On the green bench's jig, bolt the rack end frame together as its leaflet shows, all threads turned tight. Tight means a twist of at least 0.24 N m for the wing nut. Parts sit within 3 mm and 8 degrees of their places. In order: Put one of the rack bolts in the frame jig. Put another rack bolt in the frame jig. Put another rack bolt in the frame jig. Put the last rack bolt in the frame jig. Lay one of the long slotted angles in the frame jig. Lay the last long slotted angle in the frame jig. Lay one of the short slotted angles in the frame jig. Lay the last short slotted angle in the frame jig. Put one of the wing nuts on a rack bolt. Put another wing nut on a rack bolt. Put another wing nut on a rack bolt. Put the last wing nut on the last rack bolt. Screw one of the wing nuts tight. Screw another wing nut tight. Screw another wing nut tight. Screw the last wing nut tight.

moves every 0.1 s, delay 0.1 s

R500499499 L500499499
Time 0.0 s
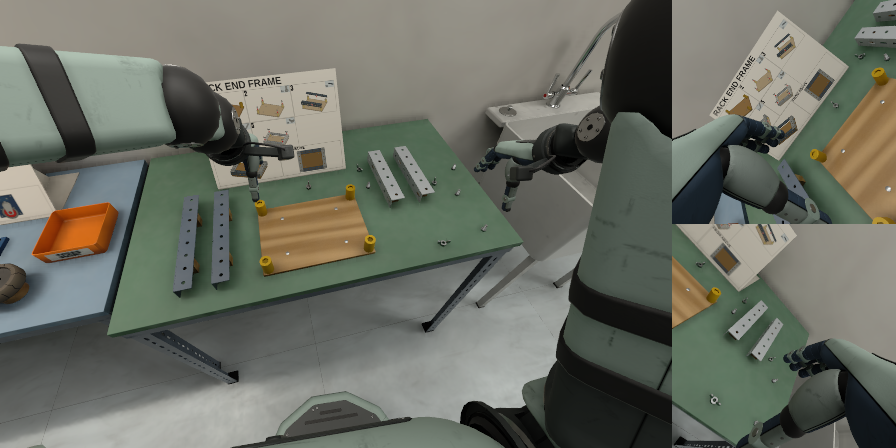C553 R570588336500600499485501599081t513490603i518589604m503590605r489590602e537508271 L463590341500600499513499401081t513510603i518411604m503411605r489410602e431512264 E492553

R500496499 L500497499
R500490499e500492501 L500490499e500492501
R499481498e500483501 L500481498e500483501
R499474498e500477500 L499474498e500477500
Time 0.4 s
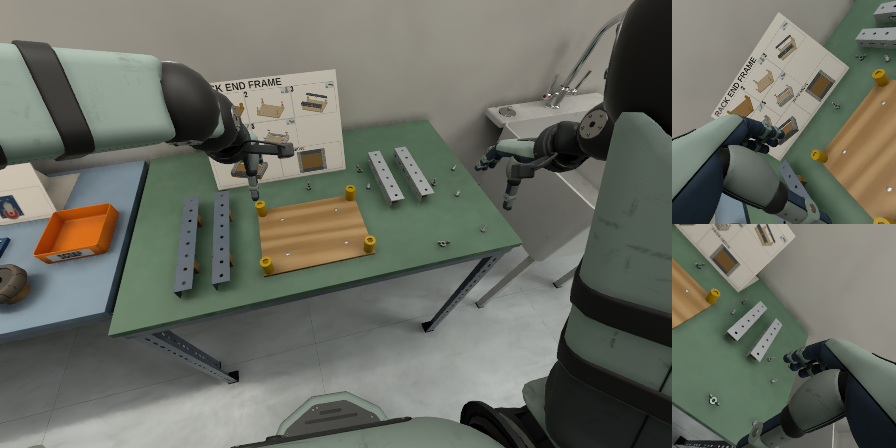C553 R570588336500600499485501599081t513490603i518589604m503590605r489590602e537509270 L463589341500600499513499401081t513510603i518411604m503411605r489410602e431513263 E492553

R500473498e500478500 L499474498e501478500
R500476499e500479501 L500476499e501479501
R500481499e500480503 L500480499e500481503
R500488499e501483506 L500487499e500483505
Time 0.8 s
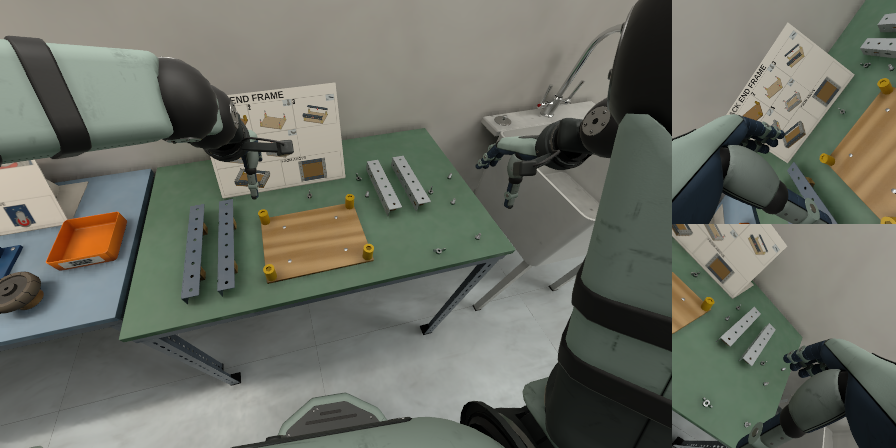C553 R570587336500600499485501599081t513490603i518589604m503590605r489590602e536509270 L463588342500600499513499401081t513510603i518411604m503411605r489410602e431513263 E492553

hold
hold
hold
hold
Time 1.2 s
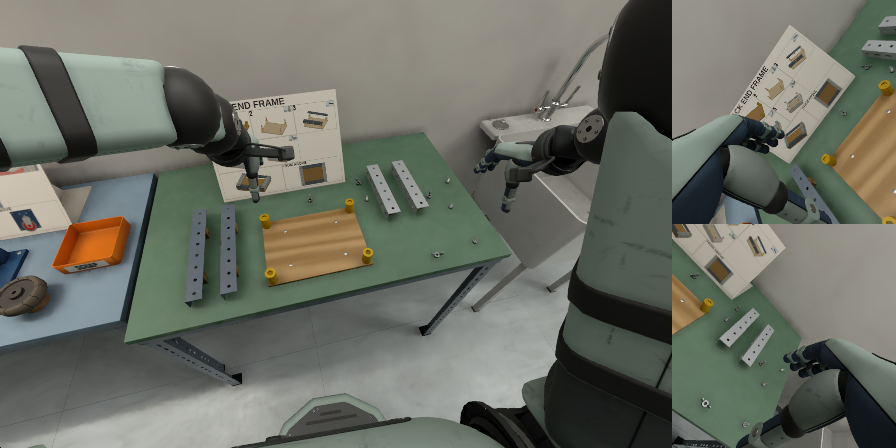C553 R570589336500600499485501599081t513490603i518589604m503590605r489590602e537508271 L463590341500600499513499401081t513510603i518411604m503411605r489410602e431512264 E492553

hold
E500504
E500516
E499530
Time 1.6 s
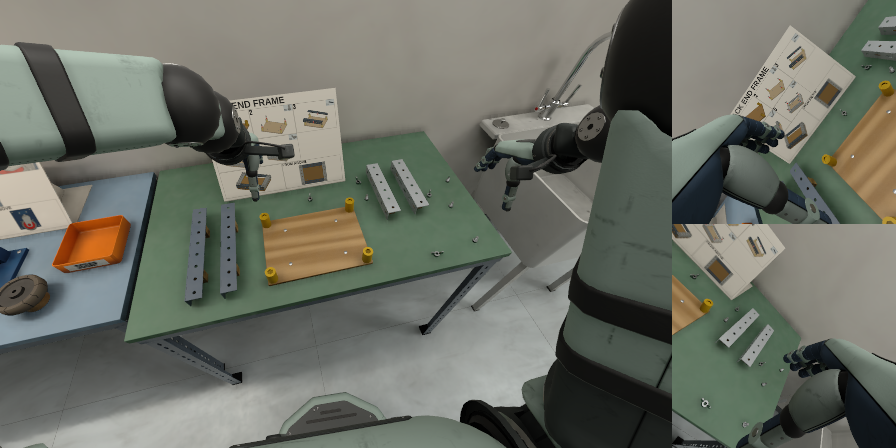C553 R570588336500600499485501599081t513490603i518589604m503590605r489590602e537508271 L463589342500600499513499401081t513510603i518411604m503411605r489410602e431512264 E492553

E499532
hold
hold
hold
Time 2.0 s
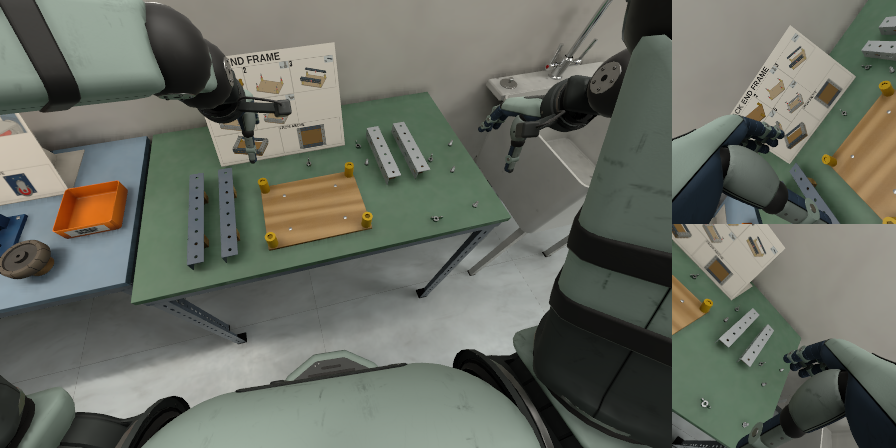C560 R570586338500600499485501599081t513490603i518589604m503590605r489590602e536505273 L462587343500600499514499401081t513510603i518411604m503411605r489410602e431510265 E492560

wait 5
Ri498500500m500490501r500495501
Ri497500500m500463490r500472498
Ri496500500m501450470r501448478
Rm502460461r502452460
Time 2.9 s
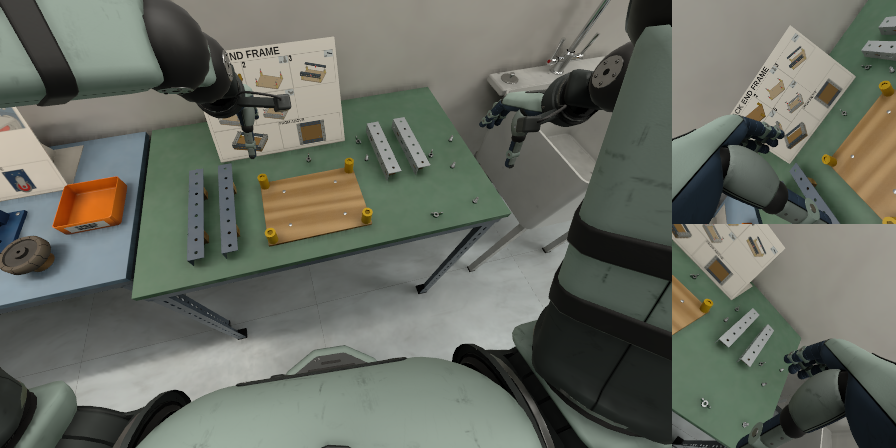C560 R570586338500600499485501599081t513490603i516589604m503577605r489582603e536505273 L462587343500600499514499401081t513510603i518411604m503411605r489410602e431510265 E492560

Ri498500500m502481469r501472457
Rm501495485r501492472
Rm500498494
Rm500499496r500499496
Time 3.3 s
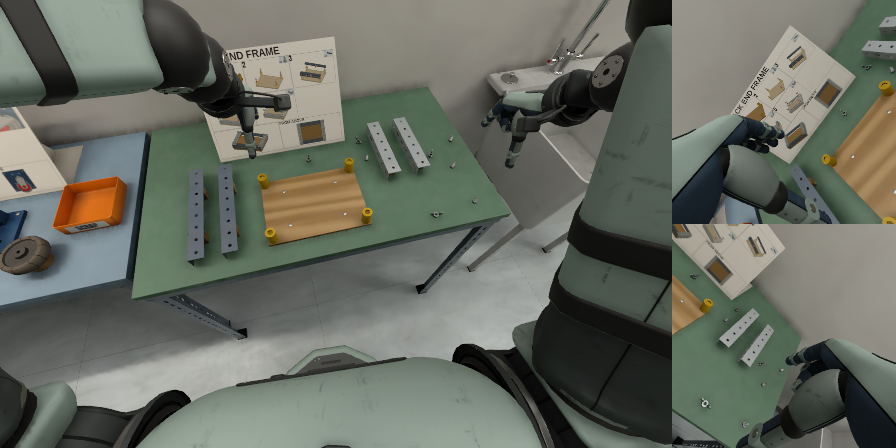C560 R570586338500600499485501599061t513489603i513589604m505537567r491534560e536505273 L462587343500600499514499401081t513510603i518411604m503411605r489410602e431510265 E492560

R502505501t500503501i500497501m500500497r500500498 L495499496500501500500
R508517505t500506501i500494501 L486498489500503500500
R515530510500499500500t500509500i499491499 L476496481500505500500
R520541514500498500500t500510495i500490494 L467495475500507500500
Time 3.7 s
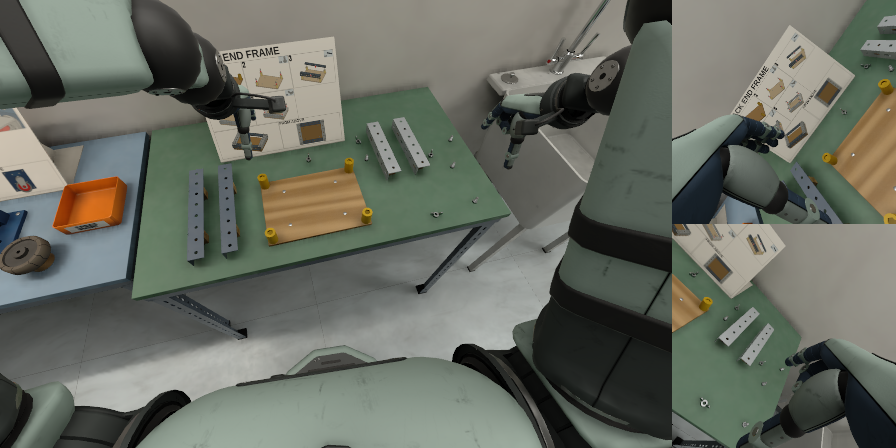C560 R571589340500600499485501599057t513492604i513586605m505537563r492534556e538506276 L460587342500600499512499401081t513510603i518411604m503411605r489410602e428509264 E492560

R523548516501498499500t500511489i500490489 L462494472500508500500
R524550517501498499500t500511487i500490488 L460494470500508500500
R524551517t500510490i500490492 L458494469500509500500e451515464
R524551517500498500500t500510495i500490496 L458494469500509500500e445528466
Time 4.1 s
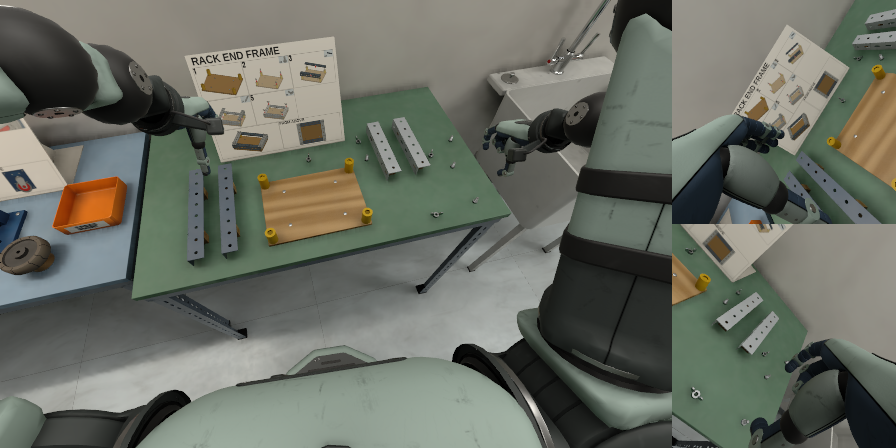C560 R580608347500600499482501598036t513506596i513572595m505537563r492534555e552515291 L445584331500600500501500400081t513510603i518411604m503411605r489410602e412509250 E492560

R524551517501498500500t501510498i501490499 L458495469500509500500e444539468
R524551518501498500500t501510500i501495500 L458495469499509500500e449546470
R524551518501498500500t501503500i501495500 L458495469499509500500e456551473
R524551517i500496500 L459495469499509500500e464553476
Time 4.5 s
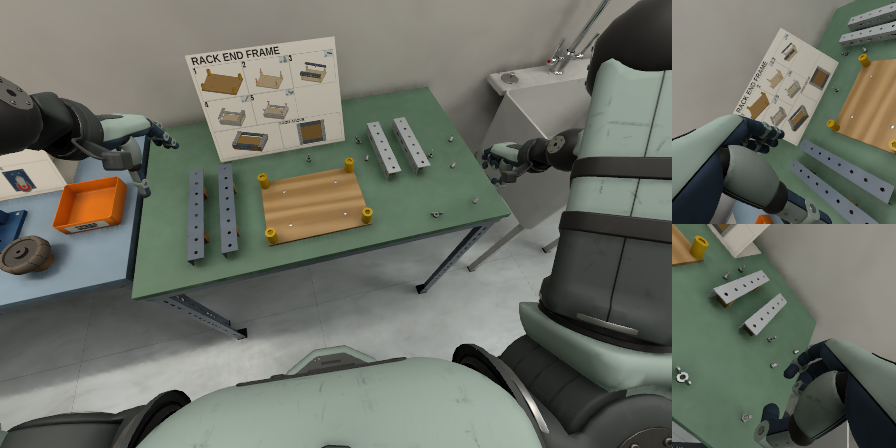C560 R590630355499600500479500598019t514517591i514561592m505537563r492534555e566532303 L428582319500600501487501401081t513510603i518411604m503411605r489410602e389524235 E492560

R524548515501499499500 L462495471499508500500e473550482
R522545514501498499500t500501500i500498500 L466496474499507501500e482541487
R518537512t500504500 L473497479499505501500e489530492
R513529508t500505498i501495498m500500499 L480497484500504501500e493522495
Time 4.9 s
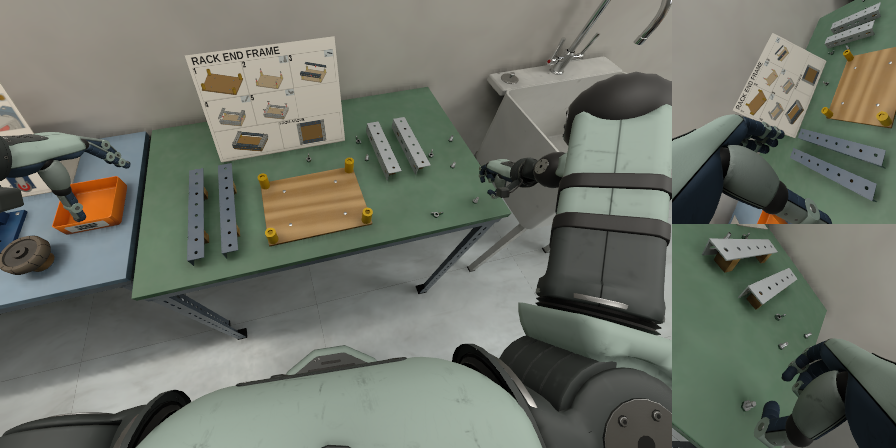C560 R600650362500600500477500597016t514518591i514557592m505537563r492534555e578553308 L412580307501600501475501403081t513510603i518411604m503410605r489410602e377546226 E492560

R508518504t500501500i500500499 L486498489500503500500e497512498
R503508501t500501499i500499499 L493499494e499504499
Rt500500501i499502501 Le501498501
Ri500501501m500500501
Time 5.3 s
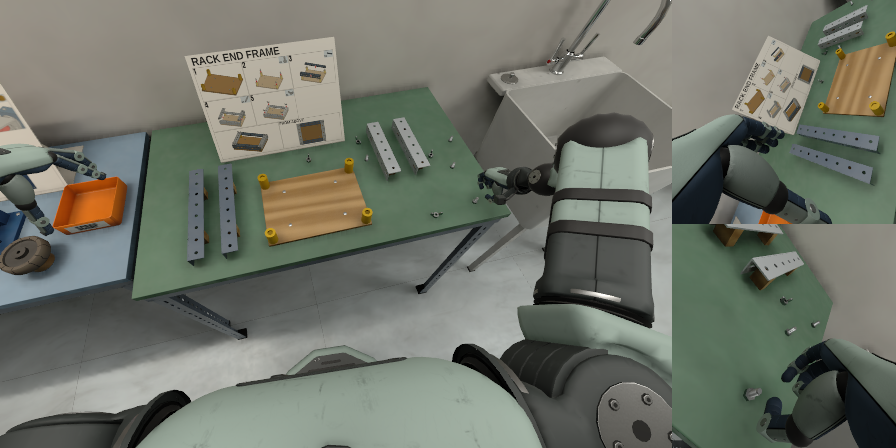C560 R604660365500600500476500597012t514521590i515555591m505537562r492534555e582563308 L405580303501600501471501404081t513510603i518411604m503410605r489410602e374553224 E492560

hold
hold
hold
R500498498 L500499498
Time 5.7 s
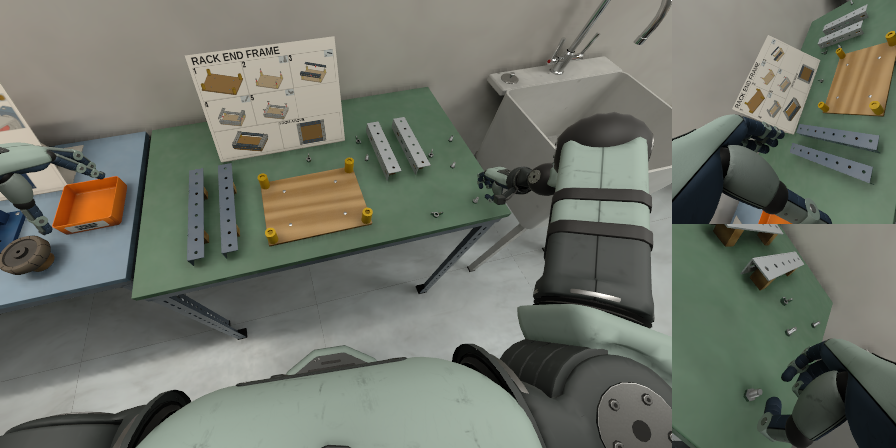C560 R604659365500600500476500597012t514522591i515556592m505537563r492534555e582563309 L405580303500600501471501404081t513510603i518411604m503410605r489410602e375553224 E492560

hold
hold
L500499498
hold
R500501500t500502499i500499500
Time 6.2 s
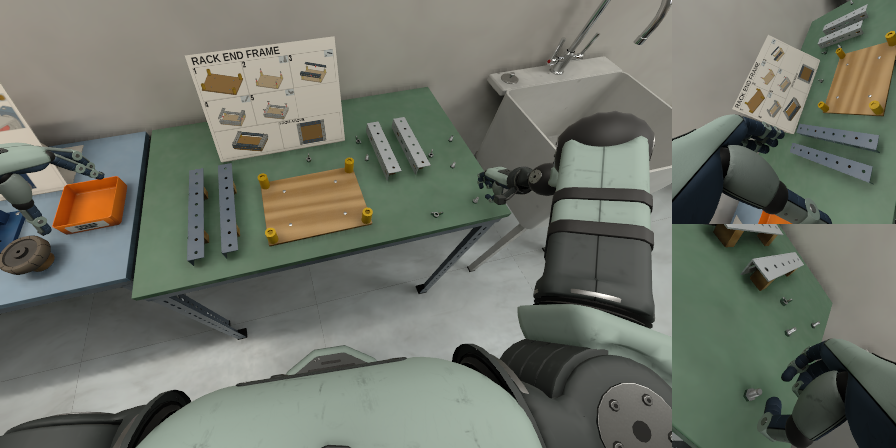C560 R604659365500600500476500597012t514522591i515556592m505537563r492534555e582562309 L405579302500600501471501404081t513510603i518411604m503410605r489410602e375553224 E492560

R499508502500499500500t500504499i500497499m500500499
R498517504t500501500i500499500m500500499
R499521503t500503499i500497499
R500519501t501507497i501493497m500500498r500500498
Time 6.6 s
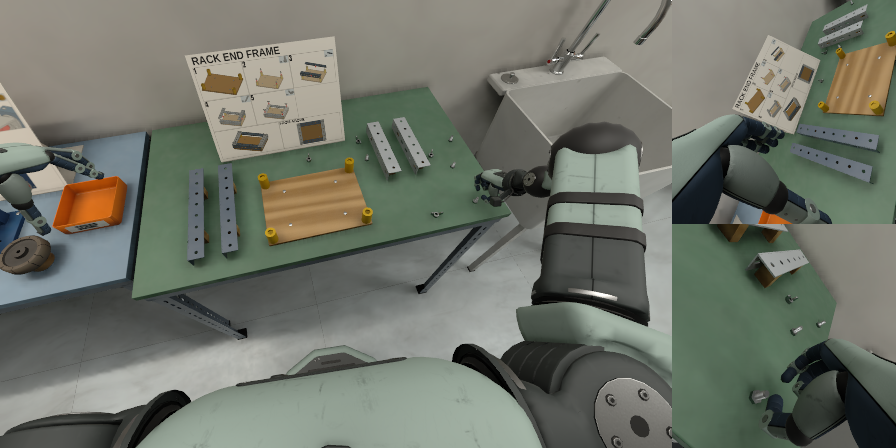C560 R603664366500600500475500597009t514524590i515555591m505536562r492534555e582566309 L405579302500600501471501404081t513510603i518411604m503410605r489410602e375553224 E492560

R500515499500500500500t500499500i500499500m500500501r500500501
R500510498t500498501i499502501m500500501r500500501
R500504499i499504502r500500501
R500501499
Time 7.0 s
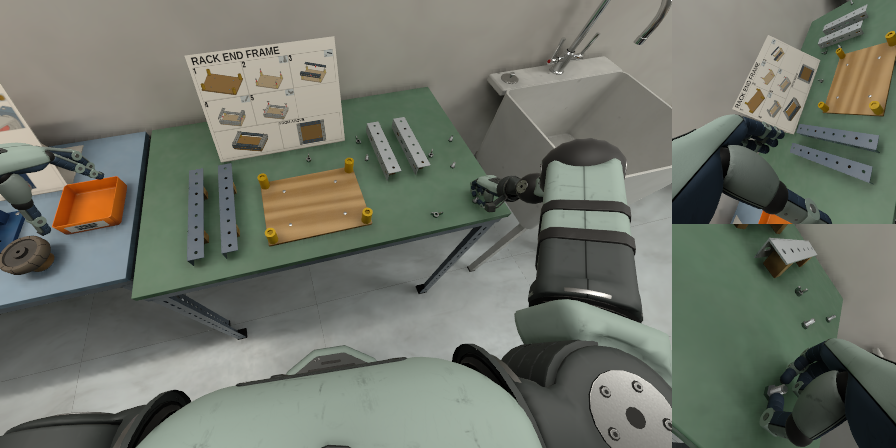C560 R603670366500600500475500597007t514525590i515553591m505536562r492534556e583572308 L405579302500600501471501404081t513510603i518411604m503410605r489410602e374553224 E492560

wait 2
Rt500503500i500497500
Rt500505500i500495500
hold
Ri500495500
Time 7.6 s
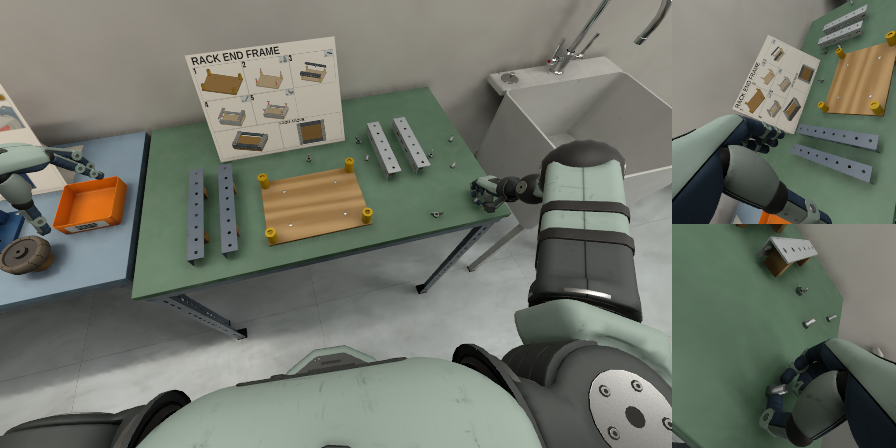C560 R603670366500600500475500597006t514526591i515553592m505536562r492534556e583573308 L405579302500600501471501404081t513510603i518411604m503410605r489410602e374553224 E492560

Ri500495500
Ri500495500
Rt500502500i501495500
Rt500499499i500499499
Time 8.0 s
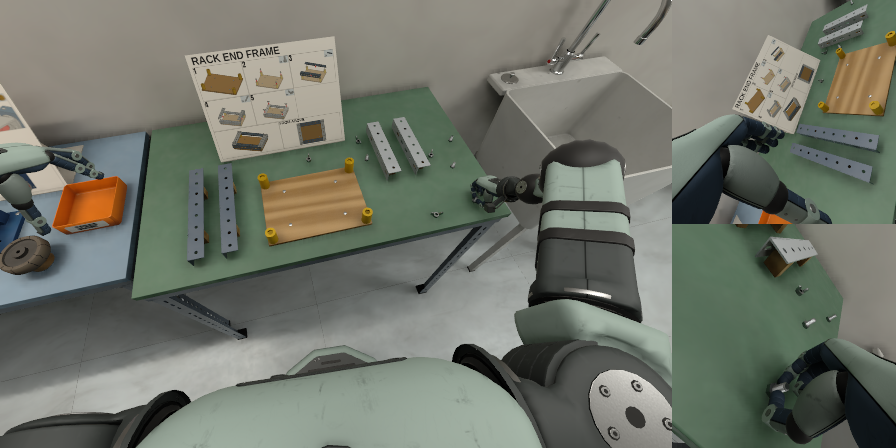C560 R603670366500600500475500597000t514529591i515547592m505536562r492534556e583573308 L405579302500600501471501404081t513510603i518411604m503410605r489410602e374553224 E492560

Rt501502498i501498498m500500499r500500498
Rm500500497
Rt500504499i500497499r500500497
Rt500503500m500500497
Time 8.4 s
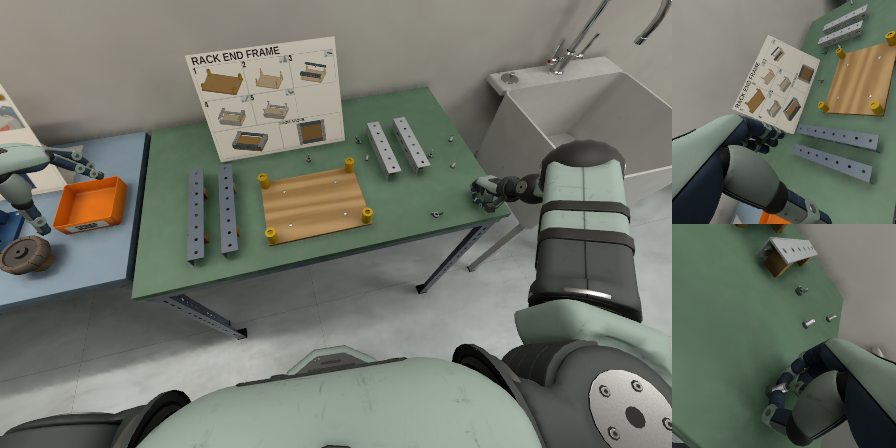C560 R603670366500600500475500597000t515529590i516546591m505536562r492534555e583573308 L405579302500600501471501404081t513510603i518411604m503410605r489410602e374553224 E492560

Rm500500498r500500498
Rm500500498r500501498
hold
R499496499
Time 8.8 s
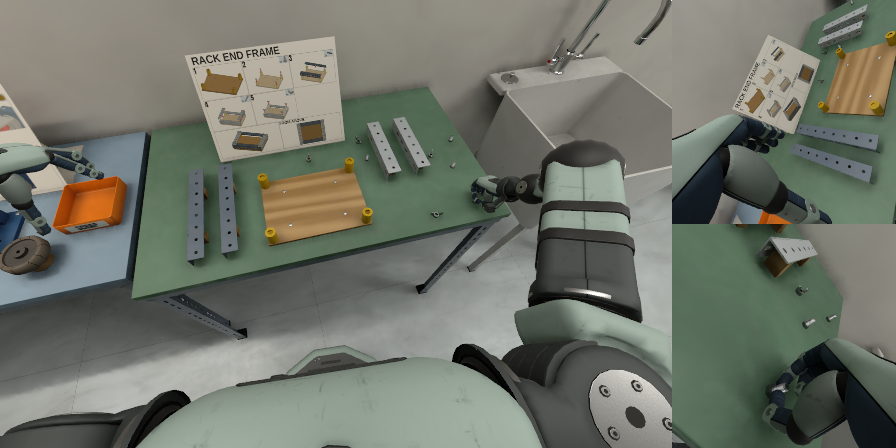C560 R603670366500600500475500597000t514529591i516546592m505537558r492534552e583573308 L405579302500600501471501404081t513510603i518411604m503410605r489410602e374553224 E492560

R497489498
R487484497500502500500
R470484493501504500500
R454486490501505500500
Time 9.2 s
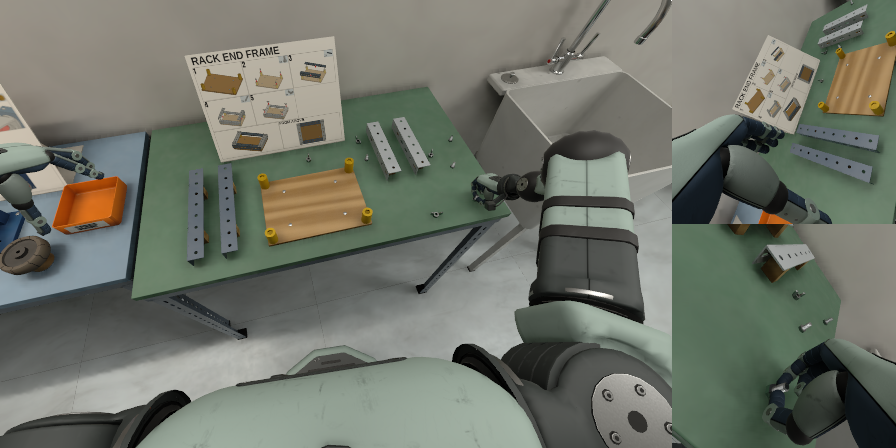C560 R601666366500600500476500597000t514529591i516546592m505536557r492535551e581568309 L405579302500600500471501404081t513510603i518411604m503410605r489410602e374553224 E492560

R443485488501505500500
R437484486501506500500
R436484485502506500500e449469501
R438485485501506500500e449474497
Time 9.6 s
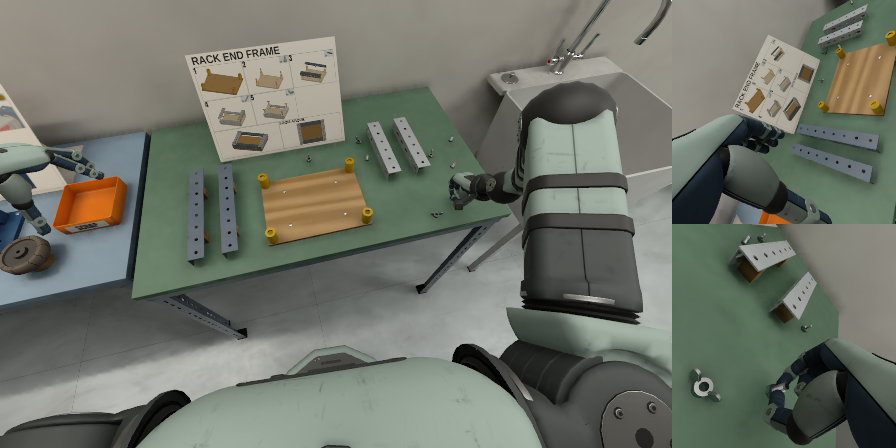C560 R579660362500600502484498599000t514529591i516546592m505536557r492535551e564553312 L405579302500600500471501404081t513510603i518411604m503410605r489410602e375553224 E492560

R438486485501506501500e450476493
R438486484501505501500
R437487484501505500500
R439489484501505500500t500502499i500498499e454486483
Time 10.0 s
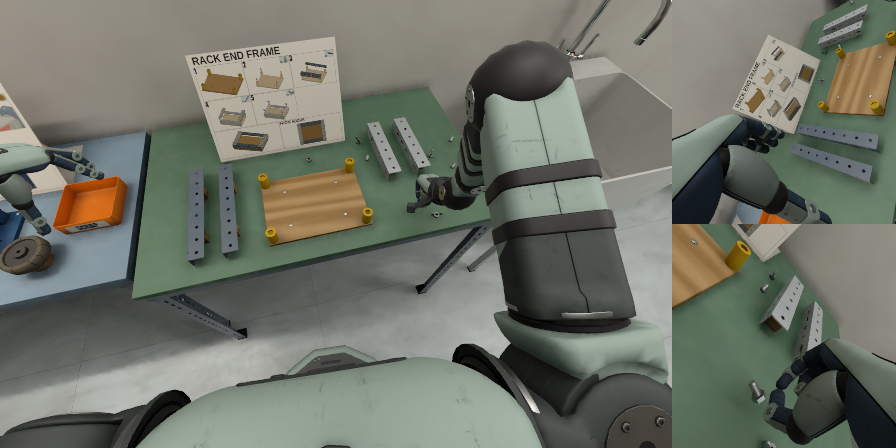C560 R552655355500600504493496600000t515531590i516544591m505536557r492535551e543543309 L405580302500600501471501404081t513510603i518411604m503410605r489410602e375553224 E492560

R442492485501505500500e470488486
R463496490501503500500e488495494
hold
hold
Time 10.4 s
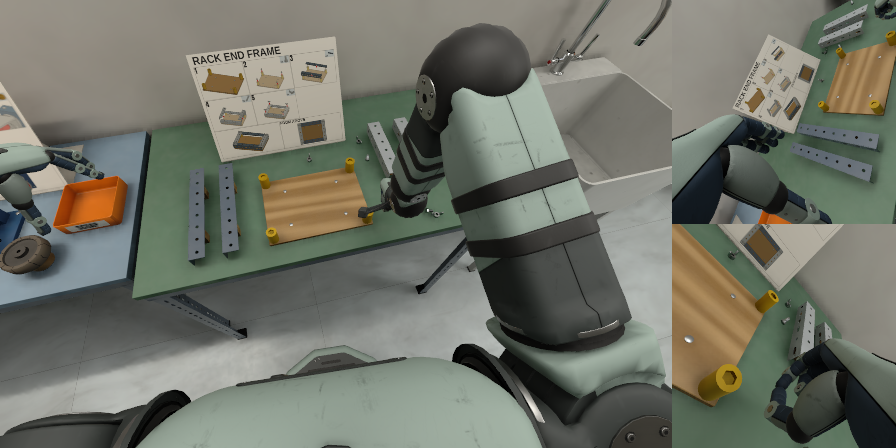C560 R530651350501600505499495600000t515532589i516543591m505536557r492535551e531538304 L406580303501600501471501404081t513510603i518411604m503410605r489410602e376553224 E492560

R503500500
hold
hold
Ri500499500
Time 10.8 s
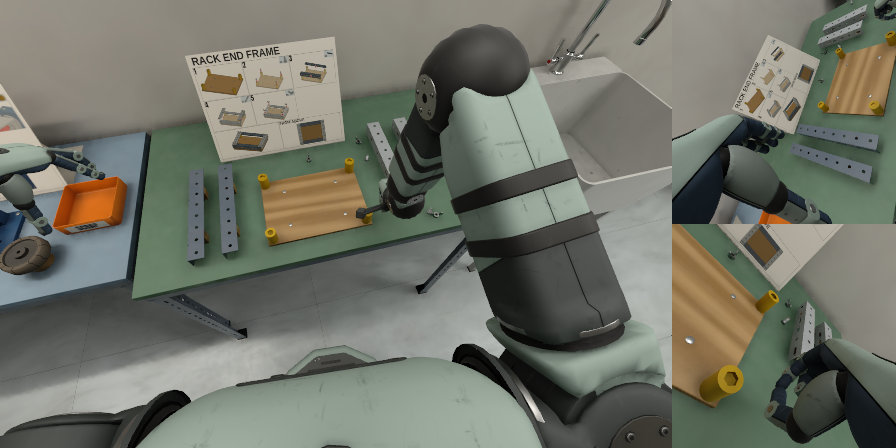C560 R530652349500600505500495600000t515532589i516543591m505536557r492535551e530538304 L405580302500600500471500404081t513510603i518411604m503410605r489410602e375553224 E492560

Rt500498500i500503500m500500501r500500501
Rt500493502i499509501m500500504r500499503
Rt499490502i498513501r500499504
Rm500500504r500499504
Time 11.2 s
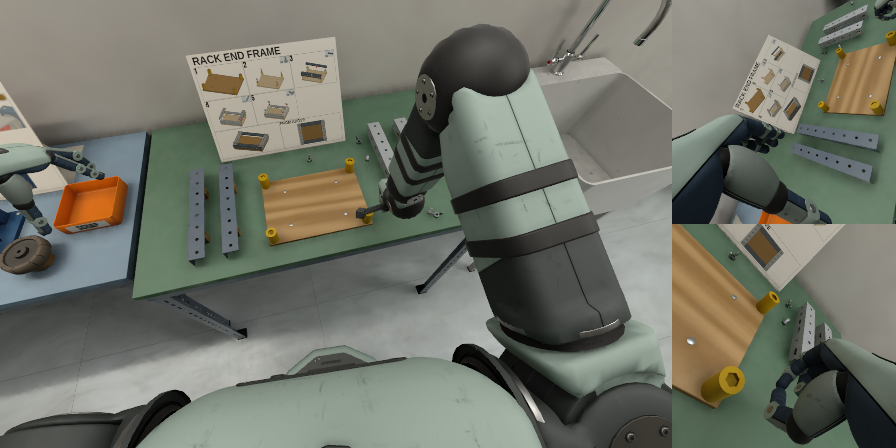C560 R530651350501600505499495600000t515530590i516546591m505536558r492535552e530538304 L406580303501600501471501404081t513510603i518411604m503410605r489410602e375553224 E492560

Rt500495500
hold
hold
hold
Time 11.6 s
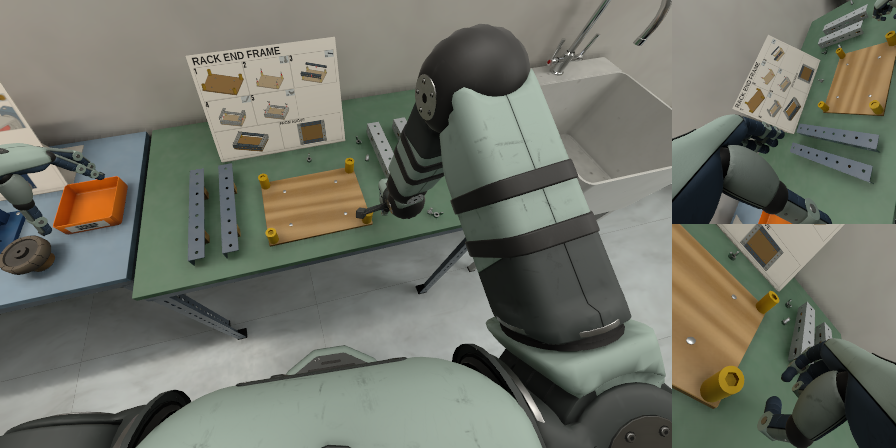C560 R530652349501600505500495600011t514522591i514556592m505536562r492534556e530538304 L406580302500600501471501404081t513510603i518411604m503410605r489410602e375553224 E492560

R501499499 L502499499
R502498498500498500500
R506496493500491500500
R511495488500484499500
R515494484499480499500
R515494485499481499500
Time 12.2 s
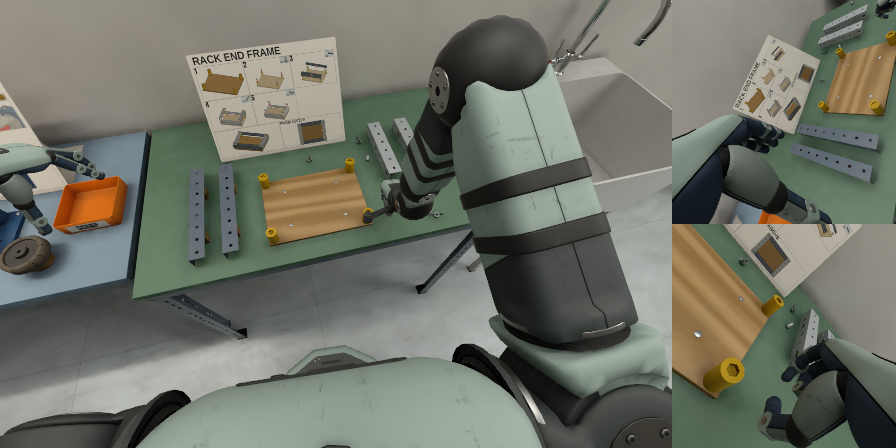C560 R532650347501600505487495599011t514522591i514556592m505536562r492534556e534536304 L406580302501600501471501404081t513510603i518411604m503410605r489410602e375553224 E492560

R509496490500488500500
R503499496
hold
hold
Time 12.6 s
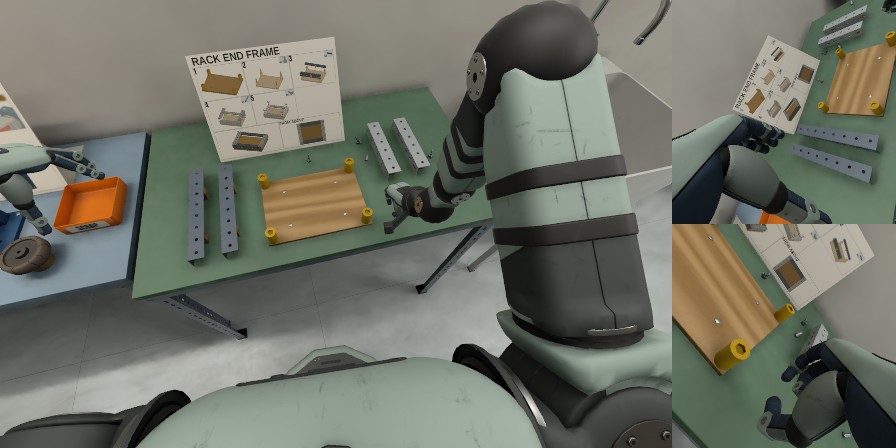C560 R535649343500600505469495595011t514522591i514556592m505536562r492534556e541534305 L405580303500600501471501404081t513510603i518411604m503410605r489410602e374553224 E492560

hold
hold
R503500499
R504500499
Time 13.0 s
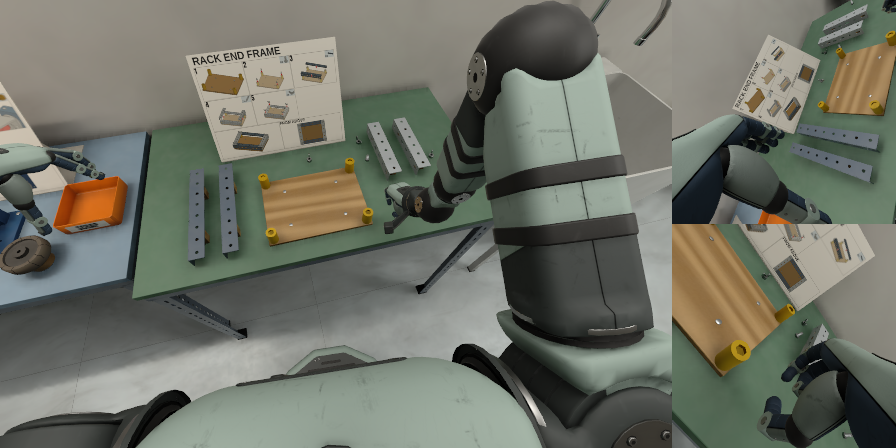C560 R535649343500600505469495595011t514522591i514556592m505536562r492534556e542534305 L406580302501600500471501404081t513510603i518411604m503410605r489410602e375553224 E492560

hold
hold
hold
B503498501
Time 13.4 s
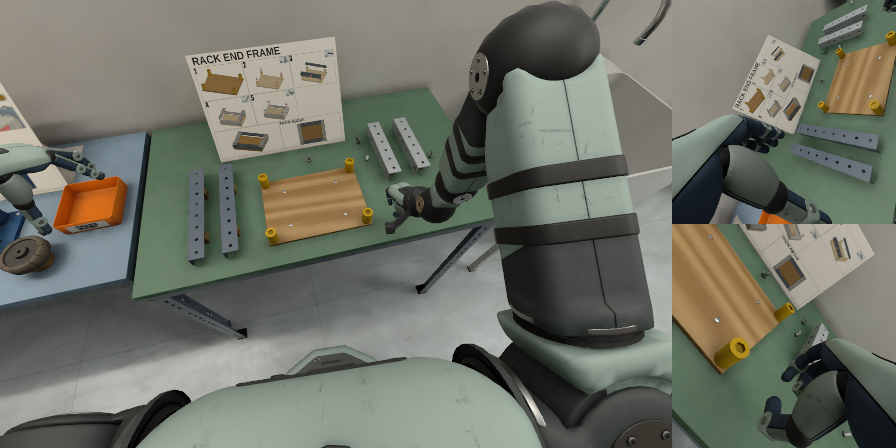C560 R536649343500600505469495595011t514522591i514556592m505536562r492534556e542534305 L405580303500600501471501404081t513510603i518411604m503410605r489410602e375553224 E492560

B512494505
B524488509
B535483513
B543479516
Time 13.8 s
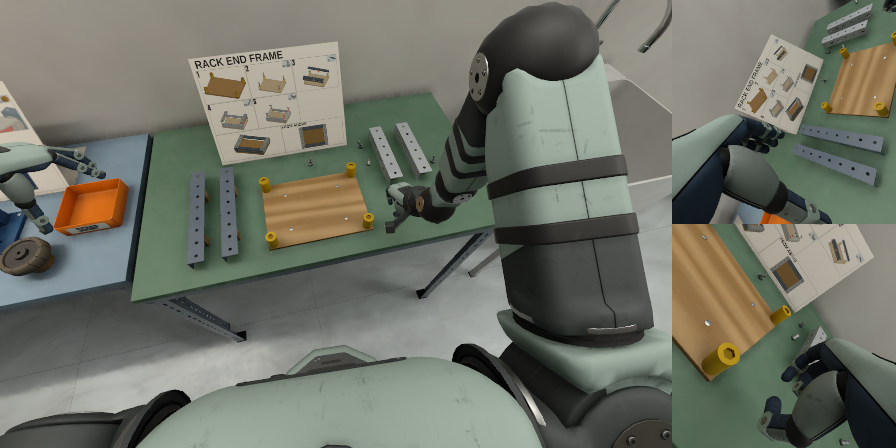C560 R536648345500600506469495595011t514522591i514556592m505536562r492534556e543535306 L406580304501600501471501404081t513510603i518411604m503410605r489410602e375553226 E492560

B548476518
B550476519
B548477518
B541480516
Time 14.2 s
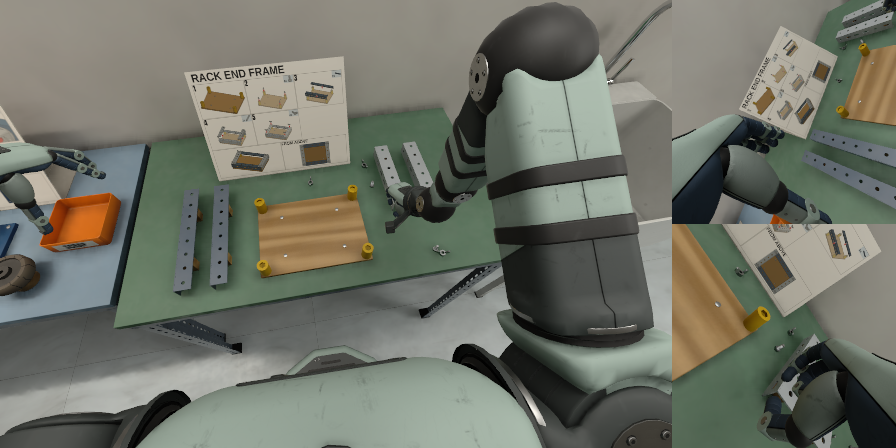C560 R535649343500600505469496595011t514522591i514556592m505536562r492534556e541535302 L405580303500600500471500404081t513510603i518411604m503410605r489410602e374553222 E492560

B532484513
B522489509
B510495504
hold
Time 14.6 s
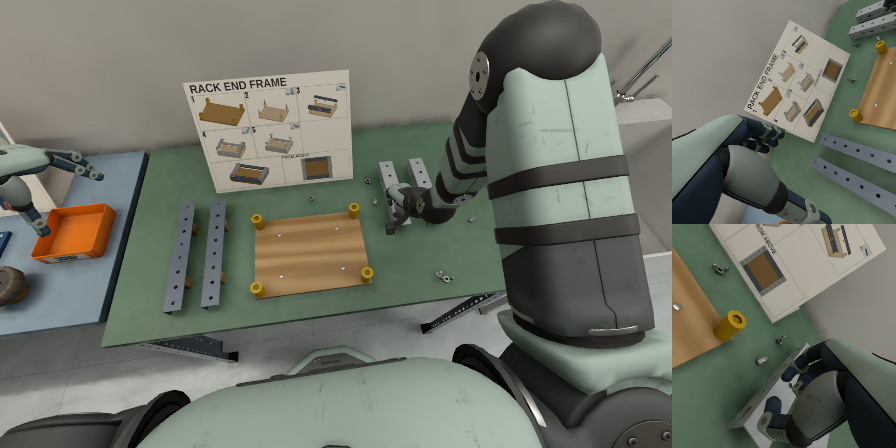C560 R535649342500600505469496595011t514522591i514556592m505536562r492534556e542534303 L405580301500600500471500404081t513510603i518411604m503410605r489410602e374553222 E492560

hold
hold
hold
hold
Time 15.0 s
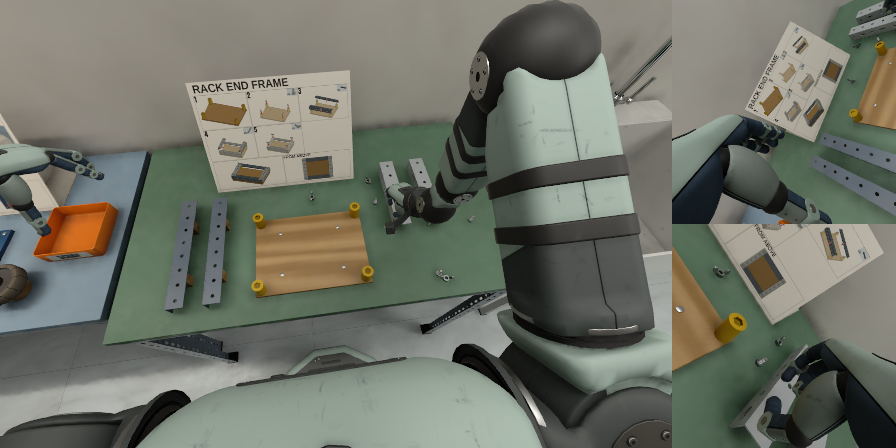C560 R536648344500600505469495595011t514522591i514556592m505536562r492534556e542534306 L406580303501600501471501404081t513510603i518411604m503410605r489410602e375553225 E492560

hold
hold
hold
hold
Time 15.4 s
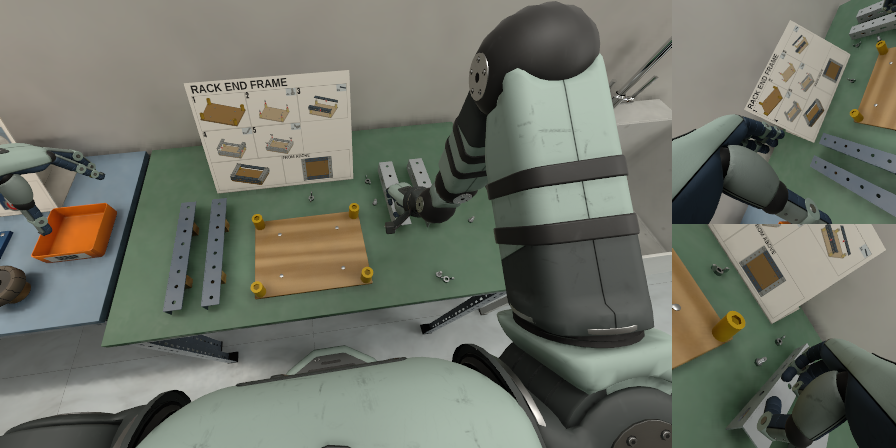C560 R536649343500600505469495595011t514522591i514556592m505536562r492534556e542534305 L405580302500600500471500404081t513510603i518411604m503410605r489410602e375553224 E492560

hold
R507502493499491500500
R514504486499481499500
R519505480499474499500
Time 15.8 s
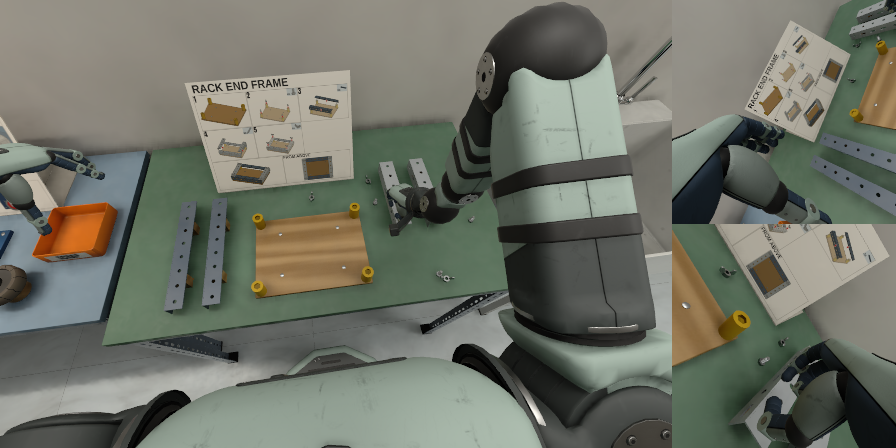C560 R536649342500600505465496594011t514522591i514556592m505536562r492534556e544535306 L406580303501600501471501404081t513510603i518411604m503410605r489410602e375553224 E492560

R521506476499470499500
R521507474499468499500
R521507474499467499500
R522507474499467499500
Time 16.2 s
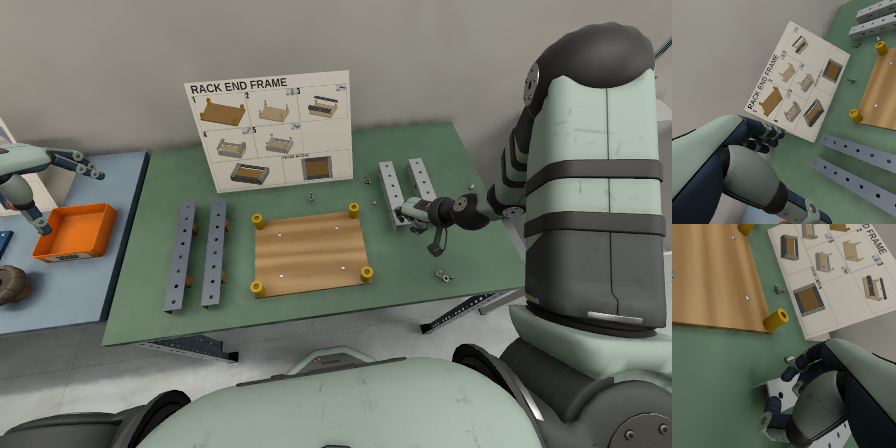C560 R545652332500600503426498567011t514522591i514556592m505536562r492534556e558539308 L405580302500600501471501404081t513510603i518411604m503410605r489410602e374553224 E492560

R522507474499467499500
R522508474499467499500
R521508475498467499500
R521507475498467499500
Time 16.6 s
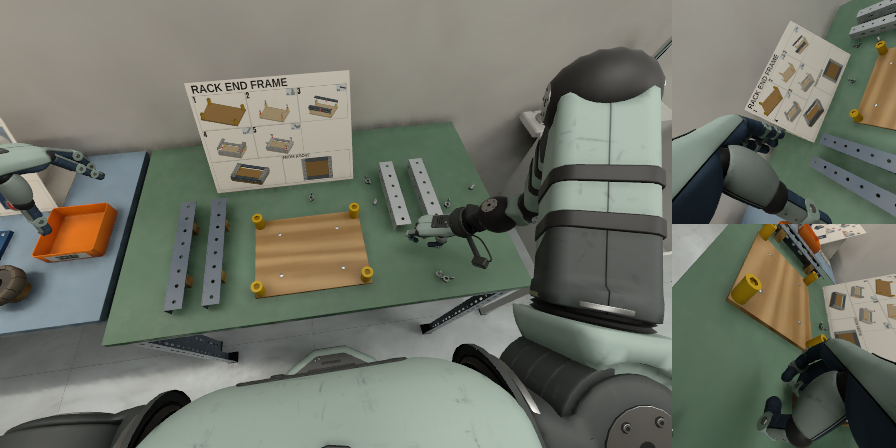C560 R554655321500600502403499525011t514522591i514556592m505536562r492534556e567545309 L405580303500600501471501404081t513510603i518411604m503410605r489410602e375553224 E492560

R520507476499467500500
R518506479499468500500
R516506481499470500500
R514505483499473499500
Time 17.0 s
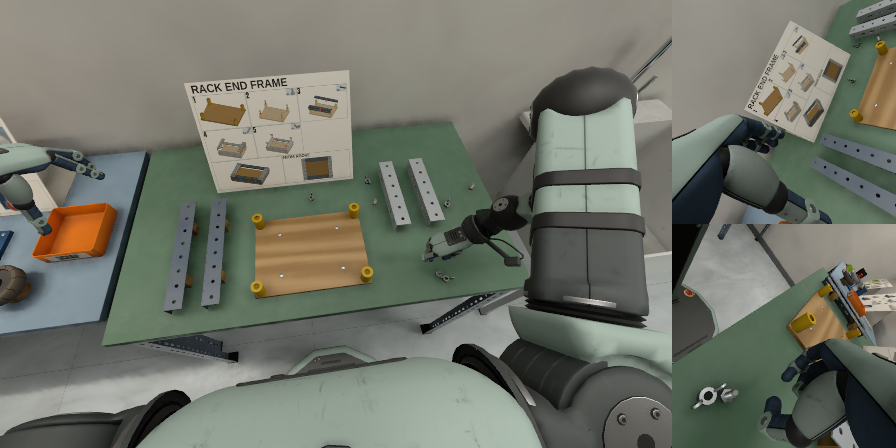C560 R562658312500600501402500478011t514522591i514556592m505536562r492534556e567551311 L405580303500600501471501404081t513510603i518411604m503410605r489410602e375553224 E492560

R511504486499478500500
R507502493499487500500
hold
R501500499
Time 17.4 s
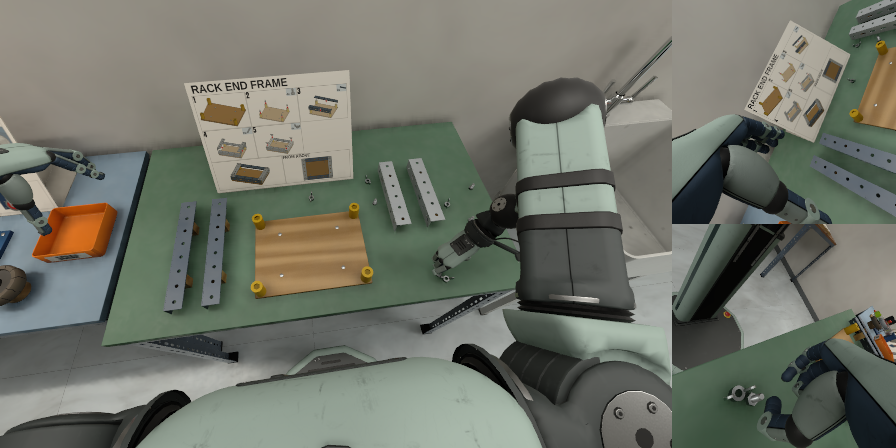C560 R566659308500600500412500453011t514522591i514556592m505536562r492534556e564554313 L405580303500600500471501404081t513510603i518411604m503410605r489410602e375553224 E492560

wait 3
R500499500
R499499500
hold
hold
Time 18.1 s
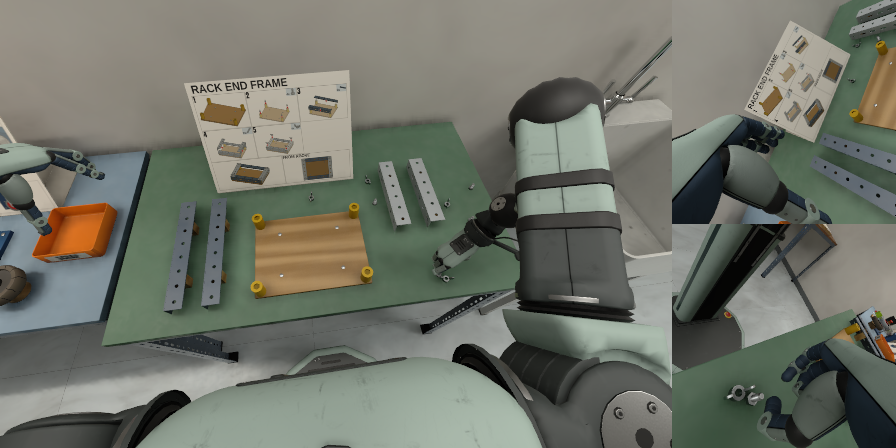C560 R566659308500600500412500453011t514522591i514556592m505536562r492534556e563554313 L405580303500600501471501404081t513510603i518411604m503410605r489410602e375553224 E492560

hold
R499510499t500502499i500498499
R497519500t500506498i501495498m500500499r500500499
R497521500t500502499i500498499m500501500
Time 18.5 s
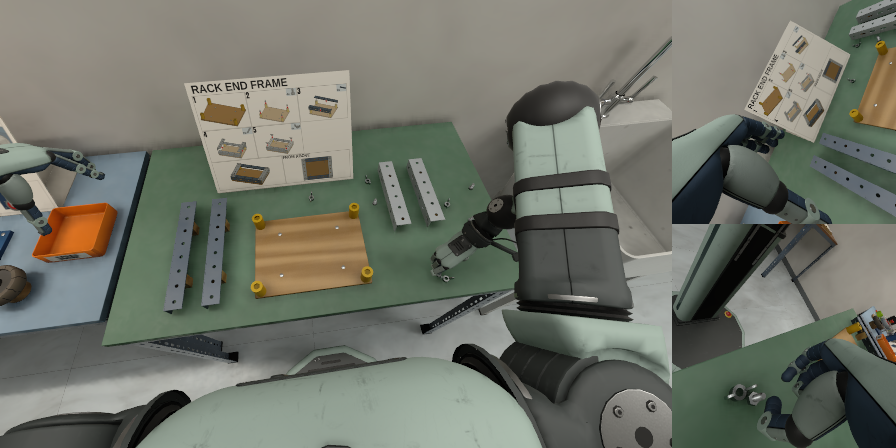C560 R565661308500600500412500453011t514522591i514556592m505536562r492534556e564556313 L405580303500600501471501404081t513510603i518411604m503410605r489410602e375553224 E492560

R499518500501500500500t500505498i501495498m500500498r500500498
R500514499t500498501i500502501m500500501r500500501
R501510498r500500501
hold
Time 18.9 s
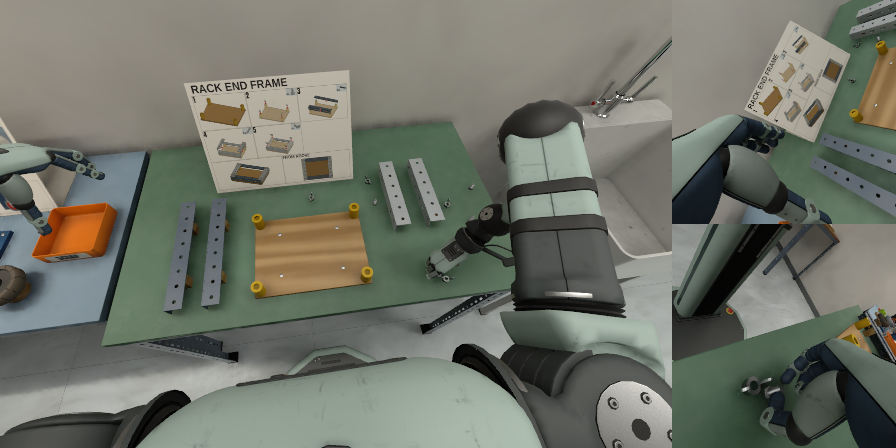C560 R564669308500600500412500453006t515526589i515553591m506536562r492534555e564562314 L405580302500600500471501404081t513510603i518411604m503410605r489410602e375553224 E492560

hold
hold
Rt500503500i500497500
Rt500505500i500495500
hold
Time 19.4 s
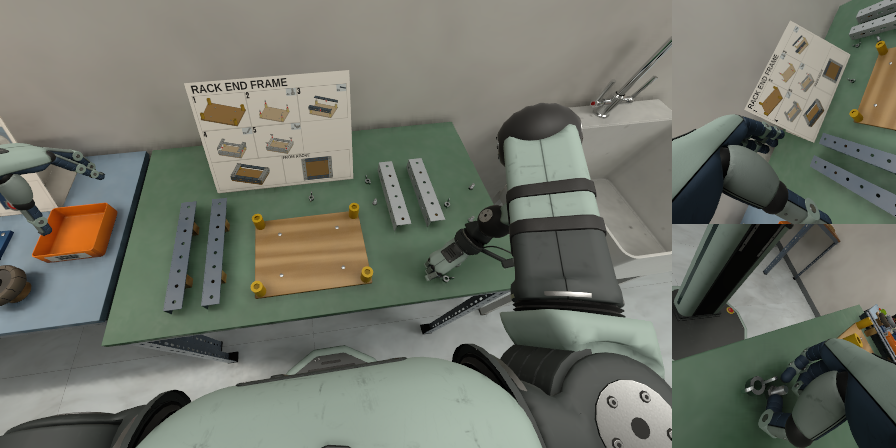C560 R564670308500600500412500453007t514525590i515554592m505536563r492534556e565563314 L405580303500600501471501404081t513510603i518411604m503410605r489410602e375553224 E492560

Ri500495500
Ri501495500
Ri501495500
Rt500502500i501495500
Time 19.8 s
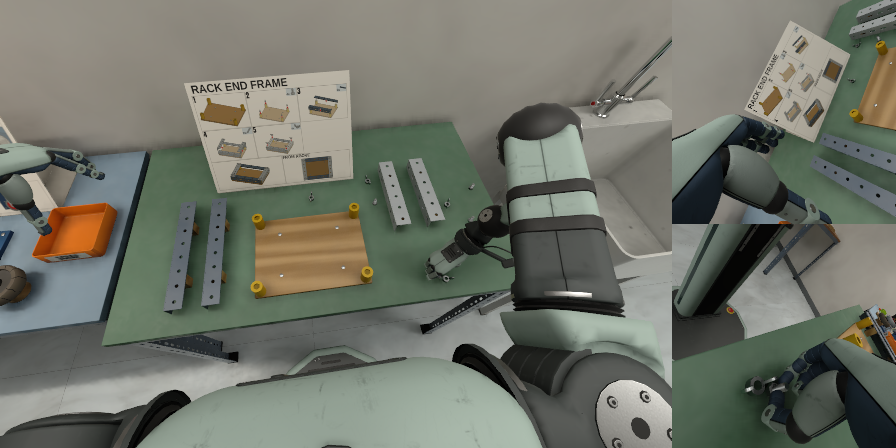C560 R564670308500600500412500453001t515529590i515548592m506536563r492534556e565563314 L405580303500600501471501404081t513510603i518411604m503410605r489410602e375553224 E492560

Rt500499500i500499500
Rt500501499i500498499m500500498r500500499
Ri500499498m500500497r500500498
Rt500504498i500497498r500500497
Rm500500497
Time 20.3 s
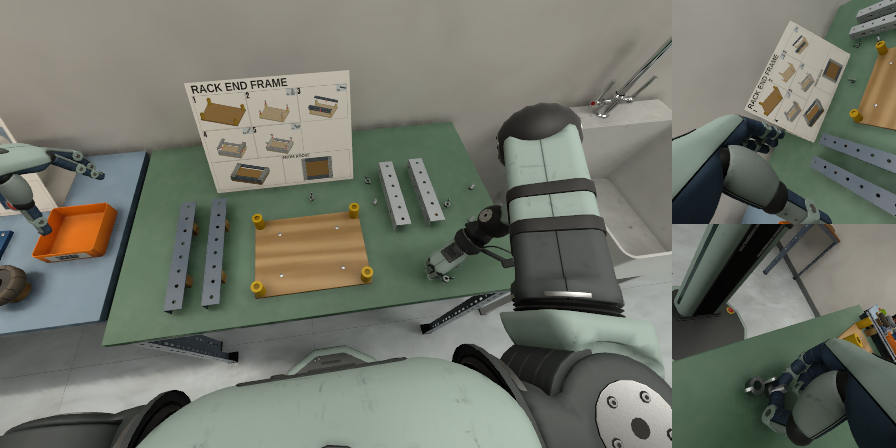C560 R564670308500600500412500453000t514529590i516546592m506536561r492534555e565563314 L405580303500600501471501404081t513510603i518411604m503410605r489410602e375553224 E492560

Rr500500498
Rt501502499m500500498r500501498
hold
R500495499
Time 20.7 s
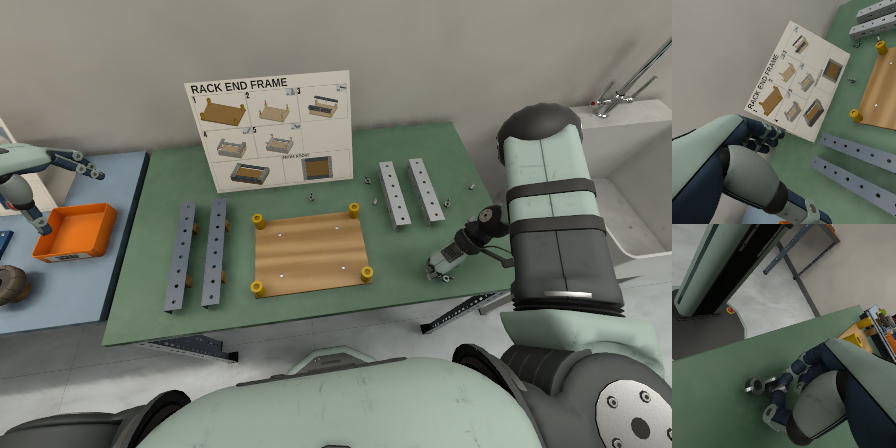C560 R564670308500600500412500453000t514529590i516546591m506537558r492534552e565563314 L405580303500600501471501404081t513510603i518411604m503410605r489410602e375553224 E492560

R500487499
R493481499500502500500
R481479497500506500500
R466478495500510500500
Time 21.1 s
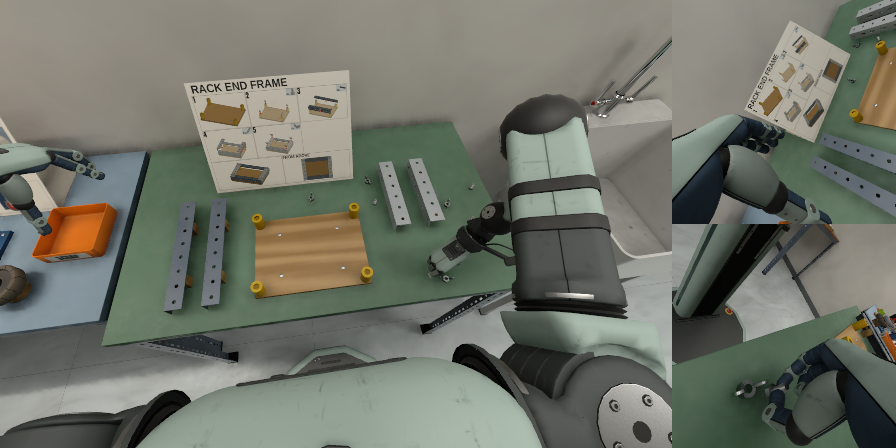C560 R563666308500600501411500454000t515529590i516546591m506536558r492535551e563559313 L405580302500600500471501404081t513510603i518411604m503410605r489410602e374553224 E492560

R452478494500512501500
R444479493500513501500
R441481493500513502500
R442483494501512502500e464482492
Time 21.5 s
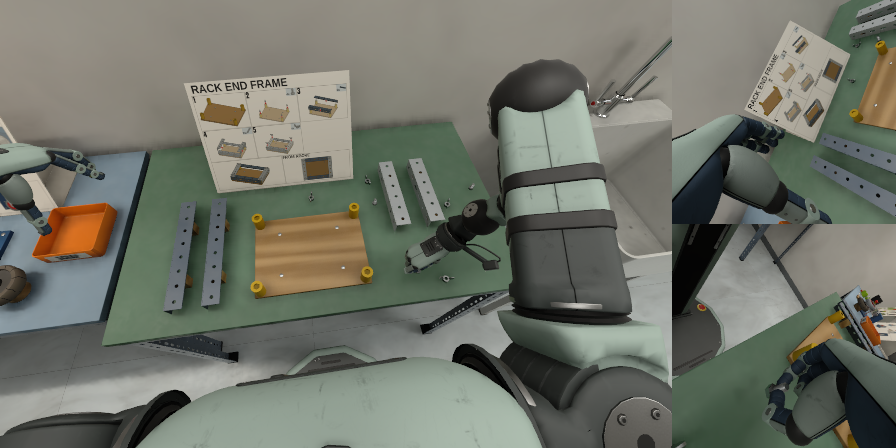C560 R545657306499600500405500469000t515529590i516546591m506536558r492535551e553548312 L405580303500600501471501404081t513510603i518411604m503410605r489410602e375553224 E492560

R441485494501512502500e461483490
R440488494500512501500
R440490494500512501500
R439492494500513502500e474487486
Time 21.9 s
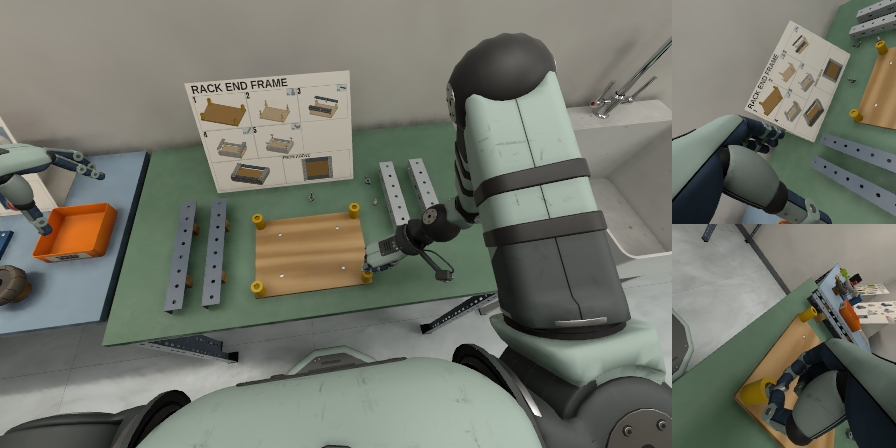C560 R520651303498600501401498487000t515529590i516546591m506536558r492535551e537541307 L405580303500600500471501404081t513510603i518411604m503410605r489410602e375553224 E492560

R440495494500513502500e490488490
R440496494500513502500e497491494
R440497494501513502500e496498497
R440499493501513502500e493506501
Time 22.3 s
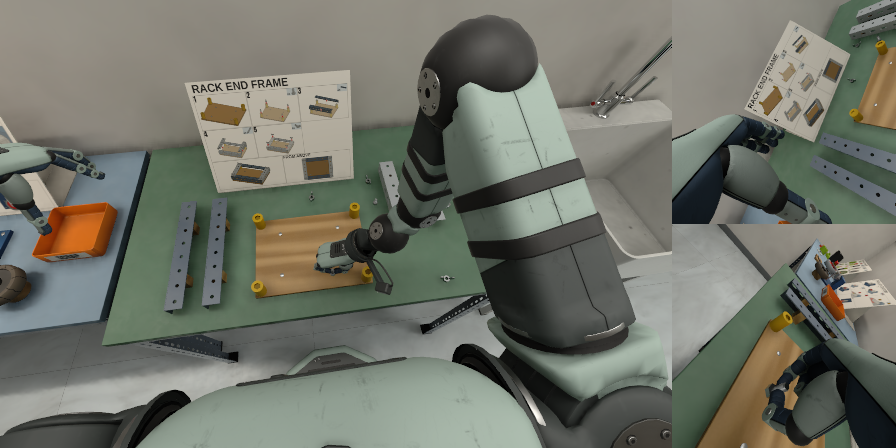C560 R494649301497600501400497506000t515529590i516546591m506536558r492535551e530535303 L406580303500600501471501404081t513510603i518411604m503410605r489410602e375553224 E492560

R439501492500512502500e489514503
R441503492500512502500e486521505
R446504492500512501500e485527506
R456504493500511501500e485528505
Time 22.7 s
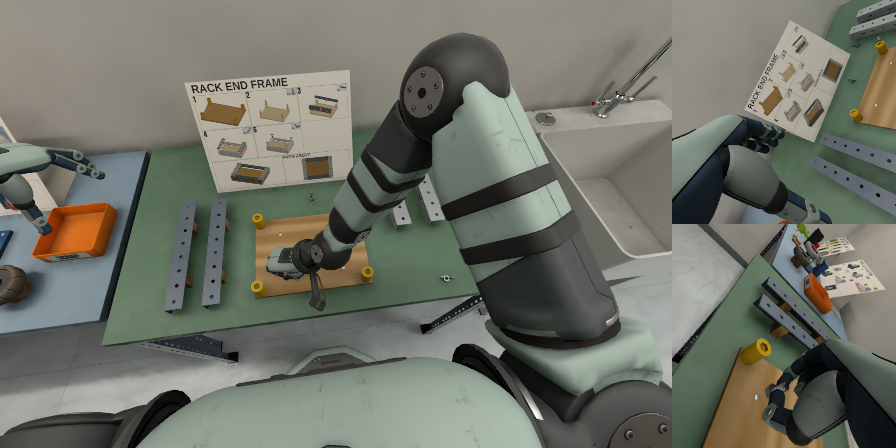C560 R468649298495600502403495524000t515529590i516546591m506536558r492535551e526540304 L406580303500600500471501404081t513510603i518411604m503410605r489410602e375553224 E492560

R469504495500508501500e488525504
R482503497501505501500e491519502
R493501498e496509501
hold
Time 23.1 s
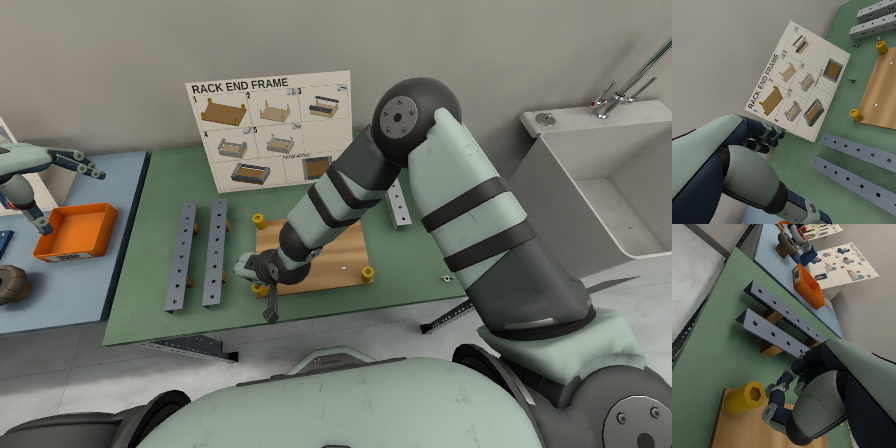C560 R453651296495600502407494536000t515529590i516546591m506536558r492535551e521551305 L406580303500600501471501404081t513510603i518411604m503410605r489410602e375553224 E492560

hold
hold
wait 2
R502500500
hold
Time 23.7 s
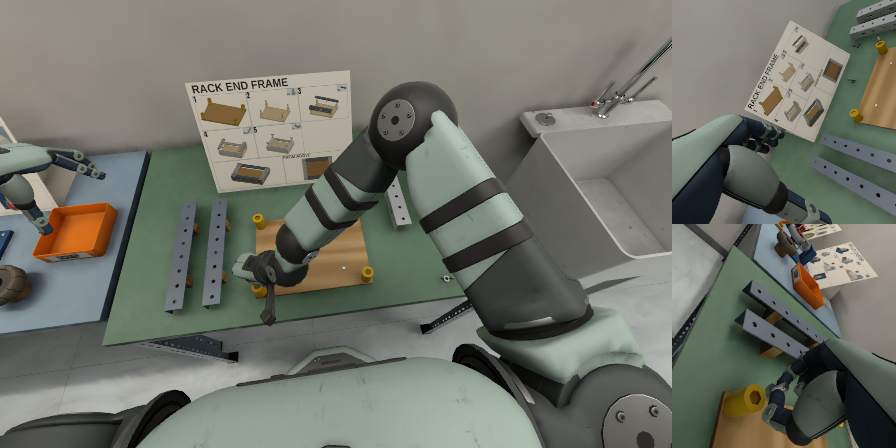C560 R453652296494600503407494536000t515529590i516546591m506536558r492535551e521551306 L406580303500600501471501404081t513510603i518411604m503410605r489410602e375553224 E492560

hold
hold
R501500499500498500500
R501501498499494500500
R501503499499491500500
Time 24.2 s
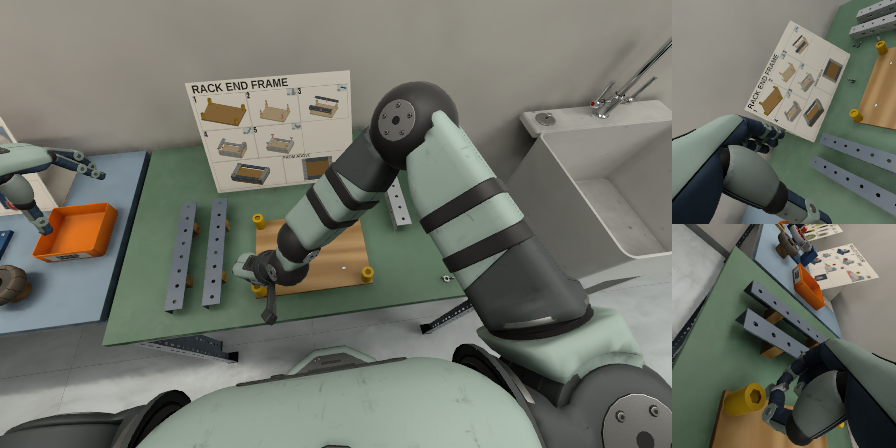C560 R453652296494600502406494534000t515529590i516546591m506536558r492535551e521551306 L406580303500600501471501404081t513510603i518411604m503410605r489410602e375553224 E492560

R501504499499490500500
R501505499500492500500
R501505499
R501505498500498500500
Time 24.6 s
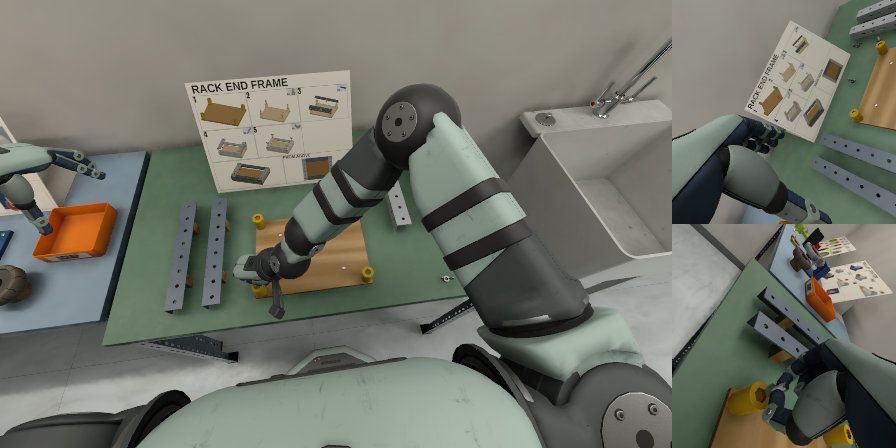C560 R453654296494600501403494522000t515529590i516546591m506536558r492535551e523553307 L406580303500600500471501404081t513510603i518411604m503410605r489410602e375553224 E492560

R501505498
R501506499
R501505500
R501504500
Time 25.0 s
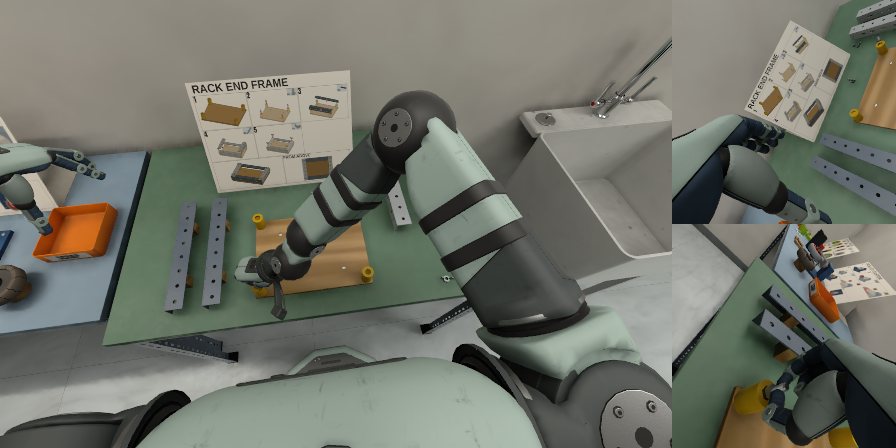C560 R453656296494600500402494521000t515529590i516546591m506536558r492535551e522555307 L406580303500600501471501404081t513510603i518411604m503410605r489410602e375553224 E492560

R501502499
R501502498t499502500
R501502499
R501502499
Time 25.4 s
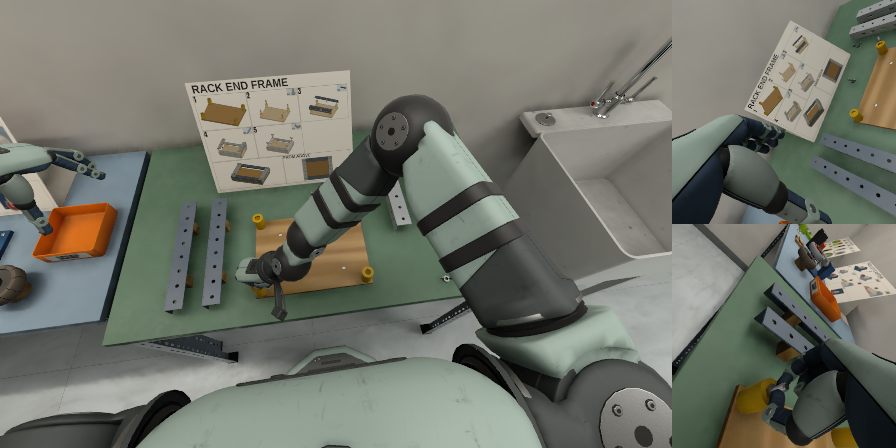C560 R453658296494600501402494521000t515529590i516546591m506536558r492535551e522556307 L406580303500600501471501404081t513510603i518411604m503410605r489410602e375553224 E492560

R501502499
R501502499
hold
hold
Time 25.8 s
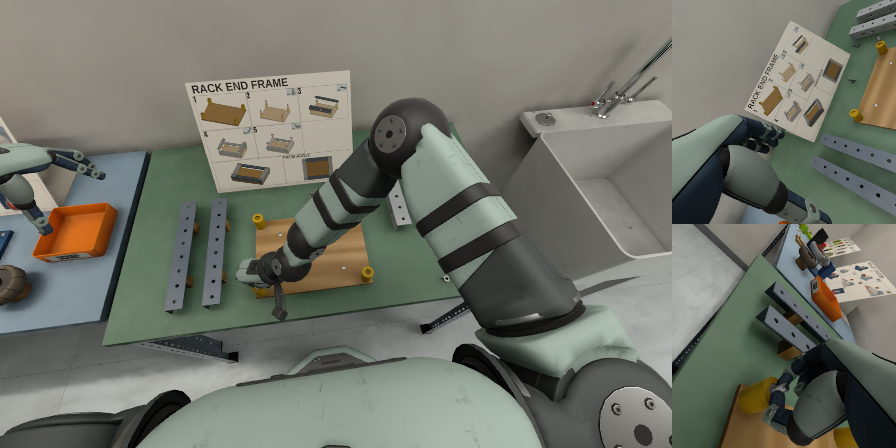C560 R453659296494600501402494521000t514529590i516546591m506536558r492535551e522557307 L406580303500600501471501404081t513510603i518411604m503410605r489410602e375553224 E492560

hold
Rt500501500i500499500
Rt500499500i500501500
hold
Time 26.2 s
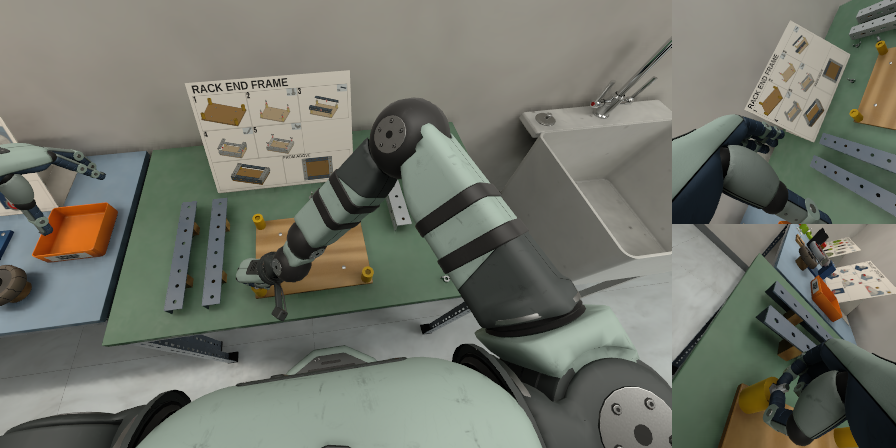C560 R453659296494600501402494521000t514529590i516546592m506536558r492535551e522557307 L406580303500600501471501404081t513510603i518411604m503410605r489410602e375553224 E492560

Rt500498500i500501500
Ri500501500
Rt500497500i499503500
Rt500494500i499508500m500500501r500500501
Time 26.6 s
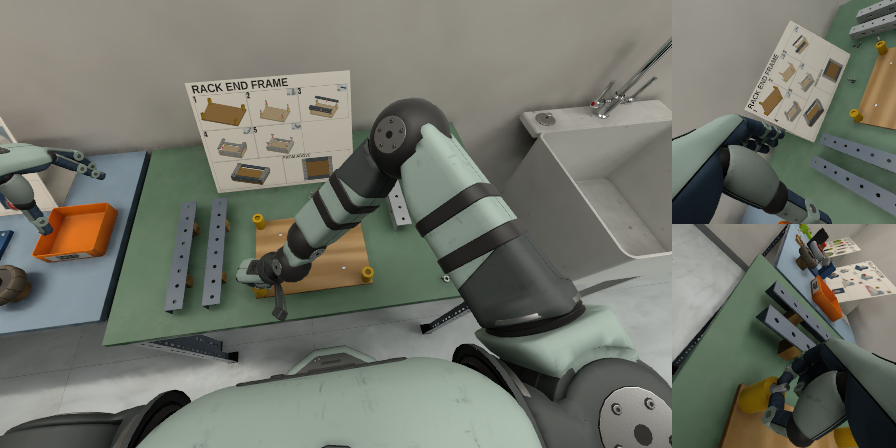C560 R453659296494600501402494521002t514528590i516547592m506536558r492535551e522557307 L406580303500600501471501404081t513510603i518411604m503410605r489410602e375553224 E492560

Rt500493501i499509500m500500502r500499503
Rt500496500
Rm500500503r500499503
Rm500500503r500500502
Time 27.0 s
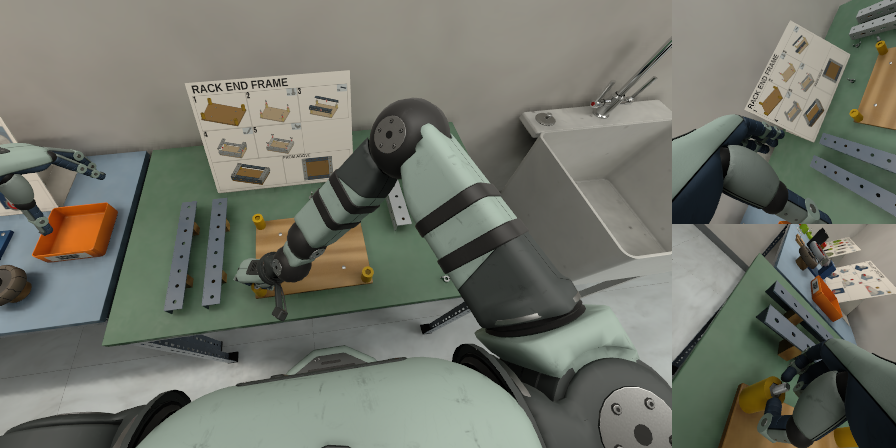C560 R453659296494600501402494521012t514522591i514556592m506536559r492534553e522557307 L406580303500600501471501404081t513510603i518411604m503410605r489410602e375553224 E492560

hold
Rt501500500
R501498499
R503492500500501500500
R506486502500502500500
R516485509500507500500
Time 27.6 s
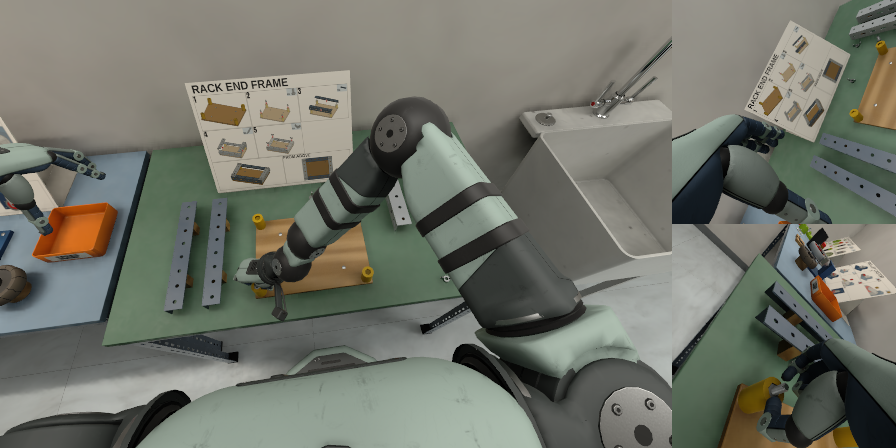C560 R453658296494600500403494522012t514522590i514557592m506536562r492534555e522556307 L406580303500600501471501404081t513510603i518411604m503410605r489410602e375553224 E492560

R529488517499511500500
R542490525499514500500
R551490530499515499500e543488509
R555492531499515499500e547489507
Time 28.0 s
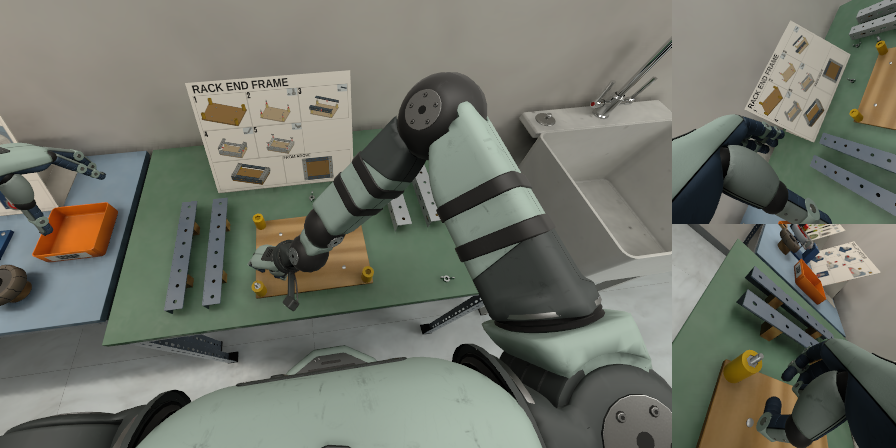C560 R464652303495600500407495535012t515522590i514557592m506536562r492534555e531550309 L406580303501600501471501404081t513510603i518411604m503410605r489410602e376553225 E492560

R556494531499514499500
R556496530499514499500
R556497529500514499500
R557498528500513499500
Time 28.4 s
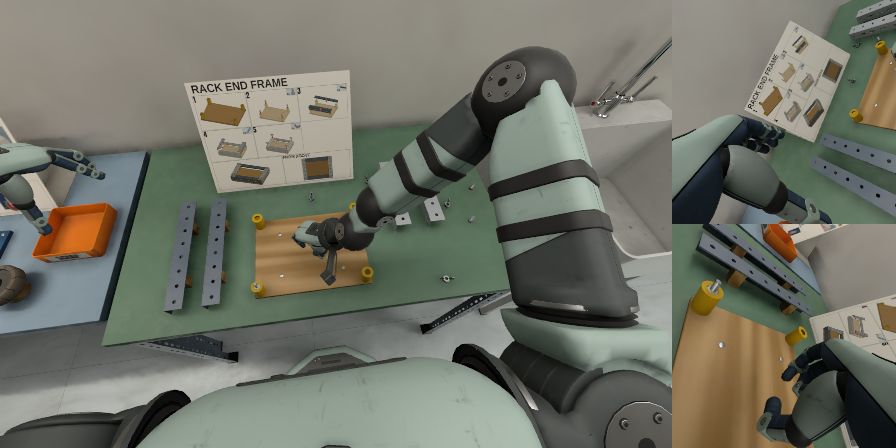C560 R486650316496600500416497554012t515522590i514557592m506536562r492534555e551545311 L406580302500600500471501404081t513510603i518411604m503410605r489410602e375553224 E492560

R558499528499513500500
R558501528499513500500
R558502528500513499500e542502489
R557502527500513499500e539503487
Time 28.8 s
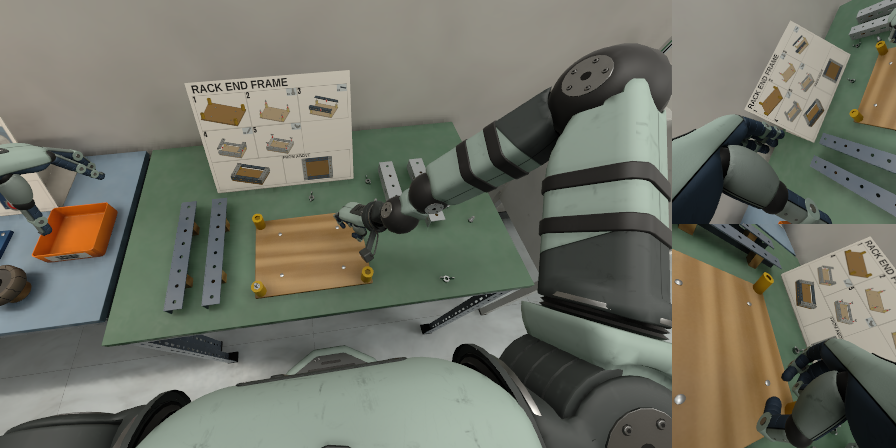C560 R510649329496600500428497570012t515522590i514557592m506536562r492534555e570544308 L406580303501600501471501404081t513510603i518411604m503410605r489410602e375553224 E492560

R558503526499514499500e535503486
R558504526499514499500
R557504526500513499500
R558505526500514499500
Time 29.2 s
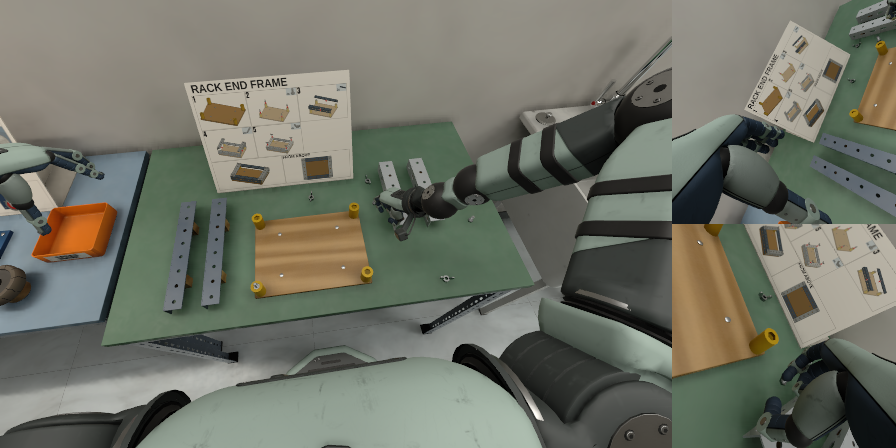C560 R534651341497600499443499582012t515522590i514557592m506536562r492534555e586545302 L405580303500600501471501404081t513510603i518411604m503410605r489410602e375553224 E492560

R558505527500514499500
R558505527500514499500
R557506526500514499500
R557506525500514499500e513513495
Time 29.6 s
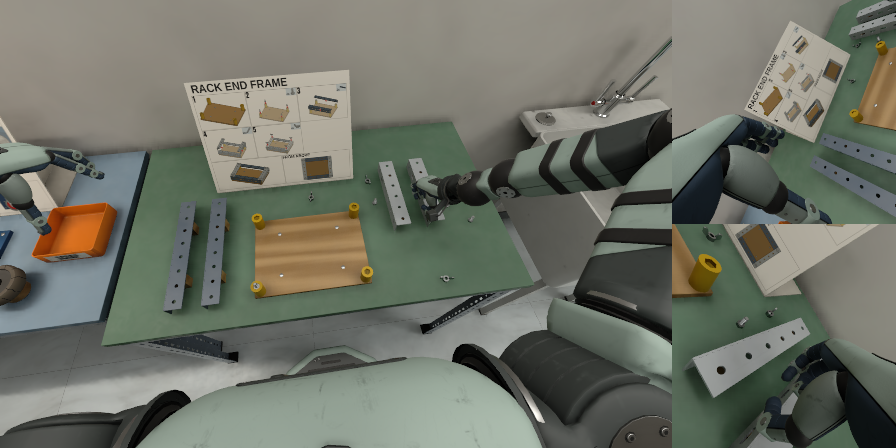C560 R558653353498600500461500592012t515522590i514557592m506536562r492534555e594547298 L405579303500600501471501404081t513510603i518411604m503410605r489410602e375553224 E492560

R556506526500515499500
R557507527500515499500
R555507527500515499500
R553506526501515499500
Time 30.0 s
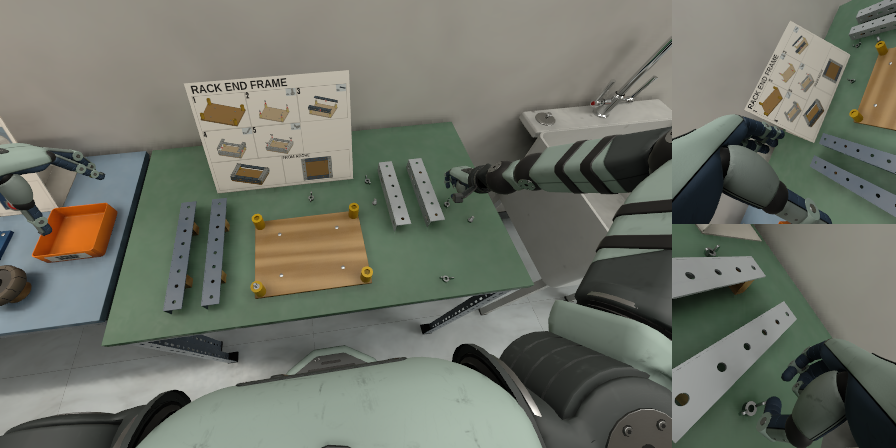C560 R581656364499600499481501598012t515522590i514557592m506536562r492534555e598553297 L405580303500600501471501404081t513510603i518411604m503410605r489410602e374553224 E492560

R547506524501514499500
R538505519500511499500
R526503513500507499500
R514501507501504499500
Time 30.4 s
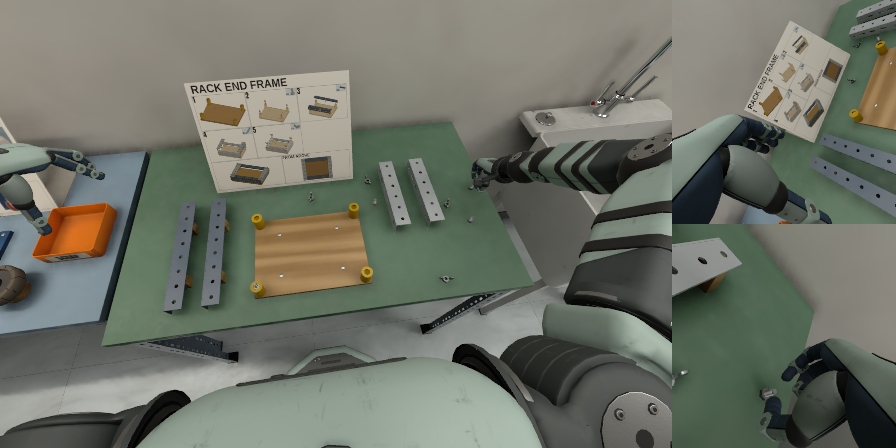C560 R601659375499600499500501600012t515522590i514557592m506536562r492534555e597562299 L405580302500600501471501404081t513510603i518411604m503410605r489410602e374553224 E492560

hold
hold
hold
hold
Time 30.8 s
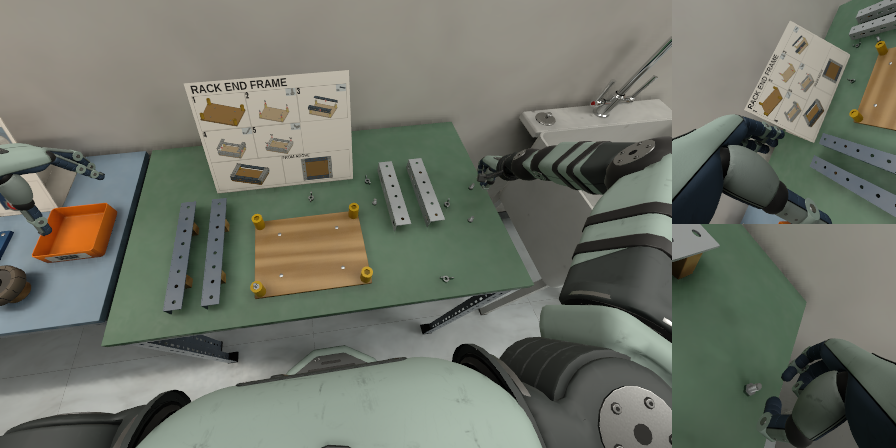C560 R605659377500600500504500600012t515522590i514557592m506536562r492534555e597564300 L405580302500600501471501404081t513510603i518411604m503410605r489410602e374553224 E492560

hold
hold
R499499499
hold
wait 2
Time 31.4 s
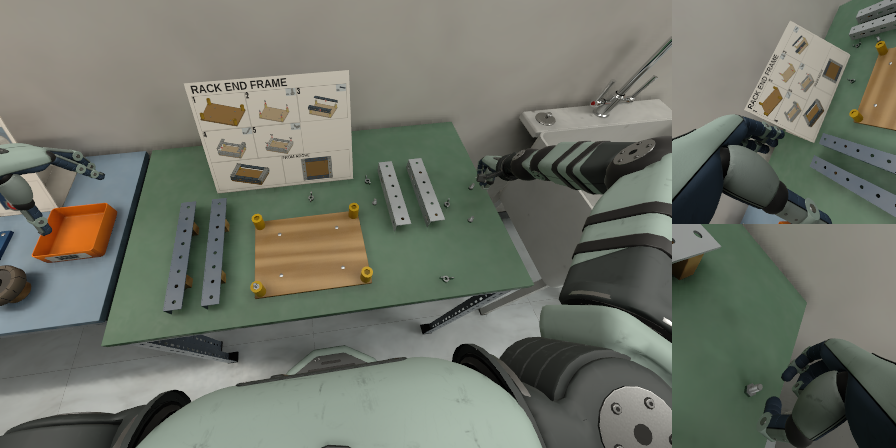C560 R604659377500600500504500600012t515522590i514557592m506536562r492534555e597564300 L405580302500600501471501404081t513510603i518411604m503410605r489410602e374553224 E492560

R498508503i500499500
R497517507t500505498i501495498m500500499r500500499
R498521506t500501500i500498500m499500500r500500501
R499519503t500505499i500496499r500500499
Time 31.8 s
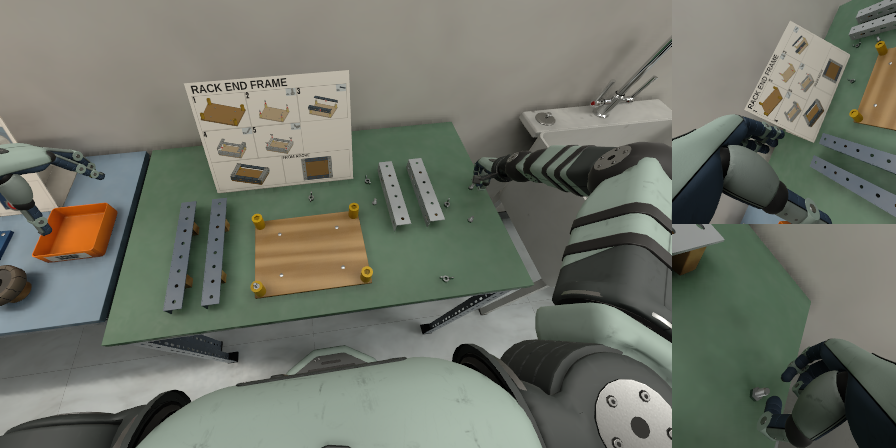C560 R604664379500600500504500600009t515524590i515554591m506536562r492534555e595568302 L405580303500600501471501404081t513510603i518411604m503410605r489410602e374553224 E492560

R500515500t501509497i502492497m500500498r500500498
R500509498t500499500i500499500m500500501r500500501
R500504498t500497501i500503501r500500501
Ri498506502
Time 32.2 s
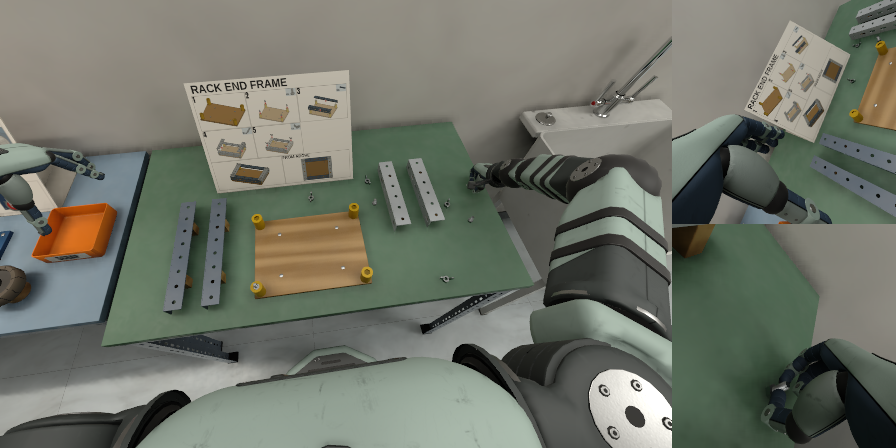C560 R604670379500600499504501600003t515528589i516550590m505536561r492534555e593574303 L405580302500600501471501404081t513510603i518411604m503410605r489410602e374553224 E492560

hold
hold
Rt500501500i500498500
Rt500505500i501495500
hold
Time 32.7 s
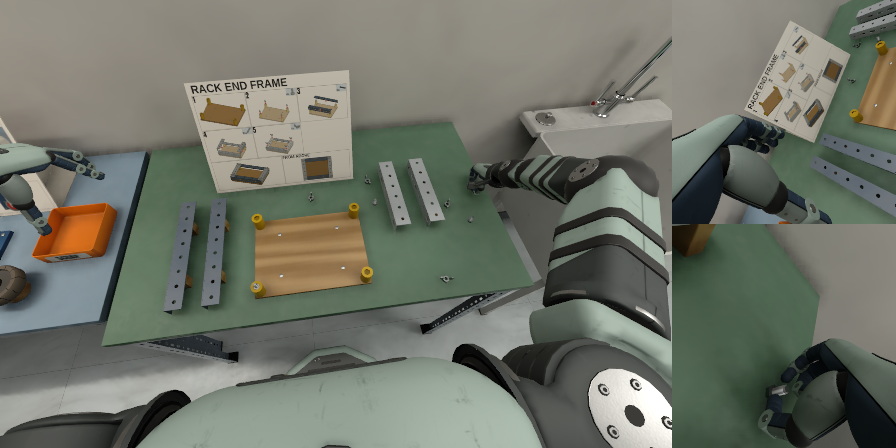C560 R604670379500600500504500600008t515524590i515554591m505536563r492534555e592575303 L405580302500600501471501404081t513510603i518411604m503410605r489410602e374553224 E492560

Ri501495500
Ri500495500
Ri500495500
Rt500501500i500495500
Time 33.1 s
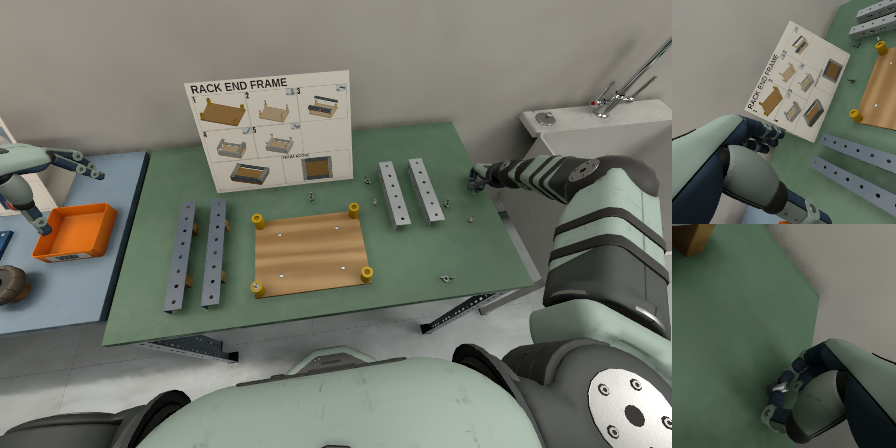C560 R604670379500600500504500600001t515529590i515548592m505536563r492534555e592575303 L405580302500600501471501404081t513510603i518411604m503410605r489410602e374553224 E492560

Rt500503500i500499500
Rt500501499i500499499m500500499r500500499
Ri500499499m500500498r500500498
Rt500502499i501496499m500500497
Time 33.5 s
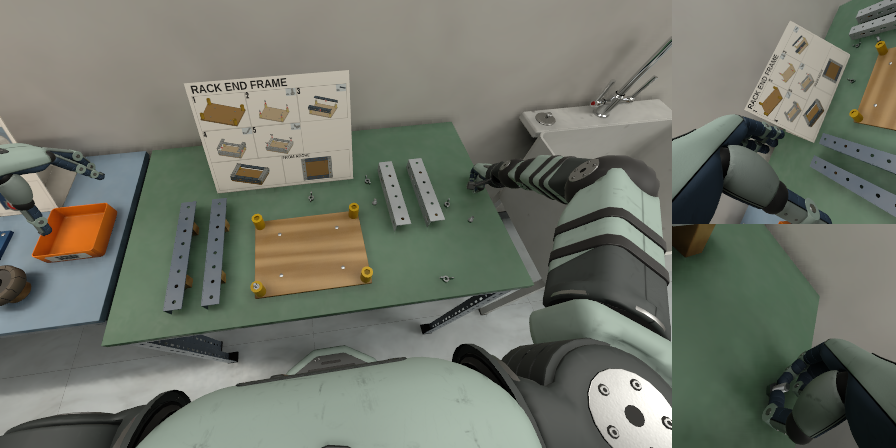C560 R604670379500600500504500600000t515529590i515547592m505536562r492534555e592575303 L405580302500600501471501404081t513510603i518411604m503410605r489410602e374553224 E492560

Rm500500497r500500497
hold
Rm500500498
Rr500501499
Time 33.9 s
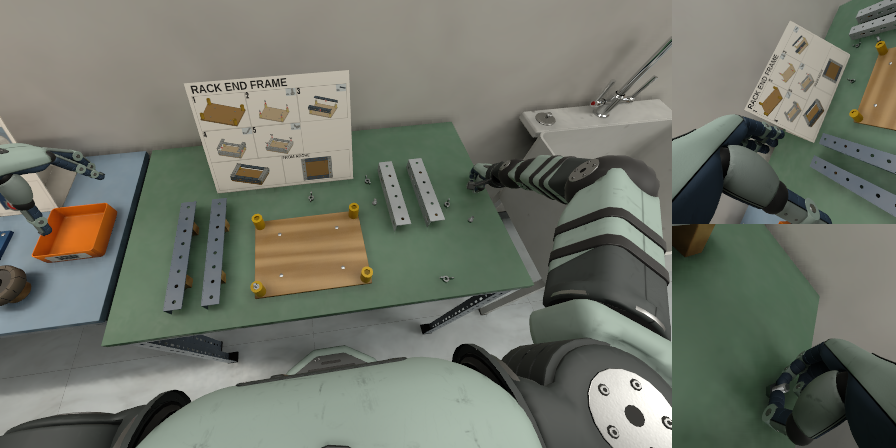C560 R604670379500600500504500600000t515529590i516546592m505536559r492534552e592575303 L405580302500600501471501404081t513510603i518411604m503410605r489410602e374553224 E492560

R500498499r500501499
R498491498500499501500
R493483496500497501500
R481478492501493500500
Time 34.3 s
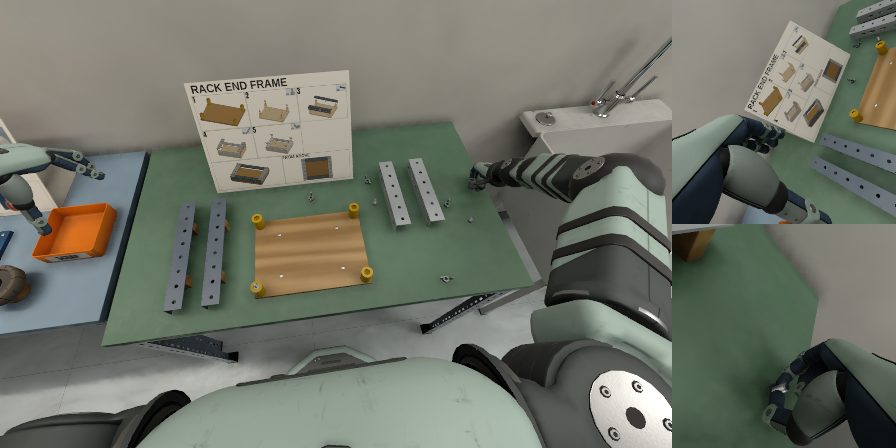C560 R603668379500600500503500600000t514529590i516546592m505536558r492535551e593574303 L405580302500600500471501404081t513510603i518411604m503410605r489410602e374553224 E492560

R467476487501489500500
R454475482501486501500e506469493
R446475480501485501500
R441478479501485501500
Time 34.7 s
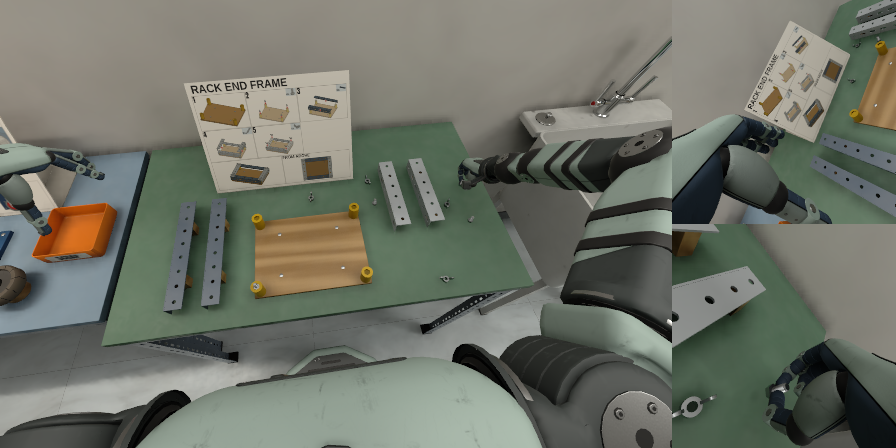C560 R588658374499600501486498599000t514529590i516546592m505536558r492535551e595561300 L405580302500600501471501404081t513510603i518411604m503410605r489410602e374553224 E492560

R438482479501485501500
R438488480500485501500
R436491481501486501500
R437493482501487501500
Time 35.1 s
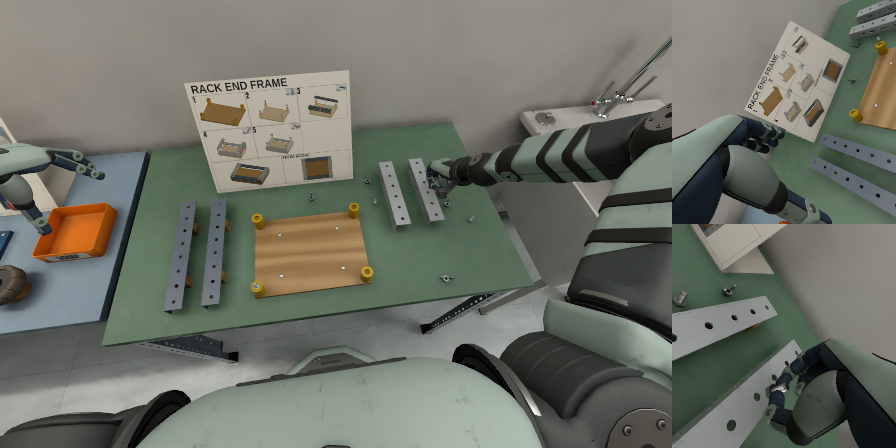C560 R562652365498600502465497594000t514529590i516546592m505536558r492535551e592550300 L405580303500600501471501404081t513510603i518411604m503410605r489410602e375553224 E492560

R436495483501487501500e476494512
R437497483501487500500e474498513
R436499482501488500500
R440500483501489501500
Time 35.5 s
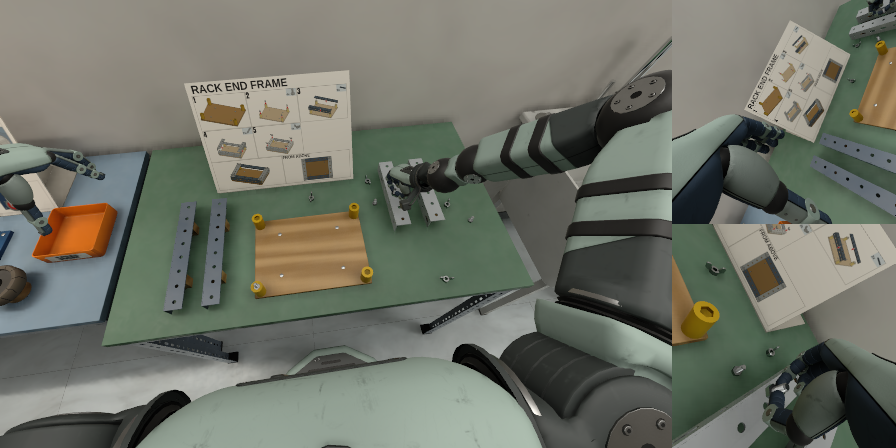C560 R535650358497600504448495585000t514529590i516546592m505536558r492535551e583547305 L405580302500600500471501404081t513510603i518411604m503410605r489410602e375553224 E492560

R445501485501489501500
R457502488501491501500
R471503491501494500500
R486502495
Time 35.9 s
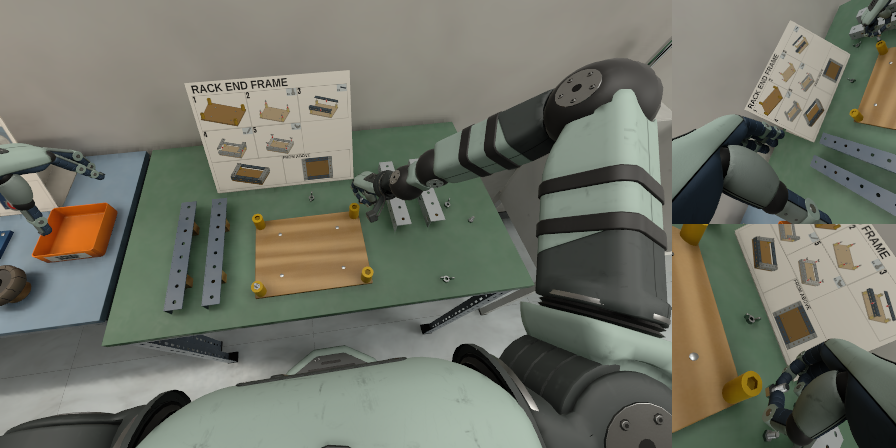C560 R514651352496600504437494577000t514529590i516546592m505536558r492535551e570548309 L406580302500600500471501404081t513510603i518411604m503410605r489410602e375553224 E492560

R496500498500499501500
R501499499
hold
hold
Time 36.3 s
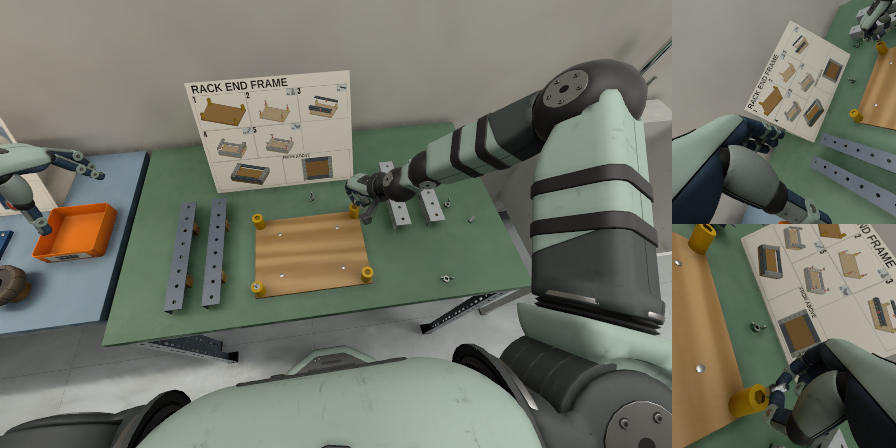C560 R511651351495600505436493576000t514529590i516546592m505536558r492535551e567548310 L406580302500600501471501404081t513510603i518411604m503410605r489410602e375553224 E492560

hold
hold
R502499500
hold
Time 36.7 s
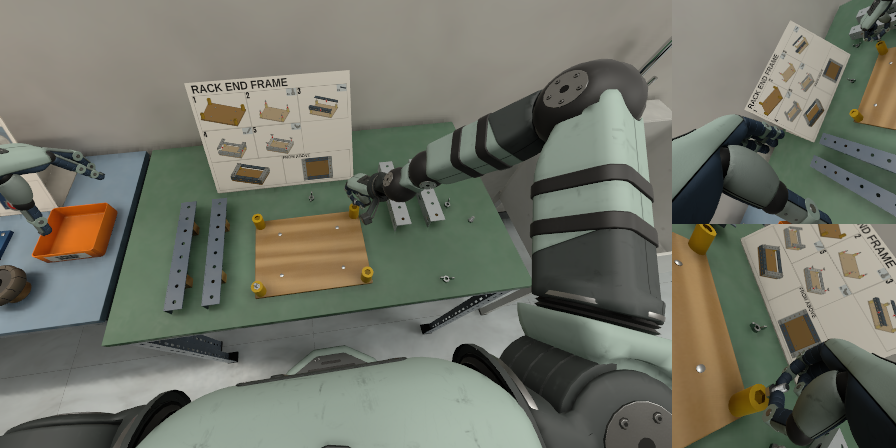C560 R512651351495600504436494576000t514529590i516546592m505536558r492535551e568548310 L405580302500600501471501404081t513510603i518411604m503410605r489410602e375553224 E492560

hold
hold
R501501499501502499500
R501503500502507499500
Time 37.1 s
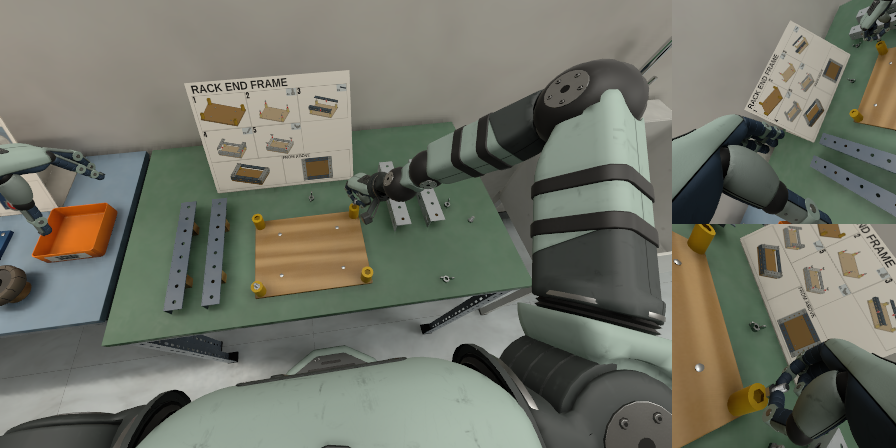C560 R512651352495600505436493577000t514529590i516546592m505536558r492535551e568548310 L405580302500600501471501404081t513510603i518411604m503410605r489410602e375553224 E492560

R501504501502509500500
R501505501501506500500
R501505500500503500500
R501505499500502500500
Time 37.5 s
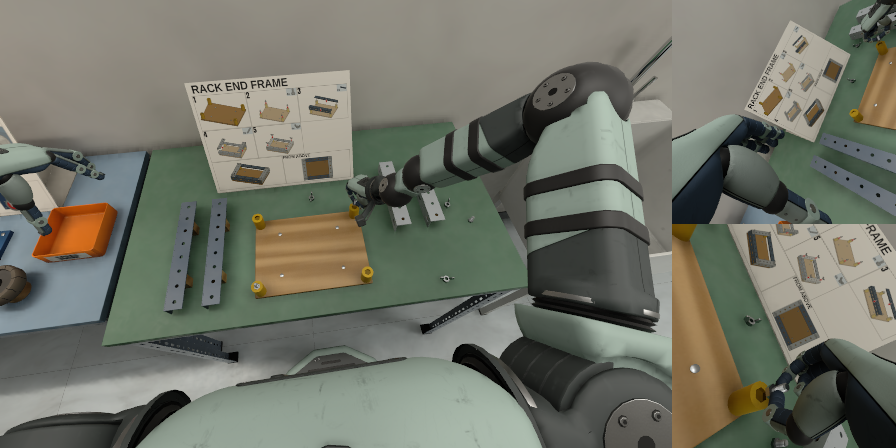C560 R512653352497600507443493582000t514529590i516546592m505536558r492535551e566549311 L405580302500600501471501404081t513510603i518411604m503410605r489410602e375553224 E492560

R501505499
R501506499501501500500
R501505499
R501503499
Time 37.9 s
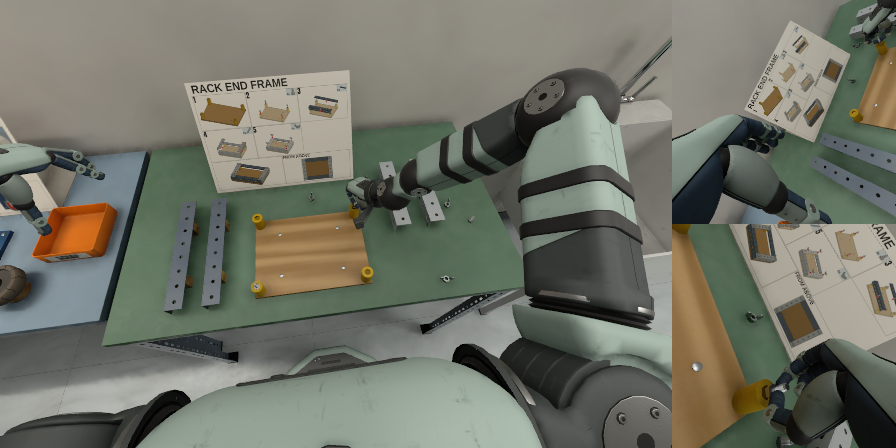C560 R512656352497600507445492583000t514529590i516546592m505536558r492535551e565551312 L405580302500600501471501404081t513510603i518411604m503410605r489410602e375553224 E492560

R501502499
R502502499
R502502499
R501502500
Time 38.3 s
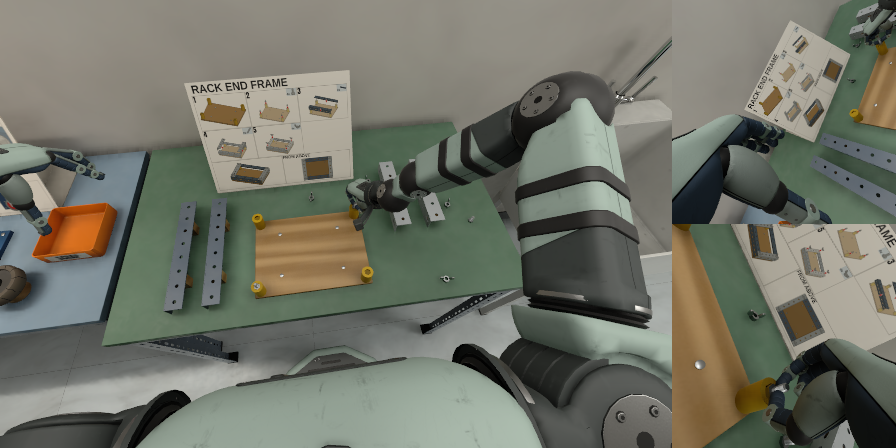C560 R512657352497600507445492583000t514529590i516546592m505536558r492535551e564553312 L405580302500600501471501404081t513510603i518411604m503410605r489410602e375553224 E492560

R501502499
R501503499
hold
R501499499
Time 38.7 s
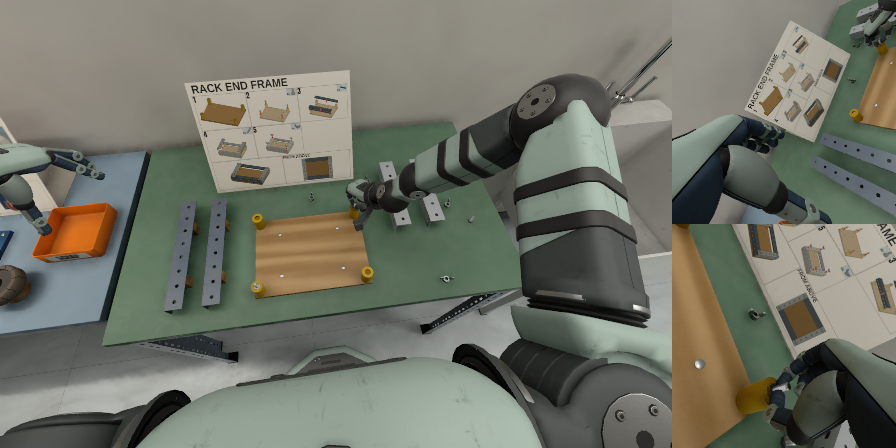C560 R512658353497600508445492583000t514529590i516546592m505536558r492535551e564553312 L405580302500600501471501404081t513510603i518411604m503410605r489410602e375553224 E492560

R501498498
R501498499
hold
hold
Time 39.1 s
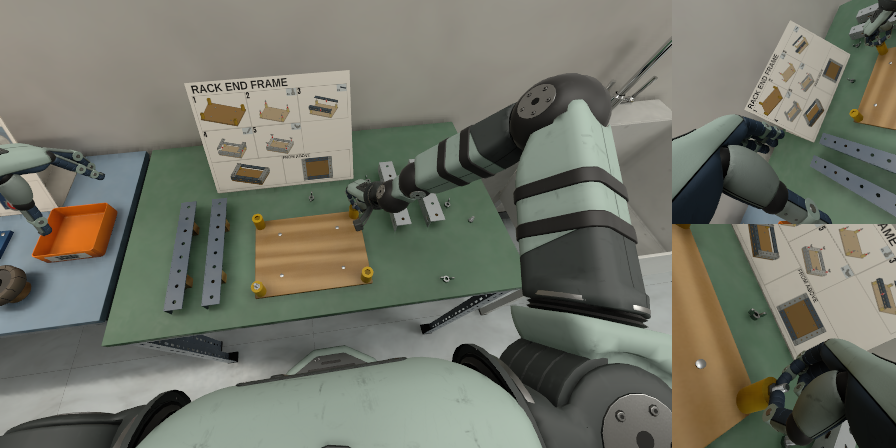C560 R512658353497600507445492583000t514529590i516546592m505536558r492535551e564553312 L405580302500600501471501404081t513510603i518411604m503410605r489410602e375553224 E492560

hold
Rt501502499i500498498m500500499
Rt501501499i500499499
Rt500499500i500501500m500500501
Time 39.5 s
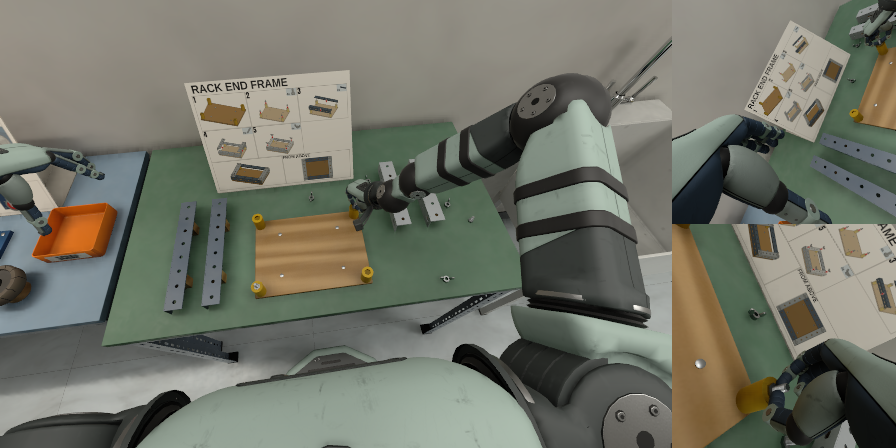C560 R512658353497600507445492583000t515529590i516546592m505536558r492535551e564553312 L405580302500600501471501404081t513510603i518411604m503410605r489410602e375553224 E492560

Rm500500501
Ri500501500
R501499499t500499500i500501500
Rt500498500i500502500
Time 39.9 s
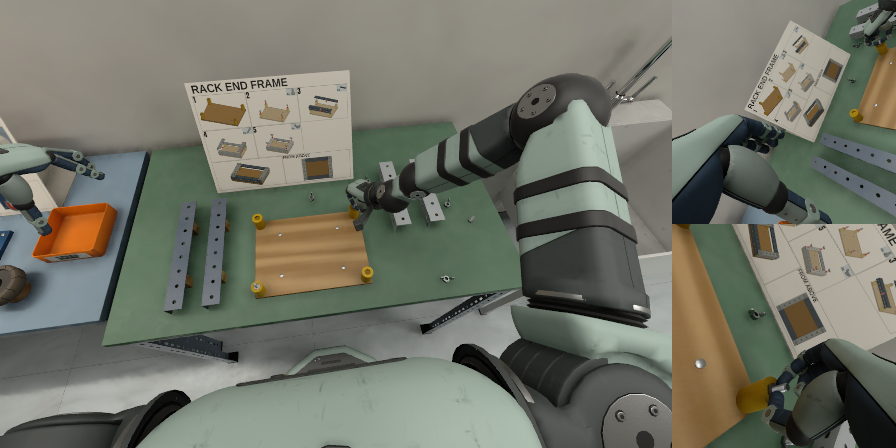C560 R512658353497600507445492583001t515528591i516547592m505536558r492535551e564553312 L405580302500600501471501404081t513510603i518411604m503410605r489410602e375553224 E492560

Rt500494500i500506500r500500501
Rt500492501i499509499m500500502r500499502
Rt500494500m500500503r500499503
Rt500498500m500500503r500499503
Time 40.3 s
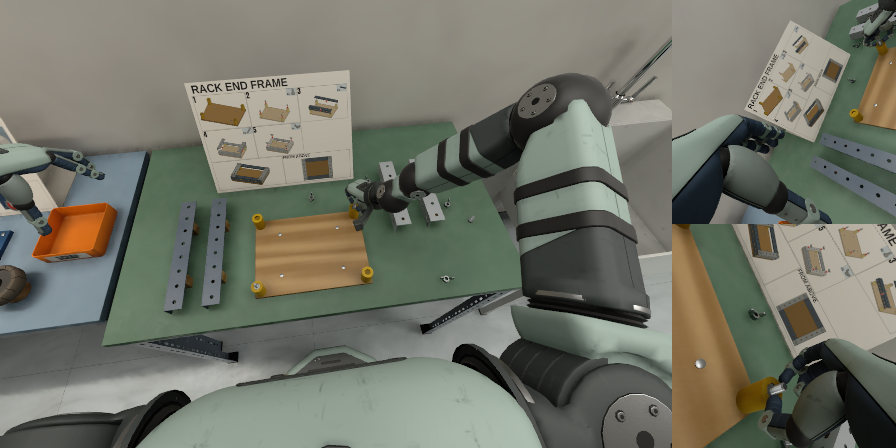C560 R512658353497600507445492583010t514522591i515554592m505536559r492534552e564553312 L405580302500600501471501404081t513510603i518411604m503410605r489410602e375553224 E492560

Ri499502500m500500502
Rt500501500r500500502
Rm500500501
R501498499
R503494499
R506489499
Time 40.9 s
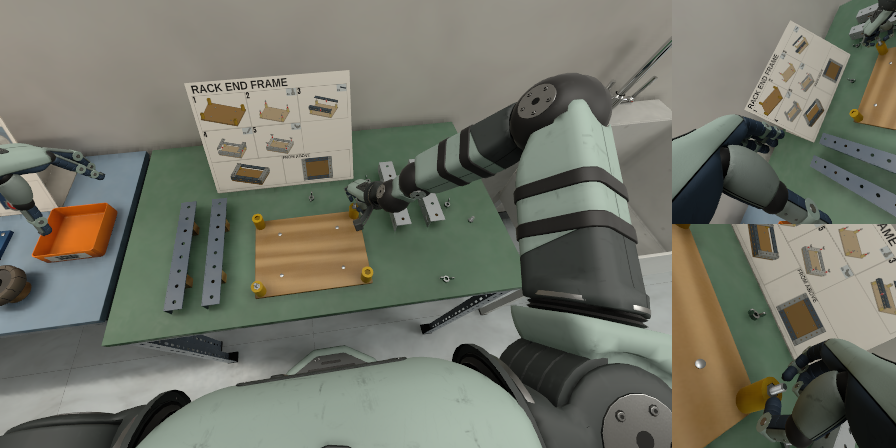C560 R512658353497600507445492583012t514522591i514557591m505536562r492534556e564553312 L405580302500600501471501404081t513510603i518411604m503410605r489410602e375553224 E492560

R520489498499500500500
R537493496
R552496495499499500500
R562497495498498500500
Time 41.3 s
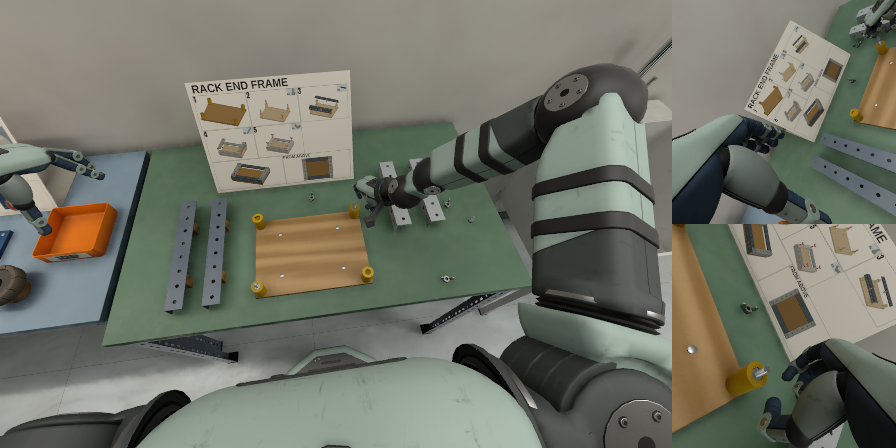C560 R520654352497600507445493583012t514522591i514557591m505536562r492534556e571549310 L406580302501600501471501404081t513510603i518411604m503410605r489410602e375553224 E492560

R566498496498498499500
R567499496498498499500e543500477
R566500496
R566502495498499500500
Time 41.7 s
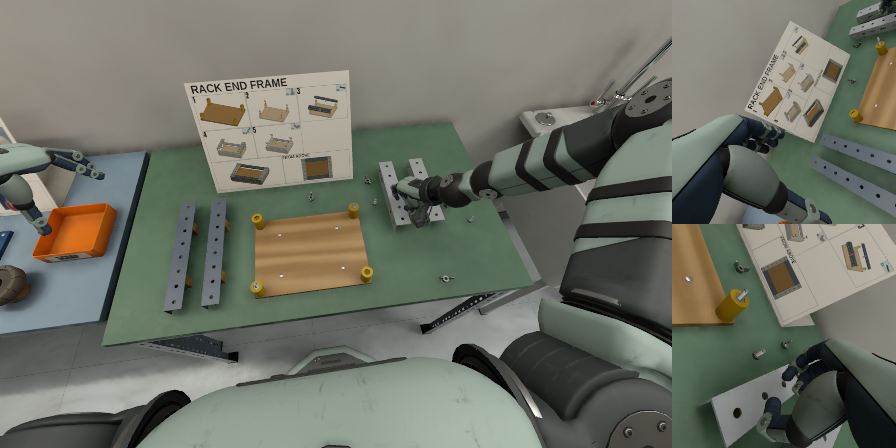C560 R546653351498600504443495582012t514522591i514557591m505536562r492534556e588547301 L405580302500600501471501404081t513510603i518411604m503410605r489410602e374553224 E492560

R566505496498498499500
R566507497498498499500
R562509497498498499500
R559510497498499499500
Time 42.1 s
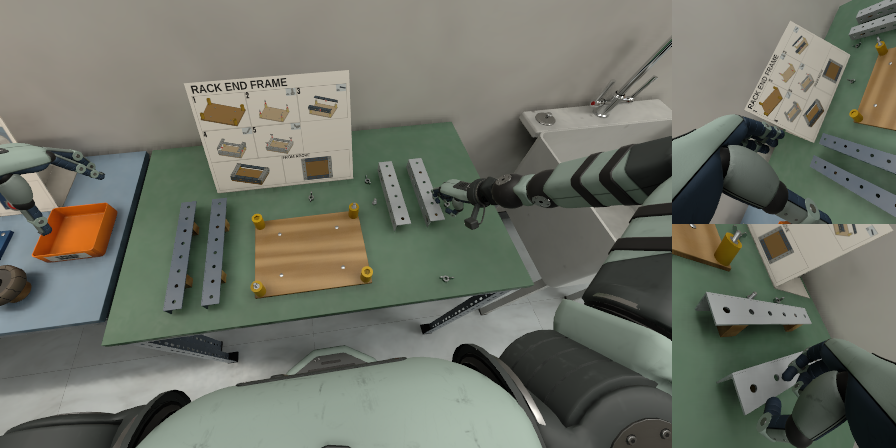C560 R574655350498600502441497580012t514522591i514557591m505536562r492534556e601550293 L405580303500600501471501404081t513510603i518411604m503410605r489410602e374553224 E492560

R547509497499499499500
R534507497
R519503498
R507501498
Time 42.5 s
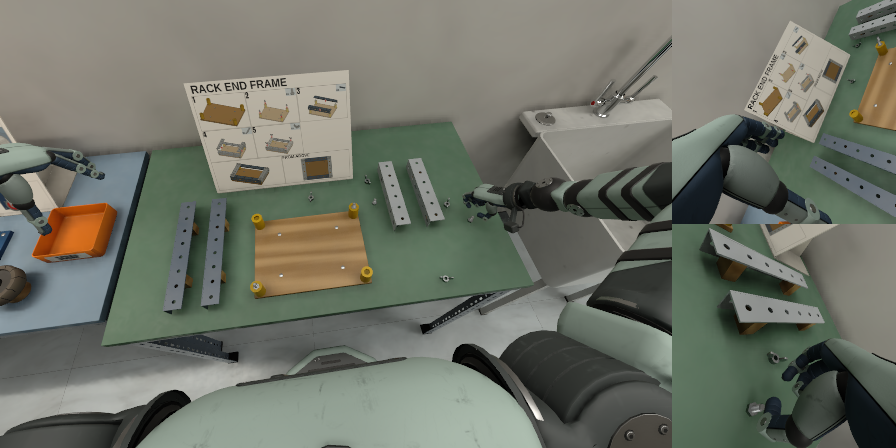C560 R594659349499600500439499579012t514522591i514557591m505536562r492534556e606555289 L405580303500600501471501404081t513510603i518411604m503410605r489410602e374553224 E492560

R501499499
hold
hold
hold
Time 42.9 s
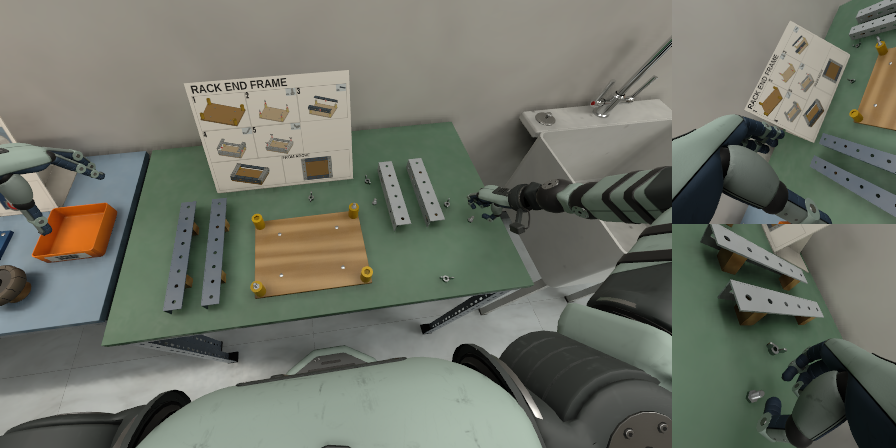C560 R596659349500600500439499579012t514522591i514557591m505536562r492534556e607556288 L405580303500600501471501404081t513510603i518411604m503410605r489410602e374553224 E492560

R499499499
R498499499
hold
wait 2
R500509502499499500500t500502500i500498500
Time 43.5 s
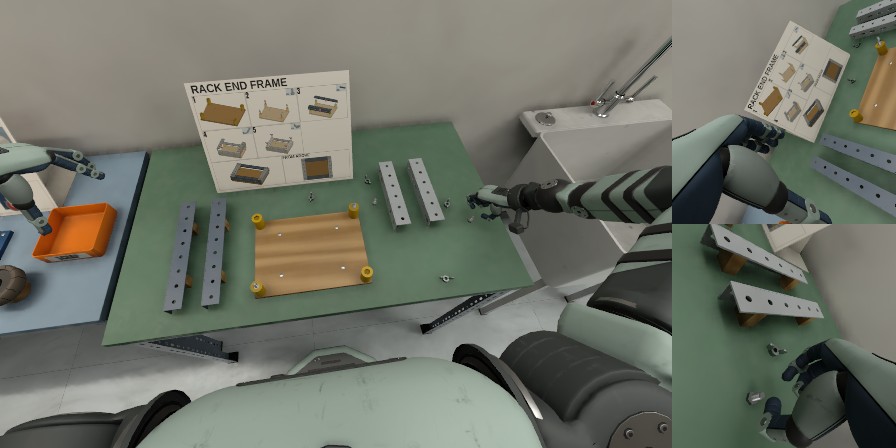C560 R596659349500600500439499579012t514522591i514557591m505536562r492534556e607556289 L405580303500600501471501404081t513510603i518411604m503410605r489410602e374553224 E492560

R500518505t500505498i501495498m500500499r500500499
R500521504t500501500i500499500m500501500r500500499
R500518501t500504499i500496499
R500514499t501509497i501492497m500500498r500500498
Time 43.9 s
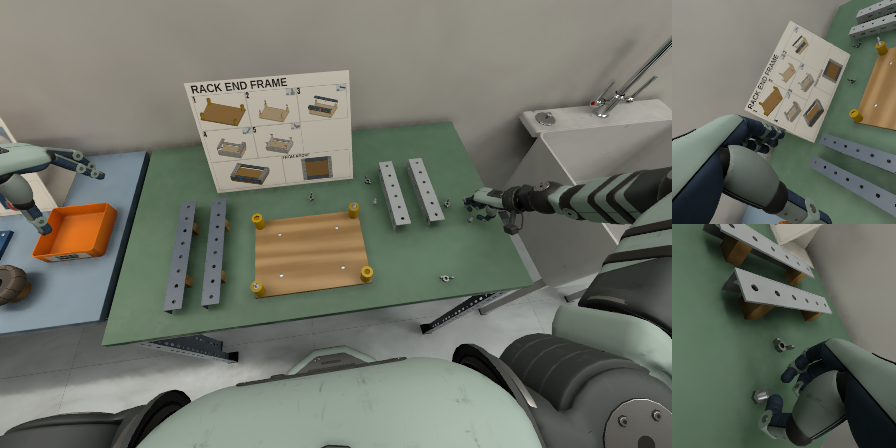C560 R596665351500600499438500579008t514525590i515554591m505536562r492534555e606562291 L405580303500600501471501404081t513510603i518411604m503410605r489410602e374553224 E492560

R500509499t500499500i500499500m500500501r500500501
Rt500497501i500503501m500500501
hold
R500499499
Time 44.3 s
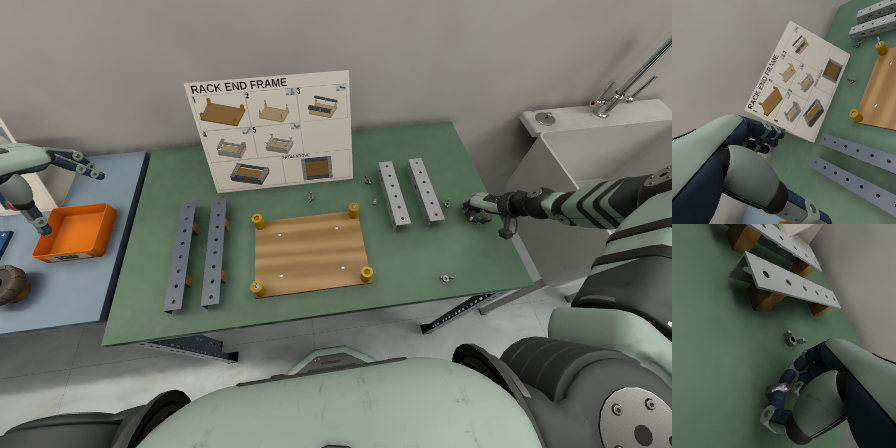C560 R596670351499600499438500579005t515526589i515552590m505537562r492534555e605566293 L405580303500600501471501404081t513510603i518411604m503410605r489410602e374553224 E492560

hold
Rt500501500i500499500
Rt500505500i500496500
hold
Ri500496500
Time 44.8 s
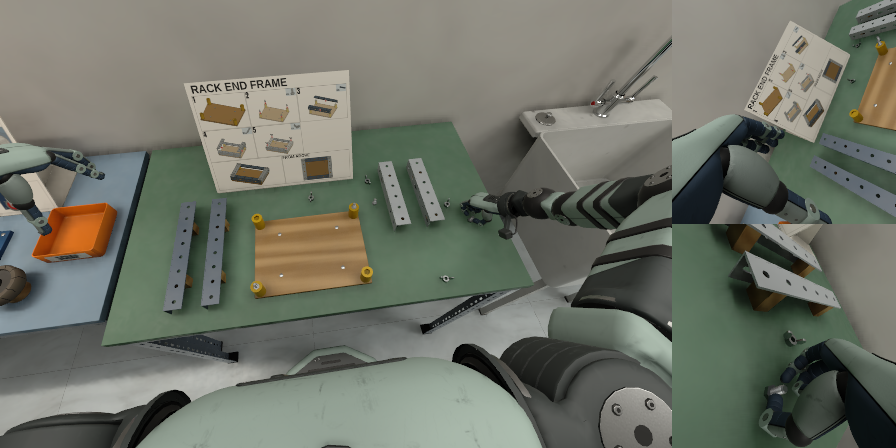C560 R596670351500600499438500579006t515526590i515553591m505537563r492534556e605566293 L405580303500600501471501404081t513510603i518411604m503410605r489410602e374553224 E492560

Ri500495500
hold
Rt500501500i501495500
Rt500503500i501495500
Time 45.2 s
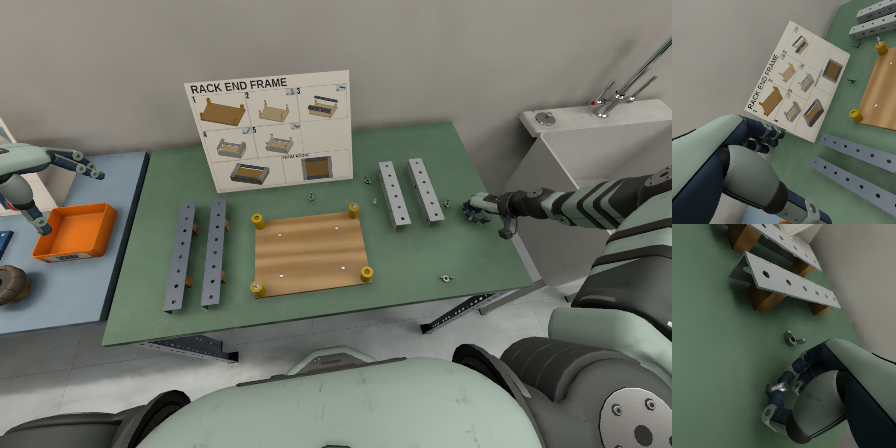C560 R596670351500600499439500579001t515529590i515548592m505537562r492534556e605566293 L405580303500600501471501404081t513510603i518411604m503410605r489410602e374553224 E492560

hold
Rt500501499i500499499m500500499r500500499
Ri500499498m500500498r500500498
Rm500500497
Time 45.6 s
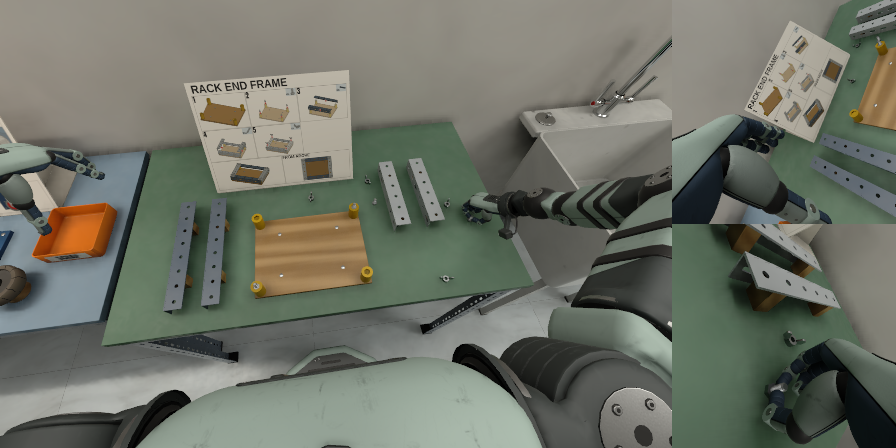C560 R596670351500600499439500579000t514529591i516546592m505537562r492534555e605566293 L405580303500600501471501404081t513510603i518411604m503410605r489410602e374553224 E492560

Rt500503499i500497499r500500497
Rm500500497
hold
R499498499
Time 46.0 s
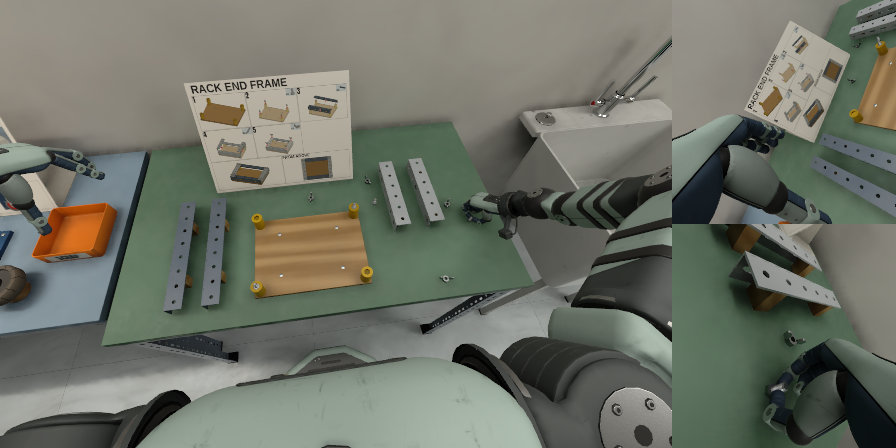C560 R596670351500600499438500579000t514530590i516546592m505537559r492534552e605566293 L405580303500600501471501404081t513510603i518411604m503410605r489410602e374553224 E492560

R498491498500499500500t501503499m500500499r500501499
R495483496500496500500e503486495
R486477490500490500500
R475475482500484501500
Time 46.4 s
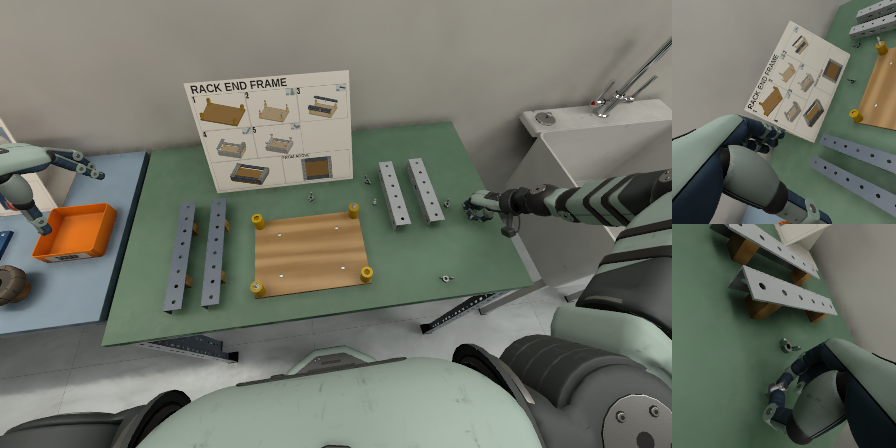C560 R594665350500600499435500576000t515530591i516546592m505537558r492535551e606563291 L405580303500600500471501404081t513510603i518411604m503410605r489410602e374553224 E492560

R462474476500480501500
R454475471500478501500
R449479469499477501500
R446484468499477502500
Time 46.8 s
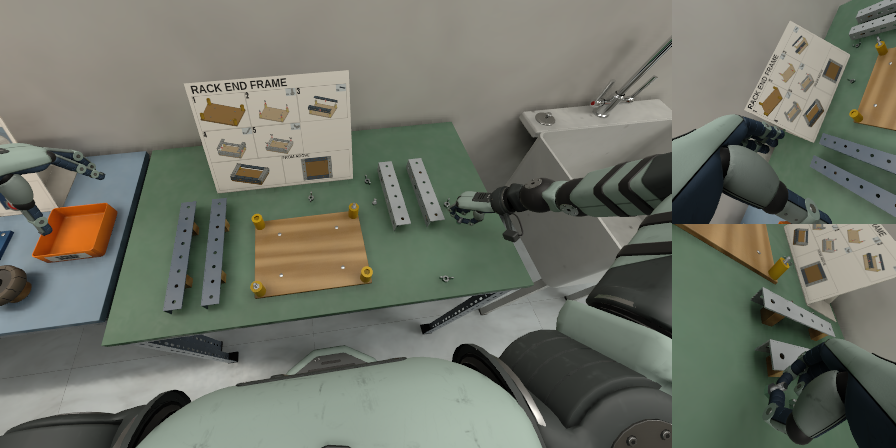C560 R580656341499600500418499558000t515530591i516546592m505537558r492535551e603551291 L405580303500600501471501404081t513510603i518411604m503410605r489410602e374553224 E492560

R445489468499478502500
R444492468500478502500e478487512
R444495469500478502500e476491514
R445496470500478501500e472494517
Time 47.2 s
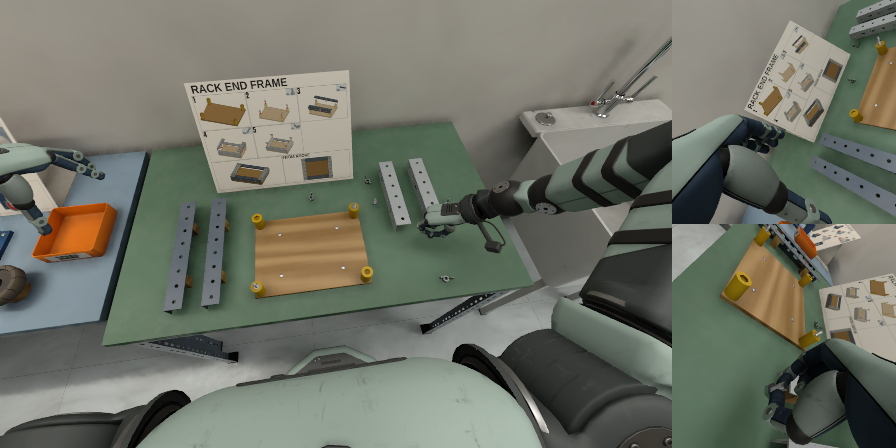C560 R555651326497600499403497525000t515530591i516546592m505537558r492535551e595542295 L405580303500600500471501404081t513510603i518411604m503410605r489410602e375553224 E492560

R443498469500478501500
R444499470500478502500
R448500471500479502500
R453500474501480502500
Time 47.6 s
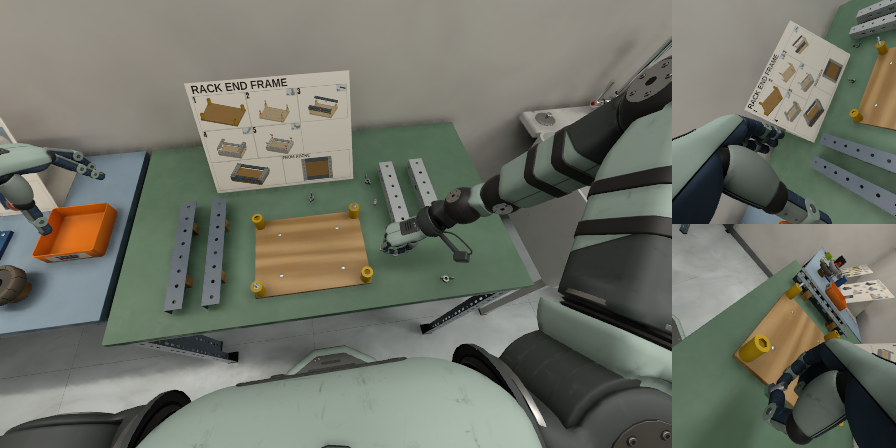C560 R531650313496600498400496492000t515530591i516546592m505537558r492535551e582540302 L405580303500600501471501404081t513510603i518411604m503410605r489410602e375553224 E492560

R463500479501483502500
R476501485500488502500
R488501491500493501500
hold
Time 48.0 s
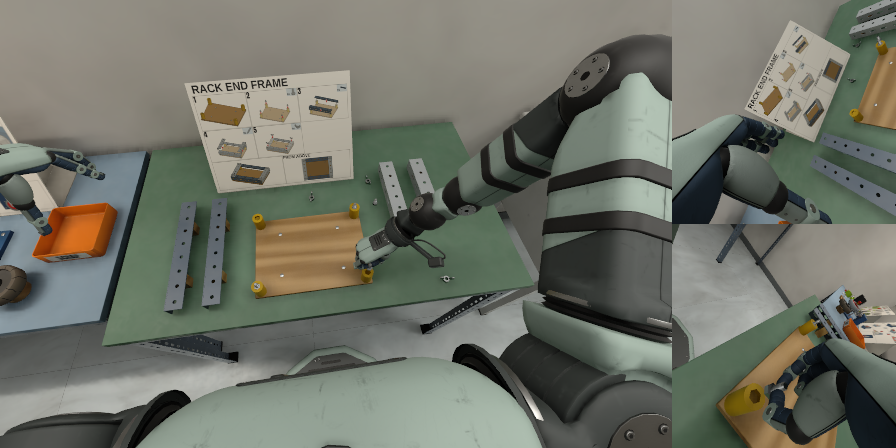C560 R518651306495600497404494472000t515530591i516546592m505537558r492535551e569541307 L406580303500600500471501404081t513510603i518411604m503410605r489410602e375553224 E492560

hold
hold
hold
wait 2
R502500500
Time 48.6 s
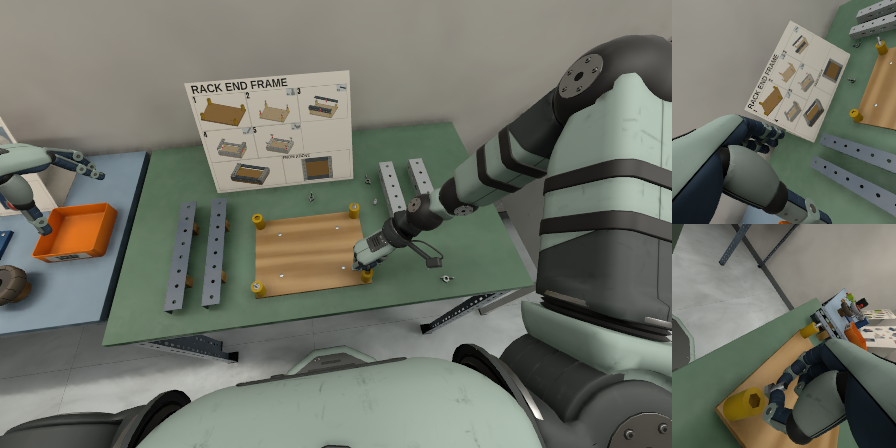C560 R517651305495600497405494470000t515530591i516546592m505537558r492535551e568541308 L405580303500600501471501404081t513510603i518411604m503410605r489410602e375553224 E492560

hold
hold
R501499499
hold
R501500499500502500500
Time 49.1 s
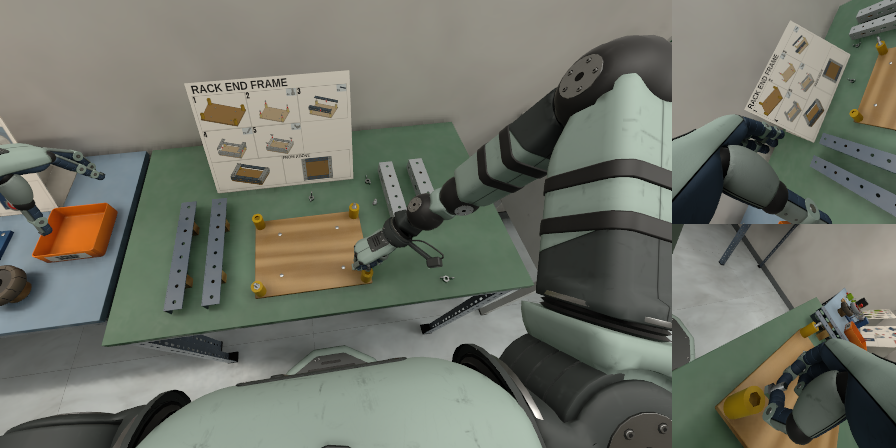C560 R517651305495600497405494470000t515530591i516546592m505537558r492535551e568541308 L405580303500600501471501404081t513510603i518411604m503410605r489410602e375553224 E492560

R502501500500506500500
R503503500500508500500
R503504500500509500500
R502505500500508500500
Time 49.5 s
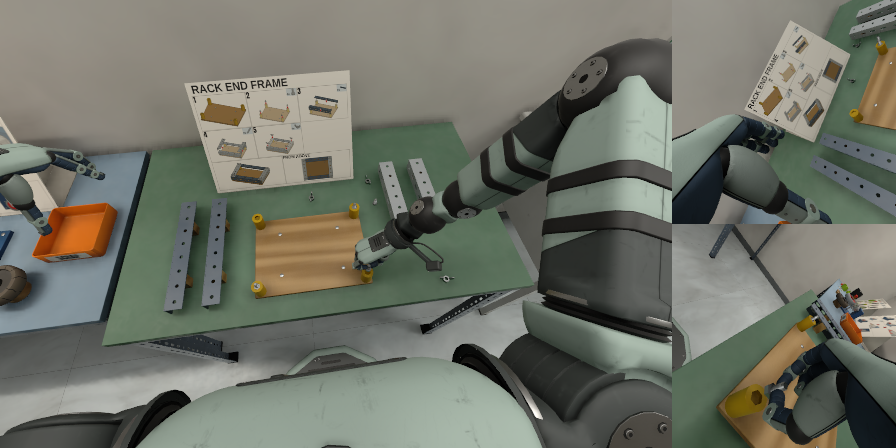C560 R518652306494600498403494478000t515530591i516546592m505537558r492535551e570542308 L405580303500600501471501404081t513510603i518411604m503410605r489410602e375553224 E492560

R502506499
R501506499501502500500
R501505499
R501505499
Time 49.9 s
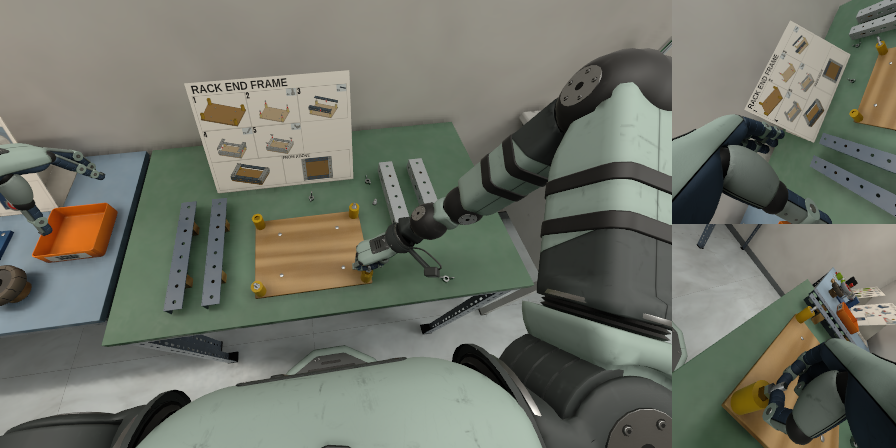C560 R518655306494600498401494484000t515530591i516546592m505537558r492535551e571545308 L405580303500600501471501404081t513510603i518411604m503410605r489410602e375553224 E492560

R501505499
R501504499
R500502499
R501502500
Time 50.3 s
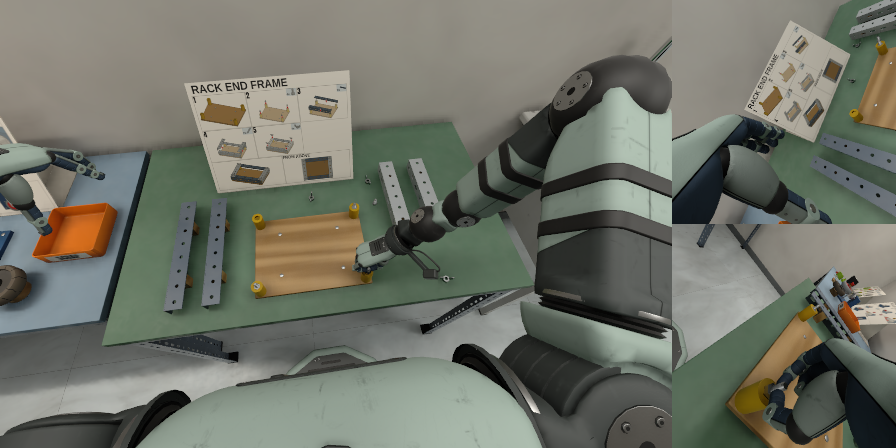C560 R518657306494600498401494484000t515530591i516546592m505537558r492535551e571546309 L405580303500600501471501404081t513510603i518411604m503410605r489410602e375553224 E492560

R501502500
R501502499
R501502498
R501502499
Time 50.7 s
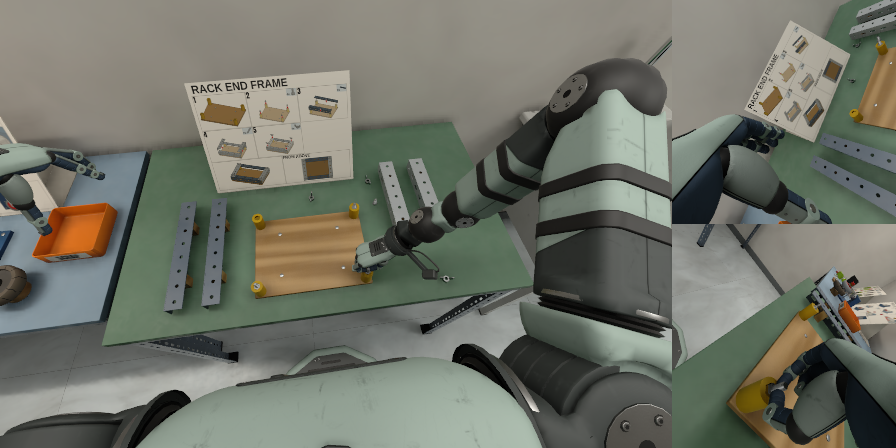C560 R518658306494600499401494484000t515530591i516546592m505537558r492535551e570547309 L405580303500600501471501404081t513510603i518411604m503410605r489410602e375553224 E492560

R501502499
hold
hold
hold
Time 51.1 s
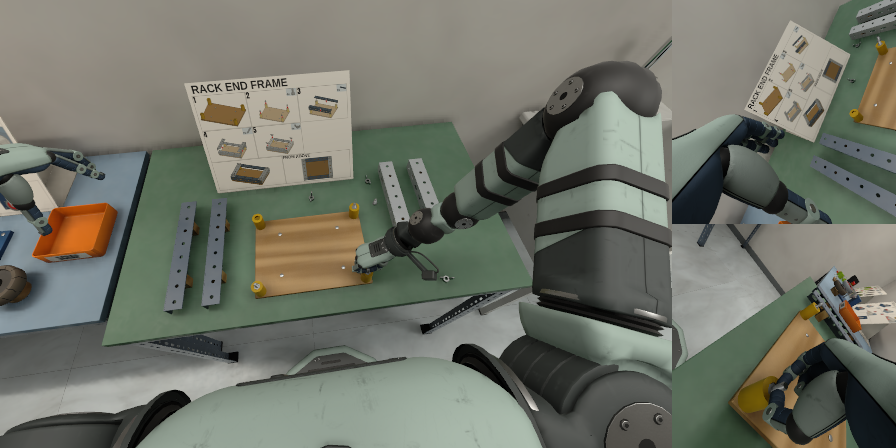C560 R518658306494600499401494484000t515530591i516546592m505537558r492535551e570548310 L405580303500600501471501404081t513510603i518411604m503410605r489410602e375553224 E492560

hold
hold
hold
hold
Rt500502500
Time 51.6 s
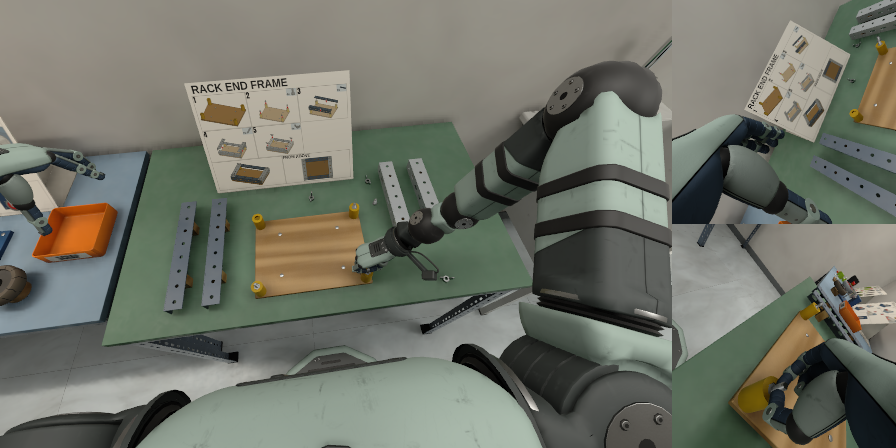C560 R518658306494600499401494484000t515530591i516546592m505537558r492535551e570548310 L405580303500600501471501404081t513510603i518411604m503410605r489410602e375553224 E492560

R501499498t500501500i500499500
Rt500499500i500501500
hold
Rt500499500i500501500
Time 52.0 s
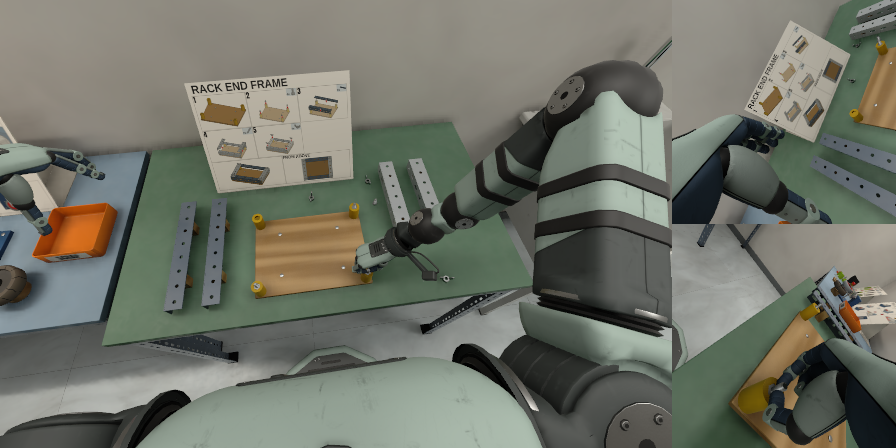C560 R518658305494600499401494484000t514529591i515547592m505537558r492535551e570548310 L405580303500600501471501404081t513510603i518411604m503410605r489410602e375553224 E492560

Rt501499500i500501500
Rt500496500i499504500
Rt500493500i499509499m500500502r500500501
Rt500493499m500499503r500499503
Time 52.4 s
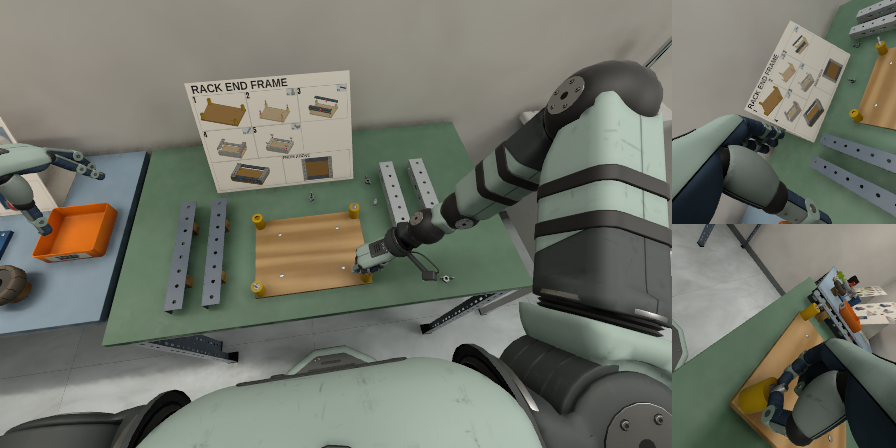C560 R518658305494600499401494484004t515527591i515549592m505537558r492535551e570548310 L405580303500600501471501404081t513510603i518411604m503410605r489410602e375553224 E492560

Rt500496500
Rt500499500m500500503r500499503
hold
hold
hold
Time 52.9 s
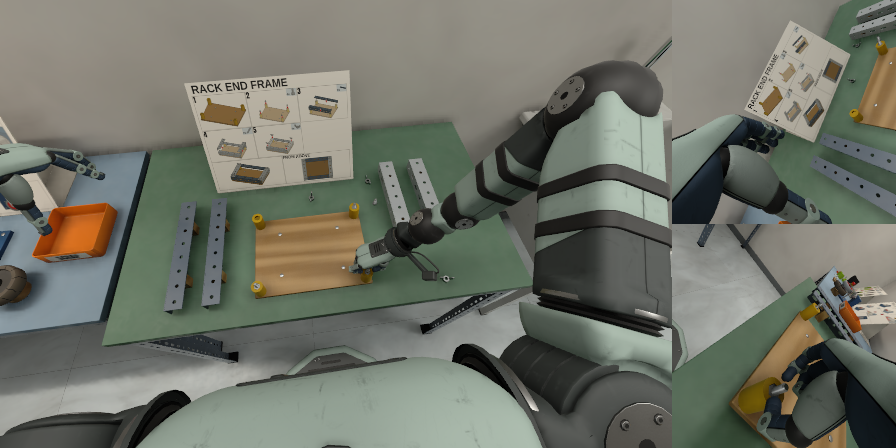C560 R518658305494600499401494484012t514522591i514556591m505537562r492534555e570548310 L405580303500600501471501404081t513510603i518411604m503410605r489410602e375553224 E492560

R501497500
R502491501500501500500
R506486504500504500500
R516486513499509500500
R527489524499514499500
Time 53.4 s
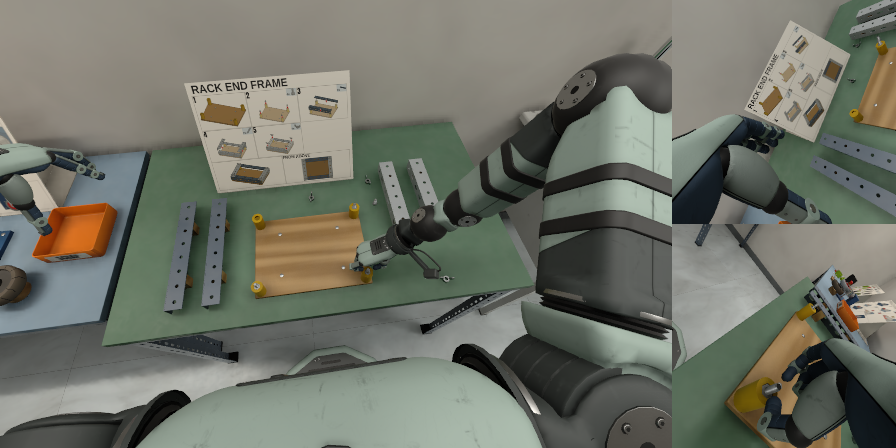C560 R519655306495600499401494487012t514522591i514556591m505537562r492534555e572545308 L405580302500600500471501404081t513510603i518411604m503410605r489410602e375553224 E492560

R536491534500518498500
R541491539500521498500
R540491538500521499500
R535492534500520499500
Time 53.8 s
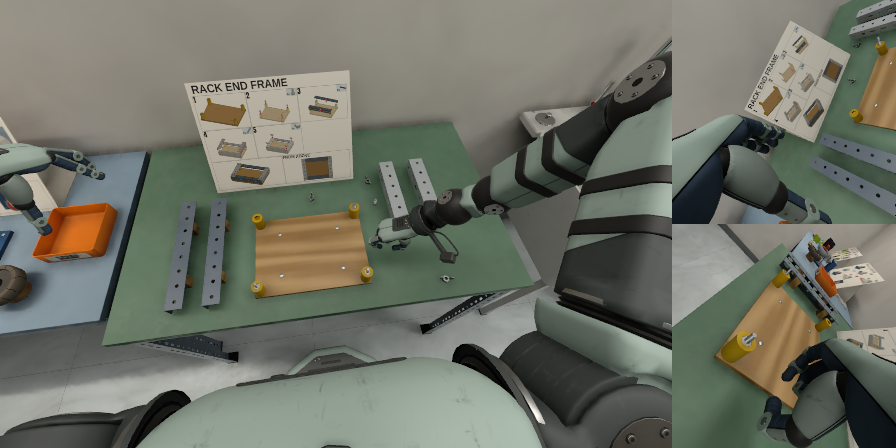C560 R532651320496600499401496512012t514522591i514556591m505537562r492534555e581541303 L405580303500600501471501404081t513510603i518411604m503410605r489410602e375553224 E492560

R527494527500516499500
R519496518500511499500
R510498509500506500500
hold
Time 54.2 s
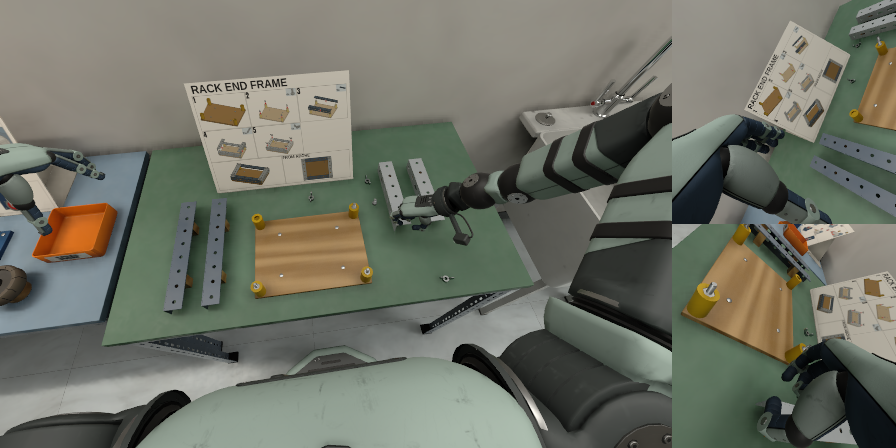C560 R544648332497600499406498534012t514522591i514556591m505537562r492534555e588540299 L405580303500600501471501404081t513510603i518411604m503410605r489410602e374553224 E492560

hold
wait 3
R499499499
hold
hold
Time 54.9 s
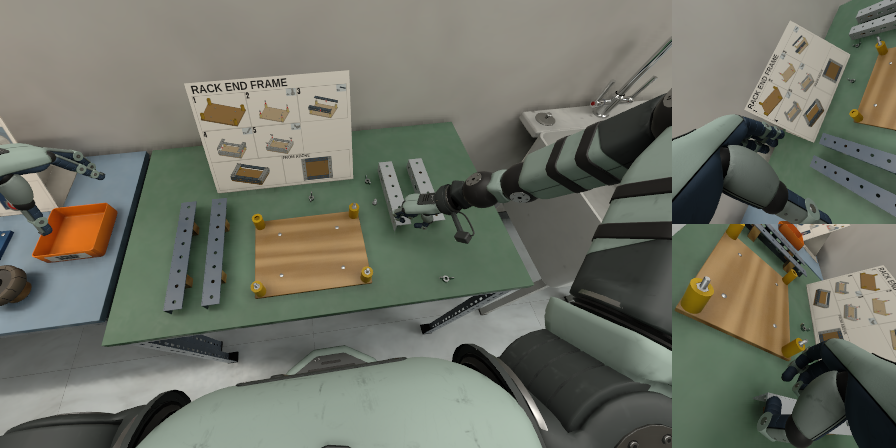C560 R544648333497600499407497536012t514522591i514556591m505537562r492534555e588540299 L405580303500600501471501404081t513510603i518411604m503410605r489410602e375553224 E492560

hold
B501504500
B503514500
B507527500
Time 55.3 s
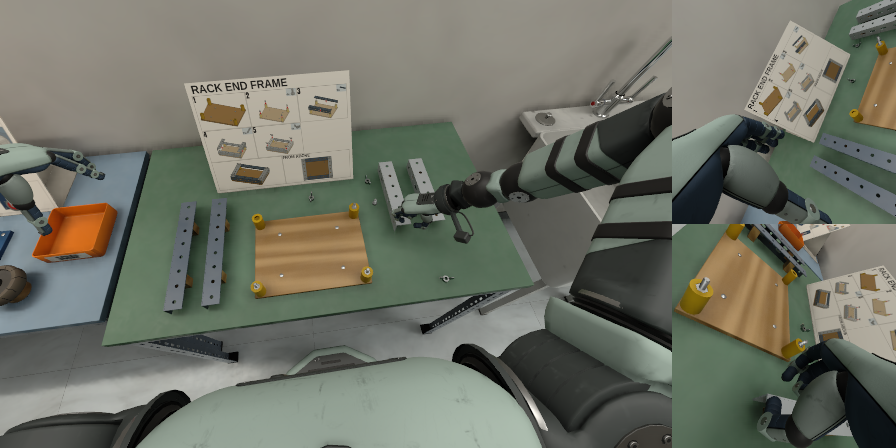C560 R544648333497600499407497536012t514522591i514556591m505537562r492534555e587540299 L405580303500600501471501404081t513510603i518411604m503410605r489410602e374553224 E492560

R496499499500500499500 B510539500
B512549500
B513555499
B513556499
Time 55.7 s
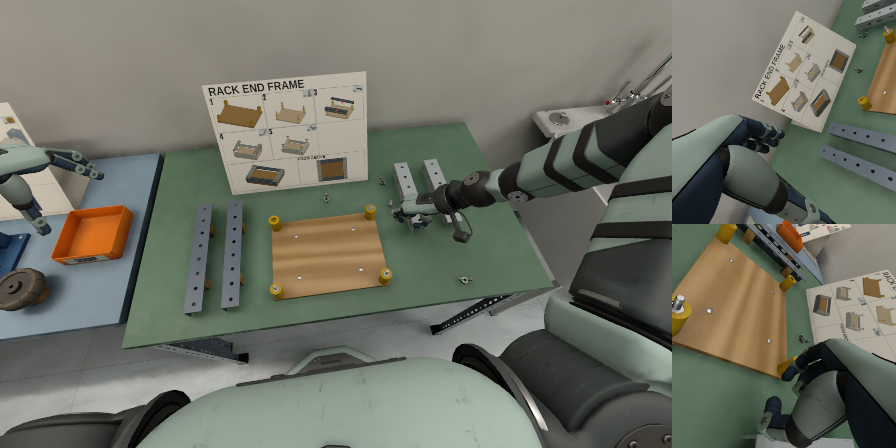C560 R543648333497600499407498536012t514522591i514556591m505537562r492534555e586540299 L404580303500600500471500404081t513510603i518411604m503410605r489410602e373553224 E492560

B513554500
B512547500
B510538500
B506526499
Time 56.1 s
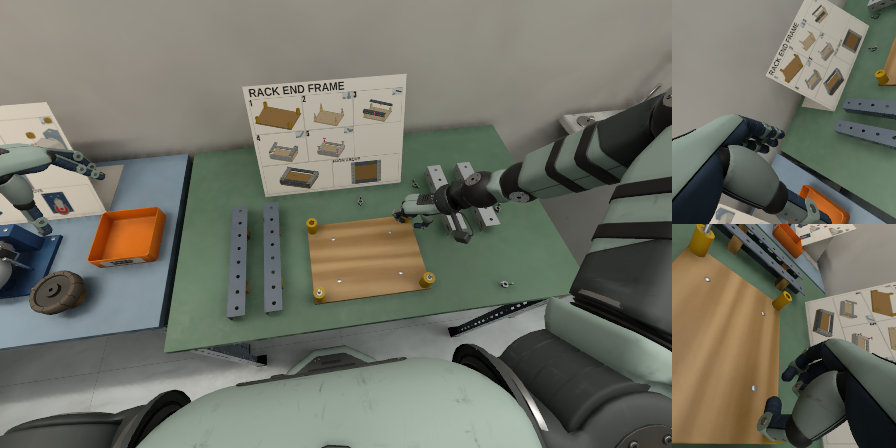C560 R545648333498600499407498536012t514522591i514556591m505537562r492534555e589540299 L406580303501600501471501404081t513510603i518411604m503410605r489410602e376553224 E492560

B503513500
hold
hold
hold
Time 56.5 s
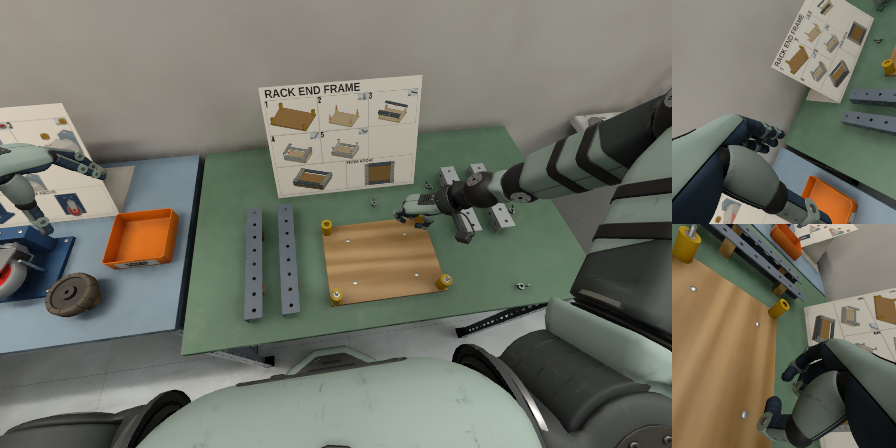C560 R545648332498600499407498536012t514522591i514556591m505537562r492534555e590540298 L406580302501600501471501404081t513510603i518411604m503410605r489410602e376553224 E492560

hold
hold
hold
hold
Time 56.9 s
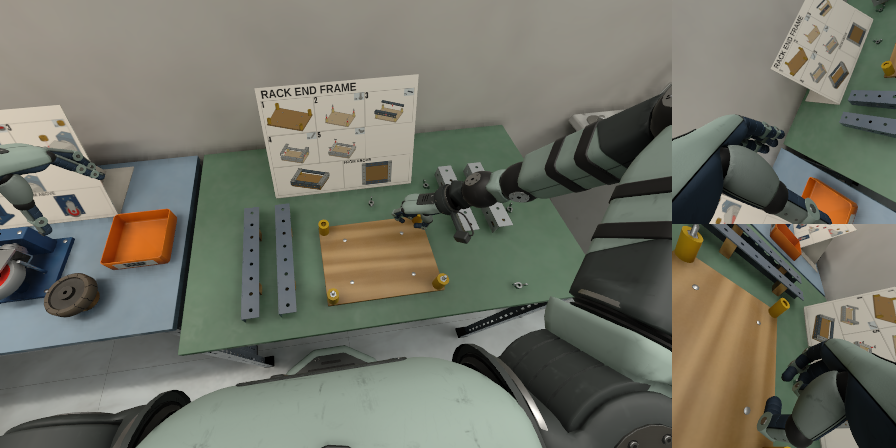C560 R544648333497600499407498536012t514522591i514556591m505537562r492534555e587540299 L405580303500600500471501404081t513510603i518411604m503410605r489410602e374553224 E492560

hold
hold
hold
R509496509500504500500
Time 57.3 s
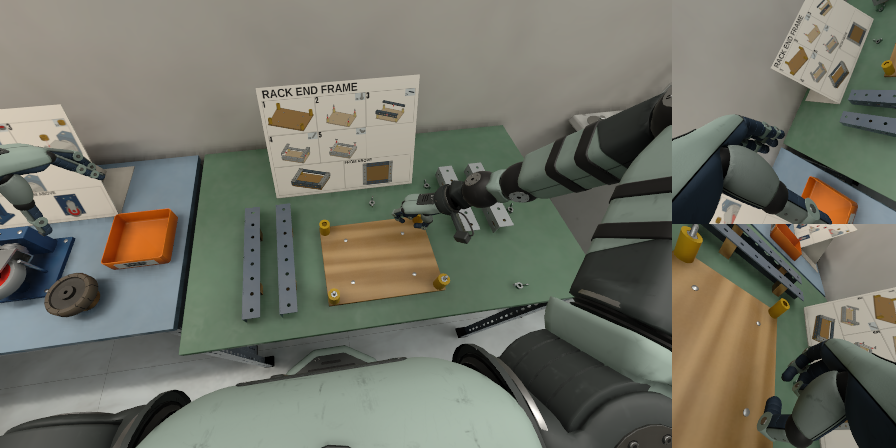C560 R544648333497600499407498536012t514522591i514556591m505537562r492534555e588540299 L405580303500600501471501404081t513510603i518411604m503410605r489410602e374553224 E492560

R518493520500509499500
R528495529500513499500
R534503533500515499500
R538512534500518499500
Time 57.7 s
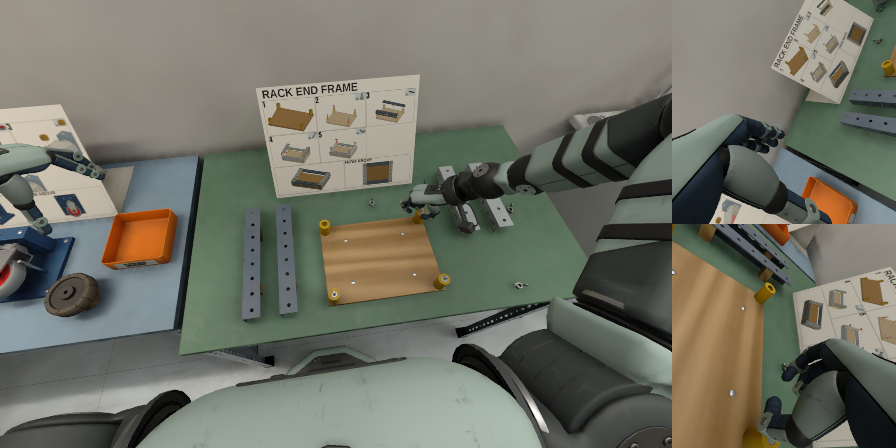C560 R551646340498600499411499546012t514522591i514556591m505537562r492534555e590540298 L405580303500600501471501404081t513510603i518411604m503410605r489410602e375553224 E492560

R537518533501519499500
R533521527501519499500
R527522521501518499500
R521518515501514499500
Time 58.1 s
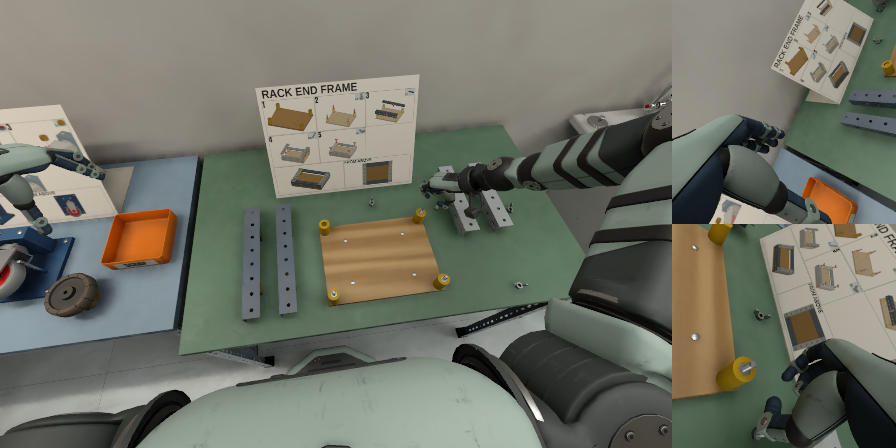C560 R564652353499600500424500565012t514522591i514556591m505537562r492534555e593549299 L405580303500600501471501404081t513510603i518411604m503410605r489410602e374553224 E492560

R514512510501510499500
R507506505
R502502501500502500500
hold
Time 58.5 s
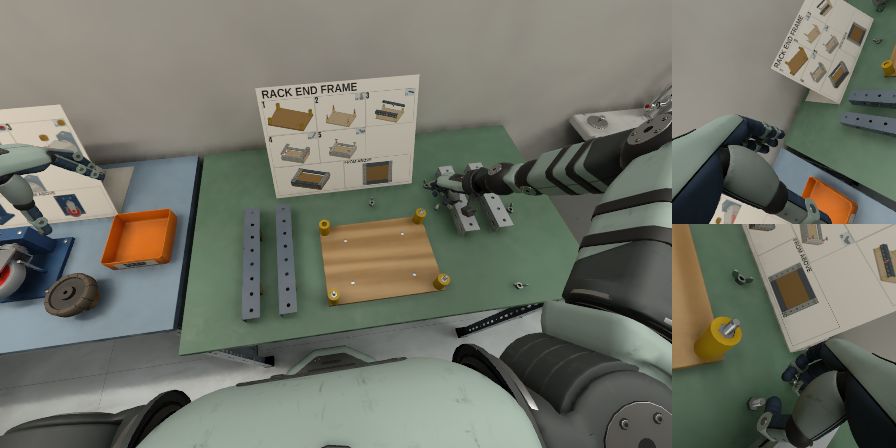C560 R572659359500600500438500578012t514522591i514556591m505537562r492534555e594555300 L405580302500600501471501404081t513510603i518411604m503410605r489410602e374553224 E492560

hold
R503508500t500502500i500499500
R505517502501499500500t500503499i500498499
R504520502t500508497i501493497m500500498r500501499
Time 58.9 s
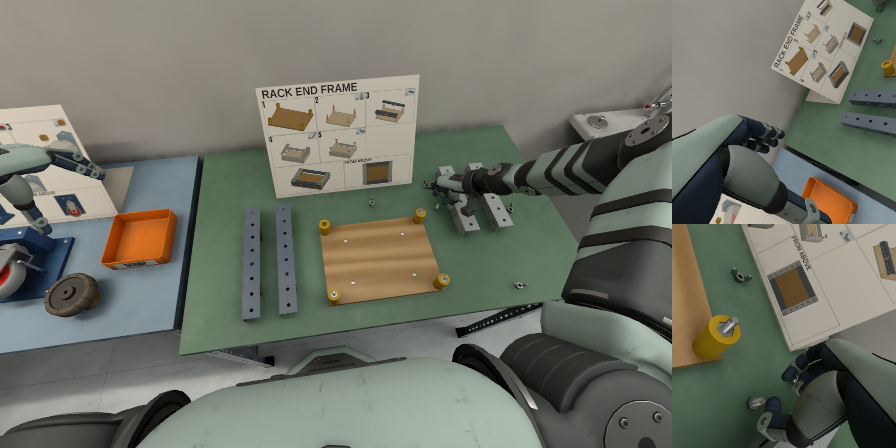C560 R572660360500600500438500579012t514522591i514556591m505537562r492534555e594556301 L405580303500600501471501404081t513510603i518411604m503410605r489410602e375553224 E492560

R502518501t500501500i500499500m500500501r500500501
R500513499t501505498i501495498m500500499r500500499
R500509498t500497502i499503502m500500502r500500501
R500504499t500497501m500500501
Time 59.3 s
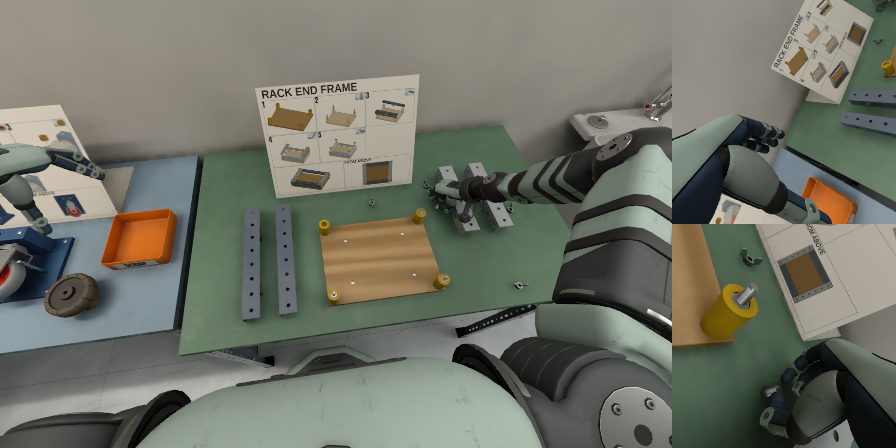C560 R573668360500600500438500578005t515527589i515553590m505537562r492534555e593563302 L405580302500600500471501404081t513510603i518411604m503410605r489410602e374553224 E492560

hold
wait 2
Rt500502500i500498500
Rt500505500i501495500
hold
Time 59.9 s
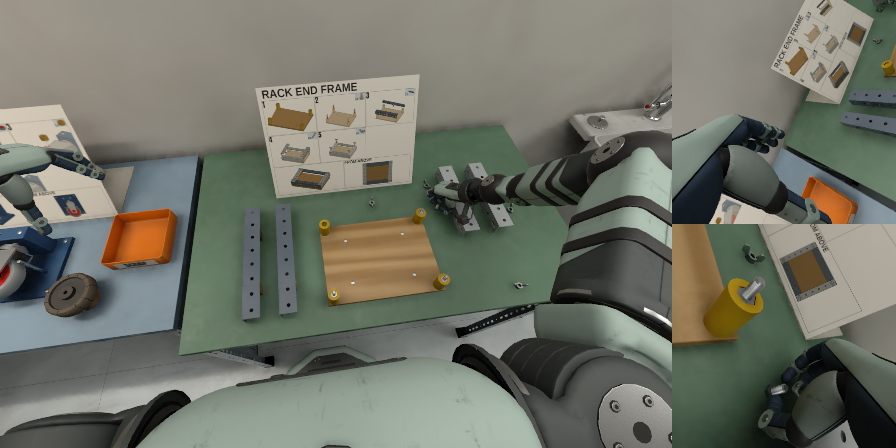C560 R573670360500600500438500578009t515524590i514555592m505536562r492534556e593565303 L405580302500600501471501404081t513510603i518411604m503410605r489410602e374553224 E492560

Ri501495500
Ri500495500
Ri500495500
Rt500501500i500495500
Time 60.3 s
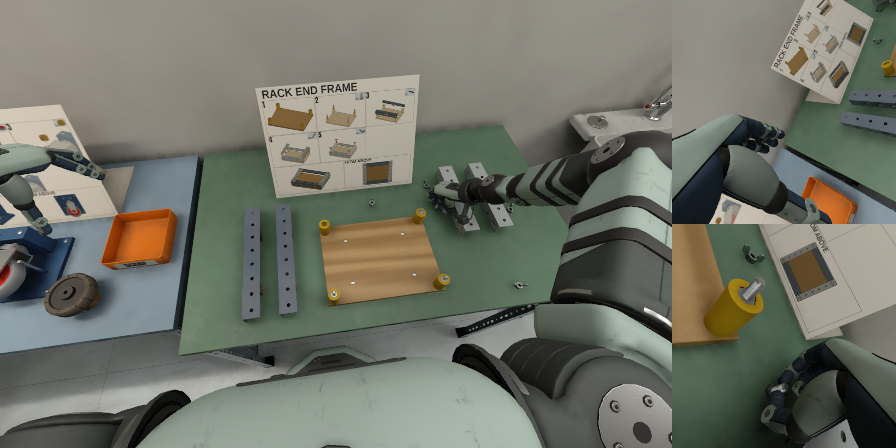C560 R573669360500600500438500578001t515529590i515549592m505536562r492534556e593564303 L405580302500600501471501404081t513510603i518411604m503410605r489410602e374553224 E492560

Rt500498500i500499500
Rt500501499i500498499m500500499r500500499
Rm500500497r500500497
Rt500504499i500497499
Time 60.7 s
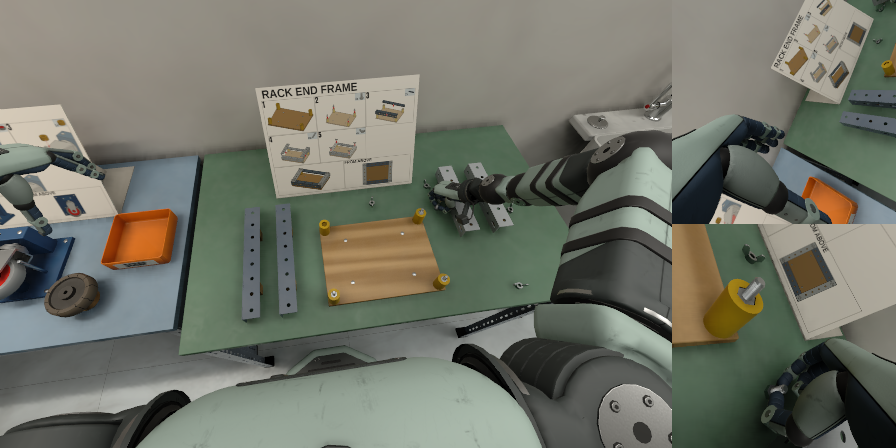C560 R573669360500600500438500578001t515528590i515546592m505536562r492534555e593564303 L405580302500600501471501404081t513510603i518411604m503410605r489410602e375553224 E492560

Rm500500497
Rm500500498r500500498
Rm500500498
hold
R500498499i501497498
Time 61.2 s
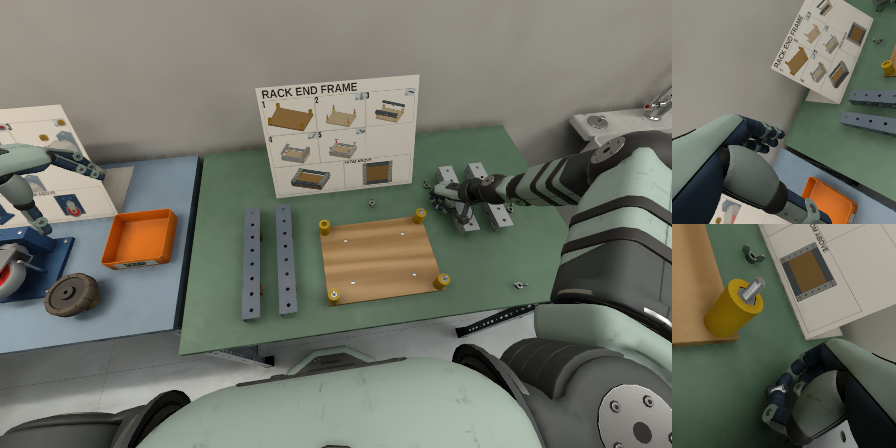C560 R573669360500600500438500578000t514529590i516546592m506537558r492534552e593564303 L405580302500600501471501404081t513510603i518411604m503410605r489410602e375553224 E492560

R499492499
R495484500500498500500
R484480503500494500500
R471479506500491501500
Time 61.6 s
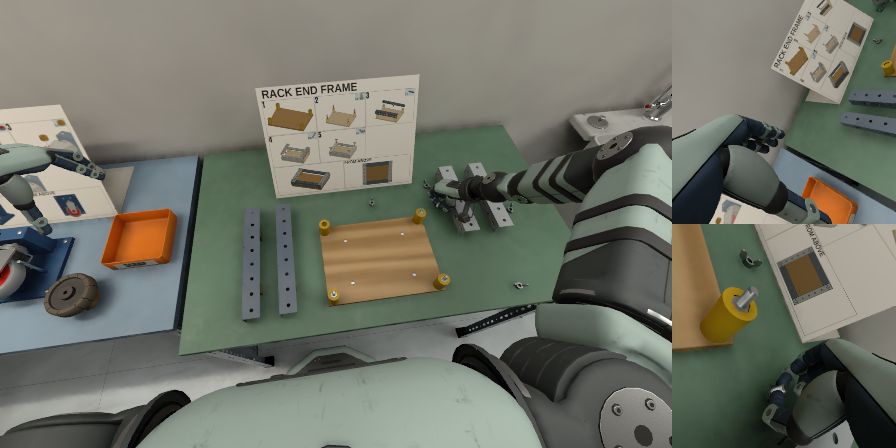C560 R572666360500600500437500578000t514529591i516546592m506537558r492534551e592562302 L405580302500600500471501404081t513510603i518411604m503410605r489410602e374553224 E492560

R458478505501488501500
R448478501501487501500e482485507
R443482493500487501500e479486508
R442486486500487502500
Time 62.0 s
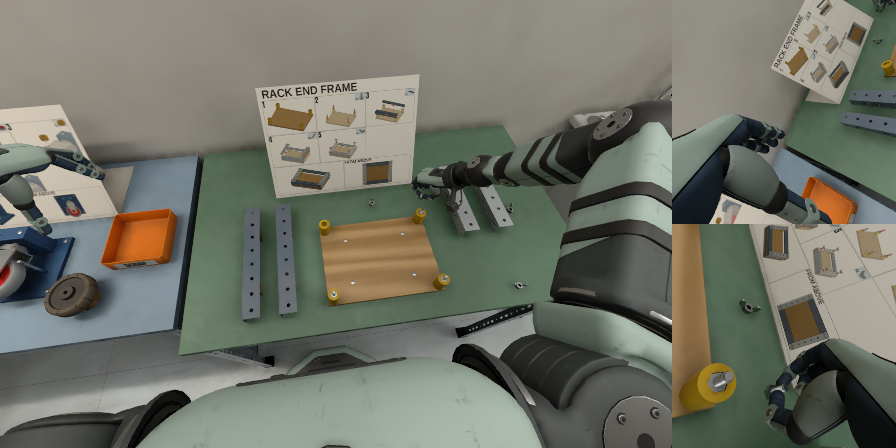C560 R556658362499600501425498566000t514529591i516546592m506537558r492534551e586555305 L405580302500600500471501404081t513510603i518411604m503410605r489410602e375553224 E492560

R443489481501488502500
R444491479501489501500
R444492476501489501500
R444493475501490501500
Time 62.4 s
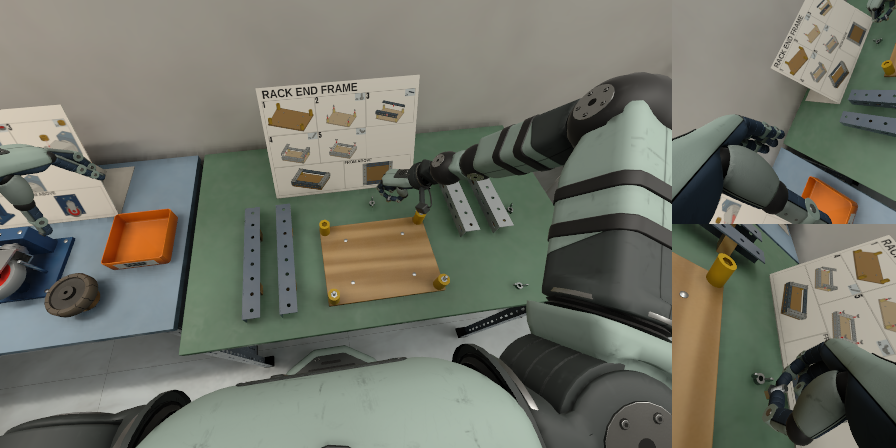C560 R531653355497600501415497552000t514529591i516546592m506537558r492534551e576549308 L405580302500600501471501404081t513510603i518411604m503410605r489410602e375553224 E492560

R445495475501490501500
R445496476500490501500
R449497478500490501500
R453497480501491501500
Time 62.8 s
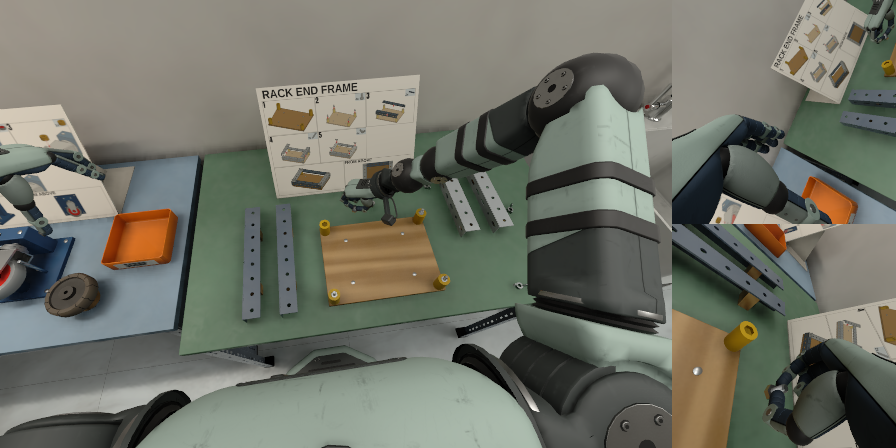C560 R508651345496600502408495539000t514529591i516546592m506537558r492534551e563547311 L405580302500600501471501404081t513510603i518411604m503410605r489410602e375553224 E492560

R464499485501493501500t502503499i500498499e480505503
R475501490501495501500e486507503
R488501496500497501500
R497500498
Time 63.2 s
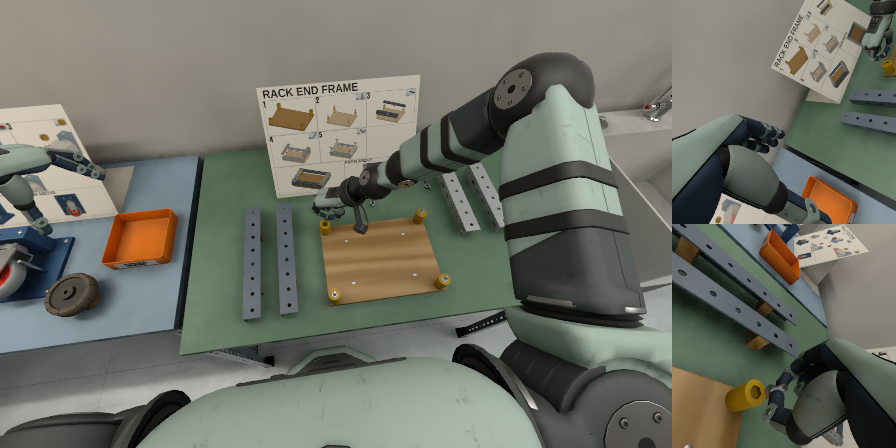C560 R492651339495600502404494529000t515529591i516546592m506537558r492534551e554547312 L406580302501600501471501404081t513510603i518411604m503410605r489410602e375553224 E492560

hold
hold
hold
hold
R502499500
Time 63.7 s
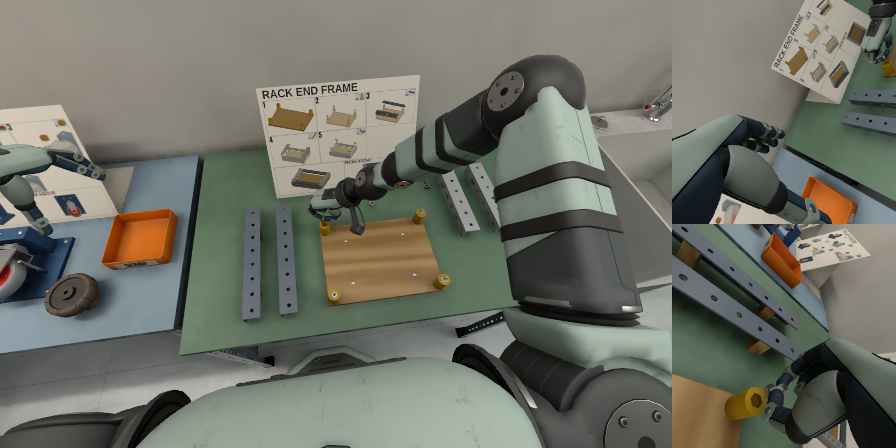C560 R491651338494600502404494528000t516529591i516546592m506537558r492534551e553548312 L406580302500600501471501404081t513510603i518411604m503410605r489410602e375553224 E492560

hold
R502499500
hold
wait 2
R501500499501498500500
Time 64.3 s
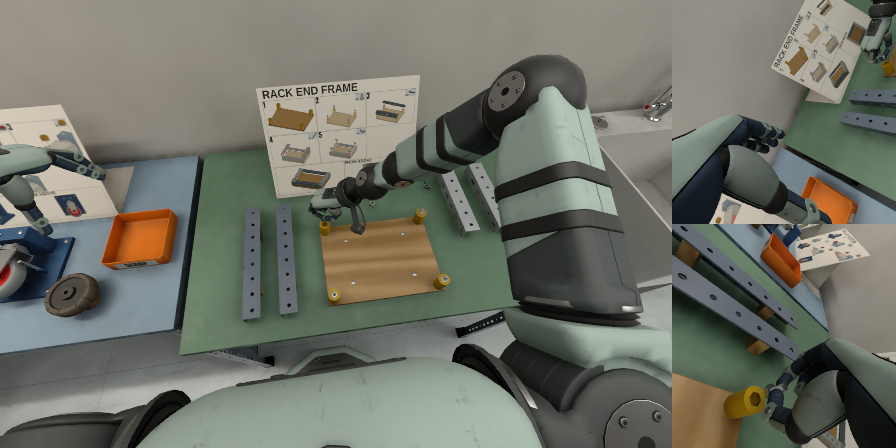C560 R491651338494600502404494528000t516529591i516546592m506537558r492534551e553548312 L406580302500600501471501404081t513510603i518411604m503410605r489410602e375553224 E492560

R502503499502495499500
R502505499502493499500
R502505499501495499500
R501506499t499502499
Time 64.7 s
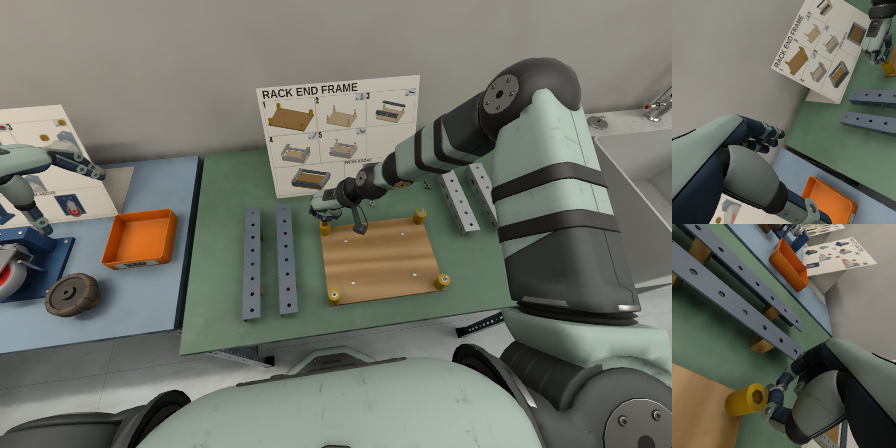C560 R491652339495600504402494521000t516529591i516546592m506537558r492534551e553549312 L406580302500600501471501404081t513510603i518411604m503410605r489410602e375553224 E492560

R501506499501499500500
R501505499
R501504499
R501504499
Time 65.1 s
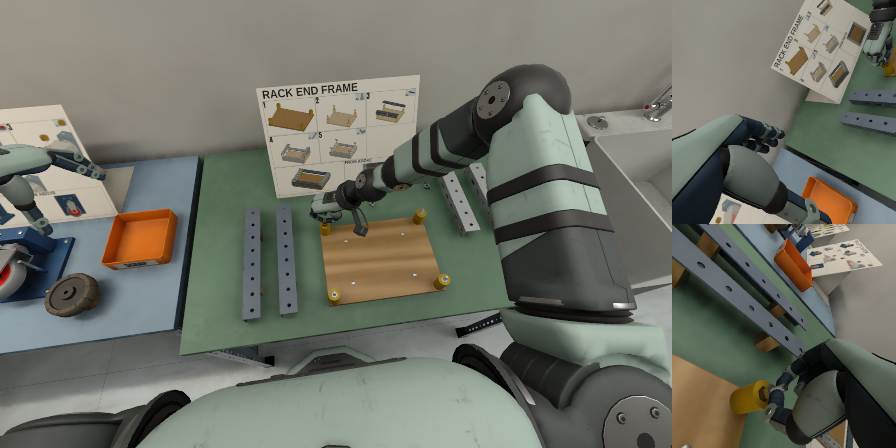C560 R491655339495600505402494519000t515529590i516546592m506537558r492534551e552551313 L406580302500600501471501404081t513510603i518411604m503410605r489410602e375553224 E492560

R501504499
R501503499
R501502499
R501501499
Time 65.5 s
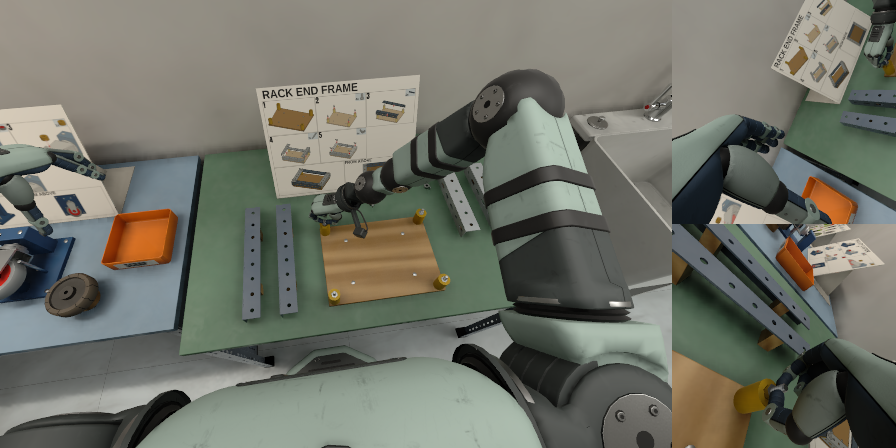C560 R491657339495600504402494519000t515529590i516546592m506537558r492534551e552552313 L406580302500600501471501404081t513510603i518411604m503410605r489410602e375553224 E492560

R501502499
R501502499
R501502499
hold
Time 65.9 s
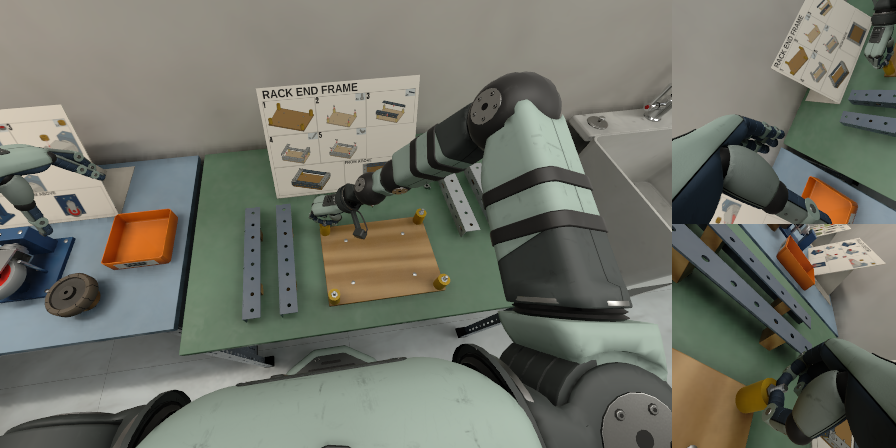C560 R491658339495600505402494519000t515529590i516546592m506537558r492534551e551553313 L406580302500600501471501404081t513510603i518411604m503410605r489410602e375553224 E492560

hold
R502500499
hold
hold
R502500499
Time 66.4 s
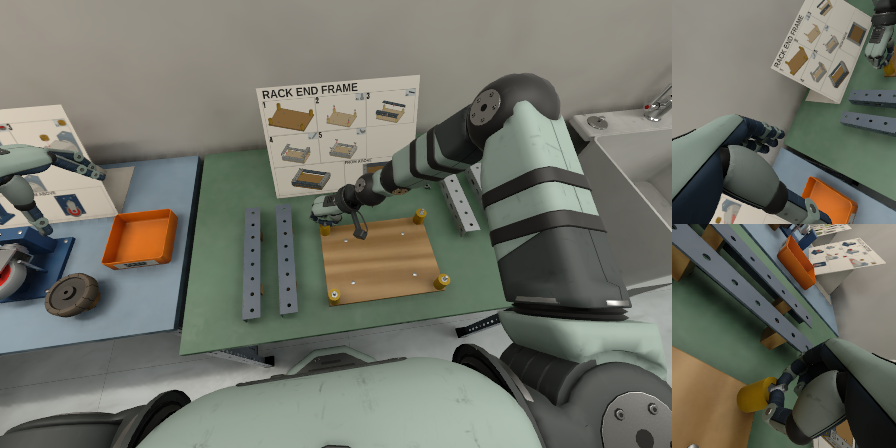C560 R491658339495600505402494519000t515529590i516546592m506537558r492534551e551554313 L406580302500600501471501404081t513510603i518411604m503410605r489410602e375553224 E492560

hold
hold
Ri500498499
Rt500501500i500499500
Rt500499500i500501500
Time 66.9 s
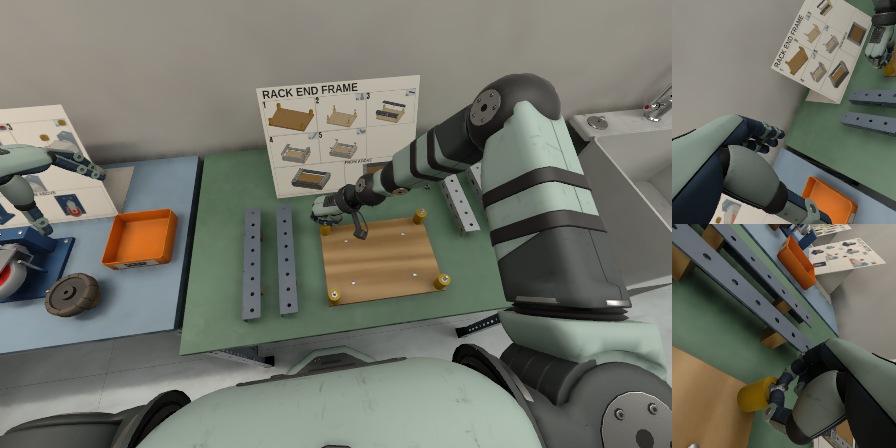C560 R491658339495600505402494519000t515529590i516546592m506537558r492534551e552554313 L406580302500600501471501404081t513510603i518411604m503410605r489410602e375553224 E492560

hold
Rt500498500i500501500
Rt500498500i500501500
Rt500496500i500504500
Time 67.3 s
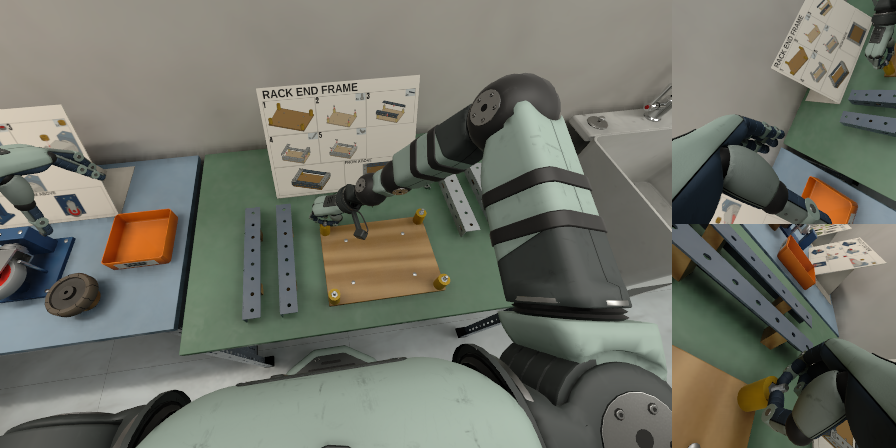C560 R491658339495600505402494519001t515528590i516547592m506537558r492534551e551554313 L406580302500600501471501404081t513510603i518411604m503410605r489410602e375553224 E492560

Rt500493500i499509499m500500502r500500501
Rt500493501m500500503r500500503
Rt500496500m500500504
Rt499500500r500500503
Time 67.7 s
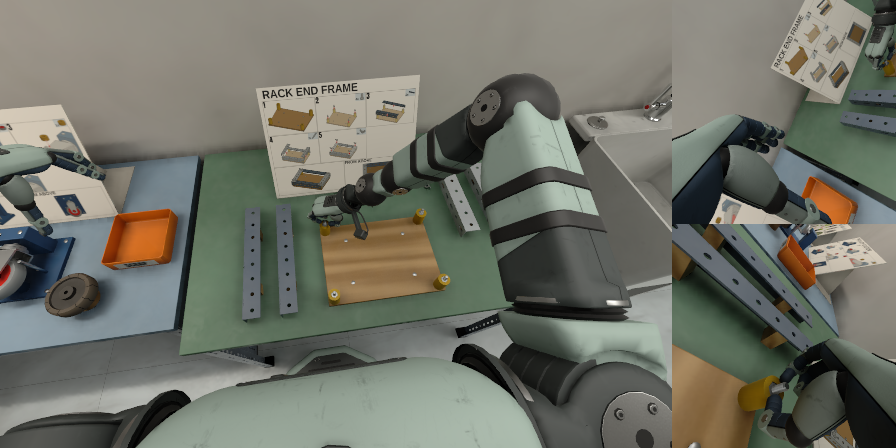C560 R491658339495600505402494519010t515522590i515554591m506536559r492534552e551554313 L406580302500600501471501404081t513510603i518411604m503410605r489410602e375553224 E492560

hold
hold
R501499499
R501497498
R500489498500499500500
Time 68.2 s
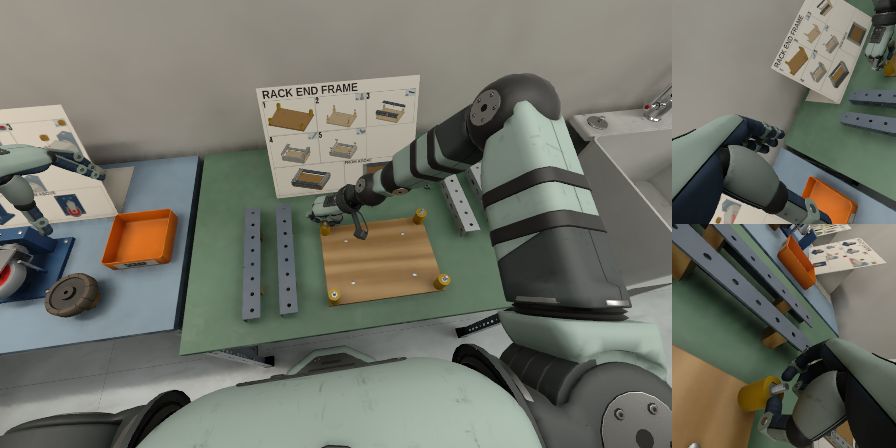C560 R491658339495600505402494519011t514522590i515557591m506537562r492534555e551554313 L406580302500600501471501404081t513510603i518411604m503410605r489410602e375553224 E492560

R495483495499498499500
R483483486498494498500
R470486475496490498500
R461488469495488497500
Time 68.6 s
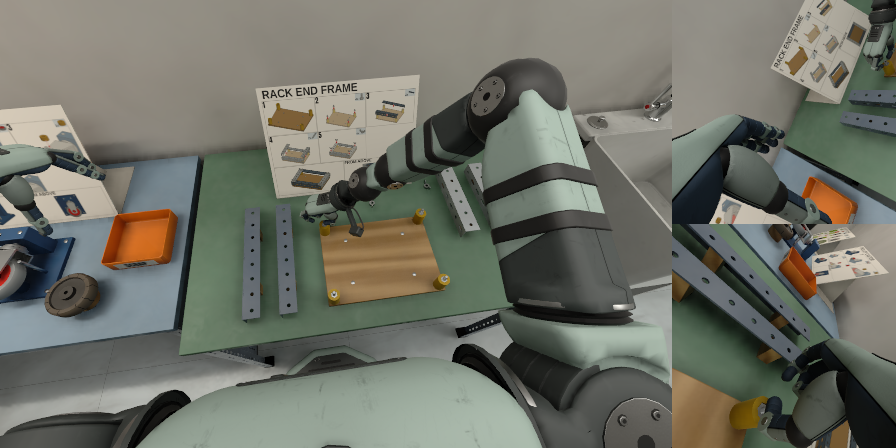C560 R486652334497600502401497513011t514522590i515557591m506537562r492534555e549549312 L405580302500600501471501404081t513510603i518411604m503410605r489410602e375553224 E492560

R459489469494489497500
R467492475495491497500
R478494482497493498500
R491497491499496500500
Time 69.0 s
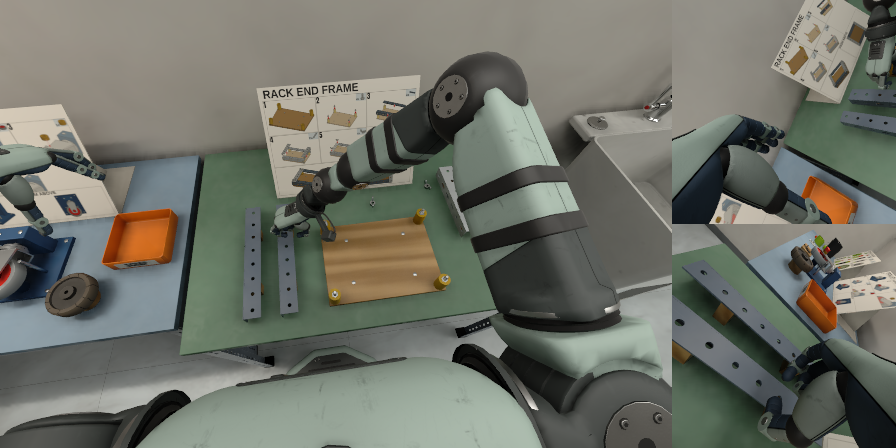C560 R472649323502600495400502499011t514522590i515557591m506537562r492534555e537546310 L406580302501600501471501404081t513510603i518411604m503410605r489410602e375553224 E492560

hold
hold
R501499499
hold
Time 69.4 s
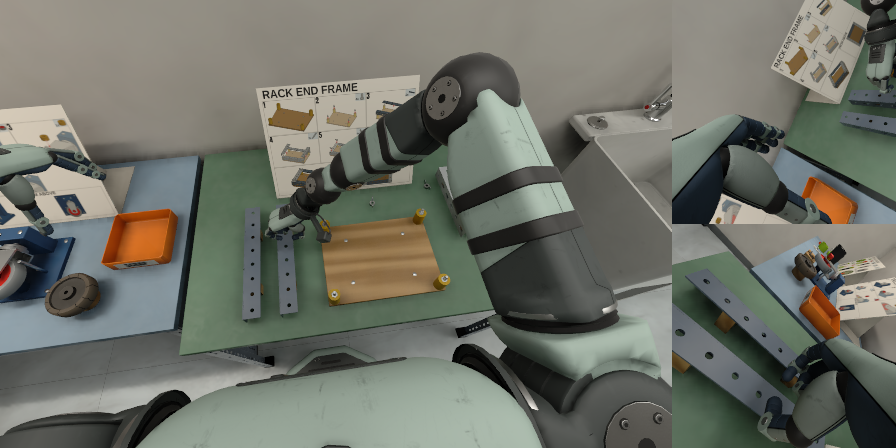C560 R470648321502600494400501496011t514522590i515557591m506537562r492534555e535546309 L406580302500600501471501404081t513510603i518411604m503410605r489410602e375553224 E492560

hold
R500499499
R500499499
hold
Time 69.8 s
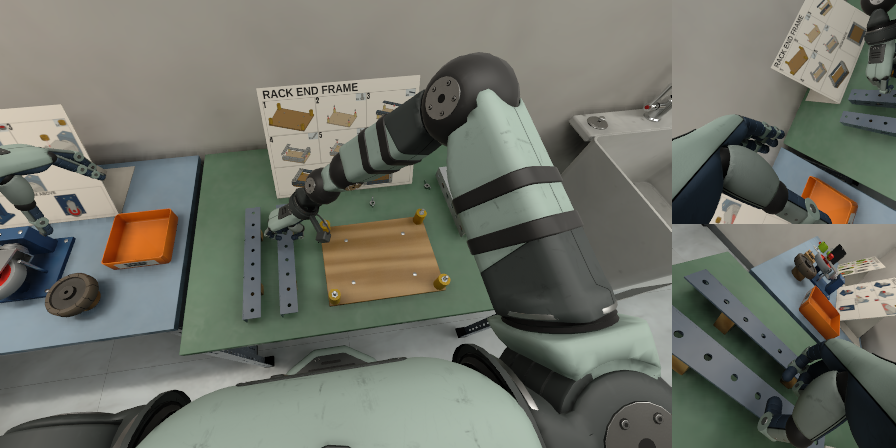C560 R470648321502600494400502496011t514522590i515557591m506537562r492534555e535546309 L406580302501600501471501404081t513510603i518411604m503410605r489410602e375553224 E492560

hold
R501499499
hold
Rt500487510i503492502m499497504r500498505
Rt502490510m499501508r499502509
Rt502489509i503492502m499504510r499502510
Rt500486505i501492501m500505511r499504510
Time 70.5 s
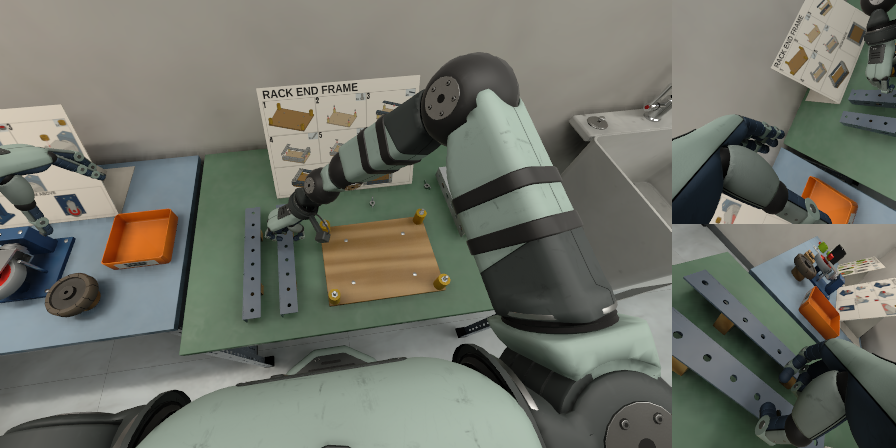C560 R469648321502600494400502496016t514514598i517552593m505535565r492533559e535546309 L406580302500600501471501404081t513510603i518411604m503410605r489410602e375553224 E492560

Rt499487504i500492501m500505510r499505510
Rt498488503i499493501m500503508r500505509
Rt499491501i500497502m499502507r500504508
Rt499492500i500501503m499501506r500502506
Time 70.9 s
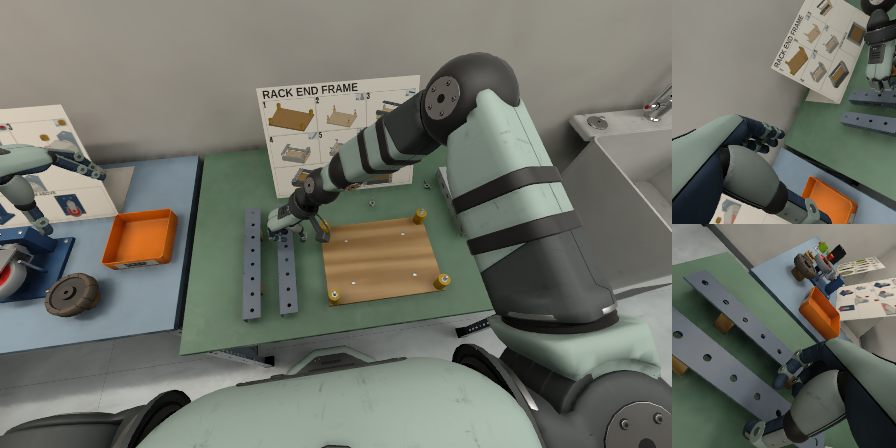C560 R469648321502600494400502496029t514500604i518543595m505541578r490538572e535546309 L406580302500600501471501404081t513510603i518411604m503410605r489410602e375553224 E492560

Rt499493500i500503504m500501506r500501506
Rt499494499i500504504m500501506r500500505
Ri500504504m500502506r500501505
Ri500504503m500502506r500501505
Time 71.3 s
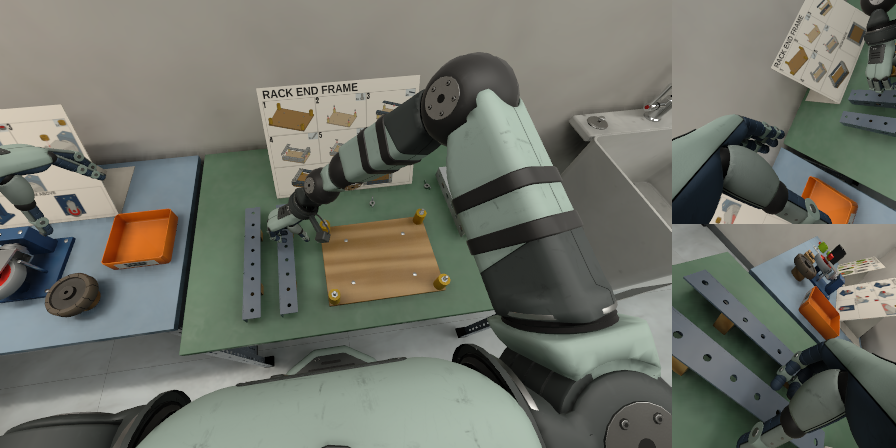C560 R470648321502600494400502496040t513491604i517545599m504542586r490540580e535546309 L406580302500600501471501404081t513510603i518411604m503410605r489410602e375553224 E492560

Ri500504503m500502505r500501505
Ri500504503m500502505r500502505
Ri500504503m500502505r500502505
R502499500i500504502m500503505r500502505
Ri500502501m499503505r500502505
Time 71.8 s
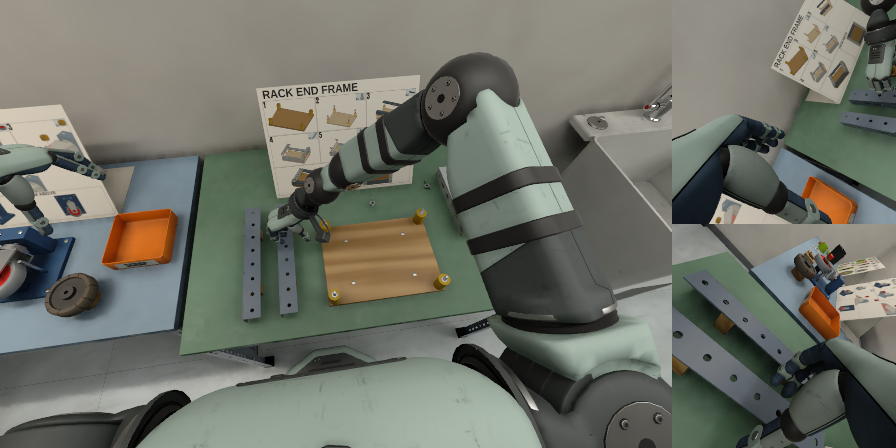C560 R470648321502600494400502496046t513490603i518552605m504546595r491543588e535546309 L406580302500600501471501404081t513510603i518411604m503410605r489410602e375553224 E492560

Rm499503505r500503505
R501500499m499503505r500503505
Rm500504504r499504505
R500500498m500504504r499504504
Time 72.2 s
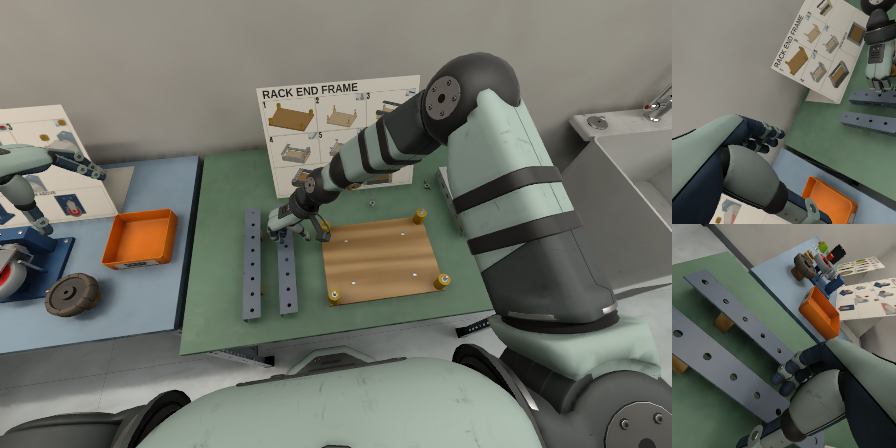C560 R470648322502600494400501496049t513490603i518553605m503550602r490546595e535546309 L406580302500600501471501404081t513510603i518411604m503410605r489410602e375553224 E492560

R493504492498497499500r499504504
R485508487497495499500m500502502r500504504
R483509486498495499500r500504504
R486507488498496499500
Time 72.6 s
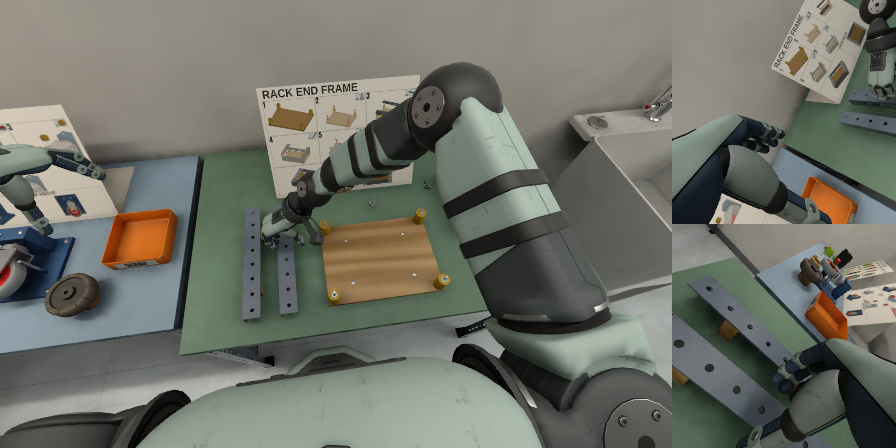C560 R465651318503600492400503492051t513490603i518553605m503553605r490552600e531548309 L406580302500600501471501404081t513510603i518411604m503410605r489410602e375553224 E492560

R493504493
R498500497
hold
hold
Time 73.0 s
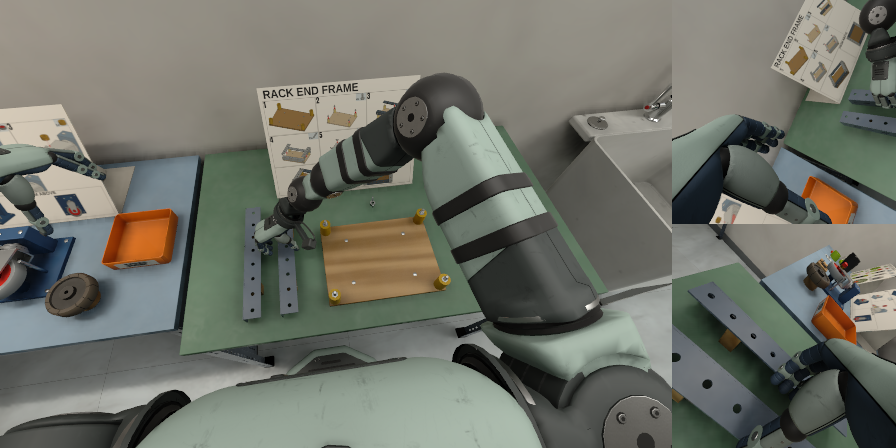C560 R463652316504599490401503489051t513490603i518553605m503554605r490553602e528551308 L406580302500600501471501404081t513510603i518411604m503410605r489410602e375553224 E492560

R502508499500499501500
R502516500499499501500
R502518500
R502515500
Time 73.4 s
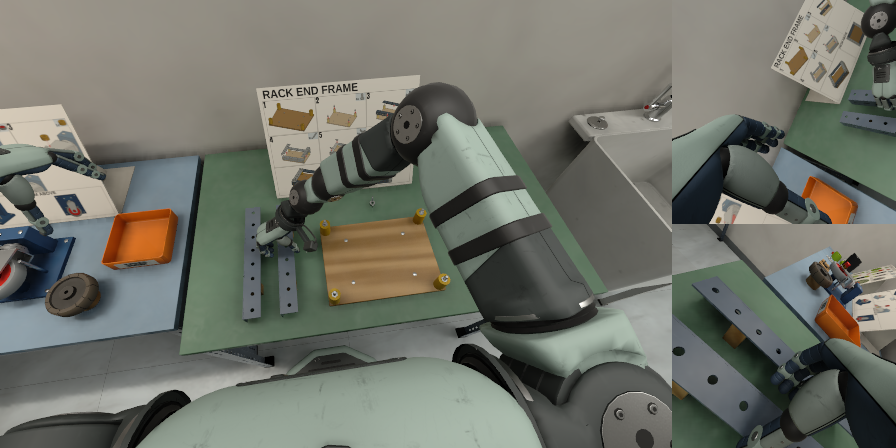C560 R463656316504599489401502488051t513490603i518553605m503554605r490553602e528554309 L406580303500600501471501404081t513510603i518411604m503410605r489410602e375553224 E492560

R501511499
R501508498
hold
hold
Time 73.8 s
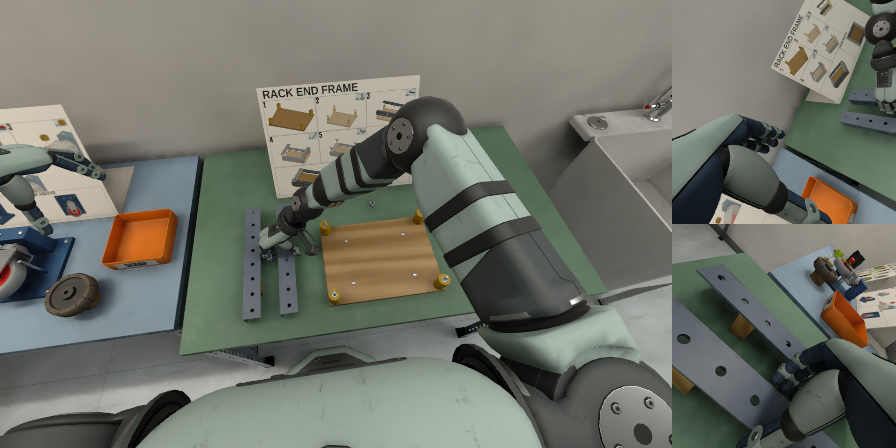C560 R463661316504599489401502488051t513490603i518553605m503554605r490553602e527558310 L406580302500600500471501404081t513510603i518411604m503410605r489410602e375553224 E492560

hold
Rt499510502i500492498m500492496r500492497
Rt499510501i500491497
Ri500491497m500492496r500492497
Rt500508500i500492497m501492496r501492496
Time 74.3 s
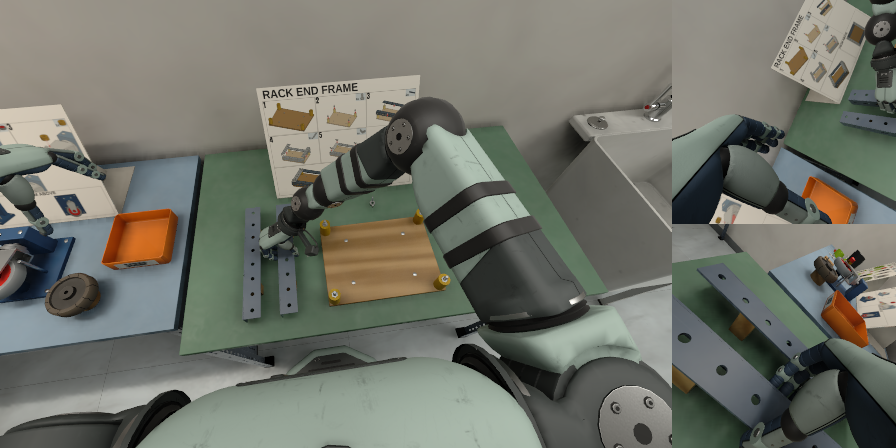C560 R463661316504599489401502488039t512495604i518547603m503547602r489548600e527559310 L406580302500600501471501404081t513510603i518411604m503410605r489410602e375553224 E492560

Rt500512500i500492496m501492495
R501499499t501516500i500492496m501493496r501492496
Rt499519500i499492496r501492496
Rt498521500
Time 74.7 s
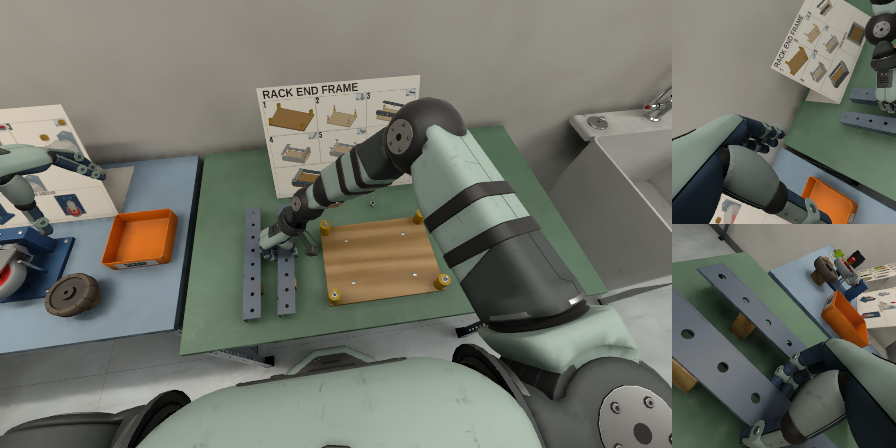C560 R463661316504599489401502488036t514497604i519546603m504546601r490545599e527559310 L406580302500600500471501404081t513510603i518411604m503410605r489410602e375553224 E492560

Rt497521500r501493496
Rt497518500
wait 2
R501489499
R501478499
R502470500501502500500
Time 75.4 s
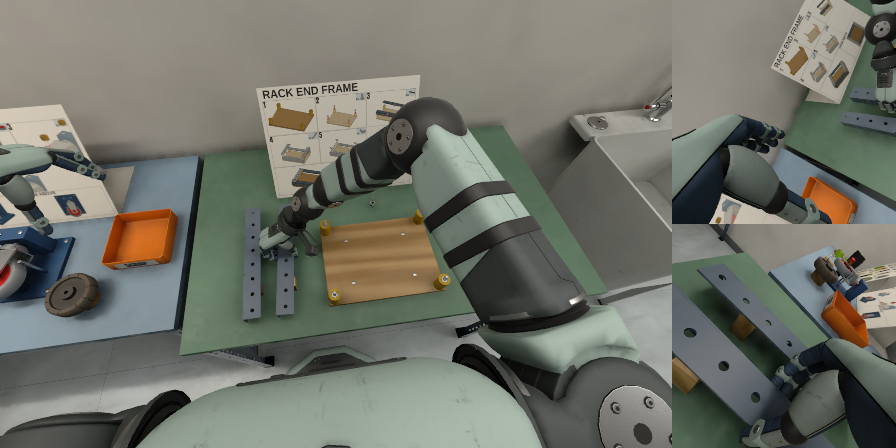C560 R463660316504599489401502488036t514497604i518546603m504546601r489545599e527558309 L406580302500600500471501404081t513510603i518411604m503410605r489410602e375553224 E492560

R505467501501505500500e511475497
R513471506501512500500
R521477511501520500500
R528480516501524500500
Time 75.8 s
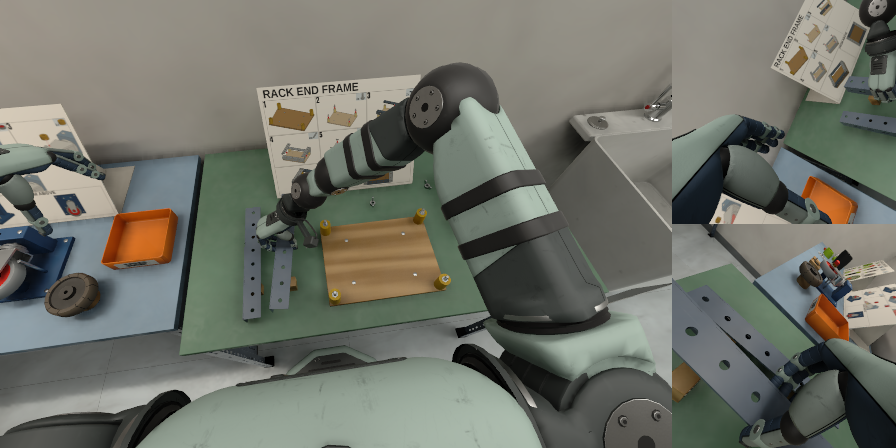C560 R465648317503599490400502496036t514497604i518546603m504546601r489545598e532547308 L406580302501600501471501404081t513510603i518411604m503410605r489410602e376553224 E492560

R530481520502524500500
R532483524502525500500
R533486526501525500500
R533489528500525500500
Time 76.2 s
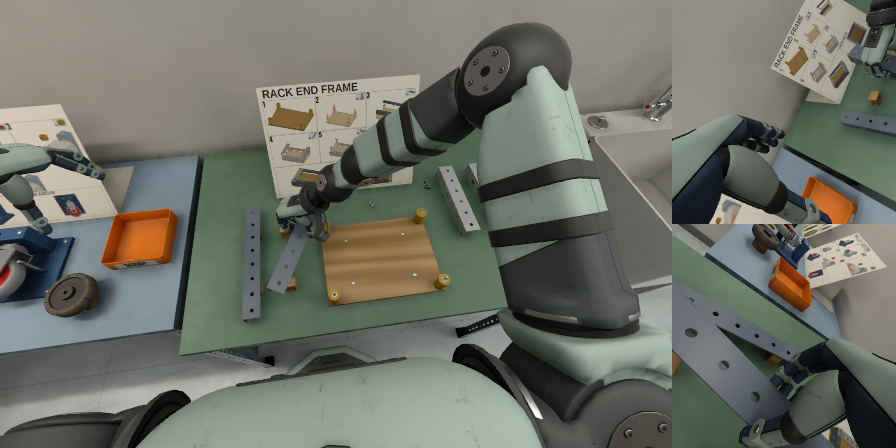C560 R476641326499600492405502532036t514497604i518546603m504546601r490545598e542538307 L406580302500600500471501404081t513510603i518411604m503410605r489410602e375553224 E492560

R533492528500524500500
R534494528501524500500
R535497526501525500500
R536499523500525500500
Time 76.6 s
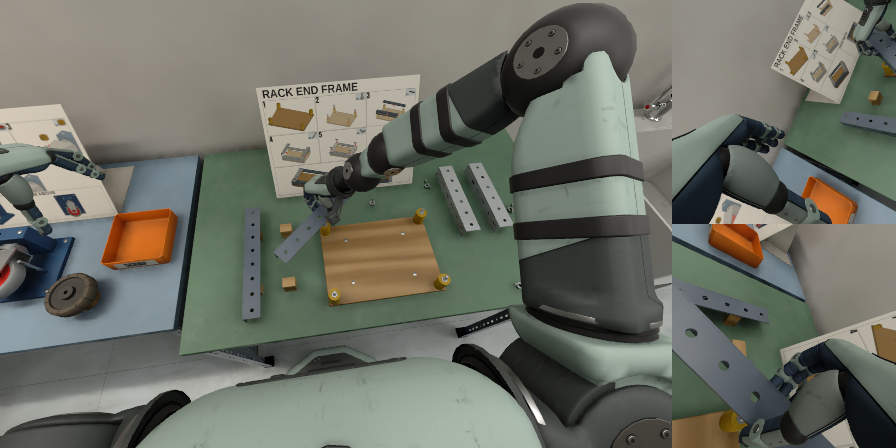C560 R490638338496600493423502563036t515497604i518546603m504546601r490545598e551535306 L406580302500600500471501404081t513510603i518411604m503410605r489410602e375553224 E492560

R538502522500525500500
R538504518500525500500
R539507513499525500500
R539508508499524501500
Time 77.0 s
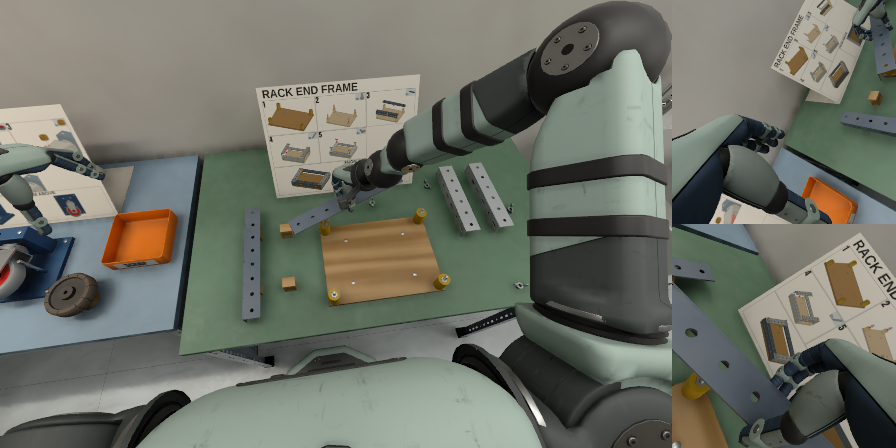C560 R505639348493600494451502587036t515497604i518546603m504546601r490545598e557535306 L406580302500600501471501404081t513510603i518411604m503410605r489410602e375553224 E492560

R537509504499521501500e515508502
R531510501500515500500
R523509501500508500500
R513504501500503500500
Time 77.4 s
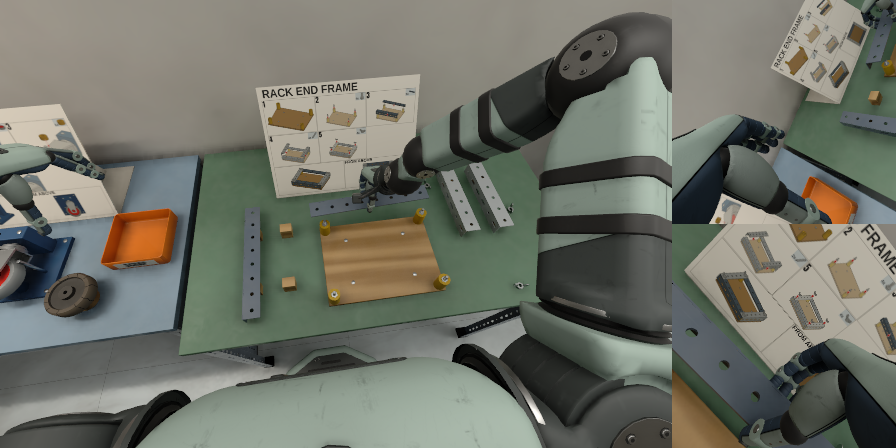C560 R519644351490599495479503598036t515497604i518546603m504546601r490545598e563537306 L405580302500600500471501404081t513510603i518411604m503410605r489410602e375553224 E492560

R505500500
hold
hold
hold
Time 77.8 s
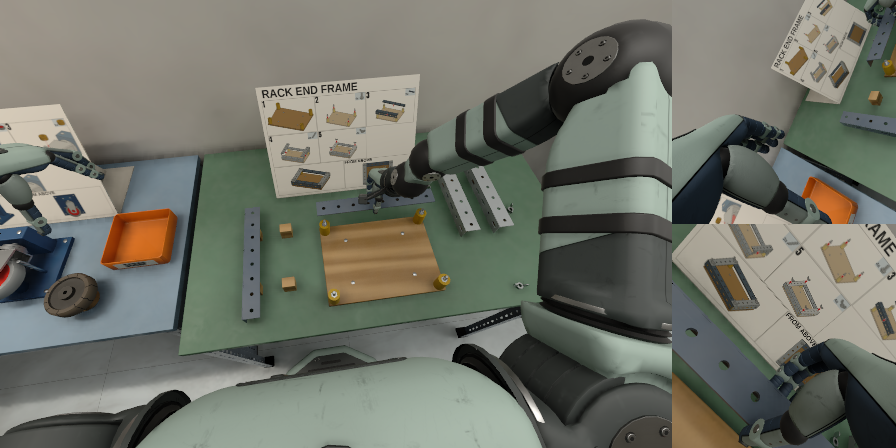C560 R522645351490599496481503598036t515497604i518546603m504546601r490545598e564538307 L405580302500600501471501404081t513510603i518411604m503410605r489410602e375553224 E492560

hold
R501501494
R501505489499499501500
R501510489
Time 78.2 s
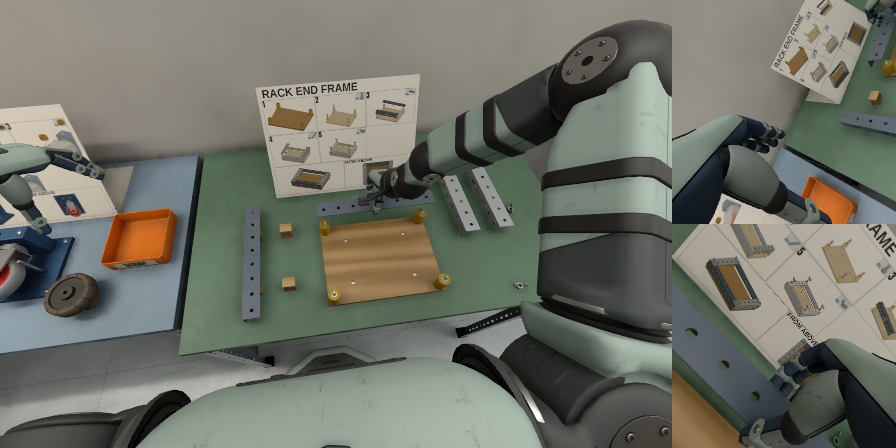C560 R522646350490599495481503598036t515497604i518546603m504546601r490545598e564538307 L405580302500600501471501404081t513510603i518411604m503410605r489410602e375553224 E492560

R501511493
R501510496
R501506496
R501502497
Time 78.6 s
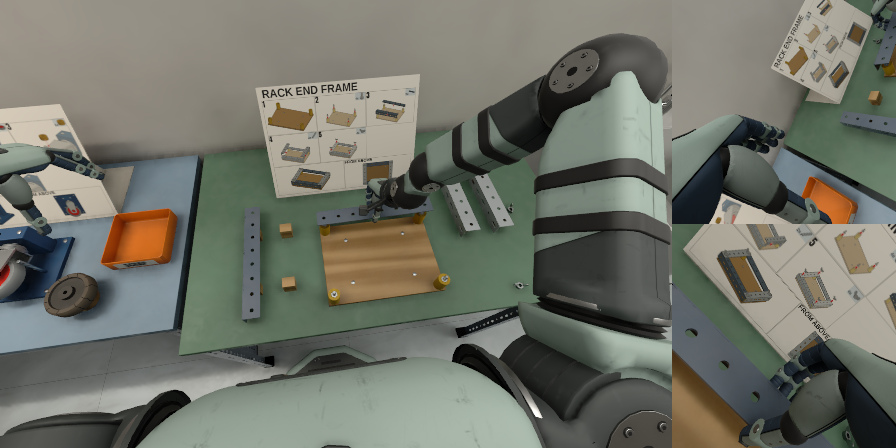C560 R522651348489599495481503598036t515497604i518546603m504546601r490545598e564542308 L405580302500600501471501404081t513510603i518411604m503410605r489410602e375553224 E492560

hold
hold
hold
R502499499500499500500
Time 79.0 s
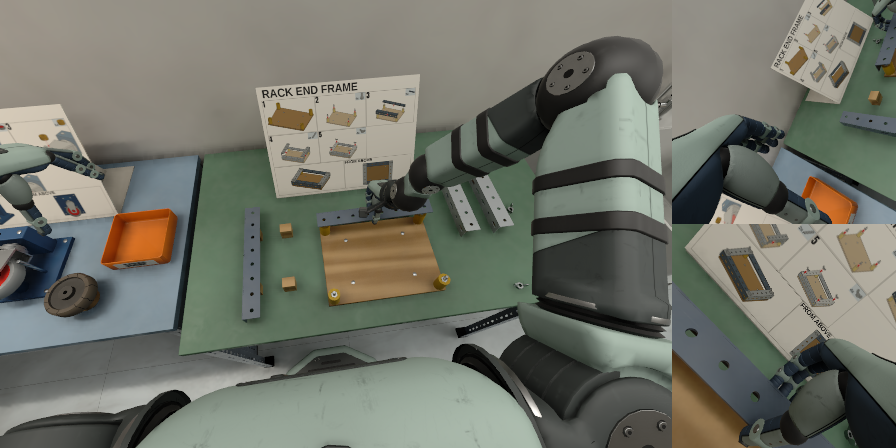C560 R522652347489599495480503598036t515497604i518546603m504546601r490545598e564542309 L405580302500600501471501404081t513510603i518411604m503410605r489410602e375553224 E492560

R503500499
R503501499
R501501499501500500500
R501501499
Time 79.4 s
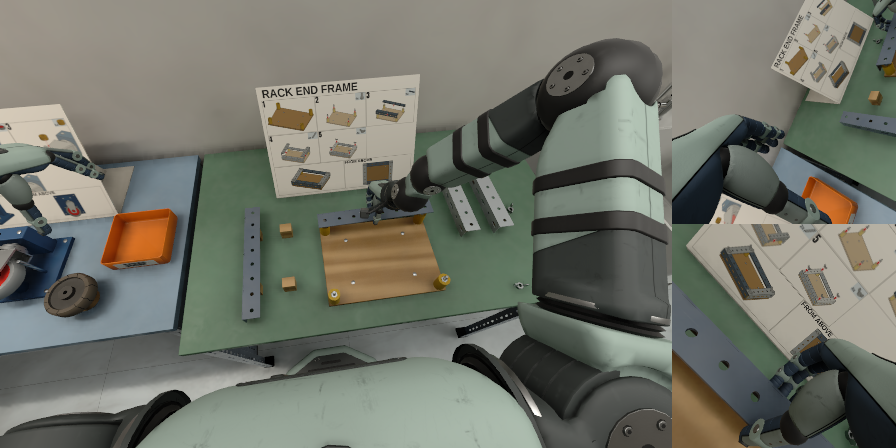C560 R523652347489599495480503598036t515497604i518546603m504546601r490545598e565543309 L405580302500600501471501404081t513510603i518411604m503410605r489410602e375553224 E492560

R501501499
R501500499
hold
hold
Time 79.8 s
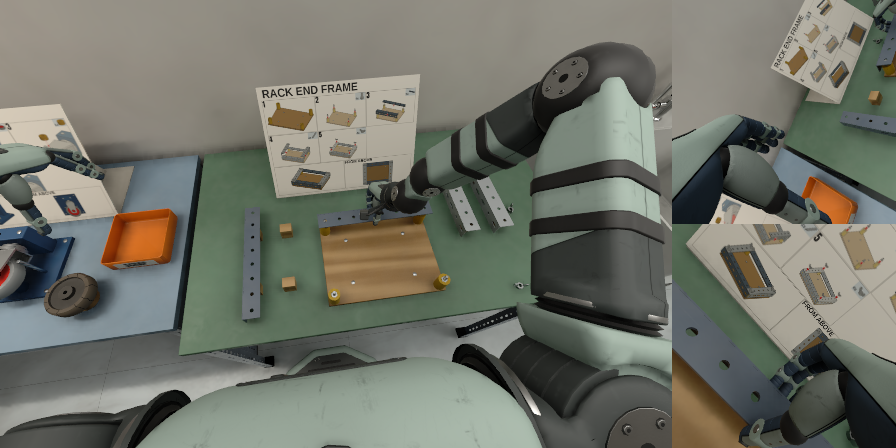C560 R523653347489599495480502598036t515497604i518546603m504546601r490545598e564544309 L405580302500600500471501404081t513510603i518411604m503410605r489410602e375553224 E492560

R501495499
R500491499499500500500
R500492499
hold
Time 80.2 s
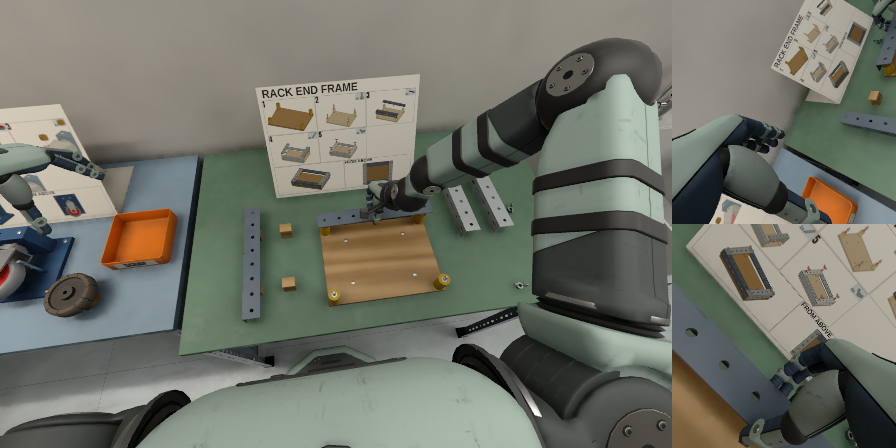C560 R522652347489599495480503598036t515497604i518546603m504546601r490545598e564543309 L405580302500600500471501404081t513510603i518411604m503410605r489410602e375553224 E492560

hold
hold
R502499499
R502500499501500500500
R501501499501500499500
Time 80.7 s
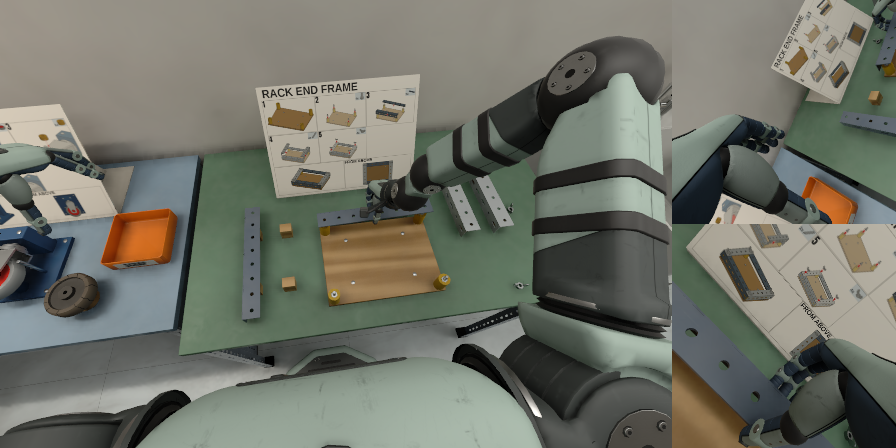C560 R523652347490599495480503598036t515497604i518546603m504546601r490545598e564542308 L405580302500600501471501404081t513510603i518411604m503410605r489410602e375553224 E492560

R501502499
R501501499
R501501499
R501500499
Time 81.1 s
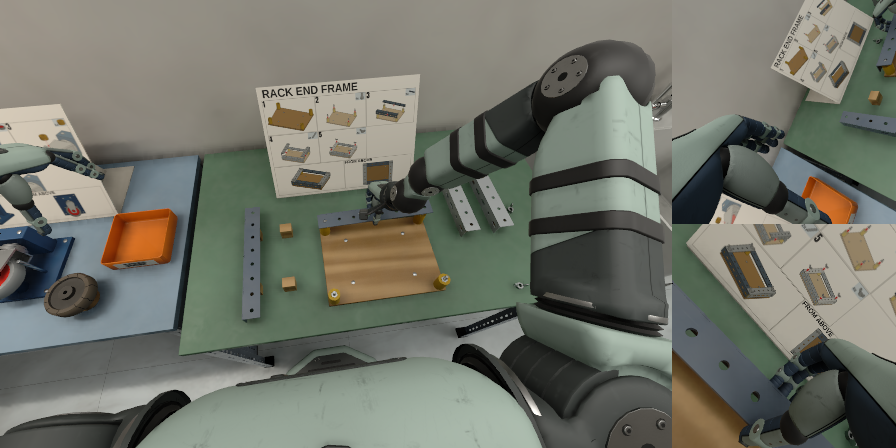C560 R523653347490599495480503598036t515497604i518546603m504546601r490545598e564543309 L405580302500600500471501404081t513510603i518411604m503410605r489410602e375553224 E492560

hold
hold
R501499498
hold
R501500499500500501500
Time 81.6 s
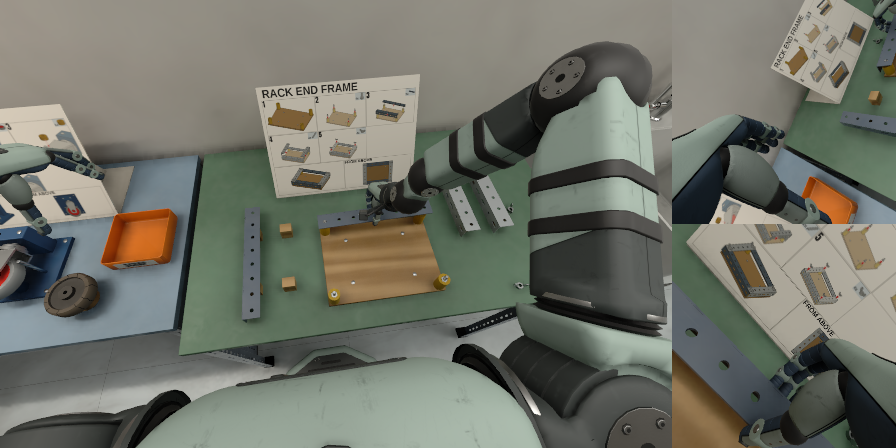C560 R523654347490599495480503598036t515497604i518546603m504546601r490545598e564544309 L405580302500600501471501404081t513510603i518411604m503410605r489410602e375553224 E492560

R501500499499500502500
R501501499499501502500
R501500499500501502500
hold
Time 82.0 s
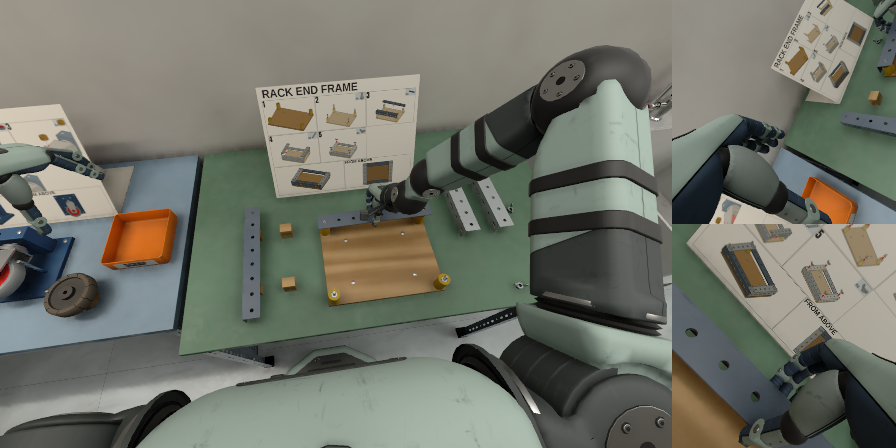C560 R522655347488599494480503598036t515497604i518546603m504546601r490545598e564545309 L405580302500600501471501404081t513510603i518411604m503410605r489410602e375553224 E492560

hold
hold
R501501499500499501500
R501503499500499502500
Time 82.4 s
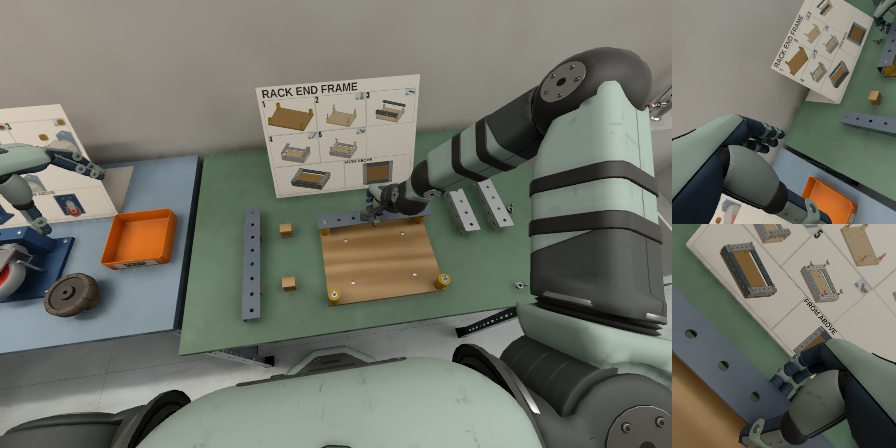C560 R522655347487599495480502598036t515497604i518546603m504546601r490545598e565545310 L405580302500600501471501404081t513510603i518411604m503410605r489410602e375553224 E492560

R502504499
R501504499500500501500
R501503499
R501501499
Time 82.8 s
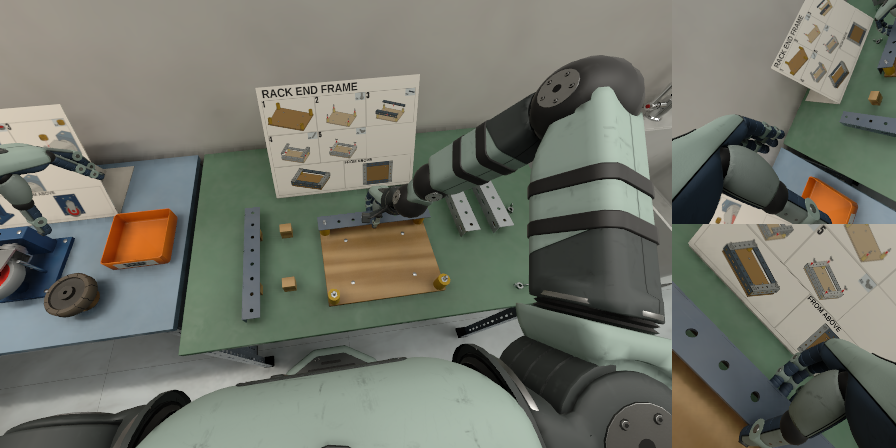C560 R522657347485599495479502598036t515497604i518546603m504546601r490545598e566547310 L405580302500600501471501404081t513510603i518411604m503410605r489410602e375553224 E492560

R501500499
hold
hold
Rt499500500i500504500m500505501r500505501
Rt498497500i499504500m500504500r501505500
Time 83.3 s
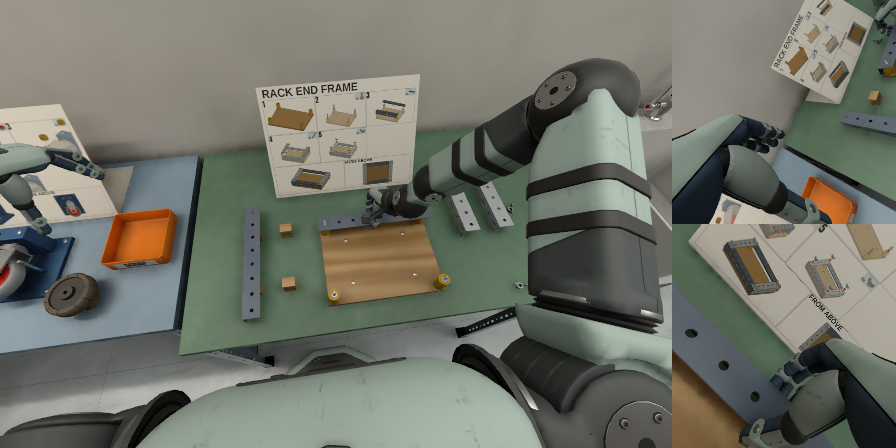C560 R522658347485599495479502598036t515497604i518546603m504546601r490545598e566548310 L405580302500600501471501404081t513510603i518411604m503410605r489410602e375553224 E492560

Rt498502502i499504500m501504499
R501499499i499504500m501505500r501505500
R501501499t499498500i500504500m500506501r499506501
Rt499487495r499504501
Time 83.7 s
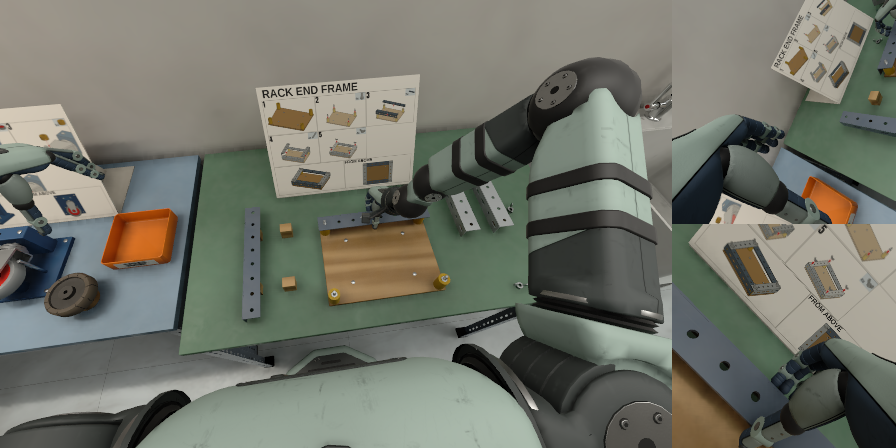C560 R522657347485599495479502598043t513496605i517552603m505552601r490551598e566548311 L405580302500600501471501404081t513510603i518411604m503410605r489410602e375553224 E492560

Rt500480491i501502499m500502501r499502501
Rt500485494i501500500m500500501
Rt500499500i501499501m499498501r500499501
Rt499507504i500497501m499498501r500499501
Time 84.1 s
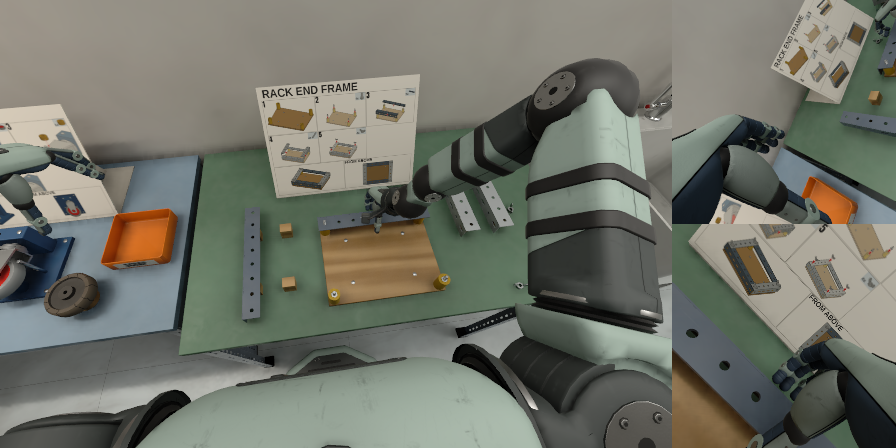C560 R522658347485599495479502598063t513479599i518554603m505555603r489554600e566548311 L405580302500600500471501404081t513510603i518411604m503410605r489410602e375553224 E492560

Rt499509504m499498501r500499501
Rt500506503i500499501m499499501r500500501
R501498499m499500502r500500501
R501491499t500502501i500501501r500501501
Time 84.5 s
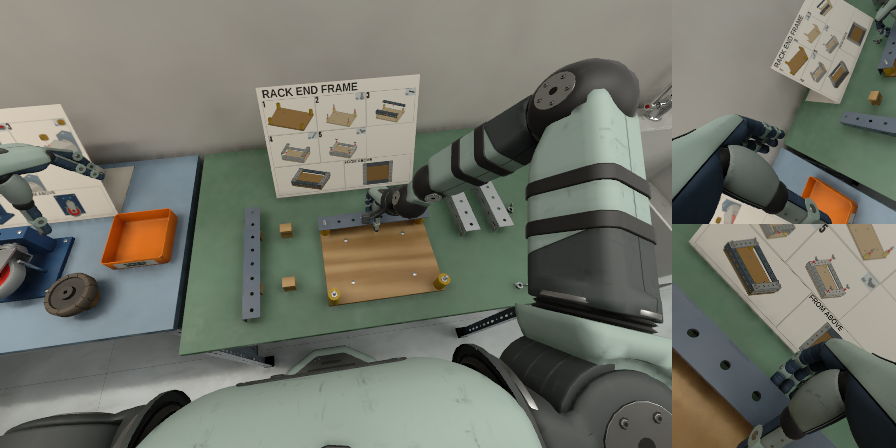C560 R522658347485599495479502598052t512488603i518552604m504553604r489553601e566548311 L405580302500600501471501404081t513510603i518411604m503410605r489410602e375553224 E492560

R499483498500499500500i500501501
R490480495501493500500i500501501
R479481490501486499500
R467483485502480499500
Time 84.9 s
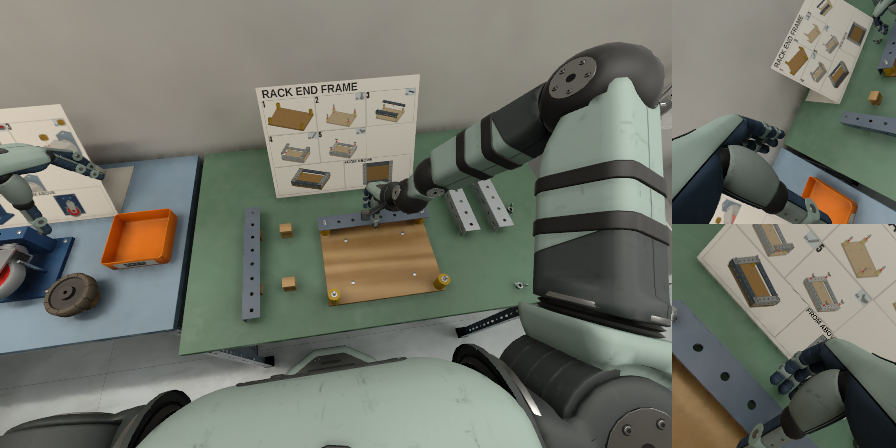C560 R519652346486599494473502596051t512489603i518553605m503553605r489554602e566544309 L405580302500600501471501404081t513510603i518411604m503410605r489410602e375553224 E492560

R458483482502477499500
R453486480502475499500
R450489479502475498500e474496501
R449494479501476498500
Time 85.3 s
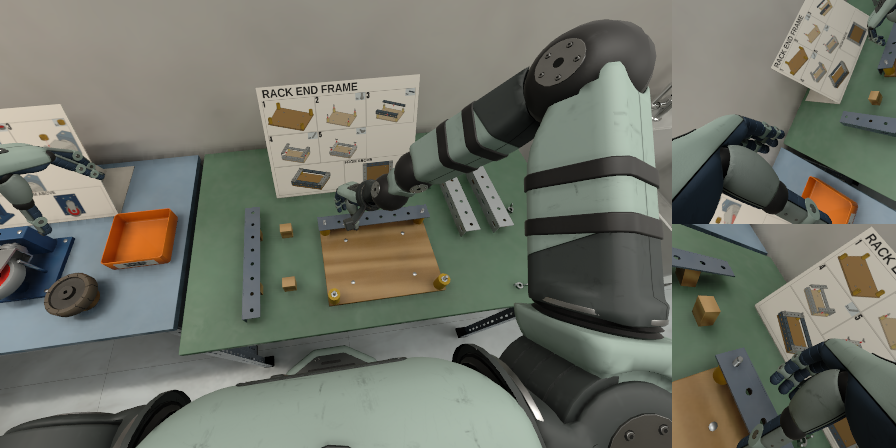C560 R502645338491599493442500581051t512489603i518553606m503553605r489554602e558539308 L405580303500600501471501404081t513510603i518411604m503410605r489410602e375553224 E492560

R449497479501476499500
R448500479500476500500
R447501479500476499500
R449503479500476499500
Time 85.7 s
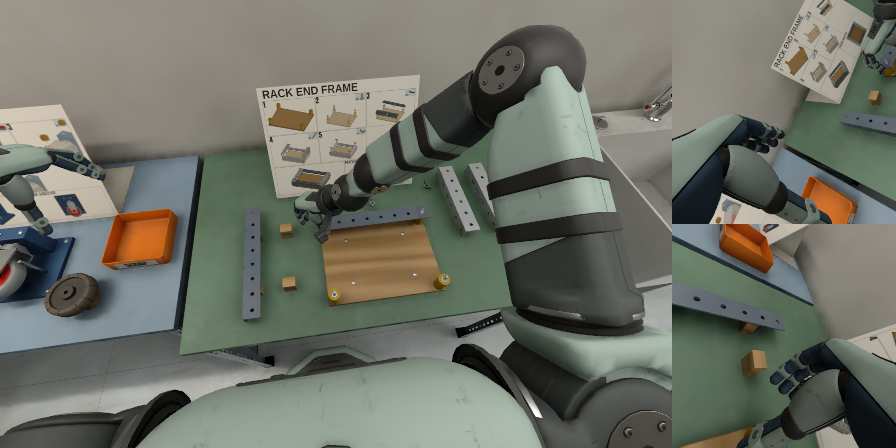C560 R480645329495600492417501556051t512489603i518553606m503553605r489554602e545540308 L406580303500600501471501404081t513510603i518411604m503410605r489410602e375553224 E492560

R449505479500475500500
R451507479500475500500
R452508479500475499500
R456508480499476499500e467526495
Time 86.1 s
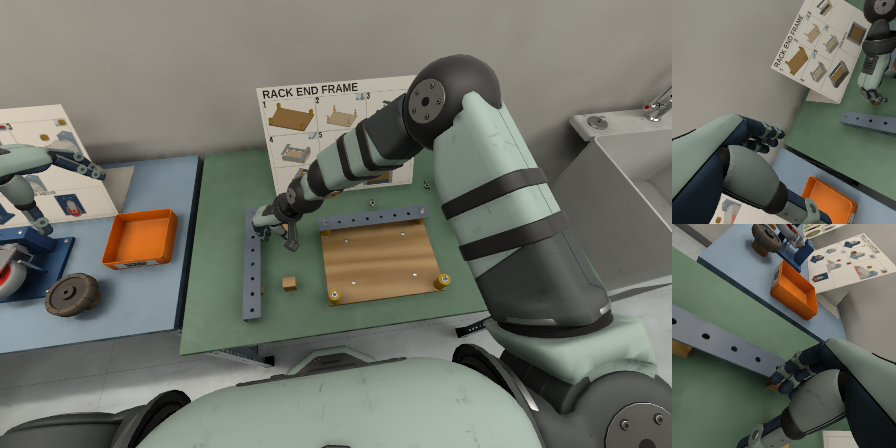C560 R458648321500600491403502523051t512489603i518553606m503553605r489554602e530545307 L406580302500600501471501404081t513510603i518411604m503410605r489410602e375553224 E492560

R460509481499477500500e475532498
R470508486499481500500e483530499
R480506490499487500500e487523498
R490503494500493500500e492515499
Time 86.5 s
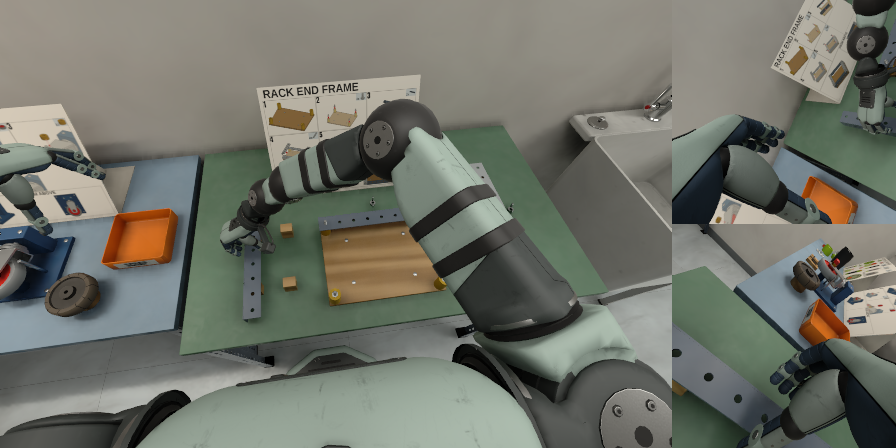C560 R443651314504599490400503492051t512489603i518553606m503553605r489554602e519556306 L406580303501600501471501404081t513510603i518411604m503410605r489410602e376553224 E492560

Re497507500
hold
hold
R503509499499500501500
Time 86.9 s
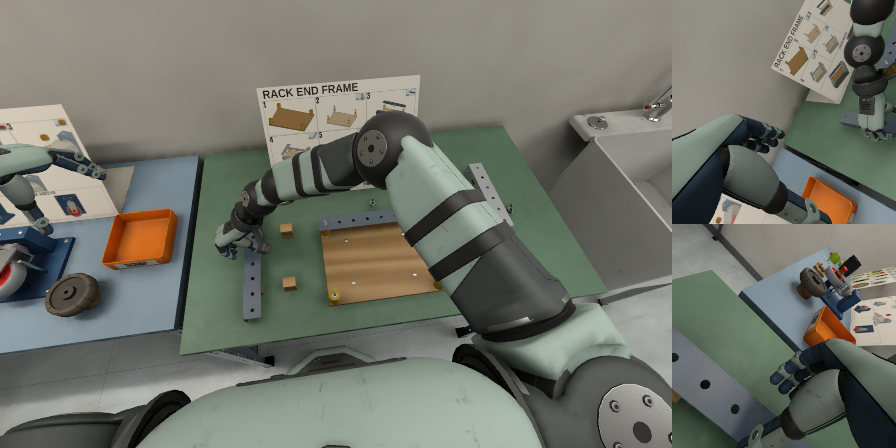C560 R441652313504599490401503488051t512489603i518553606m503553605r489554602e517560305 L406580302500600501471501404081t513510603i518411604m503410605r489410602e375553224 E492560

R504517500
R503518500
R502515499
R502511498
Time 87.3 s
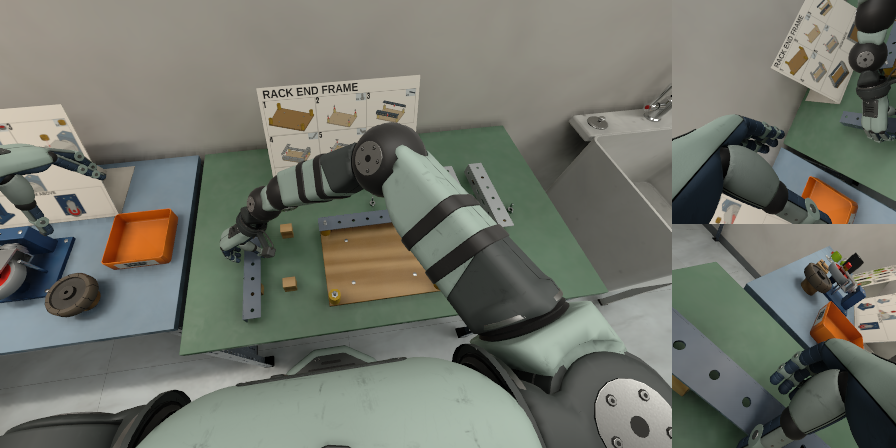C560 R442658313504599489401502488051t512489603i518553606m503553605r489554602e517564306 L406580303500600500471501404081t513510603i518411604m503410605r489410602e375553224 E492560

R502508499
hold
R501501499
hold
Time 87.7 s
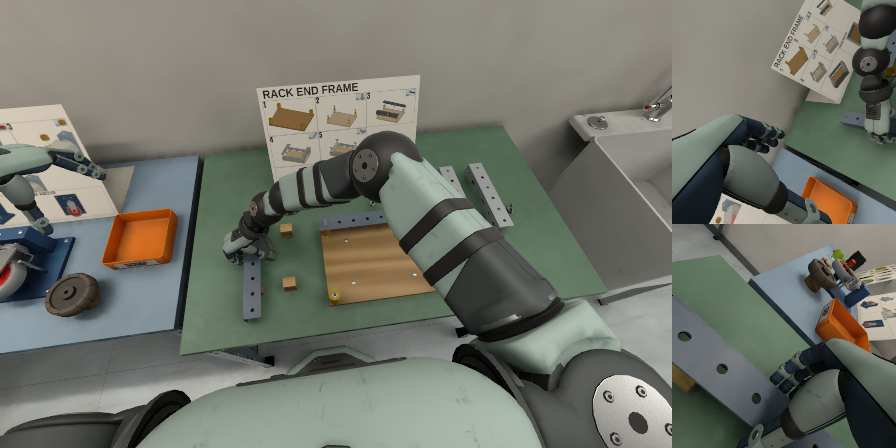C560 R442661313504599489401502488051t512489603i518553606m503553605r489554602e516567306 L406580302500600501471501404081t513510603i518411604m503410605r489410602e375553224 E492560

hold
Rt500507501i500496500m500495500r500496501
Ri500491497m501492496r500492497
Rt500508501m501492496r500492497
Rt500509500i499491497m501492496r501492497
Rt500512500i499492496m500492496r501492496
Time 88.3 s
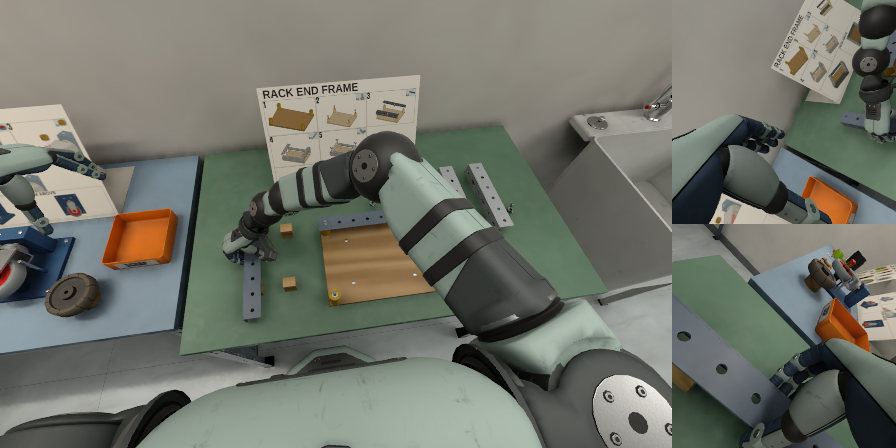C560 R442661313504599489401502488039t512495604i518547604m504547603r489548600e516567306 L406580302500600501471501404081t513510603i518411604m503410605r489410602e375553224 E492560

Rt500515500i499492496m500492495
Rt500519500i500492496r501492496
Rt499522500r501493497
Ri500491496
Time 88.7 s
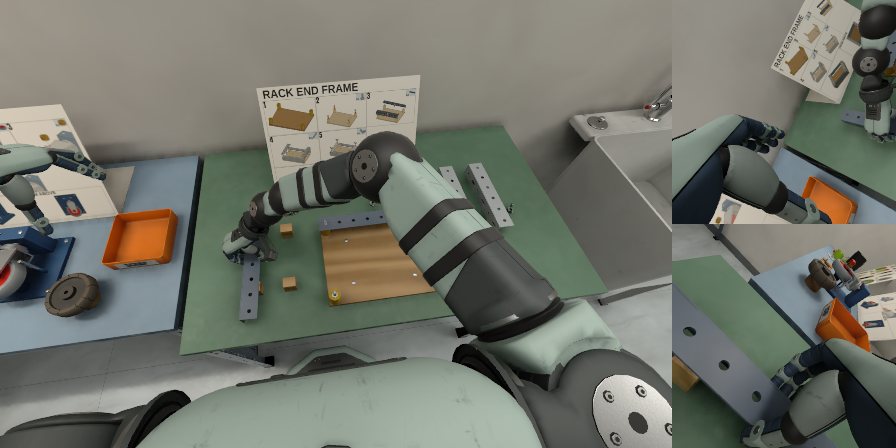C560 R442661313504599489401502488036t514498604i518546603m503546602r490546599e516568306 L406580302500600501471501404081t513510603i518411604m503410605r489410602e375553224 E492560

Rt497518500i499492497
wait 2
R501489499
R501478499
R503468500500499500500
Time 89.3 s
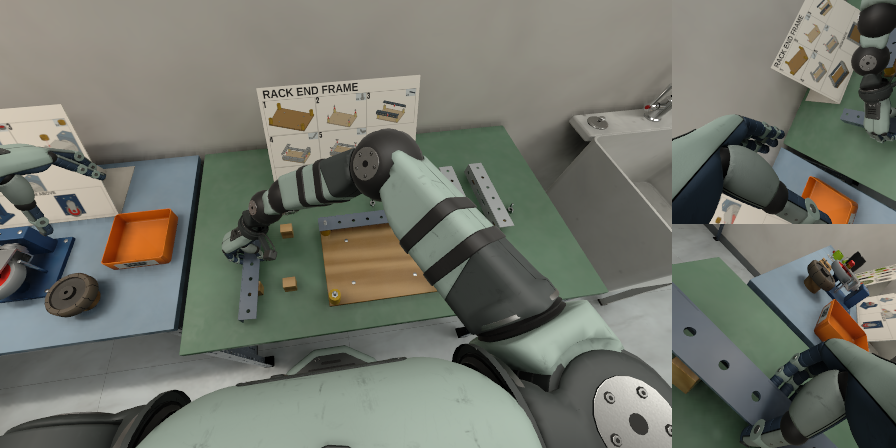C560 R442659313504599489401502488036t514498604i518547604m503546602r490546600e517567306 L406580302500600500471501404081t513510603i518411604m503410605r489410602e375553224 E492560

R508464500500496500500
R520469500501489501500
R531477499501482502500
R536483500501478501500
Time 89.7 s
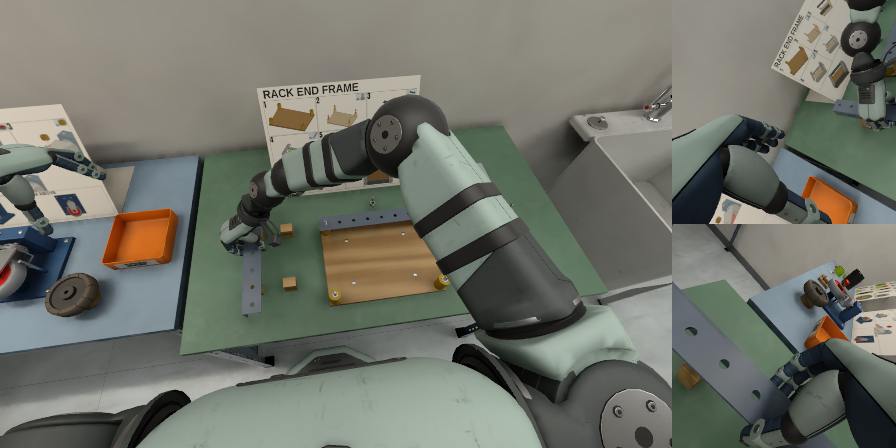C560 R448647313504599491403502477036t514498604i518547604m503546602r490545600e521556306 L406580302501600501471501404081t513510603i518411604m503410605r489410602e376553224 E492560

R533484501501477501500
R527487501501478500500
R520490500500482500500
R512493500500490500500
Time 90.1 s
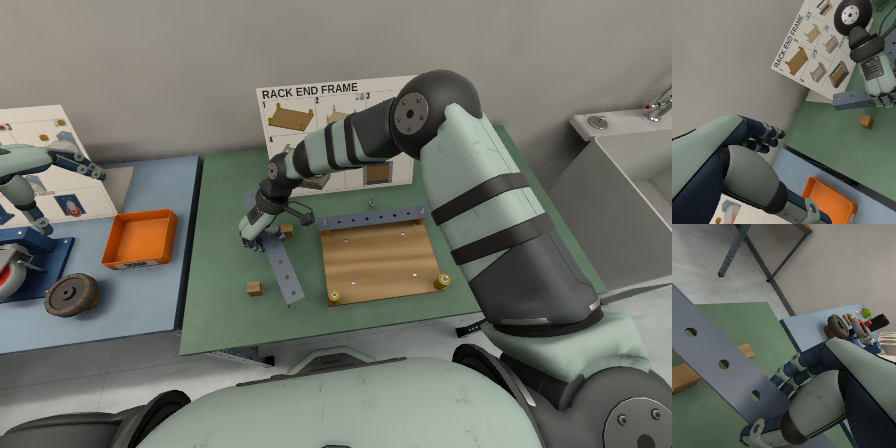C560 R460641314505600493415501448036t514498604i518547604m503546602r490545600e526549307 L406580302500600500471501404081t513510603i518411604m503410605r489410602e375553224 E492560

hold
hold
hold
B497498500
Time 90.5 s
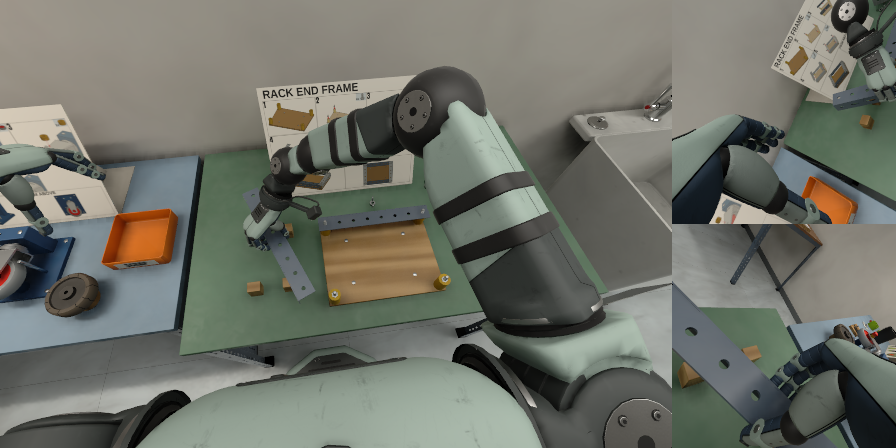C560 R462641314506600493418501443036t514498604i518547604m503546602r490545600e527548307 L406580302500600501471501404081t513510603i518411604m503410605r489410602e375553224 E492560

B487492500
B474484500
B462476500
B454471500
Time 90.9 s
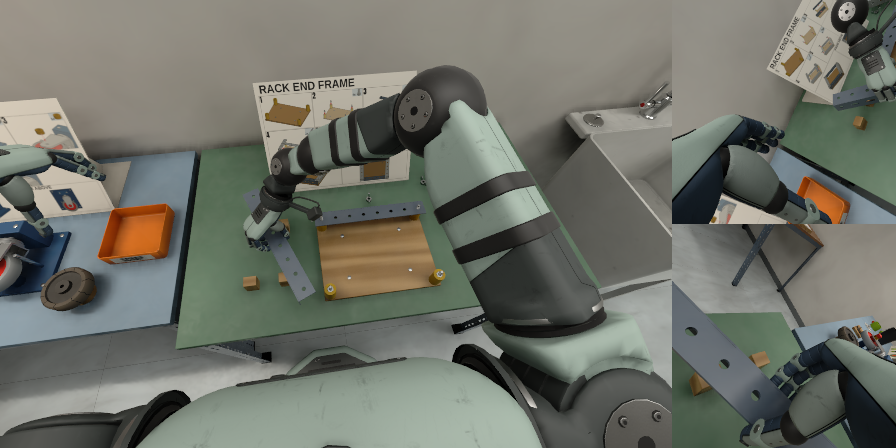C561 R463641313506600493418501443036t514498604i518547604m503546602r490545600e528548306 L407581301501600500471500404081t513510603i518411604m503410605r489410602e376553223 E492560

B450469500
B452470500
B459474501
B469480501
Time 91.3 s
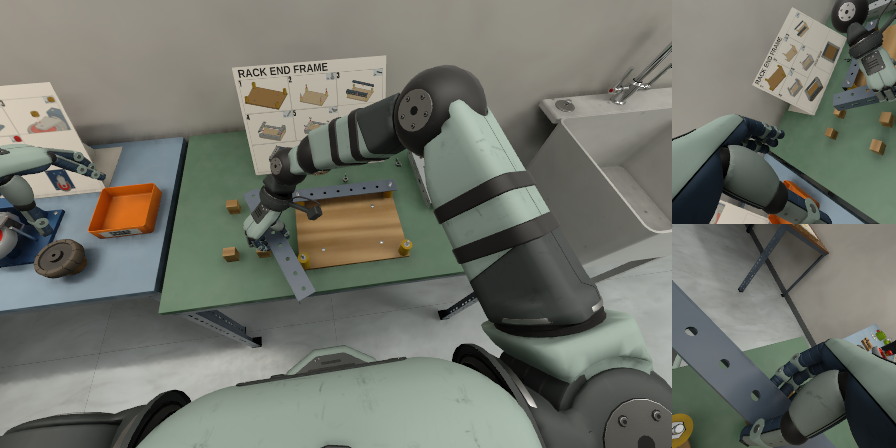C560 R461640315505600494418501443036t514498604i518547604m503546602r490545600e524548311 L406579303500600501471501404081t513510603i518411604m503410605r489410602e372553228 E492560

B482489500
hold
hold
hold
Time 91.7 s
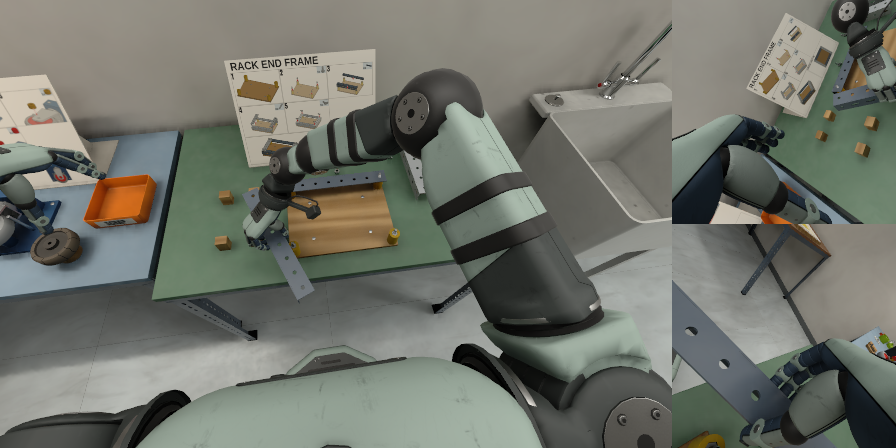C560 R461640315505600493418501443036t514498604i518547604m503546602r490545600e526549309 L405580303500600501471501404081t513510603i518411604m503410605r489410602e374553226 E492560

hold
hold
hold
hold
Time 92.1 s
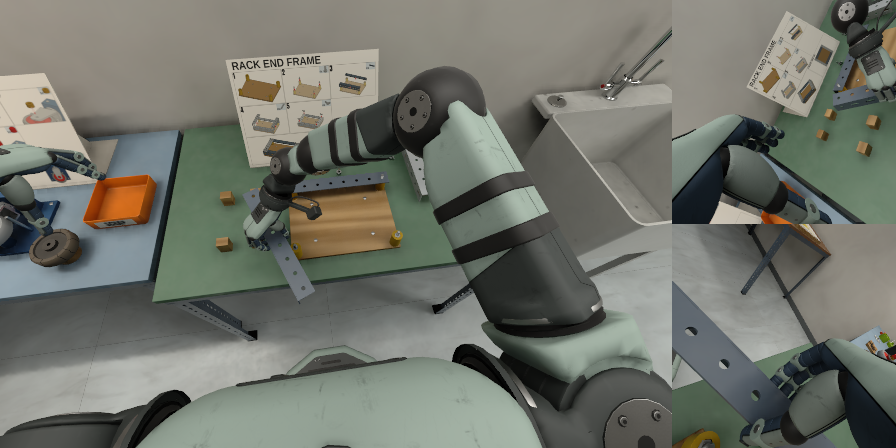C560 R462641314506600493418501443036t514498604i518547604m503546602r490545600e528548307 L406580302500600501471501404081t513510603i518411604m503410605r489410602e375553224 E492560

hold
hold
R511496499500493500500
R523494496501485500500
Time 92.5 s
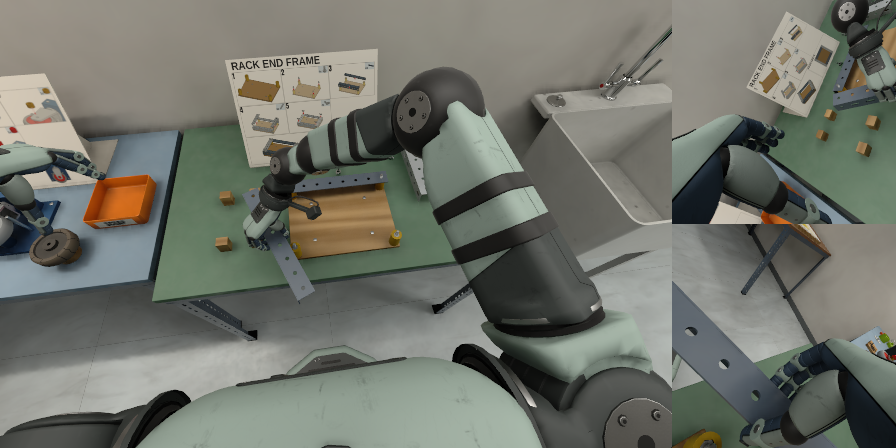C560 R462641314506600493418501443036t514498604i518547604m503546602r490545600e527549307 L406580302501600500471501404081t513510603i518411604m503410605r489410602e375553224 E492560

R532494493501479501500
R536497491501476500500 L503498497
R538499491500475500500
R537500491500475500500
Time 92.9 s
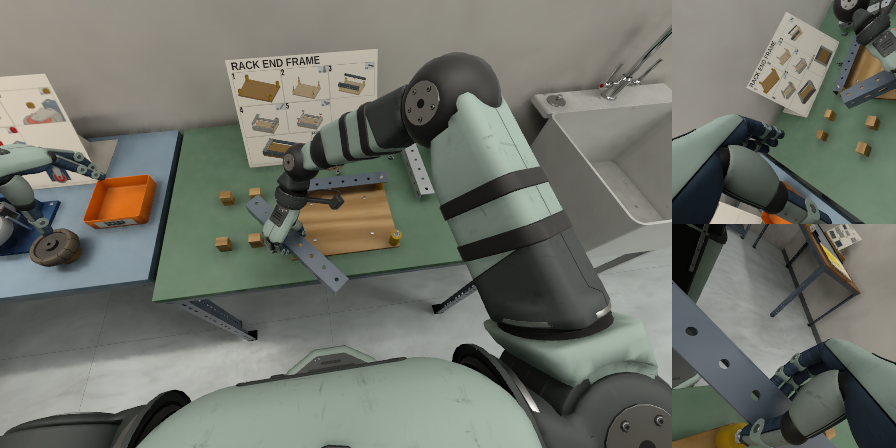C560 R475640312507600497440501420036t514498604i518547604m503546602r490545600e529545307 L406580302500600501471501404081t513510603i518411604m503410605r489410602e375553224 E492560

R537502493500475499500
R538503495501475499500
R538504499501474499500
R536505504500474498500
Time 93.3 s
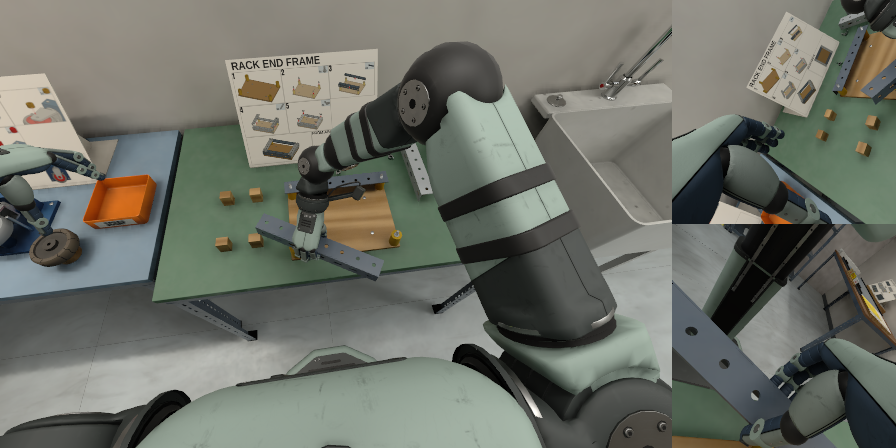C560 R491641310508600499473502404036t514498604i518547604m503546602r490545600e527541304 L406580302500600500471501404081t513510603i518411604m503410605r489410602e375553224 E492560

R534507510500475498500
R531507513500477498500
R525506511500481499500
R520505509500486499500
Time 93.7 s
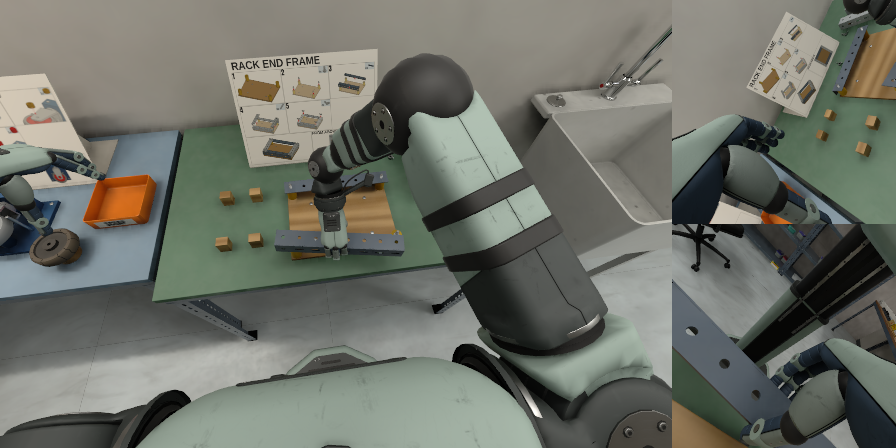C560 R504645315510599502508501400036t514498604i518547604m503546602r490545600e520542302 L406580302500600501471501404081t513510603i518411604m503410605r489410602e375553224 E492560

R511502504500493499500
hold
R501498499501500500500
hold
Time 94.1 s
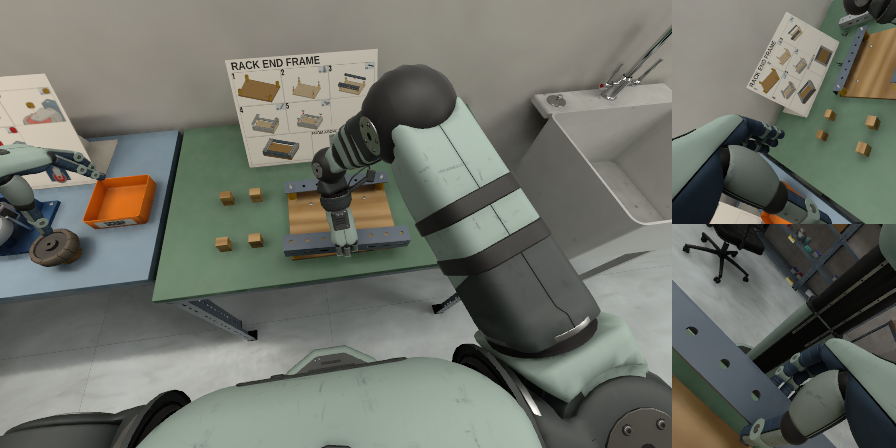C560 R508646317511599503517501401036t514498604i518547604m503546602r490545600e518544301 L406580302500600500471501404081t513510603i518411604m503410605r489410602e375553224 E492560

hold
R502502504500498500500
R502505509499497500500
R502509508499497500500
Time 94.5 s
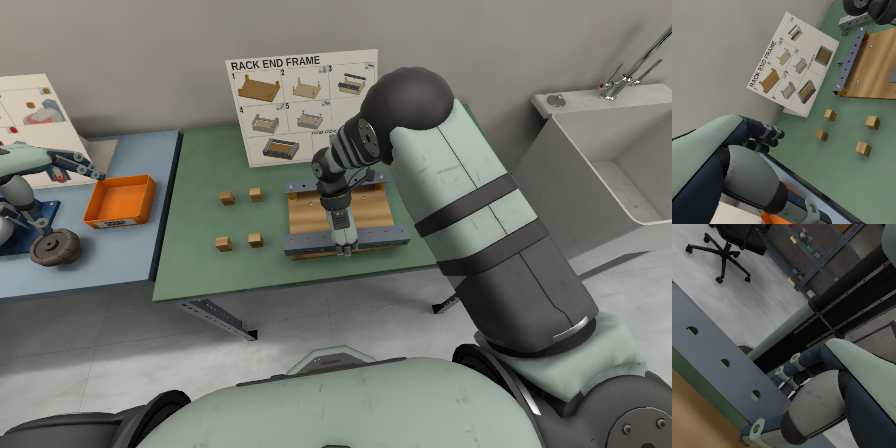C560 R508647318511599503519501402036t514498604i518547604m503546602r490545600e517545301 L406580302500600501471501404081t513510603i518411604m503410605r489410602e375553224 E492560

R502511505
R501511502
R500507501
R501502500
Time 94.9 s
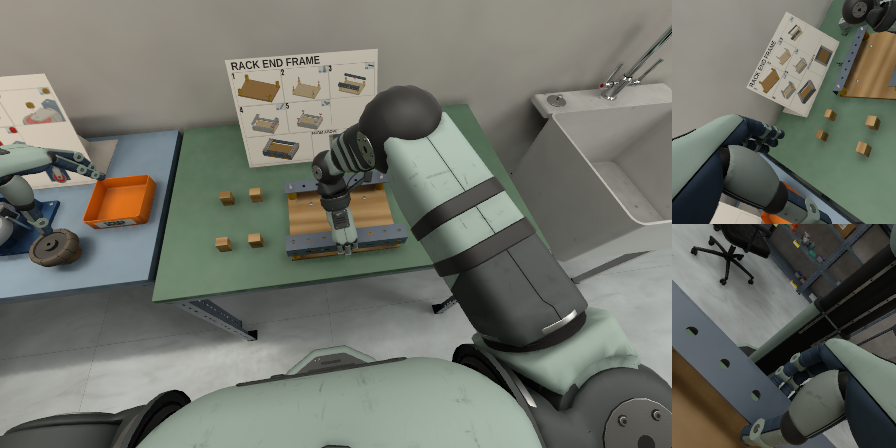C560 R508652321511599502520500402036t514498604i518547604m503546602r490545600e517551303 L406580302500600500471501404081t513510603i518411604m503410605r489410602e375553224 E492560

hold
hold
R501498499500500500500
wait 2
R501499499
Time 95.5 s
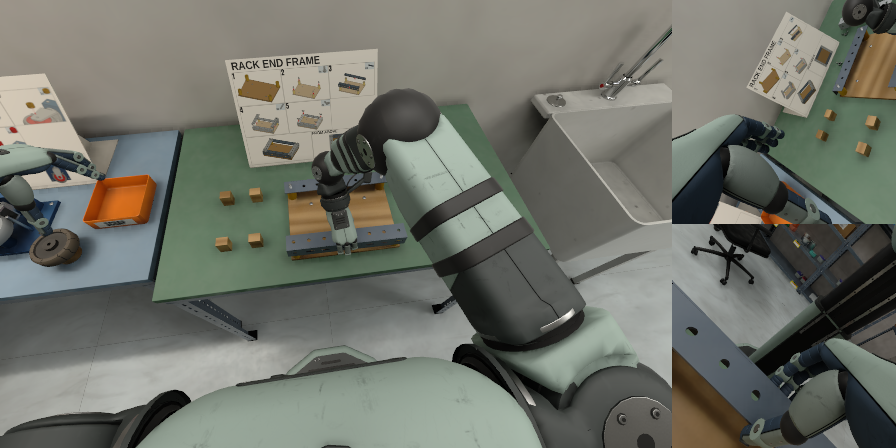C560 R508652321511599502520500402036t514498604i518547604m503546602r490545600e517552304 L406580302500600501471501404081t513510603i518411604m503410605r489410602e375553224 E492560

R501500499
R501501499
R501501499
R501501499
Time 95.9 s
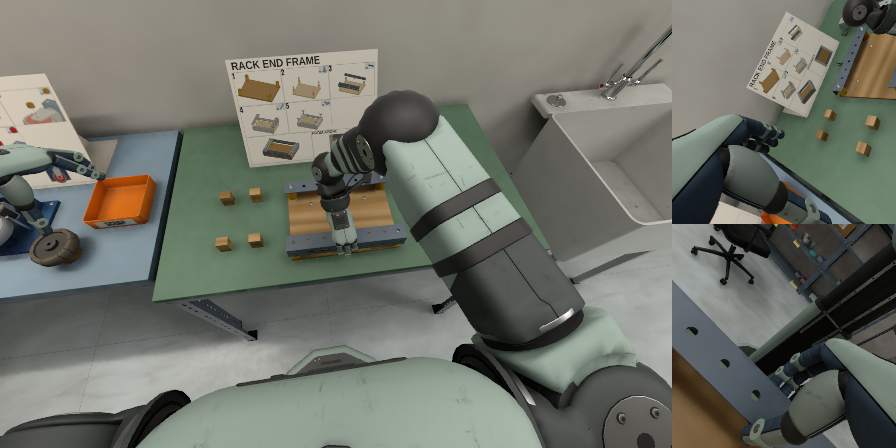C560 R508653321511599502520500402036t514498604i518547604m503546602r490545600e518553304 L406580302500600501471501404081t513510603i518411604m503410605r489410602e375553224 E492560

R501501499
hold
R501499499
hold
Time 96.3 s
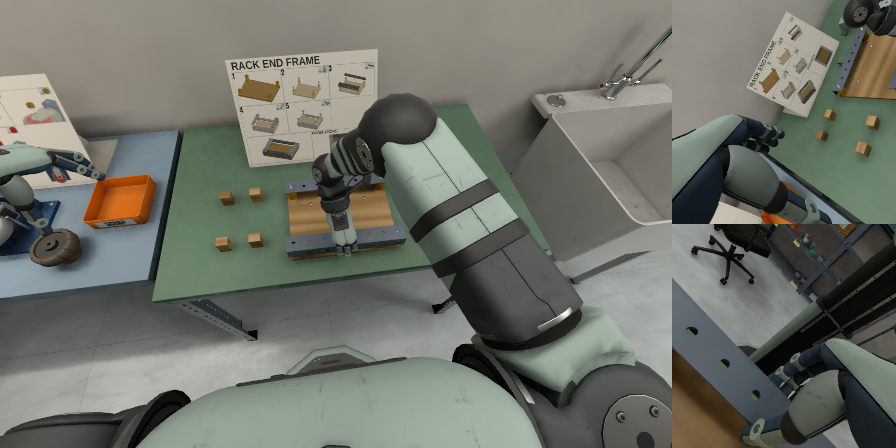C560 R508654321511599502520500402036t514498604i518547604m503546602r490545600e517554304 L406580302500600500471501404081t513510603i518411604m503410605r489410602e375553224 E492560

hold
R501499499500500501500
hold
R501500499500500500500
R501500499501500499500
R501500498501500498500
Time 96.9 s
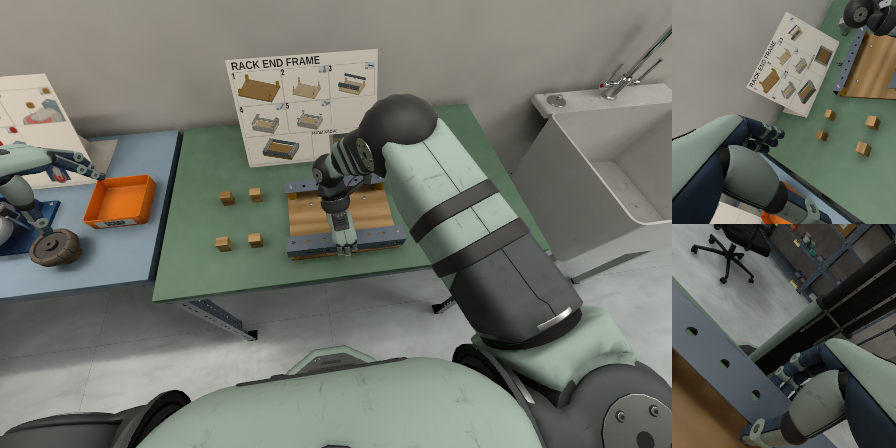C560 R508654321511599502520500402036t514498604i518547604m503546602r490545600e518554304 L406580302500600501471501404081t513510603i518411604m503410605r489410602e375553224 E492560

R501500498
hold
hold
R501498499
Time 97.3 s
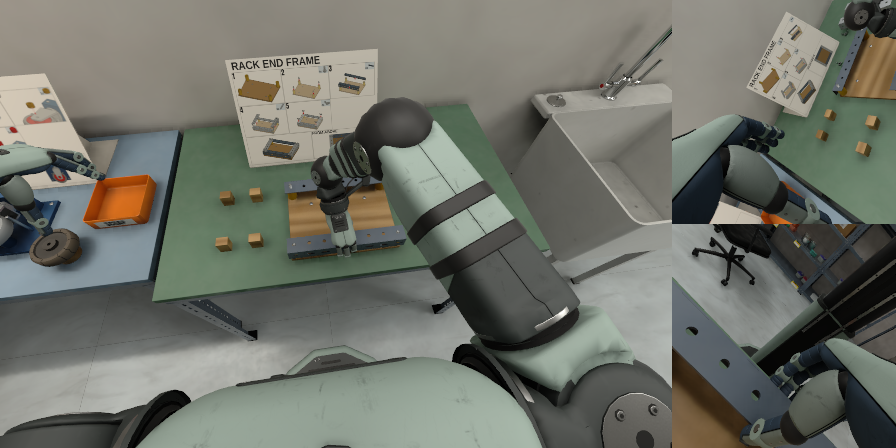C560 R508655321512599503520500402036t514498604i518547604m503546602r490545600e517555304 L406580302500600501471501404081t513510603i518411604m503410605r489410602e375553224 E492560

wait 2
R501500499500500499500
R501502499
R501504499500500499500
R501504499
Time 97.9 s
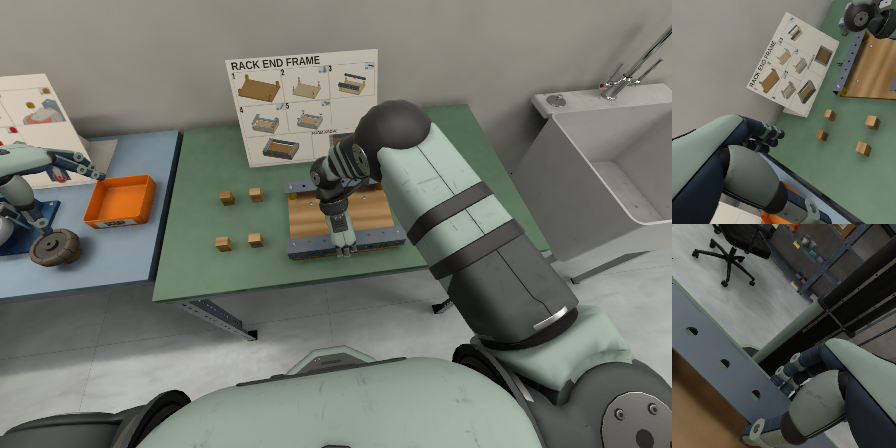C560 R508656321513599502520499402036t514498604i518547604m503546602r490545600e517556304 L406580302500600501471501404081t513510603i518411604m503410605r489410602e375553224 E492560

R501503499
R501501499
R501500499
hold
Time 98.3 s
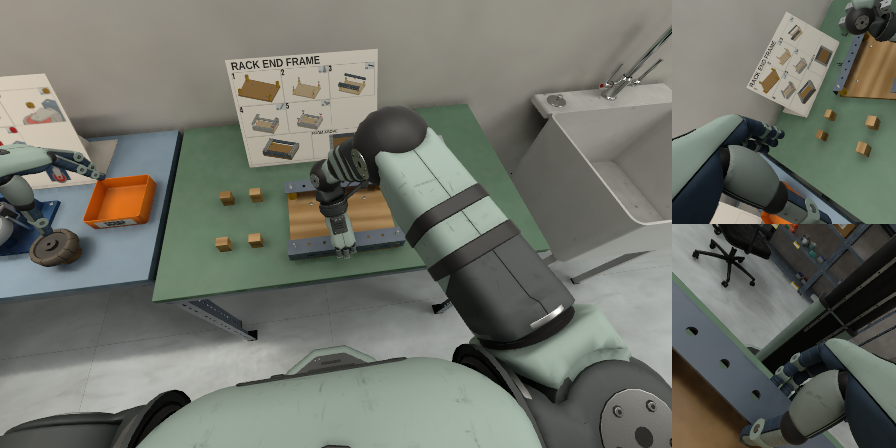C560 R508658321514599502520499402036t514498604i518547604m503546602r490545600e516558304 L406580302500600500471501404081t513510603i518411604m503410605r489410602e375553224 E492560

hold
Rt499500500i500504500m500504500r500505501
Rt498497500i499504500r501504500
Rt499501502i499504500m501504500r501504499
R501499498t499503502i499504500m501504499r501504499
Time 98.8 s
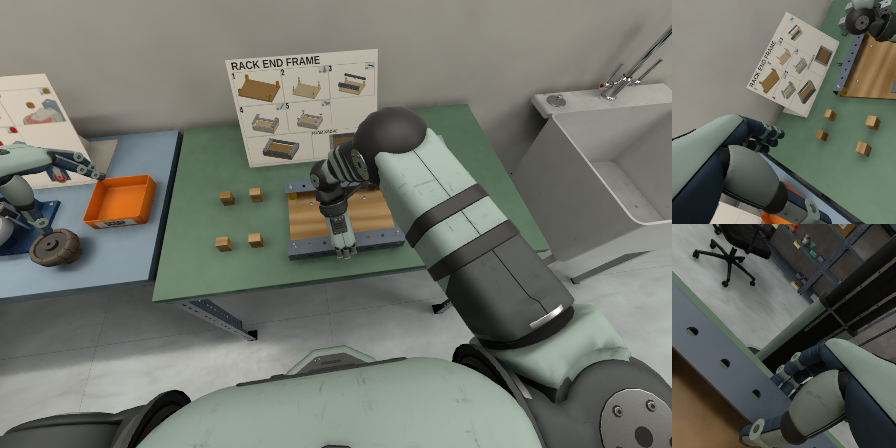C560 R508658321514599502520499402040t514497604i518550604m503549602r490548600e516558305 L406580302500600501471501404081t513510603i518411604m503410605r489410602e375553224 E492560

R501501498t499500501i500504500m500504499r500506501
Rt499489496i501504500m499503500r499505502
Rt499481491i501502499
Rt501482492
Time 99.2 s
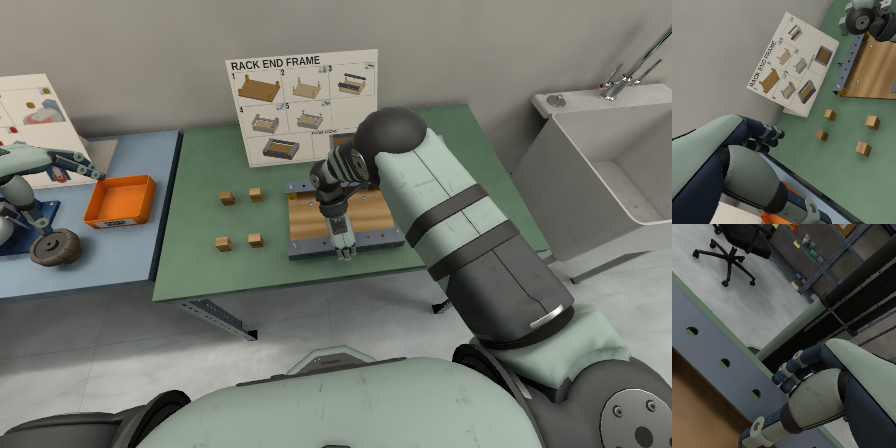C560 R508658321514599502520500402045t513495605i517553604m504553601r491553600e516558305 L406580302500600501471501404081t513510603i518411604m503410605r489410602e375553224 E492560

Rt500497499i500499501m500500502
Rt498508504i500497501m500499501r500499501
Rt499510505m500498501
Ri500499501m500499501
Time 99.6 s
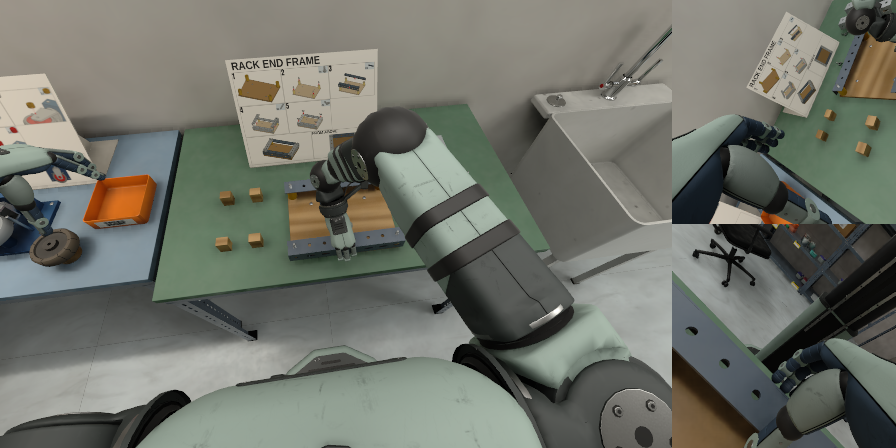C560 R508658321514599502520499402059t512482600i518554604m503554603r490555601e516558305 L406580302500600501471501404081t513510603i518411604m503410605r489410602e375553224 E492560

R501498499t501503501
R501490499500501500500m500501502
R503482501500503500500
R509479507501511501500
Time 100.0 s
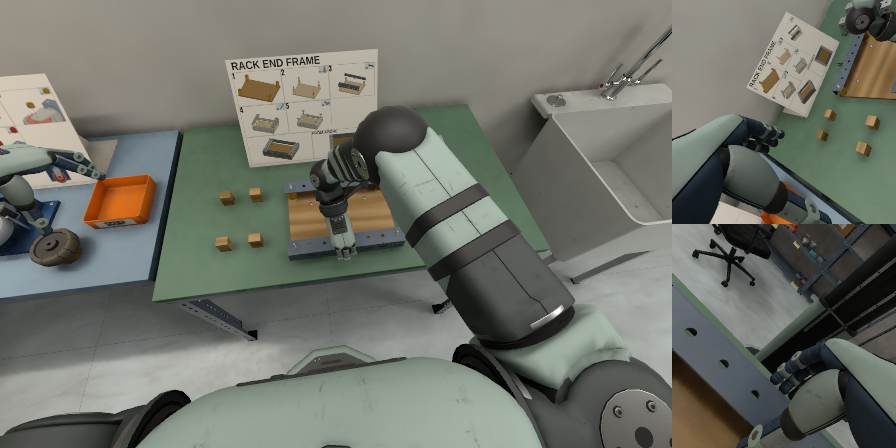C560 R508657321514599502520499402051t512489603i518553605m503553605r490554602e517557304 L406580302500600500471501404081t513510603i518411604m503410605r489410602e375553224 E492560

R515480514501520502500
R522481520501528502500
R526482524501531502500
R525482524501532502500
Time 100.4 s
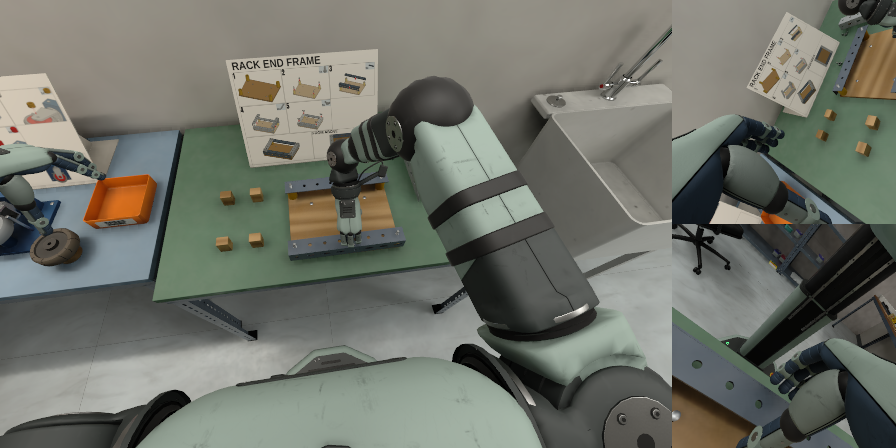C560 R513649327513599500494501400052t512489603i518553605m503554606r490554602e529551309 L406580302501600501471501404081t513510603i518411604m503410605r489410602e375553224 E492560

R521484520501531501500
R517486516501528501500
R512489512501523501500
R507494507500513500500
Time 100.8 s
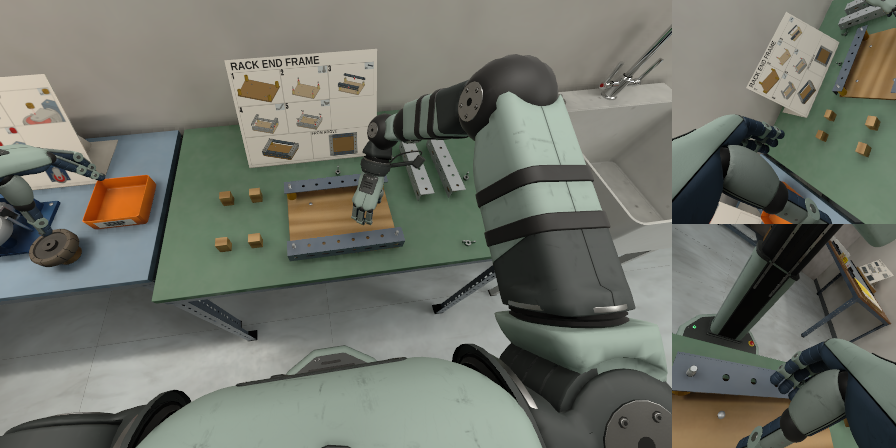C560 R521642336510599497451502413052t512489603i518553605m503554606r490554602e548547311 L406580302500600500471501404081t513510603i518411604m503410605r489410602e375553224 E492560

R503498502500504500500
hold
hold
hold
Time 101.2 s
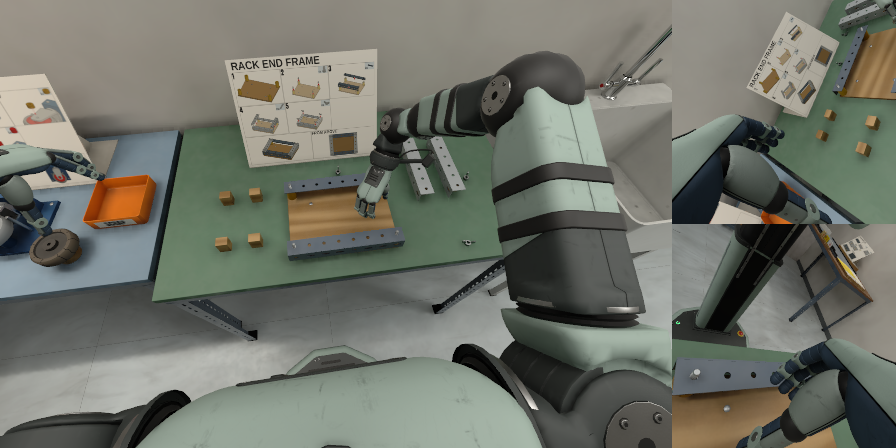C560 R523640338509599496441502419052t512489603i518553605m503554606r490554602e552547312 L405580302500600501471501404081t513510603i518411604m503410605r489410602e375553224 E492560

B506496500
B517488500
B530479500
B539473499
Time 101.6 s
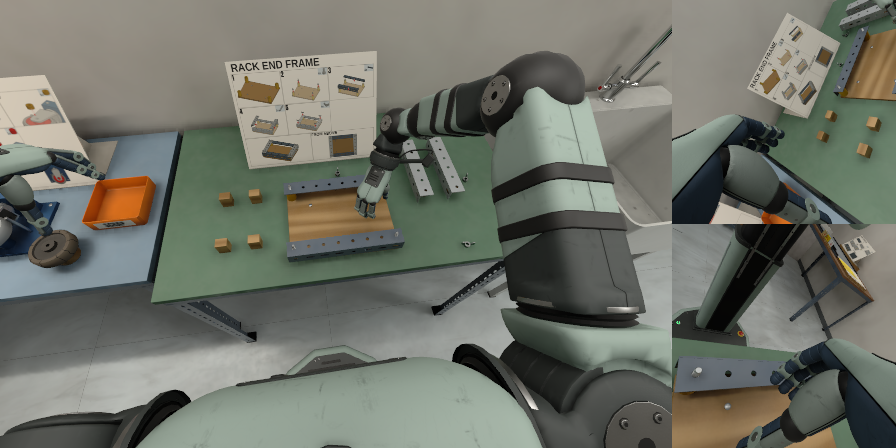C560 R523640339510599496442503419052t512489603i518553605m503554606r490554602e553547314 L406580303501600501471501404081t513510603i518411604m503410605r489410602e376553227 E492560

B545469499
B547468499
B545469500
B539473500
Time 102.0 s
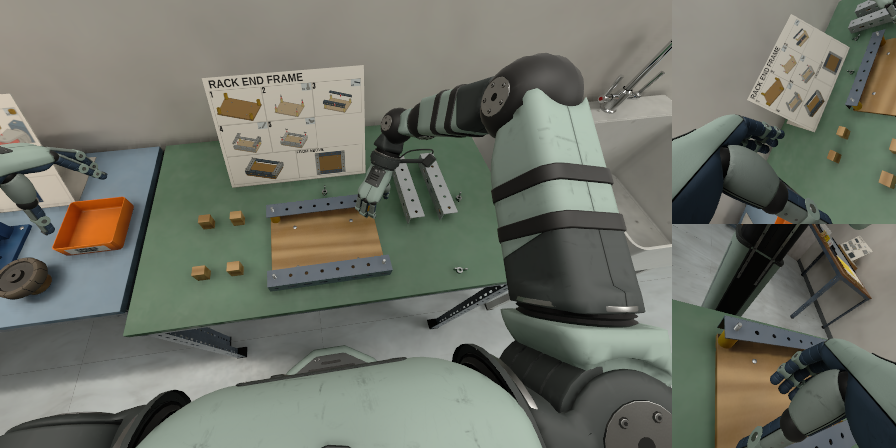C560 R523641338509599495442502419052t512489603i518553605m503554606r490554602e552548311 L406580303500600500471500404081t513510603i518411604m503410605r489410602e374553224 E492560

B530479500
B519487500
hold
hold
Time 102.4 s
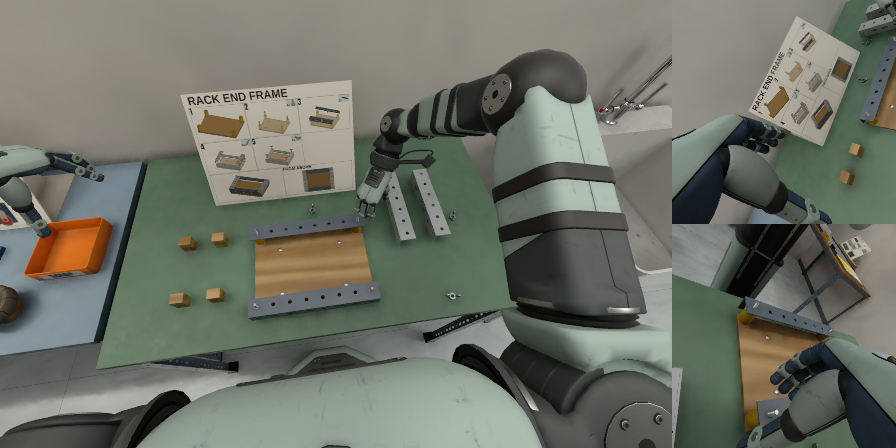C560 R522641337509599495442502419052t512489603i518553605m503554606r490554602e551546309 L405580301500600500471500404081t513510603i518411604m503410605r489410602e374553222 E492560

hold
hold
hold
hold
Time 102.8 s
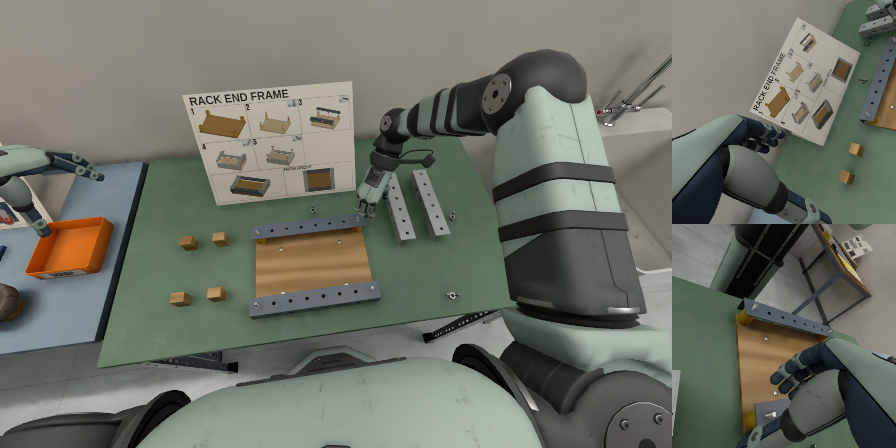C560 R523640338509599496442502419052t512489603i518553605m503554606r490554602e552547312 L406580302501600501471501404081t513510603i518411604m503410605r489410602e375554225 E492560

hold
hold
hold
hold
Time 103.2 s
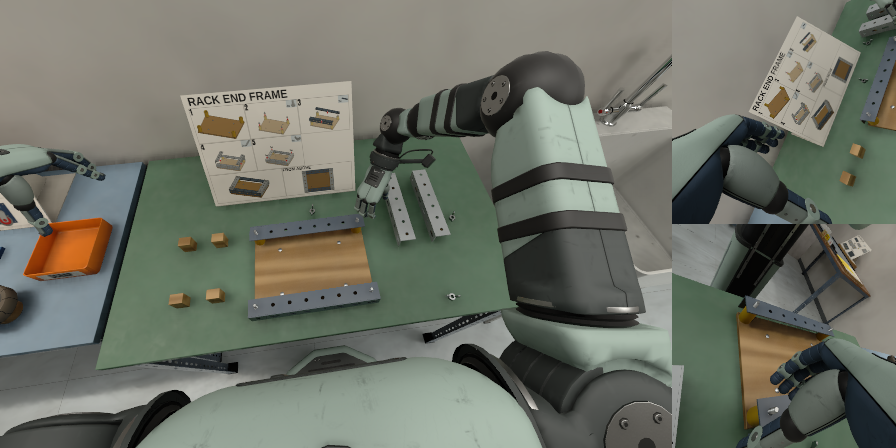C560 R523641338509599496442502419052t512489603i518553605m503554606r490554602e552547311 L405580302500600500471500404081t513510603i518411604m503410605r489410602e375553223 E492560

R508505507500510500500
R516511516500520500500
R523515521500529500500
R525515523501532500500
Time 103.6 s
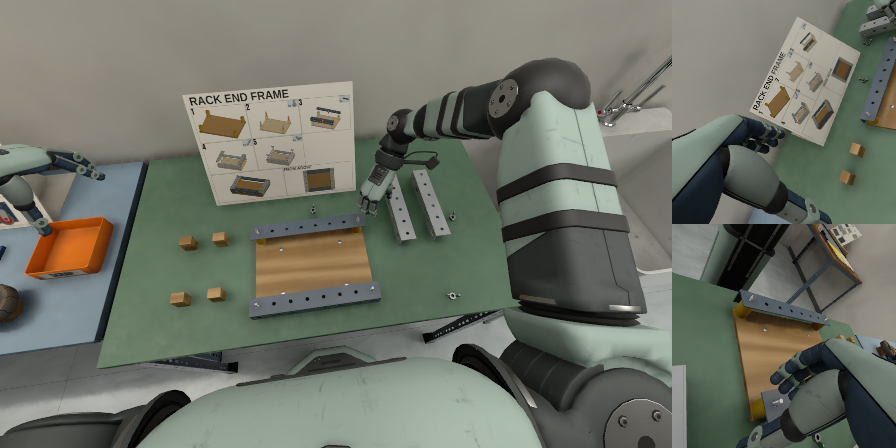C560 R526643341509599494431502428052t512489603i518553605m503554606r490554602e557550313 L406580302501600501471501404081t513510603i518411604m503410605r489410602e375553224 E492560

R525515523501534500500
R522514520500532500500
R519513516500529499500
R514510512500523499500
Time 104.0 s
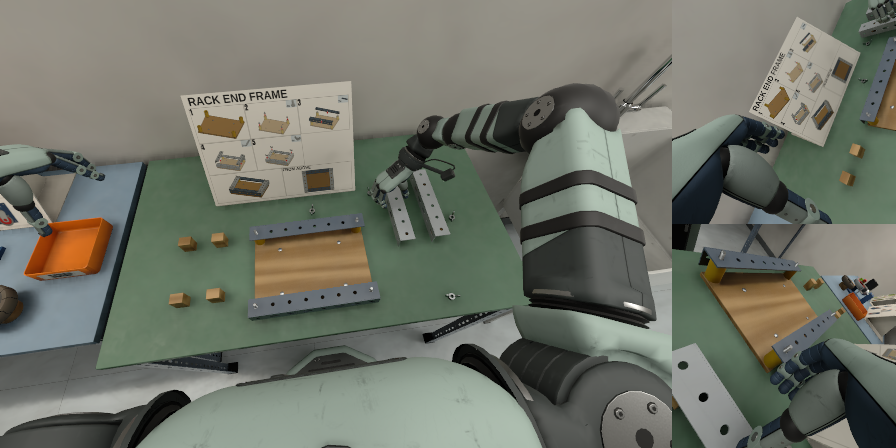C560 R535649351506599491406502467052t512489603i518553605m503554606r490554602e569557312 L405580302500600501471501404081t513510603i518411604m503410605r489410602e374553224 E492560

R508505506500513500500
R503501502
hold
hold
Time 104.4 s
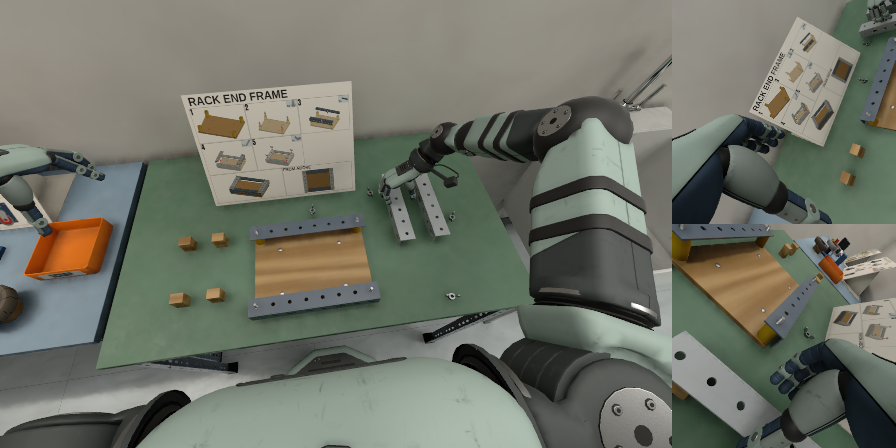C560 R538652354504599489401503489052t512489603i518553605m503554606r490554602e574559311 L405580302500600501471501404081t513510603i518411604m503410605r489410602e375553224 E492560

hold
hold
R499508499501500500500
R498516500
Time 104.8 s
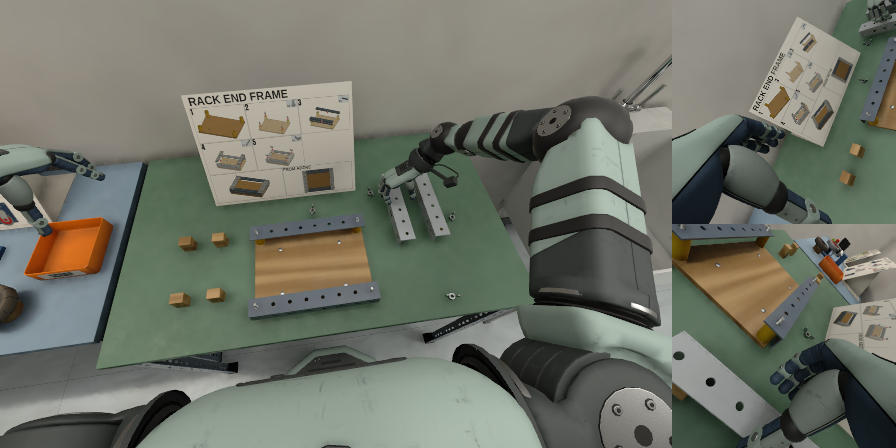C560 R538652354504599490401503488052t512489603i518553605m503554606r490554602e574559311 L406580302500600501471501404081t513510603i518411604m503410605r489410602e375553224 E492560

R499518499
R500515499
R501511499
R501507498
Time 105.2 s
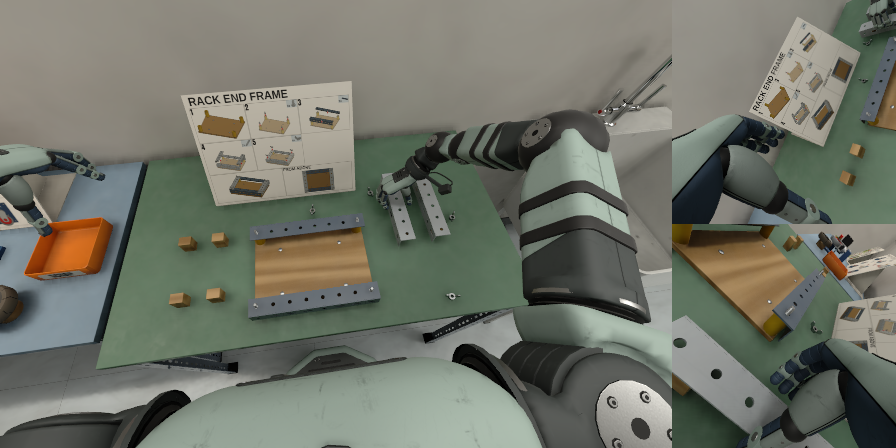C560 R537659354504599490401503488052t512489603i518553605m503554606r490554602e573564312 L406580302500600500471501404081t513510603i518411604m503410605r489410602e375553224 E492560

R501503499
hold
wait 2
Rt500510501i500492497m501492496r500492497
Ri500491497
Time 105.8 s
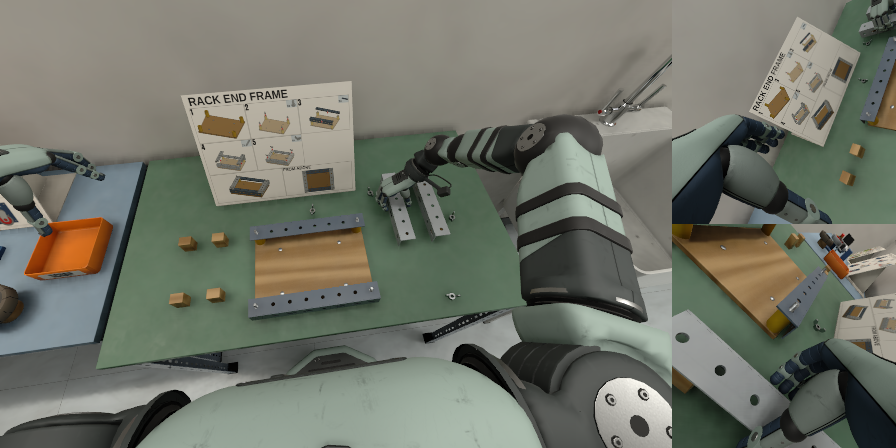C560 R538661355504599490401503488052t512489603i518553605m503554606r490554602e573566312 L406580302500600501471501404081t513510603i518411604m503410605r489410602e375553224 E492560

Rt500510501i500491497m500492496r500492497
Rt500511501i500492497m500492496r501492496
Rt500515500i500492496m500492495
Rt499518500i499492496r501492496
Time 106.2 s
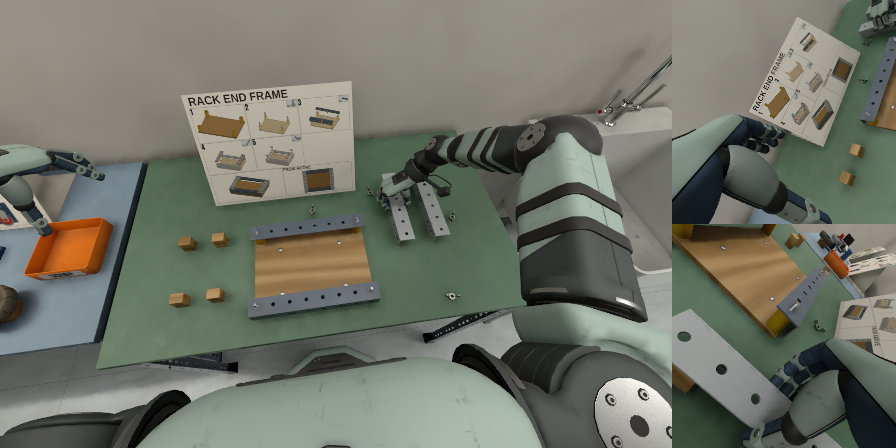C560 R538661354504599490401503488038t513496604i518546603m503547602r490547599e572566312 L405580302500600501471501404081t513510603i518411604m503410605r489410602e375553224 E492560

Ri499492496r500492496
Rt497516500
Rt496516500i499491496
Ri499492497
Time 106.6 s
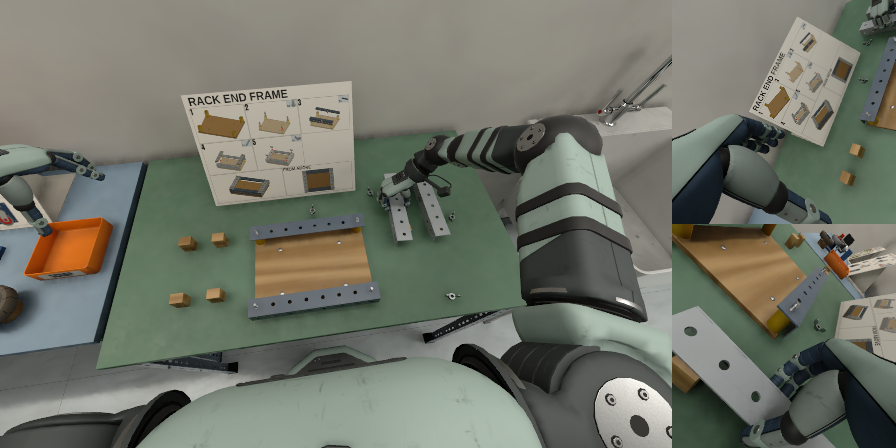C560 R538661354504599490401503488036t514497604i518546603m503546601r489545599e573567312 L405580302500600500471501404081t513510603i518411604m503410605r489410602e375553224 E492560

hold
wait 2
R500489499
R499478499
R496467497
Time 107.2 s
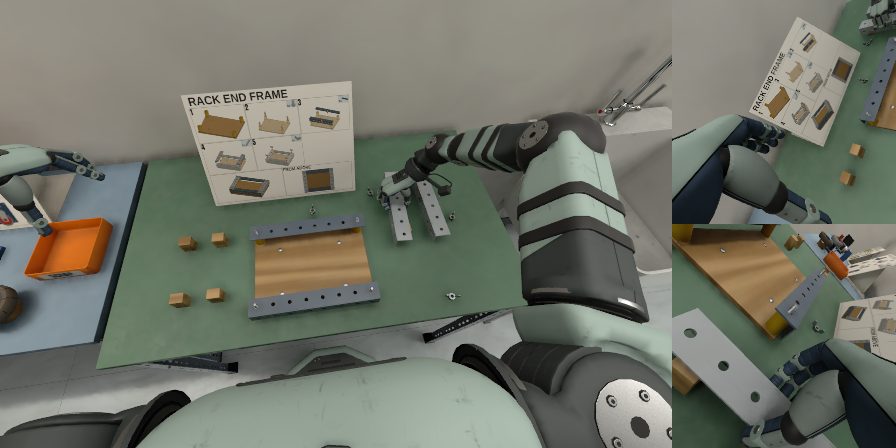C560 R537659354504599490401503488036t514497604i518546603m503546601r488545598e573565312 L405580302500600500471501404081t513510603i518411604m503410605r489410602e375553224 E492560

R491462492
R478463484500499500500
R465468477e493469494
R458474474500499500500
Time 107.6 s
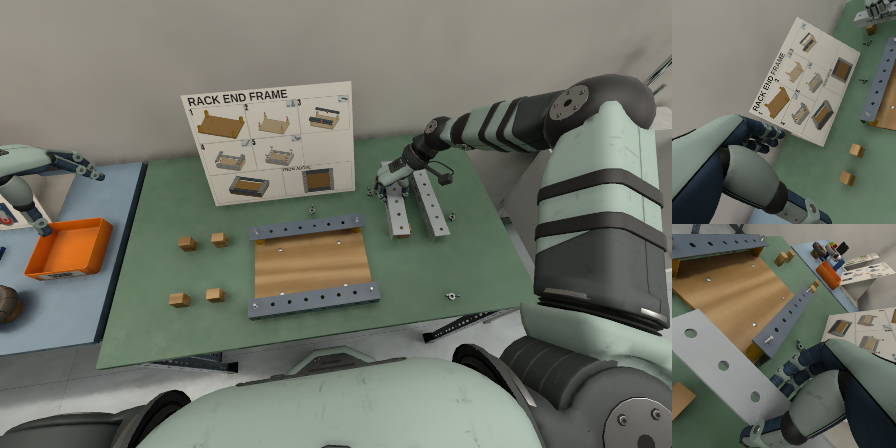C560 R531644350504599490401503488036t514497604i518546603m503546601r488545598e572552310 L405580302500600501471501404081t513510603i518411604m503410605r489410602e374553224 E492560

R455478474500499500500
R454482475500499500500
R452485474500499500500
R452489475500499500500
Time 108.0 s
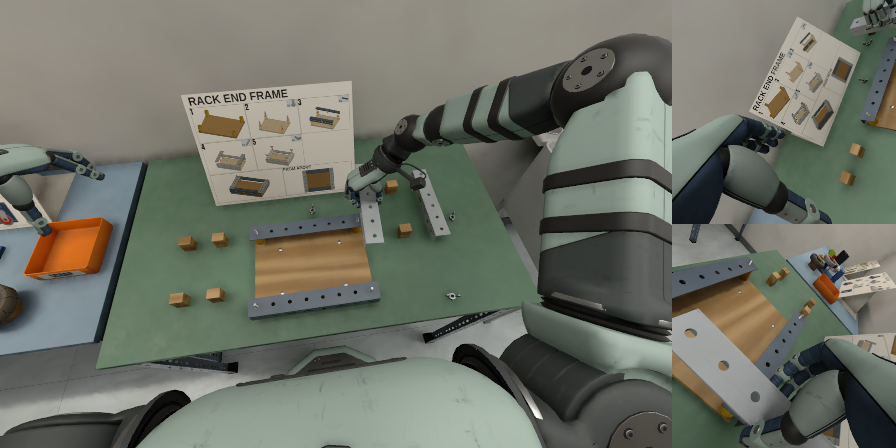C560 R512636340504599491401503486036t514497604i518546603m503546601r488545598e567541308 L406580302500600500471501404081t513510603i518411604m503410605r489410602e375553224 E492560

R451491475500498500500
R451494476
R450496476
R450499476500499500500
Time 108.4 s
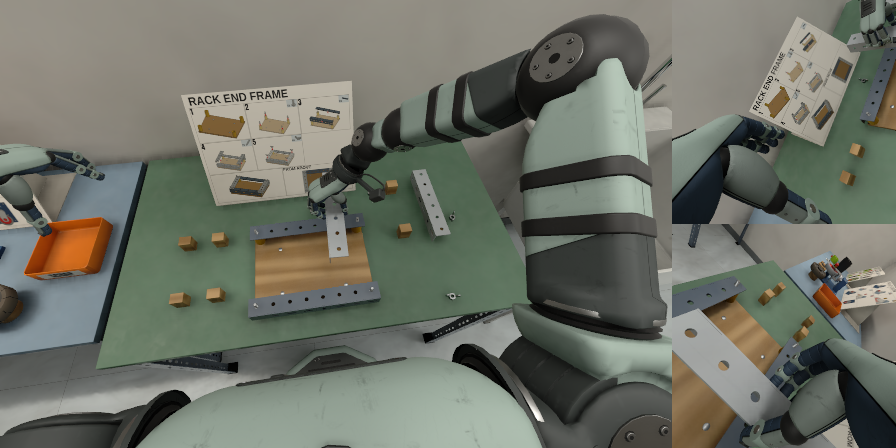C560 R491634329505599490401504485036t514497604i518546603m503546601r488545598e556538307 L406580302500600500471501404081t513510603i518411604m503410605r489410602e375553224 E492560

R451500476
R451502476e467509501
R452504476501499501500
R452505476
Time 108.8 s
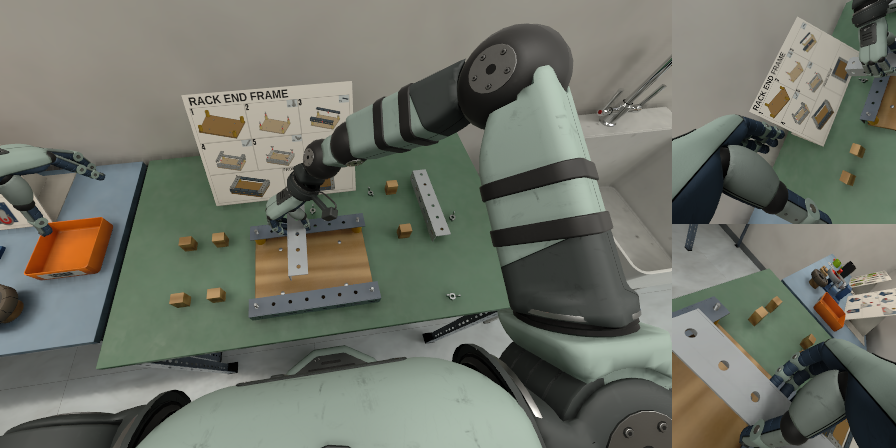C560 R470635319506599490401504484036t514497604i518546603m503546601r488545598e542539308 L406580302500600501471501404081t513510603i518411604m503410605r489410602e375553224 E492560

R452507475500499500500
R455510475500499500500
R461514477
R471516481
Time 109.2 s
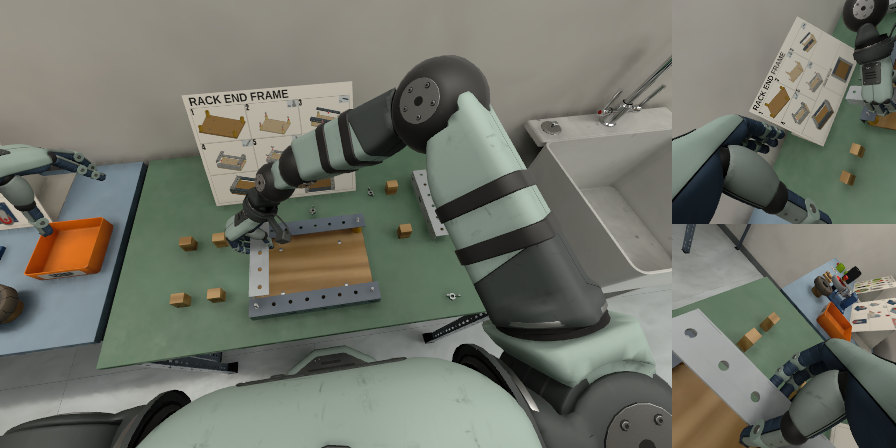C560 R450640309506599490402504482036t514497604i518546603m503546601r488545598e526545306 L406580302500600501471501404081t513510603i518411604m503410605r489410602e375553224 E492560

R482514488
R492508494
hold
hold
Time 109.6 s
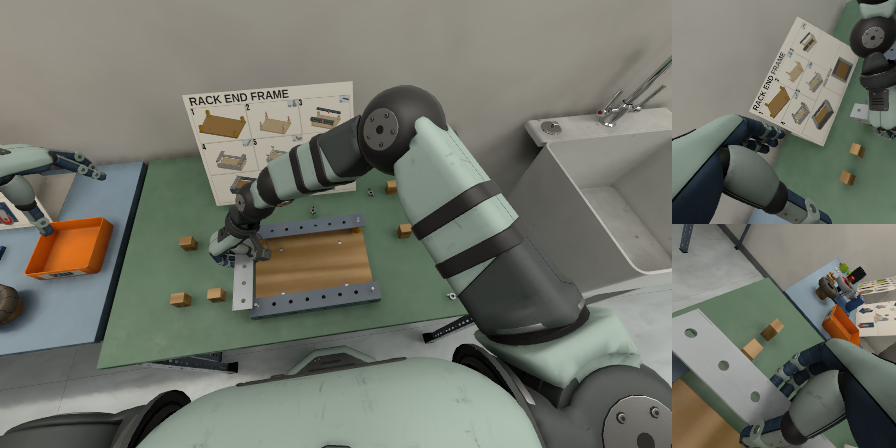C560 R443645305506599491402504482036t514497604i518546603m503546601r488545598e518551304 L406580302500600501471501404081t513510603i518411604m503410605r489410602e376553224 E492560

hold
R506503499500498500500
R511508498
R511512498
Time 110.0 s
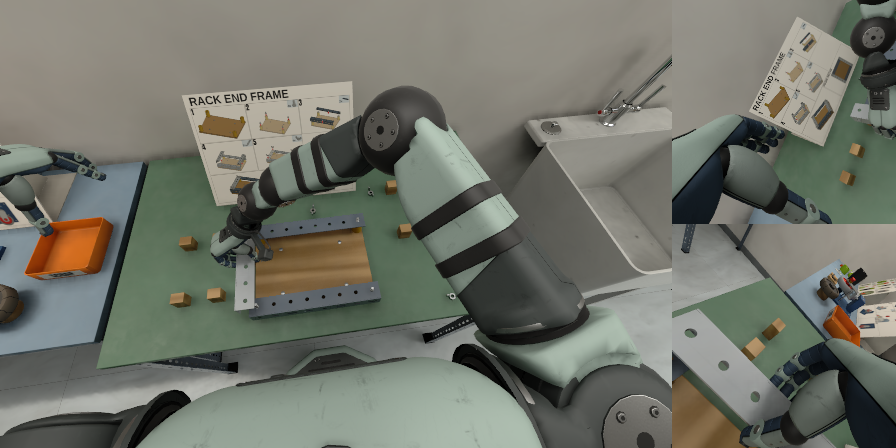C560 R444646305506599491402504480036t514497604i518546603m503546601r488545598e518551304 L406580302500600501471501404081t513510603i518411604m503410605r489410602e375553224 E492560

R507513499500499500500
R504511500
R503507499
R503503499
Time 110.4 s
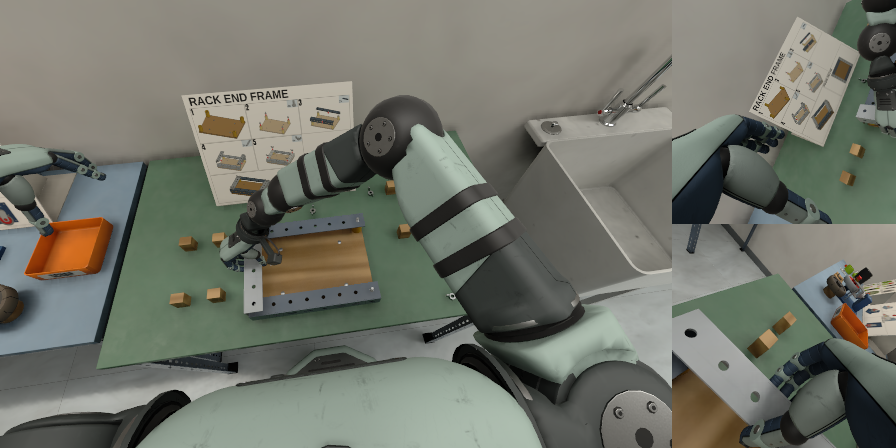C560 R446651305506599490402504479036t514497604i518546603m503546601r488545598e518555305 L406580302500600501471501404081t513510603i518411604m503410605r489410602e375553224 E492560

hold
hold
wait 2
R501499500
R501501500
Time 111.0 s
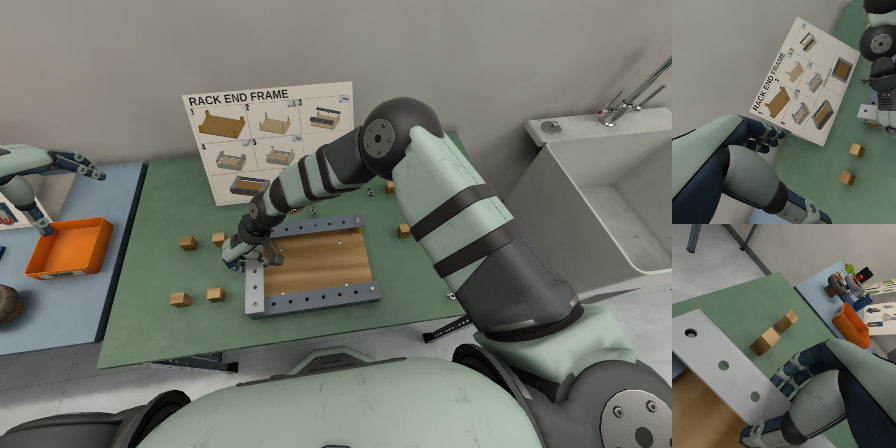C560 R447653305506599490402504479036t514497604i518546603m503546601r488545598e519556305 L406580302500600501471501404081t513510603i518411604m503410605r489410602e375553224 E492560

R502502499
R502502499
R501501499501500500500
R501500499
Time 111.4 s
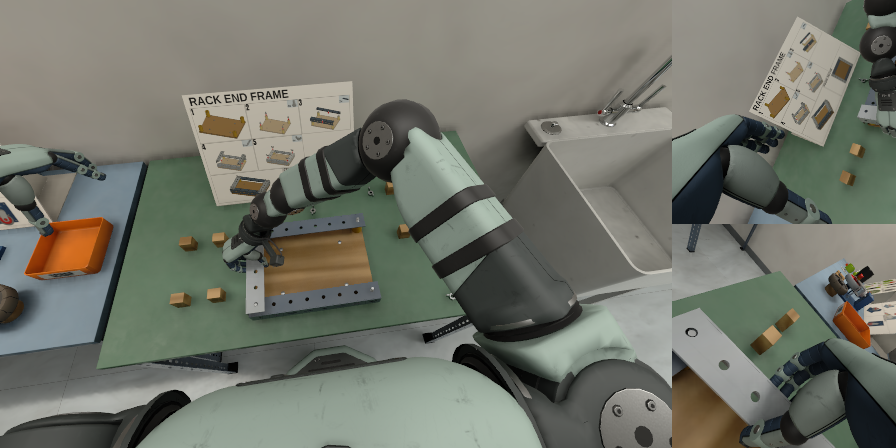C560 R447654305506599490402504479036t514497604i518546603m503546601r488545598e519557305 L406580302500600501471501404081t513510603i518411604m503410605r489410602e375553224 E492560

hold
hold
hold
hold
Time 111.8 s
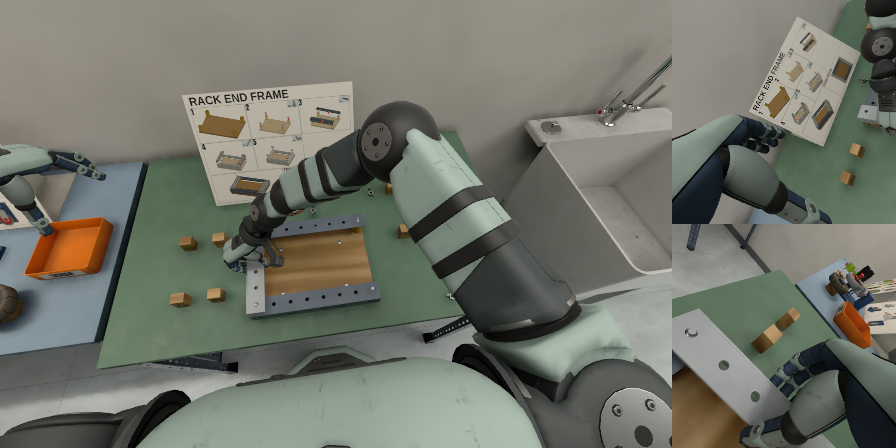C560 R447654305506599491402504479036t514497604i518546603m503546601r488544598e518557305 L406580302500600501471501404081t513510603i518411604m503410605r489410602e375553224 E492560

R501498499500501500500
R501499499499501500500
hold
R501500499498500499500
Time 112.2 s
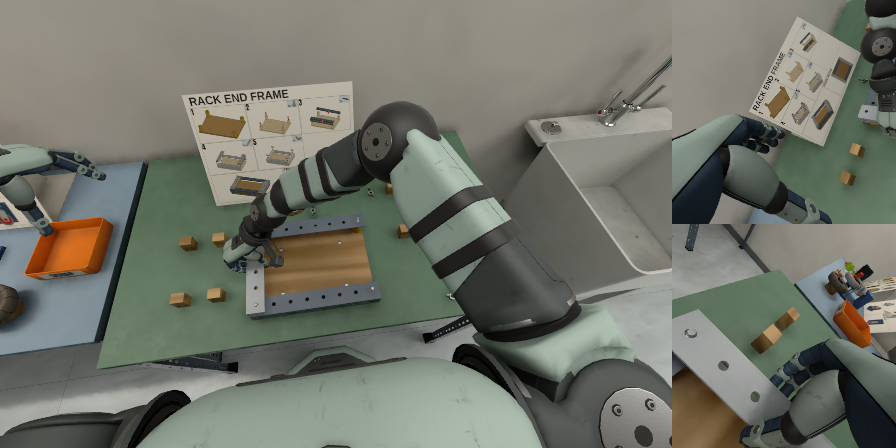C560 R447654305506599490402504480036t514497604i518546603m503546601r488545598e518557305 L406580302500600501471501404081t513510603i518411604m503410605r489410602e375553224 E492560

R501500499497500499500
R501500499
R501500499499500500500
hold
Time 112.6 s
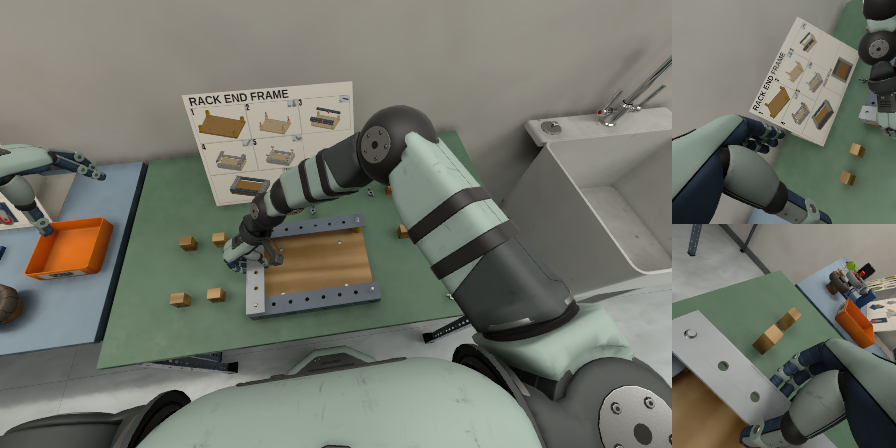C560 R447655305507599487402504480036t514497604i518546603m503546601r488544598e518558306 L406580302500600501471501404081t513510603i518411604m503410605r489410602e375553224 E492560

hold
hold
hold
hold
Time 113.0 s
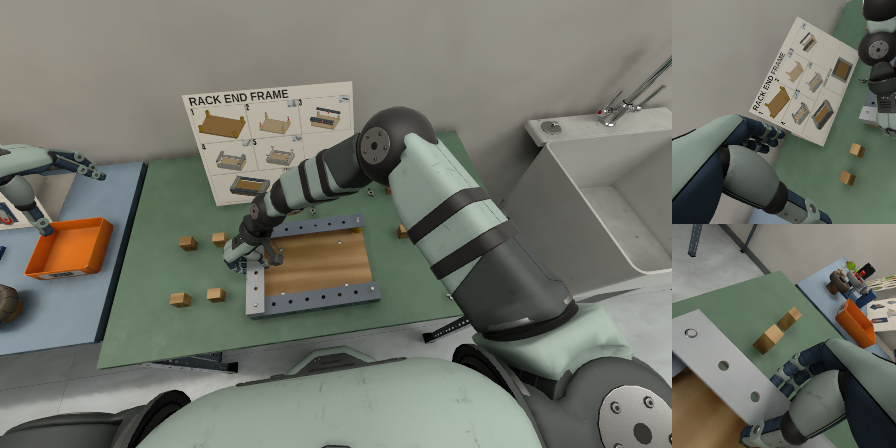C560 R447655305507599487402504480036t514497604i518546603m503546601r488544598e518559306 L406580302500600501471501404081t513510603i518411604m503410605r489410602e375553224 E492560

R502500500500500501500
R502502500499500501500
R501503500
R501502499
R501501498
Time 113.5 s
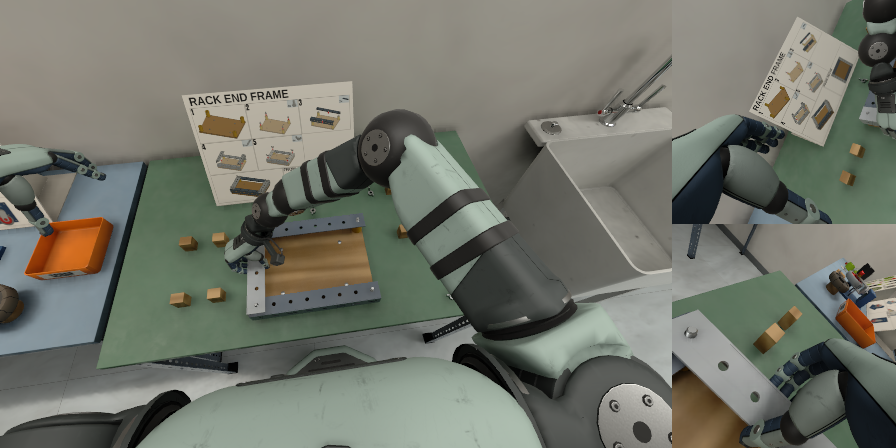C560 R447656305506599486402503480036t514497604i518546603m503546601r488545598e519560306 L406580302500600501471501404081t513510603i518411604m503410605r489410602e375553224 E492560

R501501499
R501500499
hold
hold
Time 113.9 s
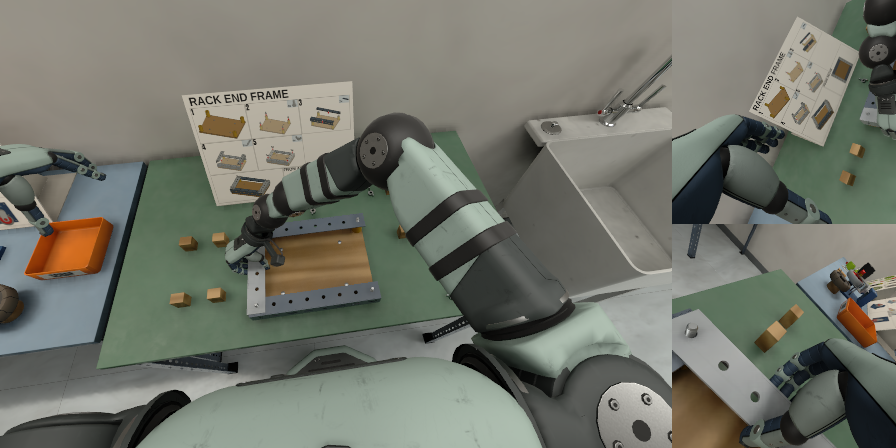C560 R447657305506599486402503480036t514497604i518546603m503546601r488544598e518561306 L406580302500600501471501404081t513510603i518411604m503410605r489410602e375553224 E492560

hold
Rt499495500i500504500m500504500r500505500
Rt499500501i499504500r501504500
Rt499503502
R502500499t499500500i499504500m500505500r500505500
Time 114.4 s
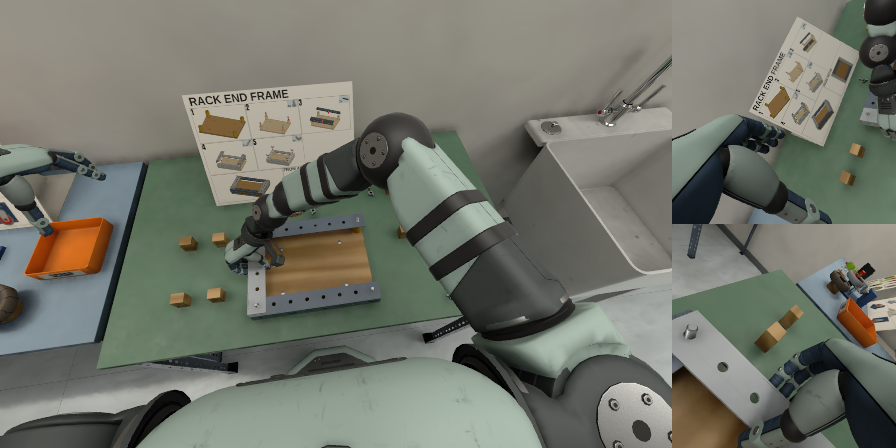C560 R447657305506599486402503480042t513494604i518548603m503548601r489547598e518561306 L406580302500600501471501404081t513510603i518411604m503410605r489410602e375553224 E492560

Rt499495498i501504499m500506501r499506501
Rt498487495i501504500r498505501
hold
Rt499497499i500500501m500500502r500500502
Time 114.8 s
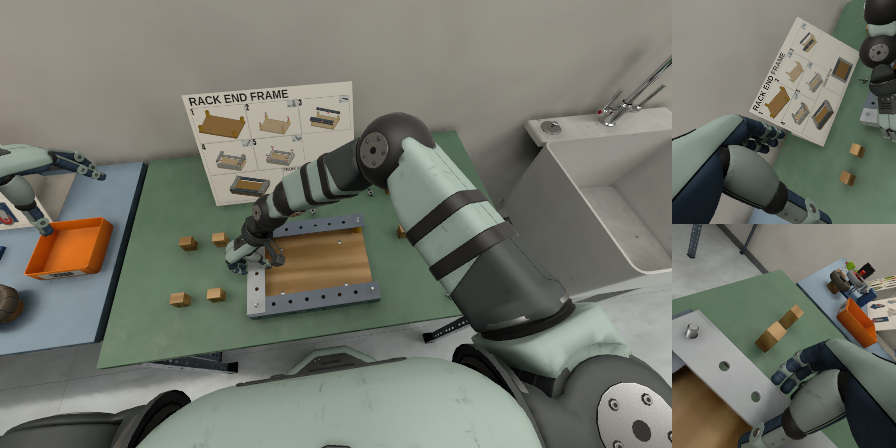C560 R447657305506599486402503480050t512491603i518553603m503554602r488553599e518561306 L406580302500600501471501404081t513510603i518411604m503410605r489410602e375553224 E492560

Rt500504502i499498501m500498501r501499501
Ri499497500m500497501r502499501
Ri499498501m500499501r501500501
Ri500500501
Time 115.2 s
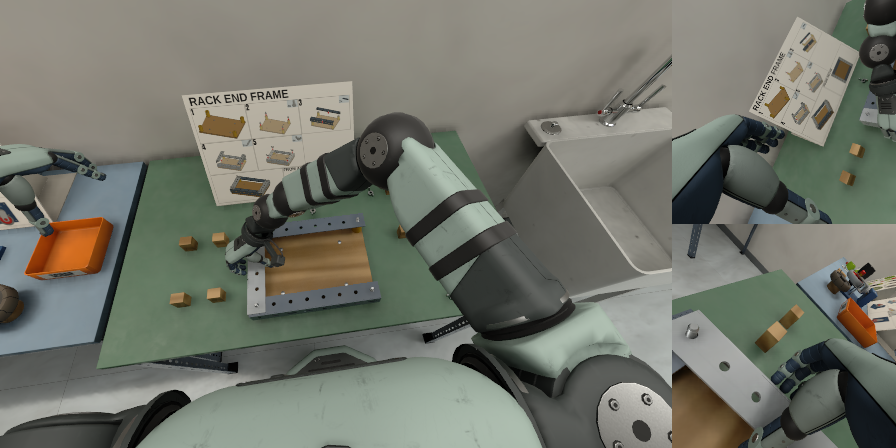C560 R447657305506599486402503480052t511488603i518552604m503553603r489553600e518561306 L406580302500600501471501404081t513510603i518411604m503410605r489410602e375553224 E492560

R501498499m500501502r500501501
R501490499i500501501
R503482500i500501501
R514477505
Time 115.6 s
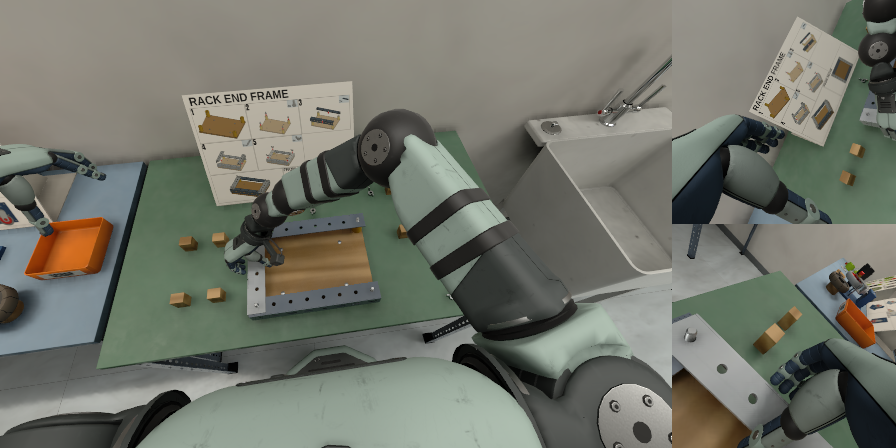C560 R447655305506599486402503480051t512490603i517553605m503554605r489554602e519560306 L406580302500600500471501404081t513510603i518411604m503410605r489410602e375553224 E492560

R528476510500501500500e524478506
R542478516e535477508
R552482519501501500500e541479508
R558486521501501500500e543481506
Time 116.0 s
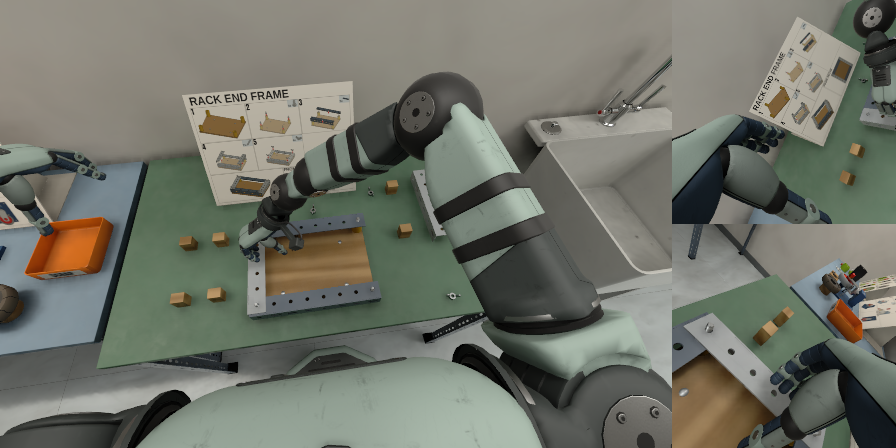C560 R457647310506599486402503481051t512490603i517553606m503554605r489554602e528550308 L406580302501600501471501404081t513510603i518411604m503410605r489410602e376553224 E492560

R558490521500501500500
R558493522500501500500
R558496521
R558499521501501500500
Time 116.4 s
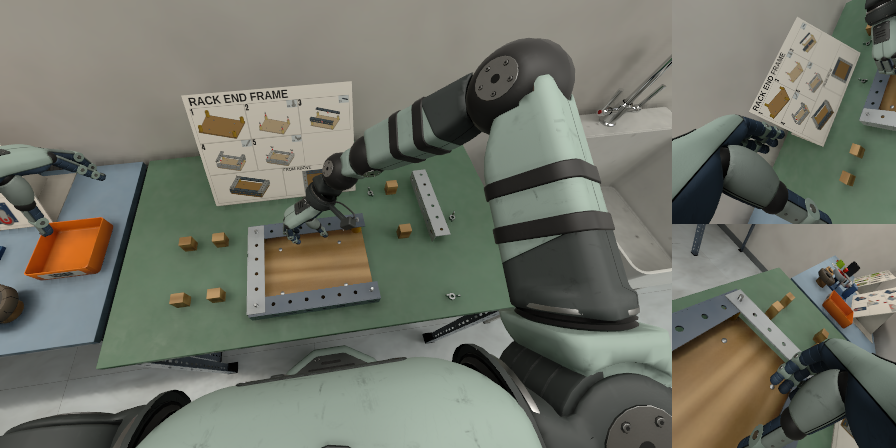C560 R483642320505599487402503483051t512490603i517553606m503554605r489554602e546543310 L406580302500600501471501404081t513510603i518411604m503410605r489410602e375553224 E492560

R558501522
R558502523500501500500
R558503523500501500500
R558505523501501500500
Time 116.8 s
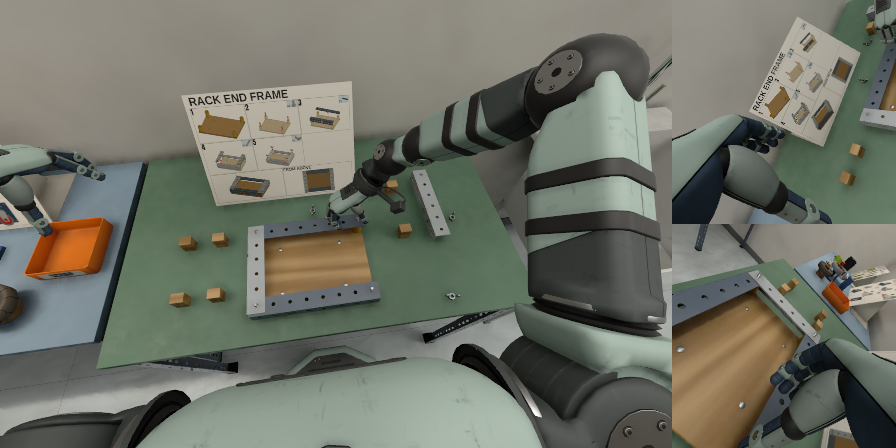C560 R504642329505599488401503484051t512490603i517553606m503554605r489554602e561542309 L406580302500600501471501404081t513510603i518411604m503410605r489410602e375553224 E492560

R557507524501501499500
R556509525
R556510526500502500500
R556511527
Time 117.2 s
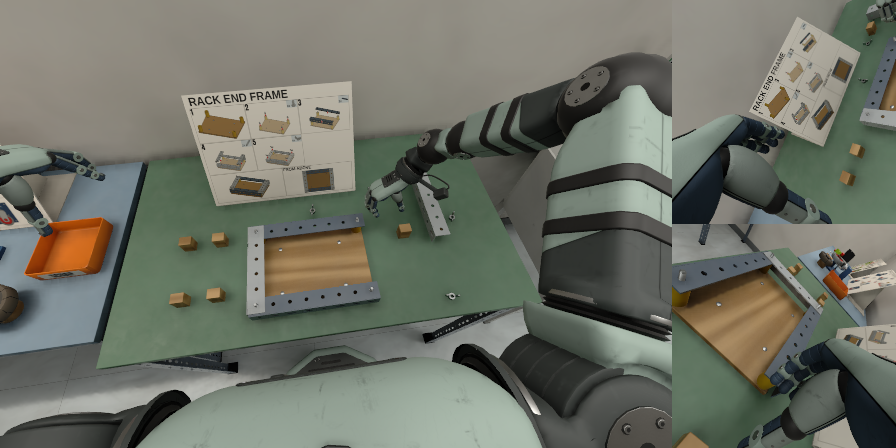C560 R531646341505599489401503485051t512489603i517553606m503554605r489554602e572546308 L405580302500600501471501404081t513510603i518411604m503410605r489410602e375553224 E492560

R554511527501501500500
R551511526501501500500
R544509523501501500500
R535507517
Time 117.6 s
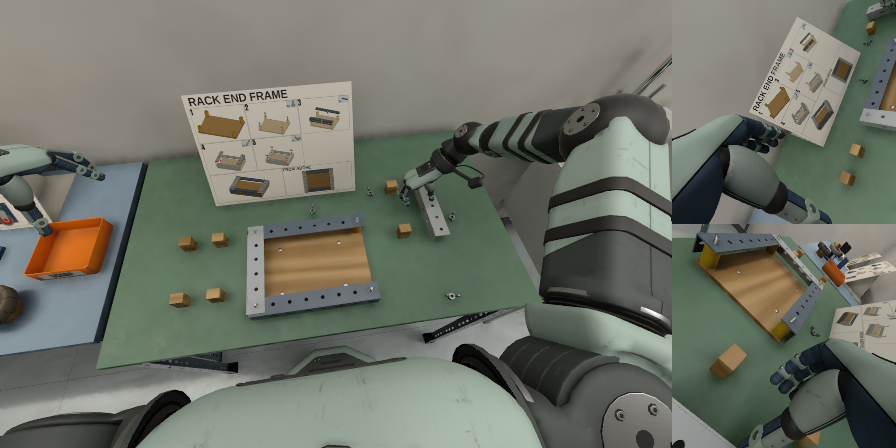C560 R553650353504599489401502488051t512489603i517553606m503554605r489554602e580557308 L405580302500600501471501404081t513510603i518411604m503410605r489410602e374553224 E492560

R525504511
R513501505
hold
hold
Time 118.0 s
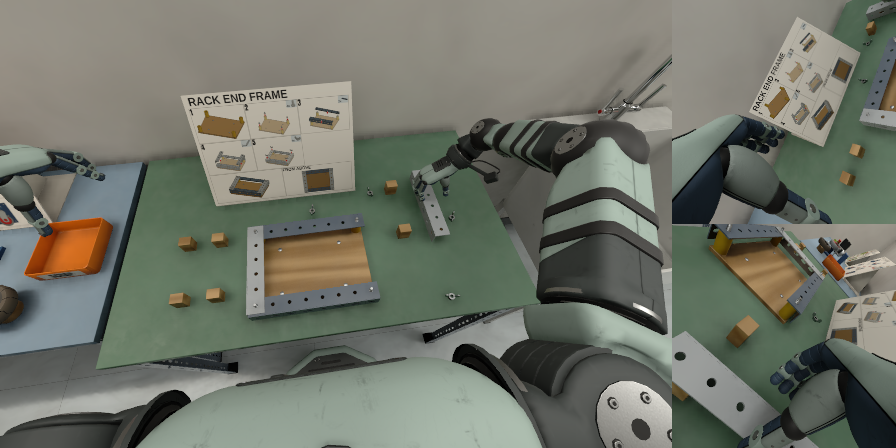C560 R561652357504599490401503488051t512489603i517553606m503554605r489554602e583565308 L405580302500600501471501404081t513510603i518411604m503410605r489410602e374553224 E492560

hold
hold
hold
R499500499
hold
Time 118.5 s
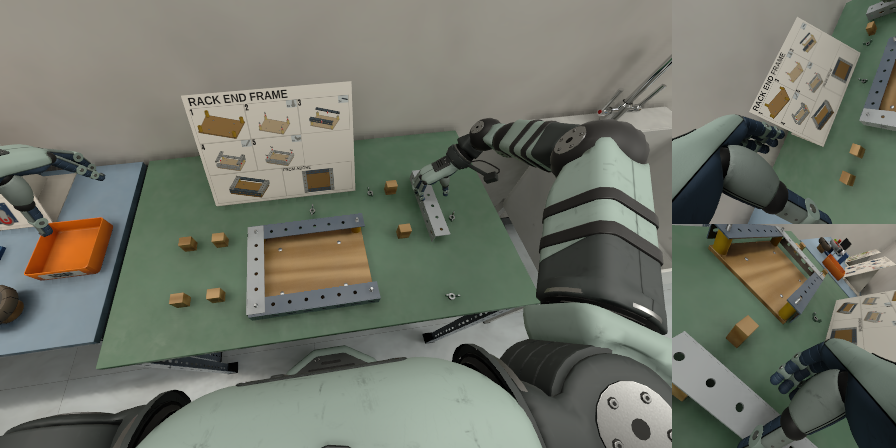C560 R561652357504599490401503488051t512489603i517553606m503554605r489554602e583565308 L405580302500600501471501404081t513510603i518411604m503410605r489410602e374553224 E492560

R499499499
hold
R500499499
hold
R500504499
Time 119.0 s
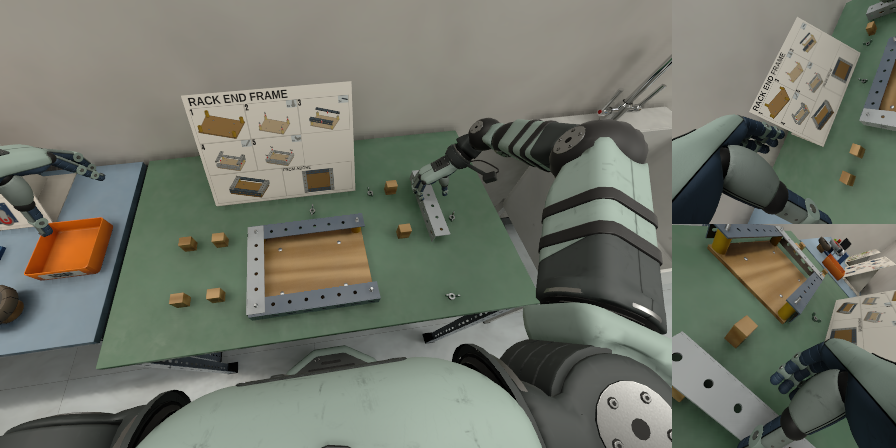C560 R561652358504599490401503488051t512489603i517553606m503554605r489554602e583565308 L405580302500600501471501404081t513510603i518411604m503410605r489410602e375553224 E492560

R500512500501501501500
R501517500
R501516499
R500513499500500500500
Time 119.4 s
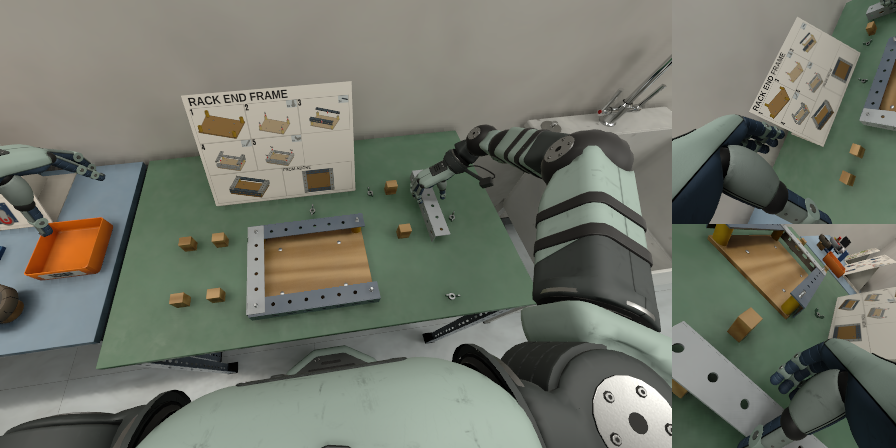C560 R561657358503599490401502489051t512489603i517553606m503554605r489554602e582569309 L405580302500600501471501404081t513510603i518411604m503410605r489410602e375553224 E492560

R500509499
R500505498
hold
hold
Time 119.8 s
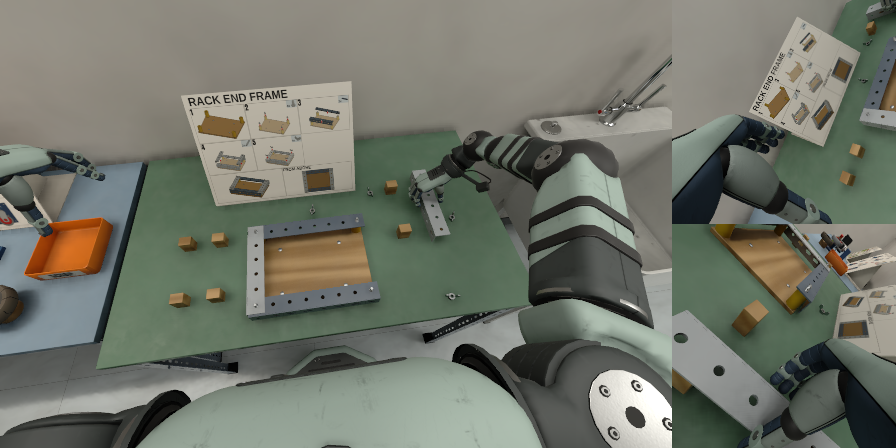C560 R561661358503599490401502489051t512489603i517553606m503554605r489554602e582573309 L405580302500600500471501404081t513510603i518411604m503410605r489410602e375553224 E492560

R501500499
hold
hold
Rt500508501i500491497m500492496r500492497
Rm501492496
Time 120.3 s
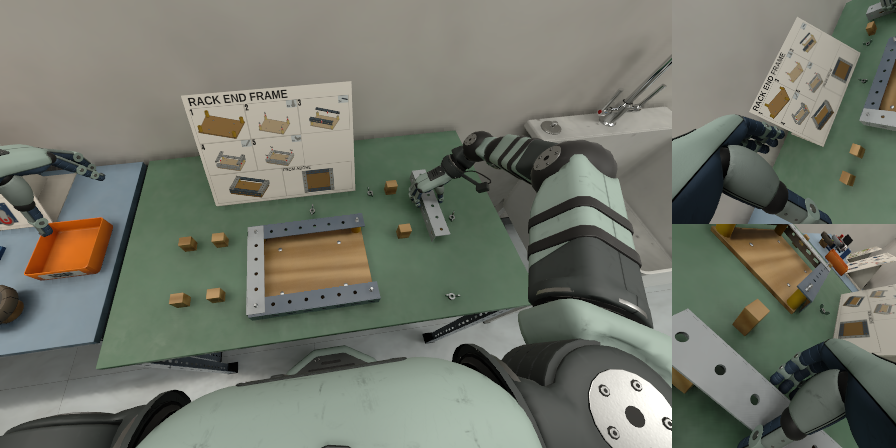C560 R561661358503599490401502489051t512489603i517553606m503554605r489554602e582574309 L405580302500600501471501404081t513510603i518411604m503410605r489410602e374553224 E492560

Rt500508501i500491497m501492496r501492497
Rt501510500i500492496m501492496r501492496
Rt501513500i500492496m500492495
Rt501515500i500492496r501493496
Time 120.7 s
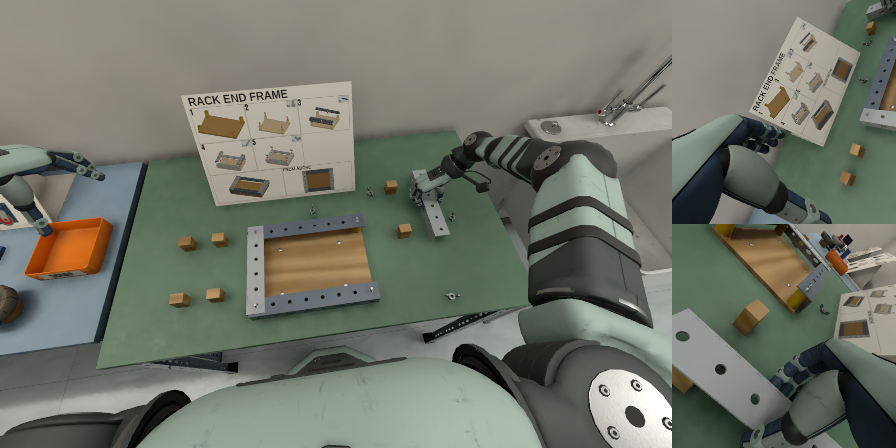C560 R561661358503599490401502489038t512495604i518545603m504546602r489546599e582574309 L405580302500600501471501404081t513510603i518411604m503410605r489410602e375553224 E492560

Rt499514500r501493496
Rt496513500
Ri499493497
Rt495513500
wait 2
R500498499
hold
R500497499
hold
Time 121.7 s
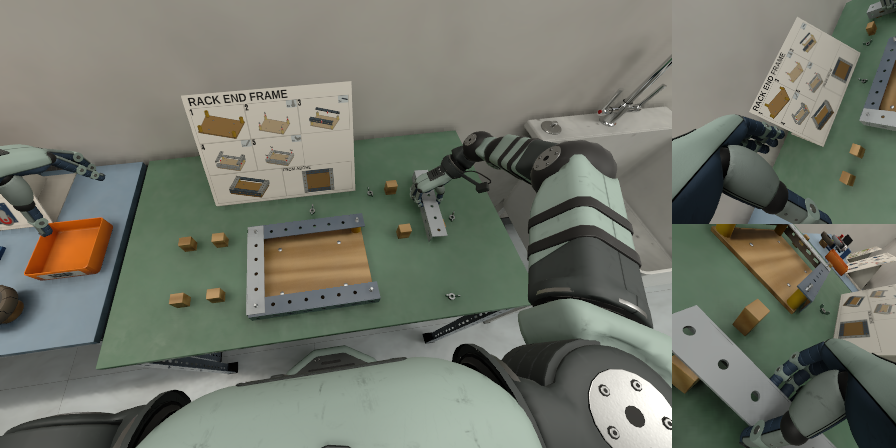C560 R561661358503599490401502489036t514497604i519546603m503546601r489545598e582574309 L405580302500600501471501404081t513510603i518411604m503410605r489410602e374553224 E492560

hold
hold
R501488498
R500477498
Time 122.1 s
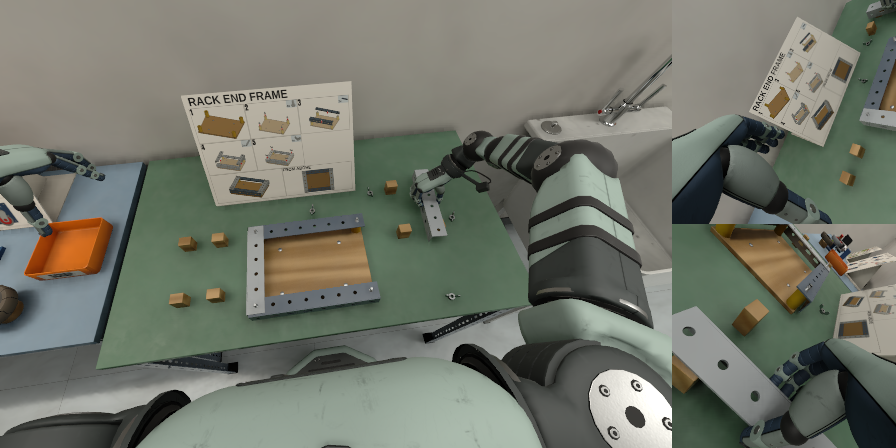C560 R561661358503599490401502489036t514497604i519546603m503546601r489545598e582574309 L405580302500600500471501404081t513510603i518411604m503410605r489410602e374553224 E492560

R500469499501502500500
R499468497501506499500
R498475495501514499500
R496484493502521498500e514469487
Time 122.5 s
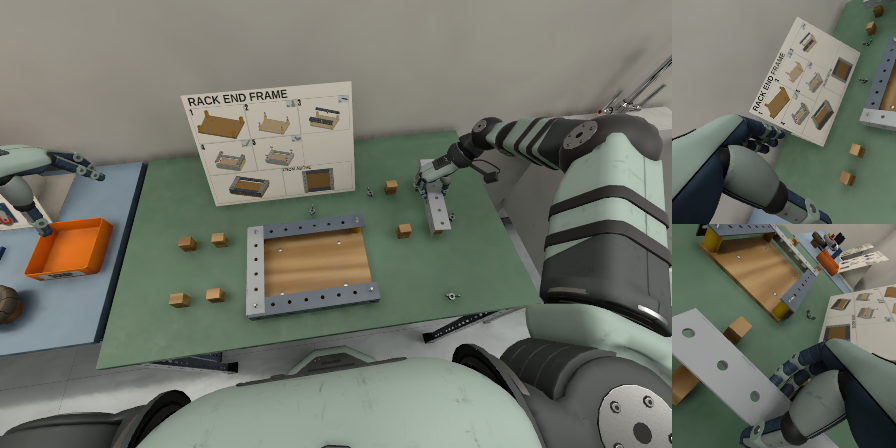C560 R561649358503600491400503495036t513497604i519546603m503546601r489545598e584562307 L405580302500600500471501404081t513510603i518411604m503410605r489410602e374553224 E492560

R495489490502525498500e517472484
R494489489503527498500e516474483
R494490489503528499500e514477483
R493490489503528499500
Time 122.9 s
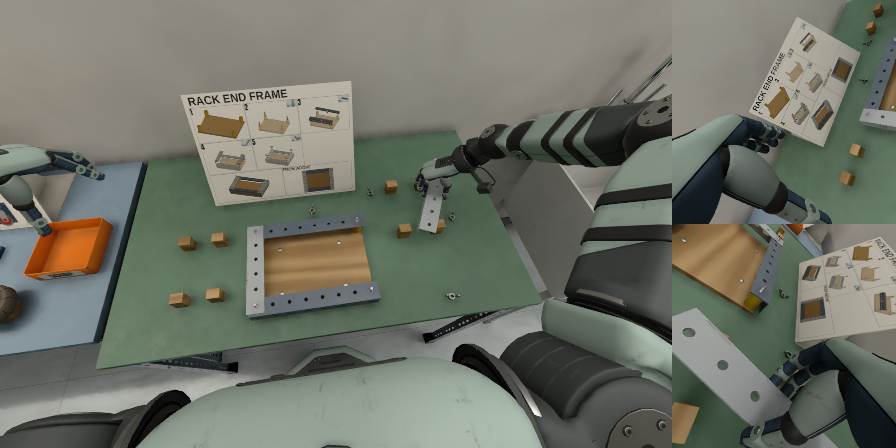C560 R558645354503600493405505532036t513497604i519546603m503546601r489545598e590549301 L405580302500600500471501404081t513510603i518411604m503410605r489410602e374553224 E492560

R492491489502528499500
R491492489502528499500
R491493489503529499500
R491494489503529499500
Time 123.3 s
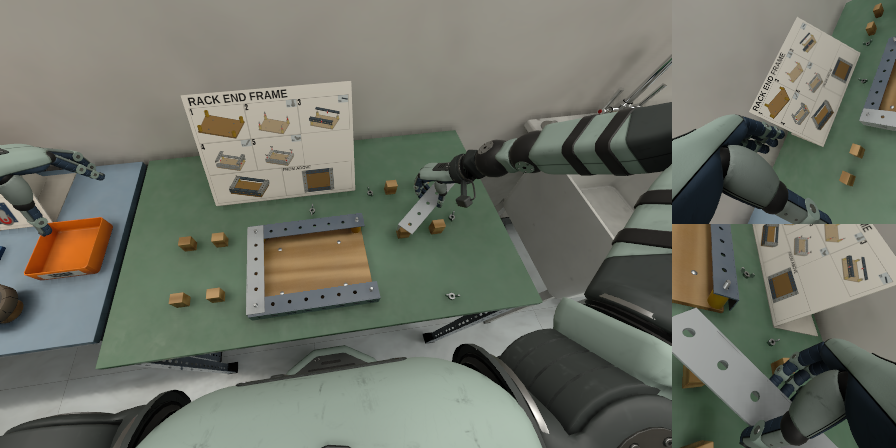C560 R555642350501600495426504568036t513497604i519546603m503546601r489545598e595542294 L405580302500600500471501404081t513510603i518411604m503410605r489410602e374553224 E492560

R490494488503528500500
R489495488503528500500
R489495489502528500500
R489496489502528500500e479492511
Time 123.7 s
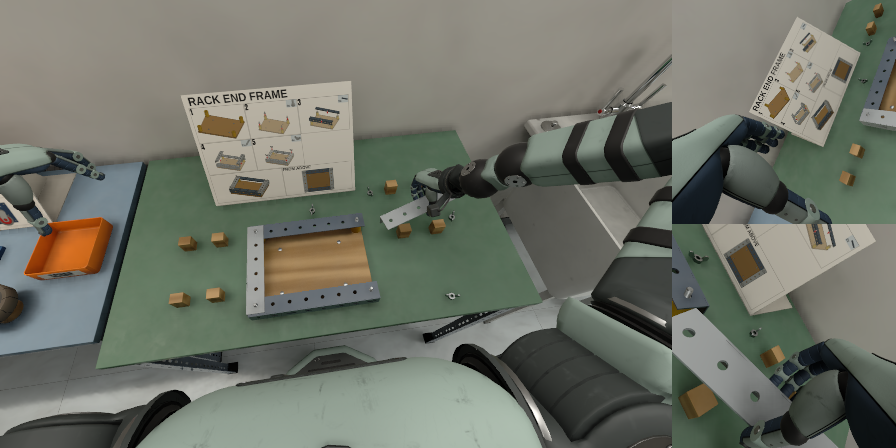C560 R550641346500600499461501592036t513497604i519546603m503546601r489545598e594538293 L405580302500600501471501404081t513510603i518411604m503410605r489410602e374553224 E492560

R488497488502528500500
R488498487502528501500
R487498487502529501500
R486498487502529502500
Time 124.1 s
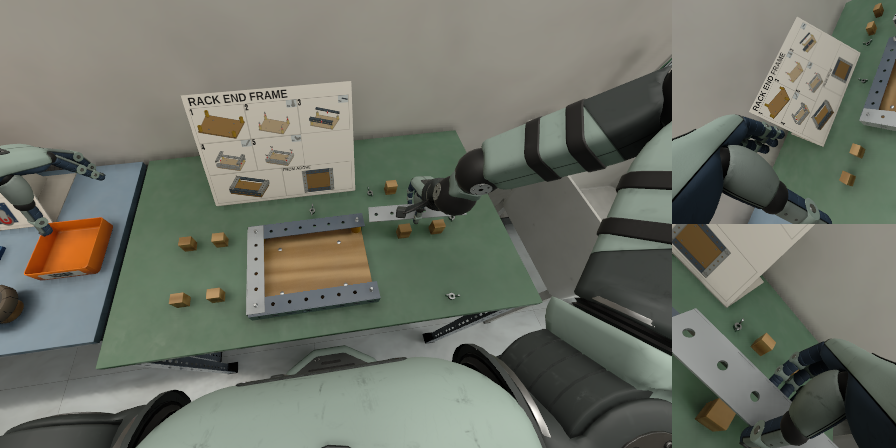C560 R546640341499600501501499600036t513497604i519546603m503546601r489545598e583534298 L405580302500600500471501404081t513510603i518411604m503410605r489410602e374553224 E492560

R486499486502528502500
R486500485501529502500
R487501484501529502500
R487500485502529502500
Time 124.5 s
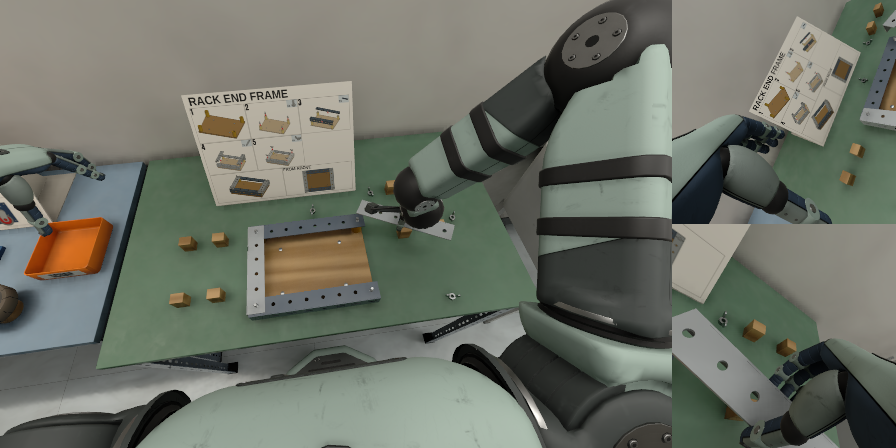C560 R540641335498600503541498591036t513497604i519546603m503546601r489545598e559533305 L406580302500600500471501404081t513510603i518411604m503410605r489410602e375553224 E492560

R487501483502529502500
R486502482501529503500
R486503482501529503500
R487503482501529503500
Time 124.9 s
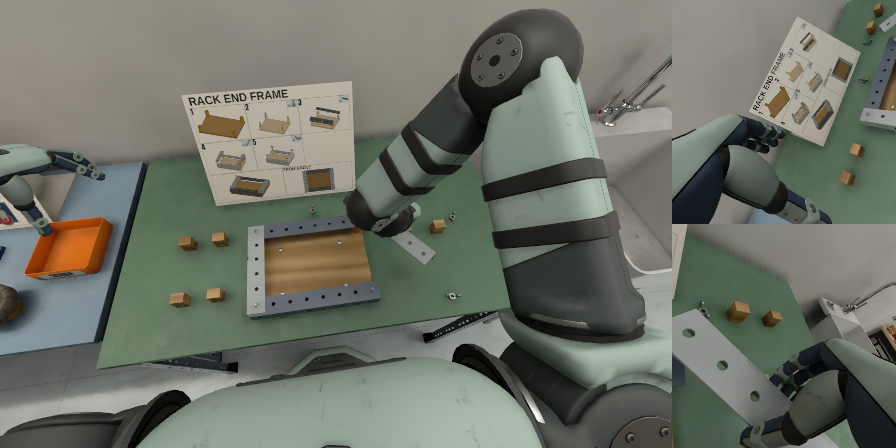C560 R534642328497600506575498567036t513497604i519546603m503546601r489545598e540536306 L406580302500600501471501404081t513510603i518411604m503410605r489410602e375553224 E492560

R487503481501529503500e477507497
R487503482501527503500e480506497
R488504484501524503500e486507499
R492504487501520503500e493507501
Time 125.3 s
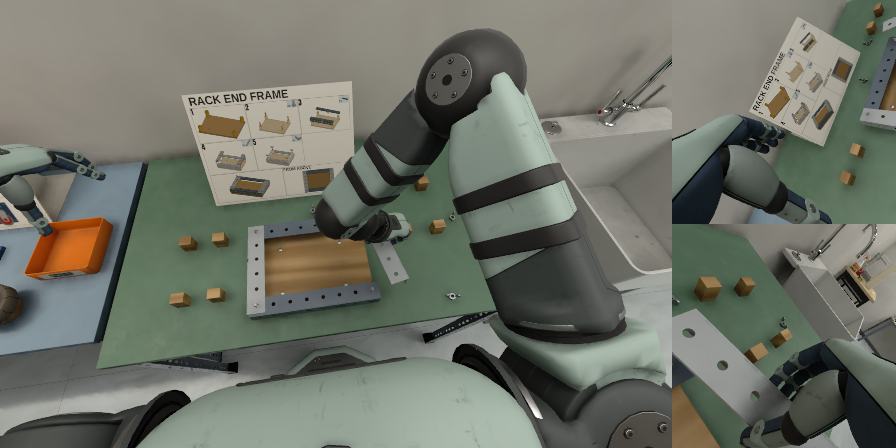C560 R528644321496599509595500532036t513497604i519546603m503546601r489545598e531539305 L406580302500600501471501404081t513510603i518411604m503410605r489410602e375553224 E492560

R496502492500511502500
hold
hold
hold
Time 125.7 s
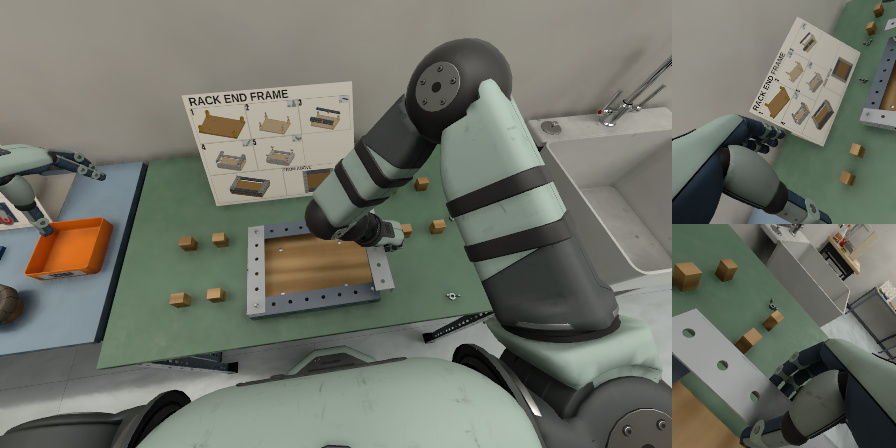C560 R526645319496599510598502518036t513497604i519546603m503546601r489545598e529541305 L406580302500600500471501404081t513510603i518411604m503410605r489410602e375553224 E492560

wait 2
R502500499
hold
R502500499
hold
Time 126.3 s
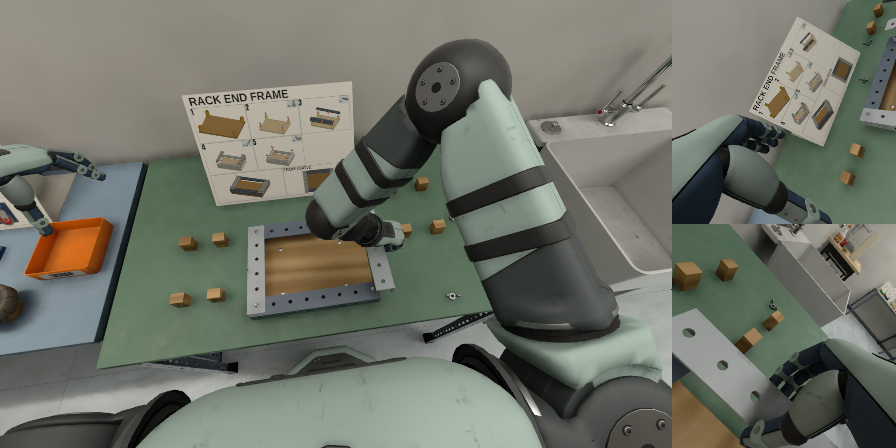C560 R526645319496599510598502518036t513497604i519546603m503546601r489545598e529541305 L406580302500600501471501404081t513510603i518411604m503410605r489410602e375553224 E492560

hold
hold
R495503498500501500500
R490508497
R491513497501501501500
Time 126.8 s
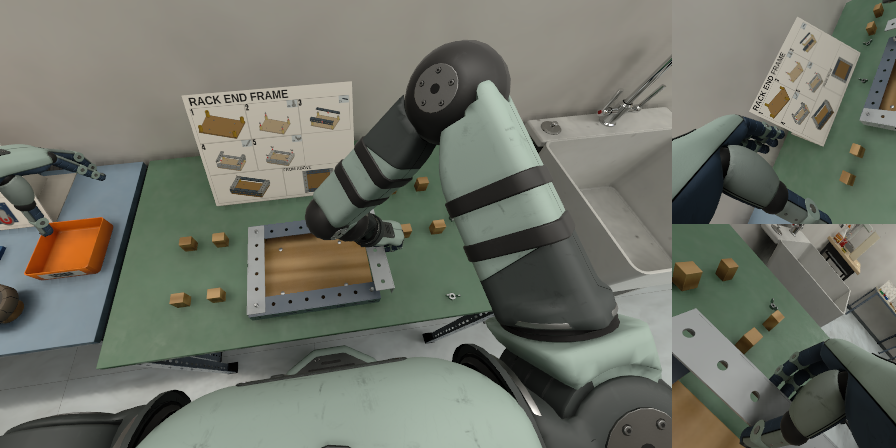C560 R525646319496599510598502518036t513497604i519546603m503546601r489545598e528542305 L406580302500600501471501404081t513510603i518411604m503410605r489410602e375553224 E492560

R495515498
R498512499
R499507499
R500503498
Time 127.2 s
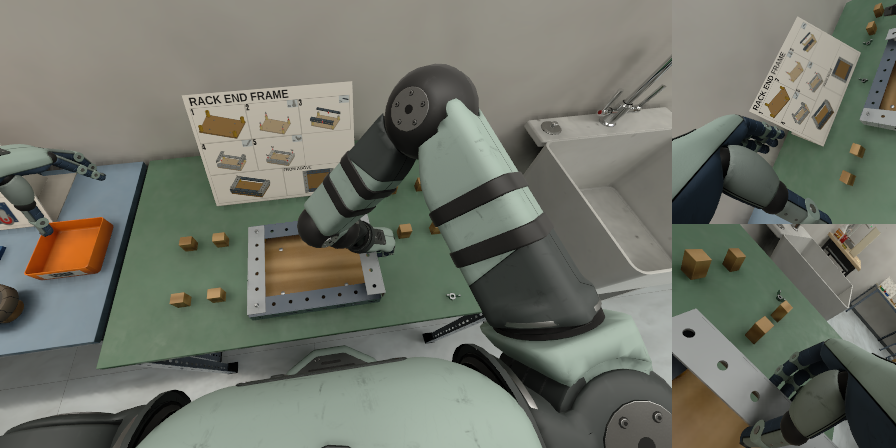C560 R522652318496599511599503517036t513497604i519546603m503546601r489545598e524547306 L406580302501600501471501404081t513510603i518411604m503410605r489410602e375553224 E492560

hold
hold
hold
R500500500
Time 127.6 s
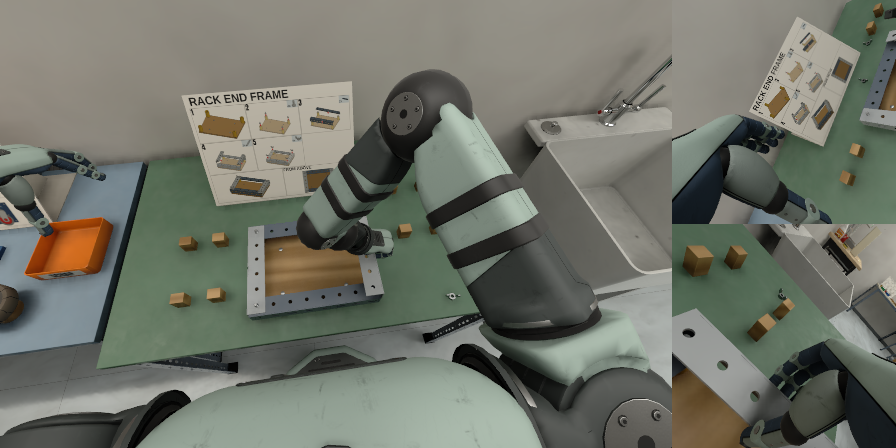C560 R522653318495599511599503517036t513497604i519546603m503546601r489545598e524548306 L406580302500600501471501404081t513510603i518411604m503410605r489410602e375553224 E492560

R500501500500500499500
R501502499499500499500
R501502499
R502502499499500500500
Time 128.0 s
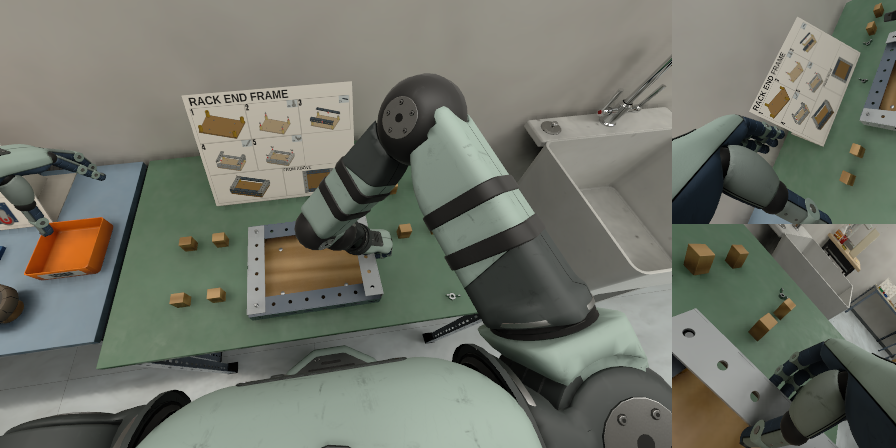C560 R522654318496599510599502517036t513497604i519546603m503546601r489545598e523549306 L406580302500600501471501404081t513510603i518411604m503410605r489410602e375553224 E492560

R502501499
R501500499
hold
hold
hold
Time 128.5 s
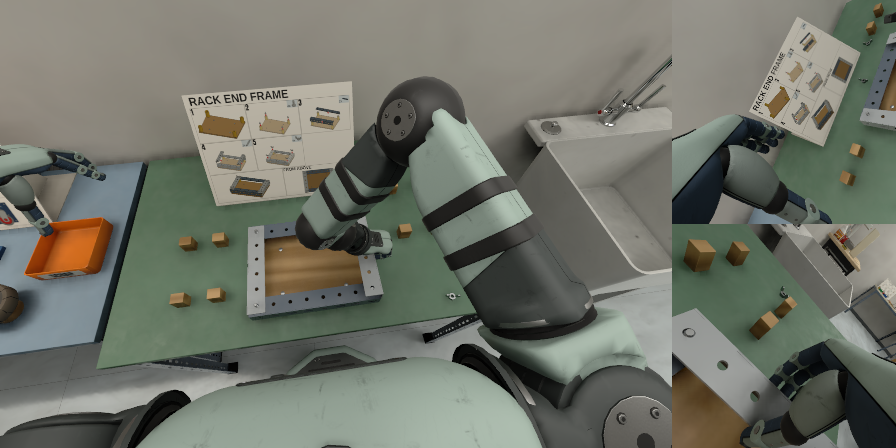C560 R522655318497599509599502517036t513497604i519546603m503546601r489545598e523550306 L406580302500600501471501404081t513510603i518411604m503410605r489410602e375553224 E492560

R501499499
R502500498500500501500
R502500498501500501500
R501500499502500501500
R501501499503500501500
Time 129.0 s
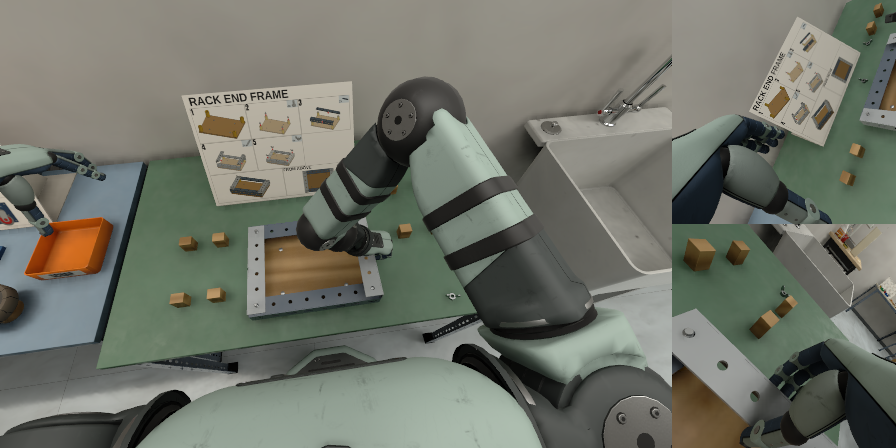C560 R522655318496599510599502517036t513497604i519546603m503546601r489545598e523550306 L406580302500600501471501404081t513510603i518411604m503410605r489410602e375553224 E492560

R501501498
R501500498501500500500
hold
hold
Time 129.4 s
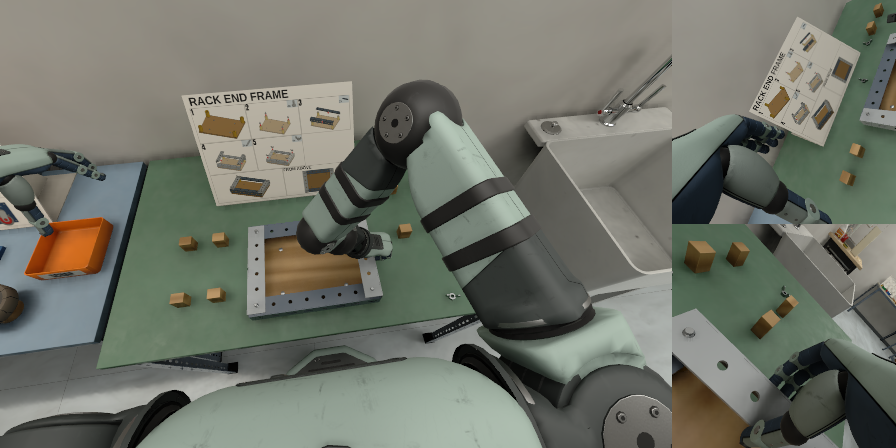C560 R522656318495599513599502517036t513497604i519546603m503546601r489545598e522551306 L406580302500600501471501404081t513510603i518411604m503410605r489410602e375553224 E492560

hold
R501501499501499500500
R501503500
R501503499501500500500
R501502499
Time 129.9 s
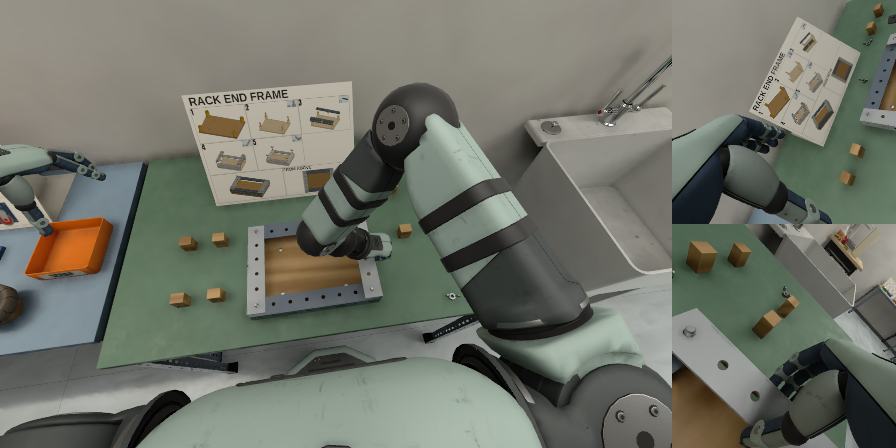C560 R522657318496599514598502518036t513497604i519546603m503546601r489545598e522552306 L406580302500600501471501404081t513510603i518411604m503410605r489410602e375553224 E492560

R502501499
R502501499
hold
hold
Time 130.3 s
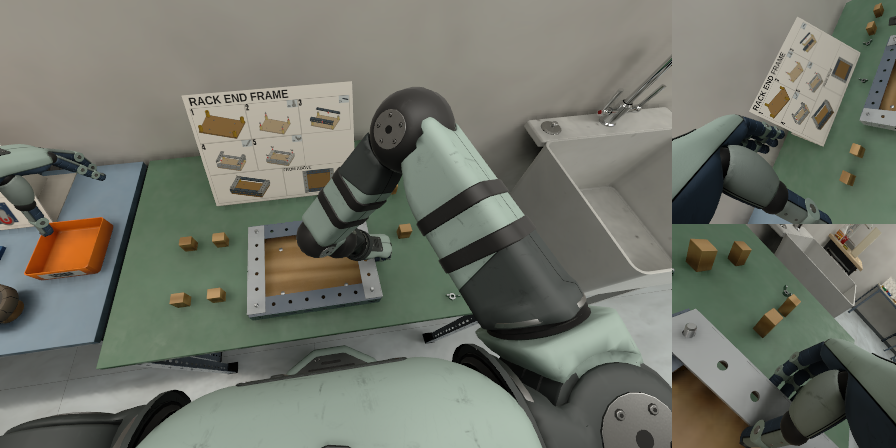C560 R522658318496599514598502517036t513497604i519546603m503546601r489545598e521553306 L406580302500600501471501404081t513510603i518411604m503410605r489410602e375553224 E492560

Rt498499500i500504500m500505501r500505501
Rt499498500m500504500r501505500
Rt499502502i499504500m500504500
Rt499503502i499504500m500505500r501505500
R501501500t499503501i500504500m500506501r499506501
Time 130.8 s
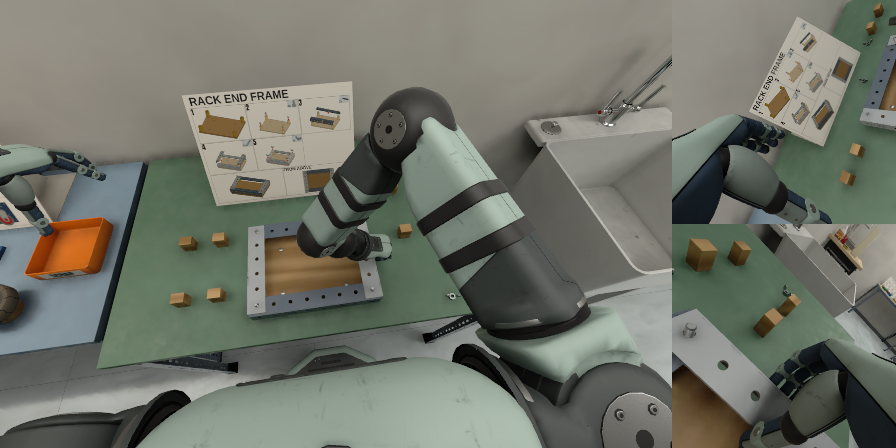C560 R522658318496599514598502517042t513494604i519550603m503549601r490549598e521553306 L406580302500600501471501404081t513510603i518411604m503410605r489410602e375553224 E492560

Rt498494498i501504500r499504501
Rt498488495i501502499m500502501
Rt499484494
Rt500493498i500500501m500499501r500500502
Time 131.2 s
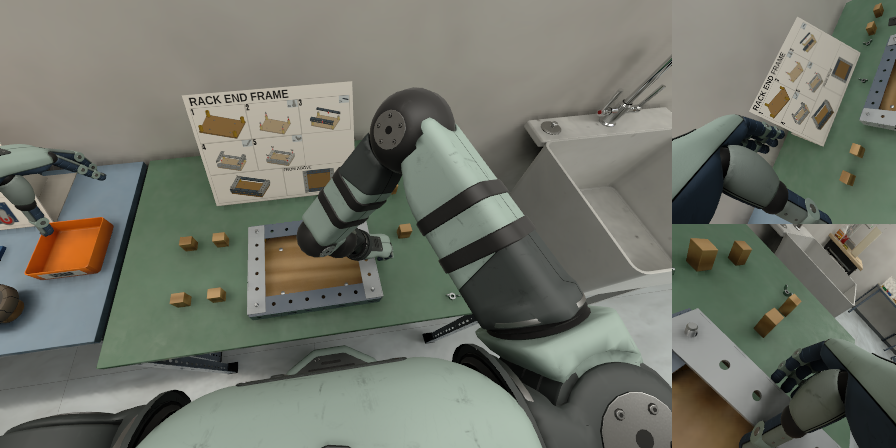C560 R522659318496599514598502517051t511491603i519554603m503555602r489554599e521553306 L406580302500600501471501404081t513510603i518411604m503410605r489410602e375553224 E492560

Rt501502501i499497500r500499501
Rt500506502m500498501r500498501
Rt500505502i499497501m500499501r500499501
R501498499i499498500m500499501
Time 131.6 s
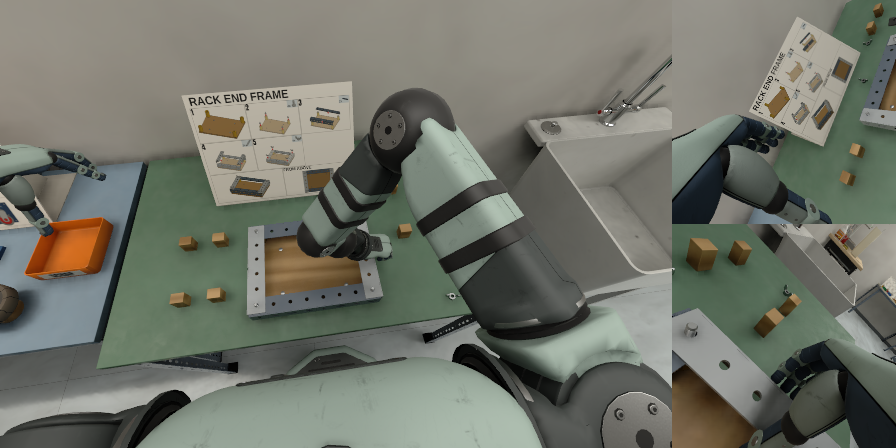C560 R522659318496599514598502517054t511486602i518552603m503554603r489553600e521554306 L406580302500600501471501404081t513510603i518411604m503410605r489410602e375553224 E492560

R501490499t500502501i499499501m500500502r500501501
R502482503500499500500i500501501r500501501
R503478517500498500500
R503478533499497499500i500502501
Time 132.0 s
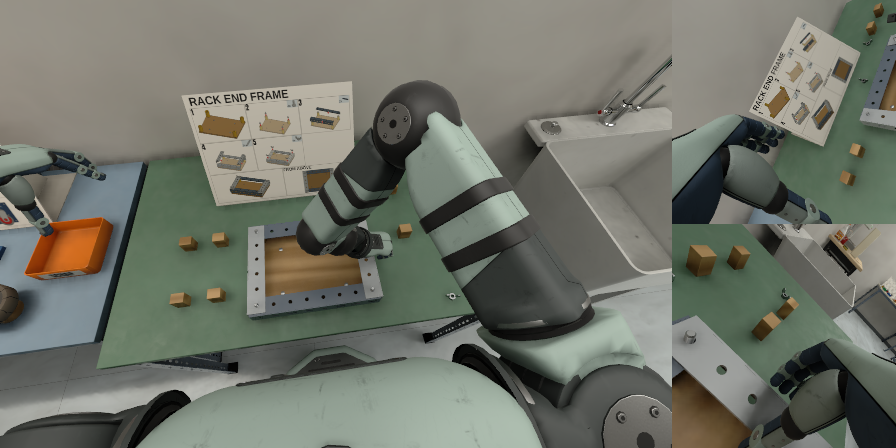C560 R522655319496599514598502518050t511489603i517551604m503553605r489553601e522550306 L406580302500600501471501404081t513510603i518411604m503410605r489410602e375553224 E492560

R503480550498496498500i500502501
R504485559497495498500
R504493560497494499500
R505501554497494499500
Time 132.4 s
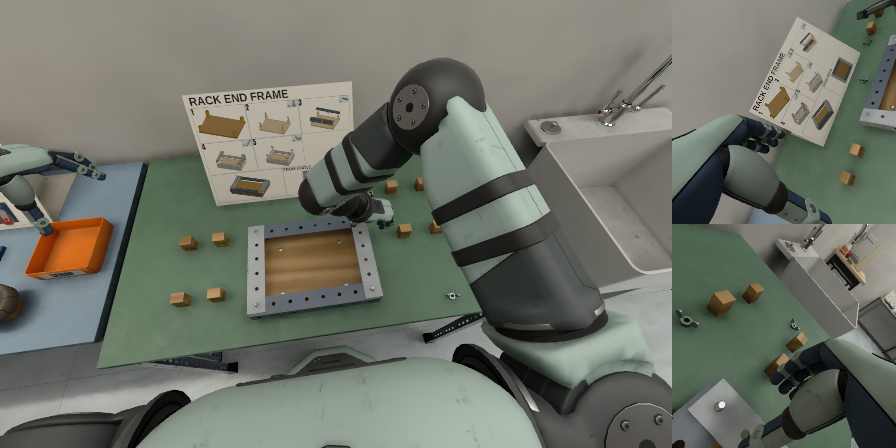C560 R522647338497599511597501523051t511490603i518553605m503553605r489554602e525545306 L406580302500600501471501404081t513510603i518411604m503410605r489410602e375553224 E492560

R505504542498495499500
R504505527499496499500
R503503513
R501501504
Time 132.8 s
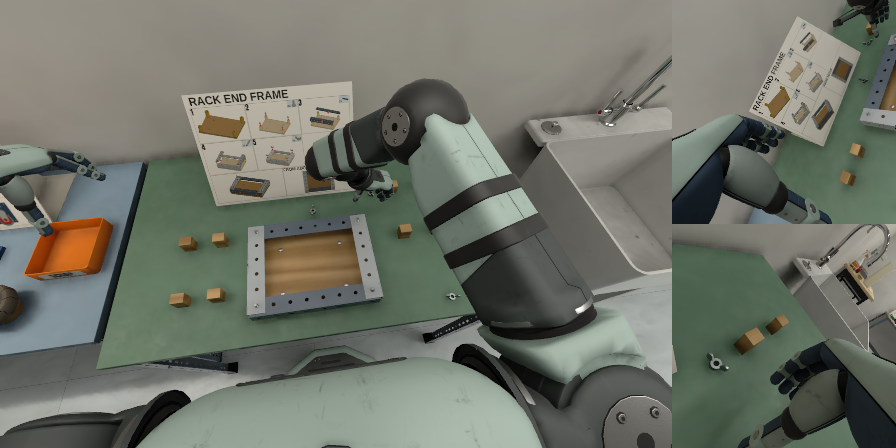C560 R524648355497600507595501530051t511490603i518553605m503553605r489554602e524552307 L406580302500600500471501404081t513510603i518411604m503410605r489410602e375553224 E492560

hold
hold
hold
Ri500505501m501497498r500499500
Rt501500500i499517502m501488488r501490494
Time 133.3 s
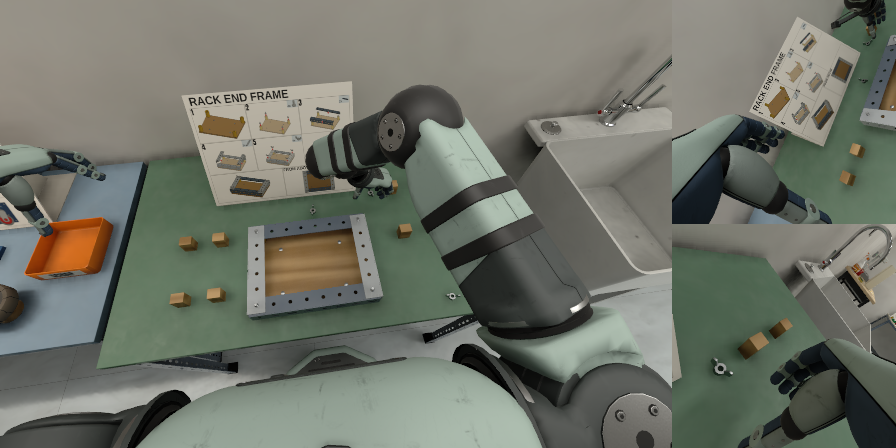C560 R524649358497600507595500531051t511490603i518553605m503553605r489554602e524553307 L406580302500600501471501404081t513510603i518411604m503410605r489410602e375553224 E492560

Ri496528500m501484473r502482480
Ri496530498m501487464r502480463
Rt501500500i496521496m501494472r502488463
hold
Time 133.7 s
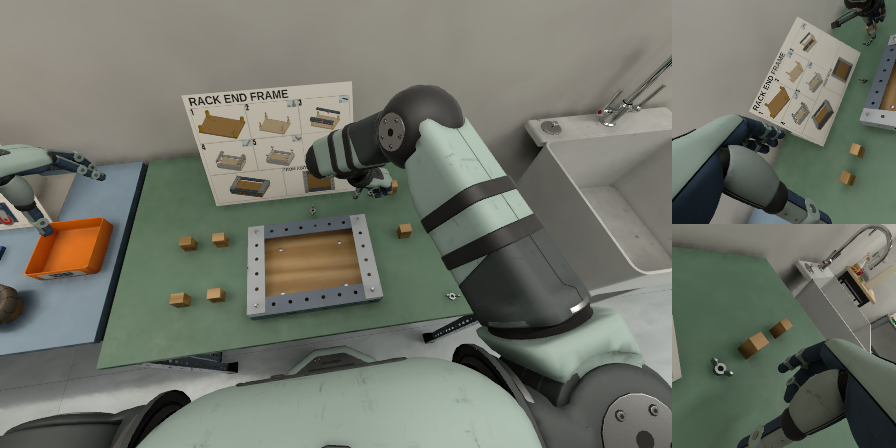C560 R524649358497600507595500531056t512490603i515579606m504537580r491536583e524553307 L406580302500600501471501404081t513510603i518411604m503410605r489410602e375553224 E492560

Ri499503499m501499495r500502489
Rm500500496r500501495
Rr500501497
hold
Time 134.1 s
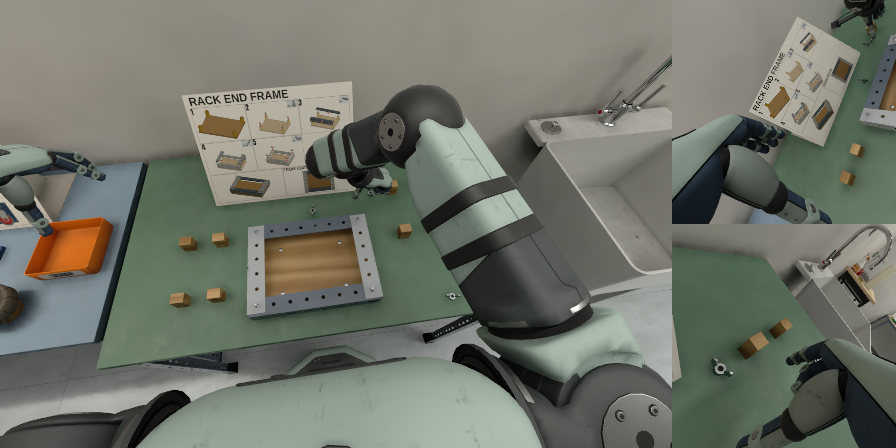C560 R524649358497600507595500531060t513490603i513589604m505536565r492534557e524553307 L406580302500600501471501404081t513510603i518411604m503410605r489410602e375553224 E492560

hold
R502507508499497499500t500506501i500494501
R502515517497494499500t500510501i500490501
R503521523496492499500t500512501i500488501
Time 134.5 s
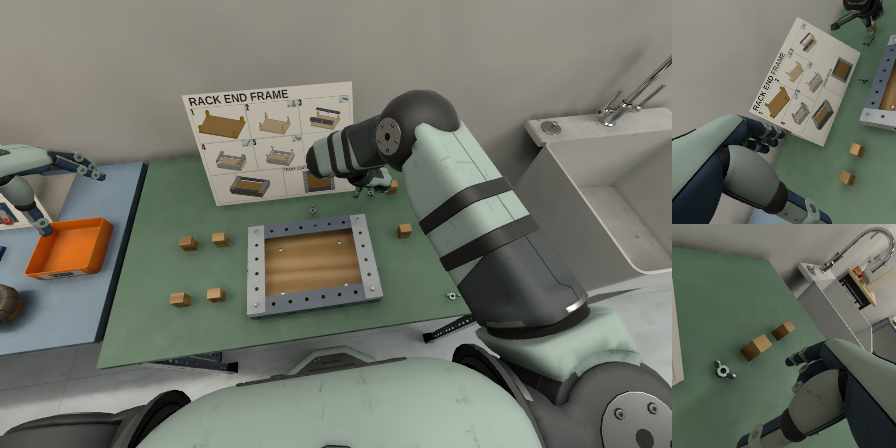C560 R524651360498600506594500534056t513493604i513586605m505536563r492534556e523555308 L406580302500600501471501404081t513510603i518411604m503410605r489410602e375553224 E492560

R503520524497492499500t500512500i500489500
R502517520497494499500t500511500i500489500
R502512514498495499500t500512500i500489500
R502506507t500512500i500489500
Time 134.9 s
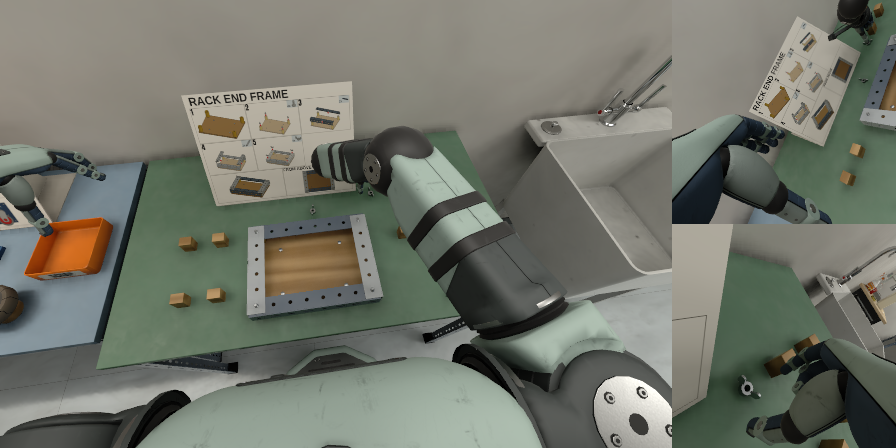C560 R524659369499600500590501543034t513507604i513571605m505536563r492534556e521568308 L406580302500600500471501404081t513510603i518411604m503410605r489410602e375553224 E492560

Rt500501500i500498500
R501500499t500505500i500494500m500500499r500500499
Rt500498500i500499500r500500499
Rt500503500i500496500r499500500
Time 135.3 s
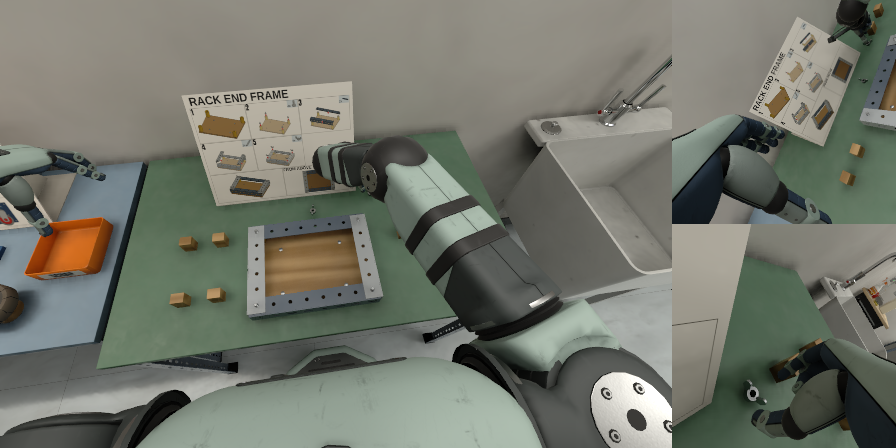C560 R524660371500600500590500544024t513514604i513564605m505536562r492534555e520571308 L406580302500600501471501404081t513510603i518411604m503410605r489410602e375553224 E492560

Rt500504500i500497500r500500501
Rm500500501
R502499498t500502500
R503499498t501510498i501490498m500500499r500500498
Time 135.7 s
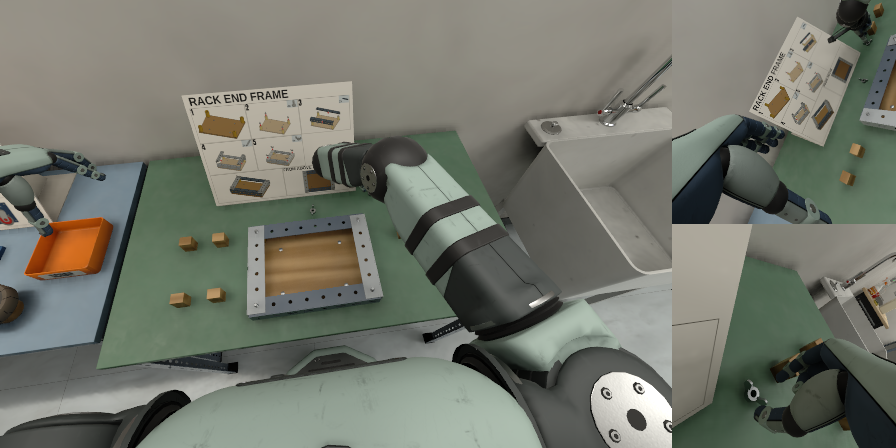C560 R524660371500600500590500544019t513517605i513561605m505536562r492534556e520571308 L406580302500600501471501404081t513510603i518411604m503410605r489410602e375553224 E492560

Rt500501500i499500500m500501500r500500499
Rt500504500i500497500
Rt499497501i499504501r500500501
hold
R501504500500499500500
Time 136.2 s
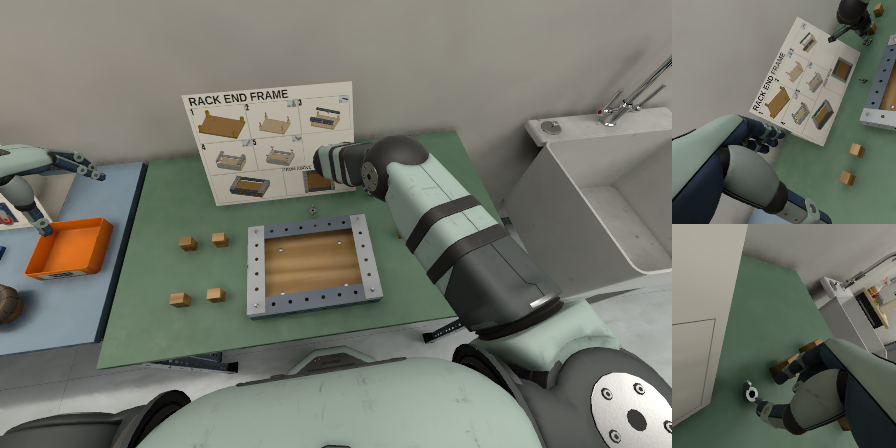C560 R525660371500600500590500544014t513521604i513558605m505537562r492534555e521571308 L406580302500600501471501404081t513510603i518411604m503410605r489410602e375553224 E492560

R501511502500498500500
R502517503499498499500
R502517501
R501515499500499500500
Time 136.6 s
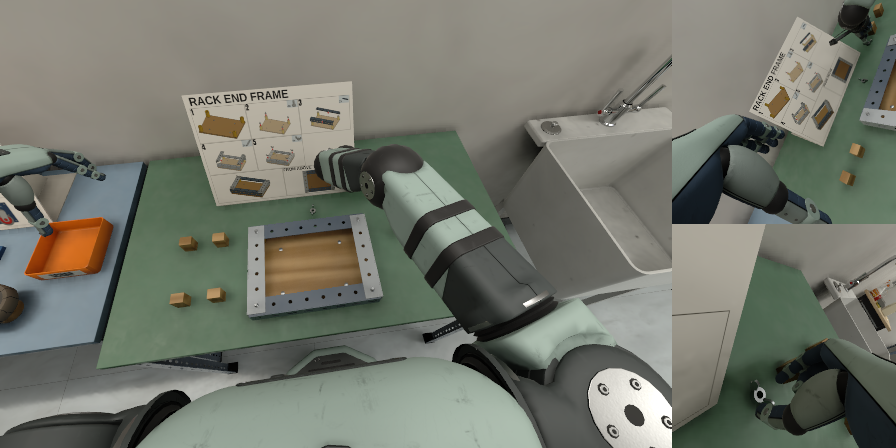C560 R525663372500600500589500546016t513519605i513559605m505537562r492534555e520577307 L406580302500600501471501404081t513510603i518411604m503410605r489410602e375553224 E492560

R501510499
R501507498
hold
hold
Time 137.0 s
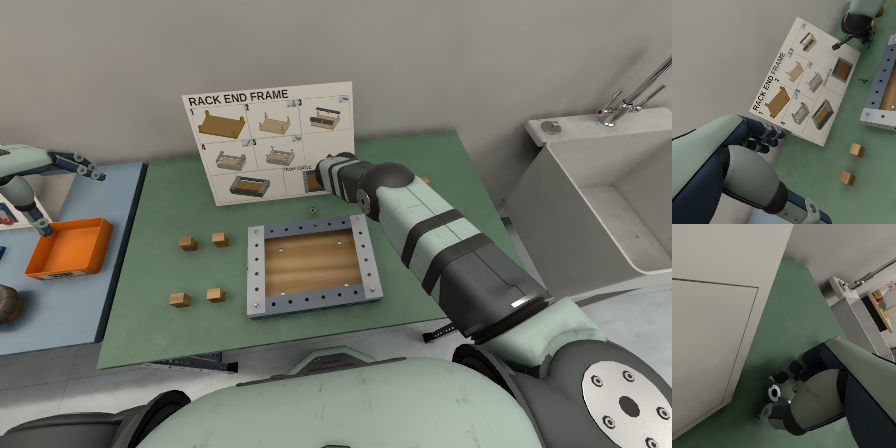C560 R525669372500600500588500547016t512519605i513559605m505537562r492534556e520582306 L406580302500600501471501404081t513510603i518411604m503410605r489410602e375553224 E492560

hold
Rt500502500i500498500
R502501498t500506500i500495500
hold
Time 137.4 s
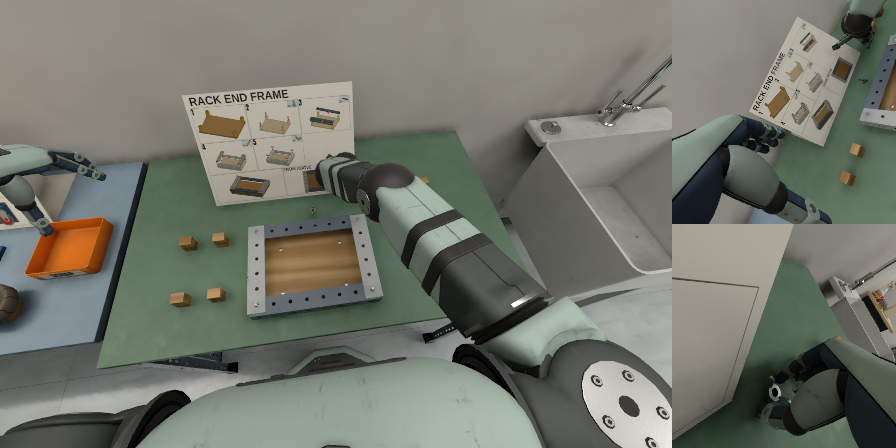C560 R524669373500600500588500547015t512520605i513559605m505537562r492534556e520582307 L406580302500600501471501404081t513510603i518411604m503410605r489410602e375553224 E492560

Ri500495500
Rt500506500i500495500
Rt500506500i500495500
Rt500506500i500495500
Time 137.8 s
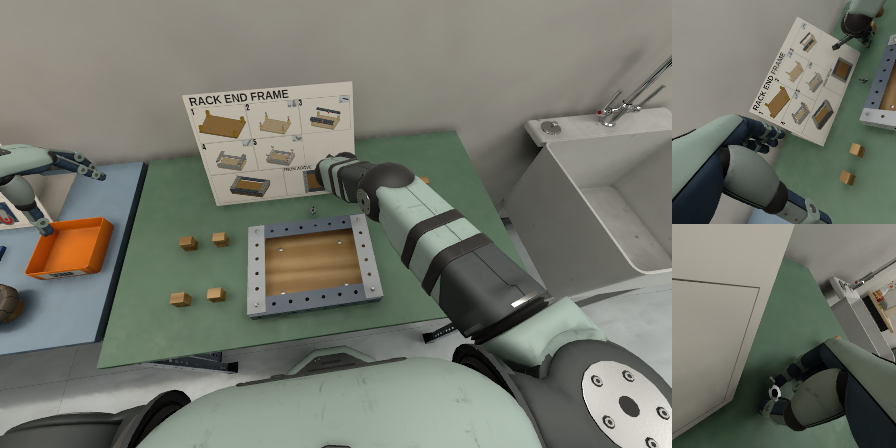C560 R524669373500600500588500547009t512524605i513553606m505537562r492534556e520582307 L406580302500600501471501404081t513510603i518411604m503410605r489410602e375553224 E492560

Rt501507499i501494500
Rt500504499i500498500
Rt501508498i501494498m500500499r500500499
Rt501510497i501493497m500500497r500500497
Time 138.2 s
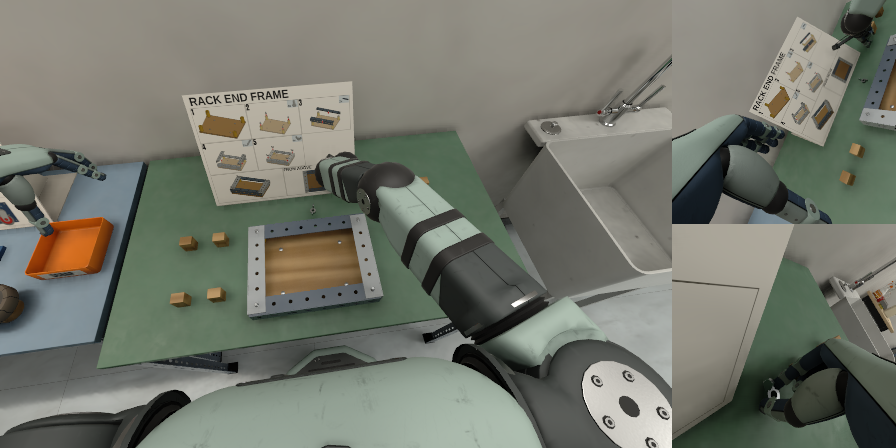C560 R524669373500600500588500547006t512525605i513550606m505537562r492534555e520582307 L406580302500600501471501404081t513510603i518411604m503410605r489410602e375553224 E492560

Rt501512497i501492497
Rm500500497
Rm500500497r500500498
Rr500500498
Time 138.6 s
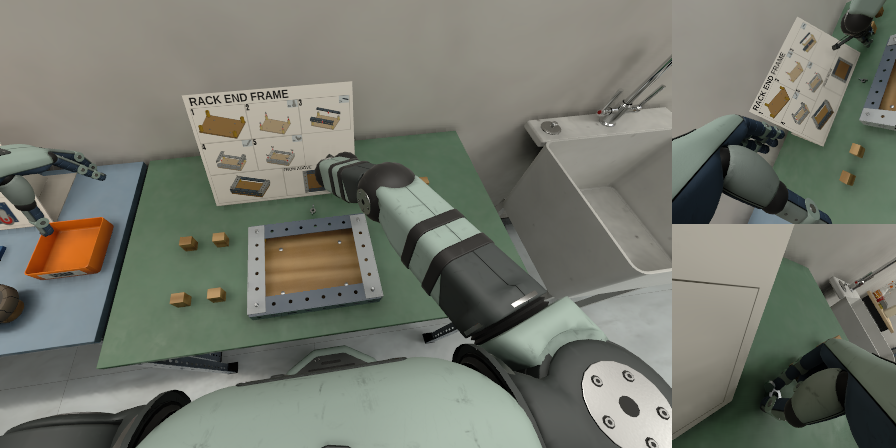C560 R524669373500600500588500547003t512527605i513549605m505537559r492534552e520582307 L406580302500600501471501404081t513510603i518411604m503410605r489410602e375553224 E492560

hold
Rm500500497r500500498
R503500498
R503494498500499500500
R502487497500496500500m500500498r500501499
R500483492500488500500t501507498i501494498m500500499
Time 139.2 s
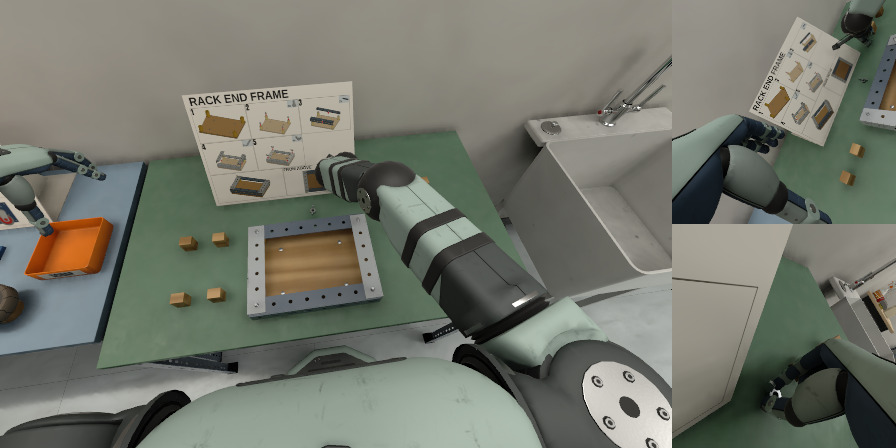C560 R525668372500600499588500548003t512528605i513549605m505537555r492534550e520581307 L406580302500600501471501404081t513510603i518411604m503410605r489410602e375553224 E492560

R497482485500479500500t501506499i501495499m500500501
R493481480500472500500r500500501
R492481477500468501500m500500502
R491481475499467501500i501493498
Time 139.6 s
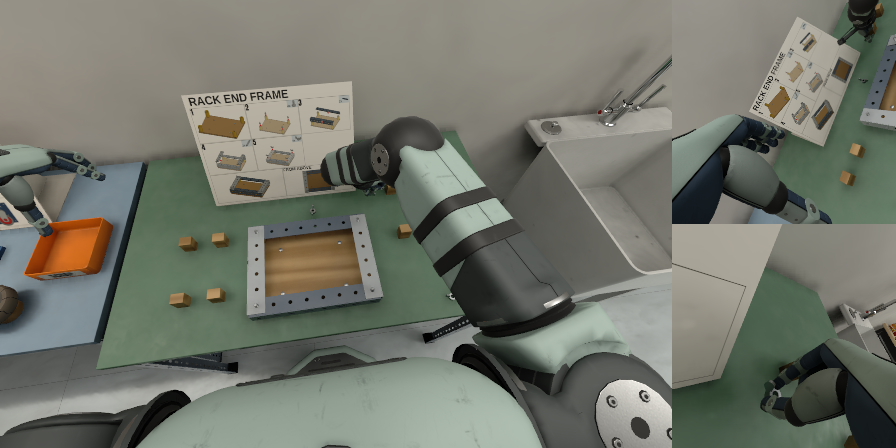C560 R523661368501600500572500569003t512528605i513550606m505537555r492535549e523562309 L406580302500600501471501404081t513510603i518411604m503410605r489410602e375553224 E492560

R491481474499467501500t501507498i501492498
R491481475500467500500t501508497i501491497r500500499
R492482476500467500500i501492498m500500499
R492483475500467500500i501492497
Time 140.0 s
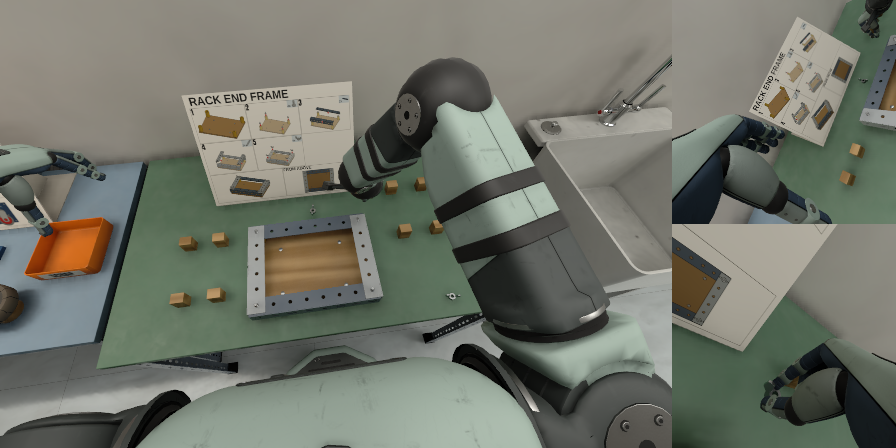C560 R519653358500600500531500595003t512528605i513550606m505537556r492535550e527544306 L406580302500600500471501404081t513510603i518411604m503410605r489410602e375553224 E492560

R492485475499467501500t501509498i501492497r500501499
R492487474499468501500m500500499
R493490475500470500500t502509498
R494495478500473500500m500500499
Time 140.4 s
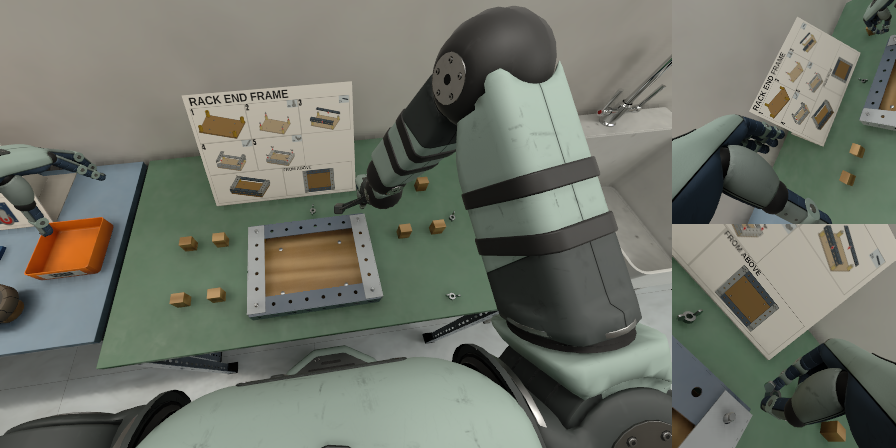C560 R515647347500600500483500599003t512528605i513549605m505537555r492535549e534533303 L406580302501600501471501404081t513510603i518411604m503410605r489410602e375553224 E492560

R496499483500478500500
R498500490500487501500t501507498i501494498
Rt501506498i501495498m500500501r500500501
Rr500499501
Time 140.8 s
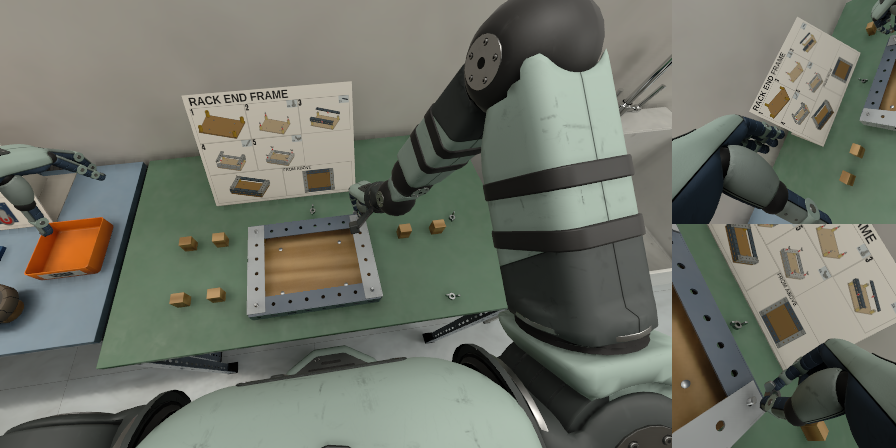C560 R513646340500600501453499589003t513528605i513549605m505537555r492536549e539531303 L406580302500600501471501404081t513510603i518411604m503410605r489410602e375553224 E492560

Rm500499502r500499502
hold
hold
R502501499
R501503499
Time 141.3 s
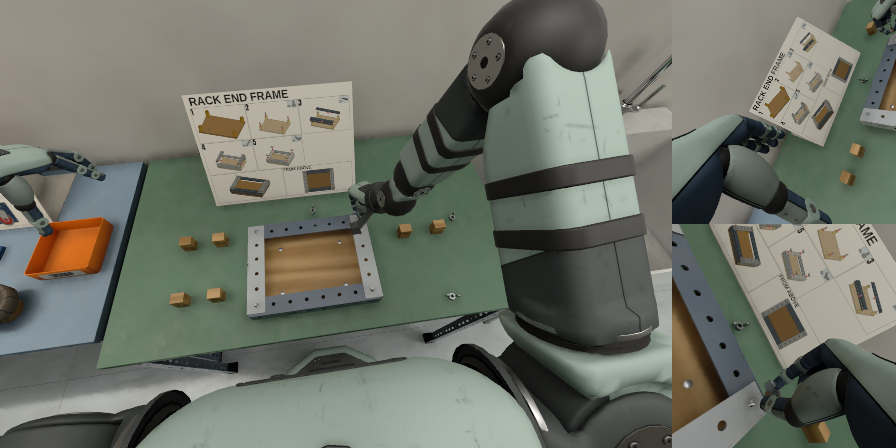C560 R513646340499600500453499588003t513527605i513550605m505537557r492535551e540531303 L406580302500600501471501404081t513510603i518411604m503410605r489410602e375553224 E492560

R501505499501500500500
R501505498
R501505498
R501506498501500500500
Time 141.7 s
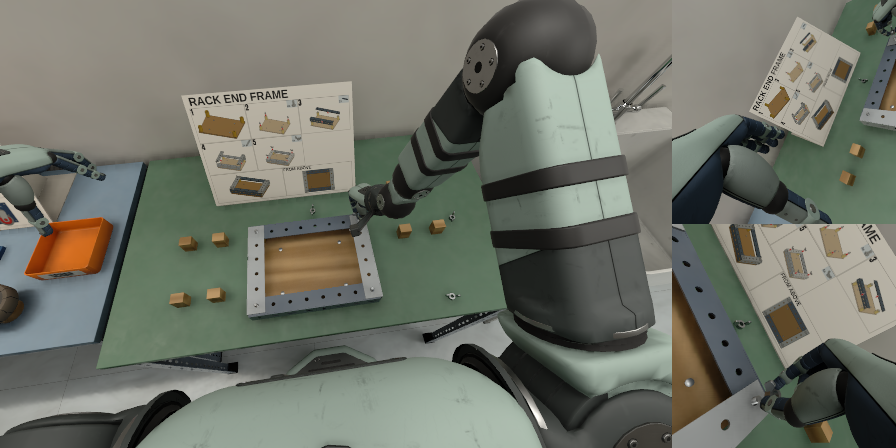C560 R512648340499600501453499588003t513527605i513550605m505537557r492535551e539533304 L406580302500600501471501404081t513510603i518411604m503410605r489410602e375553224 E492560

R501506499
R501505499
R501505499
R501505499
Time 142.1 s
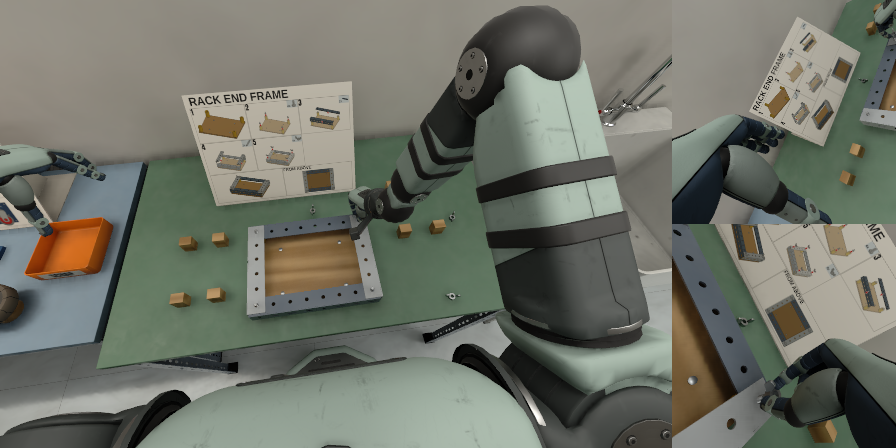C560 R512650340499600502453498588003t513527605i513550605m505537557r492535551e539535305 L406580302500600501471501404081t513510603i518411604m503410605r489410602e375553224 E492560

R501504499
R501503499
R501503499
R501503499
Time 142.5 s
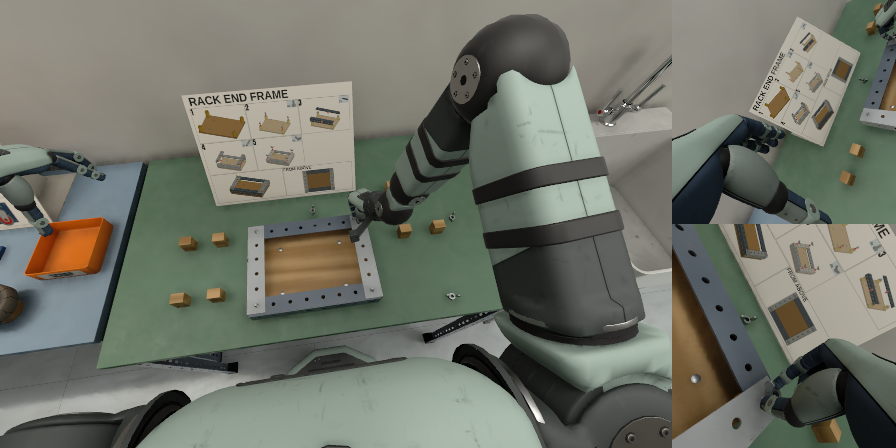C560 R512652340499600502453498588003t513528605i513550605m505537557r492535551e538537306 L406580302500600501471501404081t513510603i518411604m503410605r489410602e375553224 E492560

R501502499
R502501500
hold
R501500499
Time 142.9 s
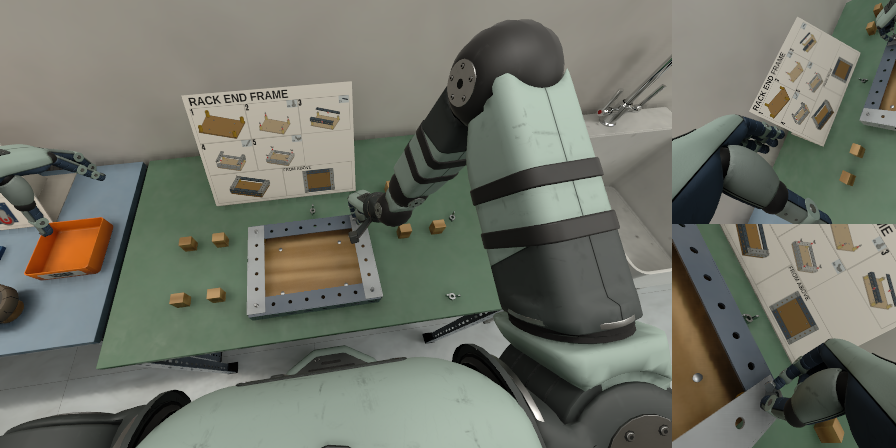C560 R512653340499600502453498588003t513528605i513550605m505537557r492535551e538538306 L406580302500600501471501404081t513510603i518411604m503410605r489410602e375553224 E492560

hold
hold
hold
hold
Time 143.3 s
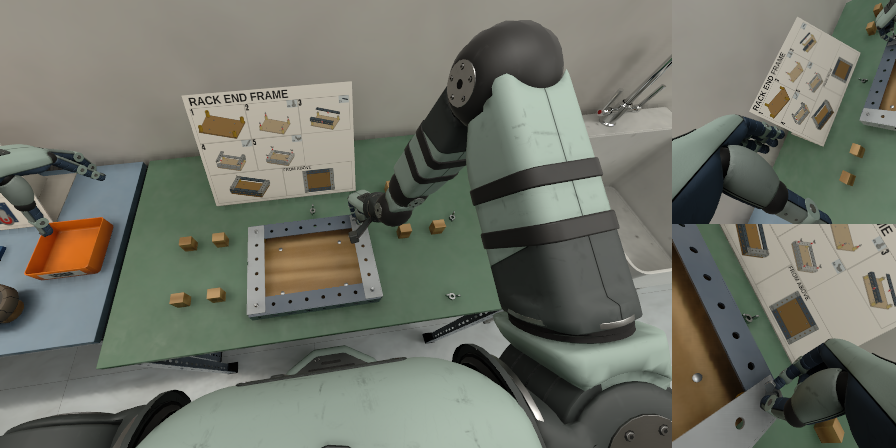C560 R512653340499600502453498588003t513528605i513550605m505537557r492535551e538538307 L406580302500600501471501404081t513510603i518411604m503410605r489410602e375553224 E492560

R501500499
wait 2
Rt500503499i501496499
Rt500501500i500499500
Rt500499500i500501500
hold
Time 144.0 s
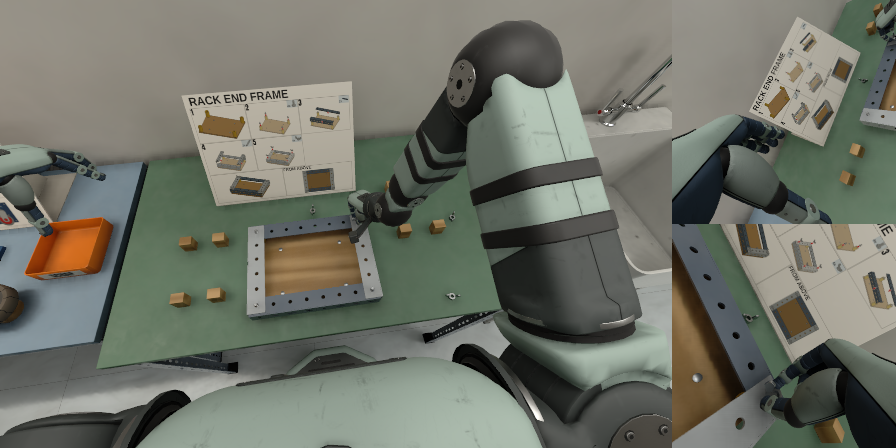C560 R512653340499600502453498588003t513527605i514550605m505537557r492535551e538538307 L406580302500600501471501404081t513510603i518411604m503410605r489410602e375553224 E492560

Rt500499500i500501500
Rt500499500i500501500
Rt500496500i499505500
Rt500493500i499508500m500500502r500500502
Rr500499503
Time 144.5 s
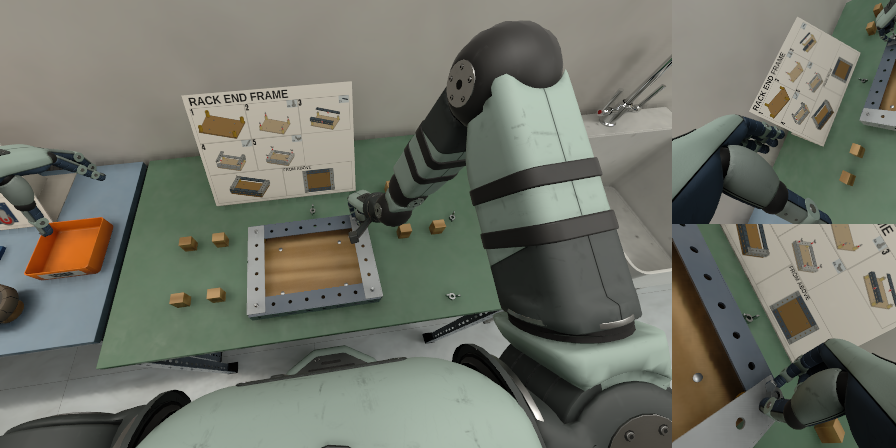C560 R512653340499600502453498588008t513525605i513553605m505537557r492535551e538538307 L406580302500600501471501404081t513510603i518411604m503410605r489410602e375553224 E492560

Rr500499504
Rm500500502
Rr500500502
Rm500500502
Rm500500502
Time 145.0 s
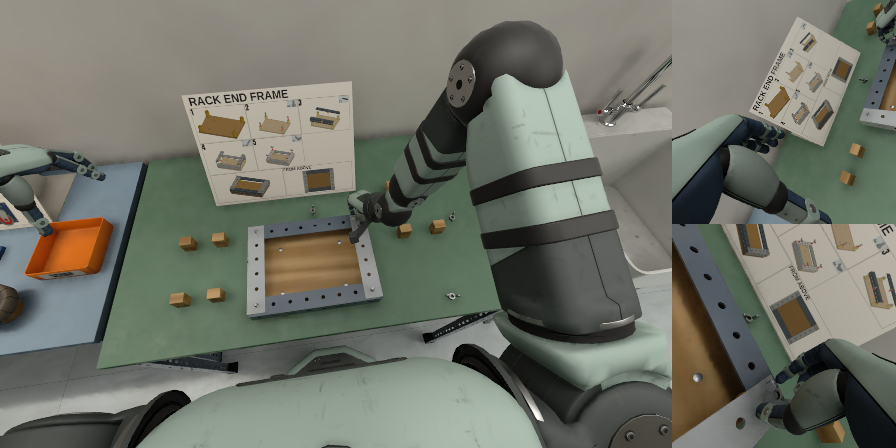C560 R512653340499600502453498588016t512519605i513560605m505536560r492534555e538538307 L406580302500600501471501404081t513510603i518411604m503410605r489410602e375553224 E492560

hold
R501499499m500500502
R501495499
R501488499
R498484501500496500500
R489486505500489499500
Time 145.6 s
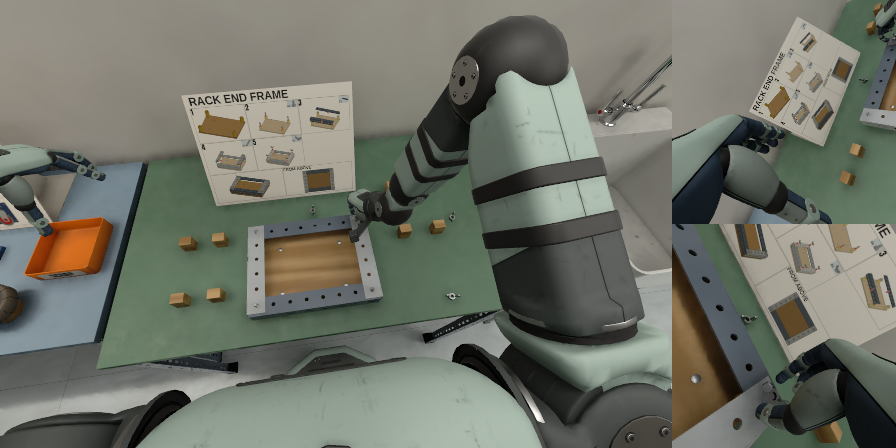C560 R512651340499600502453498588016t512519605i513560605m505536562r492534555e538536305 L406580302500600500471501404081t513510603i518411604m503410605r489410602e375553224 E492560

R479491512500482499500
R470499519499475499500
R466507523499471500500
R465515523499470500500
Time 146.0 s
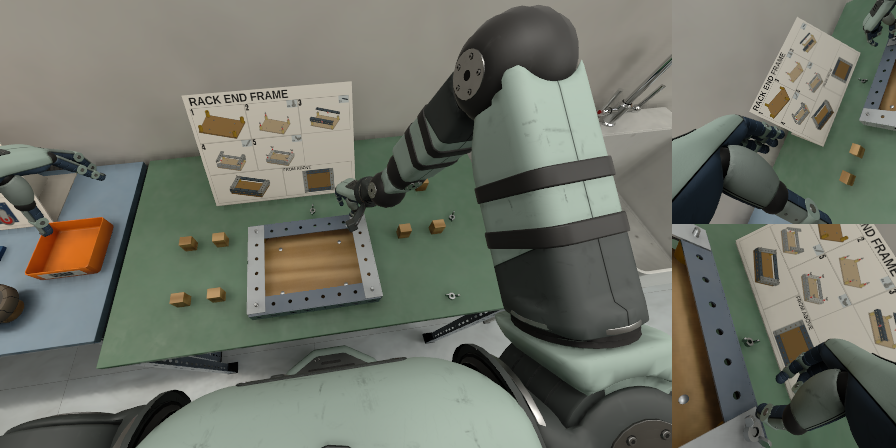C560 R504648345500600501433499574016t512519605i513560605m505536562r492534555e538536306 L406580302500600501471501404081t513510603i518411604m503410605r489410602e375553225 E492560

R466520520500471500500
R468521515500472500500
R472519510500474500500
R477515506500478500500
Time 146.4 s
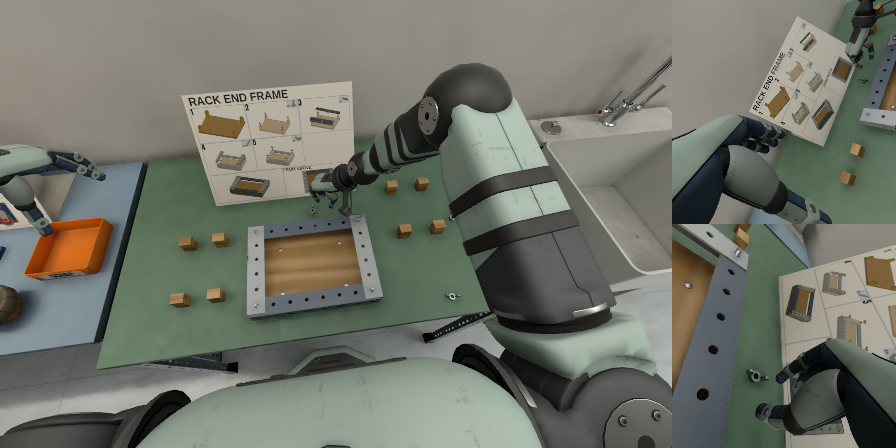C560 R489655353501600500408500540016t512519605i513560605m505536562r492534555e534551310 L406580302500600500471501404081t513510603i518411604m503410605r489410602e375553224 E492560

R485510503500485501500
R493504501500493501500
hold
R501499499500500500500
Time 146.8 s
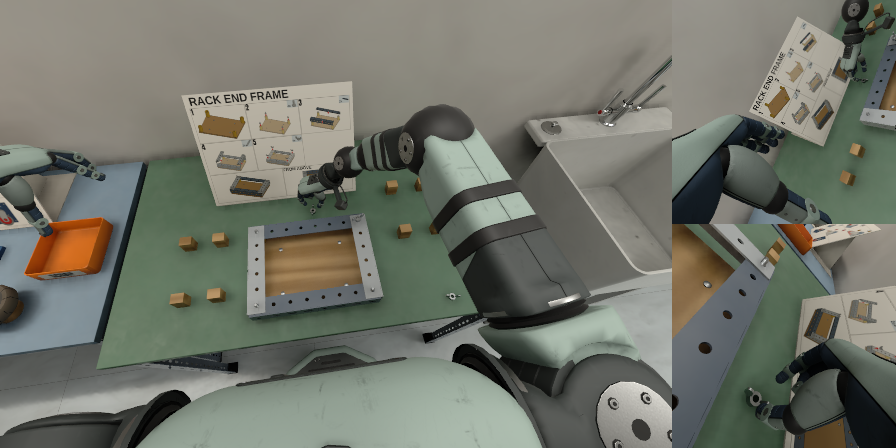C560 R482660355500600500401500517016t512519605i513560605m505536562r492534555e532563312 L406580302500600501471501404081t513510603i518411604m503410605r489410602e375553224 E492560

hold
hold
R501508500
R501516500
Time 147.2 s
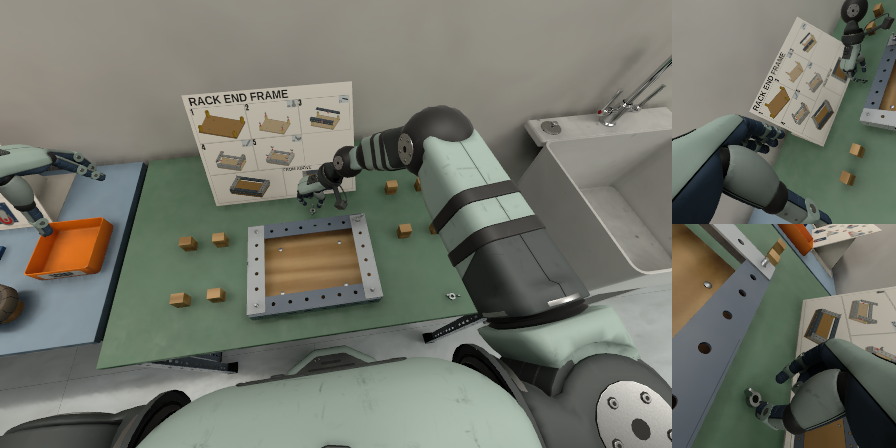C560 R482660355501600500401501517016t512519605i513560605m505536562r492534555e532563312 L406580302500600501471501404081t513510603i518411604m503410605r489410602e375553224 E492560

R502518500
R501515500501500501500
R501512499
R501509498
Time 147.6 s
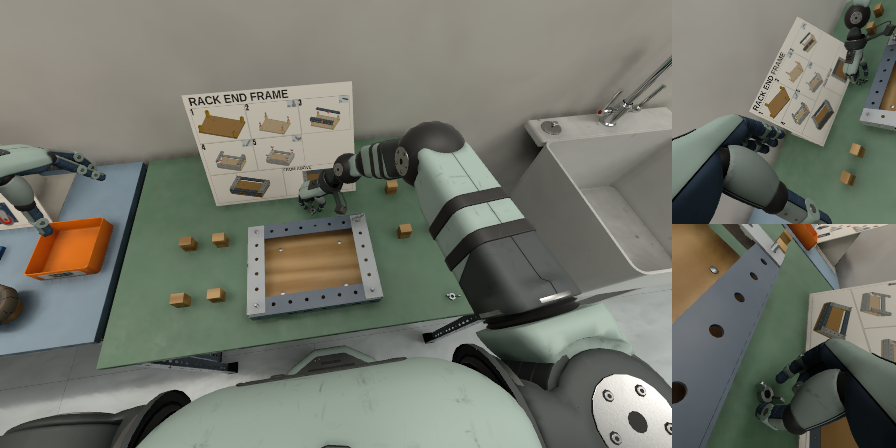C560 R482666356501600500401501517016t512519605i513560605m505536562r492534555e532570312 L406580302500600501471501404081t513510603i518411604m503410605r489410602e375553224 E492560

hold
hold
hold
Rt500502500i500498500
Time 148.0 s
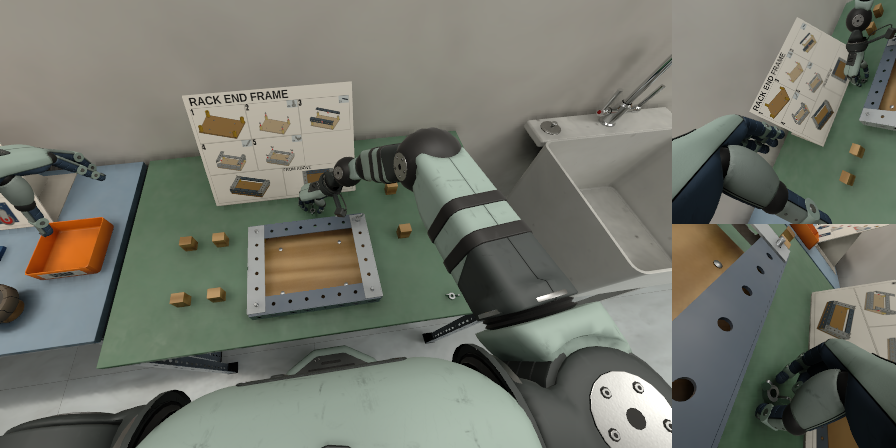C560 R482668356500600501401500517016t513519605i513560605m505536562r492534555e532572313 L406580302500600501471501404081t513510603i518411604m503410605r489410602e375553225 E492560

R502502499t500506500i500495500
hold
Ri500494500
R501502498t500506500i501494500
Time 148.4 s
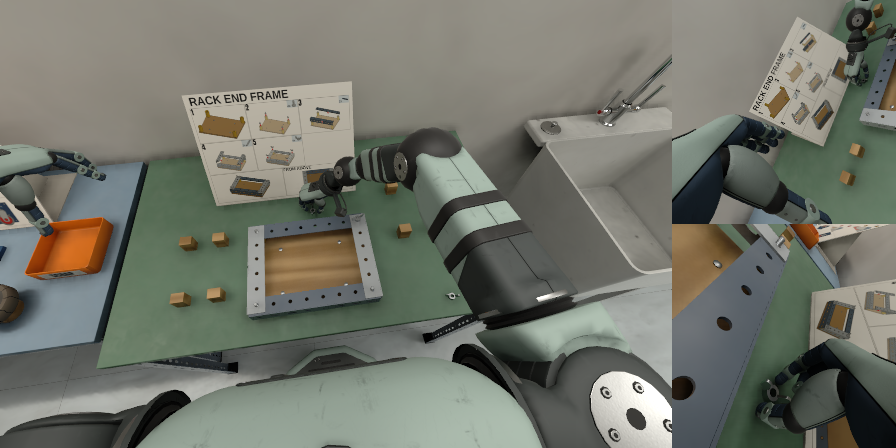C560 R482668356500600501401500517013t513521605i513557606m505536562r492534555e532572313 L406580302500600501471501404081t513510603i518411604m503410605r489410602e375553224 E492560

Rt500506500i501494500
Rt500507500i501494500
Rt500508499i501494500
Rt499510499i500494500
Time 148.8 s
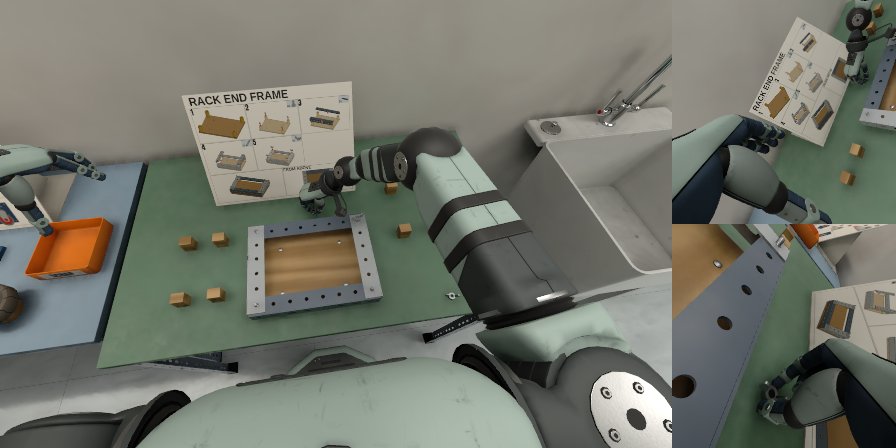C560 R482668356500600501401500517008t513523606i514550606m505536562r492534555e532572313 L406580302500600501471501404081t513510603i518411604m503410605r489410602e375553224 E492560

Rt500507498i500497499
Rt501510497i501493497m500500499r500500499
Rt501512496i501492496m500500497r500500497
Rt501513497i501491497
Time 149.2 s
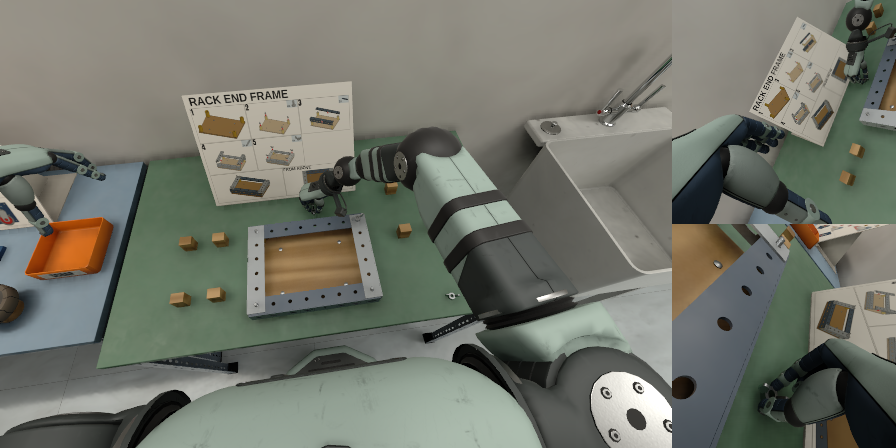C560 R482668356500600501401500517005t512525606i513549606m505536562r492534555e532572313 L406580302500600501471501404081t513510603i518411604m503410605r489410602e375553224 E492560

Rm500500497
Rm500500497r500500498
hold
R500501498
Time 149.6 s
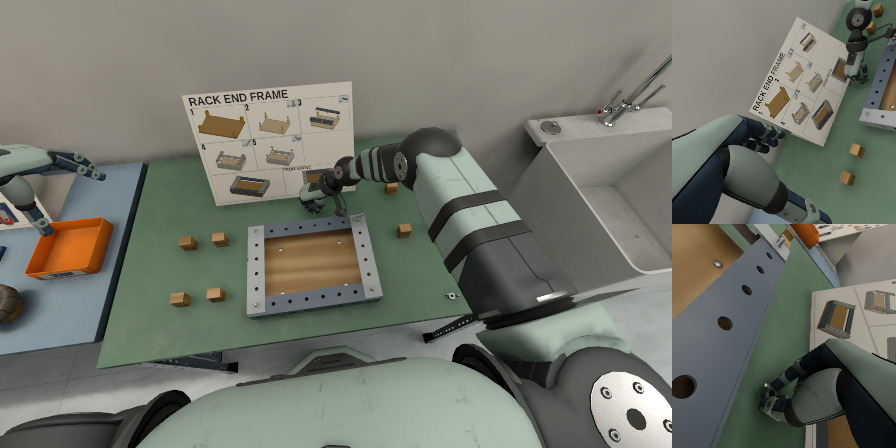C560 R482668356500600501401500517004t512525605i513548606m505536559r492534552e532572313 L406580302500600501471501404081t513510603i518411604m503410605r489410602e375553224 E492560

R500494498m500500497r500500498
R497486497
R489477494500503500500
R479473489500505500500
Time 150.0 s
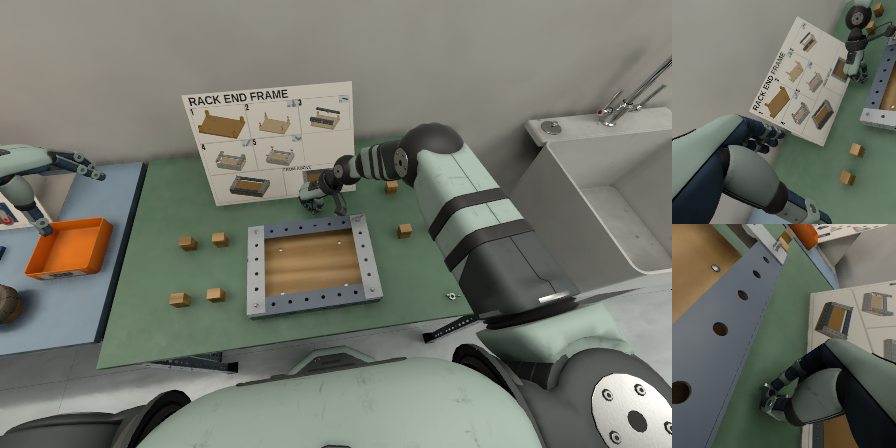C560 R481666355500600501401500517004t512526605i513549606m505537556r492534550e532569312 L406580302500600500471501404081t513510603i518411604m503410605r489410602e375553224 E492560

R467470483500507500500t502510497m500501499r500501499
R459470477500507500500e483472489
R457473472500507499500e490476491
R458476469500507499500e491481491
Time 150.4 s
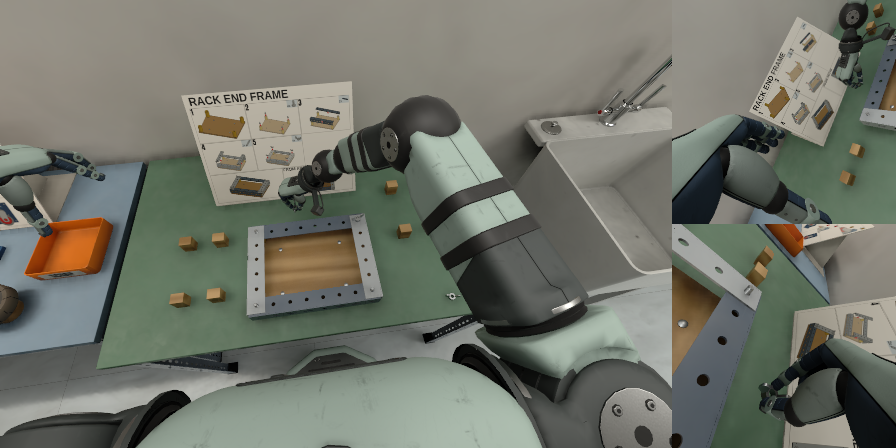C560 R471656350500600500403500525004t512526605i513549606m505537555r492534549e525556308 L406580302500600501471501404081t513510603i518411604m503410605r489410602e375553224 E492560

R462480467500506500500e490487492
R467485468500505500500e492494494
R476491475500504500500e492499496
R483496481500503500500e492503497
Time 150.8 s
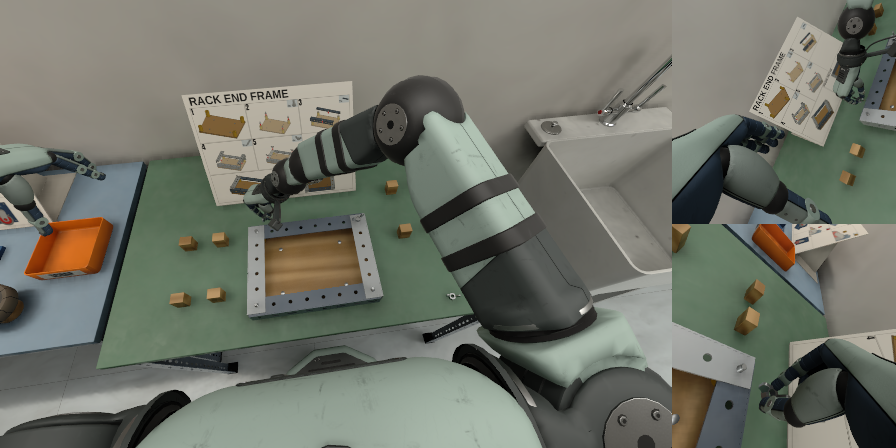C560 R452646336501600500406501535004t513526605i513549606m506538554r492535549e522549305 L406580302500600501471501404081t513510603i518411604m503410605r489410602e375553224 E492560

R491499489e495504499
hold
hold
hold
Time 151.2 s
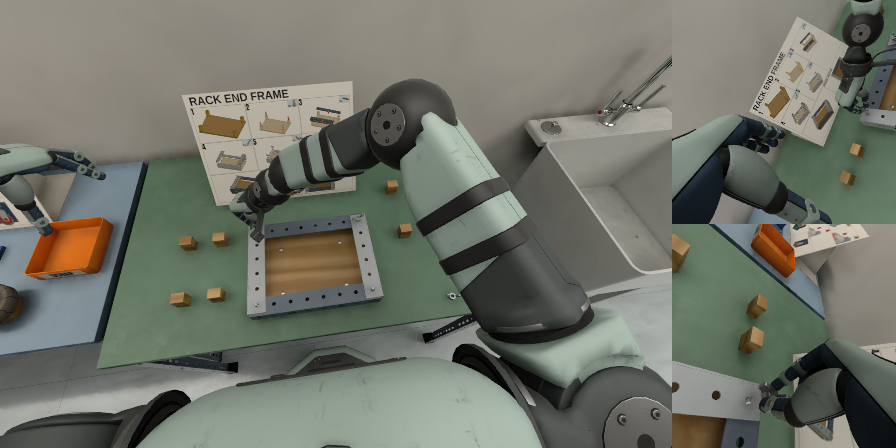C560 R447646331501600500407501537004t513526605i513549606m506538554r492535549e520550305 L406580302500600501471501404081t513510603i518411604m503410605r489410602e375553224 E492560

hold
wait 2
R501498499
hold
hold
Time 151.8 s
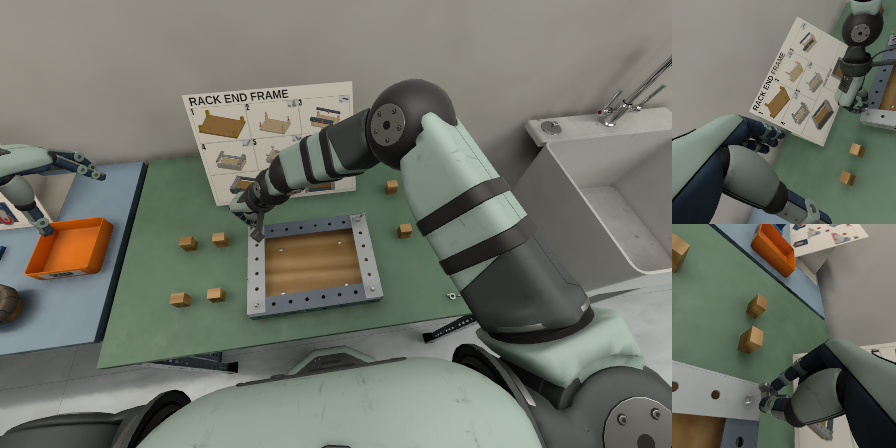C560 R447645331501600500407501537004t513526605i513549606m506538554r492535549e520550305 L406580302500600501471501404081t513510603i518411604m503410605r489410602e375553224 E492560

hold
R501501499
R502503499501500500500
R502505498
R502505498502500499500e500507502
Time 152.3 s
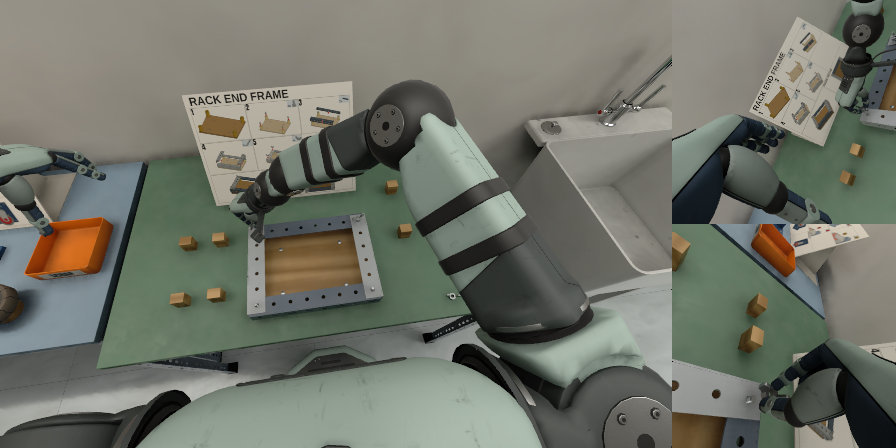C560 R447646331501600501407501537004t513526605i513549606m506538554r492535549e520550305 L406580302500600501471501404081t513510603i518411604m503410605r489410602e375553224 E492560

R502505498
R502505498
R502505498
R501505499
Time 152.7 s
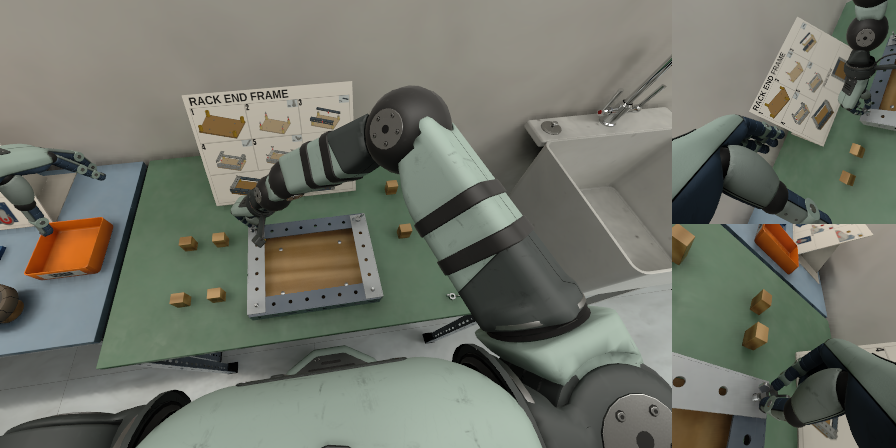C560 R447649331502600502407501537004t513526605i513549606m506538554r492535549e520552305 L406580302500600501471501404081t513510603i518411604m503410605r489410602e375553224 E492560

R501505499e501509503
R501504499i502490497r500501499
R502503499
R502503499
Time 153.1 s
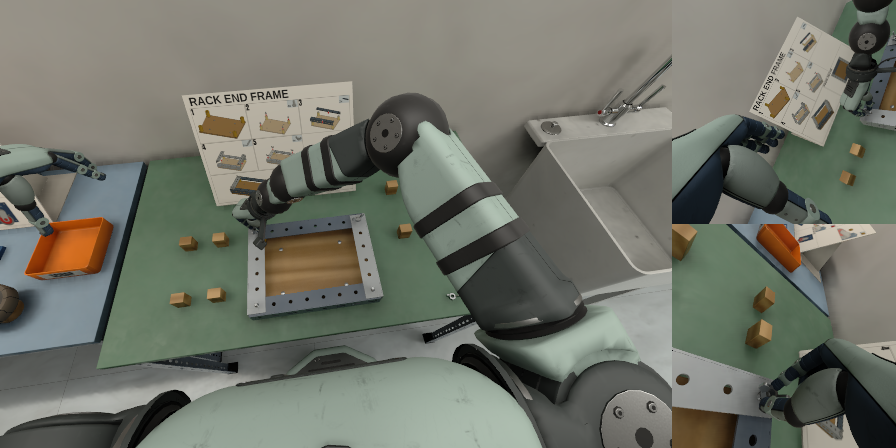C560 R447651331502600502407501537004t513526605i513549606m506538554r492535548e520555306 L406580302500600501471501404081t513510603i518411604m503410605r489410602e375553224 E492560

R501503499
R501503499
R501503499
hold
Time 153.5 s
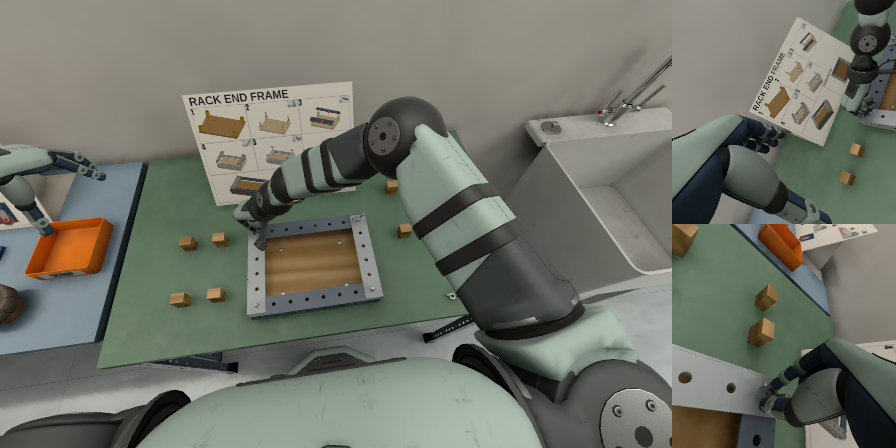C560 R447653331502600502407501537004t513526605i514549606m506538554r492536548e520556306 L406580302500600501471501404081t513510603i518411604m503410605r489410602e375553224 E492560

hold
hold
Rt501505499i501494498
Rt500501500i500499500
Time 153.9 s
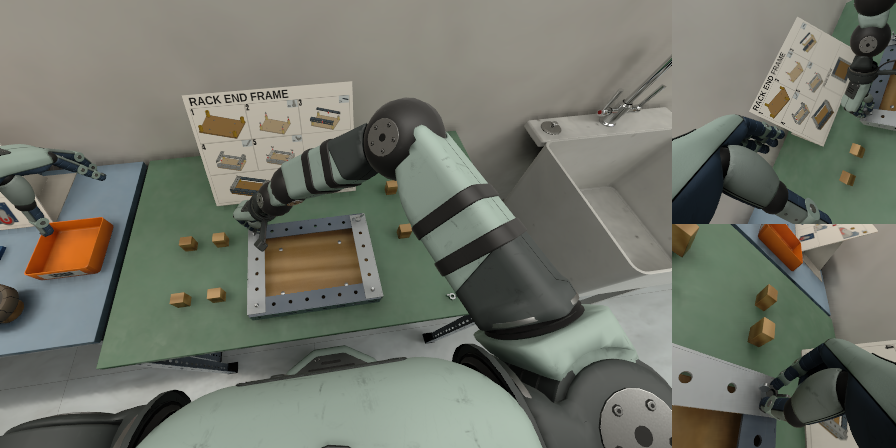C560 R447653331502600502407501537004t513526605i514549606m506538554r492536548e520556306 L406580302500600501471501404081t513510603i518411604m503410605r489410602e375553224 E492560

Rt500499500i500501500
hold
Rt500499500i500501500
Rt500499500i500501500
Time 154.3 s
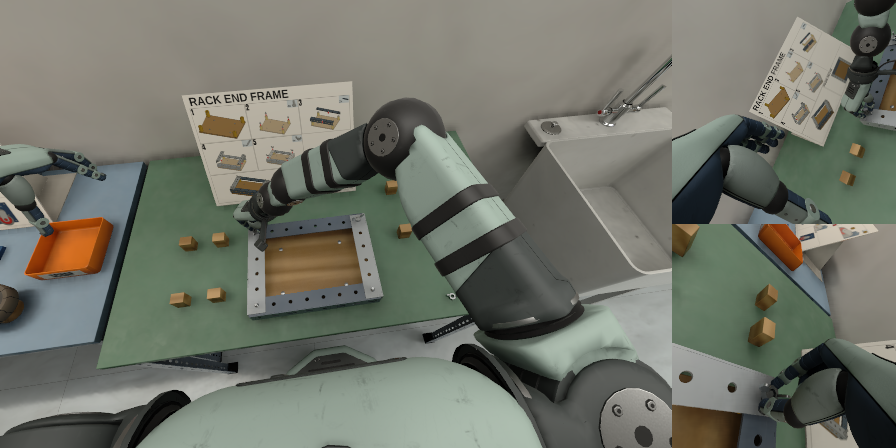C560 R447653331502600502407501537007t512525605i514551606m506538554r492536548e520556306 L406580302500600501471501404081t513510603i518411604m503410605r489410602e375553224 E492560

Rt500495499i499505499
Rt500494499i499508499m500500502r500499503
Rt500493499i499509499m500498504r500499504
Rt500497500m500498504r500499505
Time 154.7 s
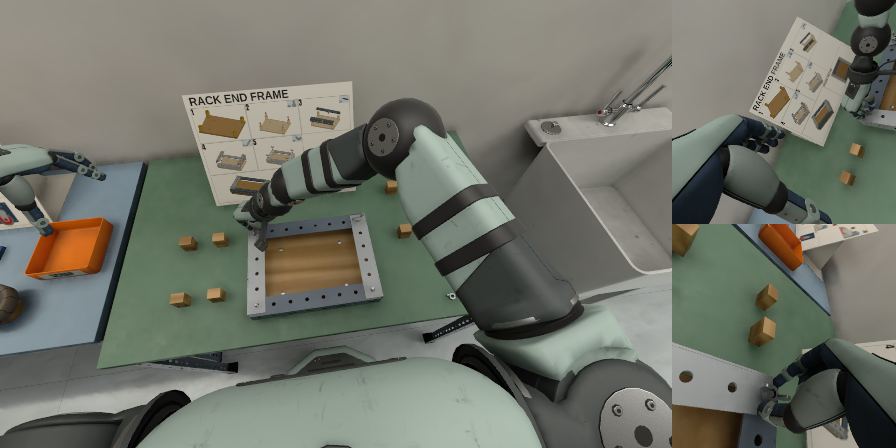C560 R447653331502600502407501537014t512520605i513556606m506537555r492535549e520556306 L406580302500600501471501404081t513510603i518411604m503410605r489410602e375553224 E492560

Ri500502500m500500505r500499504
Rm500501505r500499504
Rt501501500
R501498499
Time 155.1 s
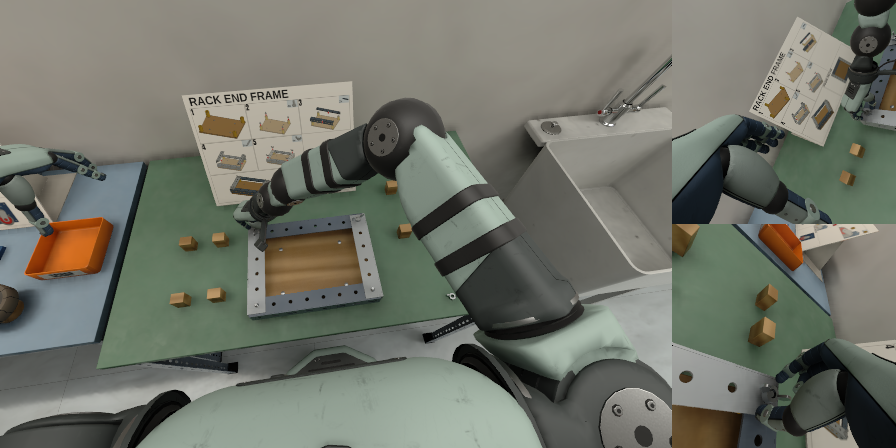C560 R447653331502600502407501537017t512518605i513560606m506537561r492534554e520556306 L406580302500600501471501404081t513510603i518411604m503410605r489410602e375553224 E492560

R501494499
R502486499
R509482497500497500500
R523484491500490500500
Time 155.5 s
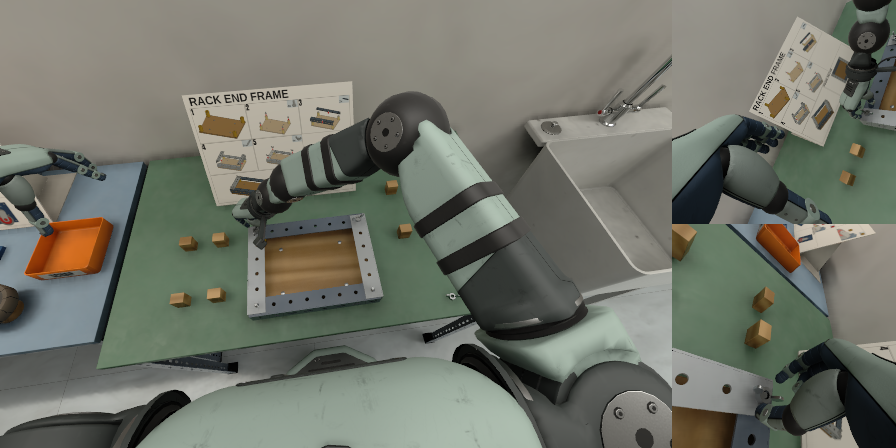C560 R448649331502600502407501537017t513519605i513560606m506537562r492534555e520554306 L406580302500600501471501404081t513510603i518411604m503410605r489410602e375553224 E492560

R539488486500484500500
R552491483499480500500
R559492482499478500500
R561494482499478500500e545486504
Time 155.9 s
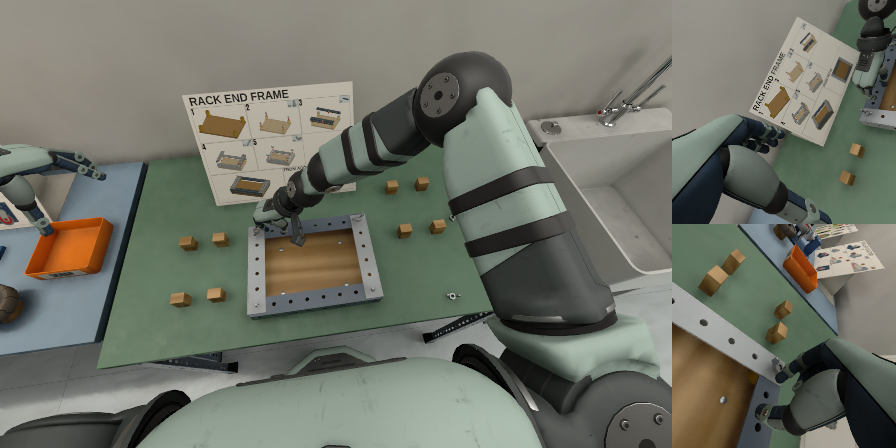C560 R465645325502600503401501513017t513519605i513560606m506537562r492534555e532545308 L406580302500600501471501404081t513510603i518411604m503410605r489410602e375553224 E492560

R562497481499478500500e545489502
R562499482499478499500e541491499
R562501483499478499500
R562503483499478500500
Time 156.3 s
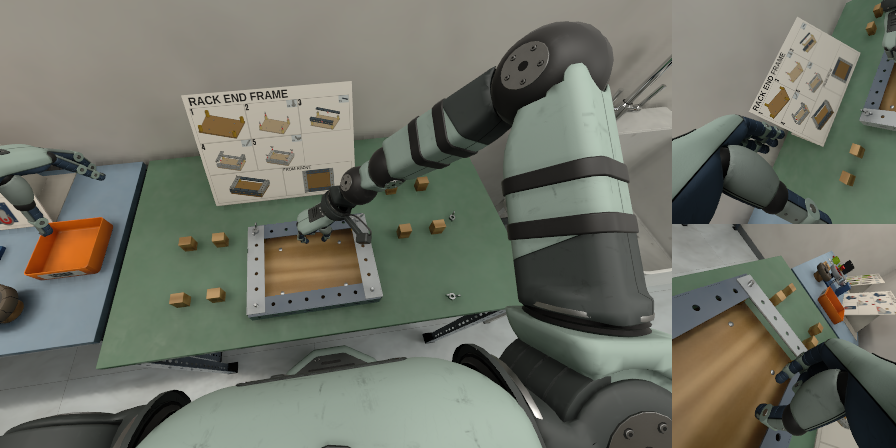C560 R490643318501600503402501482017t513519605i513560606m506537562r492534555e550539308 L406580302501600500471501404081t513510603i518411604m503410605r489410602e375553224 E492560

R562505483499478500500
R563506484499478499500
R562508483499478499500
R561510482499477499500
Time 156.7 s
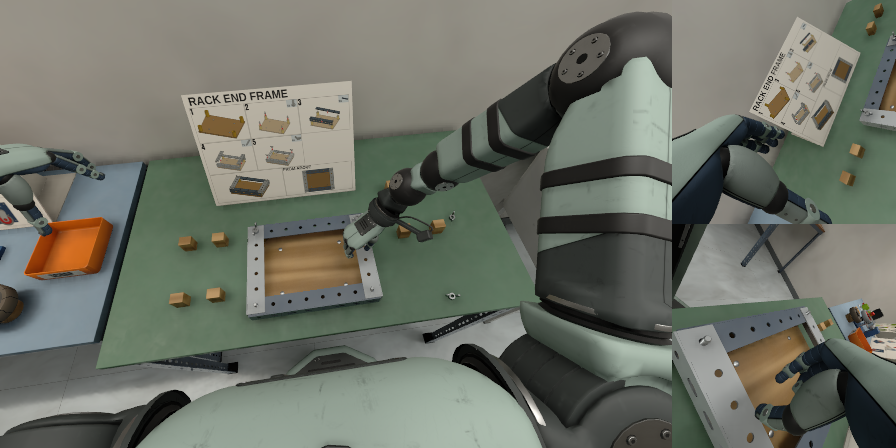C560 R516646312500600502412501452017t513519605i513560606m506537562r492534555e563536306 L406580302500600501471501404081t513510603i518411604m503410605r489410602e375553224 E492560

R560512482499478499500
R561513482499478499500
R560514481499478500500
R560515479500477500500
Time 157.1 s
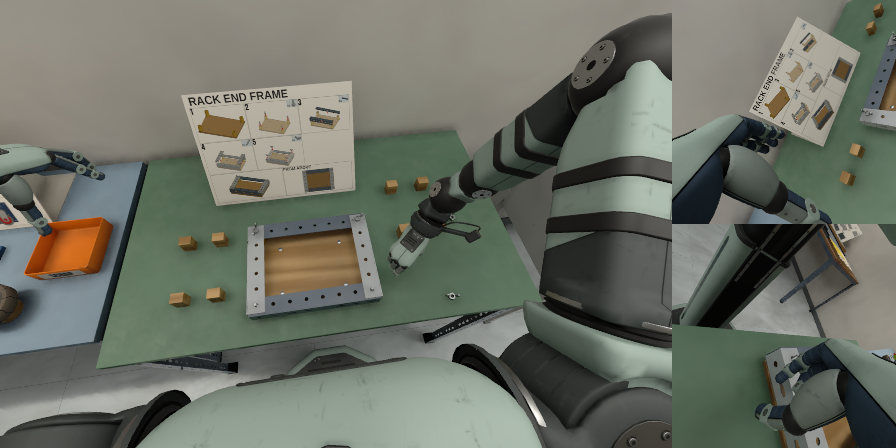C560 R541651304500600501432501426017t513519605i513560606m506537562r492534555e567536305 L405580302500600501471501404081t513510603i518411604m503410605r489410602e375553224 E492560

R556514479500478499500
R553514479500479499500
R546513481500482499500
R535510486500486500500
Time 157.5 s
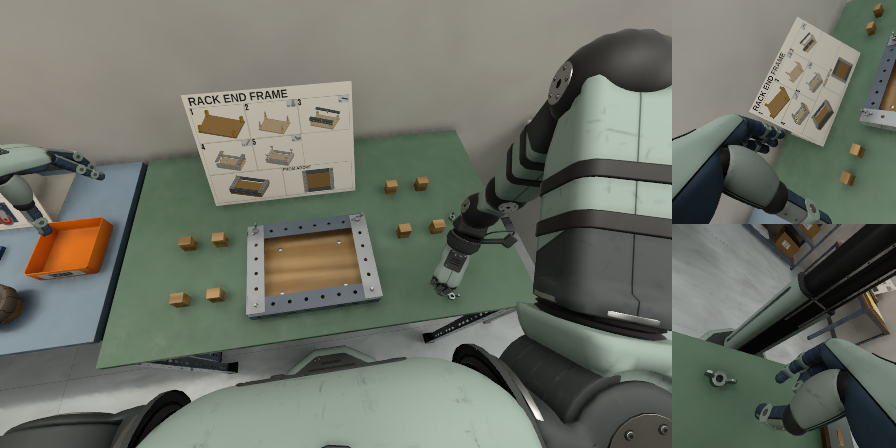C560 R564657296500600501458500409017t513519605i513560606m506537562r492534555e566540308 L405580302500600501471501404081t513510603i518411604m503410605r489410602e375553224 E492560

R522506492500491500500e486511507
R510502496
hold
R500500499500500500500
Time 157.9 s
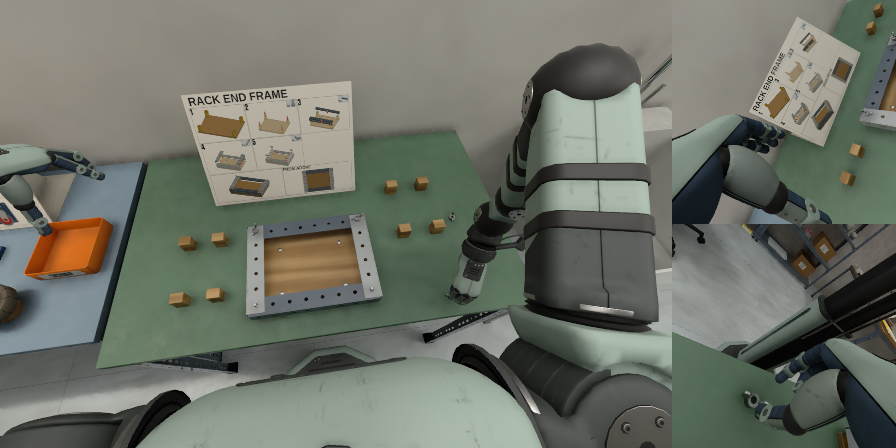C560 R572659293499600500468500405017t513519605i513560606m506537562r492534555e562544310 L405580302500600501471501404081t513510603i518411604m503410605r489410602e375553224 E492560

hold
R500504499500499500500
R500511500500498499500
R500517500500497499500
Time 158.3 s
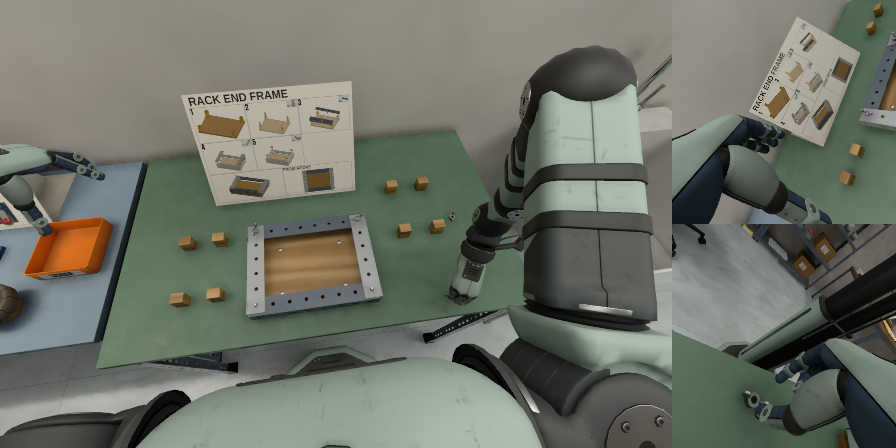C560 R571660293500600500469500405017t513519605i513560606m506537562r492534555e561545310 L405580302500600501471501404081t513510603i518411604m503410605r489410602e375553224 E492560

R500518499
R500516499
R501512499
R501508499
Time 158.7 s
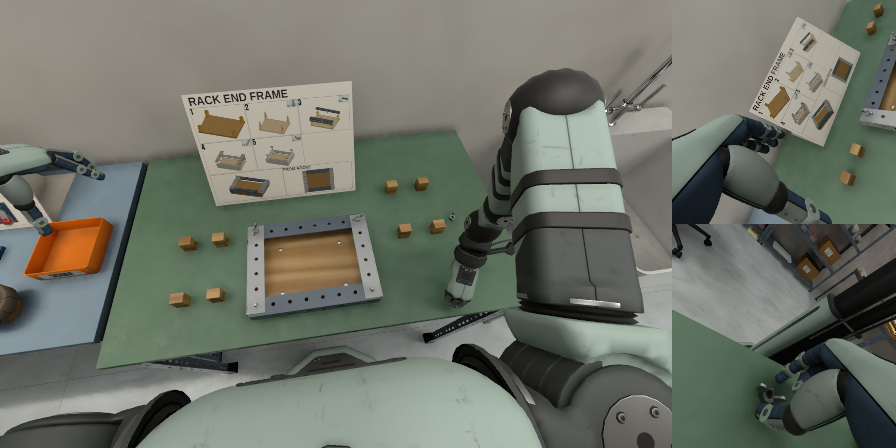C560 R571668293500600500471500404017t513519605i513560606m506537562r492534555e561552312 L405580302500600500471501404081t513510603i518411604m503410605r489410602e375553224 E492560

hold
hold
hold
R501501500t500502500i500499500
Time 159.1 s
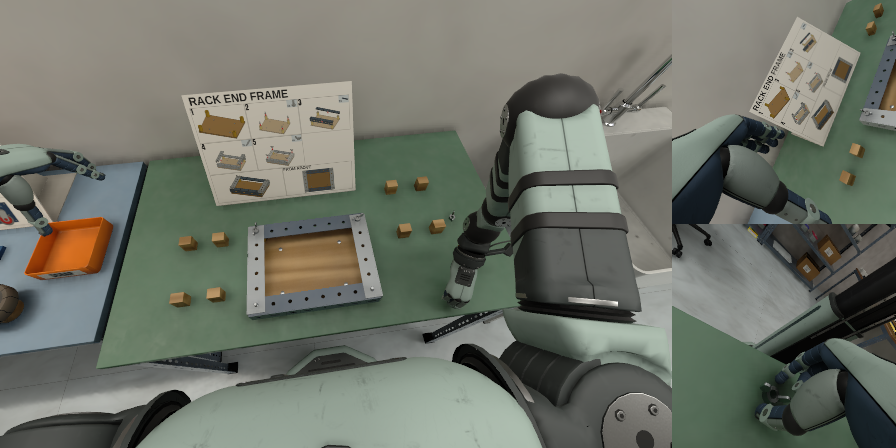C560 R571669294500600500471500404016t513519605i513559605m506537562r492534555e561554313 L406580302500600501471501404081t513510603i518411604m503410605r489410602e375553224 E492560

R501500500t500505500i500496500
Rt500505500
Rt500505500i500495500
Rt500505500i500495500
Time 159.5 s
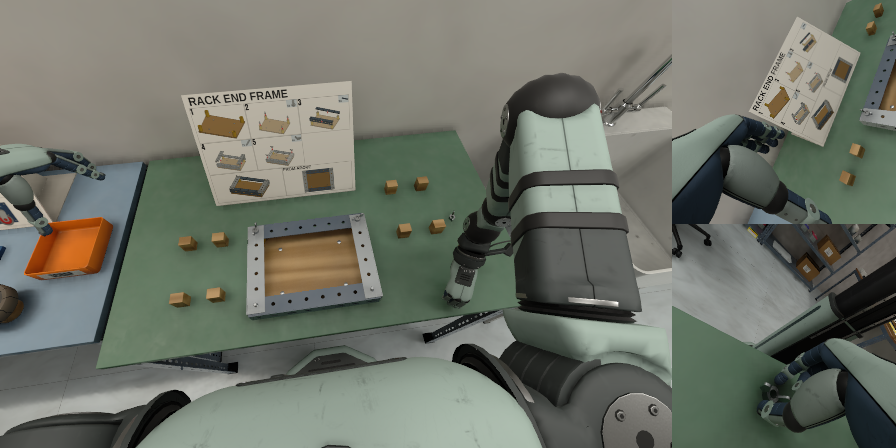C560 R571668293500600500471500404011t513523605i513557605m506537562r492534555e561553313 L405580302500600501471501404081t513510603i518411604m503410605r489410602e375553224 E492560

Rt500504500i500495500
Rt499505500i500494500
Rt500505500i501494500
Rt500503500
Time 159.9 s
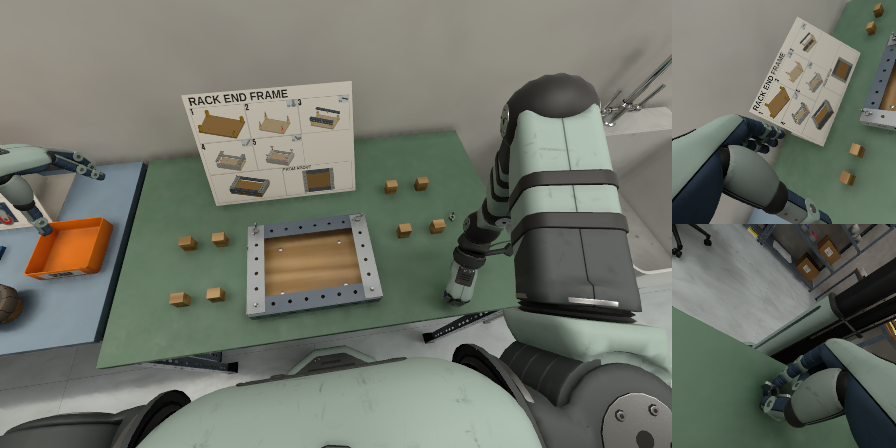C560 R571668293500600500471500404005t513527605i513553606m506537562r492534555e561553313 L406580302500600501471501404081t513510603i518411604m503410605r489410602e375553224 E492560

Rt501504498i501494498m500500499
Rt501507497i501491496m500500497r500500498
hold
Rt501510498i501491498m500500497r500500497
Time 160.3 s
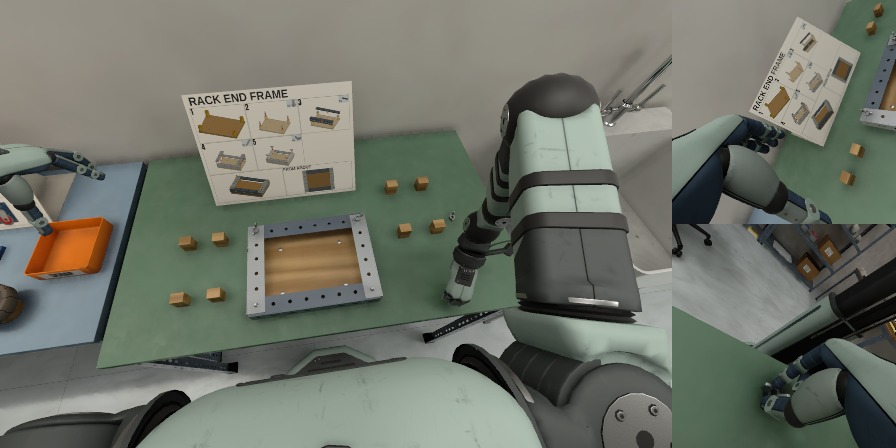C560 R571668294500600500471500404004t513528604i513551605m506537561r492534554e561553313 L405580302500600501471501404081t513510603i518411604m503410605r489410602e375553224 E492560

Rm500500497
Rt501509498r500500498
R500499499
R499493499500501500500m500500497r500500498
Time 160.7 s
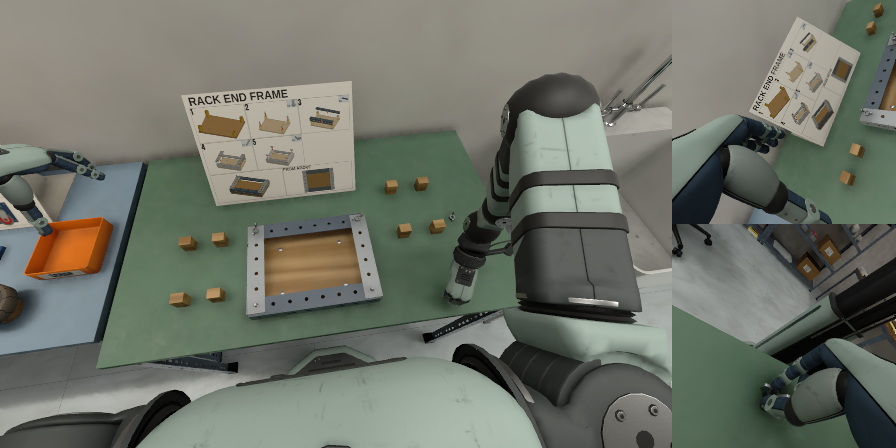C560 R571668294500600500471500404004t513527605i513550606m506537557r492534552e561553313 L406580302500600501471501404081t513510603i518411604m503410605r489410602e375553224 E492560

R494485499500502500500
R481480499500505500500
R465479499501509500500r500501498
R452477499501512500500
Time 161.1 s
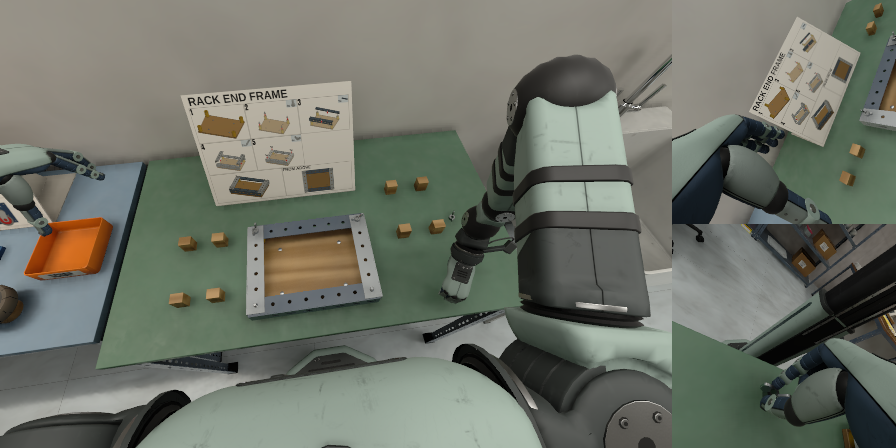C560 R565662293501600500466500406003t513528605i513551606m506537555r492534550e560548311 L405580302500600500471501404081t513510603i518411604m503410605r489410602e374553224 E492560

R444474499501513501500
R441473499501514501500
R441474499501514501500
R445478499501513501500
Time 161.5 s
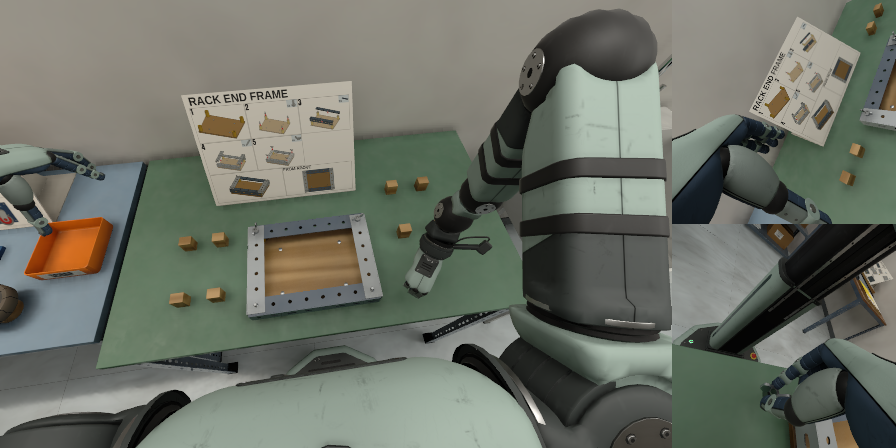C560 R542652293501600502448502414003t513528605i513551606m506537555r492535549e556536307 L406580302500600501471501404081t513510603i518411604m503410605r489410602e375553224 E492560

R450482499501512501500
R460489499501510501500
R472495499500507501500
R486499499
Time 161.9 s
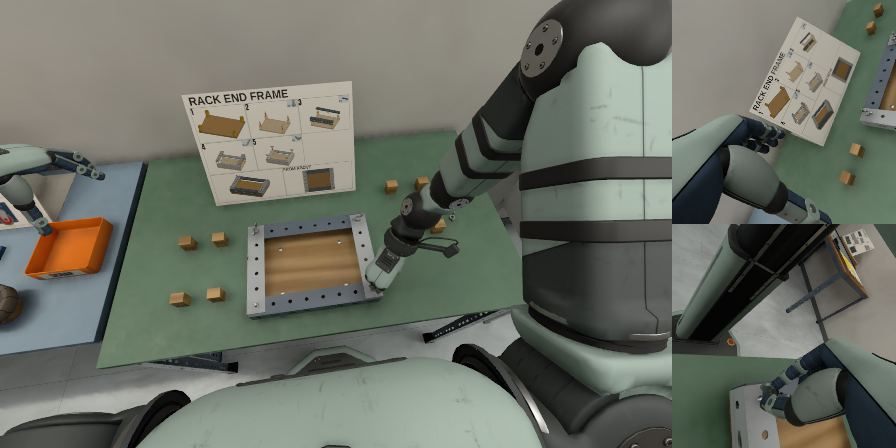C560 R523645293501600503436503424003t513528605i513551606m506537555r492535549e551530304 L406580302500600501471501404081t513510603i518411604m503410605r489410602e375553224 E492560

hold
hold
hold
hold
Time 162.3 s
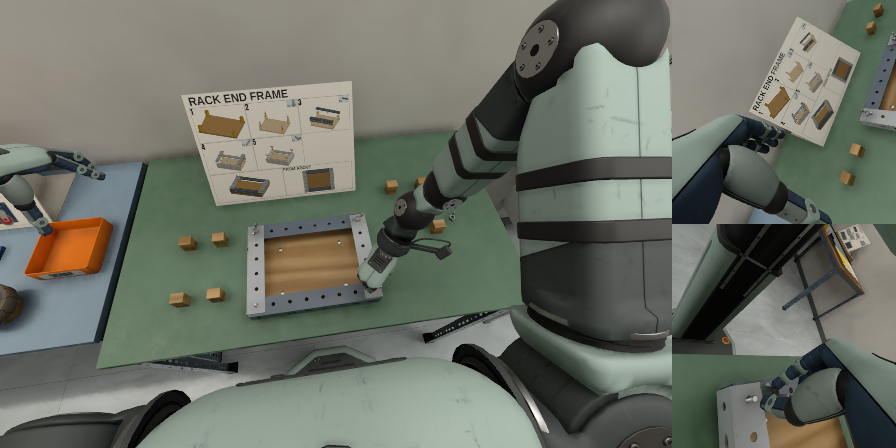C560 R520645293500600503434502425003t513528605i513551606m506537555r492535549e550530304 L406580302500600500471501404081t513510603i518411604m503410605r489410602e375553224 E492560

hold
hold
R501500500
hold
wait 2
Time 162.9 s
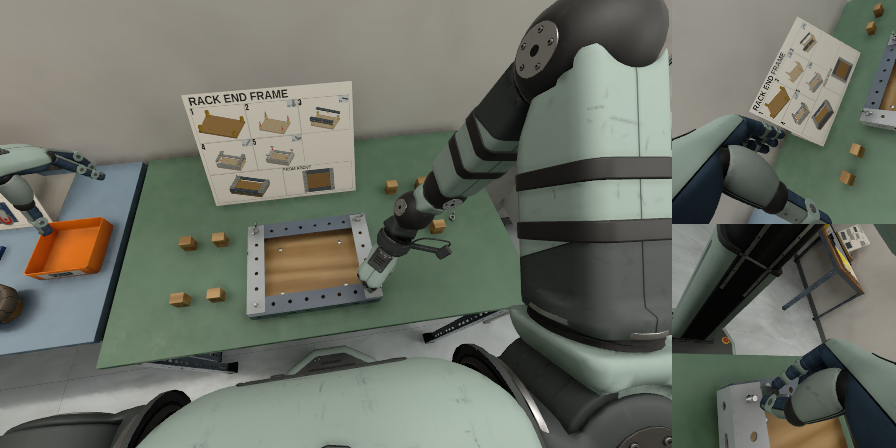C560 R520645293500600503434502425003t513528605i513551606m506537555r492535549e550530304 L406580302500600501471501404081t513510603i518411604m503410605r489410602e375553224 E492560

R501501499
R501504499
R502505499
R502506499
R502506500
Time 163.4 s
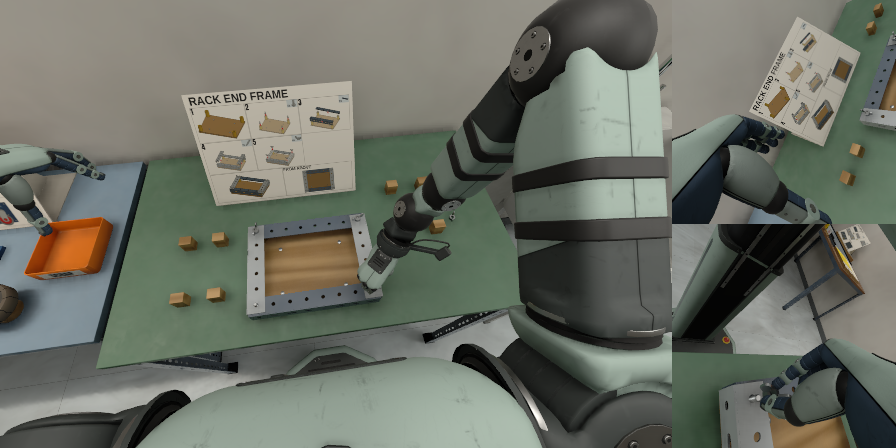C560 R520647293500600503434502425003t513528605i513551606m506537555r492535549e550532305 L406580302500600501471501404081t513510603i518411604m503410605r489410602e375553224 E492560

R502505499
R502505499
R501505500
R501506500500500501500
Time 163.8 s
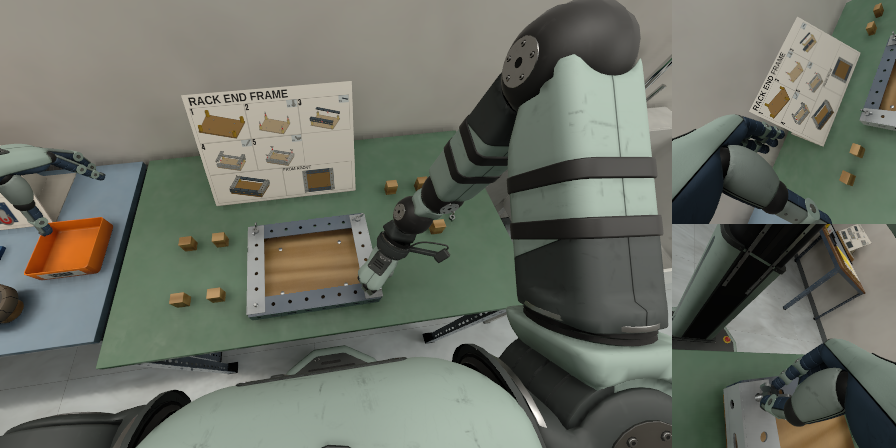C560 R521650293500600503434502425003t513528605i513551606m506537555r492535549e550534306 L406580302500600501471501404081t513510603i518411604m503410605r489410602e375553224 E492560

R501505499
R502503499
R501503499
R501503499
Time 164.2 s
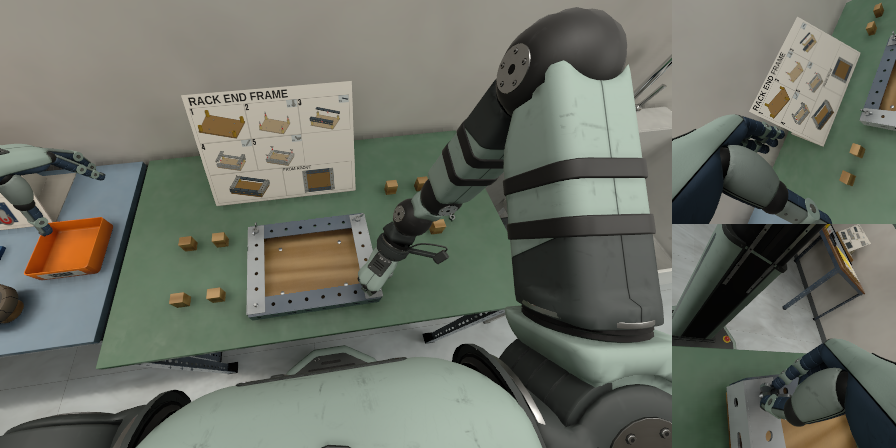C560 R521651293499600502434501425003t513528605i513551606m506537555r492535549e550536307 L406580302500600501471501404081t513510603i518411604m503410605r489410602e375553224 E492560

R501503499
R501503499
hold
hold
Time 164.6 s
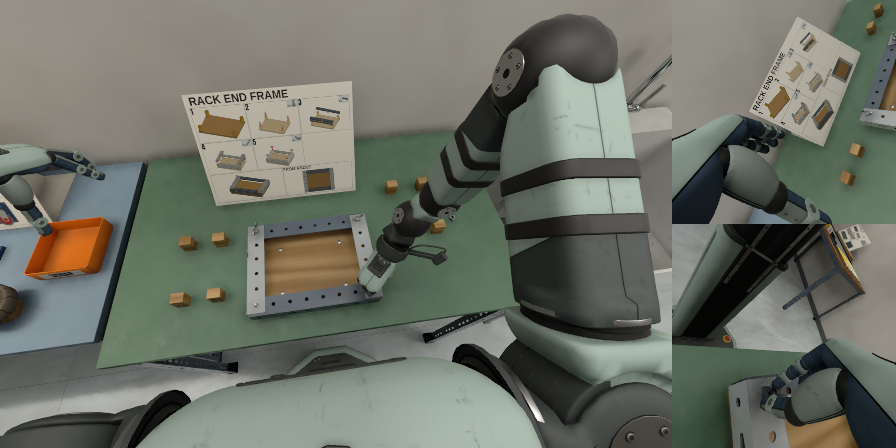C560 R520653293499600502434501425003t513528605i513551606m506537555r492535549e550537308 L406580302500600501471501404081t513510603i518411604m503410605r489410602e375553224 E492560

Rt501508498m500500499r500501499
Rt501504499i501496499
Rt500499500i500501500m500500501r500499500
Rm500500501r500499501
Rt500499500
Rt500499500i500501500
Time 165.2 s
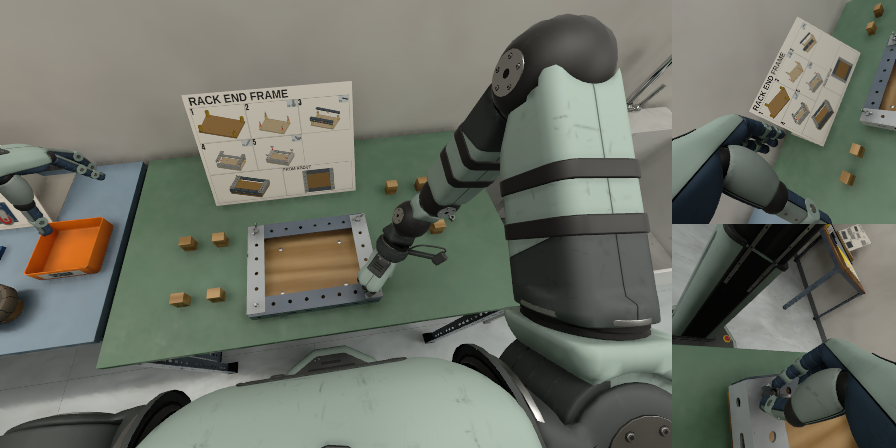C560 R521653293499600502434501425005t513527605i513552606m506537555r492535548e549537308 L406580302500600501471501404081t513510603i518411604m503410605r489410602e375553224 E492560

Rt500498500i499502500
Rt500495499i499506499m500500501r500500501
R501499499t500492500i499508499m500499503r500499503
Rt500494499i500506499m500499504r500499505
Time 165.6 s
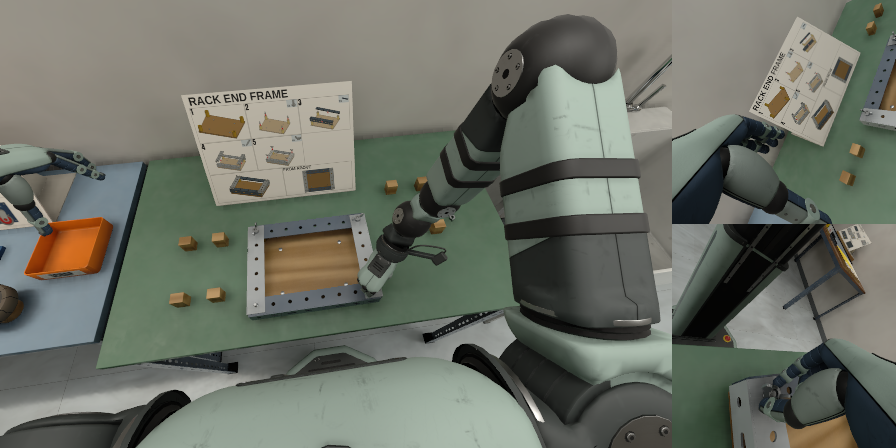C560 R521653293499600502434502425008t513525605i512554606m506537555r492535549e549538308 L406580302500600501471501404081t513510603i518411604m503410605r489410602e375553224 E492560

Rt500496500m499500504
Rt500499500m499500504r500500503
Rm500500502r500500502
Rm500500502
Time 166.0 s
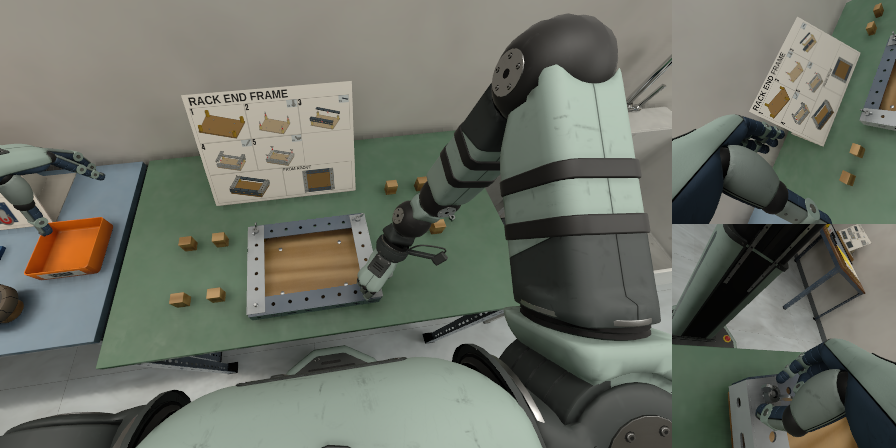C560 R521653293499600502434501425017t512519604i513560605m505536561r492534554e549537308 L406580302500600501471501404081t513510603i518411604m503410605r489410602e375553224 E492560

R501499500i500499500
R501493500
R502485500501501500500m500500501
R510483505500507500500
R522486513500514500500
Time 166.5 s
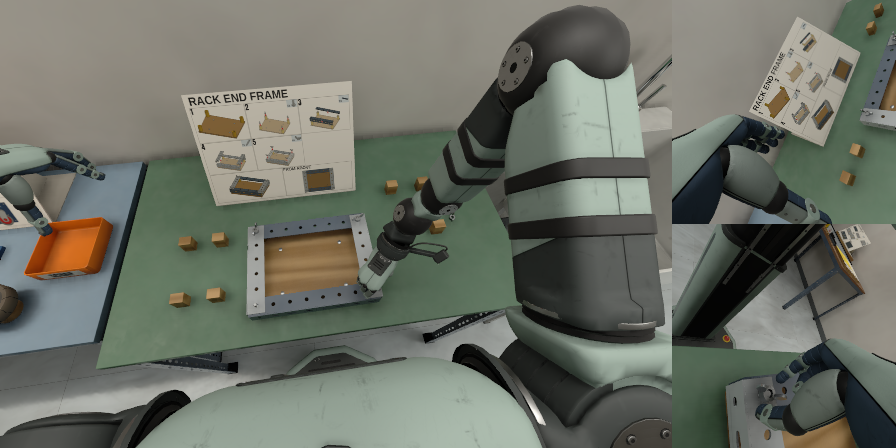C560 R521650293500600503434502425017t512519605i513560605m505536562r492533555e550534306 L406580302500600500471501404081t513510603i518411604m503410605r489410602e375553224 E492560

R534490525499519501500
R544492535499522501500
R547495542499522500500
R545497545500522500500
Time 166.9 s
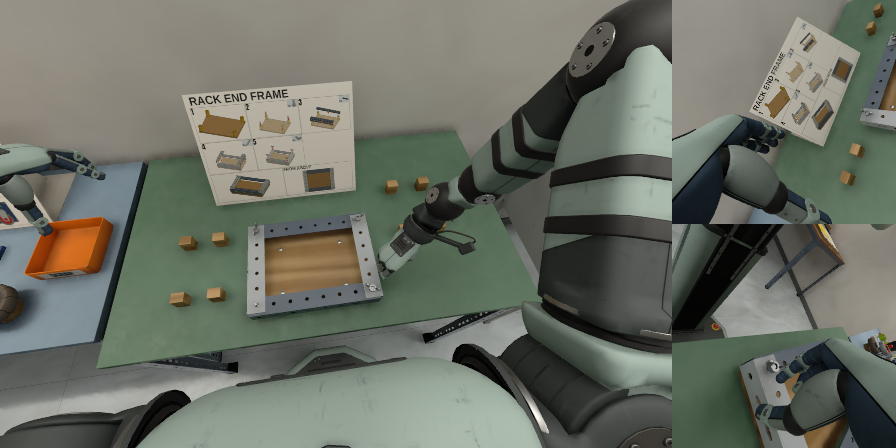C560 R533645304500600502417501444017t512519605i513560605m505536562r492533555e565531303 L406580302501600501471501404081t513510603i518411604m503410605r489410602e375553224 E492560

R544500545500521500500
R543502546500521500500
R542505546500522500500
R543508546500523500500
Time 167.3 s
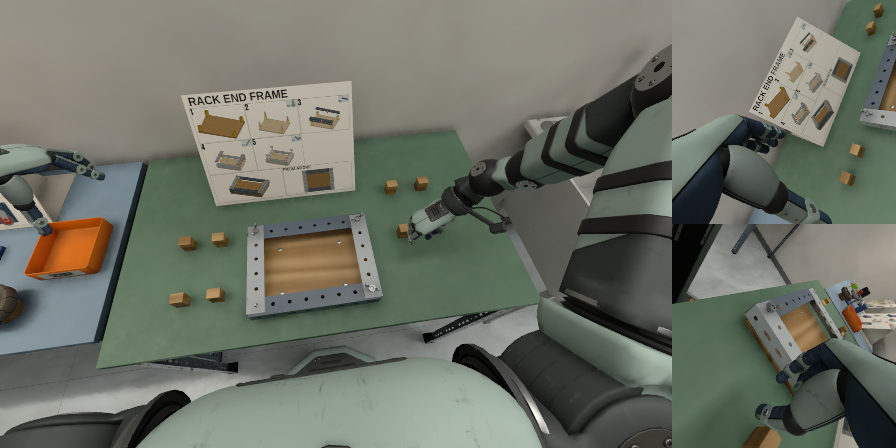C560 R551645323500600501404500472017t512519605i513560605m505536562r492533555e581536300 L405580302500600501471501404081t513510603i518411604m503410605r489410602e375553224 E492560

R543511543500524500500
R543515540500525500500
R541519532500526500500
R537522523500525499500
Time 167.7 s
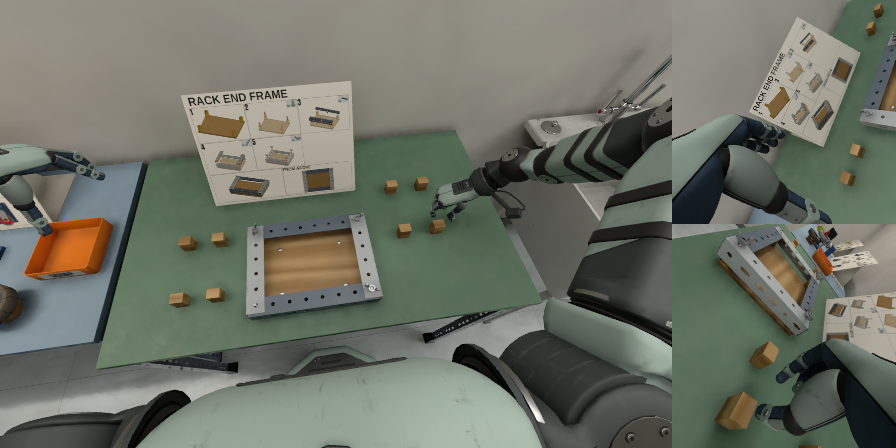C560 R569649342500600500400500507017t512519605i513560605m505536562r492533555e592548299 L405580302500600501471501404081t513510603i518411604m503410605r489410602e374553224 E492560

R530522516500520499500
R521519510501513500500
R512512505501507500500
hold
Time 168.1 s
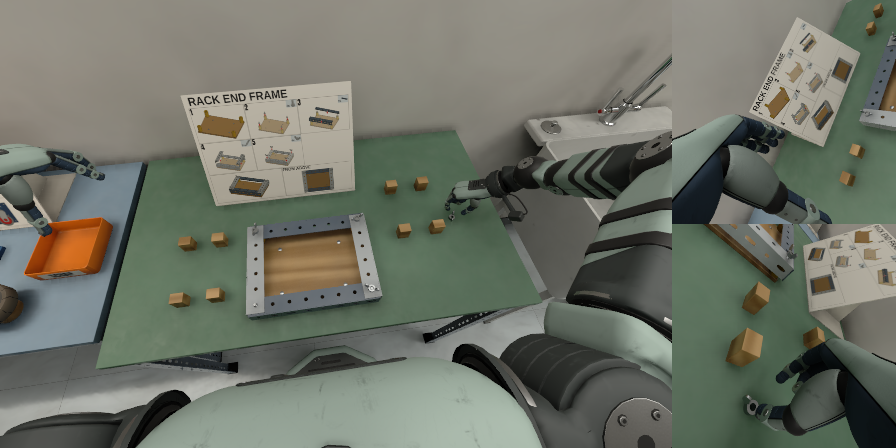C560 R582658350500600499406501535017t512519605i513560605m505536562r492533555e598559298 L405580302500600501471501404081t513510603i518411604m503410605r489410602e374553224 E492560

R500500500
hold
hold
R499505499500498500500
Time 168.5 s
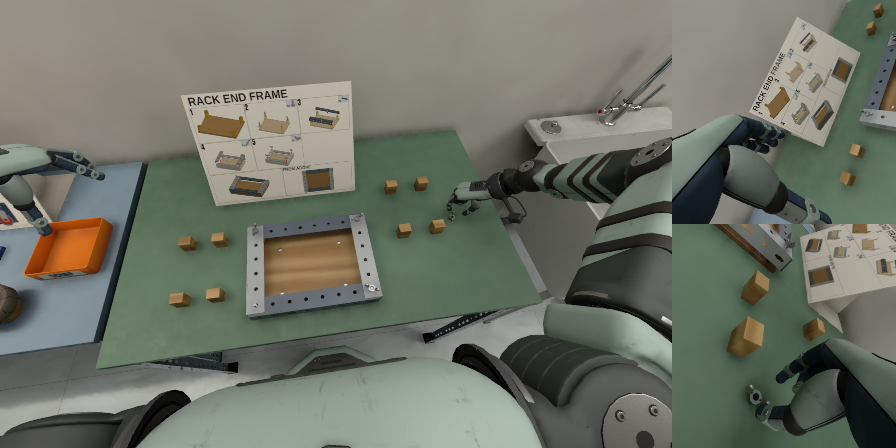C560 R583660351501600500407501537017t512519605i513560605m505536562r492533555e599561298 L405580302500600501471501404081t513510603i518411604m503410605r489410602e374553224 E492560

R498513500500495500500
R498517500500495500500
R499516500
R500513499
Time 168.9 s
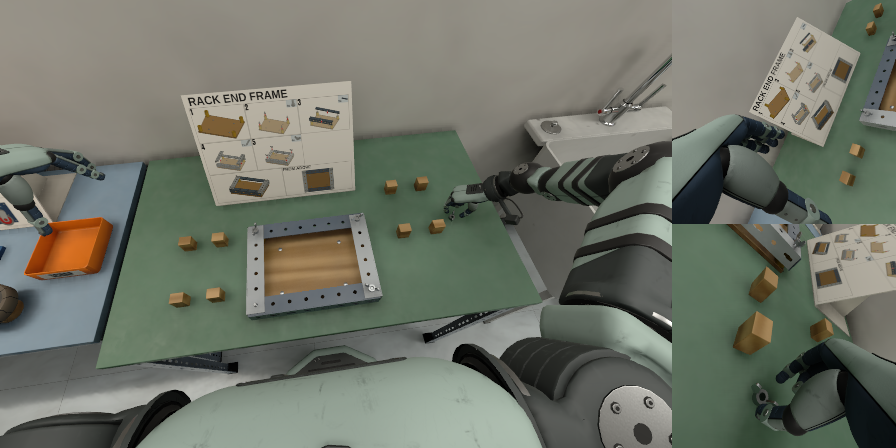C560 R582664351501600500405501532017t512519605i513560605m505536562r492533555e598566299 L405580302500600501471501404081t513510603i518411604m503410605r489410602e374553224 E492560

R500510499501500500500
R500505499
hold
hold
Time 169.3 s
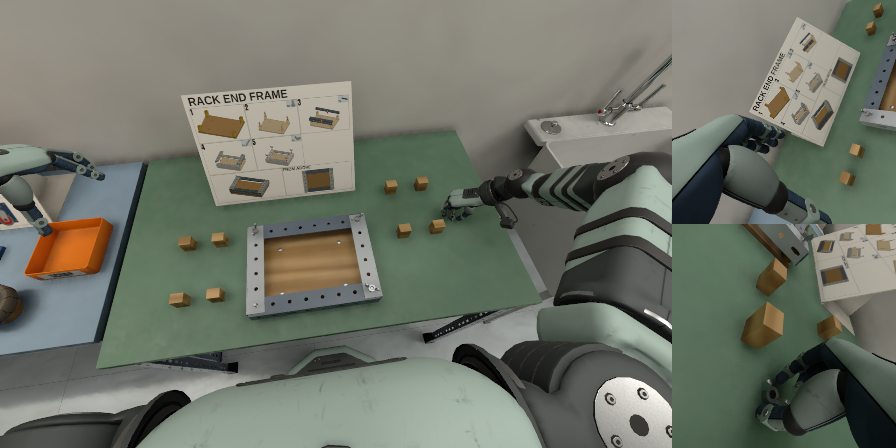C560 R582668352500600501405500532016t512519605i513559605m505536562r492533555e597570300 L405580302500600501471501404081t513510603i518411604m503410605r489410602e375553224 E492560

Rt501501500
Rt500505500i500497501
Ri500496500
Rt500506500
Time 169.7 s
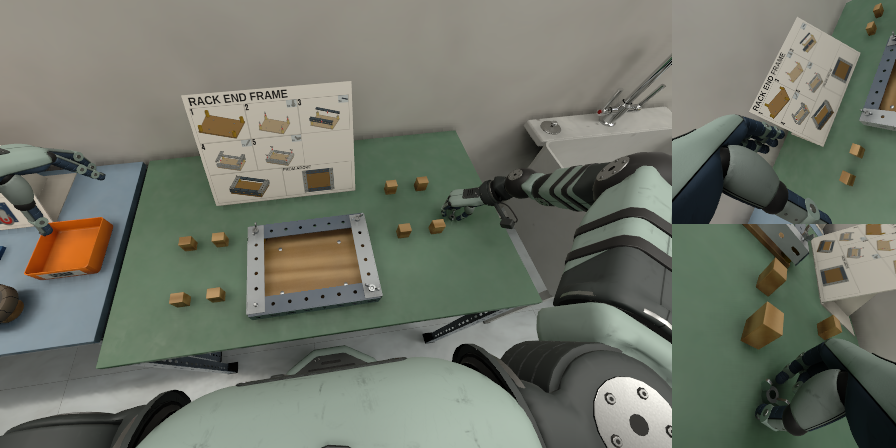C560 R582668352500600501405500532016t512519605i513559605m505536562r492533555e598570300 L405580303500600501471501404081t513510603i518411604m503410605r489410602e375553225 E492560

Rt500505500i500494500
R502502498t500505500
Rt500505500
Rt500505500i501492500
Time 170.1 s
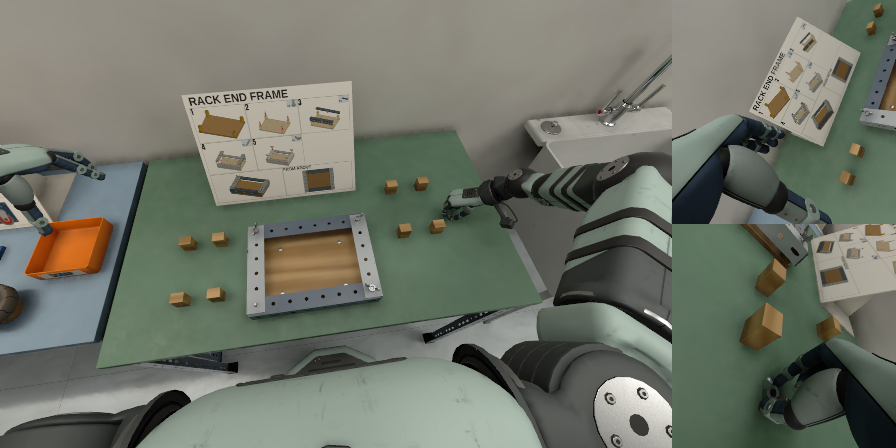C560 R582668352500600501405500532008t513526605i512556606m505536562r492533555e598570300 L405580303500600501471501404081t513510603i518411604m503410605r489410602e375553224 E492560

Rt500505500
Rt500501500i501495499
Rt500506498i501492497m500500499
Rt501508497i502489496m500500497r500500498
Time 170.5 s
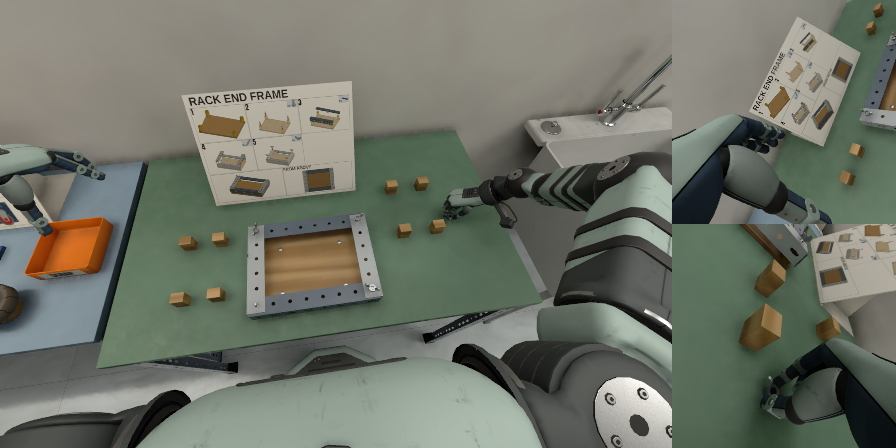C560 R582668352500600501405500532004t513528605i513554607m505536562r492533555e598570300 L406580303500600501471501404081t513510603i518411604m503410605r489410602e375553224 E492560

hold
Rt501509497i502489497m500500497r500500497
Rm500500497
Rr500500498
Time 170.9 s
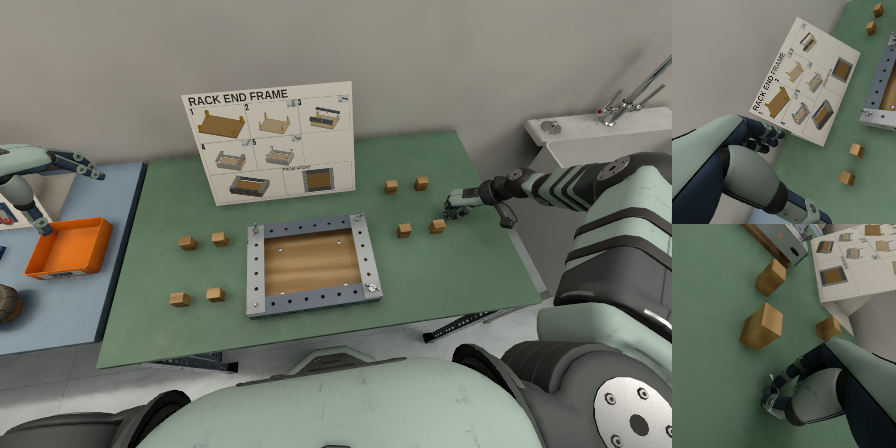C560 R582668352500600501405500532003t513529605i513552606m505536560r492533553e598570300 L405580302500600501471501404081t513510603i518411604m503410605r489410602e375553224 E492560

R502501497
R501493497t500508498m500500497r500500498
R499482497
R493468495500499500500e503469495
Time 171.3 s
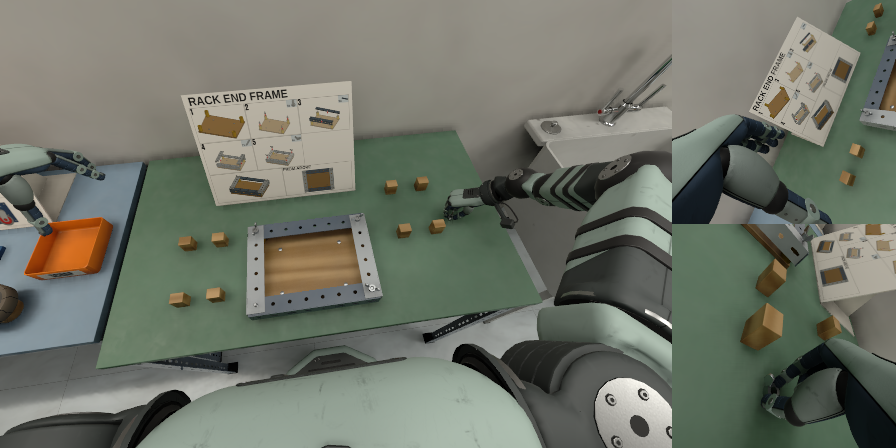C560 R582667351500600500405500532003t513529604i513552606m505537557r492534551e598568300 L405580302500600500471501404081t513510603i518411604m503410605r489410602e375553224 E492560

R485459491500498500500i501491497m500501498r500501498e501459492
R472457484500496500500
R459461476499495500500
R450471470499495500500
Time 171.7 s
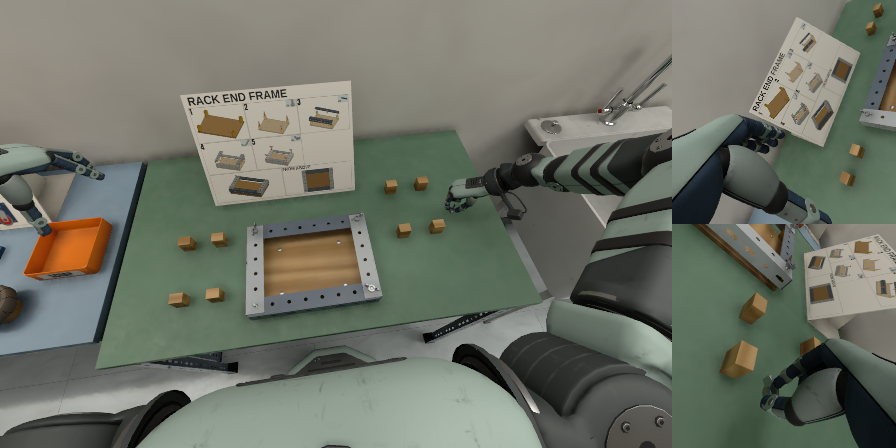C560 R576652348500600501404500529004t513528605i513551606m505537554r492534549e597552297 L405580302500600500471501404081t513510603i518411604m503410605r489410602e374553224 E492560

R446481468499495500500i501491498r500501499
R444489467499496500500
R442493467500496500500e481483504
R442497467500496500500
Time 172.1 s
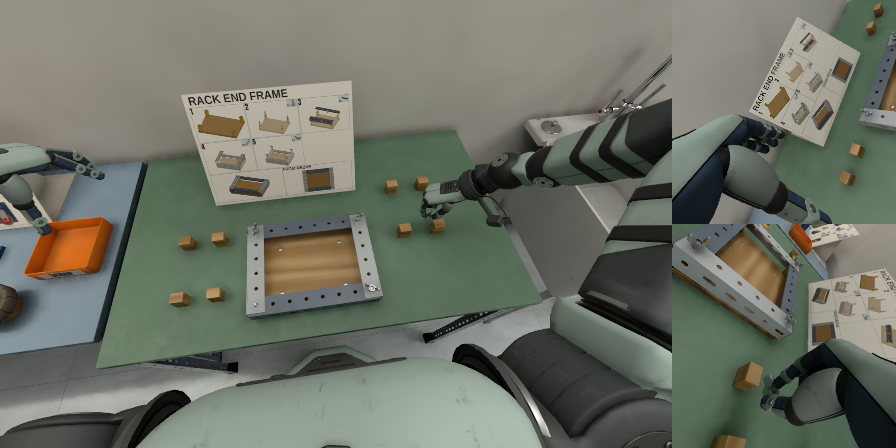C560 R554643335500600500403500523004t513529605i513552606m505538554r492535548e590537296 L405580302500600501471501404081t513510603i518411604m503410605r489410602e375553224 E492560

R442498467500496501500
R442500467500497501500
R442500467500497500500
R443501468500497500500
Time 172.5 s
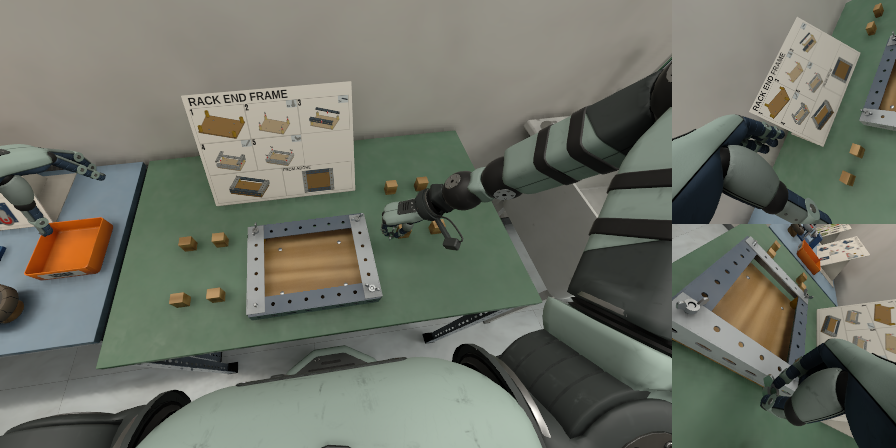C560 R529643321500600500402500518003t513529605i513552606m505538554r492535548e580534299 L405580302500600501471501404081t513510603i518411604m503410605r489410602e375553224 E492560

R442502468500497501500
R441502469500497501500
R442502469500496501500
R442502469500496501500
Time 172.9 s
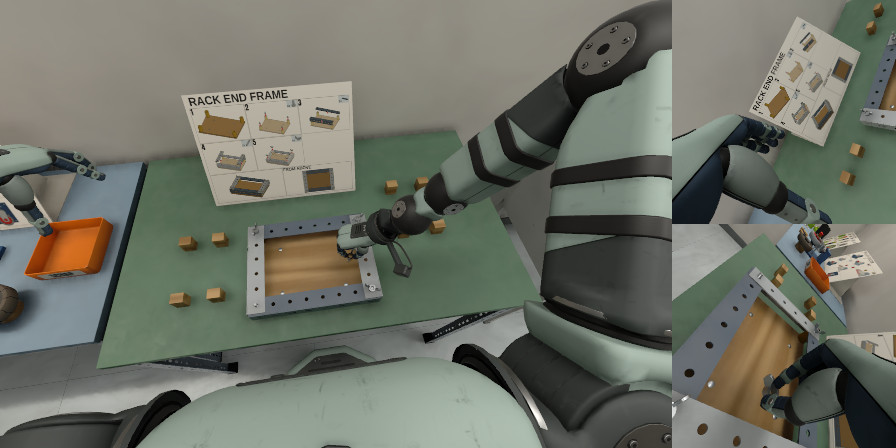C560 R508644309501600500401501514003t513529605i513552606m505538554r492535548e561534305 L406580302500600500471501404081t513510603i518411604m503410605r489410602e375553224 E492560

R442502470500497501500
R441501471500497501500
R441500472500497501500
R443500473500496500500e451507487
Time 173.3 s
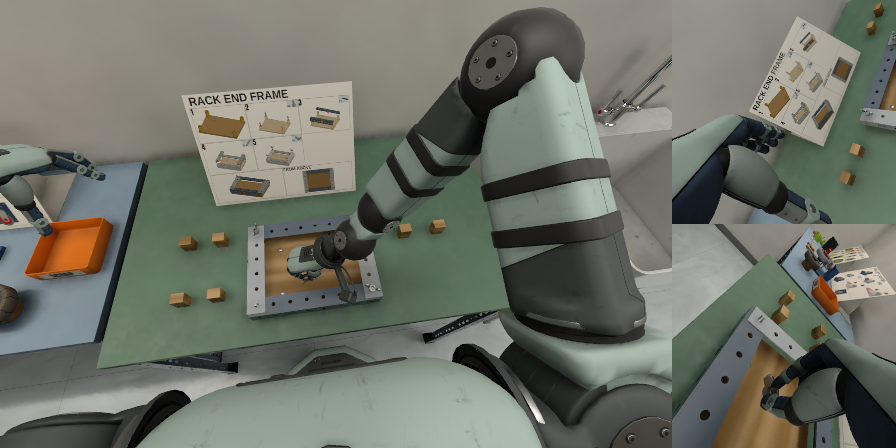C560 R480645295500600499400501508003t513529605i513552606m505538554r492535548e537536305 L406580302500600500471501404081t513510603i518411604m503410605r489410602e375553224 E492560

R449499475500496500500e466513493
R461499481500497501500e481517500
R474499487500498501500e490516503
R488499493e495510502
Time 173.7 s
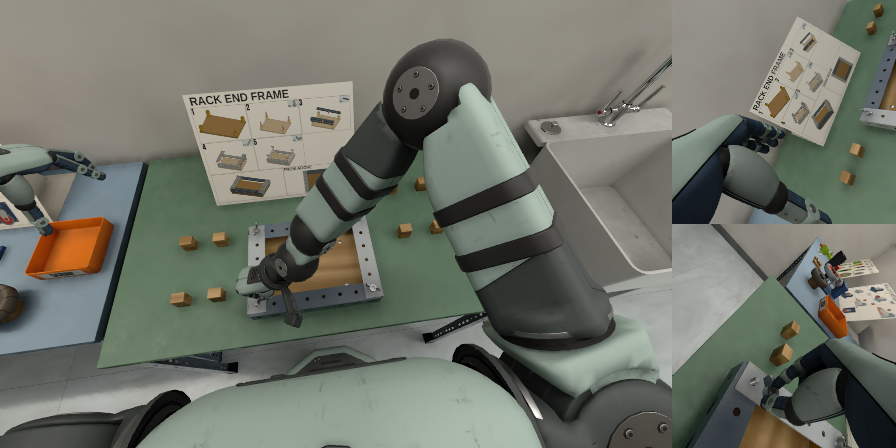C560 R459645285501600499400501503003t513529605i513552606m505538554r492535548e523540302 L406580303501600501471501404081t513510603i518411604m503410605r489410602e376553225 E492560

hold
hold
hold
R501501499
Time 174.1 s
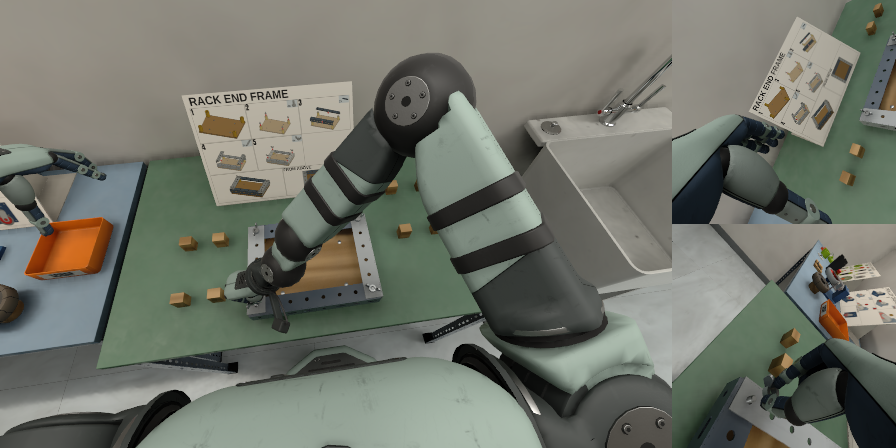C560 R455645283500600499400500502003t513529605i513552606m505538554r492535548e521542302 L406580302500600500471501404081t513510603i518411604m503410605r489410602e375553224 E492560

R502503500e501507503
R502505500501500501500e504509506
R502505500e503511506
R502506499e502510505
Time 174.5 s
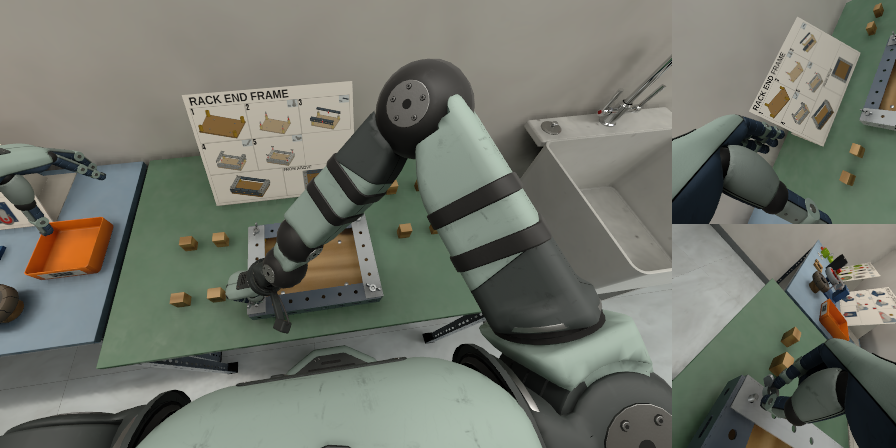C560 R455647284500600500400500502003t513529605i513552606m505538554r492535548e522544304 L406580302500600501471501404081t513510603i518411604m503410605r489410602e375553224 E492560

R502505499e503510505
R502505499e502509504
R501505499e499506502
R501506499
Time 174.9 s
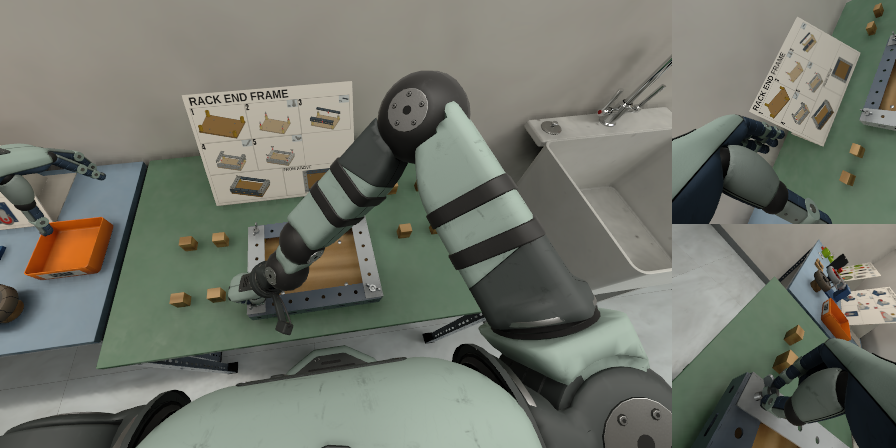C560 R455649284500600500400500502003t513529605i513552606m505538554r492535548e523548306 L406580302500600501471501404081t513510603i518411604m503410605r489410602e375553224 E492560

R501505499
R502504499
R502503499
R501503499
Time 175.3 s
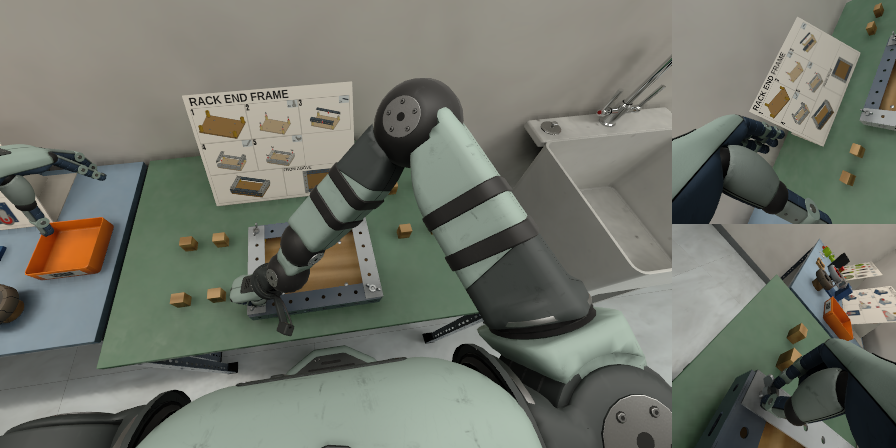C560 R455652284500600500400500502003t513529605i513552606m505538554r492535548e522550306 L406580302500600501471501404081t513510603i518411604m503410605r489410602e375553224 E492560

R501503499
R501503499
R501503499
hold
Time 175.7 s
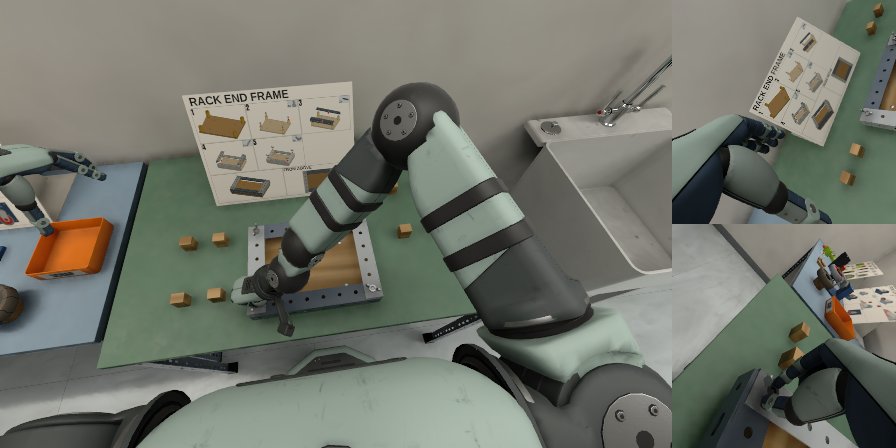C560 R455653284499600500400499502003t513529605i513552606m505538554r492535548e522552306 L406580302500600501471501404081t513510603i518411604m503410605r489410602e375553224 E492560

hold
hold
Lm500503500
Li498500500m500520498r500513501
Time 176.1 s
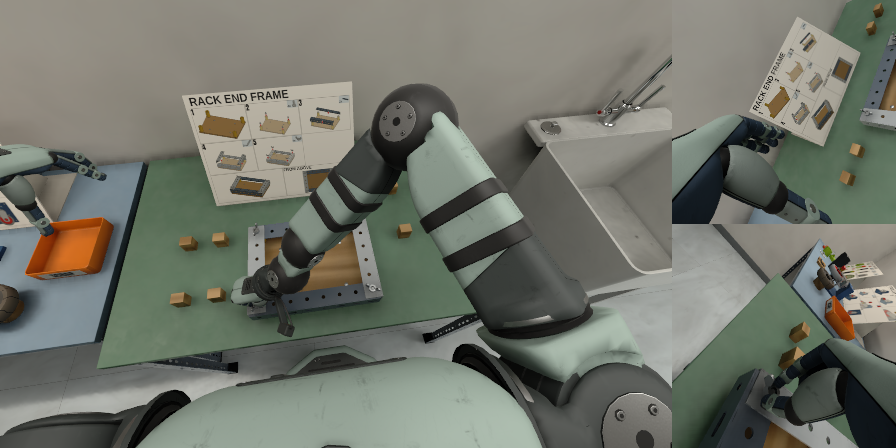C560 R455653284499600500400499502003t513529605i513552606m505538554r492535548e522552306 L406580302500600501471501404081t513510603i518411604m503411605r489410602e375553224 E492560

Li496500500m501543483r500537494
Li495500500m502548463r502553471
Lm501532462r502543456
Lm501513475
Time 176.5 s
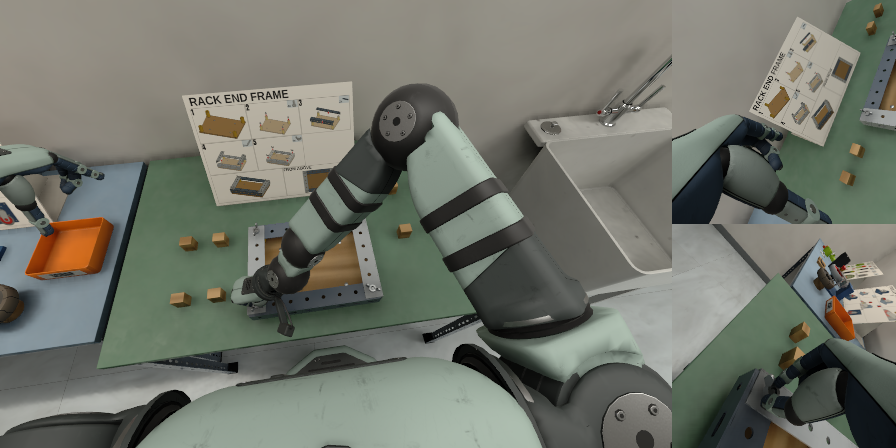C560 R455653284499600500400499502003t513529605i513552606m505538554r492535548e522552306 L406580302500600501471501404063t513510603i514411604m504458581r490456588e375553224 E492560

hold
Lm500501495
Rt501507498i501492498 L502500499t500499500i500501500r500500495
Rt500503499i500496499 L506505501500497500500t500496501i500505501
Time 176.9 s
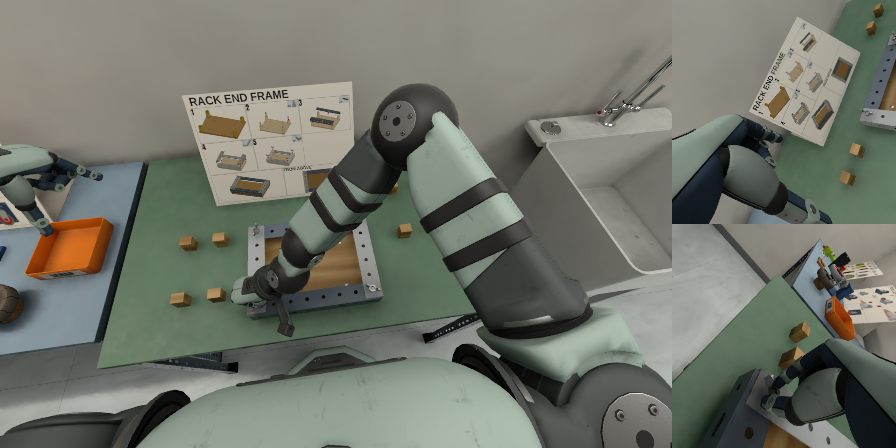C560 R455653284499600500400499502003t513529605i513552606m505538554r492535548e522552306 L406580302500600501471501404060t513510603i513413604m505463564r491467559e375553224 E492560

Rt500499500i500501500 L510513505500494500500t500493501i500508501
R502499500 L515520508500491500500t500490501i500508500e500501508
R501498500t500499500i500501500 L519525510500488500500t500489501i500506499
R501492499t500499500 L521529512500487500500t500489500
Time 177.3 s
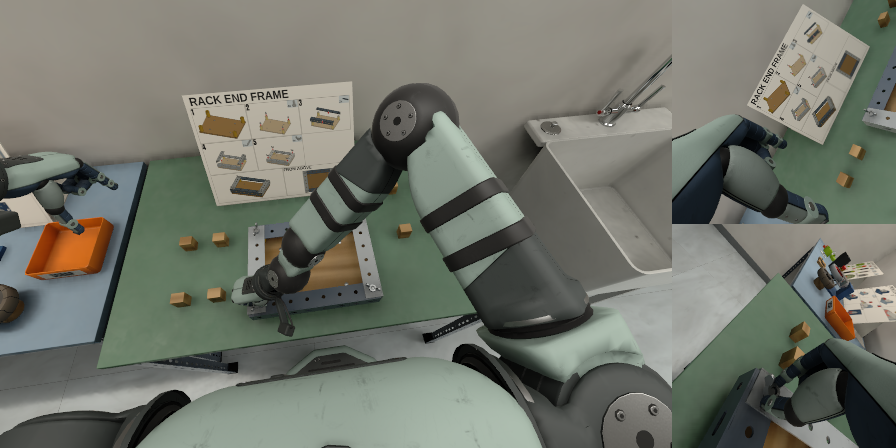C560 R455653284500600500400500502005t513528605i513554607m505538554r492535548e522552306 L410587305501600500481500402046t513502605i513424607m505463562r491467555e375553226 E492560

R502485500t500498500i500502500 L522531512500486500500t500489500i500504499
R509484506500494501500t500496500i499504499 L523532512501485500500t500489500i500507500
R520489515500487500500t500497500i500502499m500500503r500499503 L523532513501485501500t500490500i500510500
R532492526500481500500i500500499m500501504r500499505 L523532514500485501500t500491500i500511500
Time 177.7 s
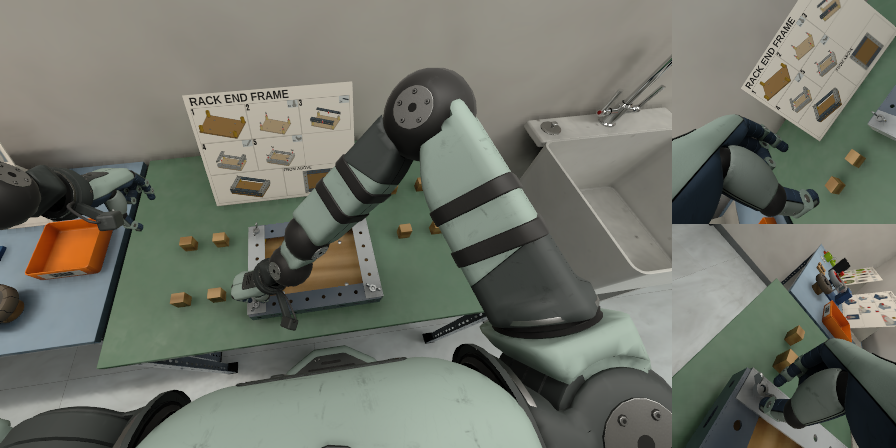C560 R458648286499600500400499496009t513525605i512556606m505538554r492535548e525548306 L419601311500600500502500400030t513490605i513430606m505463562r491467555e378547234 E492560

R540493533500478500500i500498500m500500504 L523532514500485500500t500491500i500511500
R543494537500476500500i500498500r500499505 L522532513500485500500t500491500i500508500
R543495539500475500500m500498504 L522532513501485500500t500495500i500506500
R542496539500475500500 L522532512501484500500t500496500i500505500
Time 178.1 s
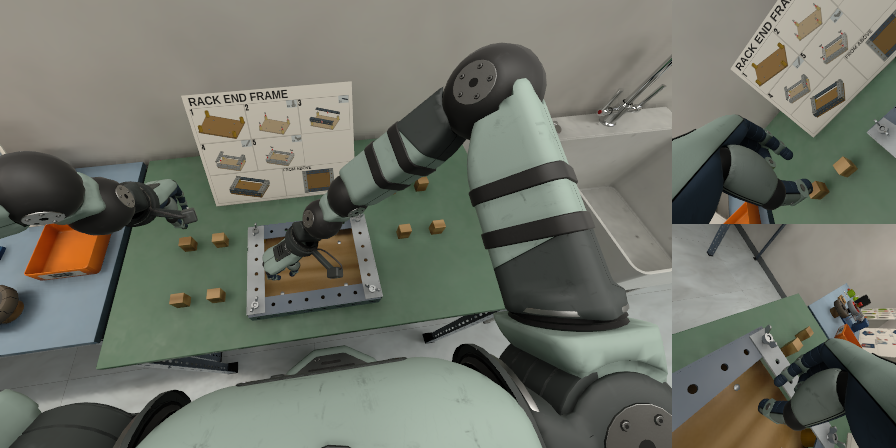C560 R473645300499600500406499465010t513524605i513555606m506538558r492534554e539544309 L427614317500600499523499403014t513479605i513442606m505464562r491467555e386538252 E492560

R542496539500476499500m500499503r500500501 L522532512501484500500t500497499i500505499
R542497539500475499500m500500502 L522532513501485500500t501486496i502515495m500500499r500499499
R541498538500474500500 L522531514500485500500t500498500i500501500m501500500r500499500
R540498538500473500500 L522531514500485500500t500494498i501506498m500500499
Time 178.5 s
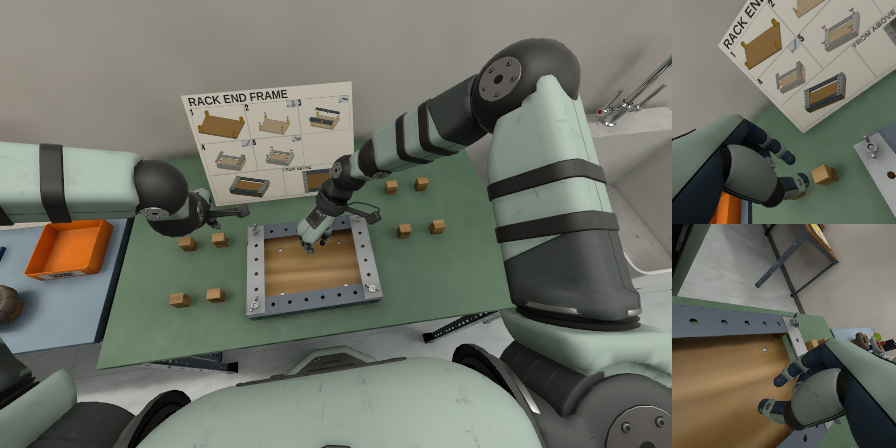C560 R490644317499600500425499433009t513524605i513555606m506536561r492534555e547543310 L436629323500600500545500410001t513472603i514452603m505464562r491466555e403536275 E492560

R539499537500473499500 L522529513501486500500t499505502i499493502m500500501r500500501
R537500534500474499500 L519526510501487500500
R533502530500475499500 L515521508501489500500e535513519
R526503524500479499500 L511517505500492500500e530508513
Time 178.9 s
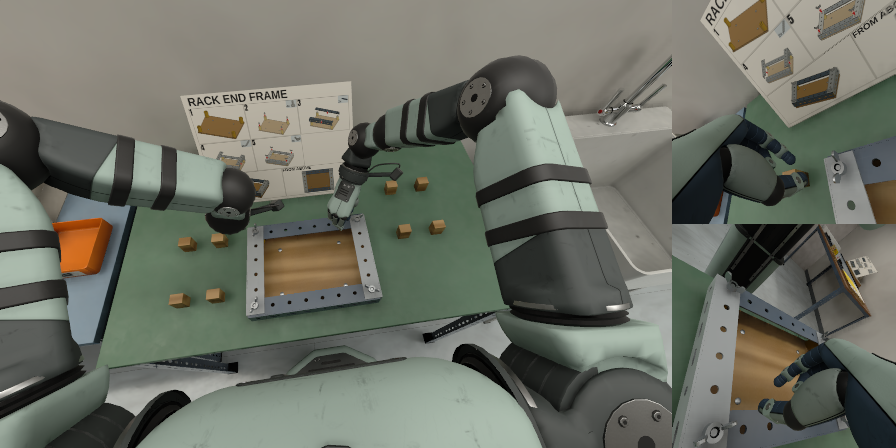C560 R506644333499600500456499410009t513524605i513555606m506536562r492534555e545548311 L444641328500600500562500421006t513474604i513448605m505464562r491466555e421544290 E492560

R519504517500484500500 L508512504500494500500t500501500e523506508
R511503509501491500500 L505507502500496500500e513505505
hold
hold
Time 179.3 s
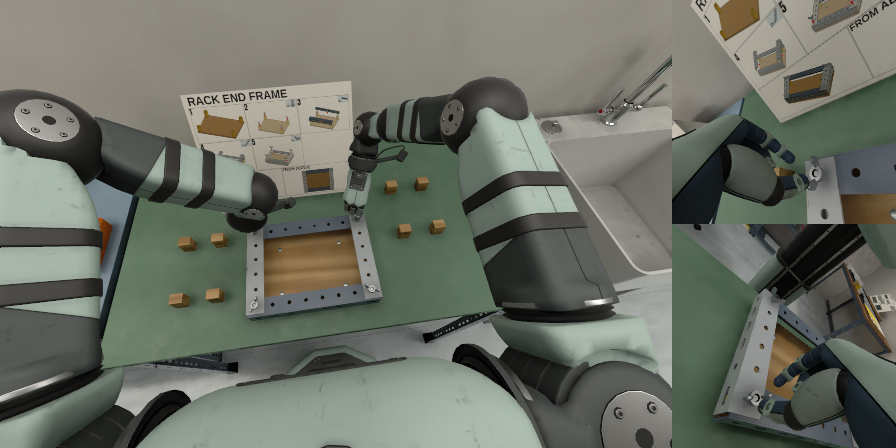C560 R513645340499600500474500403009t513524605i513555606m506536562r492534555e543555312 L447645330500600499568500426008t512475605i513447605m505463563r491466555e431546293 E492560

R500500498500500499500
hold
R500500499500500500500
hold
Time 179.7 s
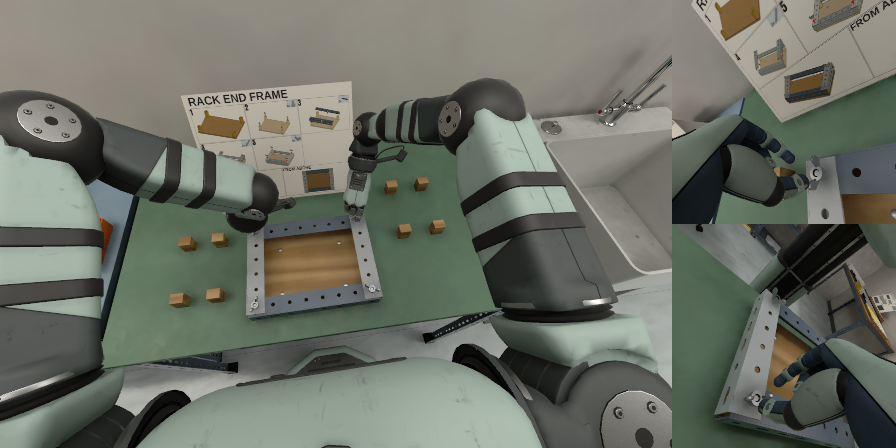C560 R513645340500600500475500403009t513524605i513555606m506536562r492534555e542555313 L447645330500600499568500426008t512475605i513447605m505463563r491466555e431546294 E492560

hold
R500499498
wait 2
L502507499
R500500499 L504514499
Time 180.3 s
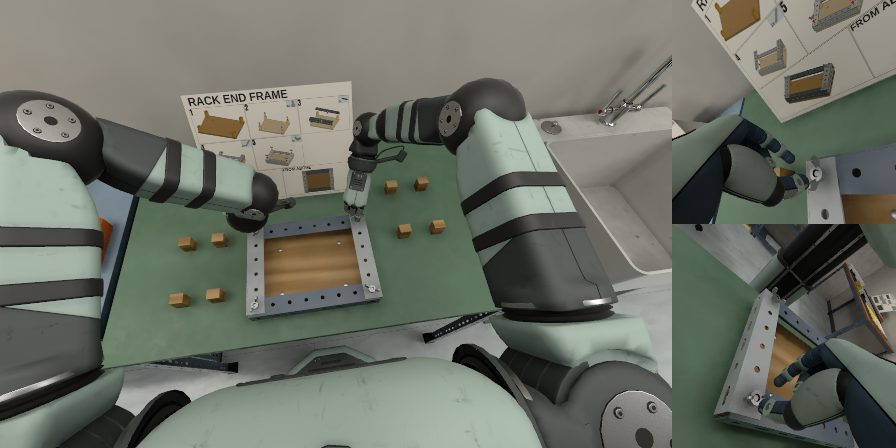C560 R513645340500600500474500403009t513524605i513555606m506536562r492534555e542555313 L447645330500600500568500426008t512475605i513447605m505463563r491466555e431546294 E492560

R500510499 L503516499
R501518498500503500500 L501513499501503499500
R501515498500521499500 L500508499501519499500
R500505499501540499500 L499503498500537500500
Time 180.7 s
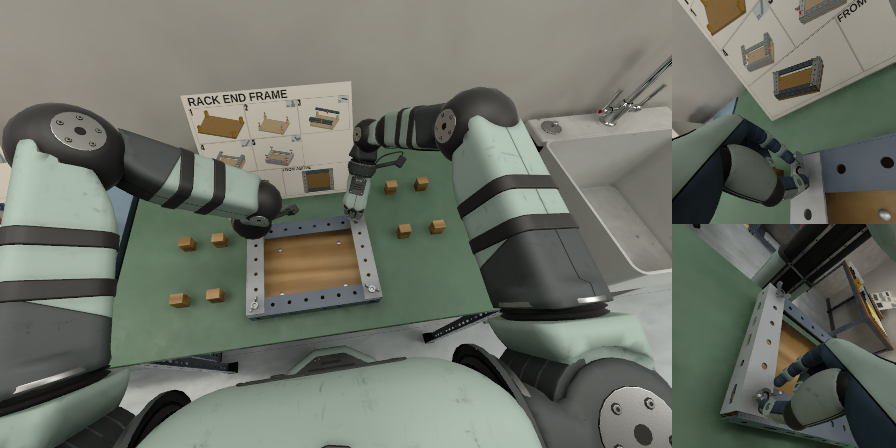C560 R513650339500600500470500405009t513524605i513555606m506536562r492534555e542558313 L449652330501600500564500423008t512475605i513447605m505463563r491466555e433551295 E492560

R500499498501548500500 L500499498500543500500
R500498498500546501500e545493497 L500499497500542500500
R500499498500545501500t500501500 L500499498500541500500
R501499499500544500500 L500499499500541500500e458503477
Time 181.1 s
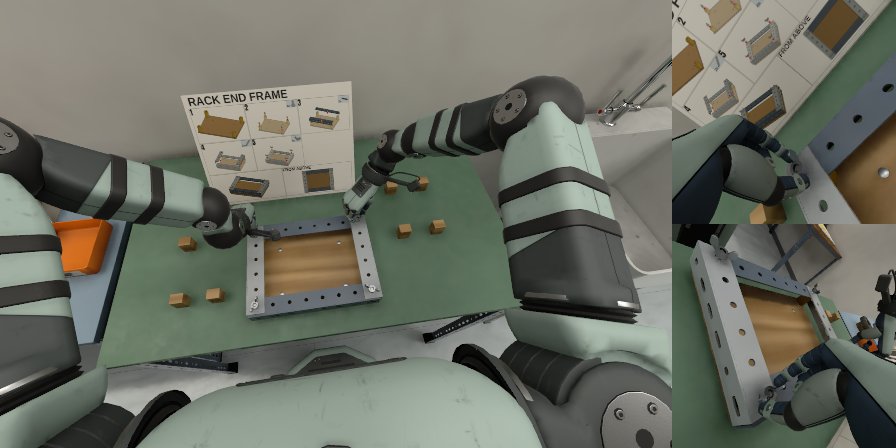C560 R513651340500600500417500444009t512523605i513555606m506536562r492534555e558554313 L449652330500600499510499400008t514475605i513445605m505463563r491466555e417547289 E492560

R501499499500546500500 L500499499500543499500i500501500
R500499499501549500500t502501499 L500500499500547499500
R501499499501552500500t502501499i500498499 L500500499500549499500t498500500
R501499499501554500500e519499493 L501500499500551500500i500501500
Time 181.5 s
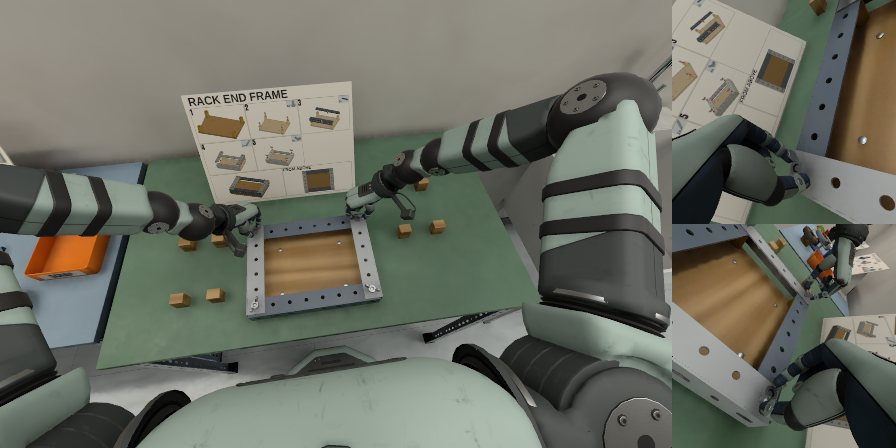C560 R513651340500600500400500510009t511524605i513555606m506536562r492534555e573551309 L449652330500600500449500414008t514475605i513445605m505463563r491466555e403548281 E492560

R501499500501555500500 L501500499499551500500
R501499500501554500500t502501500 L501499499499550500500
R501498500501553500500t502508498i501491498m500500499r500500499e477501508 L500499499500549500500
R500498500501548500500t502514496i502485495m500500497r500500497 L500500498500545499500t498500499
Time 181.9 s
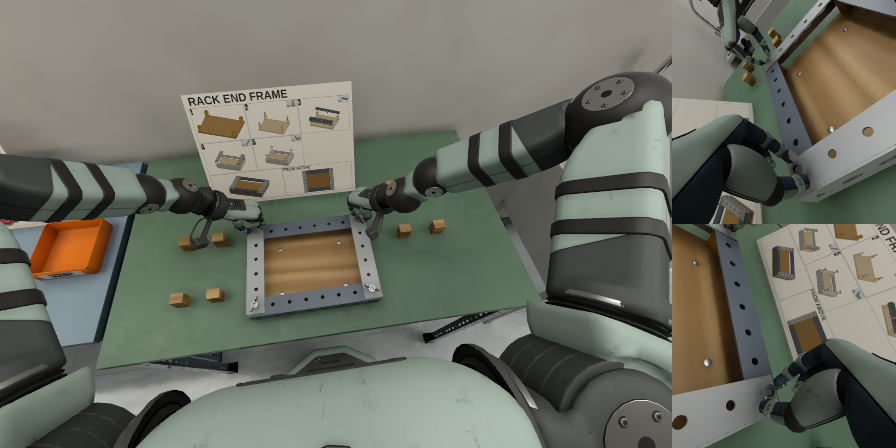C560 R513651340500600499437501578008t512525604i513555605m506536562r492534555e576550308 L449652330499600500404499471009t513476605i513445606m505463563r491466555e405549283 E492560

R500498500501544500500t501512497i502486496 L501500498499541500500i500501499
R500499500501543500500t501510497m500500497 L501499498499539500500
R500499500501543500500t500491503i499509503m500500502r500500502 L501499498500539500500i500502500
R500499499501544500500m500500502r500500503 L500499498500540500500t499500500i500501500
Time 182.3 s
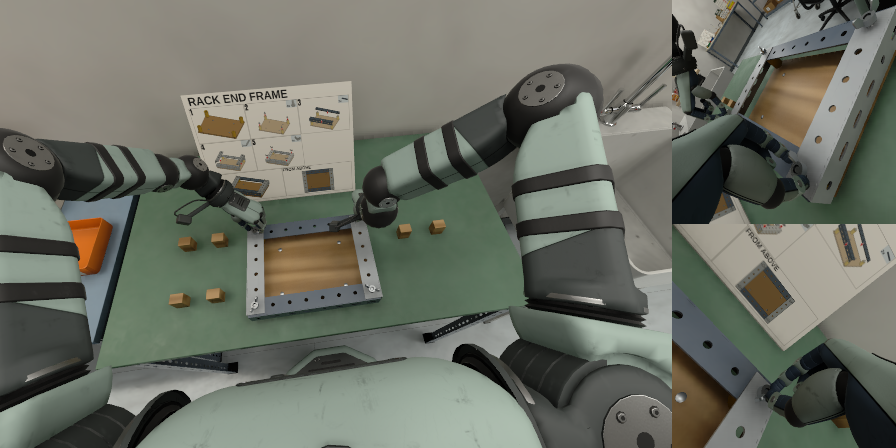C560 R513651340500600499497501600000t513534602i514544602m506536559r492534552e559550312 L449652330500600500405500530009t512476604i513446605m505463563r491466555e415553290 E492560

R500500499500548500500t500490503i498511503e443508498 L501499498500543501500t500492498i501508498m500500499r500500499
R501501498500550500500t502489503i498512503m500500502e436499490 L501499499500544501500t502483495i503516494m500500497r500500497
R500498499500518499500t502487503i497514503e461484488 L501497499500513500500t501488497i502511497
R500496499500474499500t502486503i497516504 L500494499500471500500t500497499i500503499m500500497
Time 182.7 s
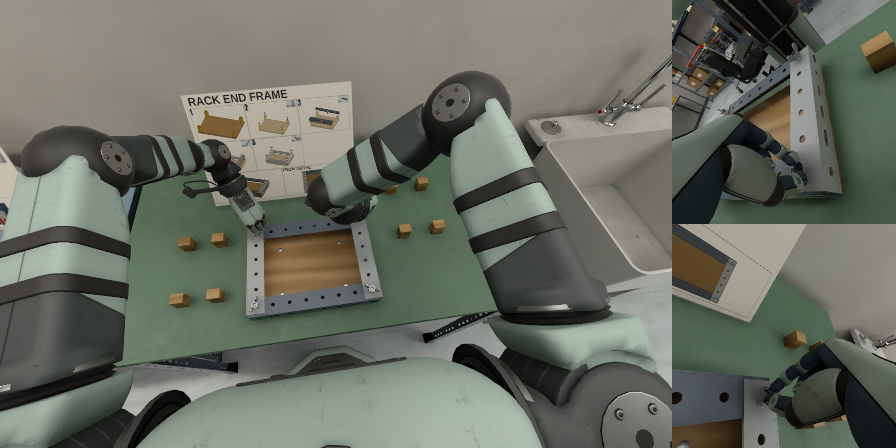C560 R513651340500600500557500582000t511533603i514545603m506536562r492534555e536552311 L449652330500600500437500578000t514471603i514452604m505463561r491466554e429558296 E492560

R501495498499452500500t503485502i497517503 L500493498500450500500t499502501i500499501m500500497r500500498
R502495498500451500500t503490501i498514502 L501492499500450500500i500498500r500500498e458485480
R502495499500454500500t500501500i499504501 L502493499500453500500t499507502i499493502m500500502r500500503
R502495500499456500500t499505499i501495499 L501494500500455500500m500499503
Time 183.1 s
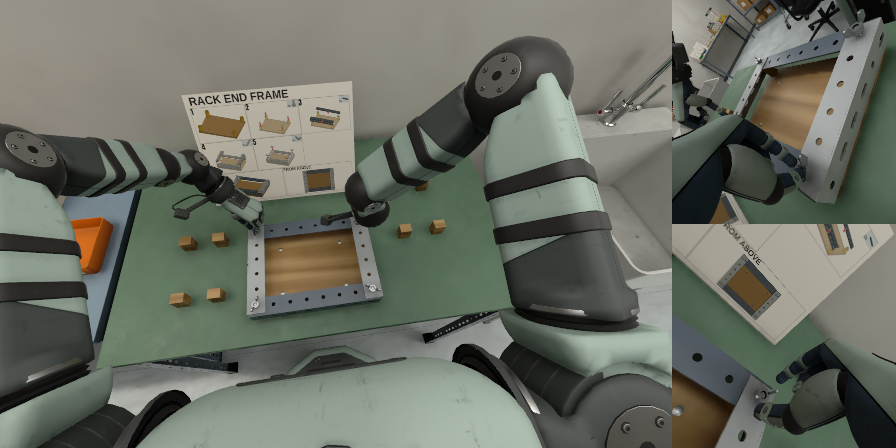C560 R513649340500600500497500600019t514518605i512562606m506536562r492534555e545543309 L449650330500600500403500523000t513470603i514452604m505463558r491466551e417552291 E492560

R502494500499456500500t499507499i501493499 L501494499500456500500
R501495499499454500500i501494499 L500495499501455500500m500500502
R501497499500449501500 L500496499501450500500
R500499499500445501500 L500498499501446500500
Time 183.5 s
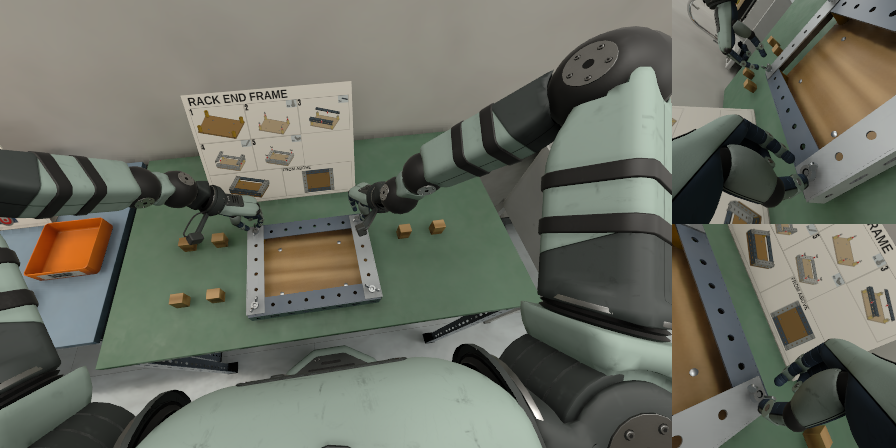C560 R513647340502600499437502578009t513524604i513555606m506536562r492534555e565540307 L449648330499600499409499458008t512475604i513446605m505463561r491466555e405547282 E492560

R500500500500443501500 L500499500501444500500m500500501
R500499501499442501500 L500499500501443500500e507499505
R501499500499447501500 L500499500501449500500
R501499499500454501500 L500499500501455500500e527499519
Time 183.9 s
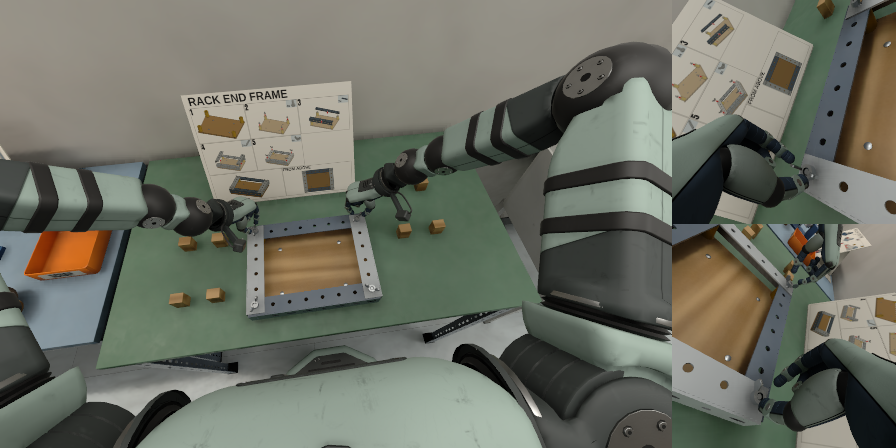C560 R513646340501600500400501508008t513524604i513555606m506536562r492534555e569543308 L449648330500600499468499405008t512475604i513446605m505463562r491466555e403544280 E492560

R500499499500458501500 L501499500501458500500
R500500499500459500500 L501499500501459500500
R500500498499458500500 L501499499500458500500
R500499498499456500500 L501499500500456501500
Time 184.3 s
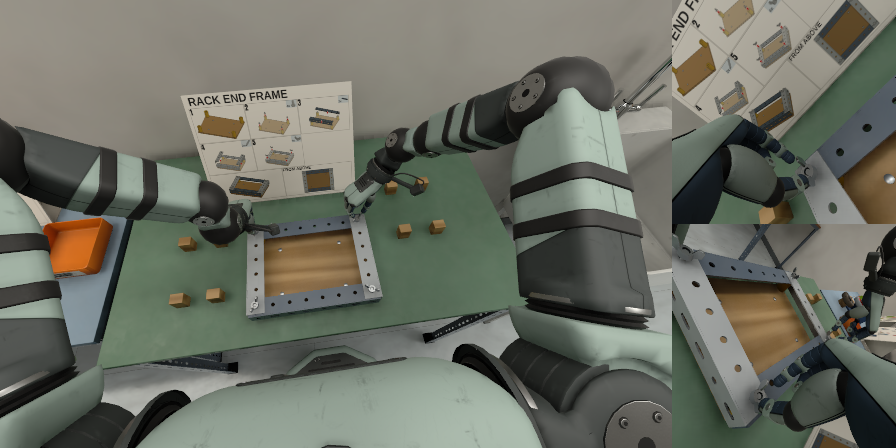C560 R513647340500600501415500448008t513524604i513555606m506536562r492534555e559548311 L448648330501600500527500404008t512475604i513446605m505463562r491466555e416544288 E492560

R500499498500450500500 L500500500500449501500
R499500498500449500500 L500500499500448501500e552512514
R499500498500467499500 L500499498500465500500
hold
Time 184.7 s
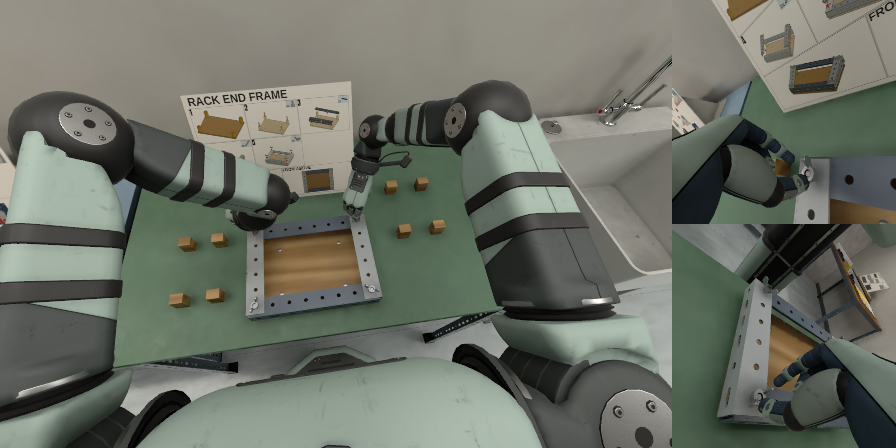C560 R513647340500600500468500405008t513524604i513555606m506536562r492534555e544556313 L448648330501600500582500443008t512475604i513446605m505463562r491466555e437548295 E492560

R500498498500499500500
R500498498 L501500498500500501500
hold
hold
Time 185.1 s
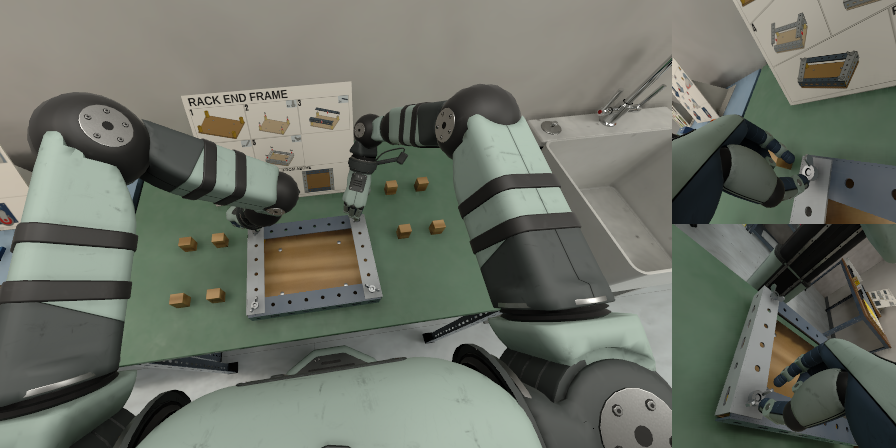C560 R513647340500600500472500404008t513524604i513555606m506536562r492534555e542557313 L449648330500600500585500448008t512475604i513446605m505463562r491466555e441548296 E492560

hold
R500500498500497500500
R500501498501485500500
R500503498501474500500 L499500499
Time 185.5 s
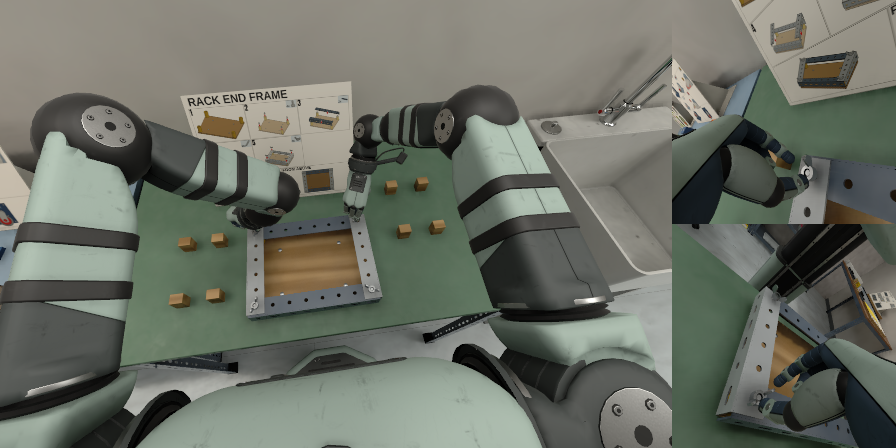C560 R513647340500600500475500403008t513524604i513555606m506536562r492534555e542557313 L448648330500600500585500448008t512475604i513446605m505463562r491466555e441548296 E492560

R499509499500475499500 L499508499
R499513499500486499500 L499515499500504499500
R500510499500516500500 L500512500500522500500
R502503499501543500500 L500504499500541500500
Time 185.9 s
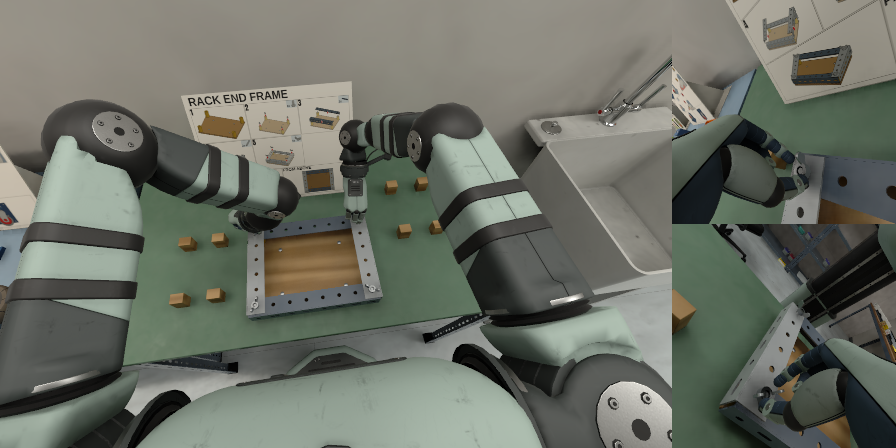C560 R513651340500600500501500400008t513524604i513555606m506536562r492534555e535563312 L449652330501600500582499443008t512475604i513446605m505463562r491466555e441551297 E492560

R502499498500552500500 L501499498500547500500
R501498498500551500500 L500498497500546500500
R500498498500549500500e540484498 L499499498500544500500
R500498499500547500500 L499500498500542500500
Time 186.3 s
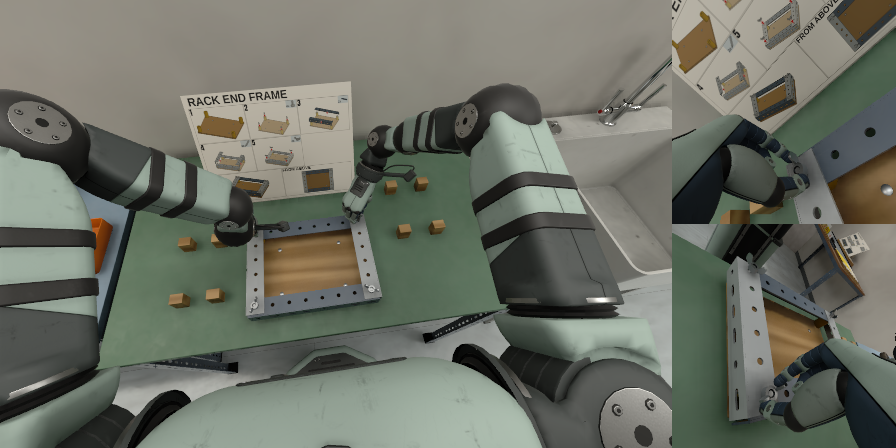C560 R513652340501600500434500425009t511524604i513555606m506536562r492534555e548557314 L448652330500600499530499404009t513475604i513445606m505463562r491466555e428545293 E492560

R500498499501547500500i500499499 L499500498500542500500
R500499499501549500500t502501500 L499499499500545499500
R501499499501552500500i500498499 L499499499499548499500e470507485
R501499499500556500500 L500499499500552499500
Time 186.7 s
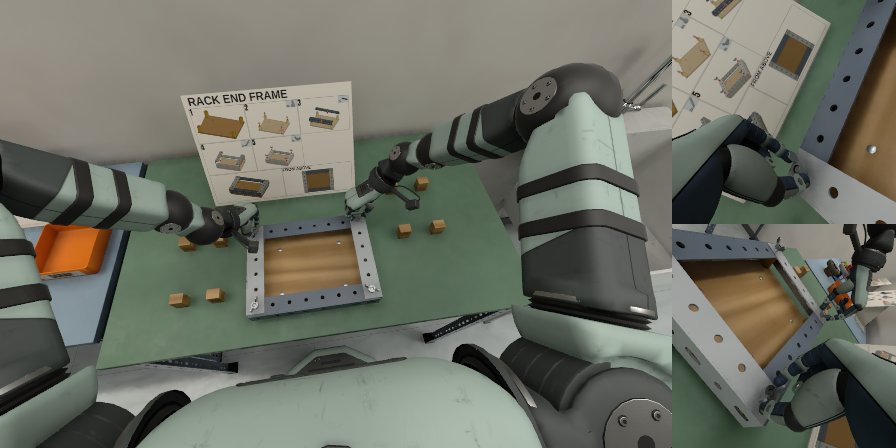C560 R513651340501600500401501486009t511524604i513555605m506536562r492534555e563550311 L448652330500600499468499405009t514475604i513445606m505463562r491466555e411544285 E492560

R501498499501558500500t503501500e519493493 L500500499500554499500t497501500
R501498500501557500500 L500500499500553500500i500502499
R501498500501556500500 L500500499499552500500
R501498500501552500500i499498500 L500499499499549500500
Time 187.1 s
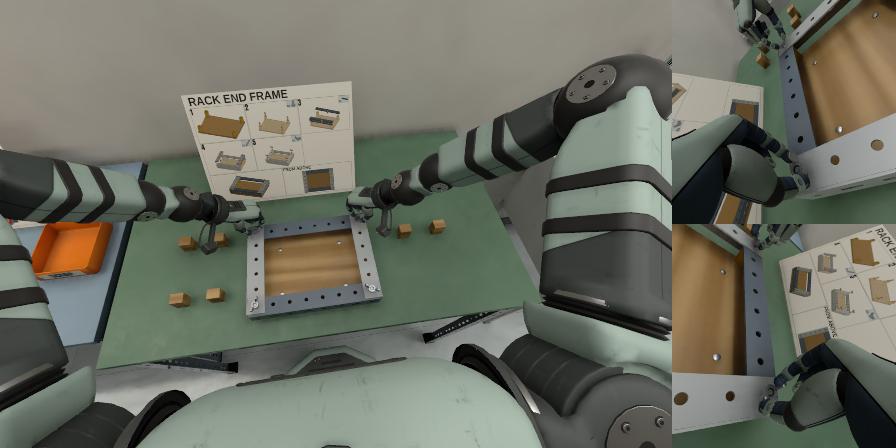C560 R513651340501600499423501564008t513524604i513555605m506536562r492534555e571546308 L449652330499600500411500454009t513476604i513446605m505463562r491466555e407547284 E492560

R500498500502547500500 L500500499499544500500
R500498500502544500500i499497500 L500499499500541500500t497500500
R500499500501543500500t500501500 L500499499500539500500
R500499500501544500500 L501499499499540500500
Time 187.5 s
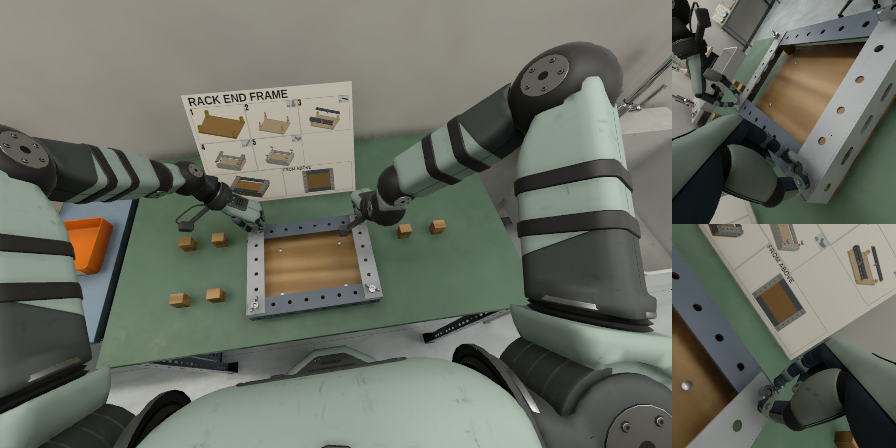C560 R513651340500600499480501598008t514524605i513554605m506536562r492534555e558544310 L449652330500600500401500515009t513476604i513446605m505463562r491466555e415551290 E492560

R501499500500546500500 L501499499499541501500
R501499500500552500500 L501499499500546501500i500501500
R502499499501549500500e459515496 L501499499500543500500
R501497499501512500500t501503500 L501497499500508500500
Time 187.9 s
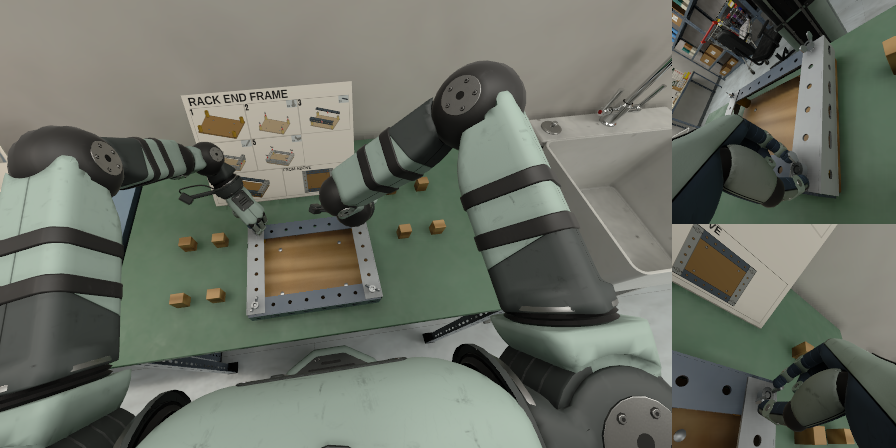C560 R513651340499600499547501588009t512523605i513553605m506536562r492534555e538549310 L448652330500600500430500571009t512476605i513446605m505463562r491466555e427557296 E492560

R501494499500469499500 L501494498500466500500
R502492498499451499500i500501500 L501492498500449500500
R502493497499452500500 L501492498500450500500t501500500e463480481
R501495498500454501500t500499500 L501493499500453500500t502500500i500499500e467483481
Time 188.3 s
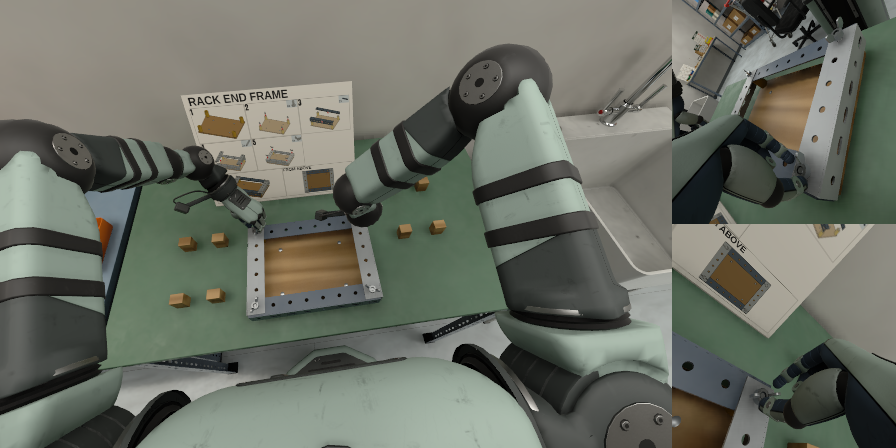C560 R513649340501600499511501599006t513526605i513553605m506536562r492534555e542544309 L449650330500600500407500536008t510476604i513447605m505463562r491466555e423554293 E492560

R501496499500455500500i500501500 L501494499500455500500
R501495499499457500500 L501495499500457500500
R501496500499453500500 L500496499501454500500
R500498499499449501500 L500497499501450500500
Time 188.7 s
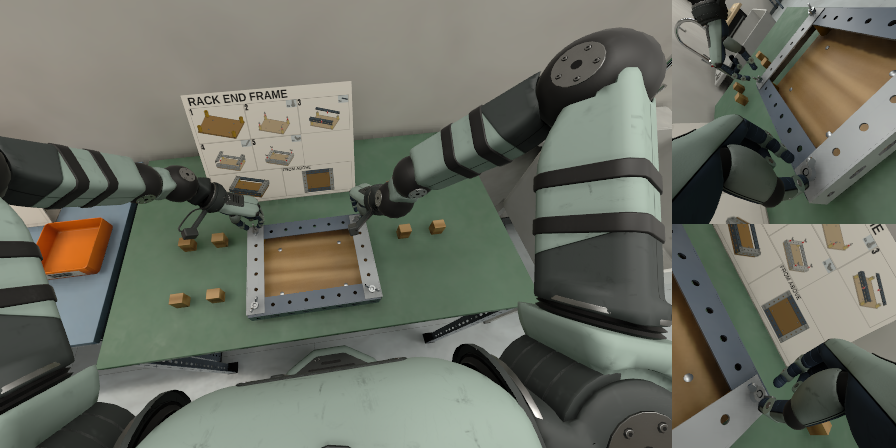C560 R513647340501600499449501586008t513525605i513554605m506536562r492534555e562540308 L449648330500600499404499472009t512476604i513446605m505463562r491466555e410546285 E492560

R500499499499445501500 L500498499501445500500
R500499500499442501500 L500499500500442500500
R500500500499443501500 L499499501501445500500
R501500500499448501500 L500499501501450500500
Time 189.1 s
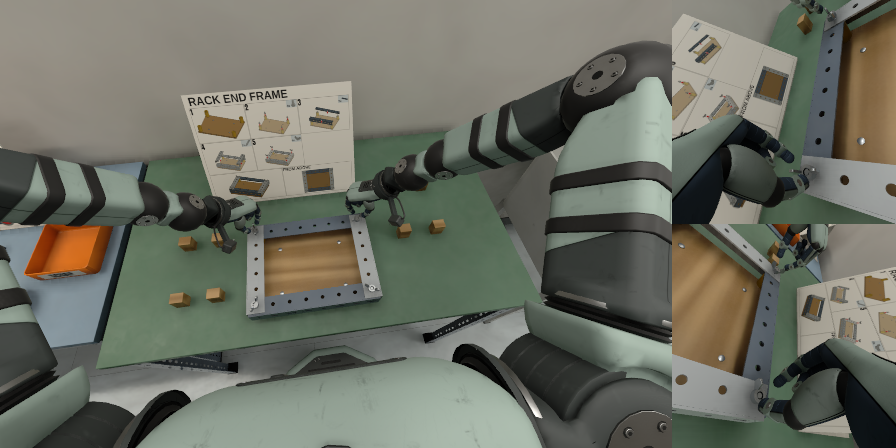C560 R513647340501600500403501523008t513525605i513554605m506536562r492534555e570543308 L449648330500600498453499411009t512476604i513446605m505463562r491466555e407541281 E492560

R501500499500454501500 L500499500501455500500
R500500498500457501500 L501499500501457500500
R500499498500458500500 L501498499501458501500
R500499498500458500500 L501499499500458501500
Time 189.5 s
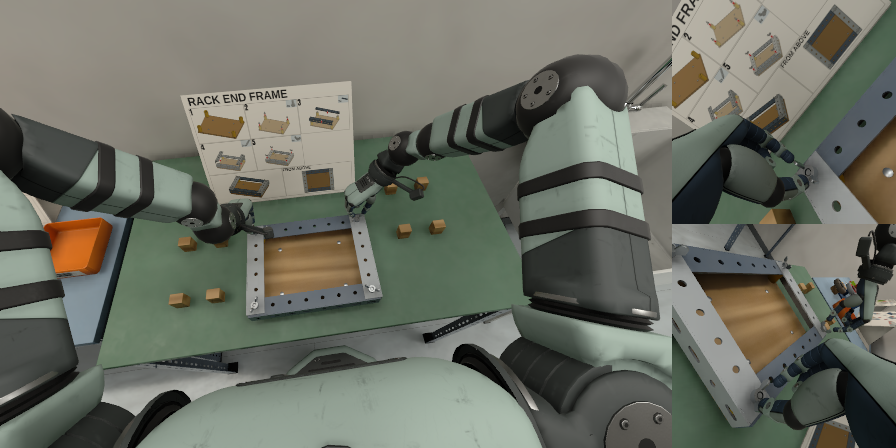C560 R513647340500600500410500457008t513525605i513554605m506536562r492534555e562547310 L448648330501600500517499402009t512476604i513446605m505463562r491466555e420539287 E492560

R500500498500455500500 L501500500500454500500
R499500498500447499500 L500500500500446500500
R498499499499453499500 L500499499500451501500
R499499498499474500500 L500500498500472501500
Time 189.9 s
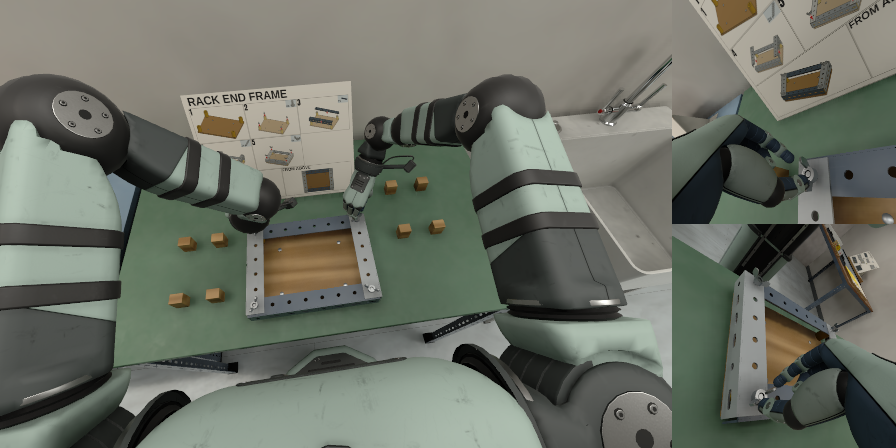C560 R513647340500600501459501409008t513525605i513554605m506536562r492534555e547554313 L448647330501600500576499435009t512476604i513446605m505463562r491466555e439543294 E492560

R500499498500493500500
hold
hold
R500499498500500500500
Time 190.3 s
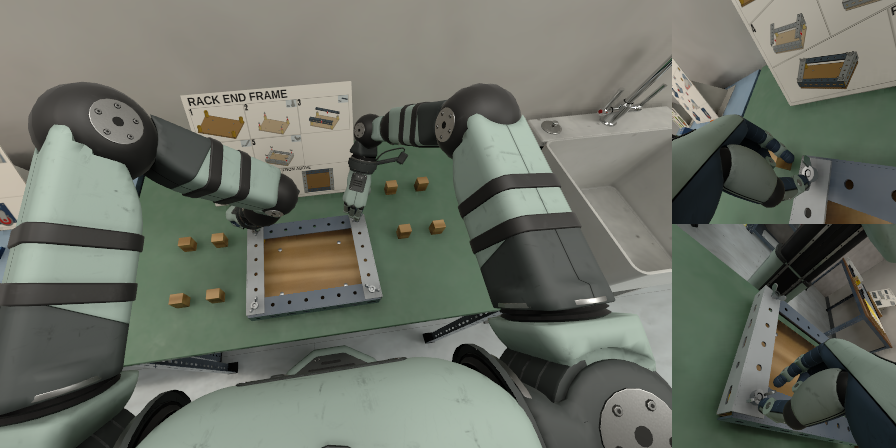C560 R513647340500600500472500404008t513525605i513554605m506536562r492534555e542557313 L448648330500600500585500447009t512476604i513446605m505463562r491466555e444545295 E492560

R500500499 L500500500500499500500
hold
L500500500500500500500
hold
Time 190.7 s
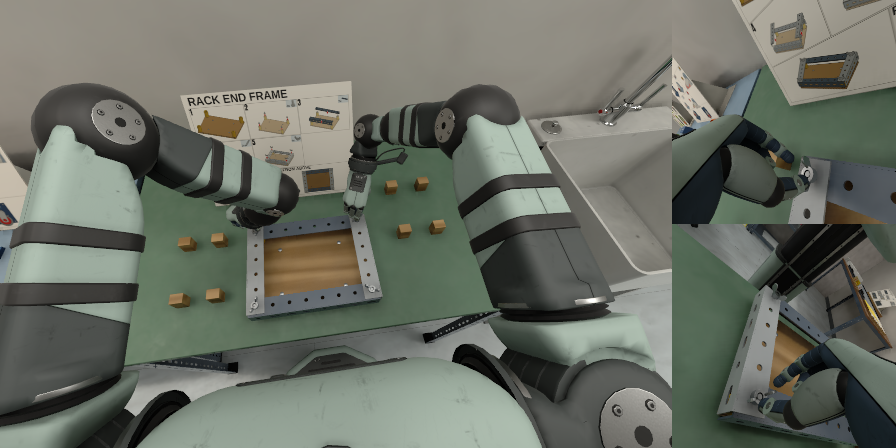C560 R513647340500600500472500404008t513525605i513554605m506536562r492534555e542557313 L448648330500600500585500448009t512476604i513446605m505463562r491466555e444545295 E492560

hold
R500508498 L499508498
R500515498500505500500 L500515498500505500500
R500513498500525500500 L500512499500525500500e485503500
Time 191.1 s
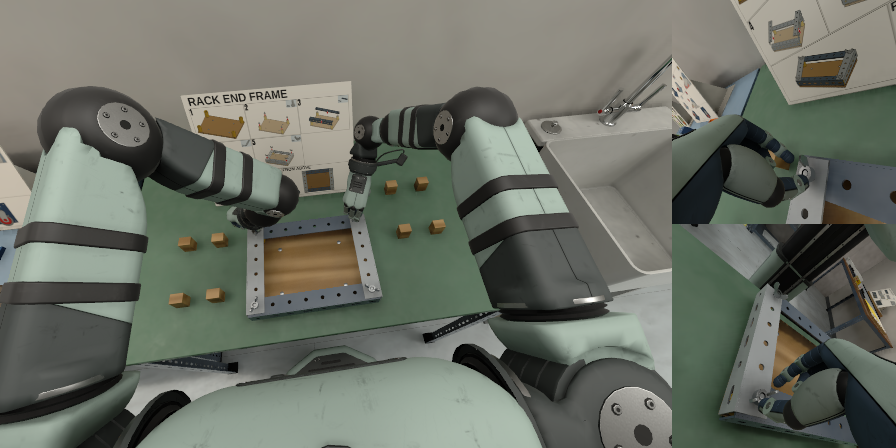C560 R513649340500600500471500404008t513525605i513554605m506536562r492534555e542558313 L448650330500600500585500447009t512476604i513446605m505463562r491466555e445546296 E492560

R501504499500546500500 L500504499500546500500
R501498498500551500500 L500499497500551500500
R500498498500547500500 L500498497500546500500
R500499498500543499500e534487494 L499499498500543500500i500501500
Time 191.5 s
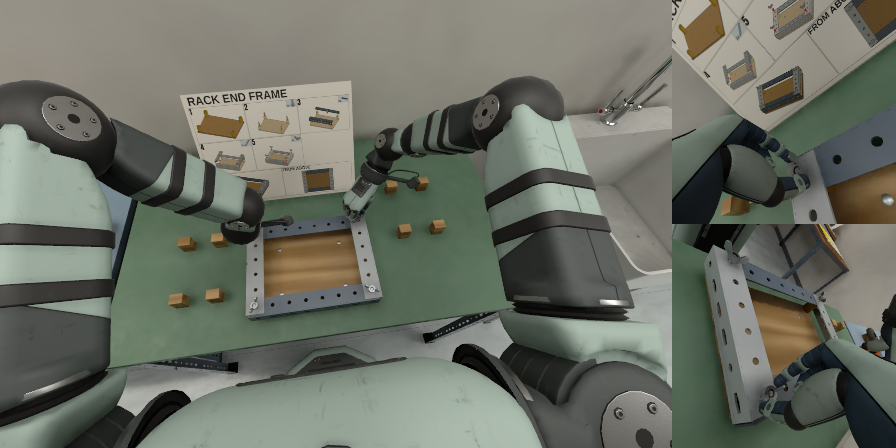C560 R513651340500600500422500437009t511524605i513554605m506536562r492534555e553555313 L448652330500600499540499409009t513476604i513444605m505463562r491466555e435544294 E492560

R500499499500542500500 L499500499500543500500i500502500
R500498499501542500500t502501499 L499499499500543500500
R501498499501545500500 L499499499500545499500t498500500i500502500e462505484
R501499499501550500500 L500499499500550499500i500502500
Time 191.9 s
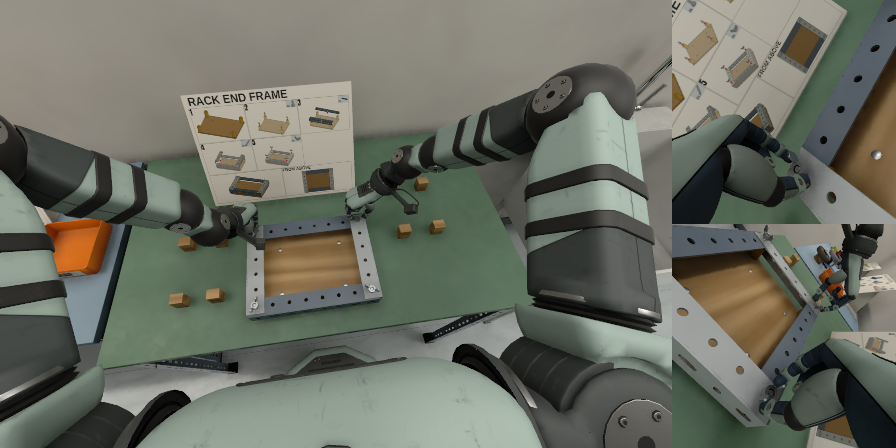C560 R513651340501600500400501495009t512524605i513555606m506536562r492534555e566550310 L448652330499600499480499402009t514476604i512445606m505463562r491466555e418541287 E492560

R500499499501555500500 L500500499500556499500t497499500i500503500
R500498500501557500500t502500500i499498499 L500500499500559500500
R501498500501556500500 L500499499500557500500
R501498500501550500500 L500499499499552500500
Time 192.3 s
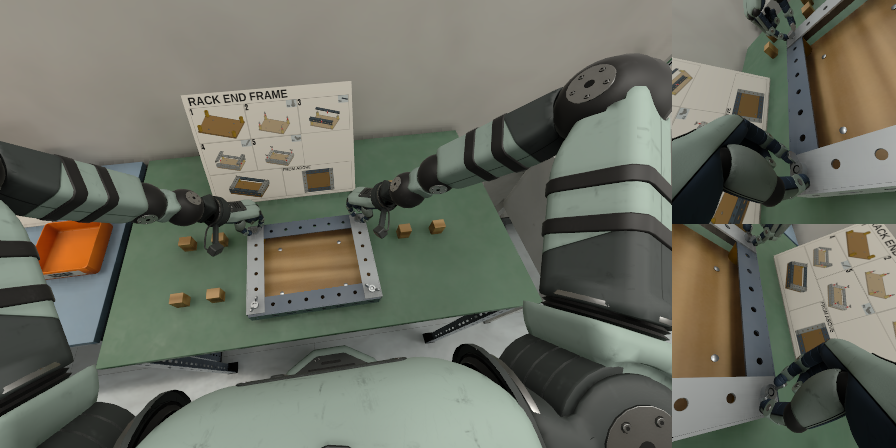C560 R513651340500600499426501567009t512524604i513555605m506536562r492534555e571546308 L449652331499600500416499445009t513476605i512446606m505463562r491466555e411544285 E492560

R500498500501546500500t502501500 L500499499499548500500
R500499500501544500500i500497500 L500499499499545500500i500502499
R501498500501544500500t501501500 L500499499499545500500t497500500
R501498500501544500500 L501499499500545500500
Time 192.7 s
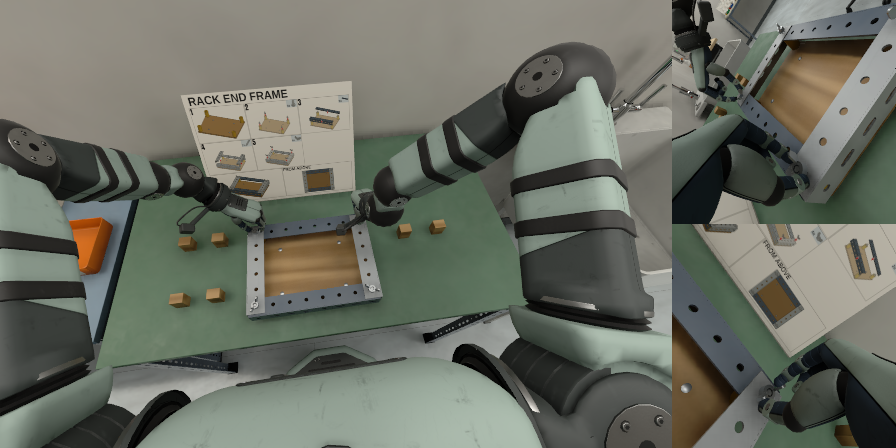C560 R513651340500600499484501599009t513524604i513554605m506536562r492534555e556544310 L449652330499600500401499511008t513475605i513446606m505463562r491466555e417550290 E492560

R501499500501547500500 L501499498500547500500
R501500500500553500500t500502500 L501499498500552500500
R501498499500542500500e462511495 L501498499500540500500t498500499
R501496499500498499500 L501496499499496501500
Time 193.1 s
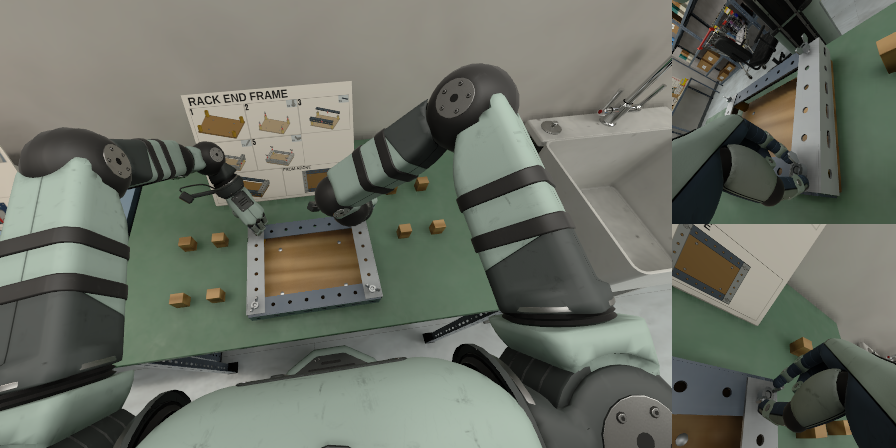C560 R513651340499600499552501586009t512523605i513553605m506536562r492534555e537550310 L449652330500600501432500573008t512476605i513446605m505463562r491466555e429559296 E492560

R502494499500461499500 L501493499500460501500i500501499
R502492497500450500500i500501500 L501491498500448500500t499500500
R502493497500453500500 L502492498500451500500t501500500i500499500e468478483
R502495499500455500500t500499500 L501494499500454500500t502500501i500498501e472480483
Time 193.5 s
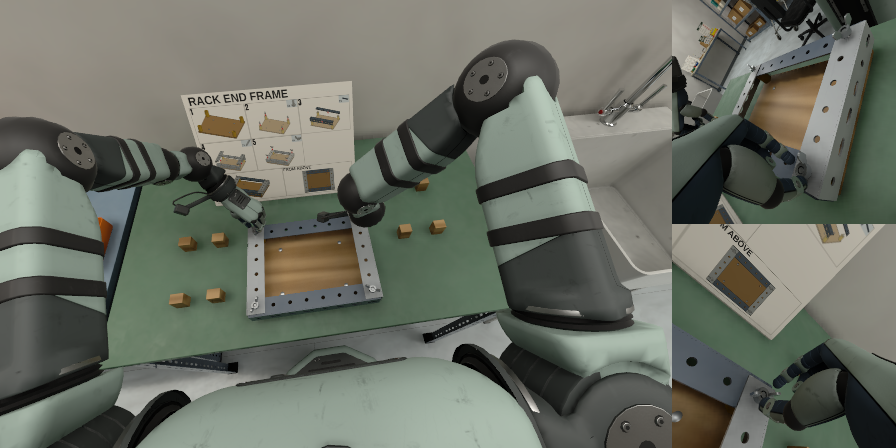C560 R513649340500600499506501600007t513525604i513553605m506536562r492534555e542543309 L449650330500600500405500531007t511475604i513448604m505463562r491466555e423553294 E492560

R501495500500455500500i500501500 L500495500501456500500
R501495500499456501500 L500495500501457500500t501500500
R501497499499452501500 L500496499500453500500
R500498499499448501500e531509497 L500497499501448500500
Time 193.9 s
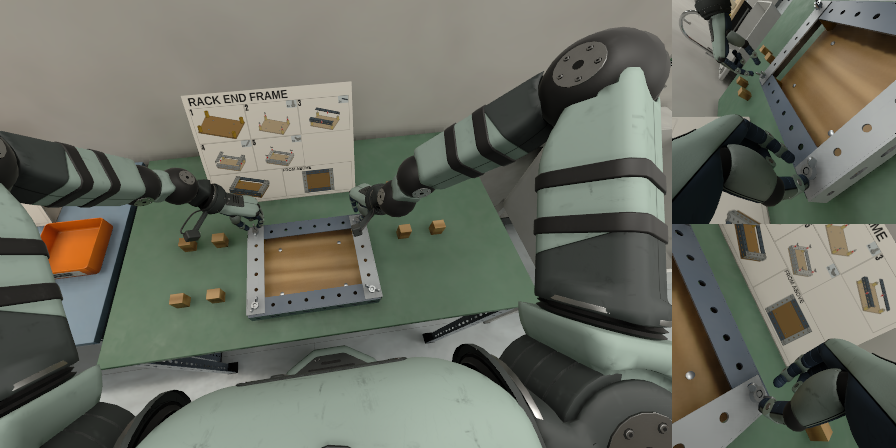C560 R513647340501600499444501583008t513524604i513554605m506536562r492534555e563540308 L448648330499600499406499467008t512475605i513446605m505463562r491466555e413544286 E492560

R500499499499444501500 L500498499501444500500
R500500500499441501500 L500499499501443500500
R500500500500444501500 L500499500501446500500
R500500499500451501500 L500499501501452500500
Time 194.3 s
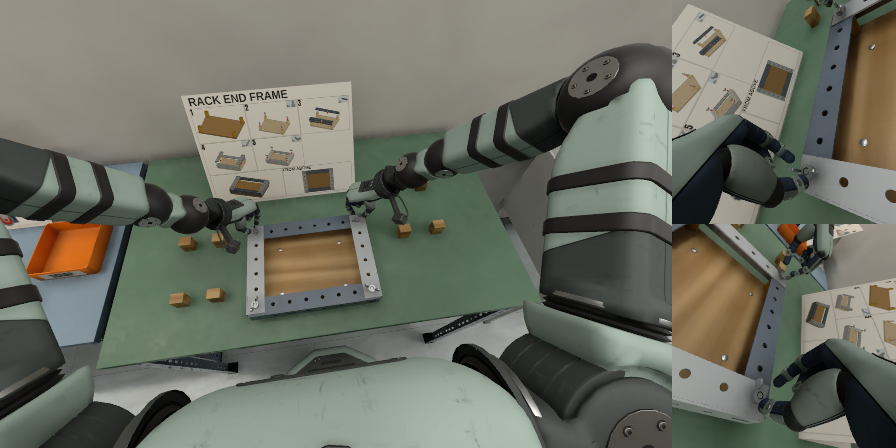C560 R513647340501600500404501526008t513524604i513554605m506536562r492534555e570543308 L449648330500600499450499413008t512475604i513446605m505463562r491466555e411539283 E492560

R501500499499456500500 L501499501501456500500
R500499499499458500500 L501499500501457500500
R500499498500458500500 L501499499501458500500
R500500498500458500500 L501499500500458500500
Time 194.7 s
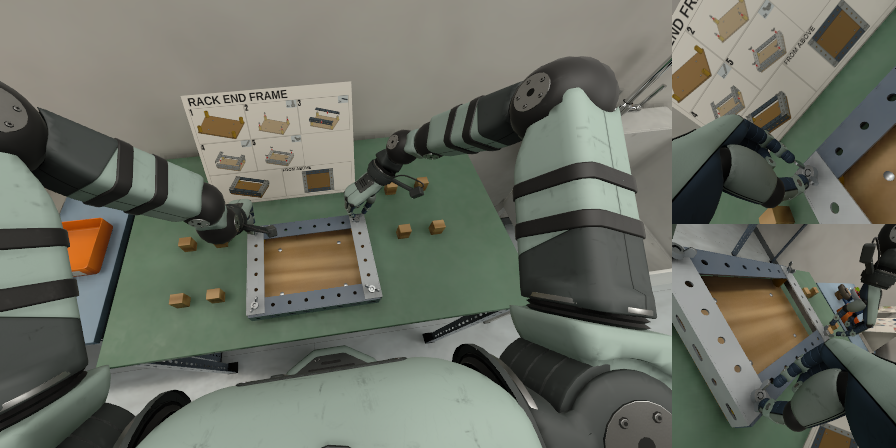C560 R513647340500600500412500453008t513524604i513554605m506536562r492534555e560548311 L448648330501600500522499402008t512475604i513446605m505463562r491466555e426537288 E492560

R499500498500453500500 L500499500500452501500
R499500498500447500500 L499500500500445501500
R499499498500459500500 L500500499500457500500
R499499498499480499500 L501500498500479500500
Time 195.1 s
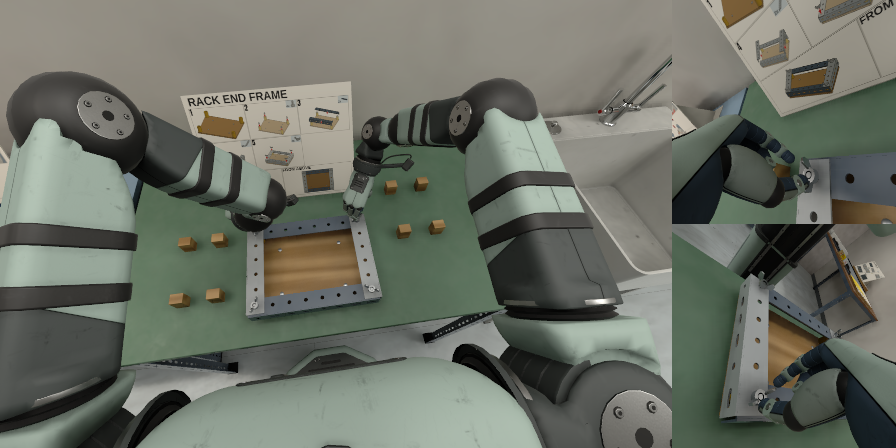C560 R513647340500600501463501407008t513524604i513554605m506536562r492534555e546555313 L448648331501600500580500440008t512475604i513446605m505463562r491466555e444542294 E492560

hold
hold
hold
hold
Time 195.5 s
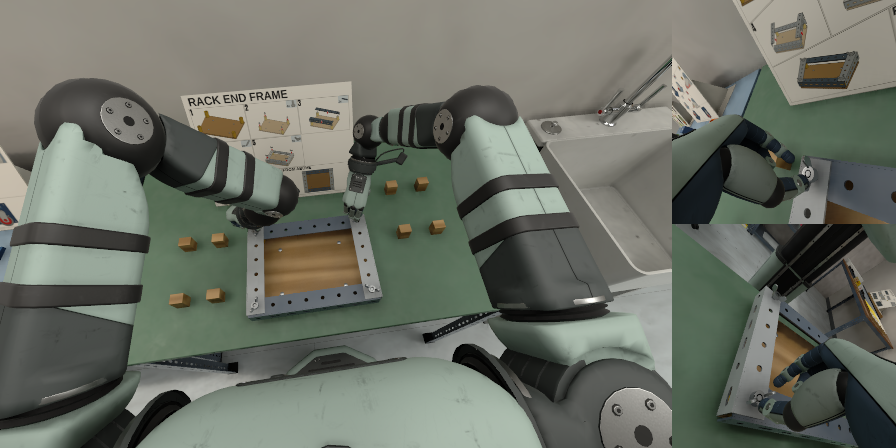C560 R513647340501600500472500404008t513524604i513554605m506536562r492534555e542557313 L448648330500600500585500448008t512475604i513446605m505463562r491466555e447544295 E492560

R501501500501491501500
R501504500501483501500 L499501499500501500500
R500509498500485500500 L499508498
R499512498500496500500 L500515498500503500500
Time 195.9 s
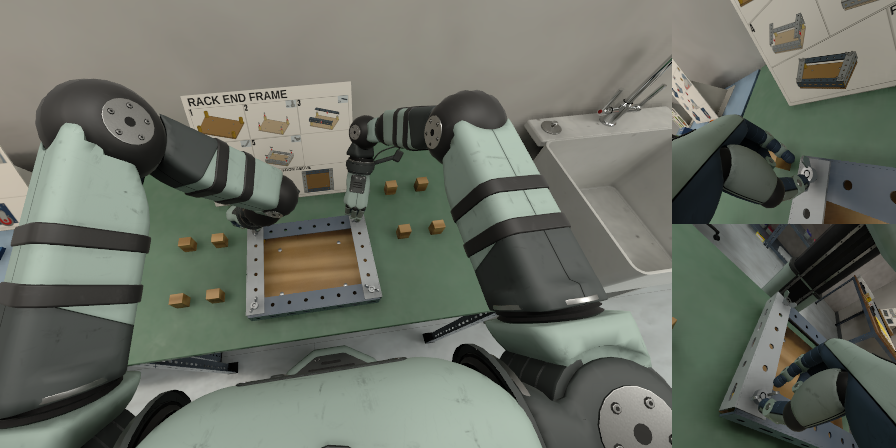C560 R513648340500600501487501401008t513524604i513554605m506536562r492534555e539559313 L448649330500600500585500447008t512475604i513446605m505463562r491466555e447544295 E492560

R500509499500520500500 L501512499500521500500
R501503499500543500500 L501504500500541500500
R501499498500552500500 L500499498500549500500
R500498497500550500500e540483498 L500498497500547500500e457488490
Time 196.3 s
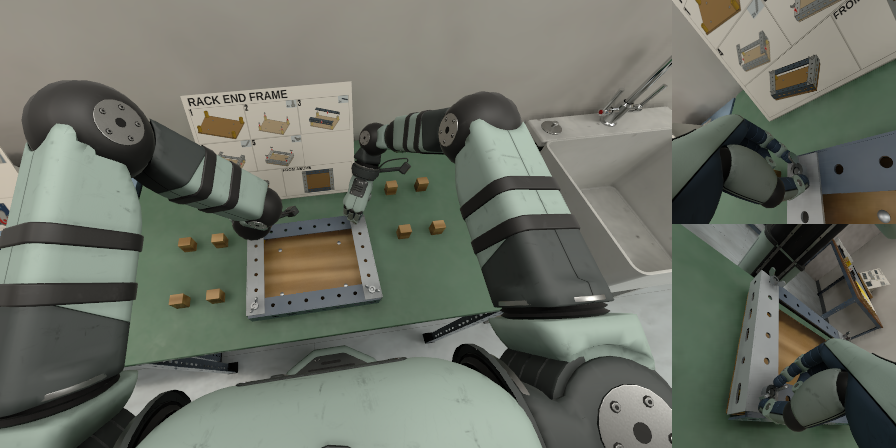C560 R513652340500600500452500412008t513524604i513554605m506536562r492534555e544560313 L448653330500600499559499419009t513476604i513446606m505463562r491466555e444544294 E492560

R500499498500548500500 L499499498500545500500
R500499499500546500500t501501500 L499500499500544500500
R500499499500545500500 L499499499500543500500
R500499499501546500500t501502500 L499499498500544500500i500502499
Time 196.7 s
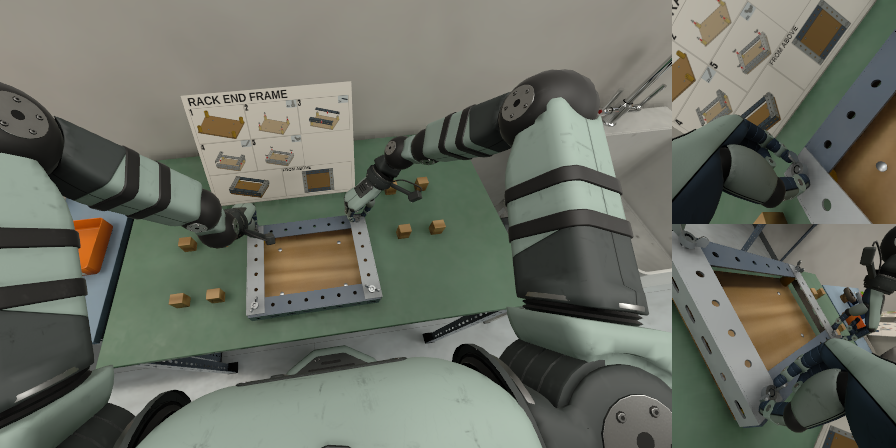C560 R513652340500600500407500464009t512523605i513554605m506536562r492534555e560552312 L449653330500600499498499400009t514476604i513445606m505463562r491466555e426540290 E492560

R501499500501548500500t502502500 L499500499500547500500
R501498500501551500500i499500500e521493493 L500500499500550500500e478511494
R501499500501555500500 L500500499499554499500t498500501
R501499500501555500500t502501500 L500500499499553499500i500502500
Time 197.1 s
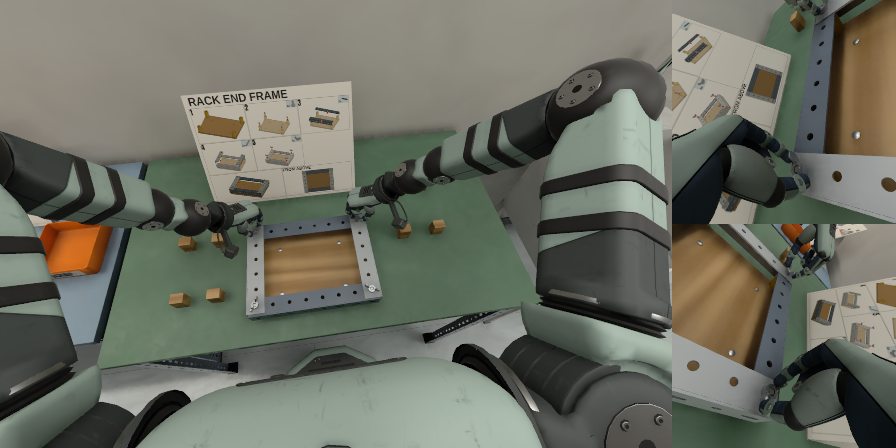C560 R513652340500600500406500534008t512525605i513555606m506536562r492534555e570547309 L449652330499600500435500424009t514476604i513446605m505463562r491466555e414542286 E492560

R501498500501554500500 L500500499499553500500t497499500
R501498501501551500500i500498500 L500500498500549500500
R500498501501547500500 L500500498500545500500
R500498501501543500500t499500500i500498499 L500500499500541500500
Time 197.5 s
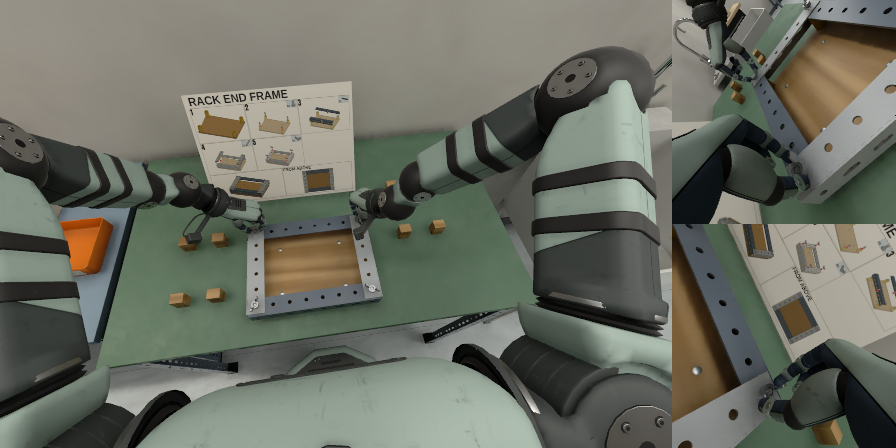C560 R513652340500600499456501590008t514525605i513554606m506536562r492534555e565545309 L449652330500600501401500487009t513476605i513446605m505463562r491466555e417547289 E492560

R501499500501544500500 L501500499499542501500
R501499500501546500500 L501500499499543501500
R501499500500548499500 L501499498500545500500
R502499500500553499500 L501499498500548500500
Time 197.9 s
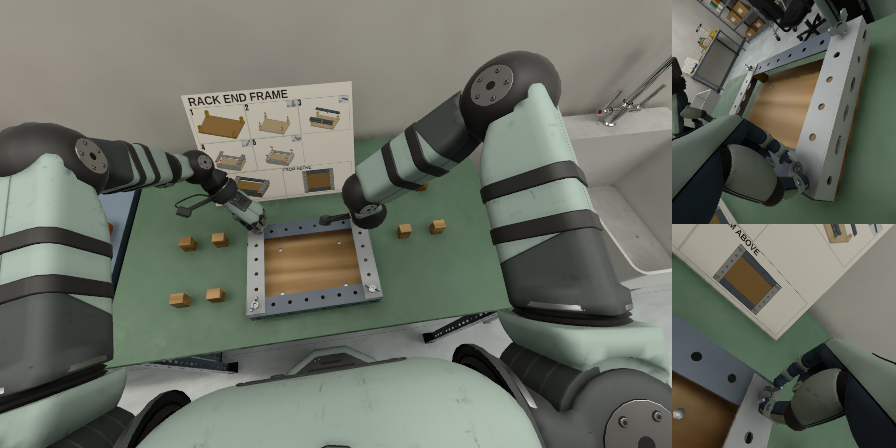C560 R513652340500600499519501598008t512524605i513553605m506536562r492534555e546547311 L449653330500600500412500547009t512476605i513446605m505463562r491466555e424555295 E492560

R502498499501539500500e465510495 L501498499500535501500
R502495499501496500500t502502499i499500500 L501496499500493501500
R502493499500460500500 L501493498500459500500
R502492497500450500500t503502499i500501500 L501492497500449500500
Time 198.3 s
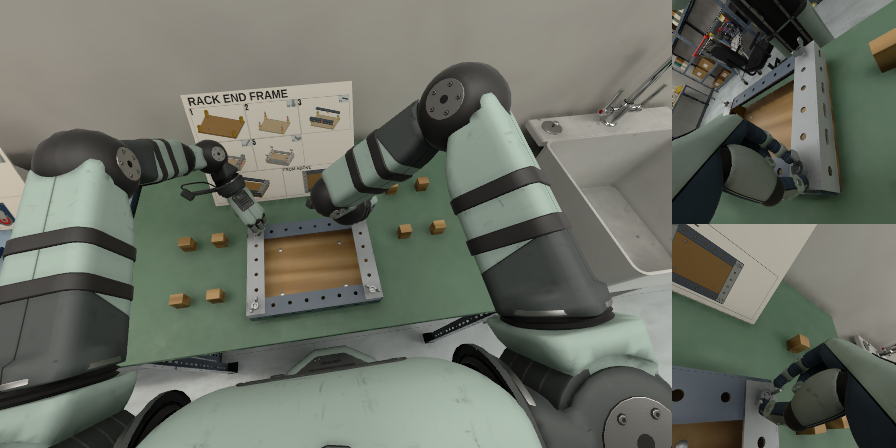C560 R514651340500600499541501591008t512524605i513553605m506536562r492534555e534549309 L449652330500600500423499564008t511475605i513447605m505463562r491466555e431560296 E492560

R502494497500453500500t501500500 L502493498500451500500t501500500i500499500
R502495499500455500500t500499500 L501494500500453500500e476478485
R501495500500456500500 L500494500500456499500
R501495499500456500500 L500494499501457500500
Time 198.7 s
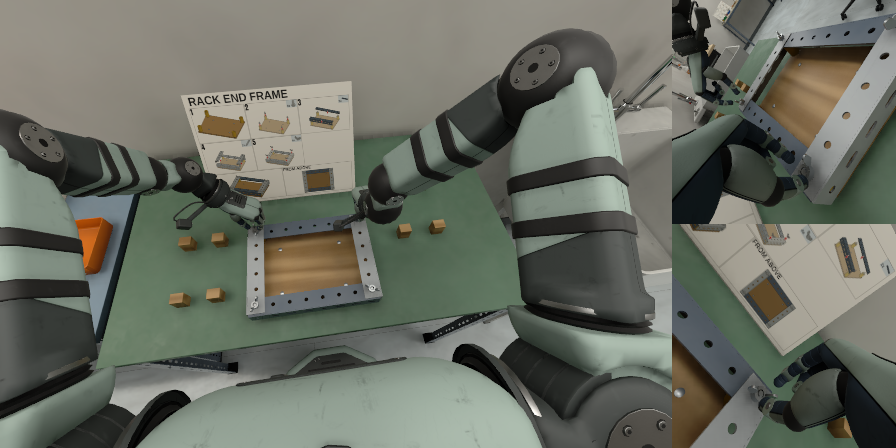C560 R513648340501600499474501597008t513525604i513554605m506536562r492534555e553541309 L449649330500600500400500498008t512475605i513446605m505463562r491466555e420548291 E492560

R500497498499452500500e543505495 L501496499501453500500
R500498499499447501500 L500497499501448500500
R501499500499443501500 L500499499500444500500
R500500500499442501500 L500499500500443500500
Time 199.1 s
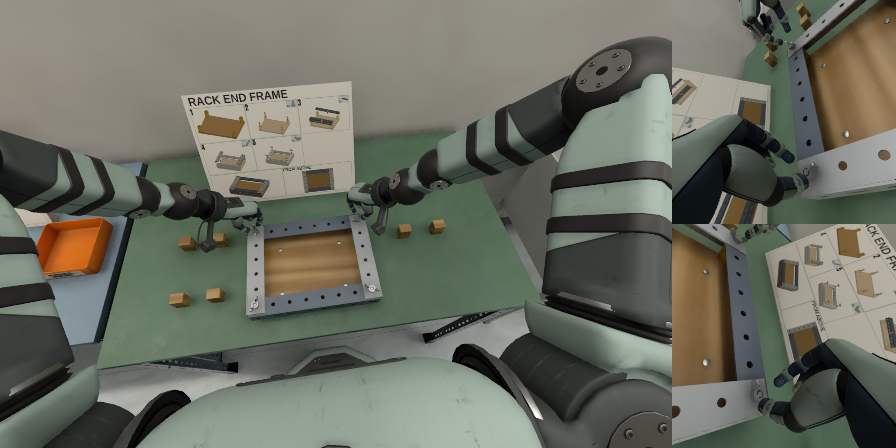C560 R513647340501600500417501556008t513524604i513554605m506536562r492534555e569542307 L448648330500600499425499434008t512475605i513446605m505463562r491466555e414540285 E492560

R500500500499444501500 L499499500501445500500
R500500499500451501500 L499499501502452500500
R500499499500456501500 L501498501501457500500
R500500498500458500500 L502498500501458500500
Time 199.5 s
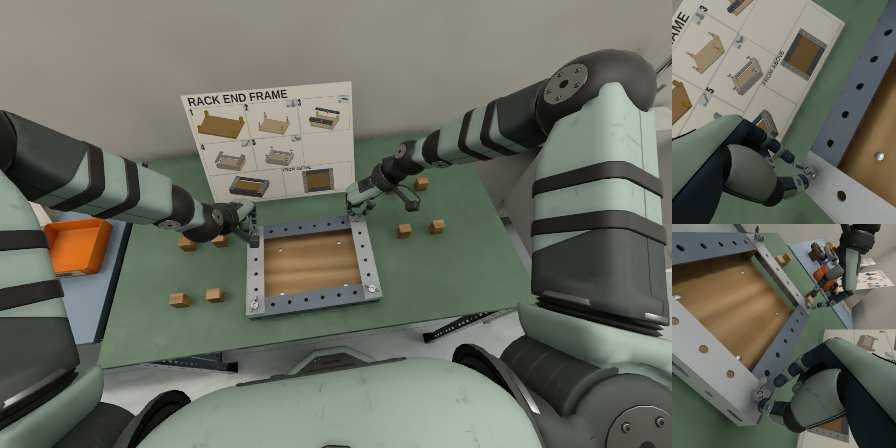C560 R513647340500600501402500483008t513524604i513554605m506536562r492534555e566545309 L448648330501600499491499400008t512475605i513446605m505463562r491466555e421536286 E492560

R501500498499458500500 L501499499501457501500
R500499498499457500500 L501499500500457501500
R500499499500453500500 L500500500500452500500
R499500499500446500500 L500500500500445500500
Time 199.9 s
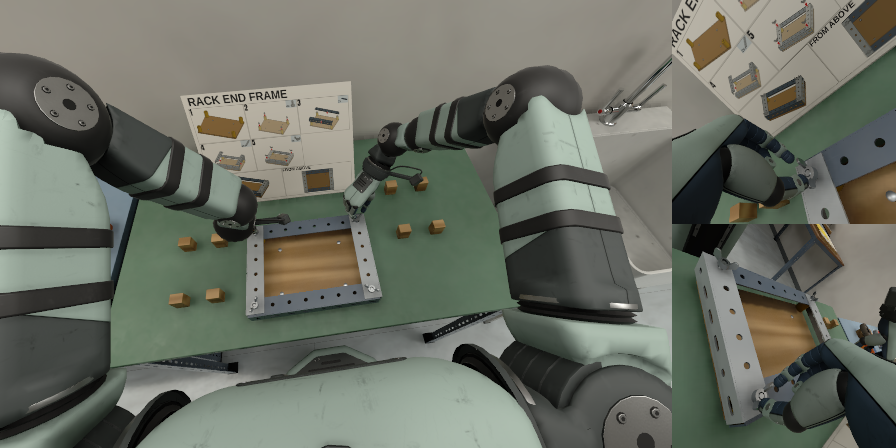C560 R513647340500600500431500428008t513524604i513554605m506536562r492534555e554551312 L448648330500600499551499414008t512475605i513446605m505463562r491466555e439537291 E492560

R499500498500459499500 L500500499500457500500
R498499498500480499500 L501500498500479500500
hold
hold
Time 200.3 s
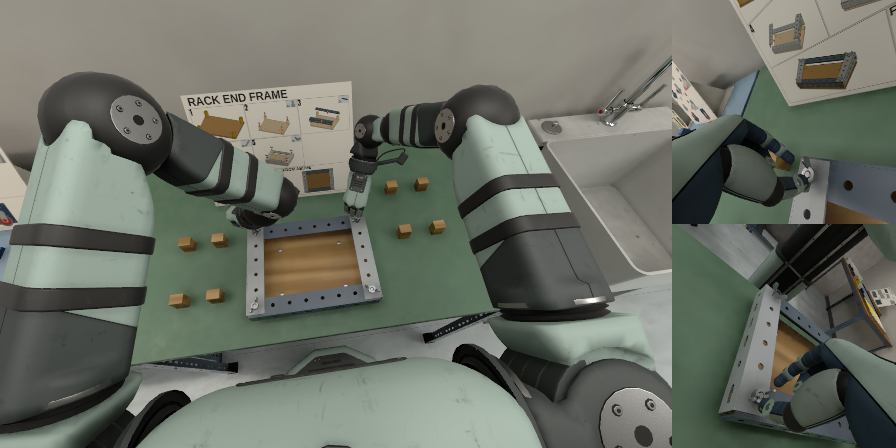C560 R513647340500600500472500404008t513524604i513554605m506536562r492534555e542557313 L448648330501600500585499447008t512475605i513446605m505463562r491466555e450542293 E492560

R501499498
hold
R500500499500497500500
R500502498500488500500
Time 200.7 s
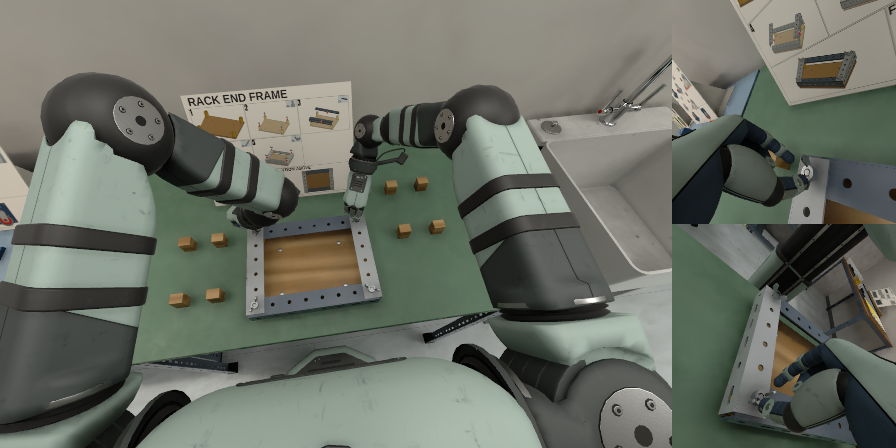C560 R513647340500600500472500404008t513524604i513554605m506536562r492534555e542557313 L448648330500600500585500447008t512475605i513446605m505463562r491466555e450542294 E492560

R500505498500483500500 L499502499
R500510498500486500500 L499510499
R500512498500499500500 L499515499500506500500
R500508498500525500500 L500510499500526501500
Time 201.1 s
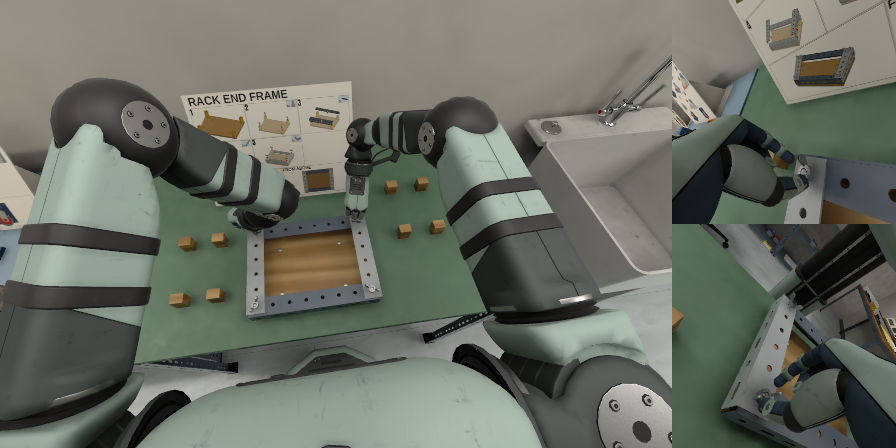C560 R514650340500600500490500400008t513524604i513554605m506536562r492534555e538561313 L448651330500600500584499446008t512475605i513446605m505463562r491466555e450544295 E492560

R501502499500546500500 L500502499500543501500
R501498499500552500500 L501498498500548500500
R501498498500550500500e541484498 L500499497500547500500
R500499498501548500500t501501501i500500501 L499500498500545500500
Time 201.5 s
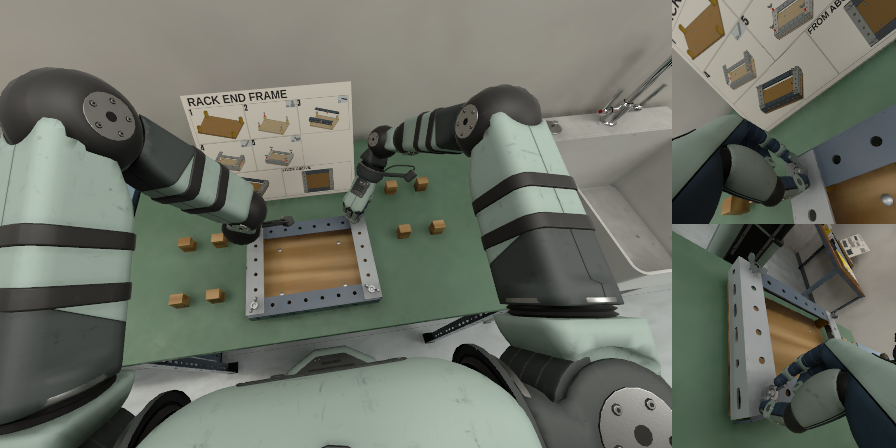C560 R513652340500600500435500424009t512524604i513554605m506536562r492534555e548558314 L448653330500600499541499409009t513475605i512445605m505463562r491466555e443541293 E492560

R500499499501547500500 L499500498500544500500
R500498499500547500500 L499499499500544500500i500502500
R500499499500549500500 L499500499500547500500e459507490
R500499499501549500500i499499500 L499500499499548500500
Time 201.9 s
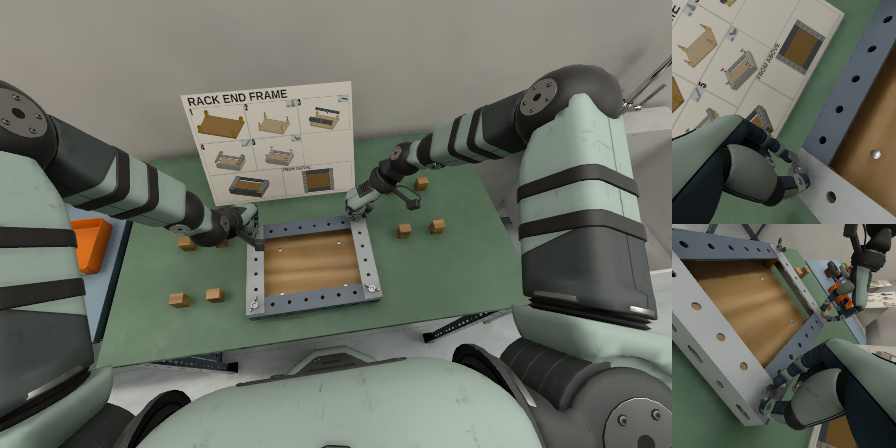C560 R513652340500600500401500484008t512525605i513555606m506536562r492534555e563550311 L448653330499600500478500402009t514475605i512445606m505463562r491466555e426538289 E492560

R500499499501553500500t502500500 L499500499499551499500
R501499500501556500500i499498499e510496496 L500500499499554499500
R501499500501555500500 L500500499500553500500t498500499
R501499501501553500500 L500500498500551500500t497500499i500502499
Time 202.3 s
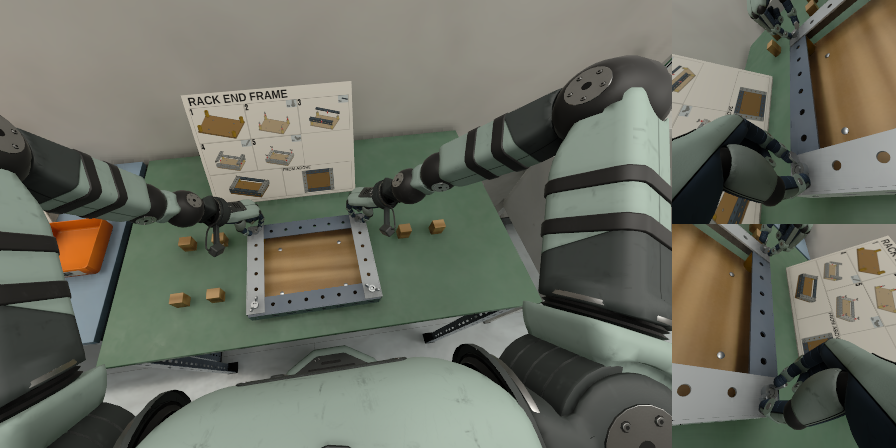C560 R513652340501600499418501558008t512525605i512555606m506536562r492534555e571547309 L449652331500600500418500443009t514476605i512445606m505463562r491466555e418542288 E492560

R501498501501549500500t501500499 L500500498499548500500
R501498500501545500500i500498499 L500500498499545501500
R501498500501544500500t500500499 L500500499499542501500
R501499500501545500500t499500500 L501500499499542501500
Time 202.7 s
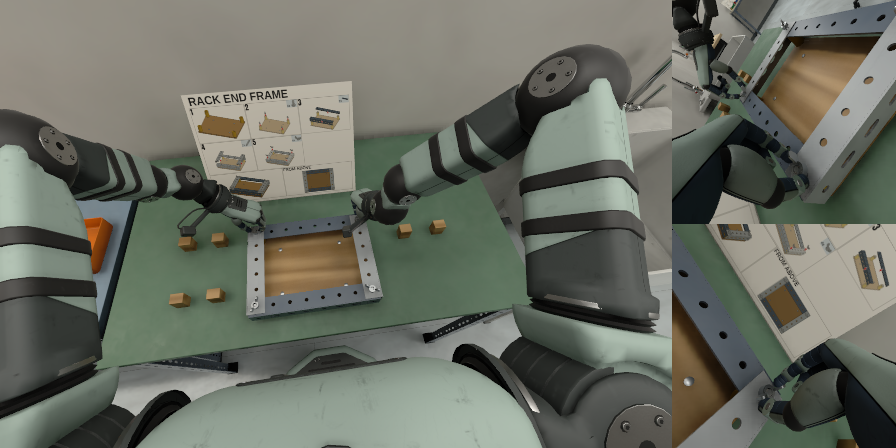C560 R513652340500600499474501597008t513524604i513554605m506536562r492534555e560545310 L449653330500600501400500507009t513476604i513446605m505463562r491466555e422549292 E492560

R501499500501546500500 L501499498500543500500
R502499500501549499500 L501499498500546500500i500502500
R502499500501554499500e453517496 L501500499500549500500t498500501
R502497499501528500500t501502500 L501498499499524501500
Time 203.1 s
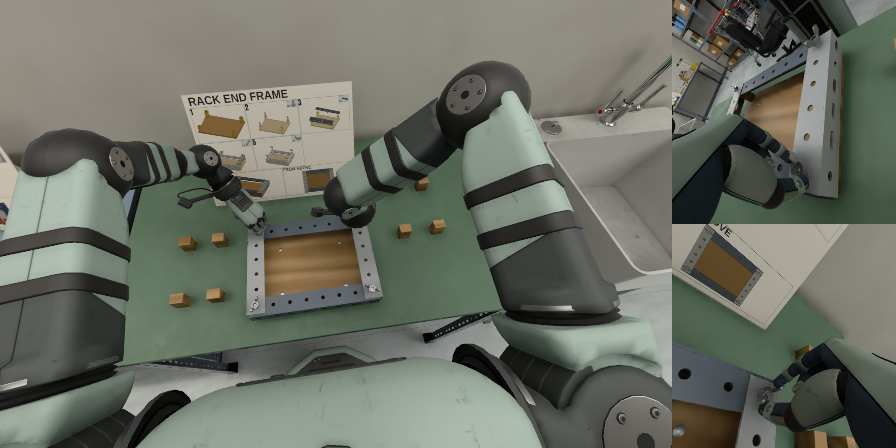C560 R513652340500600499542501591009t512523604i513553605m506536562r492534555e540549311 L449653330500600501425500566009t513476604i513446605m505463562r491466555e429559296 E492560

R501494499501482500500 L501495498500480501500
R502492499500454500500 L501492498500453500500
R502492497500451500500t502503500i500501501 L502492498500450500500t500499500i500500499
R502494497500454500500t501501500 L502493498500452500500t501500500i500499500
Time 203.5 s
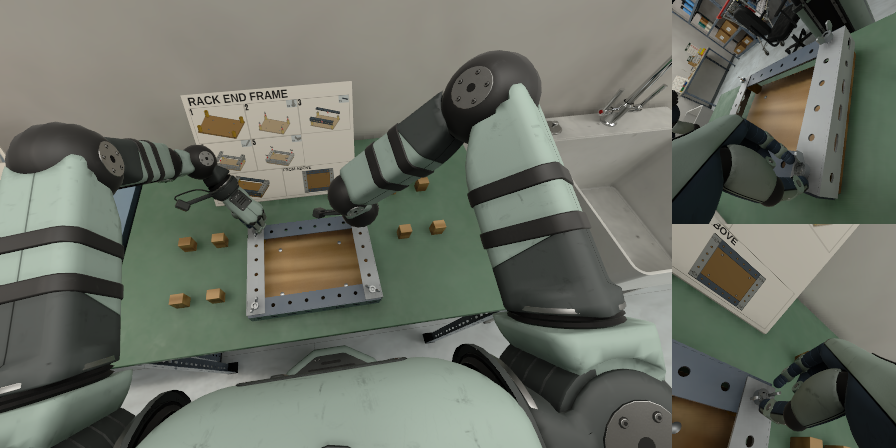C560 R514650340500600499518501598007t512525605i513553605m506536562r492534555e540546310 L448651330500600500410500543008t511476605i513447605m505463562r491466555e428556296 E492560

R501495499500455500500 L500494499500455500500e481475486
R501495500500456500500t500499500 L500494500501456500500e483477486
R501495500500455501500 L500495500501456500500
R500497499499451501500 L500496499501451500500
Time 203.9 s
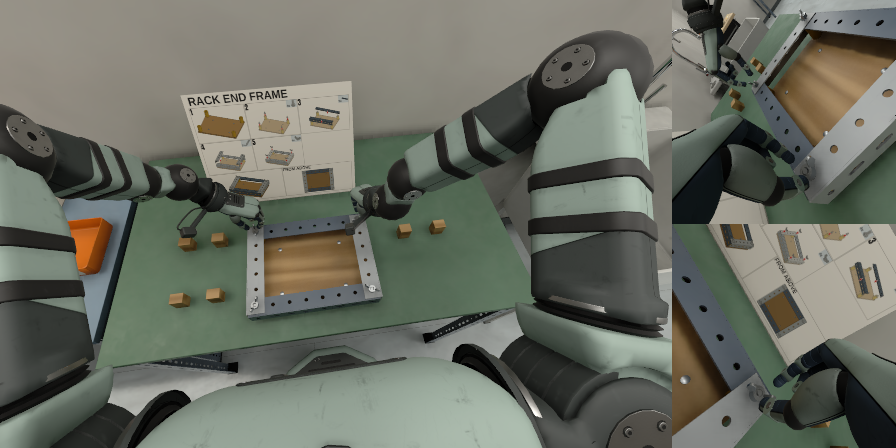C560 R513648340502600500455501589007t513525605i513554606m506536562r492534555e561541308 L449649330499600500403499478009t512476605i513446605m505463562r491466555e420545290 E492560

R500498499499446501500 L500498499501447500500
R500499499500443501500 L500499499501444500500
R500499500500442501500 L499499500501443500500
R500500500500447501500 L500499500501448500500
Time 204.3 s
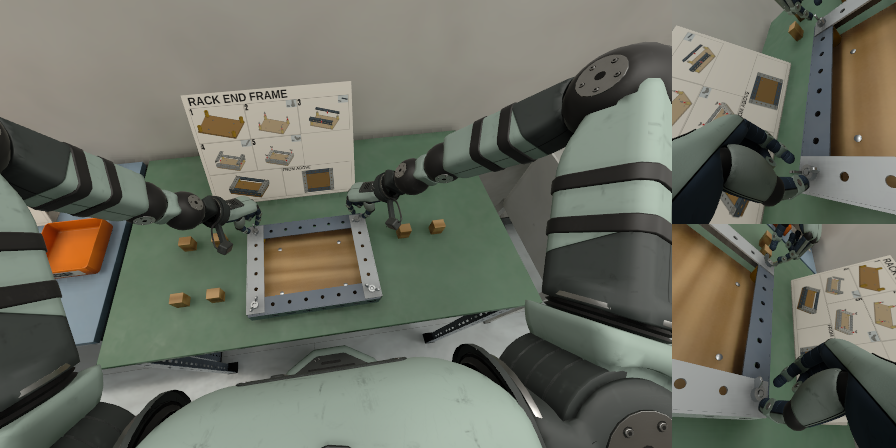C560 R513647340501600500405501531008t513525605i513554606m506536562r492534555e571543307 L448648330499600499447499415009t512476605i513446605m505463562r491466555e419537286 E492560

R500500499499453501500 L500498501501454500500
R500500498499457500500 L501499500501457500500
R500499498500457500500 L501499500501457500500
R500499498500457500500 L501499500501457500500
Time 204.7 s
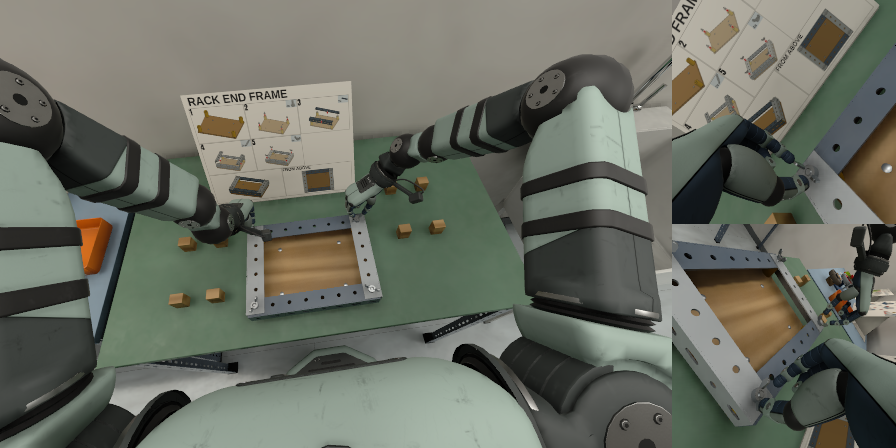C560 R513647340500600501407500463008t513525605i513554606m506536562r492534555e563547310 L448648330500600499511499401009t512476605i513446605m505463562r491466555e432534288 E492560

R500499498499455500500 L501499500500454500500
R499500498499449500500 L500500500500448500500
R499500498500448500500 L500500499500447500500
R499499498500467500500 L500500499500466500500
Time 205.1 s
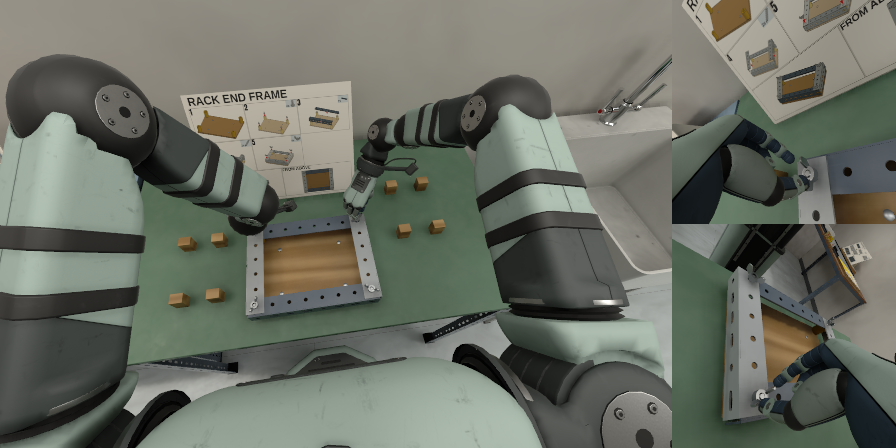C560 R513647340499600500453500412008t513525605i513554606m506536562r492534555e549554313 L448648330500600500572500431009t512476605i513446605m505463562r491466555e449538292 E492560

R499498498500488499500 L500500498500486501500
R500499498
L501499498500500500500
hold
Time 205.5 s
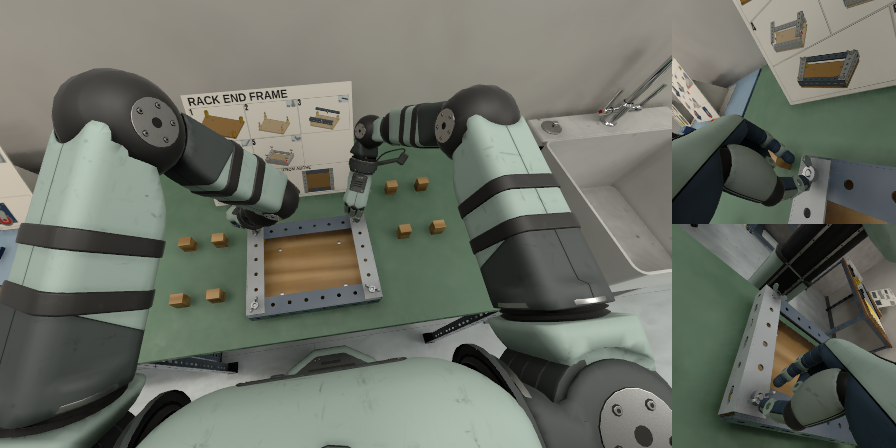C560 R513647340500600500472500404008t513525605i513554606m506536562r492534555e542557313 L448648330500600500586500448009t512476605i513446605m505463562r491466555e454541293 E492560

hold
R500508499 L500509500
R500515498500505500500 L500516499500505500500
R500513498500525500500 L500513499500525500500
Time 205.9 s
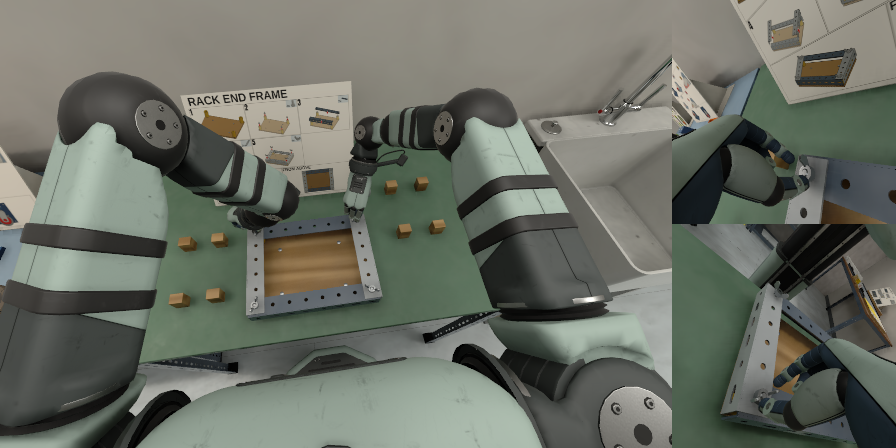C560 R513650340500600500471500404008t513525605i513554606m506536562r492534555e542558313 L448651330500600500585500447009t512476605i513446605m505463562r491466555e454542294 E492560

R500504499500546500500 L500504499500546500500
R501499498501551500500 L500499498500551500500
R501498498501548500500e540485496 L500498497500547500500t500499499
R500498499500545500500 L499500498500545500500
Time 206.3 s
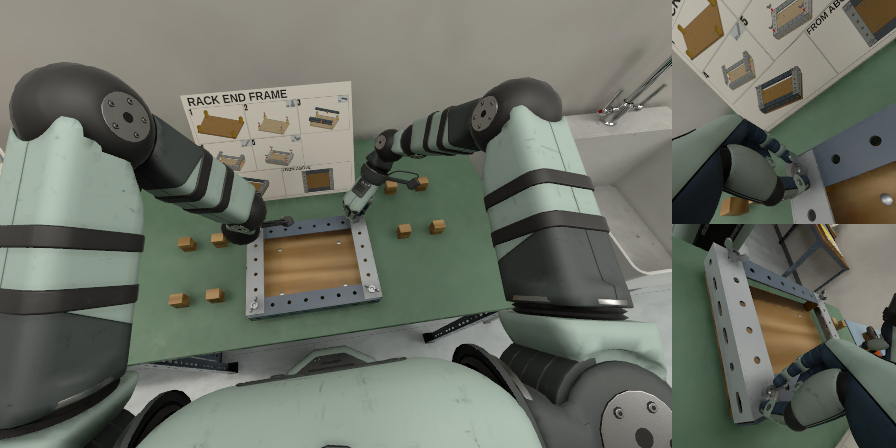C560 R513652340500600501422501438008t511524605i513554606m506536562r492534555e552555313 L448653330500600499540499408009t513476605i513445606m505463562r491466555e447540293 E492560

R500499499500544500500 L499500499500544500500
R500499499501543500500 L499499499500543500500
R500499499501546500500t502500500i499499499 L499499499500547500500
R500499499501552500500 L499500499500553500500
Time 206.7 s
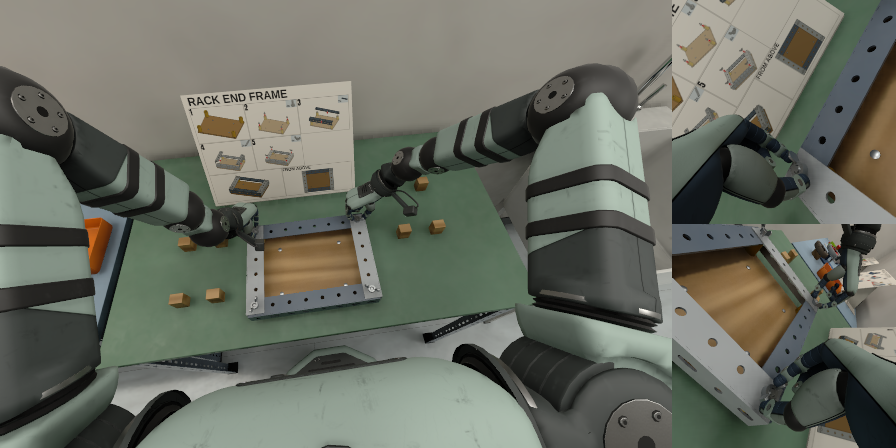C560 R513652340501600500400501498009t512524605i513555606m506536562r492534555e566550310 L448653330499600499478499402009t514476604i513445606m505463562r491466555e431537290 E492560

R501499500501556500500 L500500499500557500500t498499500
R501498500501556500500t502501500 L500500499499558499500
R501498500501555500500i500498499 L500500499499557500500i500502499
R501498501501550500500 L500500499499552500500
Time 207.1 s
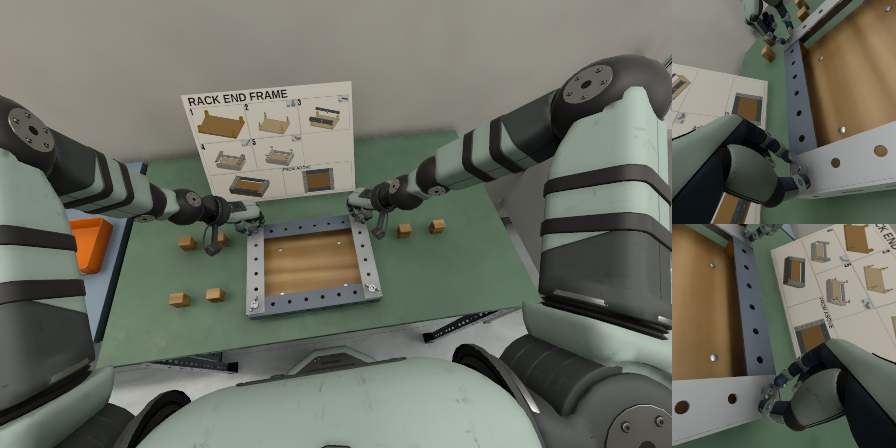C560 R513652340501600499429501571009t513524605i512555605m506536562r492534555e570546309 L449653331500600500414500449009t514476604i513445605m505463562r491466555e422543290 E492560

R501498501501545500500e463502507 L500500498499547500500t497499500
R501498500501544500500t499500500i500498500 L500500498499545500500
R501498500501544500500 L501500498499544501500i500502500
R501499500501544500500 L501500498500544501500
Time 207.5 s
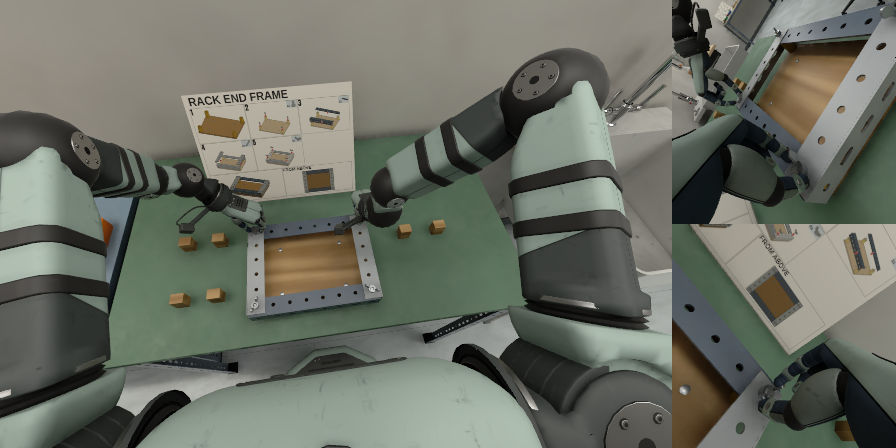C560 R513652340500600499488501599008t513524605i513554605m506536562r492534555e557546311 L449653330500600500401500514009t513475605i513446605m505463562r491466555e425551294 E492560

R501499500501548500500 L501500498500548500500
R502499500501555499500e449517496 L501500498499555500500
R502497499501534499500e465505494 L501498499499533501500
R501495499501488500500 L501495499500486501500i500501500
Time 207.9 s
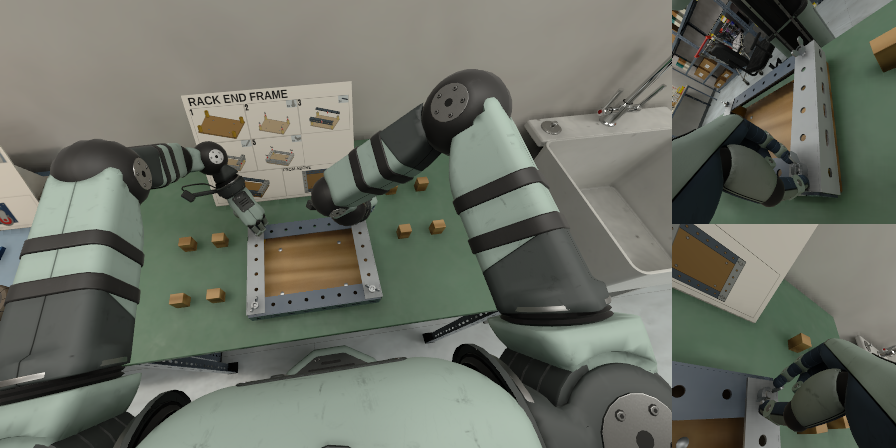C560 R513652340500600499555501584009t511523605i513553605m506536562r492534555e536551310 L449653330501600500435500576008t512476605i513447605m505463562r491466555e431564297 E492560

R502493499500457500500t502502499 L502493498501455500500
R503492497500450500500i500501500 L502492497501449500500i500500501
R502493497500453500500t501501500 L501493498500453500500t501500500i500499500e484471489
R501495499500455500500 L500494500500455500500
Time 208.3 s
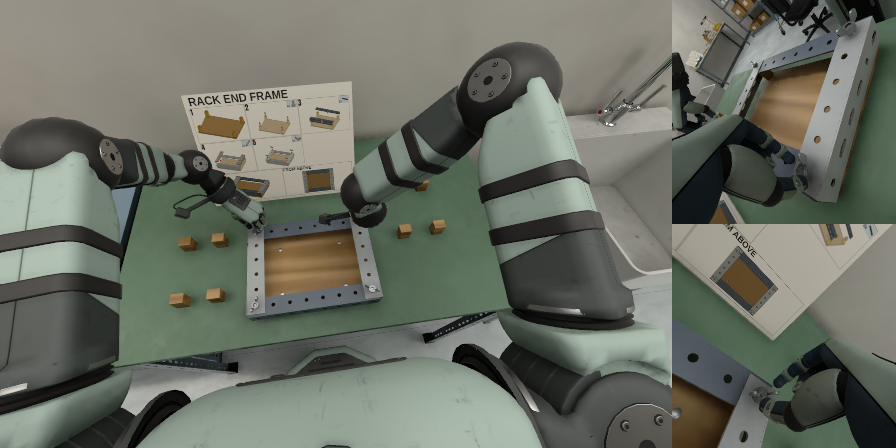C560 R514650340501600499511501599007t513525604i513553605m506536562r492534555e544544310 L449651330500600501407500536007t511475605i513447605m505463562r491466555e429555296 E492560

R500495500500456500500 L500494500500456500500
R501495500500455501500t500499500 L500494500500455500500
R501497499499451501500e542506495 L500496499501452500500
R501498499499447501500 L500498499501447500500
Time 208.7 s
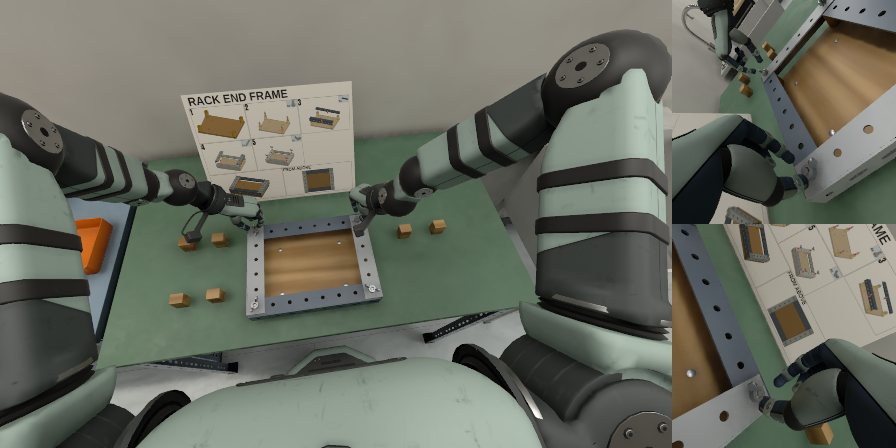C560 R514648340501600500441501581008t513525604i513554605m506536562r492534555e564541308 L449649330499600499407499463008t512475605i513446605m505463562r491466555e424543290 E492560

R500499499500444501500 L500499499501444500500
R499500500500442501500 L500499500501443500500
R499500500499446501500 L500498500501448500500
R500499499499452501500 L500498501501454500500
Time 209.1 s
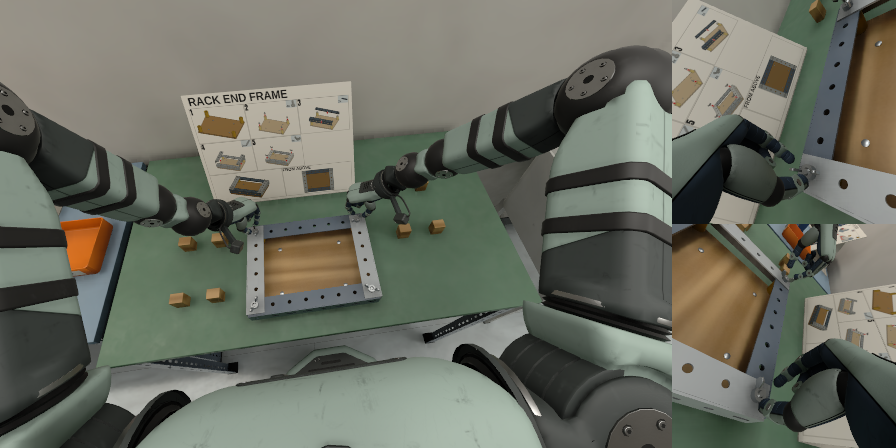C560 R513648340501600501401501513008t513524604i513554605m506536562r492534555e570544308 L448649330500600499463499407008t512475605i513446605m505463562r491466555e426535288 E492560

R501500498500456500500 L500499501501457500500
R500499498500457500500 L501499500501457500500
R499499498500457500500 L501499499501457500500
R499499498499456500500 L501499500500455500500
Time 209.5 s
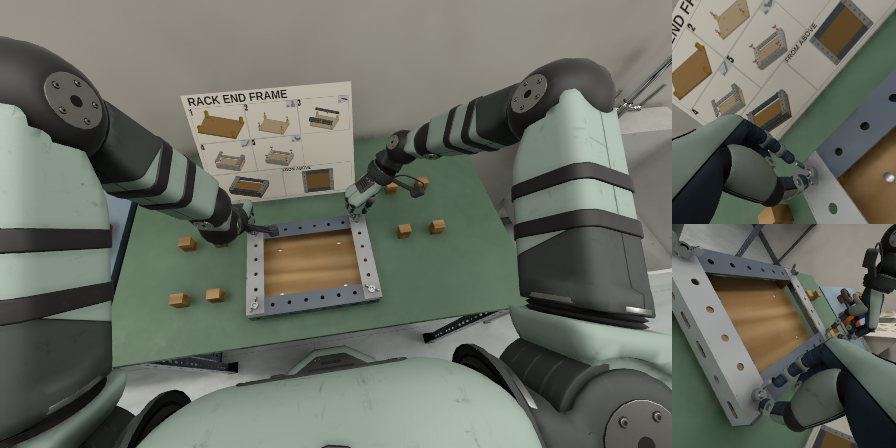C560 R513647340500600501414500450008t513524604i513554605m506536562r492534555e560549311 L448649330500600499525499403008t512475605i513446605m505463562r491466555e442533289 E492560

R500500498500450500500 L500500501500448500500e528518508
R499500499500447500500 L500500500500446500500e518523509
R498499499500464499500 L500500498500462500500
R499499498500486499500
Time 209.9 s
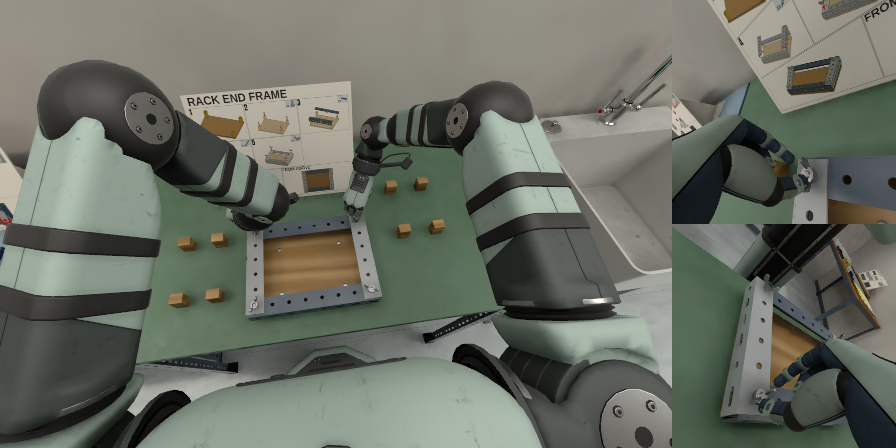C560 R513647340499600500467500406008t513524604i513554605m506536562r492534555e545556313 L448648330501600500582499443008t512475605i513446605m505463562r491466555e453539292 E492560

L500499498500497501500
hold
hold
R500502499500491500500
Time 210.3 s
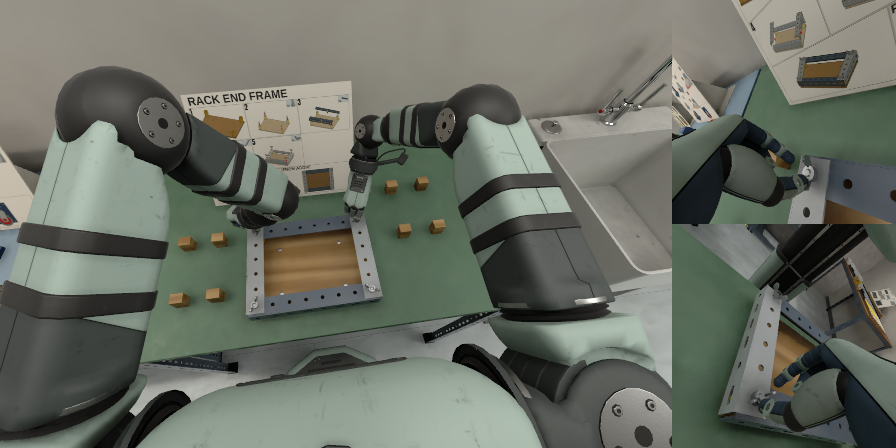C560 R513647340500600501472500404008t513524604i513554605m506536562r492534555e542557313 L448648330500600500585500448008t512475605i513446605m505463562r491466555e455540293 E492560

R499505499500482500500 L499502500500501500500
R498509498500484500500 L499509499
R499512498500495499500 L499515498500504499500
R500509498500519500500 L500512499500522500500
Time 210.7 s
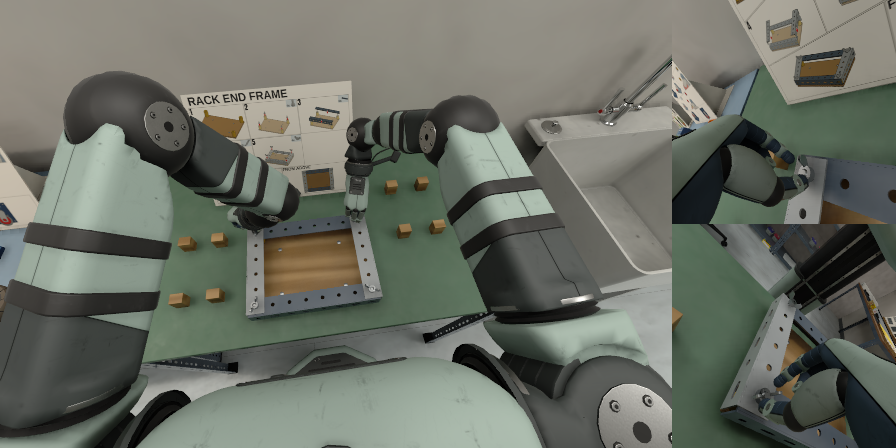C560 R513650340500600500490500401008t513524604i513554605m506536562r492534555e538560313 L448651330500600500585500447008t512475605i513446605m505463562r491466555e456542293 E492560

R501503498500543500500 L500504499500541500500
R502498498500553500500 L501499498500549500500
R501498498500552500500 L501498497500548500500
R500499499500549500500t501501500e540485496 L500499498500546500500
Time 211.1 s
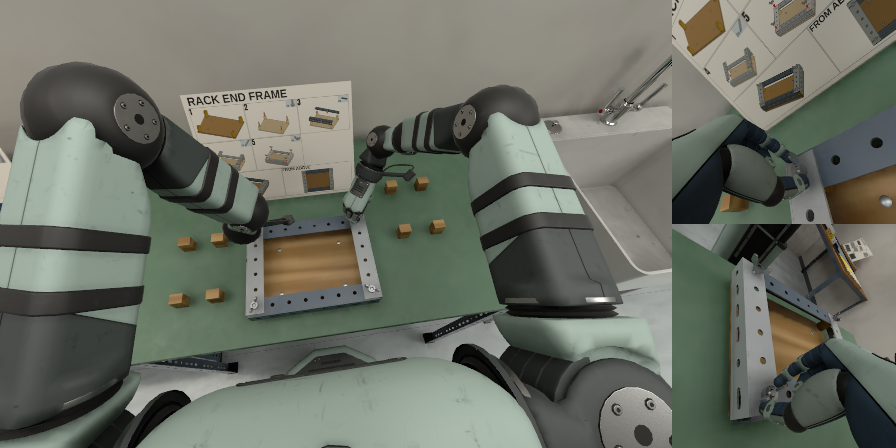C560 R513652340500600500436500423009t511524604i513554605m506536562r492534555e548558313 L448653330500600499543499410009t513475605i513445605m505463562r491466555e449540293 E492560

R500499499500548500500 L499500499500545500500
R500498499500547500500t502501500 L499499499500544500500
R501498499501548500500 L499499499500546500500t499500500
R500499499501550500500t503501500 L499500499500548500500i500502500
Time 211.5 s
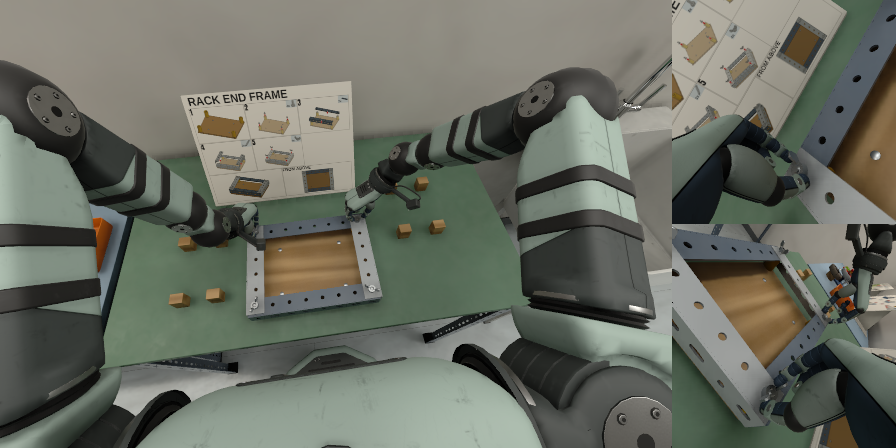C560 R513652340500600499402500482009t511524604i513555605m506536562r492534555e563551311 L448653330499600499480499402009t513475605i513445605m505463562r491466555e433537290 E492560

R500499499501553500500 L500500499500551500500
R501499499501555500500i499499500e512494495 L500500499499554499500
R501498500501555500500 L500500498499554499500
R501498500501553500500i499498500 L500500498499552500500
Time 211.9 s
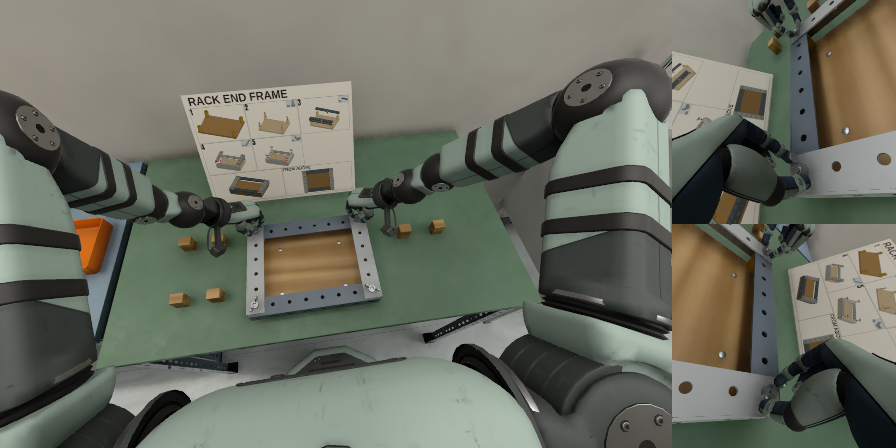C560 R513652340500600499417501556009t513525604i513556605m506536562r492534555e571547309 L449653331500600500419500442009t514476605i513446606m505463562r491466555e424542290 E492560

R500498501501550500500 L500500498499548500500t498500499
R500498501501545500500i500497500 L500500498500543500500
R501499500501544500500t499500500 L500500498500542500500t497499499
R501499500501544500500 L501500498500541501500i500502499
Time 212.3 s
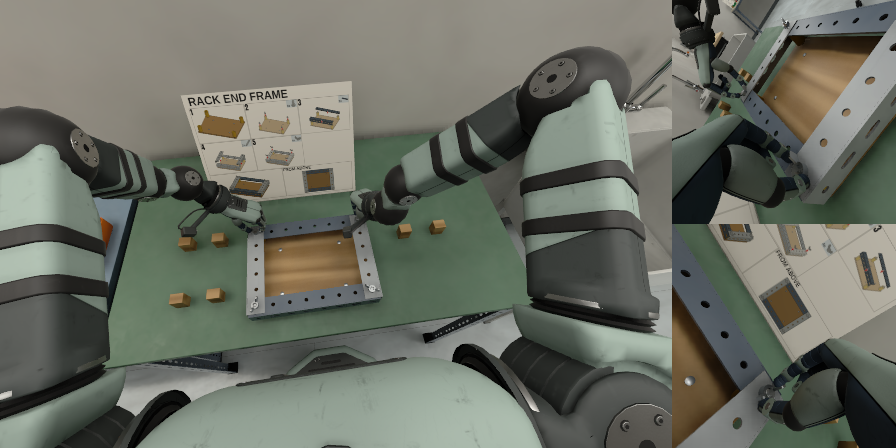C560 R513652340500600499473501596008t514524604i513554606m506536562r492534555e561545310 L449653330500600501400500505009t513476604i512445606m505463562r491466555e426550294 E492560

R501499500501544500500 L501500499500541501500
R501499500501547500500t500501500 L501500499500544500500i501502499
R502499499501552499500 L501500498499549500500
R502497499501535499500t501502500e467507495 L501498499499531501500t498499500
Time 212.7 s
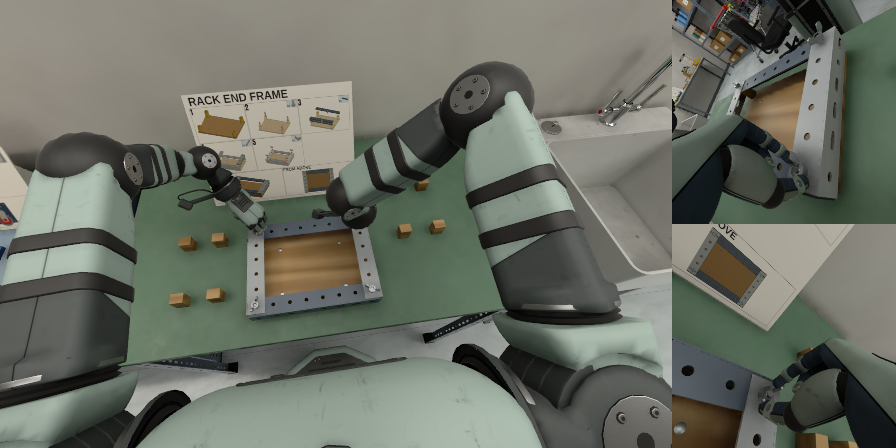C560 R513652340499600499538501593009t512523605i513553606m506536562r492534555e541550311 L449653330500600501423500563009t512476604i513446605m505463562r491466555e430561297 E492560

R502495499500492500500i500500499 L501495499500489501500
R502493499500458500500 L501492498501456500500
R503492497500451500500i500501500 L502492497500450500500i499501500e483467491
R502493497500454500500 L502493498500453500500t501500500i499500500
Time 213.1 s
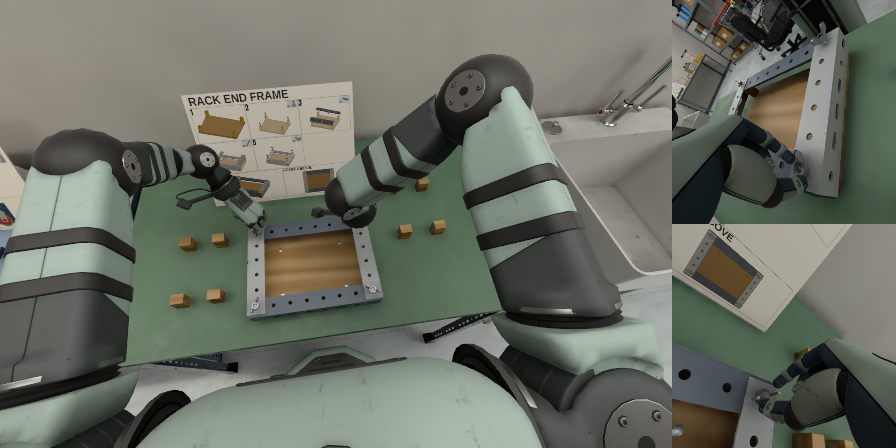C560 R514651340500600499522501598007t513525605i513553605m506536562r492534555e539547309 L449652330500600500411500546007t511475604i513447605m505463562r491466555e431559297 E492560

R501495499500456500500t500499500 L501494499500455500500i499499501
R501495500500457500500t500499500 L499494500500457500500
R501495500500456501500 L499495500500457500500
R500496499499452501500 L500496499501452500500
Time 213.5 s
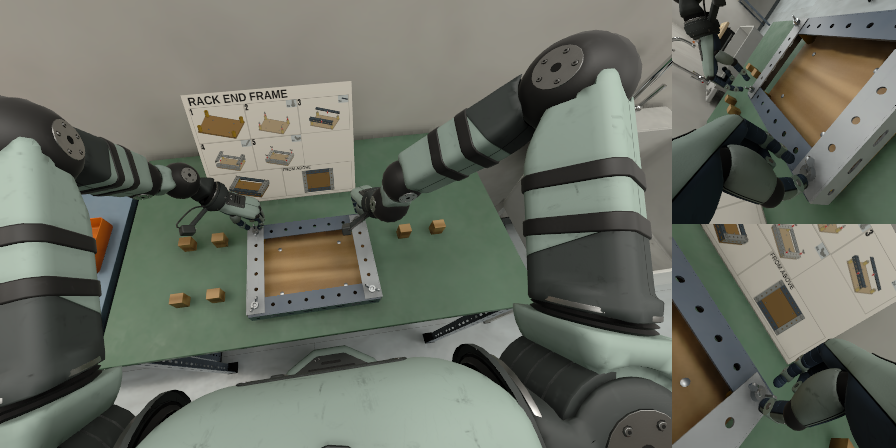C560 R513648340501600499460501591008t513524605i513554606m506536562r492534555e558541309 L449649330500600499401500483008t512475604i513446606m505463562r491466555e425546292 E492560

R500498499499447501500e533508496 L501497499501447500500
R500498500500443501500 L500498499501444500500
R500499500500442501500 L499499500501444500500
R500500500500445501500 L500499500501447500500
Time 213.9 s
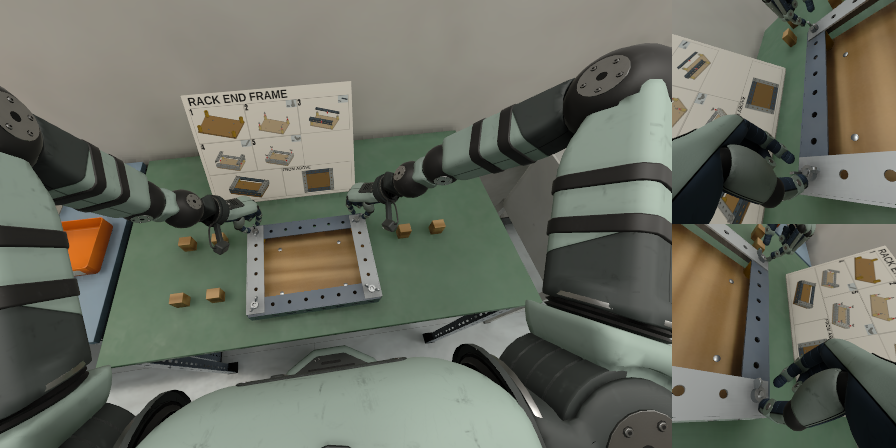C560 R513648340501600500407501537008t513524605i513554606m506536562r492534555e571543307 L448649330500600499441499419008t512475604i513446606m505463562r491466555e425537288 E492560

R500500500500449501500 L500499500501451500500
R500500499499454501500 L501498500501455500500
R500499498499457500500 L501498501501456500500
R500499497500457500500 L501499500500456500500
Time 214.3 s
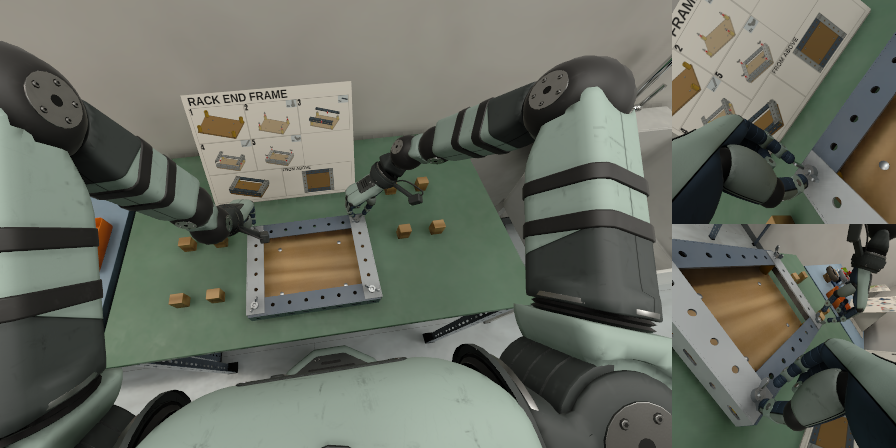C560 R513648340500600500406500466008t513524605i513554606m506536562r492534555e564548310 L448649330500600499508499400008t512475604i513446606m505463562r491466555e438533289 E492560

R500500498500456500500 L501500500500456500500
R499500498500450500500 L500500500500450500500e527519508
R499499498500446500500 L500500500500445501500e516524510
R498499498500462499500 L499500499500460501500
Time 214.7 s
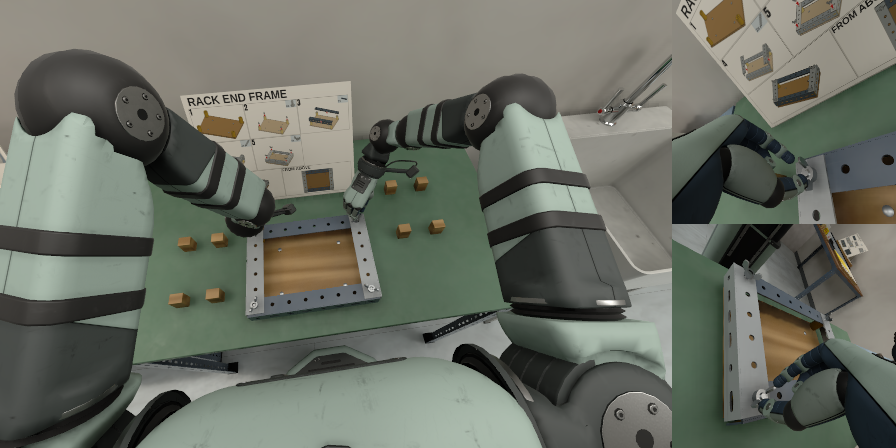C560 R513648340499600501450500414008t513524605i513554606m506536562r492534555e550554313 L448648330501600500569499428008t512475604i513446606m505463562r491466555e452536291 E492560

R498499498500484499500 L500500498500482500500
hold
hold
R501499499500501500500
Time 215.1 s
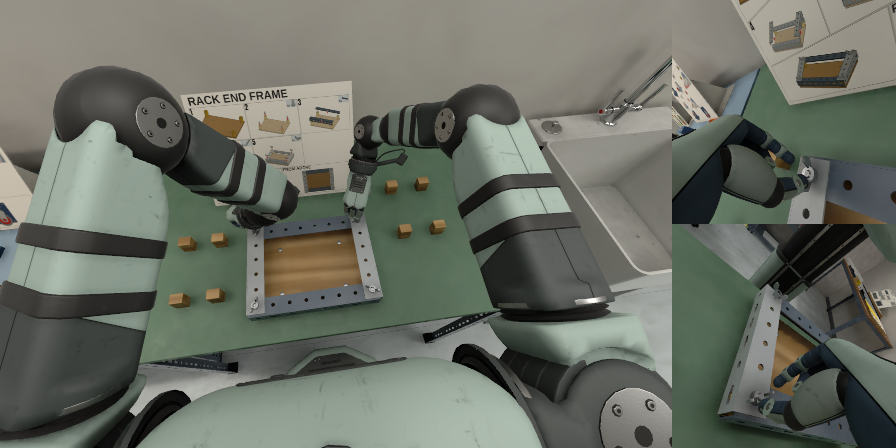C560 R513647340500600500472500404008t513524605i513554606m506536562r492534555e542557313 L448648330500600500585500448008t512475604i513446606m505463562r491466555e455540293 E492560

hold
R500504499 L499504500
R500512499500501500500 L499512499500501500500
R500514498500512500500 L500515498500512500500
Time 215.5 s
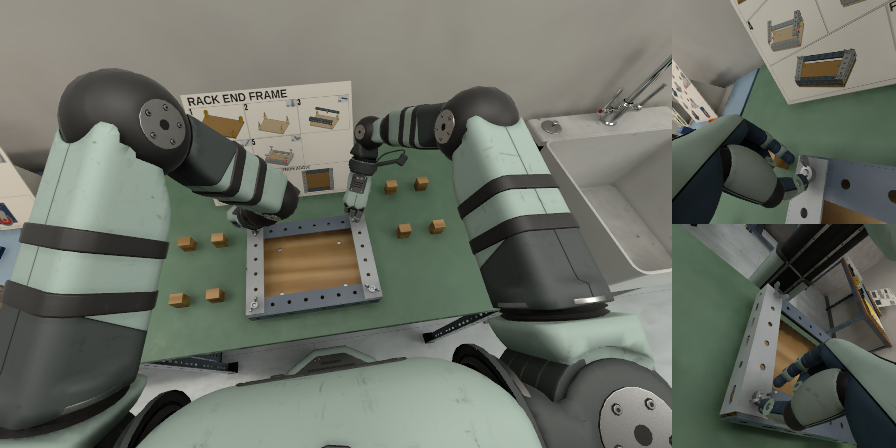C560 R513649340500600500471500404008t513524605i513554606m506536562r492534555e542558313 L448649330500600500585499448008t512475604i513446606m505463562r491466555e455541293 E492560

R500509498500535500500 L500509499500535500500
R500501499500550500500 L500502498500550500500
R501498498500549500500 L500498497501549500500
R500499498500544500500t501501500e535488496 L500499498501544500500i500500499
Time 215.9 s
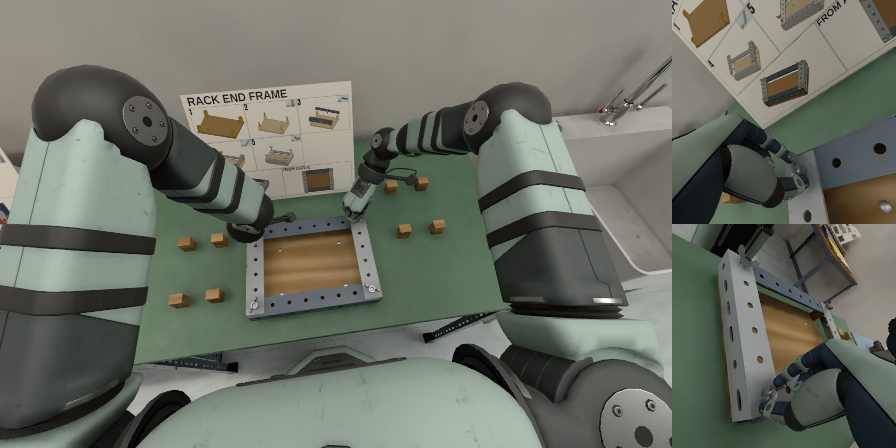C560 R513652340500600500435500424008t512524605i513554606m506536562r492534555e551557313 L448653330500600499556499417008t513475604i512446606m505463562r491466555e451540293 E492560

R500499499500543500500 L499500499500543500500t500501501e456495495
R500499499500543500500t502501500 L499499499500543500500
R500499499501544500500 L499499499500544500500i500502499
R500499499501548500500 L499499499500549500500
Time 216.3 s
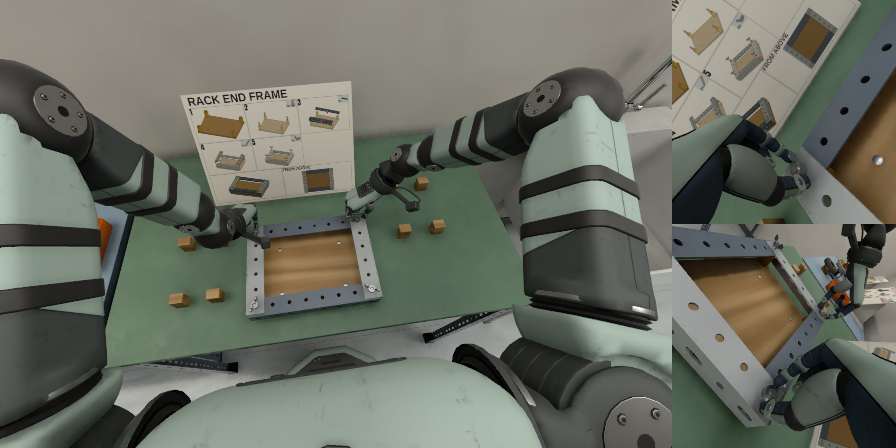C560 R513652340500600499401500487008t511524605i513555606m506536562r492534555e565551311 L448653330500600499488499401009t514476605i512445605m505463562r491466555e435537291 E492560

R501499499501553500500t503501499i500499499 L500500499499554500500t498500500
R501499500501557500500 L500500499500558500500i500502500
R501498500501557500500t503501500e495496500 L500500499500558500500t497499499
R501498500501553500500 L500500498499555500500
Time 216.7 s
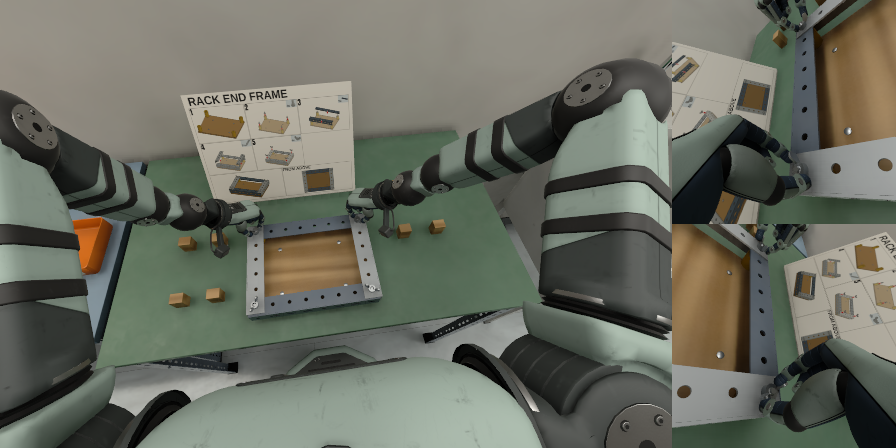C560 R513652340500600499420500560008t513525604i513555605m506536562r492534555e572547309 L449653330499600501422500437009t514476605i513446605m505463562r491466555e424541290 E492560

R501498500501548500500 L500500498499550500500t497499499
R500498501501543500500 L500500498499545500500
R500498501501542500500i499498500 L500500498499543500500
R501498500501543500500t500501500i499498500 L501500498499543500500t497499500
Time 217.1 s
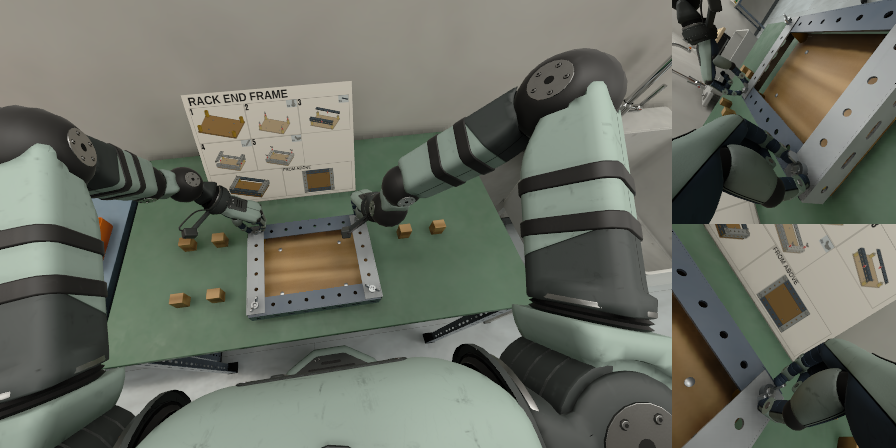C560 R513652340500600499476501597008t514524605i513554605m506536562r492534555e560546310 L449653330500600501400500503009t513476604i513446605m505463562r491466555e426550293 E492560

R501498500501544500500t500501500 L501500498500544500500
R501499500500549500500t499501500 L501499498500548501500
R502499499500555499500e449515495 L501499498500554501500
R502497499501526499500t500502499e464496491 L501498499500524501500
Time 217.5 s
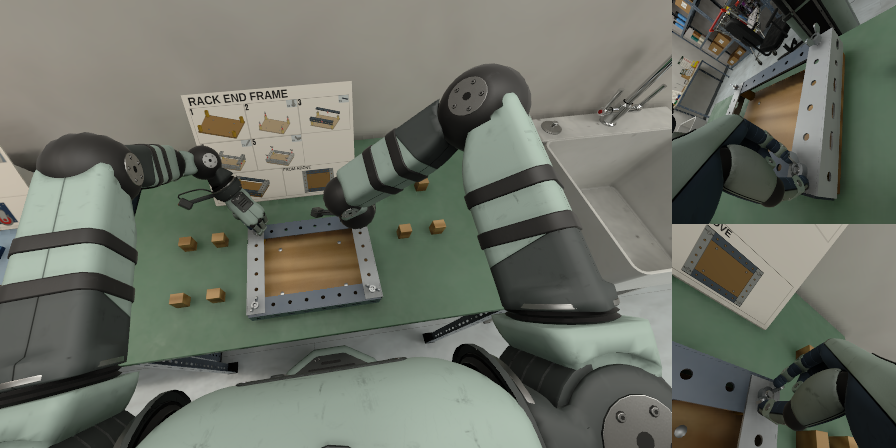C560 R513652340499600499542501591009t512523605i513553605m506536562r492534555e541550311 L449653330500600501424500565009t512476605i513446605m505463562r491466555e430561297 E492560

R501494499501480500500 L501495499500478500500
R502492498500453500500t501502499 L501492498500451500500t499499499
R503493497500451500500t502502499i500501500 L502491497500450500500t501500500i500500501
R502494498500454500500t501500500 L502493498500453500500i500499500e485470489
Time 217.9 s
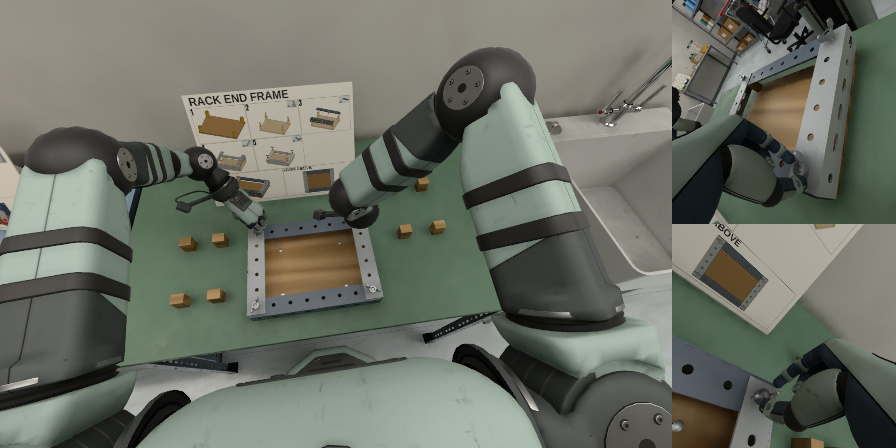C560 R514651340501600500517500599007t512525604i513553605m506536562r492534555e538545309 L449652330500600500409500541007t511475604i513447605m505463562r491466555e430558297 E492560

R502495500500455500500 L501494500500455500500t502501500i500499500
R501495500500456500500 L500494500500456500500
R500495499499455501500 L499494500501455500500
R500497499499450501500 L500496499501450500500
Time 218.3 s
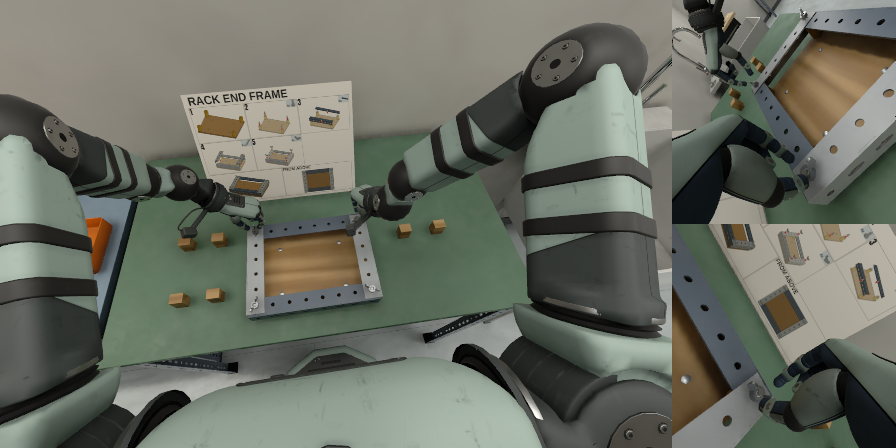C560 R513648340501600500453501588007t513525604i513554605m506536562r492534555e557539308 L449649330500600499403499476008t512475604i513446605m505463562r491466555e425545292 E492560

R500498499499446501500 L500498499501447500500
R500499499500443501500 L500499499501444500500
R500500500500442501500 L500500500501443500500
R500500500499447501500 L500499500501448500500
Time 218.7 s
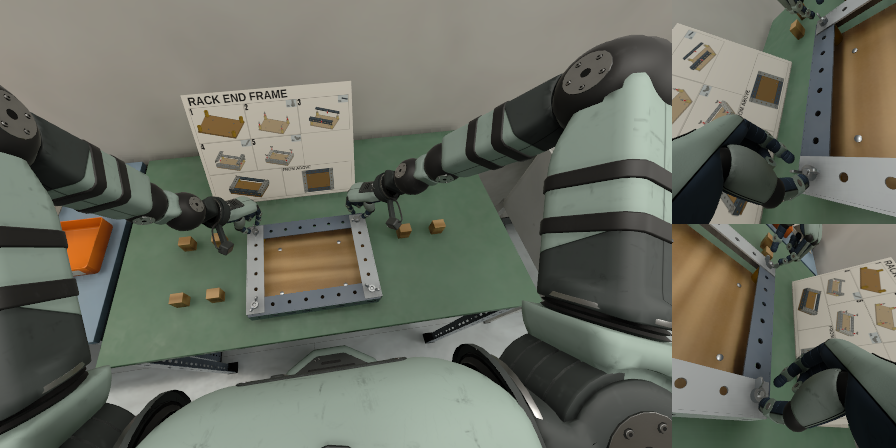C560 R513648340501600500405501530008t513525604i513554605m506536562r492534555e567542308 L448649330500600499448499415008t513476604i513446605m505463562r491466555e425536288 E492560

R500500499499452501500 L500498501501454500500
R500500498500457500500 L501498501501458500500
R499499498500457500500 L501499500501457500500
R500499498500457500500 L501499499500456500500
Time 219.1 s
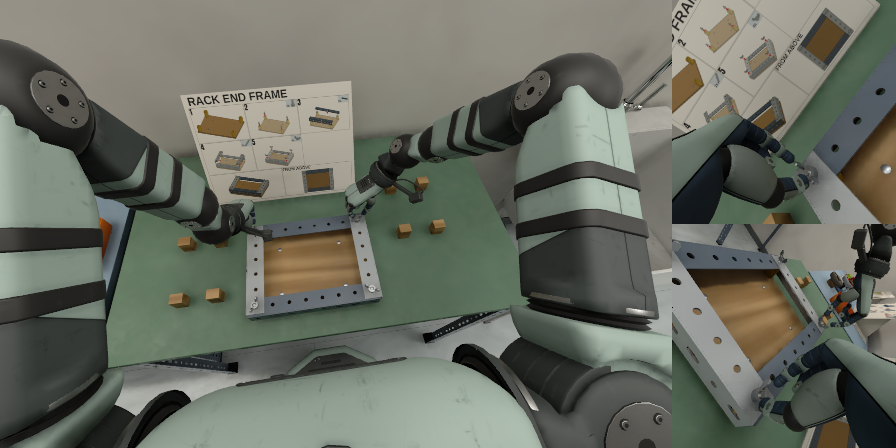C560 R513648340500600501408500462008t513525604i513554605m506536562r492534555e560547310 L448649330500600499512499401008t513476604i513446605m505463562r491466555e439533289 E492560

R500500498499455500500 L501500500500454500500
R499500498499449500500 L500500501500448500500e524518508
R499500498500449500500 L500500500500448500500e510524511
R498499498500468500500 L499500498500466501500
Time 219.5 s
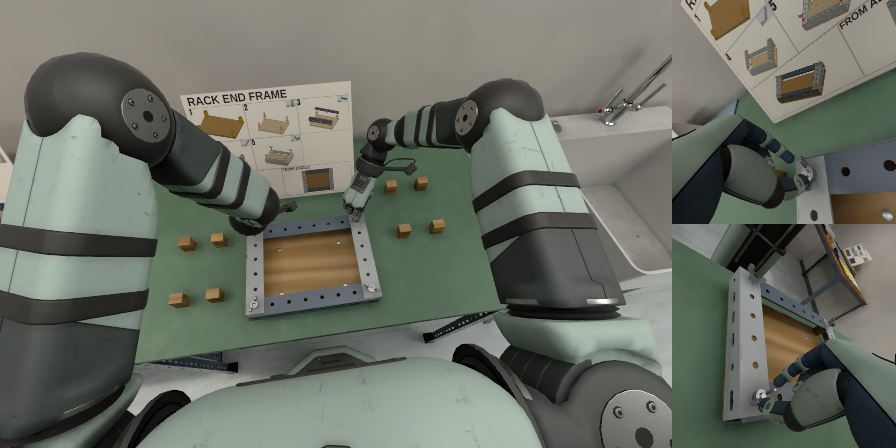C560 R513648340499600500455500411008t513525604i513554605m506536562r492534555e547556313 L448648330501600500573499432008t513476604i513446605m505463562r491466555e453537291 E492560

hold
R501499497500499499500
hold
hold
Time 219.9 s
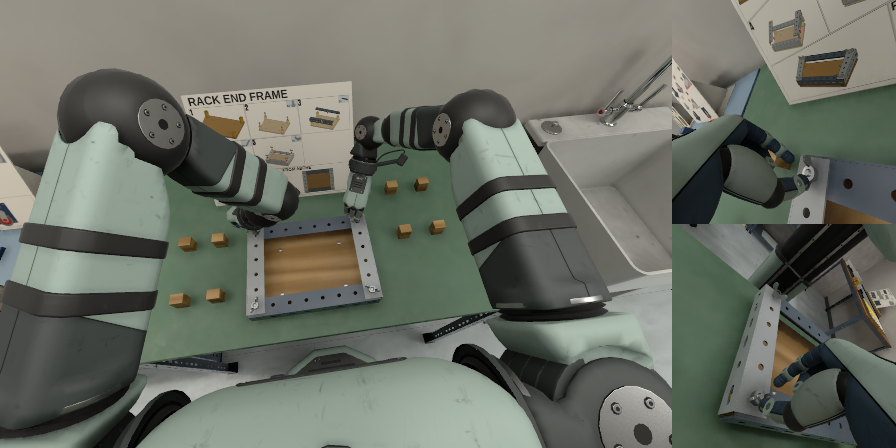C560 R513648340500600500472500404008t513525604i513554605m506536562r492534555e542559313 L448649330500600500585500448008t513476604i513446605m505463562r491466555e455541293 E492560

R500508499500501500500 L500508500
R500515499500505500500 L500516500500505499500
R500512499500523500500 L500513500500525499500
R500504499501541500500 L500504499500545500500
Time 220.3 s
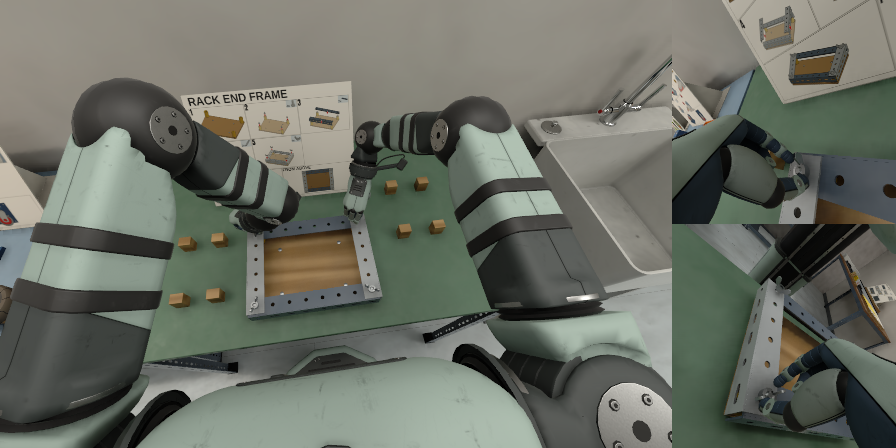C560 R513652340500600500466500406008t513525604i513554605m506536562r492534555e542561313 L449653330500600499581499442008t513476604i513446605m505463562r491466555e455544294 E492560

R500499498501546500500t499500500 L500498498501551500500
R500498497500543500500e532483496 L501498497501547500500
R500498498500540500500 L500499498500543500500
R501499499500539500500t502501500 L500500499500543500500i500502500e453496493
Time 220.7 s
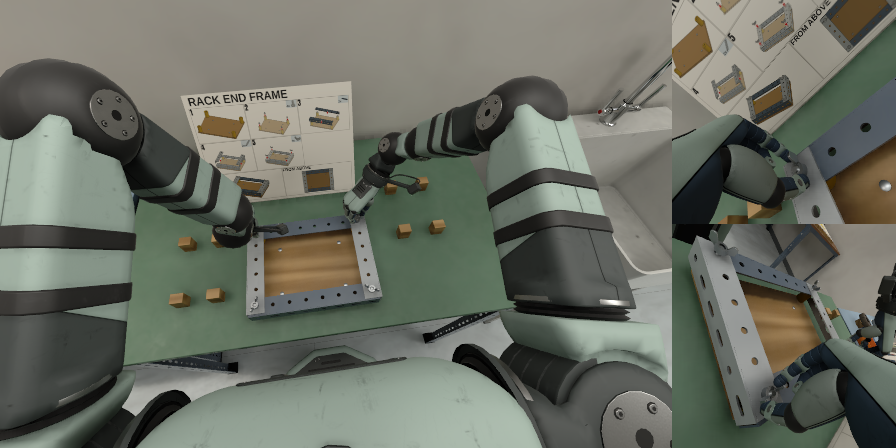C560 R513652340500600500417500445009t510524604i513554605m506536562r492534555e554555313 L448654330500600499526499403010t513476604i512444606m505463562r491466555e445539293 E492560

R501499499500539500500t503501500 L500499499500544500500t499500501
R500498499500541500500t504501501 L500499499500546500500i500503500
R500499499501546500500 L500500499499551500500
R501499500501551500500i499499500 L500500499499558499500t497499500
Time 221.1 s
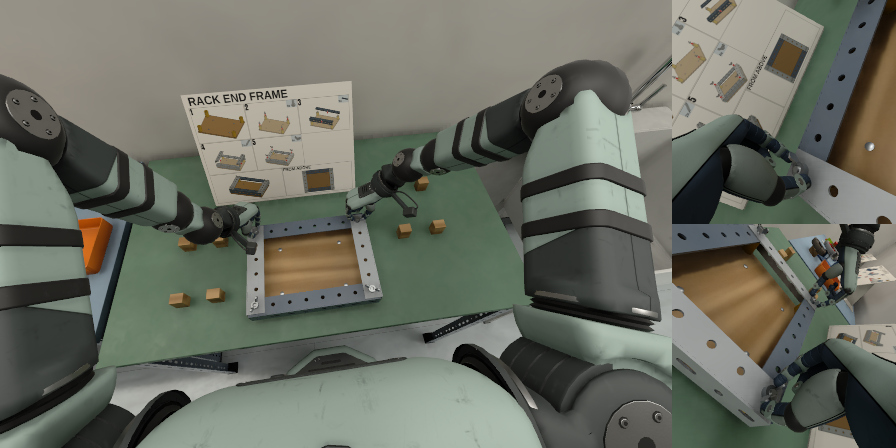C560 R513652340500600499400500501009t511524605i513555605m506536562r492534555e564549311 L449653330499600499463499407010t514476605i512445606m505463562r491466555e429538290 E492560

R501498500501554500500t505501500 L500500498500561499500i501503499
R501499500501554500500i499498500e498496499 L500500498500561500500t496498499
R501499501501551500500 L501500498499558500500t495498499i501504498
R502498501501548500500t506501500 L501500498499555500500t494499499
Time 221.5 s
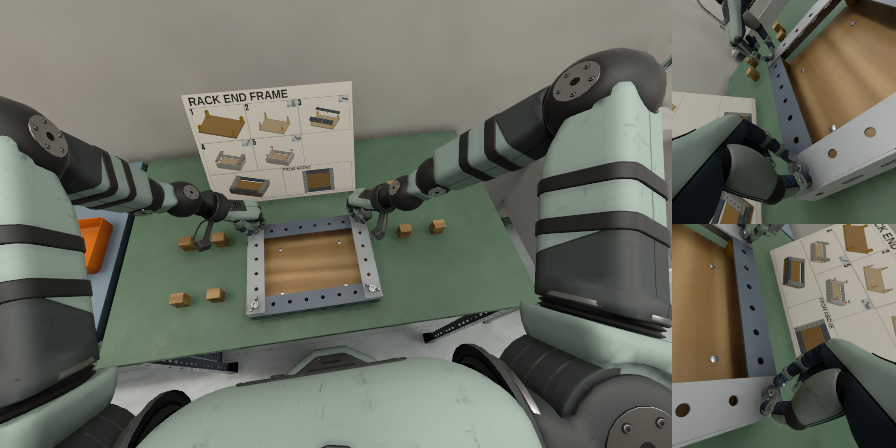C560 R513652340500600499429501570009t510524605i513555606m506536562r492534555e568545309 L449653331500600500405500467010t516476605i512444606m505463562r491466555e423545291 E492560

R503498501501546500500 L501500497499552500500t493499499i501505499
R503498501501545500500t507502499i498498499 L502500497500550501500t492499499i501506499
R503498501501545499500t509502499 L502500497500549501500t490499499
R503498501501547499500t510503499 L501500496499551501500i501507498
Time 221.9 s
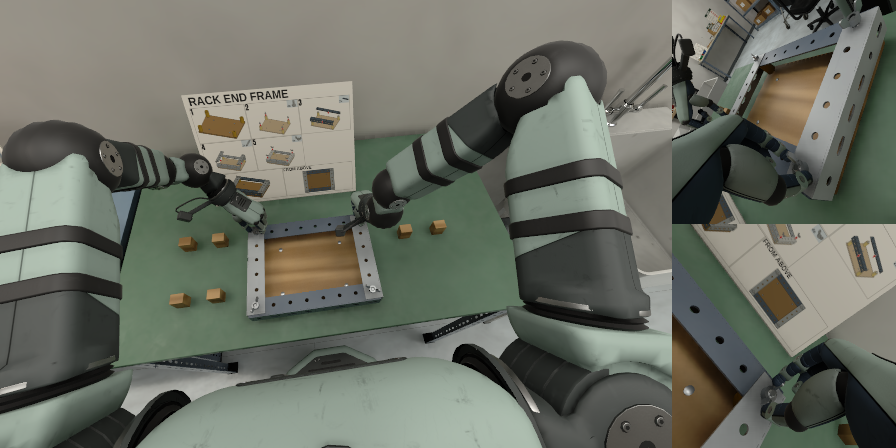C560 R513653339499600499486501599010t508523605i514554606m506536562r492534555e554544310 L449653330500600501408499540009t518475604i512443606m505463562r491466555e428556295 E492560

R504497500501544499500t511504499 L501500496499547500500t487499499i501508498
R504497499501528499500t513505499 L501500496499529500500t486499499
Rt515506499i496500499 L500499496500510501500t484499499
Rt517506499 Lt483499498i502509498
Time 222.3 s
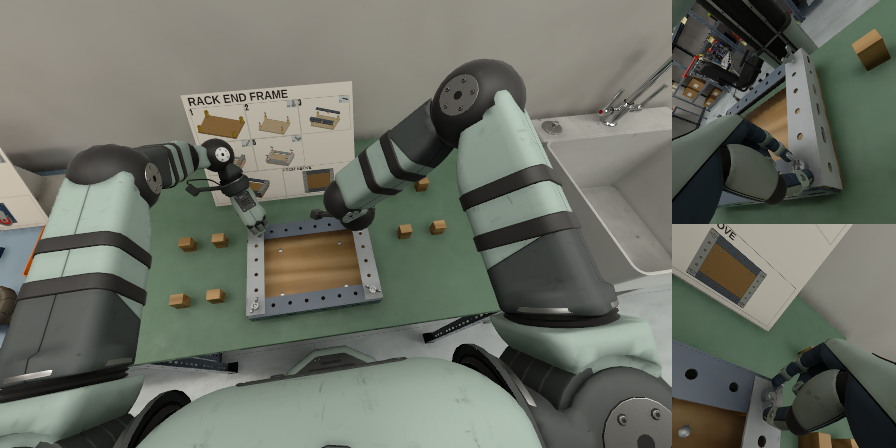C560 R513653339499600500532501595010t506522604i515553605m506536562r492534555e538548309 L449653330501600500440500580009t519475604i512443605m505463562r491466555e433566297 E492560

R505497499t518507499 Lt482499498i502510498
Rt520507499 Lt480499498
R501499498500500500500 Lt479498497i502510498
Rt521508499i495500500 Lt478498497
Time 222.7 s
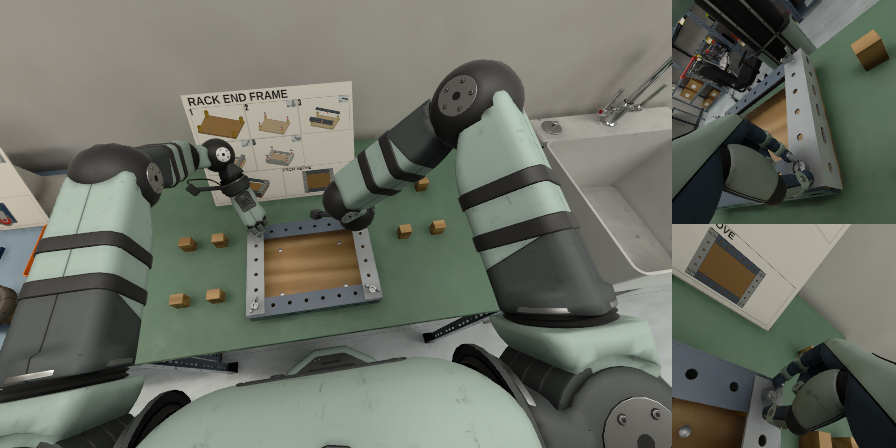C560 R513653339499600500532501595010t507523604i514554605m506536562r492534555e538548309 L449653330500600500440500580010t518476605i512444606m505463562r491466555e433566298 E492560

Rt522508498i495499499 L500500497t478498497
R501499499t523508498 Lt477497497i502510498
Rt523508498 Lt477496496
R500499499500500500500t524509497 Lt476496495i502511497
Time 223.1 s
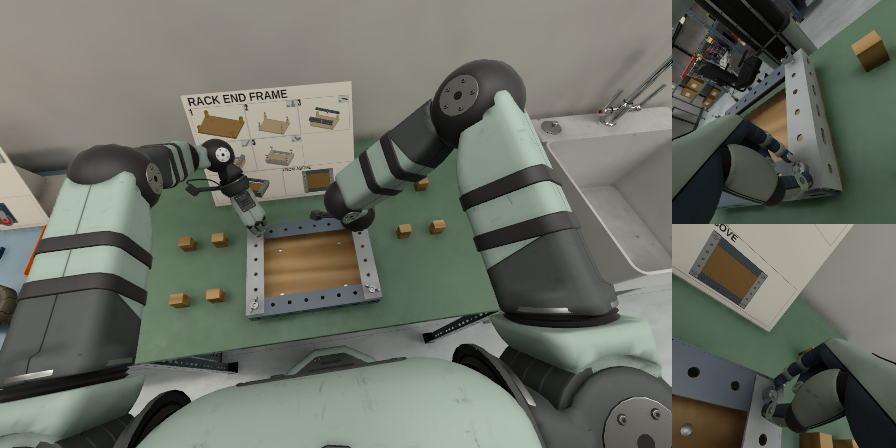C560 R512653339498600500530501595009t508523604i513555605m506536562r492534555e538548310 L449653330500600500440500580010t516476605i512444606m505463562r491466555e433566298 E492560

hold
Rt524509496
Lt477495495i502511497
R500499499500499498500t524507496i496499499 L501500498500497500500t476497495i502509497
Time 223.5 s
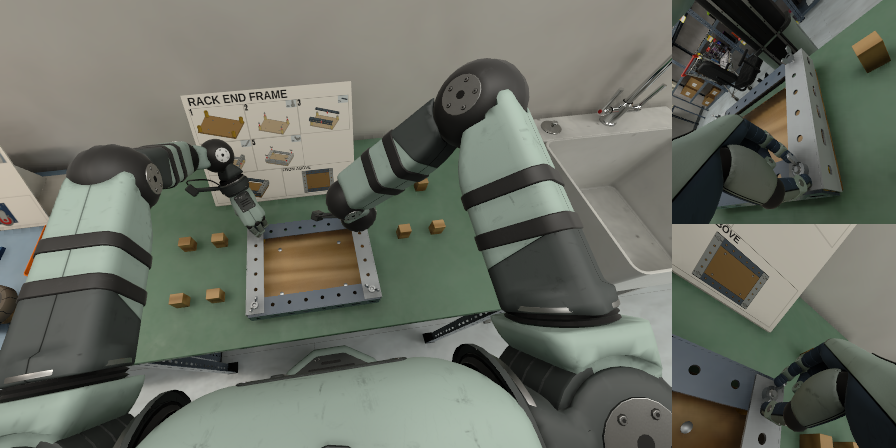C560 R512653340498600500529501596009t510524604i512555605m506536562r492534555e538548310 L448653330500600500439500579010t515477604i512445606m505463562r491466555e433566298 E492560

R502498500500485497500t524507496 L501499498500480500500
R504497500500468498500t524507496i496500499 L500499499500465500500i502508497
R504496501500463499500 L501499500501461500500t480497496
R502496501500466500500t517506497 L502498501501465500500t485498497i502507498
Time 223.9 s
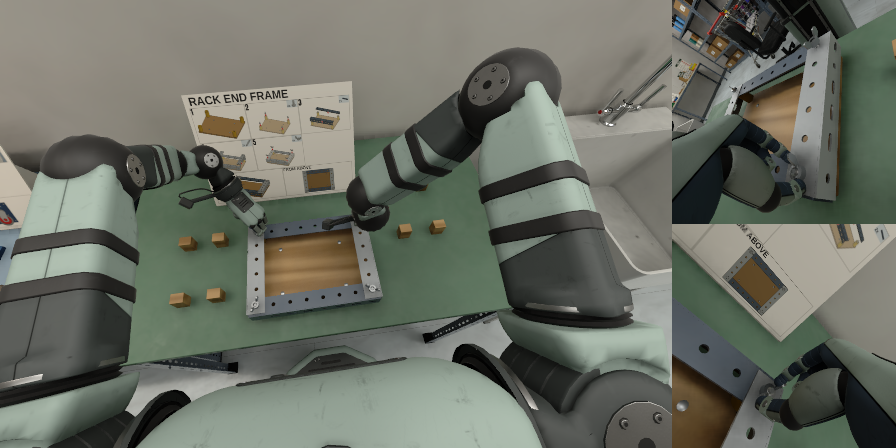C560 R514653340500600499497501600009t520524604i512555605m506536562r492534555e545546311 L448653330500600499416500554010t506477603i513446605m505463562r491466555e430562297 E492560

R500493501500476500500t511505497 L501493502501475500500t488498497i502505499
R498489500t506505498 L501485502501488500500t493498498i501503499
R499486500500495500500t500504499i498500500 L501480502501489499500t496497499i500501500
R501483499500493500500t486496502i499500500 L501479501500481500500t506498501i499498501
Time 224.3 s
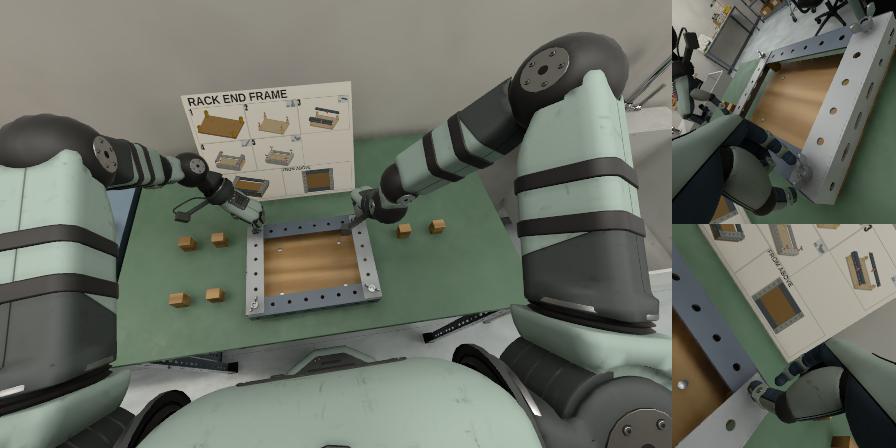C560 R513650340500600500469500595005t532528602i512556605m506536562r492534555e556542309 L449650330499600500403499525007t496476602i515451603m505463562r491466555e428553295 E492560

R504480499500487500500t482494503i500500501 L501479500500474500500t513501503i498494502
R504477500500483500500e528489490 L503478500501469500500t515502502i499494501
R504478500499480500500t491497501e529491489 L503478501501468500500
R504479501499480500500i500500499e524492489 L503479502500468500500
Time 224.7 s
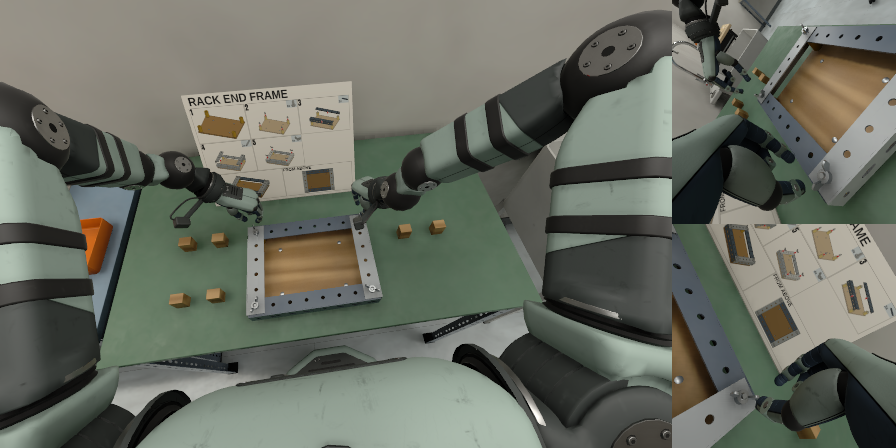C560 R514641341500600500450500587010t515523604i512556606m506536562r492534555e564536305 L449641331500600500401500486010t509477604i513446605m505463562r491466555e427541291 E492560

R503482502500481500500e518493491 L502482502500470500500i499499500
R502485502500484500500 L501484501500473500500
R501491501500489500500 L501489500500482500500
R500495500 L500495500
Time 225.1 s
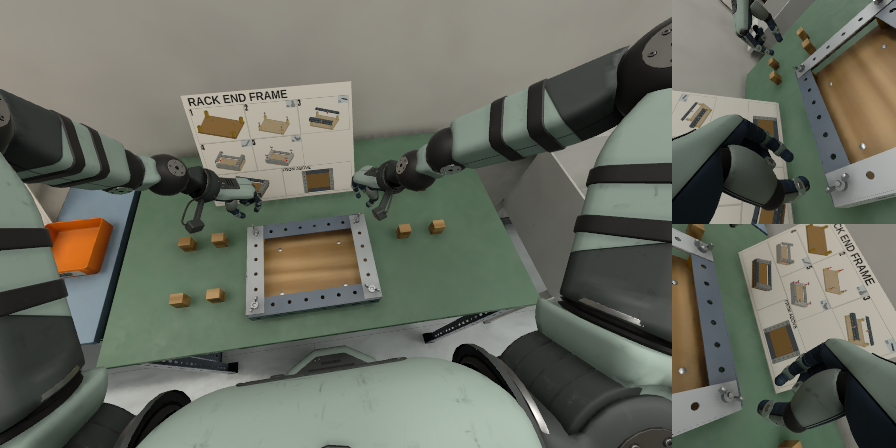C560 R515634342500600500430500571011t513523605i512556605m506536562r492534555e573533301 L450634332500600500415499447011t512477604i513444605m505463562r491466555e427530285 E492560

hold
L499500499500500500500
hold
hold
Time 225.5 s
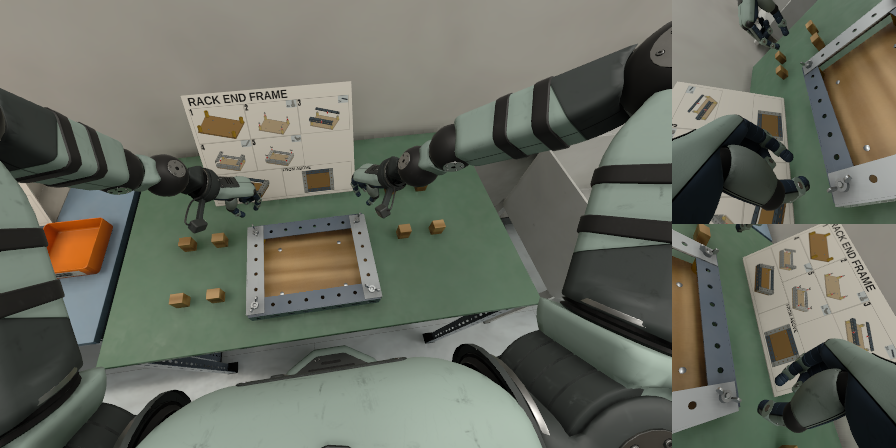C560 R515633342500600500428500569011t513523605i512556605m506536562r492534555e574532301 L450634332500600499417499444011t512477604i512444605m505463562r491466555e428528284 E492560

hold
L501499499
L501498498
hold
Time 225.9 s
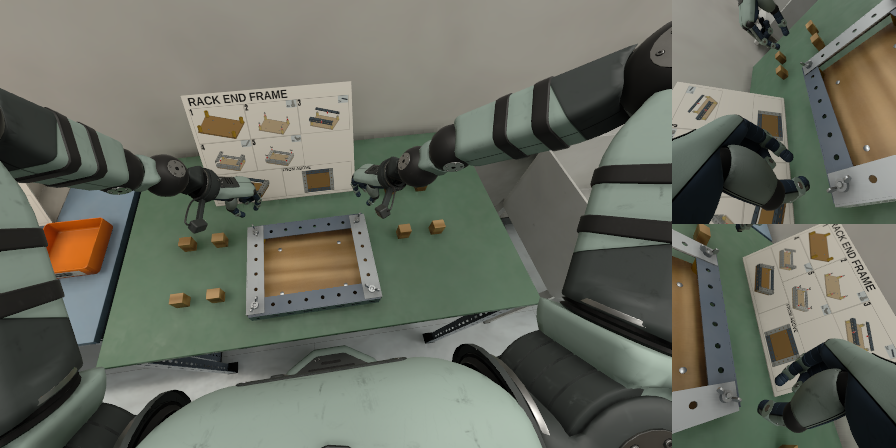C560 R515633342500600500428500569011t513523605i512556605m506536562r492534555e574532301 L450634332499600499417499444011t512477604i512444605m505463562r491466555e428528284 E492560

hold
hold
B496500500
B485501500
B471503500
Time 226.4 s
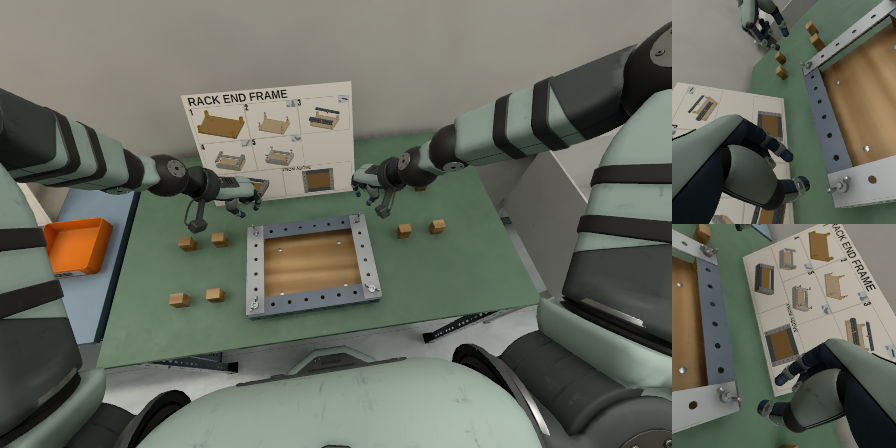C560 R515634342500600500428500569011t513523605i512556605m506536562r492534555e574532300 L450634332499600499417499444011t512477604i512444605m505463562r491466555e428528283 E492560

B458504500
B448504501
B440505501
B437505501
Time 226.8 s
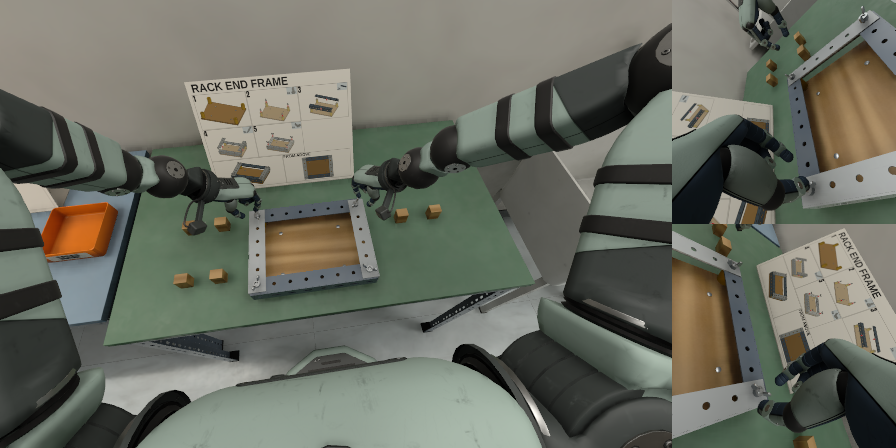C560 R515633340500600500428500569011t513523605i512556605m506536562r492534555e574532299 L450633330499600499417499444011t512477604i512444605m505463562r491466555e428527282 E492560

B439505500
L500501502 B446505500
B456504500
B468503501
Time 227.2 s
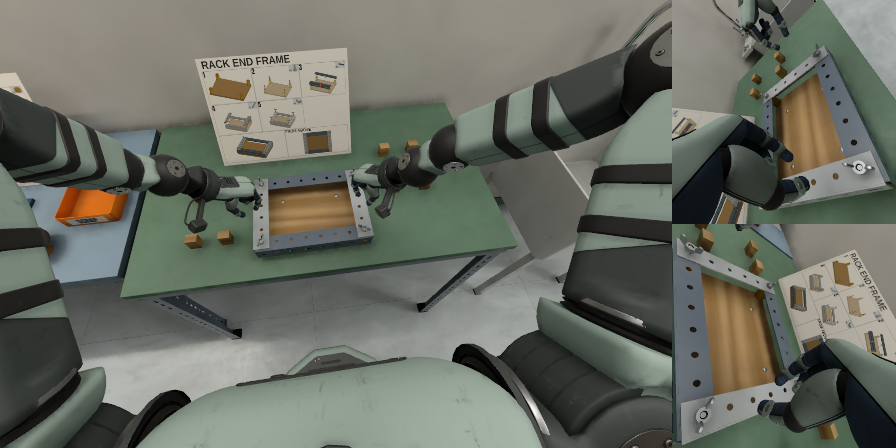C560 R515633343500600501428500569011t513523605i512556605m506536562r492534555e573532302 L450633332499600500417499444011t512477604i512444605m505463562r491466555e428528285 E492560

B482501501
hold
hold
hold
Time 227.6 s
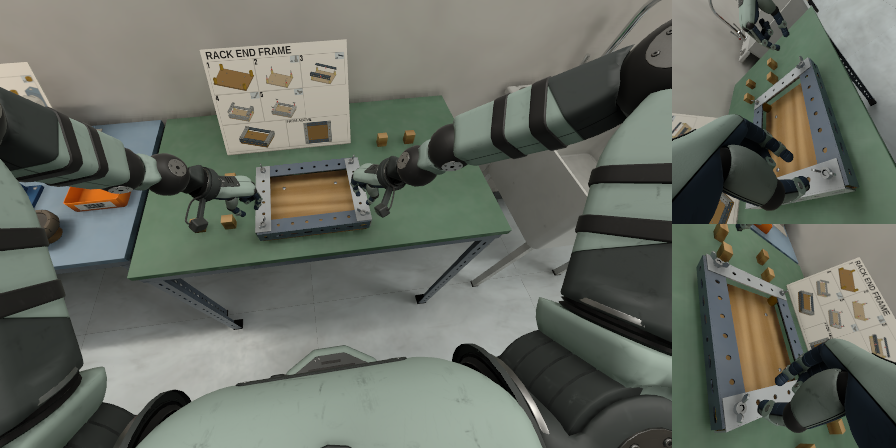C560 R515633343500600501428500569011t513523605i512556605m506536562r492534555e573533303 L450633333499600500417499444011t512477604i512444605m505463562r491466555e428529286 E492560

hold
hold
hold
hold
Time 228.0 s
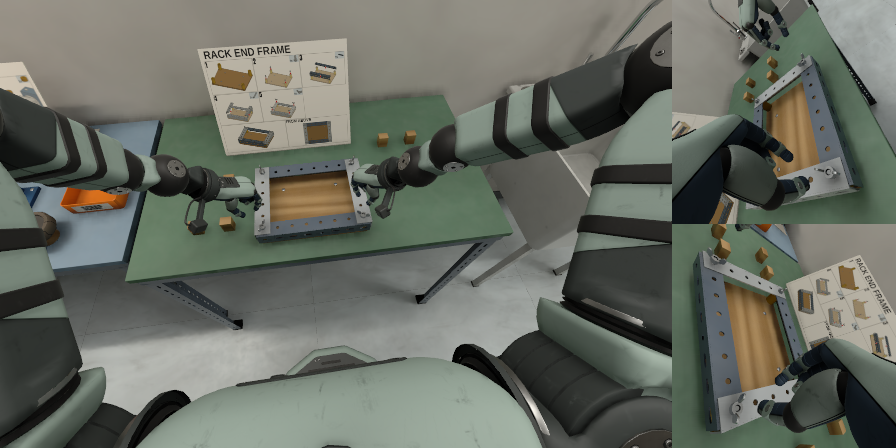C560 R515634342500600500428500569011t513523605i512556605m506536562r492534555e574532300 L450634331499600499417499444011t512477604i512444605m505463562r491466555e428528283 E492560

hold
hold
R500502500500493500500t500502500i500498500 L500502500500490500500
R501504499500486500500t500509498i501493499m499500499 L500504499500480500500t501490498i501510498m500500499r500500499
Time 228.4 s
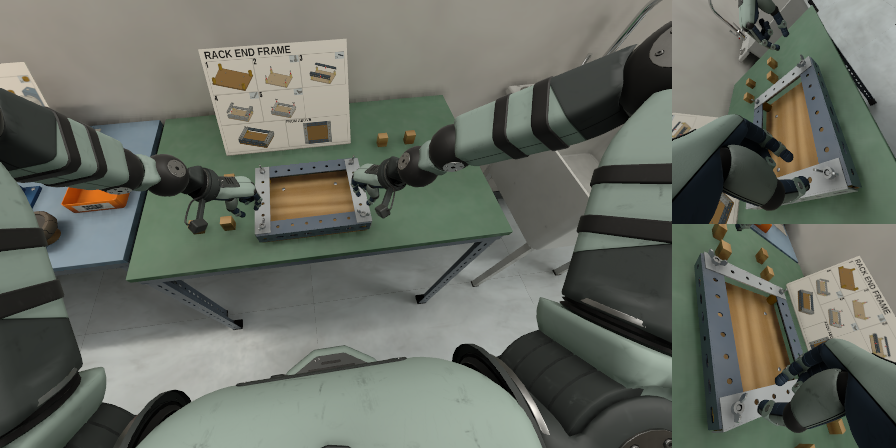C560 R515634342500600500428500569011t513523605i512556605m506536562r492534555e573532301 L450634332499600499417499444011t512477604i512444605m505463562r491466555e428528284 E492560

R502506498500480500500t500502500i500500501m499500500 L501506499501473500500t500500501i500500501m500501500r500501500
R502508499500477500500t500504499i500498499 L502507500501469500500t501493499i501506499
R502509500500475500500t500497501i500502501 L501508500501468500500t502481493i503518492m500500498r500500498
R501509501500475500500 L501508501501468500500t500502500i500498500m500499500r500500501
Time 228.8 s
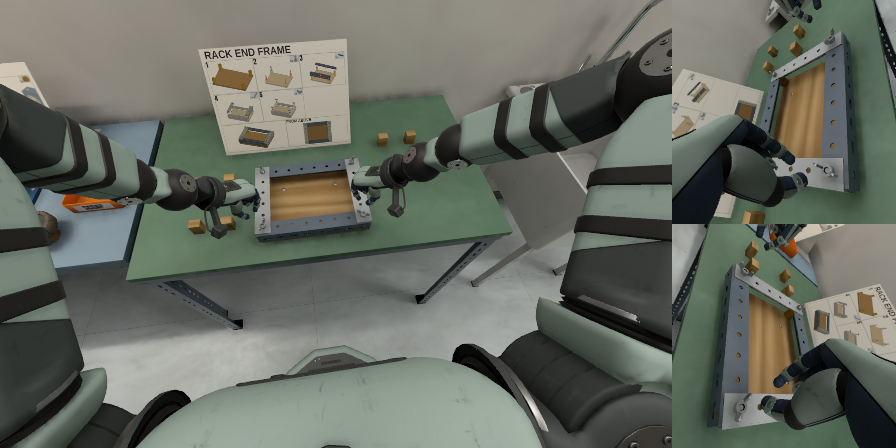C560 R516636342500600500415500552005t513527604i513554605m505536562r492534555e575536302 L450636332500600500437499422005t513473604i513448605m505464562r491466555e431526283 E492560

R500508500499475500500 L501507501500468500500r500500501
R501508499499475500500 L501507501500468500500t499510503m500500501
R501508499500475500500 L501507500501468500500
R501508499500475500500 L502507500501467500500
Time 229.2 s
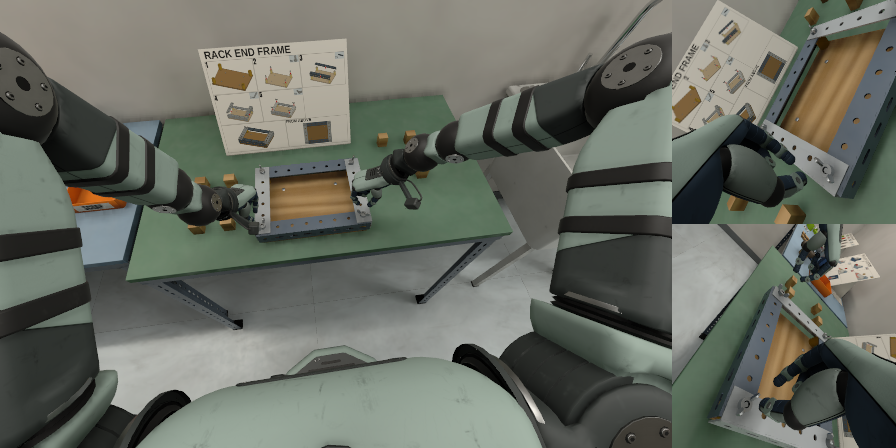C560 R516640342500600500401500513008t513525605i513555606m505536562r492534555e573540305 L451640333500600499485499401006t513474604i513447605m505463562r491467556e442526285 E492560

R501508500500476500500 L501508500500467499500e529511507
R501508500500477500500 L501509501500468499500e511515509
R500508500500479500500 L500509501500471500500e503518511
R499507500500483500500 L499507500501475500500e507516509
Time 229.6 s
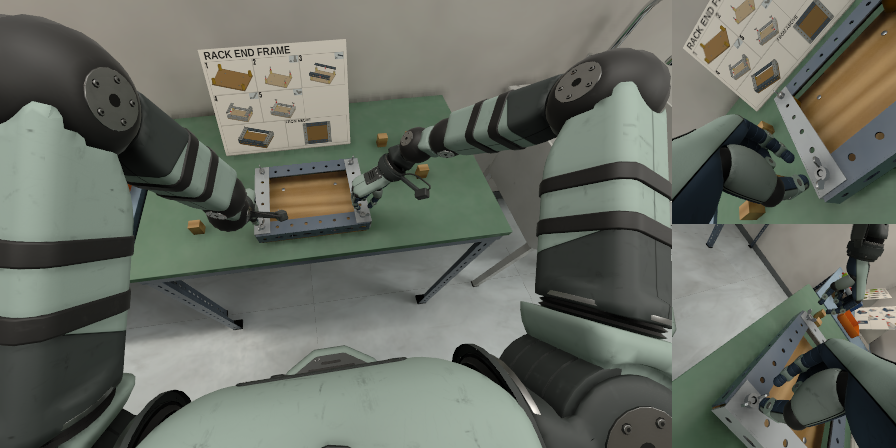C560 R516644343500600500403500478008t513525605i513555606m505536562r492534555e567545309 L451643334500600499532499405008t512476605i513446605m505463562r491467556e452530287 E492560

R499503499500490500500 L499504499501485500500
hold
hold
L499499498
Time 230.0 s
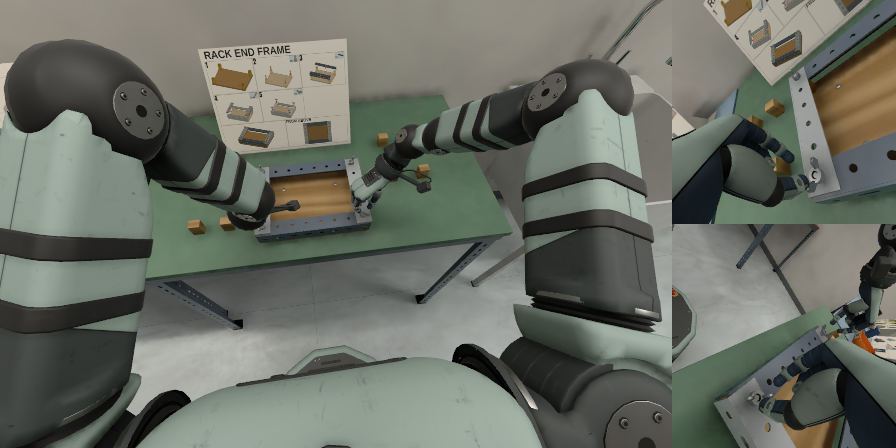C560 R517646343500600500408500462008t513525605i513555606m505536562r492534555e564548310 L451646334500600500553500415008t512476605i513446605m505463562r491467556e454534289 E492560

hold
hold
L498500500
R499500499 L498500500
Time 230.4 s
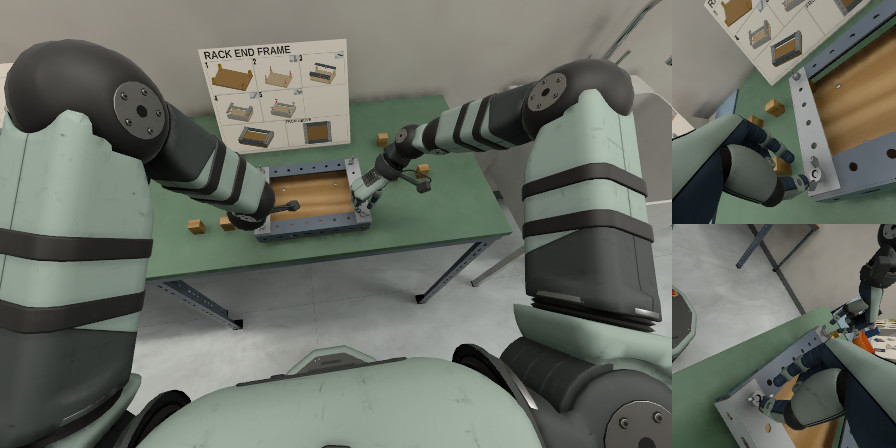C560 R517646343500600500407500462008t513525605i513555606m505536562r492534555e564548310 L451646334500600500553500415008t512476605i513446605m505463562r491467556e454534290 E492560

hold
R499499499
hold
hold
L501506498
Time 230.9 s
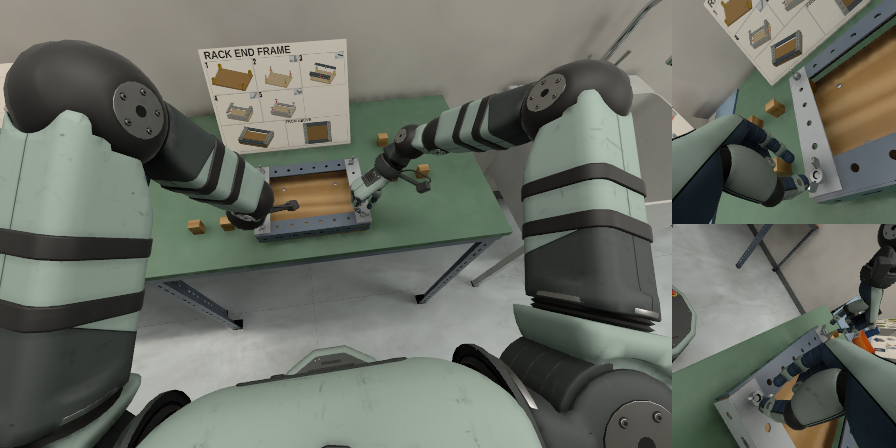C560 R517646343500600500407500462008t513525605i513555606m505536562r492534555e564549311 L451646334500600500553500415008t512476605i513446605m505463562r491467556e454534290 E492560

R499501499500501500500 L503513497e498514508
R499510499 L503516497e494517509
R499518499500502500500 L501514498499503501500e491515508
R499514499500515500500 L499508499499519501500
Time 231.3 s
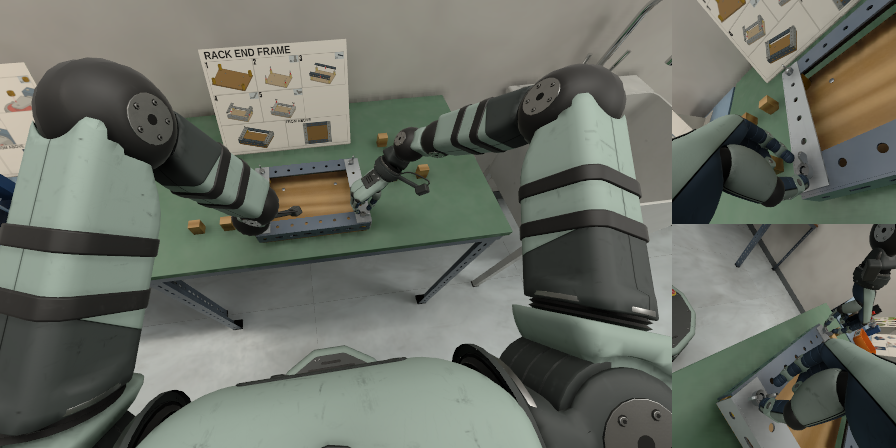C560 R517648343500600500407500463008t513525605i513555606m505536562r492534555e564550311 L452651333500600500552500415008t512476605i513446605m505463562r491467556e453538292 E492560

R500505499500531500500 L499503499500536500500
R500499498501539500500 L498499498501545500500
R500497497501539499500e522493492 L498498497500545500500
R500498498500539499500 L498499498500546500500
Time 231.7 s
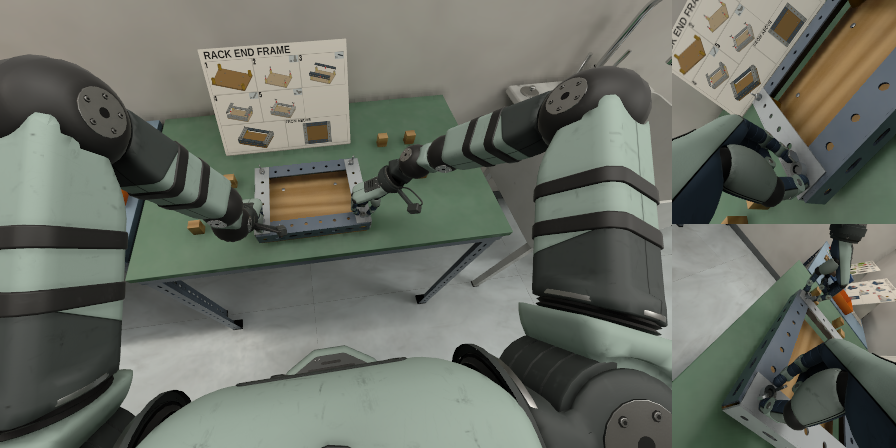C560 R516651343500600500400500506008t512525605i513555606m505536562r492534555e569550310 L452653333499600499504499400009t513476605i513445605m505463562r491467556e443538292 E492560

R500499499500542500500 L499499499500549499500i500501500
R500499500501546500500 L499499499500554499500
R500499499501549500500i499499499 L500499499500558500500i500502500
R500499499501550500500t502500500i499498499 L500499499500560500500
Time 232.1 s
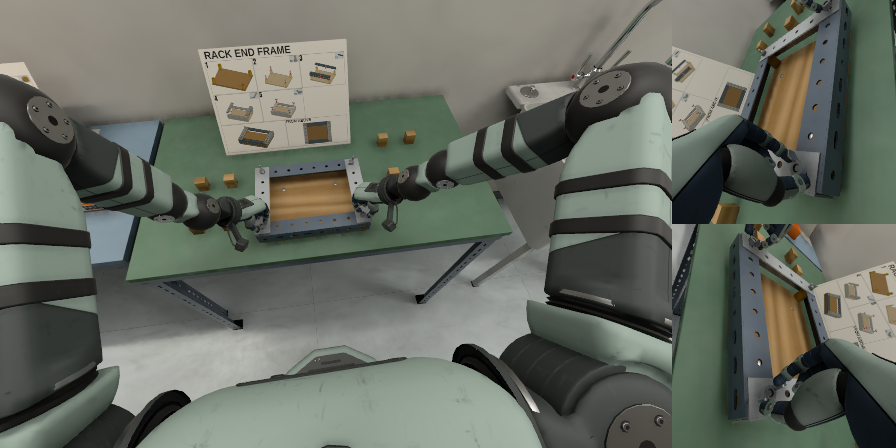C560 R517651343500600499423501564008t511524605i513555606m505536562r492534555e575548307 L452652334499600500437499423009t514476605i513445605m505463562r491467556e429540291 E492560

R500498500501549500500 L500500498500559499500
R500498500501546500500 L500500498499555499500t498499500i500502500
R499498500501544500500 L500500498499552500500
R499498500501546500500 L501499497500553500500t498499499
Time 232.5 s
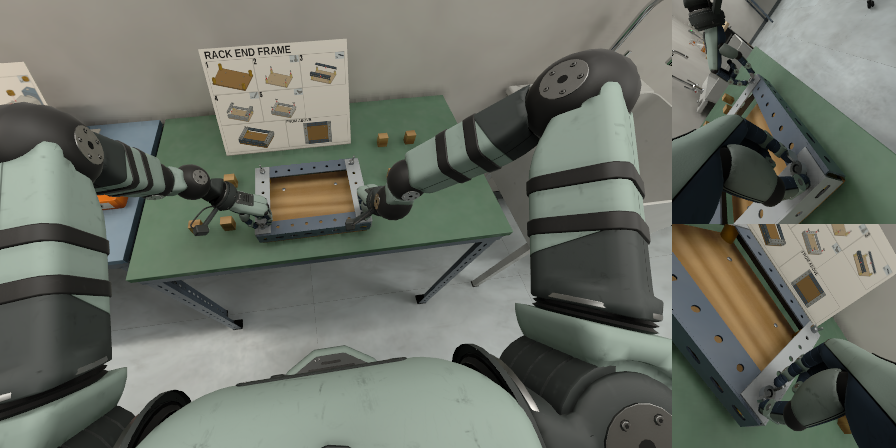C560 R517651343500600499482501598009t512524605i513554605m505536562r492534555e563546310 L452652334500600500400500494009t513476605i512445606m505463562r491467556e428549294 E492560

R500498500501548500500t502501499i500498500 L501500497500555500500t498499499
R500499499500551499500 L501500497500558500500i500502499
R500499499500547499500e455513497 L500499498500553501500
R500497499500512500500 L500497498500516501500
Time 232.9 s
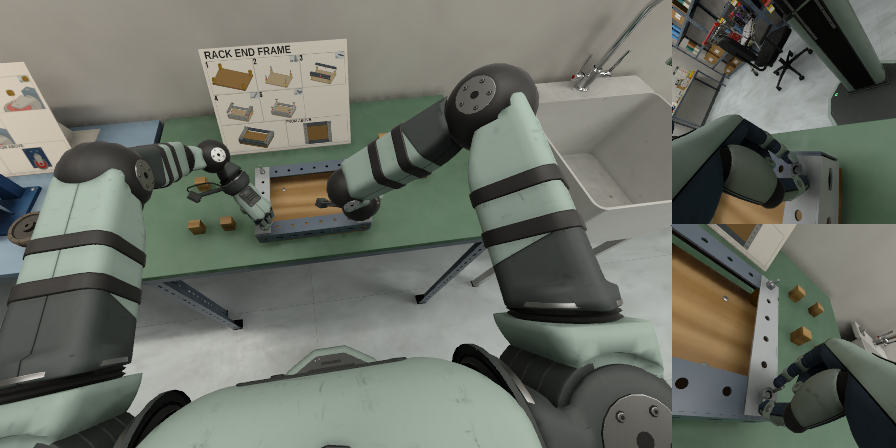C560 R517651343500600499549501587009t512523604i513554605m505536562r492534555e543550311 L452652333501600501427500568009t512476604i513446605m505463562r491467556e431565297 E492560

R501494499500469500500t503502500 L500494498499470501500
R502492498500452500500t503502500i500501500 L501491497500450500500t499499500
R502493497500451500500 L501491497500449500500t501500500e489458491
R501495498500454500500t499500500 L501493499500454500500i500499500
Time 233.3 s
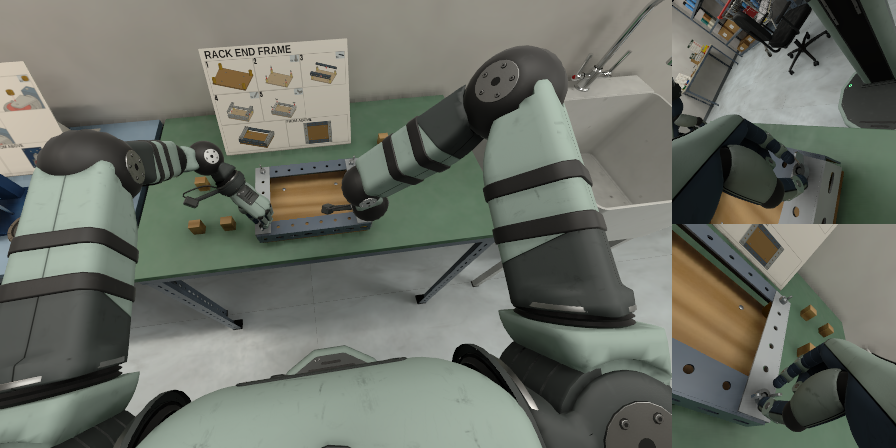C560 R517649343500600500513500599007t514525604i513553605m505536562r492534555e546545310 L452650333500600500407500538007t511475604i513447605m505463562r491467556e431560297 E492560

R501495499500456500500 L500495500500456500500
R501495500499456500500 L499495500500456500500
R500496500499454500500 L499495499501454500500
R500498500499448501500t499500500 L500496499501448500500
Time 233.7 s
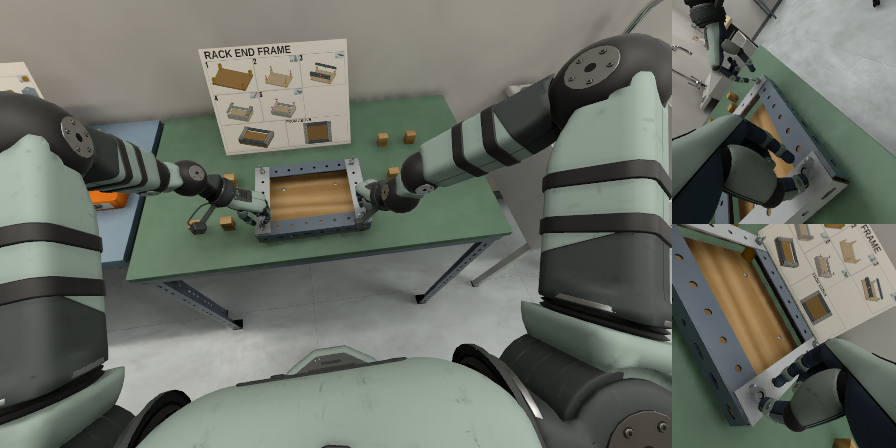C560 R517647343501600500451501587007t513525604i513554605m505536562r492534555e566541307 L452649333500600499403500474008t512475604i513446605m505463562r491467556e428546293 E492560

R500499499499442501500e519511499 L500498499501443500500
R500499499499441501500 L500499500501443500500
R500500500500442501500 L500499500501444500500
R500500500500447501500 L500499500501449500500
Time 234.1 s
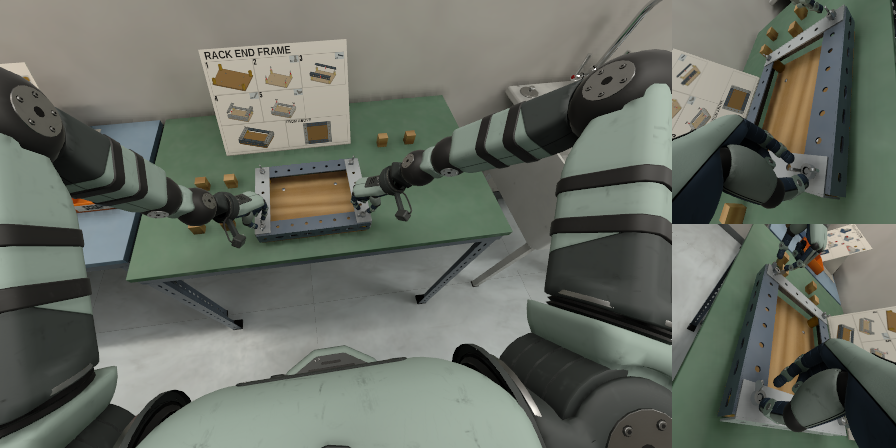C560 R516647343501600500403501524007t513525604i513554605m505536562r492534555e573544307 L452648334500600499453499412008t512475604i513446605m505463562r491467556e430536290 E492560

R500500499499452500500 L500498500501452500500
R500499499499454500500 L501498500501454500500
R499499498500454500500 L501498500501454500500
R499499498500452500500 L501499500500452500500
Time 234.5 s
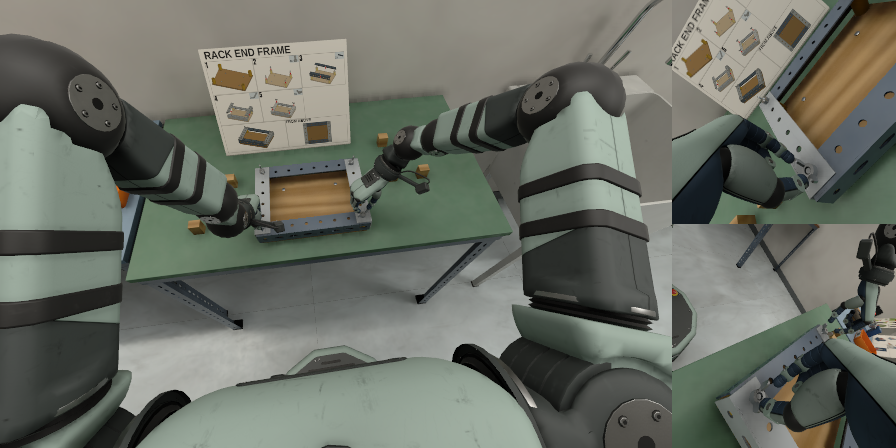C560 R517647343500600500411500454007t513525604i513554605m505536562r492534555e563549311 L452648333500600499520499402008t512475604i513446605m505463562r491467556e445533290 E492560

R499499498500448500500 L500500501500447500500e519522509
R499500498500445500500 L499501500500444500500e507529513
R498500498499463500500 L498501498500461500500
R498499498499485499500 L499500498500483500500
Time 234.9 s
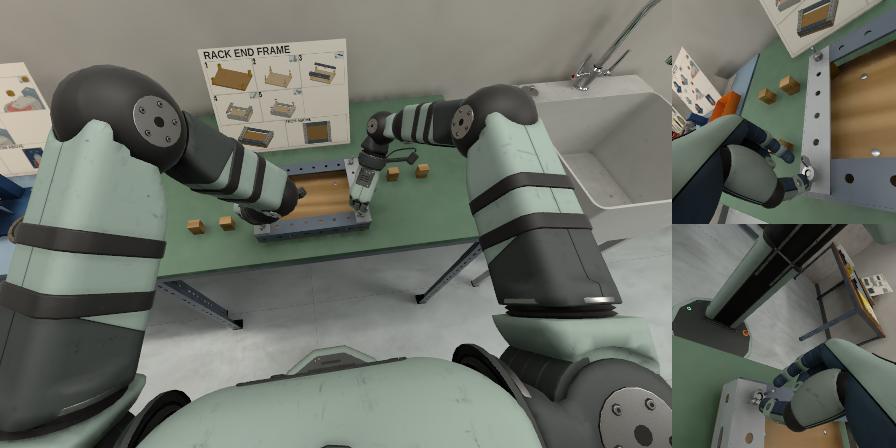C560 R516647343499600501466500406007t513525604i513554605m505536562r492534555e547558313 L452648334501600500581499441008t512475604i513446605m505463562r491467556e454540292 E492560

hold
R501498497501500500500 L502499498
hold
L500500499
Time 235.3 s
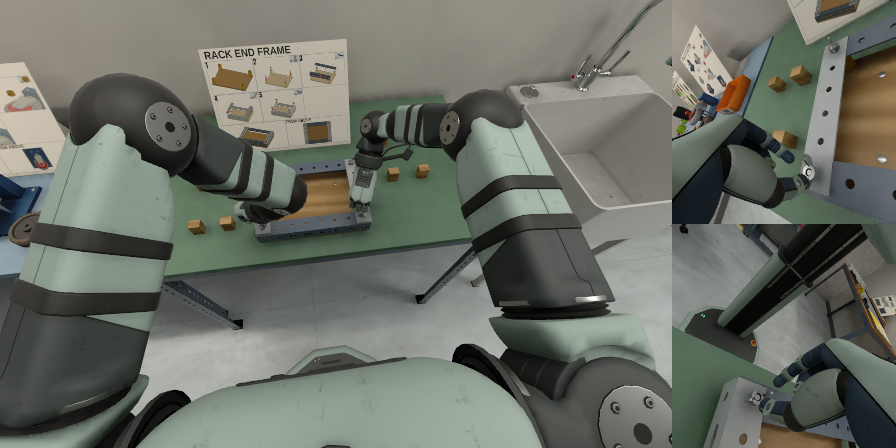C560 R517647343500600500471500404007t513525604i513554605m505536562r492534555e544559314 L452648333500600500585500447008t512475604i513446605m505463562r491467556e456542293 E492560

R500501499 L499501499
R500508499 L499508499
R501515499500503500500 L500515499500503500500e495517507
R501512499500523500500 L500513499500523500500e482508505
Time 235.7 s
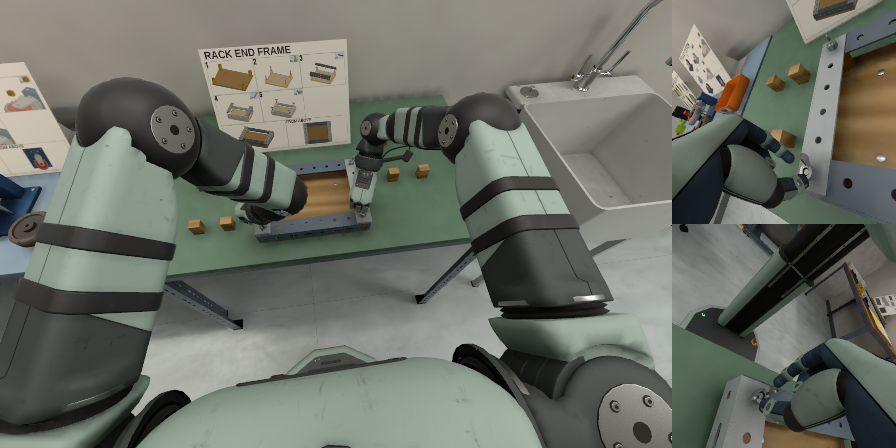C560 R517649343500600500471500404007t513525604i513554605m505536562r492534555e544560314 L452650333500600500585500447008t512475604i513446605m505463562r491467556e456543294 E492560

R501504499500545500500 L499505500500545500500e472492499
R500499498500553500500 L500499498500553500500e466484495
R500498497500550500500 L500498497500550500500
R500498498500548500500 L499499498500548500500t500492498i501509498m500500499r500499498
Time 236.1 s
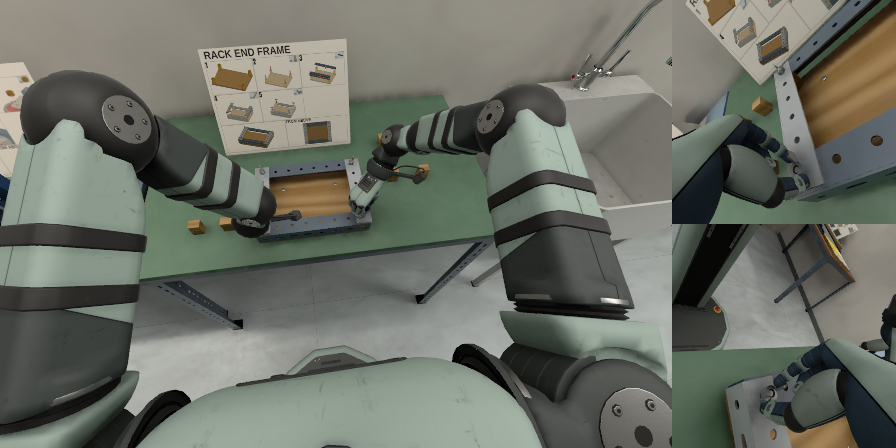C560 R517652343500600500421500438008t511524604i513554605m505536562r492534555e555557313 L452653333500600499540499408009t514475604i513445605m505463562r491467556e446542294 E492560

R499499499500546500500t502500501e533489492 L498499499501546500500t501484495i503517494m500500497r500500497
R500499499501545500500 L499499499501546500500t501479493i504521492
R500499499501548500500t503501501 L499499499500549500500t500485495i503515494m500500497r500500498
R500499499501554500500t503501500i499500500 L500500498499554499500t499491497i501510497m500500497r500500498
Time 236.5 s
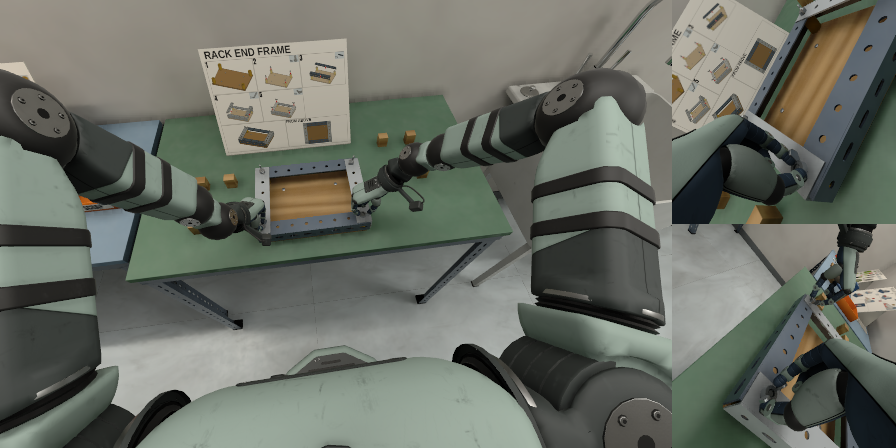C560 R517651343500600500400500501009t511524605i513554605m505536562r492534555e569551310 L452653334499600500474500403000t515468602i515452603m506463559r491467553e430539291 E492560

R500499499500558500500 L500501498499559499500t498497499i499504499r500500498
R500499499501558500500 L499501498500560500500t498500500i499502500m500500497r500500498
R500498500501555500500t503500500e484498504 L499501498500557500500t498503501i500499501r500500498
R500498500501550500500 L499501497499552500500t498504501i500497501r500499498
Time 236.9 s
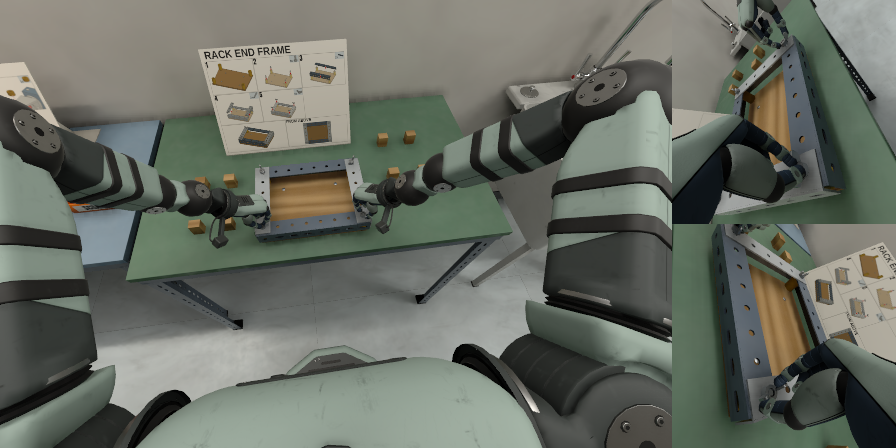C560 R517652343500600499434500575008t512525605i512555606m505536562r492534555e574547308 L452652334499600501411500454000t516467603i514453604m506463556r491466551e423544291 E492560

R500498500501545500500 L499501497499546500500t497505501r500499499
R500499500501543500500i500498499 L499501497499544500500i499496501m500500502r500499501
R500498500501543499500 L499502497499545501500t497505501i499496501m500500503r500500502
R500498500501544499500t501501499 L499502497500546501500t497505501i499496501r500500503
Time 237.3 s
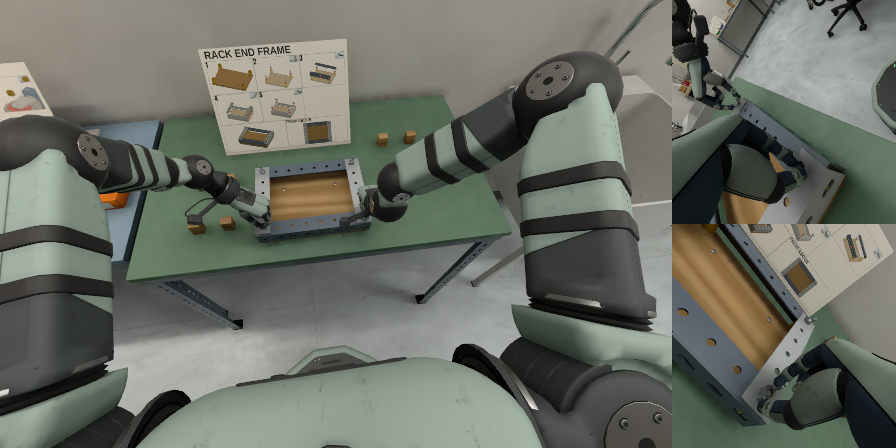C560 R517652343499600499493501600009t514524605i513554605m505536562r492534555e560547310 L452652334500600501402500519000t515469603i513451604m506463556r491465550e426553294 E492560

R500499500500550500500 L500502496500551501500m500500503
R500500499500554500500t500502499e448516498 L500502496499553501500t498500501i500499501r500500502
R500497499500521499500i499501500 L500499497499520501500
R500494499500476499500t501508498i501495499m500500499 L500496497499475501500m500500501
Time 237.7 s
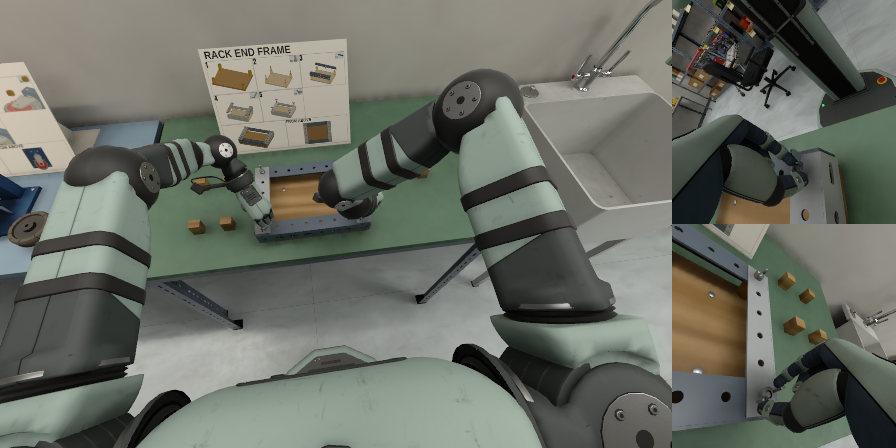C560 R517652343499600500557501582009t513523604i513553605m505536562r492534555e539552311 L452652334501600501436500577004t514473604i513449605m506463560r491465553e432567298 E492560

R502492498500452500500t502515496i502489497m500500497r500500498 L500493497500452501500
R502493497500451500500t502521493i503482493 L501492497500450500500t500501500i500500499m500500502r500501502e483464490
R502494498500454500500t499495501i499505501m500500501r500500501 L501493499500453500500t500503500i499497500e483467488
R501495499500455500500t499490503 L500494500500454500500e486471488
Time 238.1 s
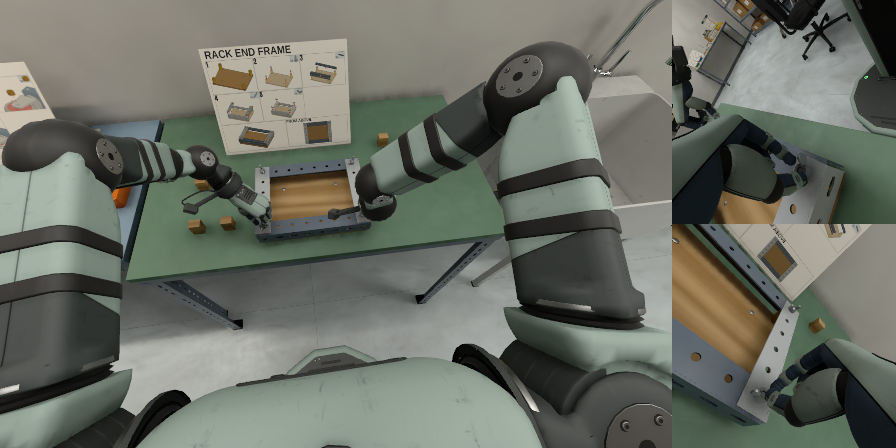C560 R517649343501600500499500600000t514536601i514544602m505536560r492534554e551544310 L452650333500600500403500524004t513472604i513449605m506463561r491466554e428555296 E492560

R500495500499456500500r500500502 L499494500500456500500
R500496499499454500500 L499495499501454500500i500499500
R500497500499448501500 L500496499501449500500t500501500
R500499499499443501500 L500498499501444500500
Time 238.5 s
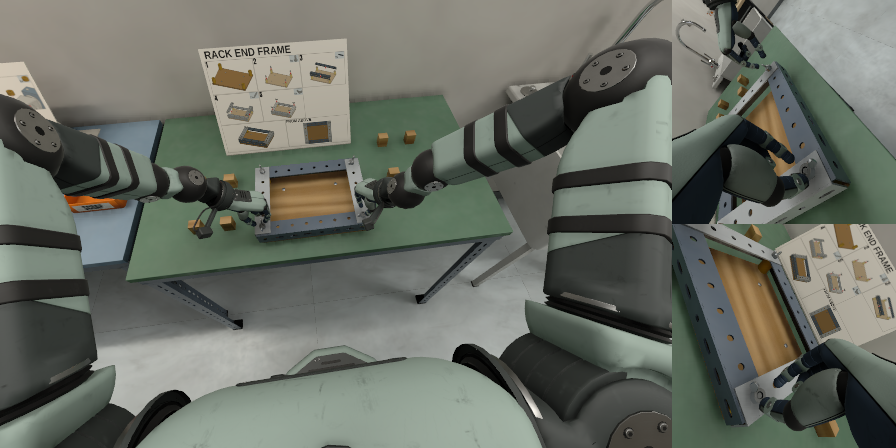C560 R517647343501600500438501578007t513525604i513553605m505536562r492534556e570542307 L452648333499600500409499458008t513475604i513446605m506463562r491467555e423543290 E492560

R500500500499440501500 L500499500501442500500
R500500500499442501500 L500499501501444500500
R500500499499447501500 L500498501501448500500
R500500499500451501500 L500498500501452500500
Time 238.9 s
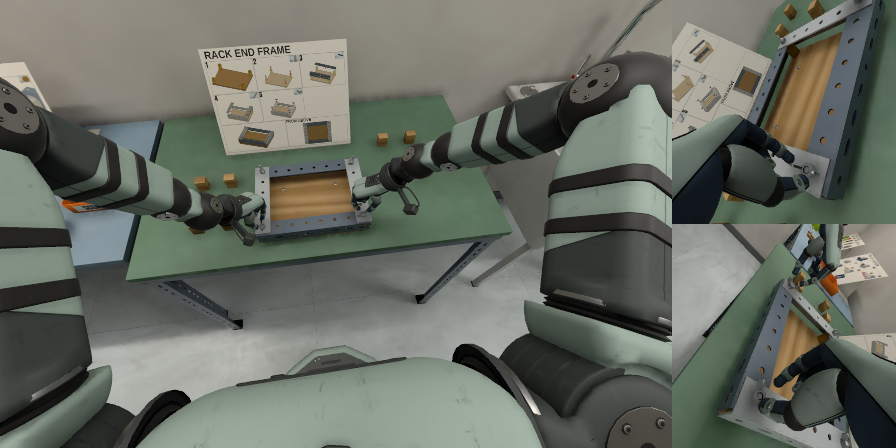C560 R517647344501600500400501506007t513525604i513554605m505536562r492534556e572545308 L452648334500600499469499405008t512475604i513446605m506463562r491467555e427536288 E492560

R500500499500454500500 L501499500501454500500
R500499498500454500500 L501499500501454500500
R499499498499453500500 L501499500500452500500
R499499498499448500500 L500500500500448500500
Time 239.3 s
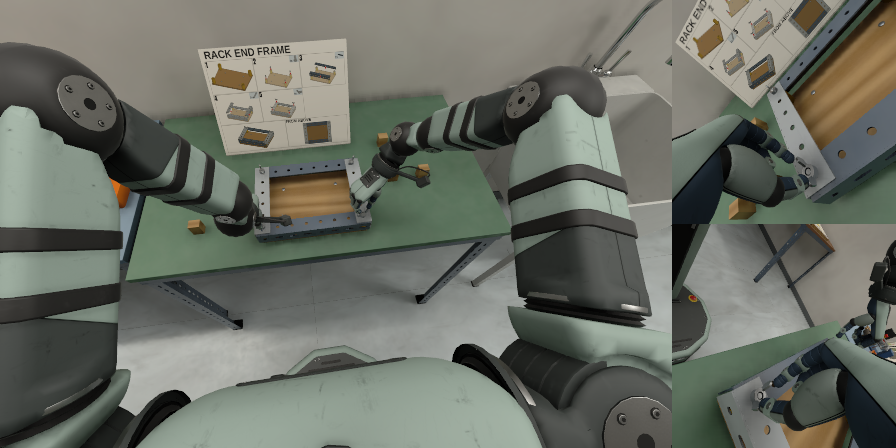C560 R517647343500600500419500441007t513525604i513554605m505536562r492534556e560551312 L452648333500600499535499406008t512475604i513446605m506463562r491467555e444535291 E492560

R499500498500445500500 L500500500500444500500e526525510
R499499498500460500500 L500500499500459500500e511523509
R499499498500483499500 L500500498500481500500
R500499497500497499500
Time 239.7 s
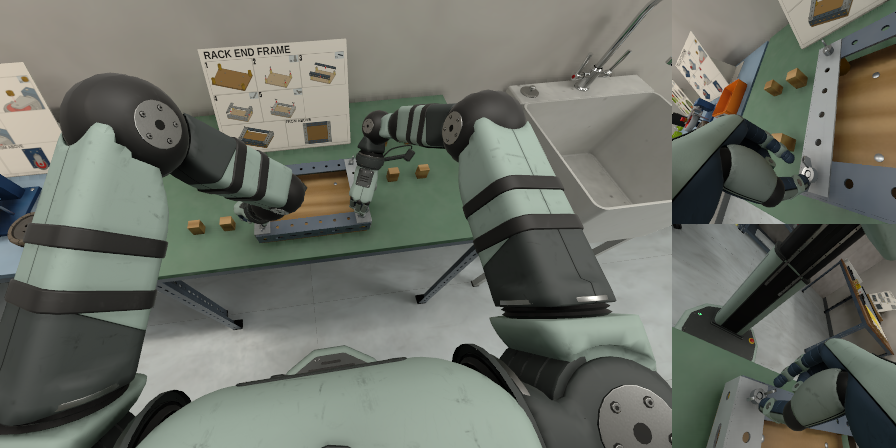C560 R517647343500600500471500404007t513525604i513554605m505536562r492534556e545559313 L452648334501600500584499446008t512475604i513446605m506463562r491467555e454542293 E492560

hold
hold
L500500499
hold
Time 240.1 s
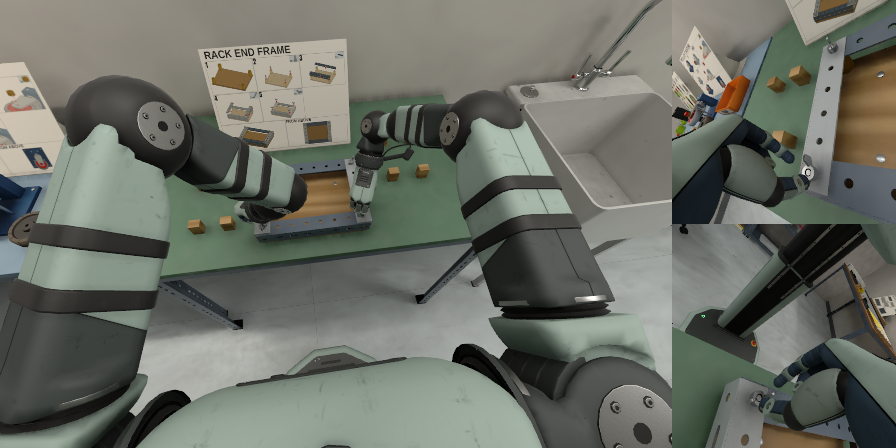C560 R517647343500600500471500404007t513525604i513554605m505536562r492534556e544559314 L452648334500600500585500447008t512475604i513446605m506463562r491467555e454543294 E492560

L500500499
hold
hold
hold
R501508498 L500508499
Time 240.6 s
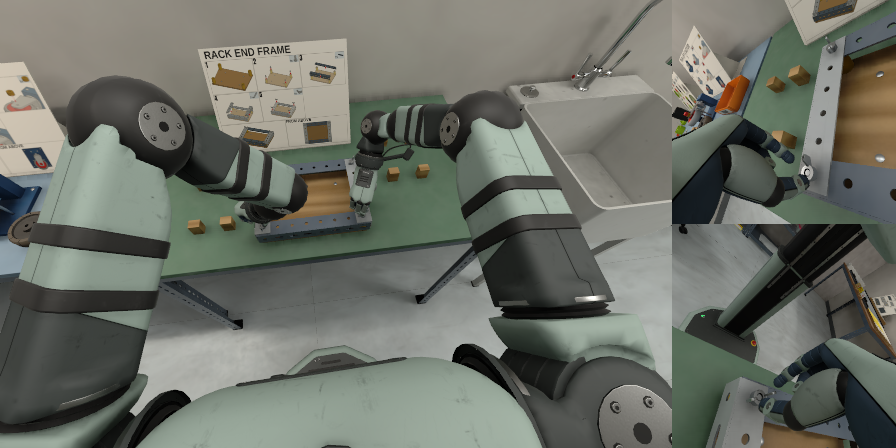C560 R517647343500600500471500404007t513525604i513554605m505536562r492534556e544559314 L452648334500600500585499447008t512475604i513446605m506463562r491467555e454543294 E492560

R500515498500505500500 L499516499500504500500
R500512499500525500500 L499513499500525501500
R500504500501546500500 L500504499500546501500
R501499498501553500500 L500498498500552500500
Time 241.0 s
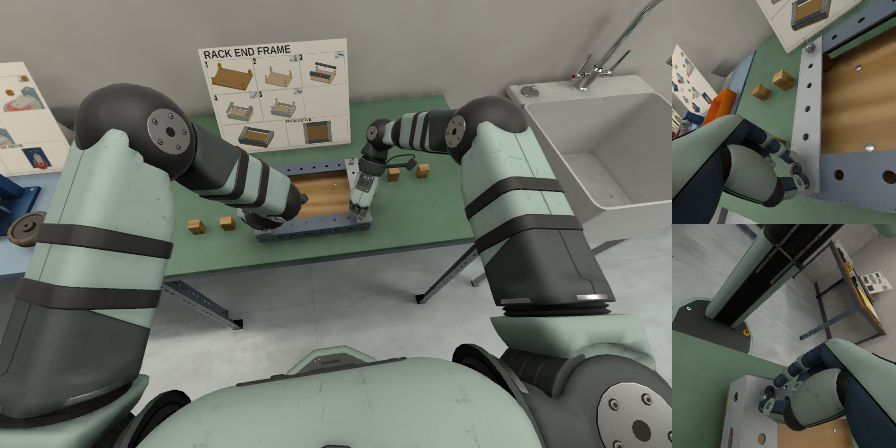C560 R517652343500600500449500414008t513525604i513554605m505536562r492534556e547561313 L452653333499600499569500428008t513476604i513446605m506463562r491467555e454545294 E492560

R500498497501549500500e541483494 L500498497500549499500
R500499498500547500500t501500500 L499499498501547499500
R500499499500546500500t502500500 L499499499501547500500
R500499499500546500500 L499499499500546500500i500502500
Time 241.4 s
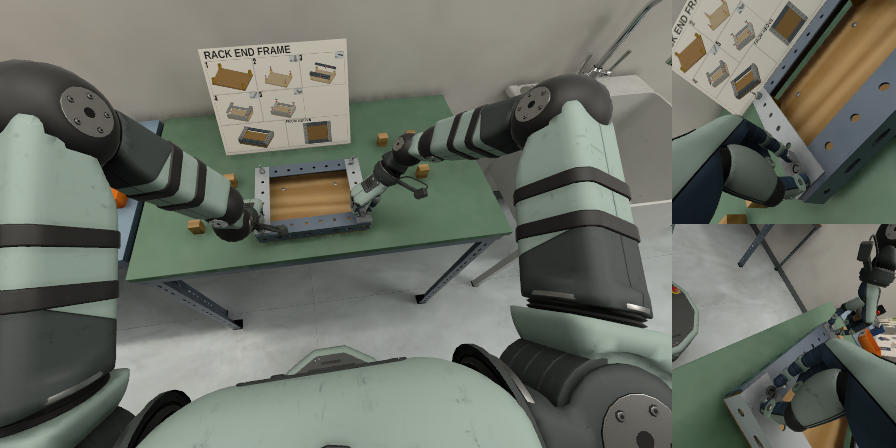C560 R517652343500600500405500470008t511524604i513554605m505536562r492534556e564553312 L452653333499600500505500400009t514476605i512444606m506463562r491467555e440539292 E492560

R500498499501549500500i500500501 L499500499499549500500t498500500e462508495
R501499499501554500500t503500500 L499500499499554499500i501503500
R500498499501557500500 L499500499500559499500
R500499499501557500500i499498500 L499500498500559499500t498499500i501503499
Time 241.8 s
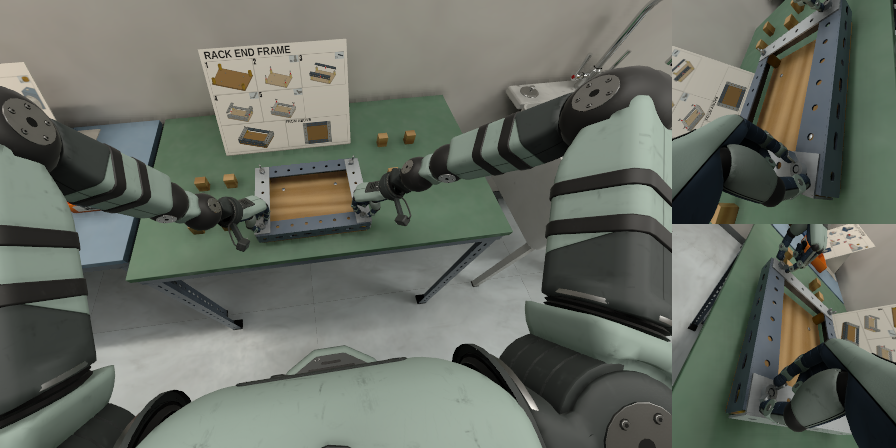C560 R517652343500600499410501543009t512524604i513555606m505536562r492534556e574549308 L452653334499600500437499422009t514476605i513445606m506463562r491467555e425541290 E492560

R500499500501555500500 L499500498500556500500t497499500
R500498500501549500500 L500500498499551500500
R500498500501545500500i500497499 L500499498499546500500
R500499500501543500500 L500499498500544500500t498499499i500502499
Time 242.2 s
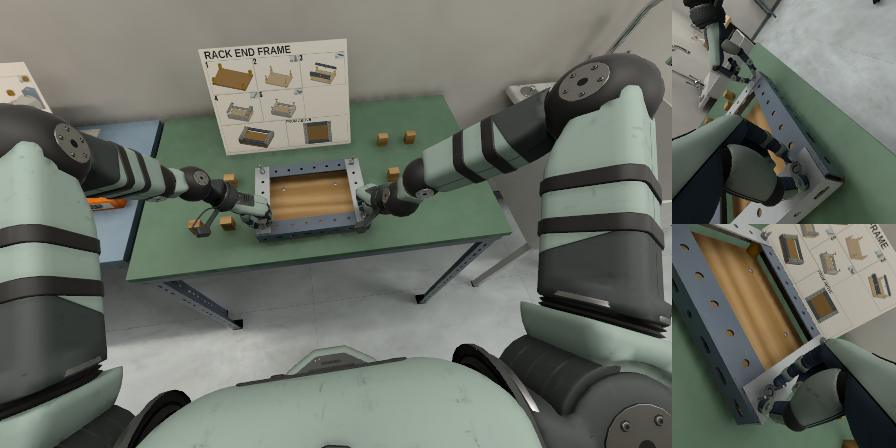C560 R517652343500600499464501593009t513524604i512555606m505536562r492534556e568546309 L453653334500600500401500490009t512476605i513446605m506463562r491467555e425549293 E492560

R500498500501543500500 L500500498500543500500
R501498500501545499500t501501500i500499499 L501500498499544500500t499499499
R501499500501551499500 L501499498499550500500
R501499499500552500500t501502500e451515498 L501499498500551500500i500502500
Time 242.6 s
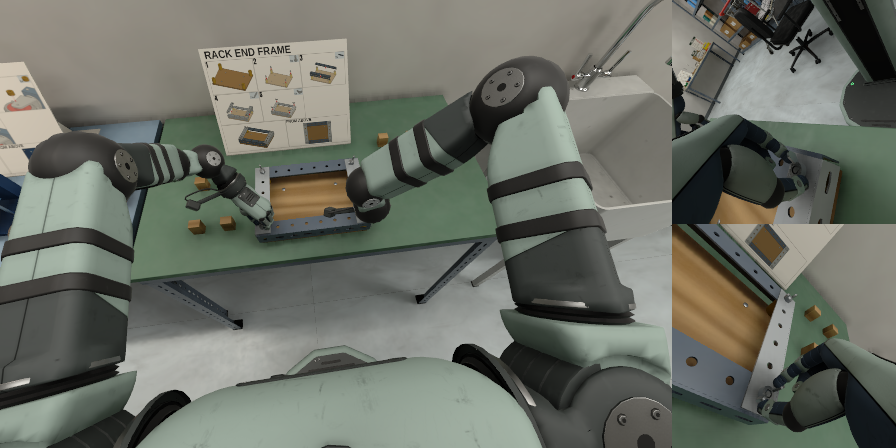C560 R517652343500600499527501596009t513523605i513553605m505536562r492534556e549548311 L452653334500600500415500552009t512476604i513446605m506463562r491467555e429560297 E492560

R501497499500517500500t500503500 L501497498500515501500
R501494499500472499500 L501494498500470501500
R502492498500452500500t501503500i500501500 L501491498500450500500t500499500i500501500
R502493497500451500500 L501492497500450500500i500499500
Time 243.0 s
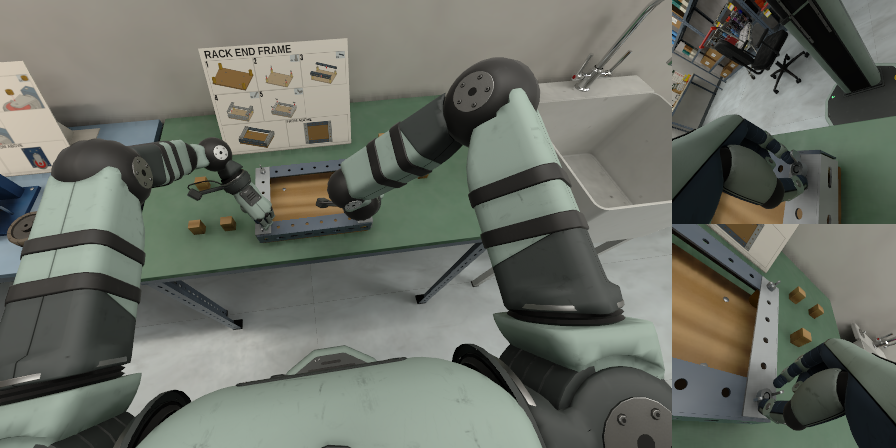C560 R517650343501600499531500595007t513525605i513553605m505536562r492534556e542548310 L453652333500600500416500554007t511475604i513448605m506463562r491467555e432564297 E492560

R502494498500454500500t500500499 L501493498500453500500t502500500e486468490
R501495499500455500500 L500494500500455500500
R501495500499456500500t499498500 L499494500501456500500
R500496500499453501500 L499495500501454500500
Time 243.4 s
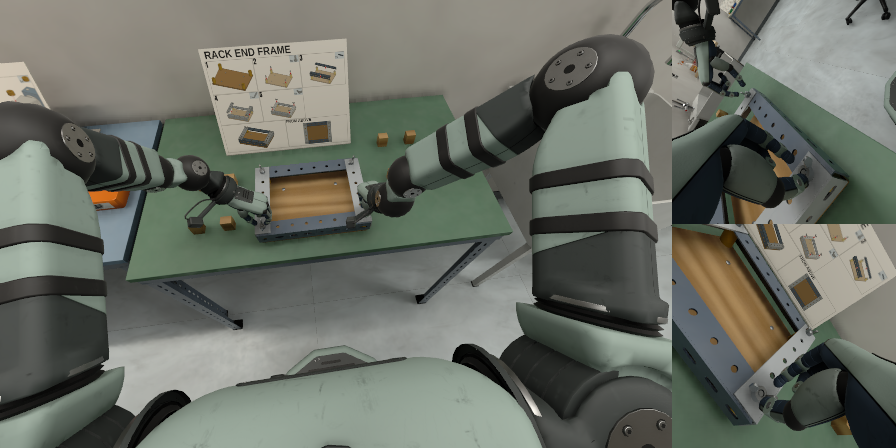C560 R517648343501600500465501594007t513526604i513554605m505536562r492534556e562542309 L452649334500600500401500489007t513475604i513447605m506463562r491467555e426549293 E492560

R500497499499448501500 L500497499501448500500
R500499499499443501500 L500498499501444500500
R500499500500441501500 L500499500501443500500
R500500500500442501500 L500499500501444500500
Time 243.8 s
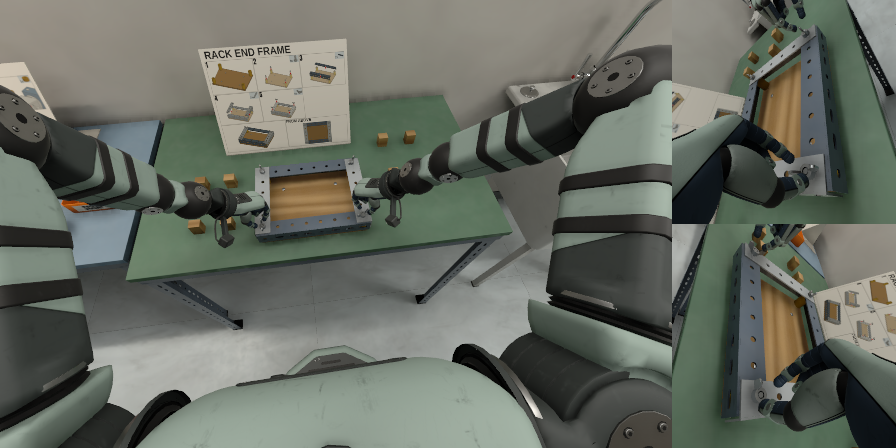C560 R517647343501600500410501544008t512524605i513554605m505536562r492534556e573543307 L452648334500600500436499423007t513475604i513446605m506463562r491467555e425538289 E492560

R500500500499447501500 L500499500501448500500
R500499499499452500500 L500498500501452500500
R500499498500453500500 L501498500501454500500
R500499498500453500500 L501499500501454500500
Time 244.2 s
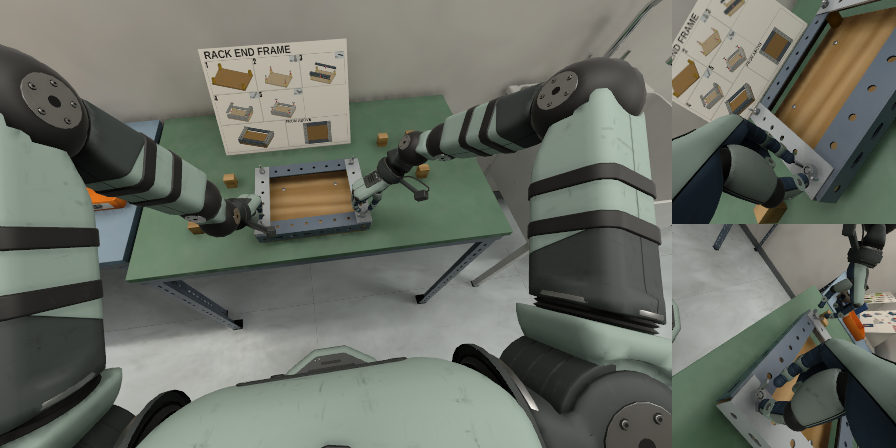C560 R517647343500600500405501470008t512524605i513554605m505536562r492534556e566548310 L452648333500600499504499400007t513475604i513446605m506463562r491467555e437534289 E492560

R499500498499453500500 L501500500500452500500
R499500498499448500500 L500500500500447500500e530521509
R499500498500445500500 L500500500500444500500e520526510
R499499498500461500500 L500500499500460500500
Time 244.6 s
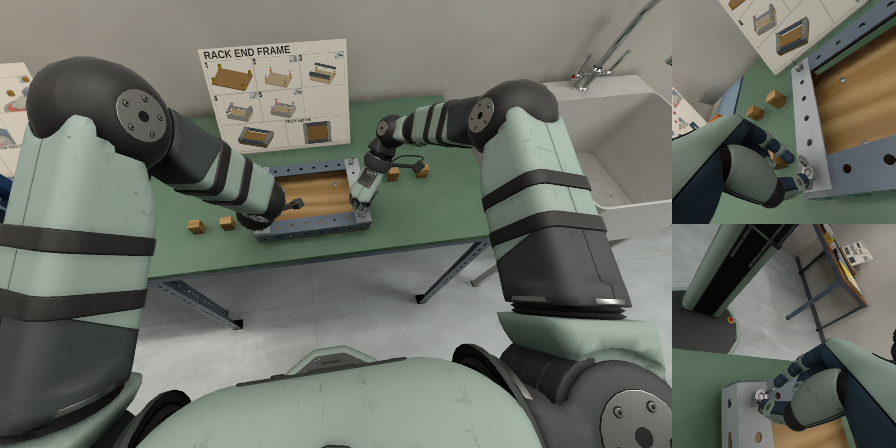C560 R517647343500600500449500414008t512524605i513554605m505536562r492534556e552556313 L452648334500600500569500427007t513475604i513446605m506463562r491467555e452538292 E492560

L500500498500482500500
R500498497500498499500
hold
R500499498
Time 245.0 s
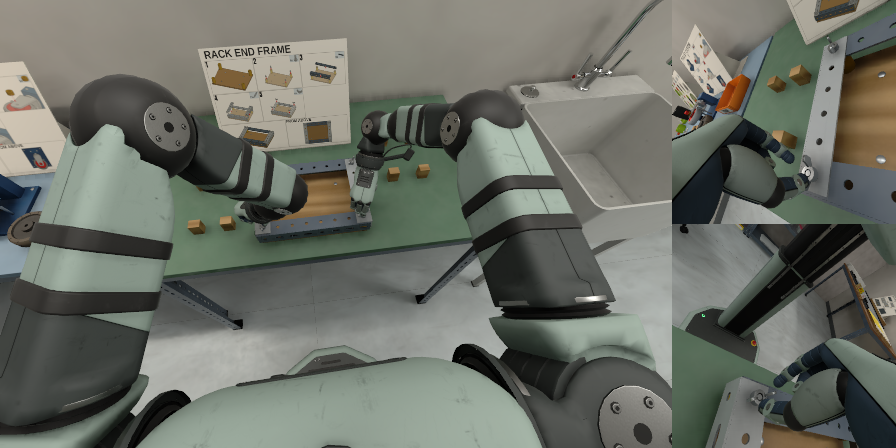C560 R517647343500600500471500404008t512524605i513554605m505536562r492534556e544559313 L452648333500600500585500448007t513475604i513446605m506463562r491467555e455542293 E492560

hold
R500504499 L499504499
R500512499 L499512499500501500500
R500515498500512500500 L500515499500512500500
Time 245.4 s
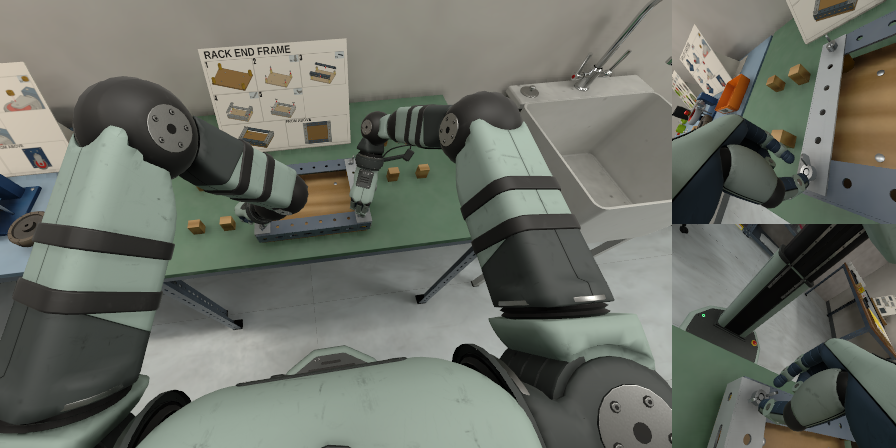C560 R517648343500600500471500404008t512524605i513554605m505536562r492534556e544560314 L452649333500600500585500447007t513475604i513446605m506463562r491467555e456543294 E492560

R500509498500535500500 L500509500500535500500
R501501499501550500500 L500502499500550501500
R500498498501552500500e541481496 L500498497501552500500
R500498498500550500500 L499498497500549500500
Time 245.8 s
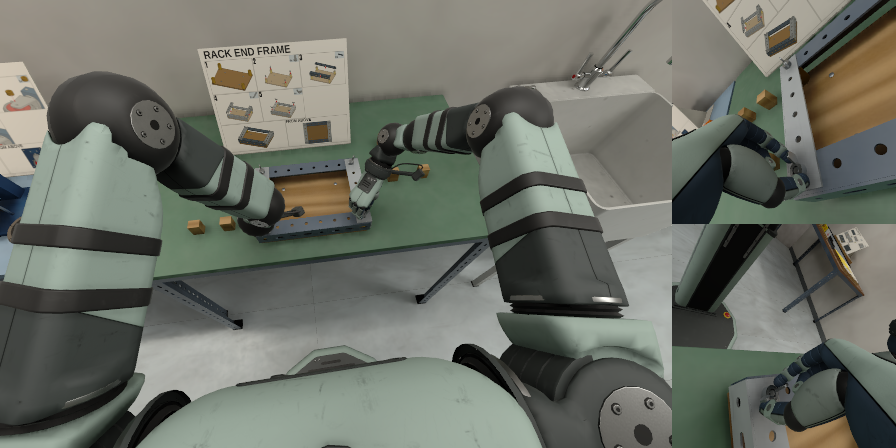C560 R517652343500600500428500431009t511524605i513554605m505536562r492534556e552558313 L452653333499600499548500412008t514475604i513445605m506463562r491467555e451542293 E492560

R500498499500547500500t502501500 L499499499500546500500t498501501i500501500
R500498499501546500500t503501500i499500501 L499499499500546500500
R500498499501547500500t503501500 L499500499500547500500
R500498499501551500500t503501500 L499500499499552500500t497500500i500502500e463511497
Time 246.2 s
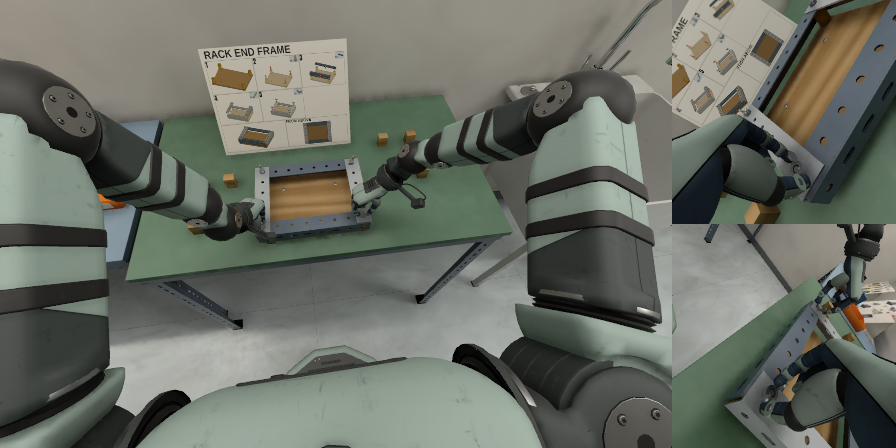C560 R517652343501600500401501484009t511524605i513555605m505536562r492534556e567551311 L452653333499600500491500400009t514476605i512445605m506463562r491467555e436538291 E492560

R500499499501556500500 L499500499499557499500
R500499499501558500500e506497497 L499500499500559499500
R500499500501557500500t503501499i500498499 L499500498500559499500
R501498500501553500500 L499500498499554500500t497499500
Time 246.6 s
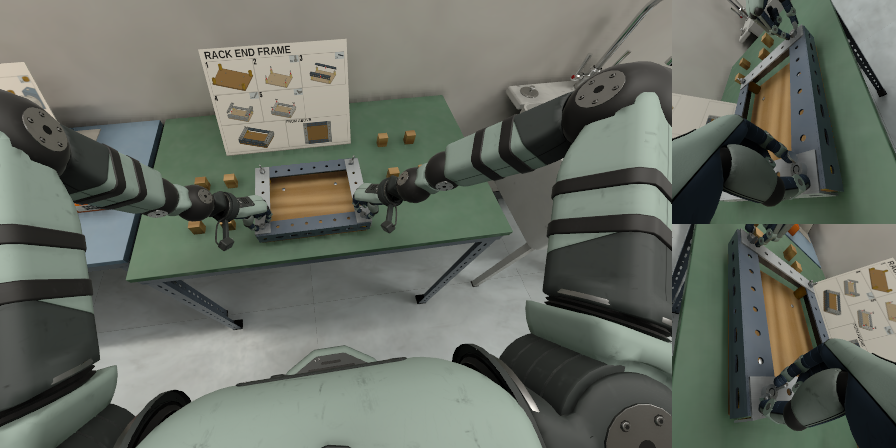C560 R517652343500600499426501567009t512524605i512555606m505536562r492534556e574548308 L453653334500600501417500445009t513476605i512445606m506463562r491467555e425543291 E492560

R500498500501547500500 L499500498499549500500
R500498500501544500500i500498499 L500500498499546500500
R500498500501544500500t500501500i500498499 L500500498500544501500i501502499
R500498500501544500500 L501500498500544501500t498500499
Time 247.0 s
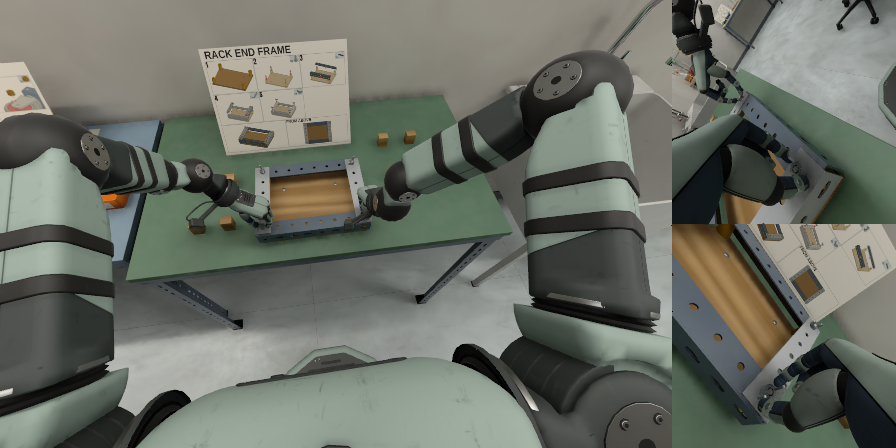C560 R517652343500600499485501599008t514524604i513554605m505536562r492534556e562546310 L452653334500600500401500512009t512475605i512445606m506463562r491467555e427553294 E492560

R500499500501547500500 L501500498499547500500
R501499500500554500500 L501500498499554500500i500502500
R501498499500541499500t500502500e460510497 L500499498500539500500i500502500
R501496499501498499500 L501496498500496501500t499499500
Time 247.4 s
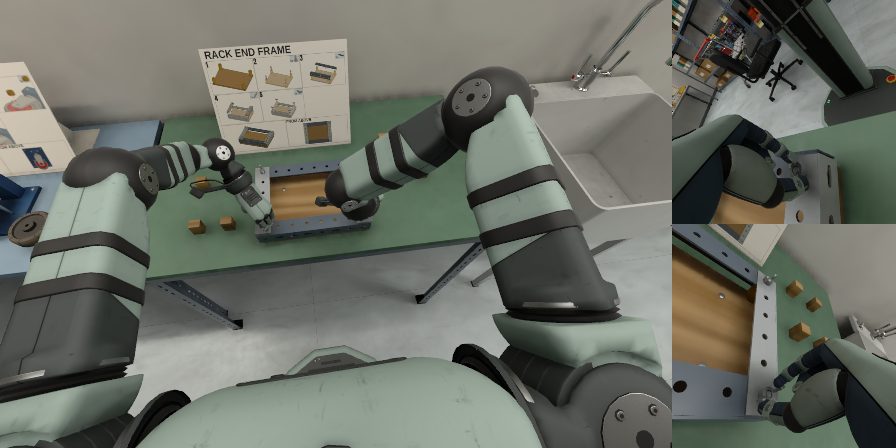C560 R517652343499600499552501585009t513523604i513553605m505536562r492534556e542551312 L453653334501600500432500574009t512476604i513446605m506463562r491467555e432567298 E492560

R501493499500461499500t501503500 L501493498500460501500
R503492497500450500500i500501500 L501491498500448500500t500499500
R503494497500453500500t501501500 L502492498500451500500t502500500i499500500
R502495498500455500500t500499500i500501501 L501493499500454500500i500499500
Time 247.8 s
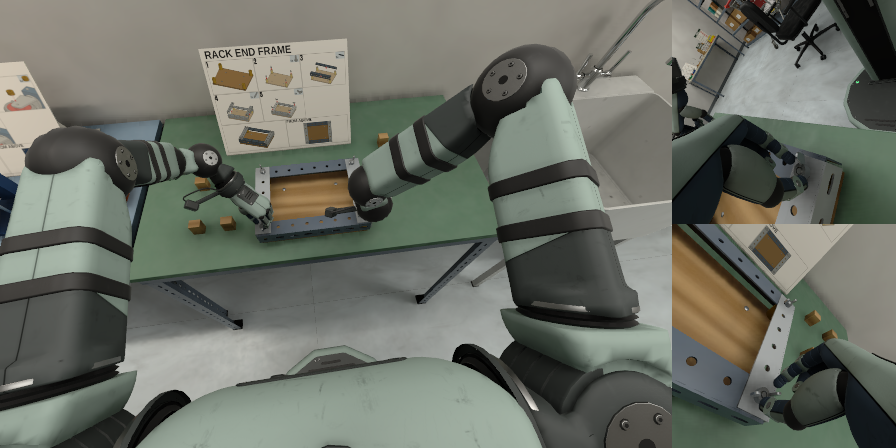C560 R517650343501600500515500599006t513526604i513553605m505536562r492534556e548545310 L453651333500600500408500540007t511475604i513448605m506463562r491467555e430558297 E492560

R500495500499456500500 L499494500501456500500i500498500e490470489
R500495500499456501500t499499500 L499495500501456500500
R500496500499451501500e540506493 L500496499501452500500
R500498499499445501500e528510496 L500497499500446500500
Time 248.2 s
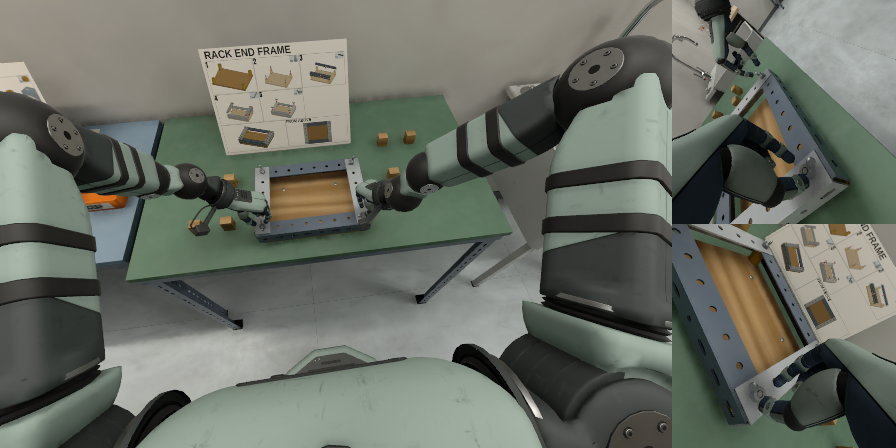C560 R517648343501600500445501583008t513525604i513554606m505536562r492534556e567542307 L452649334500600500406500467008t513475604i513446605m506463562r491467555e426545292 E492560

R500500499500442501500 L500498499501443500500
R500500499500440501500 L500499500501442500500
R499500500499444501500 L499499500501446500500
R499499500499450500500 L500499500501451500500
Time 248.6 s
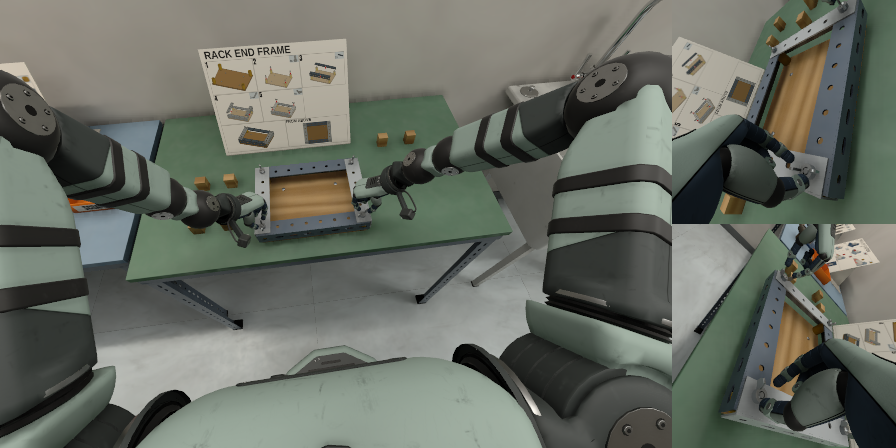C560 R517647343501600500403500525008t513525604i513554606m505536562r492534556e573545307 L452649334500600499452499413008t513475604i513446605m506463562r491467555e429536289 E492560

R500500499500454500500 L500499501501454500500
R500499498500453500500 L501499500501454500500
R500499498499454500500 L501499500501453500500
R499499498499451500500 L501499500500450500500
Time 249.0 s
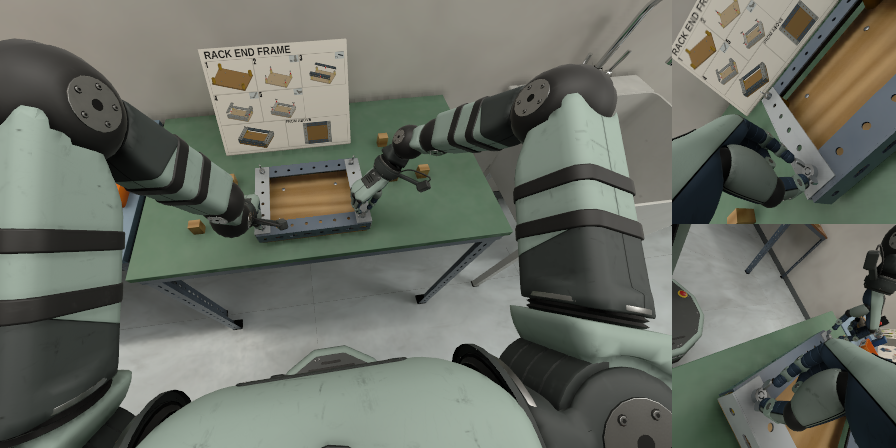C560 R517647343500600501415500448008t513525604i513554606m505536562r492534556e562550311 L452649333500600500527500404008t513475604i513446605m506463562r491467555e445534290 E492560

R499500498500446500500 L500500500500445500500e522524510
R499500498500450500500 L500500499500449500500e506528512
R498499498500471500500 L499501498500469500500
R499499498500491499500
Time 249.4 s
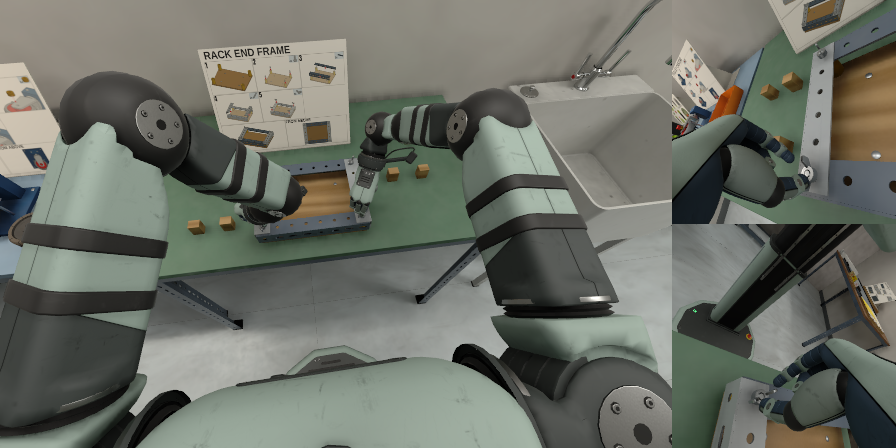C560 R517648343499600500469500405008t513525604i513554606m505536562r492534556e546559313 L452648334500600500583500444008t513475604i513446605m506463562r491467555e454542293 E492560

hold
hold
hold
R500508498 L500508499
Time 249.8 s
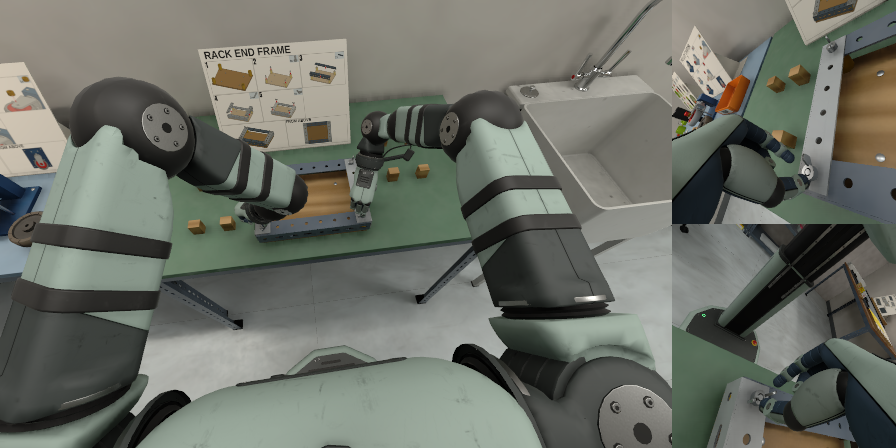C560 R517647343500600500471500404008t513525604i513554606m505536562r492534556e544559314 L452649334500600500585500447008t513475604i513446605m506463562r491467555e454543294 E492560

R499515498500505500500 L499515499500504500500
R499513498500525500500 L500513500500525500500
R500504499500546500500 L500504499500546500500e476489498
R501499498500553500500 L500498497500553500500
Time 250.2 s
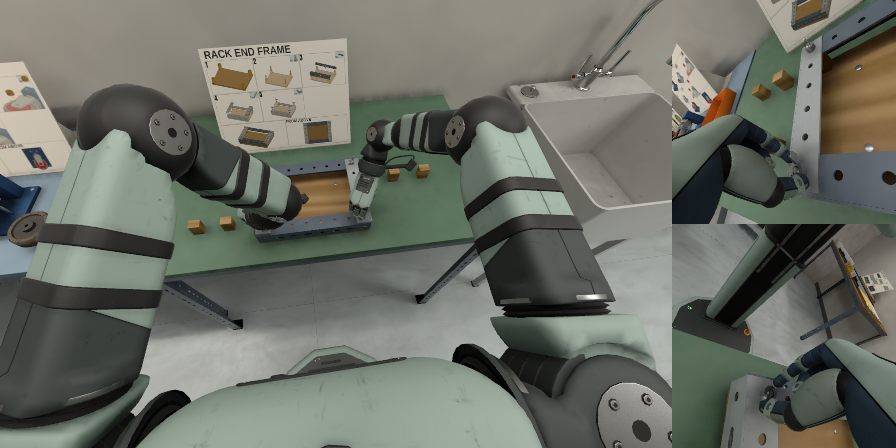C560 R517652343500600500458500409008t512525604i513554606m505536562r492534556e547561314 L452653333500600499576499435008t513475604i513446605m506463562r491467555e454545294 E492560

R501498497501550500500 L500498497500550500500t499500500
R500498498501548500500t502500500e537484492 L499499498500547500500
R500498499500547500500t503500500 L499500499500546500500i500502500
R500498499500546500500i499499499 L499500499500546499500t498500500i500503500
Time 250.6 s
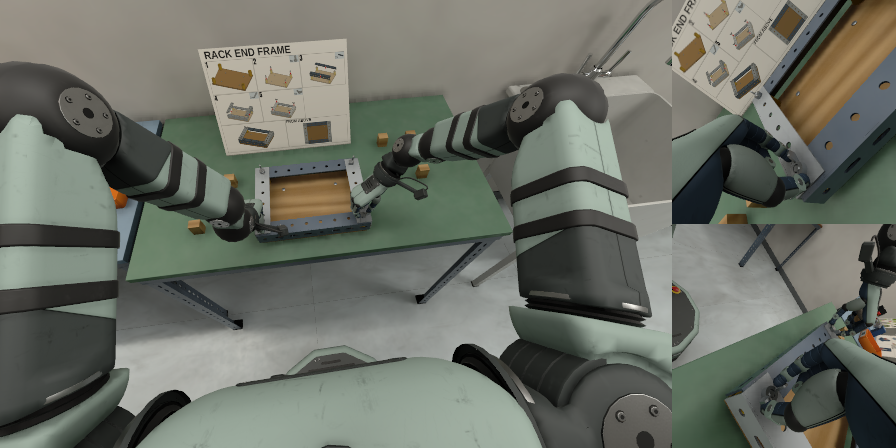C560 R517652343500600500405500470008t510524604i513555606m505536562r492534556e563553312 L452653333499600499505499400009t514476604i513444605m506463562r491467555e439539292 E492560

R500499499501549500500t503500500 L499499499500550499500
R500499498501554500500t503500500 L499500498500555499500
R501498499501557500500t503500500 L499500499500558500500t497500500i500503499
R501498499501558500500e499496499 L500500499500559500500
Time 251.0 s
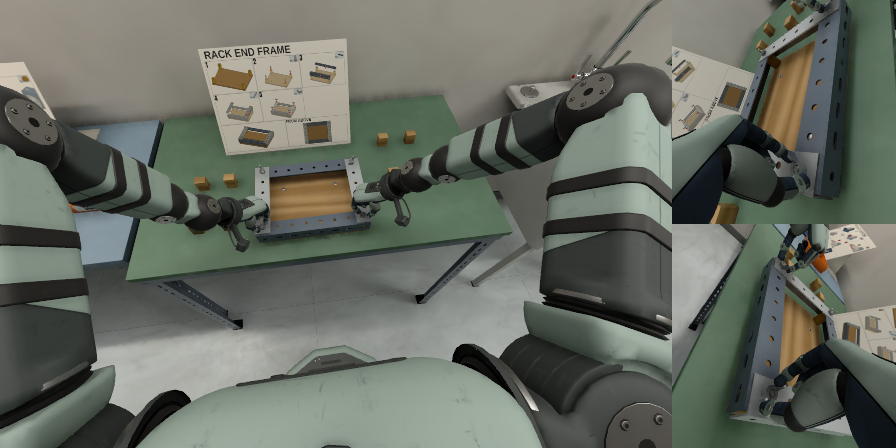C560 R517652343501600500409501542009t512524604i513555605m505536562r492534556e573548308 L452653334499600500437500423009t514476604i512445606m506463562r491467555e425541290 E492560

R501499499501555500500t503500501 L500500498499557500500
R500498500501550500500 L499500498499552500500t497499500
R500498500501545500500 L499500498499546500500t498499500
R500498500501543500500i500498500 L500500498499544500500
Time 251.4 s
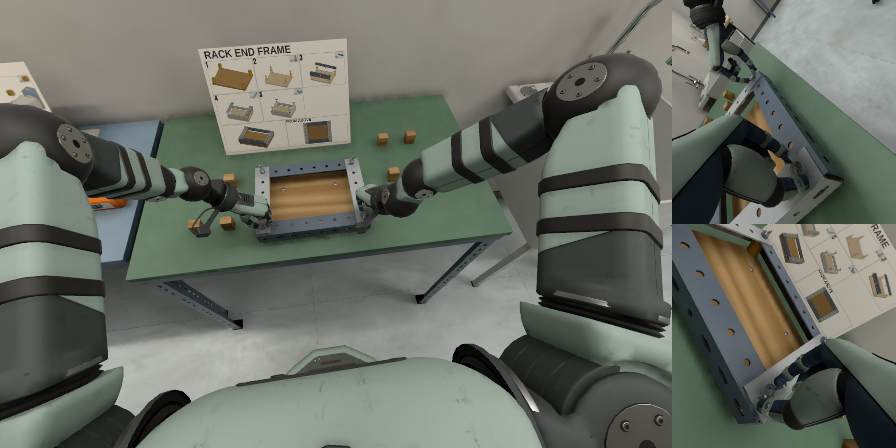C560 R517652343500600499464501593009t514523605i513555605m505536562r492534556e568546309 L452653334500600501401500490008t512476605i513446605m506463562r491467555e425549293 E492560

R500499500501543500500t500501500i500498500 L500500498500544500500
R500499500501545500500t500502499 L501500498500545500500
R501499500501551500500t500502499 L501500498499549500500
R501499499501552499500t500503499e450515498 L501499498499550501500i500502500
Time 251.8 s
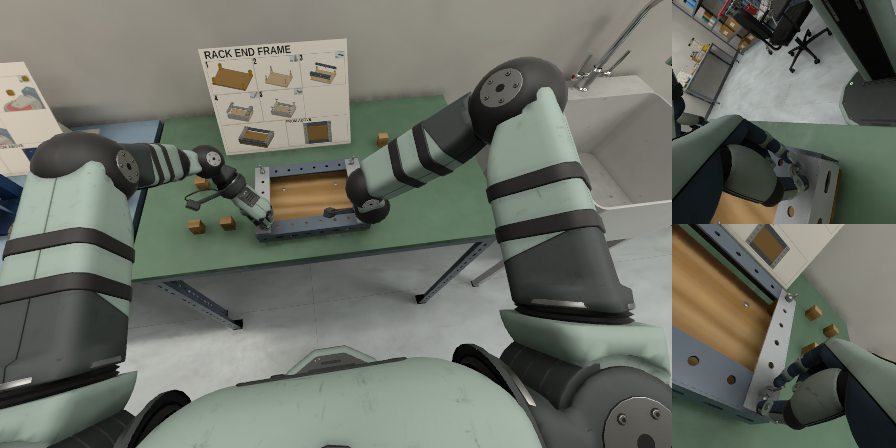C560 R517652343500600499527501596010t513523605i513554605m505536562r492534556e549549312 L452653334500600501415500553008t512476605i513446605m506463562r491467555e429560297 E492560

R501497499500517499500t500503499 L500497498500515500500t499499500
R501494499500473500500 L501494498500471500500
R503492498500452500500t501503499 L501492497500450500500t500499500i500501500
R503493496500452500500i500501500 L502491497500451500500t501500500e486463491
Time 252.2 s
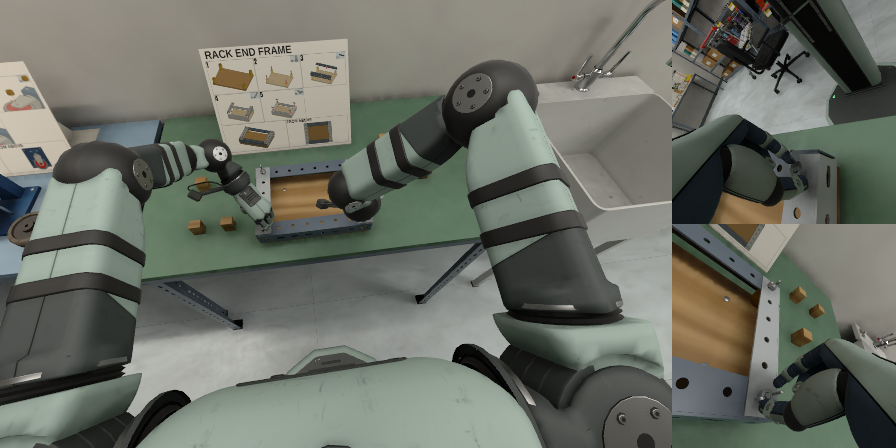C560 R518651343500600500531500595007t513525604i513553605m505536562r492534556e542549310 L453652333500600500416500555008t511475605i513447605m506463562r491467555e432564297 E492560

R502494498500453500500t500499500 L501493499500453500500i500499500e486467489
R501495500500455500500 L500494500500455500500
R500495500499456500500 L499495500500456500500
R500496499499453500500 L500495500501453500500i500499500
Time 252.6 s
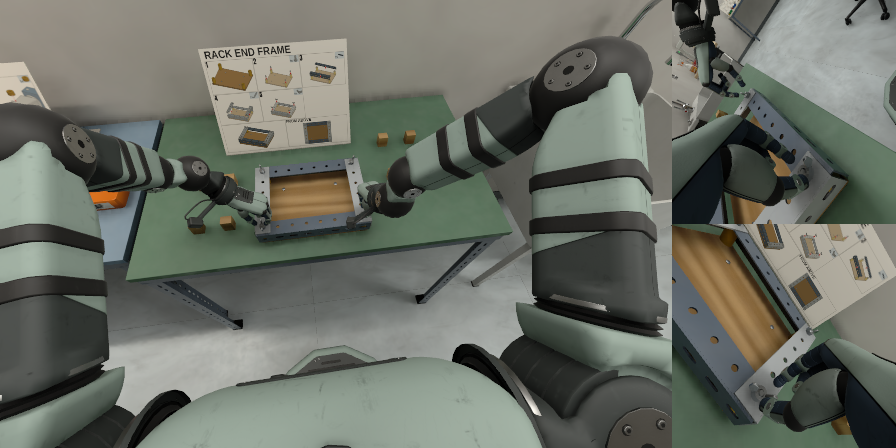C560 R517649343501600500465500594007t513525604i513554605m505536562r492534556e562542309 L452649334500600500401500490008t512475605i513447605m506463562r491467555e426549293 E492560

R500497499499448501500 L500497499501448500500
R500499499499443501500 L500498499501444500500
R500499500500441501500 L500498499500442500500
R500499500500442501500 L500498500501443500500
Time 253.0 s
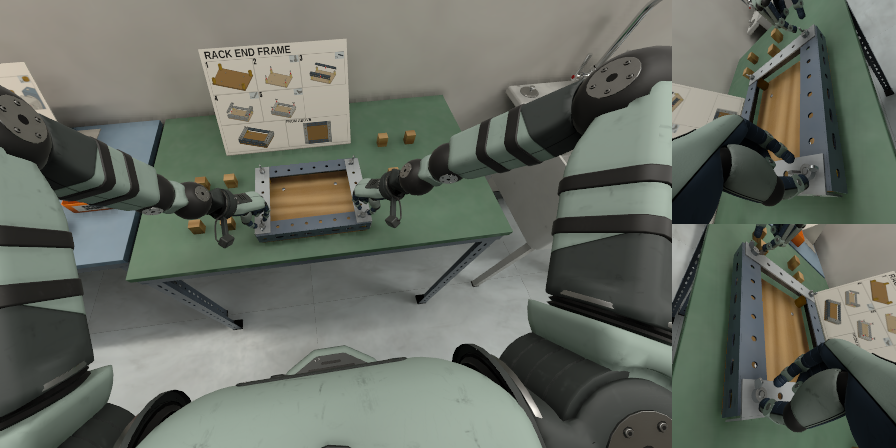C560 R517648343501600500415501553008t513525604i513554605m505536562r492534556e573543307 L452649334500600500428500431008t512475605i513446605m506463562r491467555e425539289 E492560

R500500499499447501500 L500499501501449500500
R500500499499451501500 L500499501501453500500
R499499499499454500500 L501499500501454500500
R499499498500454500500 L501499499501454500500
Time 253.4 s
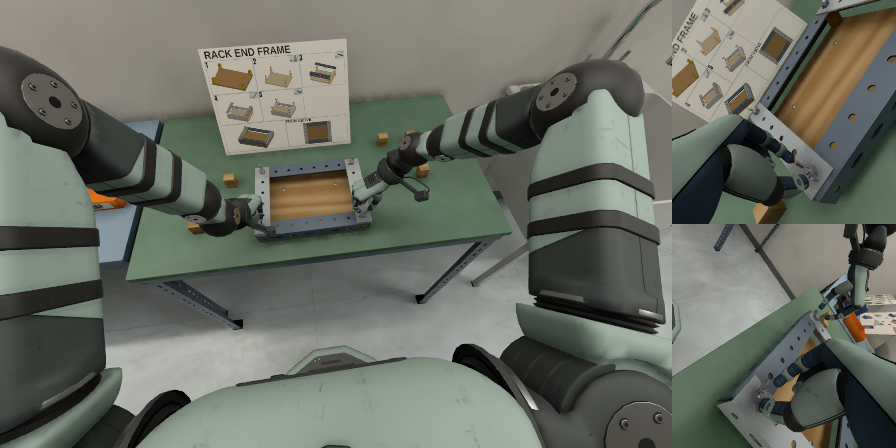C560 R517647343500600500405500469008t513525604i513554605m505536562r492534556e566548310 L452649333500600499504499400008t512475605i513446605m506463562r491467555e437534289 E492560

R499499497500453500500 L501499500500452500500
R500500498500448500500 L500499500500447500500e530519508
R499500498500445500500 L500500500500444501500e520528511
R498499498499463499500 L500501499500461501500
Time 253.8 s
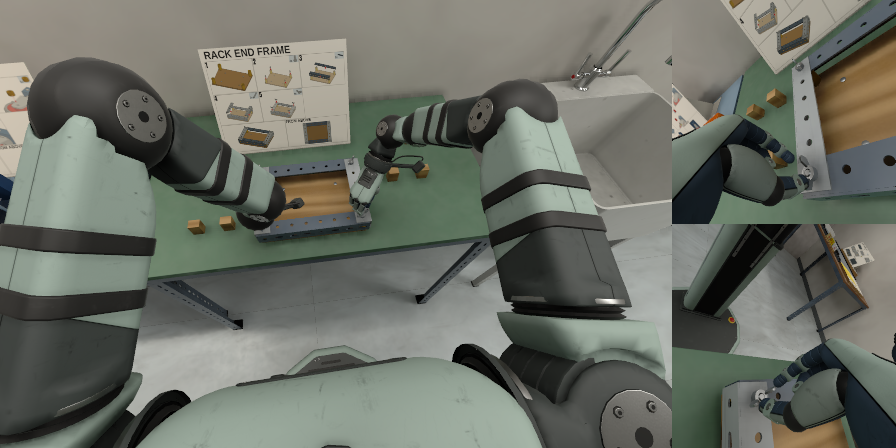C560 R517648343499600501450500414008t513525604i513554605m505536562r492534556e551556314 L452648334500600500569500428008t512475605i513446605m506463562r491467555e452538292 E492560

R499499498499485499500 L500501498500483500500
hold
hold
hold
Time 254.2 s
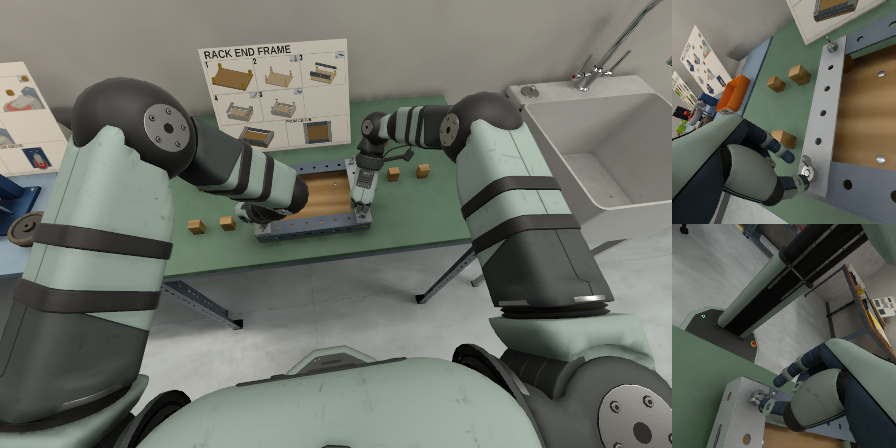C560 R517648343500600500471499404008t513525604i513554605m505536562r492534556e545560313 L452649333500600500585500447008t512475605i513446605m506463562r491467555e455543294 E492560

hold
R499508499 L499508500
R499515499501505500500 L499515499500505500500
R499512499501525500500 L499512499500525500500
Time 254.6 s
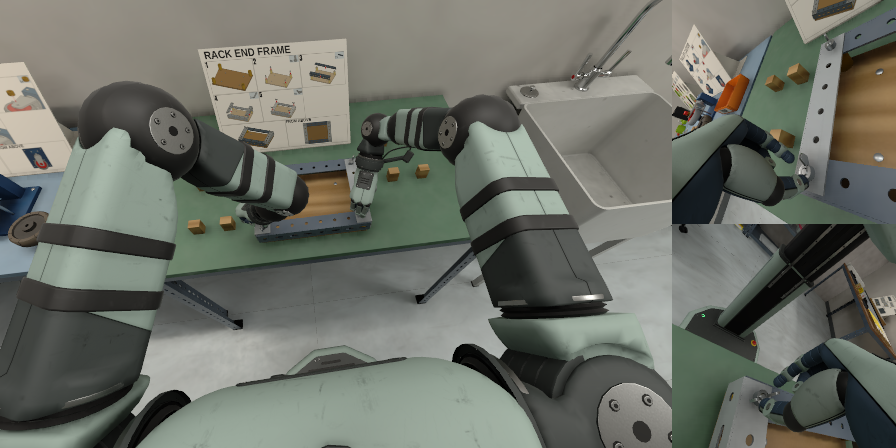C560 R517650343500600500470500404008t513525604i513554605m505536562r492534556e544561314 L452651334500600500585500447008t512475605i513446605m506463562r491467555e455544294 E492560

R500504499501546500500 L500505499500546500500
R501499498500554500500 L500499498500553500500
R500498497500550500500e540484495 L500498497500550500500
R500498498500547500500 L499499498500547500500
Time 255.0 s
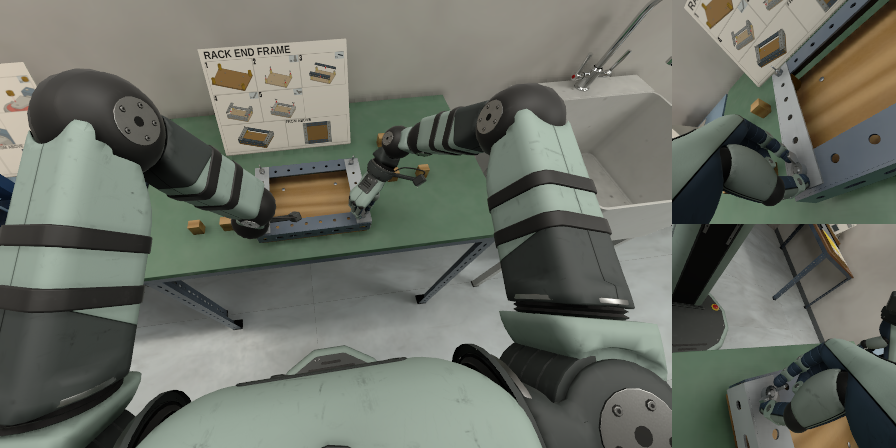C560 R517652343500600500420500440009t511524604i513554605m505536562r492534556e555557313 L452653334499600499538499408009t513475605i513445606m506463562r491467555e448541294 E492560

R500498499500546500500 L499500498500546500500
R500499499500546500500 L499499498500546500500t499500499i500502499
R500499499501549500500t503501501 L499499498500550499500
R500499499501554500500 L499500499500555499500i500503499
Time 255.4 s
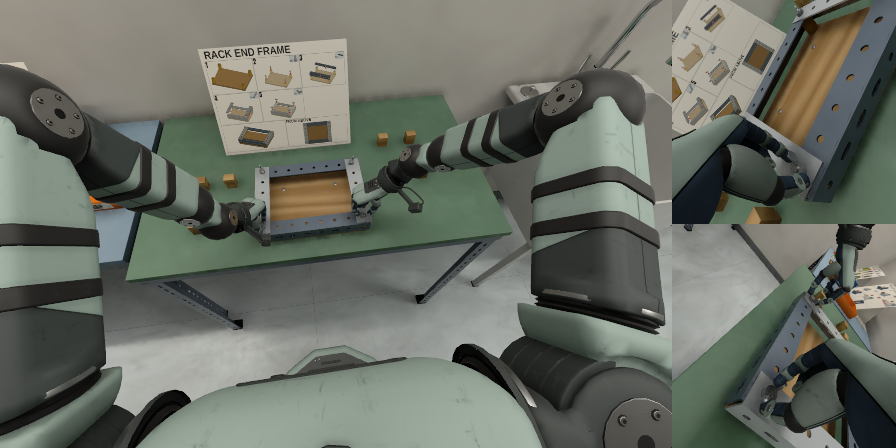C560 R517652343500600500400500504009t511524604i513555605m505536562r492534556e569551310 L452653333499600499473499404009t514475604i512444605m506463562r491467555e433539291 E492560

R501498499501557500500i499499500 L499500499500559499500t498501500
R501498499501558500500 L499499499500560500500
R501499499501554500500e483497504 L499499498500556500500
R500499500501549500500i500497499 L500500498500551500500t497500500i500503500
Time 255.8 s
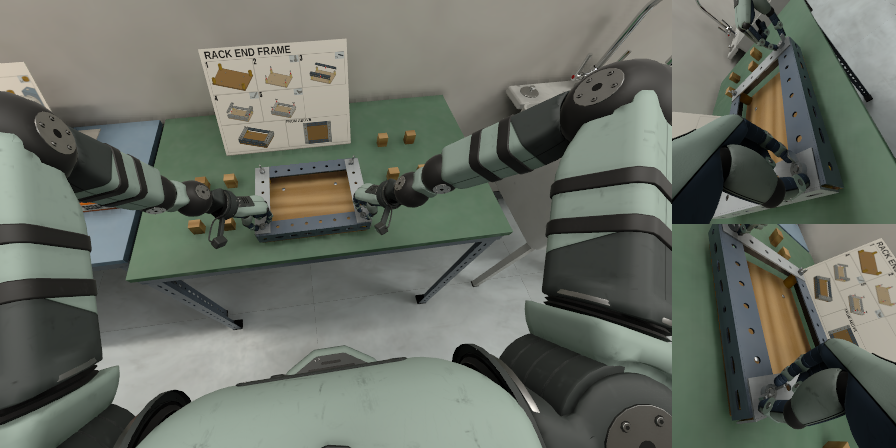C560 R517652343500600499435501576009t513525605i512556606m505536562r492534556e573547308 L452653334499600500411500455009t514476604i513445605m506463562r491467555e425544292 E492560

R500498500501545500500t501501499 L500500498499547500500
R500498500501544500500 L500499498499544500500
R500498500501544500500 L500499498500544500500
R500498500501545500500 L500500498500545500500
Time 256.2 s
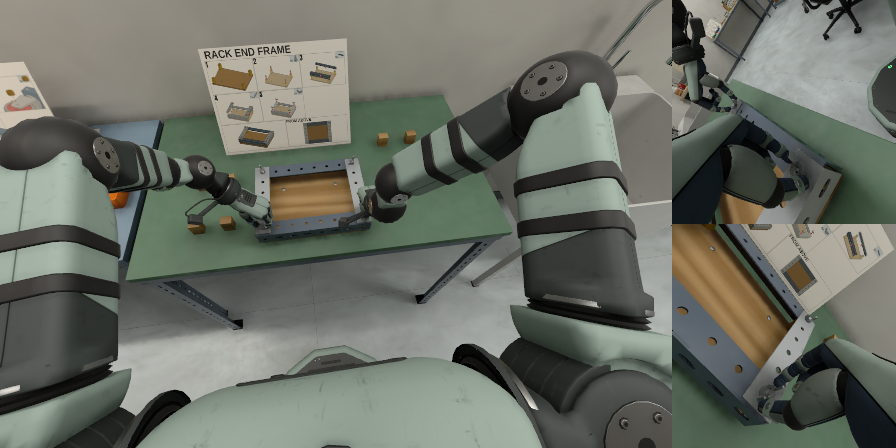C560 R517652343500600499495501600008t513524605i513554605m505536562r492534556e559547311 L452653333500600500402500522009t512476604i513446606m506463562r491467555e428554295 E492560

R501499500500550500500 L501500498500550500500
R501499499500552500500e451515498 L501499498500551501500
R501496499500518499500 L501497498500516501500t499499500
R501494499500473499500 L501494498499471500500
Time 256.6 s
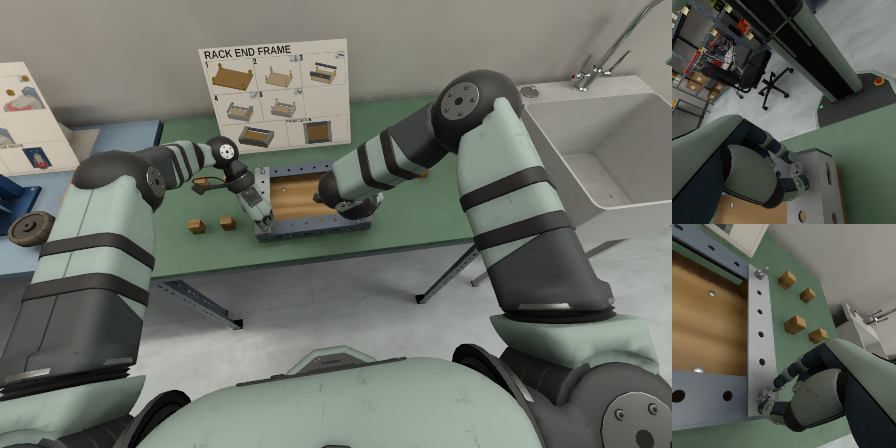C560 R517652343499600500557501582008t512524605i513553605m505536562r492534556e539552311 L453653334500600501437500578009t512476604i513447605m506463562r491467555e433569298 E492560

R502493498500452500500i500501500 L501492498500450500500i500501500
R502493497500451500500 L501492498500450500500t501500500i500499500e487462491
R502494498500454500500t499500500 L501493498500454500500e487465489
R502495499499456500500 L500494499500455500500e489471490
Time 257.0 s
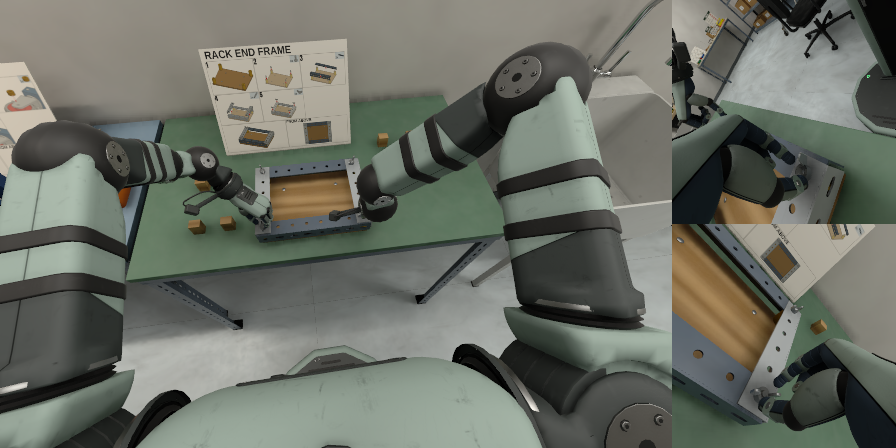C560 R517650343501600500497500600007t514525604i513554605m505536562r492534556e551544310 L452651334500600500403500522007t512475604i513447605m506463562r491467555e429556296 E492560

R501495500499456500500 L499494500501456500500i500499500
R500496499499453501500 L499495500501454500500
R500497499499448501500 L500497499501448500500
R500499499500443501500 L500498499500444500500
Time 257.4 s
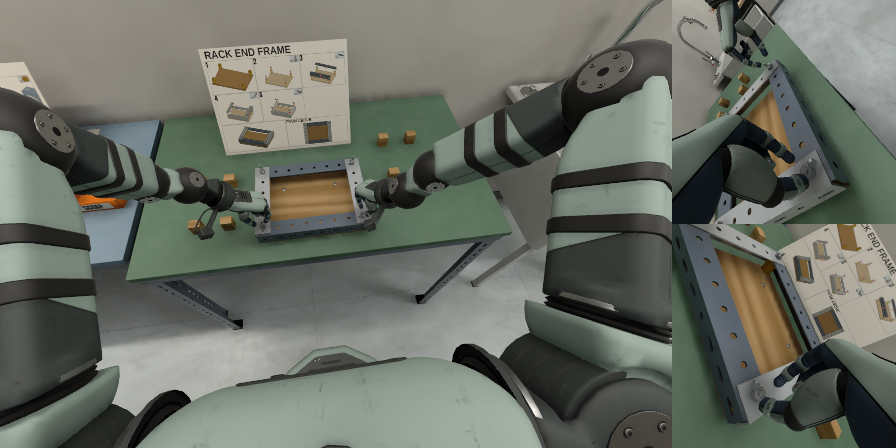C560 R517648343501600499436501577007t513525604i513554605m505536562r492534556e570542307 L452649334500600500410500457008t512475604i513446605m506463562r491467555e426543291 E492560

R500499500500440501500 L500498500501442500500
R500500500499442501500 L500499500501444500500
R500500500499448501500 L500499500501449500500
R500500499500453501500 L500499500501453500500
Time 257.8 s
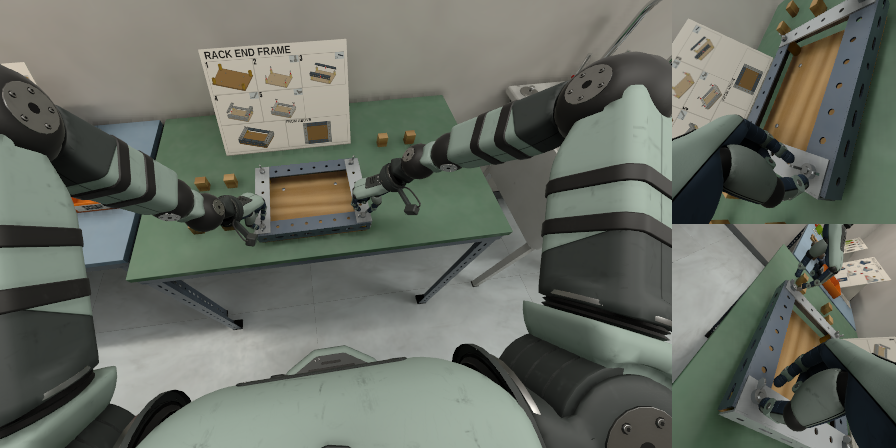C560 R517648343501600500400501503007t513525604i513554605m505536562r492534556e571546308 L452649333500600499471499404008t512475604i513446605m506463562r491467555e431535289 E492560

R499499498500454500500 L501498500501454500500
R500499498500453500500 L501499500501453500500
R499499498499453500500 L500499500500452500500
R499500498499448500500 L500500500500447500500e528520508
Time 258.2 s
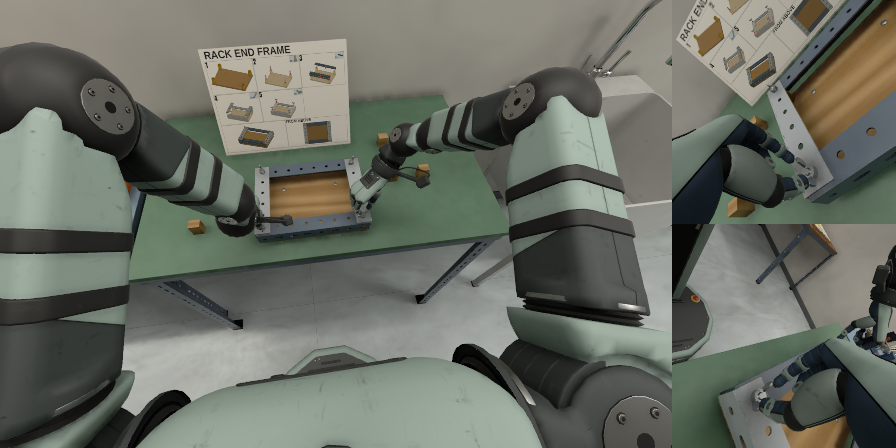C560 R517648343500600501420500440007t513525604i513554605m505536562r492534556e559551312 L452649333500600499537499407008t512475604i513446605m506463562r491467555e447535291 E492560

R499499498500445500500 L500500500500444500500
R499499498500461500500 L500501499500460500500e513522508
L500500498500483501500
R500499498500498499500
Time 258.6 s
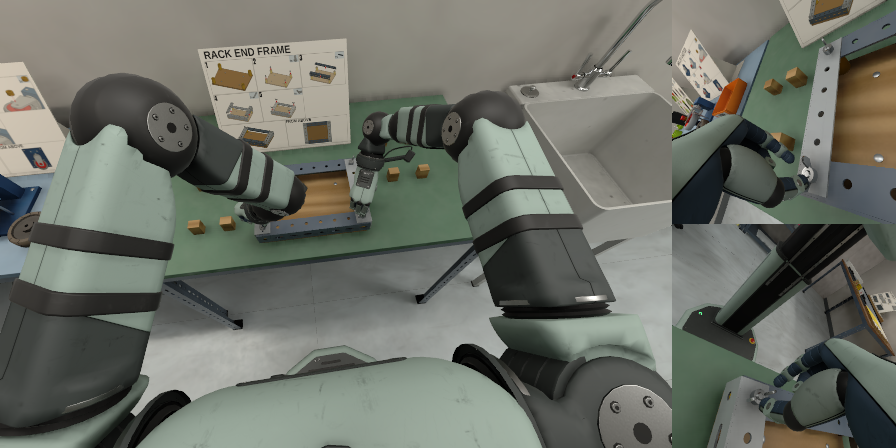C560 R517648343499600500471500404007t513525604i513554605m505536562r492534556e545559313 L452649333501600500584499446008t512475604i513446605m506463562r491467555e456542293 E492560

hold
hold
R500508498 L500509499e495512505
R500516498500505500500 L499517499500505500500e490518508
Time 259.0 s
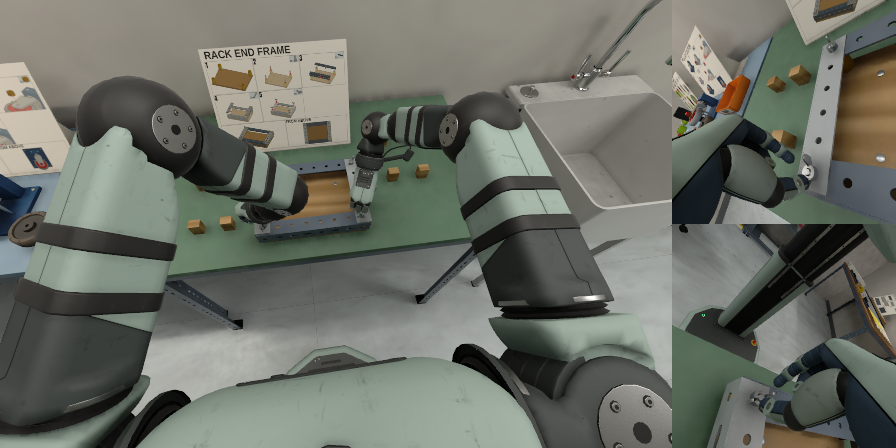C560 R517648343500600500471500404007t513525604i513554605m505536562r492534556e544560314 L452649334500600500585500447008t512475604i513446605m506463562r491467555e456543294 E492560

R500513499500525500500 L499513500500525500500e483505504
R500504500501546500500 L500504500500546499500
R501499498501553500500 L501499497500552499500
R501498497500551500500e540483494 L500498496500550500500
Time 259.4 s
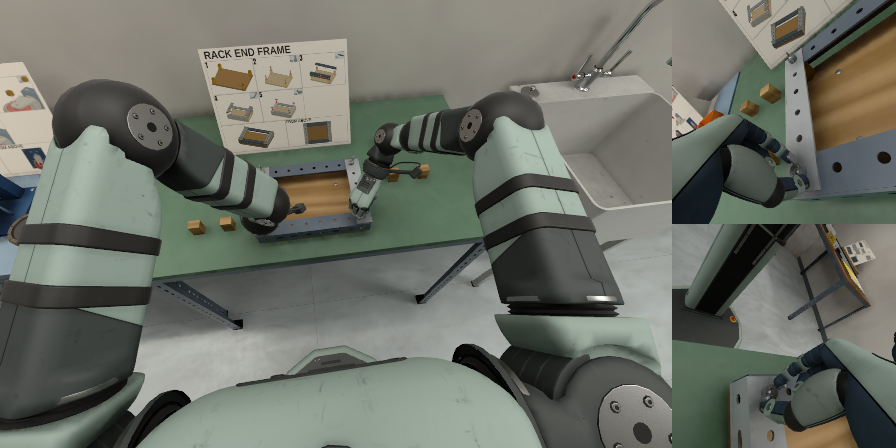C560 R517653343500600500432500426008t512525604i513554605m505536562r492534556e551560313 L452654333500600499554499416009t513476604i513445605m506463562r491467555e450544294 E492560

R500498498500547500500 L499499498500547500500
R500498499500546500500t502500500 L499499499500547500500
R500499499500546500500t503500500 L499499499500547500500
R500499499501549500500i499499500 L499500499500550499500i500502499
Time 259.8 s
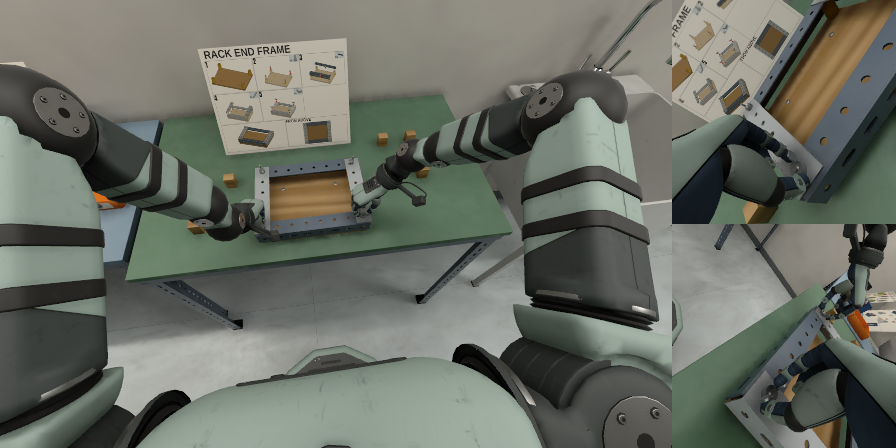C560 R517652343500600500401500486008t511524604i513555605m505536562r492534556e566552311 L452653333499600499489499401009t514476604i513444606m506463562r491467555e434539291 E492560

R501499498501554500500e522493492 L499500499500555499500t498500500i500503499
R501498499501557500500t503500501 L499499499500558499500
R501498499501559500500i500499500 L500500498500560499500
R500499500501555500500i500498500 L500500498500557500500
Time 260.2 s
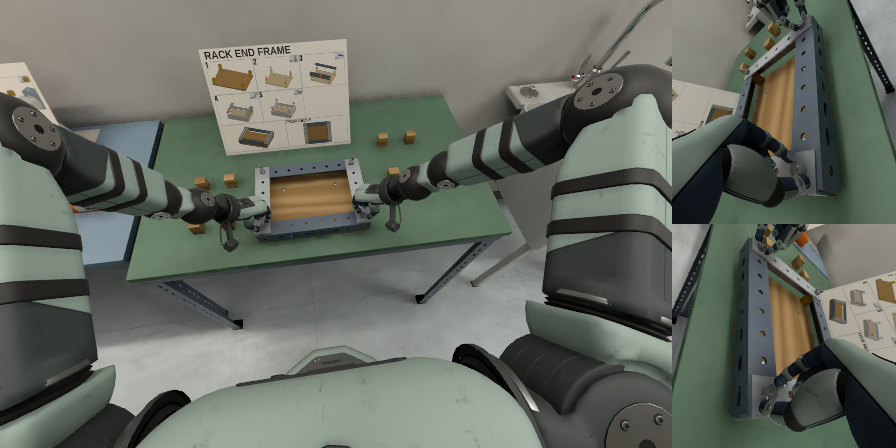C560 R517652343500600499421501561009t513524605i512555606m505536562r492534556e574548308 L452654334499600500422499438009t513476604i513445605m506463562r491467555e424543291 E492560

R500499500501549500500 L500499498500551500500
R500498500501545500500 L500499498499546500500t498499500
R500498500501543500500i500498500 L500500498499544500500i500503500
R501498500501544500500t501501499 L500500498500544500500
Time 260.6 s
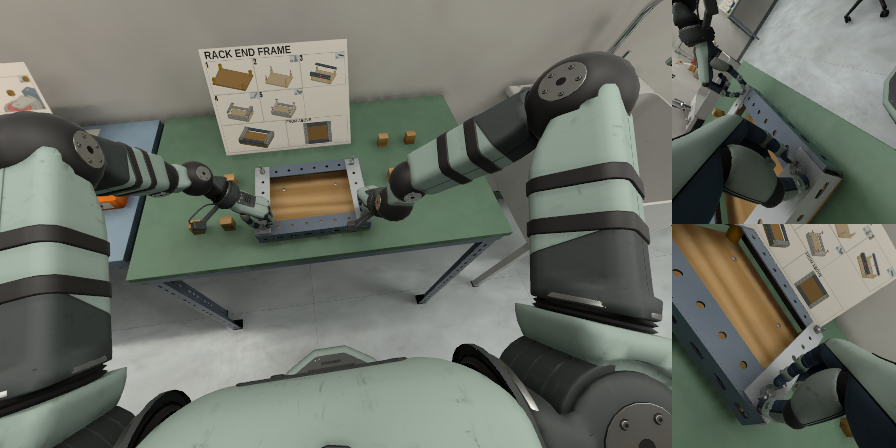C560 R517653343500600499479501598009t514523605i513555606m505536562r492534556e564546310 L452654333500600500400500506009t512476604i513446605m506463562r491467555e426552294 E492560

R501499500501545500500t500502499 L501499498500544500500
R501499500500550499500 L501499498500549500500t499499500
R501499499500552499500i499499499e451516498 L501499498499551501500
R501496499501517500500 L500497498499516501500
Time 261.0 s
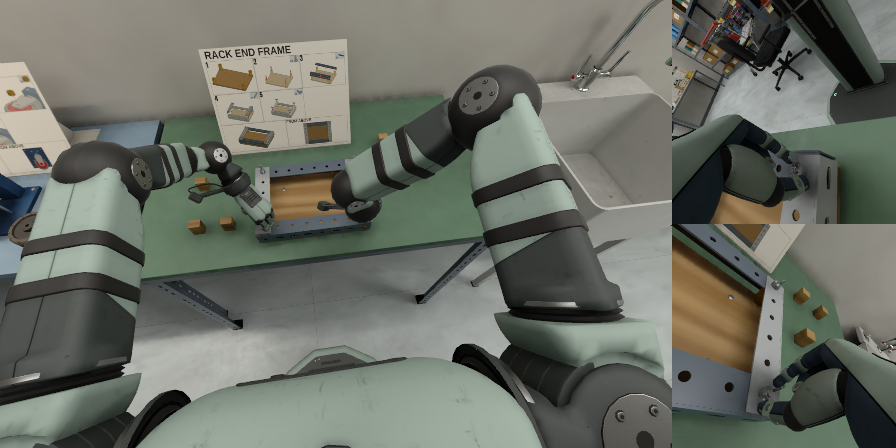C560 R517653343500600499546501589009t513523605i513554606m505536562r492534556e544551312 L452654334500600501427500569009t512476605i513447605m506463562r491467555e431564298 E492560

R501494499501472500500t501503499 L501494498500470500500
R503492498500451500500 L501492497501450500500t500499500i500501500
R503493496500451500500i500501500 L501492497500450500500t501500500e484463490
R502494498500454500500t499500500 L501493499500453500500i500498500
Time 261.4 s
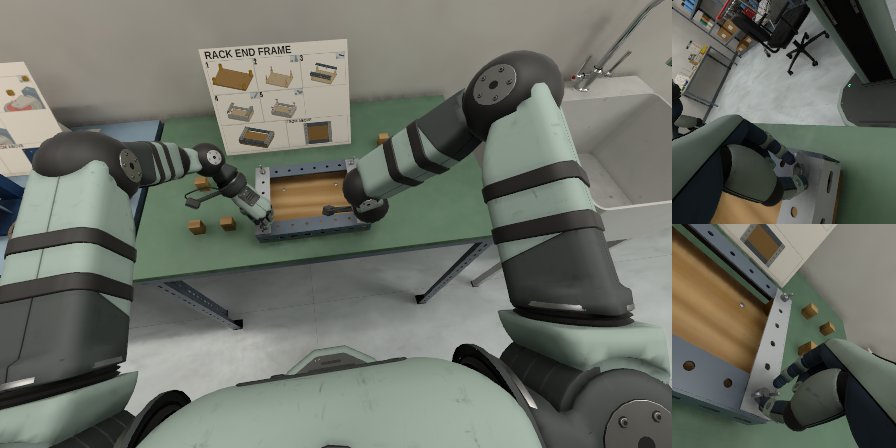C560 R517650343500600499513501599006t513526604i513553605m505536562r492534556e546547311 L453652333500600500408500539007t511475605i513448605m506463562r491467555e430560297 E492560

R500495500500456500500t499499500 L500494500500454500500
R500495500500456500500 L499494500500456500500
R500496499499453500500 L499495500500453500500
R500497499499447501500 L500497499501448500500
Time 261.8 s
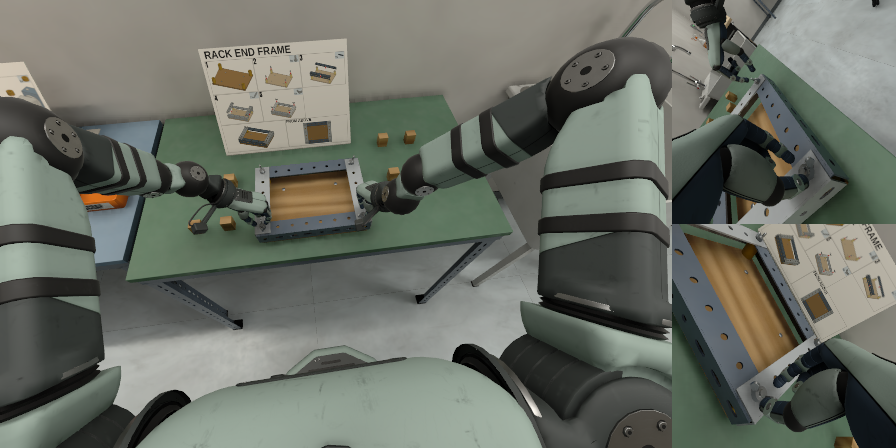C560 R517648343501600500451501587007t513525604i513553605m505536562r492534556e566542308 L452649333500600499404499474008t512475605i513446605m506463562r491467555e425546292 E492560

R500498499499443501500 L500498499501444500500
R500499500500441501500 L500499499501443500500
R500500500500443501500 L500499500501444500500
R500500500499447501500 L500499500501448500500
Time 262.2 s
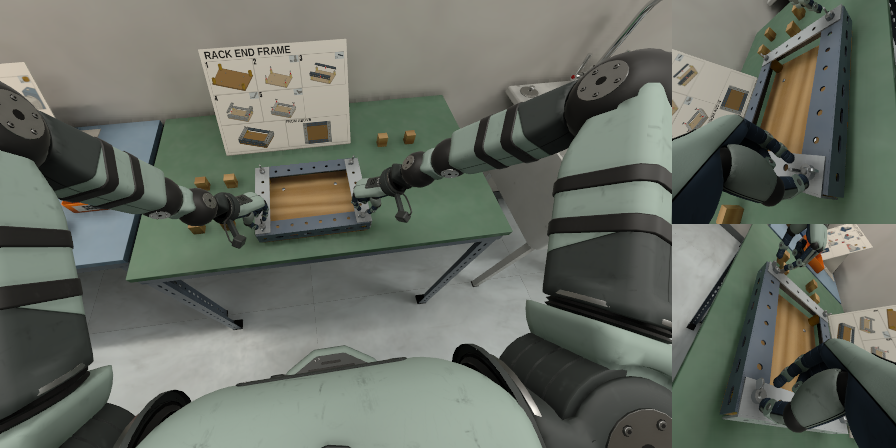C560 R517648343501600500403501523007t513525604i513553605m505536562r492534556e572544307 L452649333500600499453499412008t512475605i513446605m506463562r491467555e426538289 E492560

R500500499499452501500 L500498501501453500500
R500499498500453500500 L501498501501454500500
R500499498500453500500 L501499500501453500500
R499499498500453500500 L501499499500452500500
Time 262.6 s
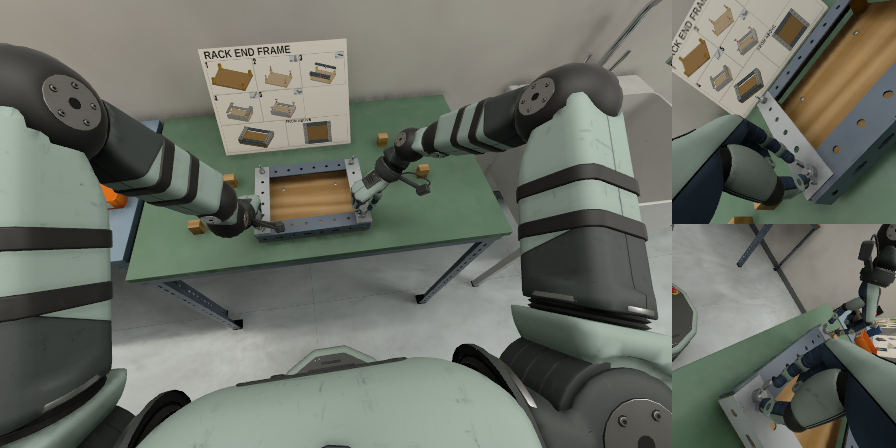C560 R517648343500600501411501454007t513525604i513553605m505536562r492534556e563550311 L452649333501600499520499402008t512475605i513446605m506463562r491467555e440535290 E492560

R499500498499448500500 L500500500500447500500
R499499498499445500500 L499500500500444501500e522526510
R499499498500462499500 L500500499500461501500
R499499498500485499500 L500500497500483500500
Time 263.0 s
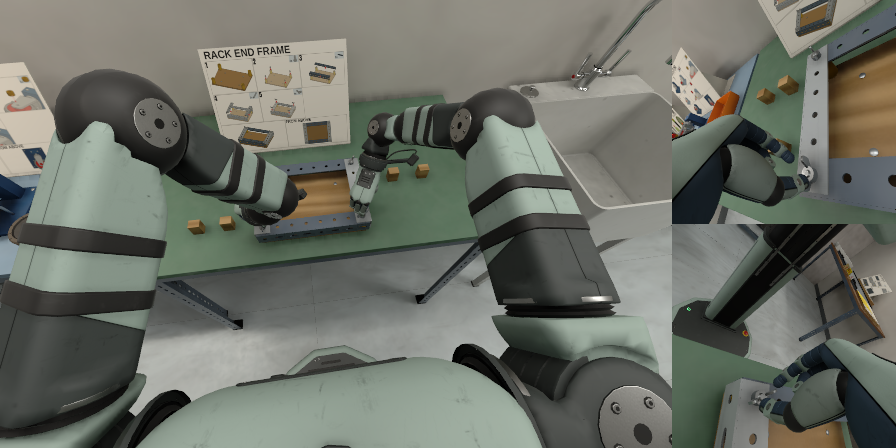C560 R517648343499600500466500406007t513525604i513553605m505536562r492534556e547559314 L452649334500600500581500441008t512475605i513446605m506463562r491467555e454541293 E492560

L500500497
hold
hold
hold
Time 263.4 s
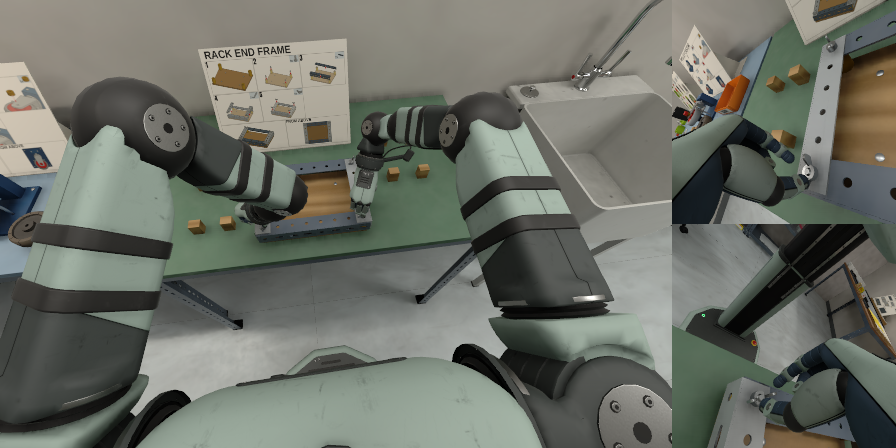C560 R517648343500600500471500404007t513525604i513553605m505536562r492534556e544560314 L452649333500600500585500447008t512475605i513446605m506463562r491467555e455543294 E492560

R499509499 L499509500
R499516498500505500500 L499516500500504500500
R500513498500525500500 L500513500500525500500
R501503499501546500500 L500504499500546500500
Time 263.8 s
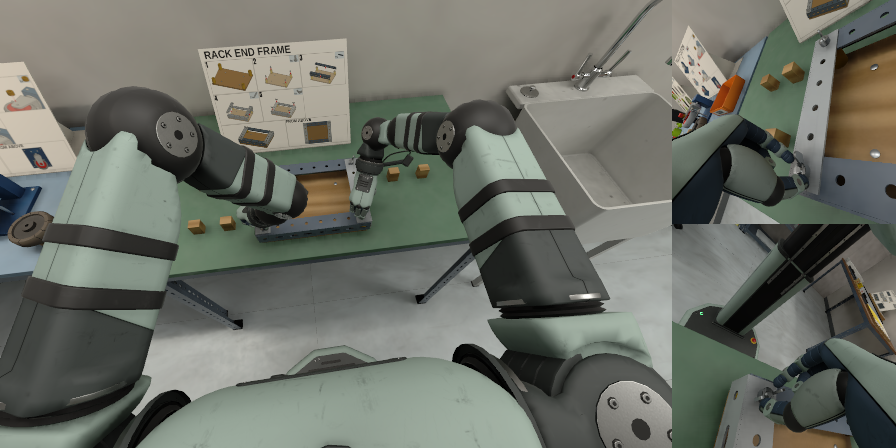C560 R517652343500600500464500407007t513525604i513553605m505536562r492534556e545563314 L452653334500600500581499442008t512475605i513446605m506463562r491467555e455546295 E492560

R501498498501552500500e541480497 L500498497500552500500
R500498497501550500500t501500501 L500498497500550500500
R500498498500548500500t502500501 L499499498500548500500
R500498499500547500500 L499499499500547500500i500502500
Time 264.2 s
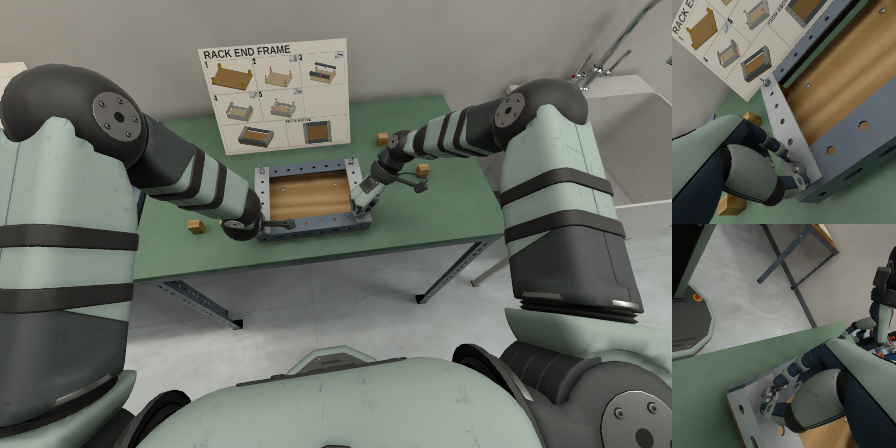C560 R517652343500600500411501454008t511524604i513554605m505536562r492534556e559555313 L452654334500600499522499402009t514475605i513444606m506463562r491467555e445540293 E492560

R500499499500546500500t503500500i499500500 L499499499500546500500
R500499499501549500500t503500500 L499499499500549500500i500503500e463508496
R501499499501553500500t503500500 L499499499500555499500t498500499
R501498499501557500500t503500500e512496495 L499499499500559499500i500503499
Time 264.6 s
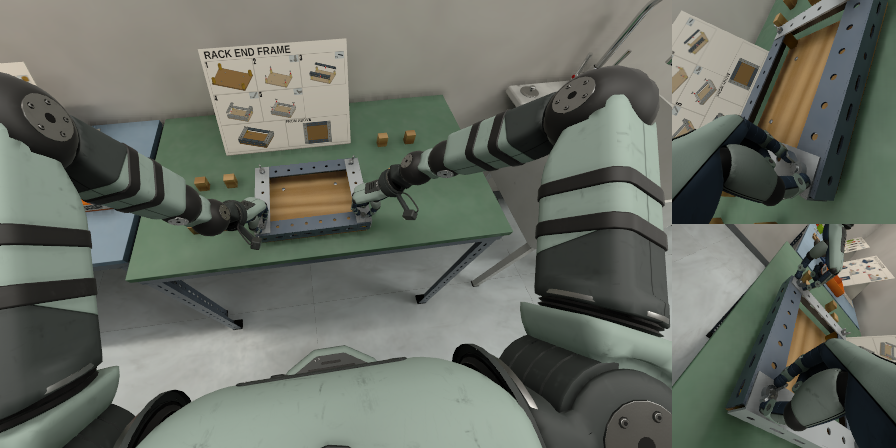C560 R517653343500600500403501523008t512524605i513555605m505536562r492534556e571550309 L452654334499600499455498411009t514475605i512445606m506463562r491467555e429540291 E492560

R500498499501559500500 L499500498500560499500t497500499
R501498500501555500500i500499500 L500499498500556500500
R501498500501548500500 L500499498500551500500t497500500i500502499
R500498500501545500500 L500499498500546500500
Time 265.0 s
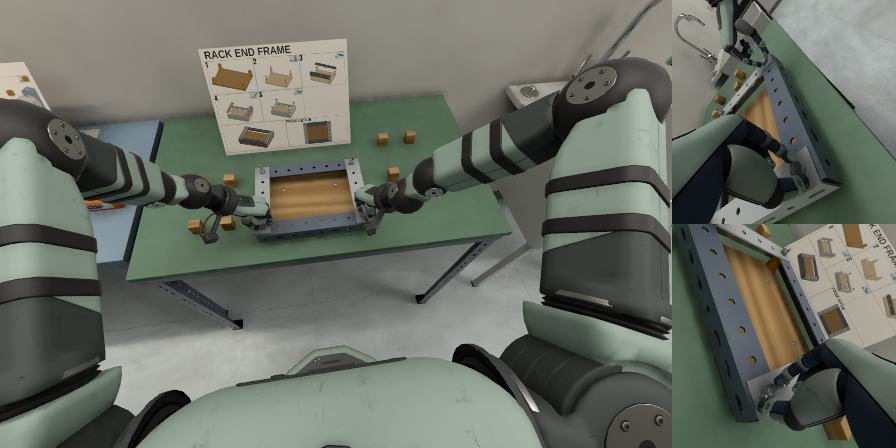C560 R517653343500600499450501586009t514524605i513555606m505536562r492534556e571547308 L452654334499600500404499473009t513476604i513446605m506463562r491467555e425547292 E492560

R500498500501544500500t500501500 L500499498499544500500
R500498500501544500500i500498500 L500499498499544500500
R501499500501545500500 L501499498500544500500
R501499500501550499500 L501500498500550500500
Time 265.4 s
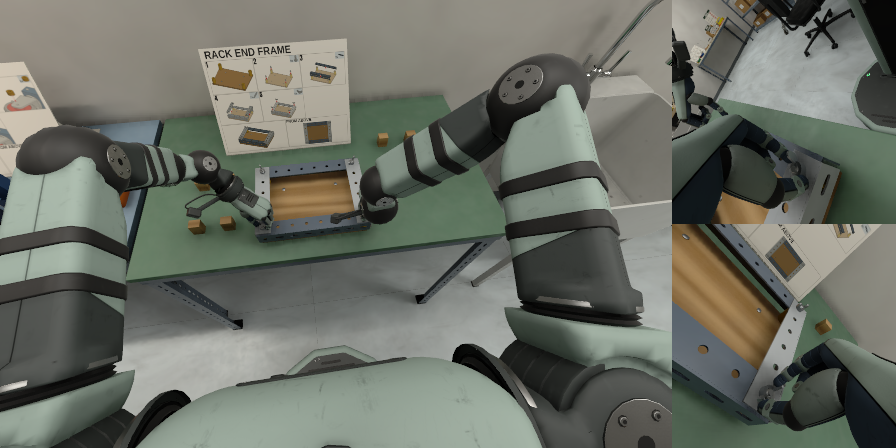C560 R517652343500600499511501599009t513523605i513554606m505536562r492534556e554548311 L452654334500600500407500537009t512476604i513446605m506463562r491467555e429558296 E492560

R501499499500552499500i499499499e451516498 L501499498500551500500
R501497499500517500500t500503499 L500497498500515500500i500502500
R501494499500472500500 L501494498500471500500
R503492498500451500500t501503499 L501492498500450501500t500499500i500501500
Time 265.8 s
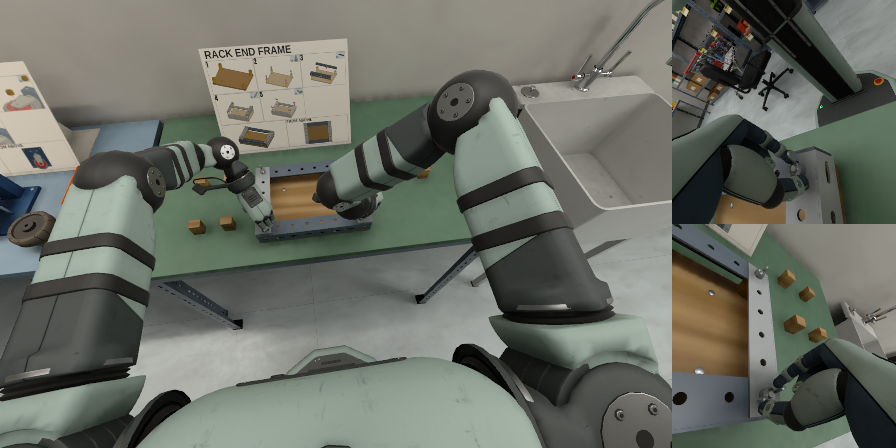C560 R517652343500600499549501587008t512524605i513553605m505536562r492534556e539552310 L453653333501600501429500570009t511476604i513446605m506463562r491467555e433569297 E492560

R503493496500451500500i500501500 L502491498500450500500
R502494498500454500500t500499500 L501493498500453500500t502500500i500499500e487468491
R501495500500456500500 L499494499500455500500
R500495500500456500500 L499494500500456500500
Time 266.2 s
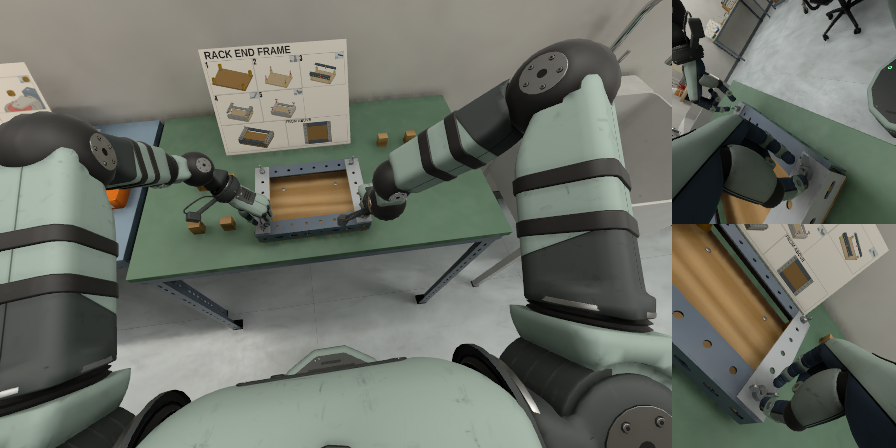C560 R517649343501600499481501598006t513526604i513553605m505536562r492534556e556544310 L452651334499600500400499506007t512475604i513447605m506463562r491467555e428553295 E492560

R500496499499453501500 L499495500500453500500i500499500
R500497499499447501500 L500497499501448500500
R500498499500442501500e519510498 L500498499501444500500
R500499499500441501500 L500499500501442500500
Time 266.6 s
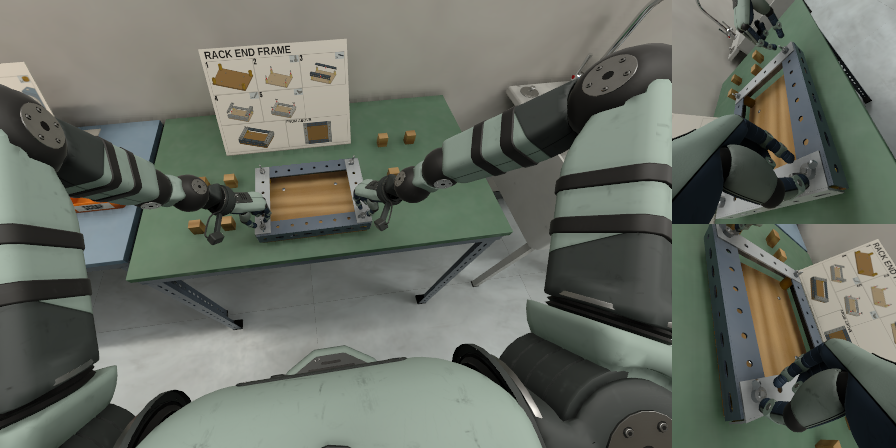C560 R517648343502600500421502562008t513525604i513553605m505536562r492534556e572543307 L452649334499600499421499439008t513476604i513446605m506463562r491467555e426541291 E492560

R500500500499442501500 L500499500501443500500
R500500500499447501500 L500498500501449500500
R500500499500452501500 L500498500501453500500
R500499498500454500500 L501499500501454500500
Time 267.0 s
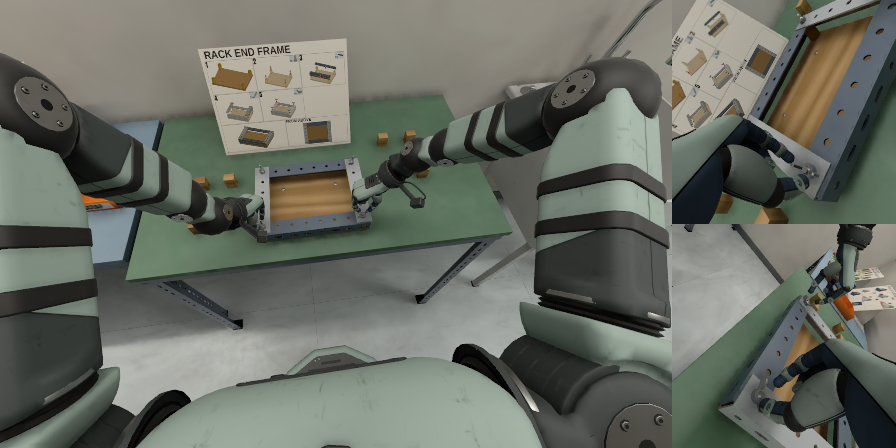C560 R517648343500600500401500486008t513525604i513553605m505536562r492534556e569547309 L452649333500600499487499401008t513476604i513446605m506463562r491467555e434535289 E492560

R499499498500454500500 L501499500501453500500
R499499498499453500500 L501500500500452500500
R499500498499448500500 L500500500500447500500e527521509
R499499498500446500500 L500500500500445500500
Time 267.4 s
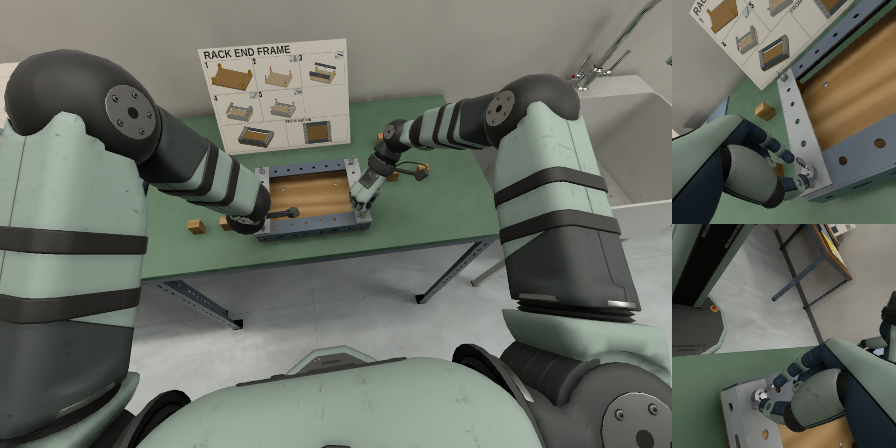C560 R517648343500600500433500426008t513525604i513553605m505536562r492534556e556554313 L452649334501600499553499415008t513476604i513446605m506463562r491467555e450536291 E492560

R499499498500462500500 L499500499500461501500
R499499498500484499500 L500500498500483501500
hold
hold
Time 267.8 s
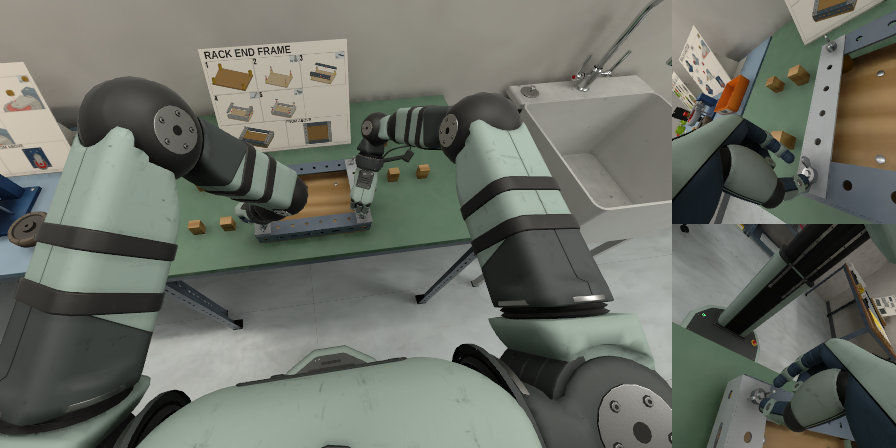C560 R517648343500600500471500404008t513525604i513553605m505536562r492534556e545560313 L452649333500600500585500447008t513476604i513446605m506463562r491467555e457543293 E492560

R500499498500501500500
hold
R500504499 L499504499e494508504
R500511498500501500500 L499512499e490516507
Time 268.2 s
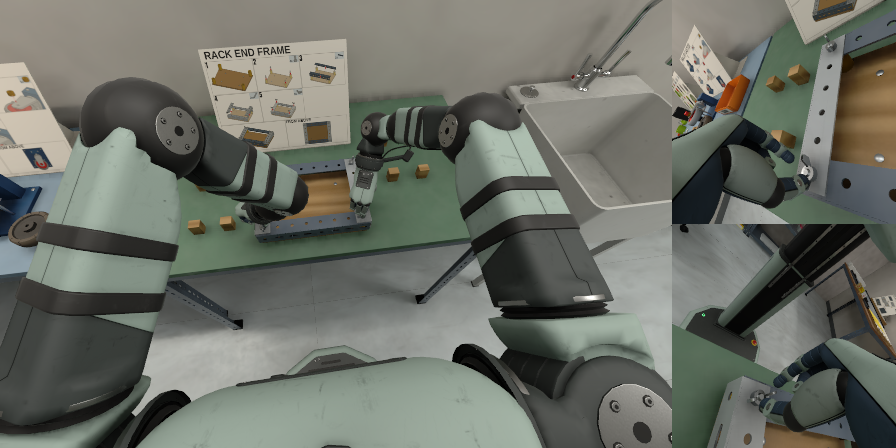C560 R517648343500600500471500404008t513525604i513553605m505536562r492534556e544560314 L452649334500600500585500447008t513476604i513446605m506463562r491467555e457543294 E492560

R500514498500511500500 L499515499500510500500e488514506
R500509498500531500500 L500509499500529500500e483499501
R501502498500548500500 L500502498500544500500
R501498498501555500500 L500498497500550500500
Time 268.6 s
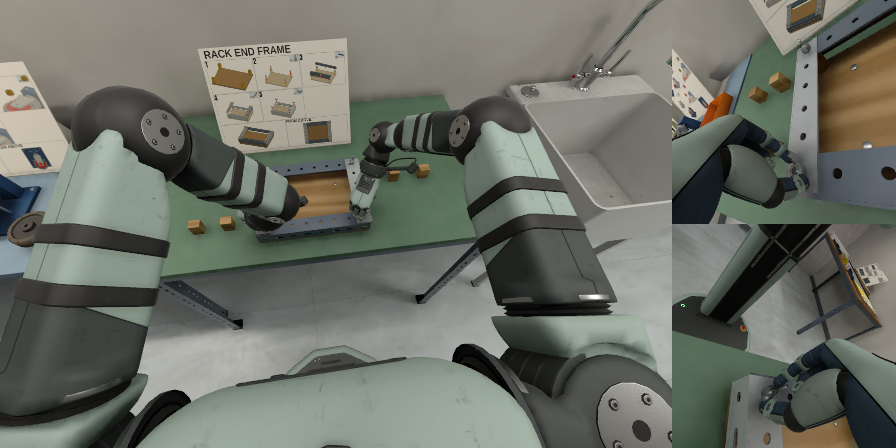C560 R517653343500600500445500417008t512524604i513554605m505536562r492534556e548562314 L452654333500600499568499426009t513476604i513446605m506463562r491467555e452546295 E492560

R500498498501555500500 L500499497500550500500
R500498498500553500500e539484491 L499499498500548499500
R500498499500552500500t503500501 L499499499500547499500t498500500i500502500
R500498499500553500500 L499499499500548500500
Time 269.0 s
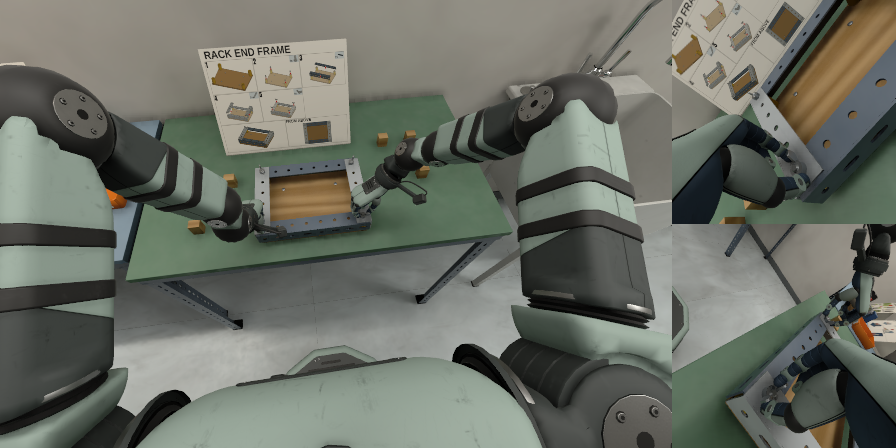C560 R517653343500600500402500480008t511524604i513554605m505536562r492534556e565553312 L452654333500600499503499400009t514476604i513444605m506463562r491467555e437540292 E492560

R500498499501554500500 L499499499500549500500t497500501
R501498499501555500500t503501500i499500500 L499500499500550499500i500503500
R501498499501555500500i499499500e503496498 L499500499500552499500t496500501
R500498499501553500500t503501500 L500500498499550500500t496499500
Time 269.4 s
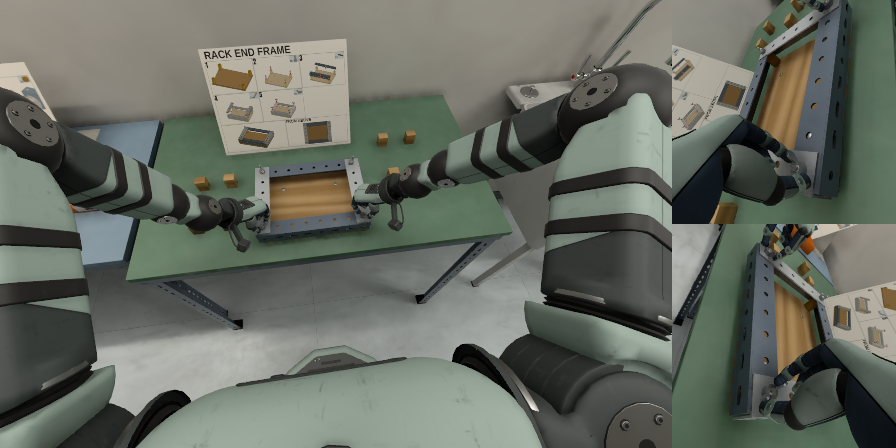C560 R517653343500600499417501556009t512525605i513556605m505536562r492534556e574548308 L452654334499600500437499422009t514476605i512444606m506463562r491467555e425541290 E492560

R500498500501549500500t503500500 L500500498499546500500i501504499
R501499500501547500500 L500500498499545500500
R501498500501546500500i499497500 L500500498500543500500t495500499
R501498500501546500500 L500500498500542500500i501505499
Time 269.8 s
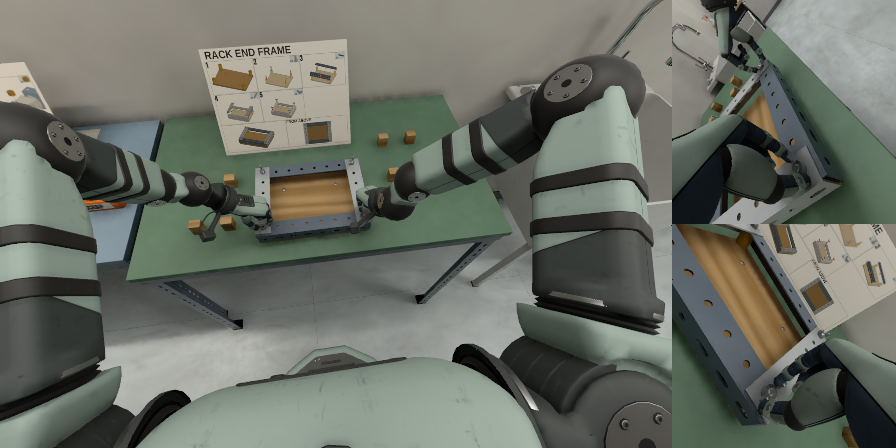C560 R517653343500600499473501596010t512524605i513555606m505536562r492534556e566547310 L453654334499600500402499478009t515475605i512444606m506463562r491467555e424548292 E492560

R502498500501547500500 L501500497499543500500t494500499
R503498500501549499500t505503499i499498499 L501500497499545500500t493500499i501506498
R503498499501552499500i499498499e451517499 L501500497500547500500
R504498498501554499500t507505499e449511493 L501500496500548501500t492499499i501507498
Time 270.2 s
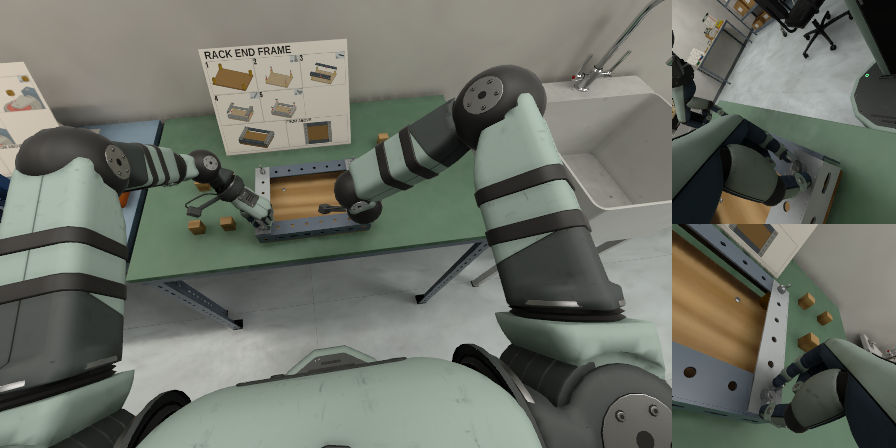C560 R517653343500600499540501592011t509521605i513554606m505536562r492534556e545551311 L453654334500600500408500539009t516476605i512444606m506463562r491467555e428558296 E492560

R504497498501543499500t509506499e460507492 L500500496500538501500t490499499
R504497497500528499500i498499499e475505494 L500499496499525501500
R504497497500522500500t512507499e481504495 L500499495499519501500t487500499i501508498
R504497497500520499500t513507499e483504495 L500500495500518500500t486500499
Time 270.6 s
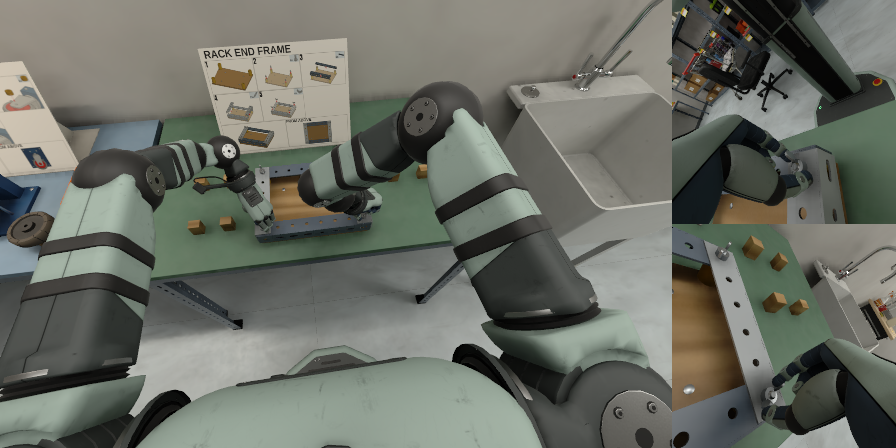C560 R517653343499600500581501558011t507522604i514554606m505536562r492534556e529554308 L453654333500600500437500577009t518475604i512444605m506463562r491467555e433568297 E492560

R504497497500520499500t515508499i497499499e483506495 L500499495500518500500i502509498
R504497497500519499500t516509499 L499499496500517500500t484499498
R503497497500513500500t517509499 L499499496500512501500t483499498
Ri496499499 Lt482499498i502509498
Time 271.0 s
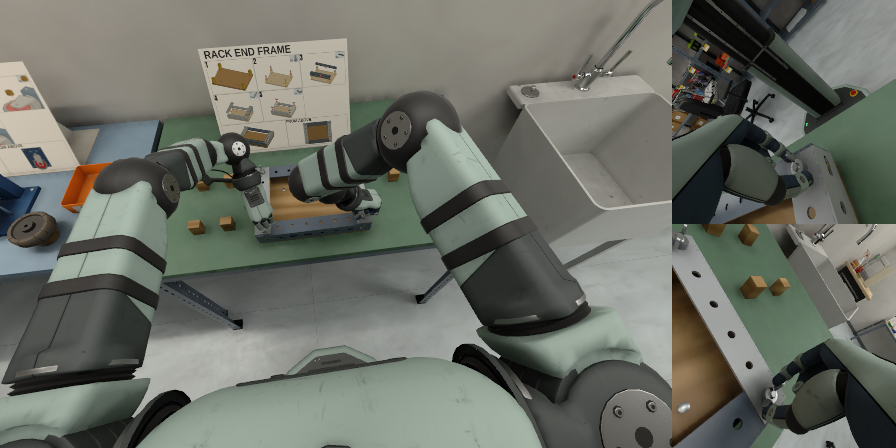C560 R517653343499600500593501536010t507522604i515554605m505536562r492534556e523555307 L453654333501600501456500590009t518476604i512444605m506463562r491467555e436572298 E492560

R501499498500499500500t519509498i496498499 L500498497500499500500t481499498i502510498
Lt480498498
Rt520510497i495497499 L500499497t480498497
Rt521509497 Lt479497497
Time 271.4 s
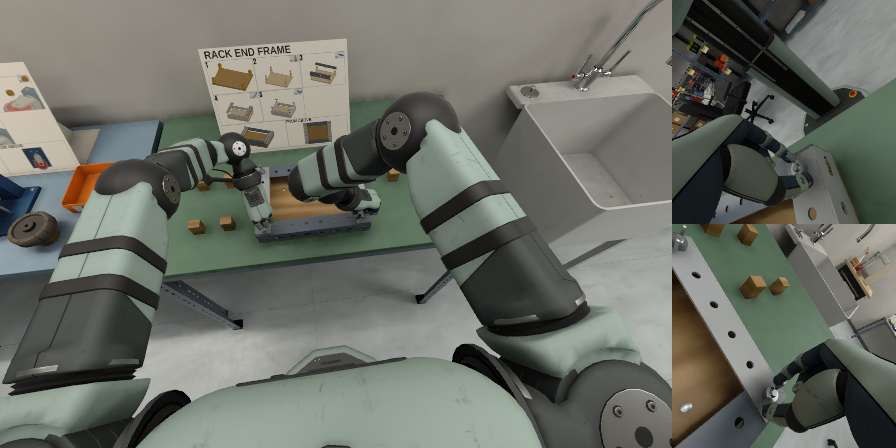C560 R516653343499600501593501537009t507524604i514556606m505536562r492534556e523555307 L453654334501600500455500589010t517477605i512445606m506463562r491467555e435573298 E492560

Rt522509497 Lt479497496i502510497
Lt478497496
Rt522510496i496495498 Lt478496496
Rt523510496i497495498 Lt477496496i502511497
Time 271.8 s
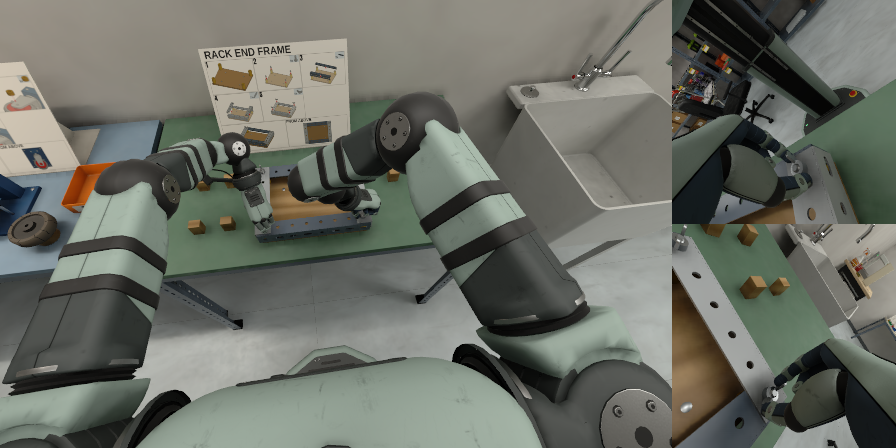C560 R516653343499600501593501537009t509524604i512556606m505536562r492534556e523556307 L453654334501600500455500589010t516476604i512445605m506463562r491467555e435573298 E492560

R501499499500500500500
Lt477496495
Rt522511496 Lt477495495
Rt522511495i497494498
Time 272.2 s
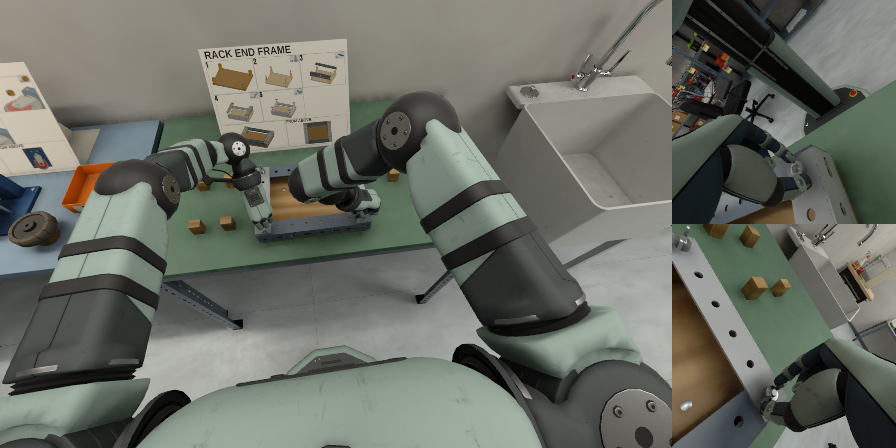C560 R516653343499600501592501539009t511524604i512556605m505536562r492534556e523555307 L452654334500600500454500589010t515477605i512445605m506463562r491467555e435573299 E492560

R501499499500500500500t523511495
Ri497493498
Li502512497
Ri498493498 Lt478495495
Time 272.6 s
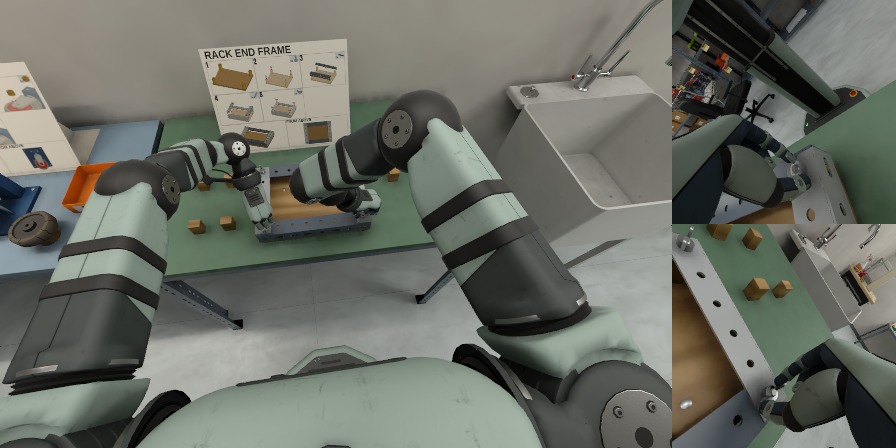C560 R516653343499600501591501541009t512524604i512555605m505536562r492534556e524555307 L452654334501600500454500589010t514477605i512445605m506463562r491467555e435573299 E492560

Rt522512495 Lt479494495
R500499500499494500500t522508496i497497499 L501499498500491500500t479498496i503508497
R501498500499473499500t522504496i496501498 L501499498500469500500t478503496i502504498
R501498500500458499500t521499497i496506499 L501498499500456500500t480508496i502498498
R500497501501459500500t517493498i495512499 L501497500500458499500t483513496i502492499
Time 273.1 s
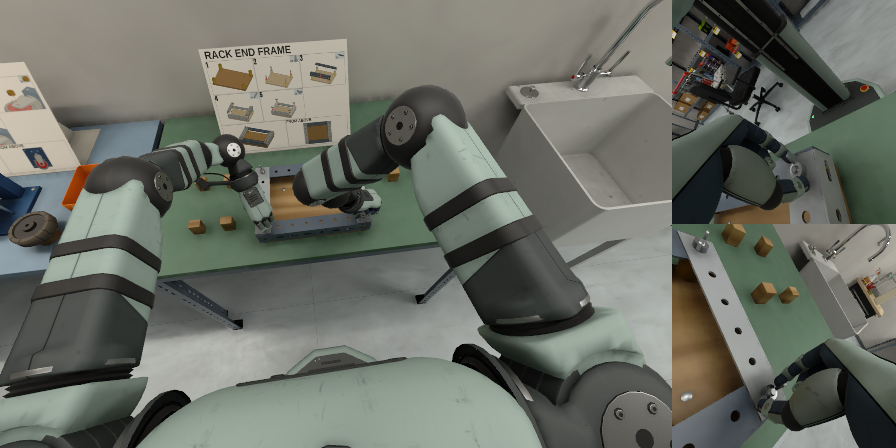C560 R517653343499600500583501556009t516524604i512555605m505536562r492534556e525552308 L452654334500600500437500578010t510478604i513446605m506463562r491467555e433570298 E492560

R499494502501472501500t513488498i495515499 L502494501501471499500t487515496i502486500
R501491500500486500500t494487501i499510500 L500489499500485500500t507511501i499486501
R504485498500493500500t485489502i501505500 L497483497500491501500t516505503i498490501
R509481497500491500500t484494503i502501501 L491479494500487500500t518500504
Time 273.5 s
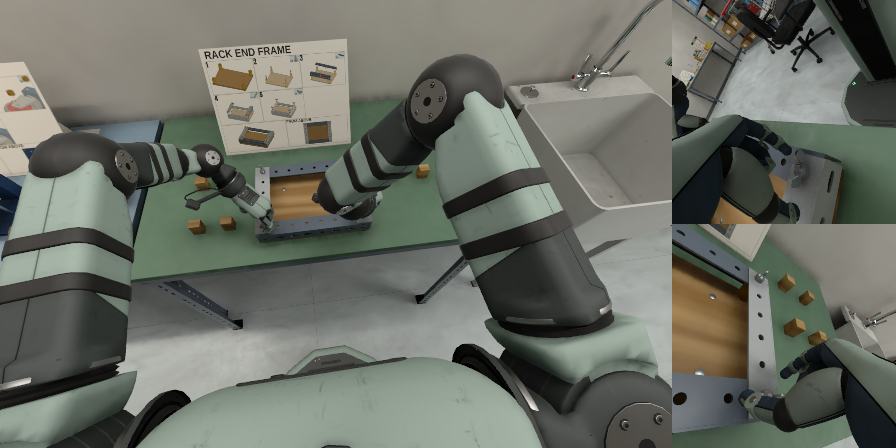C560 R517651344500600501552499585026t532514602i511570605m505536562r492534556e530545307 L453652334501600500410500543031t494492601i515434604m506463562r491467555e429559296 E492560

R517478496500486500500t489497501 L483476491500481500500
R524475496500482500500t492500500 L477473490500476500500
R529472496500479500500 L474471489500472500500
R532471496499477499500 L474471489500470500500
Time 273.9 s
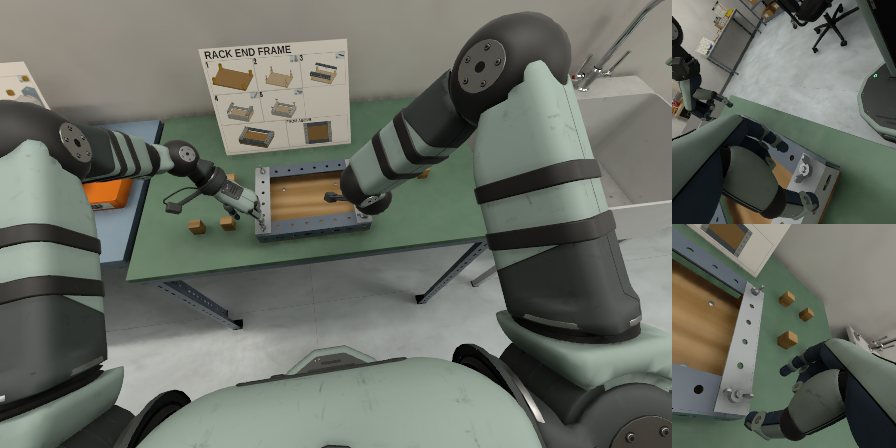C560 R523642343500600501535499594033t516508605i513571605m505536562r492534556e540534304 L446642331500600501402500519033t512492605i513430605m506463562r491467555e425546292 E492560

R531473495499478499500e563477483 L475472489499471500500
R527476495500479500500 L478475490499472500500
R522479496500482500500 L481479491500474500500
R517484497500485499500 L485484492500478500500
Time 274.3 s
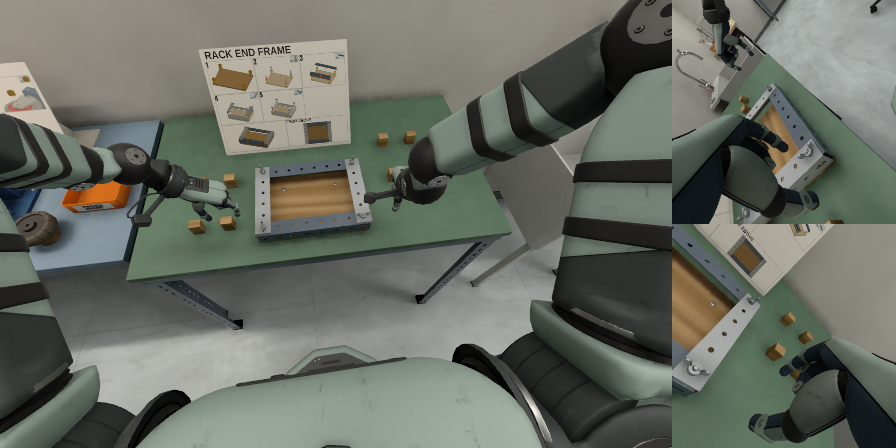C560 R534632342500600500507500600032t513508604i513571605m505536562r492534556e565524297 L436632328500600500402500481033t512492605i513430605m506463562r491467555e418531282 E492560

R511489498500489499500 L489489495500484500500
L495495498500492500500
R501498500 L498499499
hold
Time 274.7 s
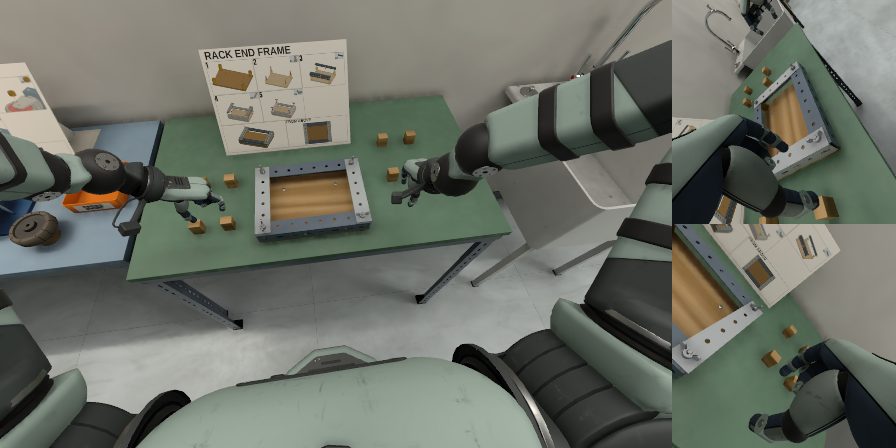C560 R540626341501600501487499599032t513508604i513571605m505536562r492534556e577522292 L430626326500600500411500454033t512492605i513430605m506463562r491467555e416525276 E492560

hold
hold
hold
hold
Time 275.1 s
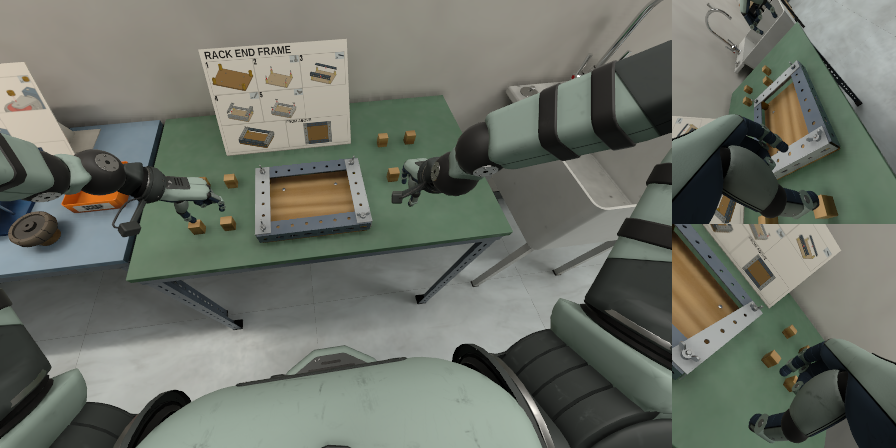C560 R540626341501600501487500599032t513508604i513571605m505536562r492534556e577522291 L430626325500600500411500454033t512492605i513430605m506463562r491467555e416525276 E492560

hold
hold
hold
hold
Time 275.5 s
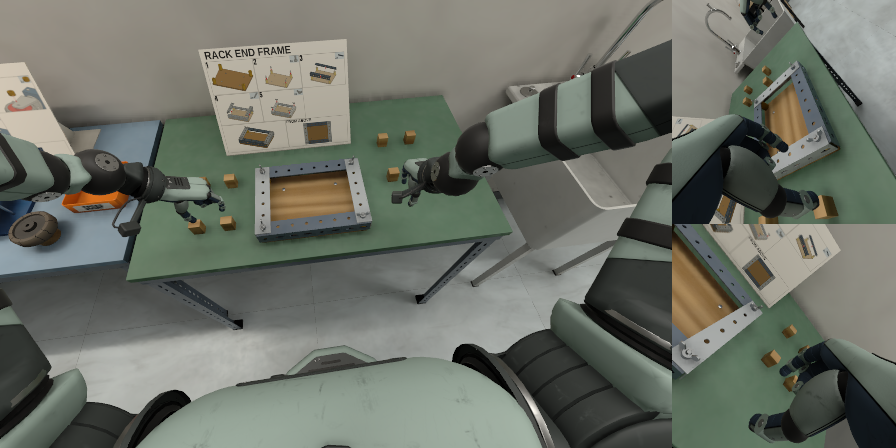C560 R540626341501600501487499599032t513508604i513571605m505536562r492534556e577522291 L430626326500600500411500454033t512492605i513430605m506463562r491467555e416525276 E492560

hold
hold
hold
hold
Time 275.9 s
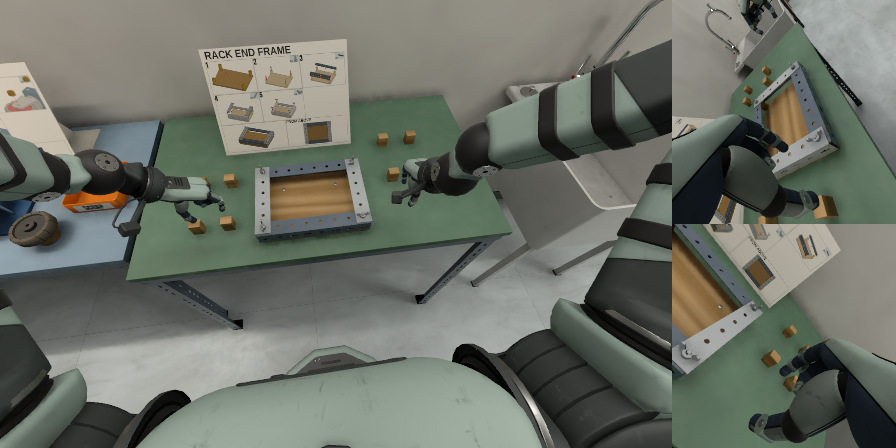C560 R540626341501600501487499599032t513508604i513571605m505536562r492534556e577522291 L430626325500600500411500454033t512492605i513430605m506463562r491467555e416525276 E492560

done
